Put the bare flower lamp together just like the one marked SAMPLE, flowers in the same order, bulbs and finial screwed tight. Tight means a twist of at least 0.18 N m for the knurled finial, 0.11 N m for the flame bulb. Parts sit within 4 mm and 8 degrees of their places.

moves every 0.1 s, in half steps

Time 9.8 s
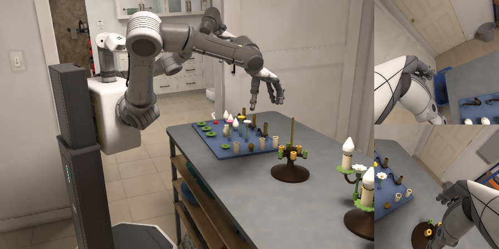C519 R564583541500600500584500555104t509490633i525612635m507613635r489613631e467514489 L551562670500600500417500445104t509510633i525388635m507387635r489387631e472568693

R497498500 L496498501
hold
Lr499511501
L497498500r499545493
Li501500500r500563468
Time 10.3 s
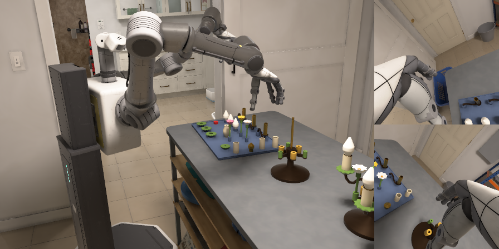C519 R564583541500600500584500555104t509490633i525612635m507613635r489613631e468514489 L551562670500600500417500445104t509510633i525388635m507387635r487419629e472568693

Lr501553444
Lr502524450
hold
hold
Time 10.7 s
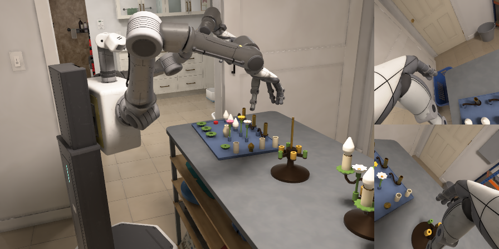C519 R564583541500600500584500555104t509490633i525612635m507613635r489613631e468514489 L551562670500600500417500445104t509510633i526388635m507387635r489457573e472568693

R496498501 Lt500498501i500501500
R492500506502494499500 Lt501494501i500504501m500504500r500499499
R487502513500488497500 Lt501491501i500507501m500507500
R481506521502478496500 Lt502490500i500510500m500510500
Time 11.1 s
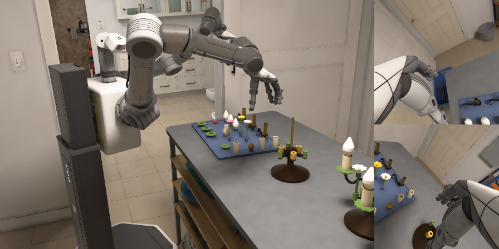C519 R563584543501600501580499560104t509490633i525612635m507613635r489613631e468516488 L551562670500600500417500445094t510504634i526394636m506393635r489456571e472568693

R474508529503470495500 Li500511500m500511500
R467510532506466495500 Li500509499m500511500
R462512533506464495500 Lt500498499i500509500m500511500
R458510534506462495500 Lt501495500i500510500m500510500
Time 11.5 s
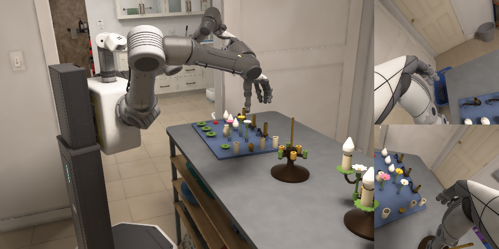C519 R556587549504600505563493577104t509490633i525612635m507613635r489613631e469523480 L551562670500600500417500445074t511497634i526407635m506407635r489456571e472568693

R455512534505462496500 Lt501491500i500511500m500511500
R450512533506462498500 Lt502489500i500511500m500511500
R448512532506464498500 Lt502489500i500510500m500511500
R443512531507462499500 Lt502489500i500510500m500511500
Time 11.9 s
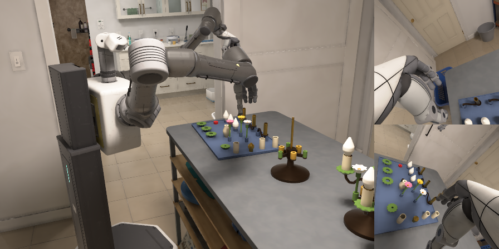C519 R547589556505599510540489591104t509490633i525612635m507613635r489613631e470531474 L551562670500600500417500445047t513484634i526421636m506421635r489456571e472568693

R440512531507462499500 Lt502490500i500505500m500505500
R436512532509462498500 Lt502490500i500505500m500504500
R432512530507464499500 Lt500497499i500503499m500503499
R430512528507464499500e510530484 Lt501485497i499511498m500510497r500500498
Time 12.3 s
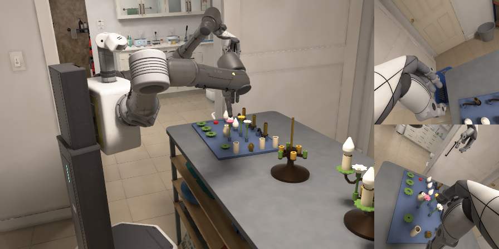C519 R534592563503599516515483598104t509490633i525612635m507613635r489613631e471537470 L551562670500600500417500445031t515474633i526427635m506427635r489456571e472568693

R435510525506468501500e513528487 Lt500500501i500501500m500501500r500501500
R448508519506476501500 Lt500499501i500498501r500500501
R463504512504484502500
R479500506
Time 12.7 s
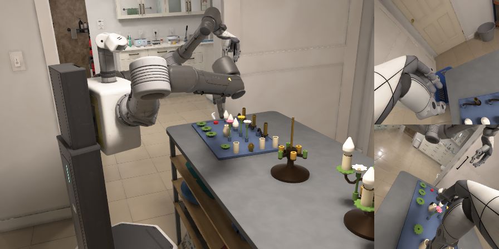C519 R524594566500598520499480598104t509490633i525612635m507613635r489613631e472541468 L551562670500600500417500445028t515471634i525428636m506428635r489456572e472568693

hold
hold
hold
R497498500500498500500
hold
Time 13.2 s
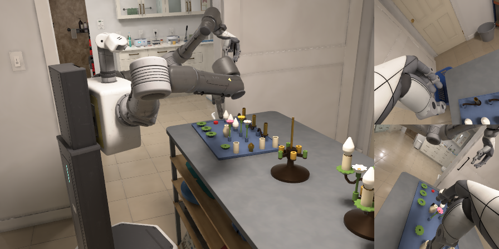C519 R524594566500598520498480598104t509490633i525612635m507613635r489613631e472541468 L551562670500600500417500445028t515471634i525427636m506428635r489456572e472568693

L493496501
hold
hold
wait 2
R497494503e506494501 L496492501e498490501
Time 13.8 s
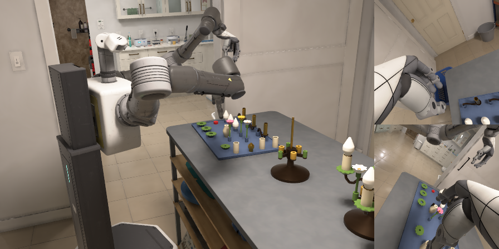C519 R524594566500598520498480598104t509490633i525612635m507613635r489613631e472541468 L550561670500600500417500445028t515471634i525427636m506428635r489456572e472568693

R496482501e506484501 L496482501e498480501
R496470501e506472501 L496470501e500470500
R497460500e506464501 L496460501e502464499
R497452500e506458501 L497450500e502454496
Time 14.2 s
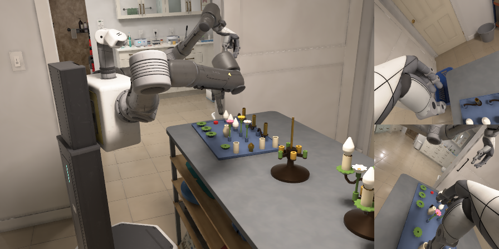C519 R524588567500598520498480598104t509490633i525612635m507613635r489613631e472536468 L550556670500600500417500445028t515471634i525427636m506428635r489456572e472562694

R497442500e504454502 L497442500e502446493
R497446500e504456502 L497446500e502450496
R497454500e506458501 L496454501e502458499
R497454503e506458501 L497454503e502456499
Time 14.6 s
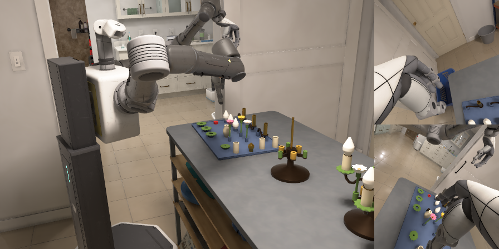C519 R524578566500598520498480598104t509490633i525612635m507613635r489613631e472527468 L550545670500600500417500445028t515471634i525427636m506428635r489456572e472552693

R497454503e506458501 L497456503e502458499
R496458501e506460501 L496458501e502460499
R497456500e506458501 L496458501e502460499
R497454500e506458501 L497454500e500456497
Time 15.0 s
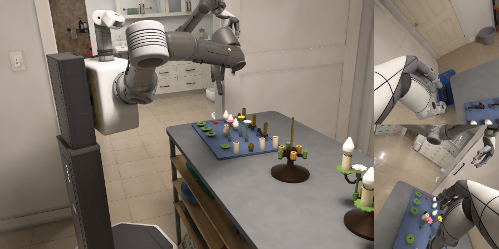C519 R524569567500598520498480598104t509490633i525612635m507613635r489613631e472518468 L550537670500600500417500445028t515471634i525427636m506428635r489456572e472543693

R497456500e506458501 L496456501e502458499
R496456501e506458501 L496456501e502458499
R496454501e506456501 L496456501e502456499
R497452503e506456501 L496452501e500454497
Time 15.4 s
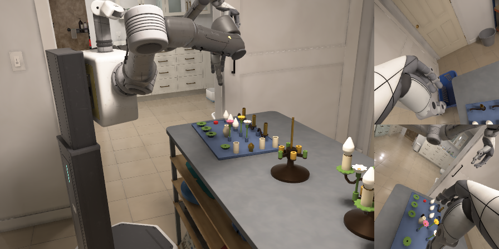C519 R524560567500598520498480598104t509490633i525612635m507613635r489613631e472509468 L550528670500600500417500445028t515471634i525427636m506428635r489456572e472534693

R497456500e506458501 L496454501e502456496
R497456500e506460501 L497456500e502458496
R497458500e507460499 L497458500e502460499
R496456501e507458499 L496454501e502456499
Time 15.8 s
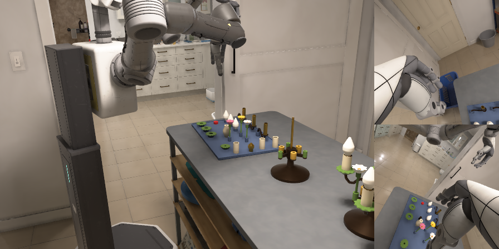C519 R524551566500598520498480598104t509490633i525612635m507613635r489613631e472500468 L551519670500600500417500445028t515471634i525427636m506428635r489456572e472525693

R496456501e507456499 L496456501e502458499
R496462501e508456501 L496464501e501462502
R497474500e508468501 L496476501e501474502
hold
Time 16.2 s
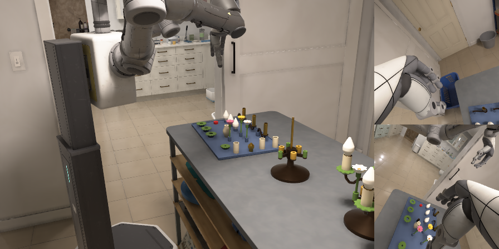C519 R524544566500598520498480598104t509490633i525612635m507613635r489613631e472491467 L550512670500600500417500445028t515471634i525427636m506428635r489456572e472518694

hold
L497496500
hold
R496496501
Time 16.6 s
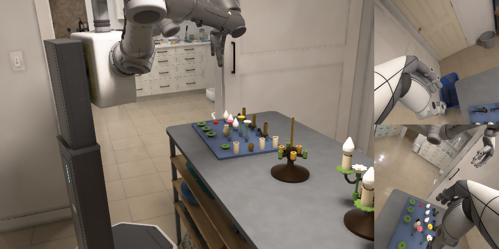C519 R524544566500598520498480598104t509490633i525612635m507613635r489613631e472491467 L551511670500600500417500445028t515471634i525427636m506428635r489456572e472517694

hold
B500498496
B499494489
B498489479
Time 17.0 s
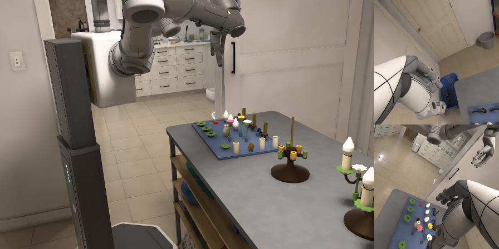C519 R524544565500598520499480598104t509490633i525612635m507613635r489613631e471491466 L552511668500600500416500446028t515471634i525427636m506428635r489456572e474517692

B498484470
B497478460
B496474451
B495470443
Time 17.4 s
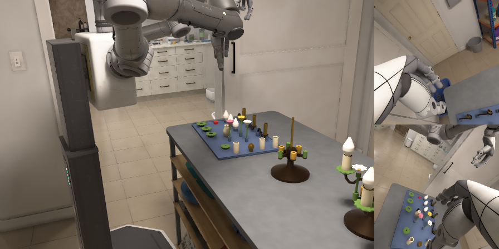C519 R525544543502598520510480597104t509490633i525612635m507613635r489613631e461491451 L563511644500600500411500455028t515471634i525427636m506428635r489456572e488517676

B494466435
B493462429
B492460424
B492458420
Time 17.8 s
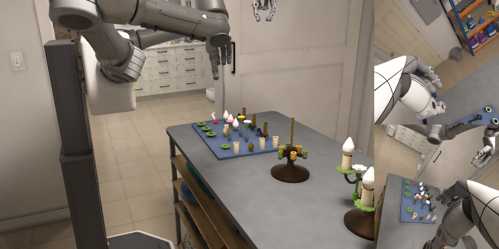C519 R519544506506598519529480594104t509490633i525612635m507613635r489613631e438491428 L577511596499600500404500474028t515471634i525427636m506428635r489456572e509517643

B492456416
B491455414
B491455414
B491454414
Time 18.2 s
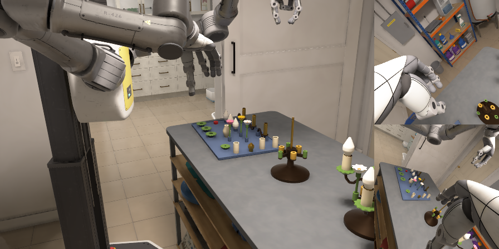C519 R503544462510598517551480584104t509490633i525612635m507613635r489613631e405491407 L580512536499600500400499498028t515471634i525427636m506428635r489456572e526517598

B492455416
B492457419
B492460423
B493462428
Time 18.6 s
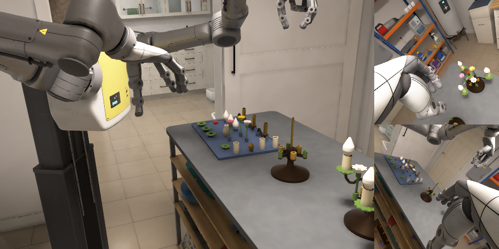C519 R477544425514598515569480570104t509490633i525612635m507613635r489613631e370491394 L570511479500600501402500521028t515471634i525427636m506428635r489456572e531517552

B494465433
B495469441
B495473448
B496477457
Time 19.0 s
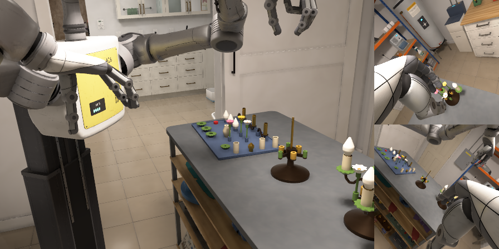C519 R453544402517598512580480557104t509490633i525612635m507613635r489613631e342491390 L554511439500600501407500538028t515471634i525427636m506428635r489456572e529517518

B497482466
B498487476
B499492486
hold
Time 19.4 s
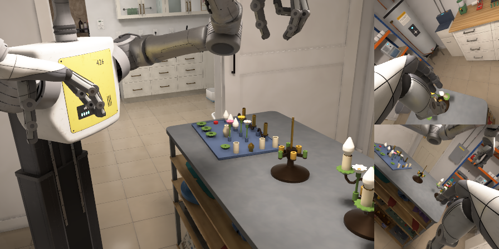C519 R441544394518598511584480551104t509490633i525612635m507613635r489613631e329491390 L544511423500600501410500544028t515471634i525427636m506428635r489456572e525517503

hold
hold
hold
hold
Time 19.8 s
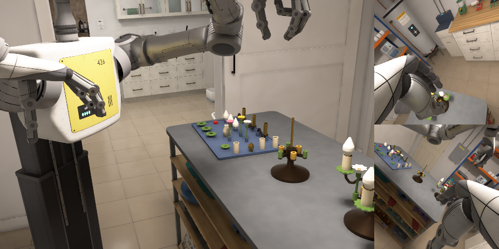C519 R441544394517598510584480551104t509490633i525612635m507613635r489613631e329491390 L545511423500600500410500545028t515471634i525427636m506428635r489456572e525517503

hold
hold
hold
L504508520e510504515
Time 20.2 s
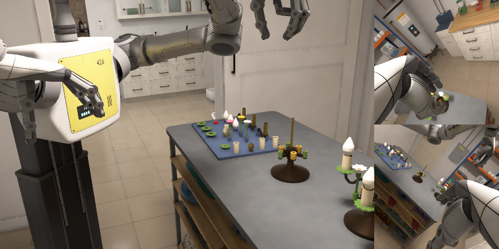C519 R441544394517598510584480551104t509490633i525612635m507613635r489613631e329491390 L544511423500600500410500545028t515471634i525427636m506428635r489456572e525517503

L505516537e522512536
L511530561500498500500e535516562
L513540580e543508591
L517550594500498500500e546500620
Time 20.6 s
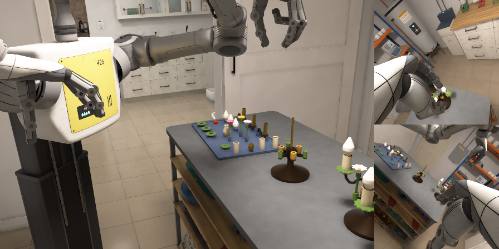C519 R441544394517598511584480551104t509490633i525612635m507613635r489613631e329491390 L546517433501600500410500544028t515471634i525427636m506427635r489456572e532520516

L517552600498498501500e539494631
L518554601500496503500e528486632
L517554600e516476637
L517554600e505474636
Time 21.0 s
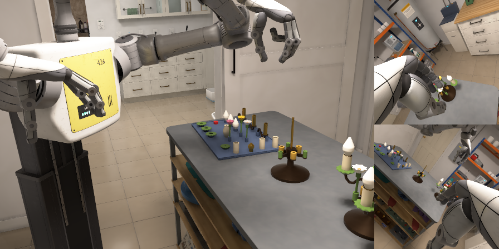C519 R441544394517598510584480551104t509490633i525612635m507613635r489613631e329491390 L550529453501600500409501542028t515471634i525427636m506427635r489456572e538517544

L517554600500498503500e499494622
L518554601500496503500
L518554601
L520554600501498502500
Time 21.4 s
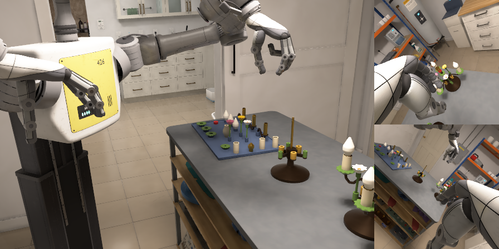C519 R441544394517598510584480551104t509490633i525612635m507613635r489613631e329491390 L554540473500600500409500540028t515471634i525427636m506427635r489456572e538520568

L520554600
L518554599500496500500
L517556600
L517554600500496500500
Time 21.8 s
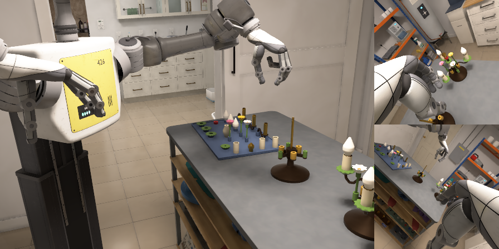C519 R441544394517598511584480551104t509490633i525612635m507613635r489613631e329491389 L558552493501600500408501539028t515471634i525427636m506427635r489456572e532526590

L515554598
L517554597501498502500
L517554597501498502500
L518554599500496500500
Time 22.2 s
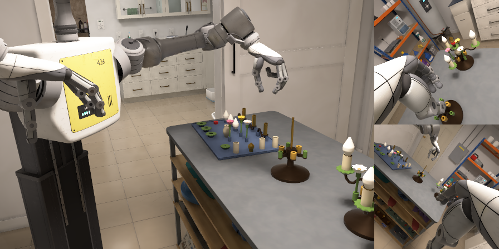C519 R441544394517598510584480551104t509490633i525612635m507613635r489613631e329491389 L562563513500600500407500537028t515471634i525427636m506427635r489456572e521528610

L517554597
L517554597500496500500
L517554597
L517554597
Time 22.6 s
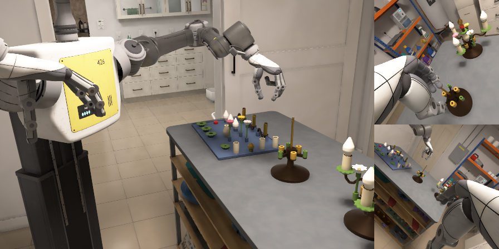C519 R441544394517598510584480551104t509490633i525612635m507613635r489613631e329491389 L566575533500600500406500535028t515471634i525427636m506427635r489456572e506524625

L515554598500498500500
L515556598500496500500
L518556599
L517554597500496500500
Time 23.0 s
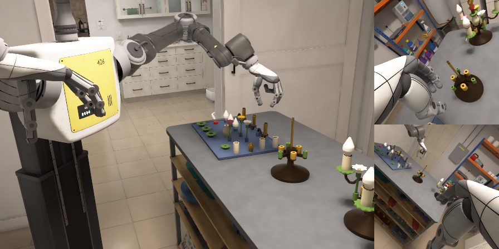C519 R441544394517598510584480551104t509490633i525612635m507613635r489613631e330491389 L569587553500600500406500534028t515471634i525427636m506427635r489456572e494516632

L517554597
L517554597
L517554597499496498500
L515554598
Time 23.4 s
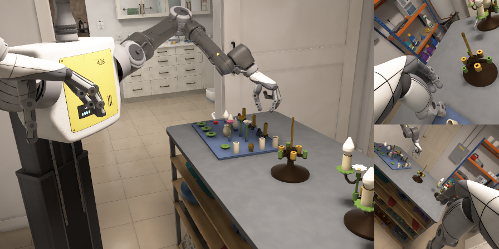C519 R441544394517598510584480551104t509490633i525612635m507613635r489613631e330491389 L573598572500600500405500532028t515471634i525427636m506427635r489456572e488511634

L515554598502496499500
L516554595
L517554594500498500500
L515552591500496500500
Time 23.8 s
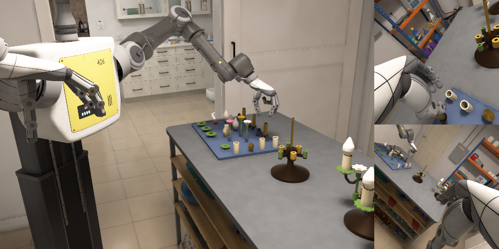C519 R441544394517598510584480551104t509490633i525612635m507613635r489613631e330491389 L577610592500600500405500530028t515471634i525427636m506427635r489456572e487512635

L514546584
L511534564
L507522543
L502508519
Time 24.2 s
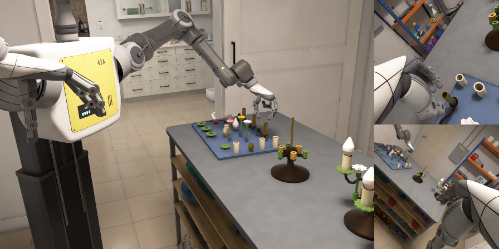C519 R441544394517598510584480551104t509490633i525612635m507613635r489613631e330491389 L580618606499600500404500529028t515471634i525427636m506427635r489456572e488516636

hold
hold
hold
hold
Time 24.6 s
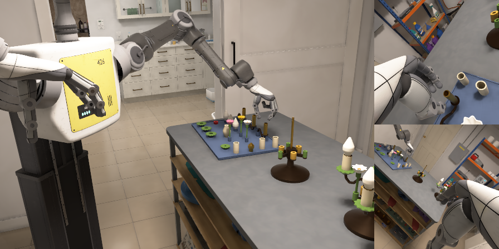C519 R441544394517598510584480551104t509490633i525612635m507613635r489613631e330491389 L580618607500600500404500529028t515471634i525427636m506427635r489456572e488516636

hold
L497498497
hold
L497496497
hold
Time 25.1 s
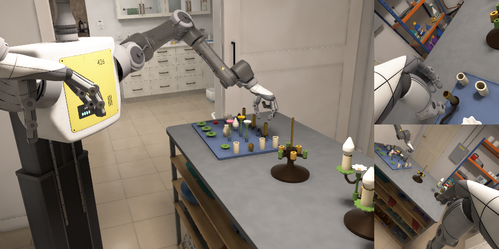C519 R441544394517598510584480551104t509490633i525612635m507613635r489613631e330491389 L580618606500600500404500529028t515471634i525427636m506427635r489456572e488516636

hold
L500508490
L499518483
L497532484
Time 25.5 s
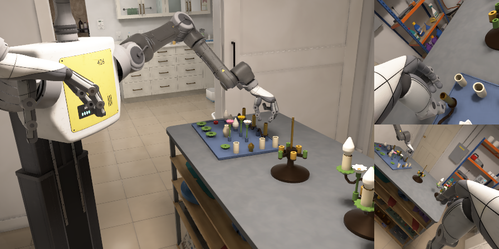C519 R441544394517598510584480551104t509490633i525612635m507613635r489613631e330491389 L580620604500600500404500529028t515471634i525427636m506427635r489456572e489518636

L498540494
L497536500
L498524501499498498500
L497510500
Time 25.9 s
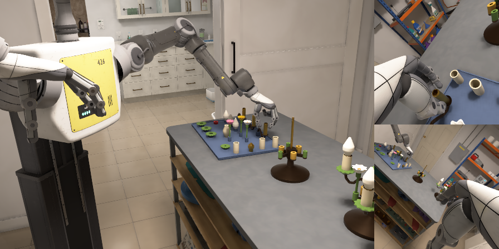C519 R441544394517598510584480551104t509490633i525612635m507613635r489613631e330491389 L580627604500600500404500528028t515471634i525427636m506427635r489456572e490524636

L497502500
hold
Lt500499500i500502500m500501500
Lt501495500i500505500m500505500
Li500506500
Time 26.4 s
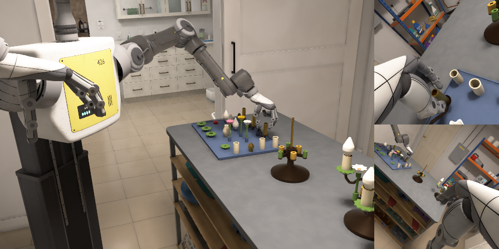C519 R441544394517598510584480551104t509490633i525612635m507613635r489613631e330491389 L580627604500600500404500528022t515469634i525431636m506430635r489456572e490525636

Lt501496500i500506500m500505500
Lt501496500i500506500m500505500
Li500506500m500505500
Lt501497500i500506500m500505500
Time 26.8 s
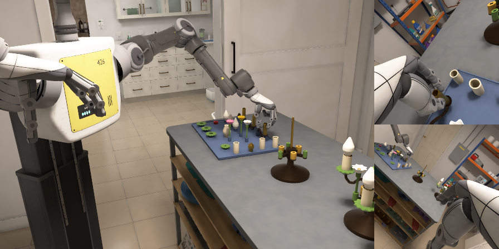C519 R441544394517598510584480551104t509490633i525612635m507613635r489613631e330491389 L580627604500600500404500528012t516465634i526437636m506436636r489456572e490525636

Lt500501500i500502499m501500500
Lt500495499i499503499m500502499r500500499
Lt501489497i499505498m500504498r500500497
Lt501485495i499507497m500506497
Lt501487496m500506497r500500497
Lt501487496i498508498m500508497r500500497
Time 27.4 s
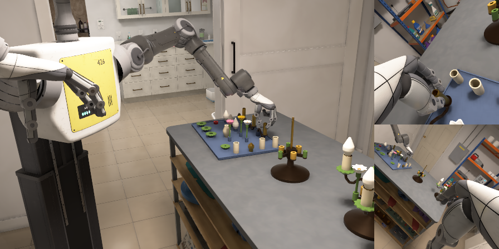C519 R441544394517598510584480551104t509490633i525612635m507613635r489613631e330491389 L580627604500600500404500528009t516463634i526439635m507437635r489456569e490525637

Lt501487496r500500497
Lt501487496r500500497
L497494500t501487496m499507497r500499497
L497482500t501486496r500499497
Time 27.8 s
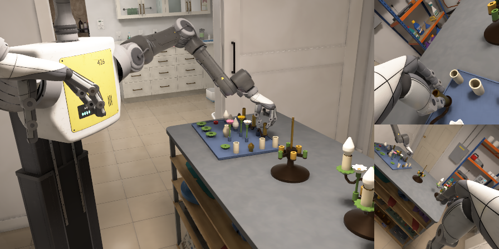C519 R441544394517598510584480551104t509490633i525612635m507613635r489613631e330491389 L580627604500600500404500528009t516463634i526439636m507437635r489456565e490525636

L497466500t501486496r500499497
L497460500t501486496r500499497
L496460498t501486496
L497452493500502500500t501486496r500499498
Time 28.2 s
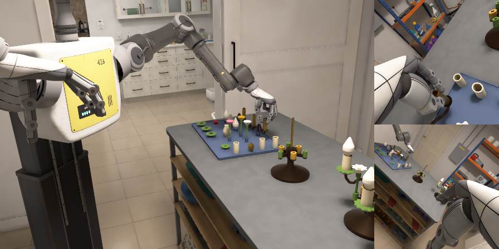C519 R441544394517598510584480551104t509490633i525612635m507613635r489613631e330491389 L580620604500600499404500528008t516463634i526439636m507437635r489454561e489519636

L497438484t501486496r500499499
L500428459500504500500t501486495
L500426433500506500500t501486495
L502432413501510502500t501486495
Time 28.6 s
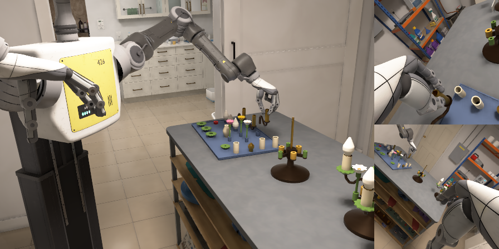C519 R441544394517598510584480551104t509490633i525612635m507613635r489613631e330491389 L581607596500600499405501531008t516463634i526439636m506437635r489453560e487512635

L503442402501510502500t501487496
L502450398500510500500t501487496
L503450399500510500500t501487496
L503450399500510500500t501486496
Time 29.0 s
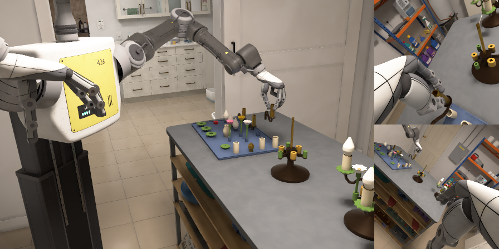C519 R441544394517598510584480551104t509490633i525612635m507613635r489613631e330491389 L582597576500600500407500537008t516463634i526439636m506437635r489453560e491514634

L503450399500510500500t501486496e539530484
L503450399500512500500t501486496
L505448398500512500500t501486495
L505450398500510500500t501486495
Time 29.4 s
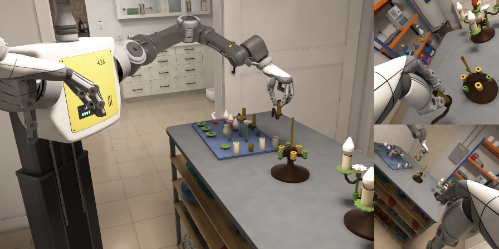C519 R441544394517598510584480551104t509490633i525612635m507613635r489613631e330491389 L583587555500600500410500544008t516463634i526439636m506437635r489453560e499521630

L503450399499510498500t501486495
L503450399499510498500t501487496
L503450399500510500500t501487496
L503450399500510500500t501487496
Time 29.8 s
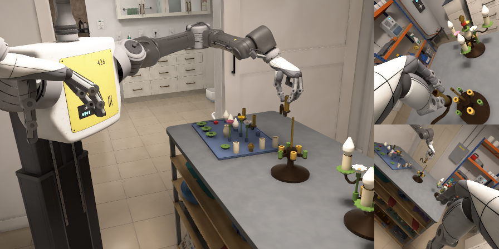C519 R441544394517598510584480551104t509490633i525612635m507613635r489613631e329491389 L584577534500600500414500550008t516463634i526439636m506437635r489453560e511528620

L503450399500510500500t501487496
L503450399499510498500t501487496e558508429
L502454401499510498500t501487496e556504423
L502470411500508497500t501487496
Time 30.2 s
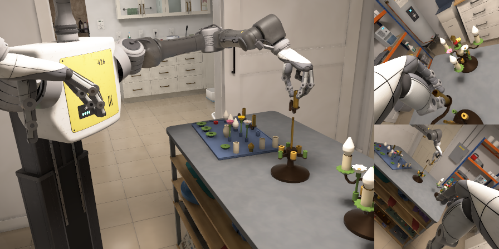C519 R441544394517598510584480551104t509490633i525612635m507613635r489613631e329491389 L585567513500600500417500557008t516463634i526439636m506437635r489453560e523531606

L502496426502508499500t501487496
L501526450500506500500t501487496
L500550474t501487496
L498564491t501487496
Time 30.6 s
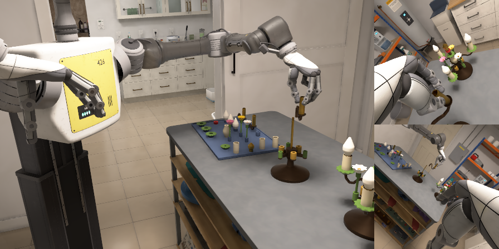C519 R441544394517598510584480551104t509490633i525612635m507613635r489613631e329491389 L586572501500600501420499560008t516463634i526439636m506437635r489453560e529536597

L497566500t501487496
L498566501t501487496
L498568501t501487496
L498568501t501487496
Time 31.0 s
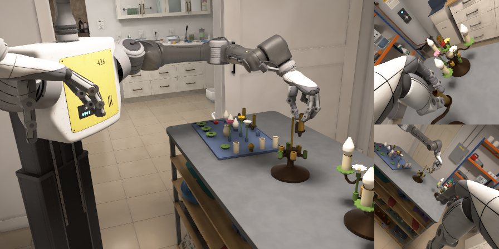C519 R441544394517598510584480551104t509490633i525612635m507613635r489613631e329491390 L586586501500600500420500560008t516463634i526439636m506437635r489453560e529543597

L497564503t501487496
L497554503t501487496
L498540501t501487496
L498522501t501487496
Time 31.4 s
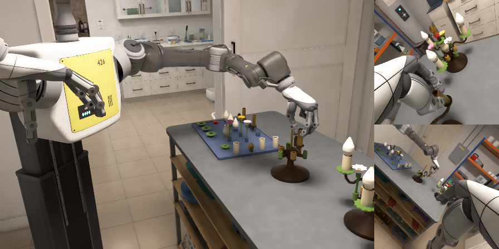C519 R441544394517598510584480551104t509490633i525612635m507613635r489613631e329491389 L586597501500600500420500560008t516463634i526439636m506437635r489453560e528550597

Lt500487496
Lt500487496
Lt500487496
Lt500487496
Lt500487496
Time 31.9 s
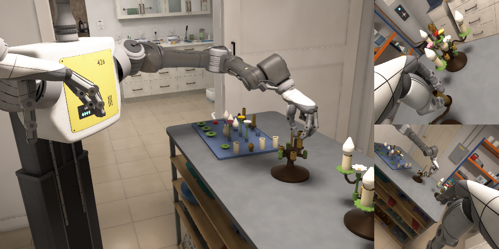C519 R441544394517598510584480551104t509490633i525612635m507613635r489613631e329491389 L586599501500600500420500560008t516463634i526439636m506437635r489453560e528550597

Lt500487496
L498496504t500487496
Lt500487496
Lt500487496
L498498501t500487496
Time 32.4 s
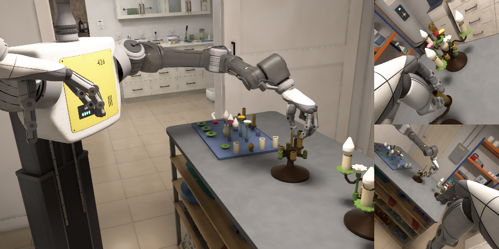C519 R441544394517598510584480551104t509490633i525612635m507613635r489613631e329491389 L586599501500600500420500560008t516463634i526439636m506437635r489453560e528550598

Lt500487496
L498502501500498500500t500487496
L498506501499496498500t500487496
L500510500497494500500t500487496
L500510500497492500500t500487496
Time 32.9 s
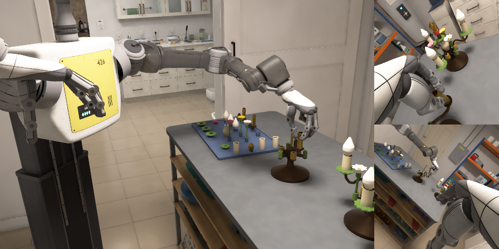C519 R441544394517598510584480551104t509490633i525612635m507613635r489613631e329491389 L586600501500600499418501558008t516463634i526439636m506437635r489453560e527552598

L498508501t500487496
Lt500487496
Lt500487496
Lt500487496
Lt500487496
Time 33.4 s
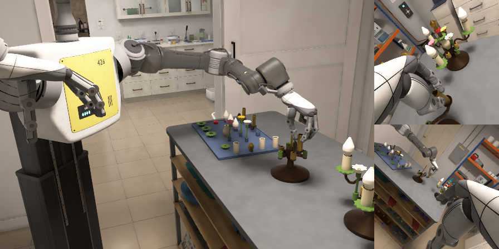C519 R441544394517598510584480551104t509490633i525612635m507613635r489613631e329491389 L586601501500600499417501556008t516463634i526439636m506437635r489453560e527553597

Lt500487496
L497500500500498500500t500487496
L497502500t500487496
L498504501t500487496
L500506503t500487496
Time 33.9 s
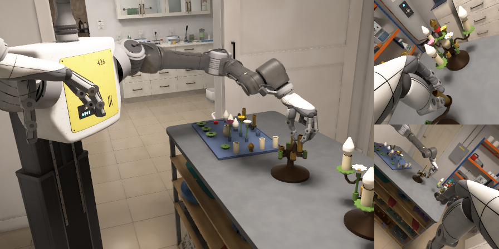C519 R441544394517598510584480551104t509490633i525612635m507613635r489613631e329491389 L586602501500600499417501555008t516463634i526439636m506437635r489453560e527553597

L497508503t500487496m500506497
L497508503t500487496
Lt500487496
Lt500487496
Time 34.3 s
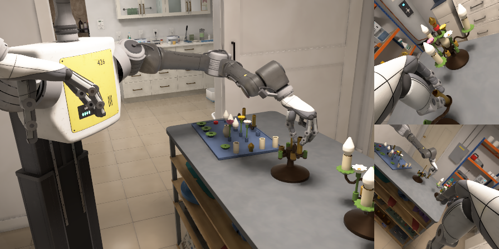C519 R441544394517598510584480551104t509490633i525612635m507613635r489613631e329491389 L586604501500600499417501555008t516463634i526439636m507437635r489453560e527554597

Lt500487496
Lt500487496
L498500501t500487496
L500506503497500500500t500487496e500500500
L500514503t500487496
L498516504t500487496
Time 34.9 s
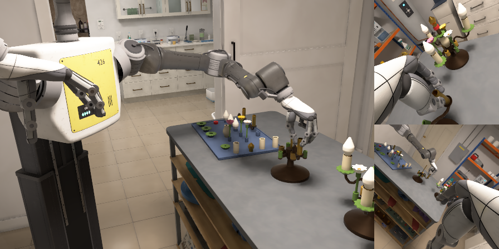C519 R441544394517598510584480551104t509490633i525612635m507613635r489613631e329491389 L586605501500600498417501555008t516463634i526439636m507437635r489453560e527554598

L497514503t500487496
L498510501t500487496
L498506501t500487496
L498502501t500487496
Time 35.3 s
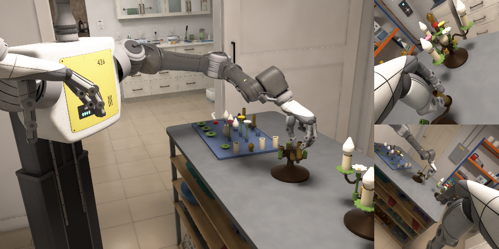C519 R441544394517598510584480551104t509490633i525612635m507613635r489613631e329491389 L586608501500600498417501555008t516463634i526439636m507437635r489453560e526556598

Lt500487496
Lt500487496
Lt500487496
Lt500493498i499504499m500503499
Lt500501500i500501500m500501500
Li500499500m500499500
hold
Lt500501500i500499500m500499500
L498496501i500499500m500499500
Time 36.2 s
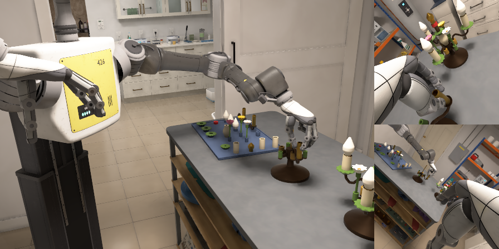C519 R441544394517598510584480551104t509490633i525612635m507613635r489613631e329491389 L586608501500600498417502555013t516465634i526437636m507435636r489453560e526556598

L498488501t499505500i499495500m500495500
L498472501t499507500i500487499m500492499r500502505
L498448501i499489499m500494500r500503507
L498420501t500502500i500495499r500502508
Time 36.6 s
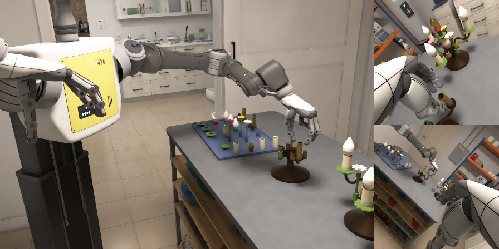C519 R441544394517598510584480551104t509490633i525612635m507613635r489613631e329491389 L586601501500600498417502555029t515472634i525426636m507428635r489456566e527553598

L498404507501502502500i500501500r500501506
L497396515t500499500
L495414532500506500500t500501500i500501500m500499500r500500502
L493442558500510500500t500501500e477450545
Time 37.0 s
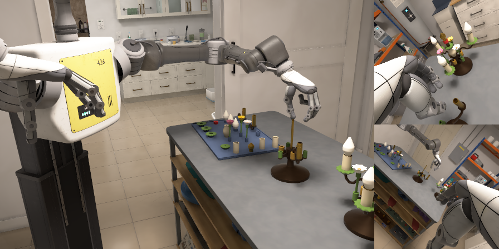C519 R441544394517598510584480551104t509490633i525612635m507613635r489613631e329491389 L586583506500600498418502558028t515471634i526428636m507427636r489457570e527543601

L491478584500514500500r500500501e461454566
L488506600500516500500
L487526608501516502500
L487532608501516502500
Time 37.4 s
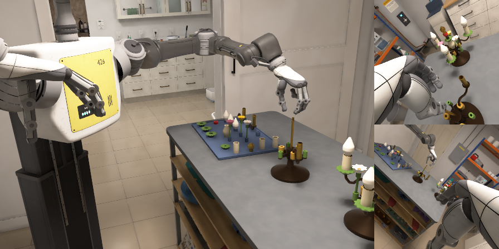C519 R441544394517598510584480551104t509490633i525612635m507613635r489613631e329491389 L583585526500600499425501566029t515472634i525428635m507427636r489457571e516534616

L489532607500516500500
L489532607500518500500
L489532607501518502500
L489530607501516502500
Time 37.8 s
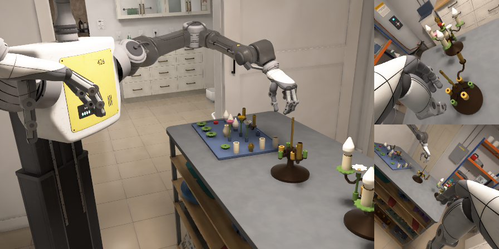C519 R441544394517598510584480551104t509490633i525612635m507613635r489613631e329491389 L581591548500600499434501575029t515472634i525428635m507427636r489457571e504526627

L487530608500516500500
L487530608500516500500
L489532607501518502500
L488532605501518502500
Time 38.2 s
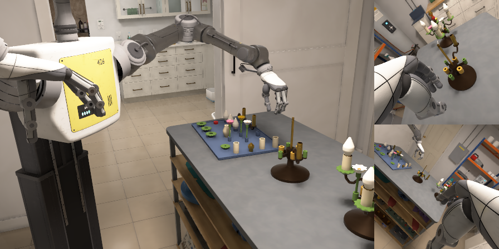C519 R441544394517598510584480551104t509490633i525612635m507613635r489613631e330491389 L579598570500600498444501583029t515472634i525427635m507427636r489457571e496519632

L488532605501518502500
L488530605501518502500
L486530607501518502500
L486532607503518500500
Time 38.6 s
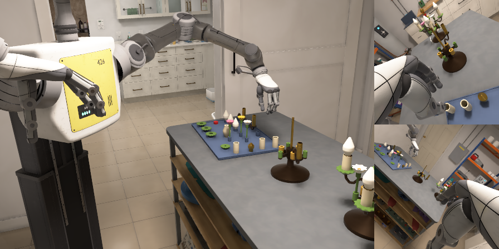C519 R441544394517598510584480551104t509490633i525612635m507613635r489613631e330491389 L577605591500600499454501589029t515472634i525428635m507427636r489457571e492517633

L486532607503518500500
L486532607501518502500
L486532607501518502500
L486534607501516502500
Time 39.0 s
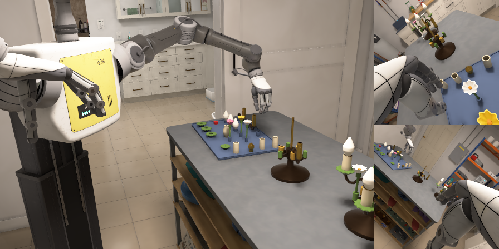C519 R441544394517598510584480551104t509490633i525612635m507613635r489613631e330491389 L575612613500600499466501594029t515472634i525427635m507427636r489457571e493522634

L488532603501516502500e517546496
L489530597503516500500e522546492
L489524578503514500500
L491518556501510502500
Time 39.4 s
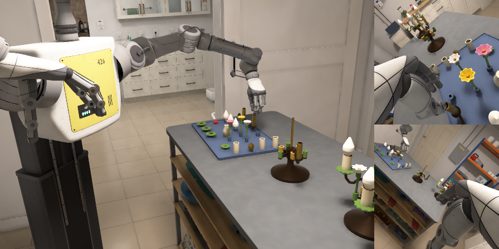C519 R441544394517598510584480551104t509490633i525612635m507613635r489613631e330491389 L573618632500600499475501597029t515472634i525428635m507427636r489457571e496531633

R496500498 L494508531501506502500
L494502512
L497498503
hold
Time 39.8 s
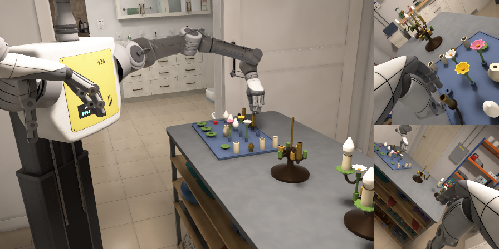C519 R441544394517598510584480551104t509490633i525612635m507613635r489613631e330491389 L573618635500600499477501597029t515472634i525428635m507427636r489457571e497534633

hold
L499510498502500499500
L499522498
L497534500
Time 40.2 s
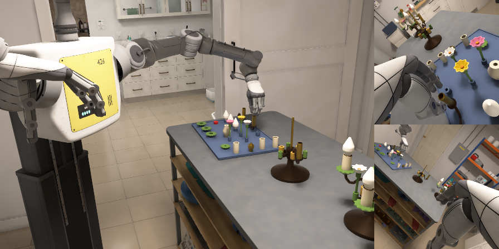C519 R441544394517598510584480551104t509490633i525612635m507613635r489613631e330491389 L573622635500600500477500597029t515472634i525428635m507427636r489457571e498535632

L497536500
L499530498
L499520498
hold
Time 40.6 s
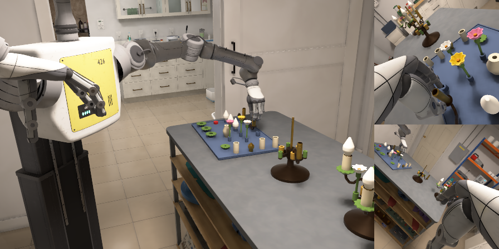C519 R441544394517598510584480551104t509490633i525612635m507613635r489613631e330491389 L573628635500600500477500597029t515472634i525428635m507427636r489457571e499540632

hold
hold
Lt500498500i500502500m500502500
L497498500t501495500i500505500m500506500
Li500505500
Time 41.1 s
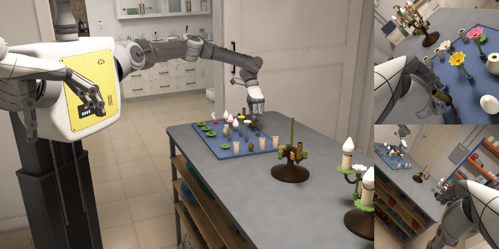C519 R441544394517598510584480551104t509490633i525612635m507613635r489613631e330491389 L573628635500600500477500597024t515470634i526430635m507429636r489457571e499540632

Lt501496500i500505500m500506500
Lt501496500i500505500m500506500
Lt501496500i500505500m500506500
Lt501496500m500501499
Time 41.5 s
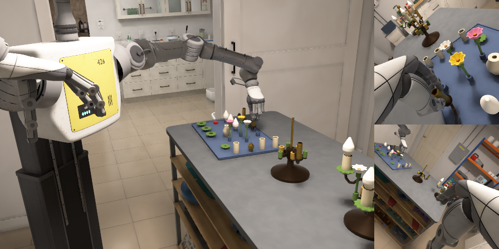C519 R441544394517598510584480551104t509490633i525612635m507613635r489613631e330491389 L573628635500600500477500597013t516465634i526435636m507436636r489457571e499540632

Lt501496500i500499500m500499499
Lt500497499i500503499m500504498
Lt500493498i499506498m500508498r500500498
Lt500492497i499508497r500500497
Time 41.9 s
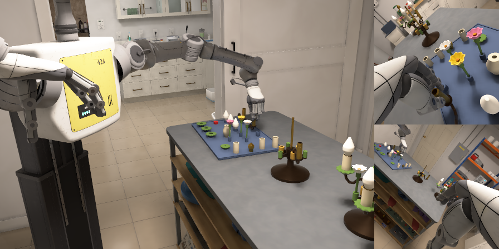C519 R441544394517598510584480551104t509490633i525612635m507613635r489613631e330491389 L573628635500600500477500597010t516463634i526436636m507437635r489457571e499540632

Lt501491497r500500497
Lt501489496r500500497
Lt501489497i498505499r500500497
Lt501489497r500500497
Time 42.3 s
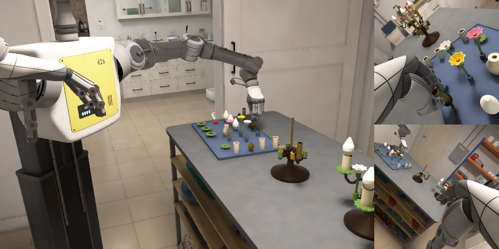C519 R441544394517598510584480551104t509490633i525612635m507613635r489613631e330491389 L573628635500600500477500597009t516463634i526437635m507438636r489456567e499540632

Lt501489497i498506498m499507497r500499497
Lt501489497i499507498r500499497
L497488500t501488496r500499497
L497472500t501488496r500499497
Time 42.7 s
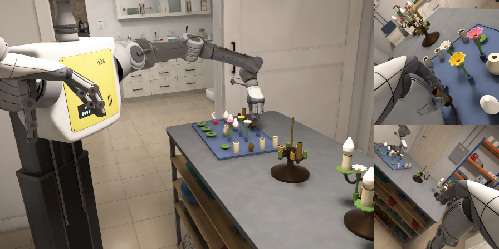C519 R441544394517598510584480551104t509490633i525612635m507613635r489613631e330491389 L573627635500600500477500597009t516463634i526437636m506438635r489455563e499540632

L497460500t501487496
L499458498t501487496r500499499
L501456489500494500500t501487495i498507497r500499499
L507450474501486502500t501487495
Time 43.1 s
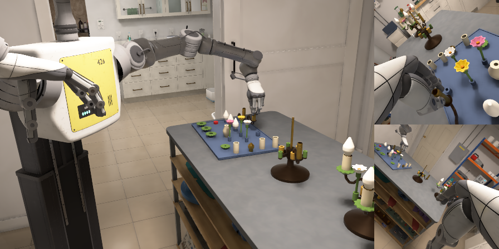C519 R441544394517598510584480551104t509490633i525612635m507613635r489613631e330491389 L574620634500600500476500597009t516463634i526437636m506438635r489454561e497534633

L515452455500476500500t501487496
L522464438500468500500t501487496
L526474430500464500500t500487496i499507498
L529478425499462498500t500487496
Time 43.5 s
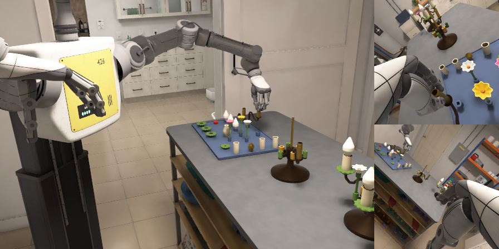C519 R441544394517598510584480551104t509490633i525612635m507613635r489613631e330491389 L578613623499600501456499590009t516463634i525437635m506439635r489454560e494525634

L529480425499460498500t500487496
L528482426500460497500t500487496m500505498
L529480428500460497500t500487496
L528480426500462497500t500487496
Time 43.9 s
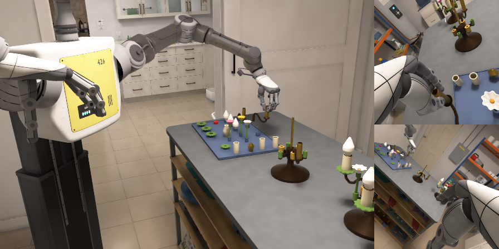C519 R441544394517598510584480551104t509490633i525612635m507613635r489613631e330491389 L584609608499600501433499574009t516463634i526437635m506438635r489454560e493519634

L529478425499460498500t500487496
L529480425499460498500t500487496
L531480424500462497500t500487496
L529480422500462497500t500487496
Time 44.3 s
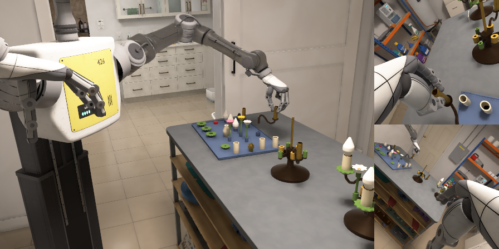C519 R441544394517598510584480551104t509490633i525612635m507613635r489613631e330491389 L591606593498600501415498553009t516463634i526437635m506438635r489454560e494520633

L528480423500462497500t500487496
L529480425500460497500t500487496
L531480424500460497500t500487496e541540477
L530482426500460497500t500487496e546540471
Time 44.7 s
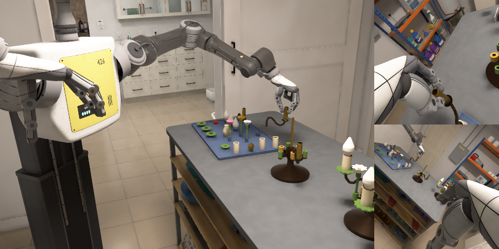C519 R441544394517598510584480551104t509490633i525612635m507613635r489613631e330491389 L597602578498600500404498527009t516463634i526437635m506438635r489454560e501526630

L529480425500462497500t500487496e549544465
L528480426499462498500t500487496
L529480428499462498500t500487496
L529482428502460499500t500487496
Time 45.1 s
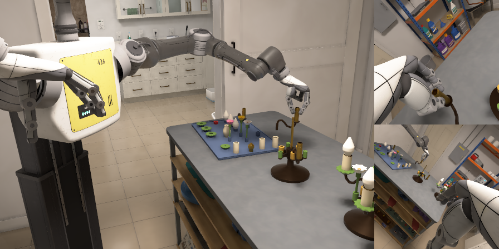C519 R441544394517598510584480551104t509490633i525612635m507613635r489613631e329491389 L603599563499600499400499500009t516463634i526437635m506438635r489454560e511535622

L528482426502460499500t499487496
L528482426500462500500t499487496
L527486429501464502500t499487496
L524492437503468500500t499487496
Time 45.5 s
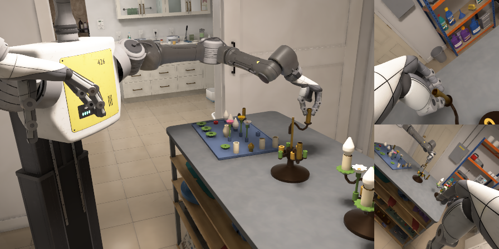C519 R441544394517598510584480551104t509490633i525612635m507613635r489613631e329491389 L610596548499600499404499472009t516463634i526437635m506438635r489454560e523543607

L516504453502476499500t499487496
L509520472500486500500t499487496
L501524489500494500500t499487496
Lt499487496
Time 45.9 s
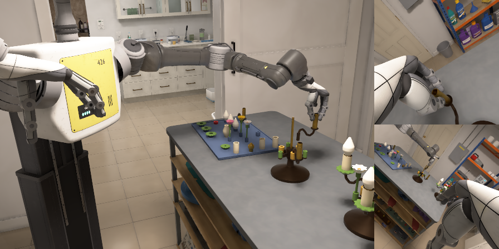C519 R441544394517598510584480551104t509490633i525612635m507613635r489613631e329491390 L612599541499600500408499461009t516463634i526437635m506438635r489454560e528548598

Lt499487496
L498498501t499487496
Lt499487496
L498500501502498499500t499487496
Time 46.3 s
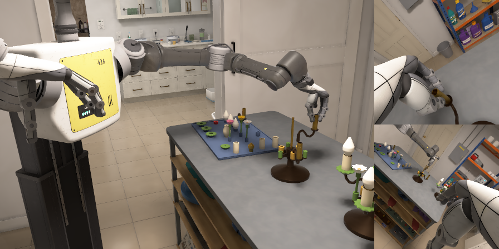C519 R441544394517598510584480551104t509490633i525612635m507613635r489613631e329491390 L612599541500600500408500461009t516463634i526437635m506438635r489454560e528548598

L497506503502494496500t499487496
L497508503502494493500t499487496
L497510503502494493500t499487496
L498506501502494496500t499487496
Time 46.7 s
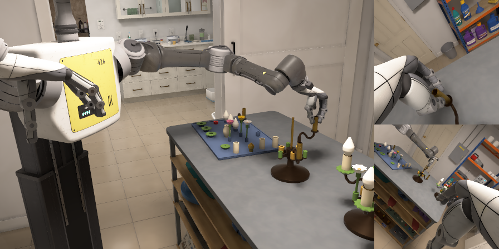C519 R441544394517598510584480551104t509490633i525612635m507613635r489613631e329491389 L612601541504600501410504457009t516463634i526437635m506438635r489454560e528550598

Lt499487496
L498498501t499487496
Lt499487496
Lt499487496
Lt499487496
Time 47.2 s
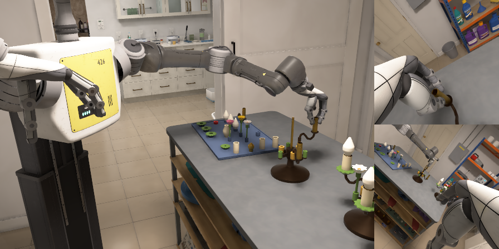C519 R441544394517598510584480551104t509490633i525612635m507613635r489613631e329491389 L612602541504600502410504456009t516463634i526437635m506438635r489454560e528550597

L500500503t499487496m500505498
L500502503t498487496
L498506501500502500500t498487496e500496500
L497506500t498487496
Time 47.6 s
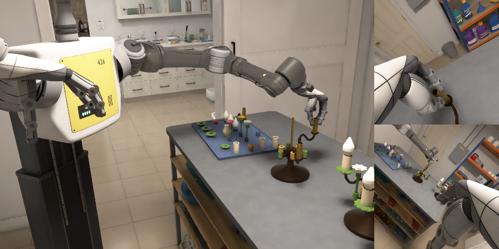C519 R441544394517598510584480551104t509490633i525612635m507613635r489613631e329491389 L613603541504600502410504457009t516463634i526437635m507438636r489454560e528550597

L496508501t498487496
L496508501t498487496
Lt498487496i498508497
Lt498487496
Lt498487496
Lt498487496
L497500500t498487495
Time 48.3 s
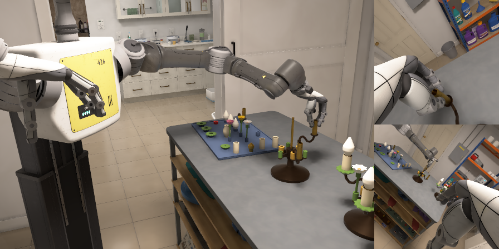C519 R441544394517598510584480551104t509490633i525612635m507613635r489613631e329491389 L612605541504600502410504457009t516463634i525438635m507438636r489454560e528551597

L497506500502500499500t498487495
L497512500503500497500t498487495
L497514500t498487496
L497514500t498487496
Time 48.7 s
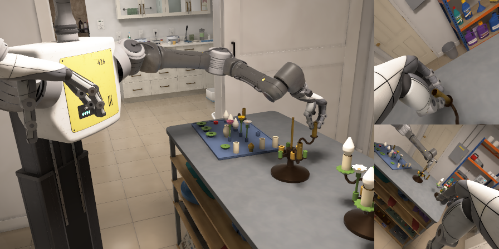C519 R441544394517598510584480551104t509490633i525612635m507613635r489613631e329491389 L612607541505600503410506457009t516463633i525438635m507438636r489454560e528552597

L498512501t498487496i499507498m500504498
L498508501t498486496
Lt498487496
Lt498487496
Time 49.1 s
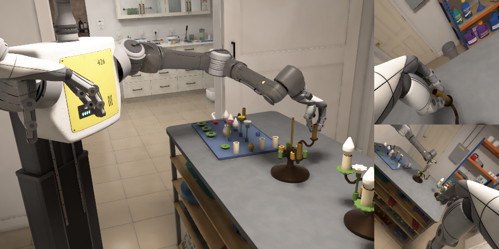C519 R441544394517598510584480551104t509490633i525612635m507613635r489613631e329491389 L612609541505600503410506457010t516464634i526437636m506438636r489454560e528553597

Lt497487496i498508497m500505498
Lt497487496
Lt499494498i499504499m500503499
Lt500499500i501500500m499500500
Lt500501500i500499500m500499500
Li500499500
Lt500501500m500499500
Lt500501500i500499500m500499500
L497486503t499504500i500495500m500495500r500500501
L497470503t499506500i500491499m500490499r500502505
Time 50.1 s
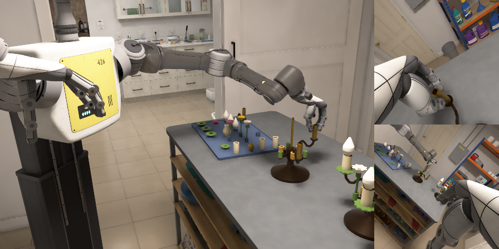C519 R441544394517598510584480551104t509490633i525612635m507613635r489613631e329491389 L612608541505600503410506457015t516466634i526434636m506434636r489454560e528553597

L493460513500496500500t500502500i499497499m500496499
L487458531500488500500t499504500i499497500m500497500r500502506
L480468555500480500500i500498500m500498500r500501506
L471490575500472503500t500502500i500498500m500498500
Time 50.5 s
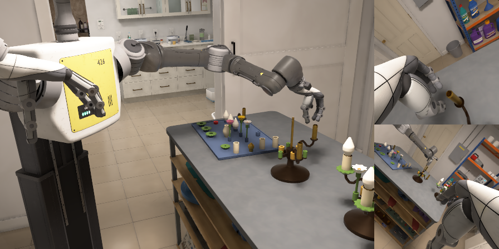C519 R441544394517598510584480551104t509490633i525612635m507613635r489613631e329491389 L610601547505600503413506450026t515471634i525428635m506428635r489456568e526549601

L467508589500464503500r500500503e476486540
L465512593498462501500r500500502
L465514596498462501500
L465514596500462503500
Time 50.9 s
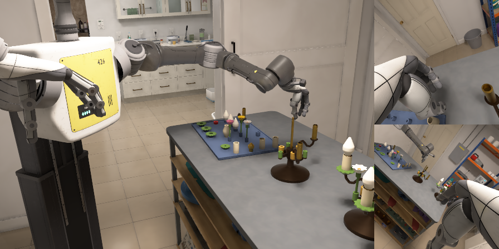C519 R441544394517598510584480551104t509490633i525612635m507613635r489613631e329491389 L603603565503600503429504430028t515471634i525427635m506427635r489457571e520546610

L463514597500462503500
L463512594500462500500
L462512596500462500500
L463512594500462503500
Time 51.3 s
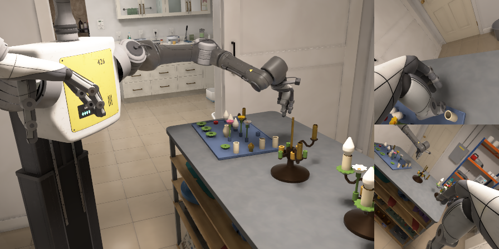C519 R441544394517598510584480551104t509490633i525612635m507613635r489613631e329491389 L596606585502600503450504413028t515471634i525427635m506427635r489457571e514544618

L463514594500462503500
L465514593500462500500e473480527
L463512594500462500500e476476525
L463512594500462500500
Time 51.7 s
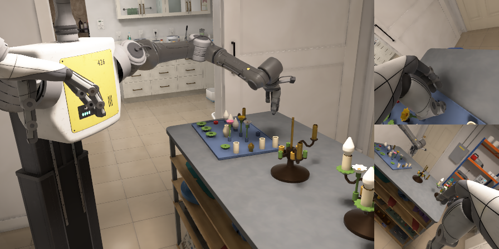C519 R441544394517598510584480551104t509490633i525612635m507613635r489613631e329491389 L589609604501600502475503403028t515471634i525427635m506427635r489457571e508540625

L463512594498464501500
L463512594498464501500
L463510594500462500500
L463512594500462500500
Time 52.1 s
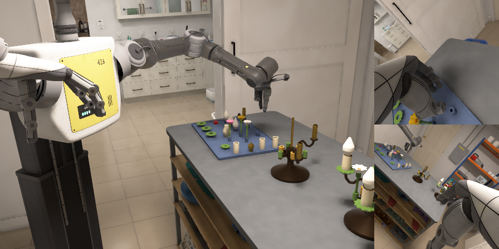C519 R441544394517598510584480551104t509490633i525612635m507613635r489613631e329491389 L582612624500600501502501400028t515471634i525427635m506427635r489457571e502536629

L463512594500462500500
L463512594500464500500
L463512594500464500500
L462512593500462500500
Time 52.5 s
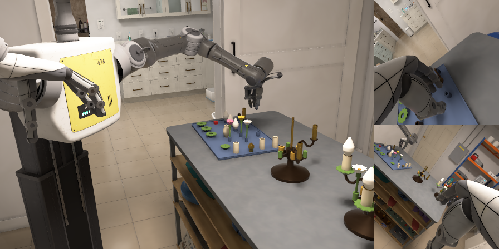C519 R441544394517598510584480551104t509490633i525612635m507613635r489613631e330491389 L574615643500600501528500404028t515471634i525427635m506427635r489457571e499534632

L462512590500462500500
L466510585500466500500
L471508572500472500500
L478504552500480500500
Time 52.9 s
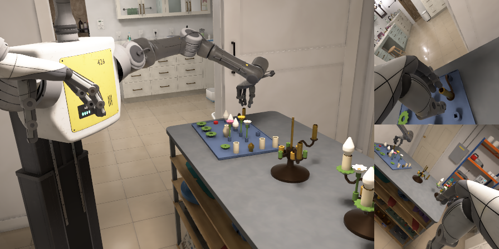C519 R441544394517598510584480551104t509490633i525612635m507613635r489613631e330491389 L568618661500600499551499414028t515471634i525427635m506427635r489457571e498535633

L484502528503488500500
L493498511
hold
L499496498
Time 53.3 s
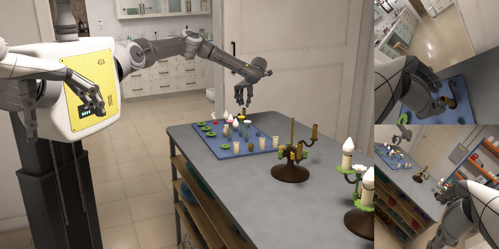C519 R441544394517598510584480551104t509490633i525612635m507613635r489613631e330491389 L566619665500600500555500417028t515471634i525427635m506427635r489457571e498536633

hold
hold
hold
L497498497
hold
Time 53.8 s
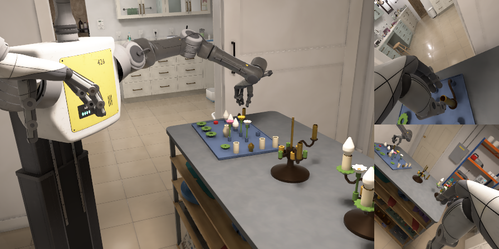C519 R441544394517598510584480551104t509490633i525612635m507613635r489613631e330491389 L566619665500600501555501417028t515471634i525427635m506427635r489457571e498536633

hold
L497496500
hold
L497498500
L496510498497500500500
L497522497
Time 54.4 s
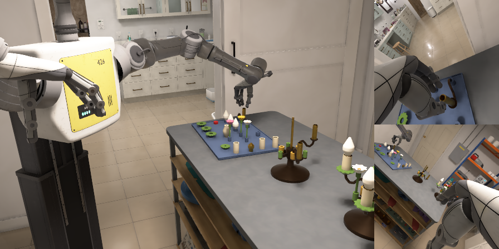C519 R441544394517598510584480551104t509490633i525612635m507613635r489613631e330491389 L566620664500600500555500417028t515471634i525427635m506427635r489457571e498536633

L497532497
L497536500
L497530500
L497518500
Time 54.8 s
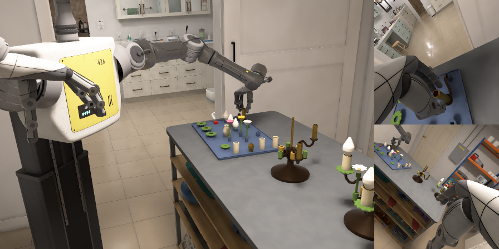C519 R441544394517598510584480551104t509490633i525612635m507613635r489613631e330491389 L566627664500600499555499417028t515471634i525427635m506427635r489457571e499541632

L497508500
hold
hold
Lt500499500i500501500m500502500
Lt501496500i500504500m500505500
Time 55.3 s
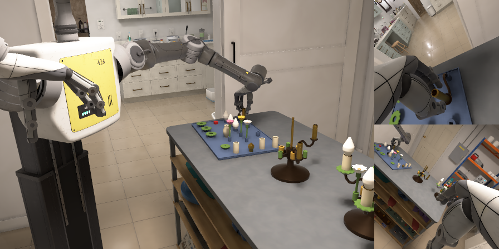C519 R441544394517598510584480551104t509490633i525612635m507613635r489613631e330491389 L566628664500600499555500416027t515471634i525428635m506428635r489457571e499542632

hold
Lt501496500i500504500m500505500
Lt500497500i500504500m500505500
Lt500497500i500504500m500505500
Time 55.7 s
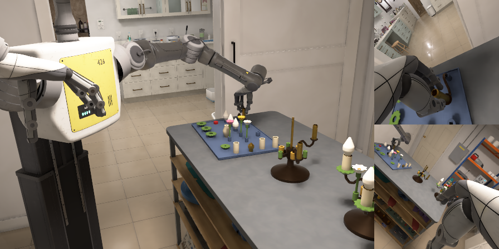C519 R441544394517598510584480551104t509490633i525612635m507613635r489613631e330491389 L566628664500600499555500417016t516466634i526433635m506435636r489457571e499542632

Lt500497500i500504500m500505500
Lt500497500i500505500m500505499
Lt501497500i500505500m500500499
Lt500498500i500501500m500502499
Lt501493498i499502499m500505498r500500498
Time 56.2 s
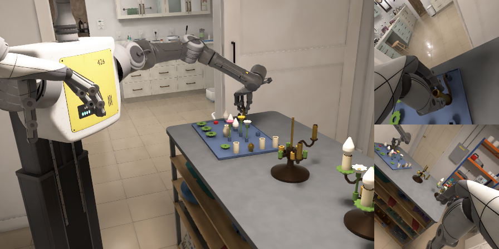C519 R441544394517598510584480551104t509490633i525612635m507613635r489613631e330491389 L566628664500600499555500417011t516464634i526436636m507437635r489457571e499542632

Lt501490497i499504498m500506498r500500497
Lt501491497r500500497
Lt501491497i499506498m500506498r500500497
Lt501491497r500500497
Lt501491497r500500497
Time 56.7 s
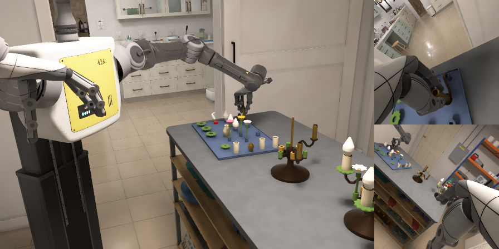C519 R441544394517598510584480551104t509490633i525612635m507613635r489613631e330491389 L566628664500600499555500416010t516463634i526437635m507438635r489457567e499542632

Lt501491498r500499497
L499494498
L499480498t501491498r500499497
L499464498e498470501
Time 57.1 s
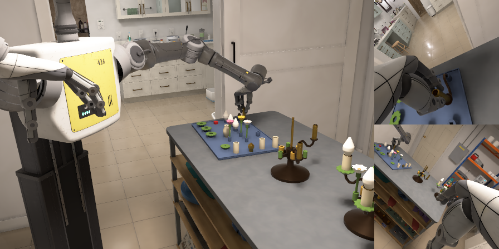C519 R441544394517598510584480551104t509490633i525612635m507613635r489613631e330491389 L566627664500600499555500417010t516463634i526437635m507438636r489455563e499541632

L497456497t501489497m499507497r500499497e497468503
L496456495500502500500t501490497m499506498e497470503
L496450485500508500500t501488496i499506498m500507497r500499499e488466507
L497442471500516500500t501487496i499507498m500507497r500499499e481448508
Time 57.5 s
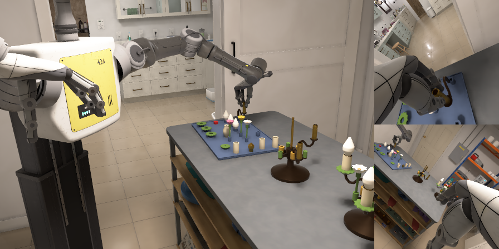C519 R441544394517598510584480551104t509490633i525612635m507613635r489613631e330491389 L566618663500600500553500415009t516463634i526437635m506438636r489454561e497534633

L496452454500526500500t501487496
L496466441500534500500t501487496
L497478433500538500500t501487496
L496484431498540501500t501487496
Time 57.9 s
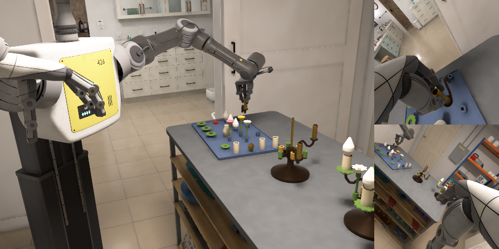C519 R441544394517598510584480551104t509490633i525612635m507613635r489613631e330491389 L566611652500600501533500406008t516462634i526437636m507438636r489454560e493524634

L496486431498540501500t501487496m500508497
L497486433497540500500t501487496i498507497
L497486433499538498500t501487496m499508496
L497488433500538500500t501487496m499508496
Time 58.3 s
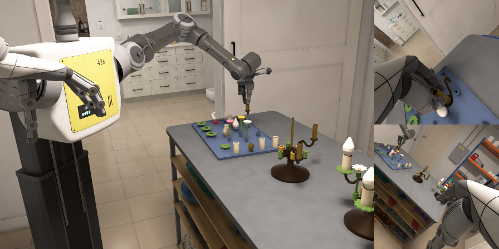C519 R441544394517598510584480551104t509490633i525612635m507613635r489613631e330491389 L566609638500600500505500400009t516463634i526437635m507438636r489454560e490518635

L497488433500538500500t501487496
L497488433497540500500t501487496
L495486434497540500500t501487496
L495486434500538500500t501487496
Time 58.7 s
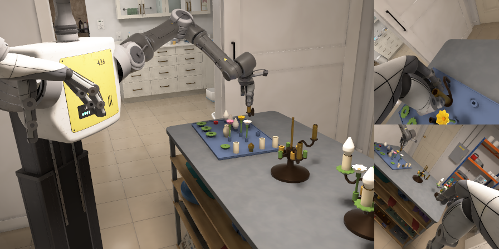C519 R441544394517598510584480551104t509490633i525612635m507613635r489613631e330491389 L566607624500600500477500403008t516463634i526437635m506439636r489454560e489514635

L497486433500538500500t501487496
L499488432499538498500t501487496
L497488433497540500500t501487496
L495488434498540501500t501487496
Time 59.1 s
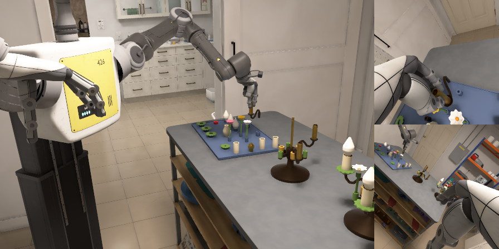C519 R441544394517598510584480551104t509490633i525612635m507613635r489613631e330491389 L565604610500600500451500413008t516463634i526437635m506439636r489454560e488513634

L497486436500538500500t501487496
L498486434499538498500t501487496
L497488433499538498500t501487496
L497488433500538500500t501487496
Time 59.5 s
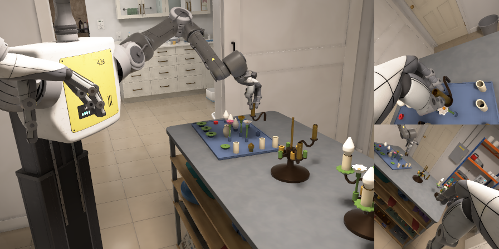C519 R441544394517598510584480551104t509490633i525612635m507613635r489613631e330491389 L565602597500600501429501429008t516463634i526437635m506439636r489454560e488513634

L497488433498540501500t501487496
L498488434497540500500t501487496
L495488434499540498500t501487496
L497486436499538498500t501487496
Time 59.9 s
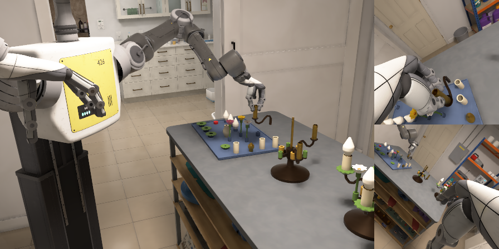C519 R441544394517598510584480551104t509490633i525612635m507613635r489613631e330491389 L565600583500600501412501452008t516463634i526437635m506439636r489454560e490515634

L498486434499538498500t501487496
L498486434498538501500t501487496
L497488433498540501500t501487496
L497488433499540498500t501487496
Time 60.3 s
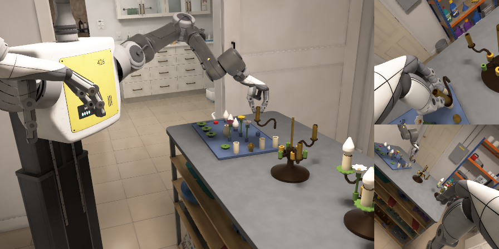C519 R441544394517598510584480551104t509490633i525612635m507613635r489613631e330491389 L565598569500600500403500478008t516463634i526437635m506439636r489454560e492518634

L495488434499538498500t501487496
L497486436499538498500t501487496
L498486434499540498500t500487496
L498488434497538500500t500487496
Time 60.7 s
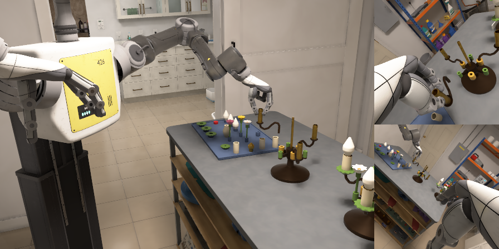C519 R441544394517598510584480551104t509490633i525612635m507613635r489613631e330491389 L565596555501600500400501506008t516463634i526437635m506439636r489454560e496524633

L498494440498536501500t500487496
L497502448500530500500t500487496
L498516466499520498500t500487496
L496526483497512500500t500487496e509524495
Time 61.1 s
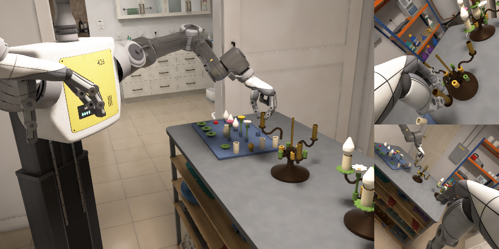C519 R441544394517598510584480551104t509490633i525612635m507613635r489613631e330491389 L565596545501600500404501527008t516463634i526437635m506439636r489454560e500530631

L496520495t500487496e505508496
L497506500t500487496
Lt500487496
Lt500487496
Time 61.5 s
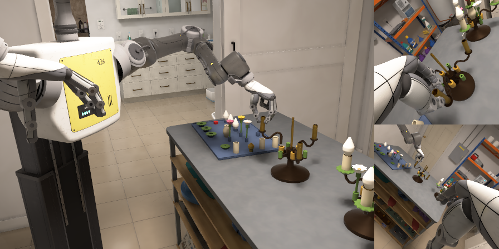C519 R441544394517598510584480551104t509490633i525612635m507613635r489613631e329491389 L564599544500600499404501529008t516463634i526437635m506439636r489454560e500531630

Lt500487496
L498500501500502497500t500487496
L497502503501502494500t500487496
L497506503501504494500t500487496
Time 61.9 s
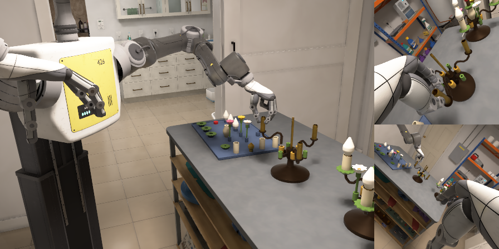C519 R441544394517598510584480551104t509490633i525612635m507613635r489613631e330491389 L565600544502600499405502530008t516463634i526437635m506439636r489454560e500531631

L497506503499504496500t500487496
L498506501t500487496
L498506501t500487496
L498508501t500487496
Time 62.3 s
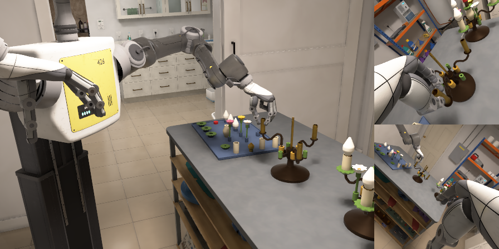C519 R441544394517598510584480551104t509490633i525612635m507613635r489613631e330491389 L565602544504600499405504531008t516463634i526437635m506439636r489454560e500532631

L498508501t500487496
L498508501t500487495
L500508500t500487495
L500506500t500487496
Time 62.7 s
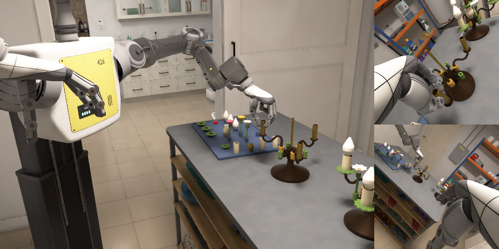C519 R441544394517598510584480551104t509490633i525612635m507613635r489613631e330491389 L565604544504600499405504531008t516463634i526437635m506439636r489454560e500534631

Lt500487496
Lt500487496
Lt500487496
Lt500487496
Lt500487496
Lt500487496
L497498503t500487496
Lt500487496
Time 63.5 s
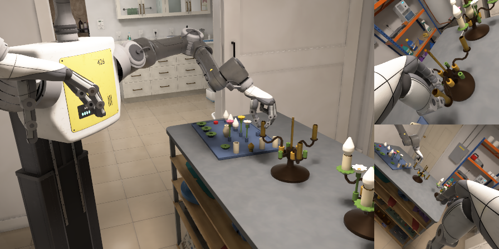C519 R441544394517598510584480551104t509490633i525612635m507613635r489613631e330491389 L565604544504600499405504531008t516463634i526437635m506439636r489454560e500534631

Lt500487496
Lt500487496
Lt500487496
L498500501502500499500t500487496
L500506500503500500500t500487496
L500512500t500487496
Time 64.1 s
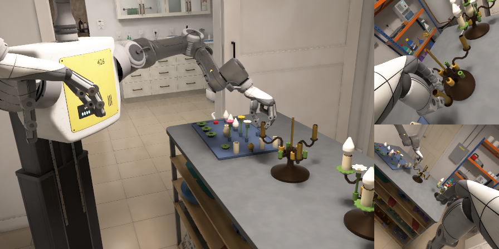C519 R441544394517598510584480551104t509490633i525612635m507613635r489613631e330491389 L565605544504600500405503531008t516463634i526437635m506439636r489454560e500535631

L500516500t500487496
L497516500t499487496
L497512500t499487496
L498506501t499487496
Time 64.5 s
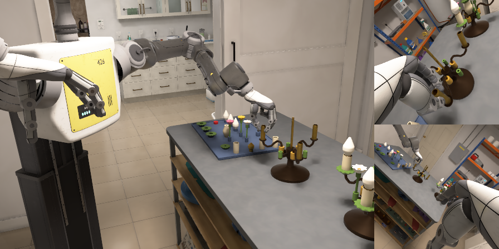C519 R441544394517598510584480551104t509490633i525612635m507613635r489613631e330491389 L565609544503600500405503531008t516463634i526437635m506439636r489454560e501538630

L498502501t499487496
Lt499486496
Lt499486496
Lt499486496i499506499
Lt500493498i499503499m500503498
Lt500500499i500500499m500501500
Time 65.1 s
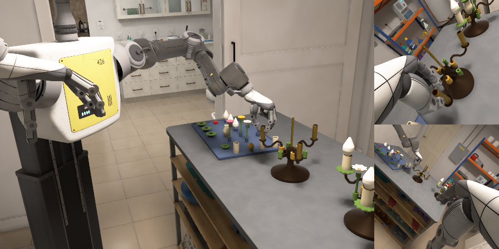C519 R441544394517598510584480551104t509490633i525612635m507613635r489613631e330491389 L565609544504600500405503531009t516464634i526437635m506439636r489454560e501538630

L498498501500502500500t500501500i500499500m500499500
Li500499500
Lt500500499i500499500m500499500
Lt500500499i500499500m500498500
L498488501t499504500i500495500m500494500r500500501
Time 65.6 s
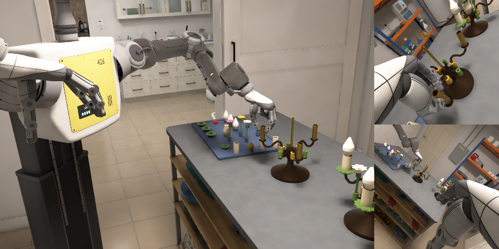C519 R441544394517598510584480551104t509490633i525612635m507613635r489613631e330491389 L565609544503600500405503532013t516466634i526436635m506437636r489454560e501538630

L497470503t499507500i500493500m500490499r500502505
L494460512500494500500t499504500i500496500m500495499
L488460530500486500500t499504500i500495500m500495500r500502507
L480472552501476502500t499505500i500494500m500494500r500501506
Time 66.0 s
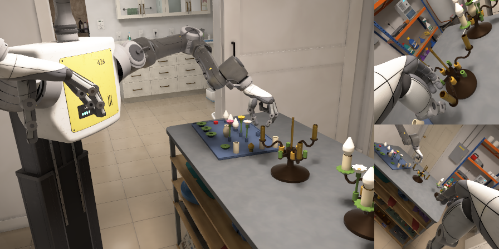C519 R441544394517598510584480551104t509490633i525612635m507613635r489613631e330491389 L564602547504600500404503528026t515471634i526429635m506429635r489456565e498531632

L474492570500470503500t499504500
L472510580498464501500t500502500r500500503
L472518582498462501500
L472520582501462502500
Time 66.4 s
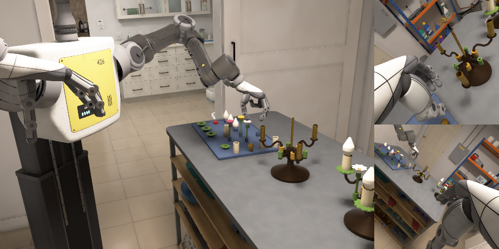C519 R441544394517598510584480551104t509490633i525612635m507613635r489613631e330491389 L559603562503600500400503504035t514475634i526424635m507423635r489456571e491519635

L472520582501462502500
L470520584501462502500
L470520584500462500500
L470520584500462500500
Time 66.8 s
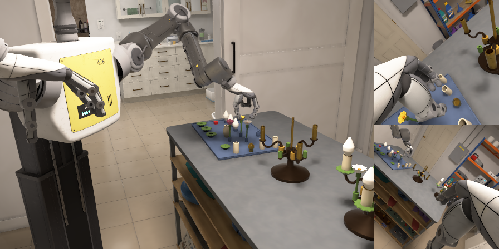C519 R441544394517598510584480551104t509490633i525612635m507613635r489613631e330491389 L553607579502600501403502477035t514475634i526424635m507423635r489456571e485508634

L472518582500462503500
L472518582500462503500
L472518582501462502500
L470520584500462500500
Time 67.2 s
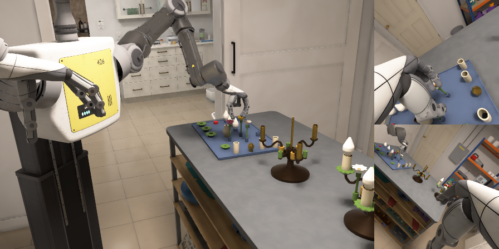C519 R441544394517598510584480551104t509490633i525612635m507613635r489613631e330491389 L548612596501600500413501452035t514475634i526424635m507423635r489456571e482500632

L470518584500462500500
L471518585501462502500
L472520582501464502500
L474526575500466500500
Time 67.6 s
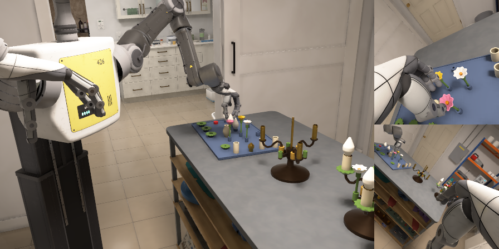C519 R441544394517598510584480551104t509490633i525612635m507613635r489613631e330491389 L542616613500600500428500430035t514475634i526424635m507423635r489456571e481497631

L476538566500470500500
L483546545500478500500
L491544523
L495530507
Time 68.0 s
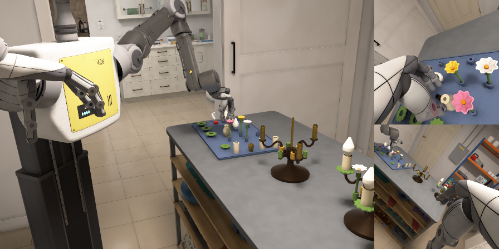C519 R441544394517598510584480551104t509490633i525612635m507613635r489613631e330491389 L539624623501600499440500420035t514475634i526424635m507423635r489456571e482502634

L497514500
hold
hold
hold
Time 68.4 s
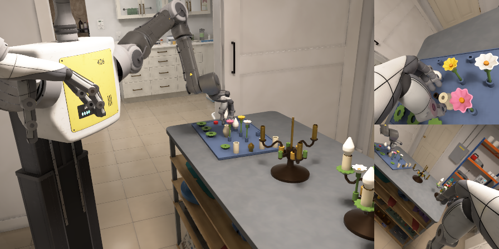C519 R441544394517598510584480551104t509490633i525612635m507613635r489613631e330491389 L539626623500600500440500420035t514475634i526424635m507423635r489456571e483504634

L500512500
L500526500501500502500
L497530500
L497524500
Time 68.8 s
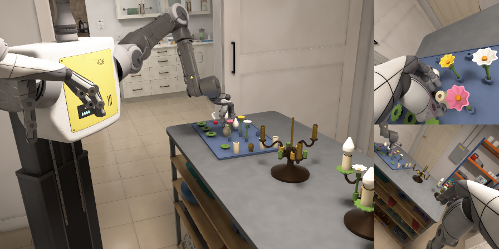C519 R441544394517598510584480551104t509490633i525612635m507613635r489613631e330491389 L539631623500600500440500420035t514475634i526424635m507423635r489456571e484509636

L498512501
hold
L497498500
Lt500499500m500501500
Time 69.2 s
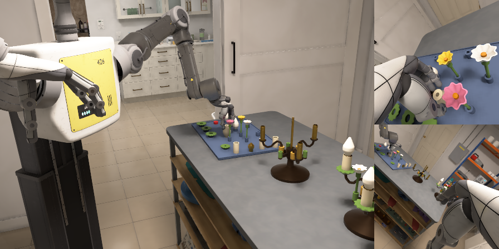C519 R441544394517598510584480551104t509490633i525612635m507613635r489613631e330491389 L539632623500600500440500420035t514475634i526424635m507423635r489456571e484511636

Lt501496500i500504500m500504500
hold
Lm500504500
Lt500497500i500504500m500504500
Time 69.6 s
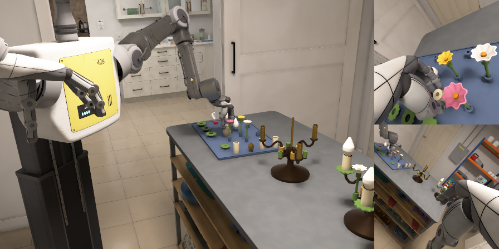C519 R441544394517598510584480551104t509490633i525612635m507613635r489613631e330491389 L539632623500600500440500420027t515471634i526428635m506428635r489456571e484511636

Lm500504500
Lt500497500i500504500m500504500
Lt500497500i500504500m500504500
Li500504500m500502500
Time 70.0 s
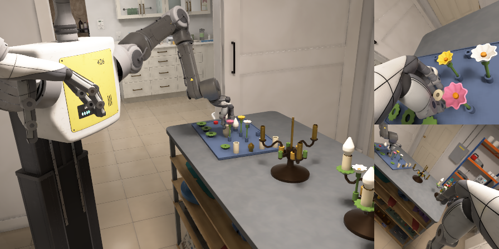C519 R441544394517598510584480551104t509490633i525612635m507613635r489613631e330491389 L539632623500600500440500420021t515469634i526432635m506432635r489456571e484511636

Lt500501500i499500500m501500500
Lt500496499i499500499m500502499r500500499
Lt500496499r500500497
Lt500495499i500502500
Lr500500497
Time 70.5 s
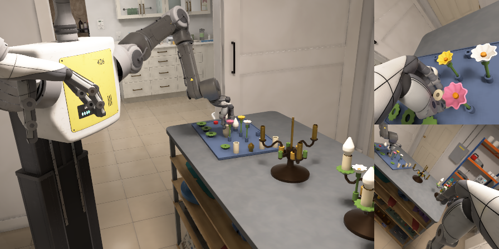C519 R441544394517598510584480551104t509490633i525612635m507613635r489613631e330491389 L539632623500600500440500420020t515469634i525432635m507432635r489456568e484511636

Lr500499497
hold
Lt500497499
L497496500
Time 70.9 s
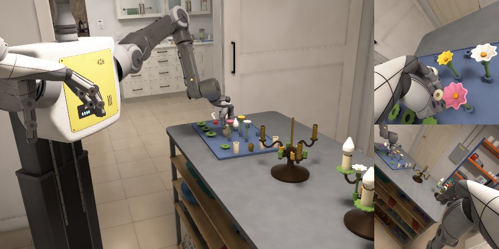C519 R441544394517598510584480551104t509490633i525612635m507613635r489613631e330491389 L539632623500600500440500420020t515469634i526432636m507432635r489455566e484511636

L497480500
L500460500
L502428499t500497500
L501406492500502500500m500501500
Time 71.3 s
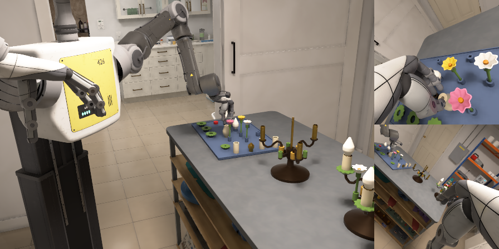C519 R441544394517598510584480551104t509490633i525612635m507613635r489613631e330491389 L539625623500600500440500420016t516466633i526434635m506434635r489455565e482503634

L510394474500508500500
L520400455500514500500t500501501i500502500m500501501r500501506
L534418434500522500500t500498501i500504500m500504501
L543438416498528501500i500504500
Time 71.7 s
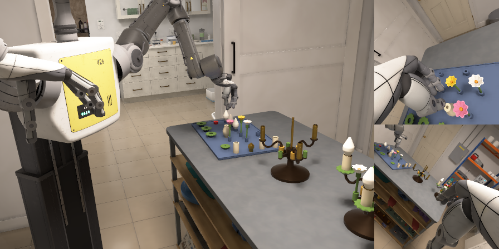C519 R441544394517598510584480551104t509490633i525612635m507613635r489613631e330491389 L543605614500600501433501426014t516465634i526436635m506435635r489456570e478488627

L536462430498522501500t501496500i500505500m500505500
L518482465500512500500t501495500i500505500m500506500
Lt501495500i500505500m500505500
Lt501496500i500505500m500505500
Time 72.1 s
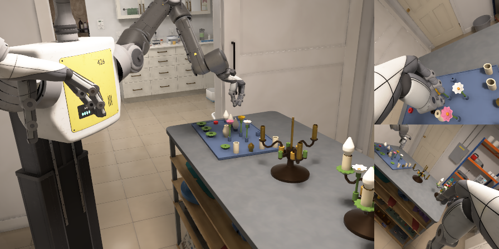C519 R441544394517598510584480551104t509490633i525612635m507613635r489613631e330491389 L548600605500600501425500433001t517460634i526442635m506442636r489456571e478488627

L495502504500498500500t500503500i500495500m500494500
L493510511500496500500t499507500i500490500m500489500
L486526521500492500500t498510500i500487500m500486500
L479542538500488500500t498511500i500488500m500488500
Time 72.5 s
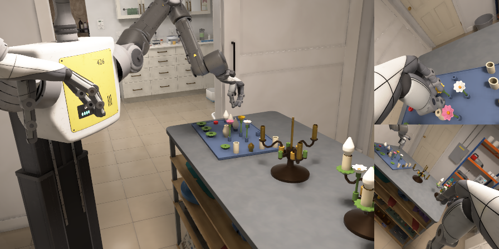C519 R441544394517598510584480551104t509490633i525612635m507613635r489613631e330491389 L547603607499600501427500431015t516465634i526434635m506433636r489456571e479489628

L471556550499486498500t498510500i500490500m500490500
L467566558499482498500
L466568556499482498500
L471566550500484500500
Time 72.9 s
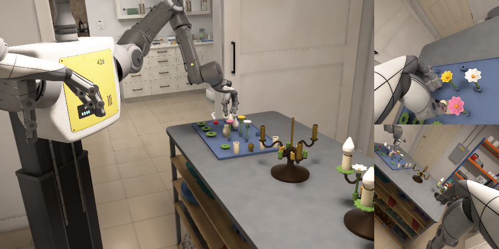C519 R441544394517598510584480551104t509490633i525612635m507613635r489613631e330491389 L541616618500600500436500423034t514474634i526424635m507424636r489456571e481496631

L476560537500488500500
L488546520
L495528507
L497512500
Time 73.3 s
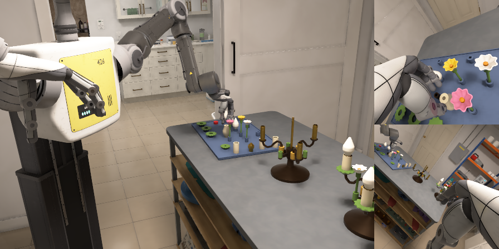C519 R441544394517598510584480551104t509490633i525612635m507613635r489613631e330491389 L539626623500600500440500420035t514475634i526424635m507423636r489456571e483504634

hold
hold
L497512500500498500500
L500526500
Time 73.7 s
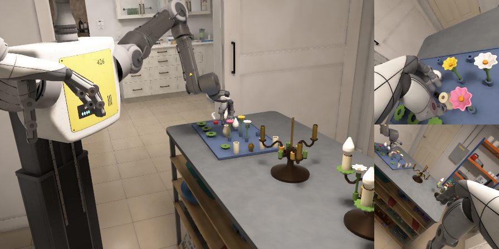C519 R441544394517598510584480551104t509490633i525612635m507613635r489613631e330491389 L538627623500600500440500420035t514475634i526424635m507423636r489456571e483505634

L500530500
L500524500
L497512500
hold
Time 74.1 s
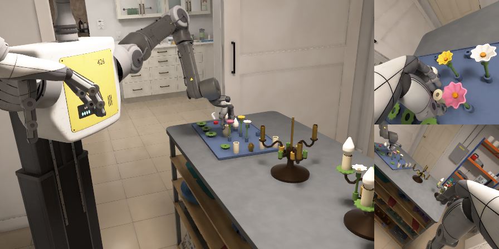C519 R441544394517598510584480551104t509490633i525612635m507613635r489613631e330491389 L539632623500600500441500419035t514475634i526424635m507423636r489456571e484511636

L497498500
Lt501497500i500502500m500502500
Lt501494500i500505500m500506500
Lt501494500i500505500
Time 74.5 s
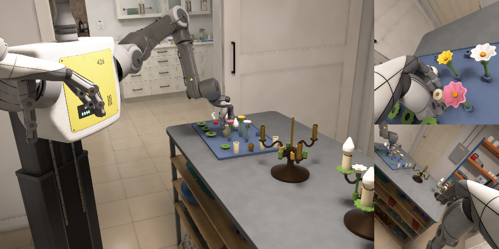C519 R441544394517598510584480551104t509490633i525612635m507613635r489613631e330491389 L539632623500600500441500419030t515472634i526426635m507426636r489456571e484511636

Lt501495500i500505500m500506500
Lt501496500i500505500m500506500
Lt501496500i500505500m500506500
Lt500501500i500506500m500500499
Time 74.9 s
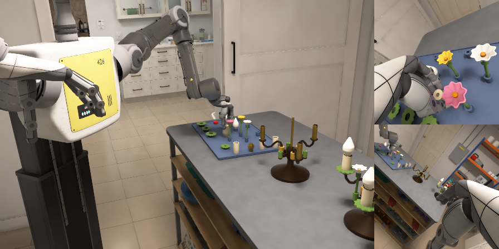C519 R441544394517598510584480551104t509490633i525612635m507613635r489613631e330491389 L539632623500600500441500419020t515468635i526432636m507432636r489456571e484511636

Lt500496498i500501499m500503498r500500499
Lt501494498r500500497
Lt501492498i499501499m500504499
Lt501494499r500500497
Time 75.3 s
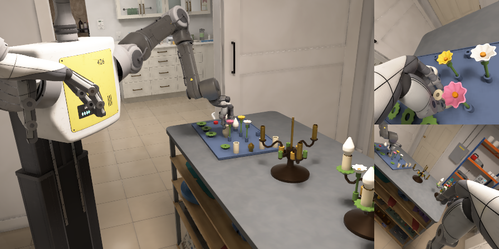C519 R441544394517598510584480551104t509490633i525612635m507613635r489613631e330491389 L539632623500600500441500419020t516468634i526432635m507432635r489456569e484511636

Lr500499497
hold
L497496500
L497480500
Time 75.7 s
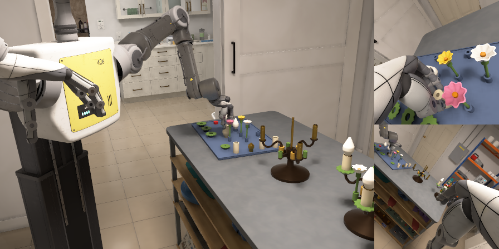C519 R441544394517598510584480551104t509490633i525612635m507613635r489613631e330491389 L539632623500600500441500419019t516468634i526432635m507432636r489455566e484511636

L498460501
L500428497
L501404492500502500500
L511394476500508500500
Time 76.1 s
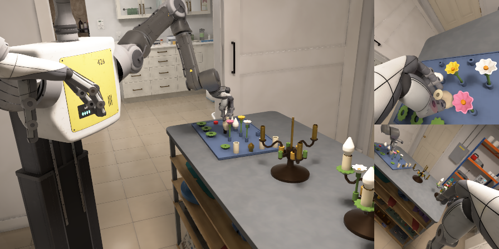C519 R441544394517598510584480551104t509490633i525612635m507613635r489613631e330491389 L539619622500600500440500420019t516468634i526432635m507432636r489455566e481498632

L522400457500514500500
L534418434500522500500
L543438416500528500500
L548454407500530500500
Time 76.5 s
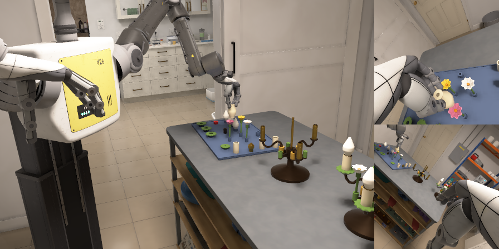C519 R441544394517598510584480551104t509490633i525612635m507613635r489613631e330491389 L546602609500600500429500429019t516468634i526432635m507432636r489455566e478487627

L550458406500530500500
L550460403498532501500
L549460401500532500500
L549460401499532498500
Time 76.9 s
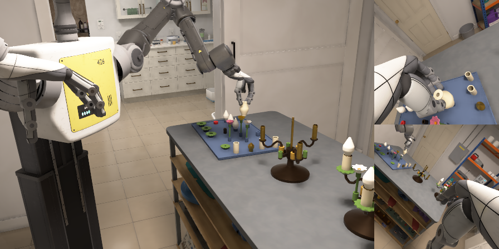C519 R441544394517598510584480551104t509490633i525612635m507613635r489613631e330491389 L556594589499600501416500446019t516468634i526432635m507432636r489455566e482495630

L548460404499532498500
L550460403499532498500
L551462404499532498500
L551462402499532498500
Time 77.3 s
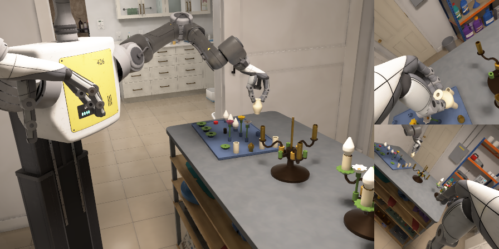C519 R441544394517598510584480551104t509490633i525612635m507613635r489613631e330491389 L567586569500600500406500467019t516468634i526432635m507432636r489455566e492521634

L550460400500532500500
L549460398500532500500
L549460401499532498500
L547460402499530498500
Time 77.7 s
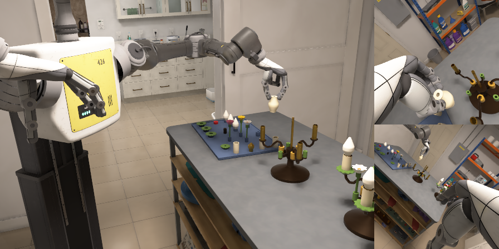C519 R441544394517598510584480551104t509490633i525612635m507613635r489613631e330491389 L577578549499600500401499489019t516468634i526432635m507432636r489455566e509540624

L545462407499530498500
L541470418499526498500
L532484435499522498500
L520506461499514498500
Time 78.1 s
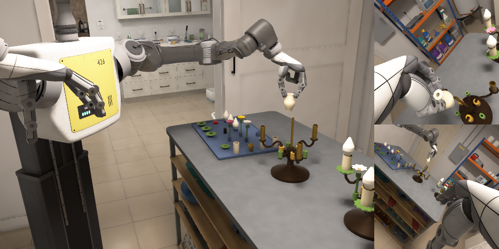C519 R441544394517598510584480551104t509490633i525612635m507613635r489613631e329491389 L586573531499600501400499508019t516468634i526432635m507432636r489455566e521545610

L509522482
L500518497
L497508503499500498500
hold
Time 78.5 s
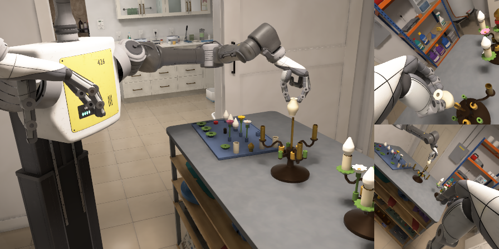C519 R441544394517598510584480551104t509490633i525612635m507613635r489613631e329491389 L587576529499600500401499511019t516468634i526432635m507432636r489455566e521548608

L498498501499500498500
hold
L498500501499500496500t500495499r500500499
L498502501501500494500
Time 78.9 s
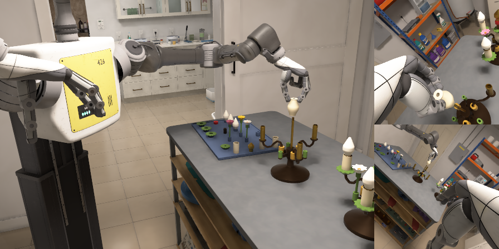C519 R441544394517598510584480551104t509490633i525612635m507613635r489613631e329491389 L588576528501600500401501511019t516468634i526432635m507432636r489455566e521548609

L498504504499500493500
L500502503499500493500
hold
L498498501502500499500
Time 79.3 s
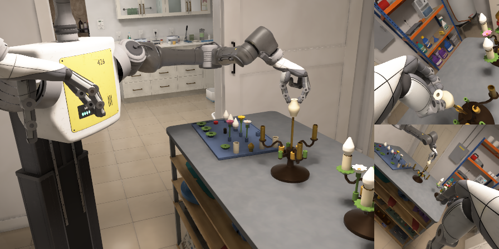C519 R441544394517598510584480551104t509490633i525612635m507613635r489613631e329491389 L588577529505600500401505511019t516468634i525432635m507432636r489455565e520549610

hold
hold
L497500500
hold
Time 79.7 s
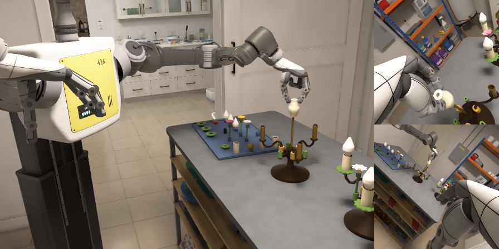C519 R441544394517598510584480551104t509490633i525612635m507613635r489613631e329491389 L588577529505600500401505511019t515468634i525432635m507432636r489455565e520549609

L497502500501500502500
L498504501
L498506501
L497506503
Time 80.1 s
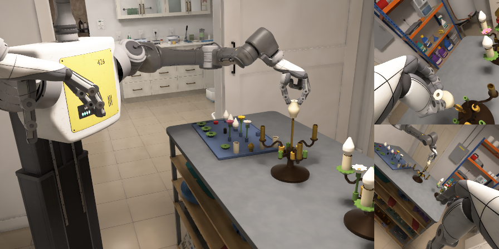C519 R441544394517598510584480551104t509490633i525612635m507613635r489613631e329491389 L588578529504600501401504511019t515468634i525432635m507432636r489455565e521549609

L497506503
L498506501
L498504501
hold
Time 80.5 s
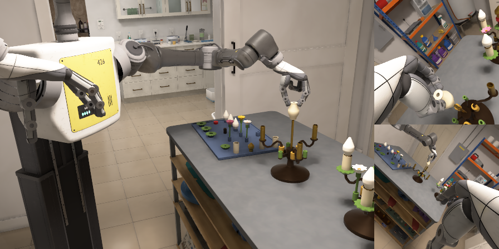C519 R441544394517598510584480551104t509490633i525612635m507613635r489613631e329491389 L588580529504600501401504511019t515468634i525432635m507432636r489455565e520550609

hold
hold
L498512501
L498530501
L498546501
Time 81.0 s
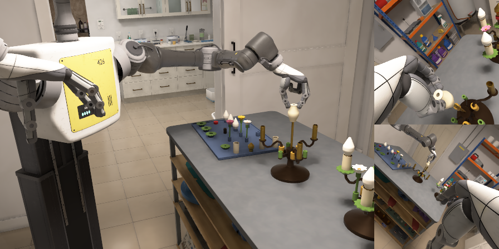C519 R441544394517598510584480551104t509490633i525612635m507613635r489613631e329491389 L588583529504600501401504511019t516468634i525432635m507432636r489455565e520552609

L498552501
L497556503e493524503
L496556501499502498500
L498554501
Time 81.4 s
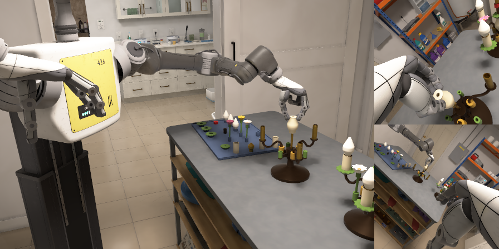C519 R441544394517598510584480551104t509490633i525612635m507613635r489613631e329491389 L588594529504600501401504512019t516468634i525432635m507432636r489455565e518557610

L498556501
L498552501
L497548500
L497534500
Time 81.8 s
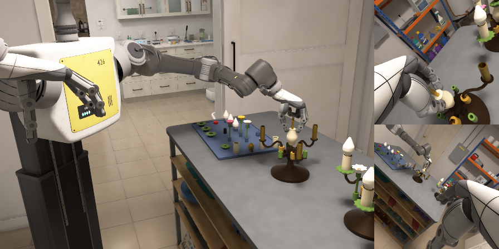C519 R441544394517598510584480551104t509490633i525612635m507613635r489613631e329491389 L588605529504600501401504512019t515468634i525432635m507432636r489455565e517563610

L498520501
L498508501
hold
Lt500495499
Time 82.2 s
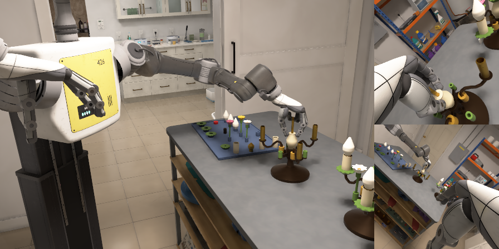C519 R441544394517598510584480551104t509490633i525612635m507613635r489613631e329491389 L588608529505600501401505512019t515468634i525432635m507432635r489455565e516564610

hold
Lt500496499i500501500m500503499
Lt500499500m500501500
Lt500501500i500499500m500499500
hold
L498498501t500501500i500499500m500499500
Lt500501500i500499500m500499500
L498494501t499503500i500497500m500496500
L498480501t499505500i500494500m500493500r500501502
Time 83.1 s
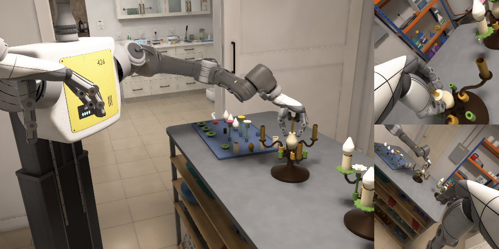C519 R441544394517598510584480551104t509490633i525612635m507613635r489613631e329491389 L588608529504600501401504512026t515471634i526429636m507429636r489455565e516564610

L498460501r500501504
L497434503t500502500m500497500r500501505
L494416505t500499500m500501500e511450504
L484418515t500502500i500497500m500498500r500500502
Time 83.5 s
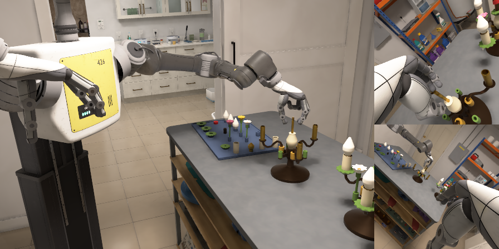C519 R441544394517598510584480551104t509490633i525612635m507613635r489613631e329491389 L587594529505600500401505512032t515474634i526425636m507425636r489457570e518558611

L473440530t499506500i500493500m500494500
L457482548t498510500i500491500m500490500
L445516563i500493500
L439542570
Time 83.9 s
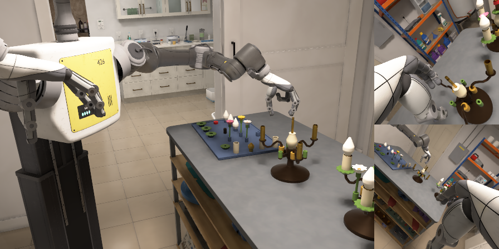C519 R441544394517598510584480551104t509490633i525612635m507613635r489613631e329491389 L578592539505600500401505512051t513483634i526416636m507415636r489456571e511550620

L436554573498500501500
L436558573
L436558570e429450555
L436558570e436444545
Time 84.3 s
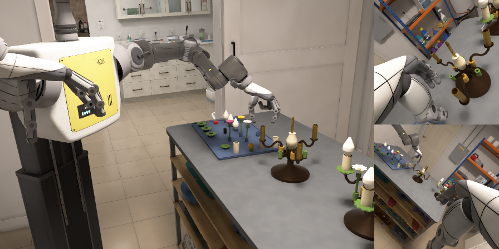C519 R441544394517598510584480551104t509490633i525612635m507613635r489613631e330491389 L565604554505600500401505512052t513484634i526415636m507415636r489456571e496542634

L434560571e441436535
L436560573e446434529
L436558573500500500500
L436558573
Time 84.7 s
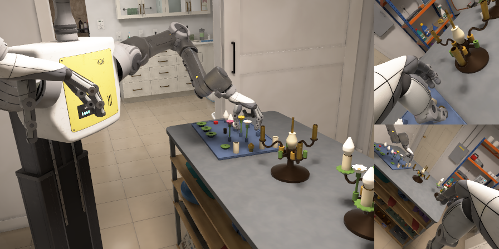C519 R441544394517598510584480551104t509490633i525612635m507613635r489613631e330491389 L552616569506600500401506512052t513484634i526415636m507415636r489456571e485529640

L434560571
L433560573
L433560573498500501500
L439558568
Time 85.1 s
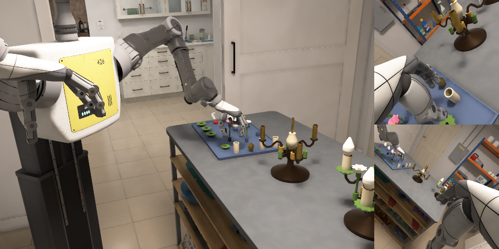C519 R441544394517598510584480551104t509490633i525612635m507613635r489613631e330491389 L539628583505600499401506512052t513484634i526415636m507415636r489456571e477522643

L447556559
L465548539
L484538518
L495522504
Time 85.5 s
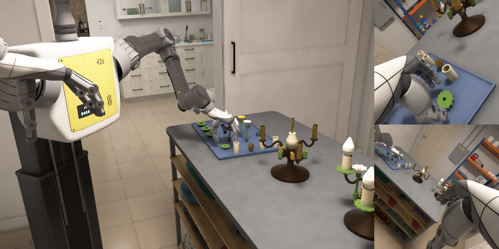C519 R441544394517598510584480551104t509490633i525612635m507613635r489613631e330491389 L534638590505600499401505512052t513484634i526415636m507415636r489456571e466532648

hold
hold
L498498501
L498500501500498500500
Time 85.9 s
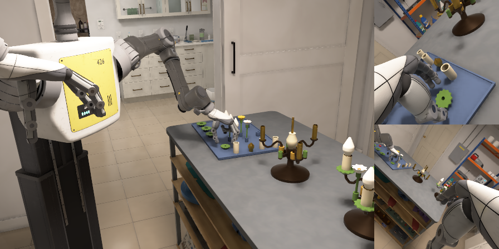C519 R441544394517598510584480551104t509490633i525612635m507613635r489613631e330491389 L534638590505600499401505512052t513484634i526415636m507415636r489456571e466533648

L498510501
L497522500
L500524500
L500518500e504518499
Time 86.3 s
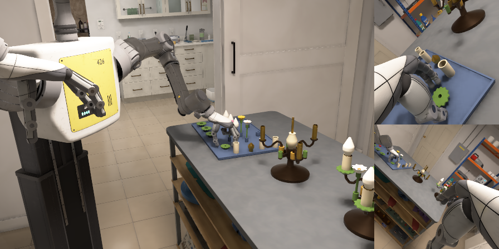C519 R441544394517598510584480551104t509490633i525612635m507613635r489613631e330491389 L534642590505600499401505511052t513484634i526415636m507415636r489456571e465538649

Le506506501
L497502500
hold
Lt501496500i500502500m500502500
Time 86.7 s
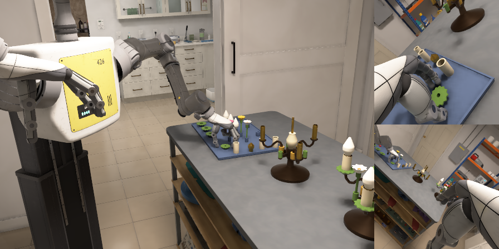C519 R441544394517598510584480551104t509490633i525612635m507613635r489613631e330491389 L533643590505600499401505511052t513484634i526415636m507415636r489456571e466539648

L498498501t501493500i500505500m500506500
Li500505500
Lt501495500i500506500m500506500
Lt501495500i500506500m500506500
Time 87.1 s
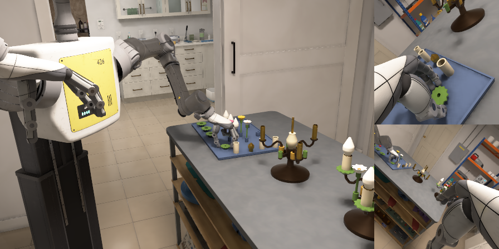C519 R441544394517598510584480551104t509490633i525612635m507613635r489613631e330491389 L534643590505600499401505511040t514478635i526421636m507421636r489456571e466539648

Lt500500499i500506500m500501500
Lt500496499i500501499m500502499
Lt501494499r500500498
Lt501493499i499501499m500503499r500500497
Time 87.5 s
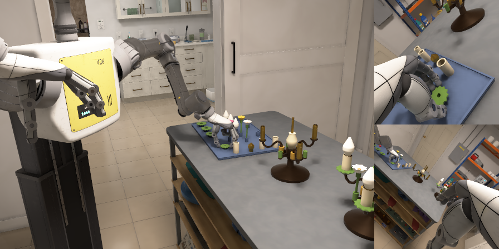C519 R441544394517598510584480551104t509490633i525612635m507613635r489613631e330491389 L534643590505600499401505511039t514477634i526422635m507422636r489456570e465539648

Lr500500497
Lr500499497
hold
hold
L498490501
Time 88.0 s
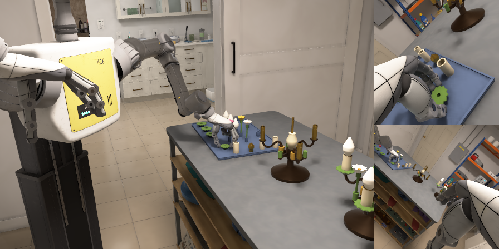C519 R441544394517598510584480551104t509490633i525612635m507613635r489613631e330491389 L534643590505600499401505511039t514477634i525422635m507422636r489455566e465539648

L500478500
L503460495
L510446484500502500500
L526434466500506500500
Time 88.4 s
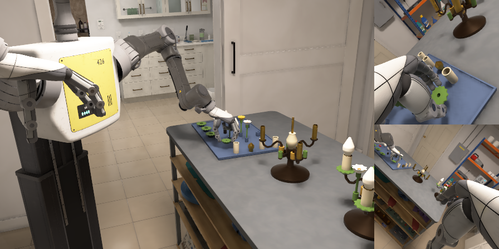C519 R441544394517598510584480551104t509490633i525612635m507613635r489613631e330491389 L535635588505600499401505512039t514477634i525422635m507422636r489455566e468531647

L544432449500510500500e565430463
L555434437500510500500
L558438432500510500500
L559438434502510499500
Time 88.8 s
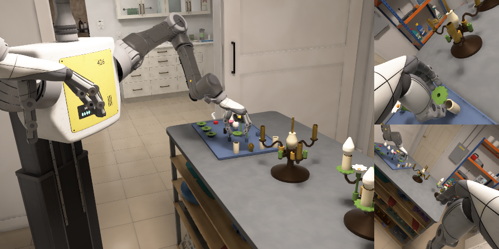C519 R441544394517598510584480551104t509490633i525612635m507613635r489613631e330491389 L547622575505600499402505519039t514477634i525422635m507422636r489455566e481518640

L559438436502512499500
L554440436500512500500
L557440433499512498500
L558438429499512498500
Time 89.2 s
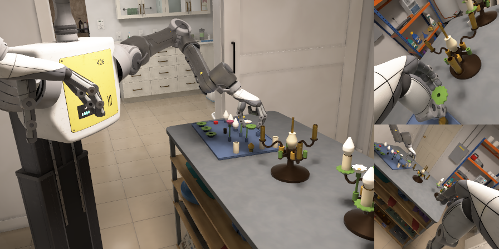C519 R441544394517598510584480551104t509490633i525612635m507613635r489613631e330491389 L559610562504600499404505527039t514477634i525422635m507422636r489455566e486525638

L560438431499512498500
L558436429500512500500t500495499i500503500r500500499
L560436431500510497500
L558436432500510497500
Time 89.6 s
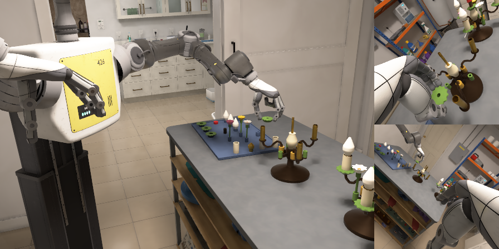C519 R441544394517598510584480551104t509490633i525612635m507613635r489613631e330491389 L571598547504600498406505535039t514477634i526422635m507422636r489455565e497536633

L558438432499512498500t500495500
L557438433499512498500
L556442436499510498500
L547456447502508499500
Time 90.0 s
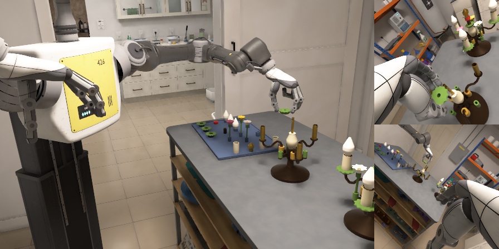C519 R441544394517598510584480551104t509490633i525612635m507613635r489613631e329491389 L584586533504600498409504542039t514477634i526422635m507422636r489455565e510543623

L534474459500506497500
L519498476499504498500
L508516491499502498500
L502516499
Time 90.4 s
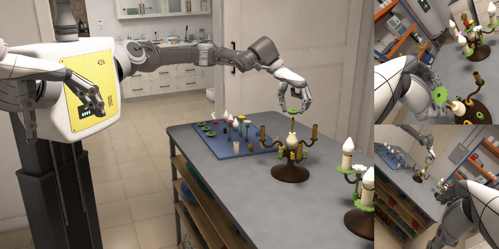C519 R441544394517598510584480551104t509490633i525612635m507613635r489613631e329491389 L587587529504600498411504545039t514477635i526422635m507422636r489455565e515547617

hold
hold
hold
L497502500
L500504500
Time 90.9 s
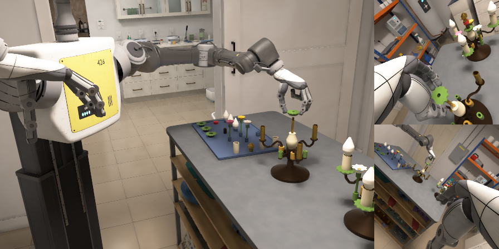C519 R441544394517598510584480551104t509490633i525612635m507613635r489613631e329491389 L588587529504600498411505545039t514477635i526422635m507422636r489455565e515548616

L500506500t500495499
L498506501
L497508503
L498508501
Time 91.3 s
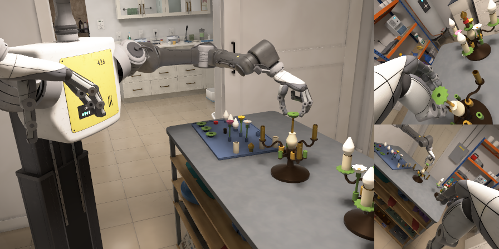C519 R441544394517598510584480551104t509490633i525612635m507613635r489613631e329491389 L588589529504600498411505545039t514477634i526422635m507422636r489455565e515549616

L498508501
L498508501
L498506501
hold
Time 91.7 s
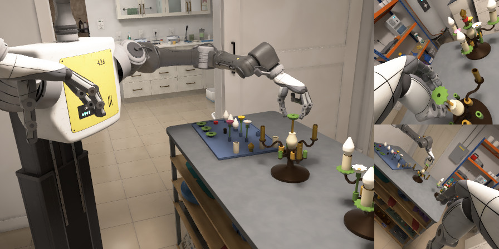C519 R441544394517598510584480551104t509490633i525612635m507613635r489613631e329491389 L588591529504600498411505545039t514477634i526422635m507422636r489455565e515550616

L497498500
hold
hold
L498500501
L498508501
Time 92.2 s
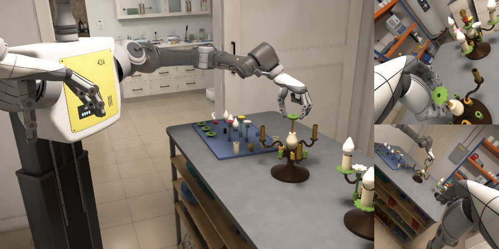C519 R441544394517598510584480551104t509490633i525612635m507613635r489613631e329491389 L588591529504600498411505545039t514477634i526422635m507422636r489455565e515550616

L497518503499500498500
L496524501
L497526500
L498528501
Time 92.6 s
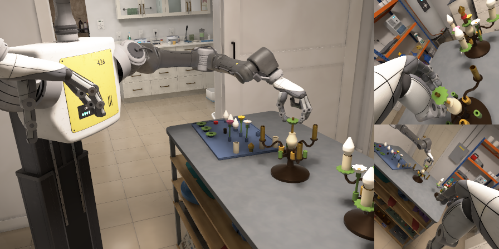C519 R441544394517598510584480551104t509490633i525612635m507613635r489613631e329491389 L588596529505600497411506545039t514477634i526422635m507422636r489455565e514553616

L498528501
L497526500
L497526500
L498522501t500495499
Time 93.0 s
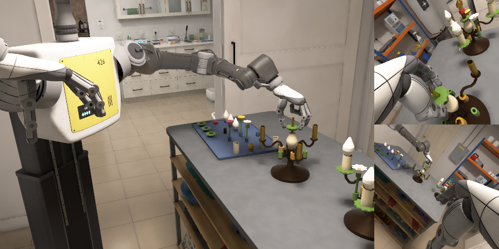C519 R441544394517598510584480551104t509490633i525612635m507613635r489613631e329491389 L588602529505600497411506545039t514477634i526422635m507422636r489455565e514556616

L498516501t500495499
Lt500495499
L497502500t500495499
Lt500495499
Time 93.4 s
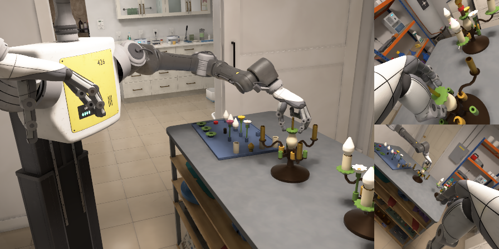C519 R441544394517598510584480551104t509490633i525612635m507613635r489613631e329491389 L588604529505600497411506545039t514478634i526422635m507422636r489455565e513558616

Lt500495499
L498498501t500496500i500501500m500502500
Lt500499500m500501500
Lt500501500i500499500m500499500
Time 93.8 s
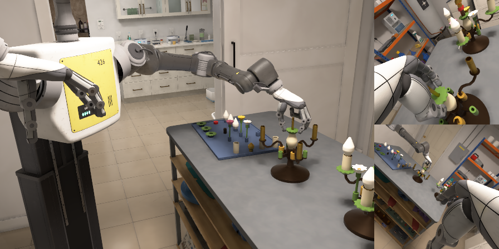C519 R441544394517598510584480551104t509490633i525612635m507613635r489613631e329491389 L588604529505600497411506545039t514477634i526422636m507422636r489455565e513558616

hold
Lt500502500i500499500m500499500
Li500498500m500499500
Lt499504500i500497500m500497500
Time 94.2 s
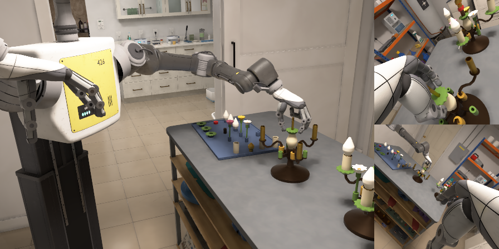C519 R441544394517598510584480551104t509490633i525612635m507613635r489613631e329491389 L588604529505600497411506545042t514479634i526421636m507420636r489455565e513558616

Lt499504500i500495500m500495500r500500502
Lr500501504
Lr500501505
hold
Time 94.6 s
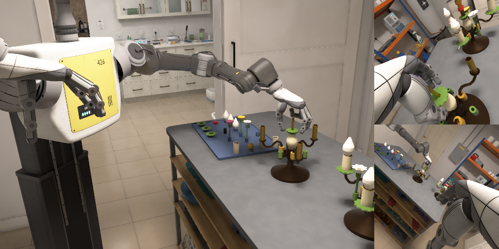C519 R441544394517598510584480551104t509490633i525612635m507613635r489613631e329491389 L588604529505600497411506545051t513483634i526416636m507416636r489456569e513558616

Lr500500502
L498496501
L498480501e504484499
L497460503
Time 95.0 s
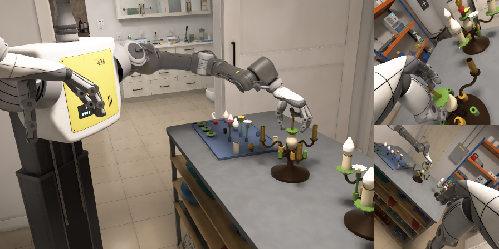C519 R441544394517598510584480551104t509490633i525612635m507613635r489613631e329491389 L588603529505600497411506545051t513483634i526416636m507416636r489456571e513557616

L492434509500504500500
L485424520500508500500t500498500i500501500m500502500
L473436546500516500500t500496500i500502500m500503499
L460466568501524502500t500499500m500502500
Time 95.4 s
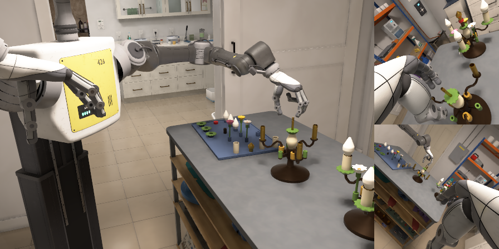C519 R441544394517598510584480551104t509490633i525612635m507613635r489613631e329491389 L584589535505600497415506552047t513481634i526417636m507418635r489456571e511545621

L451500586500530503500t500499500i500501500
L446524593500534503500
L445536597500536503500
L445536597503536503500
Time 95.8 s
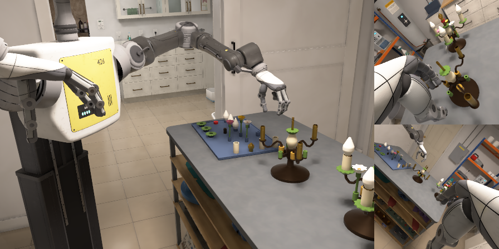C519 R441544394517598510584480551104t509490633i525612635m507613635r489613631e329491389 L573594553503600497430505571047t513481634i526418636m507418636r489456571e496526633

L443538598503536503500
L443538598503536503500
L444536599501534502500
L444536599503534503500
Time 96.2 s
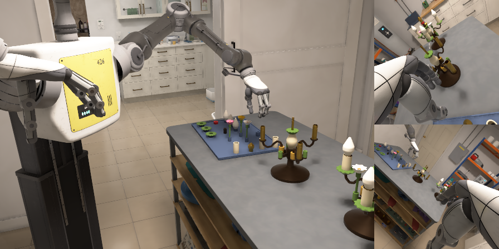C519 R441544394517598510584480551104t509490633i525612635m507613635r489613631e330491389 L562602573502600498449503586047t513481634i526418636m507418636r489456571e486507633

L445536597503536503500
L443536595503536503500
L443536598503536503500
L443536598503536503500
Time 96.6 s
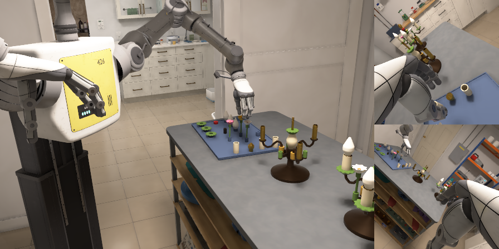C519 R441544394517598510584480551104t509490633i525612635m507613635r489613631e330491389 L551609593502600499472501596047t513481634i526418636m507418636r489456571e484502633

L444534592503536503500
L449534586503532503500
L459526567503524503500
L471518544503516503500
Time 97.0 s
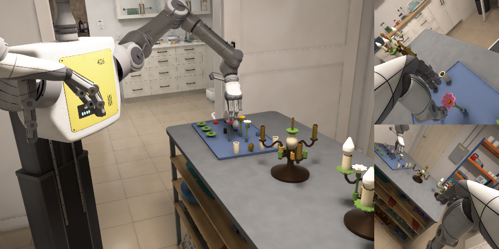C519 R441544394517598510584480551104t509490633i525612635m507613635r489613631e330491389 L542615608501600500491500600047t513481634i526418636m507418636r489456571e483503633

L483510524501510502500
hold
hold
hold
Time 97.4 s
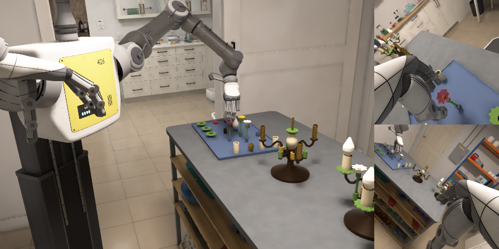C519 R441544394517598510584480551104t509490633i525612635m507613635r489613631e330491389 L541616610500600500494500600047t513481634i526418636m507418636r489456571e484504634

L496510498
L496524498501498502500
L496538498
L499542498
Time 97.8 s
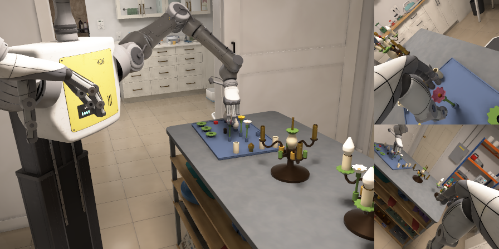C519 R441544394517598510584480551104t509490633i525612635m507613635r489613631e330491389 L541622609499600500493500600047t513481634i526418636m507418636r489456571e485508634

L497534500
L497522500
L497508500
L497502500
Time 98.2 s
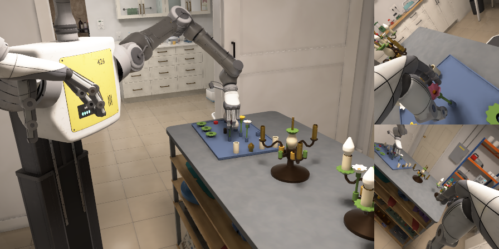C519 R441544394517598510584480551104t509490633i525612635m507613635r489613631e330491389 L541626610499600500494500600047t513481634i526418636m507418636r489456571e486512635

hold
Lt501497500i500504500m500504500
Lt501495500i500506500m500506500
Lm500506500
Lt501496500i500506500m500506500
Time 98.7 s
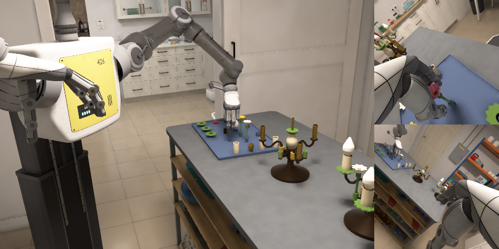C519 R441544394517598510584480551104t509490633i525612635m507613635r489613631e330491389 L541626610499600500494499600037t514477634i526423636m507423636r489456571e486512635

Lt501496500i500506500m500506500
Lt501496500i500506500m500506500
Lt501496500i500506500m500506499
Lt501496500i500506500m500506499
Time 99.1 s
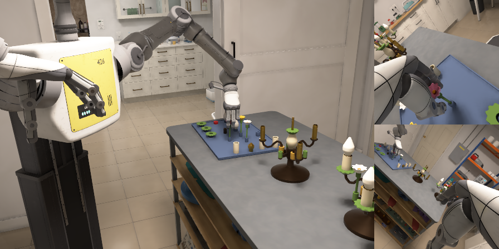C519 R441544394517598510584480551104t509490633i525612635m507613635r489613631e330491389 L541626610499600500494499600025t515472634i526430636m507431636r489456571e486512635

Lt501496500i500506500m500506500
Lt501496500i500506500m500505500
Lt501496500i500506500m500505500
Lt501496500i500506500m500505500
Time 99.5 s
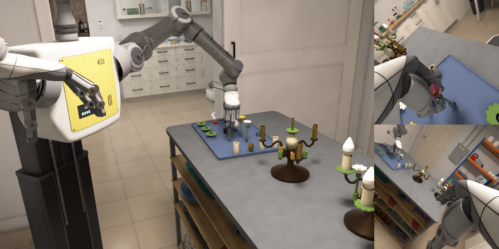C519 R441544394517598510584480551104t509490633i525612635m507613635r489613631e330491389 L541626610499600500494499600013t516467634i526438636m507438635r489456571e486512635

Lt501496500i500506500m500505500
Lt500501500m500505500
Lt500497499i499503499m500501499
Lt501494499i498503498r500500498
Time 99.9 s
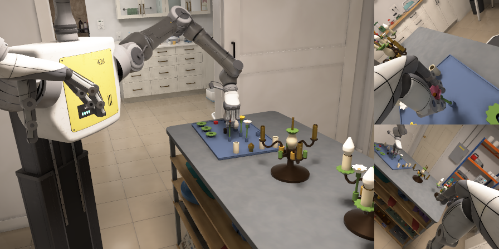C519 R441544394517598510584480551104t509490633i525612635m507613635r489613631e330491389 L541626610500600500494500600010t515468635i526441636m507442636r489456571e486512635

Lr500500497
Lm500501499r500500497
Lm500502499r500500497
hold
hold
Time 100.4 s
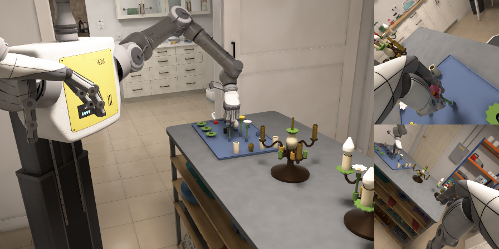C519 R441544394517598510584480551104t509490633i525612635m507613635r489613631e330491389 L541626610500600500494500600009t516465634i525441636m507440635r489456567e486512635

L497482500
L497466500
L497460500
L499460498
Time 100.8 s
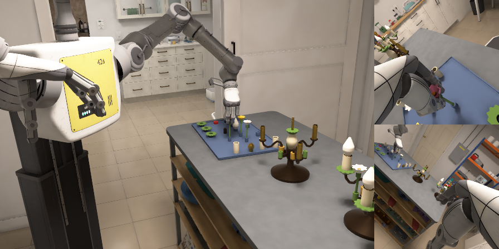C519 R441544394517598510584480551104t509490633i525612635m507613635r489613631e330491389 L541621610500600500493499600008t516465634i525441635m507440635r489456566e485508634

L501450494
L506436485500498500500t500496499r500499499
L512426461499494498500
L522424438499490498500
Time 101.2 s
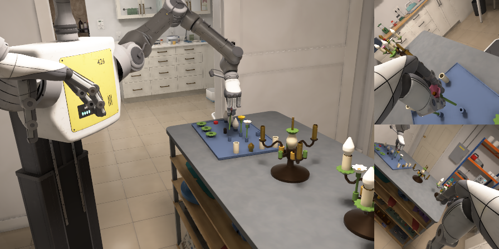C519 R441544394517598510584480551104t509490633i525612635m507613635r489613631e330491389 L543610606500600500492500600008t516465634i525441636m507441635r489456565e482500633

L530436419499486498500
L536450408499484498500t499497499
L539458402497482497500
L539462402497482497500t499497499
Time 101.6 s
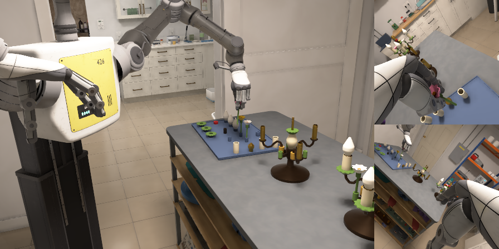C519 R441544394517598510584480551104t509490633i525612635m507613635r489613631e330491389 L550598588501600500481500598008t516465634i525441636m507441635r489455565e481497631

L537462400497482497500t499497499
L537462400499484496500t499497499
L539462402498484494500t499497499
L537462403498484494500t499497499
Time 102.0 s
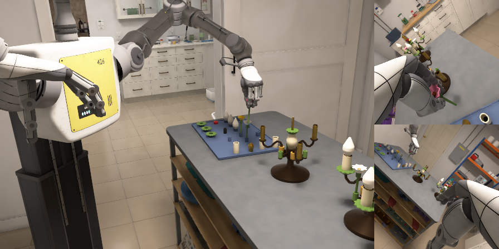C519 R441544394517598510584480551104t509490633i525612635m507613635r489613631e330491389 L558591568502600501469500595008t516465634i525441635m507441635r489455565e485502632

L539462402498482494500t499497500
L540462400498482494500t499497500e549602506
L540462400498482494500t499497500i500502500e561606492
L539462399499482496500t499496499e574600471
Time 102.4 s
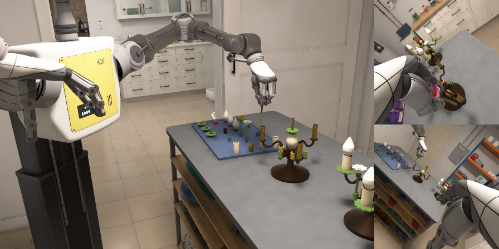C519 R441544394517598510584480551104t509490633i525612635m507613635r489613631e330491389 L566583548504600500458502591008t516465634i526441636m507441635r489455565e495521633

L539464402499482496500t499496499
L538470404499484496500t499496499
L530496419499486496500t499497499i499504499
L522524438499488496500t499497499
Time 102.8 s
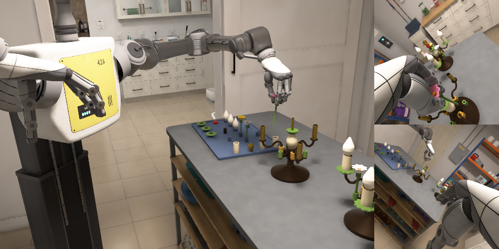C519 R441544394517598510584480551104t509490633i525612635m507613635r489613631e329491389 L574578529506600501448503585008t516465634i526440636m507441635r489455565e510537623

L512548464t499497499
L505562483t499496499m500500501
L500570497t499496499
L500568500t499496499
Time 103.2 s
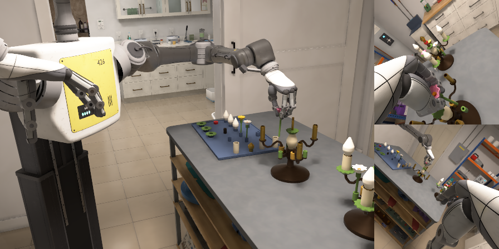C519 R441544394517598510584480551104t509490633i525612635m507613635r489613631e329491389 L576590523507600501445503584008t516465634i526441636m507441636r489455565e513547619

L498558501t499496499i500503499m500501499
L497544500t498496499
L498522501t498496499
L498506501t498496499
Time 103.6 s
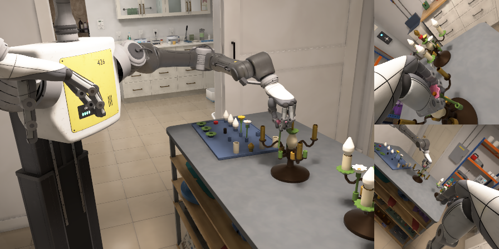C519 R441544394517598510584480551104t509490633i525612635m507613635r489613631e329491389 L576599523507600500445504584008t516465634i527441636m507442635r489455565e512552619

Lt498496499
Lt498496499
L497498500502498499500t498496499
L497502500502498496500t498496499
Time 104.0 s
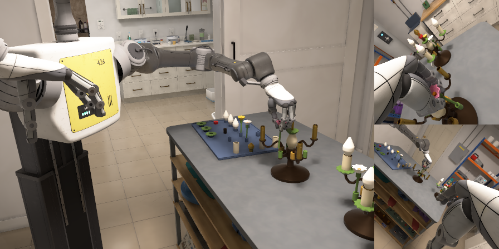C519 R441544394517598510584480551104t509490633i525612635m507613635r489613631e329491389 L576599523508600501445503583007t516465634i527441636m507442635r489455565e512552619

L499506498502500493500t498496499
L499508498504500492500t498496499
L499506498505500493500t498496499
L499504498503500495500t498496499
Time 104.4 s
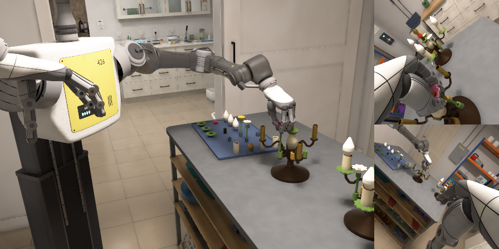C519 R441544394517598510584480551104t509490633i525612635m507613635r489613631e329491389 L577601523513599504445504583007t516465634i527441636m507442635r489455565e512554618

Lt498496499
Lt498496499
L498496501t498496499i499503499
Lt498496499
Lt498496499
Lt498496499m500499500
Lt498496499
L501500502498500501500t498496499
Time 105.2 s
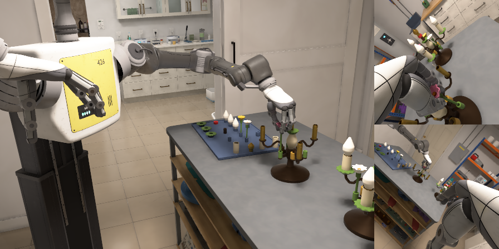C519 R441544394517598510584480551104t509490633i525612635m507613635r489613631e329491389 L577601523513599504445504583008t516465634i526441636m507441635r489455565e512554618

L501504502t498496499m500501500
L498504501t498496499
L496506501t498496499
L498506501t498496499
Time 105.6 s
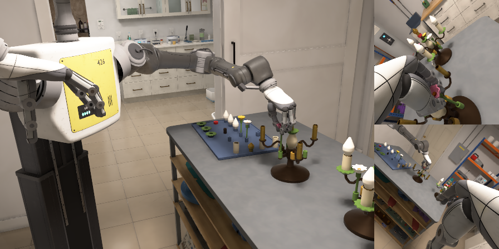C519 R441544394517598510584480551104t509490633i525612635m507613635r489613631e329491389 L577602523513599503445504583008t516465634i526441636m507441635r489455565e512555618

L498508501t498496499
L498506501t498496499
Lt498496499
Lt498496499
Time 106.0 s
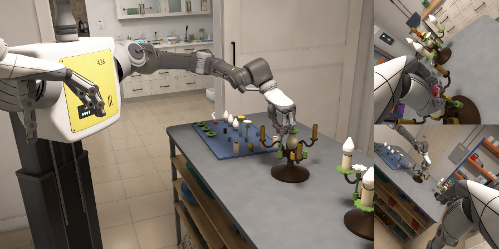C519 R441544394517598510584480551104t509490633i525612635m507613635r489613631e329491389 L577604523513599503445504583008t516465634i526441636m507441635r489455565e512556618

Lt498496499
Lt498496499
L497504500t498496499
L497516500t498496499
L498522501t498497499
L498520501t498497499
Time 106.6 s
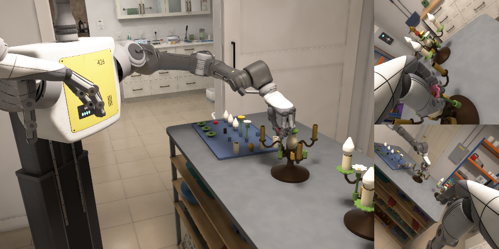C519 R441544394517598510584480551104t509490633i525612635m507613635r489613631e329491389 L577607523513599503445504583008t516465634i526441636m507441635r489455565e512558618

L498512501t498496499
Lt498496499
Lt498496499
Lt498497499
Lt498497499
Lt499498500i499501500
Lt500500501i500499500
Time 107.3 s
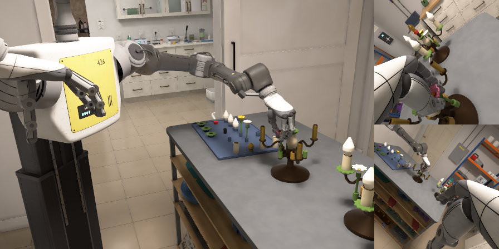C519 R441544394517598510584480551104t509490633i525612635m507613635r489613631e329491389 L577608523513599503445504583008t516466634i526440636m507442635r489455565e511559618

Lt500501500m500499500
hold
Lt500501499i500499500m500498500
Li500498500m500498500
Lt499505500i500495500m500495500
Lt499508500i500489499m500489500r500501503
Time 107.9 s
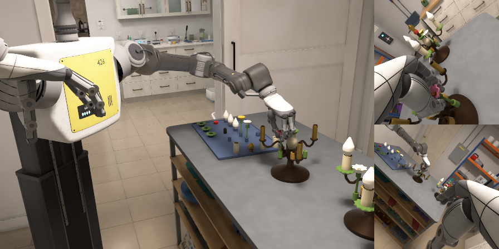C519 R441544394517598510584480551104t509490633i525612635m507613635r489613631e329491389 L577608523513599503445504583013t516468634i526438636m507438635r489455565e511559618

Lt498510500i500486499m500486500r500501504
Lt498511500i499486500m500486500r500501504
Lt498510500i499489500m500489500r500500503
Lt499506500
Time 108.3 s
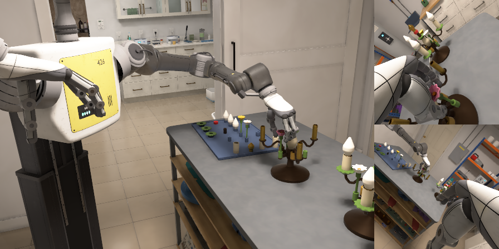C519 R441544394517598510584480551104t509490633i525612635m507613635r489613631e329491389 L577608523513599503445504583043t513481634i525421635m507422635r489457570e511559618

Lt500502500i500497500
Lt500499500r500500501
L498490501t500497500
L498472501
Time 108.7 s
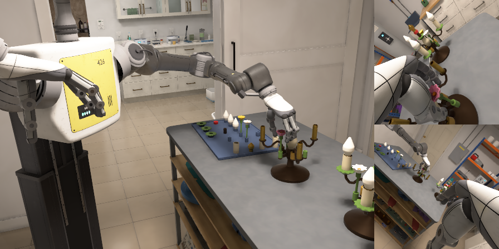C519 R441544394517598510584480551104t509490633i525612635m507613635r489613631e329491389 L577608523513599503445504583047t513482634i525418635m507419635r489456571e511558618

L496452508500502500500t500499500i500499500m500499500
L494438518500504500500
L489448540498512501500
L484474569500520503500
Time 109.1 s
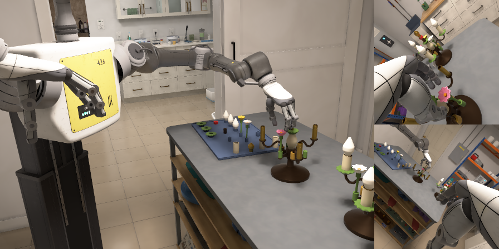C519 R441544394517598510584480551104t509490633i525612635m507613635r489613631e329491389 L576598527513599503448504585047t513481634i525418635m507418635r489456571e510549622

L480502593499528506500
L479520607501532507500
L480526612499532506500
L478530613499532506500
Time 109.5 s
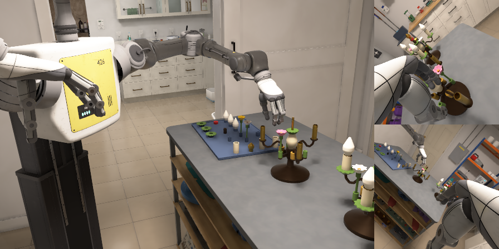C519 R441544394517598510584480551104t509490633i525612635m507613635r489613631e329491389 L572600547510599500467503594047t513481634i525418635m507418635r489456571e499534631

L478528613501532507500
L477528611502534509500
L476528610501534507500
L477528611501534507500
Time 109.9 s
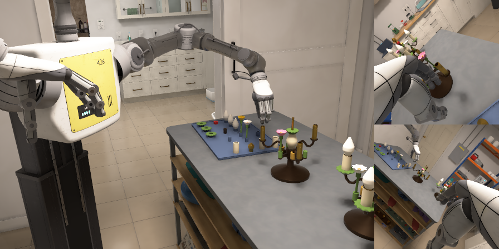C519 R441544394517598510584480551104t509490633i525612635m507613635r489613631e330491389 L568606569506600498490502599047t513481634i525418635m507418635r489456571e493528635

L476528613502534506500
L476530613503534507500
L476530610503534507500
L476528604505532506500
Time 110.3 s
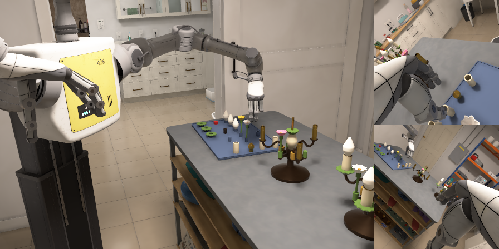C519 R441544394517598510584480551104t509490633i525612635m507613635r489613631e330491389 L563612591503600498514502599047t513481634i525418635m507418635r489456571e491531636

L480522586505526506500
L484516562504518505500
L489510537503512503500
hold
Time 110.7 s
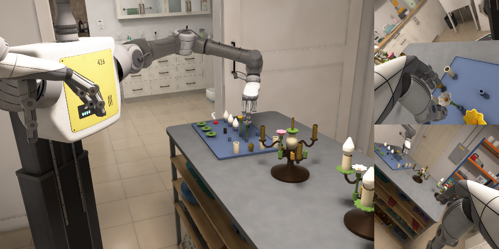C519 R441544394517598510584480551104t509490633i525612635m507613635r489613631e330491389 L561616605500600499528501596047t513481634i525418635m507418635r489456571e491535637

hold
L497500500
hold
hold
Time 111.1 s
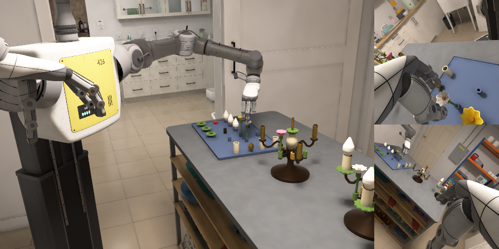C519 R441544394517598510584480551104t509490633i525612635m507613635r489613631e330491389 L560616606500600500529500596047t513481634i525418635m507418635r489456571e491536637

L497510500e503502497
L497524500502500499500
L497538500
L498542501
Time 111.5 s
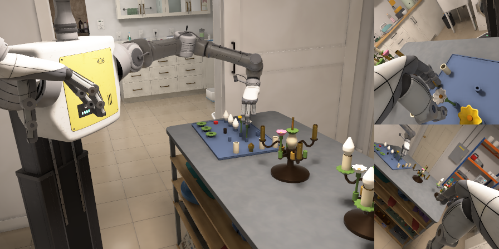C519 R441544394517598510584480551104t509490633i525612635m507613635r489613631e330490389 L560621606500600500529500596047t513481634i525418635m507418635r489456571e492538636

L498534501
L497520500
L497510500
hold
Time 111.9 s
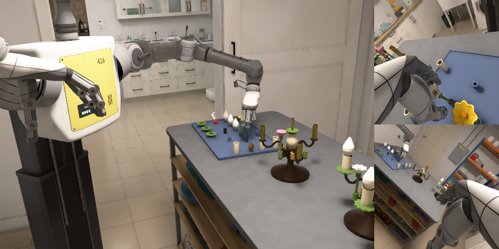C519 R441544394517598510584480551104t509490633i525612635m507613635r489613631e330490389 L560626606500600500529500596047t513481634i525418635m507418635r489456571e493542636

hold
Lt500499500i500502500m500501500
Lt501496500i500505500m500504500
hold
Lt501496500i500505500m500504500
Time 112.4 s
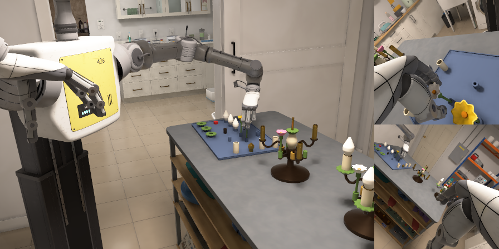C519 R441544394517598510584480551104t509490633i525612635m507613635r489613631e330490389 L560626606500600500529500596040t514478634i525422635m507421635r489456571e493542636

Lt501497500i500505500m500504500
Lt500497500i500505500m500504500
Lt500497500i500505500m500504500
Lt500497500i500505500m500504500
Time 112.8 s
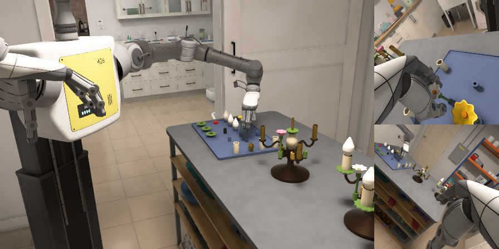C519 R441544394517598510584480551104t509490633i525612635m507613635r489613631e330490389 L560626606500600500529500596031t514474634i525428635m507426635r489456571e493542636

Lt501497500i500505500m500504500
Lt501497500i500505500m500504500
Lt501497500i500505500m500504500
Lt501497500i500505500m500504500
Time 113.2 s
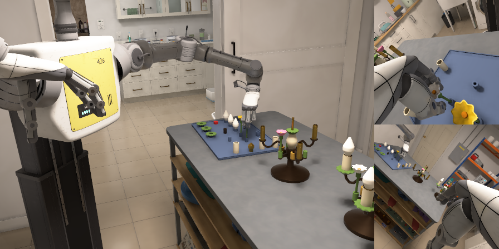C519 R441544394517598510584480551104t509490633i525612635m507613635r489613631e330490389 L560626606500600500529500596022t515471634i525434636m507431635r489456571e493542636

Lt501497500i500505500m500504500
Lt501496500i500505500m500504500
Li500506500m500504500
Lt501497501i500506500m500504501
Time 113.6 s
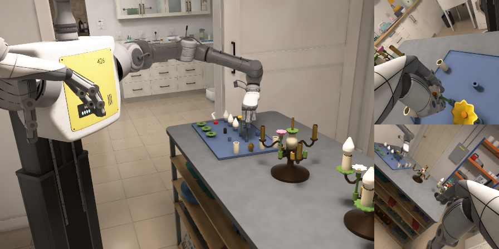C519 R441544394517598510584480551104t509490633i525612635m507613635r489613631e330490389 L560626606500600500529500596012t516467634i526440636m507436635r489456571e493542636

Lt501497500m500505500
Lt500501500i500501499m500505500
hold
Lt501494499i499504499m500502499r500500499
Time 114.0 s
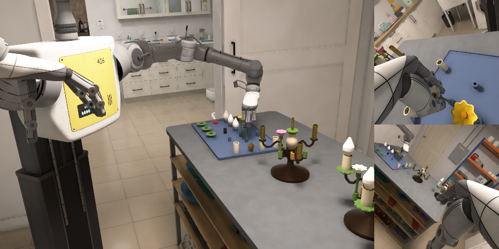C519 R441544394517598510584480551104t509490633i525612635m507613635r489613631e330490389 L560626606500600500529500596010t516468634i526443635m507440636r489456571e493542636

Lt501492499r500500497
Lt501493499
Lr500500497
Lt500495499i499505498m500503498r500499497
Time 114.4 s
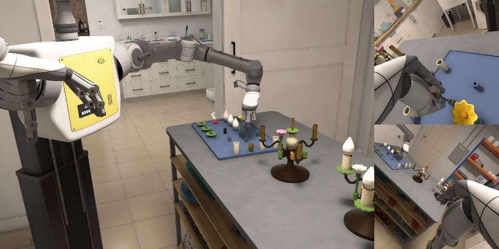C519 R441544394517598510584480551104t509490633i525612635m507613635r489613631e330490389 L560626606500600500529500596009t516466634i526442636m507439636r489456568e493542636

Lt500495499
hold
hold
L497480500
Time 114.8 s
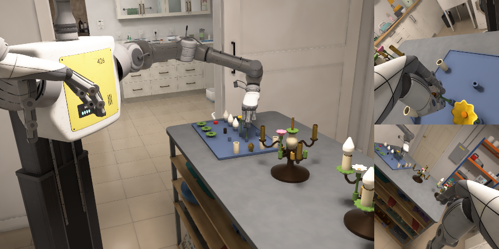C519 R441544394517598510584480551104t509490633i525612635m507613635r489613631e330490389 L560626606500600500529500596008t516466634i526443636m507439635r489455566e493542636

L497466500
L497460500
L499462496
L505454483500498500500
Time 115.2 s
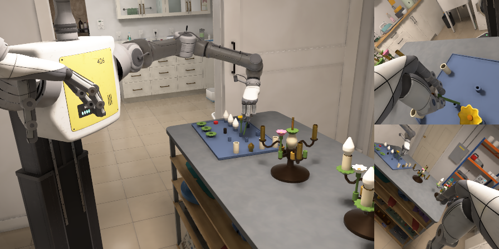C519 R441544394517598510584480551104t509490633i525612635m507613635r489613631e330490389 L561619605500600501528499596005t516464634i526445635m507440635r489455566e492537636

L512446467499496498500t500496499i500501500r500500499
L525446441499492498500t500496499
L535450420497490500500t500496499
L540454406497490500500t500496499
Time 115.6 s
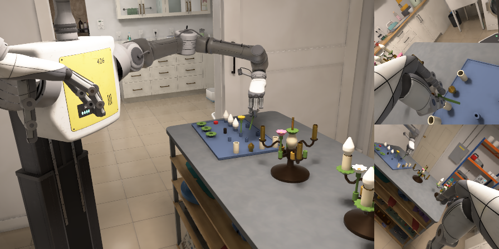C519 R441544394517598510584480551104t509490633i525612635m507613635r489613631e330490389 L567608592500600500523500597005t516464634i526445635m507440635r489455565e494535635

L541456405497490497500
L538458404497488497500e535512477
L538456404497488497500
L540454406497488497500
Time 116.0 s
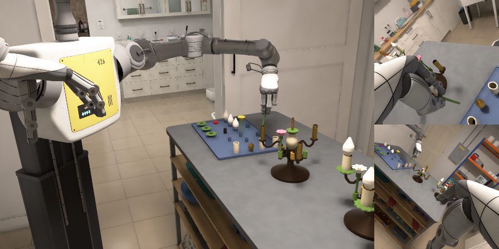C519 R441544394517598510584480551104t509490633i525612635m507613635r489613631e330491389 L575600573502600499515501599005t516464634i526445635m507440635r489455565e501538630

L540456406497488497500
L541458405497488497500
L541456405496488495500
L540456406498488494500
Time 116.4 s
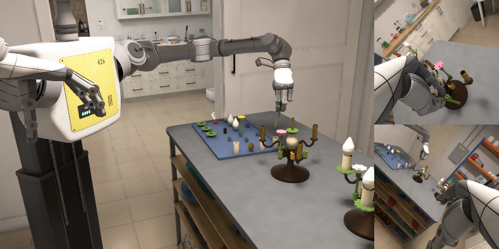C519 R441544394517598510584480551104t509490633i525612635m507613635r489613631e330491389 L584591553503600498507502600005t516464634i526445635m507440635r489455565e511543622

L540456406499488496500t499496499
L540456406497488497500t499496499
L540460406497490497500t499496499
L536472411499490496500t499496499e545502438
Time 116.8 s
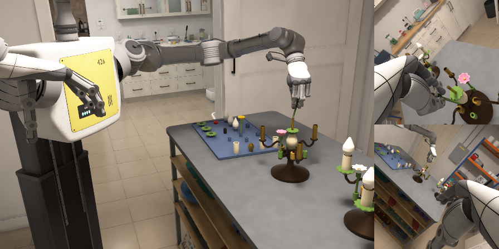C519 R441544394517598510584480551104t509490633i525612635m507613635r489613631e329491389 L593583533505600498499503600005t516464634i526445635m507440635r489455565e521545609

L534490421499490496500t499496499
L524518444497492497500t499496499
L513546466497496497500t499496499
L506564488t499496499
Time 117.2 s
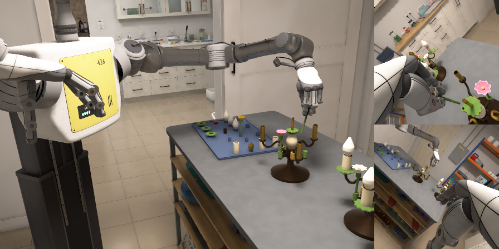C519 R441544394517598510584480551104t509490633i525612635m507613635r489613631e329491389 L598588522506600497495503600005t516464634i526445635m507440635r489455565e526548600

L502568499t499496499
L497558503t499496499
L498540501t499496499
L498522501t499496499
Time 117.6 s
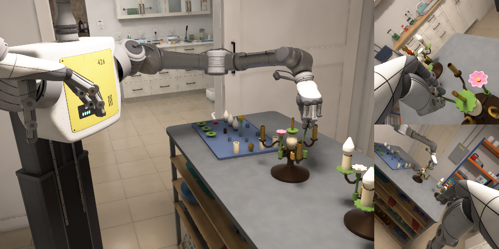C519 R441544394517598510584480551104t509490633i525612635m507613635r489613631e329491390 L598599522507600497495503600005t516464634i526445635m507440635r489455565e526554600

Lt499496499
Lt499496499
Lt499496499
Lt499496499
Lt499496499
L496500501500498497500t499496499
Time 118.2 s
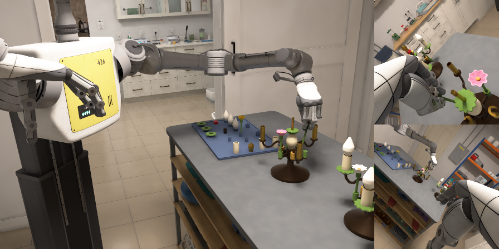C519 R441544394517598510584480551104t509490633i525612635m507613635r489613631e329491389 L598599522507600497494503600005t516464634i526445635m507440635r489455565e526555600

L496502501499498493500t499496499
L494504499499500486500t499496499
L493506498498500478500t499496499
L490506498497500477500t499496499
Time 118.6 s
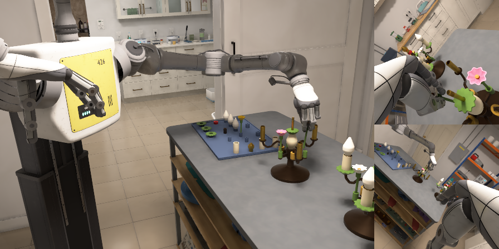C519 R441544394517598510584480551104t509490633i525612635m507613635r489613631e329491389 L598601522518598496494505600005t516464634i526445635m507440635r489455565e523556603

L492506499496500483500t499496499
L494504499497500490500t499496499
Lt499496499
Lt499496499
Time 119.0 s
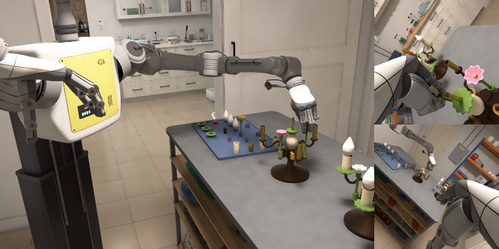C519 R441544394517598510584480551104t509490633i525612635m507613635r489613631e329491389 L597602521525597495495507600005t516464634i526445635m507440635r489455565e521557607

Lt499496499
Lt499496499
Lt499496499
L497500503500500497500t499496499
L498504501t499496499
L498506501t499496499
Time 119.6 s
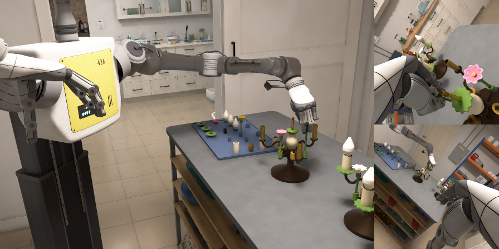C519 R441544394517598510584480551104t509490633i525612635m507613635r489613631e329491389 L597602522526597495495507600005t516464634i526445635m507440635r489455565e520557607

L498508501t499496499
L498508501t499496499
L498508501t499496499
Lt499496499
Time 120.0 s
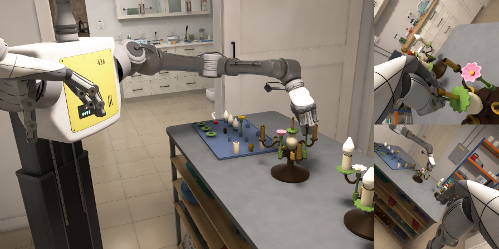C519 R441544394517598510584480551104t509490633i525612635m507613635r489613631e329491389 L598604522525597495495507600005t516464634i526445635m507440635r489455565e520558607

Lt499496499
Lt499496499
Lt499496499
L497504500t499496499
L497514500t499496499
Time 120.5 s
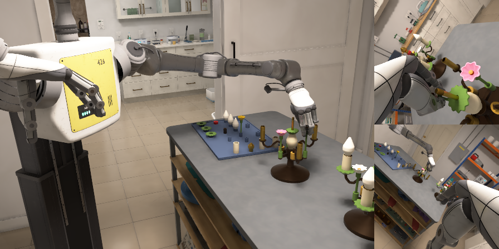C519 R441544394517598510584480551104t509490633i525612635m507613635r489613631e329491389 L597605522525597495495507600005t516464634i526445635m507440635r489455565e520558607

L497520500502500499500t499496499
L498520501t499496499
L498512501t499496499
L496506501t499496499
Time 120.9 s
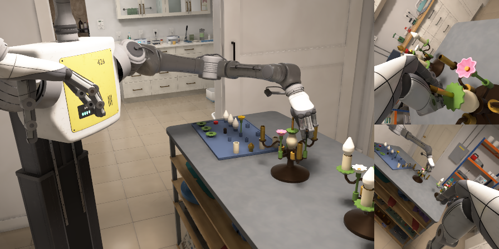C519 R441544394517598510584480551104t509490633i525612635m507613635r489613631e329491389 L598608522526597495495506600005t516464634i526445635m507440635r489455565e520560606

Lt499496499
Lt499496499
Lt499496499
Lt499496499
L496500501t499496499
Lt499496499
L497498500t499496499
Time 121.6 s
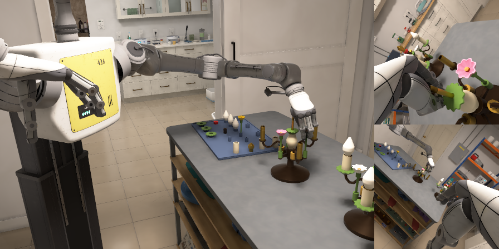C519 R441544394517598510584480551104t509490633i525612635m507613635r489613631e329491389 L597608522525597495495506600005t516464634i526445635m507440635r489455565e520560606

L497500500t499496499
L497504500t499496499
L496506501t499496499
Lt499496499
Lt499496499
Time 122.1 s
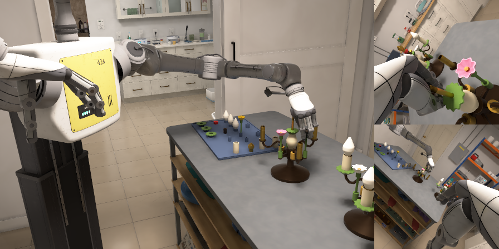C519 R441544394517598510584480551104t509490633i525612635m507613635r489613631e329491389 L597608522525597495495506600005t516464634i526445635m507440635r489455565e520560606

Lt499496499
Lt499496499
L497502500t499496499
L497500500t499496499
Lt499496499
L497504503t499496499
Lt499496499
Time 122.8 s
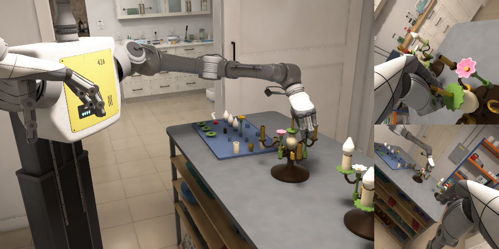C519 R441544394517598510584480551104t509490633i525612635m507613635r489613631e329491389 L598608522525597495495506600005t516464634i526445635m507440635r489455565e520560606

L497504500t499496499
L497504500t499496499
Lt499496499
Lt499496499
L496502501t499496499
L496500501t499496499
Lt499496499
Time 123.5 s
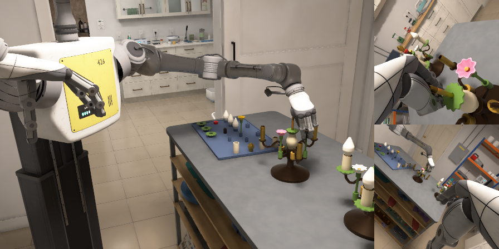C519 R441544394517598510584480551104t509490633i525612635m507613635r489613631e329491389 L598608522525597495495506600005t516464634i526445635m507440635r489455565e520560606

L497504500t499496499
Lt499496499
Lt499496499
Lt499496499
Lt499496499
Lt499496499
L498504501500498500500t499498500i500501500m500501500
L498502501501498507500t500499500i500501500m500501500
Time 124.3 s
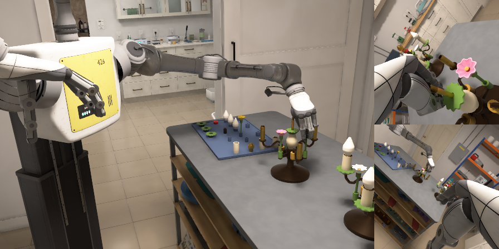C519 R441544394517598510584480551104t509490633i525612635m507613635r489613631e329491389 L598608522524597496495506600006t516464634i526445636m507439635r489455565e520560606

L498500501502498512500t500501500i500499500m500499500
L500496500502500512500
L500494500503500510500t500501500i500498500m500499500
L500496500503500510500t500501500i500498500m500499500
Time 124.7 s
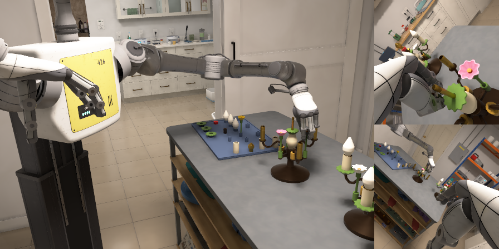C519 R441544394517598510584480551104t509490633i525612635m507613635r489613631e329491389 L597608522515599497494504600008t516465634i526444636m507438636r489455565e523559603

L500496500502500512500t499505500i500494500m500494500
L500496500502500512500t499508499i500487500m500490499r500501503
L500498503503500510500t498510500i500483500m500489500r500501504
L500498500502500509500t498511500i500484500m500489500r500501505
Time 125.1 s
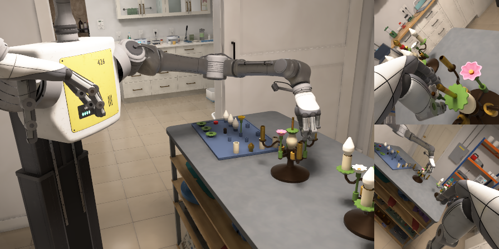C519 R441544394517598510584480551104t509490633i525612635m507613635r489613631e329491389 L598608522507600499494502600030t514474634i526429635m507427635r489456568e525559600

L500496500502500509500t498511500i499487500m500490500
L498498501502500509500t499506500
L500498500501500507500t500502500r500500501
L500498500501498507500t500499500
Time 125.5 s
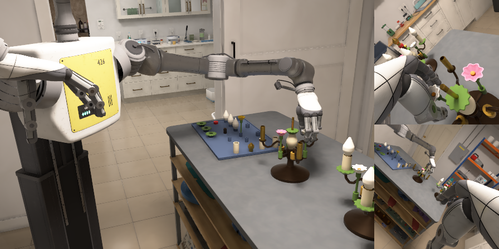C519 R441544394517598510584480551104t509490633i525612635m507613635r489613631e329491389 L598608522502600499494501600047t513482634i525419635m507419635r489457571e526559597

Lt500498500
L498498501500500503500
hold
hold
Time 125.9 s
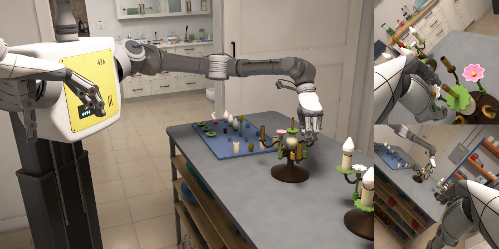C519 R441544394517598510584480551104t509490633i525612635m507613635r489613631e329491390 L598608522500600499494500600045t513480634i525419635m507419635r489457571e527558596

L498480501e504484499
L498458501
L497428503
L495412507t500501500i500499500m500499500
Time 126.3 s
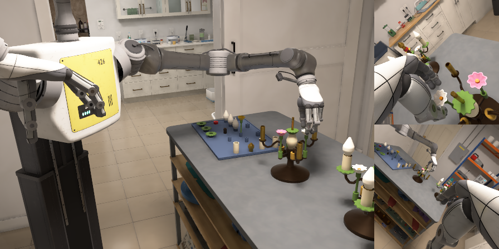C519 R441544394517598510584480551104t509490633i525612635m507613635r489613631e329491389 L598598522500600499494501600045t513480634i525419635m507418635r489457571e527554597

L491406520
L483420539
L471456565501500502500
L463492587
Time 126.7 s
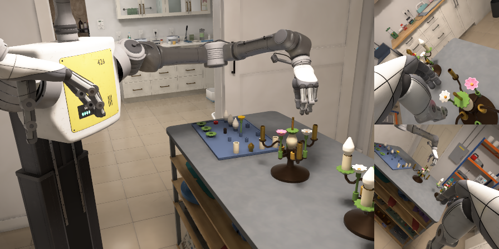C519 R441544394517598510584480551104t509490633i525612635m507613635r489613631e329491389 L593585531500600500494500600047t513481634i525418635m507418635r489457571e525546603

L458520601
L456530605e443482575
L456536605e440474572
Re505500496 L455536603e441474564
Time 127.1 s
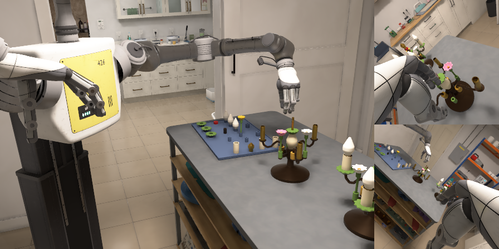C519 R441544394517598510584480551104t509490633i525612635m507613635r489613631e329492389 L585592552500600500494500600047t513481634i525418635m507418635r489457571e513542619

L456534601
L457532602
L455536603
L455534603
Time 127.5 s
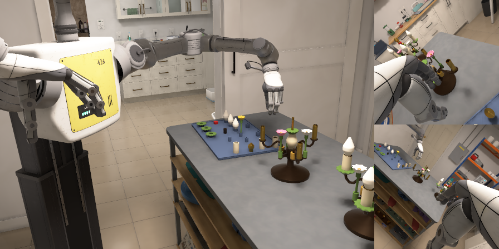C519 R441544394517598510584480551104t509490633i525612635m507613635r489613631e329491389 L576599573500600500494500600047t513481634i525418635m507418635r489457571e500535630

L457534602
L456534601
L456532601
L457534602
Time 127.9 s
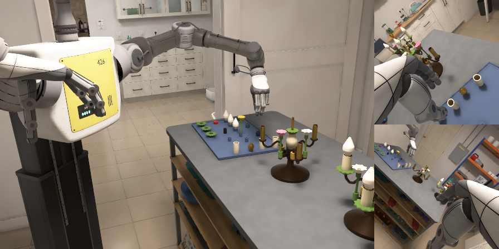C519 R441544394517598510584480551104t509490633i525612635m507613635r489613631e330491389 L568606594500600500494500600047t513481634i525418635m507418635r489457571e491527636

L455534603e478460505
L456532601e484470503
L457530597
L458530588
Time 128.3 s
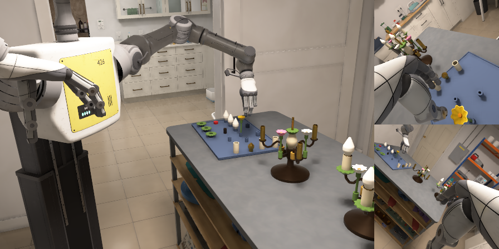C519 R441544394517598510584480551104t509490633i525612635m507613635r489613631e330491389 L559613615500600500494500600047t513481634i525418635m507418635r489457571e487521637

L470522568
L480514545
L489506522
hold
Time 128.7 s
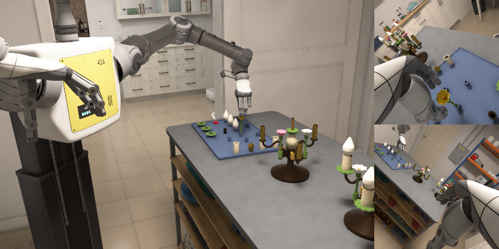C519 R441544394517598510584480551104t509490633i525612635m507613635r489613631e330491389 L556616623500600500494500600047t513481634i525418635m507418635r489457571e486521638

L497498500502500499500
hold
hold
L496510498
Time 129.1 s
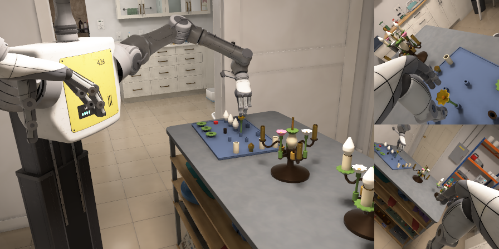C519 R441544394517598510584480551104t509490633i525612635m507613635r489613631e330491389 L556616623500600500494500600047t513481634i525418635m507418635r489457571e486521638

L496524498500502500500
L496536498
L499542498
L499534498
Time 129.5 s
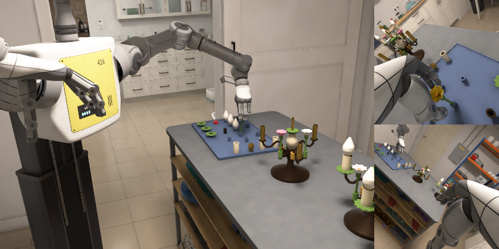C519 R441544394517598510584480551104t509490633i525612635m507613635r489613631e330491389 L556624623500600500495500600047t513481634i525418635m507418635r489457571e486527639

L497522500
L497508500
hold
hold
Lt500498500i500502500m500501500
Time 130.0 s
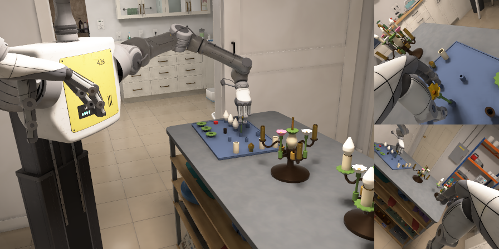C519 R441544394517598510584480551104t509490633i525612635m507613635r489613631e330491389 L556626623500600500495500600047t513481634i525418635m507418635r489457571e486530639

Lt501495500i500505500m500505500
Lt501495500
Lt501495500i500505500m500504500
Lt501496500i500505500m500504500
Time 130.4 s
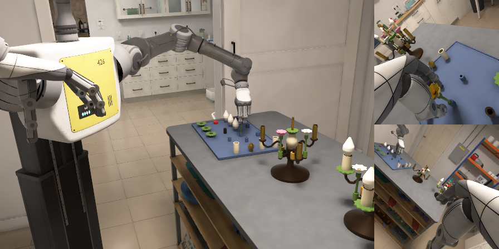C519 R441544394517598510584480551104t509490633i525612635m507613635r489613631e330491389 L556626623500600500495500600036t514476634i525424635m507423635r489457571e486530639

Lt501496500i500505500m500504500
Lt501496500i500505500m500504500
Lt501496500i500505500m500504500
Lt501496500i500505500m500504500
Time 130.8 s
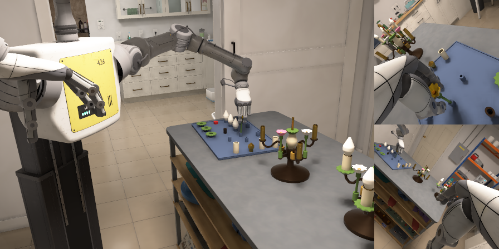C519 R441544394517598510584480551104t509490633i525612635m507613635r489613631e330491389 L556626623500600500495500600025t515471634i525430636m507428635r489457571e486530639

Lt501496500i500505500m500504500
Lt501496500i500505500m500504500
Lt501496500i500505500m500504500
Lt501496500i500505500m500504500
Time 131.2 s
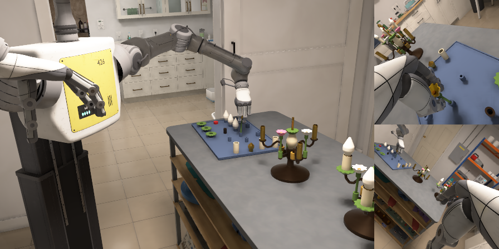C519 R441544394517598510584480551104t509490633i525612635m507613635r489613631e330491389 L556626623500600500495500600015t516466634i525437636m507433635r489457571e486530639

Lt501496500i500506500m500505500
Lt501496500i500506500m500505500
Lt501496500i500506499m500505500
Lt500499500i500502499m499500500
Lt501495498i499503498m499501499r500500499
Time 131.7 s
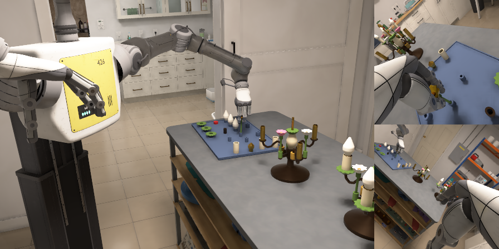C519 R441544394517598510584480551104t509490633i525612635m507613635r489613631e330491389 L556626623500600500495500600009t516465635i526441636m507437636r489457571e486530639

Li499502499r500500497
hold
Lr500500497
hold
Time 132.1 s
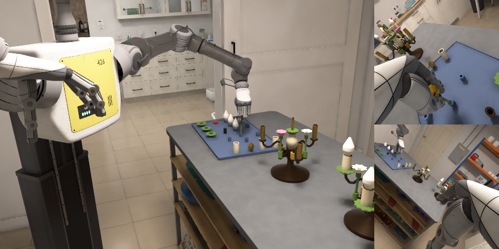C519 R441544394517598510584480551104t509490633i525612635m507613635r489613631e330491389 L556626623500600500495500600007t516463633i526441636m506437635r489457567e486530639

Lt500497500i499503499r500499498
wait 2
L497482500
L497466500
L499458498
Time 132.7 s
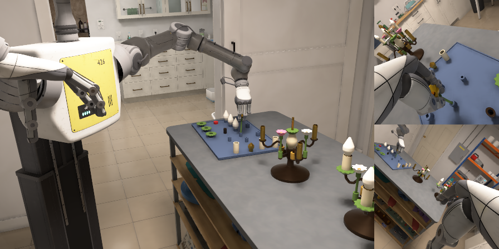C519 R441544394517598510584480551104t509490633i525612635m507613635r489613631e330491389 L556623623500600500495500600008t516463634i525441635m506437635r489456566e486527639

L499462496500498500500
L505458483500492500500
L511452466500484500500t499497499r500500499
L520456442499476498500t499497499
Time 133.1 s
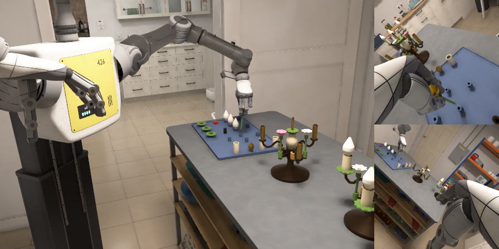C519 R441544394517598510584480551104t509490633i525612635m507613635r489613631e330491389 L557615619500600501489500599008t516463634i525441635m506437635r489456566e486518637

L526466425497468497500t499497499
L529472415497464497500t499497499m500502499
L530474414499464498500t499497499
L531476415500462497500t499498499
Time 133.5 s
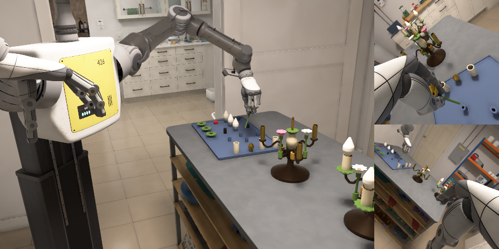C519 R441544394517598510584480551104t509490633i525612635m507613635r489613631e330491389 L564609603501600500466500594006t517462634i525443635m506438635r489456565e487510634

L533478414499462496500t498498500
L532478412499462496500t498498500
L533476414499464496500t498497500
L533476414499464493500t498497499
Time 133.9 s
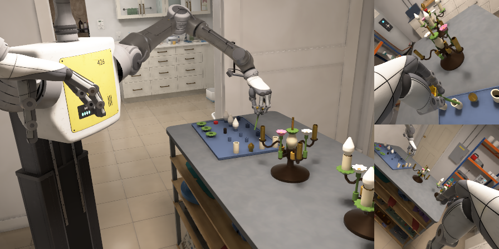C519 R441544394517598510584480551104t509490633i525612635m507613635r489613631e330491389 L570605586501600501442500582006t516462634i525443635m506438635r489456565e487511634

L530478416499466493500t498497499i500502500
L529478412498466494500t498497499
L532476412499464496500t498497499
L535476413501462494500t498497499
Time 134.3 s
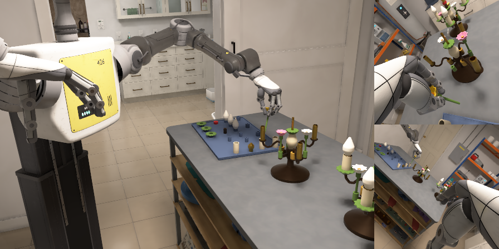C519 R441544394517598510584480551104t509490633i525612635m507613635r489613631e330491389 L577601569503600502424501565005t516462634i525443635m506438635r489456565e490527637

L536476414502462493500t498497499m500502500
L535476413501462494500t498497499
L533476414501462494500t498497499
L528482420502466496500t498496499
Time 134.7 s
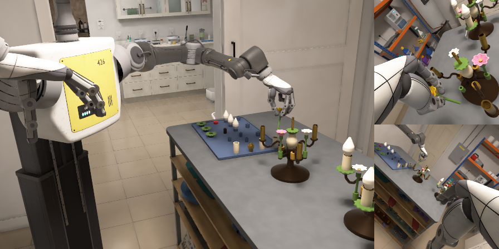C519 R441544394517598510584480551104t509490633i525612635m507613635r489613631e330491389 L584597551504600504409502542005t516462634i525443635m506438635r489456565e502548629

L523494433502472496500t498496499i500502499
L516510456500482497500t498496499
L508522478500490497500t498496499m500503499
L501518494t498497499
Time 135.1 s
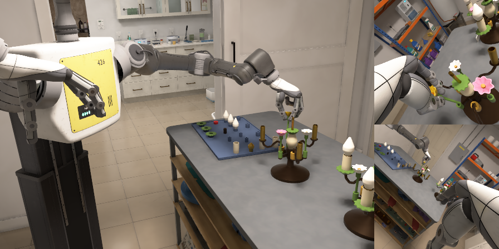C519 R441544394517598510584480551104t509490633i525612635m507613635r489613631e329491389 L588598541505600505404503529004t517462634i526444635m506438635r489456565e510558619

L497508500t498497499
Lt498496499
Lt498496499
Lt498496499
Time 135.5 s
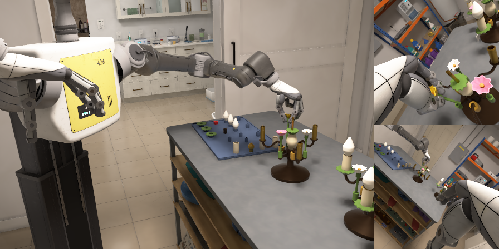C519 R441544394517598510584480551104t509490633i525612635m507613635r489613631e329491389 L588599541506600505404504529004t516462634i526444635m506438635r489456565e510559619

L499500498506500498500t498496499
L497502497511500494500t498496499
L498504494517500489500t498496499
L497508493521500485500t498496499
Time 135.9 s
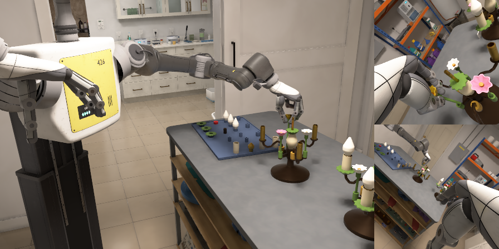C519 R441544394517598510584480551104t509490633i525612635m507613635r489613631e329491389 L588600541509599512404506529004t516462634i526444635m506438636r489456565e511561617

L497506493520500486500t498496499
L497504493515500490500t498496499
L497500497511500494500t498496499
Lt498496499
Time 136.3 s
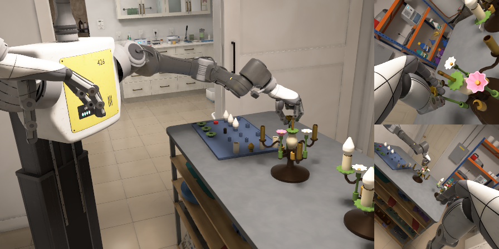C519 R441544394517598510584480551104t509490633i525612635m507613635r489613631e329491389 L588601540517596523405509530004t517462634i526444635m506438636r489456565e513563614

Lt498496499
Lt498496499
Lt498497499
Lt498497499
L498500501t498496499
Lt498496499
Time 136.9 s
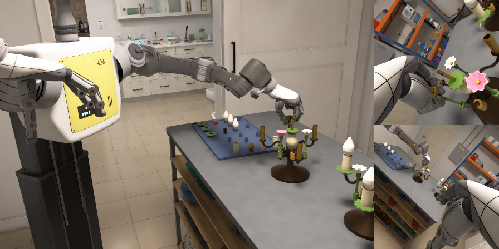C519 R441544394517598510584480551104t509490633i525612635m507613635r489613631e329491389 L588601540517596524405509530004t516462634i526444635m506438636r489456565e513563614

Lt498496499
Lt498496499
Lt498496498
Lt498496498
Lt498497499
L497500503t498497499
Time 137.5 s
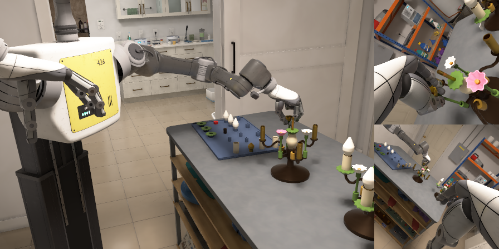C519 R441544394517598510584480551104t509490633i525612635m507613635r489613631e329491389 L588601540517596524405509530004t517462634i526444635m506438636r489456565e513563614

L497504503t498496499
L497506503t498496499
L498506501t498496499
L498508501t498496499
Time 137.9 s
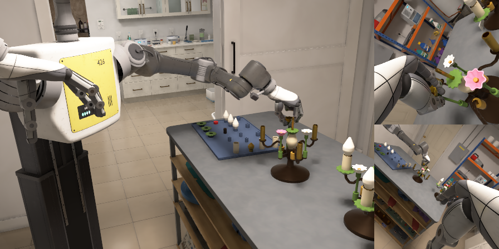C519 R441544394517598510584480551104t509490633i525612635m507613635r489613631e329491389 L588603540517596524405509530004t517462634i526445635m506438636r489456565e513564614

L498508501t498496499
Lt498496499
Lt498496499
Lt498496499
Lt498497499
Lt498497499
Lt498496499
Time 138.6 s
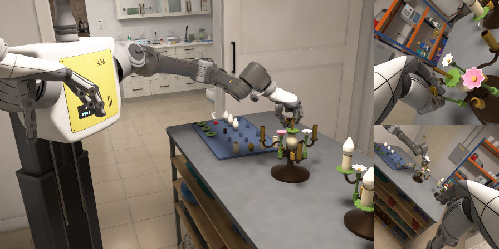C519 R441544394517598510584480551104t509490633i525612635m507613635r489613631e329491389 L588604540517596524405509530004t516462634i526445635m506438636r489456565e513565614

L497508500t498496499
L497518500t498496499
L498522501t498496499
L500518503t498496499
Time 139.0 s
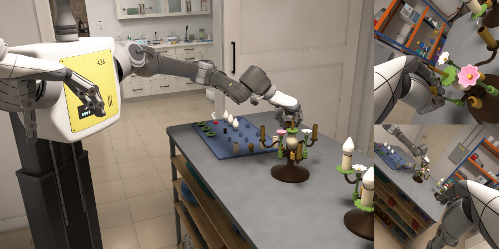C519 R441544394517598510584480551104t509490633i525612635m507613635r489613631e329491389 L588608540517596524405509530004t517462634i526444635m506438636r489456565e512566614

L498512501t498496499
Lt498496499
Lt498497499
Lt498497499
Lt498497499i499500500
Lt499499499i500500501m500501499
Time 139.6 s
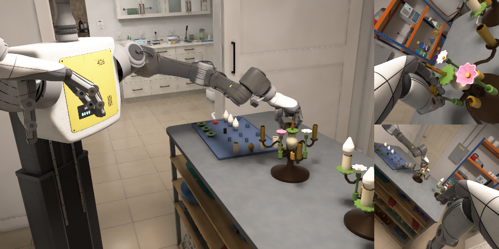C519 R441544394517598510584480551104t509490633i525612635m507613635r489613631e330491389 L588609540517596524405509530004t516462634i525444635m506438635r489456565e512567614

Lt500501500i501500500m500499500
Li500500499
Li500499499m500499500
Lt500501500m500499500
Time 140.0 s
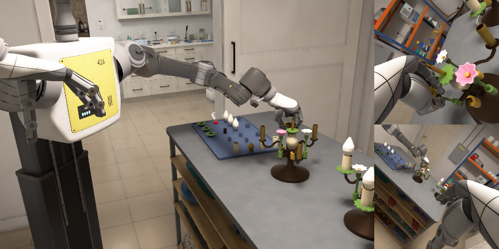C519 R441544394517598510584480551104t509490633i525612635m507613635r489613631e330491389 L588609540517596524405509530007t516463634i525444634m506437636r489456565e512567614

Lt500502500i500496501m500497500
Lt499506500i501490501m500494500r500500501
Lt499507500i501483500m500493500r500501503
Lt499505500i501484500r500501505
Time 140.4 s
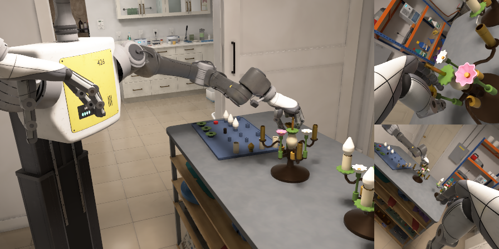C519 R441544394517598510584480551104t509490633i525612635m507613635r489613631e329491389 L588609540517596524405509530023t515469634i526431635m506430635r489456567e512567614

Lt500501500i499493500
Li499501501r500500503
hold
L497490500i500502500
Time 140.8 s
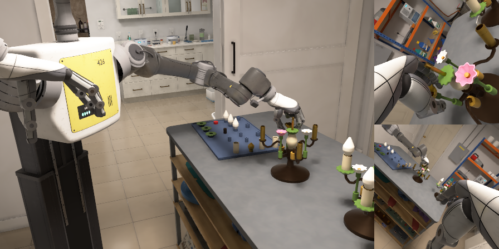C519 R441544394517598510584480551104t509490633i525612635m507613635r489613631e329491389 L588609540517596524405509530024t515469634i525429636m506429636r489457571e512567614

L495478497
L492464494
L490456490
L492460491e512478496
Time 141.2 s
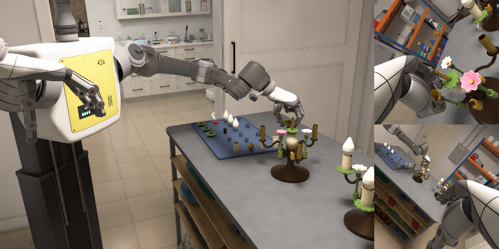C519 R441544394517598510584480551104t509490633i525612635m507613635r489613631e329491389 L587602538517596524405510530024t515470634i526429635m506429636r489457571e513565613

L494468492t500501500i500499500m500499500
L493470501501498502500
L492468509500496500500
L487480526498488501500
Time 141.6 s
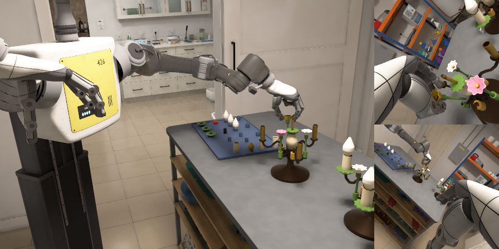C519 R441544394517598510584480551104t509490633i525612635m507613635r489613631e329491389 L586596539517596524404509528027t515471634i526428635m506427636r489457571e514561613

L480498542497480503500
L473514558497472503500
L467522568494466502500
L464528573494462502500
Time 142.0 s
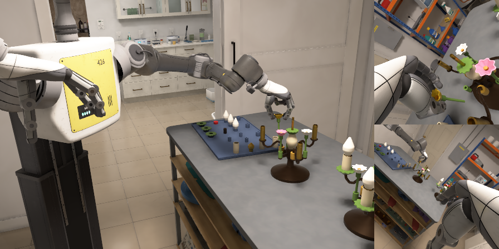C519 R441544394517598510584480551104t509490633i525612635m507613635r489613631e329491389 L580599551510597523401508507027t515471634i526428635m506427636r489457571e509560619

L465530575494462502500
L465530575494462502500
L464530573494462502500e466492531
L464528573497462503500
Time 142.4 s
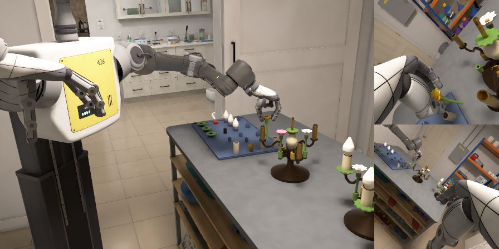C519 R441544394517598510584480551104t509490633i525612635m507613635r489613631e330491389 L573606566503598520402507480027t515471634i526428635m506427636r489457571e501560627

L464528573496462501500
L464530576496462501500
L464528576494462499500
L465528575494462499500
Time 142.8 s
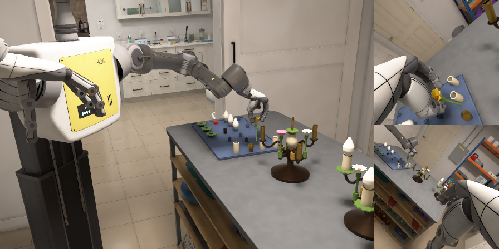C519 R441544394517598510584480551104t509490633i525612635m507613635r489613631e330491389 L565612581498599516411505454027t515471634i526428635m506427636r489457571e493558634

L464530573494464499500
L462530574496464498500e460486527
L462528574496462498500e461490524
L462528574496462498500e461494522
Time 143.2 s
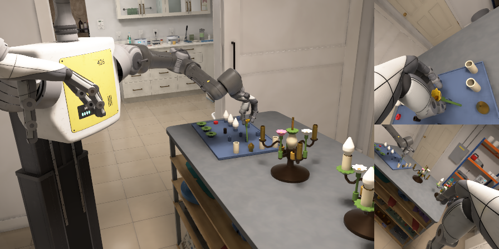C519 R441544394517598510584480551104t509490633i525612635m507613635r489613631e330491389 L558618596495599510427504432027t515471634i526428635m506427636r489457571e484556639

L462528574496462498500
L462530574496462498500
L462528574496462495500
L462530574496464495500
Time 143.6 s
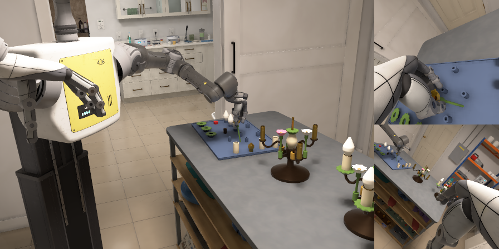C519 R441544394517598510584480551104t509490633i525612635m507613635r489613631e330491389 L551624611496600505447502415027t515471634i526428635m506427636r489457571e474556644

L461528573496464495500
L461528573496462495500
L463528572499462496500e459514510
L464530570499464496500e462514507
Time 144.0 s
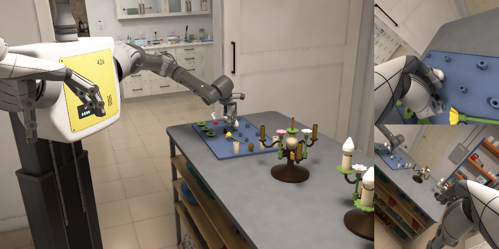C519 R441544394517598510584480551104t509490633i525612635m507613635r489613631e330491389 L543631626498600501471501404027t515471634i526428635m506428636r489457571e464560646

L466526566499468496500e465514505
L472520551499474496500
L479514535500482497500
L488506517502490499500
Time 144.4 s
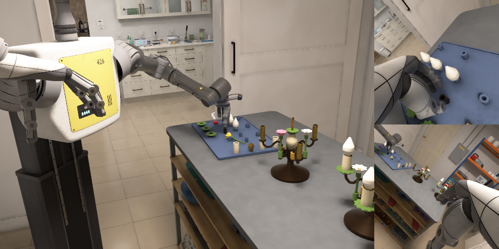C519 R441544394517598510584480551104t509490633i525612635m507613635r489613631e330491389 L539635635500600500488500401027t515471634i526428635m506428636r489457571e458563647

L495500507
hold
L497498500500500500500
L497498500
hold
Lt500503500i500496501m500503498
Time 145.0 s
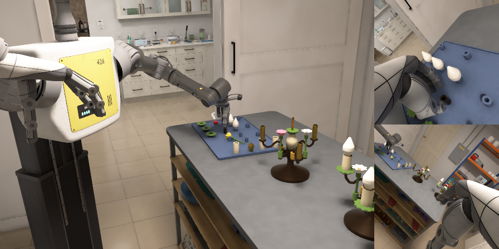C519 R441544394517598510584480551104t509490633i525612635m507613635r489613631e330491389 L538635636500600500489500401027t515471634i526428635m506428636r489457571e457563647

Lt498513502i498484503m499515488
Lt496527502i497470502m499523470
Lt495533499i494469499m500520456
Lt496526497i494477496m501509464
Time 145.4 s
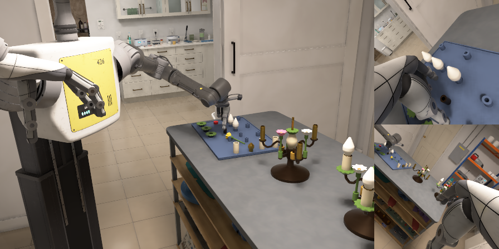C519 R441544394517598510584480551104t509490633i525612635m507613635r489613631e330491389 L538635636500600500489500401061t510501635i521395637m506453596r489457571e457563647

Li494489497m501502477
hold
Lm500500495
hold
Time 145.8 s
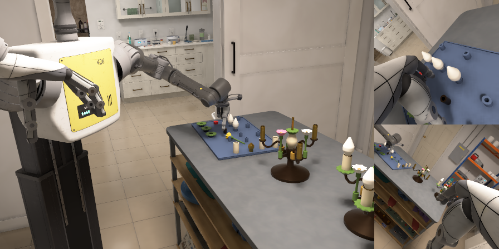C519 R441544394517598510584480551104t509490633i525612635m507613635r489613631e330491389 L538635636500600500489500401072t509510633i516389635m506453580r489457571e457563647

L500488497499502498500
L501476492499506498500t501496501i500502501
L502470483499514496500t501493501i500505501
L504474473499522493500t502490501i500508501
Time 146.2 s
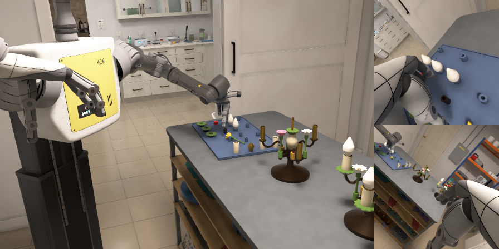C519 R441544394517598510584480551104t509490633i525612635m507613635r489613631e330491389 L539631633502600500482500402065t510504634i517393636m506453580r489457571e457561648

L505482465498528491500t502490500i500509500
L508488460498532491500t502490500i500510500e485486507
L508492460497534490500t502490500i500510500e487484506
L508494460495534491500t502490500i500510500
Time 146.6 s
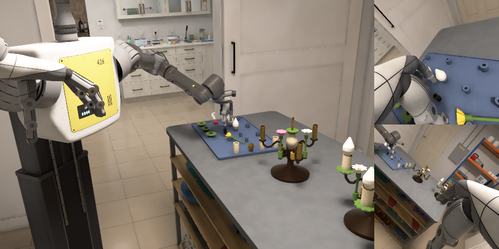C519 R441544394517598510584480551104t509490633i525612635m507613635r489613631e330491389 L541628625508600497460501408046t512492634i517406636m506453580r489457571e454558649

L507494461495532491500t502489500i500510500
L508494460495532491500t502490500i500510500
L510494461492534491500t502491500i500510500
L510496461492534491500t501492500i499511499
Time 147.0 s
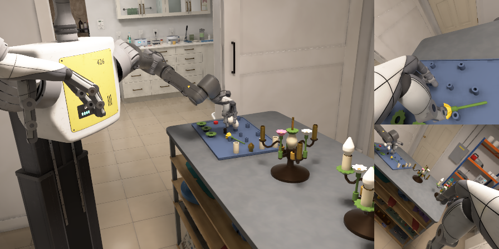C519 R441544394517598510584480551104t509490633i525612635m507613635r489613631e330491389 L544627616513599491440500420027t514479634i517419636m506453580r489457571e451557650

L508506465494530492500t501493500i499511499
L506516469492526494500t501493500i500506500e492506499
L505524478493518495500t500498500i500504500
L502528490497510497500t500497500i500503500
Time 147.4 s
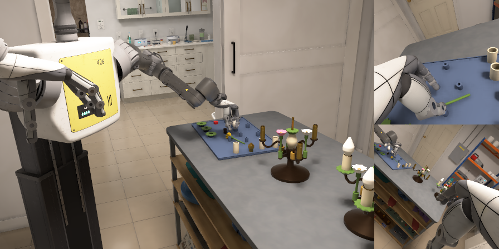C519 R441544394517598510584480551104t509490633i525612635m507613635r489613631e330491389 L546631610514598485427500431017t515473634i516427635m506453580r489457571e449558650

L500522497t500499500i500502500
Lt500496499i500505499m500500498r500500498
Lt500499500i500501500m500500501r501500500
Lt500498500i500502500m500500501r500500501
Lt500501500i500499500r500500501
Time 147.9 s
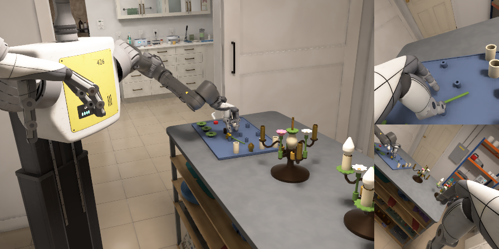C519 R441544394517598510584480551104t509490633i525612635m507613635r489613631e330491389 L546633610514598485427500432013t515471634i516429635m507453580r490457571e449561649

L500508497t500499500i500501500
L502522496i500499500
L505534493
L505542493
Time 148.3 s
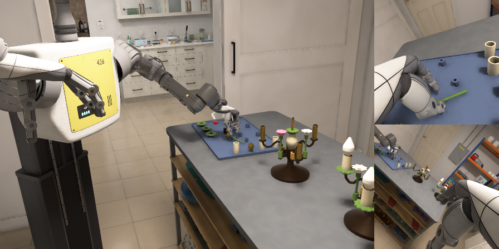C519 R441544394517598510584480551104t509490633i525612635m507613635r489613631e330491389 L546637610514598485427500432012t515470634i517429635m507453580r489457571e449565648

L505536493e508526491
L502524496
L499512498
hold
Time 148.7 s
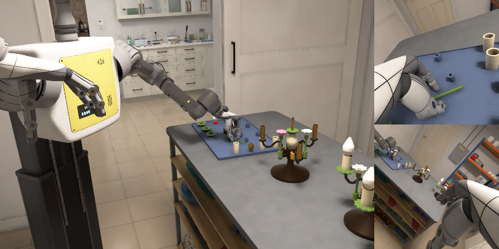C519 R441544394517598510584480551104t509490633i525612635m507613635r489613631e330491389 L547643609514598485427500432013t515470634i517429635m507453580r489457571e451569647

hold
hold
L500498500t501497500i500504500
Lt501496500
Li500504500
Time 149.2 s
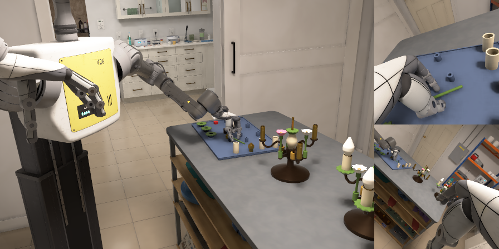C519 R441544394517598510584480551104t509490633i525612635m507613635r489613631e330491389 L547644608514598485427500432009t516467634i517431635m507453580r489457571e451569647

Lt500497500i500505500
Lt500497500i500505500
Lt500497500i500505500
Lt500497500i500505500
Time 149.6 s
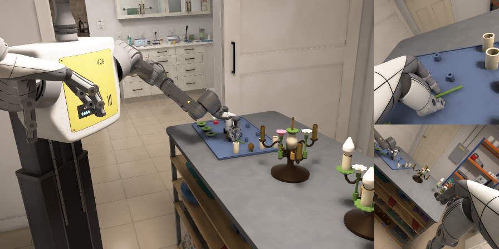C519 R441544394517598510584480551104t509490633i525612635m507613635r489613631e330491389 L547643609514598485427500432002t516464634i517437636m507453580r489457571e451569647

Lt501497500i501505500
Lt501497500i501505500
Lt501497501i501505500
Lt500501500i500501499
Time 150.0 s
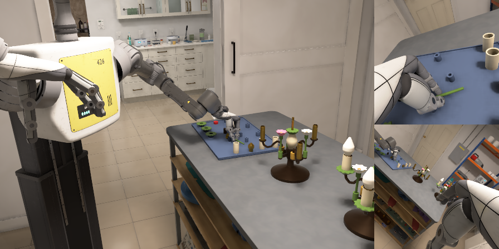C519 R441544394517598510584480551104t509490633i525612635m507613635r489613631e330491389 L547643609514598485427500432000t517461634i518441636m507453580r489457571e451569647

Lt500496499i500506498m500500499r500500499
Lt501491497i502510496m500500497r500500497
Lt502485495i502510495m500500496r500500497
Lt502485495r500500497
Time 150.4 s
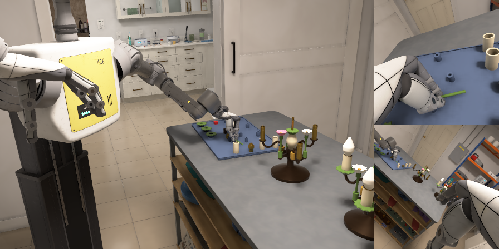C519 R441544394517598510584480551104t509490633i525612635m507613635r489613631e330491389 L547643609514598485427500432000t516462635i518445636m507453577r489457569e451569647

Lt501485495m500500497r500500497
Lt501488496m500500497r500500497
Lt501489496m500500497r500500497
Lt501489496m500500497r500499497
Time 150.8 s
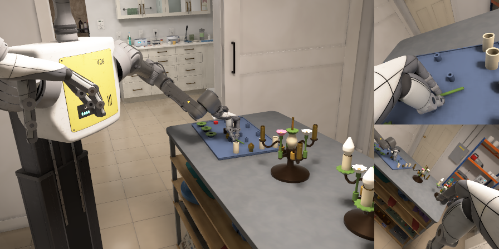C519 R441544394517598510584480551104t509490633i525612635m507613635r489613631e330491389 L547643609514598485427500432000t517460634i518443635m507453574r489457565e451569647

L498488501
L498474501t501489497m500500497r500499497
L499464498503502503500t501489497m500500497
L500464497505504506500t501489496m500500497r500499498
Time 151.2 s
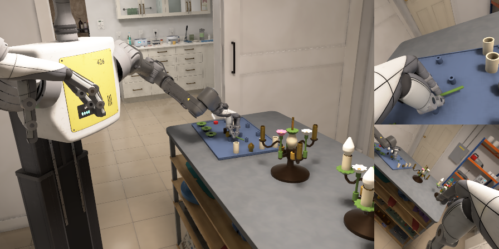C519 R441544394517598510584480551104t509490633i525612635m507613635r489613631e330491389 L547639609514598485427500432000t517460634i518443635m507453570r489455562e451566648

L505464496510510510500
L509466495517514515500t501489496m500499498r500498499e552440504
L512470493522518518500
L512474493526520520500
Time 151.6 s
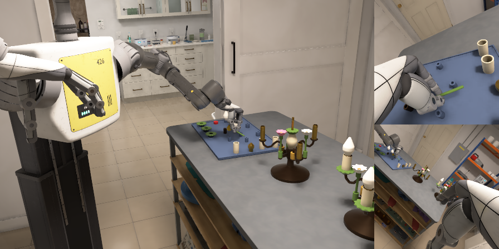C519 R441544394517598510584480551104t509490633i525612635m507613635r489613631e330491389 L549633608504600496421500439000t517460634i518443635m507452568r489453560e460555648

L512478493526520520500
L512480493528520519500
L511482491528520519500
L509484492528520516500
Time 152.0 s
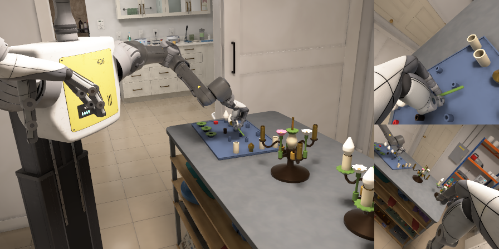C519 R441544394517598510584480551104t509490633i525612635m507613635r489613631e330491389 L551629607491598516413500451000t517460634i518443635m507452568r489453560e473547645

L509484492528520516500
L509486492530520514500
L509486492531520513500
L508490491530520512500
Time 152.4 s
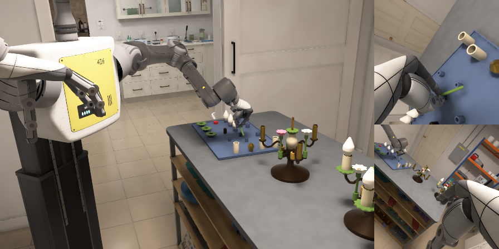C519 R441544394517598510584480551104t509490633i525612635m507613635r489613631e330491389 L553626607485591538407500464000t517460634i518443635m507452568r489453560e482548642

L508490491530518512500
L508490491530518509500
L508490491532520508500
L506492492532520508500
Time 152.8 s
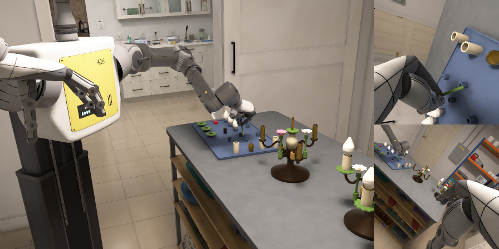C519 R441544394517598510584480551104t509490633i525612635m507613635r489613631e330491389 L555624606486580559403500477000t517460634i518443635m507452568r489453560e487553638

L508490494532520508500
L506490495532520505500
L505492493533520502500
L505494493533520502500t501489496
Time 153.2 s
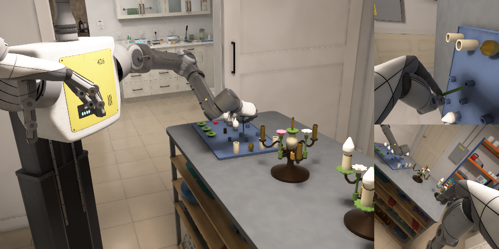C519 R441544394517598510584480551104t509490633i525612635m507613635r489613631e330491389 L557622605493563577400500491000t517460634i518443635m507452568r489453560e491558634

L505496493533520502500t501489496
L506498495533520502500t501489496
L505502496530518499500t501489496
L502508496526516497500t501489496
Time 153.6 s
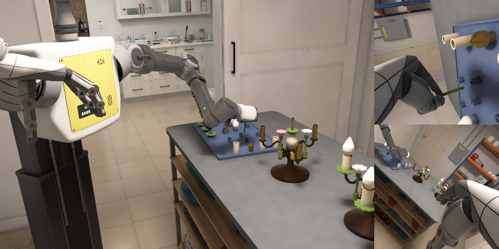C519 R441544394517598510584480551104t509490633i525612635m507613635r489613631e330491389 L559621604504544590400500505000t517460633i518443635m507452568r489453560e494562632

L502514499519512498500t501489496
L502518499513508500500t501488496
L500516500507504499500t501488496
Lt501489496
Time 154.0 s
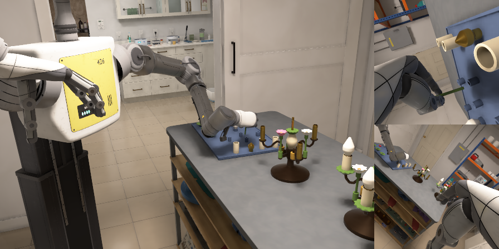C519 R441544394517598510584480551104t509490633i525612635m507613635r489613631e330491389 L560624604511535593401500511000t517460633i518443635m507452568r489453560e495566630

Lt501489496
Lt501488496
Lt501488496
L498500501500502497500t501489496
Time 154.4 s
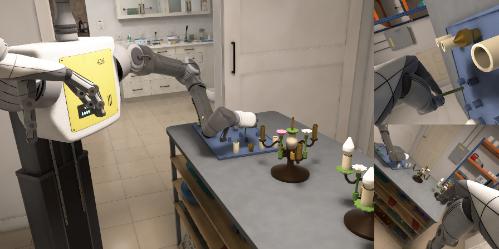C519 R441544394517598510584480551104t509490633i525612635m507613635r489613631e330491389 L560624604511534593401500512000t517460633i518443635m507452568r489453560e494566630

L498504501501504494500t501489496
L497508503502506490500t501488496
L497510503503508487500t501488496
L498510501503508487500t501488496
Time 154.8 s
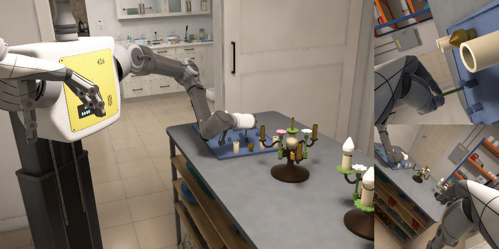C519 R441544394517598510584480551104t509490633i525612635m507613635r489613631e330491389 L560626604518532593402507516000t517460633i518443635m507452568r489453560e493568630

L498506501501506492500t501489496e502502499
Lt501489496
Lt501488496
Lt501488496
Lt501488496
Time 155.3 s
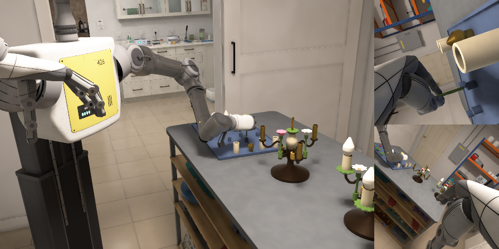C519 R441544394517598510584480551104t509490633i525612635m507613635r489613631e330491389 L560626604520531593402509518000t517460633i518443635m507452568r489453560e493568630

Lt501489496
L497500500502500499500t501489496
Lt501488496
L500504500t501488496
L500504500t501488496
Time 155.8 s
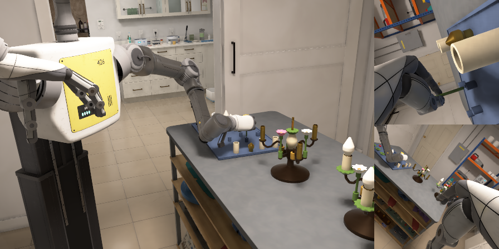C519 R441544394517598510584480551104t509490633i525612635m507613635r489613631e330491389 L560627604520530593402510518000t517460633i518443635m507452568r489453560e493568630

L498506501t501488496
L498506501499500498500t501488496
L498508501t501488496
L497508500t501488496
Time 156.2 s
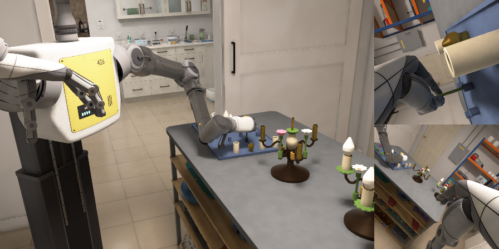C519 R441544394517598510584480551104t509490633i525612635m507613635r489613631e330491389 L560629604520531593402510518000t517460633i518443635m507452568r489453560e493570630

Lt501488496
Lt501488496
L498498501t501488496
Lt501488496
L498500501t501488496
L498508501t501488496
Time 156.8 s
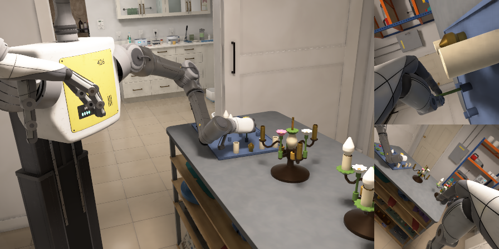C519 R441544394517598510584480551104t509490633i525612635m507613635r489613631e330491389 L560629604520531593402510518000t517460633i518443635m507452568r489453560e493570629

L497516500t501488496
L497518500t501488496
L500516500t501488496
Lt501488496
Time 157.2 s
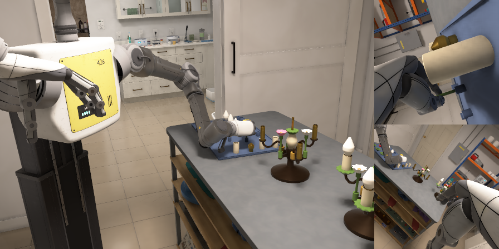C519 R441544394517598510584480551104t509490633i525612635m507613635r489613631e330491389 L560633604520531593402510518000t517460633i518443635m507452568r489453560e493573629

L498502501t501488496
Lt501488496
Lt501488496
Lt501490497i501509497
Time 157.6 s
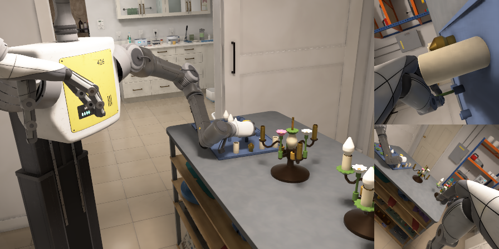C519 R441544394517598510584480551104t509490633i525612635m507613635r489613631e330491389 L560633604520531593402510518000t517460633i518443635m507452568r489453560e493573629

Lt500496499i500504499
Lt500501500i501500500
Li500500499
Li500499500
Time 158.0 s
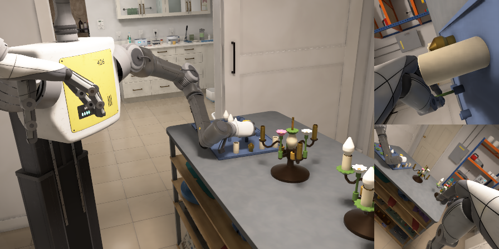C519 R441544394517598510584480551104t509490633i525612635m507613635r489613631e330491389 L560633604520531593402510518000t517462634i518442635m507452567r489453560e493573629

Lt500501500
Lt500502500i500498500
Lt499506500i499493500m500500502r500501502
Lt499509500i499489500m500501505r500502506
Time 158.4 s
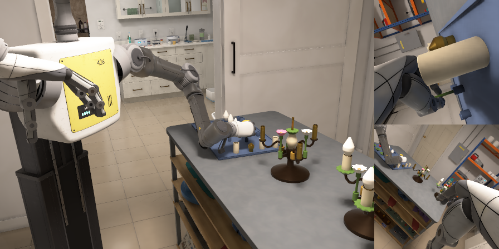C519 R441544394517598510584480551104t509490633i525612635m507613635r489613631e330491389 L560634604520531593402510518002t516464633i518439635m507452568r489453561e493573629

Lt499507500i499490500r500503507
Lt499503501i499494500m500501507r500502507
Lt500500501m500500505r500501505
Lm500499504
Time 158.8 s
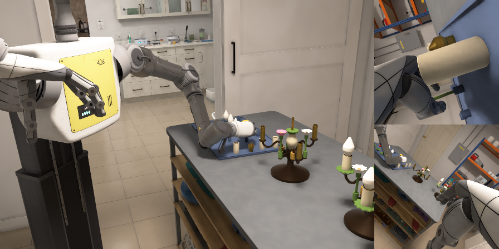C519 R441544394517598510584480551104t509490633i525612635m507613635r489613631e330491389 L560634604520531593402510518013t515471634i516429635m507453576r489457569e493573629

L497496493m500500502r500500502
L495492481m500500502
L492488468m500500502
L490486459m500500502
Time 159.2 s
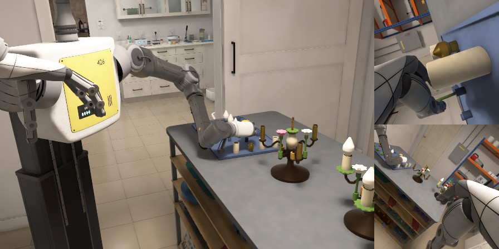C519 R441544394517598510584480551104t509490633i525612635m507613635r489613631e330491389 L559632601520531593402510518013t515470634i516429635m507453578r489457571e493575627

L490486462m500500502
L493488472
L495490484
L498488494e507494497
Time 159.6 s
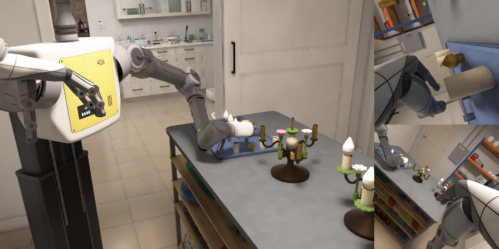C519 R441544394517598510584480551104t509490633i525612635m507613635r489613631e330491389 L558630595520531593402510518013t515470634i516429635m507453580r489457571e495577625

hold
hold
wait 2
Li500499501
Lt499507501i500490502m499500509
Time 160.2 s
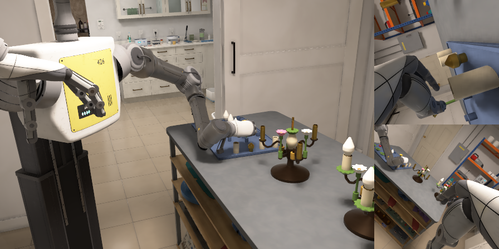C519 R441544394517598510584480551104t509490633i525612635m507613635r489613631e330491389 L558629594520531593402510518013t515470634i516428636m507453580r489457571e495576625

Lt496520502i502478503m498491531
Lt495532500i506468500m498462549
Lt495532497i507471497m498438542
Li507482497m502453523
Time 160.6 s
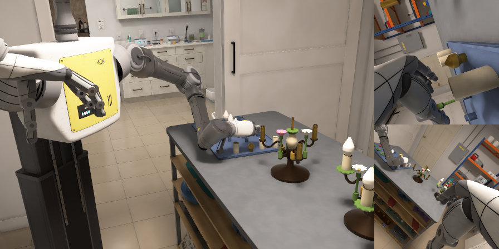C519 R441544394517598510584480551104t509490633i525612635m507613635r489613631e330491389 L558629594520531593402510518077t510500635i522396637m504418631r489457571e495576625

Li504492498m502473504
Lm502488500
hold
hold
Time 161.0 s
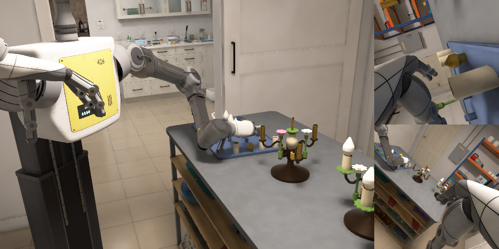C519 R441544394517598510584480551104t509490633i525612635m507613635r489613631e330491389 L558629594520531593402510518104t509510633i525388635m507388635r489457571e495576625

L500496503496498501500t501494501i500502501m500504500
L498492504488494502500t501491501i500506501m500509500
L501486507480488504500t502489501i500509500m500511500
L502484509473486504500t502490500i500510500m500511500
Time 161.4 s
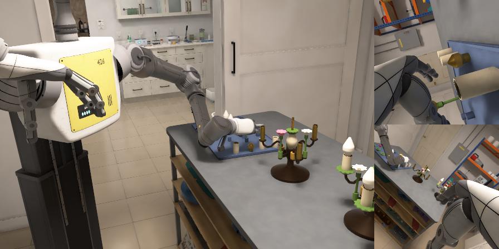C519 R441544394517598510584480551104t509490633i525612635m507613635r489613631e330491389 L558628595516538591401510513089t510501634i525395636m507396635r489457571e495575626

L503482510470484504500t502490500i500509499m500511500
L503482513468482502500t502490500i500510500m500511500
L503482513466482502500t502489500i500510500m500511500
L501482514466482502500t502490500i500510500m500511500e490470519
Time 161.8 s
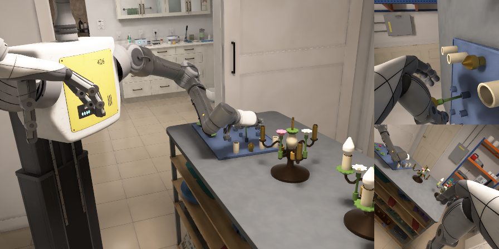C519 R441544394517598510584480551104t509490633i525612635m507613635r489613631e330491389 L559626597504558581400509499063t512488634i525408636m507410635r489457571e493570630

L501482514466482499500t501497500i500510500m500505500e491466518
L503482513467482498500t500498500i500505500m500504500
L503482513467482498500t500501500i501500500m500501500
L501482514466482497500t500495499i500501499m500504499r500500499
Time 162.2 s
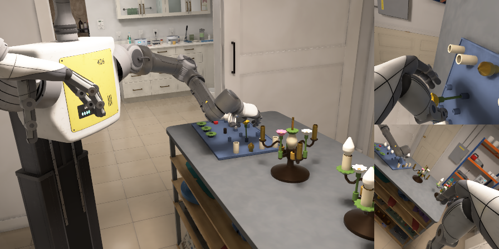C519 R441544394517598510584480551104t509490633i525612635m507613635r489613631e330491389 L559624599495576565402507484051t513483634i526416636m507417635r489457571e490563634

L499482514468482495500t500499500i500502500m500501500r500500501
L500482516468482495500t500499500i500501500m500501500r500500501
L500484516467482494500t500495500i500503500m500502500r500500499
L500484516467482491500t500499500i500501500m500499500r500500499
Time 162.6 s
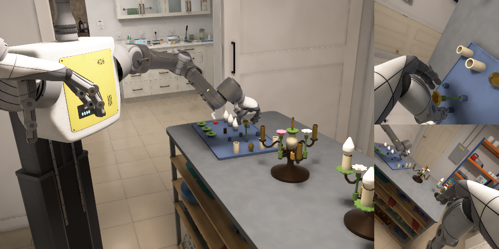C519 R441544394517598510584480551104t509490633i525612635m507613635r489613631e330491389 L559621601490589544405504470047t513481634i526417635m507418635r489457571e485556639

L499484514468482490500m500499500r500501500
L499484514468480490500r500500501e470472520
L499486514468482490500e464482519
L500484516470482488500e461490519
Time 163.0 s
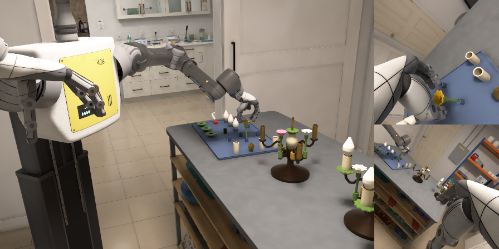C519 R441544394517598510584480551104t509490633i525612635m507613635r489613631e330491389 L559619603492597521410502457046t513481634i526418635m507418635r489457571e478551643

L497486515471482487500
L496488514474484487500
L496490511480488491500
L498492507488492494500
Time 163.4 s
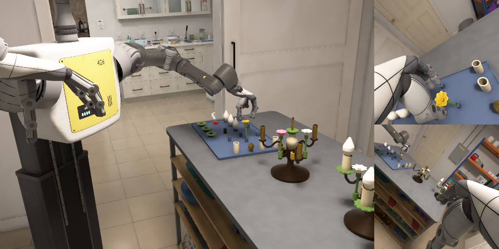C519 R441544394517598510584480551104t509490633i525612635m507613635r489613631e330491389 L559616605499600502416500446047t513481634i526418635m507418635r489457571e469553646

L500496503495496497500
hold
hold
hold
hold
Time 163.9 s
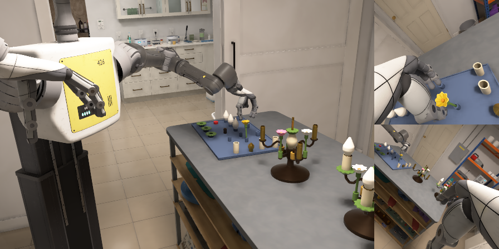C519 R441544394517598510584480551104t509490633i525612635m507613635r489613631e330491389 L560616605500600500417500445047t513481634i526418635m507418635r489457571e468554646

hold
L497498500
hold
L497498500
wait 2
L494510502
L490524503
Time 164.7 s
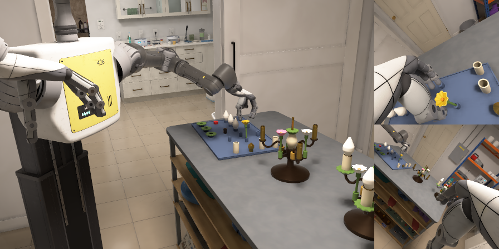C519 R441544394517598510584480551104t509490633i525612635m507613635r489613631e330491389 L559618605500600500416500445047t513481634i526418635m507418635r489457571e468555646

L493538503
L496542501
L498534501
L497524500
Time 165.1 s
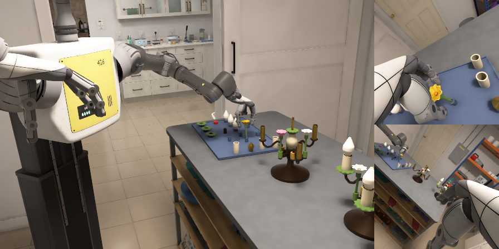C519 R441544394517598510584480551104t509490633i525612635m507613635r489613631e330491389 L559625606500600500416500445047t513481634i526418635m507418635r489457571e467560646

L497510500e502500499
Le500496500
hold
Lt500499500i500501500m500502500
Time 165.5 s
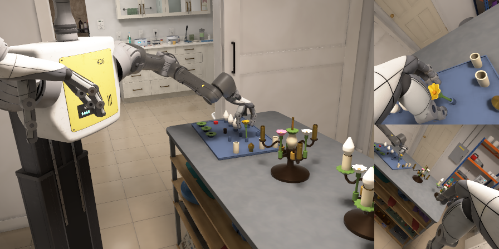C519 R441544394517598510584480551104t509490633i525612635m507613635r489613631e330491389 L558626605500600500416500445047t513481634i526418635m507418635r489457571e467560645

Lt501495500i500505500m500505500
hold
Li500505500m500505500
Lt501497500i500505500m500505500
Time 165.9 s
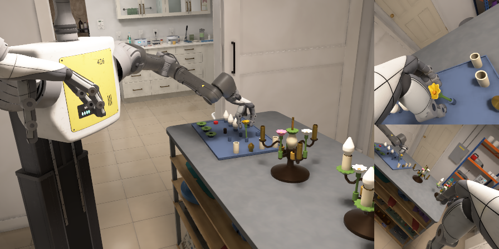C519 R441544394517598510584480551104t509490633i525612635m507613635r489613631e330491389 L558626605500600500416500445036t514476634i526424635m507424635r489457571e467560645

Lt500497500i500505500m500505500
Lt501497500i500505500m500505500
Lt501497500i500505500m500505500
Lt501497500i500505500m500505500
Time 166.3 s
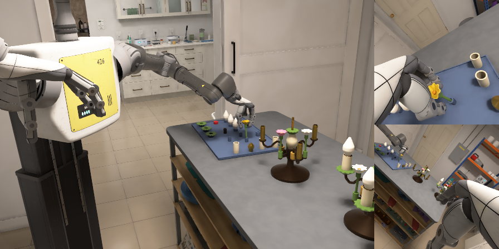C519 R441544394517598510584480551104t509490633i525612635m507613635r489613631e330491389 L558626605500600500416500445026t515472634i526430635m507430635r489457571e467560645

Lt501497500i500505500m500505500
Lt501496500i500505500m500505500
Li500505500m500505500
Lt501496500i500505500m500505500
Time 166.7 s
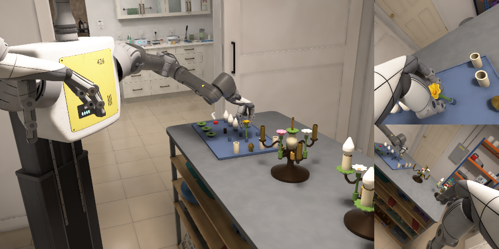C519 R441544394517598510584480551104t509490633i525612635m507613635r489613631e330491389 L558626605500600500416500445016t515468634i526436635m507436635r489457571e467560645

Lt501496500i500505500m500505500
Li500505500m500505500
Lt501496501i500501500m500505500
Lt500499500i499502499m500501499
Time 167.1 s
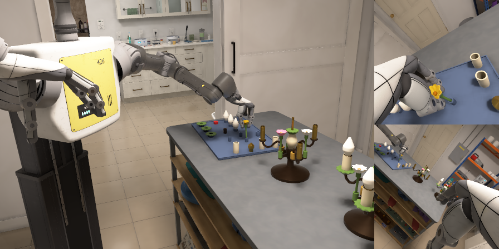C519 R441544394517598510584480551104t509490633i525612635m507613635r489613631e330491389 L559626606500600500416500445010t516466635i526439636m507441636r489457571e467560645

Lt500496499i499503499m500501499r500500498
Lr500500497
Lt500497499m500502499r500500497
Lr500500497
hold
Lr500499498
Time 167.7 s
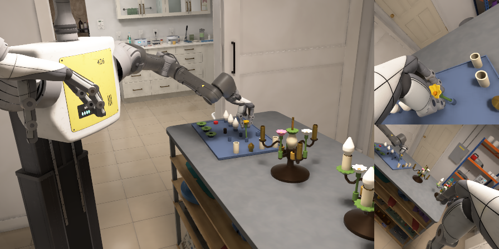C519 R441544394517598510584480551104t509490633i525612635m507613635r489613631e330491389 L559626606500600500416500445009t516465634i526439636m507440635r489456567e467560645

hold
hold
L497482500
L497468500
L498458501
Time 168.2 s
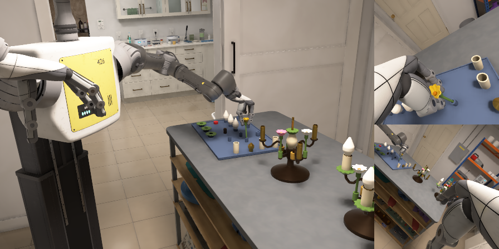C519 R441544394517598510584480551104t509490633i525612635m507613635r489613631e330491389 L558623606500600500416500445009t516465634i526440636m507440635r489456566e467558646

L499458498
L501456494
L504456486500504500500e516468500
L517454461500510500500e533470493
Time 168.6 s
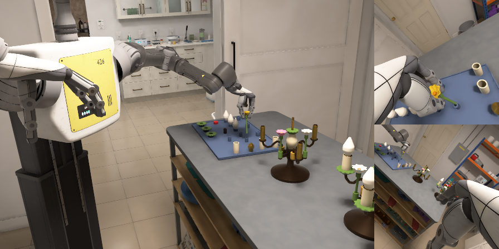C519 R441544394517598510584480551104t509490633i525612635m507613635r489613631e330491389 L559614604500600500415500447008t516465634i526440636m507441635r489456566e468553647

L528458436503516500500e554474484
L537462416503520500500e575476472
L541468408503520500500e580488466
L543468403503522500500e577510461
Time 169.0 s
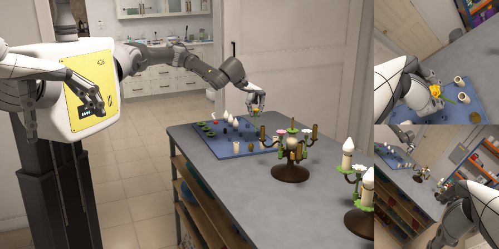C519 R441544394517598510584480551104t509490633i525612635m507613635r489613631e330491389 L567607586500600503409501458008t516465634i526440636m507441635r489456566e481549642

L541470405502522499500e573526456
L541472405502524499500
L541472405502524499500
L541470405502522499500
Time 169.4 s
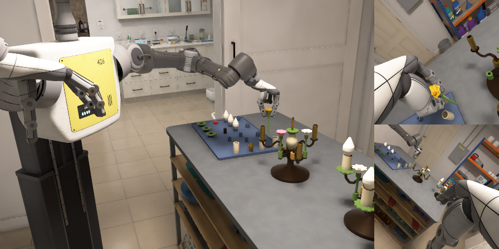C519 R441544394517598510584480551104t509490633i525612635m507613635r489613631e330491389 L576601567501600505404502474008t516465634i526440636m507441635r489456566e497555632

L541470405502522499500
L541470405502522499500
L538472407502522499500
L532484422502518499500
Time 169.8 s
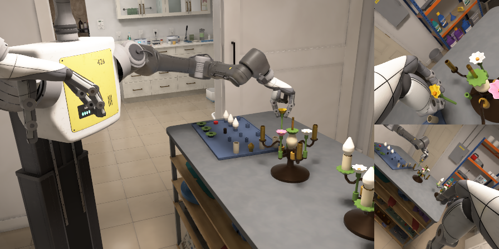C519 R441544394517598510584480551104t509490633i525612635m507613635r489613631e330491389 L585596548502600507401502489008t516465634i526440636m507441635r489456566e510561618

L526496440500514497500
L513512466500510497500
L503522485
L500518497
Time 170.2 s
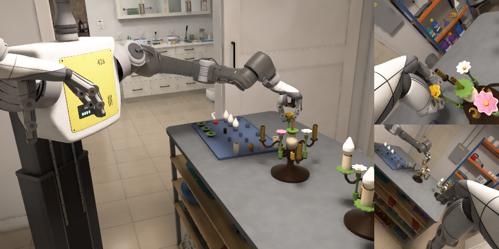C519 R441544394517598510584480551104t509490633i525612635m507613635r489613631e329491389 L588599541503600508400503494008t516465634i526440636m507441635r489456566e515565611

hold
hold
hold
L498500501t499498499m500499500r500500499
L500504503500500503500t499498499
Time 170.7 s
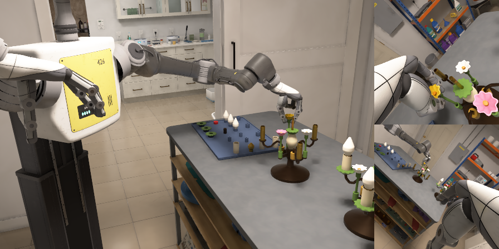C519 R441544394517598510584480551104t509490633i525612635m507613635r489613631e329491389 L588600541503600507400503494008t516465634i526440636m507440635r489455566e515565611

L503506503501500504500t499498499
L503504503t499497500i500503499m500502499
L501504502t499497500
L498506501t499497500
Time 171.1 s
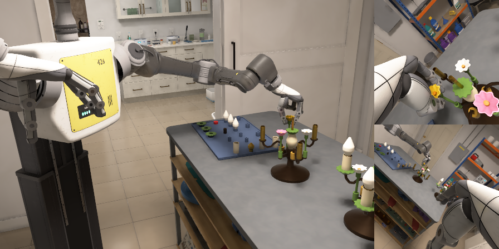C519 R441544394517598510584480551104t509490633i525612635m507613635r489613631e329491389 L589601541501600508400501494008t516465634i526440636m507441635r489456565e515566611

L498506501t499497499
L498508501t499497499m500501500
L498508501t499497499
L497508500t499497499
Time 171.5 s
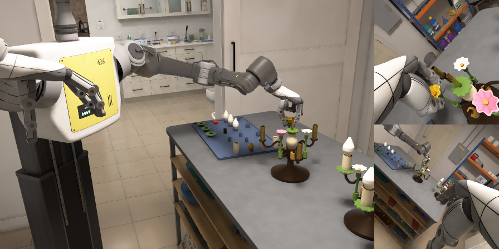C519 R441544394517598510584480551104t509490633i525612635m507613635r489613631e329491389 L589603541501600508400501494007t516464634i526441636m507441635r489456565e515567611

L497504500t499497499
L498502501t499497499
Lt499497499
Lt499497500
L497500503t499497500
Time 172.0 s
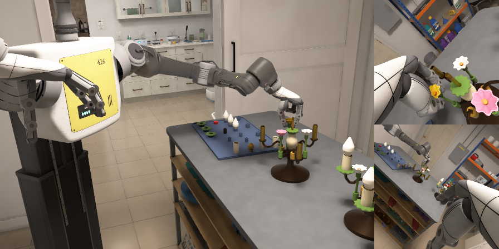C519 R441544394517598510584480551104t509490633i525612635m507613635r489613631e329491389 L589604541501600508400501494007t516464634i526441636m507441635r489456565e515567610

L497510503t499497499
L497520503499500498500t499497499
L498522501t499497499
L498516501t499497499
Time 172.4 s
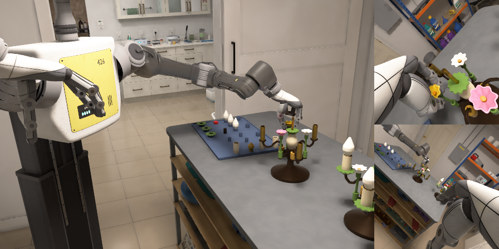C519 R441544394517598510584480551104t509490633i525612635m507613635r489613631e329491389 L589607541501600507400502494007t516464634i526441636m507441635r489456565e514569611

L498508501t499497499
Lt499497499
Lt499498500
Lt499498500
Lt499498500
Lt499497499i499502499
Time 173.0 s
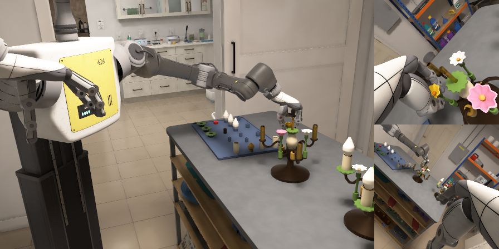C519 R441544394517598510584480551104t509490633i525612635m507613635r489613631e329491389 L589609541502600507400502494007t516465634i526441635m507441635r489456565e513570611

Lt499497499
L498500501t499497499
Lt499498499
Lt499498500
Lt499498500
Lt499498500
Lt499499500i500501500
L498498501498500501500i500501500m500501500
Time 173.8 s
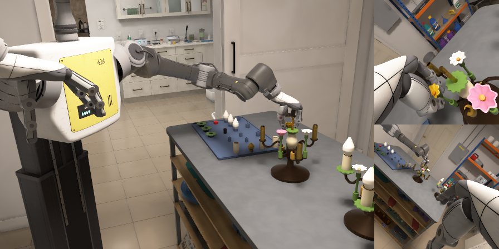C519 R441544394517598510584480551104t509490633i525612635m507613635r489613631e329491389 L589609541502600507400502494007t516465634i526441635m507441635r489456565e513570611

Lt500500499i500499500m500499500
L498498501497500500500t500501500
L498498501497500500500i500498500m500498500
L498498501497500500500t500502500m500498500
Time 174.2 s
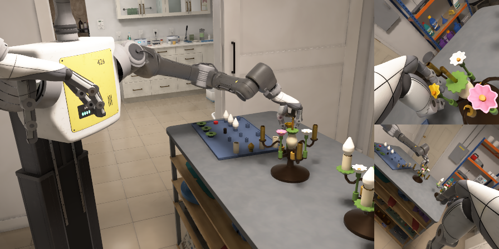C519 R441544394517598510584480551104t509490633i525612635m507613635r489613631e329491389 L589609541501600506400502494010t516466634i526439635m507440635r489456565e513570611

L497498500496500501500t499505500i500495500m500495500
L496496501t499509500i500488500m500488500r500501503
L496496501496500501500t498511500i500486500m500485500r500501504e499492506
L496496501496500501500t498512500i500486500m500486500r500501505
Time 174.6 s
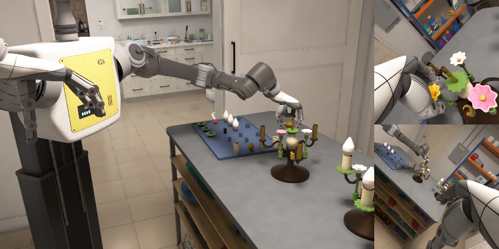C519 R441544394517598510584480551104t509490633i525612635m507613635r489613631e329491389 L588609541501600503400501494029t515474634i526428635m507428635r489456568e513569612

L497496500496500501500t499509500i500490500m500490500
L498496501496500501500t499505500r500500502
L498498501t500501500
L498498501497500500500t500498500
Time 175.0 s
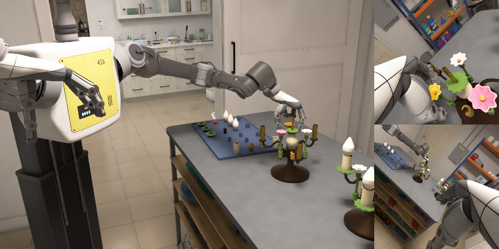C519 R441544394517598510584480551104t509490633i525612635m507613635r489613631e329491389 L588608541500600501400500494048t513482634i526419635m507419635r489457571e512569613

L497488500
L497472503
L494454508500502500500t500497500i500504500m500503500
L490444519500508500500t501494500i500505500m500505500
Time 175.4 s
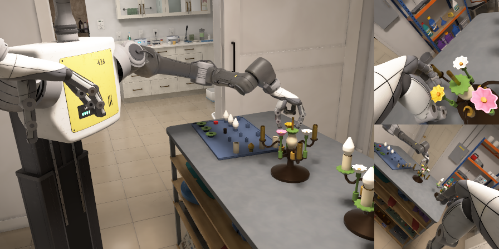C519 R441544394517598510584480551104t509490633i525612635m507613635r489613631e329491389 L588603542500600500400500495044t514480634i526419635m507419635r489457571e512566614

L479456535500516500500t501496500i500505500
L470484555500526500500t501496500i500505500m500505500
L463512572500532500500t500497500i500505500m500505500
L458526581498536501500t501497500
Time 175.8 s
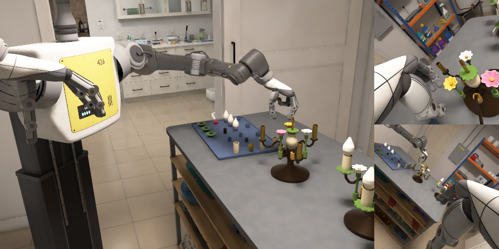C519 R441544394517598510584480551104t509490633i525612635m507613635r489613631e329491389 L583599551500600500401500511032t514475634i526426635m507426635r489457571e503557626

L456532582498538501500t501497500
L456532582500540500500i499501500
L456534582500538500500t500497500i499502500m500502500r500500498
L454534583498538501500t500499500i499500500m500501500r500500501
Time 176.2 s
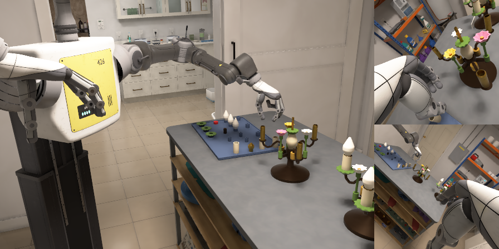C519 R441544394517598510584480551104t509490633i525612635m507613635r489613631e330491389 L574606568500600500407500538027t515472634i525429635m507428635r489457571e487541639

L453532582498538501500t500497500i500501500m500502500r500499500
L455532581500538500500t500500501i501499500m500499500r500500501e464412509
L456534579501538502500e473442504
L457534584501536502500t500501500i500499500e468478511
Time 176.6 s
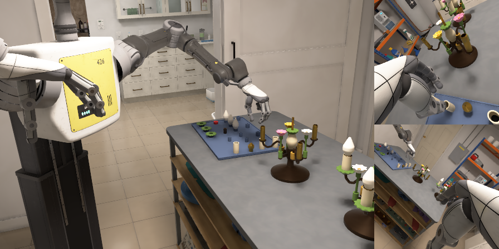C519 R441544394517598510584480551104t509490633i525612635m507613635r489613631e330491389 L565613584500600500421500562026t515471635i526428635m507428635r489456571e479524642

L457532584501536502500e456526523
L454532583501538502500e443568531
L453532582500540503500e445584527
L452534580500540503500
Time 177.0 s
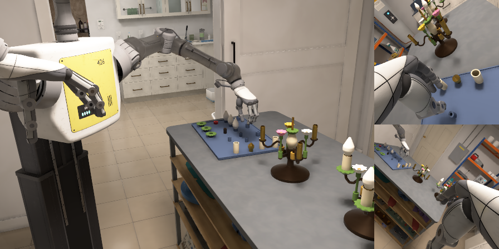C519 R441544394517598510584480551104t509490633i525612635m507613635r489613631e330491389 L557620602501600500440501580027t515471634i525428635m507428635r489457571e467535648

L452534578500540503500
L452536578500540503500
L453534579503538503500
L453536579503538503500e493538498
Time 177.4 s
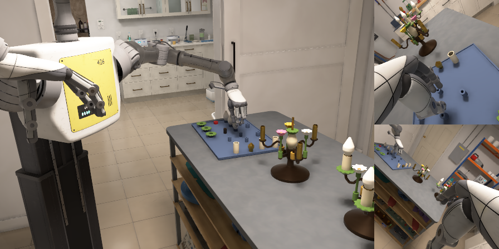C519 R441544394517598510584480551104t509490633i525612635m507613635r489613631e330491389 L548627618501600500464501593027t515471634i525428635m507428635r489457571e460549649

L455534578501538504500e503532495
L457532574500538503500e508528494
L462528562500532503500
L473520543503522503500
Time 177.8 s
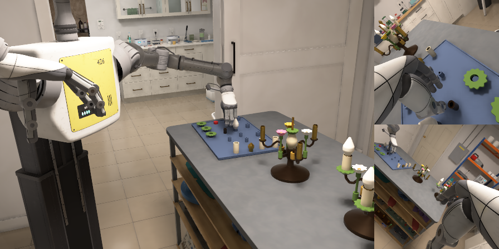C519 R441544394517598510584480551104t509490633i525612635m507613635r489613631e330491389 L540633633501600499488501599027t515471634i525428635m507428635r489457571e460554649

L482512522503512503500
L489506509503506503500
hold
hold
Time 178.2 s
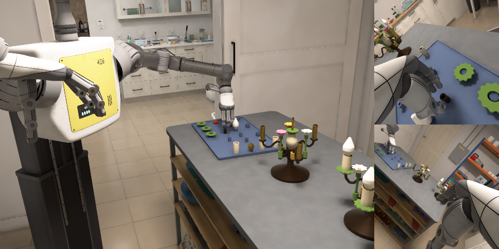C519 R441544394517598510584480551104t509490633i525612635m507613635r489613631e330491389 L538635636500600500494500600027t515471634i525428635m507428635r489457571e461555648

hold
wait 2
L497496497
hold
hold
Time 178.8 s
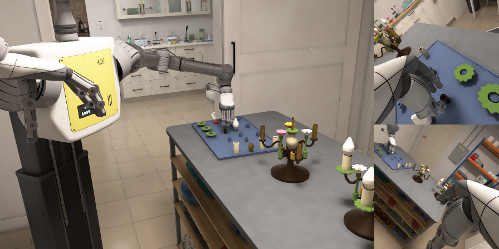C519 R441544394517598510584480551104t509490633i525612635m507613635r489613631e330491389 L538635636500600500494500600027t515471634i525428635m507428635r489457571e461555648

hold
L497514500
L496528498499500498500
L497532497
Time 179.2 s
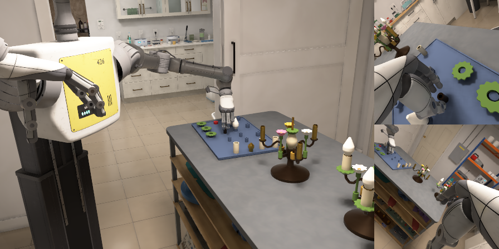C519 R441544394517598510584480551104t509490633i525612635m507613635r489613631e330491389 L538639636500600500494500600027t515471634i525428635m507428635r489457571e461558648

L499524498
L499512498
hold
hold
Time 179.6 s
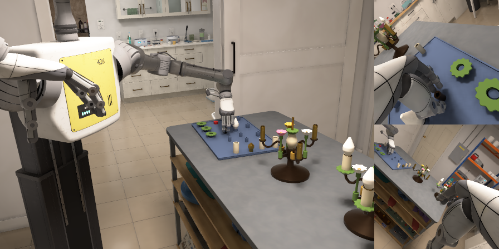C519 R441544394517598510584480551104t509490633i525612635m507613635r489613631e330491389 L538641636500600500494500600027t515471634i525428635m507428635r489457571e461560647

Lt500498500i500502500m500501500
Lt501495500i500505500m500505500
hold
Lt501496500i500505500m500505500
Lt501496500i500505500m500505500
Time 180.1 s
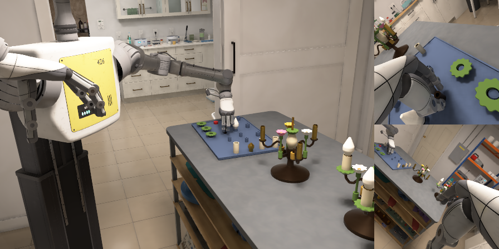C519 R441544394517598510584480551104t509490633i525612635m507613635r489613631e330491389 L538641636500600500494500600017t516466634i525433635m507433635r489457571e461560647

Lt501496500i500505500m500505500
Lt501496500i500505500m500505500
Lt500501500i500506500m500500499
Lt500496499i500502499m500502499
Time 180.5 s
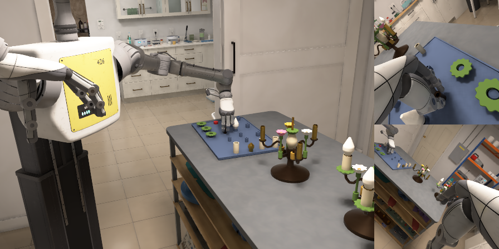C519 R441544394517598510584480551104t509490633i525612635m507613635r489613631e330491389 L538641636500600500494500600011t516465635i526438636m507436636r489457571e461560647

Lt501494498r500500497
Lt501493498m500503499
Li499502499m500503499r500500497
Lr500499497
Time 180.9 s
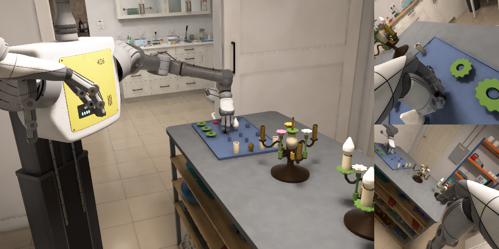C519 R441544394517598510584480551104t509490633i525612635m507613635r489613631e330491389 L538641636500600500494500600010t516463634i526438635m507436635r489457568e461560647

hold
hold
L497482500
L499462496
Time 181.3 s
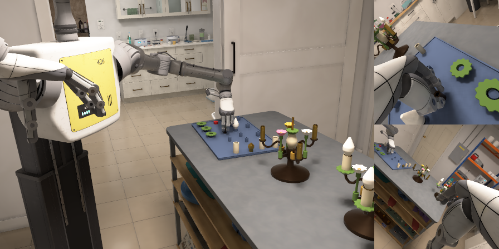C519 R441544394517598510584480551104t509490633i525612635m507613635r489613631e330491389 L538640636500600500494500600010t516463634i526438635m507436635r489456566e461559647

L508442478500496500500e498456510
L517432458500492500500e502452509
L528434433500488500500
L537444416500484500500
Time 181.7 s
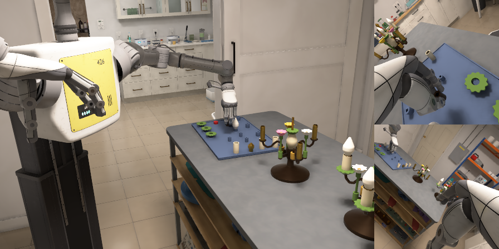C519 R441543394517598510584480551104t509490633i525612635m507613635r489613631e330491389 L542628628500600500489500599010t516463634i526438635m507436635r489456566e461551649

L541452408500484500500
L542452406499484498500e527466496
L541452408497482500500e529462494
L541452408497482500500e536460491
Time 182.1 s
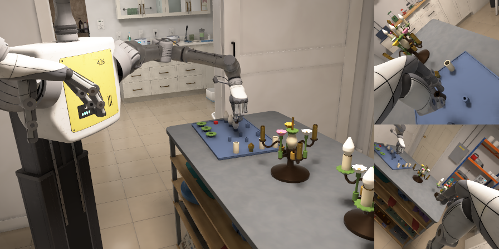C519 R441544394517598510584480551104t509490633i525612635m507613635r489613631e330491389 L550619609499600501477499597010t516463634i526438635m507436635r489456566e467543648

L541452408499482498500
L542452406499482498500
L541452405499482498500
L541452405499482498500
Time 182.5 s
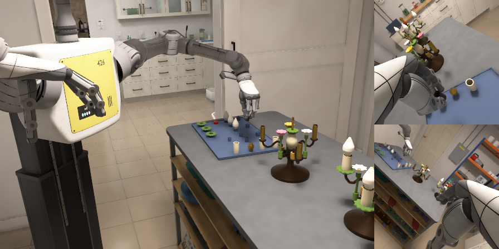C519 R441544394517598510584480551104t509490633i525612635m507613635r489613631e330492389 L559609590499600501465499594010t516463634i526438635m507436635r489456566e476534644

L541452408499482498500
L541450408497482497500
L542450409497482497500
L544452408497484497500
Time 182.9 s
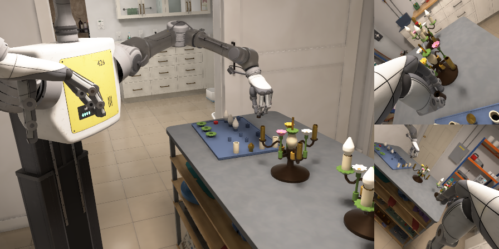C519 R441544394517598510584480551104t509490633i525612635m507613635r489613631e330492389 L568600571499600500453499588010t516463634i526438635m507436635r489456566e487526638

L542452406499484498500
L542452406499482498500
L544452405500482497500
L542452406500482497500
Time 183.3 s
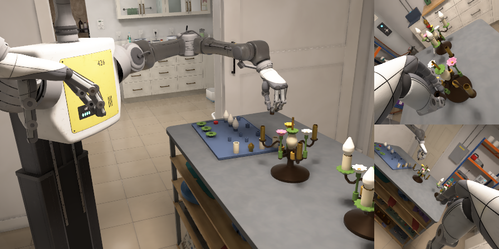C519 R441544394517598510584480551104t509490633i525612635m507613635r489613631e330492389 L577591552499600500443499582010t516463634i526438635m507436635r489456566e499538632

L542450406499482498500
L538454410499484498500
L532466422500486497500
L526482440500488497500
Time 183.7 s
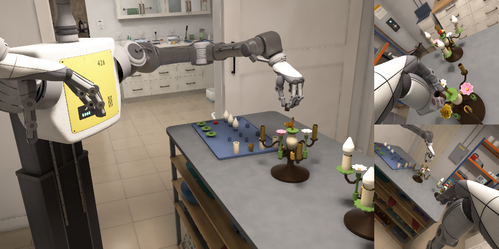C519 R441544394517598510584480551104t509490633i525612635m507613635r489613631e329491389 L585582534499600500434499575010t516463634i526438635m507436635r489456566e513547619

L515504465
L506520485499496498500
L500516497
L498506501499500498500
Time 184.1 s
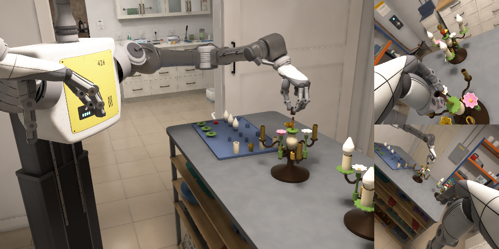C519 R441544394517598510584480551104t509490633i525612635m507613635r489613631e329492390 L587585529499600500431500572010t516463634i526438635m507436635r489456566e516551615

hold
hold
hold
hold
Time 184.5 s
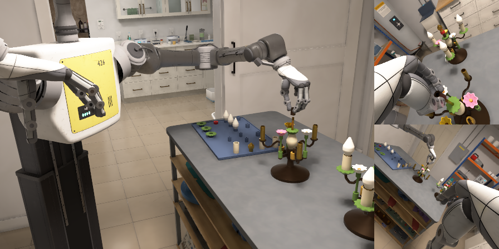C519 R441544394517598510584480551104t509490633i525612635m507613635r489613631e329492390 L588585529500600500431500573010t516463634i526438635m507436635r489456566e516551615

hold
L498498504
Lt500496499m500504498r500500499
hold
hold
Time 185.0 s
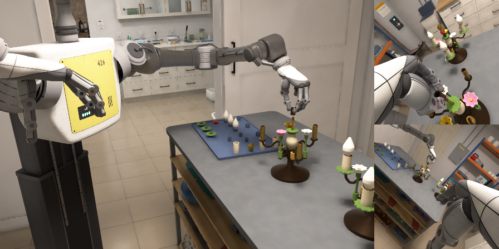C519 R441544394517598510584480551104t509490633i525612635m507613635r489613631e329492390 L588585529500600500431500573010t516464634i526438635m507437635r489456565e516551615

L497500500502500496500
L496502498502500493500
L496504498501500492500
L496502501501500492500
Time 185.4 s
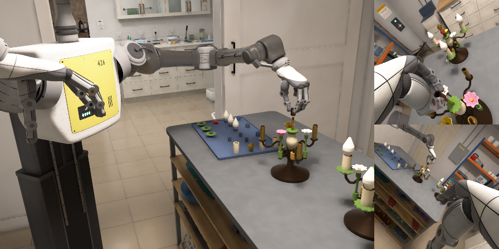C519 R441544394517598510584480551104t509490633i525612635m507613635r489613631e329492390 L588586529504600501431502573010t516464634i526438635m507437635r489456565e515551616

hold
L498500501
hold
hold
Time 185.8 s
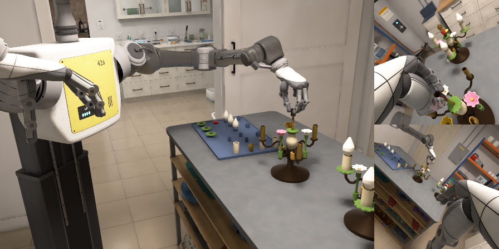C519 R441544394517598510584480551104t509490633i525612635m507613635r489613631e329492390 L588586529506600501431503573010t516464634i526438635m507437635r489456565e515552616

L500498500500500503500
L500500500499502506500
L500502500499502506500
L500504500500500503500
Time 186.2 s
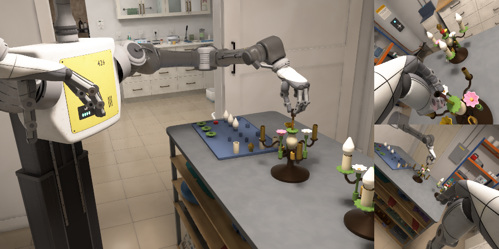C519 R441544394517598510584480551104t509490633i525612635m507613635r489613631e329492390 L588586529503600501432501573010t516464634i526438635m507437635r489456565e515552615

L498504501
L498506501
L498508501
L498508501
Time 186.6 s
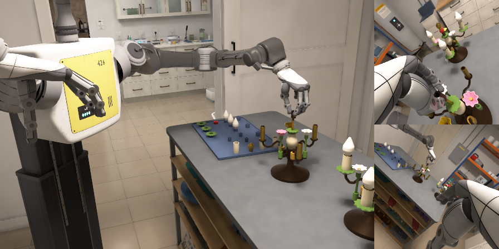C519 R441544394517598510584480551104t509490633i525612635m507613635r489613631e329492390 L588588529502600501432501573010t516464634i526438635m507437635r489456565e515553615

L498504501
hold
hold
hold
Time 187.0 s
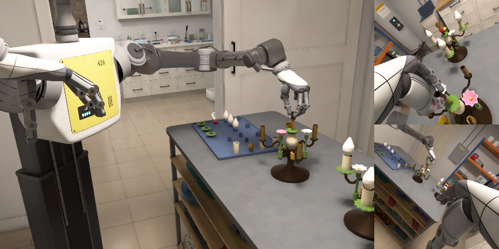C519 R441544394517598510584480551104t509490633i525612635m507613635r489613631e329492390 L588589529502600501432501573010t516464634i526438635m507437635r489456565e515553615

L498508501
L497520503
L496530501500500497500
L497530500
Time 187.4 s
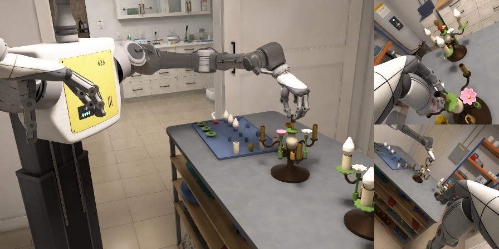C519 R441544394517598510584480551104t509490633i525612635m507613635r489613631e329492389 L588593529503600501432501573010t516464634i526438635m507437635r489456565e515555615

L497530500500500497500
L498528501
L498520501t500495499i500502500m499503500
L498512501
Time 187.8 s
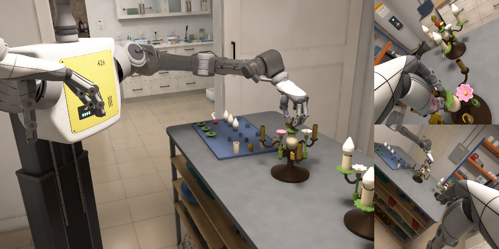C519 R441544394517598510584480551104t509490633i525612635m507613635r489613631e329492389 L588598529504600501432502573010t516464634i526438635m507437635r489456565e514558615

L498506501
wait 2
Lt500497500i500501500m500501500
Lt500501500i500501500m500501500
L498500501499502498500i500499500m500499500
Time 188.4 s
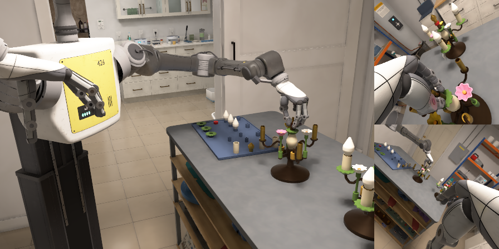C519 R441544394517598510584480551104t509490633i525612635m507613635r489613631e329492389 L588599529504600501432502573010t516464635i526438636m506437636r489456565e514558615

hold
L497498503t500501500i500498500m500498500
L497492503i500498500m500498500
L497478503t499505500i500495500m500495500
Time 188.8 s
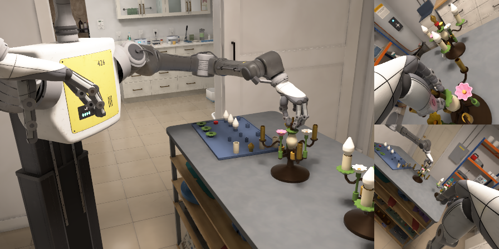C519 R441544394517598510584480551104t509490633i525612635m507613635r489613631e329492389 L588599529505600500432503574014t516466635i526436636m506435636r489456565e513558616

L495462504500498500500t500501500i500498500m500499500r500500502
L490446519500492500500t500503500i500495500m500496500r500501504
L482442538500484500500t499505500i500494500m500494500r500501505
L474464563501474502500t499508500i500491500m500491500
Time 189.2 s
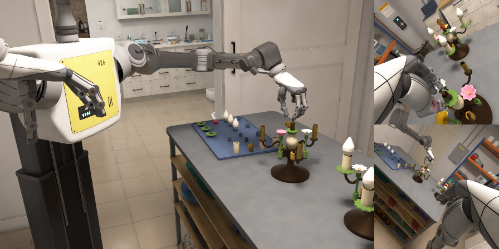C519 R441544394517598510584480551104t509490633i525612635m507613635r489613631e329492390 L586590533505600501428503570023t515470635i526430636m506430636r489457569e512552619

L466492579500468503500i499493499m500493499r500500502
L464516589498464501500t500502500
L464526592500462500500r500500501
L462530590501462502500
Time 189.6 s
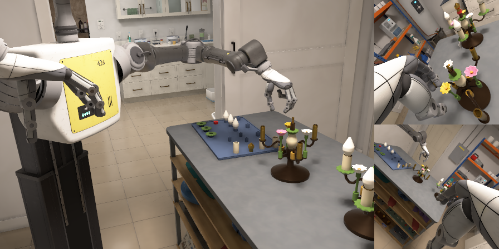C519 R441544394517598510584480551104t509490633i525612635m507613635r489613631e329492389 L579591550504600501413503550035t514475635i525423635m506423635r489457571e499544631

L461530591500462503500
L461532591500462503500
L461532591501462502500
L461532591501462502500e443478531
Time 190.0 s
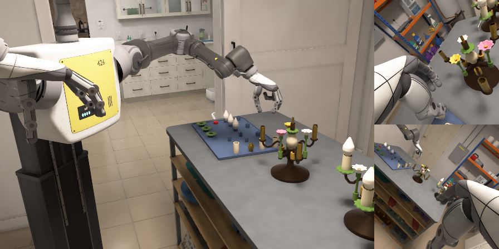C519 R441544394517598510584480551104t509490633i525612635m507613635r489613631e330492389 L572598568502600502403502524035t514475635i525423635m506423635r489457571e486533639

L461530591501462502500e442512530
L462532593500462500500e436538529
L462534593500462500500
L462530593501460502500
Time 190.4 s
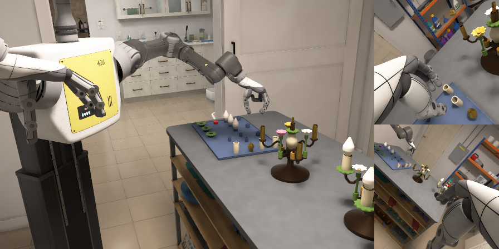C519 R441544394517598510584480551104t509490633i525612635m507613635r489613631e330492389 L564604587502600501400502498035t514475635i525423635m506423635r489457571e473539646

L460530594501460502500
L461532591501462502500
L461532591501462502500
L461532591501460502500e445532509
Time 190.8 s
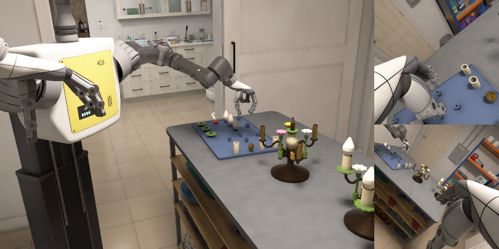C519 R441544394517598510584480551104t509490633i525612635m507613635r489613631e330492389 L557610606501600501404501471035t514475635i525423635m506423635r489457571e459549650

L462534593501460502500e447528507
L460534594501462502500e447528504
L459534592500462500500e450530502
L461532591500462500500
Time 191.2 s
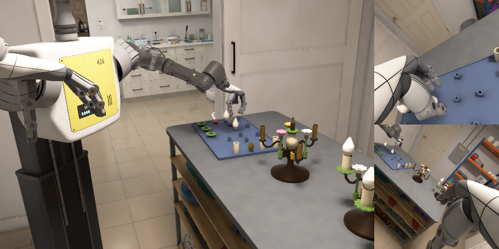C519 R441544394517598510584480551104t509490633i525612635m507613635r489613631e330491389 L549617624501600501416501446035t514475635i525423635m506423635r489457571e448554651

L461532591500460500500
L462530590500460500500
L461534591501462502500
L461534591501462502500e473520496
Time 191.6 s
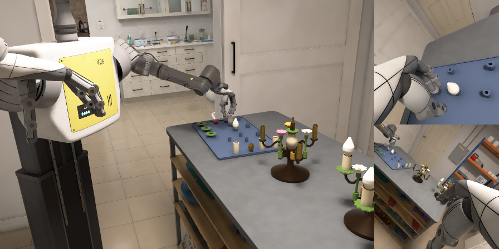C519 R441544394517598510584480551104t509490633i525612635m507613635r489613631e330491389 L542623643500600500434500425035t514475635i525423635m506423635r489457571e440560650

L461532591500462500500e476518496
L462530590500462500500e478520495
L461532588500462500500e484526493
L466532582500464500500e489522493
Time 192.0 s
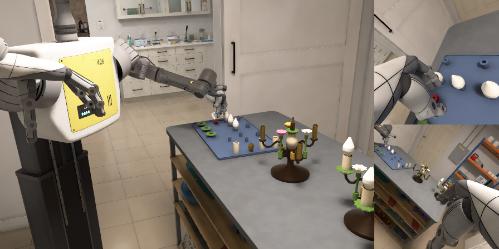C519 R441544394517598510584480551104t509490633i525612635m507613635r489613631e330491389 L534630662500600499456500410035t514475635i525423635m506423635r489457571e435564649

L469532569502470499500
L481532544503480500500
L489534522501490502500
L497522505
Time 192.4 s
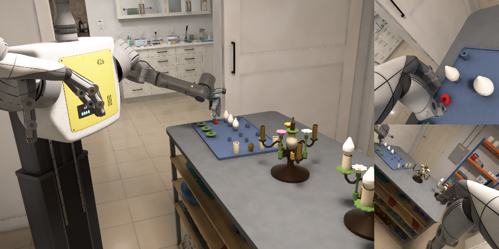C519 R441544394517598510584480551104t509490633i525612635m507613635r489613631e330491389 L530637672500600500471500404035t514475635i525423635m506423635r489457571e434568648

hold
hold
hold
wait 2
L500498497
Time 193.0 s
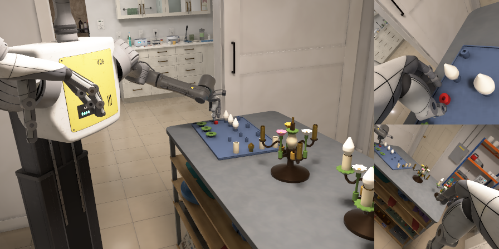C519 R441544394517598510584480551104t509490633i525612635m507613635r489613631e330491389 L530638673500600500471500404035t514475635i525423635m506423635r489457571e434569648

hold
hold
hold
L499512498
L499526498
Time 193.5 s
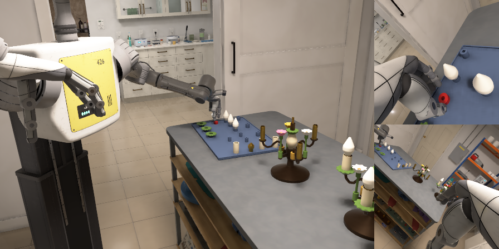C519 R441544394517598510584480551104t509490633i525612635m507613635r489613631e330491389 L530639672500600500471500404035t514475635i525423635m506423635r489457571e435569647

L499528498
L499520498
L499512498
hold
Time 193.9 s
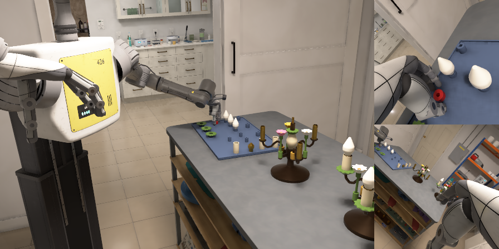C519 R441544394517598510584480551104t509490633i525612635m507613635r489613631e330491389 L530644672500600500471500404035t514475635i525423635m506423635r489457571e435572646

hold
Lt501497500m500501501
Lt501494500i500503501m500504501
Lt501494500m500505500
Lt501494499i500504500m500506499
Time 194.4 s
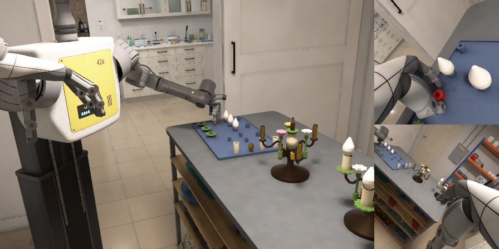C519 R441544394517598510584480551104t509490633i525612635m507613635r489613631e330491389 L530644672500600500471500404028t515470635i525425636m506427636r489457571e435573646

Lt501495500i500506500m500506500
Li500506500
Lt500501500i500505500m501500500
Li500506500
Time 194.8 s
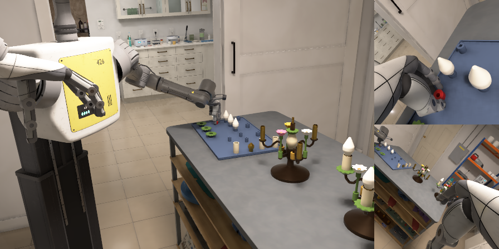C519 R441544394517598510584480551104t509490633i525612635m507613635r489613631e330491389 L530644672500600500471500404020t516467635i525431636m507431636r489457571e435573646

Lt500496499i500502499m500503499
Lt501492498m500504499r500500498
Lr500500497
Lt501494499r500500497
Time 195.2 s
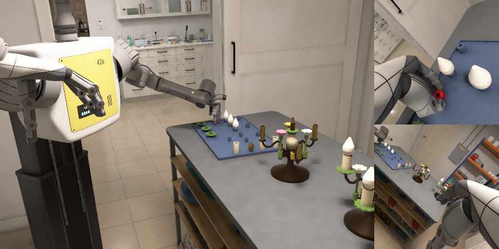C519 R441544394517598510584480551104t509490633i525612635m507613635r489613631e330491389 L530644672500600500471500404019t516467634i526432635m507431635r489457570e435573646

Li500502499r500500497
hold
Li500502500r500499498
L497496500
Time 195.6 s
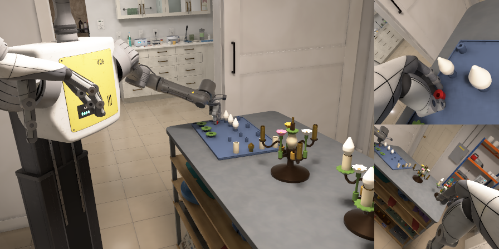C519 R441544394517598510584480551104t509490633i525612635m507613635r489613631e330491389 L530644672500600500471500404019t516467634i526432635m507431635r489456566e435573646

L499488498
L500478497e499484506
L504460486500504500500e500472510
L510448468500512500500e499468511
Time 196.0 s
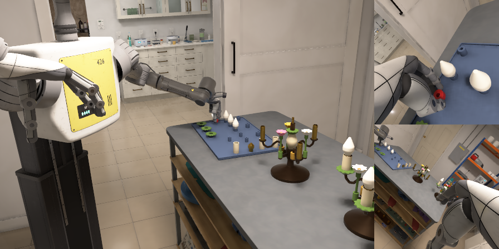C519 R441544394517598510584480551104t509490633i525612635m507613635r489613631e330491389 L530640671500600500470500404019t516467634i526432636m507431636r489456566e435570647

L523446440500524500500e503470510
L533452417500532500500e512474508
L538458404500536500500e519474508
L540460400500538500500
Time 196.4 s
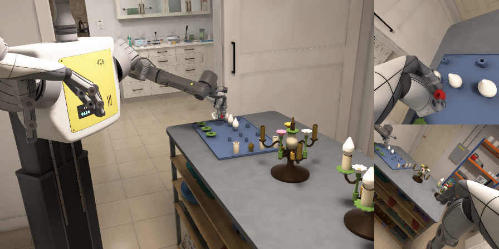C519 R441544394517598510584480551104t509490633i525612635m507613635r489613631e330491389 L536630656500600501452501412019t516467634i526432636m507431635r489456566e437564649

L539462399498540501500
L540462400497538500500
L540462400497538500500e541476503
L540462400498538501500e547470503
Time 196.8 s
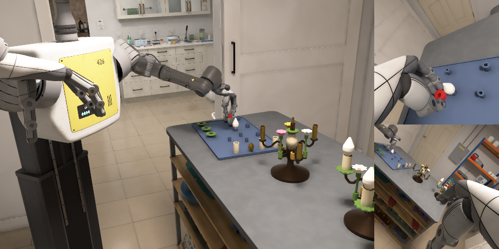C519 R441544394517598510584480551104t509490633i525612635m507613635r489613631e330491389 L545622635500600500430500429019t516467634i526432636m507431635r489456566e444560650

L539462402500538500500e550472501
L539462402499540498500e554472497
L540460400497540500500
L540460400497538500500
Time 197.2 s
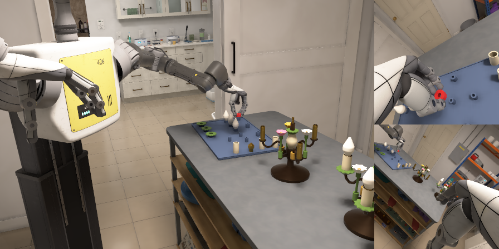C519 R441544394517598510584480551104t509490633i525612635m507613635r489613631e330491389 L553615615500600501413500451019t516467634i526432636m507431635r489456566e455553650

L540460400497538500500
L537460400498540501500
L539458402499540498500e569454483
L539460402499538498500
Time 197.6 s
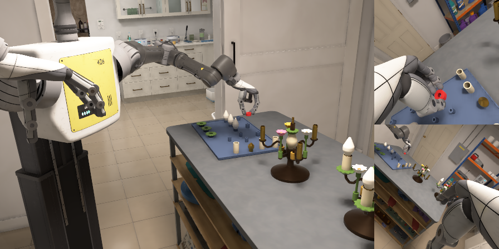C519 R441544394517598510584480551104t509490633i525612635m507613635r489613631e330491389 L561607594500600501403500476019t516467634i526432636m507431635r489456566e469546647

L539460402497538500500
L540460400497538500500
L540458400497538500500
L540458400497538500500
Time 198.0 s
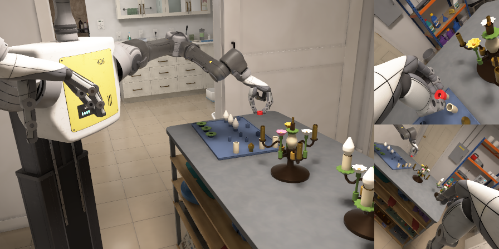C519 R441544394517598510584480551104t509490633i525612635m507613635r489613631e330491389 L569599574499600501400499503019t516467634i526432636m507431635r489456566e484536641

L540458400497540500500
L540460400499540498500
L540460400499538498500
L540460400497538500500
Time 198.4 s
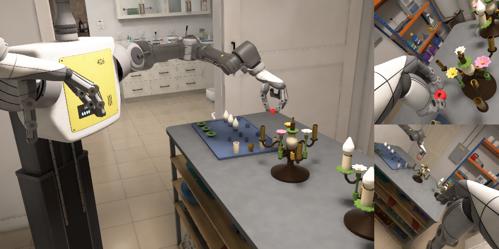C519 R441544394517598510584480551104t509490633i525612635m507613635r489613631e330491389 L578592554499600501405499530019t516467634i526432636m507431635r489456566e499543632

L539460402497538500500
L537462403499538498500
L531470418499532498500
L524484434499526498500
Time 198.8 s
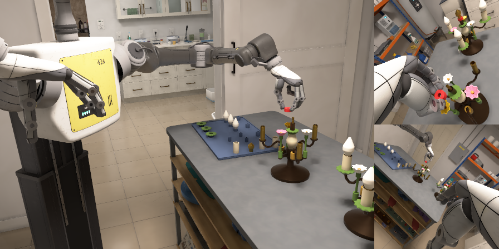C519 R441544394517598510584480551104t509490633i525612635m507613635r489613631e330491389 L585585534499600501415499553019t516467634i526432636m507431635r489456566e513549619

L514506460499516498500
L506520482
L501516494497502500500
L498506501
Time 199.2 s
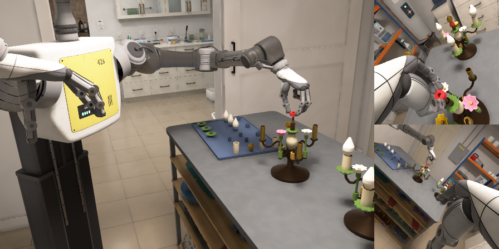C519 R441544394517598510584480551104t509490633i525612635m507613635r489613631e329491389 L588587528499600500420499560019t516467634i526432636m507431635r489456566e516553614

L498500501499500498500
hold
L498498501
hold
hold
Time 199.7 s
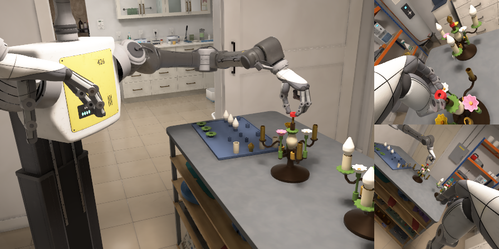C519 R441544394517598510584480551104t509490633i525612635m507613635r489613631e329491389 L588588528500600500420500560019t516467634i526432636m507431635r489456566e516553614

L497498503
L498498504
hold
L497498503
hold
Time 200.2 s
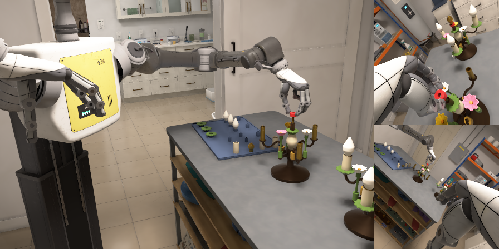C519 R441544394517598510584480551104t509490633i525612635m507613635r489613631e329491389 L588588529500600500420500560019t516467634i526432636m507431635r489456566e516553615

hold
L498498501501500502500
L498500501501500504500
L498502501
L498504501501500502500
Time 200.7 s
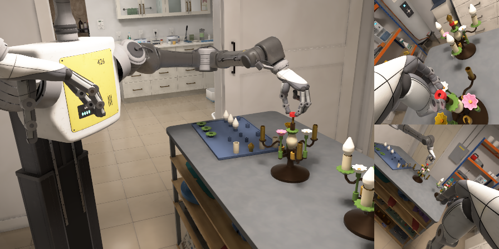C519 R441544394517598510584480551104t509490633i525612635m507613635r489613631e329491389 L588588529498600500420498560019t516467634i526432636m507431635r489456566e516553614

L498506501
L498506501
L498508501
L497508500
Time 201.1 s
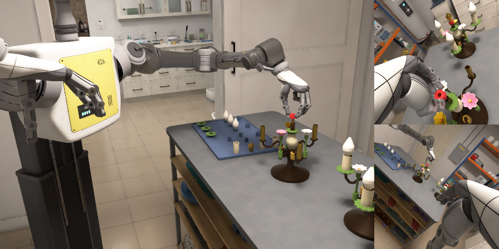C519 R441544394517598510584480551104t509490633i525612635m507613635r489613631e329491389 L588589529498600501420497560019t516467634i526432636m507431635r489456566e516553614

hold
hold
hold
L498510501
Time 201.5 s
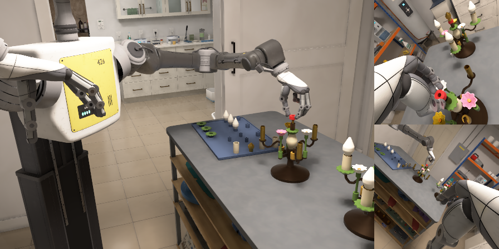C519 R441544394517598510584480551104t509490633i525612635m507613635r489613631e329491389 L588590529498600501420498560019t516467634i526432636m507431635r489456566e516554614

L498518501
L498520501
L498514501
hold
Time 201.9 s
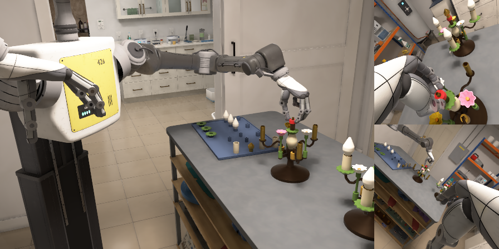C519 R441544394517598510584480551104t509490633i525612635m507613635r489613631e329491389 L588594529498600501420497560019t516467634i526432636m507432635r489456566e516556614

L498500501
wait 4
Lt501496499
Lt500499500i500501500m500501500
Lt500501500i500499500m500499500
L498498501500502500500
Lt500501500i500499500m500499500
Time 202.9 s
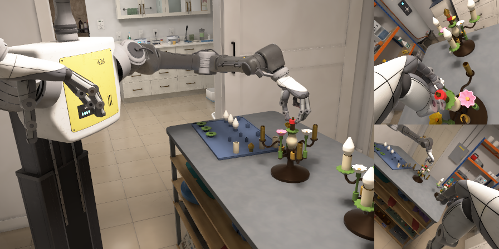C519 R441544394517598510584480551104t509490633i525612635m507613635r489613631e329491389 L588594529498600501420497560021t515468635i526431636m507431635r489456566e516556614

L498494501t500501500i500498500m500499500
L497480503t500503500i500497500m500497500
L495464504t500501500i500499500m500499500r500500501
L489454514t499504500i500497500m500496500r500501503
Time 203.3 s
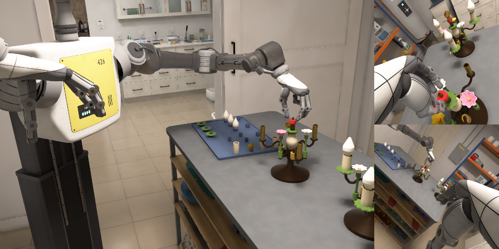C519 R441544394517598510584480551104t509490633i525612635m507613635r489613631e329491389 L588591529498600501420497560025t515470635i526428636m507428635r489456566e516554614

L481460531499504498500t499506500i500494500m500494500r500501504
L470490552499506498500
L462526567500506500500r500500502
L458554575500506500500
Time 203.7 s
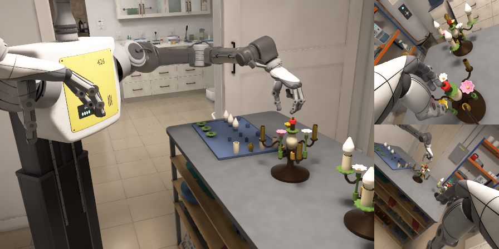C519 R441544394517598510584480551104t509490633i525612635m507613635r489613631e329491389 L582589539499600501422498563037t514476635i526423636m507423635r489457570e508548623

L456566579500508500500r500500501
L455572578500508500500r500500501
L455572578500506500500
L455572578498506501500
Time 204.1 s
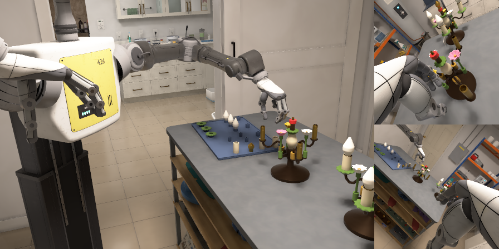C519 R441544394517598510584480551104t509490633i525612635m507613635r489613631e330491389 L574603554499600501426499567037t514476635i526422636m507422635r489457571e495542635

L455572578498508501500
L456572579500508500500
L455572578500508500500
L458570572499506498500
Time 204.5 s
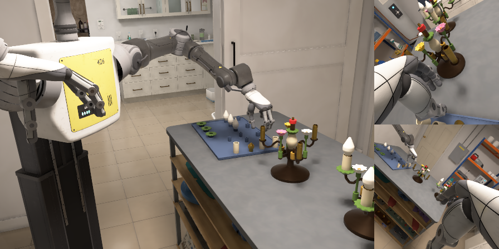C519 R441544394517598510584480551104t509490633i525612635m507613635r489613631e330491389 L565618571500600500430500571037t514476635i526422636m507422635r489457571e485534640

L462566562500504500500
L476556540500504500500
L490542516
L497524503
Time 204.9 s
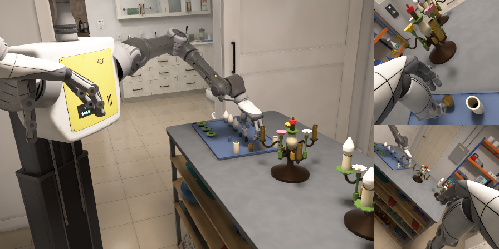C519 R441544394517598510584480551104t509490633i525612635m507613635r489613631e330491389 L560630579500600499432501573037t514476635i526422636m507422635r489457571e482535642

hold
hold
hold
hold
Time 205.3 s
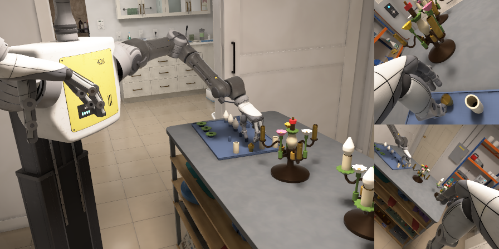C519 R441544394517598510584480551104t509490633i525612635m507613635r489613631e330491389 L560631579500600500432500573037t514476635i526422636m507422635r489457571e482537642

hold
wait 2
L497508500
L499522498502498499500
L499534498
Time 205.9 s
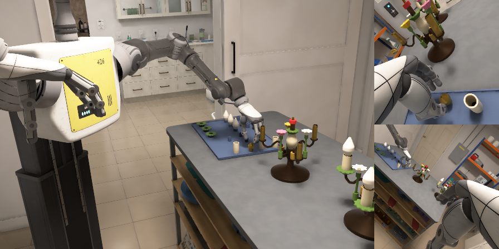C519 R441544394517598510584480551104t509490633i525612635m507613635r489613631e330491389 L560634579500600500431500573037t514476635i526422636m507422635r489457571e481540642

L499538498
L498530501
L498520501
hold
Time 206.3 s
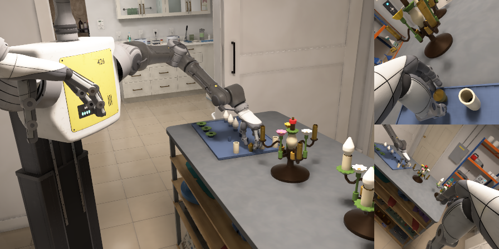C519 R441544394517598510584480551104t509490633i525612635m507613635r489613631e330491389 L560640579500600500431500572037t514476635i526422636m507422635r489457571e481548642

hold
L497498500
Lt501497500i499503500m500502500
Lt501494500i499506500m500505500
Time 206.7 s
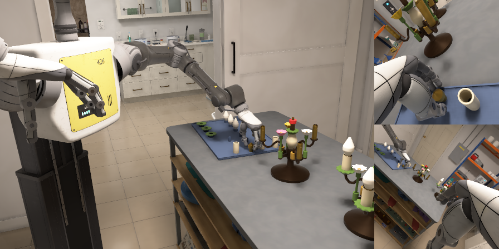C519 R441544394517598510584480551104t509490633i525612635m507613635r489613631e330491389 L560641579500600500431500572034t514474635i526424636m507424635r489457571e480548642

Lt501494500i500506500m500505500
Lt501495500i500506500m500505500
Lt501495500i500506500m500506500
Lt501496500i500506500m500505500
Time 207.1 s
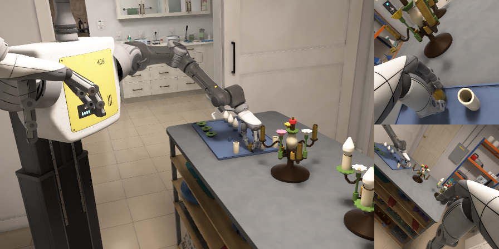C519 R441544394517598510584480551104t509490633i525612635m507613635r489613631e330491389 L560641579500600500431500572022t515469635i526431636m507430636r489457571e480548642

Lt500500499i500507500m500503500
Lt500495499i500503499m499502499
Lt501491497i499503498m499503498r500500497
Lt501492499i499501499m500502499
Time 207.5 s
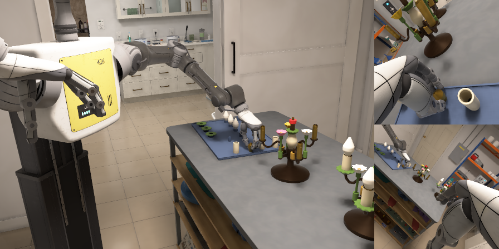C519 R441544394517598510584480551104t509490633i525612635m507613635r489613631e330491389 L560641579500600500431500572020t515468634i526433636m506431635r489456570e480548642

Lm500501499r500500497
Lt500495499r500500497
Lm500502499r500500497
hold
Li500503499r500499498
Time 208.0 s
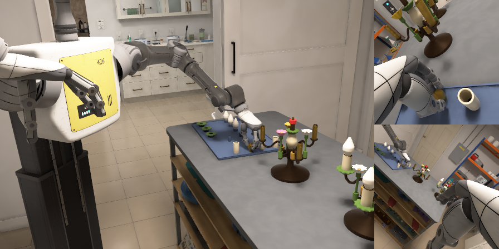C519 R441544394517598510584480551104t509490633i525612635m507613635r489613631e330491389 L560641579500600500431500572020t515468634i526432636m507431635r489456566e480548642

L498496501
L497488500
L499476498
L502456493500498500500
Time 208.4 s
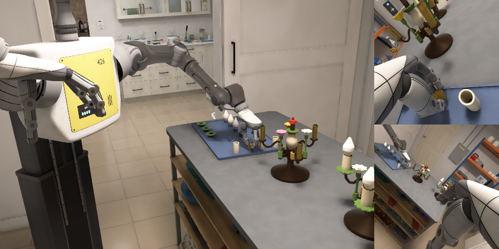C519 R441544394517598510584480551104t509490633i525612635m507613635r489613631e330491389 L560639579500600500431500572020t515468634i526432636m507431635r489455564e480546642

L507438484500496500500
L518426462500490500500t500494499i499503499
L530420442500484500500t500492498i499505498m500503499r500499499
L537418431500480500500t500492498m500504499
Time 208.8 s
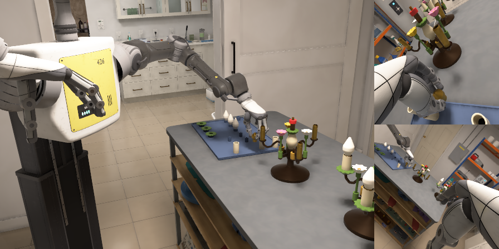C519 R441544394517598510584480551104t509490633i525612635m507613635r489613631e330491389 L564625572500600500426500567020t515468634i526433636m507431635r489455564e483542641

L537418428500478500500t500492498i499505499r500499498
L539418427499478498500t500492498
L537420428499478498500t500492498
L536420427499480498500
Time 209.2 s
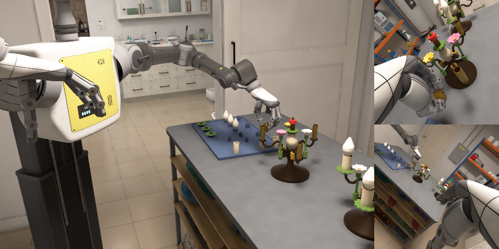C519 R441544394517598510584480551104t509490633i525612635m507613635r489613631e330491389 L572609557500600500416500555020t516468634i526433636m507431635r489454562e491548636

L536420427500480500500
L536422427500480500500
L537422428500478500500
L537422428499478498500
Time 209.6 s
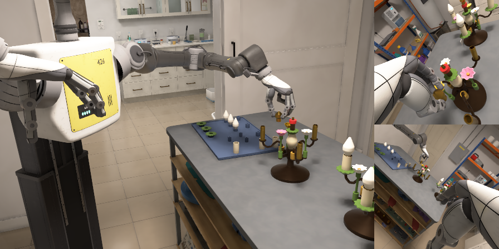C519 R441544394517598510584480551104t509490633i525612635m507613635r489613631e330491389 L580593542499600500409500542020t516468634i526433636m507431635r489454562e505553625

L535426433499480498500
L527442444500484497500t500492498
L520464458502488499500t500492498
L511494476500492500500t500492498
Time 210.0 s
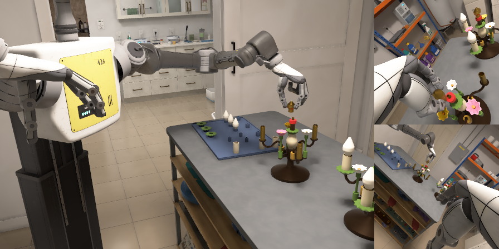C519 R441544394517598510584480551104t509490633i525612635m507613635r489613631e329491389 L587582530500600500405500530020t516468634i526433636m507431635r489454562e517555612

L506514488t500492498
L500516497t500492498m500503499
Lt500492498
Lt500492498
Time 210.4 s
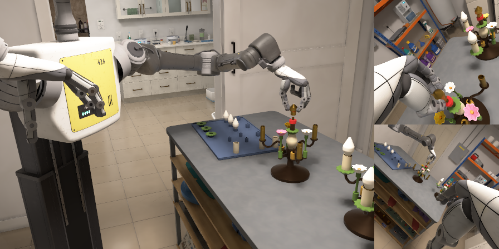C519 R441544394517598510584480551104t509490633i525612635m507613635r489613631e329491389 L588584529500600500404500529020t516468634i526433636m507431635r489454562e518557610

Lt500492498
L498498501t500492498
L498502501502500499500t500492498
L497506500503500497500t500492498
L497506500503500497500t500492498
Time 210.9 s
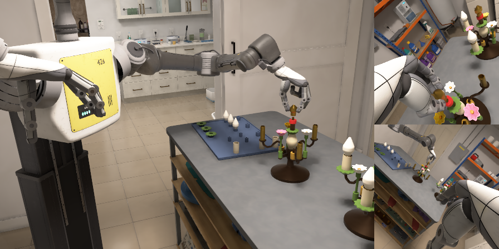C519 R441544394517598510584480551104t509490633i525612635m507613635r489613631e329491389 L588585528501600501404500529020t516468634i526433636m507431635r489454562e518557610

L498506501t500492498
L498506501t500492498
L498506501t500492498
L497506500t500492498
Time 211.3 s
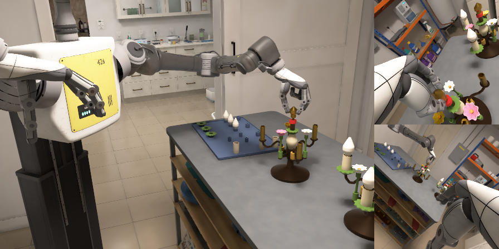C519 R441544394517598510584480551104t509490633i525612635m507613635r489613631e329491389 L588587528501600502404501529020t516468634i526433636m507431635r489454562e518558610

L497508500t500492498
Lt500492498
L498500501t500492498
Lt500492498
Lt500492498
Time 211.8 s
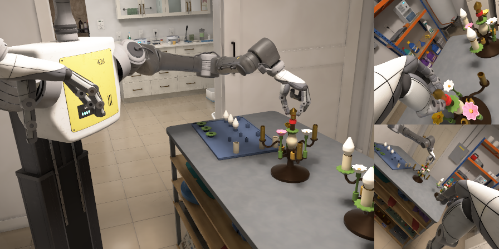C519 R441544394517598510584480551104t509490633i525612635m507613635r489613631e329491389 L588588528501600502404501529019t516468634i526433636m507431635r489454562e518558610

L498500501500506500500t500490497i499506498
L497500503500540500500t500488497i499507498m500505499r500500499
L497500503500578500500t500488497
L497500503500598500500t500488497m500505498r500499498
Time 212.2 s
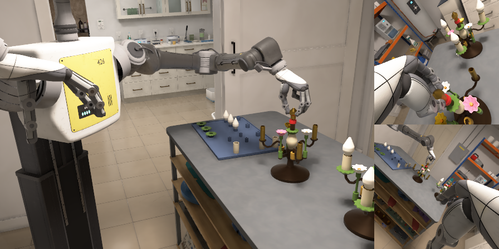C519 R441544394517598510584480551104t509490633i525612635m507613635r489613631e330491389 L588588529502600502421500561019t516467634i526433636m507431636r489454561e516556613

L498500504500602500500t500488497
L498500504498602501500t500488497
L500500503498604501500t500488497
L500500503498604501500t500488497
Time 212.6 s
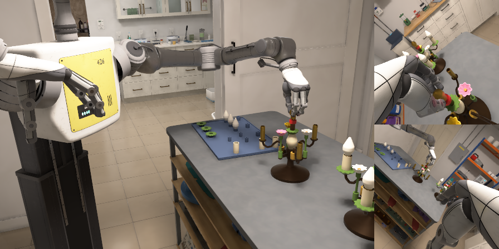C519 R441544394517598510584480551104t509490633i525612635m507613635r489613631e329491389 L588588529502600501481500598019t516467634i526433636m507431635r489453560e518551611

L500500503498604501500t500488497
L498500501500604500500t500488497
L500500500501604502500t500488497
L500500500501604502500t500488497
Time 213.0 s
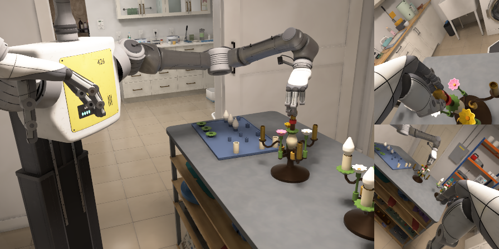C519 R441544394517598510584480551104t509490633i525612635m507613635r489613631e329491389 L588588529502600498552501586019t516467634i526433636m507431635r489453560e528552595

L500500500503604500500t500488497e551460392
L499500498503600500500t500488497e544434399
L499500498503594500500t500488497e535426407
Re505496496 L499500498503588500500t500488497e526414412
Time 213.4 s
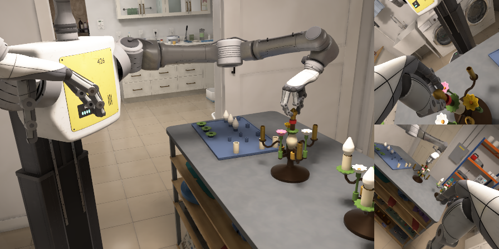C519 R441544394517598510584480551104t509490633i525612635m507613635r489613631e329490389 L588588529500600497594501533019t516467634i526433636m507431635r489453560e537542576

L499500498503586500500t500488497e519404412
L499498498503592500500t500488497e512410410
L499498498502598499500t500488497e506432425
L499498498502602499500t500488497e499452452
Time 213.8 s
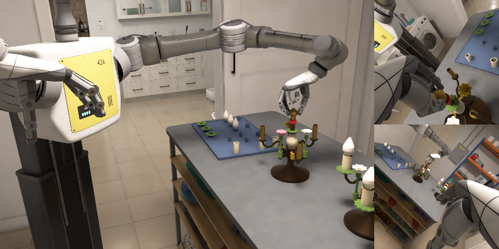C519 R441544394517598510584480551104t509490633i525612635m507613635r489613631e329491390 L588588529499600498595500469019t516467634i526433636m507431635r489453560e539524562

L499498498503598500500t500488497
L497498500503566500500t500488497
L497500500502530499500t500488497
Lt500488497
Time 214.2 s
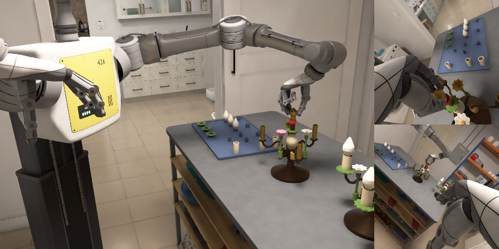C519 R441544394517598510584480551104t509490633i525612635m507613635r489613631e329491390 L588588529499600499576500435019t516467634i526433636m507431635r489453560e539521560

Lt500488497
Lt500491497i499506498m500504499
Lt500496499i499502499m500502499
Lt500501500i500499500m500499500
L498500501500498500500
L498500501500492500500t500501500i500499500m500499500e500498487
L497500503500458500500t500501500m500499500e501504486
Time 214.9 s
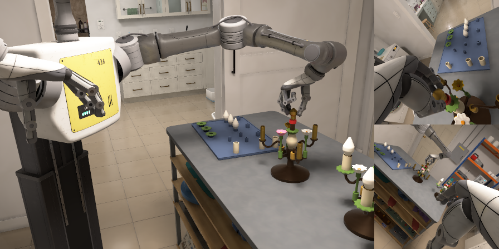C519 R441544394517598510584480551104t509490633i525612635m507613635r489613631e329491390 L588588529499600499577501437022t515469634i526431636m507429635r489453560e539520560

L497498503502416499500t500503500i500498500m500497500
L498498504502392499500t499505500i500493500m500495500r500501503
L498498504500388500500t499504500i499493499m500497500r500501505e497502525
L497498505499388498500t500502500i499496500r500501506
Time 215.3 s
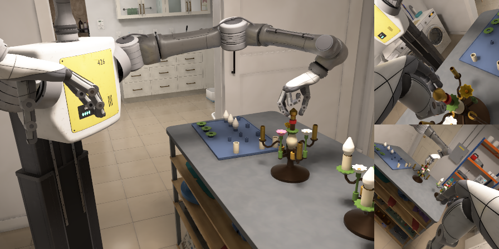C519 R441544394517598510584480551104t509490633i525612635m507613635r489613631e329491390 L588588528500600500600500499032t515473634i526425636m507425635r489454563e539522562

L497494505499388498500i500501500r500501506
L497496505500386500500i500502500r500501505e475478593
L497496505497386500500r500502504
L497496503497388500500t500499500r500501503e457460602
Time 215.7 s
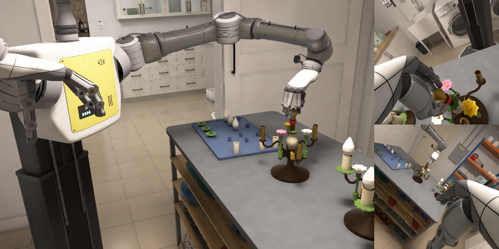C519 R441544394517598510584480551104t509490633i525612635m507613635r489613631e329491390 L588588529500600502571498571032t515473634i526426635m507425635r489456570e534517580

L495496504497388500500
L496496501496386498500
L494496502497388497500e443444575
L496496501497398497500
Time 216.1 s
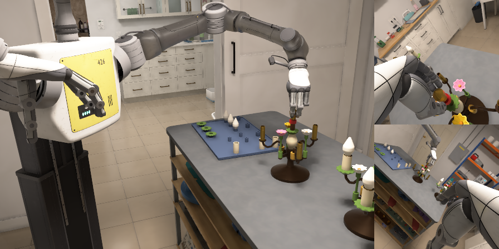C519 R441544394517598510584480551104t509490633i525612635m507613635r489613631e329491390 L588588529499600502499498600031t515473634i526426635m507425635r489456571e524507598

L496498501497410497500
L496498498497424497500
L496496498497438497500
L496496498499450496500e487442472
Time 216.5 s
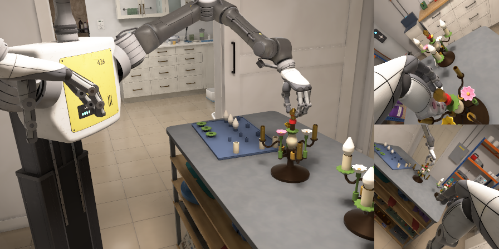C519 R441544394517598510584480551104t509490633i525612635m507613635r489613631e330491389 L588588529499600501445499584031t515473634i526426635m507425635r489456571e517494599

L494498499500458497500e491472489
L492500499499460498500e495514519
L494500502499460498500
L497500503499442498500e504564540
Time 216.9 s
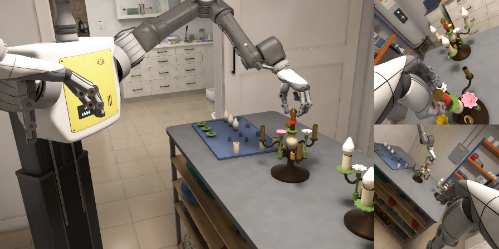C519 R441544394517598510584480551104t509490633i525612635m507613635r489613631e329491390 L587588529499600501423499564031t515473634i526426635m507425635r489456571e516493601

L500498500499414498500e514572530
L500498500497392497500
L499496498497388497500
L499498496500388497500
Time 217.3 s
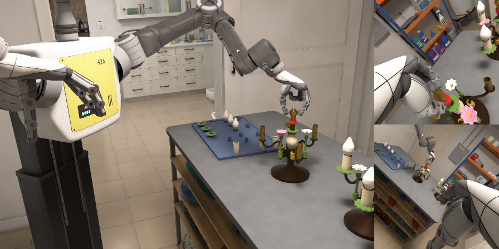C519 R441544394517598510584480551104t509490633i525612635m507613635r489613631e330491390 L588588529500600499400500500031t515473634i526426635m507425635r489456571e520503602

L497500497503388500500e550490403
L497500497503386500500
L497498500503386500500t500499500e543492388
L497498500503414500500t501496500i500504500m500504500
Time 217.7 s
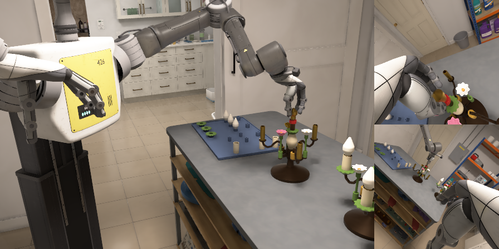C519 R441544394517598510584480551104t509490633i525612635m507613635r489613631e329491390 L588588529501600499430500428031t515472634i526426635m507425635r489456571e529502583

L496498498503458503500t501495500i500505500m500505500
L496498501503490503500t501495500i500505500m500505500
Lt501496500i500505500m500501500
Lt500498500i500505500
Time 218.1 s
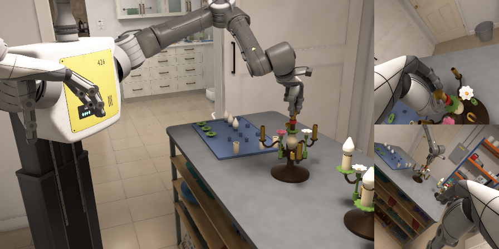C519 R441544394517598510584480551104t509490633i525612635m507613635r489613631e329491390 L588588528501600500445500417022t515468635i526431636m507429636r489456571e531502578

L498500501500502500500t500497499i500502499m499503499
L498500501500528500500t501491497i499504498m499506498r500500498
L497500503500570500500t501487496i499505498m499508497r500500497e480498558
L495498504500602500500t501488497r500500497
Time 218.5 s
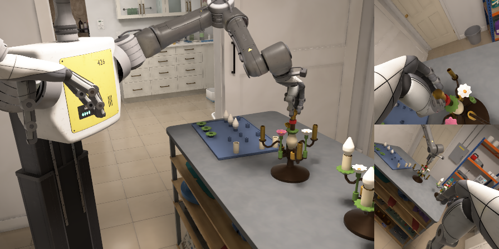C519 R441544393517598511584480551104t509490633i525612635m507613635r489613631e329491390 L588588528500600500428501431019t516466634i526432635m506430635r489456570e529501583

L495498504498612501500t501487496i499506498r500500497
L497500505498614501500t501486496m500508497r500500497e455512593
L498498504497612500500t501484495i499507498m500509497r500500497
L498498504497610500500t501484495r500500497
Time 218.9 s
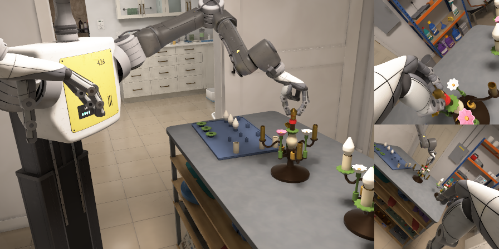C519 R441544394517598510584480551104t509490633i525612635m507613635r489613631e329491390 L588588528499600501400499503018t516466634i526433635m506431635r489456566e520503601

L498500504497606500500t501484495r500499497e467498548
L498500504497596500500t501484495r500499497
L501498504497582500500t501484495r500499497e492492506
L501498504498570501500t500484495
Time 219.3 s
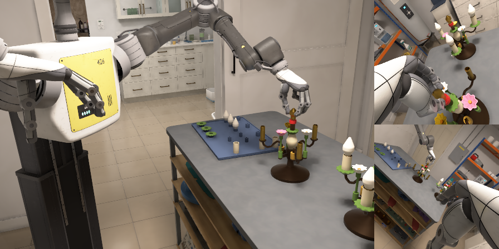C519 R441544394517598510584480551104t509490633i525612635m507613635r489613631e330491389 L587588529500600501424499565018t516466634i526433635m506431635r489455562e516502607

L501498504500566500500t500484495r500499498
L503500503500564500500t500484495i498507498r500498499
L503500503500572500500t500484495e525548493
L503500503498580501500t500484495
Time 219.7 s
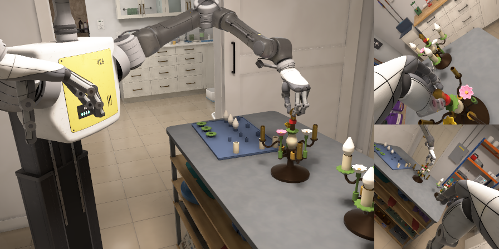C519 R441544394517598510584480551104t509490633i525612635m507613635r489613631e330491389 L587588529501600502463499593018t516466634i526433635m506431635r489453560e518505605

L503500503500592503500t500484495
L503498500500604503500t500484495
L502498499500610503500t500484495e560550415
L502498499500612503500t500484495
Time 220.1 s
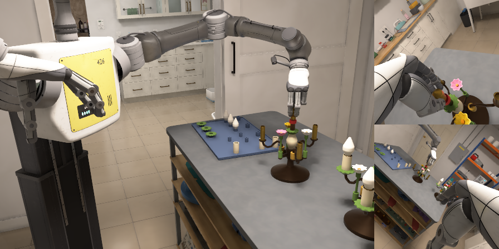C519 R441544394517598510584480551104t509490633i525612635m507613635r489613631e330491389 L588588529501600501531499595018t516466634i526432635m506431635r489453560e528516596

L502498499500614503500t500484495e556540382
L502500499501614502500t499484495
L500500497501612502500t499485495e537520374
L499500496503612500500t499485495
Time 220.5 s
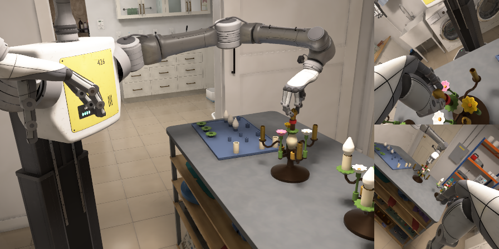C519 R441544394517598510584480551104t509490633i525612635m507613635r489613631e329491390 L588588529501600499590500544018t516466634i525432635m506430635r489453560e537523574

L499498496503614500500t499485495
L497498497503614500500t499485495e509504428
L497498497503612500500t499485495e506488447
L497498497503610500500t499484495m501508497e499482473
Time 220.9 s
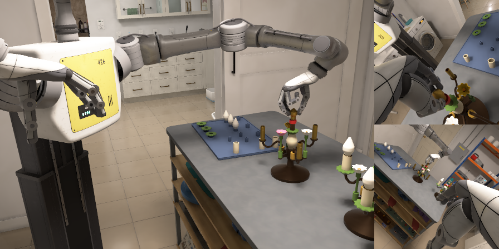C519 R441544394517598510584480551104t509490633i525612635m507613635r489613631e329491390 L589588529500600499594499466018t516466634i525433635m506431635r489453560e539522561

L495498497503580500500t499484495
L496498498502540499500t498484495
Lt498484495
Lt498484495
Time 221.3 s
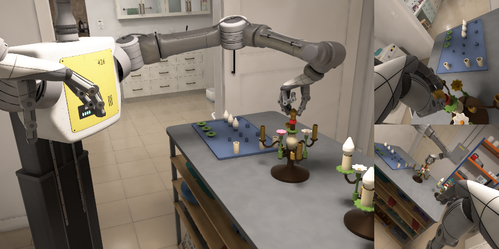C519 R441544394517598510584480551104t509490633i525612635m507613635r489613631e329491390 L589588529501600500576500435018t516466634i526433635m507430635r489453560e539521561

Lt498486496i499507498m500507497
Lt499494498i499503499m500503499
Lt500501500i500499500m500500501
L497498500500498500500m500499500
L497498500500496500500i500499500
L496500501500466500500t500501500m500499499
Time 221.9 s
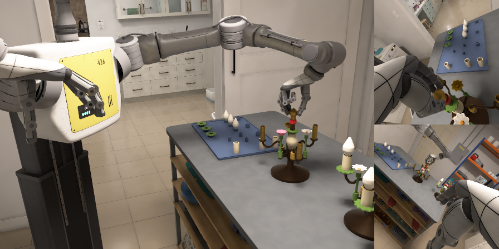C519 R441544394517598510584480551104t509490633i525612635m507613635r489613631e329491390 L588588529501600501577500436022t516468634i526431635m507429636r489453560e539521560

L497500503500424500500t500502500i500498500m500498500e501508486
L498500504498396501500t499504500i500496500m500496500
L498498504497388500500m500497500
L497498505499388498500i500498500r500501501e497498547
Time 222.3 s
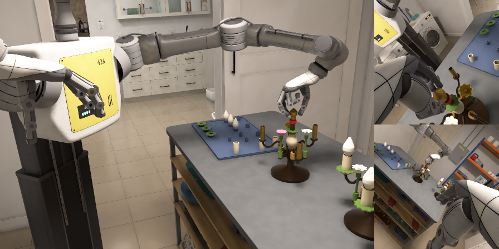C519 R441544394517598510584480551104t509490633i525612635m507613635r489613631e329490390 L588588528500600501600500494029t515471634i526427635m507425635r489453560e539522562

L498496507499390498500r500502505
L497496505497390500500t500501500r500503507e480482586
L497496505497388500500m500501500r500503507
L497496503497388500500r500501506e459468605
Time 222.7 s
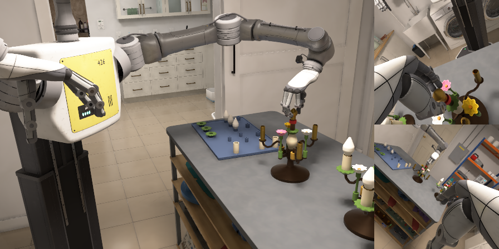C519 R441544394517598510584480551104t509490633i525612635m507613635r489613631e329491390 L588588529500600502575498566030t515472634i526426635m507425635r489456567e535518579

L497498503496386498500e451458604
L497496503496388498500
L495496504496388498500r500500501e445452581
L494496502497396497500
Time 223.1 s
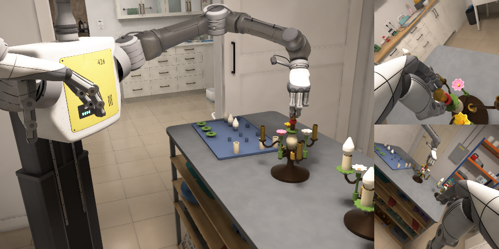C519 R441544394517598510584480551104t509490633i525612635m507613635r489613631e329491390 L588588529499600502505498600030t515473634i526426635m507426635r489456571e525509598

L496498501497408497500e458444534
L496498498496420495500
L496496498496432495500e477448500
L494496499497444497500e483462498
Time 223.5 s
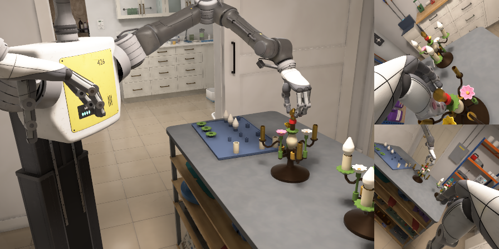C519 R441544394517598510584480551104t509490633i525612635m507613635r489613631e330491389 L588588529499600501448499586030t515473634i526426635m507426635r489457571e517498602

L494498499499448498500e489492509
L493500498499448498500e495526525
L494500499499440498500e500548531
L498498501500420497500
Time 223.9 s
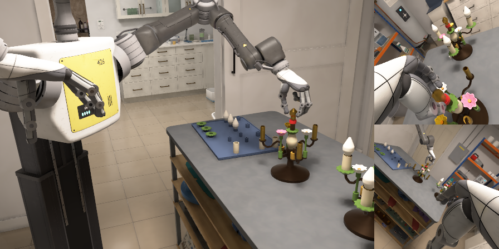C519 R441544394517598510584480551104t509490633i525612635m507613635r489613631e329491390 L587588529499600501420499559030t515473634i526426635m507426635r489457571e516500606

L500498500500400497500
L500496497497390497500
L499498496499388498500
L499500498502388499500e549492411
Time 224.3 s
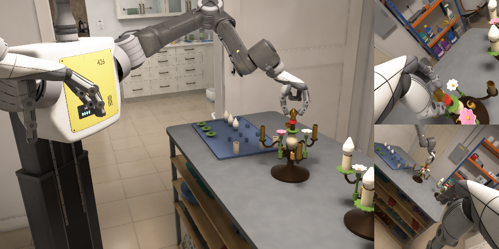C519 R441544394517598510584480551104t509490633i525612635m507613635r489613631e330491390 L588588529500600499401500489030t515473634i526426635m507426635r489457571e522504600

L499498498503388500500
L497498500503388500500e545490391
L496498501503398500500t500498500i500502500m499502500
L496498501504436502500t501496500i500505500m499505500
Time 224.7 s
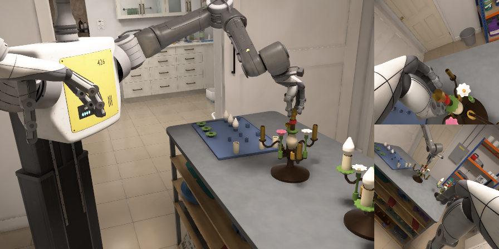C519 R441544394517598510584480551104t509490633i525612635m507613635r489613631e329491390 L588588528501600498436500423029t515472634i526427635m507427635r489457571e530502581

Lt501496500m500505500
Lt501496500i500505500m500505500
L497498503t501497500i500505500m500500499
Lt500499500i499500500
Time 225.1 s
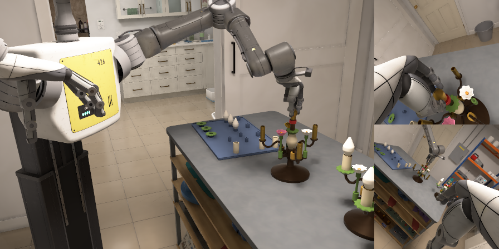C519 R441544394517598510584480551104t509490633i525612635m507613635r489613631e329491390 L588588528500600500445500417021t515468634i526432636m507430636r489457571e531502578

L497498500500512500500t500495499i499503499m500504499r500500499
L498498501500550500500t501490497i499506498m500508498r500500497
L497500503500588500500t501490497i499507498e472498574
L495500504500608500500t500490497i499507498r500500497
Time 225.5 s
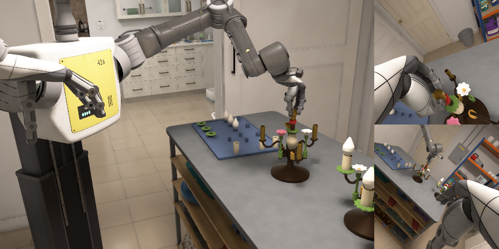C519 R441544394517598511584480551104t509490633i525612635m507613635r489613631e329491390 L588588528500600501421500439019t516467634i526433635m507431635r489456569e528502586

L495498504497612500500t501488496m500507497r500500497
L497500503497612500500t501486496i499507498m500508497r500500497e454510589
L497498503498612501500t501485496m500509497r500500497
L497498503498608501500t501485496r500499497
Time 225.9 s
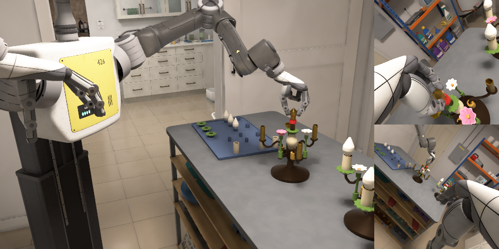C519 R441544394517598510584480551104t509490633i525612635m507613635r489613631e329491390 L588588528500600501401499513018t516467634i526433635m507431635r489456565e520503603

L497500503498604501500t501485496r500499497
L498500504497590500500t501485496r500499497
L498500504497576500500t500486496i498507498r500499498
L500498503497566500500t500485496e506492488
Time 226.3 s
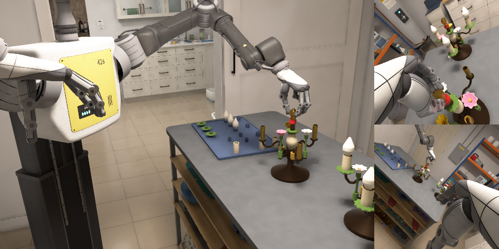C519 R441544394517598510584480551104t509490633i525612635m507613635r489613631e329491389 L587588529500600501429499570018t516466634i526433635m507431635r489455561e516502607

L501500504498562501500t500486496r499498499
L500500503500566500500t500485496e521538494
L500500503501576502500t500485495m499508497e527566496
L501500504500586503500t500485495
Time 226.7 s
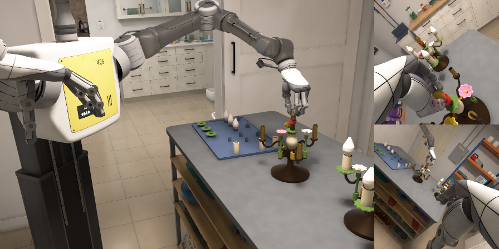C519 R441544394517598510584480551104t509490633i525612635m507613635r489613631e329491389 L588588529501600501470499595018t516467634i525433635m507431635r488453560e519508606

L501500502500598503500t500485495
L501500502500606503500t500486496
L501500502500610503500t500486496e561544404
L502500499501612502500t500486496
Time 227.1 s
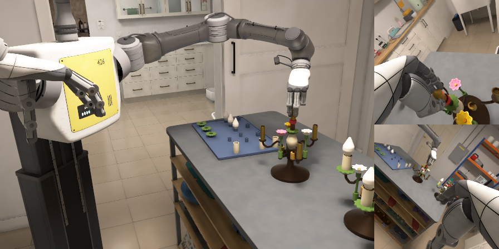C519 R441544394517598510584480551104t509490633i525612635m507613635r489613631e329491390 L588588529501600500541500591018t516466634i525433635m506431635r488453560e529519594

L502498499501614502500t500486496
L500500500504614502500t500486495e546526373
L499500498504612502500t499486496
L499498498506612501500t499486496e524514393
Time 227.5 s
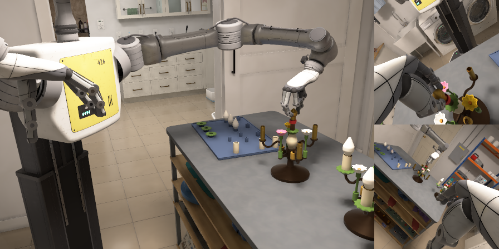C519 R441544394517598510584480551104t509490633i525612635m507613635r489613631e329491390 L588588529501600499594500534018t516466634i525433635m506431635r488453560e537524572

L499500498503612500500t499486496i499508497e515506413
L499500498504612499500t499486495e507484432
L497498497504612499500t499486495e502478458
L497498497504598499500t499486496
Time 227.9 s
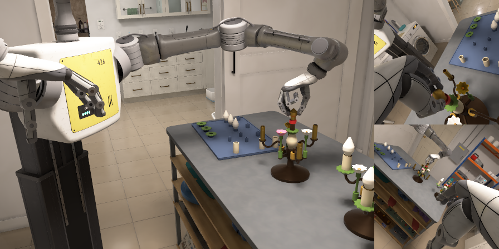C519 R441544394517598510584480551104t509490633i525612635m507613635r489613631e329491390 L588588529501600499590499457018t516467633i526433635m506431635r488453560e539522561

L497498497503560500500t499486496
L497498500t499486496
Lt499486496
L497498500502500499500t498486496
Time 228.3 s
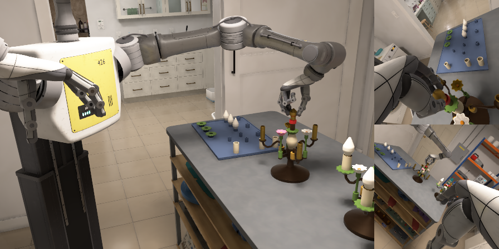C519 R441544394517598510584480551104t509490633i525612635m507613635r489613631e329491390 L588588529500600500576500435018t516467634i526433635m506431635r488453560e539521561

Lt499491497i499505498m500505498
Lt500498500i500501500m500501500
Lt500501500i500499500m500499500
L497498500500498500500
L497500500500484500500t500501500i500499500m500499500
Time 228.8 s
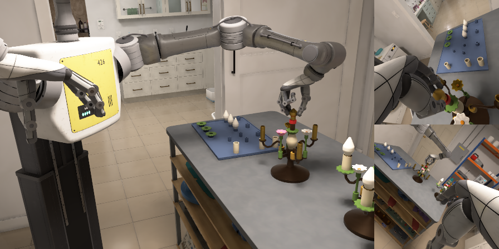C519 R441544394517598510584480551104t509490633i525612635m507613635r489613631e329491390 L588588529500600500577500436022t515468634i526431635m506430636r488453560e539521560

L497500503500444500500t500501500e505508483
L498498504500408500500t499503500i500497500m500497500
L498498504499390498500
L497498505499388498500e498498535
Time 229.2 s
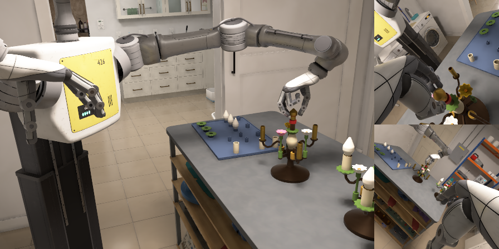C519 R441544394517598510584480551104t509490633i525612635m507613635r489613631e329491390 L588588528501600501600499494027t515471634i526428635m506427636r488453560e539523561

L498498507499388498500i500498500m500499500r500501503
L497496505497388500500t500501500r501503506
L497496505497388500500r501503507e476478594
L497496505497388500500r500502507
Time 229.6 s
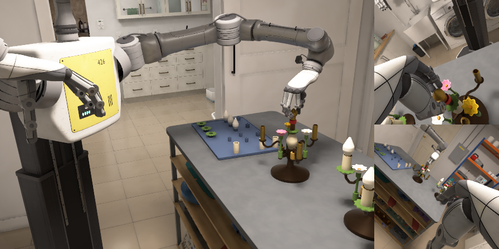C519 R441544394517598510584480551104t509490633i525612635m507613635r489613631e329491390 L588588529501600502575498566029t515472634i526426635m506426636r489456567e536519577

L497496503497388500500e457464602
L495498504496388498500r500500503
L495496504496388498500e444454589
L495496504496390498500
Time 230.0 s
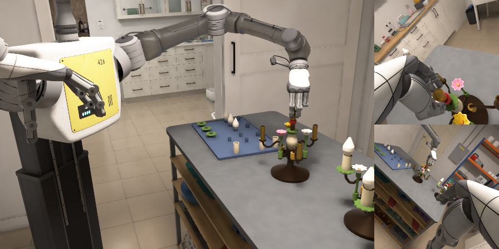C519 R441544394517598510584480551104t509490633i525612635m507613635r489613631e329491390 L588588529499600502505498600029t515472634i526426635m506426636r489457571e526511596

L496496501497402497500e454444545
L496498498497412497500
L496498498497426497500
L496498498497438497500e480456498
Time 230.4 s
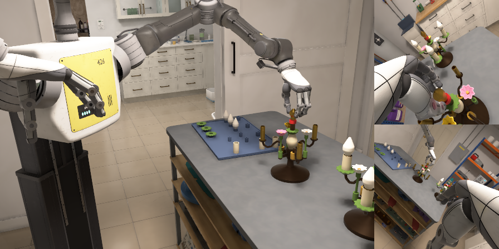C519 R441544394517598510584480551104t509490633i525612635m507613635r489613631e330491389 L588588529499600501448499586029t515472634i526426635m506426636r489457571e518499602

L494496499497446497500e487480506
L492498499499446498500e492516522
L494500499499444498500e495538532
L498500501499428498500e503550526
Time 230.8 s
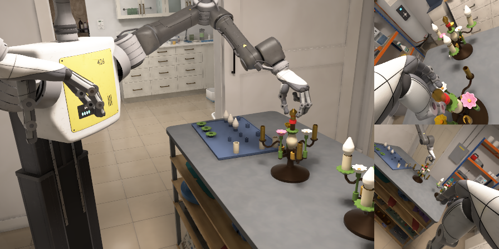C519 R441544394517598510584480551104t509490633i525612635m507613635r489613631e329491390 L587588529499600501419499559029t515472634i526426635m506426636r489457571e516500606

L500498500500406497500
L499498498499392496500
L499496496499390496500e540498439
L497498497500390497500
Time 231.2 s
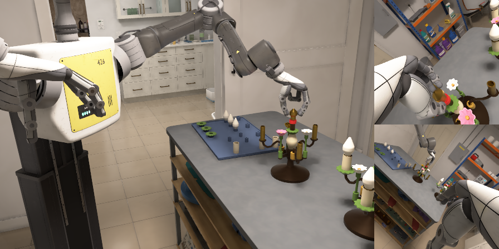C519 R441544394517598510584480551104t509490633i525612635m507613635r489613631e330491390 L588588528500600499401500488029t515472634i526426635m506426636r489457571e521504602

L499498498503388500500
L498500501501388502500e548492394
L497498500503388500500i500501500m501501500
L497496500504420502500t500497501i500504500m501505500
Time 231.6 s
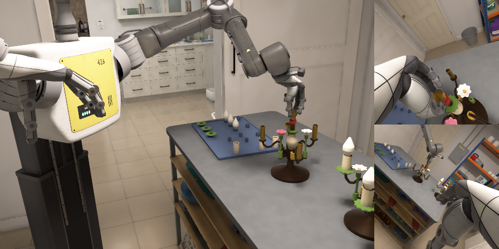C519 R441544394517598510584480551104t509490633i525612635m507613635r489613631e329491390 L588588528501600499438500422029t515472634i526427635m507427636r489457571e529503583

L497498500504462502500i500505500m500506500
Lt501496500i500505500m500506500
L495500504t501495500i500505500m500501499
Lt501494500i500505500
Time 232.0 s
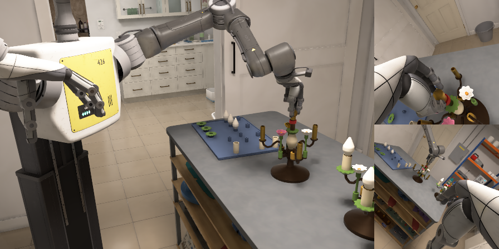C519 R441544394517598510584480551104t509490633i525612635m507613635r489613631e329491390 L588588528501600500445500417021t515468635i526432636m507430636r489457571e531503578

L497500500500504500500t500498500i499501500m500503499
L498500501500534500500t500493497i499504498m499508498r500500499
L497500503500574500500t501489496i498507497m499510497r500500497e477496560
L495500504500602500500t501487496m500510497
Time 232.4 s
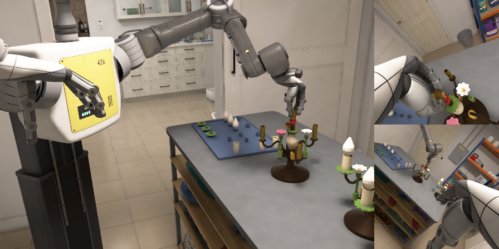C519 R441544394517598511584480551104t509490633i525612635m507613635r489613631e329491390 L588588528501600501420501440019t516467634i526433635m506431636r489456569e529503584

L495498504498612501500t501484496i499507498m500509497r500500497
L495498504498614501500t501484495r500500497e455512593
L497498503498612501500t501484495i499508498m500510496r500500497
L497498503497610500500t501484495r500500497e458502565
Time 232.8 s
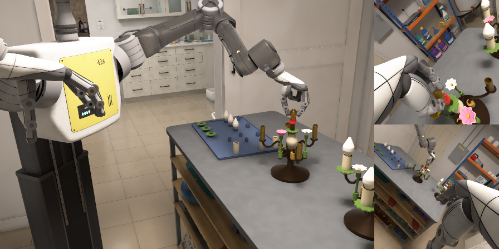C519 R441544394517598510584480551104t509490633i525612635m507613635r489613631e329491390 L588588528499600501401499514018t516467634i526434635m507431636r489456565e521504602

L497498503497606500500t501484495r500499497
L495498504497596500500t501484495i498507498r500499497
L498498504497580500500t501484495
L500498503498568501500t501484495r500499498
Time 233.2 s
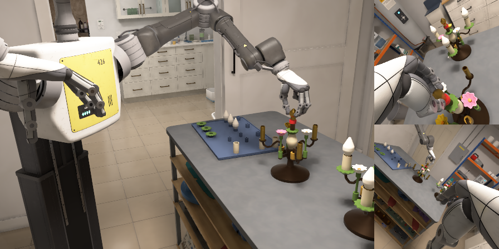C519 R441544394517598510584480551104t509490633i525612635m507613635r489613631e329491390 L587588529500600501429499571018t516467634i526433635m507431636r489455562e516502607

L501498504500562500500t501484495e510500487
L501498504500562500500t500484495r500499499
L501498504500572500500t500484495r500499499e523558500
L500500503501580502500t500484495
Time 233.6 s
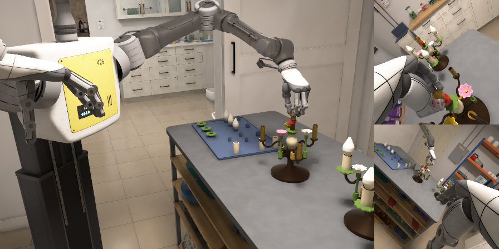C519 R441544394517598510584480551104t509490633i525612635m507613635r489613631e329491390 L587588529501600501470499595018t516467634i526433635m507431636r489454560e518506606

L501498504500592503500t500484495m499509497
L501498502500604503500t500484495
L501498502500612503500t500484495
L503498500500612503500t500484495
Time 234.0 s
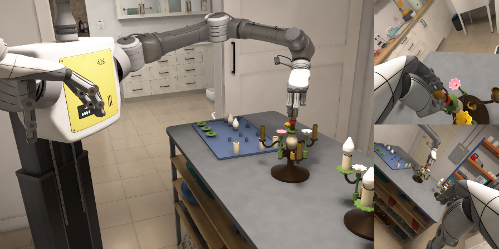C519 R441544394517598510584480551104t509490633i525612635m507613635r489613631e329491390 L588588529501600501541499591018t516467634i525433635m506431636r489454560e528518596

L502498499500612503500t500485495i499508497e556542385
L502500499501612502500t500485495
L502498499503612500500t500485495e537516374
L499498498503612500500t500485495
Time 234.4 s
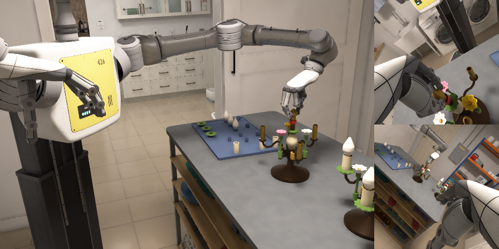C519 R441544394517598510584480551104t509490633i525612635m507613635r489613631e329491390 L588589529501600499594500535018t516466634i526433635m506431636r489454560e537524575

L499498498503612500500t499485496e519506402
L499498498503614500500t499485496e512494420
L497498497504614499500t499484496e506482444
L497498497504612499500t499484495e500480472
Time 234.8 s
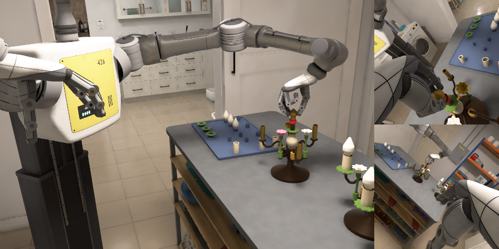C519 R441544394517598510584480551104t509490633i525612635m507613635r489613631e329491390 L588589529501600500590499457018t516467634i526433635m506431636r489454560e539523561

L497498497503580500500t499484495
L497498497501538502500t499484495
L497498500500510500500t499484495
Lt499484495
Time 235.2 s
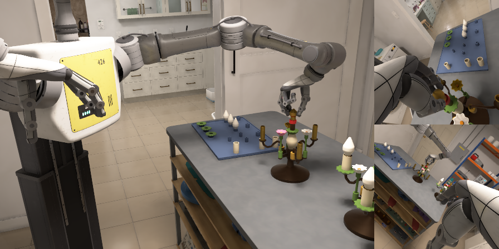C519 R441544394517598510584480551104t509490633i525612635m507613635r489613631e329491390 L588589529500600500576500435018t516467634i526433635m506431636r489454560e539521560

Lt499484495
Lt499486496i499507498m500508497
Lt499494498i499503499m500504499
Lt500501500i500499500m500500501
L497498500500498500500m500499500
L497498500500496500500i500499500
L497500500500466500500t500501500m500499499
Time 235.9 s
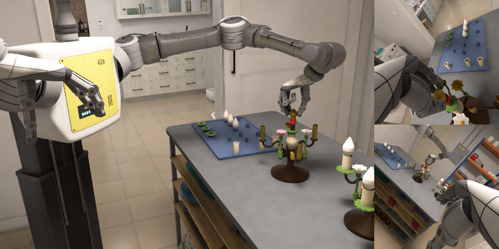C519 R441544394517598510584480551104t509490633i525612635m507613635r489613631e329491390 L588588529500600501577500436022t515468634i526431635m506430636r489454560e539521560

L498500501499424498500t500502500i500498500m500498500e503510487
L498500504499396498500t499505500i500496500m500495500r500501502
L498498504500390500500t499504500i499495500m500496500r500501505
L497498505498388501500m500498499r500501506e494498543
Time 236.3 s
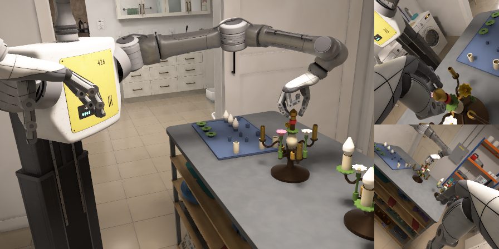C519 R441544394517598510584480551104t509490633i525612635m507613635r489613631e329491390 L588589528501600501600499493030t515473634i526427635m506426636r489455562e539523562

L497496505497388500500i500499500r500501506
L497496505497388500500r500501505e479480589
L497496505497390500500r500501504
L497496505497388500500r500501503e459464605
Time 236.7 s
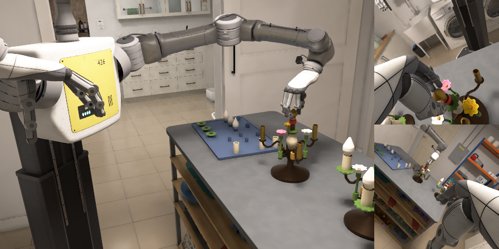C519 R441544394517598510584480551104t509490633i525612635m507613635r489613631e329491390 L588589529500600502575499566031t515473634i526426635m506426635r489456569e535519579

L497496505496388498500
L495496504496388498500
L494498502497388497500e443452582
L496498501497396497500
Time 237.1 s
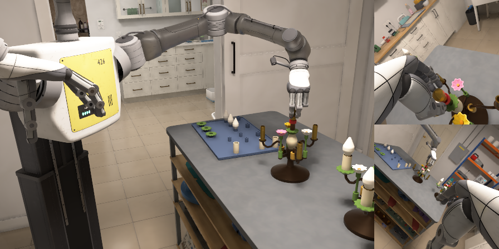C519 R441544394517598510584480551104t509490633i525612635m507613635r489613631e329491390 L588589529499600502505498600031t515473634i526426635m506425635r489457571e525510598

L496496501497408497500e460442533
L497496500497420497500
L496496498497434497500e477452503
L494498499497444497500e484470503
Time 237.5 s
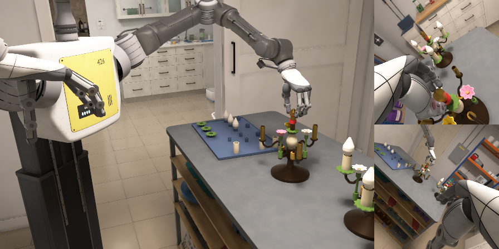C519 R441544394517598510584480551104t509490633i525612635m507613635r489613631e330491389 L588588529499600501449498586031t515473634i526426635m506425635r489457571e518498602

L493500501499446498500e487494513
L494500499499444498500e493524523
L494500499500436497500e500546528
L497498500500416497500
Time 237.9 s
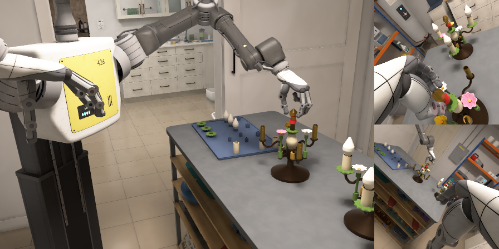C519 R441544394517598510584480551104t509490633i525612635m507613635r489613631e329491390 L587589529499600501419498558031t515473634i526426635m506425635r489457571e516501606

L500498500497398497500
L500498497497390497500
L499498496500388497500
L497498497502388499500e551494410
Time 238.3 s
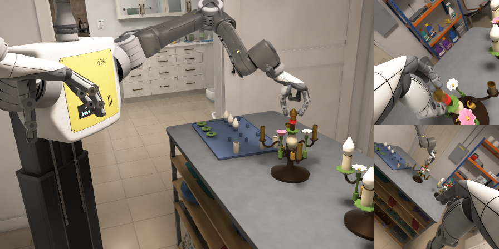C519 R441544394517598510584480551104t509490633i525612635m507613635r489613631e330491389 L588589529500600499401500487031t515473634i526426635m506425635r489457571e522505600

L499498498503388500500
L498498501503388500500e545492394
L497500500504402502500t500497500i500502500m500502500
L496498501504442502500t501495500i500505500m500505500
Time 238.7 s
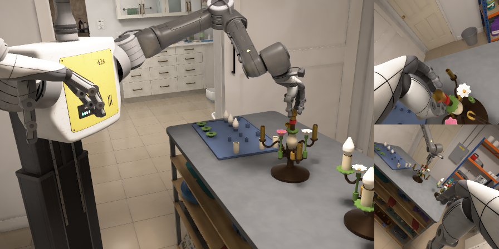C519 R441544394517598510584480551104t509490633i525612635m507613635r489613631e329491390 L588588528501600499437500422030t515473634i526426635m506426635r489457571e530504581

Lt501495500
Lt501496500i500505500m500505500
Lt501496500i500505500m501500500
L498500501t500499500i499501500m500501500
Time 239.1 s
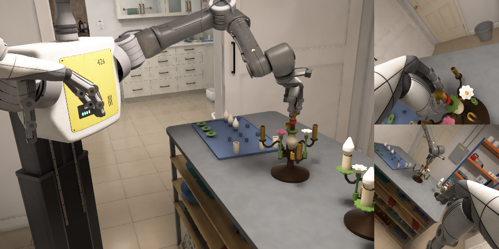C519 R441544394517598510584480551104t509490633i525612635m507613635r489613631e329491390 L588588528501600500444500417021t515468634i526432636m507430636r489457571e531504579

L498500501500514500500t500493498i499503499m500503499r500500499
L498500501500554500500t501488497i498505498m500507498r500500497
L497500503500590500500t501489497i499506498e471500575
L495498504498608501500t501488496m500507497r500500497
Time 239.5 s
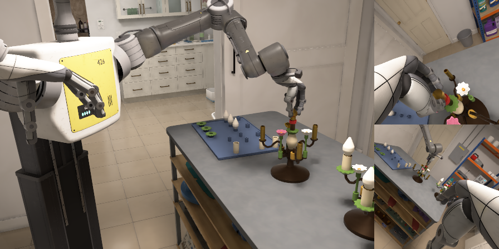C519 R441544394517598511584480551104t509490633i525612635m507613635r489613631e329491390 L588589528500600501420501440019t516467634i525432635m507431635r489457569e528504587

L495498504498612501500t501487496i499506498r500500497
L497500503497614500500t501485496i499507498m499508497r500500497e453508588
L497500503497614500500t501485496r500500497
L498498504497612500500t501485495r500499497
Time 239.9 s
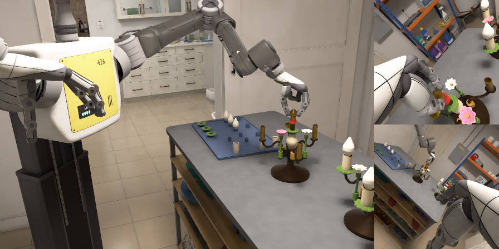C519 R441544394517598510584480551104t509490633i525612635m507613635r489613631e329491390 L587589528500600501401499515018t516466634i526433635m506431635r489457565e519505604

L498500504498606501500t501485495r500499497e475484526
L498500504497590500500t501485495r500499497
L500498503497572500500t500486496r500499498
L501498504499564498500t500486496
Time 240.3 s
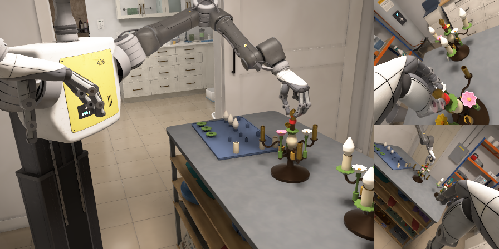C519 R441544394517598510584480551104t509490633i525612635m507613635r489613631e330491389 L587589529500600501431499572018t516466634i526433635m506431635r489455561e516501606

L503500503500562500500t500486496r500498499
L503500503501568502500t500485495e522544495
L503500503501578502500t500485495
L503500503500588503500t500485495
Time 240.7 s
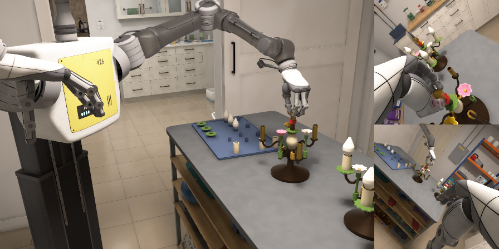C519 R441544394517598510584480551104t509490633i525612635m507613635r489613631e329491389 L587589529501600502472499596018t516466634i526433635m506431635r489453560e520507605

L501498502500600503500t500486496
L501498502500610503500t500486496e557556425
L502498499500614503500t500486496
L502498499500612503500t500486496e556540388
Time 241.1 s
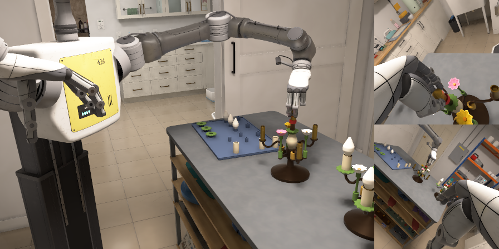C519 R441544394517598510584480551104t509490633i525612635m507613635r489613631e330491389 L588589529501600501545499589018t516466634i526433635m506431635r489453560e530518592

L502500499501612502500t500486496
L500500497501612502500t499486496e540526375
L499500498503612500500t499486496
L497498497503612500500t499486496e522514400
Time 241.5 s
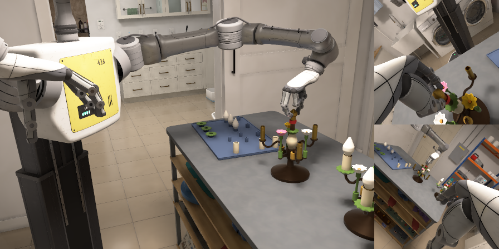C519 R441544394517598510584480551104t509490633i525612635m507613635r489613631e329491390 L588589529501600499595500531018t516466634i526432635m506431635r489453560e538523571

L497498497503612500500t499486496
L497500497504614499500t499486496e508494440
L497498497504612499500t499486496
L496498498503592500500t499486496e500486484
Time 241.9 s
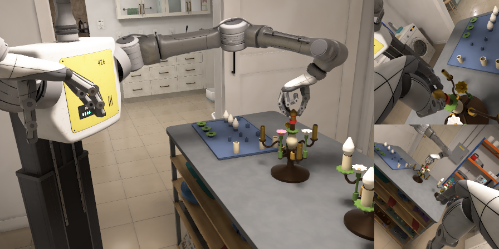C519 R441544394517598510584480551104t509490633i525612635m507613635r489613631e329491390 L588589529501600499589499454018t516466634i526433635m506431635r489453560e539522561

L496498498503552500500t499486495
Lt499486495
Lt499486495
Lt499486496
Lt499492498i499504499m500504498
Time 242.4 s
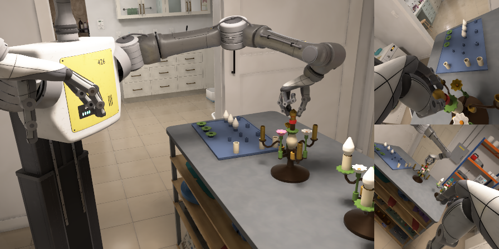C519 R441544394517598510584480551104t509490633i525612635m507613635r489613631e329491390 L588589529501600501576500435020t516467634i526432635m506430635r489453560e539521561

Lt500499500i500501500m500501500
Lt500501500i500499500m500499500
L497498500500498500500
L497500500500478500500t500501500i500499500m500499500
L497500503500436500500i500499500m500499500
L498500504500402500500t499503500i500496500m500496500e501510492
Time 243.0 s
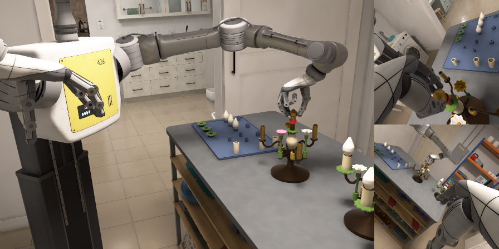C519 R441544394517598510584480551104t509490633i525612635m507613635r489613631e329491390 L588589529501600501591500459023t515469634i526430635m506429635r489453560e539522560

L498498504497390500500m500497500
L498496504497388500500
L497496505497388500500t500501500r500502505e491494564
L497498505498390501500t500501500r500503507
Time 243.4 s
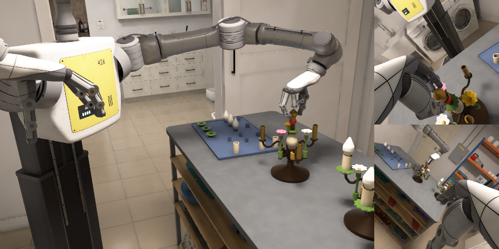C519 R441544394517598510584480551104t509490633i525612635m507613635r489613631e329491390 L588589529501600501593499536029t515471634i526427635m506426635r489455563e538522568

L497498505497390500500m501500500r500503507e473476597
L497498505497388500500t500501500i499499500r500501506
L495496504497386500500e452458606
L495496504496386498500
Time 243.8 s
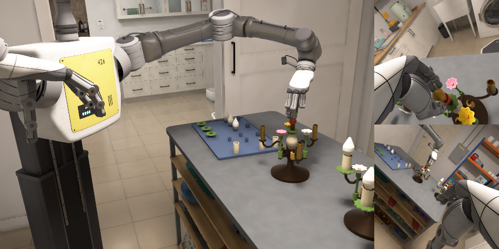C519 R441544394517598510584480551104t509490633i525612635m507613635r489613631e329491390 L588589529499600502549498587030t515472634i525426635m507426635r489457570e531515588

L497496503497388497500r500500501
L496496501497394497500r500500501e446448567
L494496499497406497500
L496498501497416497500
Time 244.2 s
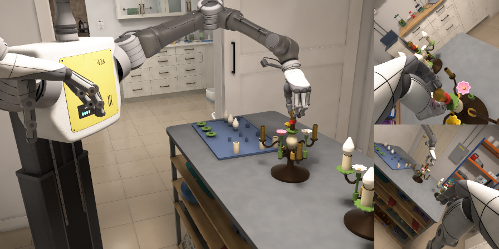C519 R441544394517598510584480551104t509490633i525612635m507613635r489613631e329491390 L588589529499600502469498595030t515472634i525426635m507426635r489457571e521505602

L496498501497428497500
L494496499497440497500e482460500
L494498499497444497500e488490510
L493500498499444498500e493524526
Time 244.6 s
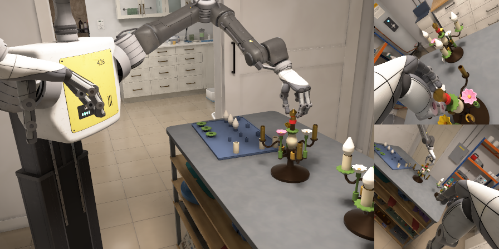C519 R441544394517598510584480551104t509490633i525612635m507613635r489613631e330491390 L588589529499600501431499573030t515472634i525426635m507426635r489457571e516497603

L494500499499438498500
L498500501499420498500e508546516
L500498500497400497500
L499498498499390496500
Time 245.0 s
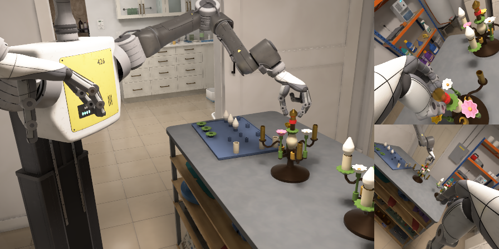C519 R441544394517598510584480551104t509490633i525612635m507613635r489613631e329491389 L588589529499600499402499521030t515472634i525426635m507426635r489457571e518505606

L499496496500390497500e544500433
L497500497502388499500
L499498498503388500500e550490400
L499498498503388500500
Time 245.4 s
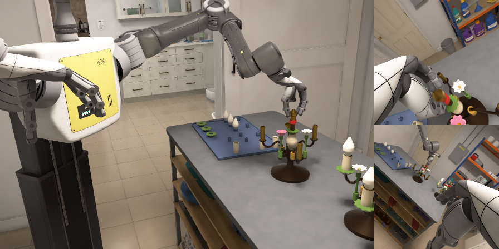C519 R441544394517598510584480551104t509490633i525612635m507613635r489613631e330491389 L588589528501600498417500445030t515472634i525426635m507426635r489457571e526505592

L497498500503396500500t500499500i500502500m500502500e539496399
L496500501504434502500t501496500i500505500m500505500
L496498501504474502500m500505500
Lt501496500i500505500m500506500
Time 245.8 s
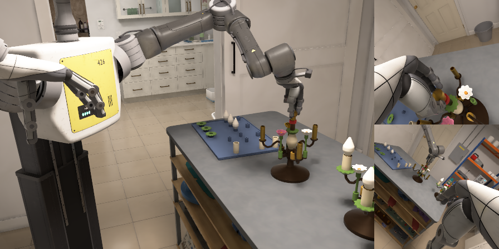C519 R441544394517598510584480551104t509490633i525612635m507613635r489613631e329491390 L588589528501600500445500417023t515469634i525430636m507429636r489457571e531504579

Lt500497500i500505500m500501499
Lt500497500i501500500
Lt501487496i499507497m499509496r500500499
Lt503474490i498514495m499516494r500500497
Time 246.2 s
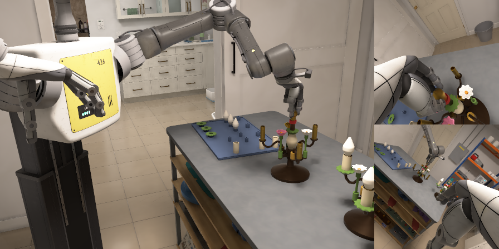C519 R441544394517598510584480551104t509490633i525612635m507613635r489613631e329491390 L588589528501600500444501417019t516466634i526432635m507430635r489457571e531504578

L498498501500508500500t503473490i497515495m499517494
L498498501498542501500t502474490i498515495r500500497
L498498501498578501500t502473490r500500497
L497500503500598500500t503471488i498516495m500516493r500500497e468502581
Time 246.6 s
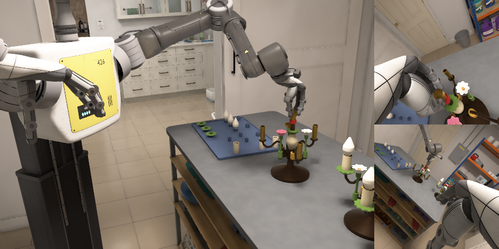C519 R441544394517598510584480551104t509490633i525612635m507613635r489613631e329491390 L588589528500600501418500442017t516466634i526433635m506432635r489456567e529505585

L497500503499604498500t503467485i497517494m500518492r500500497
L497500503497602500500t504463482i496518493m499520491r500499497
L497500503498602501500t504462482r500499497e457506574
L498500501498604501500t504463482i496519492m499520490r500499497
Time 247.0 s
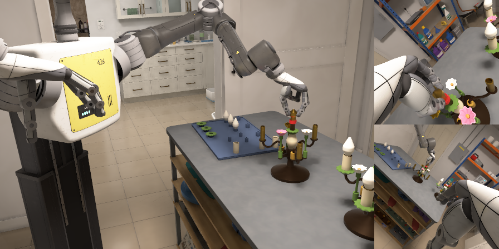C519 R441544394517598510584480551104t509490633i525612635m507613635r489613631e329491389 L588589528500600501401500512016t516465634i526433635m505432635r489456563e521505602

L497500503498600501500t504463482
L497500503498590501500t504463482r500499498
L497502503498580501500t504463482e492478499
L498500501498570501500t504463482r500498499
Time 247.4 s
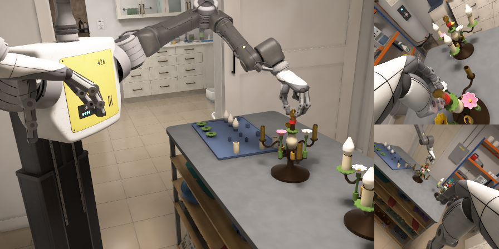C519 R441544394517598510584480551104t509490633i525612635m507613635r489613631e330491389 L588589529500600501427499568016t516466634i526434635m507432635r489454560e516504608

L498500501498558501500t504463482
L500500503500554500500t504463482e512510490
L500502503500560500500t504462482m498519491e518544500
L500502503501568502500t504462482
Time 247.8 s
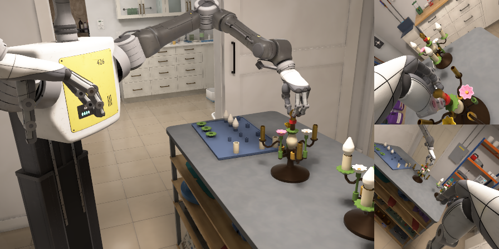C519 R441544394517598510584480551104t509490633i525612635m507613635r489613631e329491389 L588589529501600500460500592016t516466633i526434635m506432635r489453560e518505606

L500502503501582502500t504462482m499519491
L501502502501596502500t504463482
L500500500500602503500t504463482
L500502500500604503500t504463482
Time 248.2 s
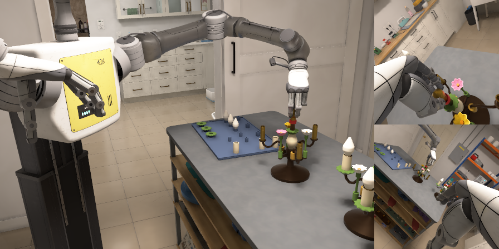C519 R441544394517598510584480551104t509490633i525612635m507613635r489613631e330491389 L588589529501600500526500597016t516466633i526434635m506433635r489453560e525515599

L500502500501604502500t504463482e557542402
L500502500501602502500t504463482
L499502498504602502500t504463482
L499502498504600502500t503463482e536524386
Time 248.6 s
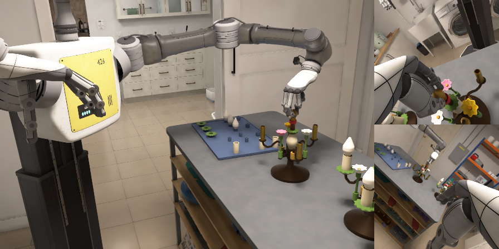C519 R441544394517598510584480551104t509490633i525612635m507613635r489613631e329491390 L588589529501600499583500555016t516465633i526434635m506433635r489453560e535523581

L499502498504588502500t503463482
L497502500503574500500t503463482e518506421
L497502500504558499500t503463482i496520492
L497502500504544499500t503463482
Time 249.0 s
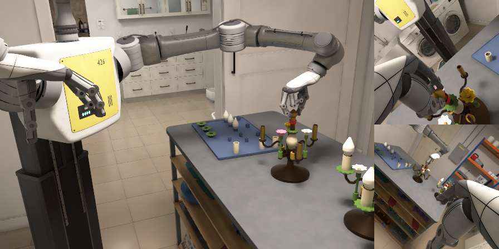C519 R441544394517598510584480551104t509490633i525612635m507613635r489613631e329491390 L588589529500600500599500511016t516465633i526433635m505433635r489453560e539524566

L497502500503536500500t503463482
L497502500503528500500t503463482
L497502500503518500500t503463482
Lt503463482
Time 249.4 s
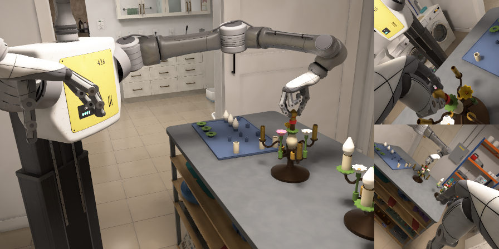C519 R441544394517598510584480551104t509490633i525612635m507613635r489613631e329491390 L588589529500600500600500495016t516465633i526433635m505433635r489453560e539525563

Lt503463482
Lt503463482
Lt501472488i497516494m501514494
Lt500490497i499505498m501505498
Lt500501500i501500500m499500500
Li500499500m500499500
L497500503502502499500m500499500
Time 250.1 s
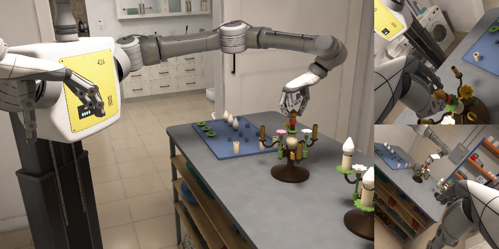C519 R441544394517598510584480551104t509490633i525612635m507613635r489613631e329491390 L588589529500600500600500494020t516468634i526431635m505432635r489453560e539525562

Lt500500499i499500500m500499500
L498496504t500501500i500498500m500497500
L494488508t499506500i500494500m500493500r500501503
L487482519500496500500t498510500i500489499m501489500r500503506
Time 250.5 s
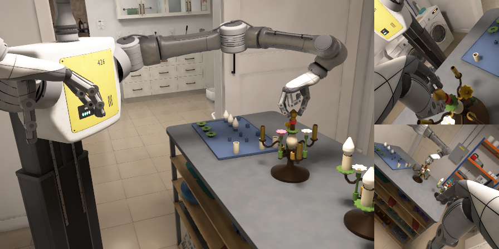C519 R441544394517598510584480551104t509490633i525612635m507613635r489613631e329491390 L588588529500600501600500494026t515470634i526428635m505428635r489453561e539525563

L473496537500488500500t498511500i500489500m501489500r500503507
L460516558498480501500t498510500i500489500m501489500r500502507
L450532574498476501500t498510500i500490500m501490500e474496598
L443540585498472501500t499508500i500493500r500500503e466494605
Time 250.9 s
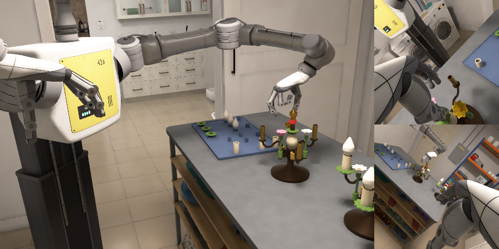C519 R441544394517598510584480551104t509490633i525612635m507613635r489613631e329491390 L581591539500600501600500506053t513483634i526414635m506414635r489457569e535523580

L438544589500470503500e460496602
L439544586500470503500r500500501e455500596
L439544586500470503500m500499500e449498590
L440542588498470501500
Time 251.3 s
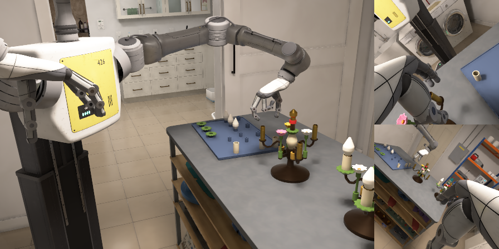C519 R441544394517598510584480551104t509490633i525612635m507613635r489613631e329491390 L569600557499600501596500526062t512488634i526410635m507410635r489457571e526521601

L438542589497470503500
L438542589497470503500
L439544586498470501500
L440544585500470503500
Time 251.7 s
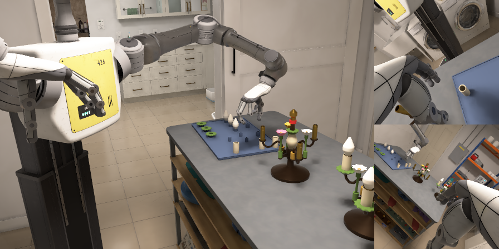C519 R441544394517598510584480551104t509490633i525612635m507613635r489613631e329491390 L557609574499600499589501546062t512488634i526410635m507410635r489457571e513520617

L440542585500472503500
L440542585498472501500
L439542586498472501500
L439542586498470501500
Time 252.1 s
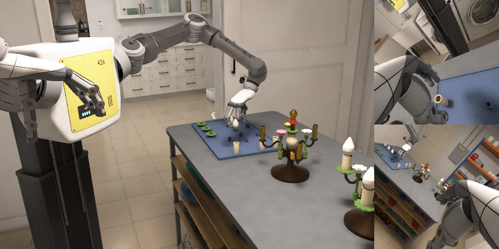C519 R441544394517598510584480551104t509490633i525612635m507613635r489613631e330491389 L544619592498600499577503564062t512488634i526410635m507410635r489457571e502519627

L439542586500470500500
L439542586500470500500
L439542583498472501500
L439542583498472501500
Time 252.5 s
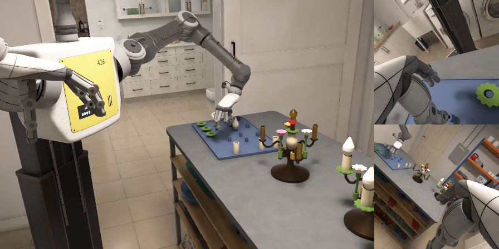C519 R441544394517598510584480551104t509490633i525612635m507613635r489613631e330491389 L532628610497600497562504579062t512488634i526410635m507410635r489457571e493517632

L443540579500474500500
L447538577500474500500
L459528557500480500500
L471518537500488500500
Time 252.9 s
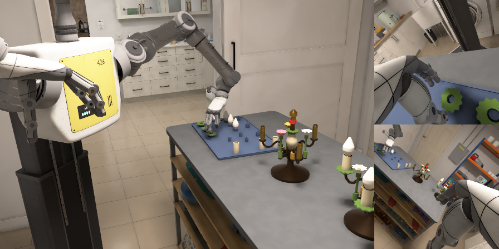C519 R441544394517598510584480551104t509490633i525612635m507613635r489613631e330491389 L522636625498600496547504588062t512488634i526410635m507410635r489457571e490517634

L485506517
L494500505500498500500
hold
hold
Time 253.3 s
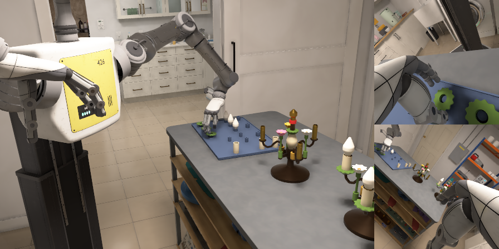C519 R441544394517598510584480551104t509490633i525612635m507613635r489613631e330491389 L520637627498600496545504589062t512488634i526410635m507410635r489457571e490518635

L499510498e513506494
L499522498
L500524497
L497520500
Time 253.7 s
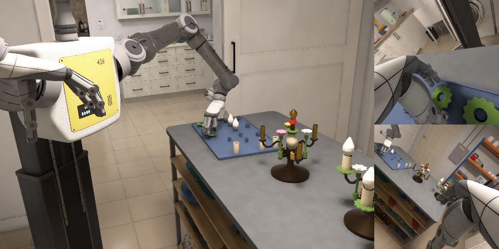C519 R441544394517598510584480551104t509490633i525612635m507613635r489613631e330491389 L520641627498600496545505589062t512488634i526410635m507410635r489457571e493520634

L497510500
hold
hold
Lt500497500i500502500m500502500
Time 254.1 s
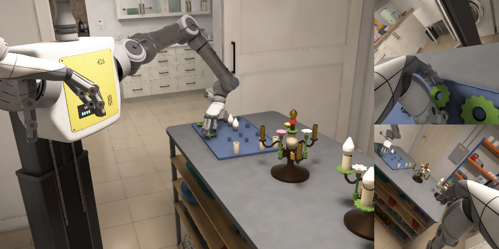C519 R441544394517598510584480551104t509490633i525612635m507613635r489613631e330491389 L520642627498600496545504589062t512488634i526410635m507410635r489457571e494521633

Lt501494500i500505500m500505500
Li500505500
Lt501496500i500505500m500505500
Lt501496500i500505500m500505500
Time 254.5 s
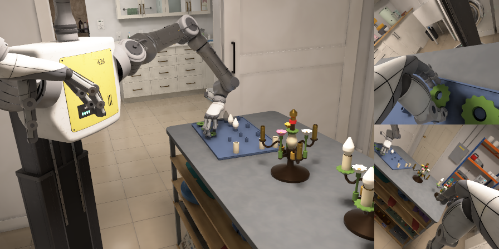C519 R441544394517598510584480551104t509490633i525612635m507613635r489613631e330491389 L520642627498600496545504589051t513483634i526416635m507415635r489457571e494521633

Li500505500m500505500
Lt500499500i499500500m500501500
Lt500496500i499500500r500500498
Lr500500497
Lt500495500i500503500m500502500r500500497
Lr500500497
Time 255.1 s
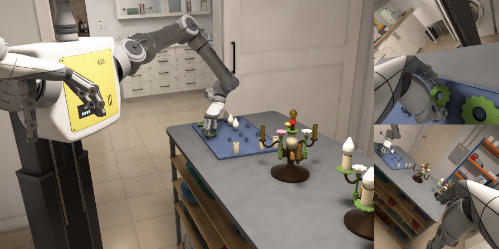C519 R441544394517598510584480551104t509490633i525612635m507613635r489613631e330491389 L520642627498600496545504589050t513482634i525417636m507416636r489457568e494521633

Lt500496500r500499498
Lm500503499r500499498
L497496500
L497480500
L499458498
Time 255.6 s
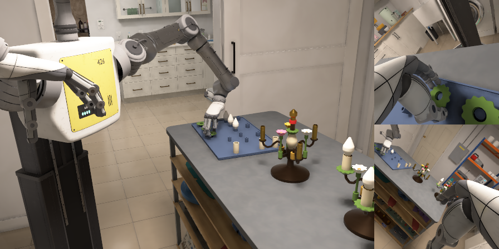C519 R441544394517598510584480551104t509490633i525612635m507613635r489613631e330491389 L520641627498600496545504589049t513483634i525417636m507417635r489456566e493520634

L499428498
L501406494
L509394480499494498500
L518400459499488498500
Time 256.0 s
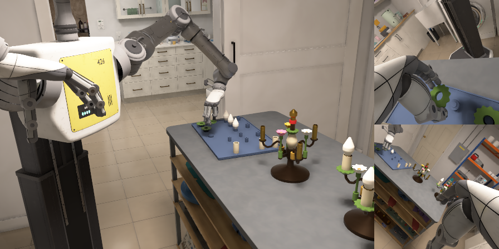C519 R441544394517598510584480551104t509490633i525612635m507613635r489613631e330491389 L521624625499600496543504590049t513483634i525417636m507417635r489456566e483509636

L531422434500482500500
L543448413498476501500
L551466402498472501500
L553474397497472500500
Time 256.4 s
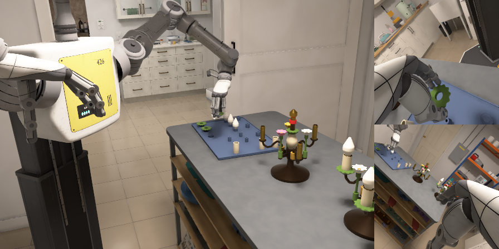C519 R441544394517598510584480551104t509490633i525612635m507613635r489613631e330491389 L530612609499600497529504596049t513483634i525417636m507417635r489456566e478504636

L550478397499472498500
L550478397499470498500
L552478396499470498500
L552478396499470498500
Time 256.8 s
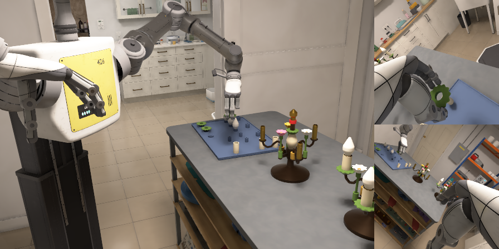C519 R441544394517598510584480551104t509490633i525612635m507613635r489613631e330491389 L541607588499600497509503600049t513483634i525417636m507417635r489456566e482506635

L552478396497472497500
L551478394497472497500
L552478396499470498500
L552478396500470497500
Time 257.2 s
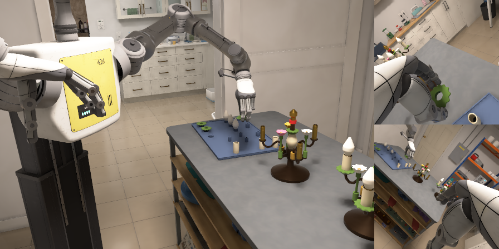C519 R441544394517598510584480551104t509490633i525612635m507613635r489613631e330491389 L552603567500600497488503599049t513483634i525417636m507417635r489456566e489509633

L552478396499470496500t500495500i500502500m500501500
L552478396497472497500t500495500
L552480396497472497500t500495499e557526469
L551480394497472497500e562524460
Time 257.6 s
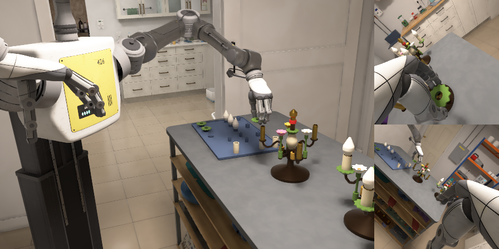C519 R441544394517598510584480551104t509490633i525612635m507613635r489613631e330491389 L563599546501600497468503595049t513482634i526417636m507417636r489456566e499515628

L551478394499470496500
L552478396500470497500
L552478396500470497500
L553480397500472497500
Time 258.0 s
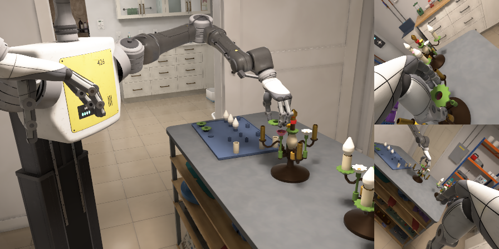C519 R441544394517598510584480551104t509490633i525612635m507613635r489613631e330491389 L574595524502600498450503586049t513482634i526417636m507416636r489456566e513521618

L552482399499472496500
L550486403497472497500
L540508419499476498500
L527530442500484497500
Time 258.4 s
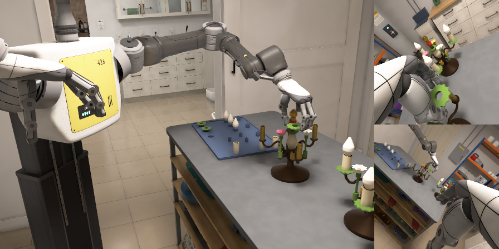C519 R441544394517598510584480551104t509490633i525612635m507613635r489613631e329491390 L584593505502600498434503575049t513482634i526417636m507416636r489456566e525528603

L514542470500492497500
L507540489
L500526500
hold
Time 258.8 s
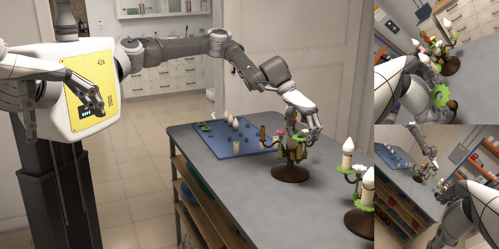C519 R441544394517598510584480551104t509490633i525612635m507613635r489613631e329491390 L586600501503600498432503573049t513482634i526417636m507416636r489456566e528534599

hold
hold
hold
L498500501
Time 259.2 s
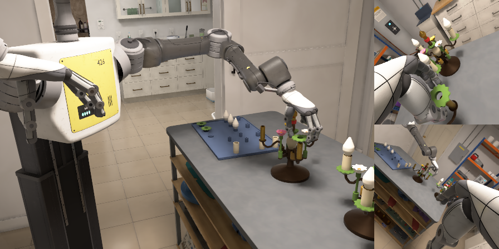C519 R441544394517598510584480551104t509490633i525612635m507613635r489613631e329491390 L586600501503600498432504573049t513482634i526417636m507416636r489456566e528534599

L500500503t499496500e502496496
L500500503t499496500e502496496
Lt499496499m500502499e502498499
Lt500495499
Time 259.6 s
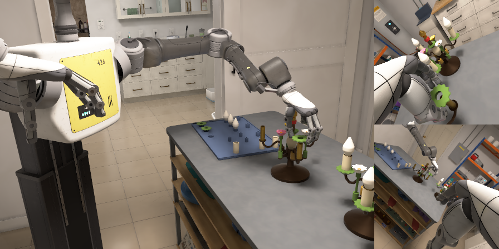C519 R441544394517598510584480551104t509490633i525612635m507613635r489613631e329491390 L586601501503600498432504573049t513483634i526417636m507417635r489456566e528533599

Lt499495499
Lt499495500m500502500
L498504501498498501500t499496500
L500508503497498503500t499496500
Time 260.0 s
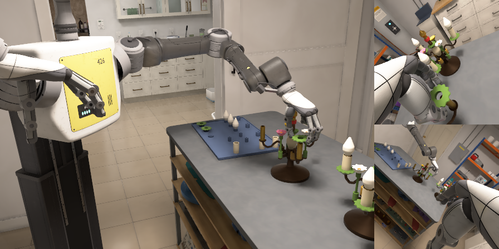C519 R441544394517598510584480551104t509490633i525612635m507613635r489613631e329490390 L586601501503600498431504573049t513482634i526417636m507416635r489456566e528533599

L500510503497500503500t499495500
L498508501t499495500
L498508501t499495499
L498508501t499495499
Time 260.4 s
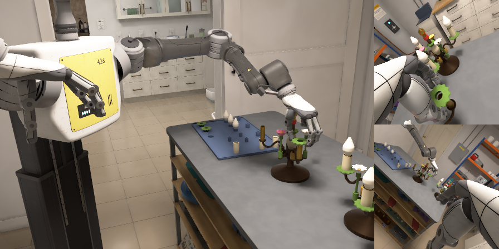C519 R441544394517598510584480551104t509490633i525612635m507613635r489613631e329490390 L586603501502600497431504573049t513482634i526417636m507417636r489456566e528535599

L498506501t499496499
Lt499496499
Lt499496500
Lt499495500
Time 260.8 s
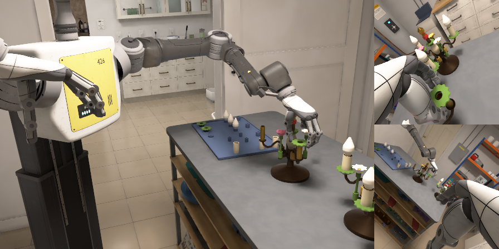C519 R441544394517598510584480551104t509490633i525612635m507613635r489613631e329490390 L586604501502600497431504573049t513483634i526417636m507417636r489456566e528535599

Lt499495500
L498508501t499495499
L498518501t499495499
L497524503t499496499
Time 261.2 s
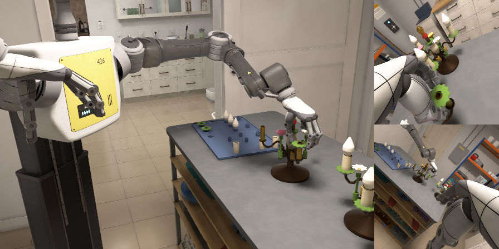C519 R441544394517598510584480551104t509490633i525612635m507613635r489613631e329490390 L586606501502600497431504573049t513482634i526417636m507417636r489456566e528537598

L498524504t499496500
L500526503t499496500
L498526501t499495500
L497526503499500498500t499495499
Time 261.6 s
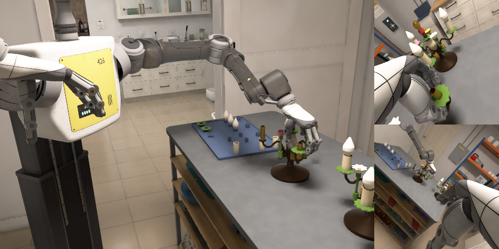C519 R441544394517598510584480551104t509490633i525612635m507613635r489613631e329490390 L586612501502600497431504573049t513483634i526417636m507417636r489456566e528540598

L498524501t499495499
L498522501t499495499
L498514501t499496500
L498506501t499496500
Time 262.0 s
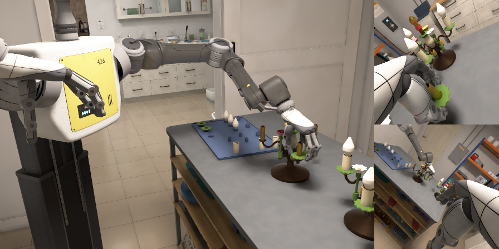C519 R441544394517598510584480551104t509490633i525612635m507613635r489613631e329490390 L586617501502600496431504573049t513482634i526417636m507417636r489456566e528543598

L498502501t499495500
Lt499495499
Lt499496499i500503499m500503499
Lt499498500m500503500
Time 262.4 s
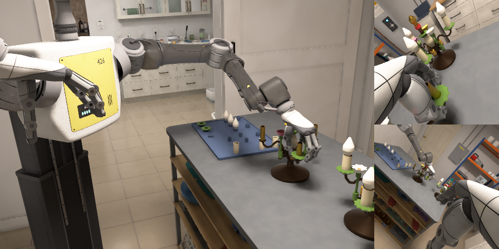C519 R441544394517598510584480551104t509490633i525612635m507613635r489613631e329490390 L586617501502600496431505573045t514479634i526418636m507418635r489456566e528544598

Lt499500500i500501500m500501500
Lt500501500i500499500m500499500
Lt500502500i500498500m500498500
L497496503i500498500m500498500
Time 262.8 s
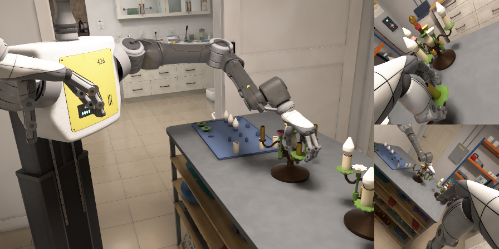C519 R441544394517598510584480551104t509490633i525612635m507613635r489613631e329490390 L586617501502600496431505573047t513481634i526418635m507417635r489456566e528544598

Lt500502500i500498500m500498500
L498492501t499503500i500496500m500496500
L498478501t499505500i500494500m500495500r500500502
L498458501t499505500r500501504e501468502
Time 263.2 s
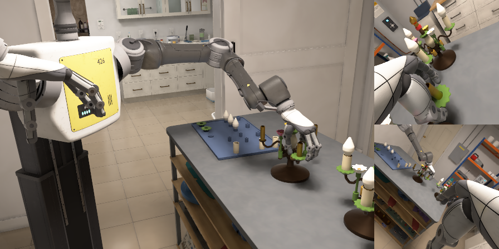C519 R441544394517598510584480551104t509490633i525612635m507613635r489613631e329490390 L586615501503600496431505573055t513484634i526413635m507413635r489456566e528543598

L498430501i500498500r500501504
L498404501t500501500r500501503
L498388501r500500502
L497382503
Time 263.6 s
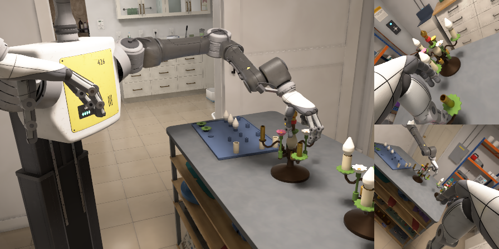C519 R441544394517598510584480551104t509490633i525612635m507613635r489613631e329491390 L586598501503600496431505573060t512487634i526411635m507411635r489457570e527532600

L493388511
L490402519
L491440515e490486513
Le501532504
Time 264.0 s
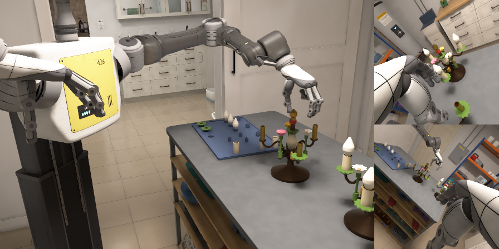C519 R441544394517598510584480551104t509490633i525612635m507613635r489613631e329491390 L585579504503600496431505573060t512487634i526411635m507411635r489456571e525523603

L498500501501498502500e507562499
Le507572499
Re505498496 Le506572495
Le504576492
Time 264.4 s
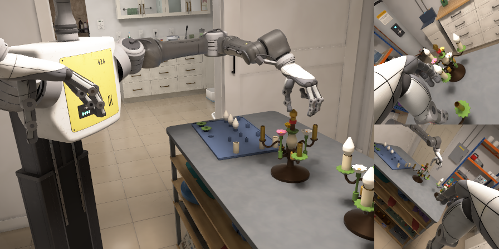C519 R441544394517598510584480551104t509490633i525612635m507613635r489613631e329491390 L585579504502600496431504572060t512487634i526411635m507411635r489456571e526536603

Le505582483
Le504584479
L500500500500500500500e503588472
Le503590462
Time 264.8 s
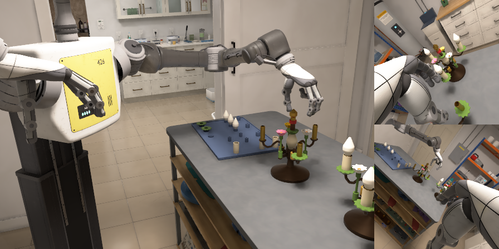C519 R441544394517598510584480551104t509490633i525612635m507613635r489613631e329491390 L585579504502600496431505572060t512487634i526411635m507411635r489456571e526553600

Le501592453
Le498590447
Le496588438
L490498516t500501500i500499500m500499500e490572456
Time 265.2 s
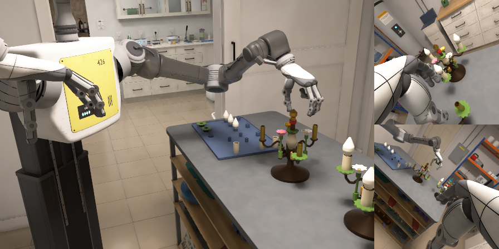C519 R441544394517598510584480551104t509490633i525612635m507613635r489613631e329491390 L585579504502600495431505572060t512487634i526411635m507411635r489456571e525572590

L475494546502496499500e480540504
L461500576502492499500
L453518595502490499500
L450536600501490502500
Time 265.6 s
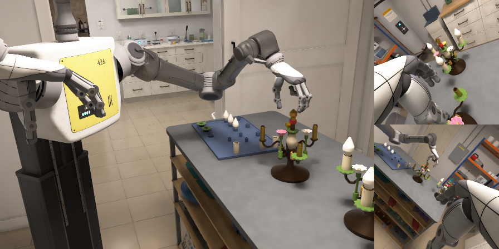C519 R441544394517598510584480551104t509490633i525612635m507613635r489613631e329491390 L579580517503600496428505569061t512488634i526410635m507410635r489456571e518579598

L451542599501490502500
L450542597501490502500
L450542597501490502500e414524575
L450544597501490502500
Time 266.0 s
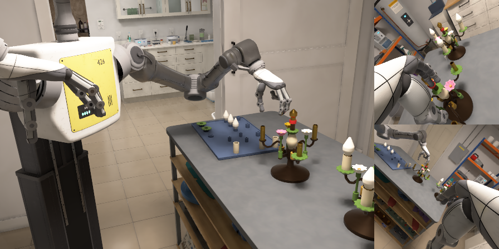C519 R441544394517598510584480551104t509490633i525612635m507613635r489613631e330491389 L569589537503600496423505563061t512488634i526410635m507410635r489456571e501584616

L449544596501490502500
L450542597501490502500
L450542597501490502500
L450544597503490500500
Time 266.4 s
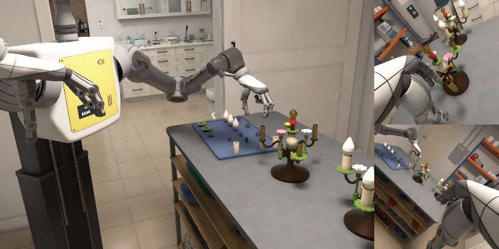C519 R441544394517598510584480551104t509490633i525612635m507613635r489613631e330491389 L559598557503600496418505557061t512488634i526410635m507410635r489456571e480588628

L450544597503490500500e391522534
L449544596500490500500
L449544596500490500500
L450544597501490502500
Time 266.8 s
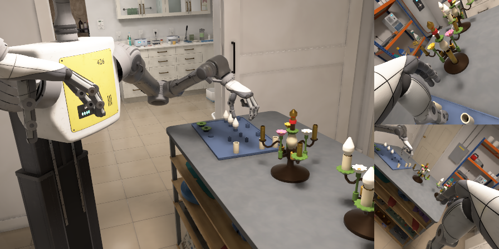C519 R441544394517598510584480551104t509490633i525612635m507613635r489613631e330491389 L549607578504600496414506551061t512488634i526410635m507410635r489456571e456592634

L451542599501490502500
L451542599501490502500
L450544597503490500500
L450544597503490500500e410504494
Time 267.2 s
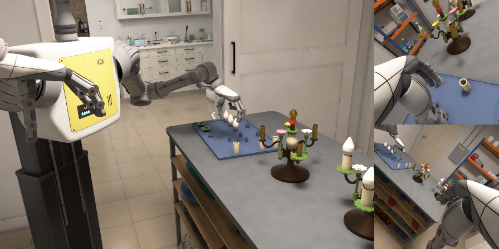C519 R441544394517598510584480551104t509490633i525612635m507613635r489613631e330491389 L539616598504600497411505545061t512488634i526410635m507410635r489456571e435593636

L450542597500490500500
L450542597500490500500
L450542597501490502500
L451544599503490500500
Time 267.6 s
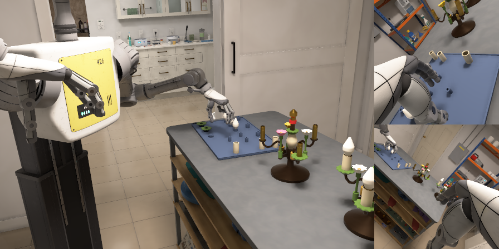C519 R441544394517598510584480551104t509490633i525612635m507613635r489613631e330491389 L529625618504600497408505538061t512488634i526410635m507410635r489456571e419592634

L453544598502490499500
L452542596500488500500
L454538592501490502500
L459534577501492502500e474498493
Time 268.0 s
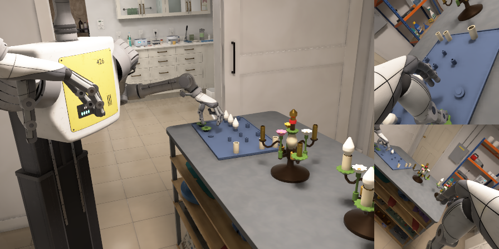C519 R441544394517598510584480551104t509490633i525612635m507613635r489613631e330491389 L519633638505600497405505532061t512488634i526410635m507410635r489456571e409590633

L471524557503494500500
L484516534
hold
L498500504500498500500
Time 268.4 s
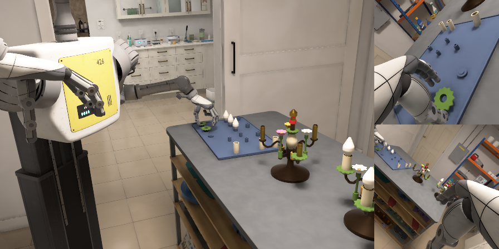C519 R441544394517598510584480551104t509490633i525612635m507613635r489613631e330491389 L515637646505600498404505529061t512488634i526410635m507410635r489456571e407590632

hold
hold
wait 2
L500500497
hold
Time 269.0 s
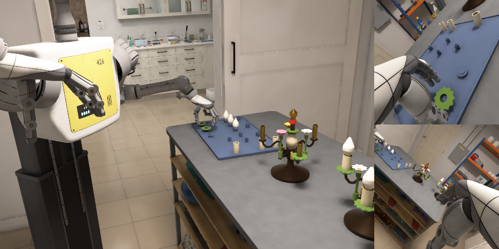C519 R441544394517598510584480551104t509490633i525612635m507613635r489613631e330491389 L515637646505600498404505528061t512488634i526410635m507410635r489456571e406590632

hold
hold
L500510500
L500522500
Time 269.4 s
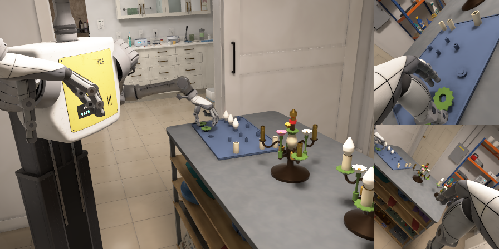C519 R441544394517598510584480551104t509490633i525612635m507613635r489613631e330491389 L515639646505600498404505528061t512488634i526410635m507410635r489456571e406590631

L502526499
L502520499
L499510498
hold
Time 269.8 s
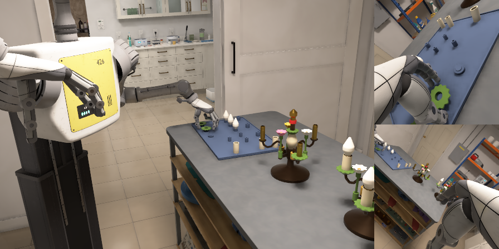C519 R441544394517598510584480551104t509490633i525612635m507613635r489613631e330491389 L515642646505600498404505528061t512488634i526410635m507410635r489456571e407592630

hold
Lt500498500i500502500m500502500
Lt501495500i500505500m500505500
Lm500505500
Lt501496500i500505500m500505500
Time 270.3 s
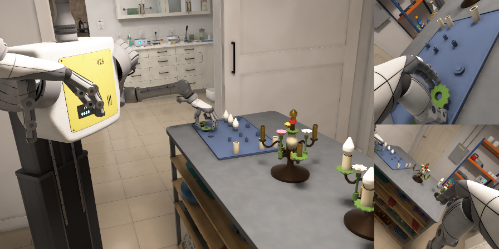C519 R441544394517598510584480551104t509490633i525612635m507613635r489613631e330491389 L515642646505600498404505528054t513484634i526414635m507414635r489456571e407592630

Lt501496500i500505500m500505500
Li500505500m500505500
Lt500501500i500505500m500500499
Lt500496500i499501500m500502499
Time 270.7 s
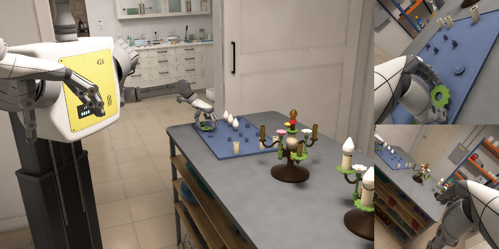C519 R441544394517598510584480551104t509490633i525612635m507613635r489613631e330491389 L515642646505600498404505528050t513484634i526419636m507417635r489456571e407592630

Lt500495500r500500497
Lt501494500
Li500502500m500503500r500500497
Lr500499497
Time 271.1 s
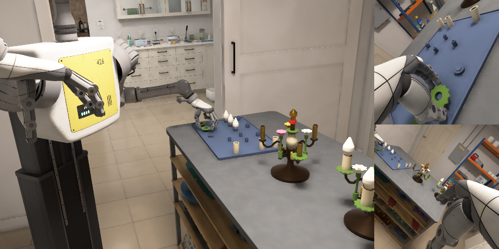C519 R441544394517598510584480551104t509490633i525612635m507613635r489613631e330491389 L515642646505600498404505528049t513483634i526418636m507417635r489456568e407592630

hold
L500498500
L500490500
L500478500
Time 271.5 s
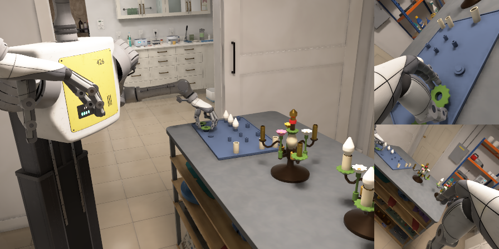C519 R441544394517598510584480551104t509490633i525612635m507613635r489613631e330491389 L515641646505600498404505528049t513483634i526418636m507417636r489455566e407592630

L506464495
L516456485500502500500
L537454460
L556458439500504500500
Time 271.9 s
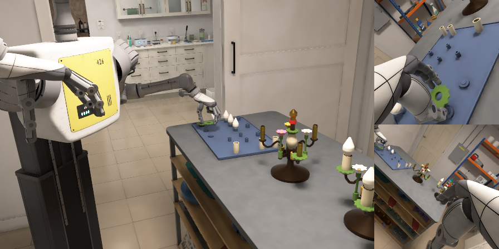C519 R441544394517598510584480551104t509490633i525612635m507613635r489613631e330491389 L520632640505600498404505529049t513483634i526418636m507417636r489455566e409590633

L569464426500504500500
L573468422500504500500e570516507
L574470419500504500500e578518504
L574470419500504500500e581516504
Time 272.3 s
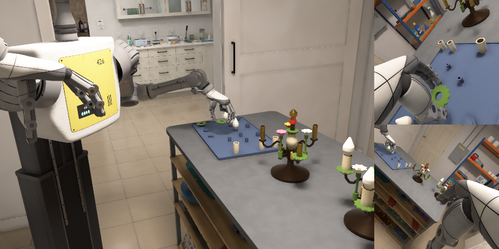C519 R441544394517598510584480551104t509490633i525612635m507613635r489613631e330491389 L535626624504600499405504532049t513483634i526418636m507417636r489455566e423592635

L572468421499504498500e585512503
L572468421499504498500e588508501
L572468421499504498500e591506495
L572470421500504500500e596504491
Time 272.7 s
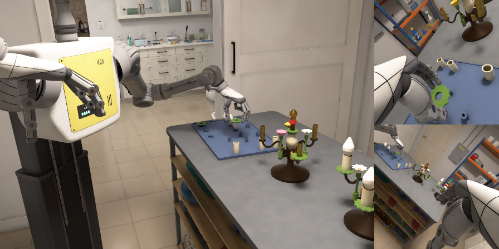C519 R441544394517598510584480551104t509490633i525612635m507613635r489613631e330491389 L551620608504600498406504534049t513483634i526418636m507417636r489455566e441594635

L573468422500504500500e598502487
L573468422499504498500
L572468421499504498500
L569468420499504498500
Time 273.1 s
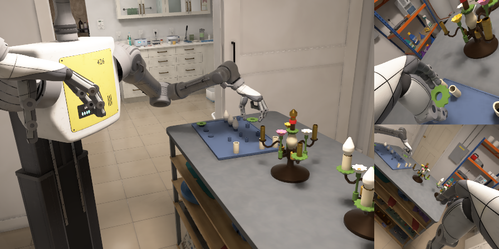C519 R441544394517598510584480551104t509490633i525612635m507613635r489613631e330491389 L566614591503600498407504537049t513483634i526418636m507417636r489455566e461594632

L571468422499504498500
L571468422499504498500
L571468422499504498500
L571468422499504498500
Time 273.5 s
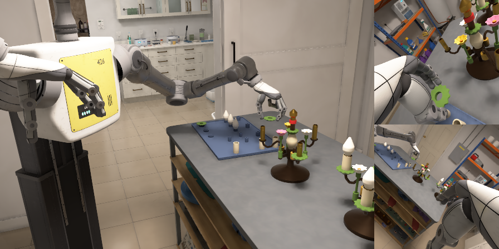C519 R441544394517598510584480551104t509490633i525612635m507613635r489613631e330491389 L581608575503600498408504540049t513483634i526418636m507417636r489455566e482591625

L571468422499504498500
L571468422499504498500
L571468422499504498500e587486432
L572468421499504498500e584486426
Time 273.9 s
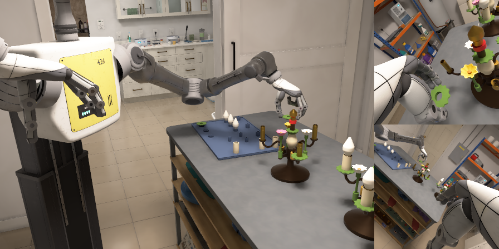C519 R441544394517598510584480551104t509490633i525612635m507613635r489613631e330491389 L596602559502600497409503542049t513483634i526418636m507417636r489455566e500587613

L571468419499504498500
L568472422499504498500
L559480434
L547492447499502498500
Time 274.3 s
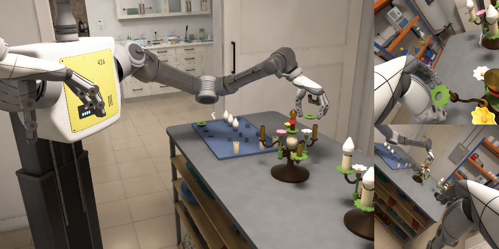C519 R441544394517598510584480551104t509490633i525612635m507613635r489613631e329491390 L610597544502600497410503544049t513483634i526418636m507417636r489455566e515582598

L528510467
L511522486500502497500
L500522497
L498508501
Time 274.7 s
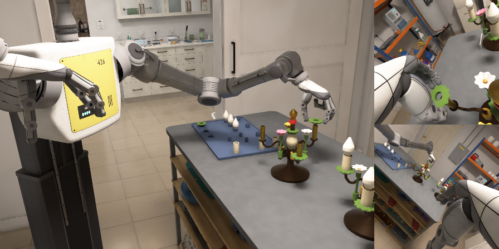C519 R441544394517598510584480551104t509490633i525612635m507613635r489613631e329491390 L613601541503600497411503545049t513483634i526418636m507417636r489455566e518583594

hold
hold
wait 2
L497498503
hold
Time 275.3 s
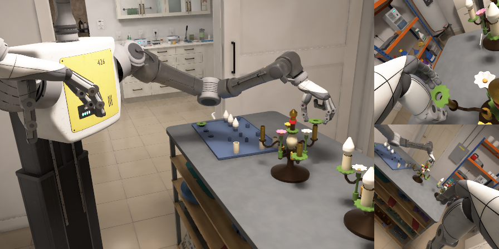C519 R441544394517598510584480551104t509490633i525612635m507613635r489613631e329491390 L613601541503600497411504545049t513483634i526418636m507417636r489455566e518583594

L497496503
hold
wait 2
L497500500t500495499
L496502498500500497500t500495499
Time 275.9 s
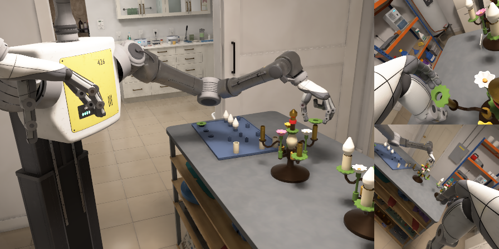C519 R441544394517598510584480551104t509490633i525612635m507613635r489613631e329491390 L613601541503600497411504545049t513483634i526418636m507417636r489455566e518583594

L496504498t499495499
L497506500t499496499
L498506501t499496500
L498508501t499495500
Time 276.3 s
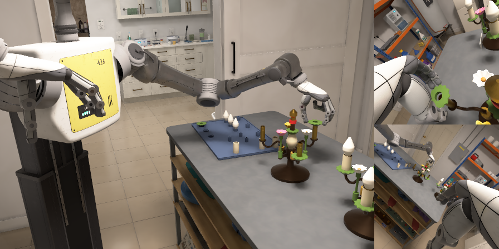C519 R441544394517598510584480551104t509490633i525612635m507613635r489613631e329491390 L612602541504600498411505545049t513483634i526418636m507417636r489455566e517584594

L498508501t499495500
L497508500t499495499
L497506500t499495499
Lt499495499
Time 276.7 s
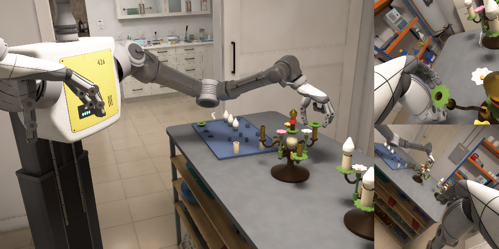C519 R441544394517598510584480551104t509490633i525612635m507613635r489613631e329491390 L612604541504600497411505545049t513483634i526418636m507417636r489455566e516585594

Lt499495500
Lt499496500
Lt499495500
L498508501t499495499
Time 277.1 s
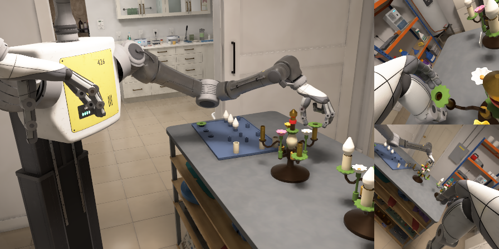C519 R441544394517598510584480551104t509490633i525612635m507613635r489613631e329491390 L612604541504600497411505545049t513483634i526418636m507417636r489455566e516585594

L498516501t499495499
L498524501499500498500t499495499
L497524500t499495500
L496526501t499495500
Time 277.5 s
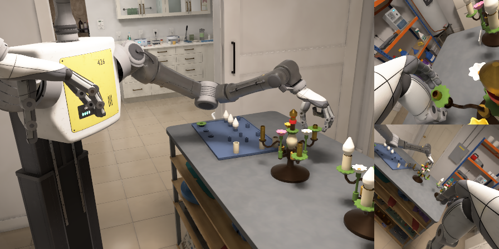C519 R441544394517598510584480551104t509490633i525612635m507613635r489613631e329491390 L612609541504600497411505545049t513483634i526418636m507417636r489455566e515588594

L498524501500500497500t499495500
L498526501t499495499
L498526501t499495499
L497522500t499496499
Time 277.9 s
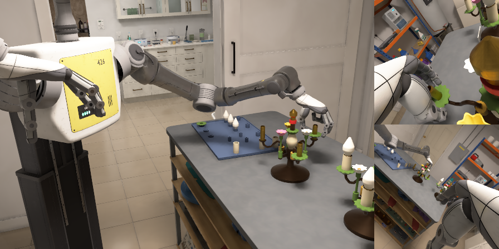C519 R441544394517598510584480551104t509490633i525612635m507613635r489613631e329491390 L612614541505600497411506545049t513483634i526418636m507417636r489455566e513590593

L498514501t499496500
L498506501t499495500
Lt499495500
Lt499495500
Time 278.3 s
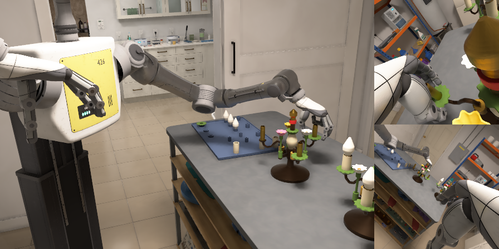C519 R441544394517598510584480551104t509490633i525612635m507613635r489613631e329491390 L612617541505600497411506545049t513483634i526418636m507417636r489455566e513591593

Lt499495499
Lt499497499i500501499m500502499
Lt500499500i500501500m500501500
Lt500501500i500499500m500499500
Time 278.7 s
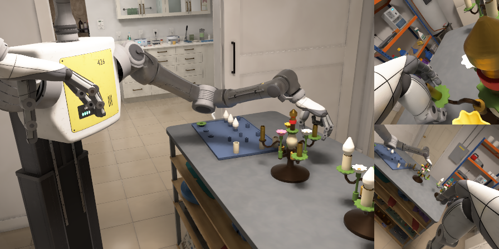C519 R441544394517598510584480551104t509490633i525612635m507613635r489613631e329491390 L613617541506600497411506545050t513484634i526418636m507417635r489455566e513591593

hold
Lt500501500i500499500m500499500
L498496501t500501500i500498500m500499500
L498492501t500503500i500497500m500497500
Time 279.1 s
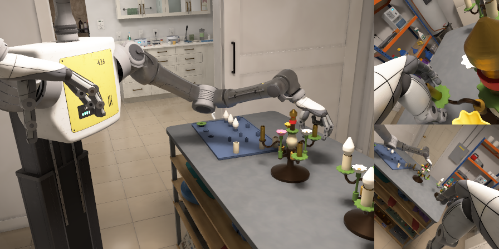C519 R441544394517598510584480551104t509490633i525612635m507613635r489613631e329491390 L613616541506600497411506545053t513485634i526416636m507415636r489455566e513591593

L498478501t499504500i500494500m500495500r500500502
L497462503r500501503
L492438509t500501500r500501504
L483422517500502500500m500499500r500501503
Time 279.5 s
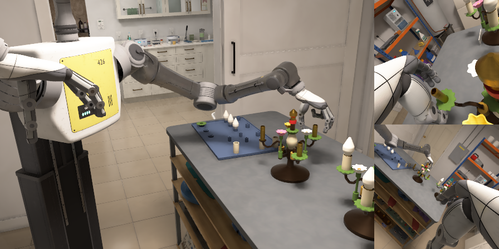C519 R441544394517598510584480551104t509490633i525612635m507613635r489613631e329491390 L612607542506600497411506545061t512488634i526411636m507411636r489456569e514588595

L466432538i500499500m500499500r500500502
L451458558498502501500
L438490576498502501500r500500501
L430514585500504503500
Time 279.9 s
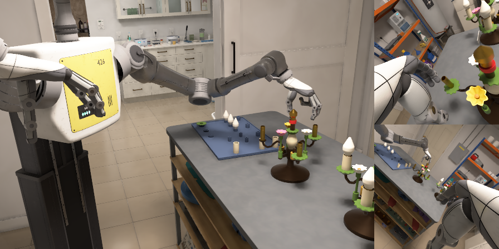C519 R441544394517598510584480551104t509490633i525612635m507613635r489613631e329491390 L602601554506600497412507546061t512488634i526410636m507410636r489457571e508586606

L427528588500504503500
L429528586501504502500
L429528586501504502500
L429528586e415510557
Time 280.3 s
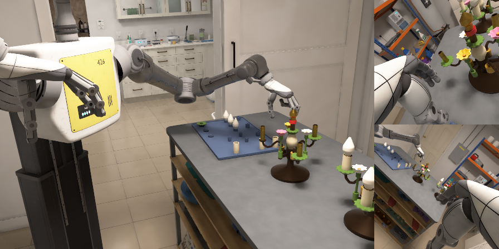C519 R441544394517598510584480551104t509490633i525612635m507613635r489613631e330491390 L587606571506600497413507549061t512488634i526410636m507410636r489457571e492588621

L427528588500504503500e411510552
L427528588
L427528588500504503500
L427530588
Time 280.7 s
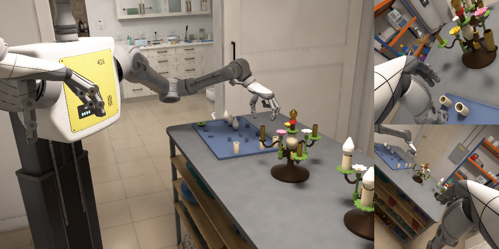C519 R441544394517598510584480551104t509490633i525612635m507613635r489613631e330491389 L573612589505600497414506551061t512488634i526410636m507410636r489457571e473589631

L426530586501504502500
L426528586
L426528586501504502500
L429528586
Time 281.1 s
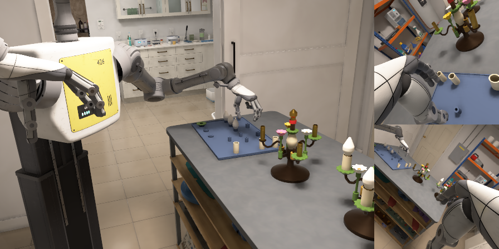C519 R441544394517598510584480551104t509490633i525612635m507613635r489613631e330491389 L558618606505600497416506553061t512488634i526410636m507410636r489457571e454589637

L429528586500502503500e422498512
L429526586500502503500
L427526585501504502500
L429526584501504502500
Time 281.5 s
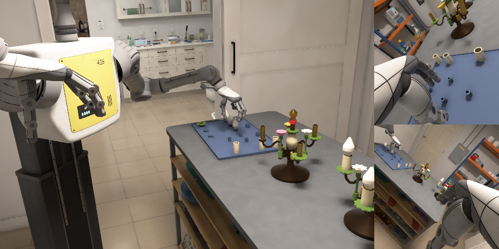C519 R441544394517598510584480551104t509490633i525612635m507613635r489613631e330491389 L544624624505600497417506555061t512488634i526410636m507410636r489457571e438588639

L427528585
L429526586501502502500
L430526585501504502500
L430526585
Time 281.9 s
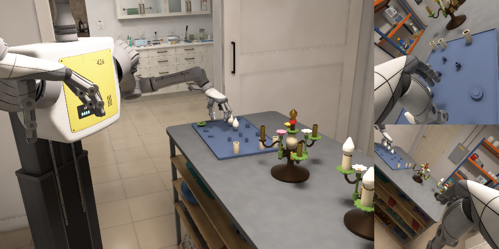C519 R441544394517598510584480551104t509490633i525612635m507613635r489613631e330491389 L529629642505600497418505557061t512488634i526410636m507410636r489457571e425585640

L429528584501504502500
L429528584
L433526580501504502500
L438522573
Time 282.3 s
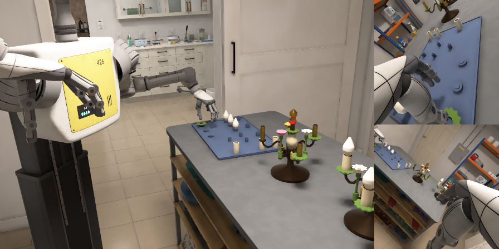C519 R441544394517598510584480551104t509490633i525612635m507613635r489613631e330491389 L515635659504600497419505559061t512488634i526410636m507410636r489457571e418584639

L455516555
L469510538
L484504518
hold
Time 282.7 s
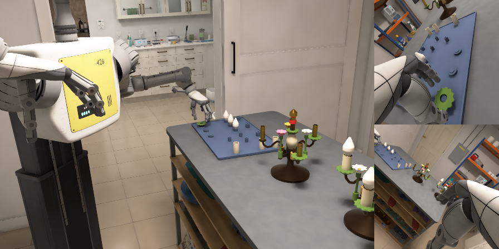C519 R441544394517598510584480551104t509490633i525612635m507613635r489613631e330491389 L510637666504600497419505559061t512488634i526410636m507410636r489457571e416583639

L499500498500502500500
hold
hold
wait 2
L502498499
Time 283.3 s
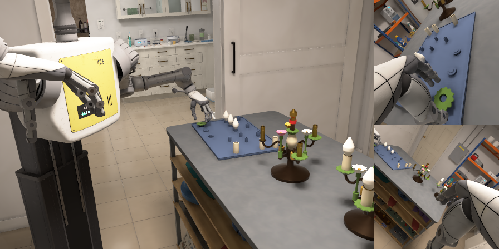C519 R441544394517598510584480551104t509490633i525612635m507613635r489613631e330491389 L510637665504600497420505560061t512488634i526410636m507410636r489457571e416583639

hold
hold
hold
L500510497
L500522497
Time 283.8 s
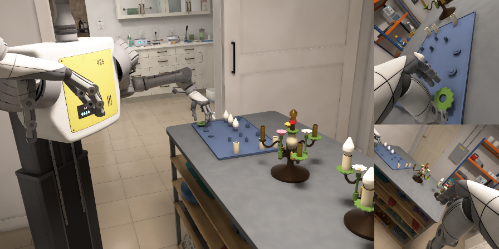C519 R441544394517598510584480551104t509490633i525612635m507613635r489613631e330491389 L510638665504600497420505560061t512488634i526410636m507410636r489457571e416583639

L499526498
L499520498
L499510498501498502500
hold
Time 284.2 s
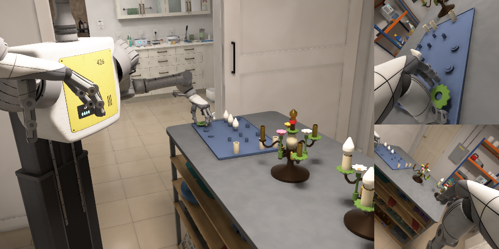C519 R441544394517598510584480551104t509490633i525612635m507613635r489613631e330491389 L510642665503600498420504559061t512488634i526410636m507410636r489457571e417585638

L500498500500500500500
Lt500498500i500502500m500502500
Lt501495500i500505500m500505500
Lm500505500
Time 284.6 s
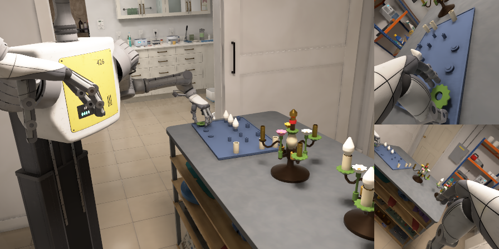C519 R441544394517598510584480551104t509490633i525612635m507613635r489613631e330491389 L510642665504600497420505559055t513485634i526413636m507413636r489457571e417585638

Lt501496500i500505500m500505500
Lt501496500i500505500m500505500
Li500506500m500505500
Lt500501500i500502500m500500499
Lt500496499i499502499m500502499r500500499
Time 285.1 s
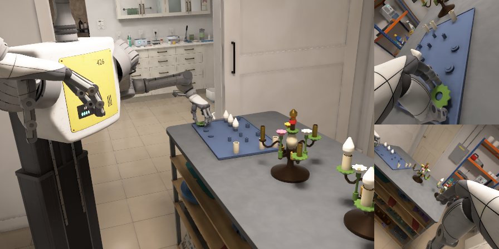C519 R441544394517598510584480551104t509490633i525612635m507613635r489613631e330491389 L510642665504600497420505559050t513484634i526418636m507417636r489457571e417585638

Lt500495499r500500497
Lt500494500
Lt500495500i500502500r500500497
Lr500499497
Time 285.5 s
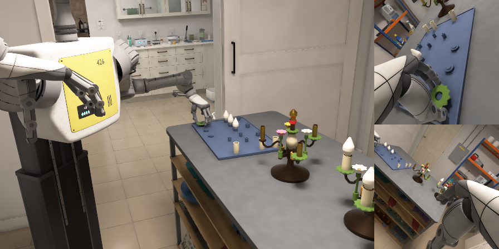C519 R441544394517598510584480551104t509490633i525612635m507613635r489613631e330491389 L510642665504600497420505559049t513483634i525418635m507417635r489457568e417585638

Lt500496500
hold
L499488498
L500478497
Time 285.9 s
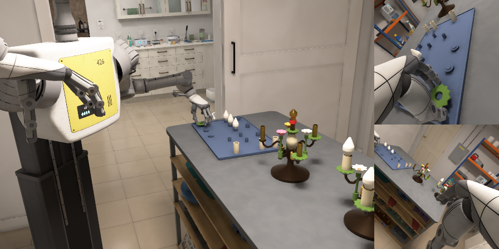C519 R441544394517598510584480551104t509490633i525612635m507613635r489613631e330491389 L510641665504600497420505559049t513483634i526418635m507417635r489456566e417585638

L502462490
L508454478500502500500
L522452451500506500500
L535456425500510500500
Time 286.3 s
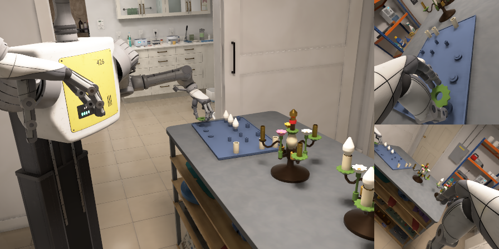C519 R441544394517598510584480551104t509490633i525612635m507613635r489613631e330491389 L512633660504600497421504561049t513483634i526418635m507417635r489456566e416582640

L541462408500512500500
L544466399499514498500
L544468399499514498500
L546466401497512500500
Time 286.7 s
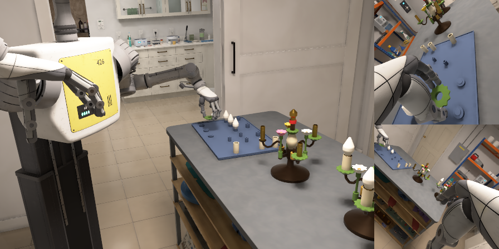C519 R441544394517598510584480551104t509490633i525612635m507613635r489613631e330491389 L521626641504600498427504568049t513483634i526418635m507417635r489456566e419582641

L544466399497512500500
L544468402499512498500
L543468401499512498500
L543466401499512498500
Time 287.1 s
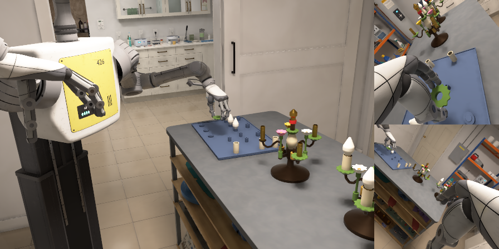C519 R441544394517598510584480551104t509490633i525612635m507613635r489613631e330491389 L530620620503600497433504574049t513483634i526418635m507417635r489456566e428581642

L543466401499514498500
L544466402499512498500
L546466401497512500500
L543466401497512500500
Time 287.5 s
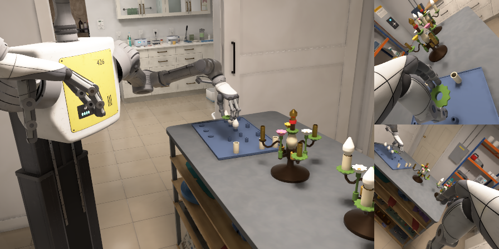C519 R441544394517598510584480551104t509490633i525612635m507613635r489613631e330491389 L539613599503600497439505579049t513483634i526418635m507417635r489456566e442580643

L543468403499512498500
L543466401499514498500e588496488
L543466401499514498500
L544466402499512498500
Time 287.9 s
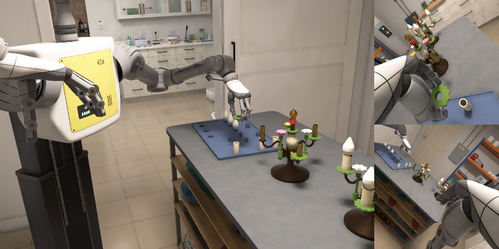C519 R441544394517598510584480551104t509490633i525612635m507613635r489613631e330491389 L549606579503600496447504585049t513483634i526418635m507417635r489456566e461578641

L544466402499512498500
L543466401497512497500
L543466401497512497500
L541466405496512498500
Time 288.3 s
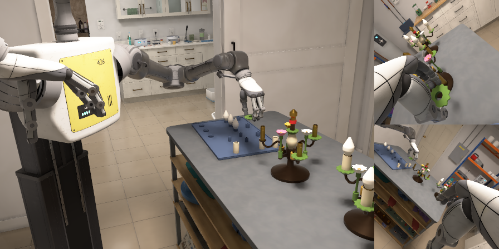C519 R441544394517598510584480551104t509490633i525612635m507613635r489613631e330491389 L558600559503600496455505589049t513483634i526418635m507417635r489456566e481574635

L537476418497510500500
L529490435499508498500
L517508461
L506520482
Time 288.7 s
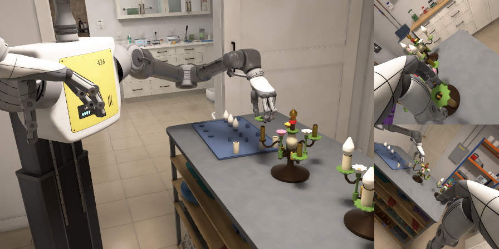C519 R441544394517598510584480551104t509490633i525612635m507613635r489613631e330491389 L564598545503600496460504591049t513483634i526418635m507417635r489456566e494574628

L499518496497502500500e498520491
Le498516494
L500500500499500498500
hold
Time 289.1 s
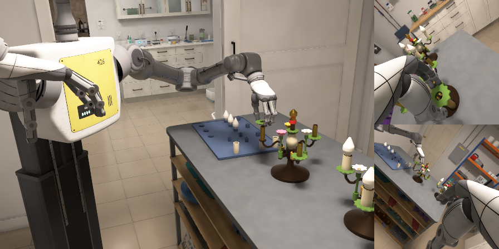C519 R441544394517598510584480551104t509490633i525612635m507613635r489613631e330491389 L564601544503600495460506592049t513483634i526418635m507417635r489456566e493576626

hold
hold
hold
L497498503
L495498504
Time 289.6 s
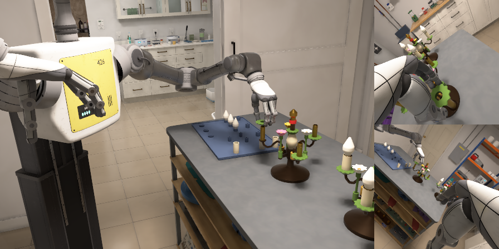C519 R441544394517598510584480551104t509490633i525612635m507613635r489613631e330491389 L564601544503600495460506592049t513483634i526418635m507417635r489456566e493577627

hold
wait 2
L499500498
L499504498503500500500
L499506498
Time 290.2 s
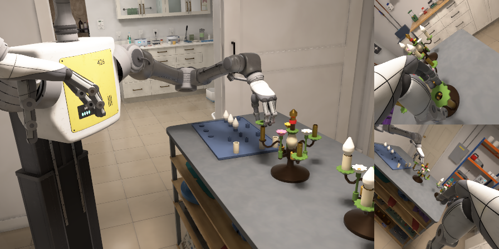C519 R441544394517598510584480551104t509490633i525612635m507613635r489613631e330491389 L564601544503600496460505592049t513483634i526418635m507417635r489456566e493577627

L500506500
L498506501
L498506501
L497508500
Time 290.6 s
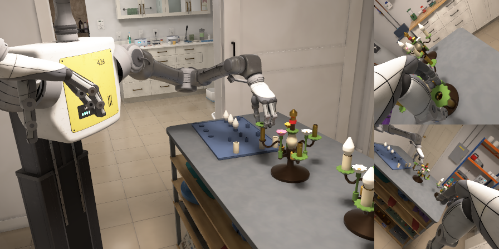C519 R441544394517598510584480551104t509490633i525612635m507613635r489613631e330491389 L564603544503600496460505592049t513483634i526418635m507417635r489456566e493577626

L497508500
L498506501
hold
hold
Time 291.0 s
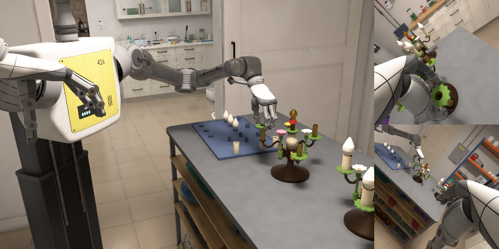C519 R441544394517598510584480551104t509490633i525612635m507613635r489613631e330491389 L565604544503600496460505592049t513483634i526418635m507417635r489456566e493578626

hold
L497508500
L497518500
L498524501
L498524501
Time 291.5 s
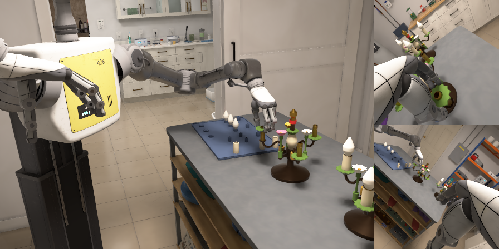C519 R441544394517598510584480551104t509490633i525612635m507613635r489613631e330491389 L565607544503600496460505592049t513483634i526418635m507417635r489456566e492579626

L498526501
L498526501
L498526501
L499524498
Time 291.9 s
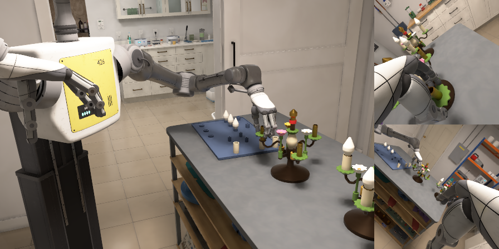C519 R441544394517598510584480551104t509490633i525612635m507613635r489613631e330491389 L565613544503600496460505592049t513483634i526418635m507417635r489456566e490582625

L499520498
L498514501
hold
L498500501
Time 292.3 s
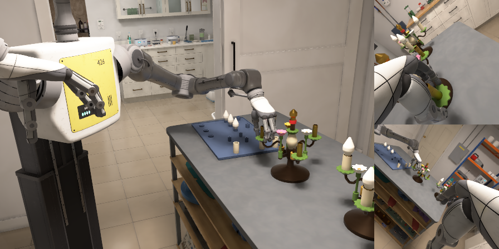C519 R441544394517598510584480551104t509490633i525612635m507613635r489613631e330491389 L565617544503600496460505592049t513483634i526418635m507417635r489456566e490584625

hold
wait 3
Lt500497499i500501500
Lt500499500m500501500
L498498501500502500500t500501500i500499500m500499500
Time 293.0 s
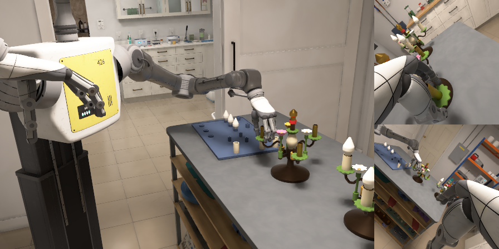C519 R441544394517598510584480551104t509490633i525612635m507613635r489613631e330491389 L565617544503600496460505592050t513483634i526418635m507417635r489456566e490584625

hold
Lt500501500i500499500m500499500
L498494501t500501500i500498500m500498500
L498478501t500503500i500497500m500497500
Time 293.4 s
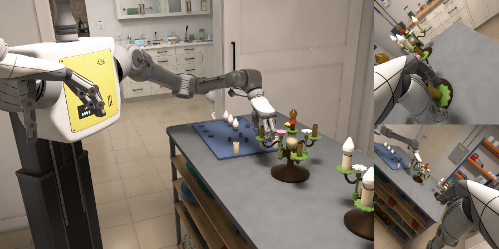C519 R441544394517598510584480551104t509490633i525612635m507613635r489613631e330491389 L565616544503600496461505592053t513485634i526416635m507416635r489456566e490583625

L498460501t499503500i500495500m500495500r500500501
L495434504r500501503
L492416509t501497500i500503500m500502500r500501505
L482426525500496500500t501493500i500508500m500508500
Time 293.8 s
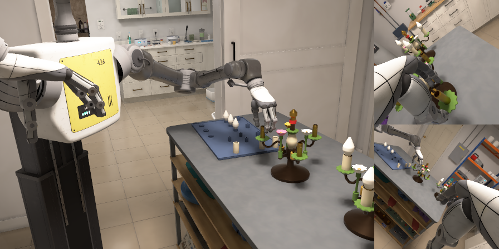C519 R441544394517598510584480551104t509490633i525612635m507613635r489613631e330491389 L564604545503600496461505592058t512487634i526413635m507412635r489457569e492577627

L470458545501492502500t502490500i500511500m500511500e470476532
L456498567503490503500t501495500i500505500m500505500r500500501e439496539
L449528580503488503500t501496500i500504500m500505500
L444550587503486503500t501497500
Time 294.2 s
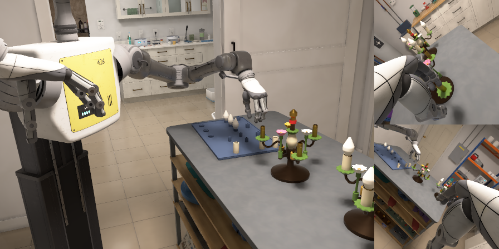C519 R441544394517598510584480551104t509490633i525612635m507613635r489613631e330491389 L557602557503600497455503589041t514479634i526422636m507421635r489457571e481575635

L446558585503486503500t500498500m500501500
L449564580504488505500t500496499i500503499m500502499r500500498
L453572572504490505500t500499500i499500500m500501500r499500500
L465580552504492502500t500499500i500499500m500500501r500500501
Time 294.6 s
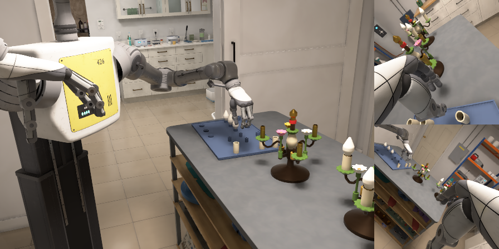C519 R441544394517598510584480551104t509490633i525612635m507613635r489613631e330491389 L547614573501600499447501585034t514475634i526425635m507424635r489457570e461579640

L477584532m500499500r500500501
L491568515501498502500
L497548505
L498524501
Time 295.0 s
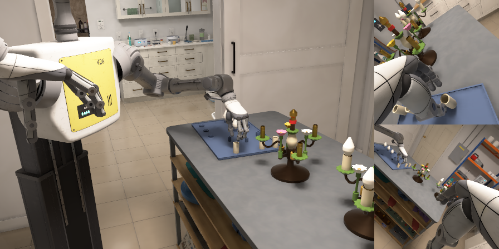C519 R441544394517598510584480551104t509490633i525612635m507613635r489613631e330491389 L544629577500600500445500584036t514475634i526423635m507423635r489457571e455584639

hold
hold
hold
L497506500
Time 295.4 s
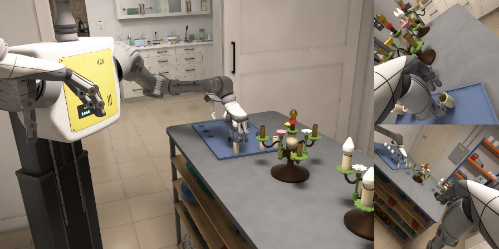C519 R441544394517598510584480551104t509490633i525612635m507613635r489613631e330491389 L544630577500600500445500584036t514475634i526423635m507423635r489457571e455585639

L499518498e495518491
L500526500
L498528501
L498522501
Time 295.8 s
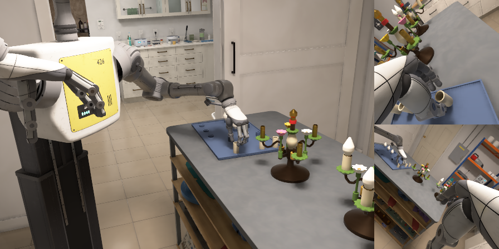C519 R441544394517598510584480551104t509490633i525612635m507613635r489613631e330491389 L544635577499600500445500584036t514475634i526423635m507423635r489457571e454588637

L497514500500500497500
L497506500
hold
hold
Lt500498500i500501500m500501500
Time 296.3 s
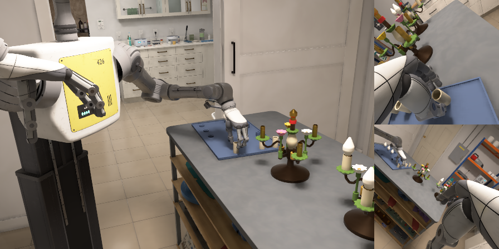C519 R441544394517598510584480551104t509490633i525612635m507613635r489613631e330491389 L544637577501600500445500584036t514475634i526423635m507423635r489457571e453589637

Lt501495500i500505500m500504500
hold
Lt501496500i500505500m500504500
Lt501496500i500505500m500504500
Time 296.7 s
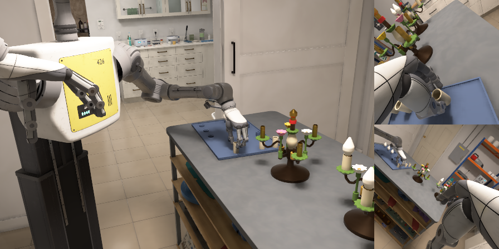C519 R441544394517598510584480551104t509490633i525612635m507613635r489613631e330491389 L544637577501600500445500584026t515470634i526428635m507427635r489457571e453589637

Li500505500m500504500
Lt501497500i500505500m500504500
Lt500499500i500505500m500504500
Li500501500m500499500
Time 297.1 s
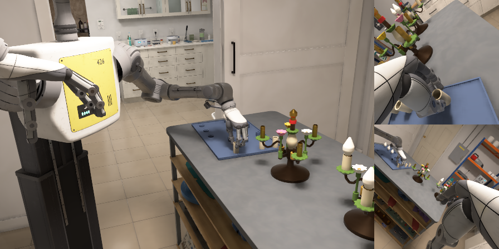C519 R441544394517598510584480551104t509490633i525612635m507613635r489613631e330491389 L544637577501600500445500584020t515469634i526433636m507431635r489457571e453589637

Lt500494498i499502499m500501499r500500498
L498500501t501493498i499501499r500500497
Li499503499m500503499r500500497
Lt500495499r500500497
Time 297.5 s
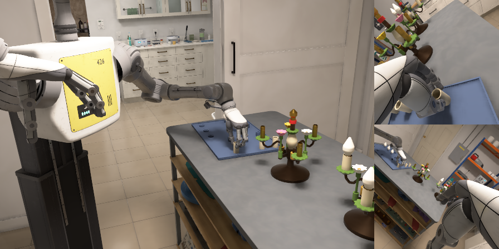C519 R441544394517598510584480551104t509490633i525612635m507613635r489613631e330491389 L544637577501600500445500584019t516467634i526433635m507431635r489457569e453589637

Lt500495499r500500497
Lt500495499r500500497
L498496501t500495499r500499498
L498482501
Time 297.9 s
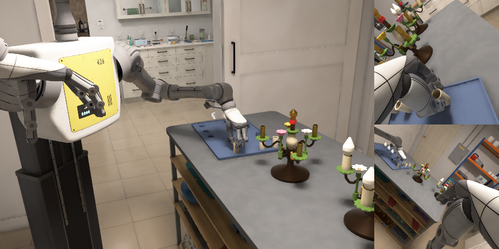C519 R441544394517598510584480551104t509490633i525612635m507613635r489613631e330491389 L544637577501600500445500584019t516467634i526433635m507431635r489456565e453589637

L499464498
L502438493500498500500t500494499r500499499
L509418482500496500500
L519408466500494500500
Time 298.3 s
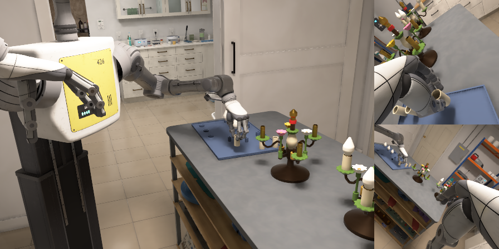C519 R441544394517598510584480551104t509490633i525612635m507613635r489613631e330491389 L545626576501600500444500583018t516467634i525434635m507431635r489455564e456585639

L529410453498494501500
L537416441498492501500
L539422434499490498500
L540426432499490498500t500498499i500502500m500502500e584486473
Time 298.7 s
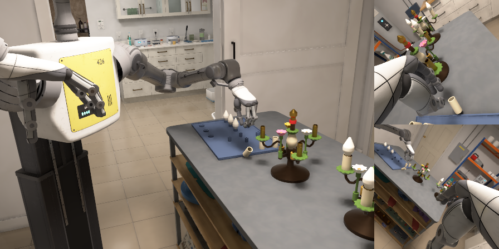C519 R441544394517598510584480551104t509490633i525612635m507613635r489613631e330491389 L552609564500600500439500579011t517462633i525436635m507433634r489455564e471579637

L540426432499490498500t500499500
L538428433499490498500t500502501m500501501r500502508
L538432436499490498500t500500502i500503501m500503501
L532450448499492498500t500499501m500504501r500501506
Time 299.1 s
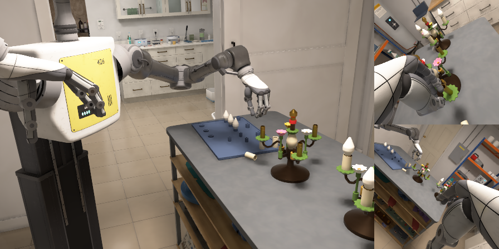C519 R441544394517598510584480551104t509490633i525612635m507613635r489613631e330491389 L561594550501600500434500575010t516463634i525438635m507435635r489457570e489574630

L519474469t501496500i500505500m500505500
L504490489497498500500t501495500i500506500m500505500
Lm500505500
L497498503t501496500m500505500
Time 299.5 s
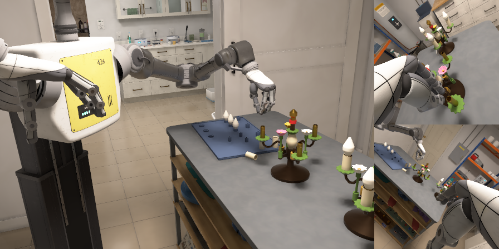C519 R441544394517598510584480551104t509490633i525612635m507613635r489613631e330491389 L563591546501600499432501573000t517458634i525444636m507441636r489457572e493573628

Li500502499m500502500
Lt500495499i500503499m500502499r500500499
Lt500497499i500501500m500502498
Lt498508502i502488503m499507492r500500499
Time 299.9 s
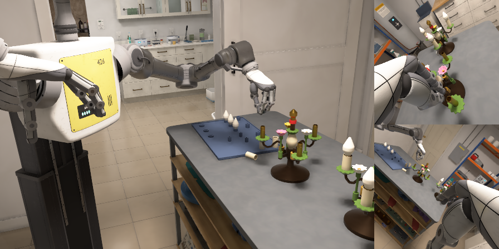C519 R441544394517598510584480551104t509490633i525612635m507613635r489613631e330491389 L563591546501600499432501573000t518456634i526444636m507445635r489457571e493573628

Lt495524504i500469504m498514476
Lt494538502i495457501m499511459
Lt494539498i493461498m501502458r500500501
Lt496528496i492473495m501495473
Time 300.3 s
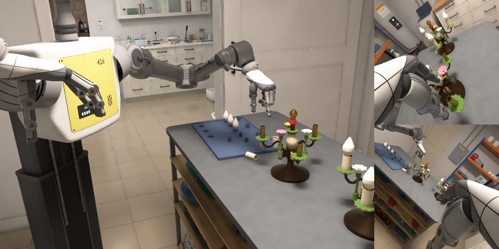C519 R441544394517598510584480551104t509490633i525612635m507613635r489613631e330491389 L563591546501600499432501573045t511491637i522403639m506458592r489457571e493573628

Lt497519496i494485496m501496489
Lm500498496
hold
L497500503500498500500t500497500i499503500
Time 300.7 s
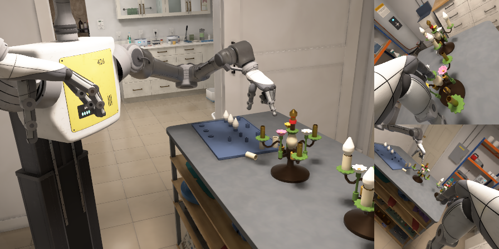C519 R441544394517598510584480551104t509490633i525612635m507613635r489613631e330491389 L563591546501600499432501573072t509510633i517390635m506453580r489457571e493573628

L497504503502492499500t501492501i500506501
L497512505502484499500t502490500i500509500
L496520511502474499500t502490500i500505499
L496526514503468497500t502490500i500504498
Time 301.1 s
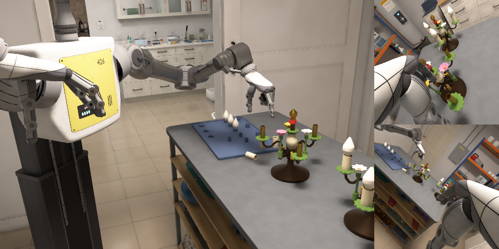C519 R441544394517598510584480551104t509490633i525612635m507613635r489613631e330491389 L563593547501600500425501566055t511499634i516401636m506453580r489457571e492575628

L493530513503464497500t502490500i500505499
L494532512503464497500t502489500i500507500
L496532514506462498500t502489500i500509500
L496530514506462498500t502489500i500510500
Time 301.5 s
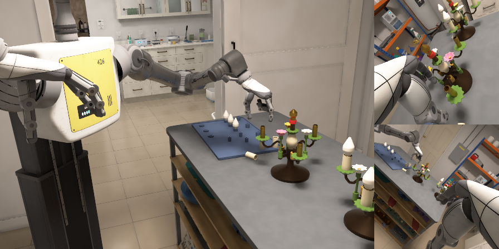C519 R441544394517598510584480551104t509490633i525612635m507613635r489613631e330491389 L562600550502600503410501544038t513486634i516409636m506453580r489457571e489581627

L496530514506462498500t502491500i500511500
L496532514504464499500t501494500i500511500
L496532514504464499500t499500500i500504500r500500499
L496532514504462499500t499505500r500499500
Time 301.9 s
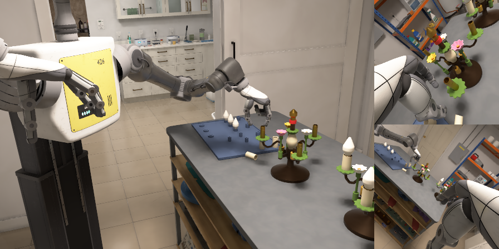C519 R441544394517598510584480551104t509490633i525612635m507613635r489613631e330491389 L562607553502600506402501519024t514477634i517421636m506453580r489457571e488587623

L496532514507462499500t500502500i500502500r500500501
L496532514507464499500t501497500r500500501
L496530514506464501500i500504500r500500499
L496530514506462501500t500499500i499501500r500500499
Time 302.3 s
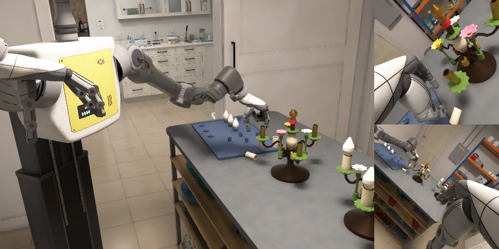C519 R441544394517598510584480551104t509490633i525612635m507613635r489613631e330491389 L561613556500599510400501492023t514477634i517422636m506453580r489456572e489593618

L497532515506462501500t500498500
L497532515505462503500t500496499i500505499
L497532515505464503500t500500501i500501500
L499532514505464503500t500500501
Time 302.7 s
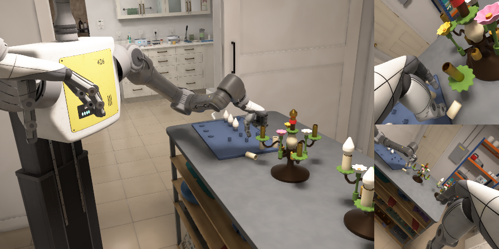C519 R441544394517598510584480551104t509490633i525612635m507613635r489613631e330491389 L561620559496599512406500466020t514475634i516425635m506453580r489456571e490599612

L497534515504462502500t500501500
L497536513504464502500e513506481
L497542513504466502500e526470507
L497544513504472502500e530458517
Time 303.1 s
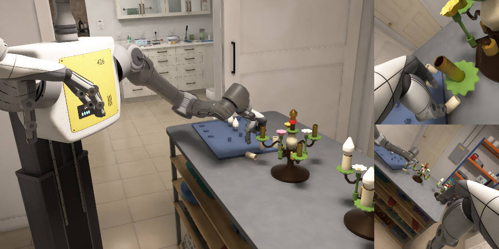C519 R441544394517598510584480551104t509490633i525612635m507613635r489613631e330491389 L560628561491599513418500443021t514476634i516423636m506453580r489456571e492600609

L499540511501482502500e515480509
L498530507501492502500e502500499
L497516503e499504496
hold
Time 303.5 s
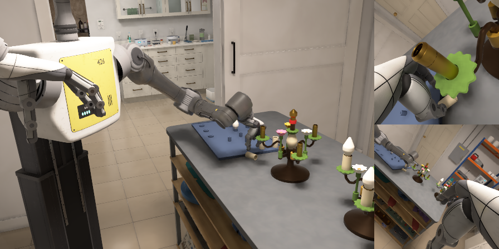C519 R441544394517598510584480551104t509490633i525612635m507613635r489613631e330490389 L560635563489598514423500436021t514476634i516423636m506453580r489456571e494597610

hold
hold
L498512504497500500500
L497526505
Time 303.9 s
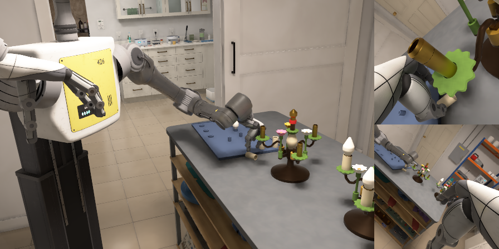C519 R441544394517598510584480551104t509490633i525612635m507613635r489613631e330491389 L560636563488598513423500436021t514476634i516423636m506453580r489456571e493598610

L495538507
L495540507
L495534507
L495522504
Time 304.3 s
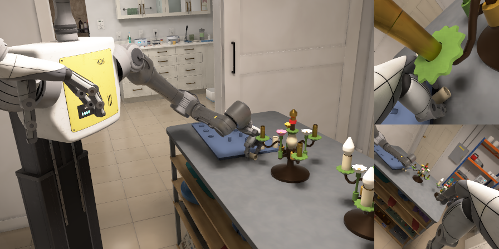C519 R441544394517598510584480551104t509490633i525612635m507613635r489613631e330491389 L559644564488598513423499436021t514476634i516423636m506453580r489456571e490600611

L497510503
hold
hold
Lt500499501i500502500
Lt501496501i500506500
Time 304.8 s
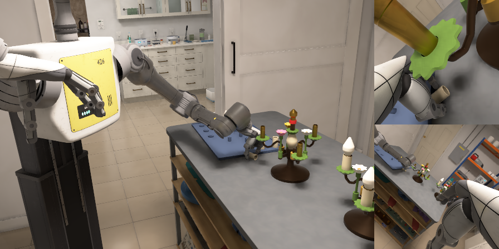C519 R441544394517598510584480551104t509490633i525612635m507613635r489613631e330491389 L559645564489598513423500436021t514475634i516424636m506453580r489456571e490600611

Lt501495500
Lt501494500i500506500
Lt501495500i500506500
Lt501496500i500506500
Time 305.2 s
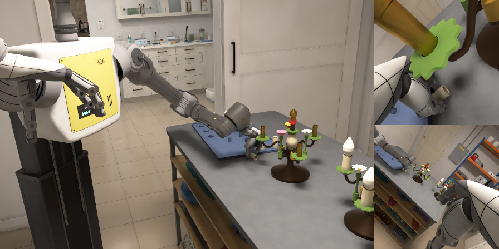C519 R441544394517598510584480551104t509490633i525612635m507613635r489613631e330491389 L559645564489598513423500436011t515469635i517430636m506453580r489456571e490600611

Lt500498500
Lt500495498i500506498
Lt501490497i501510496m500500497r500500497
Lt501486496i502513496
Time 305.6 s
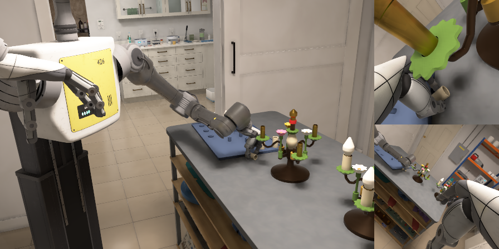C519 R441544394517598510584480551104t509490633i525612635m507613635r489613631e330491389 L559645564489598513423500436010t515469634i517433635m506453578r489456569e490600611

Lt501486496m500500496r500500497
Lt501486496m500500497r500500497
Lt501487496i502512496m500500497r500500497
Lt501487497m500500497r500500497
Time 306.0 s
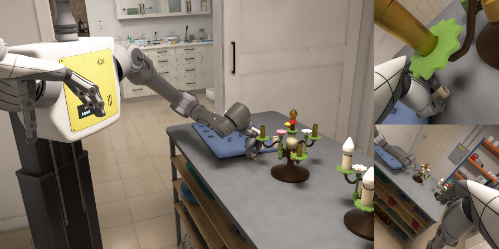C519 R441544394517598510584480551104t509490633i525612635m507613635r489613631e330491389 L559645564489598513423500436009t516468634i517432636m506453574r489456565e490600611

Lt501488497i502513496m500500497r500499497
L498496501t501487497m500500497r500499497
L498484501t501487496m500500497r500499497
L498468501t501487496m500500497r500499498
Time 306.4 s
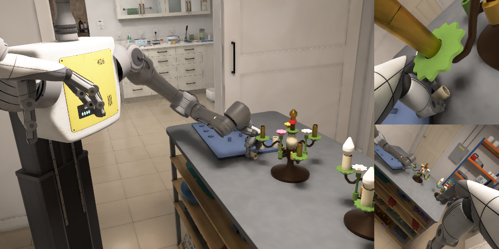C519 R441544394517598510584480551104t509490633i525612635m507613635r489613631e330491389 L559643564489599513423500436009t515468634i517433635m507453571r489455562e490600611

L500448503t501487496m500499497r500499498e516482507
L498430501t501487497r500499499e522476508
L500410500499500498500t501487497r500499499e537442524
L499396498495500497500t501487497e550398542
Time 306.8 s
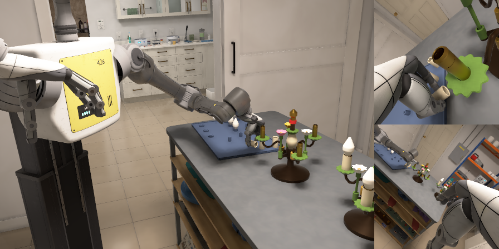C519 R441544394517598510584480551104t509490633i525612635m507613635r489613631e330491389 L559628564490599512423500436010t515468634i517433635m507452568r489454560e494594613

L500400497487502490500t501487497e539384554
L498418494476502483500t501487497e511398555
L497438493471502480500t501487496e489424553
L498452491470502478500t501487496e474454544
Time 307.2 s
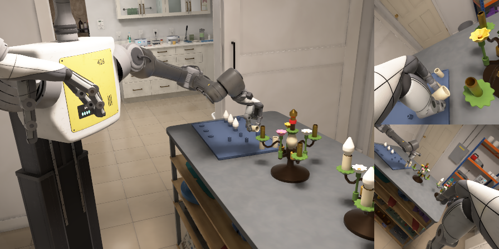C519 R441544394517598510584480551104t509490633i525612635m507613635r489613631e330491389 L560612562503600497422500437010t515468634i517433635m507452568r489454560e497574625

L500462490471502477500t501487496e465480536
L500468490471502477500t501487497
L500472490471502477500t501487497
L497476490468502477500t501487497
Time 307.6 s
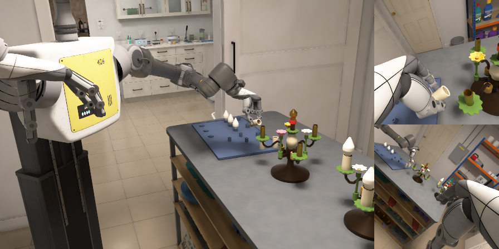C519 R441544394517598510584480551104t509490633i525612635m507613635r489613631e330491389 L561606559518595476421500439010t515468634i517433635m507452568r489454560e490571631

L498480491470504476500t501487496
L498480491470504476500t501487496
L500482490471502477500t501487496
L500484490470502478500t501487497
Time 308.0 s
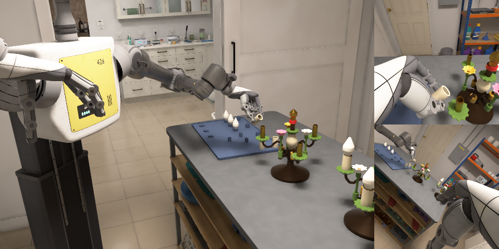C519 R441544394517598510584480551104t509490633i525612635m507613635r489613631e330491389 L561602556530586459420500440010t515468634i517433635m507452568r489454560e479577635

L500488490470502478500t501487497e442546501
L500488490468502477500t501487497e441550497
L498486488470502476500t501487497e441558488
L500488490470502476500t501487496e441564481
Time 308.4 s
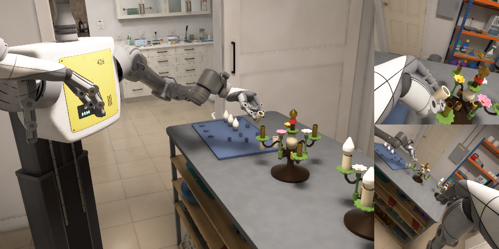C519 R441544394517598510584480551104t509490633i525612635m507613635r489613631e330491389 L562598552543568440419500442010t515468634i517433635m507452568r489454560e467587634

L501488489470502478500t501487496e443564474
L501488489468502477500t501487496e444566466
L500488487468502477500t501487497
L501490489468502477500t501487497
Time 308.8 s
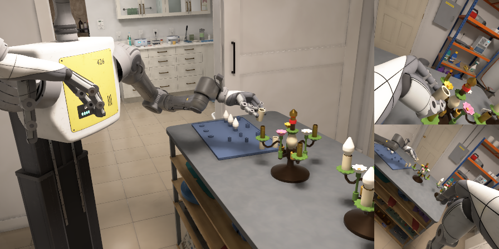C519 R441544394517598510584480551104t509490633i525612635m507613635r489613631e330491389 L563595549551546427418500443010t515468634i517433635m507452568r489454560e456600629

L503492487468502480500t501487497
L501496489471502480500t501487496
L501500489474502480500t501487496
L500506490476500483500t501487496
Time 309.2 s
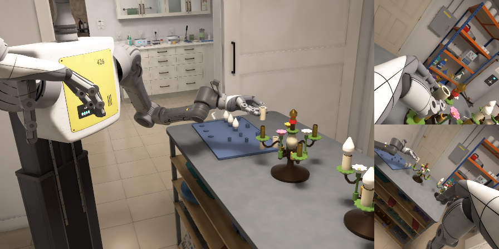C519 R441544394517598510584480551104t509490633i525612635m507613635r489613631e330491389 L564593547554524419417500445010t515468634i517433635m507452568r489454560e447612618

L499514493483500488500t501487497
L500520497489500493500t501487497
L500516500t501487497
L498506501497500500500t501487496
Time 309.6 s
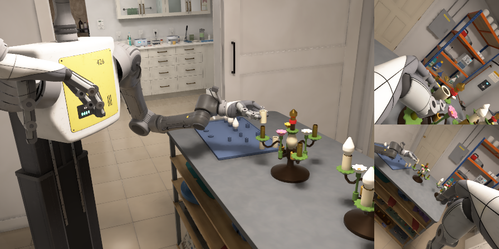C519 R441544394517598510584480551104t509490633i525612635m507613635r489613631e330491389 L564596545555516418417500444010t515468634i517433635m507452568r489454560e442619609

Lt501487496
Lt501487496
L498500501t501487497
L500506503t501487497
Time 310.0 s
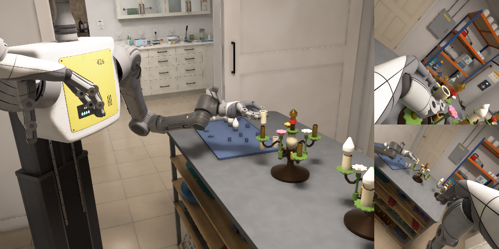C519 R441544394517598510584480551104t509490633i525612635m507613635r489613631e330491389 L564597545555516418417500444010t515468634i517433635m507452568r489454560e442619609

L498512504501502502500t501487497
L498514504t501487497
L497510503t501487496
L498508501t501487496
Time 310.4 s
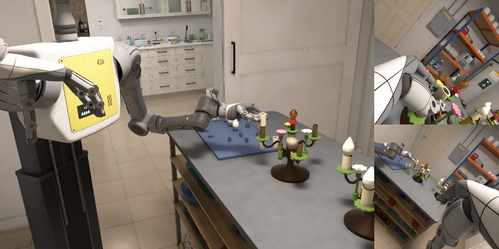C519 R441544394517598510584480551104t509490633i525612635m507613635r489613631e330491389 L564599546554517417416500445010t515468634i517433635m507452568r489454560e441619609

L498508501t501487496
L498510501t501487497
L498510501t501487497
L498506501t501487497
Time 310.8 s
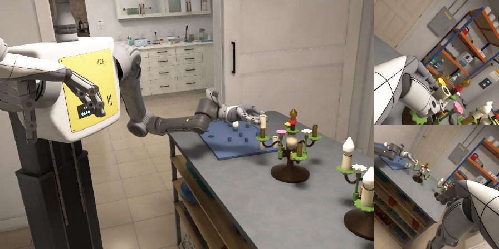C519 R441544394517598510584480551104t509490633i525612635m507613635r489613631e330491389 L564602546554517417416499445010t515468634i517433635m507452568r489454560e440620608

Lt501487496
Lt501487496
Lt501487496
L498500501t501487497
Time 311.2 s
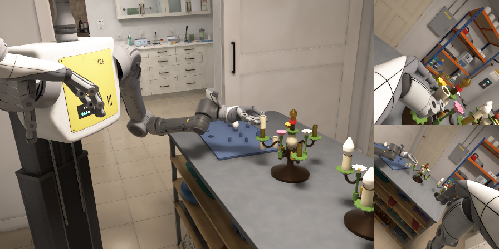C519 R441544394517598510584480551104t509490633i525612635m507613635r489613631e330491389 L564602546554517417416499445010t515468634i517433635m507452568r489454560e440620608

L500512503t501487497
L500528503t501487497
L498538501500502500500t501487497
L498540501t501487496
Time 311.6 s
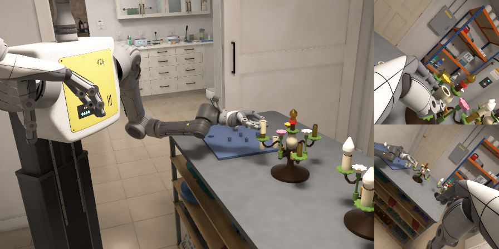C519 R441544394517598510584480551104t509490633i525612635m507613635r489613631e330491389 L564608546553517417416500446010t515468634i517433635m507452568r489454560e438621606

L500532503t501487496
L500522503t501487496
L498510501501500502500t501487497
Lt501487497
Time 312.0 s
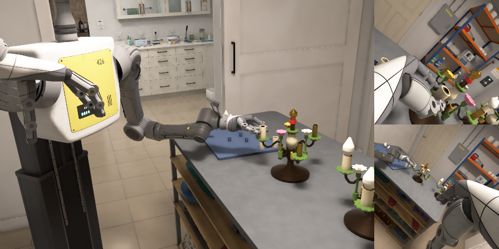C519 R441544394517598510584480551104t509490633i525612635m507613635r489613631e330491389 L564612546553517417416499446010t515468634i517433635m507452568r489454560e436622604

L498500501t501487497
Lt501487497
Lt501490497i501509497
Lt500497499i500503499
Lt500501500i500499500
hold
Lt500501500
Lt500501500i500499500
Lt500503500i500497500
Lt499506500i500492500m500500502r500501503
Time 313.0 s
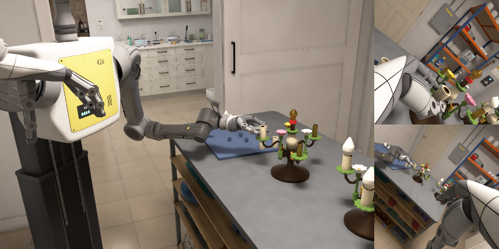C519 R441544394517598510584480551104t509490633i525612635m507613635r489613631e330491389 L564612546553518417416499446014t515471634i517430636m507452568r489454560e436622604

Lm500503505r500501506
Li499496500m500502508r500501506
Lt500501500m500501508r500501506
Lm500499506r500501505
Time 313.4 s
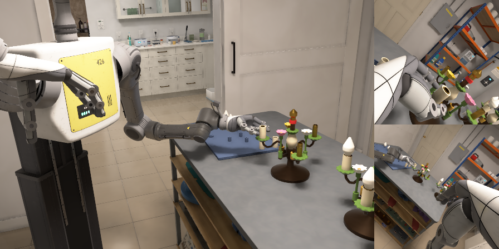C519 R441544394517598510584480551104t509490633i525612635m507613635r489613631e330491389 L564612546553518417416499446021t514476634i516423636m507454576r489455567e436622604

L498498504m500500502r500501504
L493496511m500499502
L486494521m500499502r500501501
L480492532
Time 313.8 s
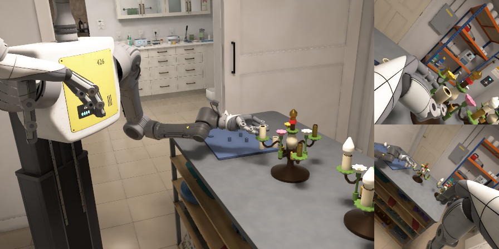C519 R441544394517598510584480551104t509490633i525612635m507613635r489613631e330491389 L563611547553518417416499446022t514476634i516423636m507453579r489456571e435621605

L475492539
L477492535
L483494524
L493498513
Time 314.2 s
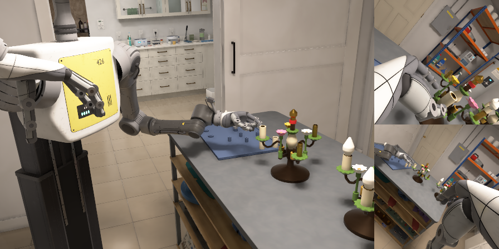C519 R441544394517598510584480551104t509490633i525612635m507613635r489613631e330491389 L559610554553518417416499446022t514476634i516423636m507453580r489457571e430618610

hold
hold
hold
L497498503
hold
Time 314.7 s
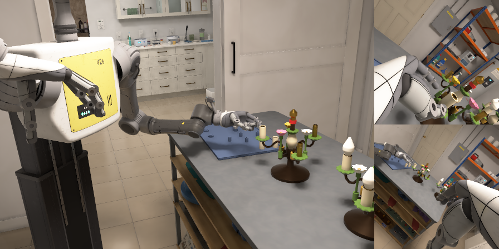C519 R441544394517598510584480551104t509490633i525612635m507613635r489613631e330491389 L559610554553518417416499446022t514476634i516423636m507453580r489457571e430618611

Lt499503501i501495501m500500505
Lt498513502i502485502m499496522
Lt496525501i505475501m498472546
Lt496528498i506472498m497449548
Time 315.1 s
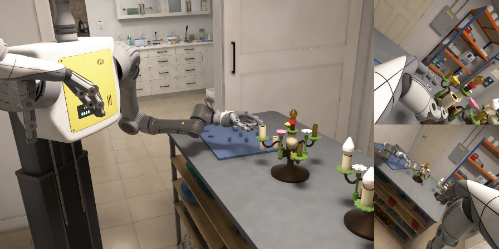C519 R441544394517598510584480551104t509490633i525612635m507613635r489613631e330491389 L559610554553518417416499446046t512490636i518407638m505448606r489457571e430618611

Lt497520497i507480497m501441529
Lm502464507
Lm503482500
Li501500500
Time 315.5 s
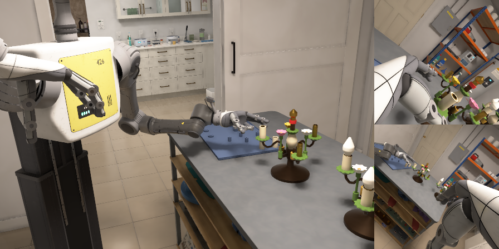C519 R441544394517598510584480551104t509490633i525612635m507613635r489613631e330491389 L559610554553518417416499446104t509509633i525387635m506391635r489457571e430618611

Lt500497500i500502500m500503500
L502502506504500502500t501493501i500505501m500510500
L509504511509500505500t501491501i500508501m500512500
L515506519517500512500t502490500i500509500m500511500
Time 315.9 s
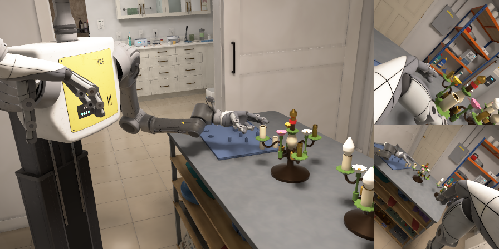C519 R441544394517598510584480551104t509490633i525612635m507613635r489613631e330491389 L559611555553521418416499446091t510503634i525393636m507398635r489457571e431616613

L521508526524500517500t502490500i500510500m500510500
L524510529529500520500t501491500i500509500m500510500e559432579
L527512530532500520500t501491500i500510500m500510500e565424576
L527510530532500520500t502490500i500510500m500511500e567420567
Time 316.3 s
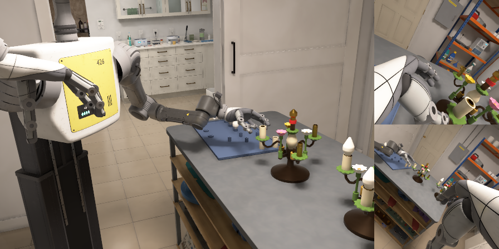C519 R441544394517598510584480551104t509490633i525612635m507613635r489613631e330491389 L564614561549543424416499446066t512491634i525406636m507411635r489457571e442604627

L528510529532500520500t502491500i500510500m500511500e569420557
L528510529532500520500t502491500i500510500m500505500e570420548
L528512529532500520500t502491500i500510500m500505500e572418542
L527512530532500520500t500499500i500502500e572420532
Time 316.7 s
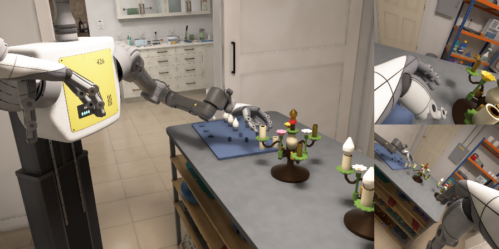C519 R441544394517598510584480551104t509490633i525612635m507613635r489613631e330491389 L570618567541564435416499446043t514479634i525419636m507420635r489457571e456588637

L527512527532500520500t500495499i500503499m500507499r500500498e573422523
L527512527532500520500t500499500i500503500m500501500r500500501e574424515
L527512527532500520500t500501500i500501500r500500501
L528512529532500520500t500496500i500503500m500501500r500499500
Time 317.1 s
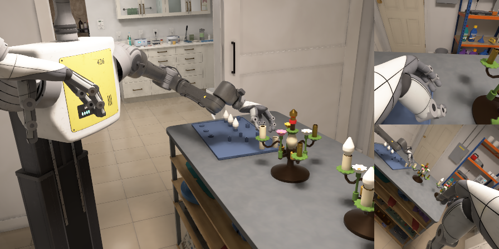C519 R441544394517598510584480551104t509490633i525612635m507613635r489613631e330491389 L576622573530582452416499445038t514477634i525422636m507424635r489457571e470573640

L528510529532500520500t500499500i500501500m500499500r500499500
L528512529534500519500t500498500i500502500m500501500
L529512526534500519500m500499500r500501501
L529514526533500522500
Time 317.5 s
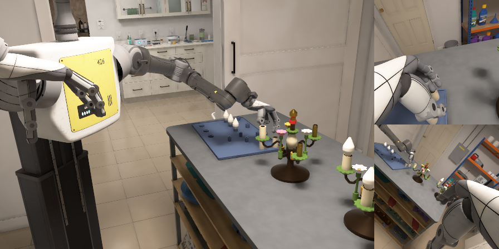C519 R441544394517598510584480551104t509490633i525612635m507613635r489613631e330491389 L581625580518594472416500445035t514475634i525424636m507424635r489456571e483565637

L529514526532500520500m500499500
L526514525531500519500
L523512522527500517500
L517508517521498514500
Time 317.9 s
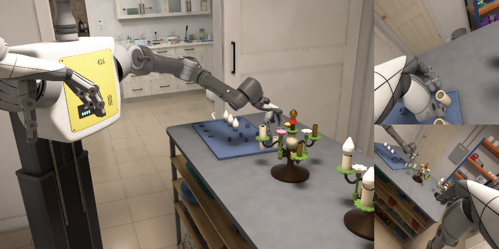C519 R441544394517598510584480551104t509490633i525612635m507613635r489613631e330491389 L587629586504600493416500445035t514476634i525424636m507423635r489457572e494564631

L512504511515500509500
L504500505508500504500
hold
hold
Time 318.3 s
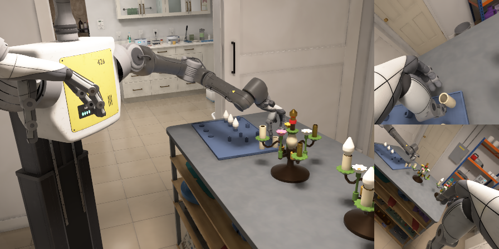C519 R441544394517598510584480551104t509490633i525612635m507613635r489613631e330491389 L588630588500600500417500445035t514476634i525424636m507423635r489457572e497565629

hold
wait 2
L500500500
hold
hold
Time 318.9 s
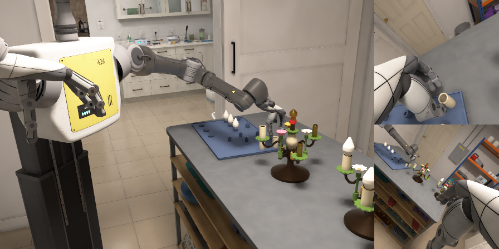C519 R441544394517598510584480551104t509490633i525612635m507613635r489613631e330491389 L588630588500600500417500445035t514476634i525424636m507423635r489457572e497565629

L497498500
hold
L497500500
L497508500
L497518500
L498524501
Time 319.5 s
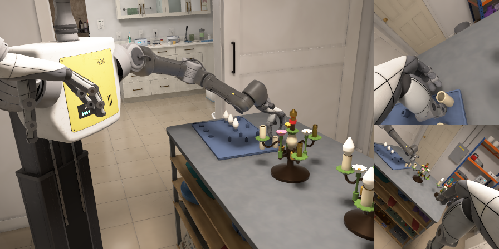C519 R441544394517598510584480551104t509490633i525612635m507613635r489613631e330491389 L588633587500600500416500445035t514476634i525424636m507423635r489457572e497566628

L498526501e502514493
L498522501e503508495
L497516500500500500500
hold
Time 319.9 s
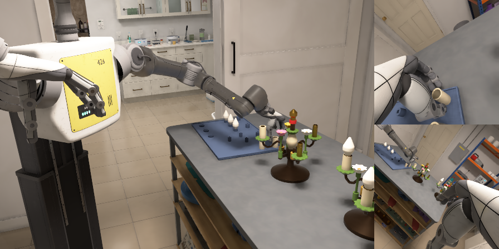C519 R441544394517598510584480551104t509490633i525612635m507613635r489613631e330491389 L588637587500600500417500445035t514476634i525424636m507423635r489457572e497568627

hold
hold
Lt500497500i500504500m500503500
Lt501495500i500505500m500505500
Li500506500m500505500
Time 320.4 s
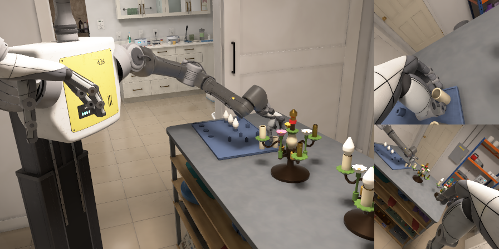C519 R441544394517598510584480551104t509490633i525612635m507613635r489613631e330491389 L588637588500600500417500445028t515472634i525428636m507427635r489457572e497568627

Lt501496500i500506500m500505500
Lt501497500i500506500m500505500
Lt501497500i500506500m500505500
Lt501496500i500506500m500505500
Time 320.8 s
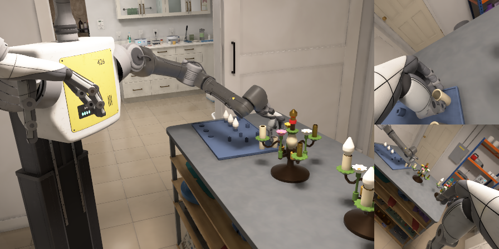C519 R441544394517598510584480551104t509490633i525612635m507613635r489613631e330491389 L588637588500600500417500445020t515470634i526434636m507433636r489457572e497568627

Lt500499500i500502500m500501500
Lt500495499i500503499m500502499r500499498
Lt501493498r500500497
Lt501492498i499504498m500504498r500500497
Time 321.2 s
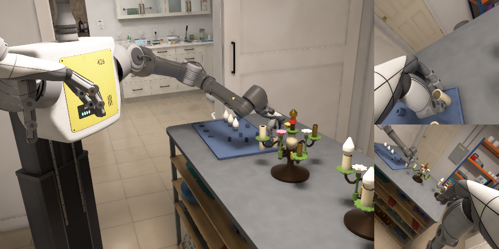C519 R441544394517598510584480551104t509490633i525612635m507613635r489613631e330491389 L588637588500600500417500445019t515469634i526435636m507433635r489457569e497568627

Lm500504499r500500497
Lt501493499i499505499r500500497
Lt501493499r500500497
hold
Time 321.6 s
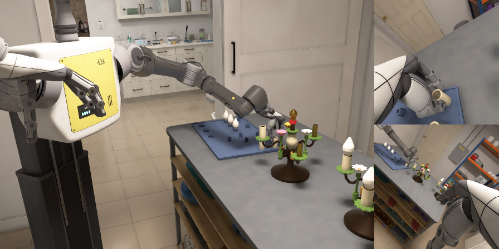C519 R441544394517598510584480551104t509490633i525612635m507613635r489613631e330491389 L588637588500600500417500445018t515469634i526436636m507434636r489457566e497568627

L500490500i499504499r500499498
L500472500
L498446501
L497418500
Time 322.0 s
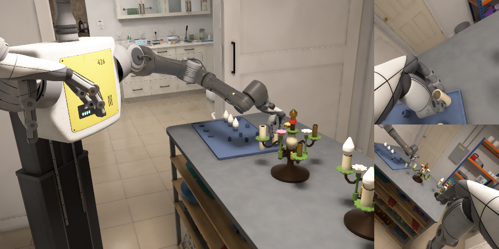C519 R441544394517598510584480551104t509490633i525612635m507613635r489613631e330491389 L588630588500600500417500445018t515469635i526436636m507434636r489456564e497566628

L497398500
L497386500
L497384500e504428512
L499382498e506426508
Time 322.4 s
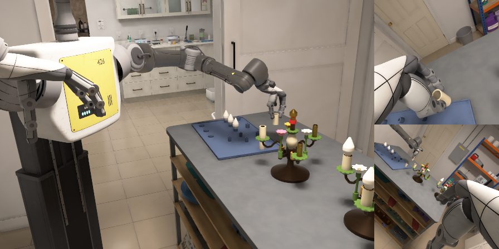C519 R441544394517598510584480551104t509490633i525612635m507613635r489613631e330491389 L588607588501600500417500445018t515469635i526436636m507434636r489456564e498552631

L500384490500504503500e507434502
Re502502499 L499388473501508502500e513448494
L497402448500514500500
L495428421500522500500
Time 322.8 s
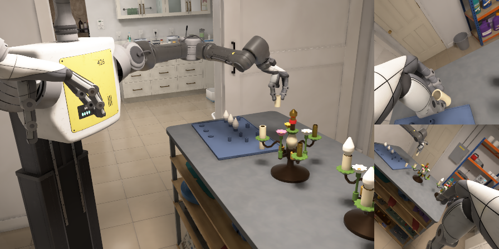C519 R441544394517598510584480551104t509490633i525612635m507613635r489613631e330491389 L588587580501600500413500451018t515469635i526436636m507434636r489456564e500542631

L496444403501528502500
L495464393501532502500
L496472390498532501500
L494472389498532501500
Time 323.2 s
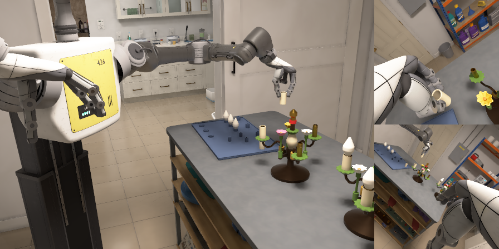C519 R441544394517598510584480551104t509490633i525612635m507613635r489613631e330491389 L588579558500600501404500471018t515469635i526436636m507434636r489456564e509545623

L494472389500532500500
L494472389500534500500
L494472389500534500500
L494472391497532500500
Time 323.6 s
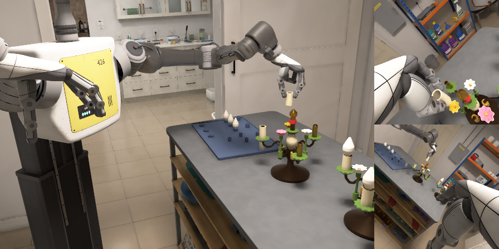C519 R441544394517598510584480551104t509490633i525612635m507613635r489613631e330491390 L587574535500600502400500495018t515469635i526436636m507434636r489456564e520550610

L494472391497532500500e544504433
L496472390499532498500
L494476391499532498500
L495488396500530500500
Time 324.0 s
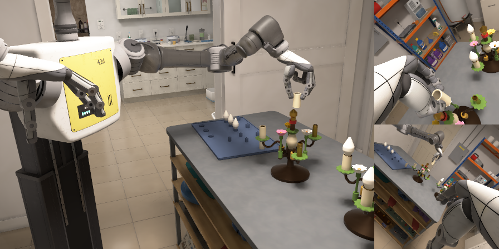C519 R441544394517598510584480551104t509490633i525612635m507613635r489613631e329490390 L586569512500600501402500517018t515469635i526436636m507434636r489456564e529550595

L495508414500524500500
L496532441499518498500
L498554468497510500500
L498566491497504500500
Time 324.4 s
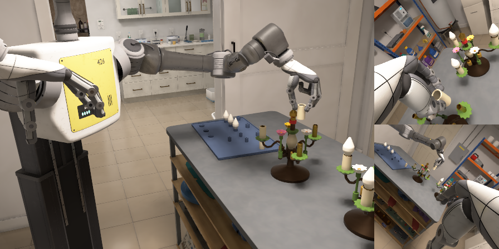C519 R441544394517598510584480551104t509490633i525612635m507613635r489613631e329490390 L586577500500600502404499528018t515469635i526436636m507434636r489456564e532555586

L497570500
L497570503
L498562501
L498550501e493522503
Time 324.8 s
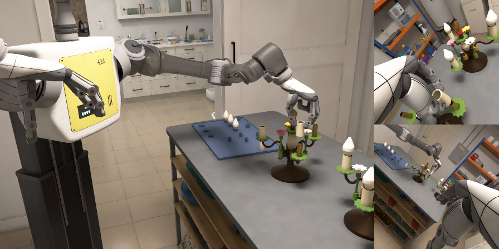C519 R441544394517598510584480551104t509490633i525612635m507613635r489613631e329490390 L586590500500600501404500528018t515469635i526436636m507434636r489456564e529562588

L498534501
hold
hold
hold
hold
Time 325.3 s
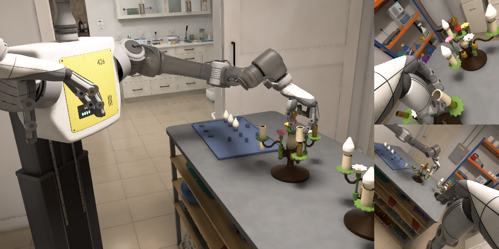C519 R441544394517598510584480551104t509490633i525612635m507613635r489613631e329490390 L586594500500600501404500528018t515469635i526436636m507434636r489456564e529564588

hold
hold
L500498503
hold
L498498504
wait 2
L500500500
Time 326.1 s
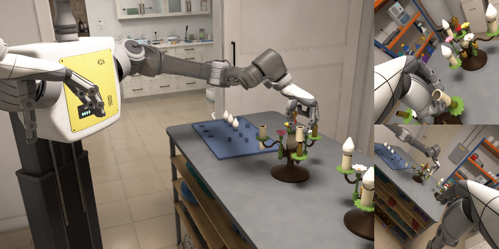C519 R441544394517598510584480551104t509490633i525612635m507613635r489613631e329490390 L586594501500600501404500528018t515469635i526436636m507434636r489456564e529564589

L500504500502502499500
L499506498
L498508501
L498508501
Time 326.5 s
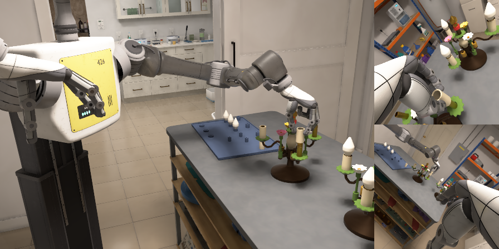C519 R441544394517598510584480551104t509490633i525612635m507613635r489613631e329490390 L586595500501600502404500529018t515469635i526436636m507434636r489456564e529565588

L498508501
L498508501
L500508503
hold
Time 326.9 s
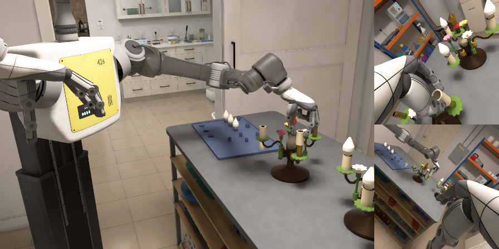C519 R441544394517598510584480551104t509490633i525612635m507613635r489613631e329490390 L586597500501600502404500529018t515469635i526436636m507434636r489456564e528566588

hold
hold
L498514501
L498530501
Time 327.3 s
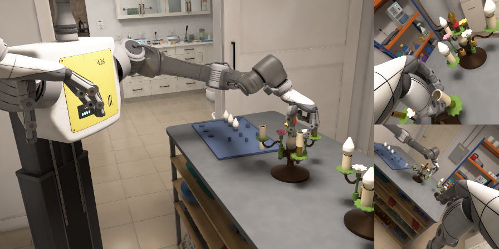C519 R441544394517598510584480551104t509490633i525612635m507613635r489613631e329490390 L586599500501600502404500529018t515469635i526436636m507434636r489456564e528566588

L500542503
L500540503
L498532504500502500500
L497522503
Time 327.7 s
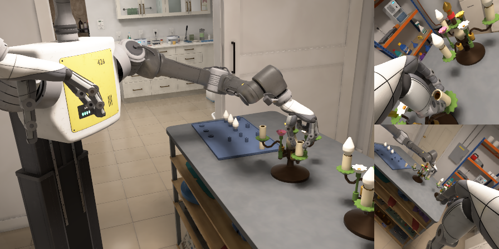C519 R441544394517598510584480551104t509490633i525612635m507613635r489613631e329490390 L586607501500600502405500530018t515469635i526436636m507434636r489456564e526571588

L498510501
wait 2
Lt502494499i499503499m500502499r500499499
Lt501498500i500501500m500501500r500499500
Lt500501500i500499500m500499500r500501500
L500498503r500501501
Lt500501500i500499500m500499500
L498494501t500501500i500499500m500499500
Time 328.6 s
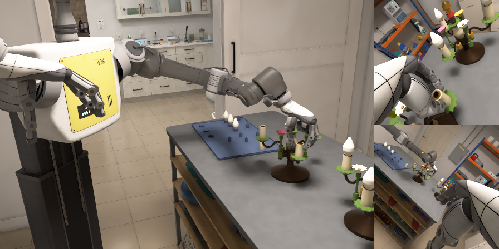C519 R441544394517598510584480551104t509490633i525612635m507613635r489613631e329490390 L586608501500600502405500530021t515471635i526434636m507432636r489456564e526571588

L498480501t500503500i500497500m500497500
L498460501t499505500i500492500m500493500r500500502
L498432501i500490499m500493499r500501504
L498408501t500502499i500493499r500501505e519452495
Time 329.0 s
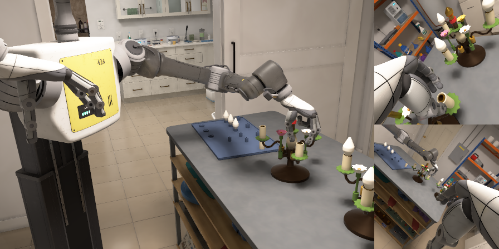C519 R441544394517598510584480551104t509490633i525612635m507613635r489613631e329490390 L586600500501600502405500530032t514475635i526427636m507426636r489456567e527568588

L500392503t500499500m500498500r500500504e522438495
L498388504
L496394514t500499500
L494406528t500500499m500499500r500500501
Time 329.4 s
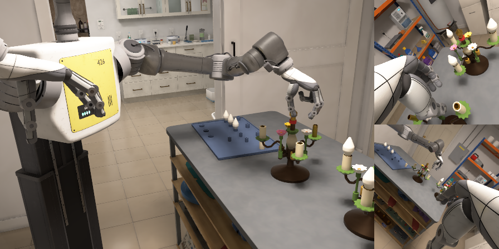C519 R441544394517598510584480551104t509490633i525612635m507613635r489613631e329491390 L586578501501600502405500530034t514474635i526424635m507424636r489456570e531556588

L490442554500498500500
L488478577498494501500t500501500
L485514595498494501500
L484534604498494501500
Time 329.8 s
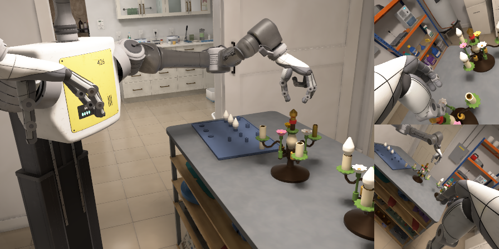C519 R441544394517598510584480551104t509490633i525612635m507613635r489613631e329491390 L584572515501600501404500527035t514475634i526424635m507423635r489456571e526551600

L483544606501494502500
L482544605501492502500
L484544604500492500500
L484544604500492500500e426468583
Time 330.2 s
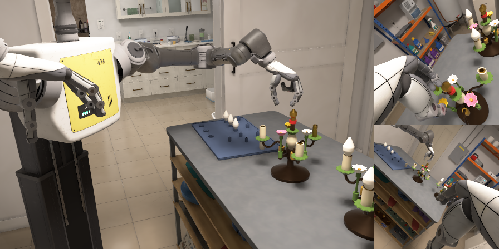C519 R441544394517598510584480551104t509490633i525612635m507613635r489613631e329491390 L581582536501600501403500522035t514475634i526424635m507423635r489456571e513550619

L482544605500494500500e425456576
L482544605498494501500e423454567
L482544605498494501500e427450559
L482544605500492500500e429436550
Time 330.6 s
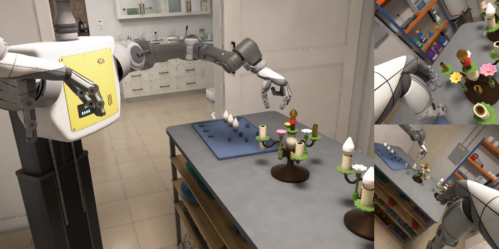C519 R441543394517598510584480551104t509490633i525612635m507613635r489613631e330490389 L578591558500600500402500518035t514475634i526424635m507423635r489456571e497539633

L481548603500492500500e437430536
L482546602500492500500
L484558591
L485566574500496500500
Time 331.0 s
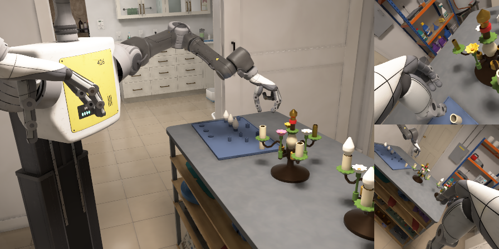C519 R441544394517598510584480551104t509490633i525612635m507613635r489613631e330491389 L575601578500600500401501514035t514475634i526424635m507423635r489456571e485526639

L489582550500496500500
L494590531
L497590513
L498584504
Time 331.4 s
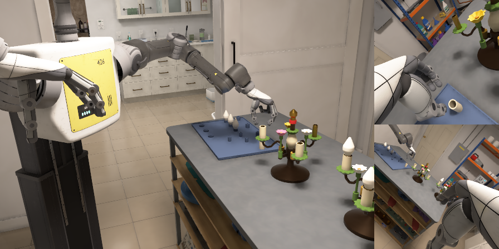C519 R441544394517598510584480551104t509490633i525612635m507613635r489613631e330491389 L574619585500600499401500512035t514475634i526424635m507423635r489456571e482541642

L496566498
L496546498
L496522501
L497506500
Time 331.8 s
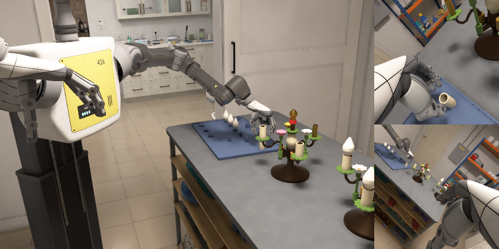C519 R441544394517598510584480551104t509490633i525612635m507613635r489613631e330491389 L573630585500600500401500512035t514475634i526424635m507423635r489456571e481553641

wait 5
L497498500
hold
hold
L497508500
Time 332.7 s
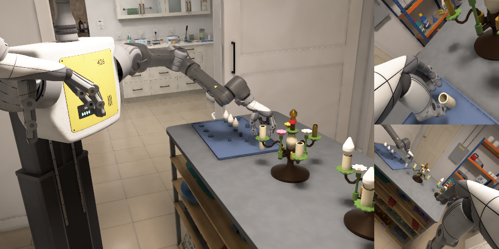C519 R441544394517598510584480551104t509490633i525612635m507613635r489613631e330491389 L573630585500600500401500512035t514475634i526424635m507423635r489456571e481553641

L497518500501498502500
L499526498
L499526498
L498522501
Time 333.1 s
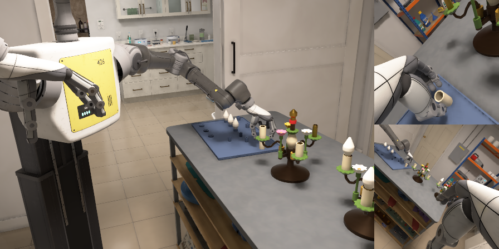C519 R441544394517598510584480551104t509490633i525612635m507613635r489613631e330491389 L573635585499600500401499511035t514475634i526424635m507423635r489456571e481558640

L497516500
hold
hold
L498498501
Lt501496500i500503500m500504500
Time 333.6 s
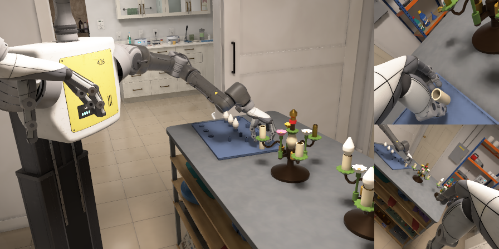C519 R441544394517598510584480551104t509490633i525612635m507613635r489613631e330491389 L573637585500600500401500511035t514475634i526424635m507423635r489456571e481560640

Lt501495500i500504500m500505500
Lt501495500i500504500m500505500
Lt501496500i500504500m500505500
Lt501496500i500504500m500505500
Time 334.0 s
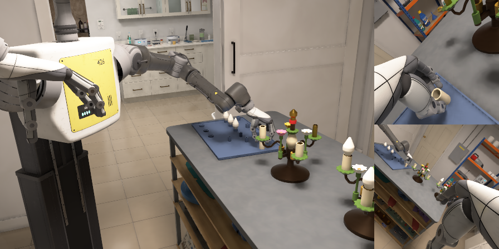C519 R441544394517598510584480551104t509490633i525612635m507613635r489613631e330491389 L573637585500600500401500511025t515470634i526429635m507429636r489456571e481560640

Lt501496500i500505500m500506500
Lt500499500i500505500m500501500
Lt500501500i500505500
Lt500498500i499500500m500502499
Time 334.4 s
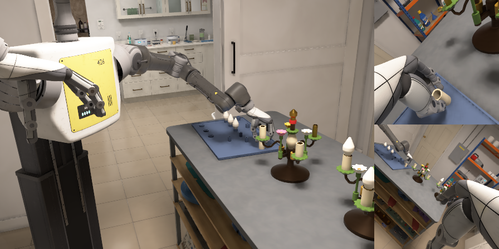C519 R441544394517598510584480551104t509490633i525612635m507613635r489613631e330491389 L573637585500600500401500511020t515469635i526434636m507431636r489456571e481560640

Lt501493498i499501499m499505498r500500499
Lm499504499r500500497
hold
Lt500495499r500500497
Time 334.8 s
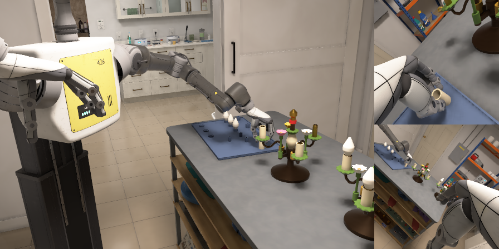C519 R441544394517598510584480551104t509490633i525612635m507613635r489613631e330491389 L573637585500600500401500511019t516468634i525433635m506432636r489456569e481560640

Lr500499497
hold
L497492500
L497482500
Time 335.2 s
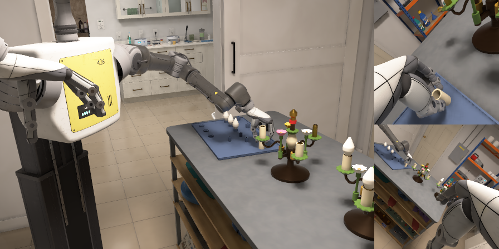C519 R441544394517598510584480551104t509490633i525612635m507613635r489613631e330491389 L573637585500600500401500511019t516468634i525433635m506432636r489455566e481560640

L502464496t500495499i500502500m500504499r500500499
L510446487500502500500t500494499
L526432471500504500500t500494499
L545426451500506500500t500494499i500503499
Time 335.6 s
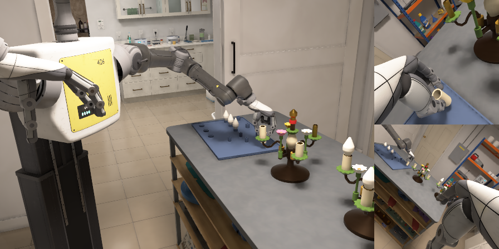C519 R441544394517598510584480551104t509490633i525612635m507613635r489613631e330491389 L576627582500600500401500512019t516468634i526433636m506433636r489455565e484553640

L558428435498508501500t500495499
L561430430498508501500t499494498
L561430430500508500500t500494498m500504498r500500499
L560430428499508498500t499493498
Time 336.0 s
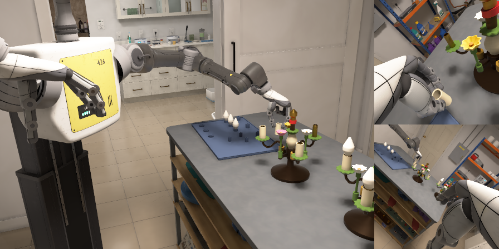C519 R441544394517598510584480551104t509490633i525612635m507613635r489613631e330491389 L588613568499600500402499518018t516468634i526434635m506433636r489455565e497553632

L563430428499508498500t499494499
L563430428499510498500t499494499
L563430428500510500500t499494499
L561432430500508500500t499493499
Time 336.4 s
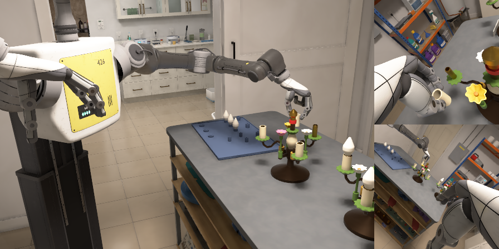C519 R441544394517598510584480551104t509490633i525612635m507613635r489613631e330491390 L602599554498600499403499524018t515468634i526434635m506433635r489455564e511555619

L555440435499506498500t499493499
L544456446499506498500t499493498
L531480465t499494498
L516508482t499494498
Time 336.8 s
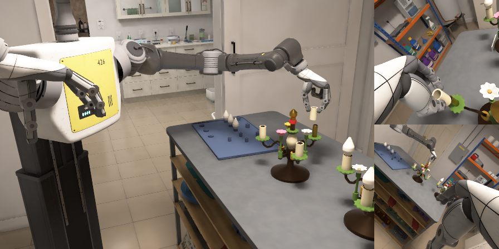C519 R441544394517598510584480551104t509490633i525612635m507613635r489613631e329491390 L612591542498600499404498528018t515468634i526434635m506433635r489455564e521555607

L505520493t499494499
Lt499493499
Lt499493499
Lt499493498
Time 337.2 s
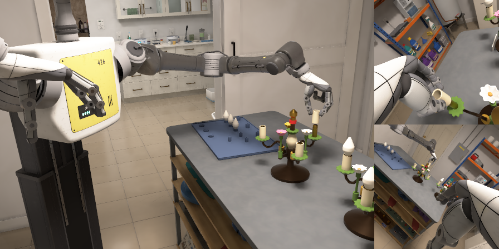C519 R441544394517598510584480551104t509490633i525612635m507613635r489613631e329491390 L613593541499600499404499528018t515468635i526434635m506433635r489455564e522557605

Lt499494498
L498500501502502499500t499494498
L498504501t499494498
L498508501t499493498
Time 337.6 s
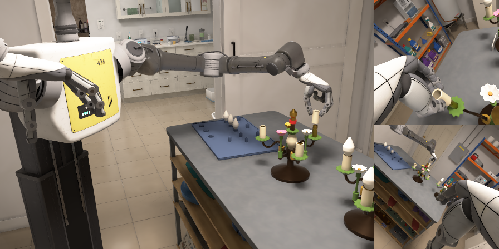C519 R441544394517598510584480551104t509490633i525612635m507613635r489613631e329491390 L613594541499600500404499529018t515468634i526434635m506433635r489455564e522557605

L498508501t499493499
L498506501t499494499
L498506501t499494499
L497506500t499493498
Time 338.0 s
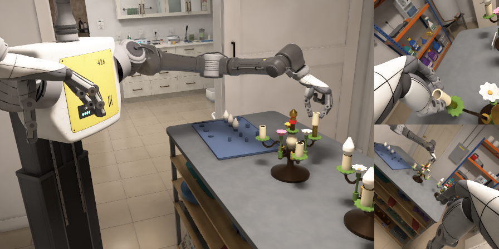C519 R441544394517598510584480551104t509490633i525612635m507613635r489613631e329491390 L613596541499600500404499529018t515468635i526434635m506433635r489455564e521558605

L497508500t498493498
L498506501t498494498
Lt498494498
Lt498494498
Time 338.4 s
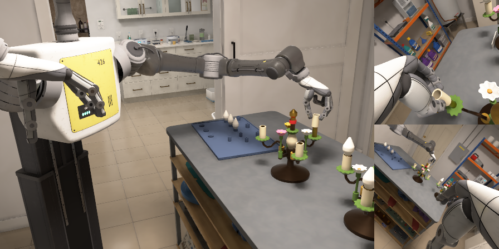C519 R441544394517598510584480551104t509490633i525612635m507613635r489613631e329491390 L613597541499600500404499529018t515468634i526434635m506433635r489455564e521559605

Lt498493498
Lt498493499
L496506501t498493499e498498501
L496520501499502498500t498494499
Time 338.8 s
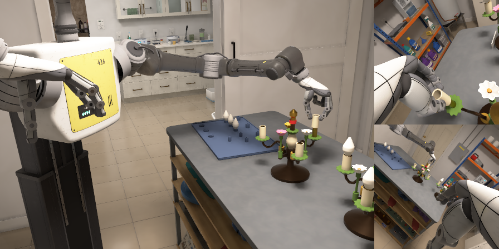C519 R441544394517598510584480551104t509490633i525612635m507613635r489613631e329491390 L613598541499600500404499529018t515468635i526434635m506433635r489455564e521559606

L498534501497502497500t498494498
L498542501t498493498
L498538501499500498500t498493498
L497526500t498494498i499502499
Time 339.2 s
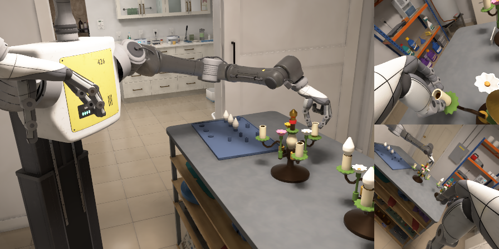C519 R441544394517598510584480551104t509490633i525612635m507613635r489613631e329490390 L613606541500600498405501530018t515468634i526434635m506433635r489455564e520562606

L496514501t498494498
Lt498494498
Lt498493499
Lt498493499
Lt498493499
Lt499497499i500501500m500502500
Lt500500499i500501500m500501500
Lt500501500i500499500m500499500
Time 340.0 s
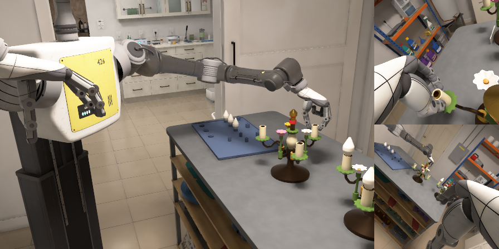C519 R441544394517598510584480551104t509490633i525612635m507613635r489613631e329490390 L613607541501600498405501530019t515469634i526433635m506433636r489455564e519564606

Lt500501500
Lt500501500i500498500m500499500
L498496501499502498500t500501500m500498500
L498486501t499504500i500495500m500494500
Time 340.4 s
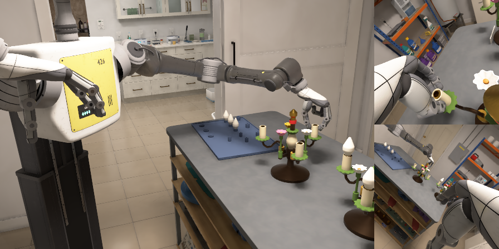C519 R441544394517598510584480551104t509490633i525612635m507613635r489613631e329490390 L613607541501600498405501530022t515470634i526431635m506431636r489455564e519564606

L497470505500500500500t499504500i500494500m500493500r500501504
L487462519500498500500t500501500i500497500m500497500r500501505
L473464540500496500500t500503500i500496501m500496500r500501505
L458482565500494500500t499505500i500494501m500495500r500500503
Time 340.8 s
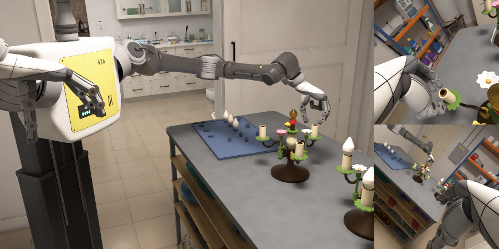C519 R441544394517598510584480551104t509490633i525612635m507613635r489613631e329490390 L610601545501600498404502529031t515473634i526426635m506425636r489457569e517560611

L447502587501490502500i500494500r500500502
L441520599501490502500
L440524600501490502500r500500501e430460575
L439526599501490502500e430446570
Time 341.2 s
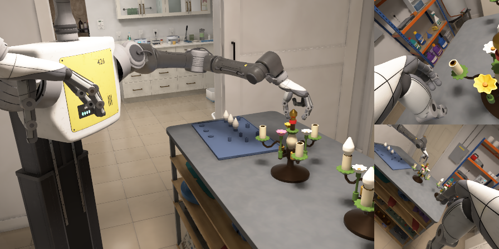C519 R441544394517598510584480551104t509490633i525612635m507613635r489613631e329490390 L599604564501600499403502523041t514478634i526420635m506421636r489457571e504553626

L439524599500490503500e431442561
L437524600500490503500e430436554
L438524602500488500500e431428548
L440524598500488500500
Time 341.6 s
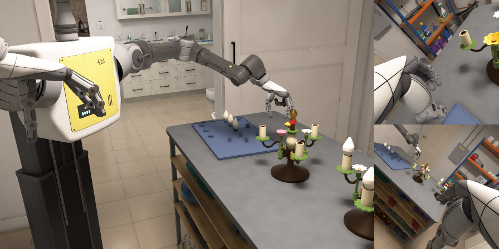C519 R441544394517598510584480551104t509490633i525612635m507613635r489613631e330490389 L587609584501600499401502515042t514478634i526420635m506421636r489456571e489539638

L442524591501490502500
L446522585501492502500e453440518
L446524585501492502500e441480525
L443524588500490503500e430514531
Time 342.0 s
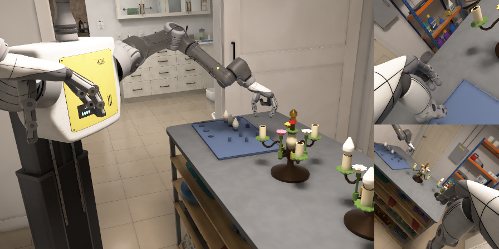C519 R441544394517598510584480551104t509490633i525612635m507613635r489613631e330491389 L576614602501600499400501509042t514478634i526420635m506421636r489456571e478529643

L439524596501490502500
L438524602501490502500
L437526603501488502500e418532526
L439524599501488502500e414554524
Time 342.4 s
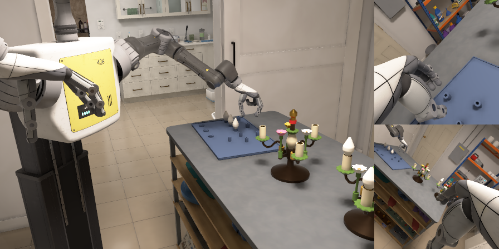C519 R441544394517598510584480551104t509490633i525612635m507613635r489613631e330491389 L564619622501600499400501502042t514478634i526420635m506421636r489456571e461534650

L442524594501490502500e413572517
L446522585501492502500e418564510
L458516565501494502500e438548504
L470514545503494500500e459540500
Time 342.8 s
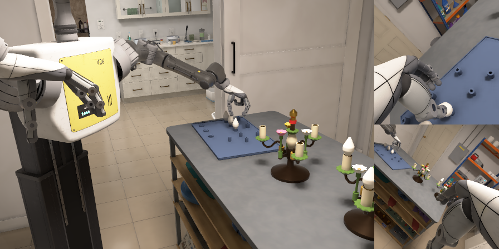C519 R441544394517598510584480551104t509490633i525612635m507613635r489613631e330491389 L553623639500600499400500496042t514478634i526420635m506421636r489456571e445547652

L486504521e483524498
Le494508499
hold
hold
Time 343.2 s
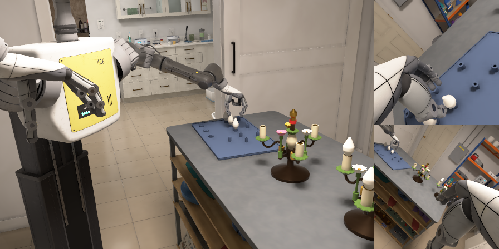C519 R441544394517598510584480551104t509490633i525612635m507613635r489613631e330491389 L552624642500600500400500494042t514478634i526420635m506421636r489456571e442550652

hold
L497498500
L497508500
L499524498498500501500
L499540498
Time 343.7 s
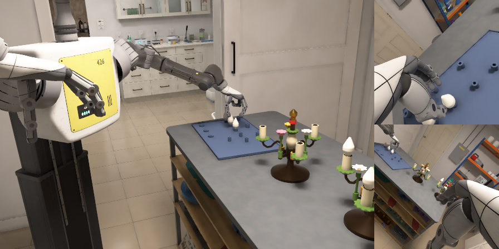C519 R441544394517598510584480551104t509490633i525612635m507613635r489613631e330491389 L552626642500600500400500494042t514478634i526420635m506421636r489456571e442551652

L499552498
L497552500
L499538498
L499520498
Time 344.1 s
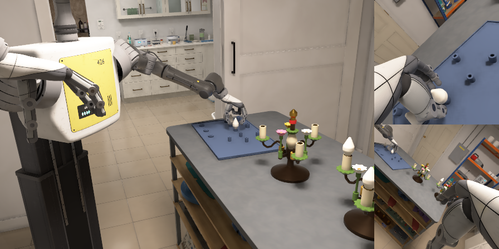C519 R441544394517598510584480551104t509490633i525612635m507613635r489613631e330491389 L552636642499600499400499494042t514478634i526420635m506421636r489456571e443558650

L499506498
L497500500
hold
Lt501496500i500503500m500504500
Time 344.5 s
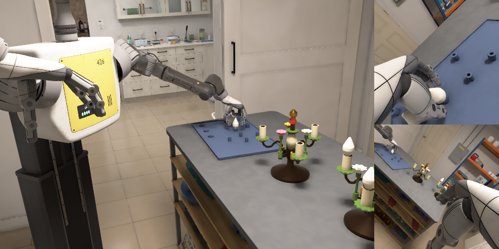C519 R441544394517598510584480551104t509490633i525612635m507613635r489613631e330491389 L552638642500600499400500494041t514478634i526420635m506421636r489456571e443559650

Lt501494500i500505500m500506500
Li500505500m500506500
Lt501495500i500505500m500506499
Lt501496500i500505500m500506499
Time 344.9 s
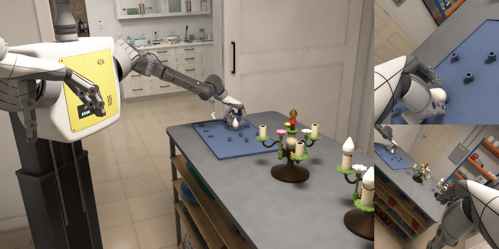C519 R441544394517598510584480551104t509490633i525612635m507613635r489613631e330491389 L552638642500600499400500494028t515472634i526427635m506428635r489456571e443559650

Lt501496500i500505500m500506500
Lt500501500i500505500m501500500
Li500505500m500499500
Lt500498500i500501500m500502499
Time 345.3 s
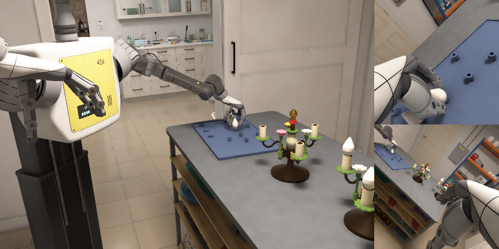C519 R441544394517598510584480551104t509490633i525612635m507613635r489613631e330491389 L552637642500600499400500494026t515473634i526431636m507429636r489456571e443559650

Lt501492499m500505499r500500499
Li499501499r500500497
Li499503499
Lr500500497
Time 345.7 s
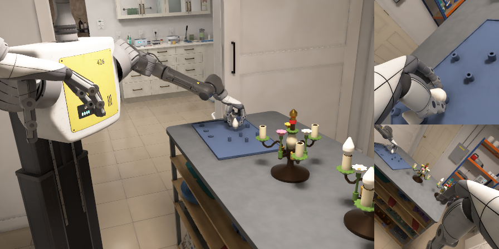C519 R441544394517598510584480551104t509490633i525612635m507613635r489613631e330491389 L552637642500600499400500494024t515471635i526431635m507430636r489456568e443559650

Lr500500497
Lt501493498
Lt501493498m500505498r500499498
Lt501493498r500499498
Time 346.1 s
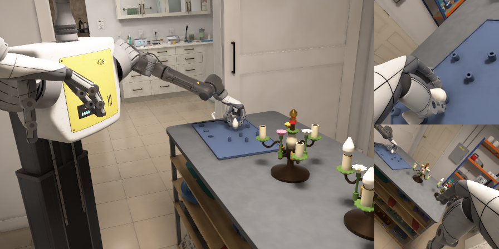C519 R441544394517598510584480551104t509490633i525612635m507613635r489613631e330491389 L552638642500600499400500494024t515471634i526431635m507430636r489456565e443559650

L497490500
L497476500r500499499
L499464498r500499499
L499462498
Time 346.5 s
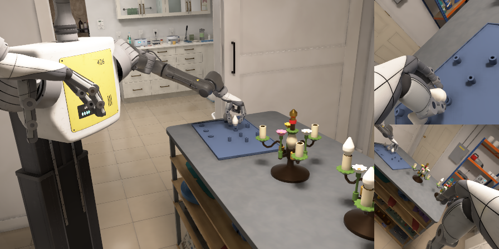C519 R441544394517598510584480551104t509490633i525612635m507613635r489613631e330491389 L552633642500600499400500494024t515471634i526431635m507430636r489455564e443557651

L500458487500496500500t501492498
L503450469500490500500t501492498
L507448442500482500500
L510452417500476500500m499506498r500500499
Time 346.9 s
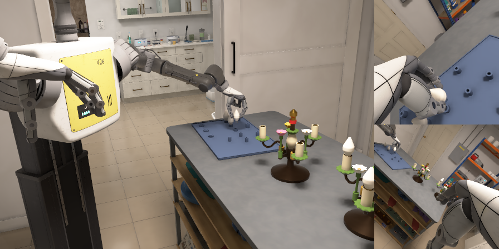C519 R441544394517598510584480551104t509490633i525612635m507613635r489613631e330491389 L553623634500600499401500485024t515471634i526431635m507430636r489454563e443555651

L512454400500470500500
L512456395500468500500e554518490
L512458395498468501500e572506488
L515458395498470501500
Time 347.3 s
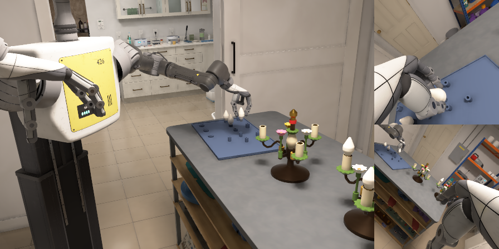C519 R441544394517598510584480551104t509490633i525612635m507613635r489613631e330490389 L556615612500600499407500463024t515471634i525431635m506430636r489454562e452560649

L512460395498470501500
L512458395498470501500
L512458395500468500500
L512458397501468502500
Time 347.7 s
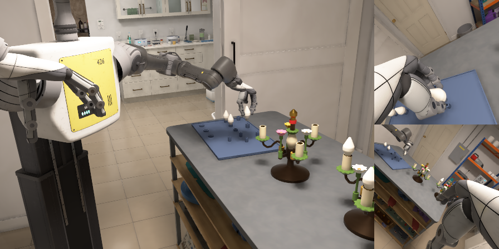C519 R441544394517598510584480551104t509490633i525612635m507613635r489613631e330490389 L558607591501600499418501443024t515471634i525431635m506430636r489454562e472560644

L512458395500468503500e623504442
L512458395498470501500e623488433
L510458399498472501500t500492498i500504499r500500499e617476431
L510460407498472501500t500492498e607468429
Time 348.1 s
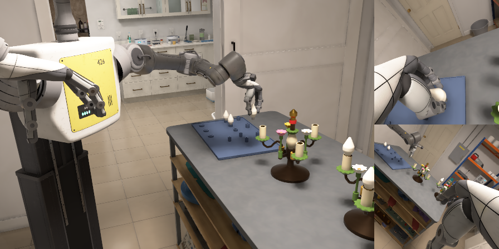C519 R441544394517598510584480551104t509490633i525612635m507613635r489613631e330491389 L561598570502600499432501426024t515471634i526431635m506430636r489454562e497558631

L509464410498474501500t500492498e598448430
L509466413498476501500t500492498i499503499e593410430
L510466417497476503500t500492498e584394426
L509470426497476503500t500492498e572410426
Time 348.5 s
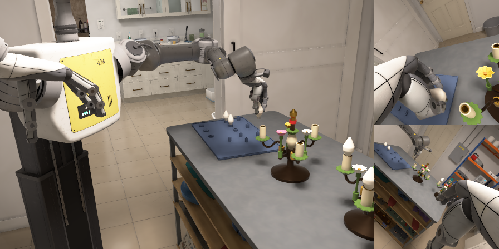C519 R441544394517598510584480551104t509490633i525612635m507613635r489613631e330491390 L564592553502600500447501415024t515471634i526431635m506430636r489454562e516543616

Re502502496 L508480434497480503500t500492499e557434431
Re503500495 L505498452498486501500t500492499e538456446
L501518473498492501500t500492498e522474467
Re503500497 L498520491t500491498e510488484
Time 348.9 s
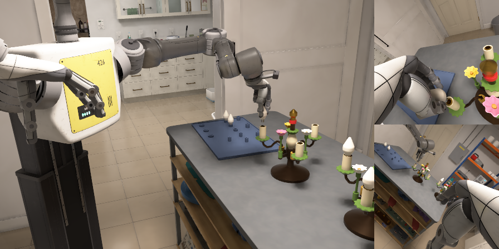C519 R441544394517598510584480551104t509490633i525612635m507613635r489613631e329491389 L565593544502600499455500411024t515471634i525431635m506431636r489454562e524533605

Lt500492498
Lt500492498
Lt500492498
Lt500492498
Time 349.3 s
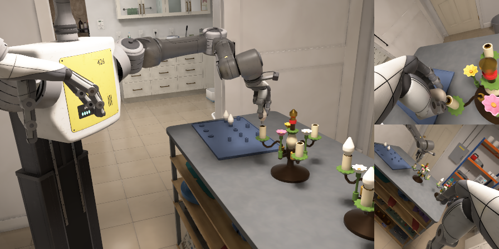C519 R441544394517598510584480551104t509490633i525612635m507613635r489613631e329491390 L564594544501600499455500411024t515471634i525431635m506431636r489454562e525532605

L501500502498500501500t500492498
L501504504t500492498e500494500
L501506504496500501500t500492498e497486505
L501506504496500501500t499492498e497484505
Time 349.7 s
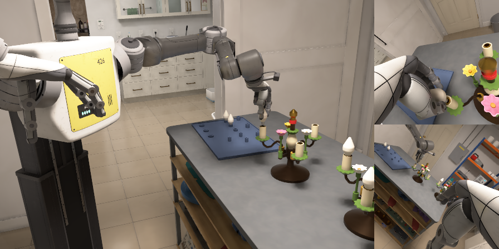C519 R441544394517598510584480551104t509490633i525612635m507613635r489613631e330490390 L565595544501600497455498411024t515471634i525431635m506431636r489454562e524531605

L498506504t499492498e498492504
L500504503498500501500t499492499
L498506501t499492499
L498508501t499492498
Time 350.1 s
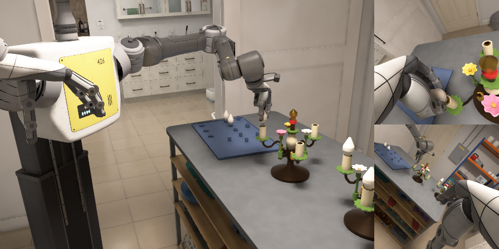C519 R441544394517598510584480551104t509490633i525612635m507613635r489613631e330490389 L565596544500600496455496411024t515471634i525432635m506431636r489454562e524530605

L498508501t499491498
L498510501t499492498
Lt499492498
L498502501t499492498
Lt499492498
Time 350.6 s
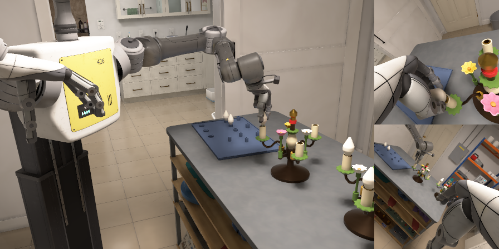C519 R441544394517598510584480551104t509490633i525612635m507613635r489613631e330490390 L565598544500600496455496411024t515471634i525432635m506431635r489454562e524531605

Lt499492498
Lt499492499
L498502501500526500500t499488498i500504499m500506498
L500502500502564499500t499487497m500507498r500499499
L500502500500592497500t499487497
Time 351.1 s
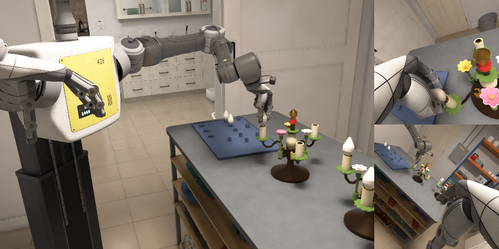C519 R441544394517598510584480551104t509490633i525612635m507613635r489613631e330490389 L565598544499600497438497421023t515471634i526432635m506431635r489454561e522530609

L497502500500600497500t499488497
L497502500499602498500t499488497m500507497
L499502498499602498500t499488497
L499502498500604497500t499488497
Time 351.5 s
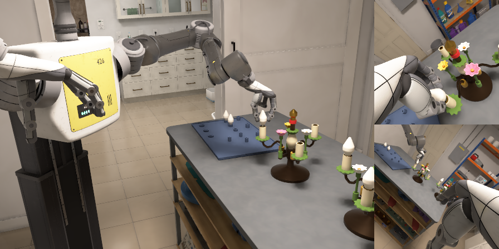C519 R441544394517598510584480551104t509490633i525612635m507613635r489613631e330490389 L565598544498600499402497481023t515471634i526432635m506431635r489454561e510525621

L497502500500604497500t499487497
L498502501499604498500t499487497
L498502501499602498500t499487497
L498500501499596498500t499487497m500506498
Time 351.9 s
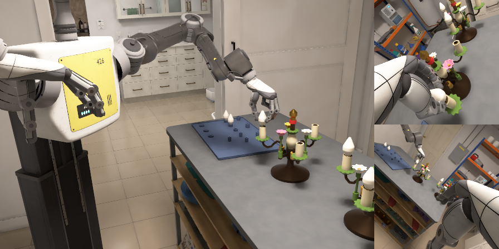C519 R441544394517598510584480551104t509490633i525612635m507613635r489613631e330490389 L564598544498600502414497551023t515471634i526433635m506431635r489454561e501518628

L498500501499586498500t499487497
L500500503499578498500t499487497
L500502503500576500500t499487497e517488483
L498502501500578500500t499487497
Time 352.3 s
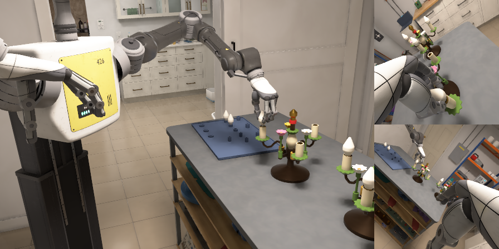C519 R441544394517598510584480551104t509490633i525612635m507613635r489613631e330490389 L564598544500600503456498590023t515471634i526432635m506431635r489454561e501515627

L497502500500584500500t499487497
L497502500500592500500t499487497
L497500500501598502500t499487497
L497500500501602502500t499487497
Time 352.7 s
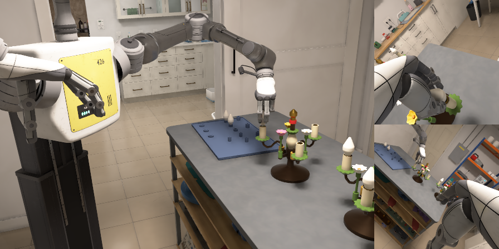C519 R441544394517598510584480551104t509490633i525612635m507613635r489613631e330491389 L564598544503600502517497599023t515471634i526432635m506431635r489454561e509519621

L497502500501602502500t499487497
L497502500501604502500t499487497e562534437
L498502501503602500500t499487497
L498502501503602500500t499487497i499504499
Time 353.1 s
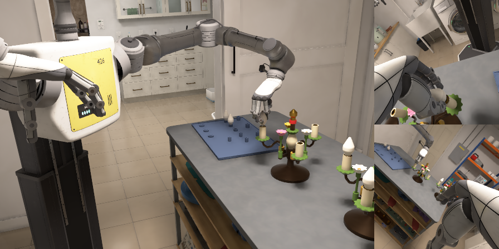C519 R441544394517598510584480551104t509490633i525612635m507613635r489613631e330490389 L564598544504600500578496563023t515470634i526432635m506431635r489454561e520525610

L498502501504602499500t499488497e547518434
L498500501504602499500t499488497
L498500501504602499500t498488497
L500500500504604499500t498488497
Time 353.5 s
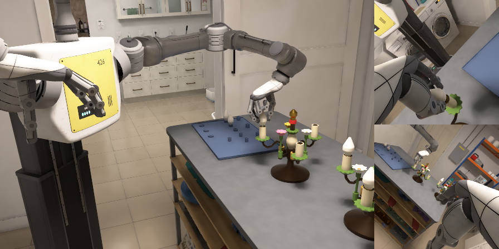C519 R441544394517598510584480551104t509490633i525612635m507613635r489613631e329491390 L564598544505600498600495496023t515470634i526432635m506431635r489454561e528528599

L498500501504604499500t498488497e523490455
L498500501504600499500t498488497e515472465
L498500501503570500500t498488497e510470474
L498500501502532499500t498488497
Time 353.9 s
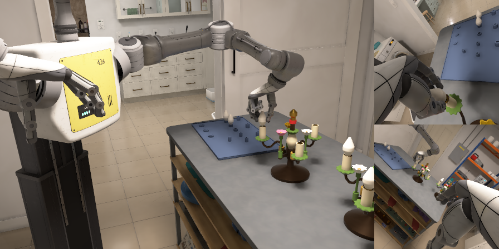C519 R441544394517598510584480551104t509490633i525612635m507613635r489613631e329491390 L564598544504600497577495437023t515470634i526432635m506431635r489454561e530525593

Lt498488497
Lt498488497
L500500503501500502500t498490497i499504499m500506498
Lt499496499i500502500m500503499
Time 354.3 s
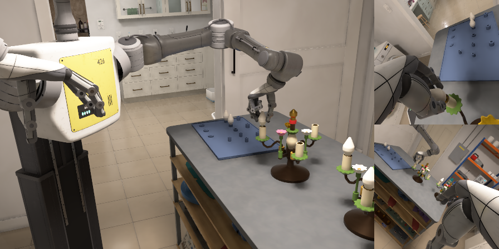C519 R441544394517598510584480551104t509490633i525612635m507613635r489613631e329490390 L564598545504600497575495434023t515471634i526432635m506431635r489454561e530524593

Lt500501500i500499500m500499500
L498500501499498498500
L498500501499494498500i500499500m500499500
L497500503500464500500t500501500i500499500m500499500
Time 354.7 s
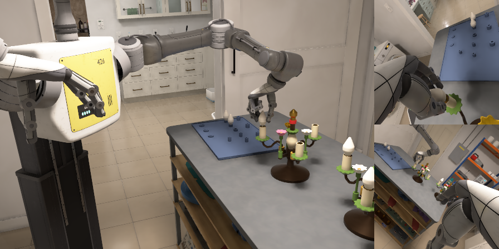C519 R441544394517598510584480551104t509490633i525612635m507613635r489613631e329490390 L565598544504600497576495435026t515472634i526431635m506429635r489454561e530524593

L498500501500426503500t500502500i500497500m500498500
L501498502498400504500t499505500i500494500m500495500r500501502e493498513
L501496502498394504500r500502505
L498496501497394503500t500501500r500503507
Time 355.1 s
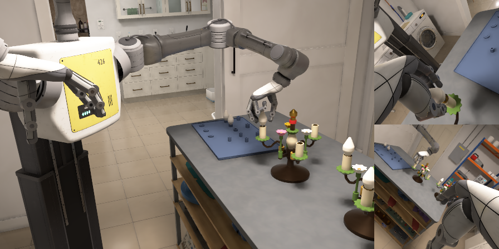C519 R441544394517598510584480551104t509490633i525612635m507613635r489613631e329491390 L565598544503600500600497491035t514476634i526425635m506425636r489455563e529524596

L498496501497394503500r500502507e471488547
L497496503495394504500i499499500r500501505
L498494501494394502500t500499500r500500503
L498496501494394502500
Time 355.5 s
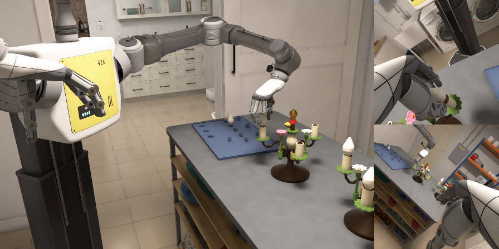C519 R441544394517598510584480551104t509490633i525612635m507613635r489613631e329491390 L564598544502600500579498561035t514476634i525424635m506424636r489457570e521521607

L498496501496394501500r500500501e442472565
L497498503496394501500
L498496501496396498500
L497498503496404498500
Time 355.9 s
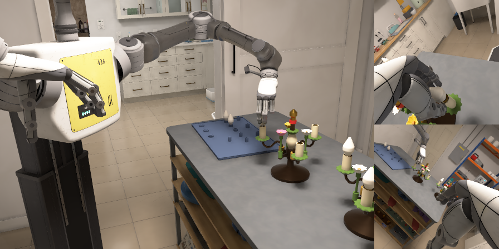C519 R441544394517598510584480551104t509490633i525612635m507613635r489613631e329491390 L565598545500600501516499599035t514475634i525424635m506424636r489457571e509516620

L497496500496412498500
L497498500496420498500
L496496498497428497500
L495496497496432498500
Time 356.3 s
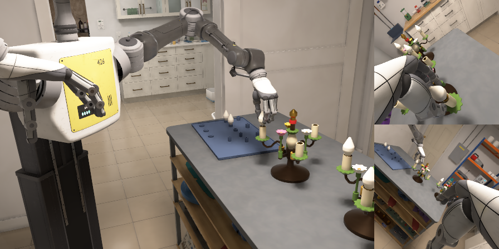C519 R441544394517598510584480551104t509490633i525612635m507613635r489613631e330491389 L565598545500600500459500591035t514475634i525424635m506424636r489457571e500512626

L493496495496434498500
L495498497496434498500
L497498497499426498500
L497500497499412498500e520514489
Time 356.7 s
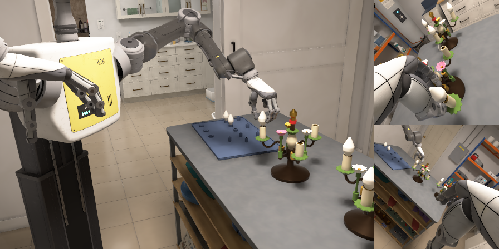C519 R441544394517598510584480551104t509490633i525612635m507613635r489613631e330491389 L564598545500600500421500561035t514475634i525424635m506424636r489457571e498514629

L499498496499400498500
L500496497497394497500
L499498498499394498500
L499498498500394500500
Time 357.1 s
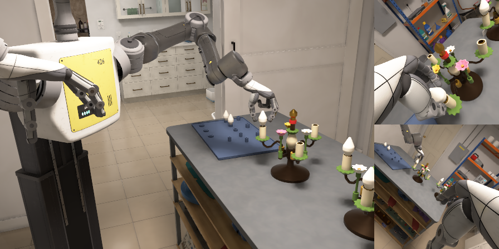C519 R441544394517598510584480551104t509490633i525612635m507613635r489613631e330491389 L564598544501600498400501493035t514475634i525424635m506424636r489457571e507519623

L499498498501394502500e579524426
L500498500501394502500
L499498498503394503500
L497498500503394503500e561516417
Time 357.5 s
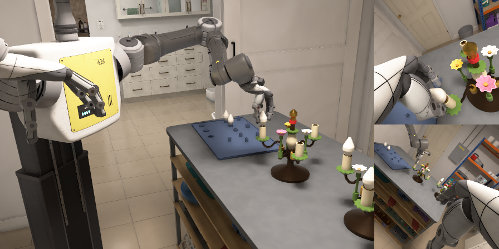C519 R441544394517598510584480551104t509490633i525612635m507613635r489613631e330491389 L565598544502600497432499426035t514475634i525424635m506424636r489457571e521523609

L499496498503414503500t501496500i500503500m501504500
L497496500504454502500t501494500i500505500m501505500
Lm500505500
L497498503t501495500i500505500m500506500
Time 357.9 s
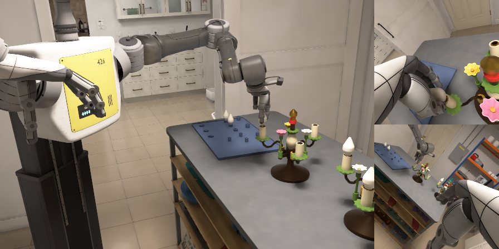C519 R441544394517598510584480551104t509490633i525612635m507613635r489613631e329490390 L565598544502600499466500406027t515471634i525428635m507428636r489457571e526525601

Lt500501500i500505500m500501500
Li500505500m500500499
L498500501500520500500t501493498i500502499m500504498
L498500501500560500500t502485496i499503498m499508497r500500497
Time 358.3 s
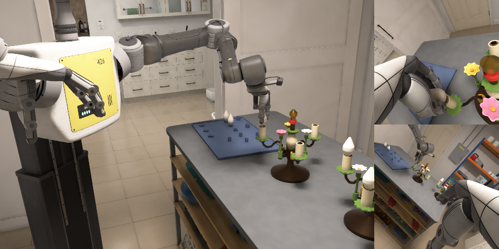C519 R441544394517598510584480551104t509490633i525612635m507613635r489613631e329490390 L565598544502600499461500408025t515471634i526431636m507429635r489457571e526525601

L496500501500592500500t502484496i499504498
L494498502500604497500t501484496i499506498m500508497r500500497e446482570
L495498504500606497500t501484496m500509497r500500497
L497498503499606498500t501483495i499507498m500510497r500500497
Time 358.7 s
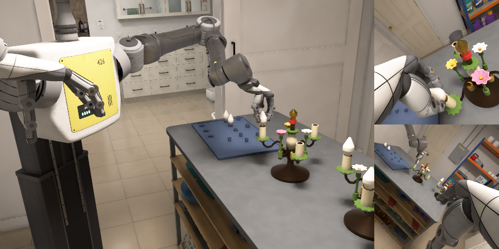C519 R441544394517598510584480551104t509490633i525612635m507613635r489613631e329491390 L564598544501600500412501453023t515469634i525430635m507429635r489457567e516522614

L497498503499608498500t501483495r500500497
L497498503499608498500t501483495r500499497
L497498505499608498500t501483495r500499497
L497498505499606498500t501483495r500499497
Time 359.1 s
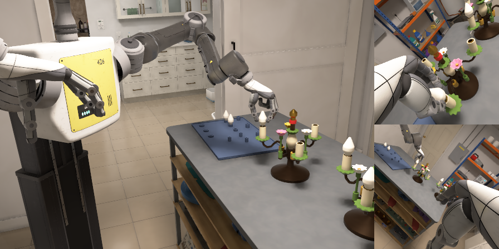C519 R441544394517598510584480551104t509490633i525612635m507613635r489613631e330491389 L564598544501600500404501527023t515469634i525430635m507429635r489456563e502517626

L498498504499600498500t501483495r500499498
L500498503497584500500t501483495
L501498504497572500500t501483495r500499499
L501498504500566500500t501483495r499499499
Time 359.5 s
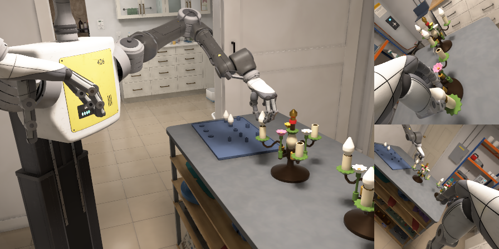C519 R441544394517598510584480551104t509490633i525612635m507613635r489613631e330491389 L564598544501600500438501578022t515469634i525430635m507429635r489455561e498513628

L500498503500564500500t501484495r499499499e520486481
L501498502500568500500t501484495
L500498500500574500500t501484495
L499498498501580502500t500484495
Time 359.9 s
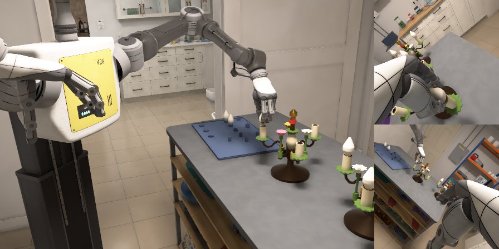C519 R441544394517598510584480551104t509490633i525612635m507613635r489613631e330491389 L565598545502600499481501598023t515469634i525431635m507429635r488454560e503512624

L499498498501590502500t500483495
L499498498501600502500t500483495
L499498498501606502500t500483495
L499498498503608500500t500483495m500510496
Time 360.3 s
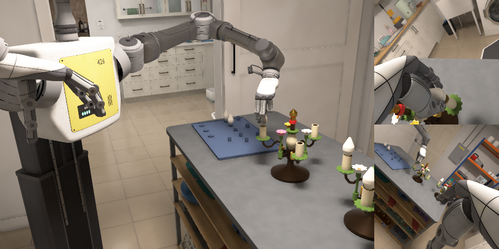C519 R441544394517598510584480551104t509490633i525612635m507613635r489613631e330491389 L565598545502600498548500588023t515469634i525431635m507429636r488454560e514518615

L499498498503606500500t500484495
L499498498504606502500t500484495
L499500498506606501500t500483495e553520423
L499498496504606499500t500483495e546504424
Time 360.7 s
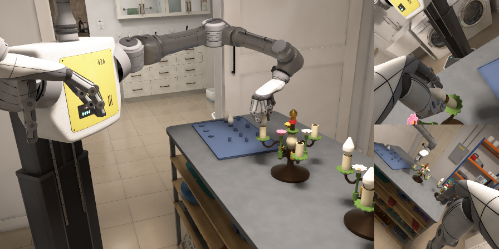C519 R441544394517598510584480551104t509490633i525612635m507613635r489613631e329491390 L565599545502600498595499532023t515469634i525431635m507429635r488454560e525524602

L499498496504608499500t500484495
L499498498504608499500t500484495
L499498498504606499500t500484495e520508461
L499498498503598497500t500483495
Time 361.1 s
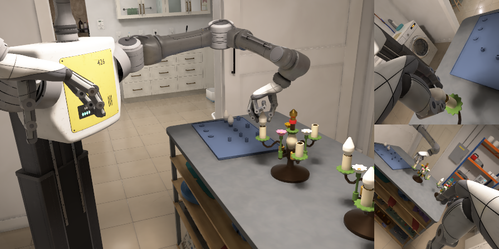C519 R441544394517598510584480551104t509490633i525612635m507613635r489613631e329491390 L565599544501600498591498458023t515469634i525431635m507429635r488454560e531525592

L499498498503564497500t500484495
L497498500502528499500t500484495
Lt500484495
Lt500483495
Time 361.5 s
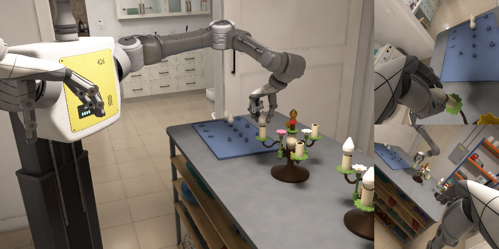C519 R441544394517598510584480551104t509490633i525612635m507613635r489613631e329491390 L565598544501600498575498434023t515469634i525431635m507429635r488454560e531525591

Lt500488497i500505499m500508497
Lt500496499i500502500m500503499
L498498501500498500500t500501500i500499500m500499500
hold
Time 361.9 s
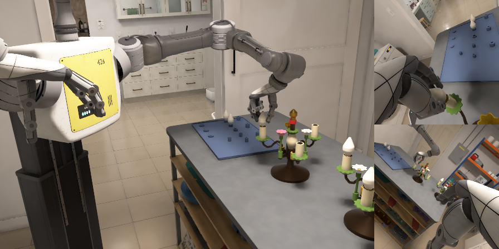C519 R441544394517598510584480551104t509490633i525612635m507613635r489613631e329491390 L565598544501600499575498434025t515470634i526430635m507429636r488454560e532525591

L498498501500492500500t500501500i499499500m500499500
L498500501500456500500i500499500
L500500503500418500500t500503500i500497500m500497500e495498509
L498500504498398501500t499503500i500496500m500496500
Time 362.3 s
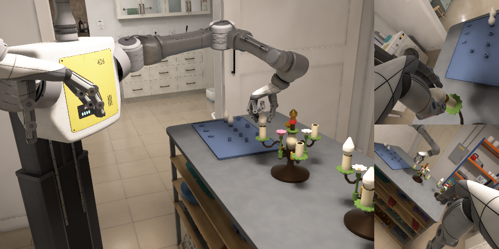C519 R441544394517598510584480551104t509490633i525612635m507613635r489613631e329491390 L565599544502600500591498458028t515472634i525428635m507426636r488454560e531525592

L498498504496394501500e482490535
L498498504496394501500i500499500r500501502
L497496503496394501500t500501500i500499500r500501506
L497496503497394503500r501503507
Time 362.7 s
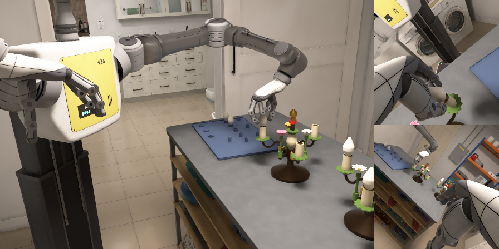C519 R441544394517598510584480551104t509490633i525612635m507613635r489613631e329490390 L565599544502600500595498531034t515474634i525425635m507423636r488455563e526523601

L497496503496394501500t500501500r501502507e452476565
L497498503496394501500r501501505
L497498503497392500500r500500503
L496496501497394500500r500500502
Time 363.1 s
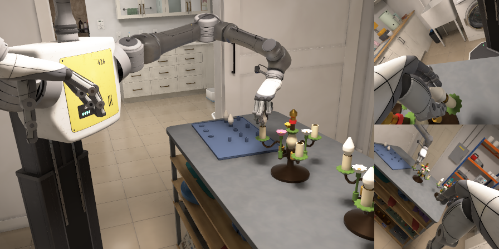C519 R441544394517598510584480551104t509490633i525612635m507613635r489613631e329491390 L565599544501600500548499588035t514475634i525424635m507423636r490457570e515518614

L496496501494396499500
L496498501496404498500
L497498503496414498500
L497498500496424498500
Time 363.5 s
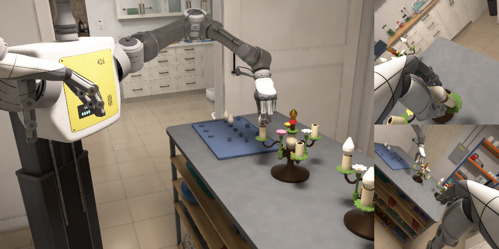C519 R441544394517598510584480551104t509490633i525612635m507613635r489613631e330491389 L565599545501600501482500598035t514475634i525424635m507423636r489457571e504513624

L496498498496430498500
L495496497496434498500
L495496497496436498500
L495498497497434500500
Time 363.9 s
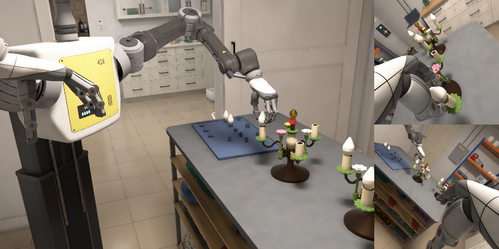C519 R441544394517598510584480551104t509490633i525612635m507613635r489613631e330491389 L564599545500600500438500579035t514475634i525424635m507423636r489457571e499513628

L496500498499424498500
L497498497499410498500e518512490
L497498497497398497500
L500496497499394498500
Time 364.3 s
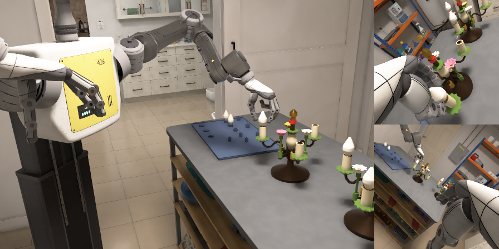C519 R441544394517598510584480551104t509490633i525612635m507613635r489613631e330491389 L564598544501600499404501529035t514475634i525424635m507423636r489457571e502516627

L499498498500394500500
L499498498500396500500
L499500498501396502500e577522424
L500500500501394502500
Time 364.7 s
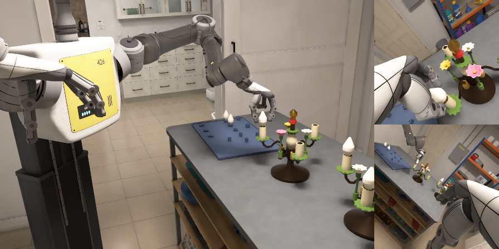C519 R441544394517598510584480551104t509490633i525612635m507613635r489613631e330491389 L565599544502600497410500456035t514475634i525424635m507423636r489457571e515521616

L499498498503394503500
L497498500503394503500
L497498500503418503500t500497500i500503500m500504499e542508438
L496498501503458503500t501496500i500504500m500506499
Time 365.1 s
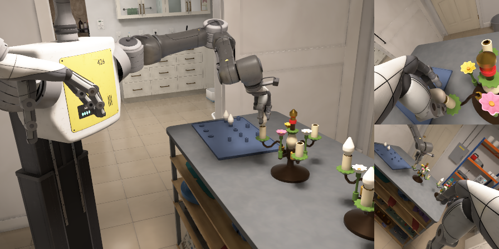C519 R441544394517598510584480551104t509490633i525612635m507613635r489613631e330491390 L565599544502600498460499408034t514474634i525425635m507424636r489457571e526524602

Li500504500
Lt501497500i500504500m500505500
L498498501t500500501i500504500m500504500
Lt500502500i500505500m500499500
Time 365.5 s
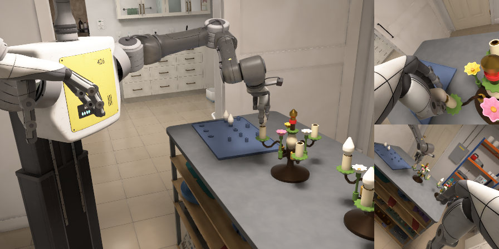C519 R441544394517598510584480551104t509490633i525612635m507613635r489613631e329490390 L565598544501600499465499406026t515472634i525429635m507430635r489457571e527524600

L499498498500524500500i500502500
L497500500502564499500t501492498i500502499m500503499r500500499
L495500504502594499500t501486497i499505498m499508498r500500497
L495500504502606499500t502482496i499507498m499510497
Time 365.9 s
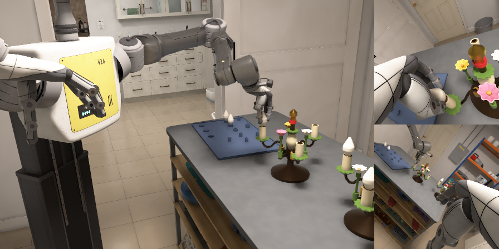C519 R441544394517598510584480551104t509490633i525612635m507613635r489613631e329490390 L565599544501600500433500426024t515470634i526431635m507429635r489457570e522523607

L495498504499608498500t501484496i499507498r500500497e434478574
L495498504499606498500t501484496i499507498m500509497r500500497
L495498504499606498500t501485496r500500497
L495498504499606498500t501485496r500500497
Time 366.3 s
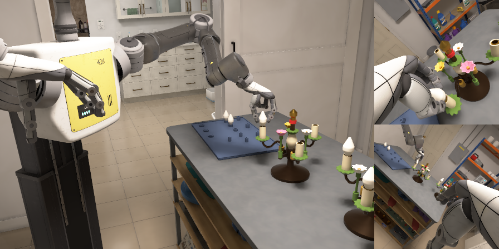C519 R441544394517598510584480551104t509490633i525612635m507613635r489613631e330491390 L564599544501600500400501492022t515469634i526432635m506429635r490457566e509519621

L497500505499606498500t501485496r500499497
L497498505499608498500t501485496r500499497
L498498504499598498500t500485496r500499497
L501498504497582500500t500485496r500499498
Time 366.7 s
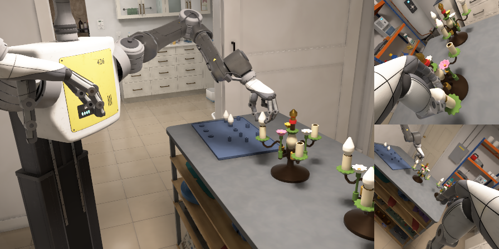C519 R441544394517598510584480551104t509490633i525612635m507613635r489613631e330491389 L564599544501600501416501555022t515469634i526432635m506429635r489456563e499514628

L501498504497570500500t500485496
L501498504499566498500t500485496r499498499
L500500503500564500500t500485496
L500500503501568502500t500485496
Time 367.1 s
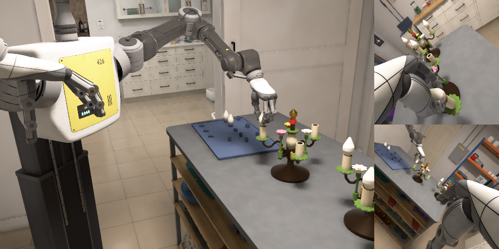C519 R441544394517598510584480551104t509490633i525612635m507613635r489613631e330491389 L564599545502600499458501591022t515469634i526432635m507430635r489454561e500512627

L498500501501572502500t500485496
L499498498500578500500t500485496
L499498498501588502500t500485496m500510496
L500500500501600502500t500485496
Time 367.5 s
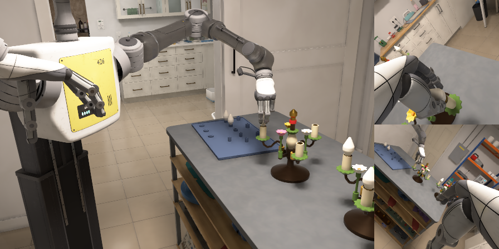C519 R441544394517598510584480551104t509490633i525612635m507613635r489613631e330491389 L564599545502600499512500599022t515469634i526432635m507430635r488453560e508515621

L500500497501606502500t500485495
L500500497501608502500t500484496e570532428
L500500497503608500500t500484496
L500500497503606500500t499485496
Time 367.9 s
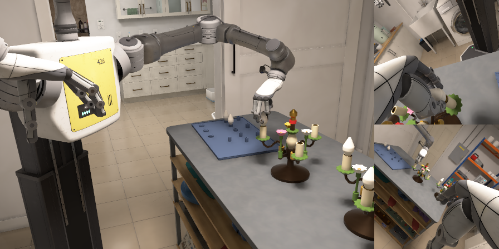C519 R441544394517598510584480551104t509490633i525612635m507613635r489613631e330490389 L565599545502600498577500564022t515469634i526432635m507430635r488453560e521521608

L499500498504606499500t499485495e552516424
L499500498504606499500t499485495
L500500497504608499500t499485496e535504435
L499500496504608499500t499484496
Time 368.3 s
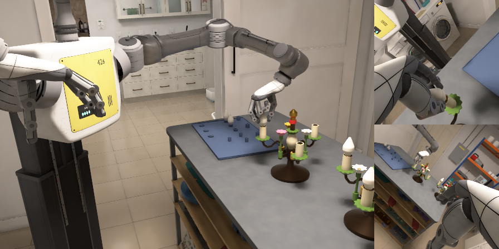C519 R441544394517598510584480551104t509490633i525612635m507613635r489613631e329491390 L565599545502600498600498494022t515469633i526432635m507430635r488453560e529524596

L499498496504606499500t499485496
L497500497504600499500t499485496e514506470
L497500500503566500500t499485495
Lt499485495
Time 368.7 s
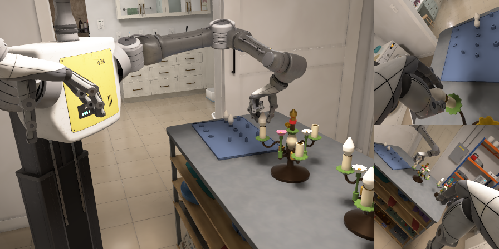C519 R441544394517598510584480551104t509490633i525612635m507613635r489613631e329491390 L565599544501600499576498435022t515469634i526432635m507430635r488453560e532524591

Lt499484495
L498498501502500499500t499484496
Lt499488497i499505498m500507497
Lt500496499i500502499m500503499
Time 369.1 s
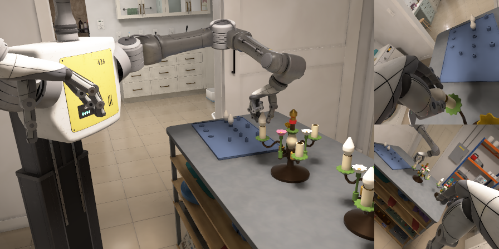C519 R441544394517598510584480551104t509490633i525612635m507613635r489613631e329491390 L565599544501600499575499434024t515470634i526431635m507429635r488453560e532524590

Lt500501500i500499500m500499500
hold
L498498501500492500500t500501500i500499500m500499500
L498500501497456500500t500501500i500499500
L498500501497418500500t500503500i500497500m500497500e493498513
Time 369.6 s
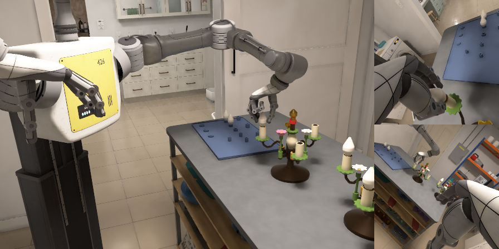C519 R441544394517598510584480551104t509490633i525612635m507613635r489613631e329491390 L565599544502600499587498450027t515472634i526429635m507427636r488453560e531524591

L498498504498398501500i500496500m500496500
L498498504498394501500m500497500
L498498504497394503500r500501502e476490543
L497498503496394501500i500498500r500502505
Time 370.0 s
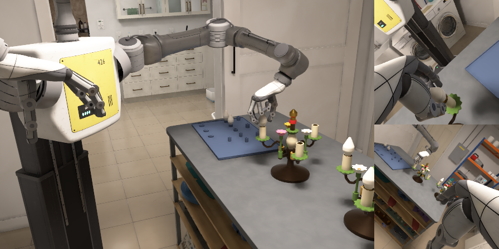C519 R441544394517598510584480551104t509490633i525612635m507613635r489613631e329491390 L565599544501600500598499522033t515474634i526426635m507424636r489454562e528523597

L497496503496394501500t500501500r501503507
L497498503496394501500r501502507
L497498503496394501500r500501505e446474567
L497498503496394501500r500500503
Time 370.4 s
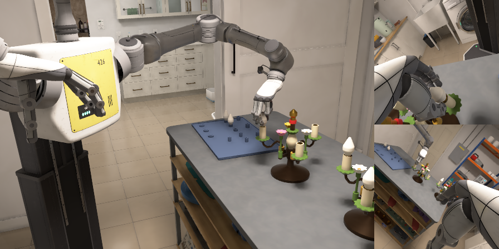C519 R441544394517598510584480551104t509490633i525612635m507613635r489613631e329491390 L565599544501600500557499582034t514475634i526424635m507424636r489457570e519519610

L497496503497394500500r500500502
L497498503497394500500
L496498501496404498500
L496498501496416498500
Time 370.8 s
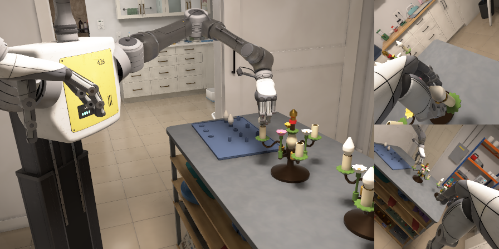C519 R441544394517598510584480551104t509490633i525612635m507613635r489613631e330491390 L565599545501600501490500599034t514475634i526424635m507424636r489457571e506514622

L497496500496424498500
L496496498496430498500
L495498497496434498500
L495498497497436497500
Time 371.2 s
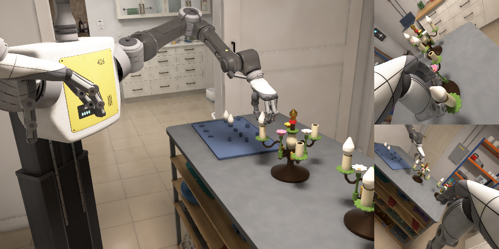C519 R441544394517598510584480551104t509490633i525612635m507613635r489613631e330491389 L565599545500600500444500583035t514475634i526424635m507424636r489457571e500512627

L495498497497436497500
L496498498497426500500
L496500498497412500500e516512492
L497500497499400498500
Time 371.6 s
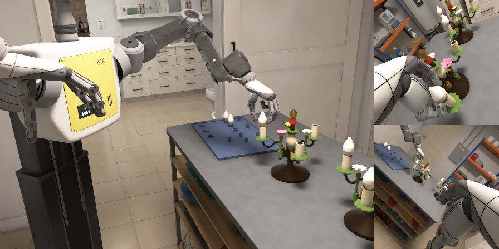C519 R441544394517598510584480551104t509490633i525612635m507613635r489613631e330491389 L564599544500600499408501539035t514475634i526424635m507424636r489457571e500515628

L500496497499394498500
L500498497499394498500
L499498498500394500500
L499500498501396502500e577522424
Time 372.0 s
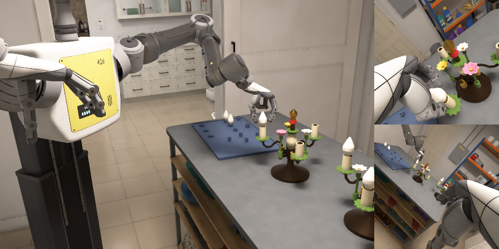C519 R441544394517598510584480551104t509490633i525612635m507613635r489613631e330491389 L565599544501600497406500466035t514475634i526424635m507424636r489457571e511520619

L497500500503394503500
L497498500504416502500t500498501i500502501m500504500
L497496500504456502500t500497501i500504501m500506500
Lt501496500i500505500
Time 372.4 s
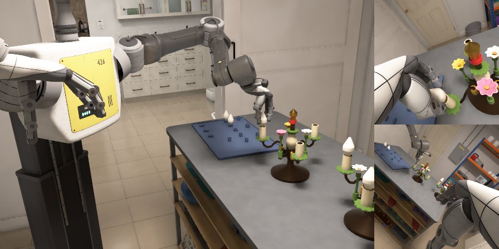C519 R441544394517598510584480551104t509490633i525612635m507613635r489613631e330491390 L565599544502600498432500426029t515473634i526427636m507428636r489457571e521523608

Lt501495500i500507500m500506500
Lt501495500i500507500m500501500
L497500500500502500500t500501500i500506500
Lt501494498i499504498m500505498
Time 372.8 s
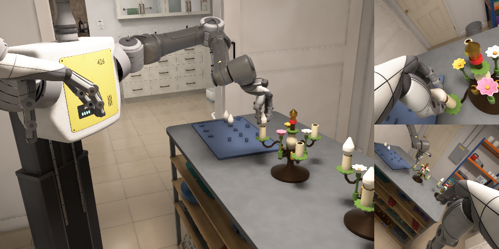C519 R441544394517598510584480551104t509490633i525612635m507613635r489613631e329491390 L565599544502600499432500427025t515472635i527432636m507429636r489457571e522523607

L498500501500502500500t502483495i498507497m499510496r500499497
L498500501500524500500t502477493i498510496m499512495r500500497
L497500503502564499500t502479494r500500497
L497500503502596499500t502479494r500500497
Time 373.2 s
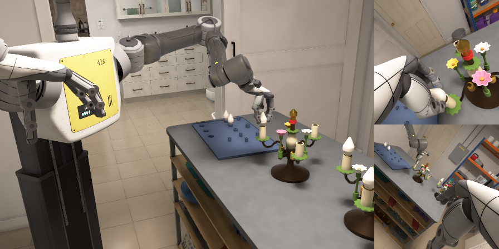C519 R441544394517598510584480551104t509490633i525612635m507613635r489613631e330491390 L565599544501600499414501449022t515470634i526432635m506431635r489456568e519522611

L495500504502608499500t502476492i498511496m500512495r500500497e430474570
L495498504499610498500t502473491i498513496m500514495r500500497
L497498503499608498500t502472490m500514494r500499497
L497498505499604498500t502473490r500499497
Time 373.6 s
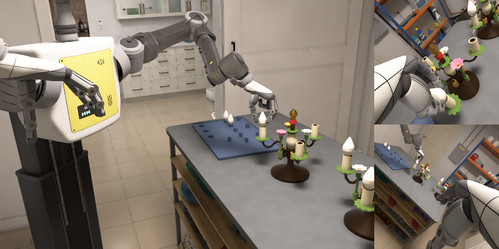C519 R441544394517598510584480551104t509490633i525612635m507613635r489613631e330491389 L564599544501600500403501523021t515469634i527432635m507431635r489456564e505517624

L497500505499600498500t502473490r500499497
L498498504499592498500t502473491i497514495m499515494
L501498504499578498500t502474491r500499498
L501498504499568498500t502474491
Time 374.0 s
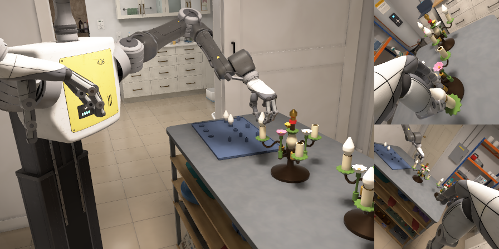C519 R441544394517598510584480551104t509490633i525612635m507613635r489613631e330491389 L564599544502600500434501575021t515469634i526432635m506431635r489455561e499514628

L501498504500564500500t502473490r500498499
L500500503500564500500t502473490
L500500503501566502500t502473490
L498500501501574502500t502473490
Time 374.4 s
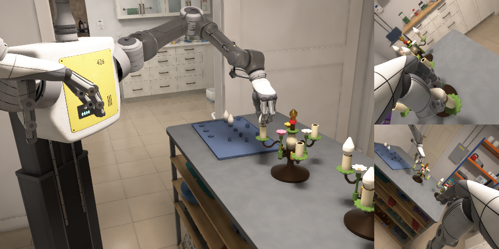C519 R441544394517598510584480551104t509490633i525612635m507613635r489613631e330491389 L564599545502600500475501597021t515469634i526432635m506431635r489453560e502512625

L498498501501582502500t502473491
L499498498501594502500t501473491
L499498498501602502500t501473491
L499498498501608502500t501473490
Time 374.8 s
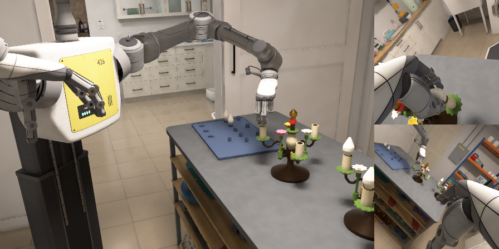C519 R441544394517598510584480551104t509490633i525612635m507613635r489613631e330491389 L565599545502600499540500592021t515469634i526432635m506431635r489453560e512516618

L499500498501608502500t501473490e570534428
L500500497503608500500t501473490
L500498497504608499500t501473490e558520422
L499500498504608499500t501473490
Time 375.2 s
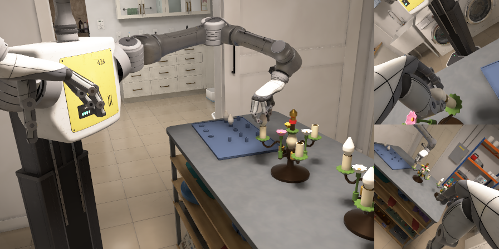C519 R441544394517598510584480551104t509490633i525612635m507613635r489613631e330491390 L565599544502600498592499538021t515469634i526432635m506431635r489453560e524522604

L499500498504606499500t501473491e544508428
L499500498504594499500t501473491
L499498498504576499500t501474491
L499500498503558500500t501473490
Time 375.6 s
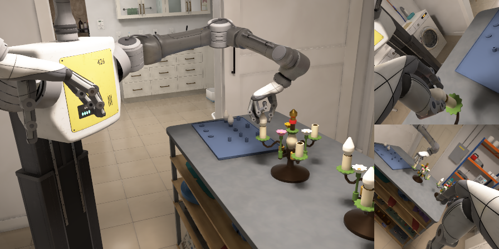C519 R441544394517598510584480551104t509490633i525612635m507613635r489613631e329491390 L565599544502600498598498479021t515469634i526432635m506431635r489453560e530523594

L499500498503546500500t501473490
L499500498503536500500t500474491e508498481
L499500498502528499500t500474491
L497498500502518499500t500474491i497515495m501514494
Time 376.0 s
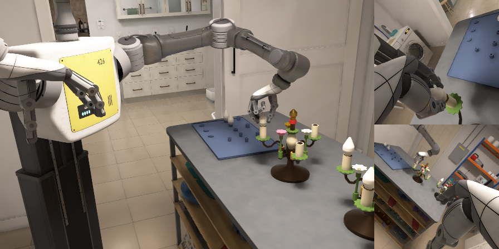C519 R441544394517598510584480551104t509490633i525612635m507613635r489613631e329490390 L565599544501600499590498457021t515468634i526431635m505432635r489453560e531523591

Lt500474491
Lt500474491
Lt500474491m501513495
Lt500479493i497513496m500510496
Lt500492498i499505499m500504499
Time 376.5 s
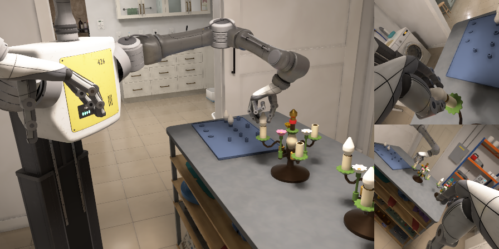C519 R441544394517598510584480551104t509490633i525612635m507613635r489613631e329491390 L565599544501600499590498456021t515469634i526431636m506432635r489453560e531523591

Lt500501500i500499500m499500500
Lm500499500
L498500501500502500500
L498498501t500500499i500499500m501499500
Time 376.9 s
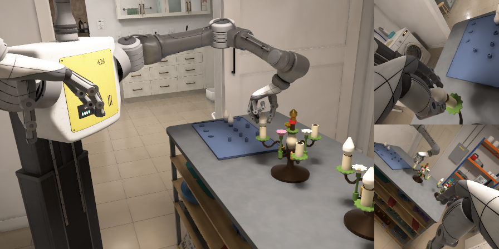C519 R441544394517598510584480551104t509490633i525612635m507613635r489613631e329491390 L565599544501600499589498455025t515471634i527429636m505430636r489453560e531523591

L498496501500502500500t500502500i500498500m500498500
L498482504500500500500t499506500i500493499m501493499r500501503
L499466508500496500500t500503500i499497499m501496499r500502505
L496464521500488500500t499504501i499496500m501495500r500501505
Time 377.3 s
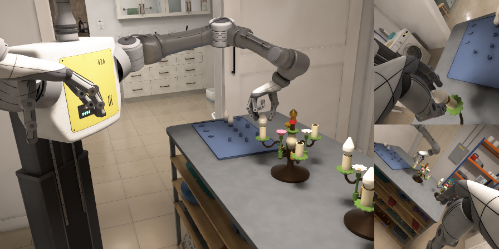C519 R441544394517598510584480551104t509490633i525612635m507613635r489613631e329491390 L565596545501600499590499455034t514475634i526424635m506425635r489454563e531522592

L492474538500478500500t499504500i499496500m500495500r500501505
L490490552500468500500t499503500m500496500r500501505
L490506557500464500500i500498500r500502505
L490514560500462500500
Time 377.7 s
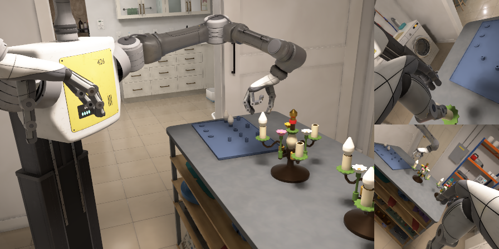C519 R441544394517598510584480551104t509490633i525612635m507613635r489613631e329491390 L563593553502600500597498474042t514478634i525420635m506420635r489456570e526520600

L490516560500462500500
L490516560498462501500
L491514559498462501500
L490514560500460500500e472492536
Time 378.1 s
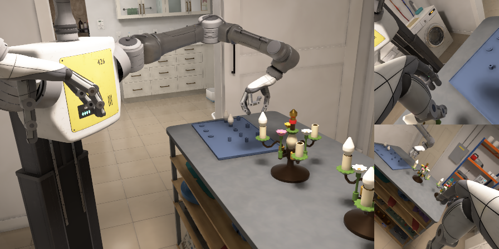C519 R441544394517598510584480551104t509490633i525612635m507613635r489613631e329491390 L562597566501600500600499501041t514478634i526420635m506420635r489457571e520520609

L488514559500462500500
L488516559500462500500
L490516560500462500500
L490516560500462500500
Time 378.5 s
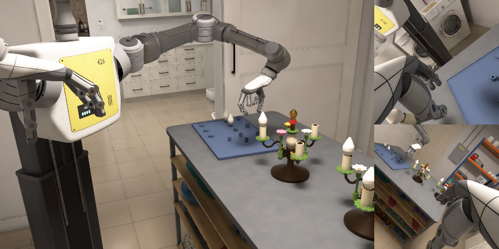C519 R441544394517598510584480551104t509490633i525612635m507613635r489613631e329491390 L560601578501600500596499529041t514478634i526420635m506420635r489457571e514519616

L488514559500462500500
L488514559500462500500
L488514559500462500500
L490514557500462500500
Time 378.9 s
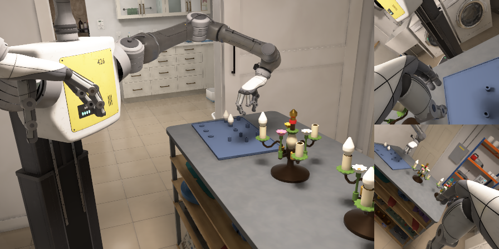C519 R441544394517598510584480551104t509490633i525612635m507613635r489613631e330491389 L558604590501600501584499554041t514478634i526420635m507420635r489457571e507518623

L491514559500462500500
L488516559500462500500
L488516559499462498500
L488514559499462498500
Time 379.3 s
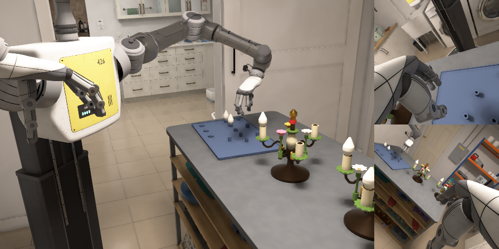C519 R441544394517598510584480551104t509490633i525612635m507613635r489613631e330491389 L556608602500600501566499575041t514478634i526420635m507420635r489457571e501517627

L490514560500462500500
L488514559500462500500
L490514557500462500500
L488514559500462500500
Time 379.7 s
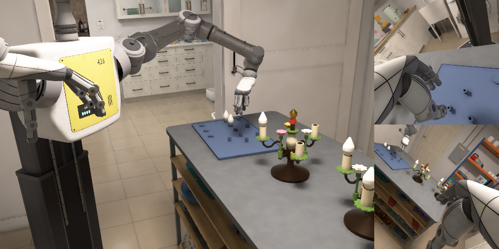C519 R441544394517598510584480551104t509490633i525612635m507613635r489613631e330491389 L555611614500600500543500590041t514478634i526420635m507420635r489457571e496516630

L488516559500464500500
L488516559500462500500
L490514557500462497500
L488514559500462497500
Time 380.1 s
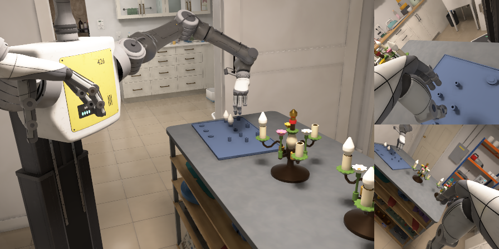C519 R441544394517598510584480551104t509490633i525612635m507613635r489613631e330491389 L553615626500600500518500598041t514478634i526420635m507420635r489457571e493516632

L487514557500464500500
L491510543500472500500
L495506525500482500500e486512511
L495504517500488500500e480514514
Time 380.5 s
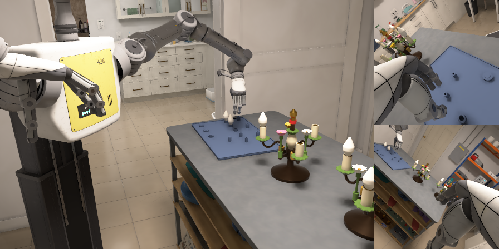C519 R441544394517598510584480551104t509490633i525612635m507613635r489613631e330491389 L552617635500600500498500600041t514478634i526420635m507420635r489457571e492517634

L492504519500488500500e480514514
L492502519502488499500e480510514
L495502517502488499500e484512513
L494502518500488500500e485510510
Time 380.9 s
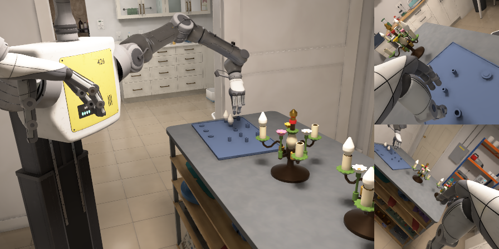C519 R441544394517598510584480551104t509490633i525612635m507613635r489613631e330491389 L551618639499600501489499599041t514478634i526420635m507420635r489457571e488519636

L494506528499482498500e482514512
L492510538499476498500e474518516
L489512547500470500500e473520517
L489512553500464500500e471520518
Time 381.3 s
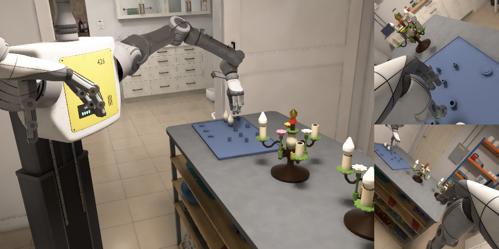C519 R441544394517598510584480551104t509490633i525612635m507613635r489613631e330491389 L550620646499600500473500596041t514478634i526420635m507420635r489457571e483523640

L489514556500462500500e470520517
L489514553502464499500e475520517
L491512546502470499500e482516512
L494506533500478497500e486510509
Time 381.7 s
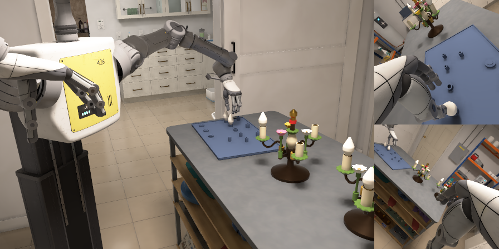C519 R441544394517598510584480551104t509490633i525612635m507613635r489613631e330491389 L548624657499600500450500587041t514478634i526420635m507420635r489457571e478527643

L495502519500486497500e489504506
hold
L496498501
hold
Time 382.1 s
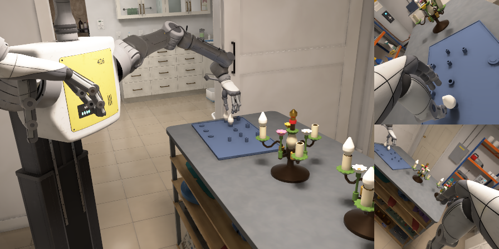C519 R441544394517598510584480551104t509490633i525612635m507613635r489613631e330491389 L548624659500600500445500583041t514478634i526420635m507420635r489457571e477527643

L497498500
L499504498
L499522498501500502500
L499540498e483552511
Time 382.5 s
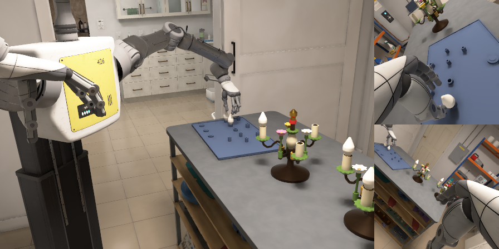C519 R441544394517598510584480551104t509490633i525612635m507613635r489613631e330491389 L548626659500600500445500584041t514478634i526420635m507420635r489457571e477529644

L499552498e479570515
Re500500500 L497552500e479570509
L497538500e488550504
L497522500e491528502
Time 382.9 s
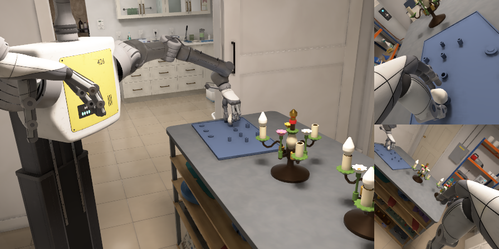C519 R441543394517598510584480551104t509490633i525612635m507613635r489613631e330490389 L548636659499600500445500584041t514478634i526420635m507420635r489457571e473543646

hold
L497500497
hold
Lt500497500i500503500m500503500
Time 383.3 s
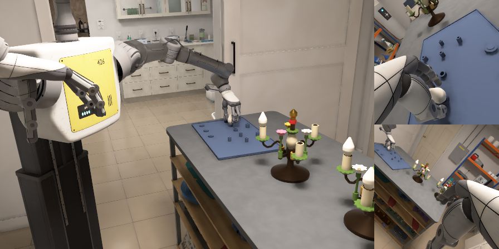C519 R441544394517598510584480551104t509490633i525612635m507613635r489613631e330491389 L548638659500600500445499584041t514478634i526420635m507420635r489457571e472544646

Lt501495500i500505500m500505500
hold
Lt501496500i500505500m500505500
Li500505500m500505500
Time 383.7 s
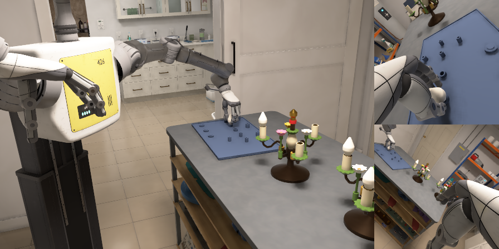C519 R441544394517598510584480551104t509490633i525612635m507613635r489613631e330491389 L548638659500600500445499584031t515473634i526426635m506426635r489457571e472544646

Lt500497500i500505500m500505500
Lt500497500i500505500m500505500
Lt500501500i500505500m501500500
Lt500499500i500501500m500501500
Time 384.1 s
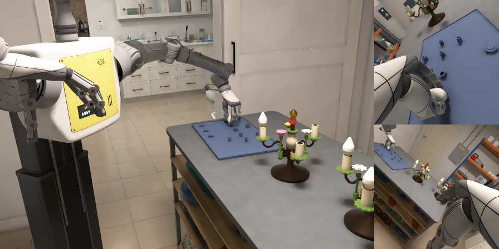C519 R441544394517598510584480551104t509490633i525612635m507613635r489613631e330491389 L548638659500600500445500584026t515472634i526431636m507430636r489457571e472544646

Lt500494499i499502499m500503499r500500498
Li499500499m500502499r500500497
Li500502499m500503499r500500497
Li500503499r500500497
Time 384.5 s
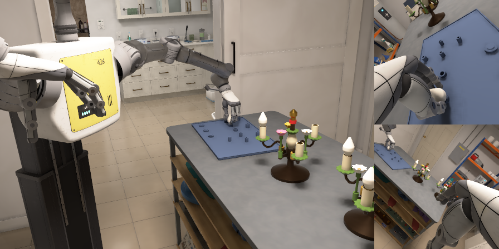C519 R441544394517598510584480551104t509490633i525612635m507613635r489613631e330491389 L548638659500600500445499584025t515471634i525430635m507430635r489457568e472544646

Lr500499497
hold
Lt501494499r500499498e494510502
Le479530506
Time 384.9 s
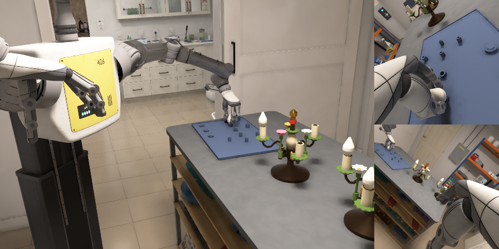C519 R441544394517598510584480551104t509490633i525612635m507613635r489613631e330491389 L548638659500600500445499584025t515471634i526431635m507430635r489456565e472544646

Lm500504499e469542507
Lr500499499e468550505
Lt501493499i499504500e471558503
Lr500499499e473566499
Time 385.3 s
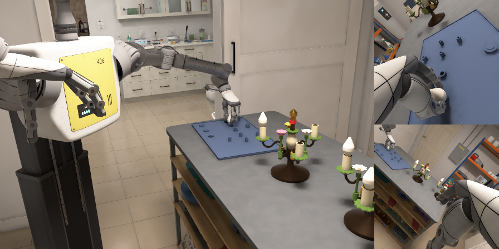C519 R441544394517598510584480551104t509490633i525612635m507613635r489613631e330491389 L548638659499600500445500584024t515471634i526431635m507430636r489455564e466554647

Lr500500499e475574492
L499498498500500500500t501493498e483574485
L499496498t501493498r500500499e489570480
L499484498t501493498e494546487
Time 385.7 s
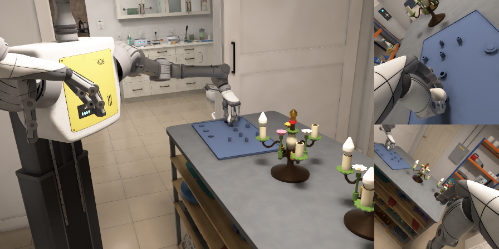C519 R441544394517598510584480551104t509490633i525612635m507613635r489613631e330491389 L548637659500600500445500584024t515471634i526431636m507430636r489454563e462569644

L497470500e492514496
L499462498
L498460494500498500500
L503454475500492500500
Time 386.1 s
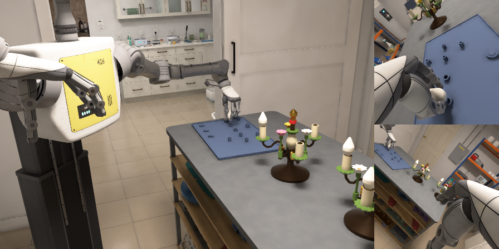C519 R441544394517598510584480551104t509490633i525612635m507613635r489613631e330491389 L548631659499600500445500583024t515471634i526431636m507430636r489454562e460569645

L509448451500486500500
L516448425500478500500
L520456404499470498500
L522460394499466498500
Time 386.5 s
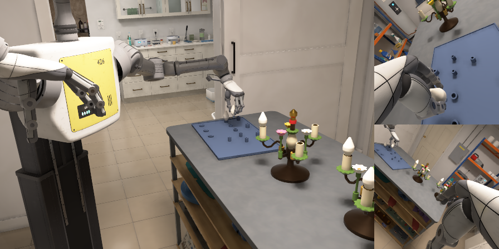C519 R441544394517598510584480551104t509490633i525612635m507613635r489613631e330491389 L551621645499600501433499574024t515471634i525431636m507430636r489454562e453567647

L523462391499466498500
L524462393497468497500
L524462393497468497500
L524462393499466498500
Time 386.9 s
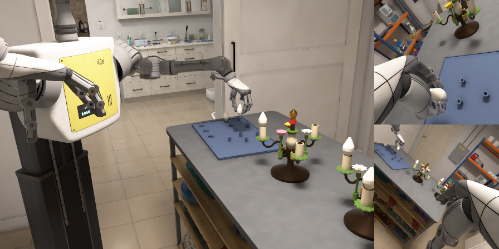C519 R441544394517598510584480551104t509490633i525612635m507613635r489613631e330491389 L556614623500600500417500556024t515471634i525431636m507430636r489454562e450564648

L524462393499466498500
L524462393499466498500
L524462393497468497500
L524462393499468498500
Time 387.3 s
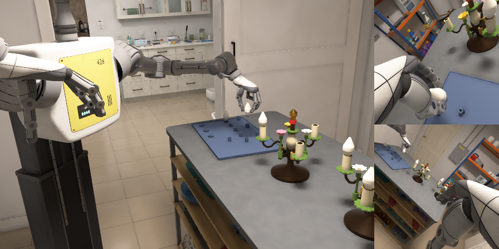C519 R441544394517598510584480551104t509490633i525612635m507613635r489613631e330491389 L561607602500600500406500535024t515471634i525431636m507430636r489454562e458564647

L524460393499466498500
L522462394499466498500
L524462393499468498500
L522462394499468498500
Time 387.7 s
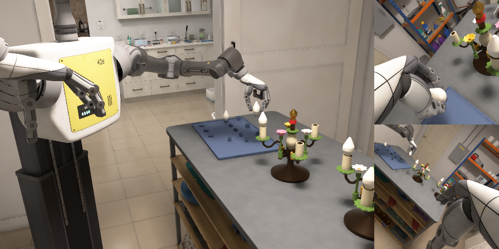C519 R441544394517598510584480551104t509490633i525612635m507613635r489613631e330491389 L567599579500600501401500512024t515471634i525431636m507430636r489454562e476564641

L524460396499468498500
L522460394499466498500
L524460396499466498500e615502419
L525460395499468498500
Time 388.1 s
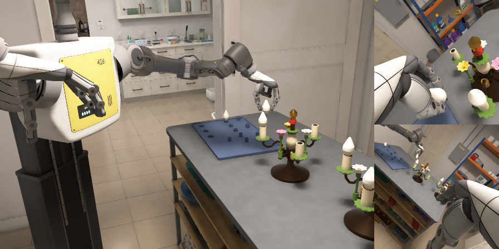C519 R441544394517598510584480551104t509490633i525612635m507613635r489613631e330491389 L572592558501600501401501487024t515471634i525431636m507430636r489454562e499564628

L525460395500468500500e610502395
L523460391498468501500e608476389
L524460393500468500500e599450391
L524460396500468500500e588442390
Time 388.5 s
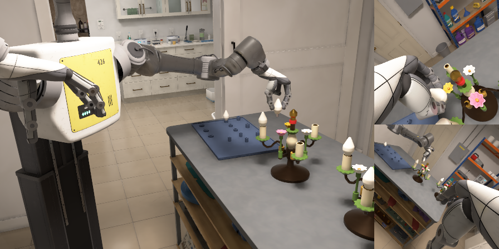C519 R441544394517598510584480551104t509490633i525612635m507613635r489613631e330491389 L577584536501600501407501464024t515471634i525431636m507430636r489454562e521560606

L522458394499468498500e579436384
L522458394499468498500e569416385
L524462396499468498500e557400386
L523476404499470498500e544410389
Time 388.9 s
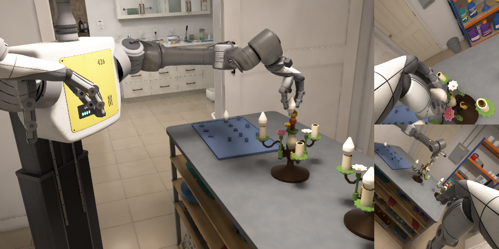C519 R441544394517598510584480551104t509490633i525612635m507613635r489613631e329490390 L583577514501600502418502443024t515471634i525431636m507430636r489454562e535543583

L517494416499474498500e530438401
Re505500496 L512522441499482498500e518464426
Re505500496 L506546467499490498500e507478455
Re506502495 L501564489e504484479
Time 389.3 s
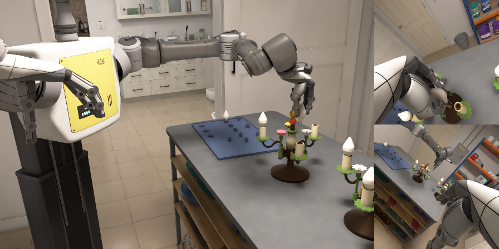C519 R441544393517598510584480551104t509490633i525612635m507613635r489613631e329490390 L586581500501600503427503432024t515471634i525431636m507430636r489454562e539534567

L500566500e501484492
L498556504498500501500e501486494
L497542503e501490492
L498524501e501496494
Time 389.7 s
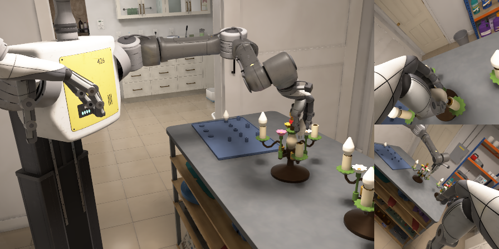C519 R441544394517598510584480551104t509490633i525612635m507613635r489613631e329490390 L586593500501600502427502431024t515471634i525431636m507430636r489454562e539530566

Le500500497
hold
hold
hold
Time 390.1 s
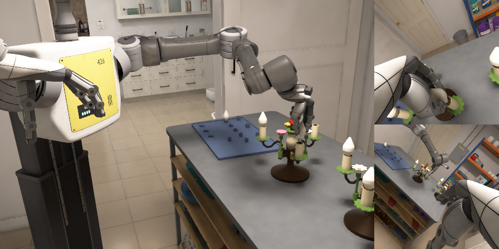C519 R441544394517598510584480551104t509490633i525612635m507613635r489613631e329490390 L586594500501600502427502432024t515471634i525431636m507430636r489454562e539530566

hold
L498498504
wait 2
L500500503
hold
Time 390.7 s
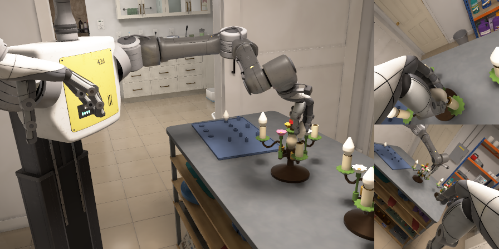C519 R441544394517598510584480551104t509490633i525612635m507613635r489613631e329490390 L586594500501600502427502432024t515471634i525431636m507430636r489454562e539530566

hold
L500500503500500497500
L499504506501500494500
L499504506501500494500
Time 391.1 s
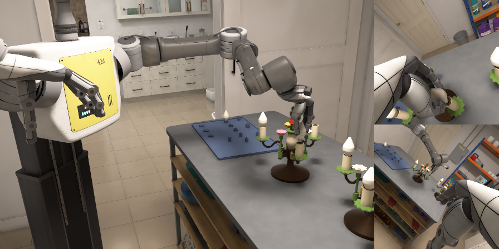C519 R441544394517598510584480551104t509490633i525612635m507613635r489613631e329490390 L586594500502600502427503432024t515471634i525431636m507430636r489454562e539531566

hold
hold
hold
L500500503
L498502504
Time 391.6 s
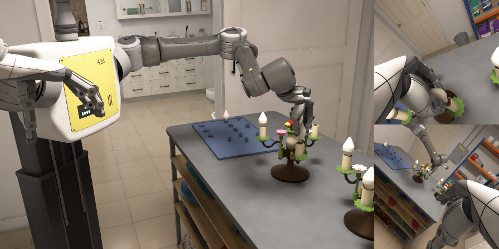C519 R441544394517598510584480551104t509490633i525612635m507613635r489613631e329490390 L586595501504600502427504432024t515471634i525431636m507430636r489454562e539531566

L498504504
L500506503
L500510503
L500510503
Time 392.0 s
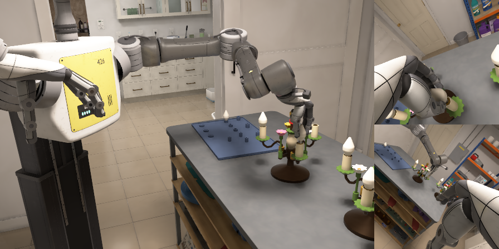C519 R441544394517598510584480551104t509490633i525612635m507613635r489613631e329490390 L586597501504600502427504432024t515471634i525431636m507430636r489454562e539532566

L497506503
Lt500494499i500504498
hold
L500500503
L500500503500506500500t501492498m499504498
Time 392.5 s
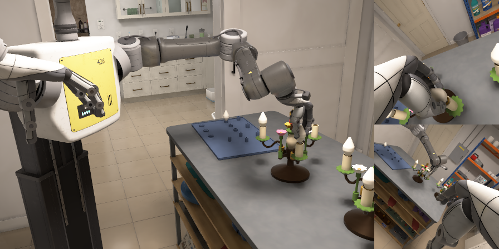C519 R441544394517598510584480551104t509490633i525612635m507613635r489613631e329490390 L586597501504600502427504432024t515471634i526432635m507431635r489454562e539532566

L500500503500540500500t501489498i499505499m499505498r500499499
L500500503498576501500t501489498r500499498e486482568
L499500506498594501500t501489498
L499500506498598501500t501490498
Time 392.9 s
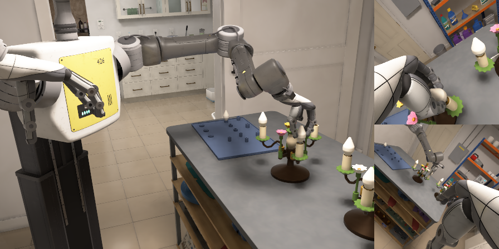C519 R441544394517598510584480551104t509490633i525612635m507613635r489613631e329490390 L586597501503600501405504468023t515470634i526432635m506431635r489453561e537530577

L498500504498600501500t501490498
L498500504498600501500t501490497e468486581
L498500504498600501500t501490497
L498500504497598503500t501490497
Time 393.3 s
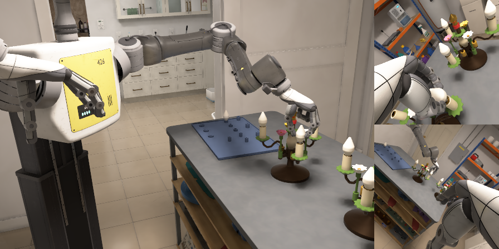C519 R441544394517598510584480551104t509490633i525612635m507613635r489613631e329491390 L586597501502600500407502537023t515470634i526431635m506431635r489453560e531527593

L500500503497592503500t500490498e485472525
L501500504496584501500t500490498e494456499
L501500504497576500500t500490498
L504500505498572501500t500490498i499506498
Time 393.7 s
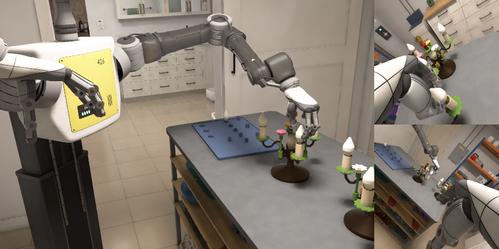C519 R441544394517598510584480551104t509490633i525612635m507613635r489613631e329490390 L586597501500600498445502584023t515470634i526431635m506431635r489453560e529519595

L503500503500572500500t500490498e514520479
L500500503500578503500t500491498e521560475
L497500503500584503500t500490498
L497500503498592504500t500490498
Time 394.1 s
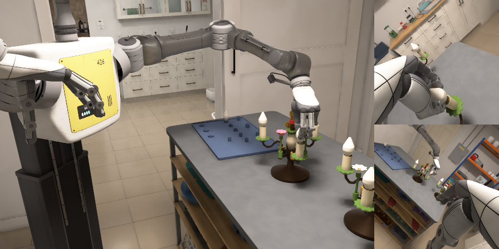C519 R441544394517598510584480551104t509490633i525612635m507613635r489613631e329491390 L586597501499600499497501600023t515470634i526431635m506431635r489453560e532527590

L498500501500598503500t500490498
L497500500500600503500t500491498e537540390
L497502500501600504500t500491498
L497500500503600503500t500491498e525520356
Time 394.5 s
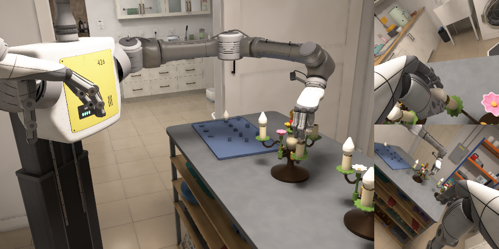C519 R441544394517598510584480551104t509490633i525612635m507613635r489613631e329491390 L586597501497600499561502579023t515470634i526431635m506431635r489453560e538535571

L496500501503600503500t500491498e516510348
L496500501503600500500t500491498
L496500501504592502500t500490498
L496500501504558502500t500490498
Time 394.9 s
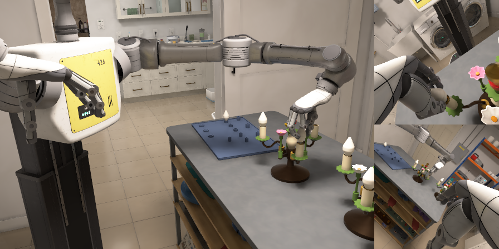C519 R441544394517598510584480551104t509490633i525612635m507613635r489613631e329491390 L586598501497600501597503523023t515470634i526431635m506431635r489453560e540537545

Lt500490498
L497498505t500490498
Lt500490498
Lt500493498i499504499m500504499
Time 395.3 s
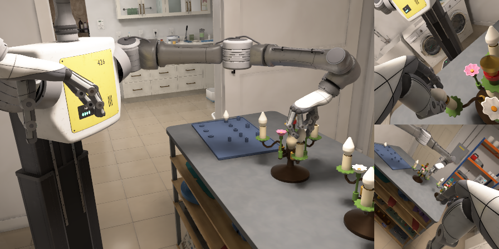C519 R441544394517598510584480551104t509490633i525612635m507613635r489613631e329491390 L586597501497600503599503514023t515470634i526432635m506431635r489453560e539537540

Lt500498500i500501500m500501500
Lt500501500i500499500m500499500
L497500503
L497500503500490500500t500501500i500499500m500499500
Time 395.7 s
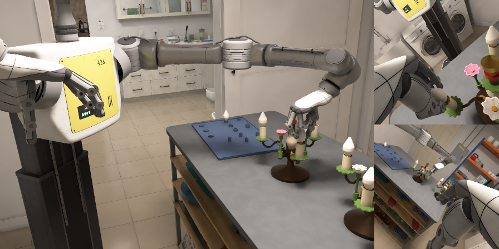C519 R441544394517598510584480551104t509490633i525612635m507613635r489613631e329491390 L586598501497600503599503514026t515472634i526430635m506430635r489453560e539537540

L497500505499456498500i500499500m500499500e506492555
L497500505497420497500t500503500i500496500m500496500
L498498510497404497500t499504500i500494500m500494500r500502503
L496496508497402497500r500503507e489486633
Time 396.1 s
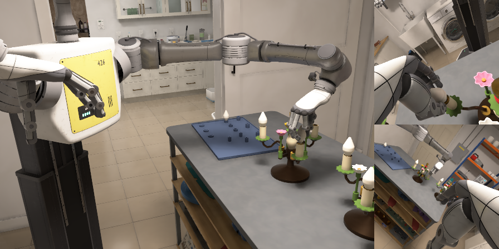C519 R441544394517598511584480551104t509490633i525612635m507613635r489613631e329491390 L586598501498600503583501556032t514475634i526426635m506426635r489454561e540535558

L497496505497402497500t500501500m501497500r500503507e480474624
L497496503496400495500t500499500m501499500r500501506
L496496501496402495500r500500504
L497496503499402496500r500500503
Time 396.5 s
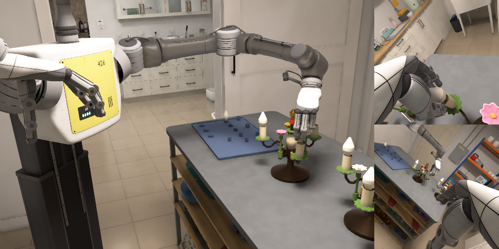C519 R441544394517598510584480551104t509490633i525612635m507613635r489613631e329491390 L586598501499600502528498596036t514475634i526424635m507423635r489457569e535529582

L497498503499408496500e472450561
L498498501497414497500
L497496500496420495500
L494498499497424497500
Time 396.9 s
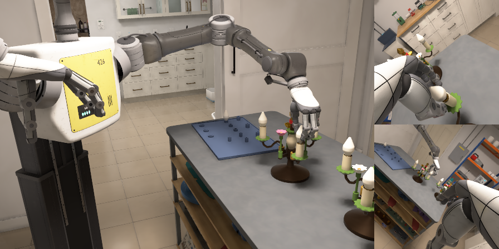C519 R441544394517598510584480551104t509490633i525612635m507613635r489613631e329491390 L587598502499600503467497594035t514475634i526424635m507423635r489457571e530519591

L493498498497424497500
L493498498497420497500
L497498500497414497500
L499498498499406496500
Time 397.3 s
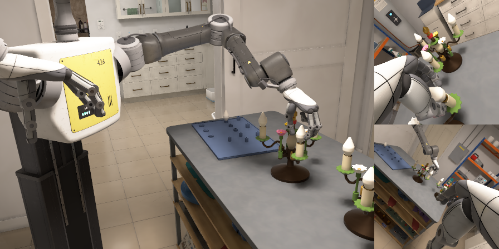C519 R441544394517598510584480551104t509490633i525612635m507613635r489613631e329491390 L586598501499600502421498561035t514475634i526424635m507423635r489457571e530521594

L500498497499404496500
L500498497499402496500
L499498498500402497500
L497498500503402497500e530510414
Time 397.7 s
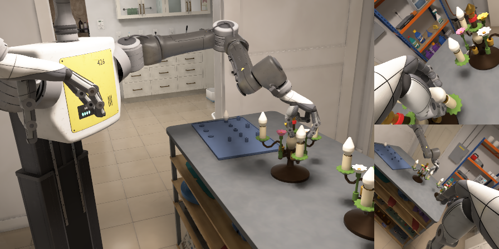C519 R441544394517598510584480551104t509490633i525612635m507613635r489613631e329491390 L586598501499600500400499497035t514475634i526423635m507423635r489457571e534526584

L498498501503402497500
L500496500503400497500
L500498500502402499500e520516401
L500498500503402500500e514508403
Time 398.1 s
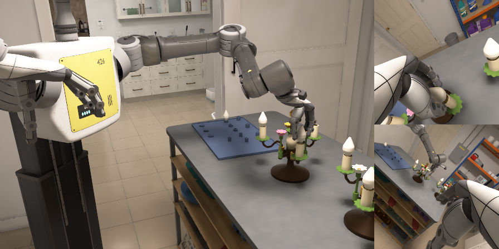C519 R441544394517598510584480551104t509490633i525612635m507613635r489613631e329490390 L586598501500600500425500434035t514475634i526423635m507423635r489457571e539529567

L498496501503416500500t501496500i499503500m500503500e507490417
L497496503503452500500t501494500i499505500m500505500
Lm500505500
L498498504t501495500i500505500m500505500
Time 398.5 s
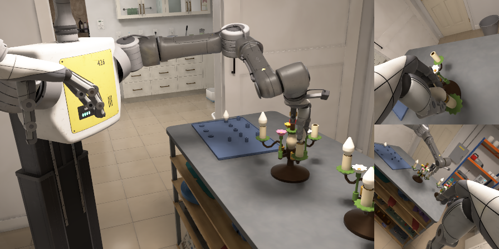C519 R441544393517598510584480551104t509490633i525612635m507613635r489613631e329491390 L586598500500600501456501410027t515470634i525427635m507427636r489457571e540527557

Lt500498500i501500500m500501500
Lt500494498i500502499m500502499
L498498501500516500500t501487496i499505498m500505497r500500497
L500500503500552500500t502483495i499508498m500508497
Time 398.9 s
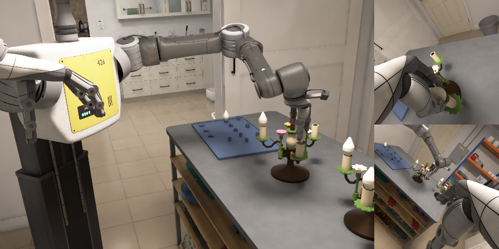C519 R441544394517598510584480551104t509490633i525612635m507613635r489613631e329491390 L586598500500600501452501412024t515468634i526428635m507428635r489457570e540527557

L498498504500582500500t501485495r500500497e492480563
L497498505500596500500t501485496i499509498m499509497r500500497
L497498505498600501500t501485496r500500497
L497498503498600501500t501485496r500500497
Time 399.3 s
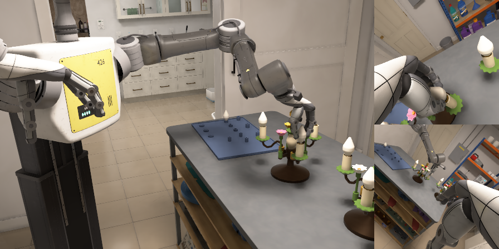C519 R441544394517598510584480551104t509490633i525612635m507613635r489613631e329491390 L586598501500600502410501457023t516468634i526429635m506429635r489457566e538524572

L497498503498598501500t501485496m500508497r500499497e476490584
L498498504498598501500t501485495r500499497
L498498504498598501500t501485495r500499497
L498498504497600503500t501485495r500499498e474490560
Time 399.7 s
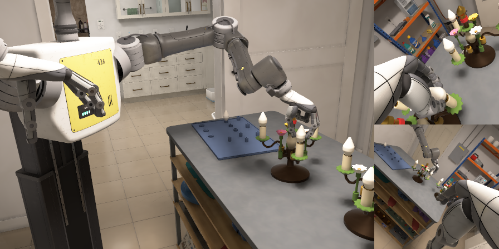C519 R441544394517598510584480551104t509490633i525612635m507613635r489613631e329490390 L586598501500600503403499525023t516468634i526429635m506429635r489456562e532522588

L498498504497598503500t501485496
L500498503497594503500t501485496r500498499e485468520
L500498503497588503500t501485496e495454491
L503498503498578501500t501485496
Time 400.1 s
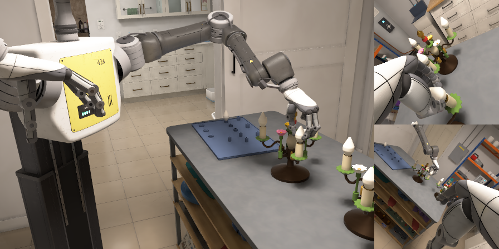C519 R441544394517598510584480551104t509490633i525612635m507613635r489613631e329490390 L586598501500600502439498580023t516468634i526429635m506429635r489454560e529516592

L503498503497568500500t501485496e507478474
L501498502498568501500t501485496
L500498503501574502500t501485496
L498498501500582503500t501485496
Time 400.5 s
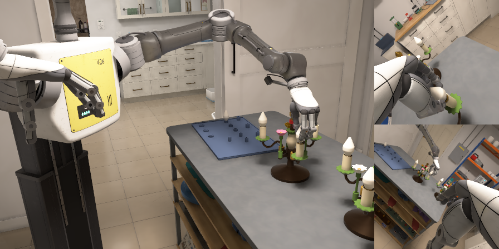C519 R441544394517598510584480551104t509490633i525612635m507613635r489613631e329490390 L586598501501600502485498599023t516468634i526429635m506429635r489453560e531517588

L498498501500590503500t500485496e530558445
L498498501500596503500t500485496
L497498500501598504500t500485496
L497500500501598504500t500485496
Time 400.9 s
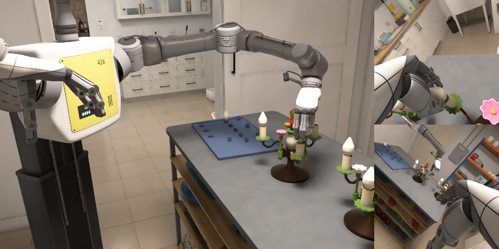C519 R441544394517598510584480551104t509490633i525612635m507613635r489613631e329490390 L586598501501600501549499587023t516468634i526429635m506429635r489453560e537528576

L498500501503600503500t500484496e525530369
L498500501503600503500t500485496
L498498501503600503500t500485496
L497500500503586503500t500485496
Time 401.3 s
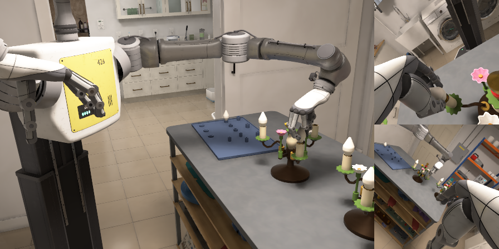C519 R441544394517598510584480551104t509490633i525612635m507613635r489613631e329490390 L587598501500600500594500535023t516468634i526429635m506429635r489453560e540534552

L496498501504552502500t500485496
Lt500485496
Lt500484495
Lt500484495
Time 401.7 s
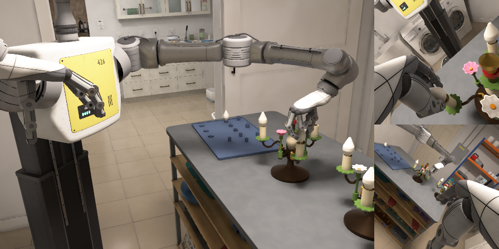C519 R441544394517598510584480551104t509490633i525612635m507613635r489613631e329490390 L587598501500600501599500513023t515468634i526429635m506429635r489453560e540535543

L497498503500500500500t500484495
Lt500486496i498507498m500506498
Lt500494498i499503499m500503499
Lt500501500i501500500m500500499
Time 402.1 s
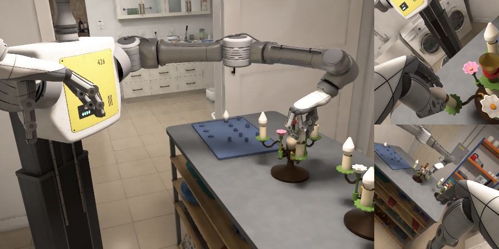C519 R441544394517598510584480551104t509490633i525612635m507613635r489613631e329490390 L587598501500600501599500513023t515468634i525429635m506429635r489453560e540535543

L497498503i501500500m500499500
L497498503499498498500i500499500
L497500503499470498500t500501500m500499500e502494524
L497500505499432498500t500501500i500498500m500498500
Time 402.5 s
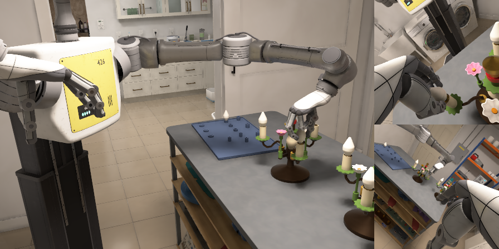C519 R441544393517598510584480551104t509490633i525612635m507613635r489613631e329490390 L587599501500600502596499527027t515471634i526427635m506427635r489453560e540534546

L498498507499406498500t499504500i500496500m500496500
L496496508499400498500i500496500m500497500e493480619
L497496505497400500500t499503500i500498500r500501503e482470615
L497496503496400498500r500501506
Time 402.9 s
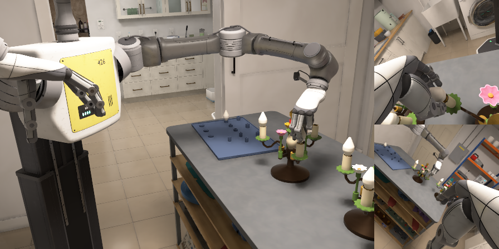C519 R441544394517598510584480551104t509490633i525612635m507613635r489613631e329491390 L586598501500600503557498582034t514474634i526423635m506424635r489454562e539530569

L496498501496402498500t500501500r500501506
L496498501496400498500r500501506e472454582
L497498503496406498500r500502505
L497496503497414497500
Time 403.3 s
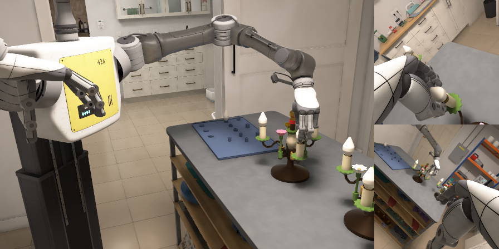C519 R441544394517598510584480551104t509490633i525612635m507613635r489613631e329490390 L586599501499600503493497600035t514475634i526424635m506424635r489456570e533520586

L496498501497422497500r500501502e480432514
L496496498497432497500
L496496498497442497500e490444488
L494498499497442497500
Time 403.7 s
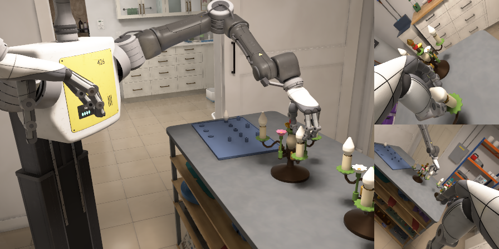C519 R441544394517598510584480551104t509490633i525612635m507613635r489613631e329490390 L586598501500600502448498586035t514475634i526424635m506424635r489457571e530508587

L493500501499436498500
L497502503499430498500
L500498500497420497500e510532497
L500498500499408496500
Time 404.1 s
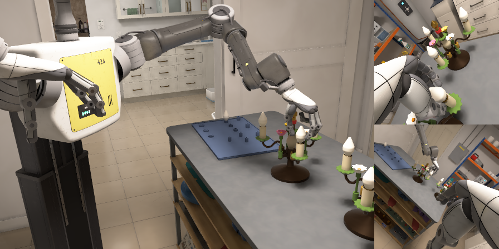C519 R441544394517598510584480551104t509490633i525612635m507613635r489613631e329490390 L586598501499600501412499547035t514475634i526424635m506424635r489457571e530512589

L499498498499402496500e522512448
L497500497500402497500
L499498498502400499500
L500498500502400499500e527506406
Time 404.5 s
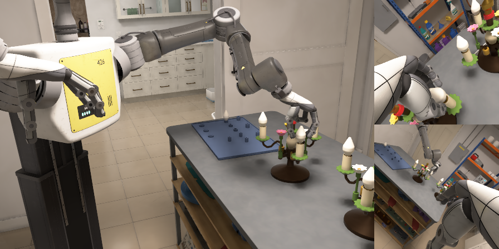C519 R441544394517598510584480551104t509490633i525612635m507613635r489613631e329491390 L586598501500600500402500479035t514475634i526424635m506424635r489457571e534514578

L498498501504402499500
L498498501504400499500e519508397
L497500500503400500500
L499498498503404500500t500498500i499501500m500501500
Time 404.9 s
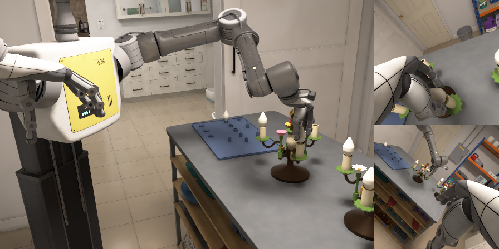C519 R441544394517598510584480551104t509490633i525612635m507613635r489613631e329490390 L586598501500600500439500421035t514475634i526424635m506424635r489457571e538516560

L498498501503436500500t501495500i499505500m500504500
L497498503
Lt501495500i500505500m500504500
Lt501496500i500505500m500504500
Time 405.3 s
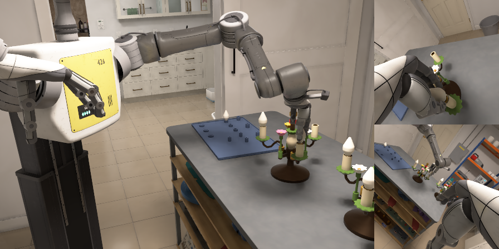C519 R441544394517598510584480551104t509490633i525612635m507613635r489613631e329490390 L586598501500600501456501410026t515471634i525429635m506428635r489457571e539518553

Lt500501500i500505500m501500500
L498500501500506500500t500497499i500501500m500501500e501498492
L498500501500536500500t501489497i500503498m500504498r500500498e498490520
L498500501501574502500t502483496i499505498m500507498r500500497
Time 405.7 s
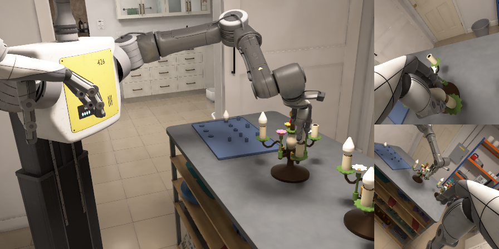C519 R441544393517598511584480551104t509490633i525612635m507613635r489613631e329490390 L586598500500600502442501419024t515469634i526430635m507428635r489457570e539517554

L497498505500594503500t501484496i499507498m500507497r500500497
L497498505498600501500t501484496i499508498m500508497r500500497e487488585
L498498507498600501500t501485496r500500497
L498500504498602501500t501485496r500500497
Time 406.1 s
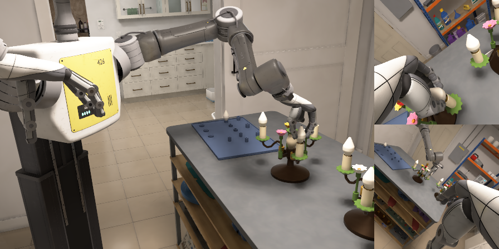C519 R441544394517598510584480551104t509490633i525612635m507613635r489613631e329490390 L586598501500600503403500476023t515468634i526430635m507428635r489457566e536514571

L498500504498602501500t501485495r500500497e475496587
L499500506497600503500t501485495r500499497
L499498506497600503500t501485496r500499497
L499498506497600503500t501485496e478488549
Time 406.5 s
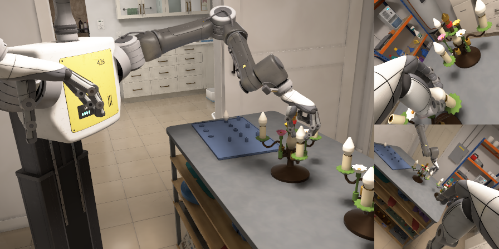C519 R441544394517598510584480551104t509490633i525612635m507613635r489613631e329491390 L586599501500600503411498545023t515468634i526430635m507428635r489456562e531513586

L499500506497590500500t501485496r500499498
L498500504497576500500t501485496e492458491
L501498504498566501500t501485496r500498499e498444466
L504498505498558501500t501485496e502464467
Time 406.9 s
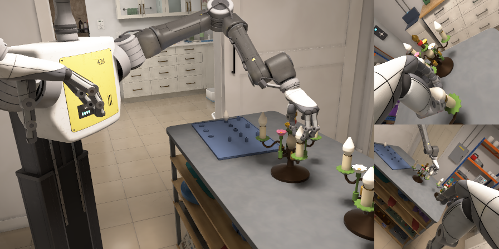C519 R441544394517598510584480551104t509490633i525612635m507613635r489613631e329490390 L586599501500600502447498585023t515468634i526430635m507428635r489454560e529505586

L504498505498554501500t501485496e508514491
L500500503500556500500t501485496e513562513
L498500504501566502500t501485496
L499498506501578502500t501485496
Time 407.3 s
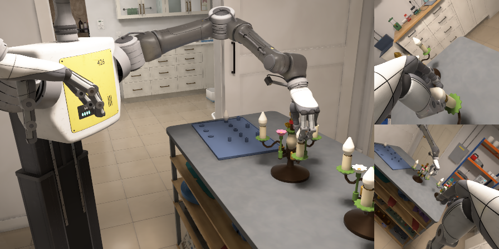C519 R441544394517598510584480551104t509490633i525612635m507613635r489613631e329491390 L586599501501600502487498599023t516468634i526430635m507428635r489453560e531513587

L500498503500590503500t501485496
L498500501501596504500t501485496
L498500501501600504500t501485496e534556408
L498498501501602504500t501485496
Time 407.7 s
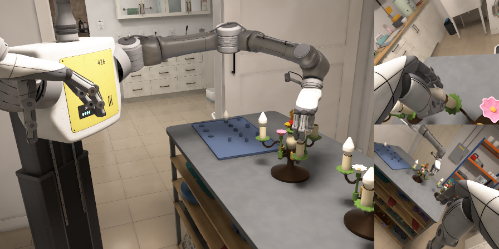C519 R441544394517598510584480551104t509490633i525612635m507613635r489613631e329491390 L586599501501600501552499585023t515468634i526430635m507428635r489453560e537527577

L500498500501600502500t502485496
L498500501503600503500t502485496e516526361
L498500501504600502500t502485496
L497498500504594502500t502485496
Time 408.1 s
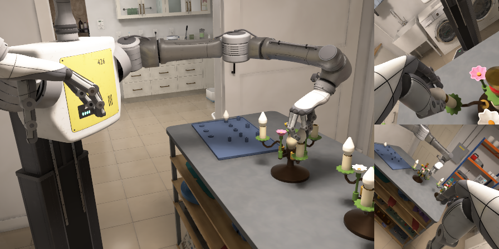C519 R441544394517598510584480551104t509490633i525612635m507613635r489613631e329490390 L587599501500600499595500531023t515468634i526430635m507428635r489453560e540532553

L496498501504560502500t502485496
L497498503504524499500t502485496
Lt502484496
Lt502485496
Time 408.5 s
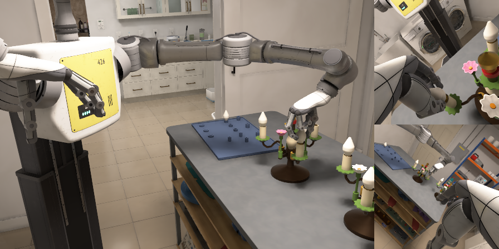C519 R441544394517598510584480551104t509490633i525612635m507613635r489613631e329490390 L587599501500600500599500513023t515468634i526430635m507428635r489453560e540534544

L497498503503500500500
Lt501488497i498506499m500506498
Lt500496499i499502499m500502499
Lt500501500i501500500m500499500
Li501499500
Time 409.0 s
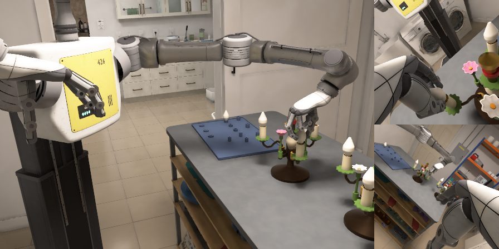C519 R441544394517598510584480551104t509490633i525612635m507613635r489613631e329490390 L587599501500600501599500513025t515470634i526430635m507428635r489453560e540534543

Re503502495 L497498503500492500500i500499500m500499500e500494497
L497498503499458498500t500501500m500499500e504490540
L498498504500422497500t500502500i500497500m500497500
L496498508499402498500t499504500i500495500m500497500e496480619
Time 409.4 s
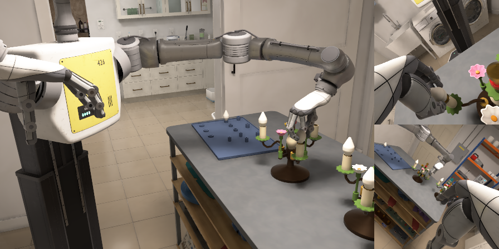C519 R441544393517598511584480551104t509490633i525612635m507613635r489613631e329491390 L587599501501600502592498539028t515472634i526428635m507426635r489453560e540532552

L496498508497398500500m500498500e489472620
L497496505496398498500i500498500r500501503e482470618
L497498503496400498500i499500500r500501506
L496496501496398498500r500501506e472452592
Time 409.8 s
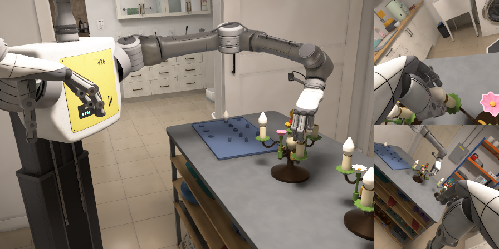C519 R441544394517598510584480551104t509490633i525612635m507613635r489613631e329491390 L586599501500600503544497590034t514475634i526424635m507424635r489454563e537526575

L496498501496400498500r500501506
L497496503497410497500r500502505
L497498503497418497500e477428519
L497496500497430497500r500501502
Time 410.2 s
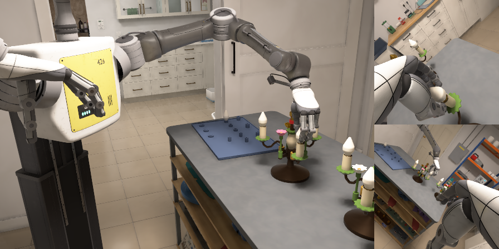C519 R441544394517598510584480551104t509490633i525612635m507613635r489613631e329490390 L586599502499600503480497598034t514475634i526424635m507424635r489456570e531512585

L496496498497442497500
L494498499497452497500e491458489
L493500501499450498500e496514521
L494500502499440498500
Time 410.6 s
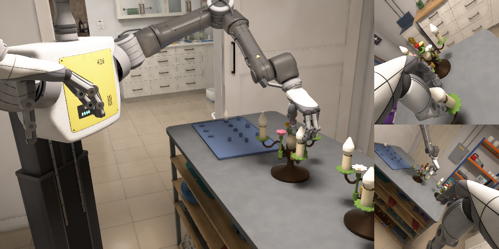C519 R441544393517598511584480551104t509490633i525612635m507613635r489613631e330490390 L586599501499600502445498583034t514475634i526424635m507424635r489457571e529504585

L500500503497430497500
L501496502499418496500
L500498500499408496500
L499498496499402496500
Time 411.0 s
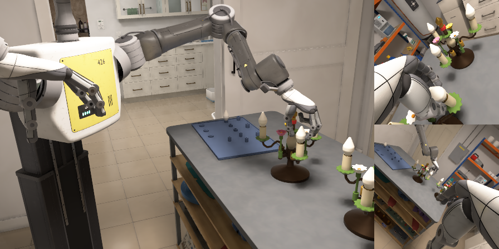C519 R441544394517598510584480551104t509490633i525612635m507613635r489613631e329491390 L586599501500600501408499540034t514475634i526424635m507424635r489457571e531513587

L497500497500400497500e527508429
L499498498502398499500
L500498500502398499500
L498500501503400500500e523508399
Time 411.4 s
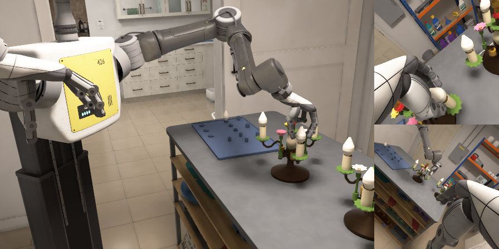C519 R441544394517598510584480551104t509490633i525612635m507613635r489613631e329490390 L586599501500600500405500470034t514475634i526424635m507424635r489457571e536515573

L498500501503400500500
L497498500504398499500e512504395
L497498500504406499500t500498500i500502500m500501500e507504401
L497496500503440500500t501495500i500505500m500505500
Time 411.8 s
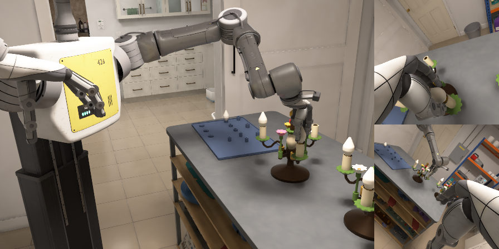C519 R441544394517598510584480551104t509490633i525612635m507613635r489613631e329490390 L587599501501600500446501416034t514474634i526424635m507424635r489457571e538515555

Lt501495500
L497498505501496502500t501495500i500505500m500505500
Lt501496500i500505500m500499500
L498500501t500498499i500501499m500501499
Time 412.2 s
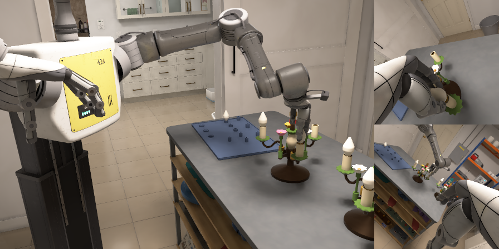C519 R441544394517598510584480551104t509490633i525612635m507613635r489613631e329490390 L586599501500600501456501410025t515471635i526430636m507428636r489457571e538515552

L498500501500508500500t501491498i499503499m500504499r500500498
L498500501500542500500t501487496i499505498m500507498r500500497
L498498504500578500500t501489497m500506498r500500497
L497498505500596503500t501488497i499507498m500506498r500500497e491484577
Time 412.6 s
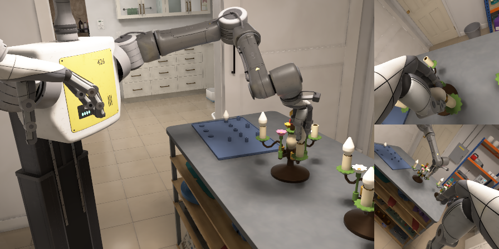C519 R441544393517598511584480551104t509490633i525612635m507613635r489613631e329490390 L586599500500600502433502426023t515469634i526429635m507428635r489457568e538514558

L497500505498600501500t501487496i499508498m500507497r500500497
L497500503498600501500t501485496i499508498m499508498r500500497e483490586
L497500503498602501500t501484495i499509498m499508497r500500497
L498498504498602501500t501484496r500499497
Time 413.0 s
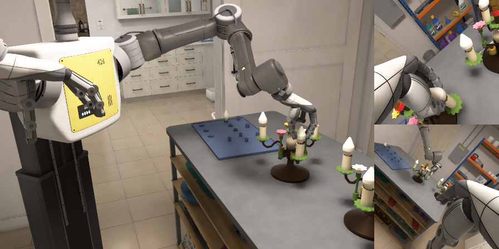C519 R441544394517598510584480551104t509490633i525612635m507613635r489613631e329490390 L586599500500600502401500488023t515468634i526430635m506429635r490457565e535512575

L498498504497602503500t501484496r500499497e475500580
L499500506497602503500t501484496
L499500506497600503500t501484495r500499498
L499500506497586503500t501484495e487474513
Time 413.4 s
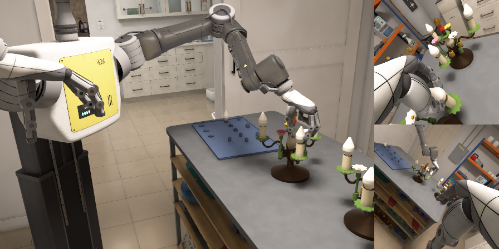C519 R441544394517598510584480551104t509490633i525612635m507613635r489613631e329490390 L586599501500600503417498556022t515468634i526430635m506429635r489455561e530511588

L500500503497570503500t501484495r499498499e495454478
L500500503498560501500t501484496
L504498505500552500500t500484496e502458458
L504498505499546498500t500484496e507506489
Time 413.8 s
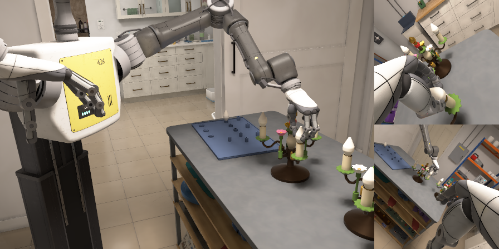C519 R441544394517598510584480551104t509490633i525612635m507613635r489613631e329490390 L586599501500600502451499587022t515468634i526430635m506429635r489454560e529501583

L500500503500546500500t500484495
L499500506501558502500t500484495
L498500504501570502500t500484495
L500500503500584503500t500485495
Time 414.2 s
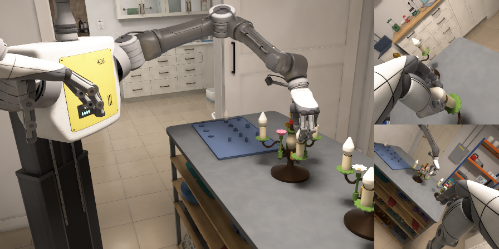C519 R441544394517598510584480551104t509490633i525612635m507613635r489613631e329490390 L586599501501600502488498599022t516468634i526430635m506429635r489453560e532514586

L498500501500594503500t500485495e533572445
L498500501500600503500t500485495
L498498501501602502500t500485496
L500500503503602503500t500484496
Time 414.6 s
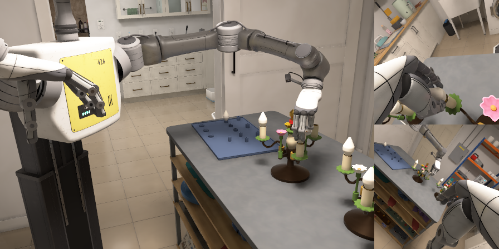C519 R441544394517598510584480551104t509490633i525612635m507613635r489613631e329490390 L586599501501600500554499584022t515468634i526430635m506429635r489453560e537527573

L498500501503602503500t500484496e523538363
L498500501504602502500t500484496e512524353
L498500501506600501500t500484495
L498498501506572501500t500484495
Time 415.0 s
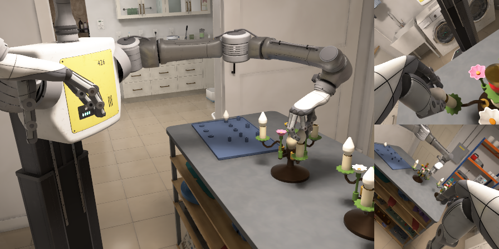C519 R441544394517598510584480551104t509490633i525612635m507613635r489613631e329491390 L587599501500600499596500528022t515468634i526430635m506429635r489453560e540532548

L497498503504534502500t500484495
Lt499484495
Lt499484496m501507498
L497498503503500497500t499486496i498508498
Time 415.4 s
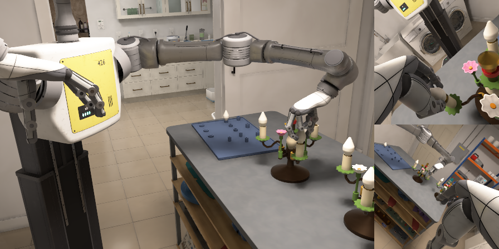C519 R441544394517598510584480551104t509490633i525612635m507613635r489613631e329491390 L587599501499600500599501513022t515468634i526430635m506429635r489453560e540534542

Lt500494498i499503499m500503499
Lt500500499i500499500m499500500
L498498504500498500500t500501500m499499500
L498498504500496500500i500499500e501496489
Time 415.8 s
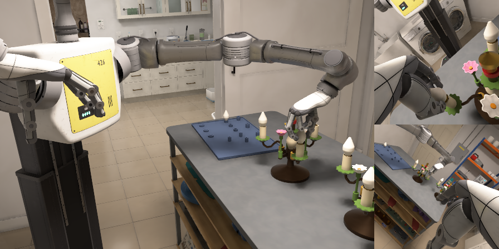C519 R441544394517598510584480551104t509490633i525612635m507613635r489613631e329491390 L587599501500600501599500513026t515470634i526429635m506428635r489453560e540534542

L498500504500468500500i500499500m500499500e502490524
Re504500492 L497500503500430497500t500501500i500498500m500498500
L498500507499404498500t499504500i500496500m500496500e498478612
L496500508499398498500i500496500m500497500
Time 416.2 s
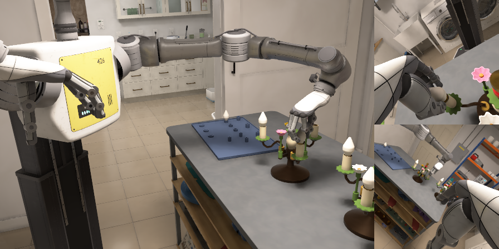C519 R441544394517598511584480551104t509490633i525612635m507613635r489613631e329491390 L586600501500600503586498551030t515472634i526426636m506426635r489453560e540531556

L497490505496396498500r500501501
L493496503496396498500r500502505e477462614
L495496504496396498500m501499500r500501506e472448595
L497496503496398498500r501501506
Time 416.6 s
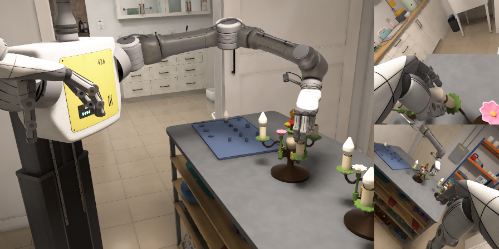C519 R441544394517598510584480551104t509490633i525612635m507613635r489613631e329491390 L586599501500600503530497595035t514475634i526423636m506424635r489455565e536521578

L498496501497404497500r501501505e471430547
L497498500497414497500r500501504
L496498498497426497500r500501503e481408480
L496496501497446497500e485418466
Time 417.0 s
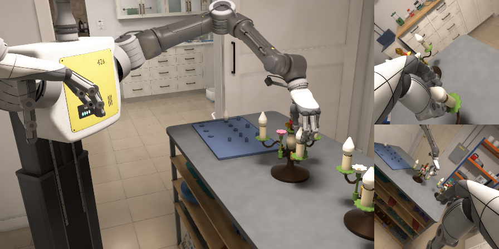C519 R441544394517598510584480551104t509490633i525612635m507613635r489613631e329491389 L586600501499600503469497595035t514475634i526423636m507423635r489456570e531505582

L497494503497460497500e489438465
L496498501499466498500e494474487
L493502501499458498500
L494502502499448498500
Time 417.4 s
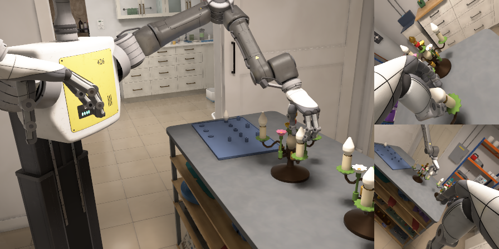C519 R441544393517598510584480551104t509490633i525612635m507613635r489613631e329491389 L586599501499600503443497582035t514475634i526423636m507423635r489457571e529499581

L499498506497434497500
L501496502497420497500e510544510
L502498499497406497500
L499498496499398498500
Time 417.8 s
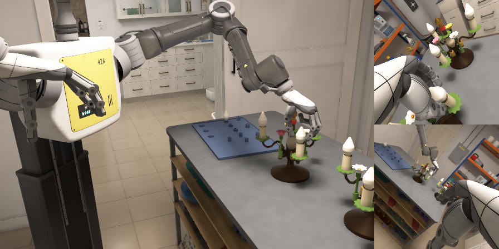C519 R441544394517598510584480551104t509490633i525612635m507613635r489613631e329491390 L586599501500600501409499540035t514475634i526423636m507423635r489457571e531509585

L497498497500396497500e525504426
L497498500502396499500
L498498501503398497500
L498498501504398499500e521504396
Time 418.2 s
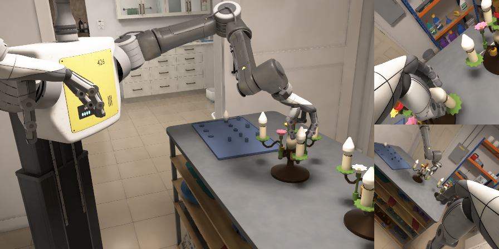C519 R441544394517598510584480551104t509490633i525612635m507613635r489613631e329491390 L586599501500600500405500469035t514475634i526423636m507423635r489457571e535510570

L498500501503396500500
L499498498503396500500
L496500501503406500500t500498500i500503500m500502500e508520411
L496498501503440500500t501495500i500506500m500505500
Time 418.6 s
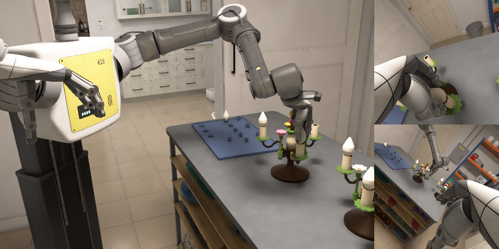C519 R441544394517598510584480551104t509490633i525612635m507613635r489613631e329491390 L587599501501600500448501414034t514475634i526424636m507424635r489457571e538513552

Lm500505500
Lt501496500i499506500m500505500
Lt501496500i499506500m500500499
Lt500499500i500502500m500501500
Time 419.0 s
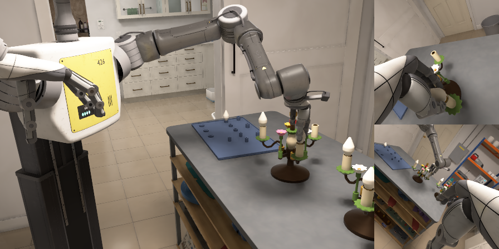C519 R441544394517598510584480551104t509490633i525612635m507613635r489613631e329491390 L586599501501600501457501410025t515471634i526430636m507428635r489457571e538513550

L498500501t501488497i499505498m500506498r500500499
L498500501500502500500t502478493i498510496m499511496r500500497
L498500501500512500500t502480494m499509497
L498498504498546501500t502480494i499511497m499510497r500500497
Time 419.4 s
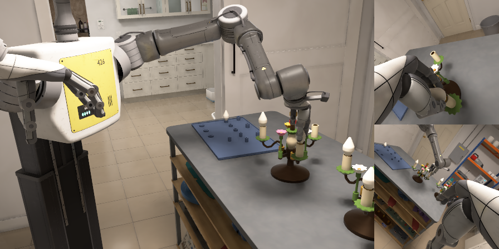C519 R441544394517598510584480551104t509490633i525612635m507613635r489613631e329491390 L586599500501600502454502411023t515469634i525430635m506429635r489457569e538513550

L498498504500582503500t501480494i499512497r500500497e495484563
L498498504500602503500t502478493i498513496m500511496r500500497
L495500504498604501500t502475491i498513496m500512495r500500497e488490590
L497500505498606501500t502472490i498514495m500513494r500499497
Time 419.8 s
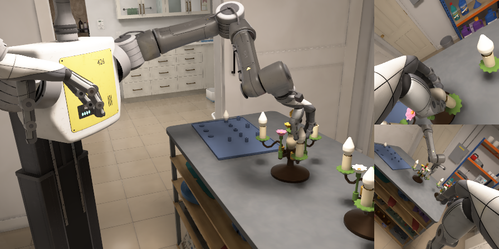C519 R441544394517598510584480551104t509490633i525612635m507613635r489613631e329491390 L586599500500600502410501456022t515469634i526431635m506430635r489457565e536510565

L497500505498606501500t502473490m500513495r500499497e479498595
L498500504498606501500t502473490
L498500504497604503500t502473490r500499498e477500576
L499500506497604503500t502473490
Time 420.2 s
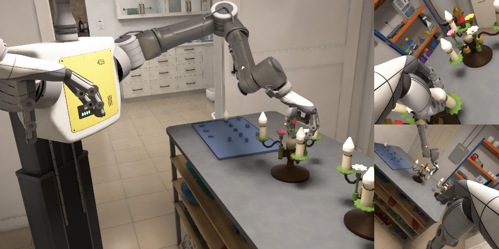C519 R441544394517598510584480551104t509490633i525612635m507613635r489613631e329491390 L586599501500600503404499529021t516468634i527432635m506430635r489455562e532509582

L499500506497600503500t502473490r500499499
L498500504497582503500t502473490r500498499e488470504
L498500504498560501500t502474490
L500500503498548501500t501474490
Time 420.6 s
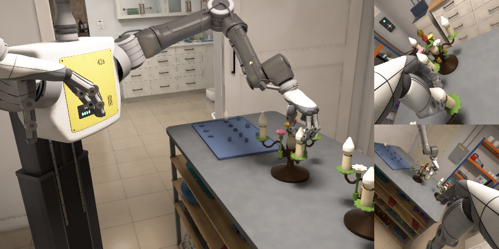C519 R441544394517598510584480551104t509490633i525612635m507613635r489613631e329491389 L586599501500600502436499577021t516468634i527432635m506430635r489453560e529504585

L502498506498542501500t501474490e501452448
L504498505500536500500t501474490
L498500501502534499500t501474490
L497500503501544502500t501474490m500514494
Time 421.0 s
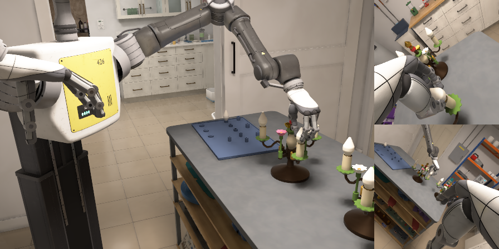C519 R441544393517598510584480551104t509490633i525612635m507613635r489613631e329491389 L586599501501600501459499591021t516468634i527432635m506430635r489453560e530501580

L498500504501560502500t501473491
L498498504500574503500t501473491
L498500504500588503500t501473491
L500500503500594503500t501473490
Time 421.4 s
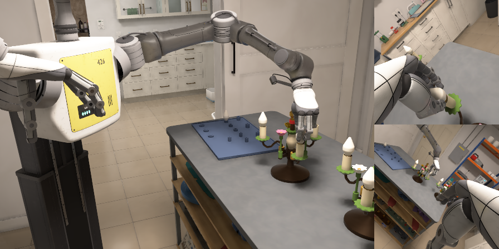C519 R441544394517598510584480551104t509490633i525612635m507613635r489613631e329491390 L586599501501600502508498600021t516468634i527432635m506430635r489453560e533519584

L498500501500586503500t501473490
L498500501501570502500t501474490i497514495e525534426
L498500501501556502500t501474490
L500498503503544500500t501474490
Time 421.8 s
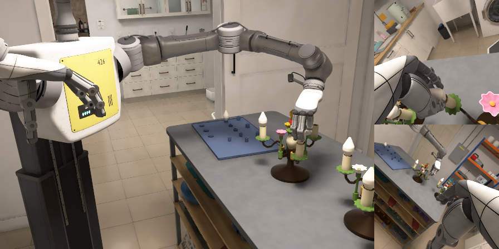C519 R441544394517598510584480551104t509490633i525612635m507613635r489613631e329491390 L586599501500600500556500583020t516468634i527432635m505430635r489453560e538527572

L501500502503536500500t501474491
L501500502503528500500t500474490
L498500501503516500500t500475491
Lt500475491i496516495
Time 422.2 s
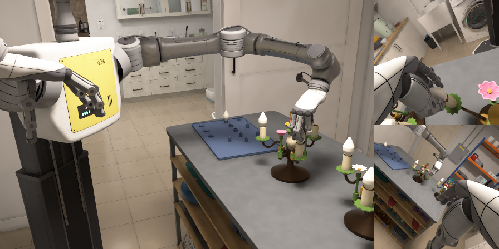C519 R441544394517598510584480551104t509490633i525612635m507613635r489613631e329491390 L586599501500600501570500571020t516467633i527431635m505431635r489453560e539530566

Lt500475491
Lt500475491
L500500503500508500500t500475491
L500500503500528500500t500475491
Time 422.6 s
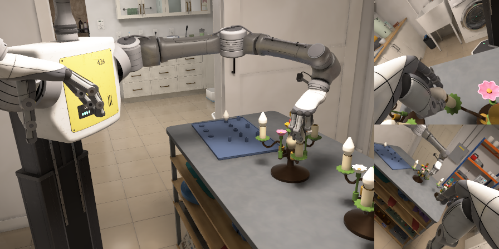C519 R441544394517598510584480551104t509490633i525612635m507613635r489613631e329491390 L586599501500600501572500570021t516467633i526430636m505431635r489453560e539530565

L501500502500542500500t500475491
L500502500502532499500t499475491
L498502501502514499500t499475491i497518494m501511495
Lt499475491
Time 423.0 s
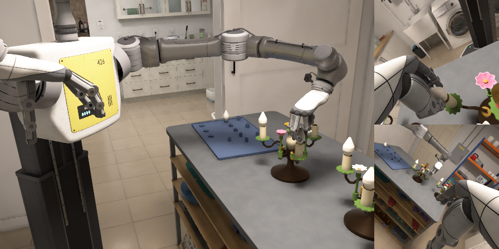C519 R441544393517598510584480551104t509490633i525612635m507613635r489613631e329491390 L586599501500600501584499555021t516467633i525429636m506432634r489453560e540532558

L499500506500502500500t499475491
Lt499475491
Lt499475491
L498502504502508499500t498475491
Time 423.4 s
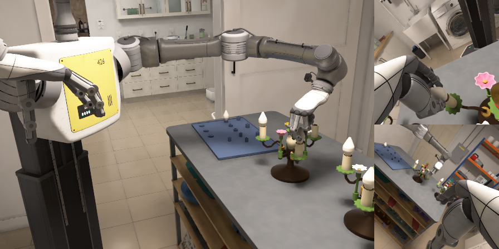C519 R441544394517598510584480551104t509490633i525612635m507613635r489613631e329491390 L586599501500600501584500555021t516467633i525429636m506432634r489453560e540532558

L498502504502528499500t498475491
L501502504500542500500t498475491e501506435
L501502504500532500500t498475491i498519494m501510496
Lt498475491m501508497
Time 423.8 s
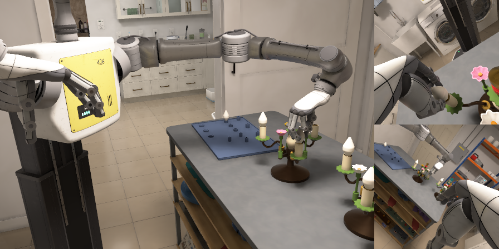C519 R441544393517598510584480551104t509490633i525612635m507613635r489613631e329491390 L586599500500600501593500537020t516467633i525428636m506434634r489453560e540532551

L499502508502504499500t498475491
L499502508t497475491i497520493
Lt498482495i498514496m500505498
Lt499495499i500504499m500502499
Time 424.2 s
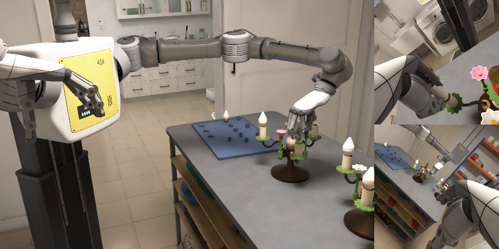C519 R441544394517598510584480551104t509490633i525612635m507613635r489613631e329491390 L586599500500600501593500536020t516467633i525428636m507433634r489453560e540532550

Lt500501500i501500500m500499500
Li500499500
Lt500501500m500499500
L499500508500502500500i499500500m500499500
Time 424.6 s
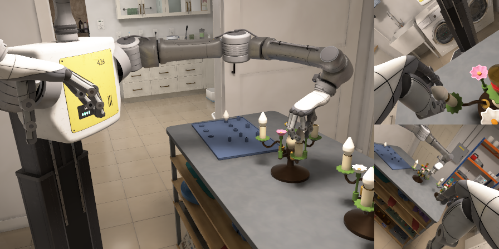C519 R441544394517598510584480551104t509490633i525612635m507613635r489613631e329491390 L586599500500600501594500535024t515469634i526426636m507432634r489453560e540532550

L499494508t500503500i500497500m500497500
L499480506t499507499i500494499m501491500r500502504
L499458506t499508500i500494499m501489500r500501505
L497430505502498499500i500498500m500492501r500501506
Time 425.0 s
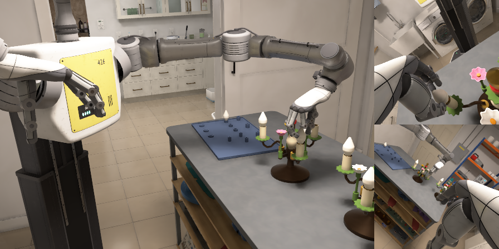C519 R441544394517598510584480551104t509490633i525612635m507613635r489613631e329491390 L587595501500600501594500535037t514475633i526421635m507423634r489455564e540530551

L493412511500494500500m500497501r500501506
L490414526500484500500i500501500
L488434543500474500500r500502504e492460566
L489464553500466500500e486470581
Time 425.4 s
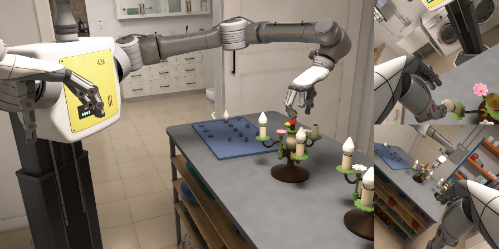C519 R441544394517598511584480551104t509490633i525612635m507613635r489613631e329491390 L585579505501600502590499544041t514478634i526421636m507420635r489456570e539521561

L487486557498462501500i500499500e484480585
L485504558498462501500e481488585
L485510558498462501500
L484514557498462501500
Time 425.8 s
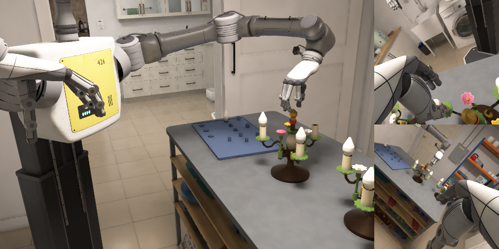C519 R441544394517598510584480551104t509490633i525612635m507613635r489613631e329491390 L583579517500600502575499566041t514478634i526420636m507420635r489457571e535517579

L484514557498462501500
L484512557498462501500
L484514557498462501500
L486514555499462498500
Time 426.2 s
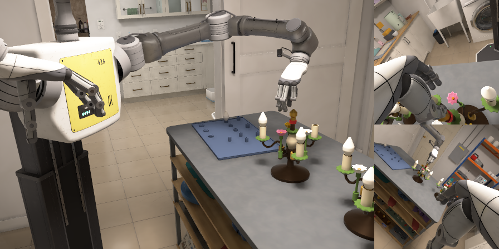C519 R441544394517598510584480551104t509490633i525612635m507613635r489613631e329491390 L580582528499600501554499584041t514478634i526420636m507420635r489457571e528516596

L484514557500462500500
L484514557500462500500
L485512554497462500500e457486555
L485514554497464500500
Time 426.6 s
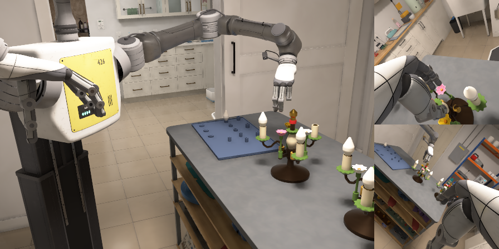C519 R441544394517598510584480551104t509490633i525612635m507613635r489613631e329491389 L577585539499600501529499596041t514478634i526420636m507420635r489457571e519514609

L485512554500464500500
L484514557500462500500
L484514557500462500500
L484514557500462500500
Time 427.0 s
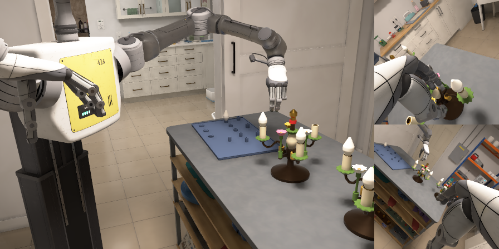C519 R441544394517598510584480551104t509490633i525612635m507613635r489613631e329491389 L575588551499600501502499600041t514478634i526420636m507420635r489457571e509512619

L485512554499464498500
L485514554499464498500
L485514554500462500500
L485514554500462500500
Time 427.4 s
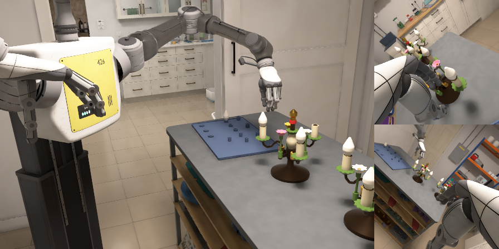C519 R441544394517598510584480551104t509490633i525612635m507613635r489613631e329491389 L572592562499600500476500597041t514478634i526420636m507420635r489457571e499510627

L486514555502462499500
L484514557502462499500
L485514554500462500500
L483514555500462500500
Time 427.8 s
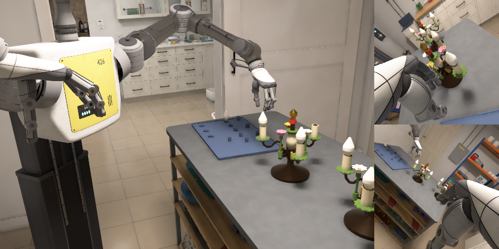C519 R441544394517598510584480551104t509490633i525612635m507613635r489613631e330491389 L569595573499600500450499587041t514478634i526420636m507420635r489457571e489508633

L485514554500462497500
L485514554500462497500
L485514554500464500500
L485514554500464500500
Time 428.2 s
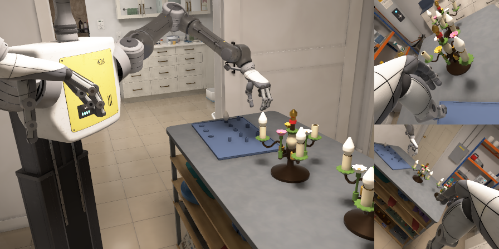C519 R441544394517598510584480551104t509490633i525612635m507613635r489613631e330491389 L566598584499600500429499570041t514478634i526420636m507420635r489457571e480506636

L486514555500462500500
L485514554502462499500
L483514555502462499500e469496510
L483512555499462498500e472502510
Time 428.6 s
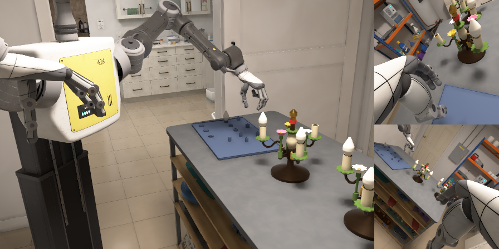C519 R441544394517598510584480551104t509490633i525612635m507613635r489613631e330491389 L564601595499600500413499549041t514478634i526420636m507420635r489457571e474504638

L486512555499462498500
L486514555500462500500
L486514553500462500500
L486514553500462497500
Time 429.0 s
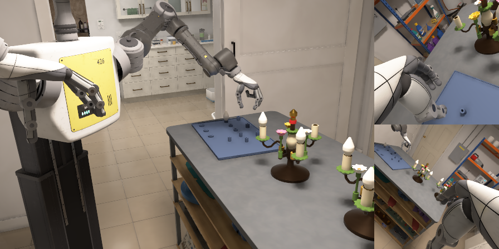C519 R441544394517598510584480551104t509490633i525612635m507613635r489613631e330491389 L561604607499600500403499523041t514478634i526420636m507420635r489457571e469505640

L485514554500462497500
L485514554500462500500
L484512557500462500500
L486512555500462500500
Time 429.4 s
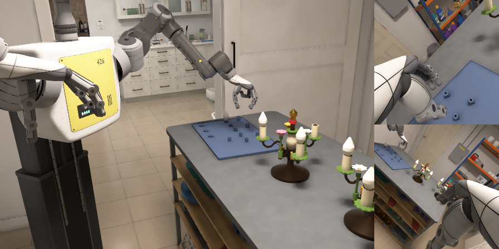C519 R441544394517598510584480551104t509490633i525612635m507613635r489613631e330491389 L558608618500600499400500496041t514478634i526420636m507420635r489457571e464507642

L485514554500462500500
L485514551502462499500
L485514554502462499500e503494497
L483514555500462500500e511490494
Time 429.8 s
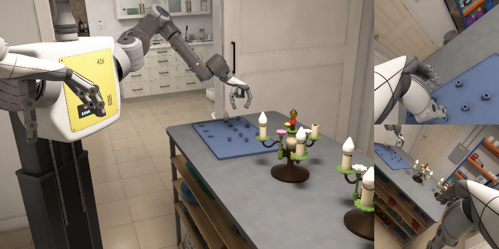C519 R441544394517598510584480551104t509490633i525612635m507613635r489613631e330491389 L556611629500600499405500469041t514478634i526420636m507420635r489457571e463508642

L485514554501464502500e511486494
L486512553501464502500e513492494
L485514554501462502500e516492495
L485514554502462499500e518494493
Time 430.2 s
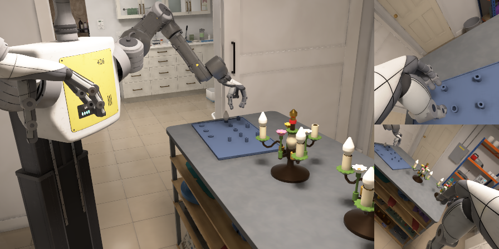C519 R441544394517598510584480551104t509490633i525612635m507613635r489613631e330491389 L553614640499600499416499445041t514478634i526420636m507420635r489457571e465506641

L485514554502462499500
L485514554502462499500
L485512554501462502500
L483514555501462502500
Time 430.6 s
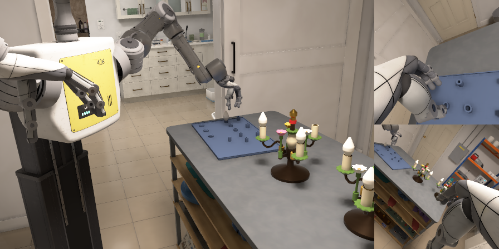C519 R441544394517598510584480551104t509490633i525612635m507613635r489613631e330491389 L550617652500600499434500425041t514478634i526420636m507420635r489457571e469506640

L485514554500462500500
L486512553502462499500
L486512553503462500500
L485512554501462502500
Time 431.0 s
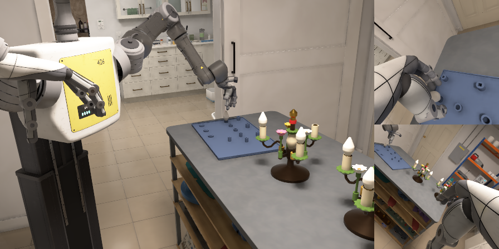C519 R441544394517598510584480551104t509490633i525612635m507613635r489613631e330491389 L547620663500600500457500410041t514478634i526420636m507420635r489457571e473507639

L485514554501464502500
L485512551501464502500
L487510544503470500500
L490504526502482499500
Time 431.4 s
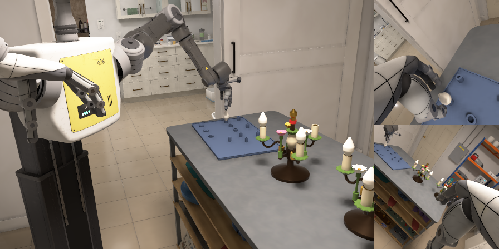C519 R441544394517598510584480551104t509490633i525612635m507613635r489613631e330491389 L545623673500600500481500402041t514478634i526420636m507420635r489457571e478509638

hold
L497498500
hold
L498498501500498500500
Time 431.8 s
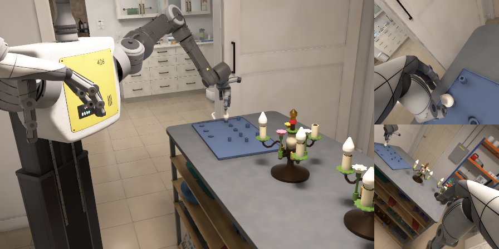C519 R441544394517598510584480551104t509490633i525612635m507613635r489613631e330491389 L544624674500600500483500401041t514478634i526420636m507420635r489457571e478510638

L496500508500494500500
L494502512500490500500
L495500509
hold
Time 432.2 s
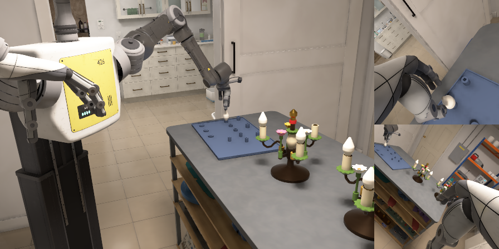C519 R441544394517598510584480551104t509490633i525612635m507613635r489613631e330491389 L544624676500600500488500401041t514478634i526420636m507420635r489457571e479510638

L497498500
hold
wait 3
L497498497
hold
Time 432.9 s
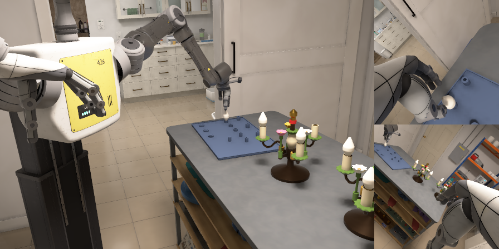C519 R441544394517598510584480551104t509490633i525612635m507613635r489613631e330491389 L544624676500600500488500401041t514478634i526420636m507420635r489457571e479510638

hold
L497500500
L497514500
L497530500
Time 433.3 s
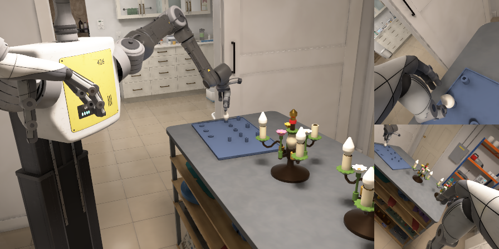C519 R441544394517598510584480551104t509490633i525612635m507613635r489613631e330491389 L544626676500600500488500401041t514478634i526420636m507420635r489457571e480511638

L497546500
L497552500
L496544501
L497528500
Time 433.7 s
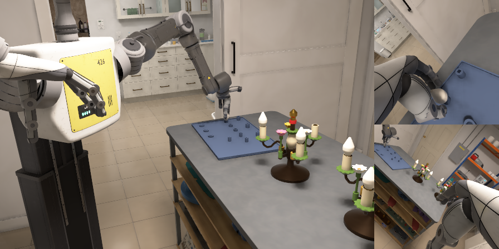C519 R442544394517598510584480551104t509490633i525612635m507613635r489613631e330491389 L544636676500600500488500401041t514478634i526420636m507420635r489457571e487515636

hold
L497502500
L497498500
Lt500498500i500504500m500503500
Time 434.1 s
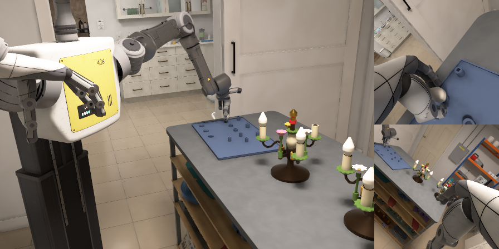C519 R441544394517598510584480551104t509490633i525612635m507613635r489613631e330491389 L544638676500600500488500401041t514478634i526420636m507420635r489457571e489516635

Lt501496500i500505500m500505500
Li500506500
Lt501497500i500506500m500505500
Lt500497501i500506500m500505500
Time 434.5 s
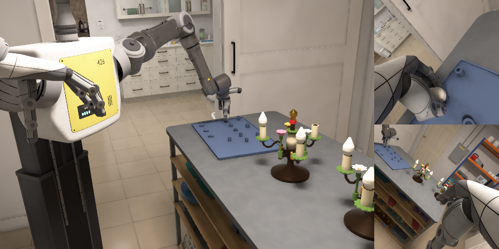C519 R441544394517598510584480551104t509490633i525612635m507613635r489613631e330491389 L544638676500600500488500401030t515474634i526428636m507426635r489457571e489516635

Li500506500m500505500
Lt501496500i500506500m500505500
Lt500499500i500501500m500505500
Lt501495499i499502499m499501499
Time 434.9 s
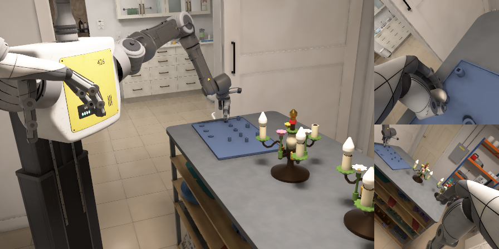C519 R441544394517598510584480551104t509490633i525612635m507613635r489613631e330491389 L544637676500600500488500401026t515473635i526431636m507431636r489457571e489516635

Lt501491498i499504498m499502498r500499498
Lt501492498r500500497
Lt500494498i500503499m500502499r500500497
Lt500495499i499504499r500500497
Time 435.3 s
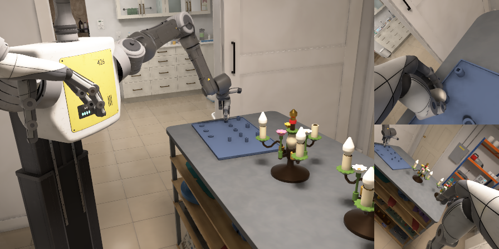C519 R441544394517598510584480551104t509490633i525612635m507613635r489613631e330491389 L544638676500600500488500401025t515471634i526431635m506430635r489457568e489516635

Lt500494499r500500497
Lt500494499r500499497
L497488500t500494499
L497474500t500494499r500499498
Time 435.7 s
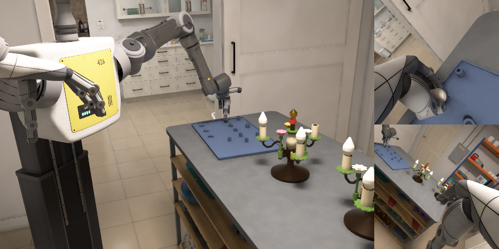C519 R441544394517598510584480551104t509490633i525612635m507613635r489613631e330491389 L544636676500600500488500401025t515472634i525431635m507430635r489456565e488516635

L499464498t500494499r500499499
L499462498t500493499
L504458486t500493499
L515452467t500493498r500500499
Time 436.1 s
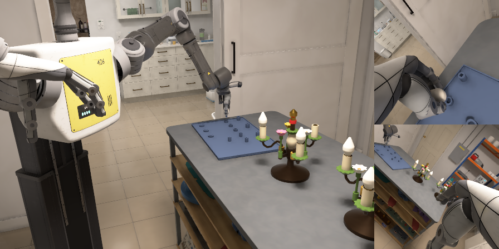C519 R441544394517598510584480551104t509490633i525612635m507613635r489613631e330491389 L545629674500600500488500401024t515471634i525431635m507430635r489455564e483512637

L530452442t500493498i500505499
L541462418t499493498m500503499
L545468404t499493499r500499499
L549472401500500503500t499493499
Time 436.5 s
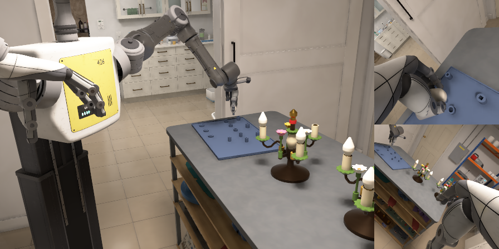C519 R441544394517598510584480551104t509490633i525612635m507613635r489613631e330491389 L553621657500600500488500401024t515471634i526432635m507430635r489454562e483511637

L550472400t499493499
L550472400t499493499
L549470401t499493499
L550470400t499493498m500502500
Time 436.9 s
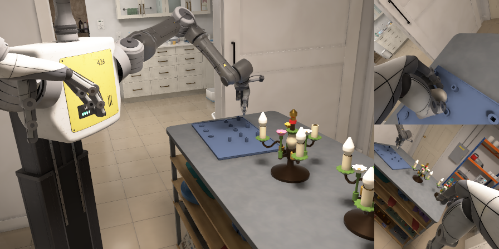C519 R441544394517598510584480551104t509490633i525612635m507613635r489613631e330491389 L564615637499600500488500401024t515471635i526432635m507430635r489454562e490512633

L549472401t499493498
L549470401t499493498
L549470401t499493498
L549470401t499493499
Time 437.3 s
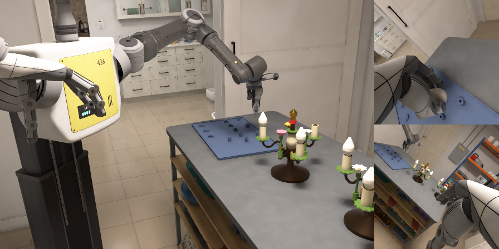C519 R441544394517598510584480551104t509490633i525612635m507613635r489613631e330491389 L574609617499600500488500401024t515471634i526432636m507430635r489454562e500515627

L547472402t499493499
L549472401t499493499
L549472401t499493498
L549470401t498493498
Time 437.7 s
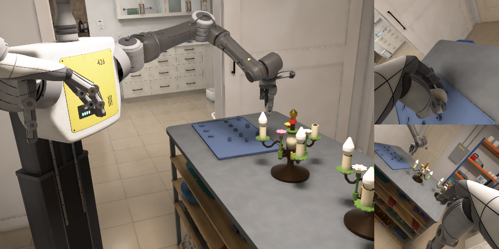C519 R441544394517598510584480551104t509490633i525612635m507613635r489613631e330491389 L585604596499600500489500401024t515471634i526432636m507430635r489454562e512517618

L550470403t498493498
L548470404t498493499
L547470402t498493499e556506423
L547470402t498493499e554504417
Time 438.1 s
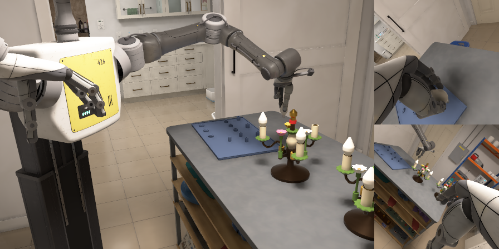C519 R441544394517598510584480551104t509490633i525612635m507613635r489613631e329491389 L595598576499600500489500401023t515470635i526432635m507431635r489454562e524519604

L549470401t498494498e550504413
L549470401t498494498e548508407
L549470401t498494498e543510403
L547472402t498494499e539508396
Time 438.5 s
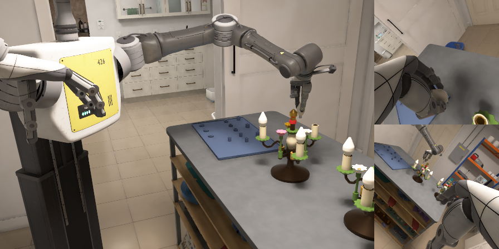C519 R441544394517598510584480551104t509490633i525612635m507613635r489613631e329491390 L606592555498600500489500401023t515470634i526432635m507431635r489454562e533520585

L543476413t498494499e531512402
L538486426t498494499e523516411
L525502449499500498500t498494498i499504499
L513518471t498494498
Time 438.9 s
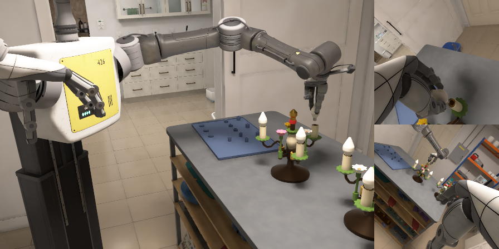C519 R441544394517598510584480551104t509490633i525612635m507613635r489613631e329491390 L613591541498600499489499401023t515470634i526432635m507431635r489454562e538523568

L504522492t498494498
L500514500t497494499
Lt497494499
L497498503t497494499
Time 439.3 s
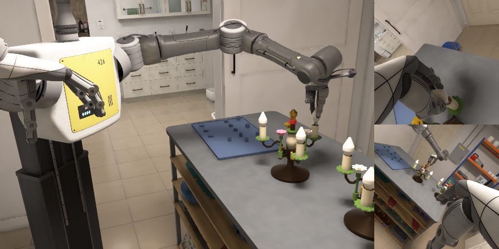C519 R441544394517598510584480551104t509490633i525612635m507613635r489613631e329491390 L613594541499600499488499401023t515471634i526432635m507431635r489454562e539525566

Lt497494499
Lt497494498
Lt497494498
Lt497494498
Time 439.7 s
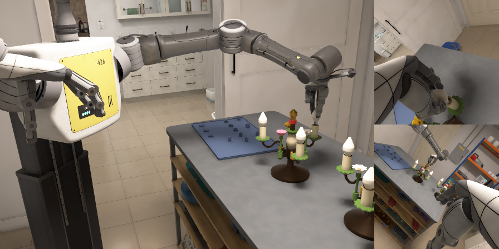C519 R441544394517598510584480551104t509490633i525612635m507613635r489613631e329491390 L613594541499600499488499401023t515471634i526432635m507431635r489454562e539525566

L498498504t497494499
Lt497494499
Lt497494499
Lt497493499
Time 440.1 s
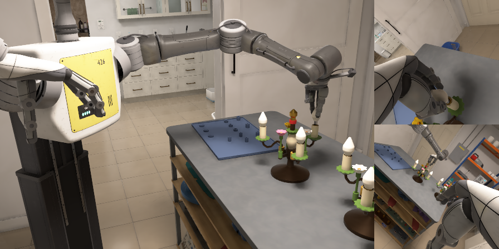C519 R441544394517598510584480551104t509490633i525612635m507613635r489613631e329491390 L613594541499600499489499401023t515471634i526432635m507431635r489454562e539525567

Lt497494499
Lt497494498
L500498503503500500500t497494498
L498496504506502501500t497494498
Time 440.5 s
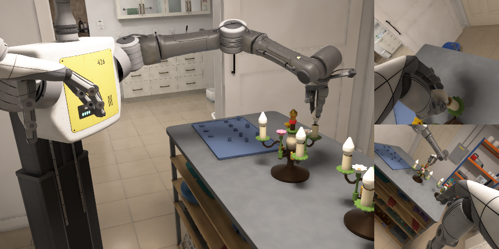C519 R441544394517598510584480551104t509490633i525612635m507613635r489613631e329491390 L613594541499600501488500401023t515471634i526432635m507431635r489454562e539525566

L498496504t497494499
Lt497494499
Lt497494499
Lt497493498
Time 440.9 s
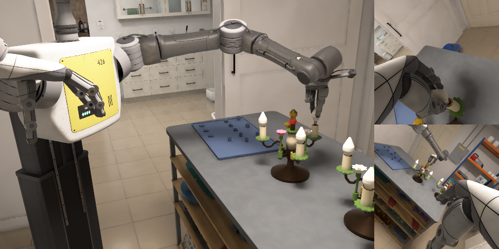C519 R441544394517598510584480551104t509490633i525612635m507613635r489613631e329491390 L613593541499600502488502401023t515471634i526432635m507431635r489454562e539525566

Lt497493498
L498500501500500497500t497494498
L498504501t497494499m500502499
L497506503t497494499
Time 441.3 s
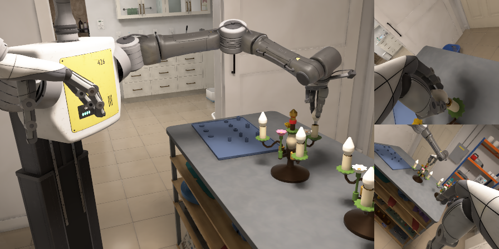C519 R441544394517598510584480551104t509490633i525612635m507613635r489613631e329491390 L613594541500600502488502401023t515471634i526432635m507431635r489454562e539525566

L497508503t497494499
L498508501t497493498
L498510501t497493498
Lt497493498
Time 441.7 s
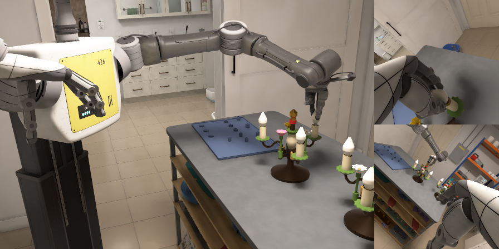C519 R441544394517598510584480551104t509490633i525612635m507613635r489613631e329491390 L613596541500600502488502401023t515471634i526432635m507431635r489454562e539526566

Lt497494498
Lt497494498
Lt497494498
L498500501500506500500t497492498i499505498m500503499
L498500501500540500500t497490498i498506498m500504499r500500499
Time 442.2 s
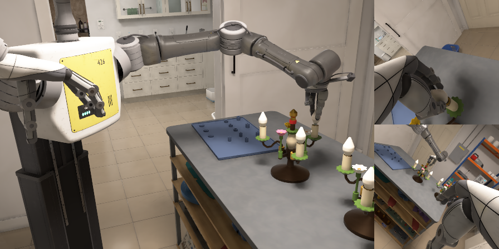C519 R441544394517598510584480551104t509490633i525612635m507613635r489613631e329491390 L613596541500600502484502401022t515471634i526432635m507431635r489454562e539526566

L497500503499578498500t497489498e482474576
L495498504499602498500t497489498
L495498504497606500500t497489497r500499499
L497500503497606500500t497490497
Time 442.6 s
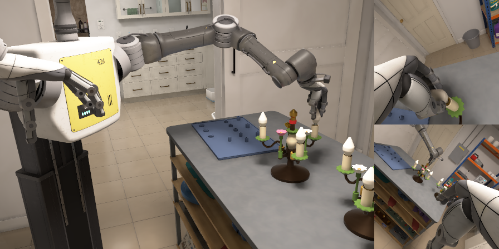C519 R441544394517598510584480551104t509490633i525612635m507613635r489613631e329491390 L613596541501600501424502435022t515470634i525432635m507431635r489453561e534521584

L498500501496606498500t497490497e458488591
L498500501496606498500t496490497
L497500503496606498500t496490497
L497500503496604498500t496490497
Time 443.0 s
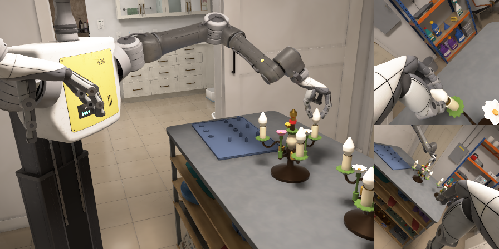C519 R441544394517598510584480551104t509490633i525612635m507613635r489613631e329491389 L613596541502600499400502504022t515470634i525432635m506431635r489453560e526519601

L497500503497600500500t496490498e479478525
L497500503497588500500t496490498
L498498501496572498500t496490498
L500498503497564500500t496490497
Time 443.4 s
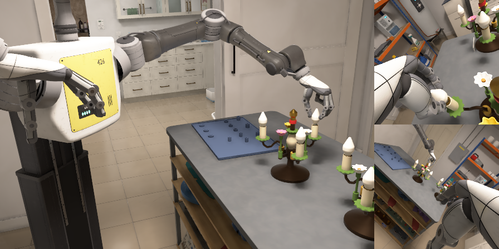C519 R441544394517598510584480551104t509490633i525612635m507613635r489613631e329491389 L613596541501600497419502558022t515470634i525432635m506431635r489453560e523516604

L500500503499564498500t496490497e513542494
L498500501499570498500t496490497
L498498504498582501500t496490497
L498498501498592501500t496490497
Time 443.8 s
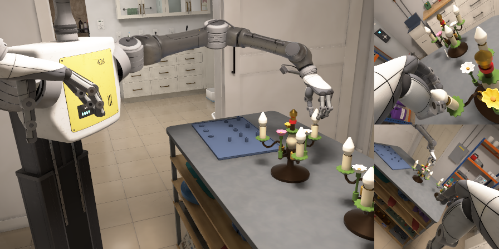C519 R441544394517598510584480551104t509490633i525612635m507613635r489613631e329491389 L613596542500600496460503592022t515470634i525432635m507431635r489453560e526525601

L500498500498594501500t496490498i500507498m500504498
L500496500500590500500t496490498
L497498500498566501500t496490498
L494500499500532503500t496490497
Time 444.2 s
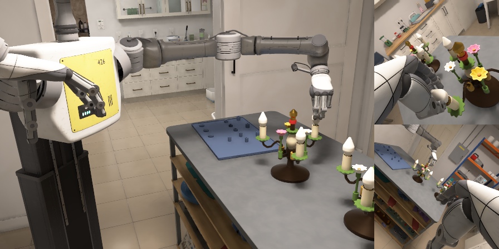C519 R442544394517598510584480551104t509490633i525612635m507613635r489613631e329491390 L613596541498600495512505599022t515470634i526432635m507432634r489453560e536535582

L494498502t496490497m500503499
L494498505503502500500t496490497
Lt496490498
Lt496490498
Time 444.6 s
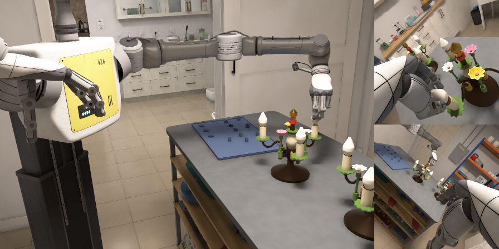C519 R441544394517598510584480551104t509490633i525612635m507613635r489613631e329491390 L613596541498600496514505599022t515470634i526432635m507432635r489453560e536536579

Lt496490498
Lt496490497
Lt497493498i499505499m500502499
Lt499498500i500501500m500501500
Lt500501500i500499500m500499500
L497500500500498500500
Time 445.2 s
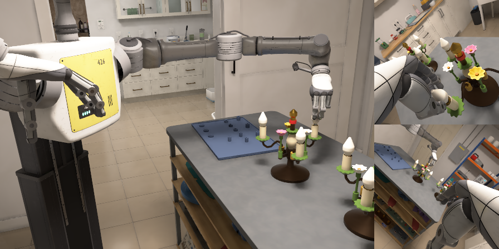C519 R441544394517598510584480551104t509490633i525612635m507613635r489613631e329491390 L613596541498600496514504599024t515472634i526431635m507431635r489453560e536536579

L498500501500490500500t500501500i500499500m500499500
L498500501503462500500i500499500m500499500
L497498503503434500500t500503500i500496500m500496500
L493498503502416499500t499504500i499492500m500494500r500502503
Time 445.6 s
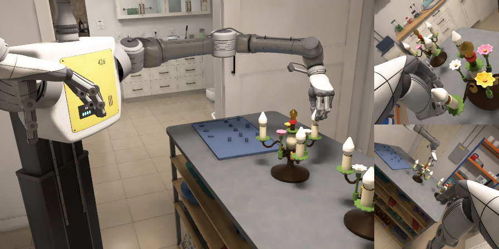C519 R441544394517598510584480551104t509490633i525612635m507613635r489613631e329491390 L613597542498600498482502598029t515474634i526428635m507428635r489453561e532533590

L493500503500408500500r500501505
L494500499500412500500t500501500i499497500r500501506
L496500495500418497500m500498501r500501506
L496500495500424497500t500499500i500501500r500501505
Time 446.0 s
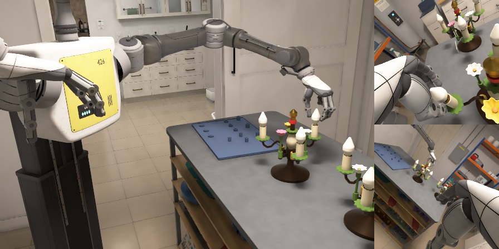C519 R441544394517598510584480551104t509490633i525612635m507613635r489613631e329491389 L613597542499600499429500570036t514476634i525423636m507424635r489455568e524524604

L495500497499428498500r500502504
L496500498500426500500
L496500498500416500500
L499500498502406499500e518510475
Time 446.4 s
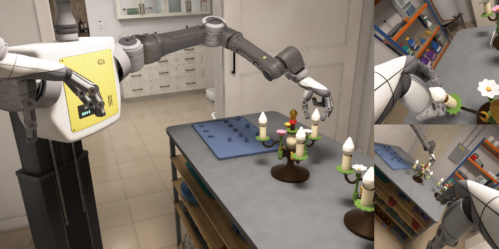C519 R441544394517598510584480551104t509490633i525612635m507613635r489613631e329491389 L612598542498600498402499521035t514475634i526424636m507423636r489457571e523522605

L502500499503402500500
L502498496503400500500
L500496497503400500500
L500496500503400500500e541512420
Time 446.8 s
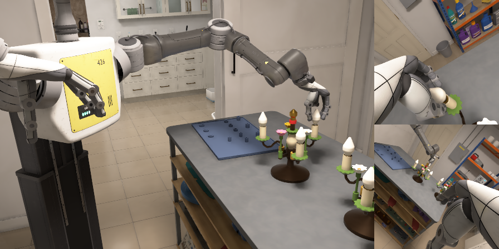C519 R441544394517598510584480551104t509490633i525612635m507613635r489613631e329491389 L613598541499600498412498453035t514475634i526424636m507423636r489457571e529525596

L500496500504400502500
L500498500504400502500
L499498498504400502500e537520393
L497498500504400502500
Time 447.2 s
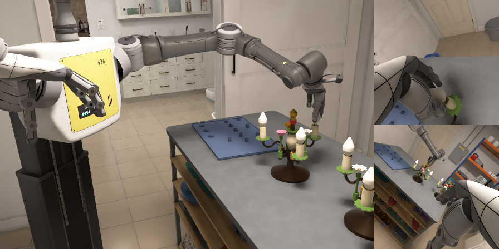C519 R441544394517598510584480551104t509490633i525612635m507613635r489613631e329491390 L613598541499600498464498407035t514475634i526424636m507423636r489457571e536528578

L497496500504400502500
L497498500503408503500t500498500i500503500m500503500
L496498501503442503500t501495500i500505500m500506500
L496498501i500506500
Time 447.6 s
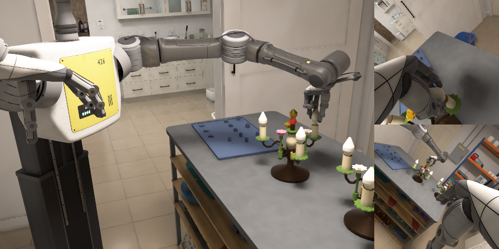C519 R441544394517598510584480551104t509490633i525612635m507613635r489613631e329491390 L613598541499600498515499401029t515472634i526427636m507427636r489457571e540533560

Lt501496500i500506500m500506500
Lt500499500i500506500m500500499
Li500501500m500502499
L497498500500510500500t501491498i499503499m500504498r500500499
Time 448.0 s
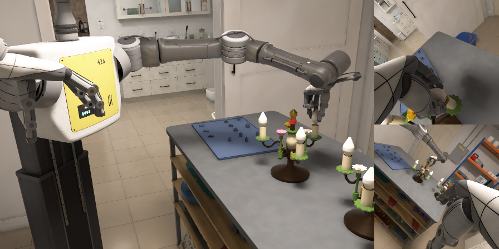C519 R441544394517598510584480551104t509490633i525612635m507613635r489613631e329491390 L613598541499600499514499401026t515472634i526430636m507429635r489457571e540533559

L497498500500544500500t501485496i499506498m500507498r500500497e496480542
L497498503499578498500t501487497i499506498
L495498504499596498500t501488497r500500497
L495498504497600500500t501486497i499507498m500507498r500500497
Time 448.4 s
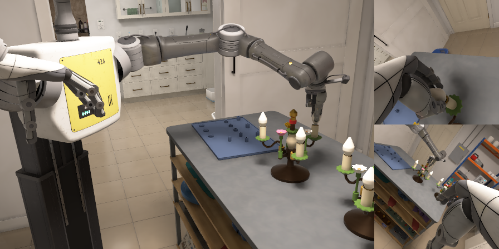C519 R441544394517598510584480551104t509490633i525612635m507613635r489613631e329491390 L613598541499600500461499408023t515470634i526431635m507430635r489457567e538529573

L497498503497602500500t501484496m500508497r500500497e472480592
L497500503497600500500t501484496i499508498r500500497
L496498501496600498500t501484495r500499497
L496498501496600498500t501484496r500499497e460486581
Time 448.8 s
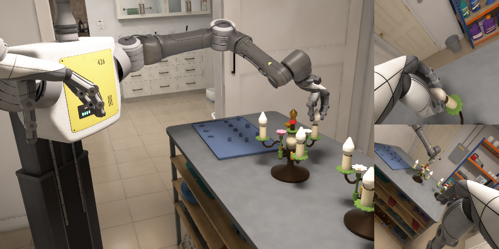C519 R441544394517598510584480551104t509490633i525612635m507613635r489613631e329491390 L613598541498600500410499456023t515469634i526431636m507430635r489456563e531525592

L497498503496600498500t501484495
L495498504496600498500t501485495i498508497r500499498
L495498504496600498500t501484495
L497498503496598498500t501485496m499509497r500499499
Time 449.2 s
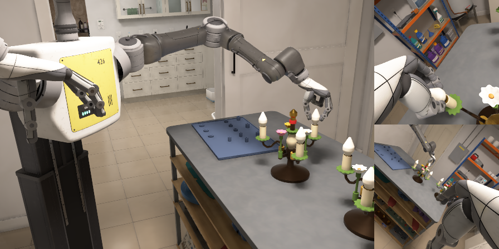C519 R441544394517598510584480551104t509490633i525612635m507613635r489613631e329491389 L612598541499600500403499525023t515469634i525431635m507430635r489455561e524523604

L500498503497588500500t501485496r500498499
L500498503497578500500t501485496
L500498503497572500500t501484496
L500498503497572500500t501484496
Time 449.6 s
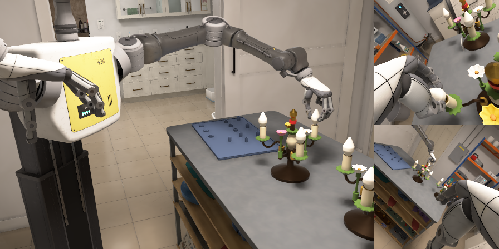C519 R441544394517598510584480551104t509490633i525612635m507613635r489613631e329491389 L613598542499600500431499572023t515470634i525431635m506430635r489453560e524522604

L500498503497580500500t501484495
L500496503497590500500t501484495
L501496502497596500500t501484495
L504496502500600500500t501484496
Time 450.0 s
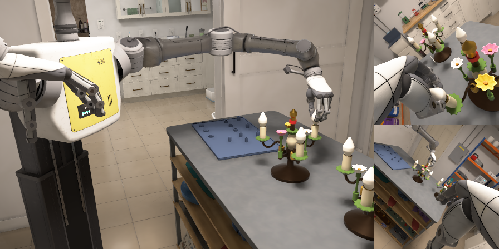C519 R441544394517598510584480551104t509490633i525612635m507613635r489613631e329491389 L613598542500600499487501599023t515469634i525431635m506430635r489453560e530532595

L500496500498580501500t500485496
L496496498498540501500t500485496
L496498501t500485496
L497498505501502502500t500485496
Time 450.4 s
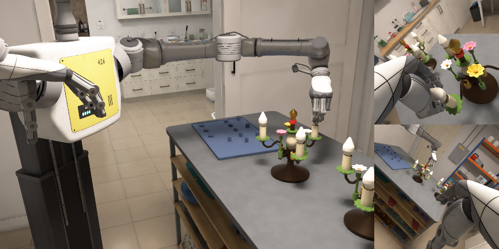C519 R441544394517598510584480551104t509490633i525612635m507613635r489613631e329491390 L613598542499600499514501599022t515469634i525430635m506430635r489453560e536537581

Lt500485496
Lt500486496
L497498500t500486496
Lt500486496
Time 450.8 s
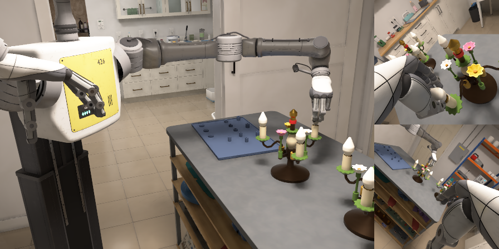C519 R441544394517598510584480551104t509490633i525612635m507613635r489613631e329491390 L613598542499600499514501599022t515469634i525430635m506430635r489453560e536537579

Lt500485496
Lt500493498i499504499m500505498
Lt500501500i500501500m500501500
L498498501500498500500i500499500m500499500
hold
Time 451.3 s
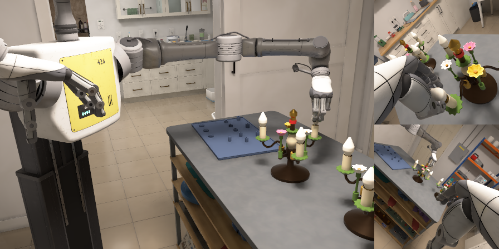C519 R441544394517598510584480551104t509490633i525612635m507613635r489613631e329491390 L613598542499600499513501599026t515471634i526429636m506428636r489453560e536537579

L497498503500478500500t500501500i500499500m500499500
L497498503502444499500i500499500m500499500
L495498504502416499500t499504500i500495500m500495500
L494496502500404500500r500502505
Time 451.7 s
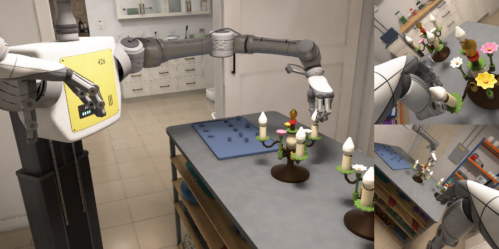C519 R441544394517598510584480551104t509490633i525612635m507613635r489613631e329491390 L613598542498600501480499598029t515472634i526426636m506426636r489453560e531533594

L494498499499406498500i500496499
L495498497497414497500i500499500m501499500r500501506
L496498495497420497500r500501506
L496498495499424498500r500501505e487472513
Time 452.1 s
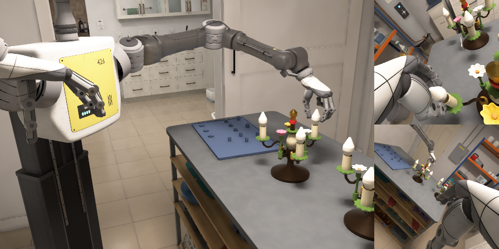C519 R441544394517598510584480551104t509490633i525612635m507613635r489613631e329491389 L613598542498600500422499563035t514475634i526423636m507423636r489456569e524525605

L495498497499424498500i500501500r500501504
L496498498499418498500
L499498498500408497500
L500498497502404499500
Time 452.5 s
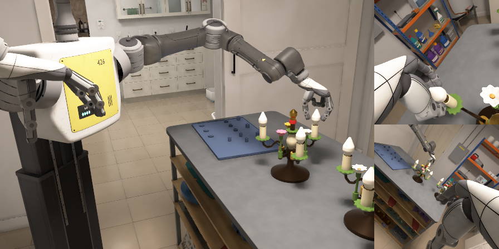C519 R441544394517598510584480551104t509490633i525612635m507613635r489613631e329491389 L613598542498600499400499507035t514475634i526424635m507423636r489456571e524525605

L499498496502402499500e535514445
L500498497503400500500
L500498500503402500500
L499498498504402502500e540516413
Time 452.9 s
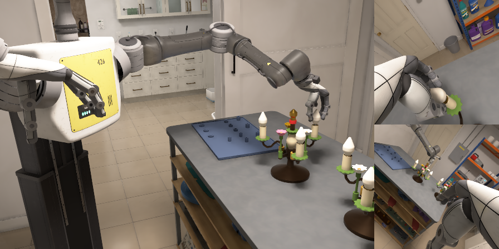C519 R441544394517598510584480551104t509490633i525612635m507613635r489613631e329491389 L613598541499600498419498442035t514475634i526424635m507423636r489456571e530528594

L497498500504402502500
L497498500504400502500
L499498498504400502500e533524388
L499498498503400503500
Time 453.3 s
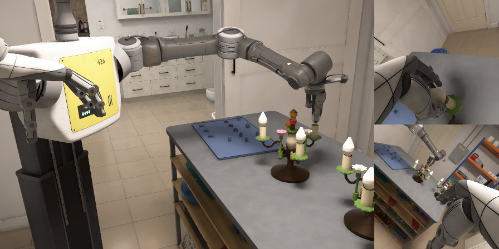C519 R441544394517598510584480551104t509490633i525612635m507613635r489613631e329491390 L613598541500600498476498403035t514475634i526424635m507423636r489456571e537531575

L498498501503404503500i500501500m500502500
L496498501503434503500t501496500i500505500m500505500
L494498499504470502500i500505500m500506500
L496498501503494500500t501496500i500505500m500506500
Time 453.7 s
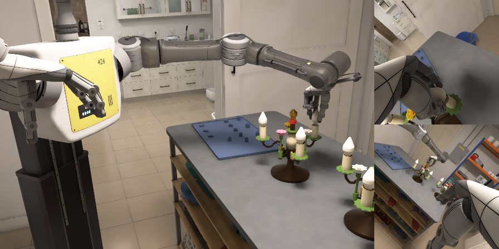C519 R441544394517598510584480551104t509490633i525612635m507613635r489613631e329491390 L613598541499600499515499401027t515472634i526428635m507428636r489456571e540536559

Lt501497500i500505500m500501499
L497498503t500501500i500505500
L498498501500504500500i500501500m500502499
L498498501500532500500t500494499i499503499m500505499r500500499
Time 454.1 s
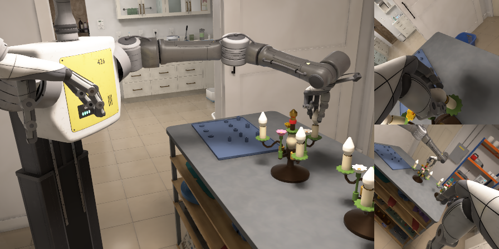C519 R441544394517598510584480551104t509490633i525612635m507613635r489613631e329491390 L613598541499600499511499401026t515473634i526431636m507429635r489456571e540536559

Re505504493 L498498501499570498500t501487497i499505498m499507498r500500497e491476574
L495498504499592498500t501486497i499506498m499507498
L494498505497598500500t501486497i499507498m500507498r500500497
L495498504497600500500t501484496i499507498m500508497r500500497
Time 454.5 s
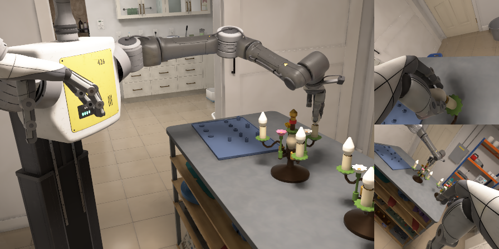C519 R441544394517598510584480551104t509490633i525612635m507613635r489613631e329491390 L613598541499600500450499413023t515470634i526432635m507430635r489456568e537531577

L497500503497600500500t501484496i499508498r500500497e468478591
L496500501497600500500t501484496m500509497r500500497
L496498501496598498500t501484496r500499497
L497498503496598498500t501485496r500499497
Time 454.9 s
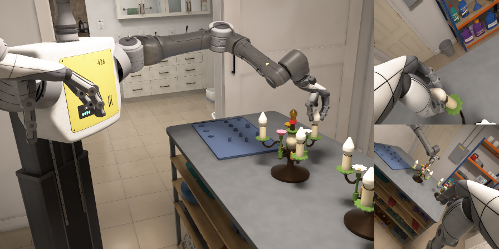C519 R441544394517598510584480551104t509490633i525612635m507613635r489613631e329491389 L613598541499600500406499466023t515470634i526432635m507430635r489456564e530527595

L497500503497600500500t500485495r500499497e465486559
L497500503497600500500t500485495
L497500503494600499500t500485495r500499498
L497500503494592499500t500485496
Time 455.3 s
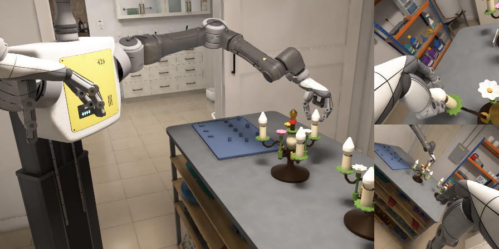C519 R441544394517598510584480551104t509490633i525612635m507613635r489613631e329491389 L613599541499600500406499535023t515470634i526432635m507430635r489454561e524524605

L498498504497582500500t500485496r499499499
L500498503497574500500t500485496
L500498503497574500500t500484496e513528484
L500498503497578500500t500484496
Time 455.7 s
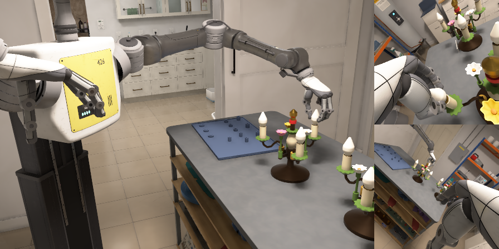C519 R441544394517598510584480551104t509490633i525612635m507613635r489613631e329491389 L613599542500600500438500578023t515470634i526432635m507431635r488454560e524525604

L500498503498586501500t500484496
L500498503498594501500t500484496
L501498502498598501500t500484496
L500496500498588501500t500484495m499509496
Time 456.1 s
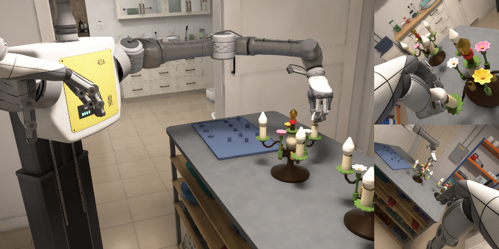C519 R441544394517598510584480551104t509490633i525612635m507613635r489613631e329491389 L613599542500600499491501600023t515470634i526431636m507431635r488454560e532536591

L497498500498552501500t500485496
L496498501t500485496
Lt500485496
L495498504501500502500t500485496
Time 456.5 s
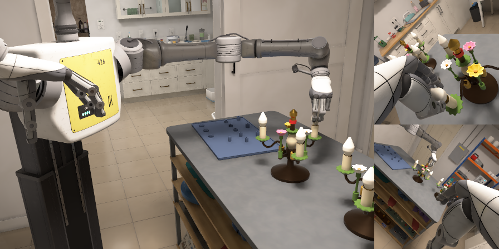C519 R441544394517598510584480551104t509490633i525612635m507613635r489613631e329491390 L613599542499600498514502599022t515470634i526431636m506431635r488454560e536538581

L497498503t500485496
Lt499489497i498507498m500507497
Lt499494499i499504499m500504499
Lt500498500i500501500m500501500
Lt500499500i501500500m500499500
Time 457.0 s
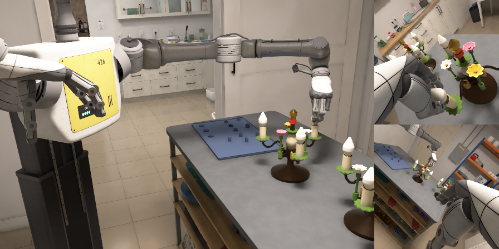C519 R441544394517598510584480551104t509490633i525612635m507613635r489613631e329491389 L613598542499600499514501599024t515471634i526431636m507430635r488454560e536538580

L497498503500498500500t500500499i500499500
L498500501500486500500i500499500m500499500
L498500501502454499500t500501500
L497498503502424499500t499504500i500496499m500496499
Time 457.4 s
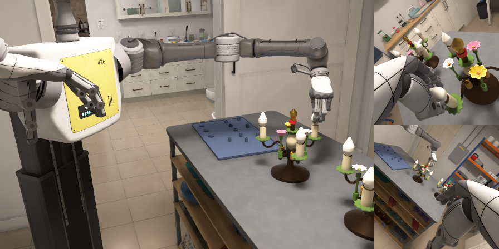C519 R442544394517598510584480551104t509490633i525612635m507613635r489613631e329491389 L613599542499600500500500600027t515472634i527429636m507429636r488454560e534537587

L493496503500408500500t499506500i499493499m500495499r500502504
L493496501500404500500t499503500i499493499m500496500r500501506
L496498498499410498500i499497500r500501507e465450552
Re505496496 L496498495497416497500i500501500r501501506
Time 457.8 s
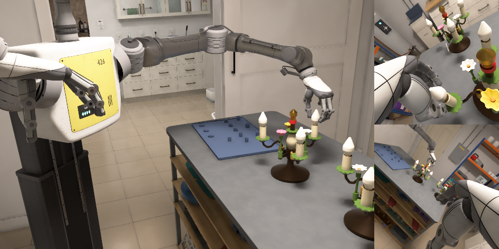C519 R441544394517598510584480551104t509490633i525612635m507613635r489613631e329491389 L613599542498600501440498580037t514476634i526421635m507424635r488455566e525529603

L496498495499420498500t500499500r501501505
L496498495499422498500
L496500498499418498500
L497500500500410497500
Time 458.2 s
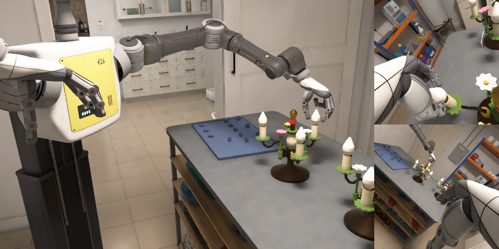C519 R441544394517598510584480551104t509490633i525612635m507613635r489613631e329491389 L613599542498600499406498535035t514475634i526423635m507424635r489456571e523525606

L499498498502404499500
L500498497502402499500
L500498497502400499500
L500496497503402500500
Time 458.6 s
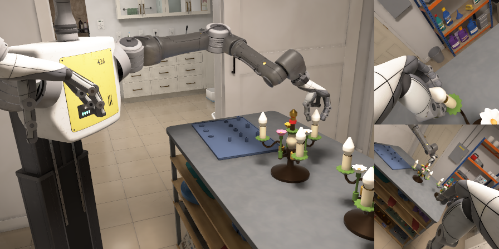C519 R441544394517598510584480551104t509490633i525612635m507613635r489613631e329491389 L613599542499600498406498467035t514475634i526423635m507424635r489456571e528529599

L500496497504402502500e543516411
L499496498504402502500
L499498498504400502500
L497498500504400502500e534524393
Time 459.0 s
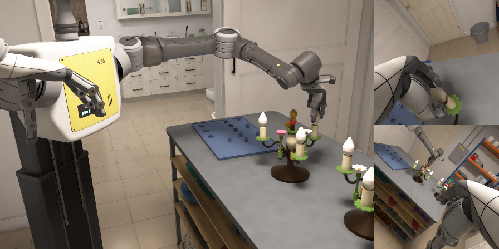C519 R441544394517598510584480551104t509490633i525612635m507613635r489613631e329490390 L613599541499600498448497414035t514475634i526423635m507424635r489456571e535533582

L498498501504400502500
L498496501504402502500t500501500
L497498500504426502500t500497500i500503500m500504500
L494498499504464502500t501496500i500504500m500505500
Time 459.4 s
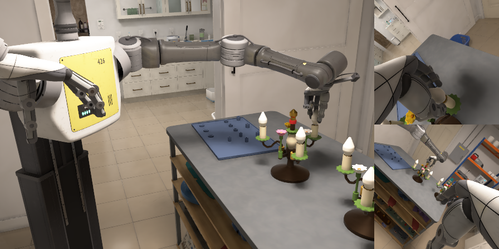C519 R441544394517598510584480551104t509490633i525612635m507613635r489613631e329490390 L613599541499600498510498401034t514475634i526424635m507425635r489456571e540538561

L496498501i500504500m500505500
Lt500497500i500504500m500499500
Lt500497501i500504501
Lt500501500i500504500
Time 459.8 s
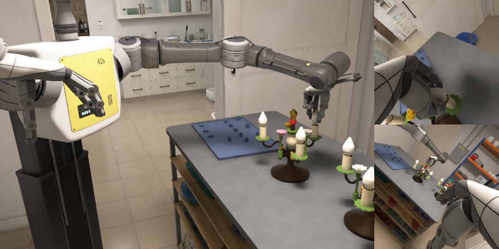C519 R441544394517598510584480551104t509490633i525612635m507613635r489613631e329490390 L613598541499600499514500401027t515471634i526429636m507427635r489456571e540538559

L498500501500524500500
L498500501499562498500t500494499i499503499m500504499e493478570
L495498504497590500500t501489498i499504499m500506499r500500497
L494498505497598500500t501488497i499505498m500506498
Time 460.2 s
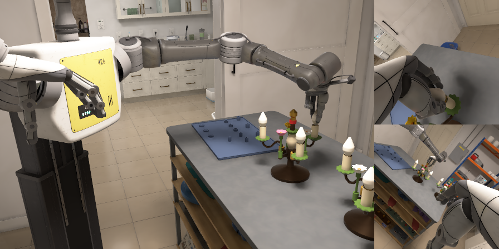C519 R441544394517598511584480551104t509490633i525612635m507613635r489613631e329491390 L613599541499600500477500403024t515470634i526431636m507428635r489456570e538535571

L495498504497598500500t501488497i499507498m500506498r500500497
L497498503497598500500t501487497r500500497e468478593
L496498501497600500500t501485496i499508498m500507498r500500497
L497498503496598498500t501485496r500500497
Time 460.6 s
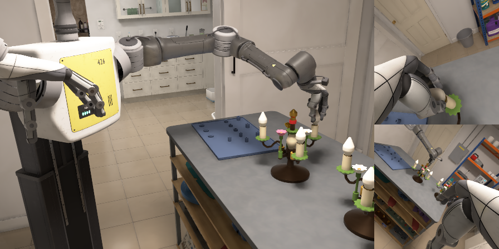C519 R441544394517598510584480551104t509490633i525612635m507613635r489613631e329491390 L613599541498600500420499440023t515469634i526431635m507428635r489456566e532530590

L495498504496598498500t501484495i498509497m500509497r500499497
L497498505496598498500t501484496r500499497e464482563
L497498505496600498500t501484496r500499497
L498498504497600500500t501484496
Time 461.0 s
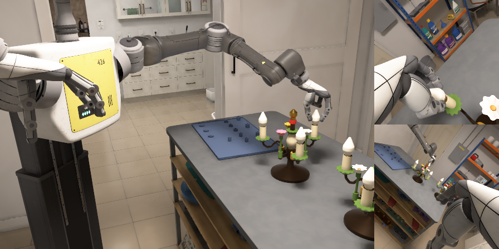C519 R441544394517598510584480551104t509490633i525612635m507613635r489613631e329491390 L612599541498600500400498506023t515469634i525431635m507428635r489455562e525527604

L498498504497592500500t501484495r499499498
L499498506496584498500t501484495i499509498
L499498506496578498500t501484495r500499499
L501496504497576500500t500484495
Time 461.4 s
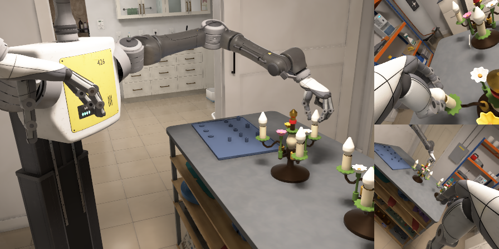C519 R441544394517598510584480551104t509490633i525612635m507613635r489613631e329491390 L612599541499600500422499563023t515469634i526431635m507429635r489454560e523525606

L503496503498578501500t500484495e520540471
L503496503498586501500t500483495
L503496503497592500500t500483495m499508497
L503496503497596500500t500483495
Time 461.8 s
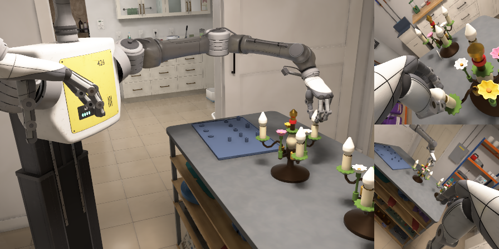C519 R441544394517598510584480551104t509490633i525612635m507613635r489613631e329491390 L613599542499600500471500596023t515469634i526432635m507429635r489454560e529534598

L503496503497592500500t500483495
L498496501498560501500t500484495
L497496500501524502500t500484496
Lt500484496
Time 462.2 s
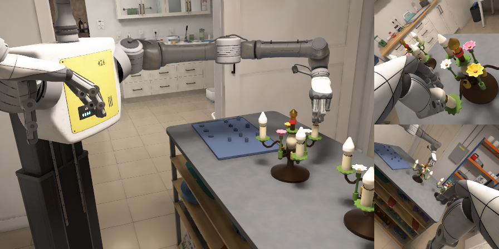C519 R442544394517598510584480551104t509490633i525612635m507613635r489613631e329491390 L613599542499600499514501599022t515468634i526431636m506429635r489454560e536539581

Lt500484496
Lt500488497i499507498m500506498
Lt500496499i500503499m500502499
Lt500501500i500499500m500500499
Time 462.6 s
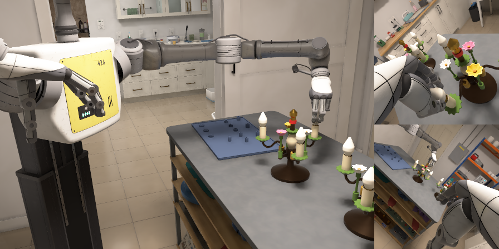C519 R441544394517598510584480551104t509490633i525612635m507613635r489613631e329491390 L613599542499600499514501599023t515469634i527431636m506428635r489454560e536539580

L498498501500498500500m500499500
L498498501500492500500t500501500
L500498503500460500500t500501500i499499500m500499500
L497498503500428500500t500503500i500497500m500497500
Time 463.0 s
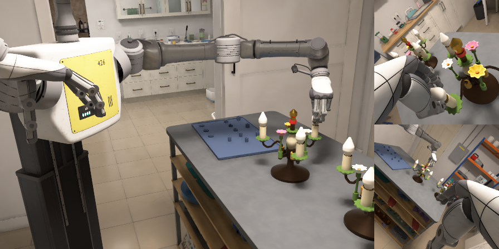C519 R441544394517598510584480551104t509490633i525612635m507613635r489613631e329491390 L613599542499600500503500600027t515471634i527428636m506427635r489454560e534539585

L494498505500408500500t499505499i499493499m500496500r500501503
L494498502500404500500t499504500r500501506
L494498499499408498500m500499500r500501507e465456559
L496498495497414497500i500501500r500501506
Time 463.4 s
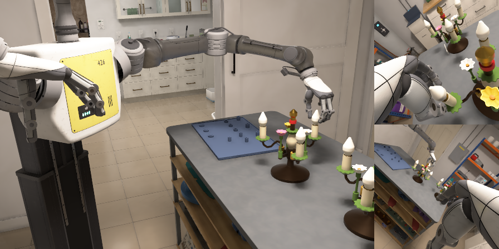C519 R441543394517598510584480551104t509490633i525612635m507613635r489613631e329491390 L613599542498600501442498581036t514475634i526422635m506423635r489455566e525531603

L496498495499418498500r500501505
L496498495499418498500r500501504
L497496497500414497500
L499498498500408497500
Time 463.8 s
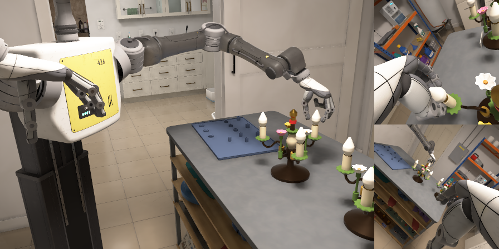C519 R441544394517598510584480551104t509490633i525612635m507613635r489613631e329491390 L612599542498600500407498536036t514475634i526424635m506423635r489456571e523528607

L499498498502402499500m501500500
L500498500502402499500e532516451
L500498497502402499500
L502498499503400500500
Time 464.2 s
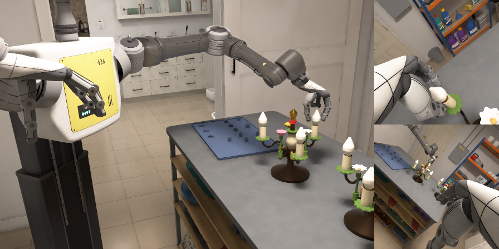C519 R441544394517598510584480551104t509490633i525612635m507613635r489613631e329491390 L613599541499600498405498468036t514475634i526424635m507423635r489456571e528532599

L500498500504400502500e543520413
L500496500504400502500
L500496500504402502500
L499498498504402502500e534518390
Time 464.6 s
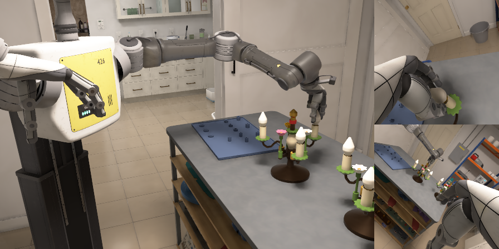C519 R441544394517598510584480551104t509490633i525612635m507613635r489613631e329490390 L613599541499600497448497415036t514475634i526424635m507423635r489456571e535536582

L498498501504400502500
L498496501504402502500
L496498501504422502500t501496500i500503500m500503500
L496498501504460502500t501495500i500504500m500505500
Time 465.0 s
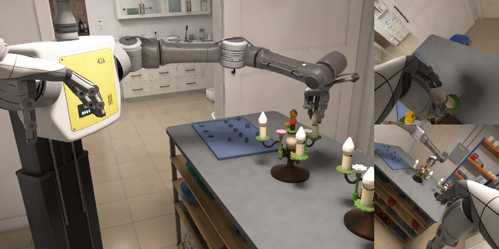C519 R441544394517598510584480551104t509490633i525612635m507613635r489613631e329490390 L613599541499600498510498401034t514475634i526424635m507424635r489456571e540540562

L497498503503488500500t501495500i500504500
Lt501496500i500504500m500505500
Lt500501500i500504500m499500500
Lt500501500i500504500
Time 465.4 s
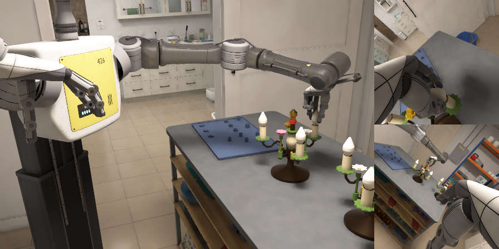C519 R441544394517598510584480551104t509490633i525612635m507613635r489613631e329490390 L613599541499600499515499401026t515471635i526429635m507428636r489456571e540540559

L497498500500522500500i500505500
L497498500500560500500t501494499i499501499m500503499
L495498504499588498500t501489498i499503499m500505499r500500498e488478600
Re505506496 L494500505497596500500t501485496i499505498m500507498r500500497
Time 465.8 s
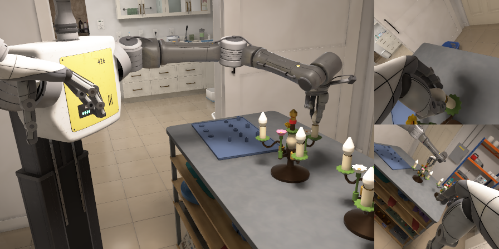C519 R441544394517598510584480551104t509490633i525612635m507613635r489613631e329491390 L613599541499600500480500402024t515470634i525431635m506429635r489456571e538538571

L495500504497598500500t501484496i499508498m500508498r500500497
L496498501497598500500t501484496m500509497r500500497
L497500503497598500500t501484496i499509498m500509497r500500497
L497498503497598500500t501484495r500500497
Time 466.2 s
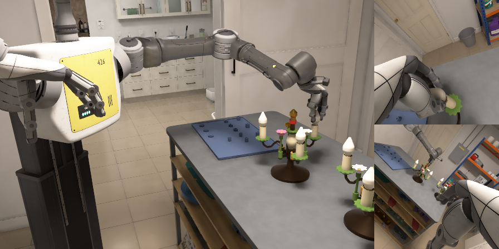C519 R441544394517598510584480551104t509490633i525612635m507613635r489613631e329491390 L613599541498600500422499437022t515469634i526431635m507429635r489456567e532533590

L497498503496600498500t501484495r500500497
L495500504496600498500t501484495r500499497e463484566
L497500503496598498500t501484495r500499497
L497498503496598501500t501484495r500499497
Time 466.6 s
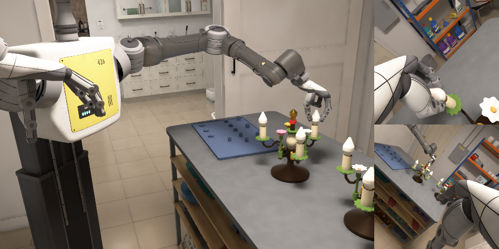C519 R441544394517598510584480551104t509490633i525612635m507613635r489613631e329490390 L613599541499600500400499502022t515469634i526432635m507429635r489455563e525530604

L498498504496596501500t501484495r500499498
L498498504496588498500t501484495
L499498506496580498500t501484496r500499499
L501498504497578500500t501484496
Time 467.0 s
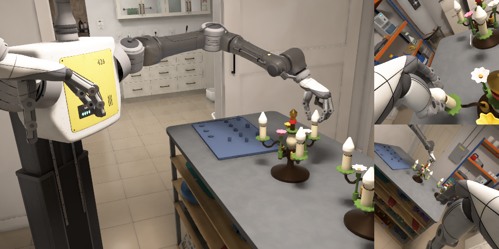C519 R441544394517598510584480551104t509490633i525612635m507613635r489613631e329491390 L612599542499600500421499561022t515469634i526432635m507429635r489454561e523528607

L501498502498580501500t501484495e525536467
L503498503500588500500t501483495
L501498504497594500500t501483495i498507497
L503498503497598500500t501483495
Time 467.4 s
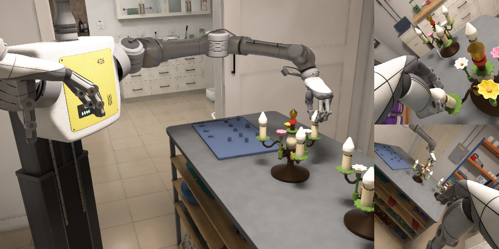C519 R441544394517598510584480551104t509490633i525612635m507613635r489613631e329490390 L613599542499600500470500595022t515469634i526432635m507429635r489454560e528536598

L501496502498592501500t500484495
L500496500498560501500t500484496i499509498
L497498500t500485496
L497498503501504502500t500485496
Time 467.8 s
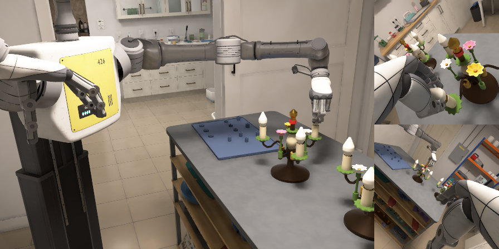C519 R442544394517598510584480551104t509490633i525612635m507613635r489613631e330490390 L613599542499600498514502599022t515469634i526431635m507429635r489454560e535540581

Lt500484495m500510496
Lt500484495
Lt500488497i498506498m500507497
Lt500496499i499502499m500502499
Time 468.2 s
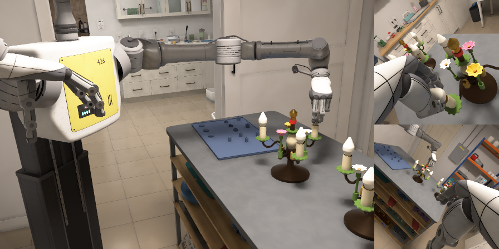C519 R441544394517598510584480551104t509490633i525612635m507613635r489613631e329490390 L613599542499600499514501599022t515469634i526431635m507429635r489454560e536540580

Lt500501500i500499500m499500500
Lm500499500
L498498501500492500500t500501500i500499500
L498498501502462499500t500501500m500499500
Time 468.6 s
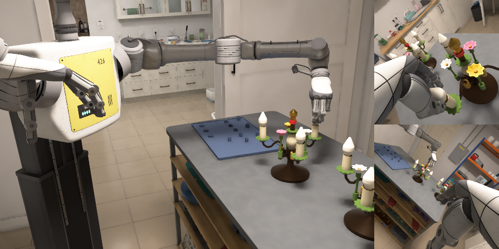C519 R441544394517598510584480551104t509490633i525612635m507613635r489613631e329490390 L613599542499600499509501600026t515471634i527429636m507427635r489454560e536540581

L498498501502428499500t500503500i500497500m500497500
L494498505500408500500t499505500i500494500m500495500r500501503
L493498503497404500500t499504500i499494500m500497500r500502506
L494498499499408498500i499497500r500502508
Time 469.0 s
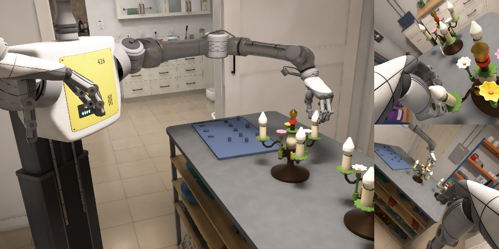C519 R441543394517598510584480551104t509490633i525612635m507613635r489613631e329490390 L613599542498600500449499586036t514475634i526422636m507423635r489455565e527535601

L496498495499412498500i499500500r500502507e476462537
L498498494499416498500r500501505
L496498495499416498500i500501500
L496498498499412498500
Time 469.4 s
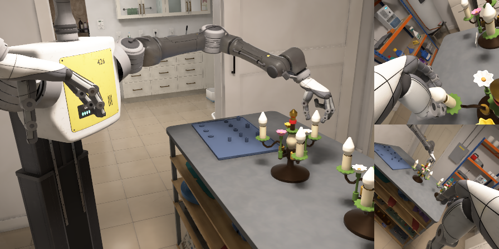C519 R441544394517598510584480551104t509490633i525612635m507613635r489613631e330490390 L613599541498600500409498542036t514475634i525423636m507423635r489457571e523530607

L497498500500408497500
L499498498502404499500
L500498497502402499500e532518451
L500498497502400499500
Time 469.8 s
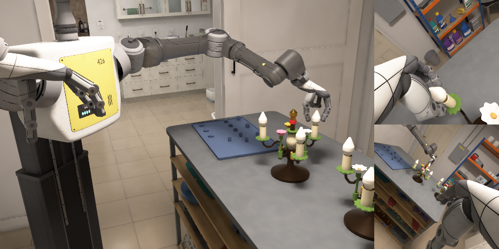C519 R441544394517598510584480551104t509490633i525612635m507613635r489613631e330490390 L613599541499600498403498475036t514475634i526423636m507423635r489457571e526533602

L502498499503400500500
Re503502497 L500498500504400502500e543520411
L500496500504402502500
L500498500504402502500
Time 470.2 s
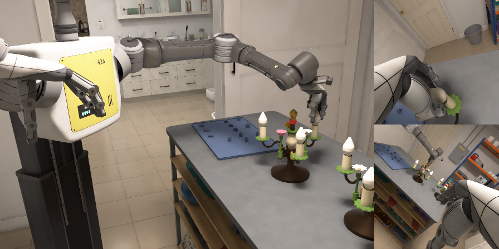C519 R441544394517598510584480551104t509490633i525612635m507613635r489613631e330490390 L613599541499600498442498419036t514475634i526423636m507423635r489457571e534537587

L499498498504400502500
L497498500504400502500e529522381
L498498501504400502500
L498498501504422502500t501496500i500504500m500504500
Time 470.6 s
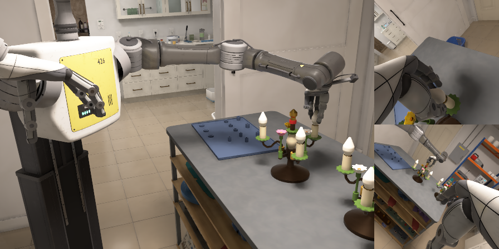C519 R441544394517598510584480551104t509490633i525612635m507613635r489613631e329490390 L614599541499600498507498400036t514475634i526423636m507423635r489457571e539541565

L494500499503460503500t501495500i500506500m500505500
Lt501495500i500506500m500505500
L495496504t501496500i500506500m500506500
Lt501496500i500506500m500506500
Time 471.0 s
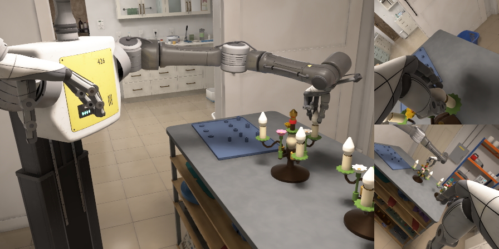C519 R441544394517598510584480551104t509490633i525612635m507613635r489613631e329490390 L613599541498600499517499401025t515471634i526430636m507429636r489457571e540543558

Lt501491498i499505499m500504498r500500499
L497500500502502499500t502479494i498509497m500508496r500500497
Lt503470489i498512495m499512494
L497498503500522500500t503472490i498513495r500500497
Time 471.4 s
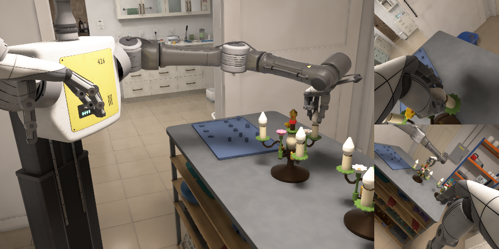C519 R441544394517598510584480551104t509490633i525612635m507613635r489613631e329490390 L613599541499600500515500401022t515469634i526431636m506430635r489457568e540543558

L497498503497556500500t503472490i498515495m499514494r500500497e495488566
L495498504497584500500t503473490i498516495r500500497
L495498504499592498500t503472490r500500497
L495498504499594498500t502472490r500499497e477480596
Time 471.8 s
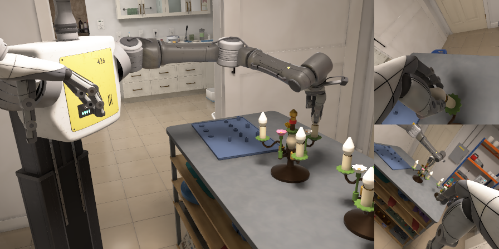C519 R441544394517598510584480551104t509490633i525612635m507613635r489613631e329490390 L613599541499600500459500409021t515468634i526431636m506430635r489457564e537540575

Re505506493 L497498503497594500500t502472490i497515495r500499497
L497498503497596500500t502472490
L497498503497596500500t502472490r500499498
L497500505496596498500t502472490
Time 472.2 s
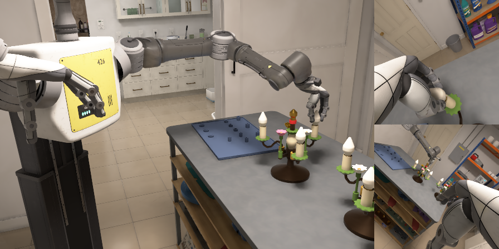C519 R441544394517598510584480551104t509490633i525612635m507613635r489613631e329490390 L613599541498600500411499454021t515468634i526431636m506430635r489455561e531535593

L497498503496596498500t502472490r500498499
L497498503496594498500t502472490
L498498504497594500500t502472490
L498498504497592500500t502472490e478480530
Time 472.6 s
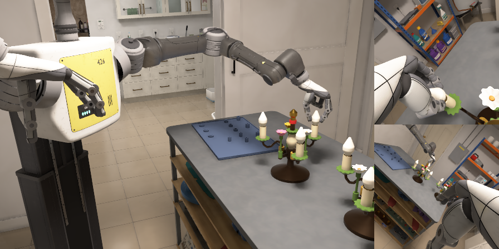C519 R441544394517598510584480551104t509490633i525612635m507613635r489613631e329490390 L613600541498600500402498520021t515468634i526431636m506430635r489454561e524532605

L498498504496588498500t502472490
L498498504496582498500t502472490
L498498504497572500500t502472490
L500498503497562500500t502472490
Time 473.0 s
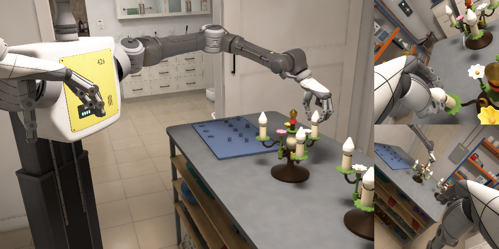C519 R441544394517598510584480551104t509490633i525612635m507613635r489613631e329490390 L612600541499600500427499568021t515468634i526431636m506430635r489454561e523530607

L501498502497550500500t501472490
L500498503499542498500t501472490
L498496501500534500500t501472490
L500496503500524500500t501472490
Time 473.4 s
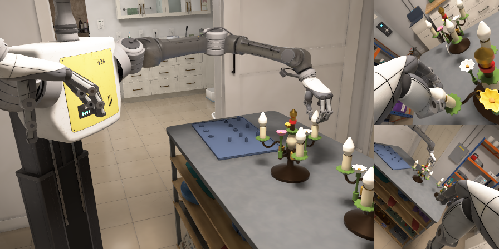C519 R441544394517598510584480551104t509490633i525612635m507613635r489613631e329490390 L612600541499600499448500586021t515468634i525431636m506430635r489454561e525533604

Lt501472490
L500496503500504500500t501472490
Lt501472490
Lt501472490
L498498504500510500500t501472490
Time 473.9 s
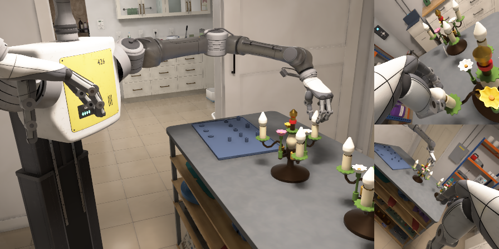C519 R441544394517598510584480551104t509490633i525612635m507613635r489613631e329490390 L613600541499600499451500587022t515468634i525431636m506430635r489454561e526533603

L498498504500530500500t501472490
L500498503500542500500t500473490
L498498501500530500500t500473490i498517494
Lt500473490m501513495
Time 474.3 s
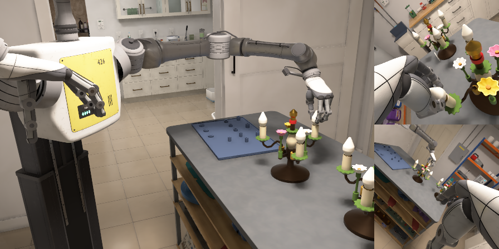C519 R441544394517598510584480551104t509490633i525612635m507613635r489613631e329490390 L613599541499600499469501595021t516468634i526430636m505431635r489454561e528536599

Lt500474491
Lt500474491
L497498503500510500500t500474490
L500498503500532500500t499474491e520508461
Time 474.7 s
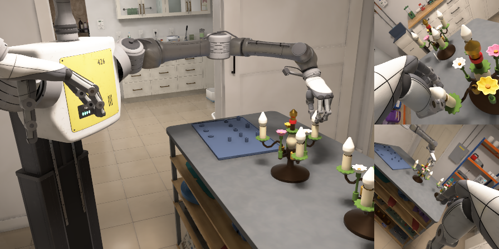C519 R441544394517598510584480551104t509490633i525612635m507613635r489613631e329490390 L613599542499600499471501596021t516467634i527430636m505430635r489454561e528537598

L498500501500542500500t499474491i496518494
L497500500500530500500t499474491i496519494
Lt499474490m501511495
Lt499474490
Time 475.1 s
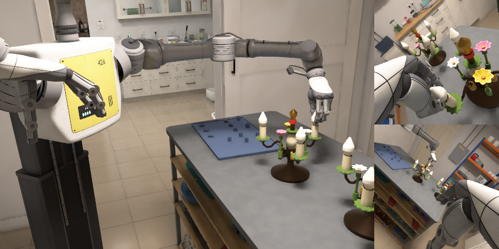C519 R441544394517598510584480551104t509490633i525612635m507613635r489613631e329491390 L613599542499600499490501600021t516467634i526429636m506432635r489454561e532538592

Lt499474490
Lt499484495i499512496m500507497
Lt500497500i500502500m500501500
Lt500501500i500499500m500499500
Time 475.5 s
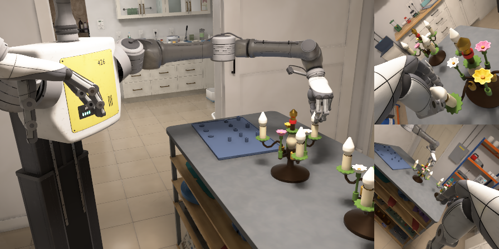C519 R441544394517598510584480551104t509490633i525612635m507613635r489613631e329491390 L613599542499600499490501600022t515468634i526428636m506432635r489454561e532538592

hold
L494498499i500499500m500499500
Lt500500499i500499500m500499500
L497490500t500503500i500496500m500496500
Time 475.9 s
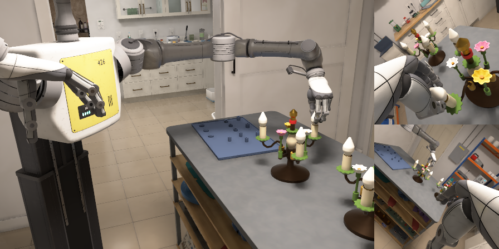C519 R441544394517598510584480551104t509490633i525612635m507613635r489613631e329491390 L613599542499600499491501600026t515470634i526427636m506429635r489454561e532538592

L497474500t499507500i500494500m500492500r500502504
L490454500t499508500i500495499m501491499r500501506
L474436500500502500500t499505500m501495500r500501506
L453432502t500501500m501499500r500501506
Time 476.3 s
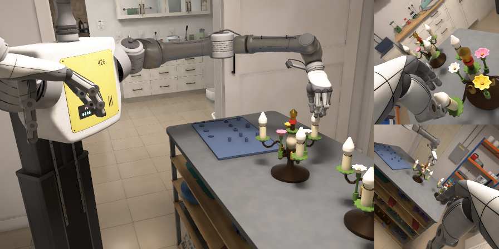C519 R441544394517598510584480551104t509490633i525612635m507613635r489613631e329491390 L611592542499600499491501600041t514478634i526421635m507420635r489455566e530534595

L423446501e460456568
L399462502m500501500r500501503
L386470500
L383474499r500500501
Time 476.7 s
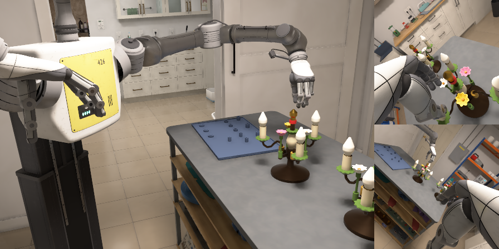C519 R441544394517598510584480551104t509490633i525612635m507613635r489613631e329491390 L593583542500600500492500600040t514477634i526421635m507421635r489456571e519525611

L386478500498502501500
L386478500
L386476500
L386476500
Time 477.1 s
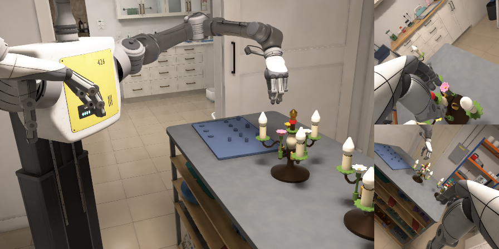C519 R441544394517598510584480551104t509490633i525612635m507613635r489613631e330491390 L570578541501600500492500600040t514477634i526421635m507421635r489456571e505517624

L386476500500502503500
L386476500
L388476498
L389476500
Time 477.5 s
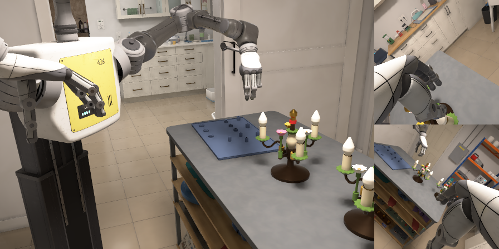C519 R441544394517598510584480551104t509490633i525612635m507613635r489613631e330491389 L547573541500600500493500600040t514477634i526421635m507421635r489456571e491508631

L395478501
L408480500500502500500
L432486499
L458492498
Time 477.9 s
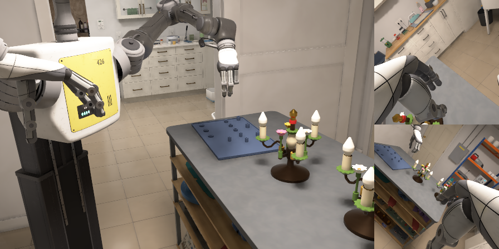C519 R441544394517598510584480551104t509490633i525612635m507613635r489613631e330491389 L529569541501600501494500600040t514477634i526421635m507421635r489456571e479501635

L482496500
hold
hold
hold
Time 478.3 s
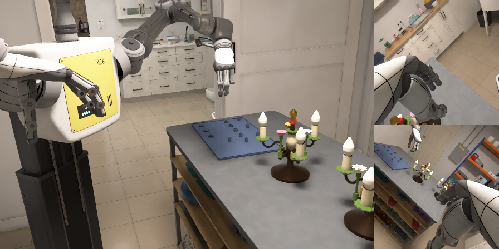C519 R441544394517598510584480551104t509490633i525612635m507613635r489613631e330491389 L527569541500600500494500600040t514477634i526421635m507421635r489456571e477500635

L497498503
hold
hold
hold
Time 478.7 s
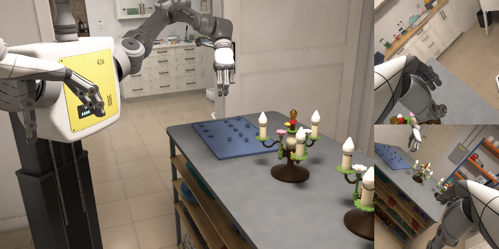C519 R441544394517598510584480551104t509490633i525612635m507613635r489613631e330491389 L527569541500600500494500600040t514477634i526421635m507421635r489456571e477500635

hold
hold
hold
hold
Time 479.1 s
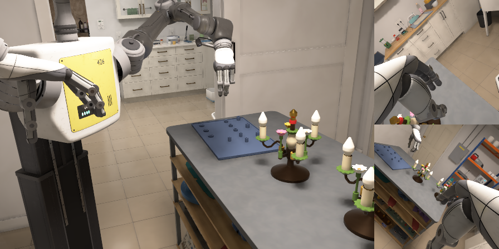C519 R441544394517598510584480551104t509490633i525612635m507613635r489613631e330491389 L527569541500600500494500600040t514477634i526421635m507421635r489456571e477500635

hold
hold
hold
hold
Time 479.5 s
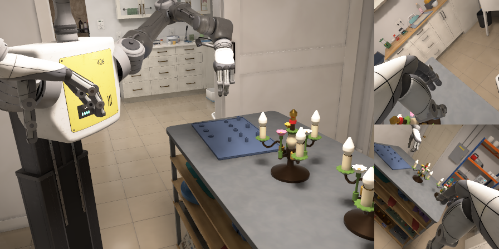C519 R441544394517598510584480551104t509490633i525612635m507613635r489613631e330491389 L527569541500600500494500600040t514477634i526421635m507421635r489456571e477500635

done
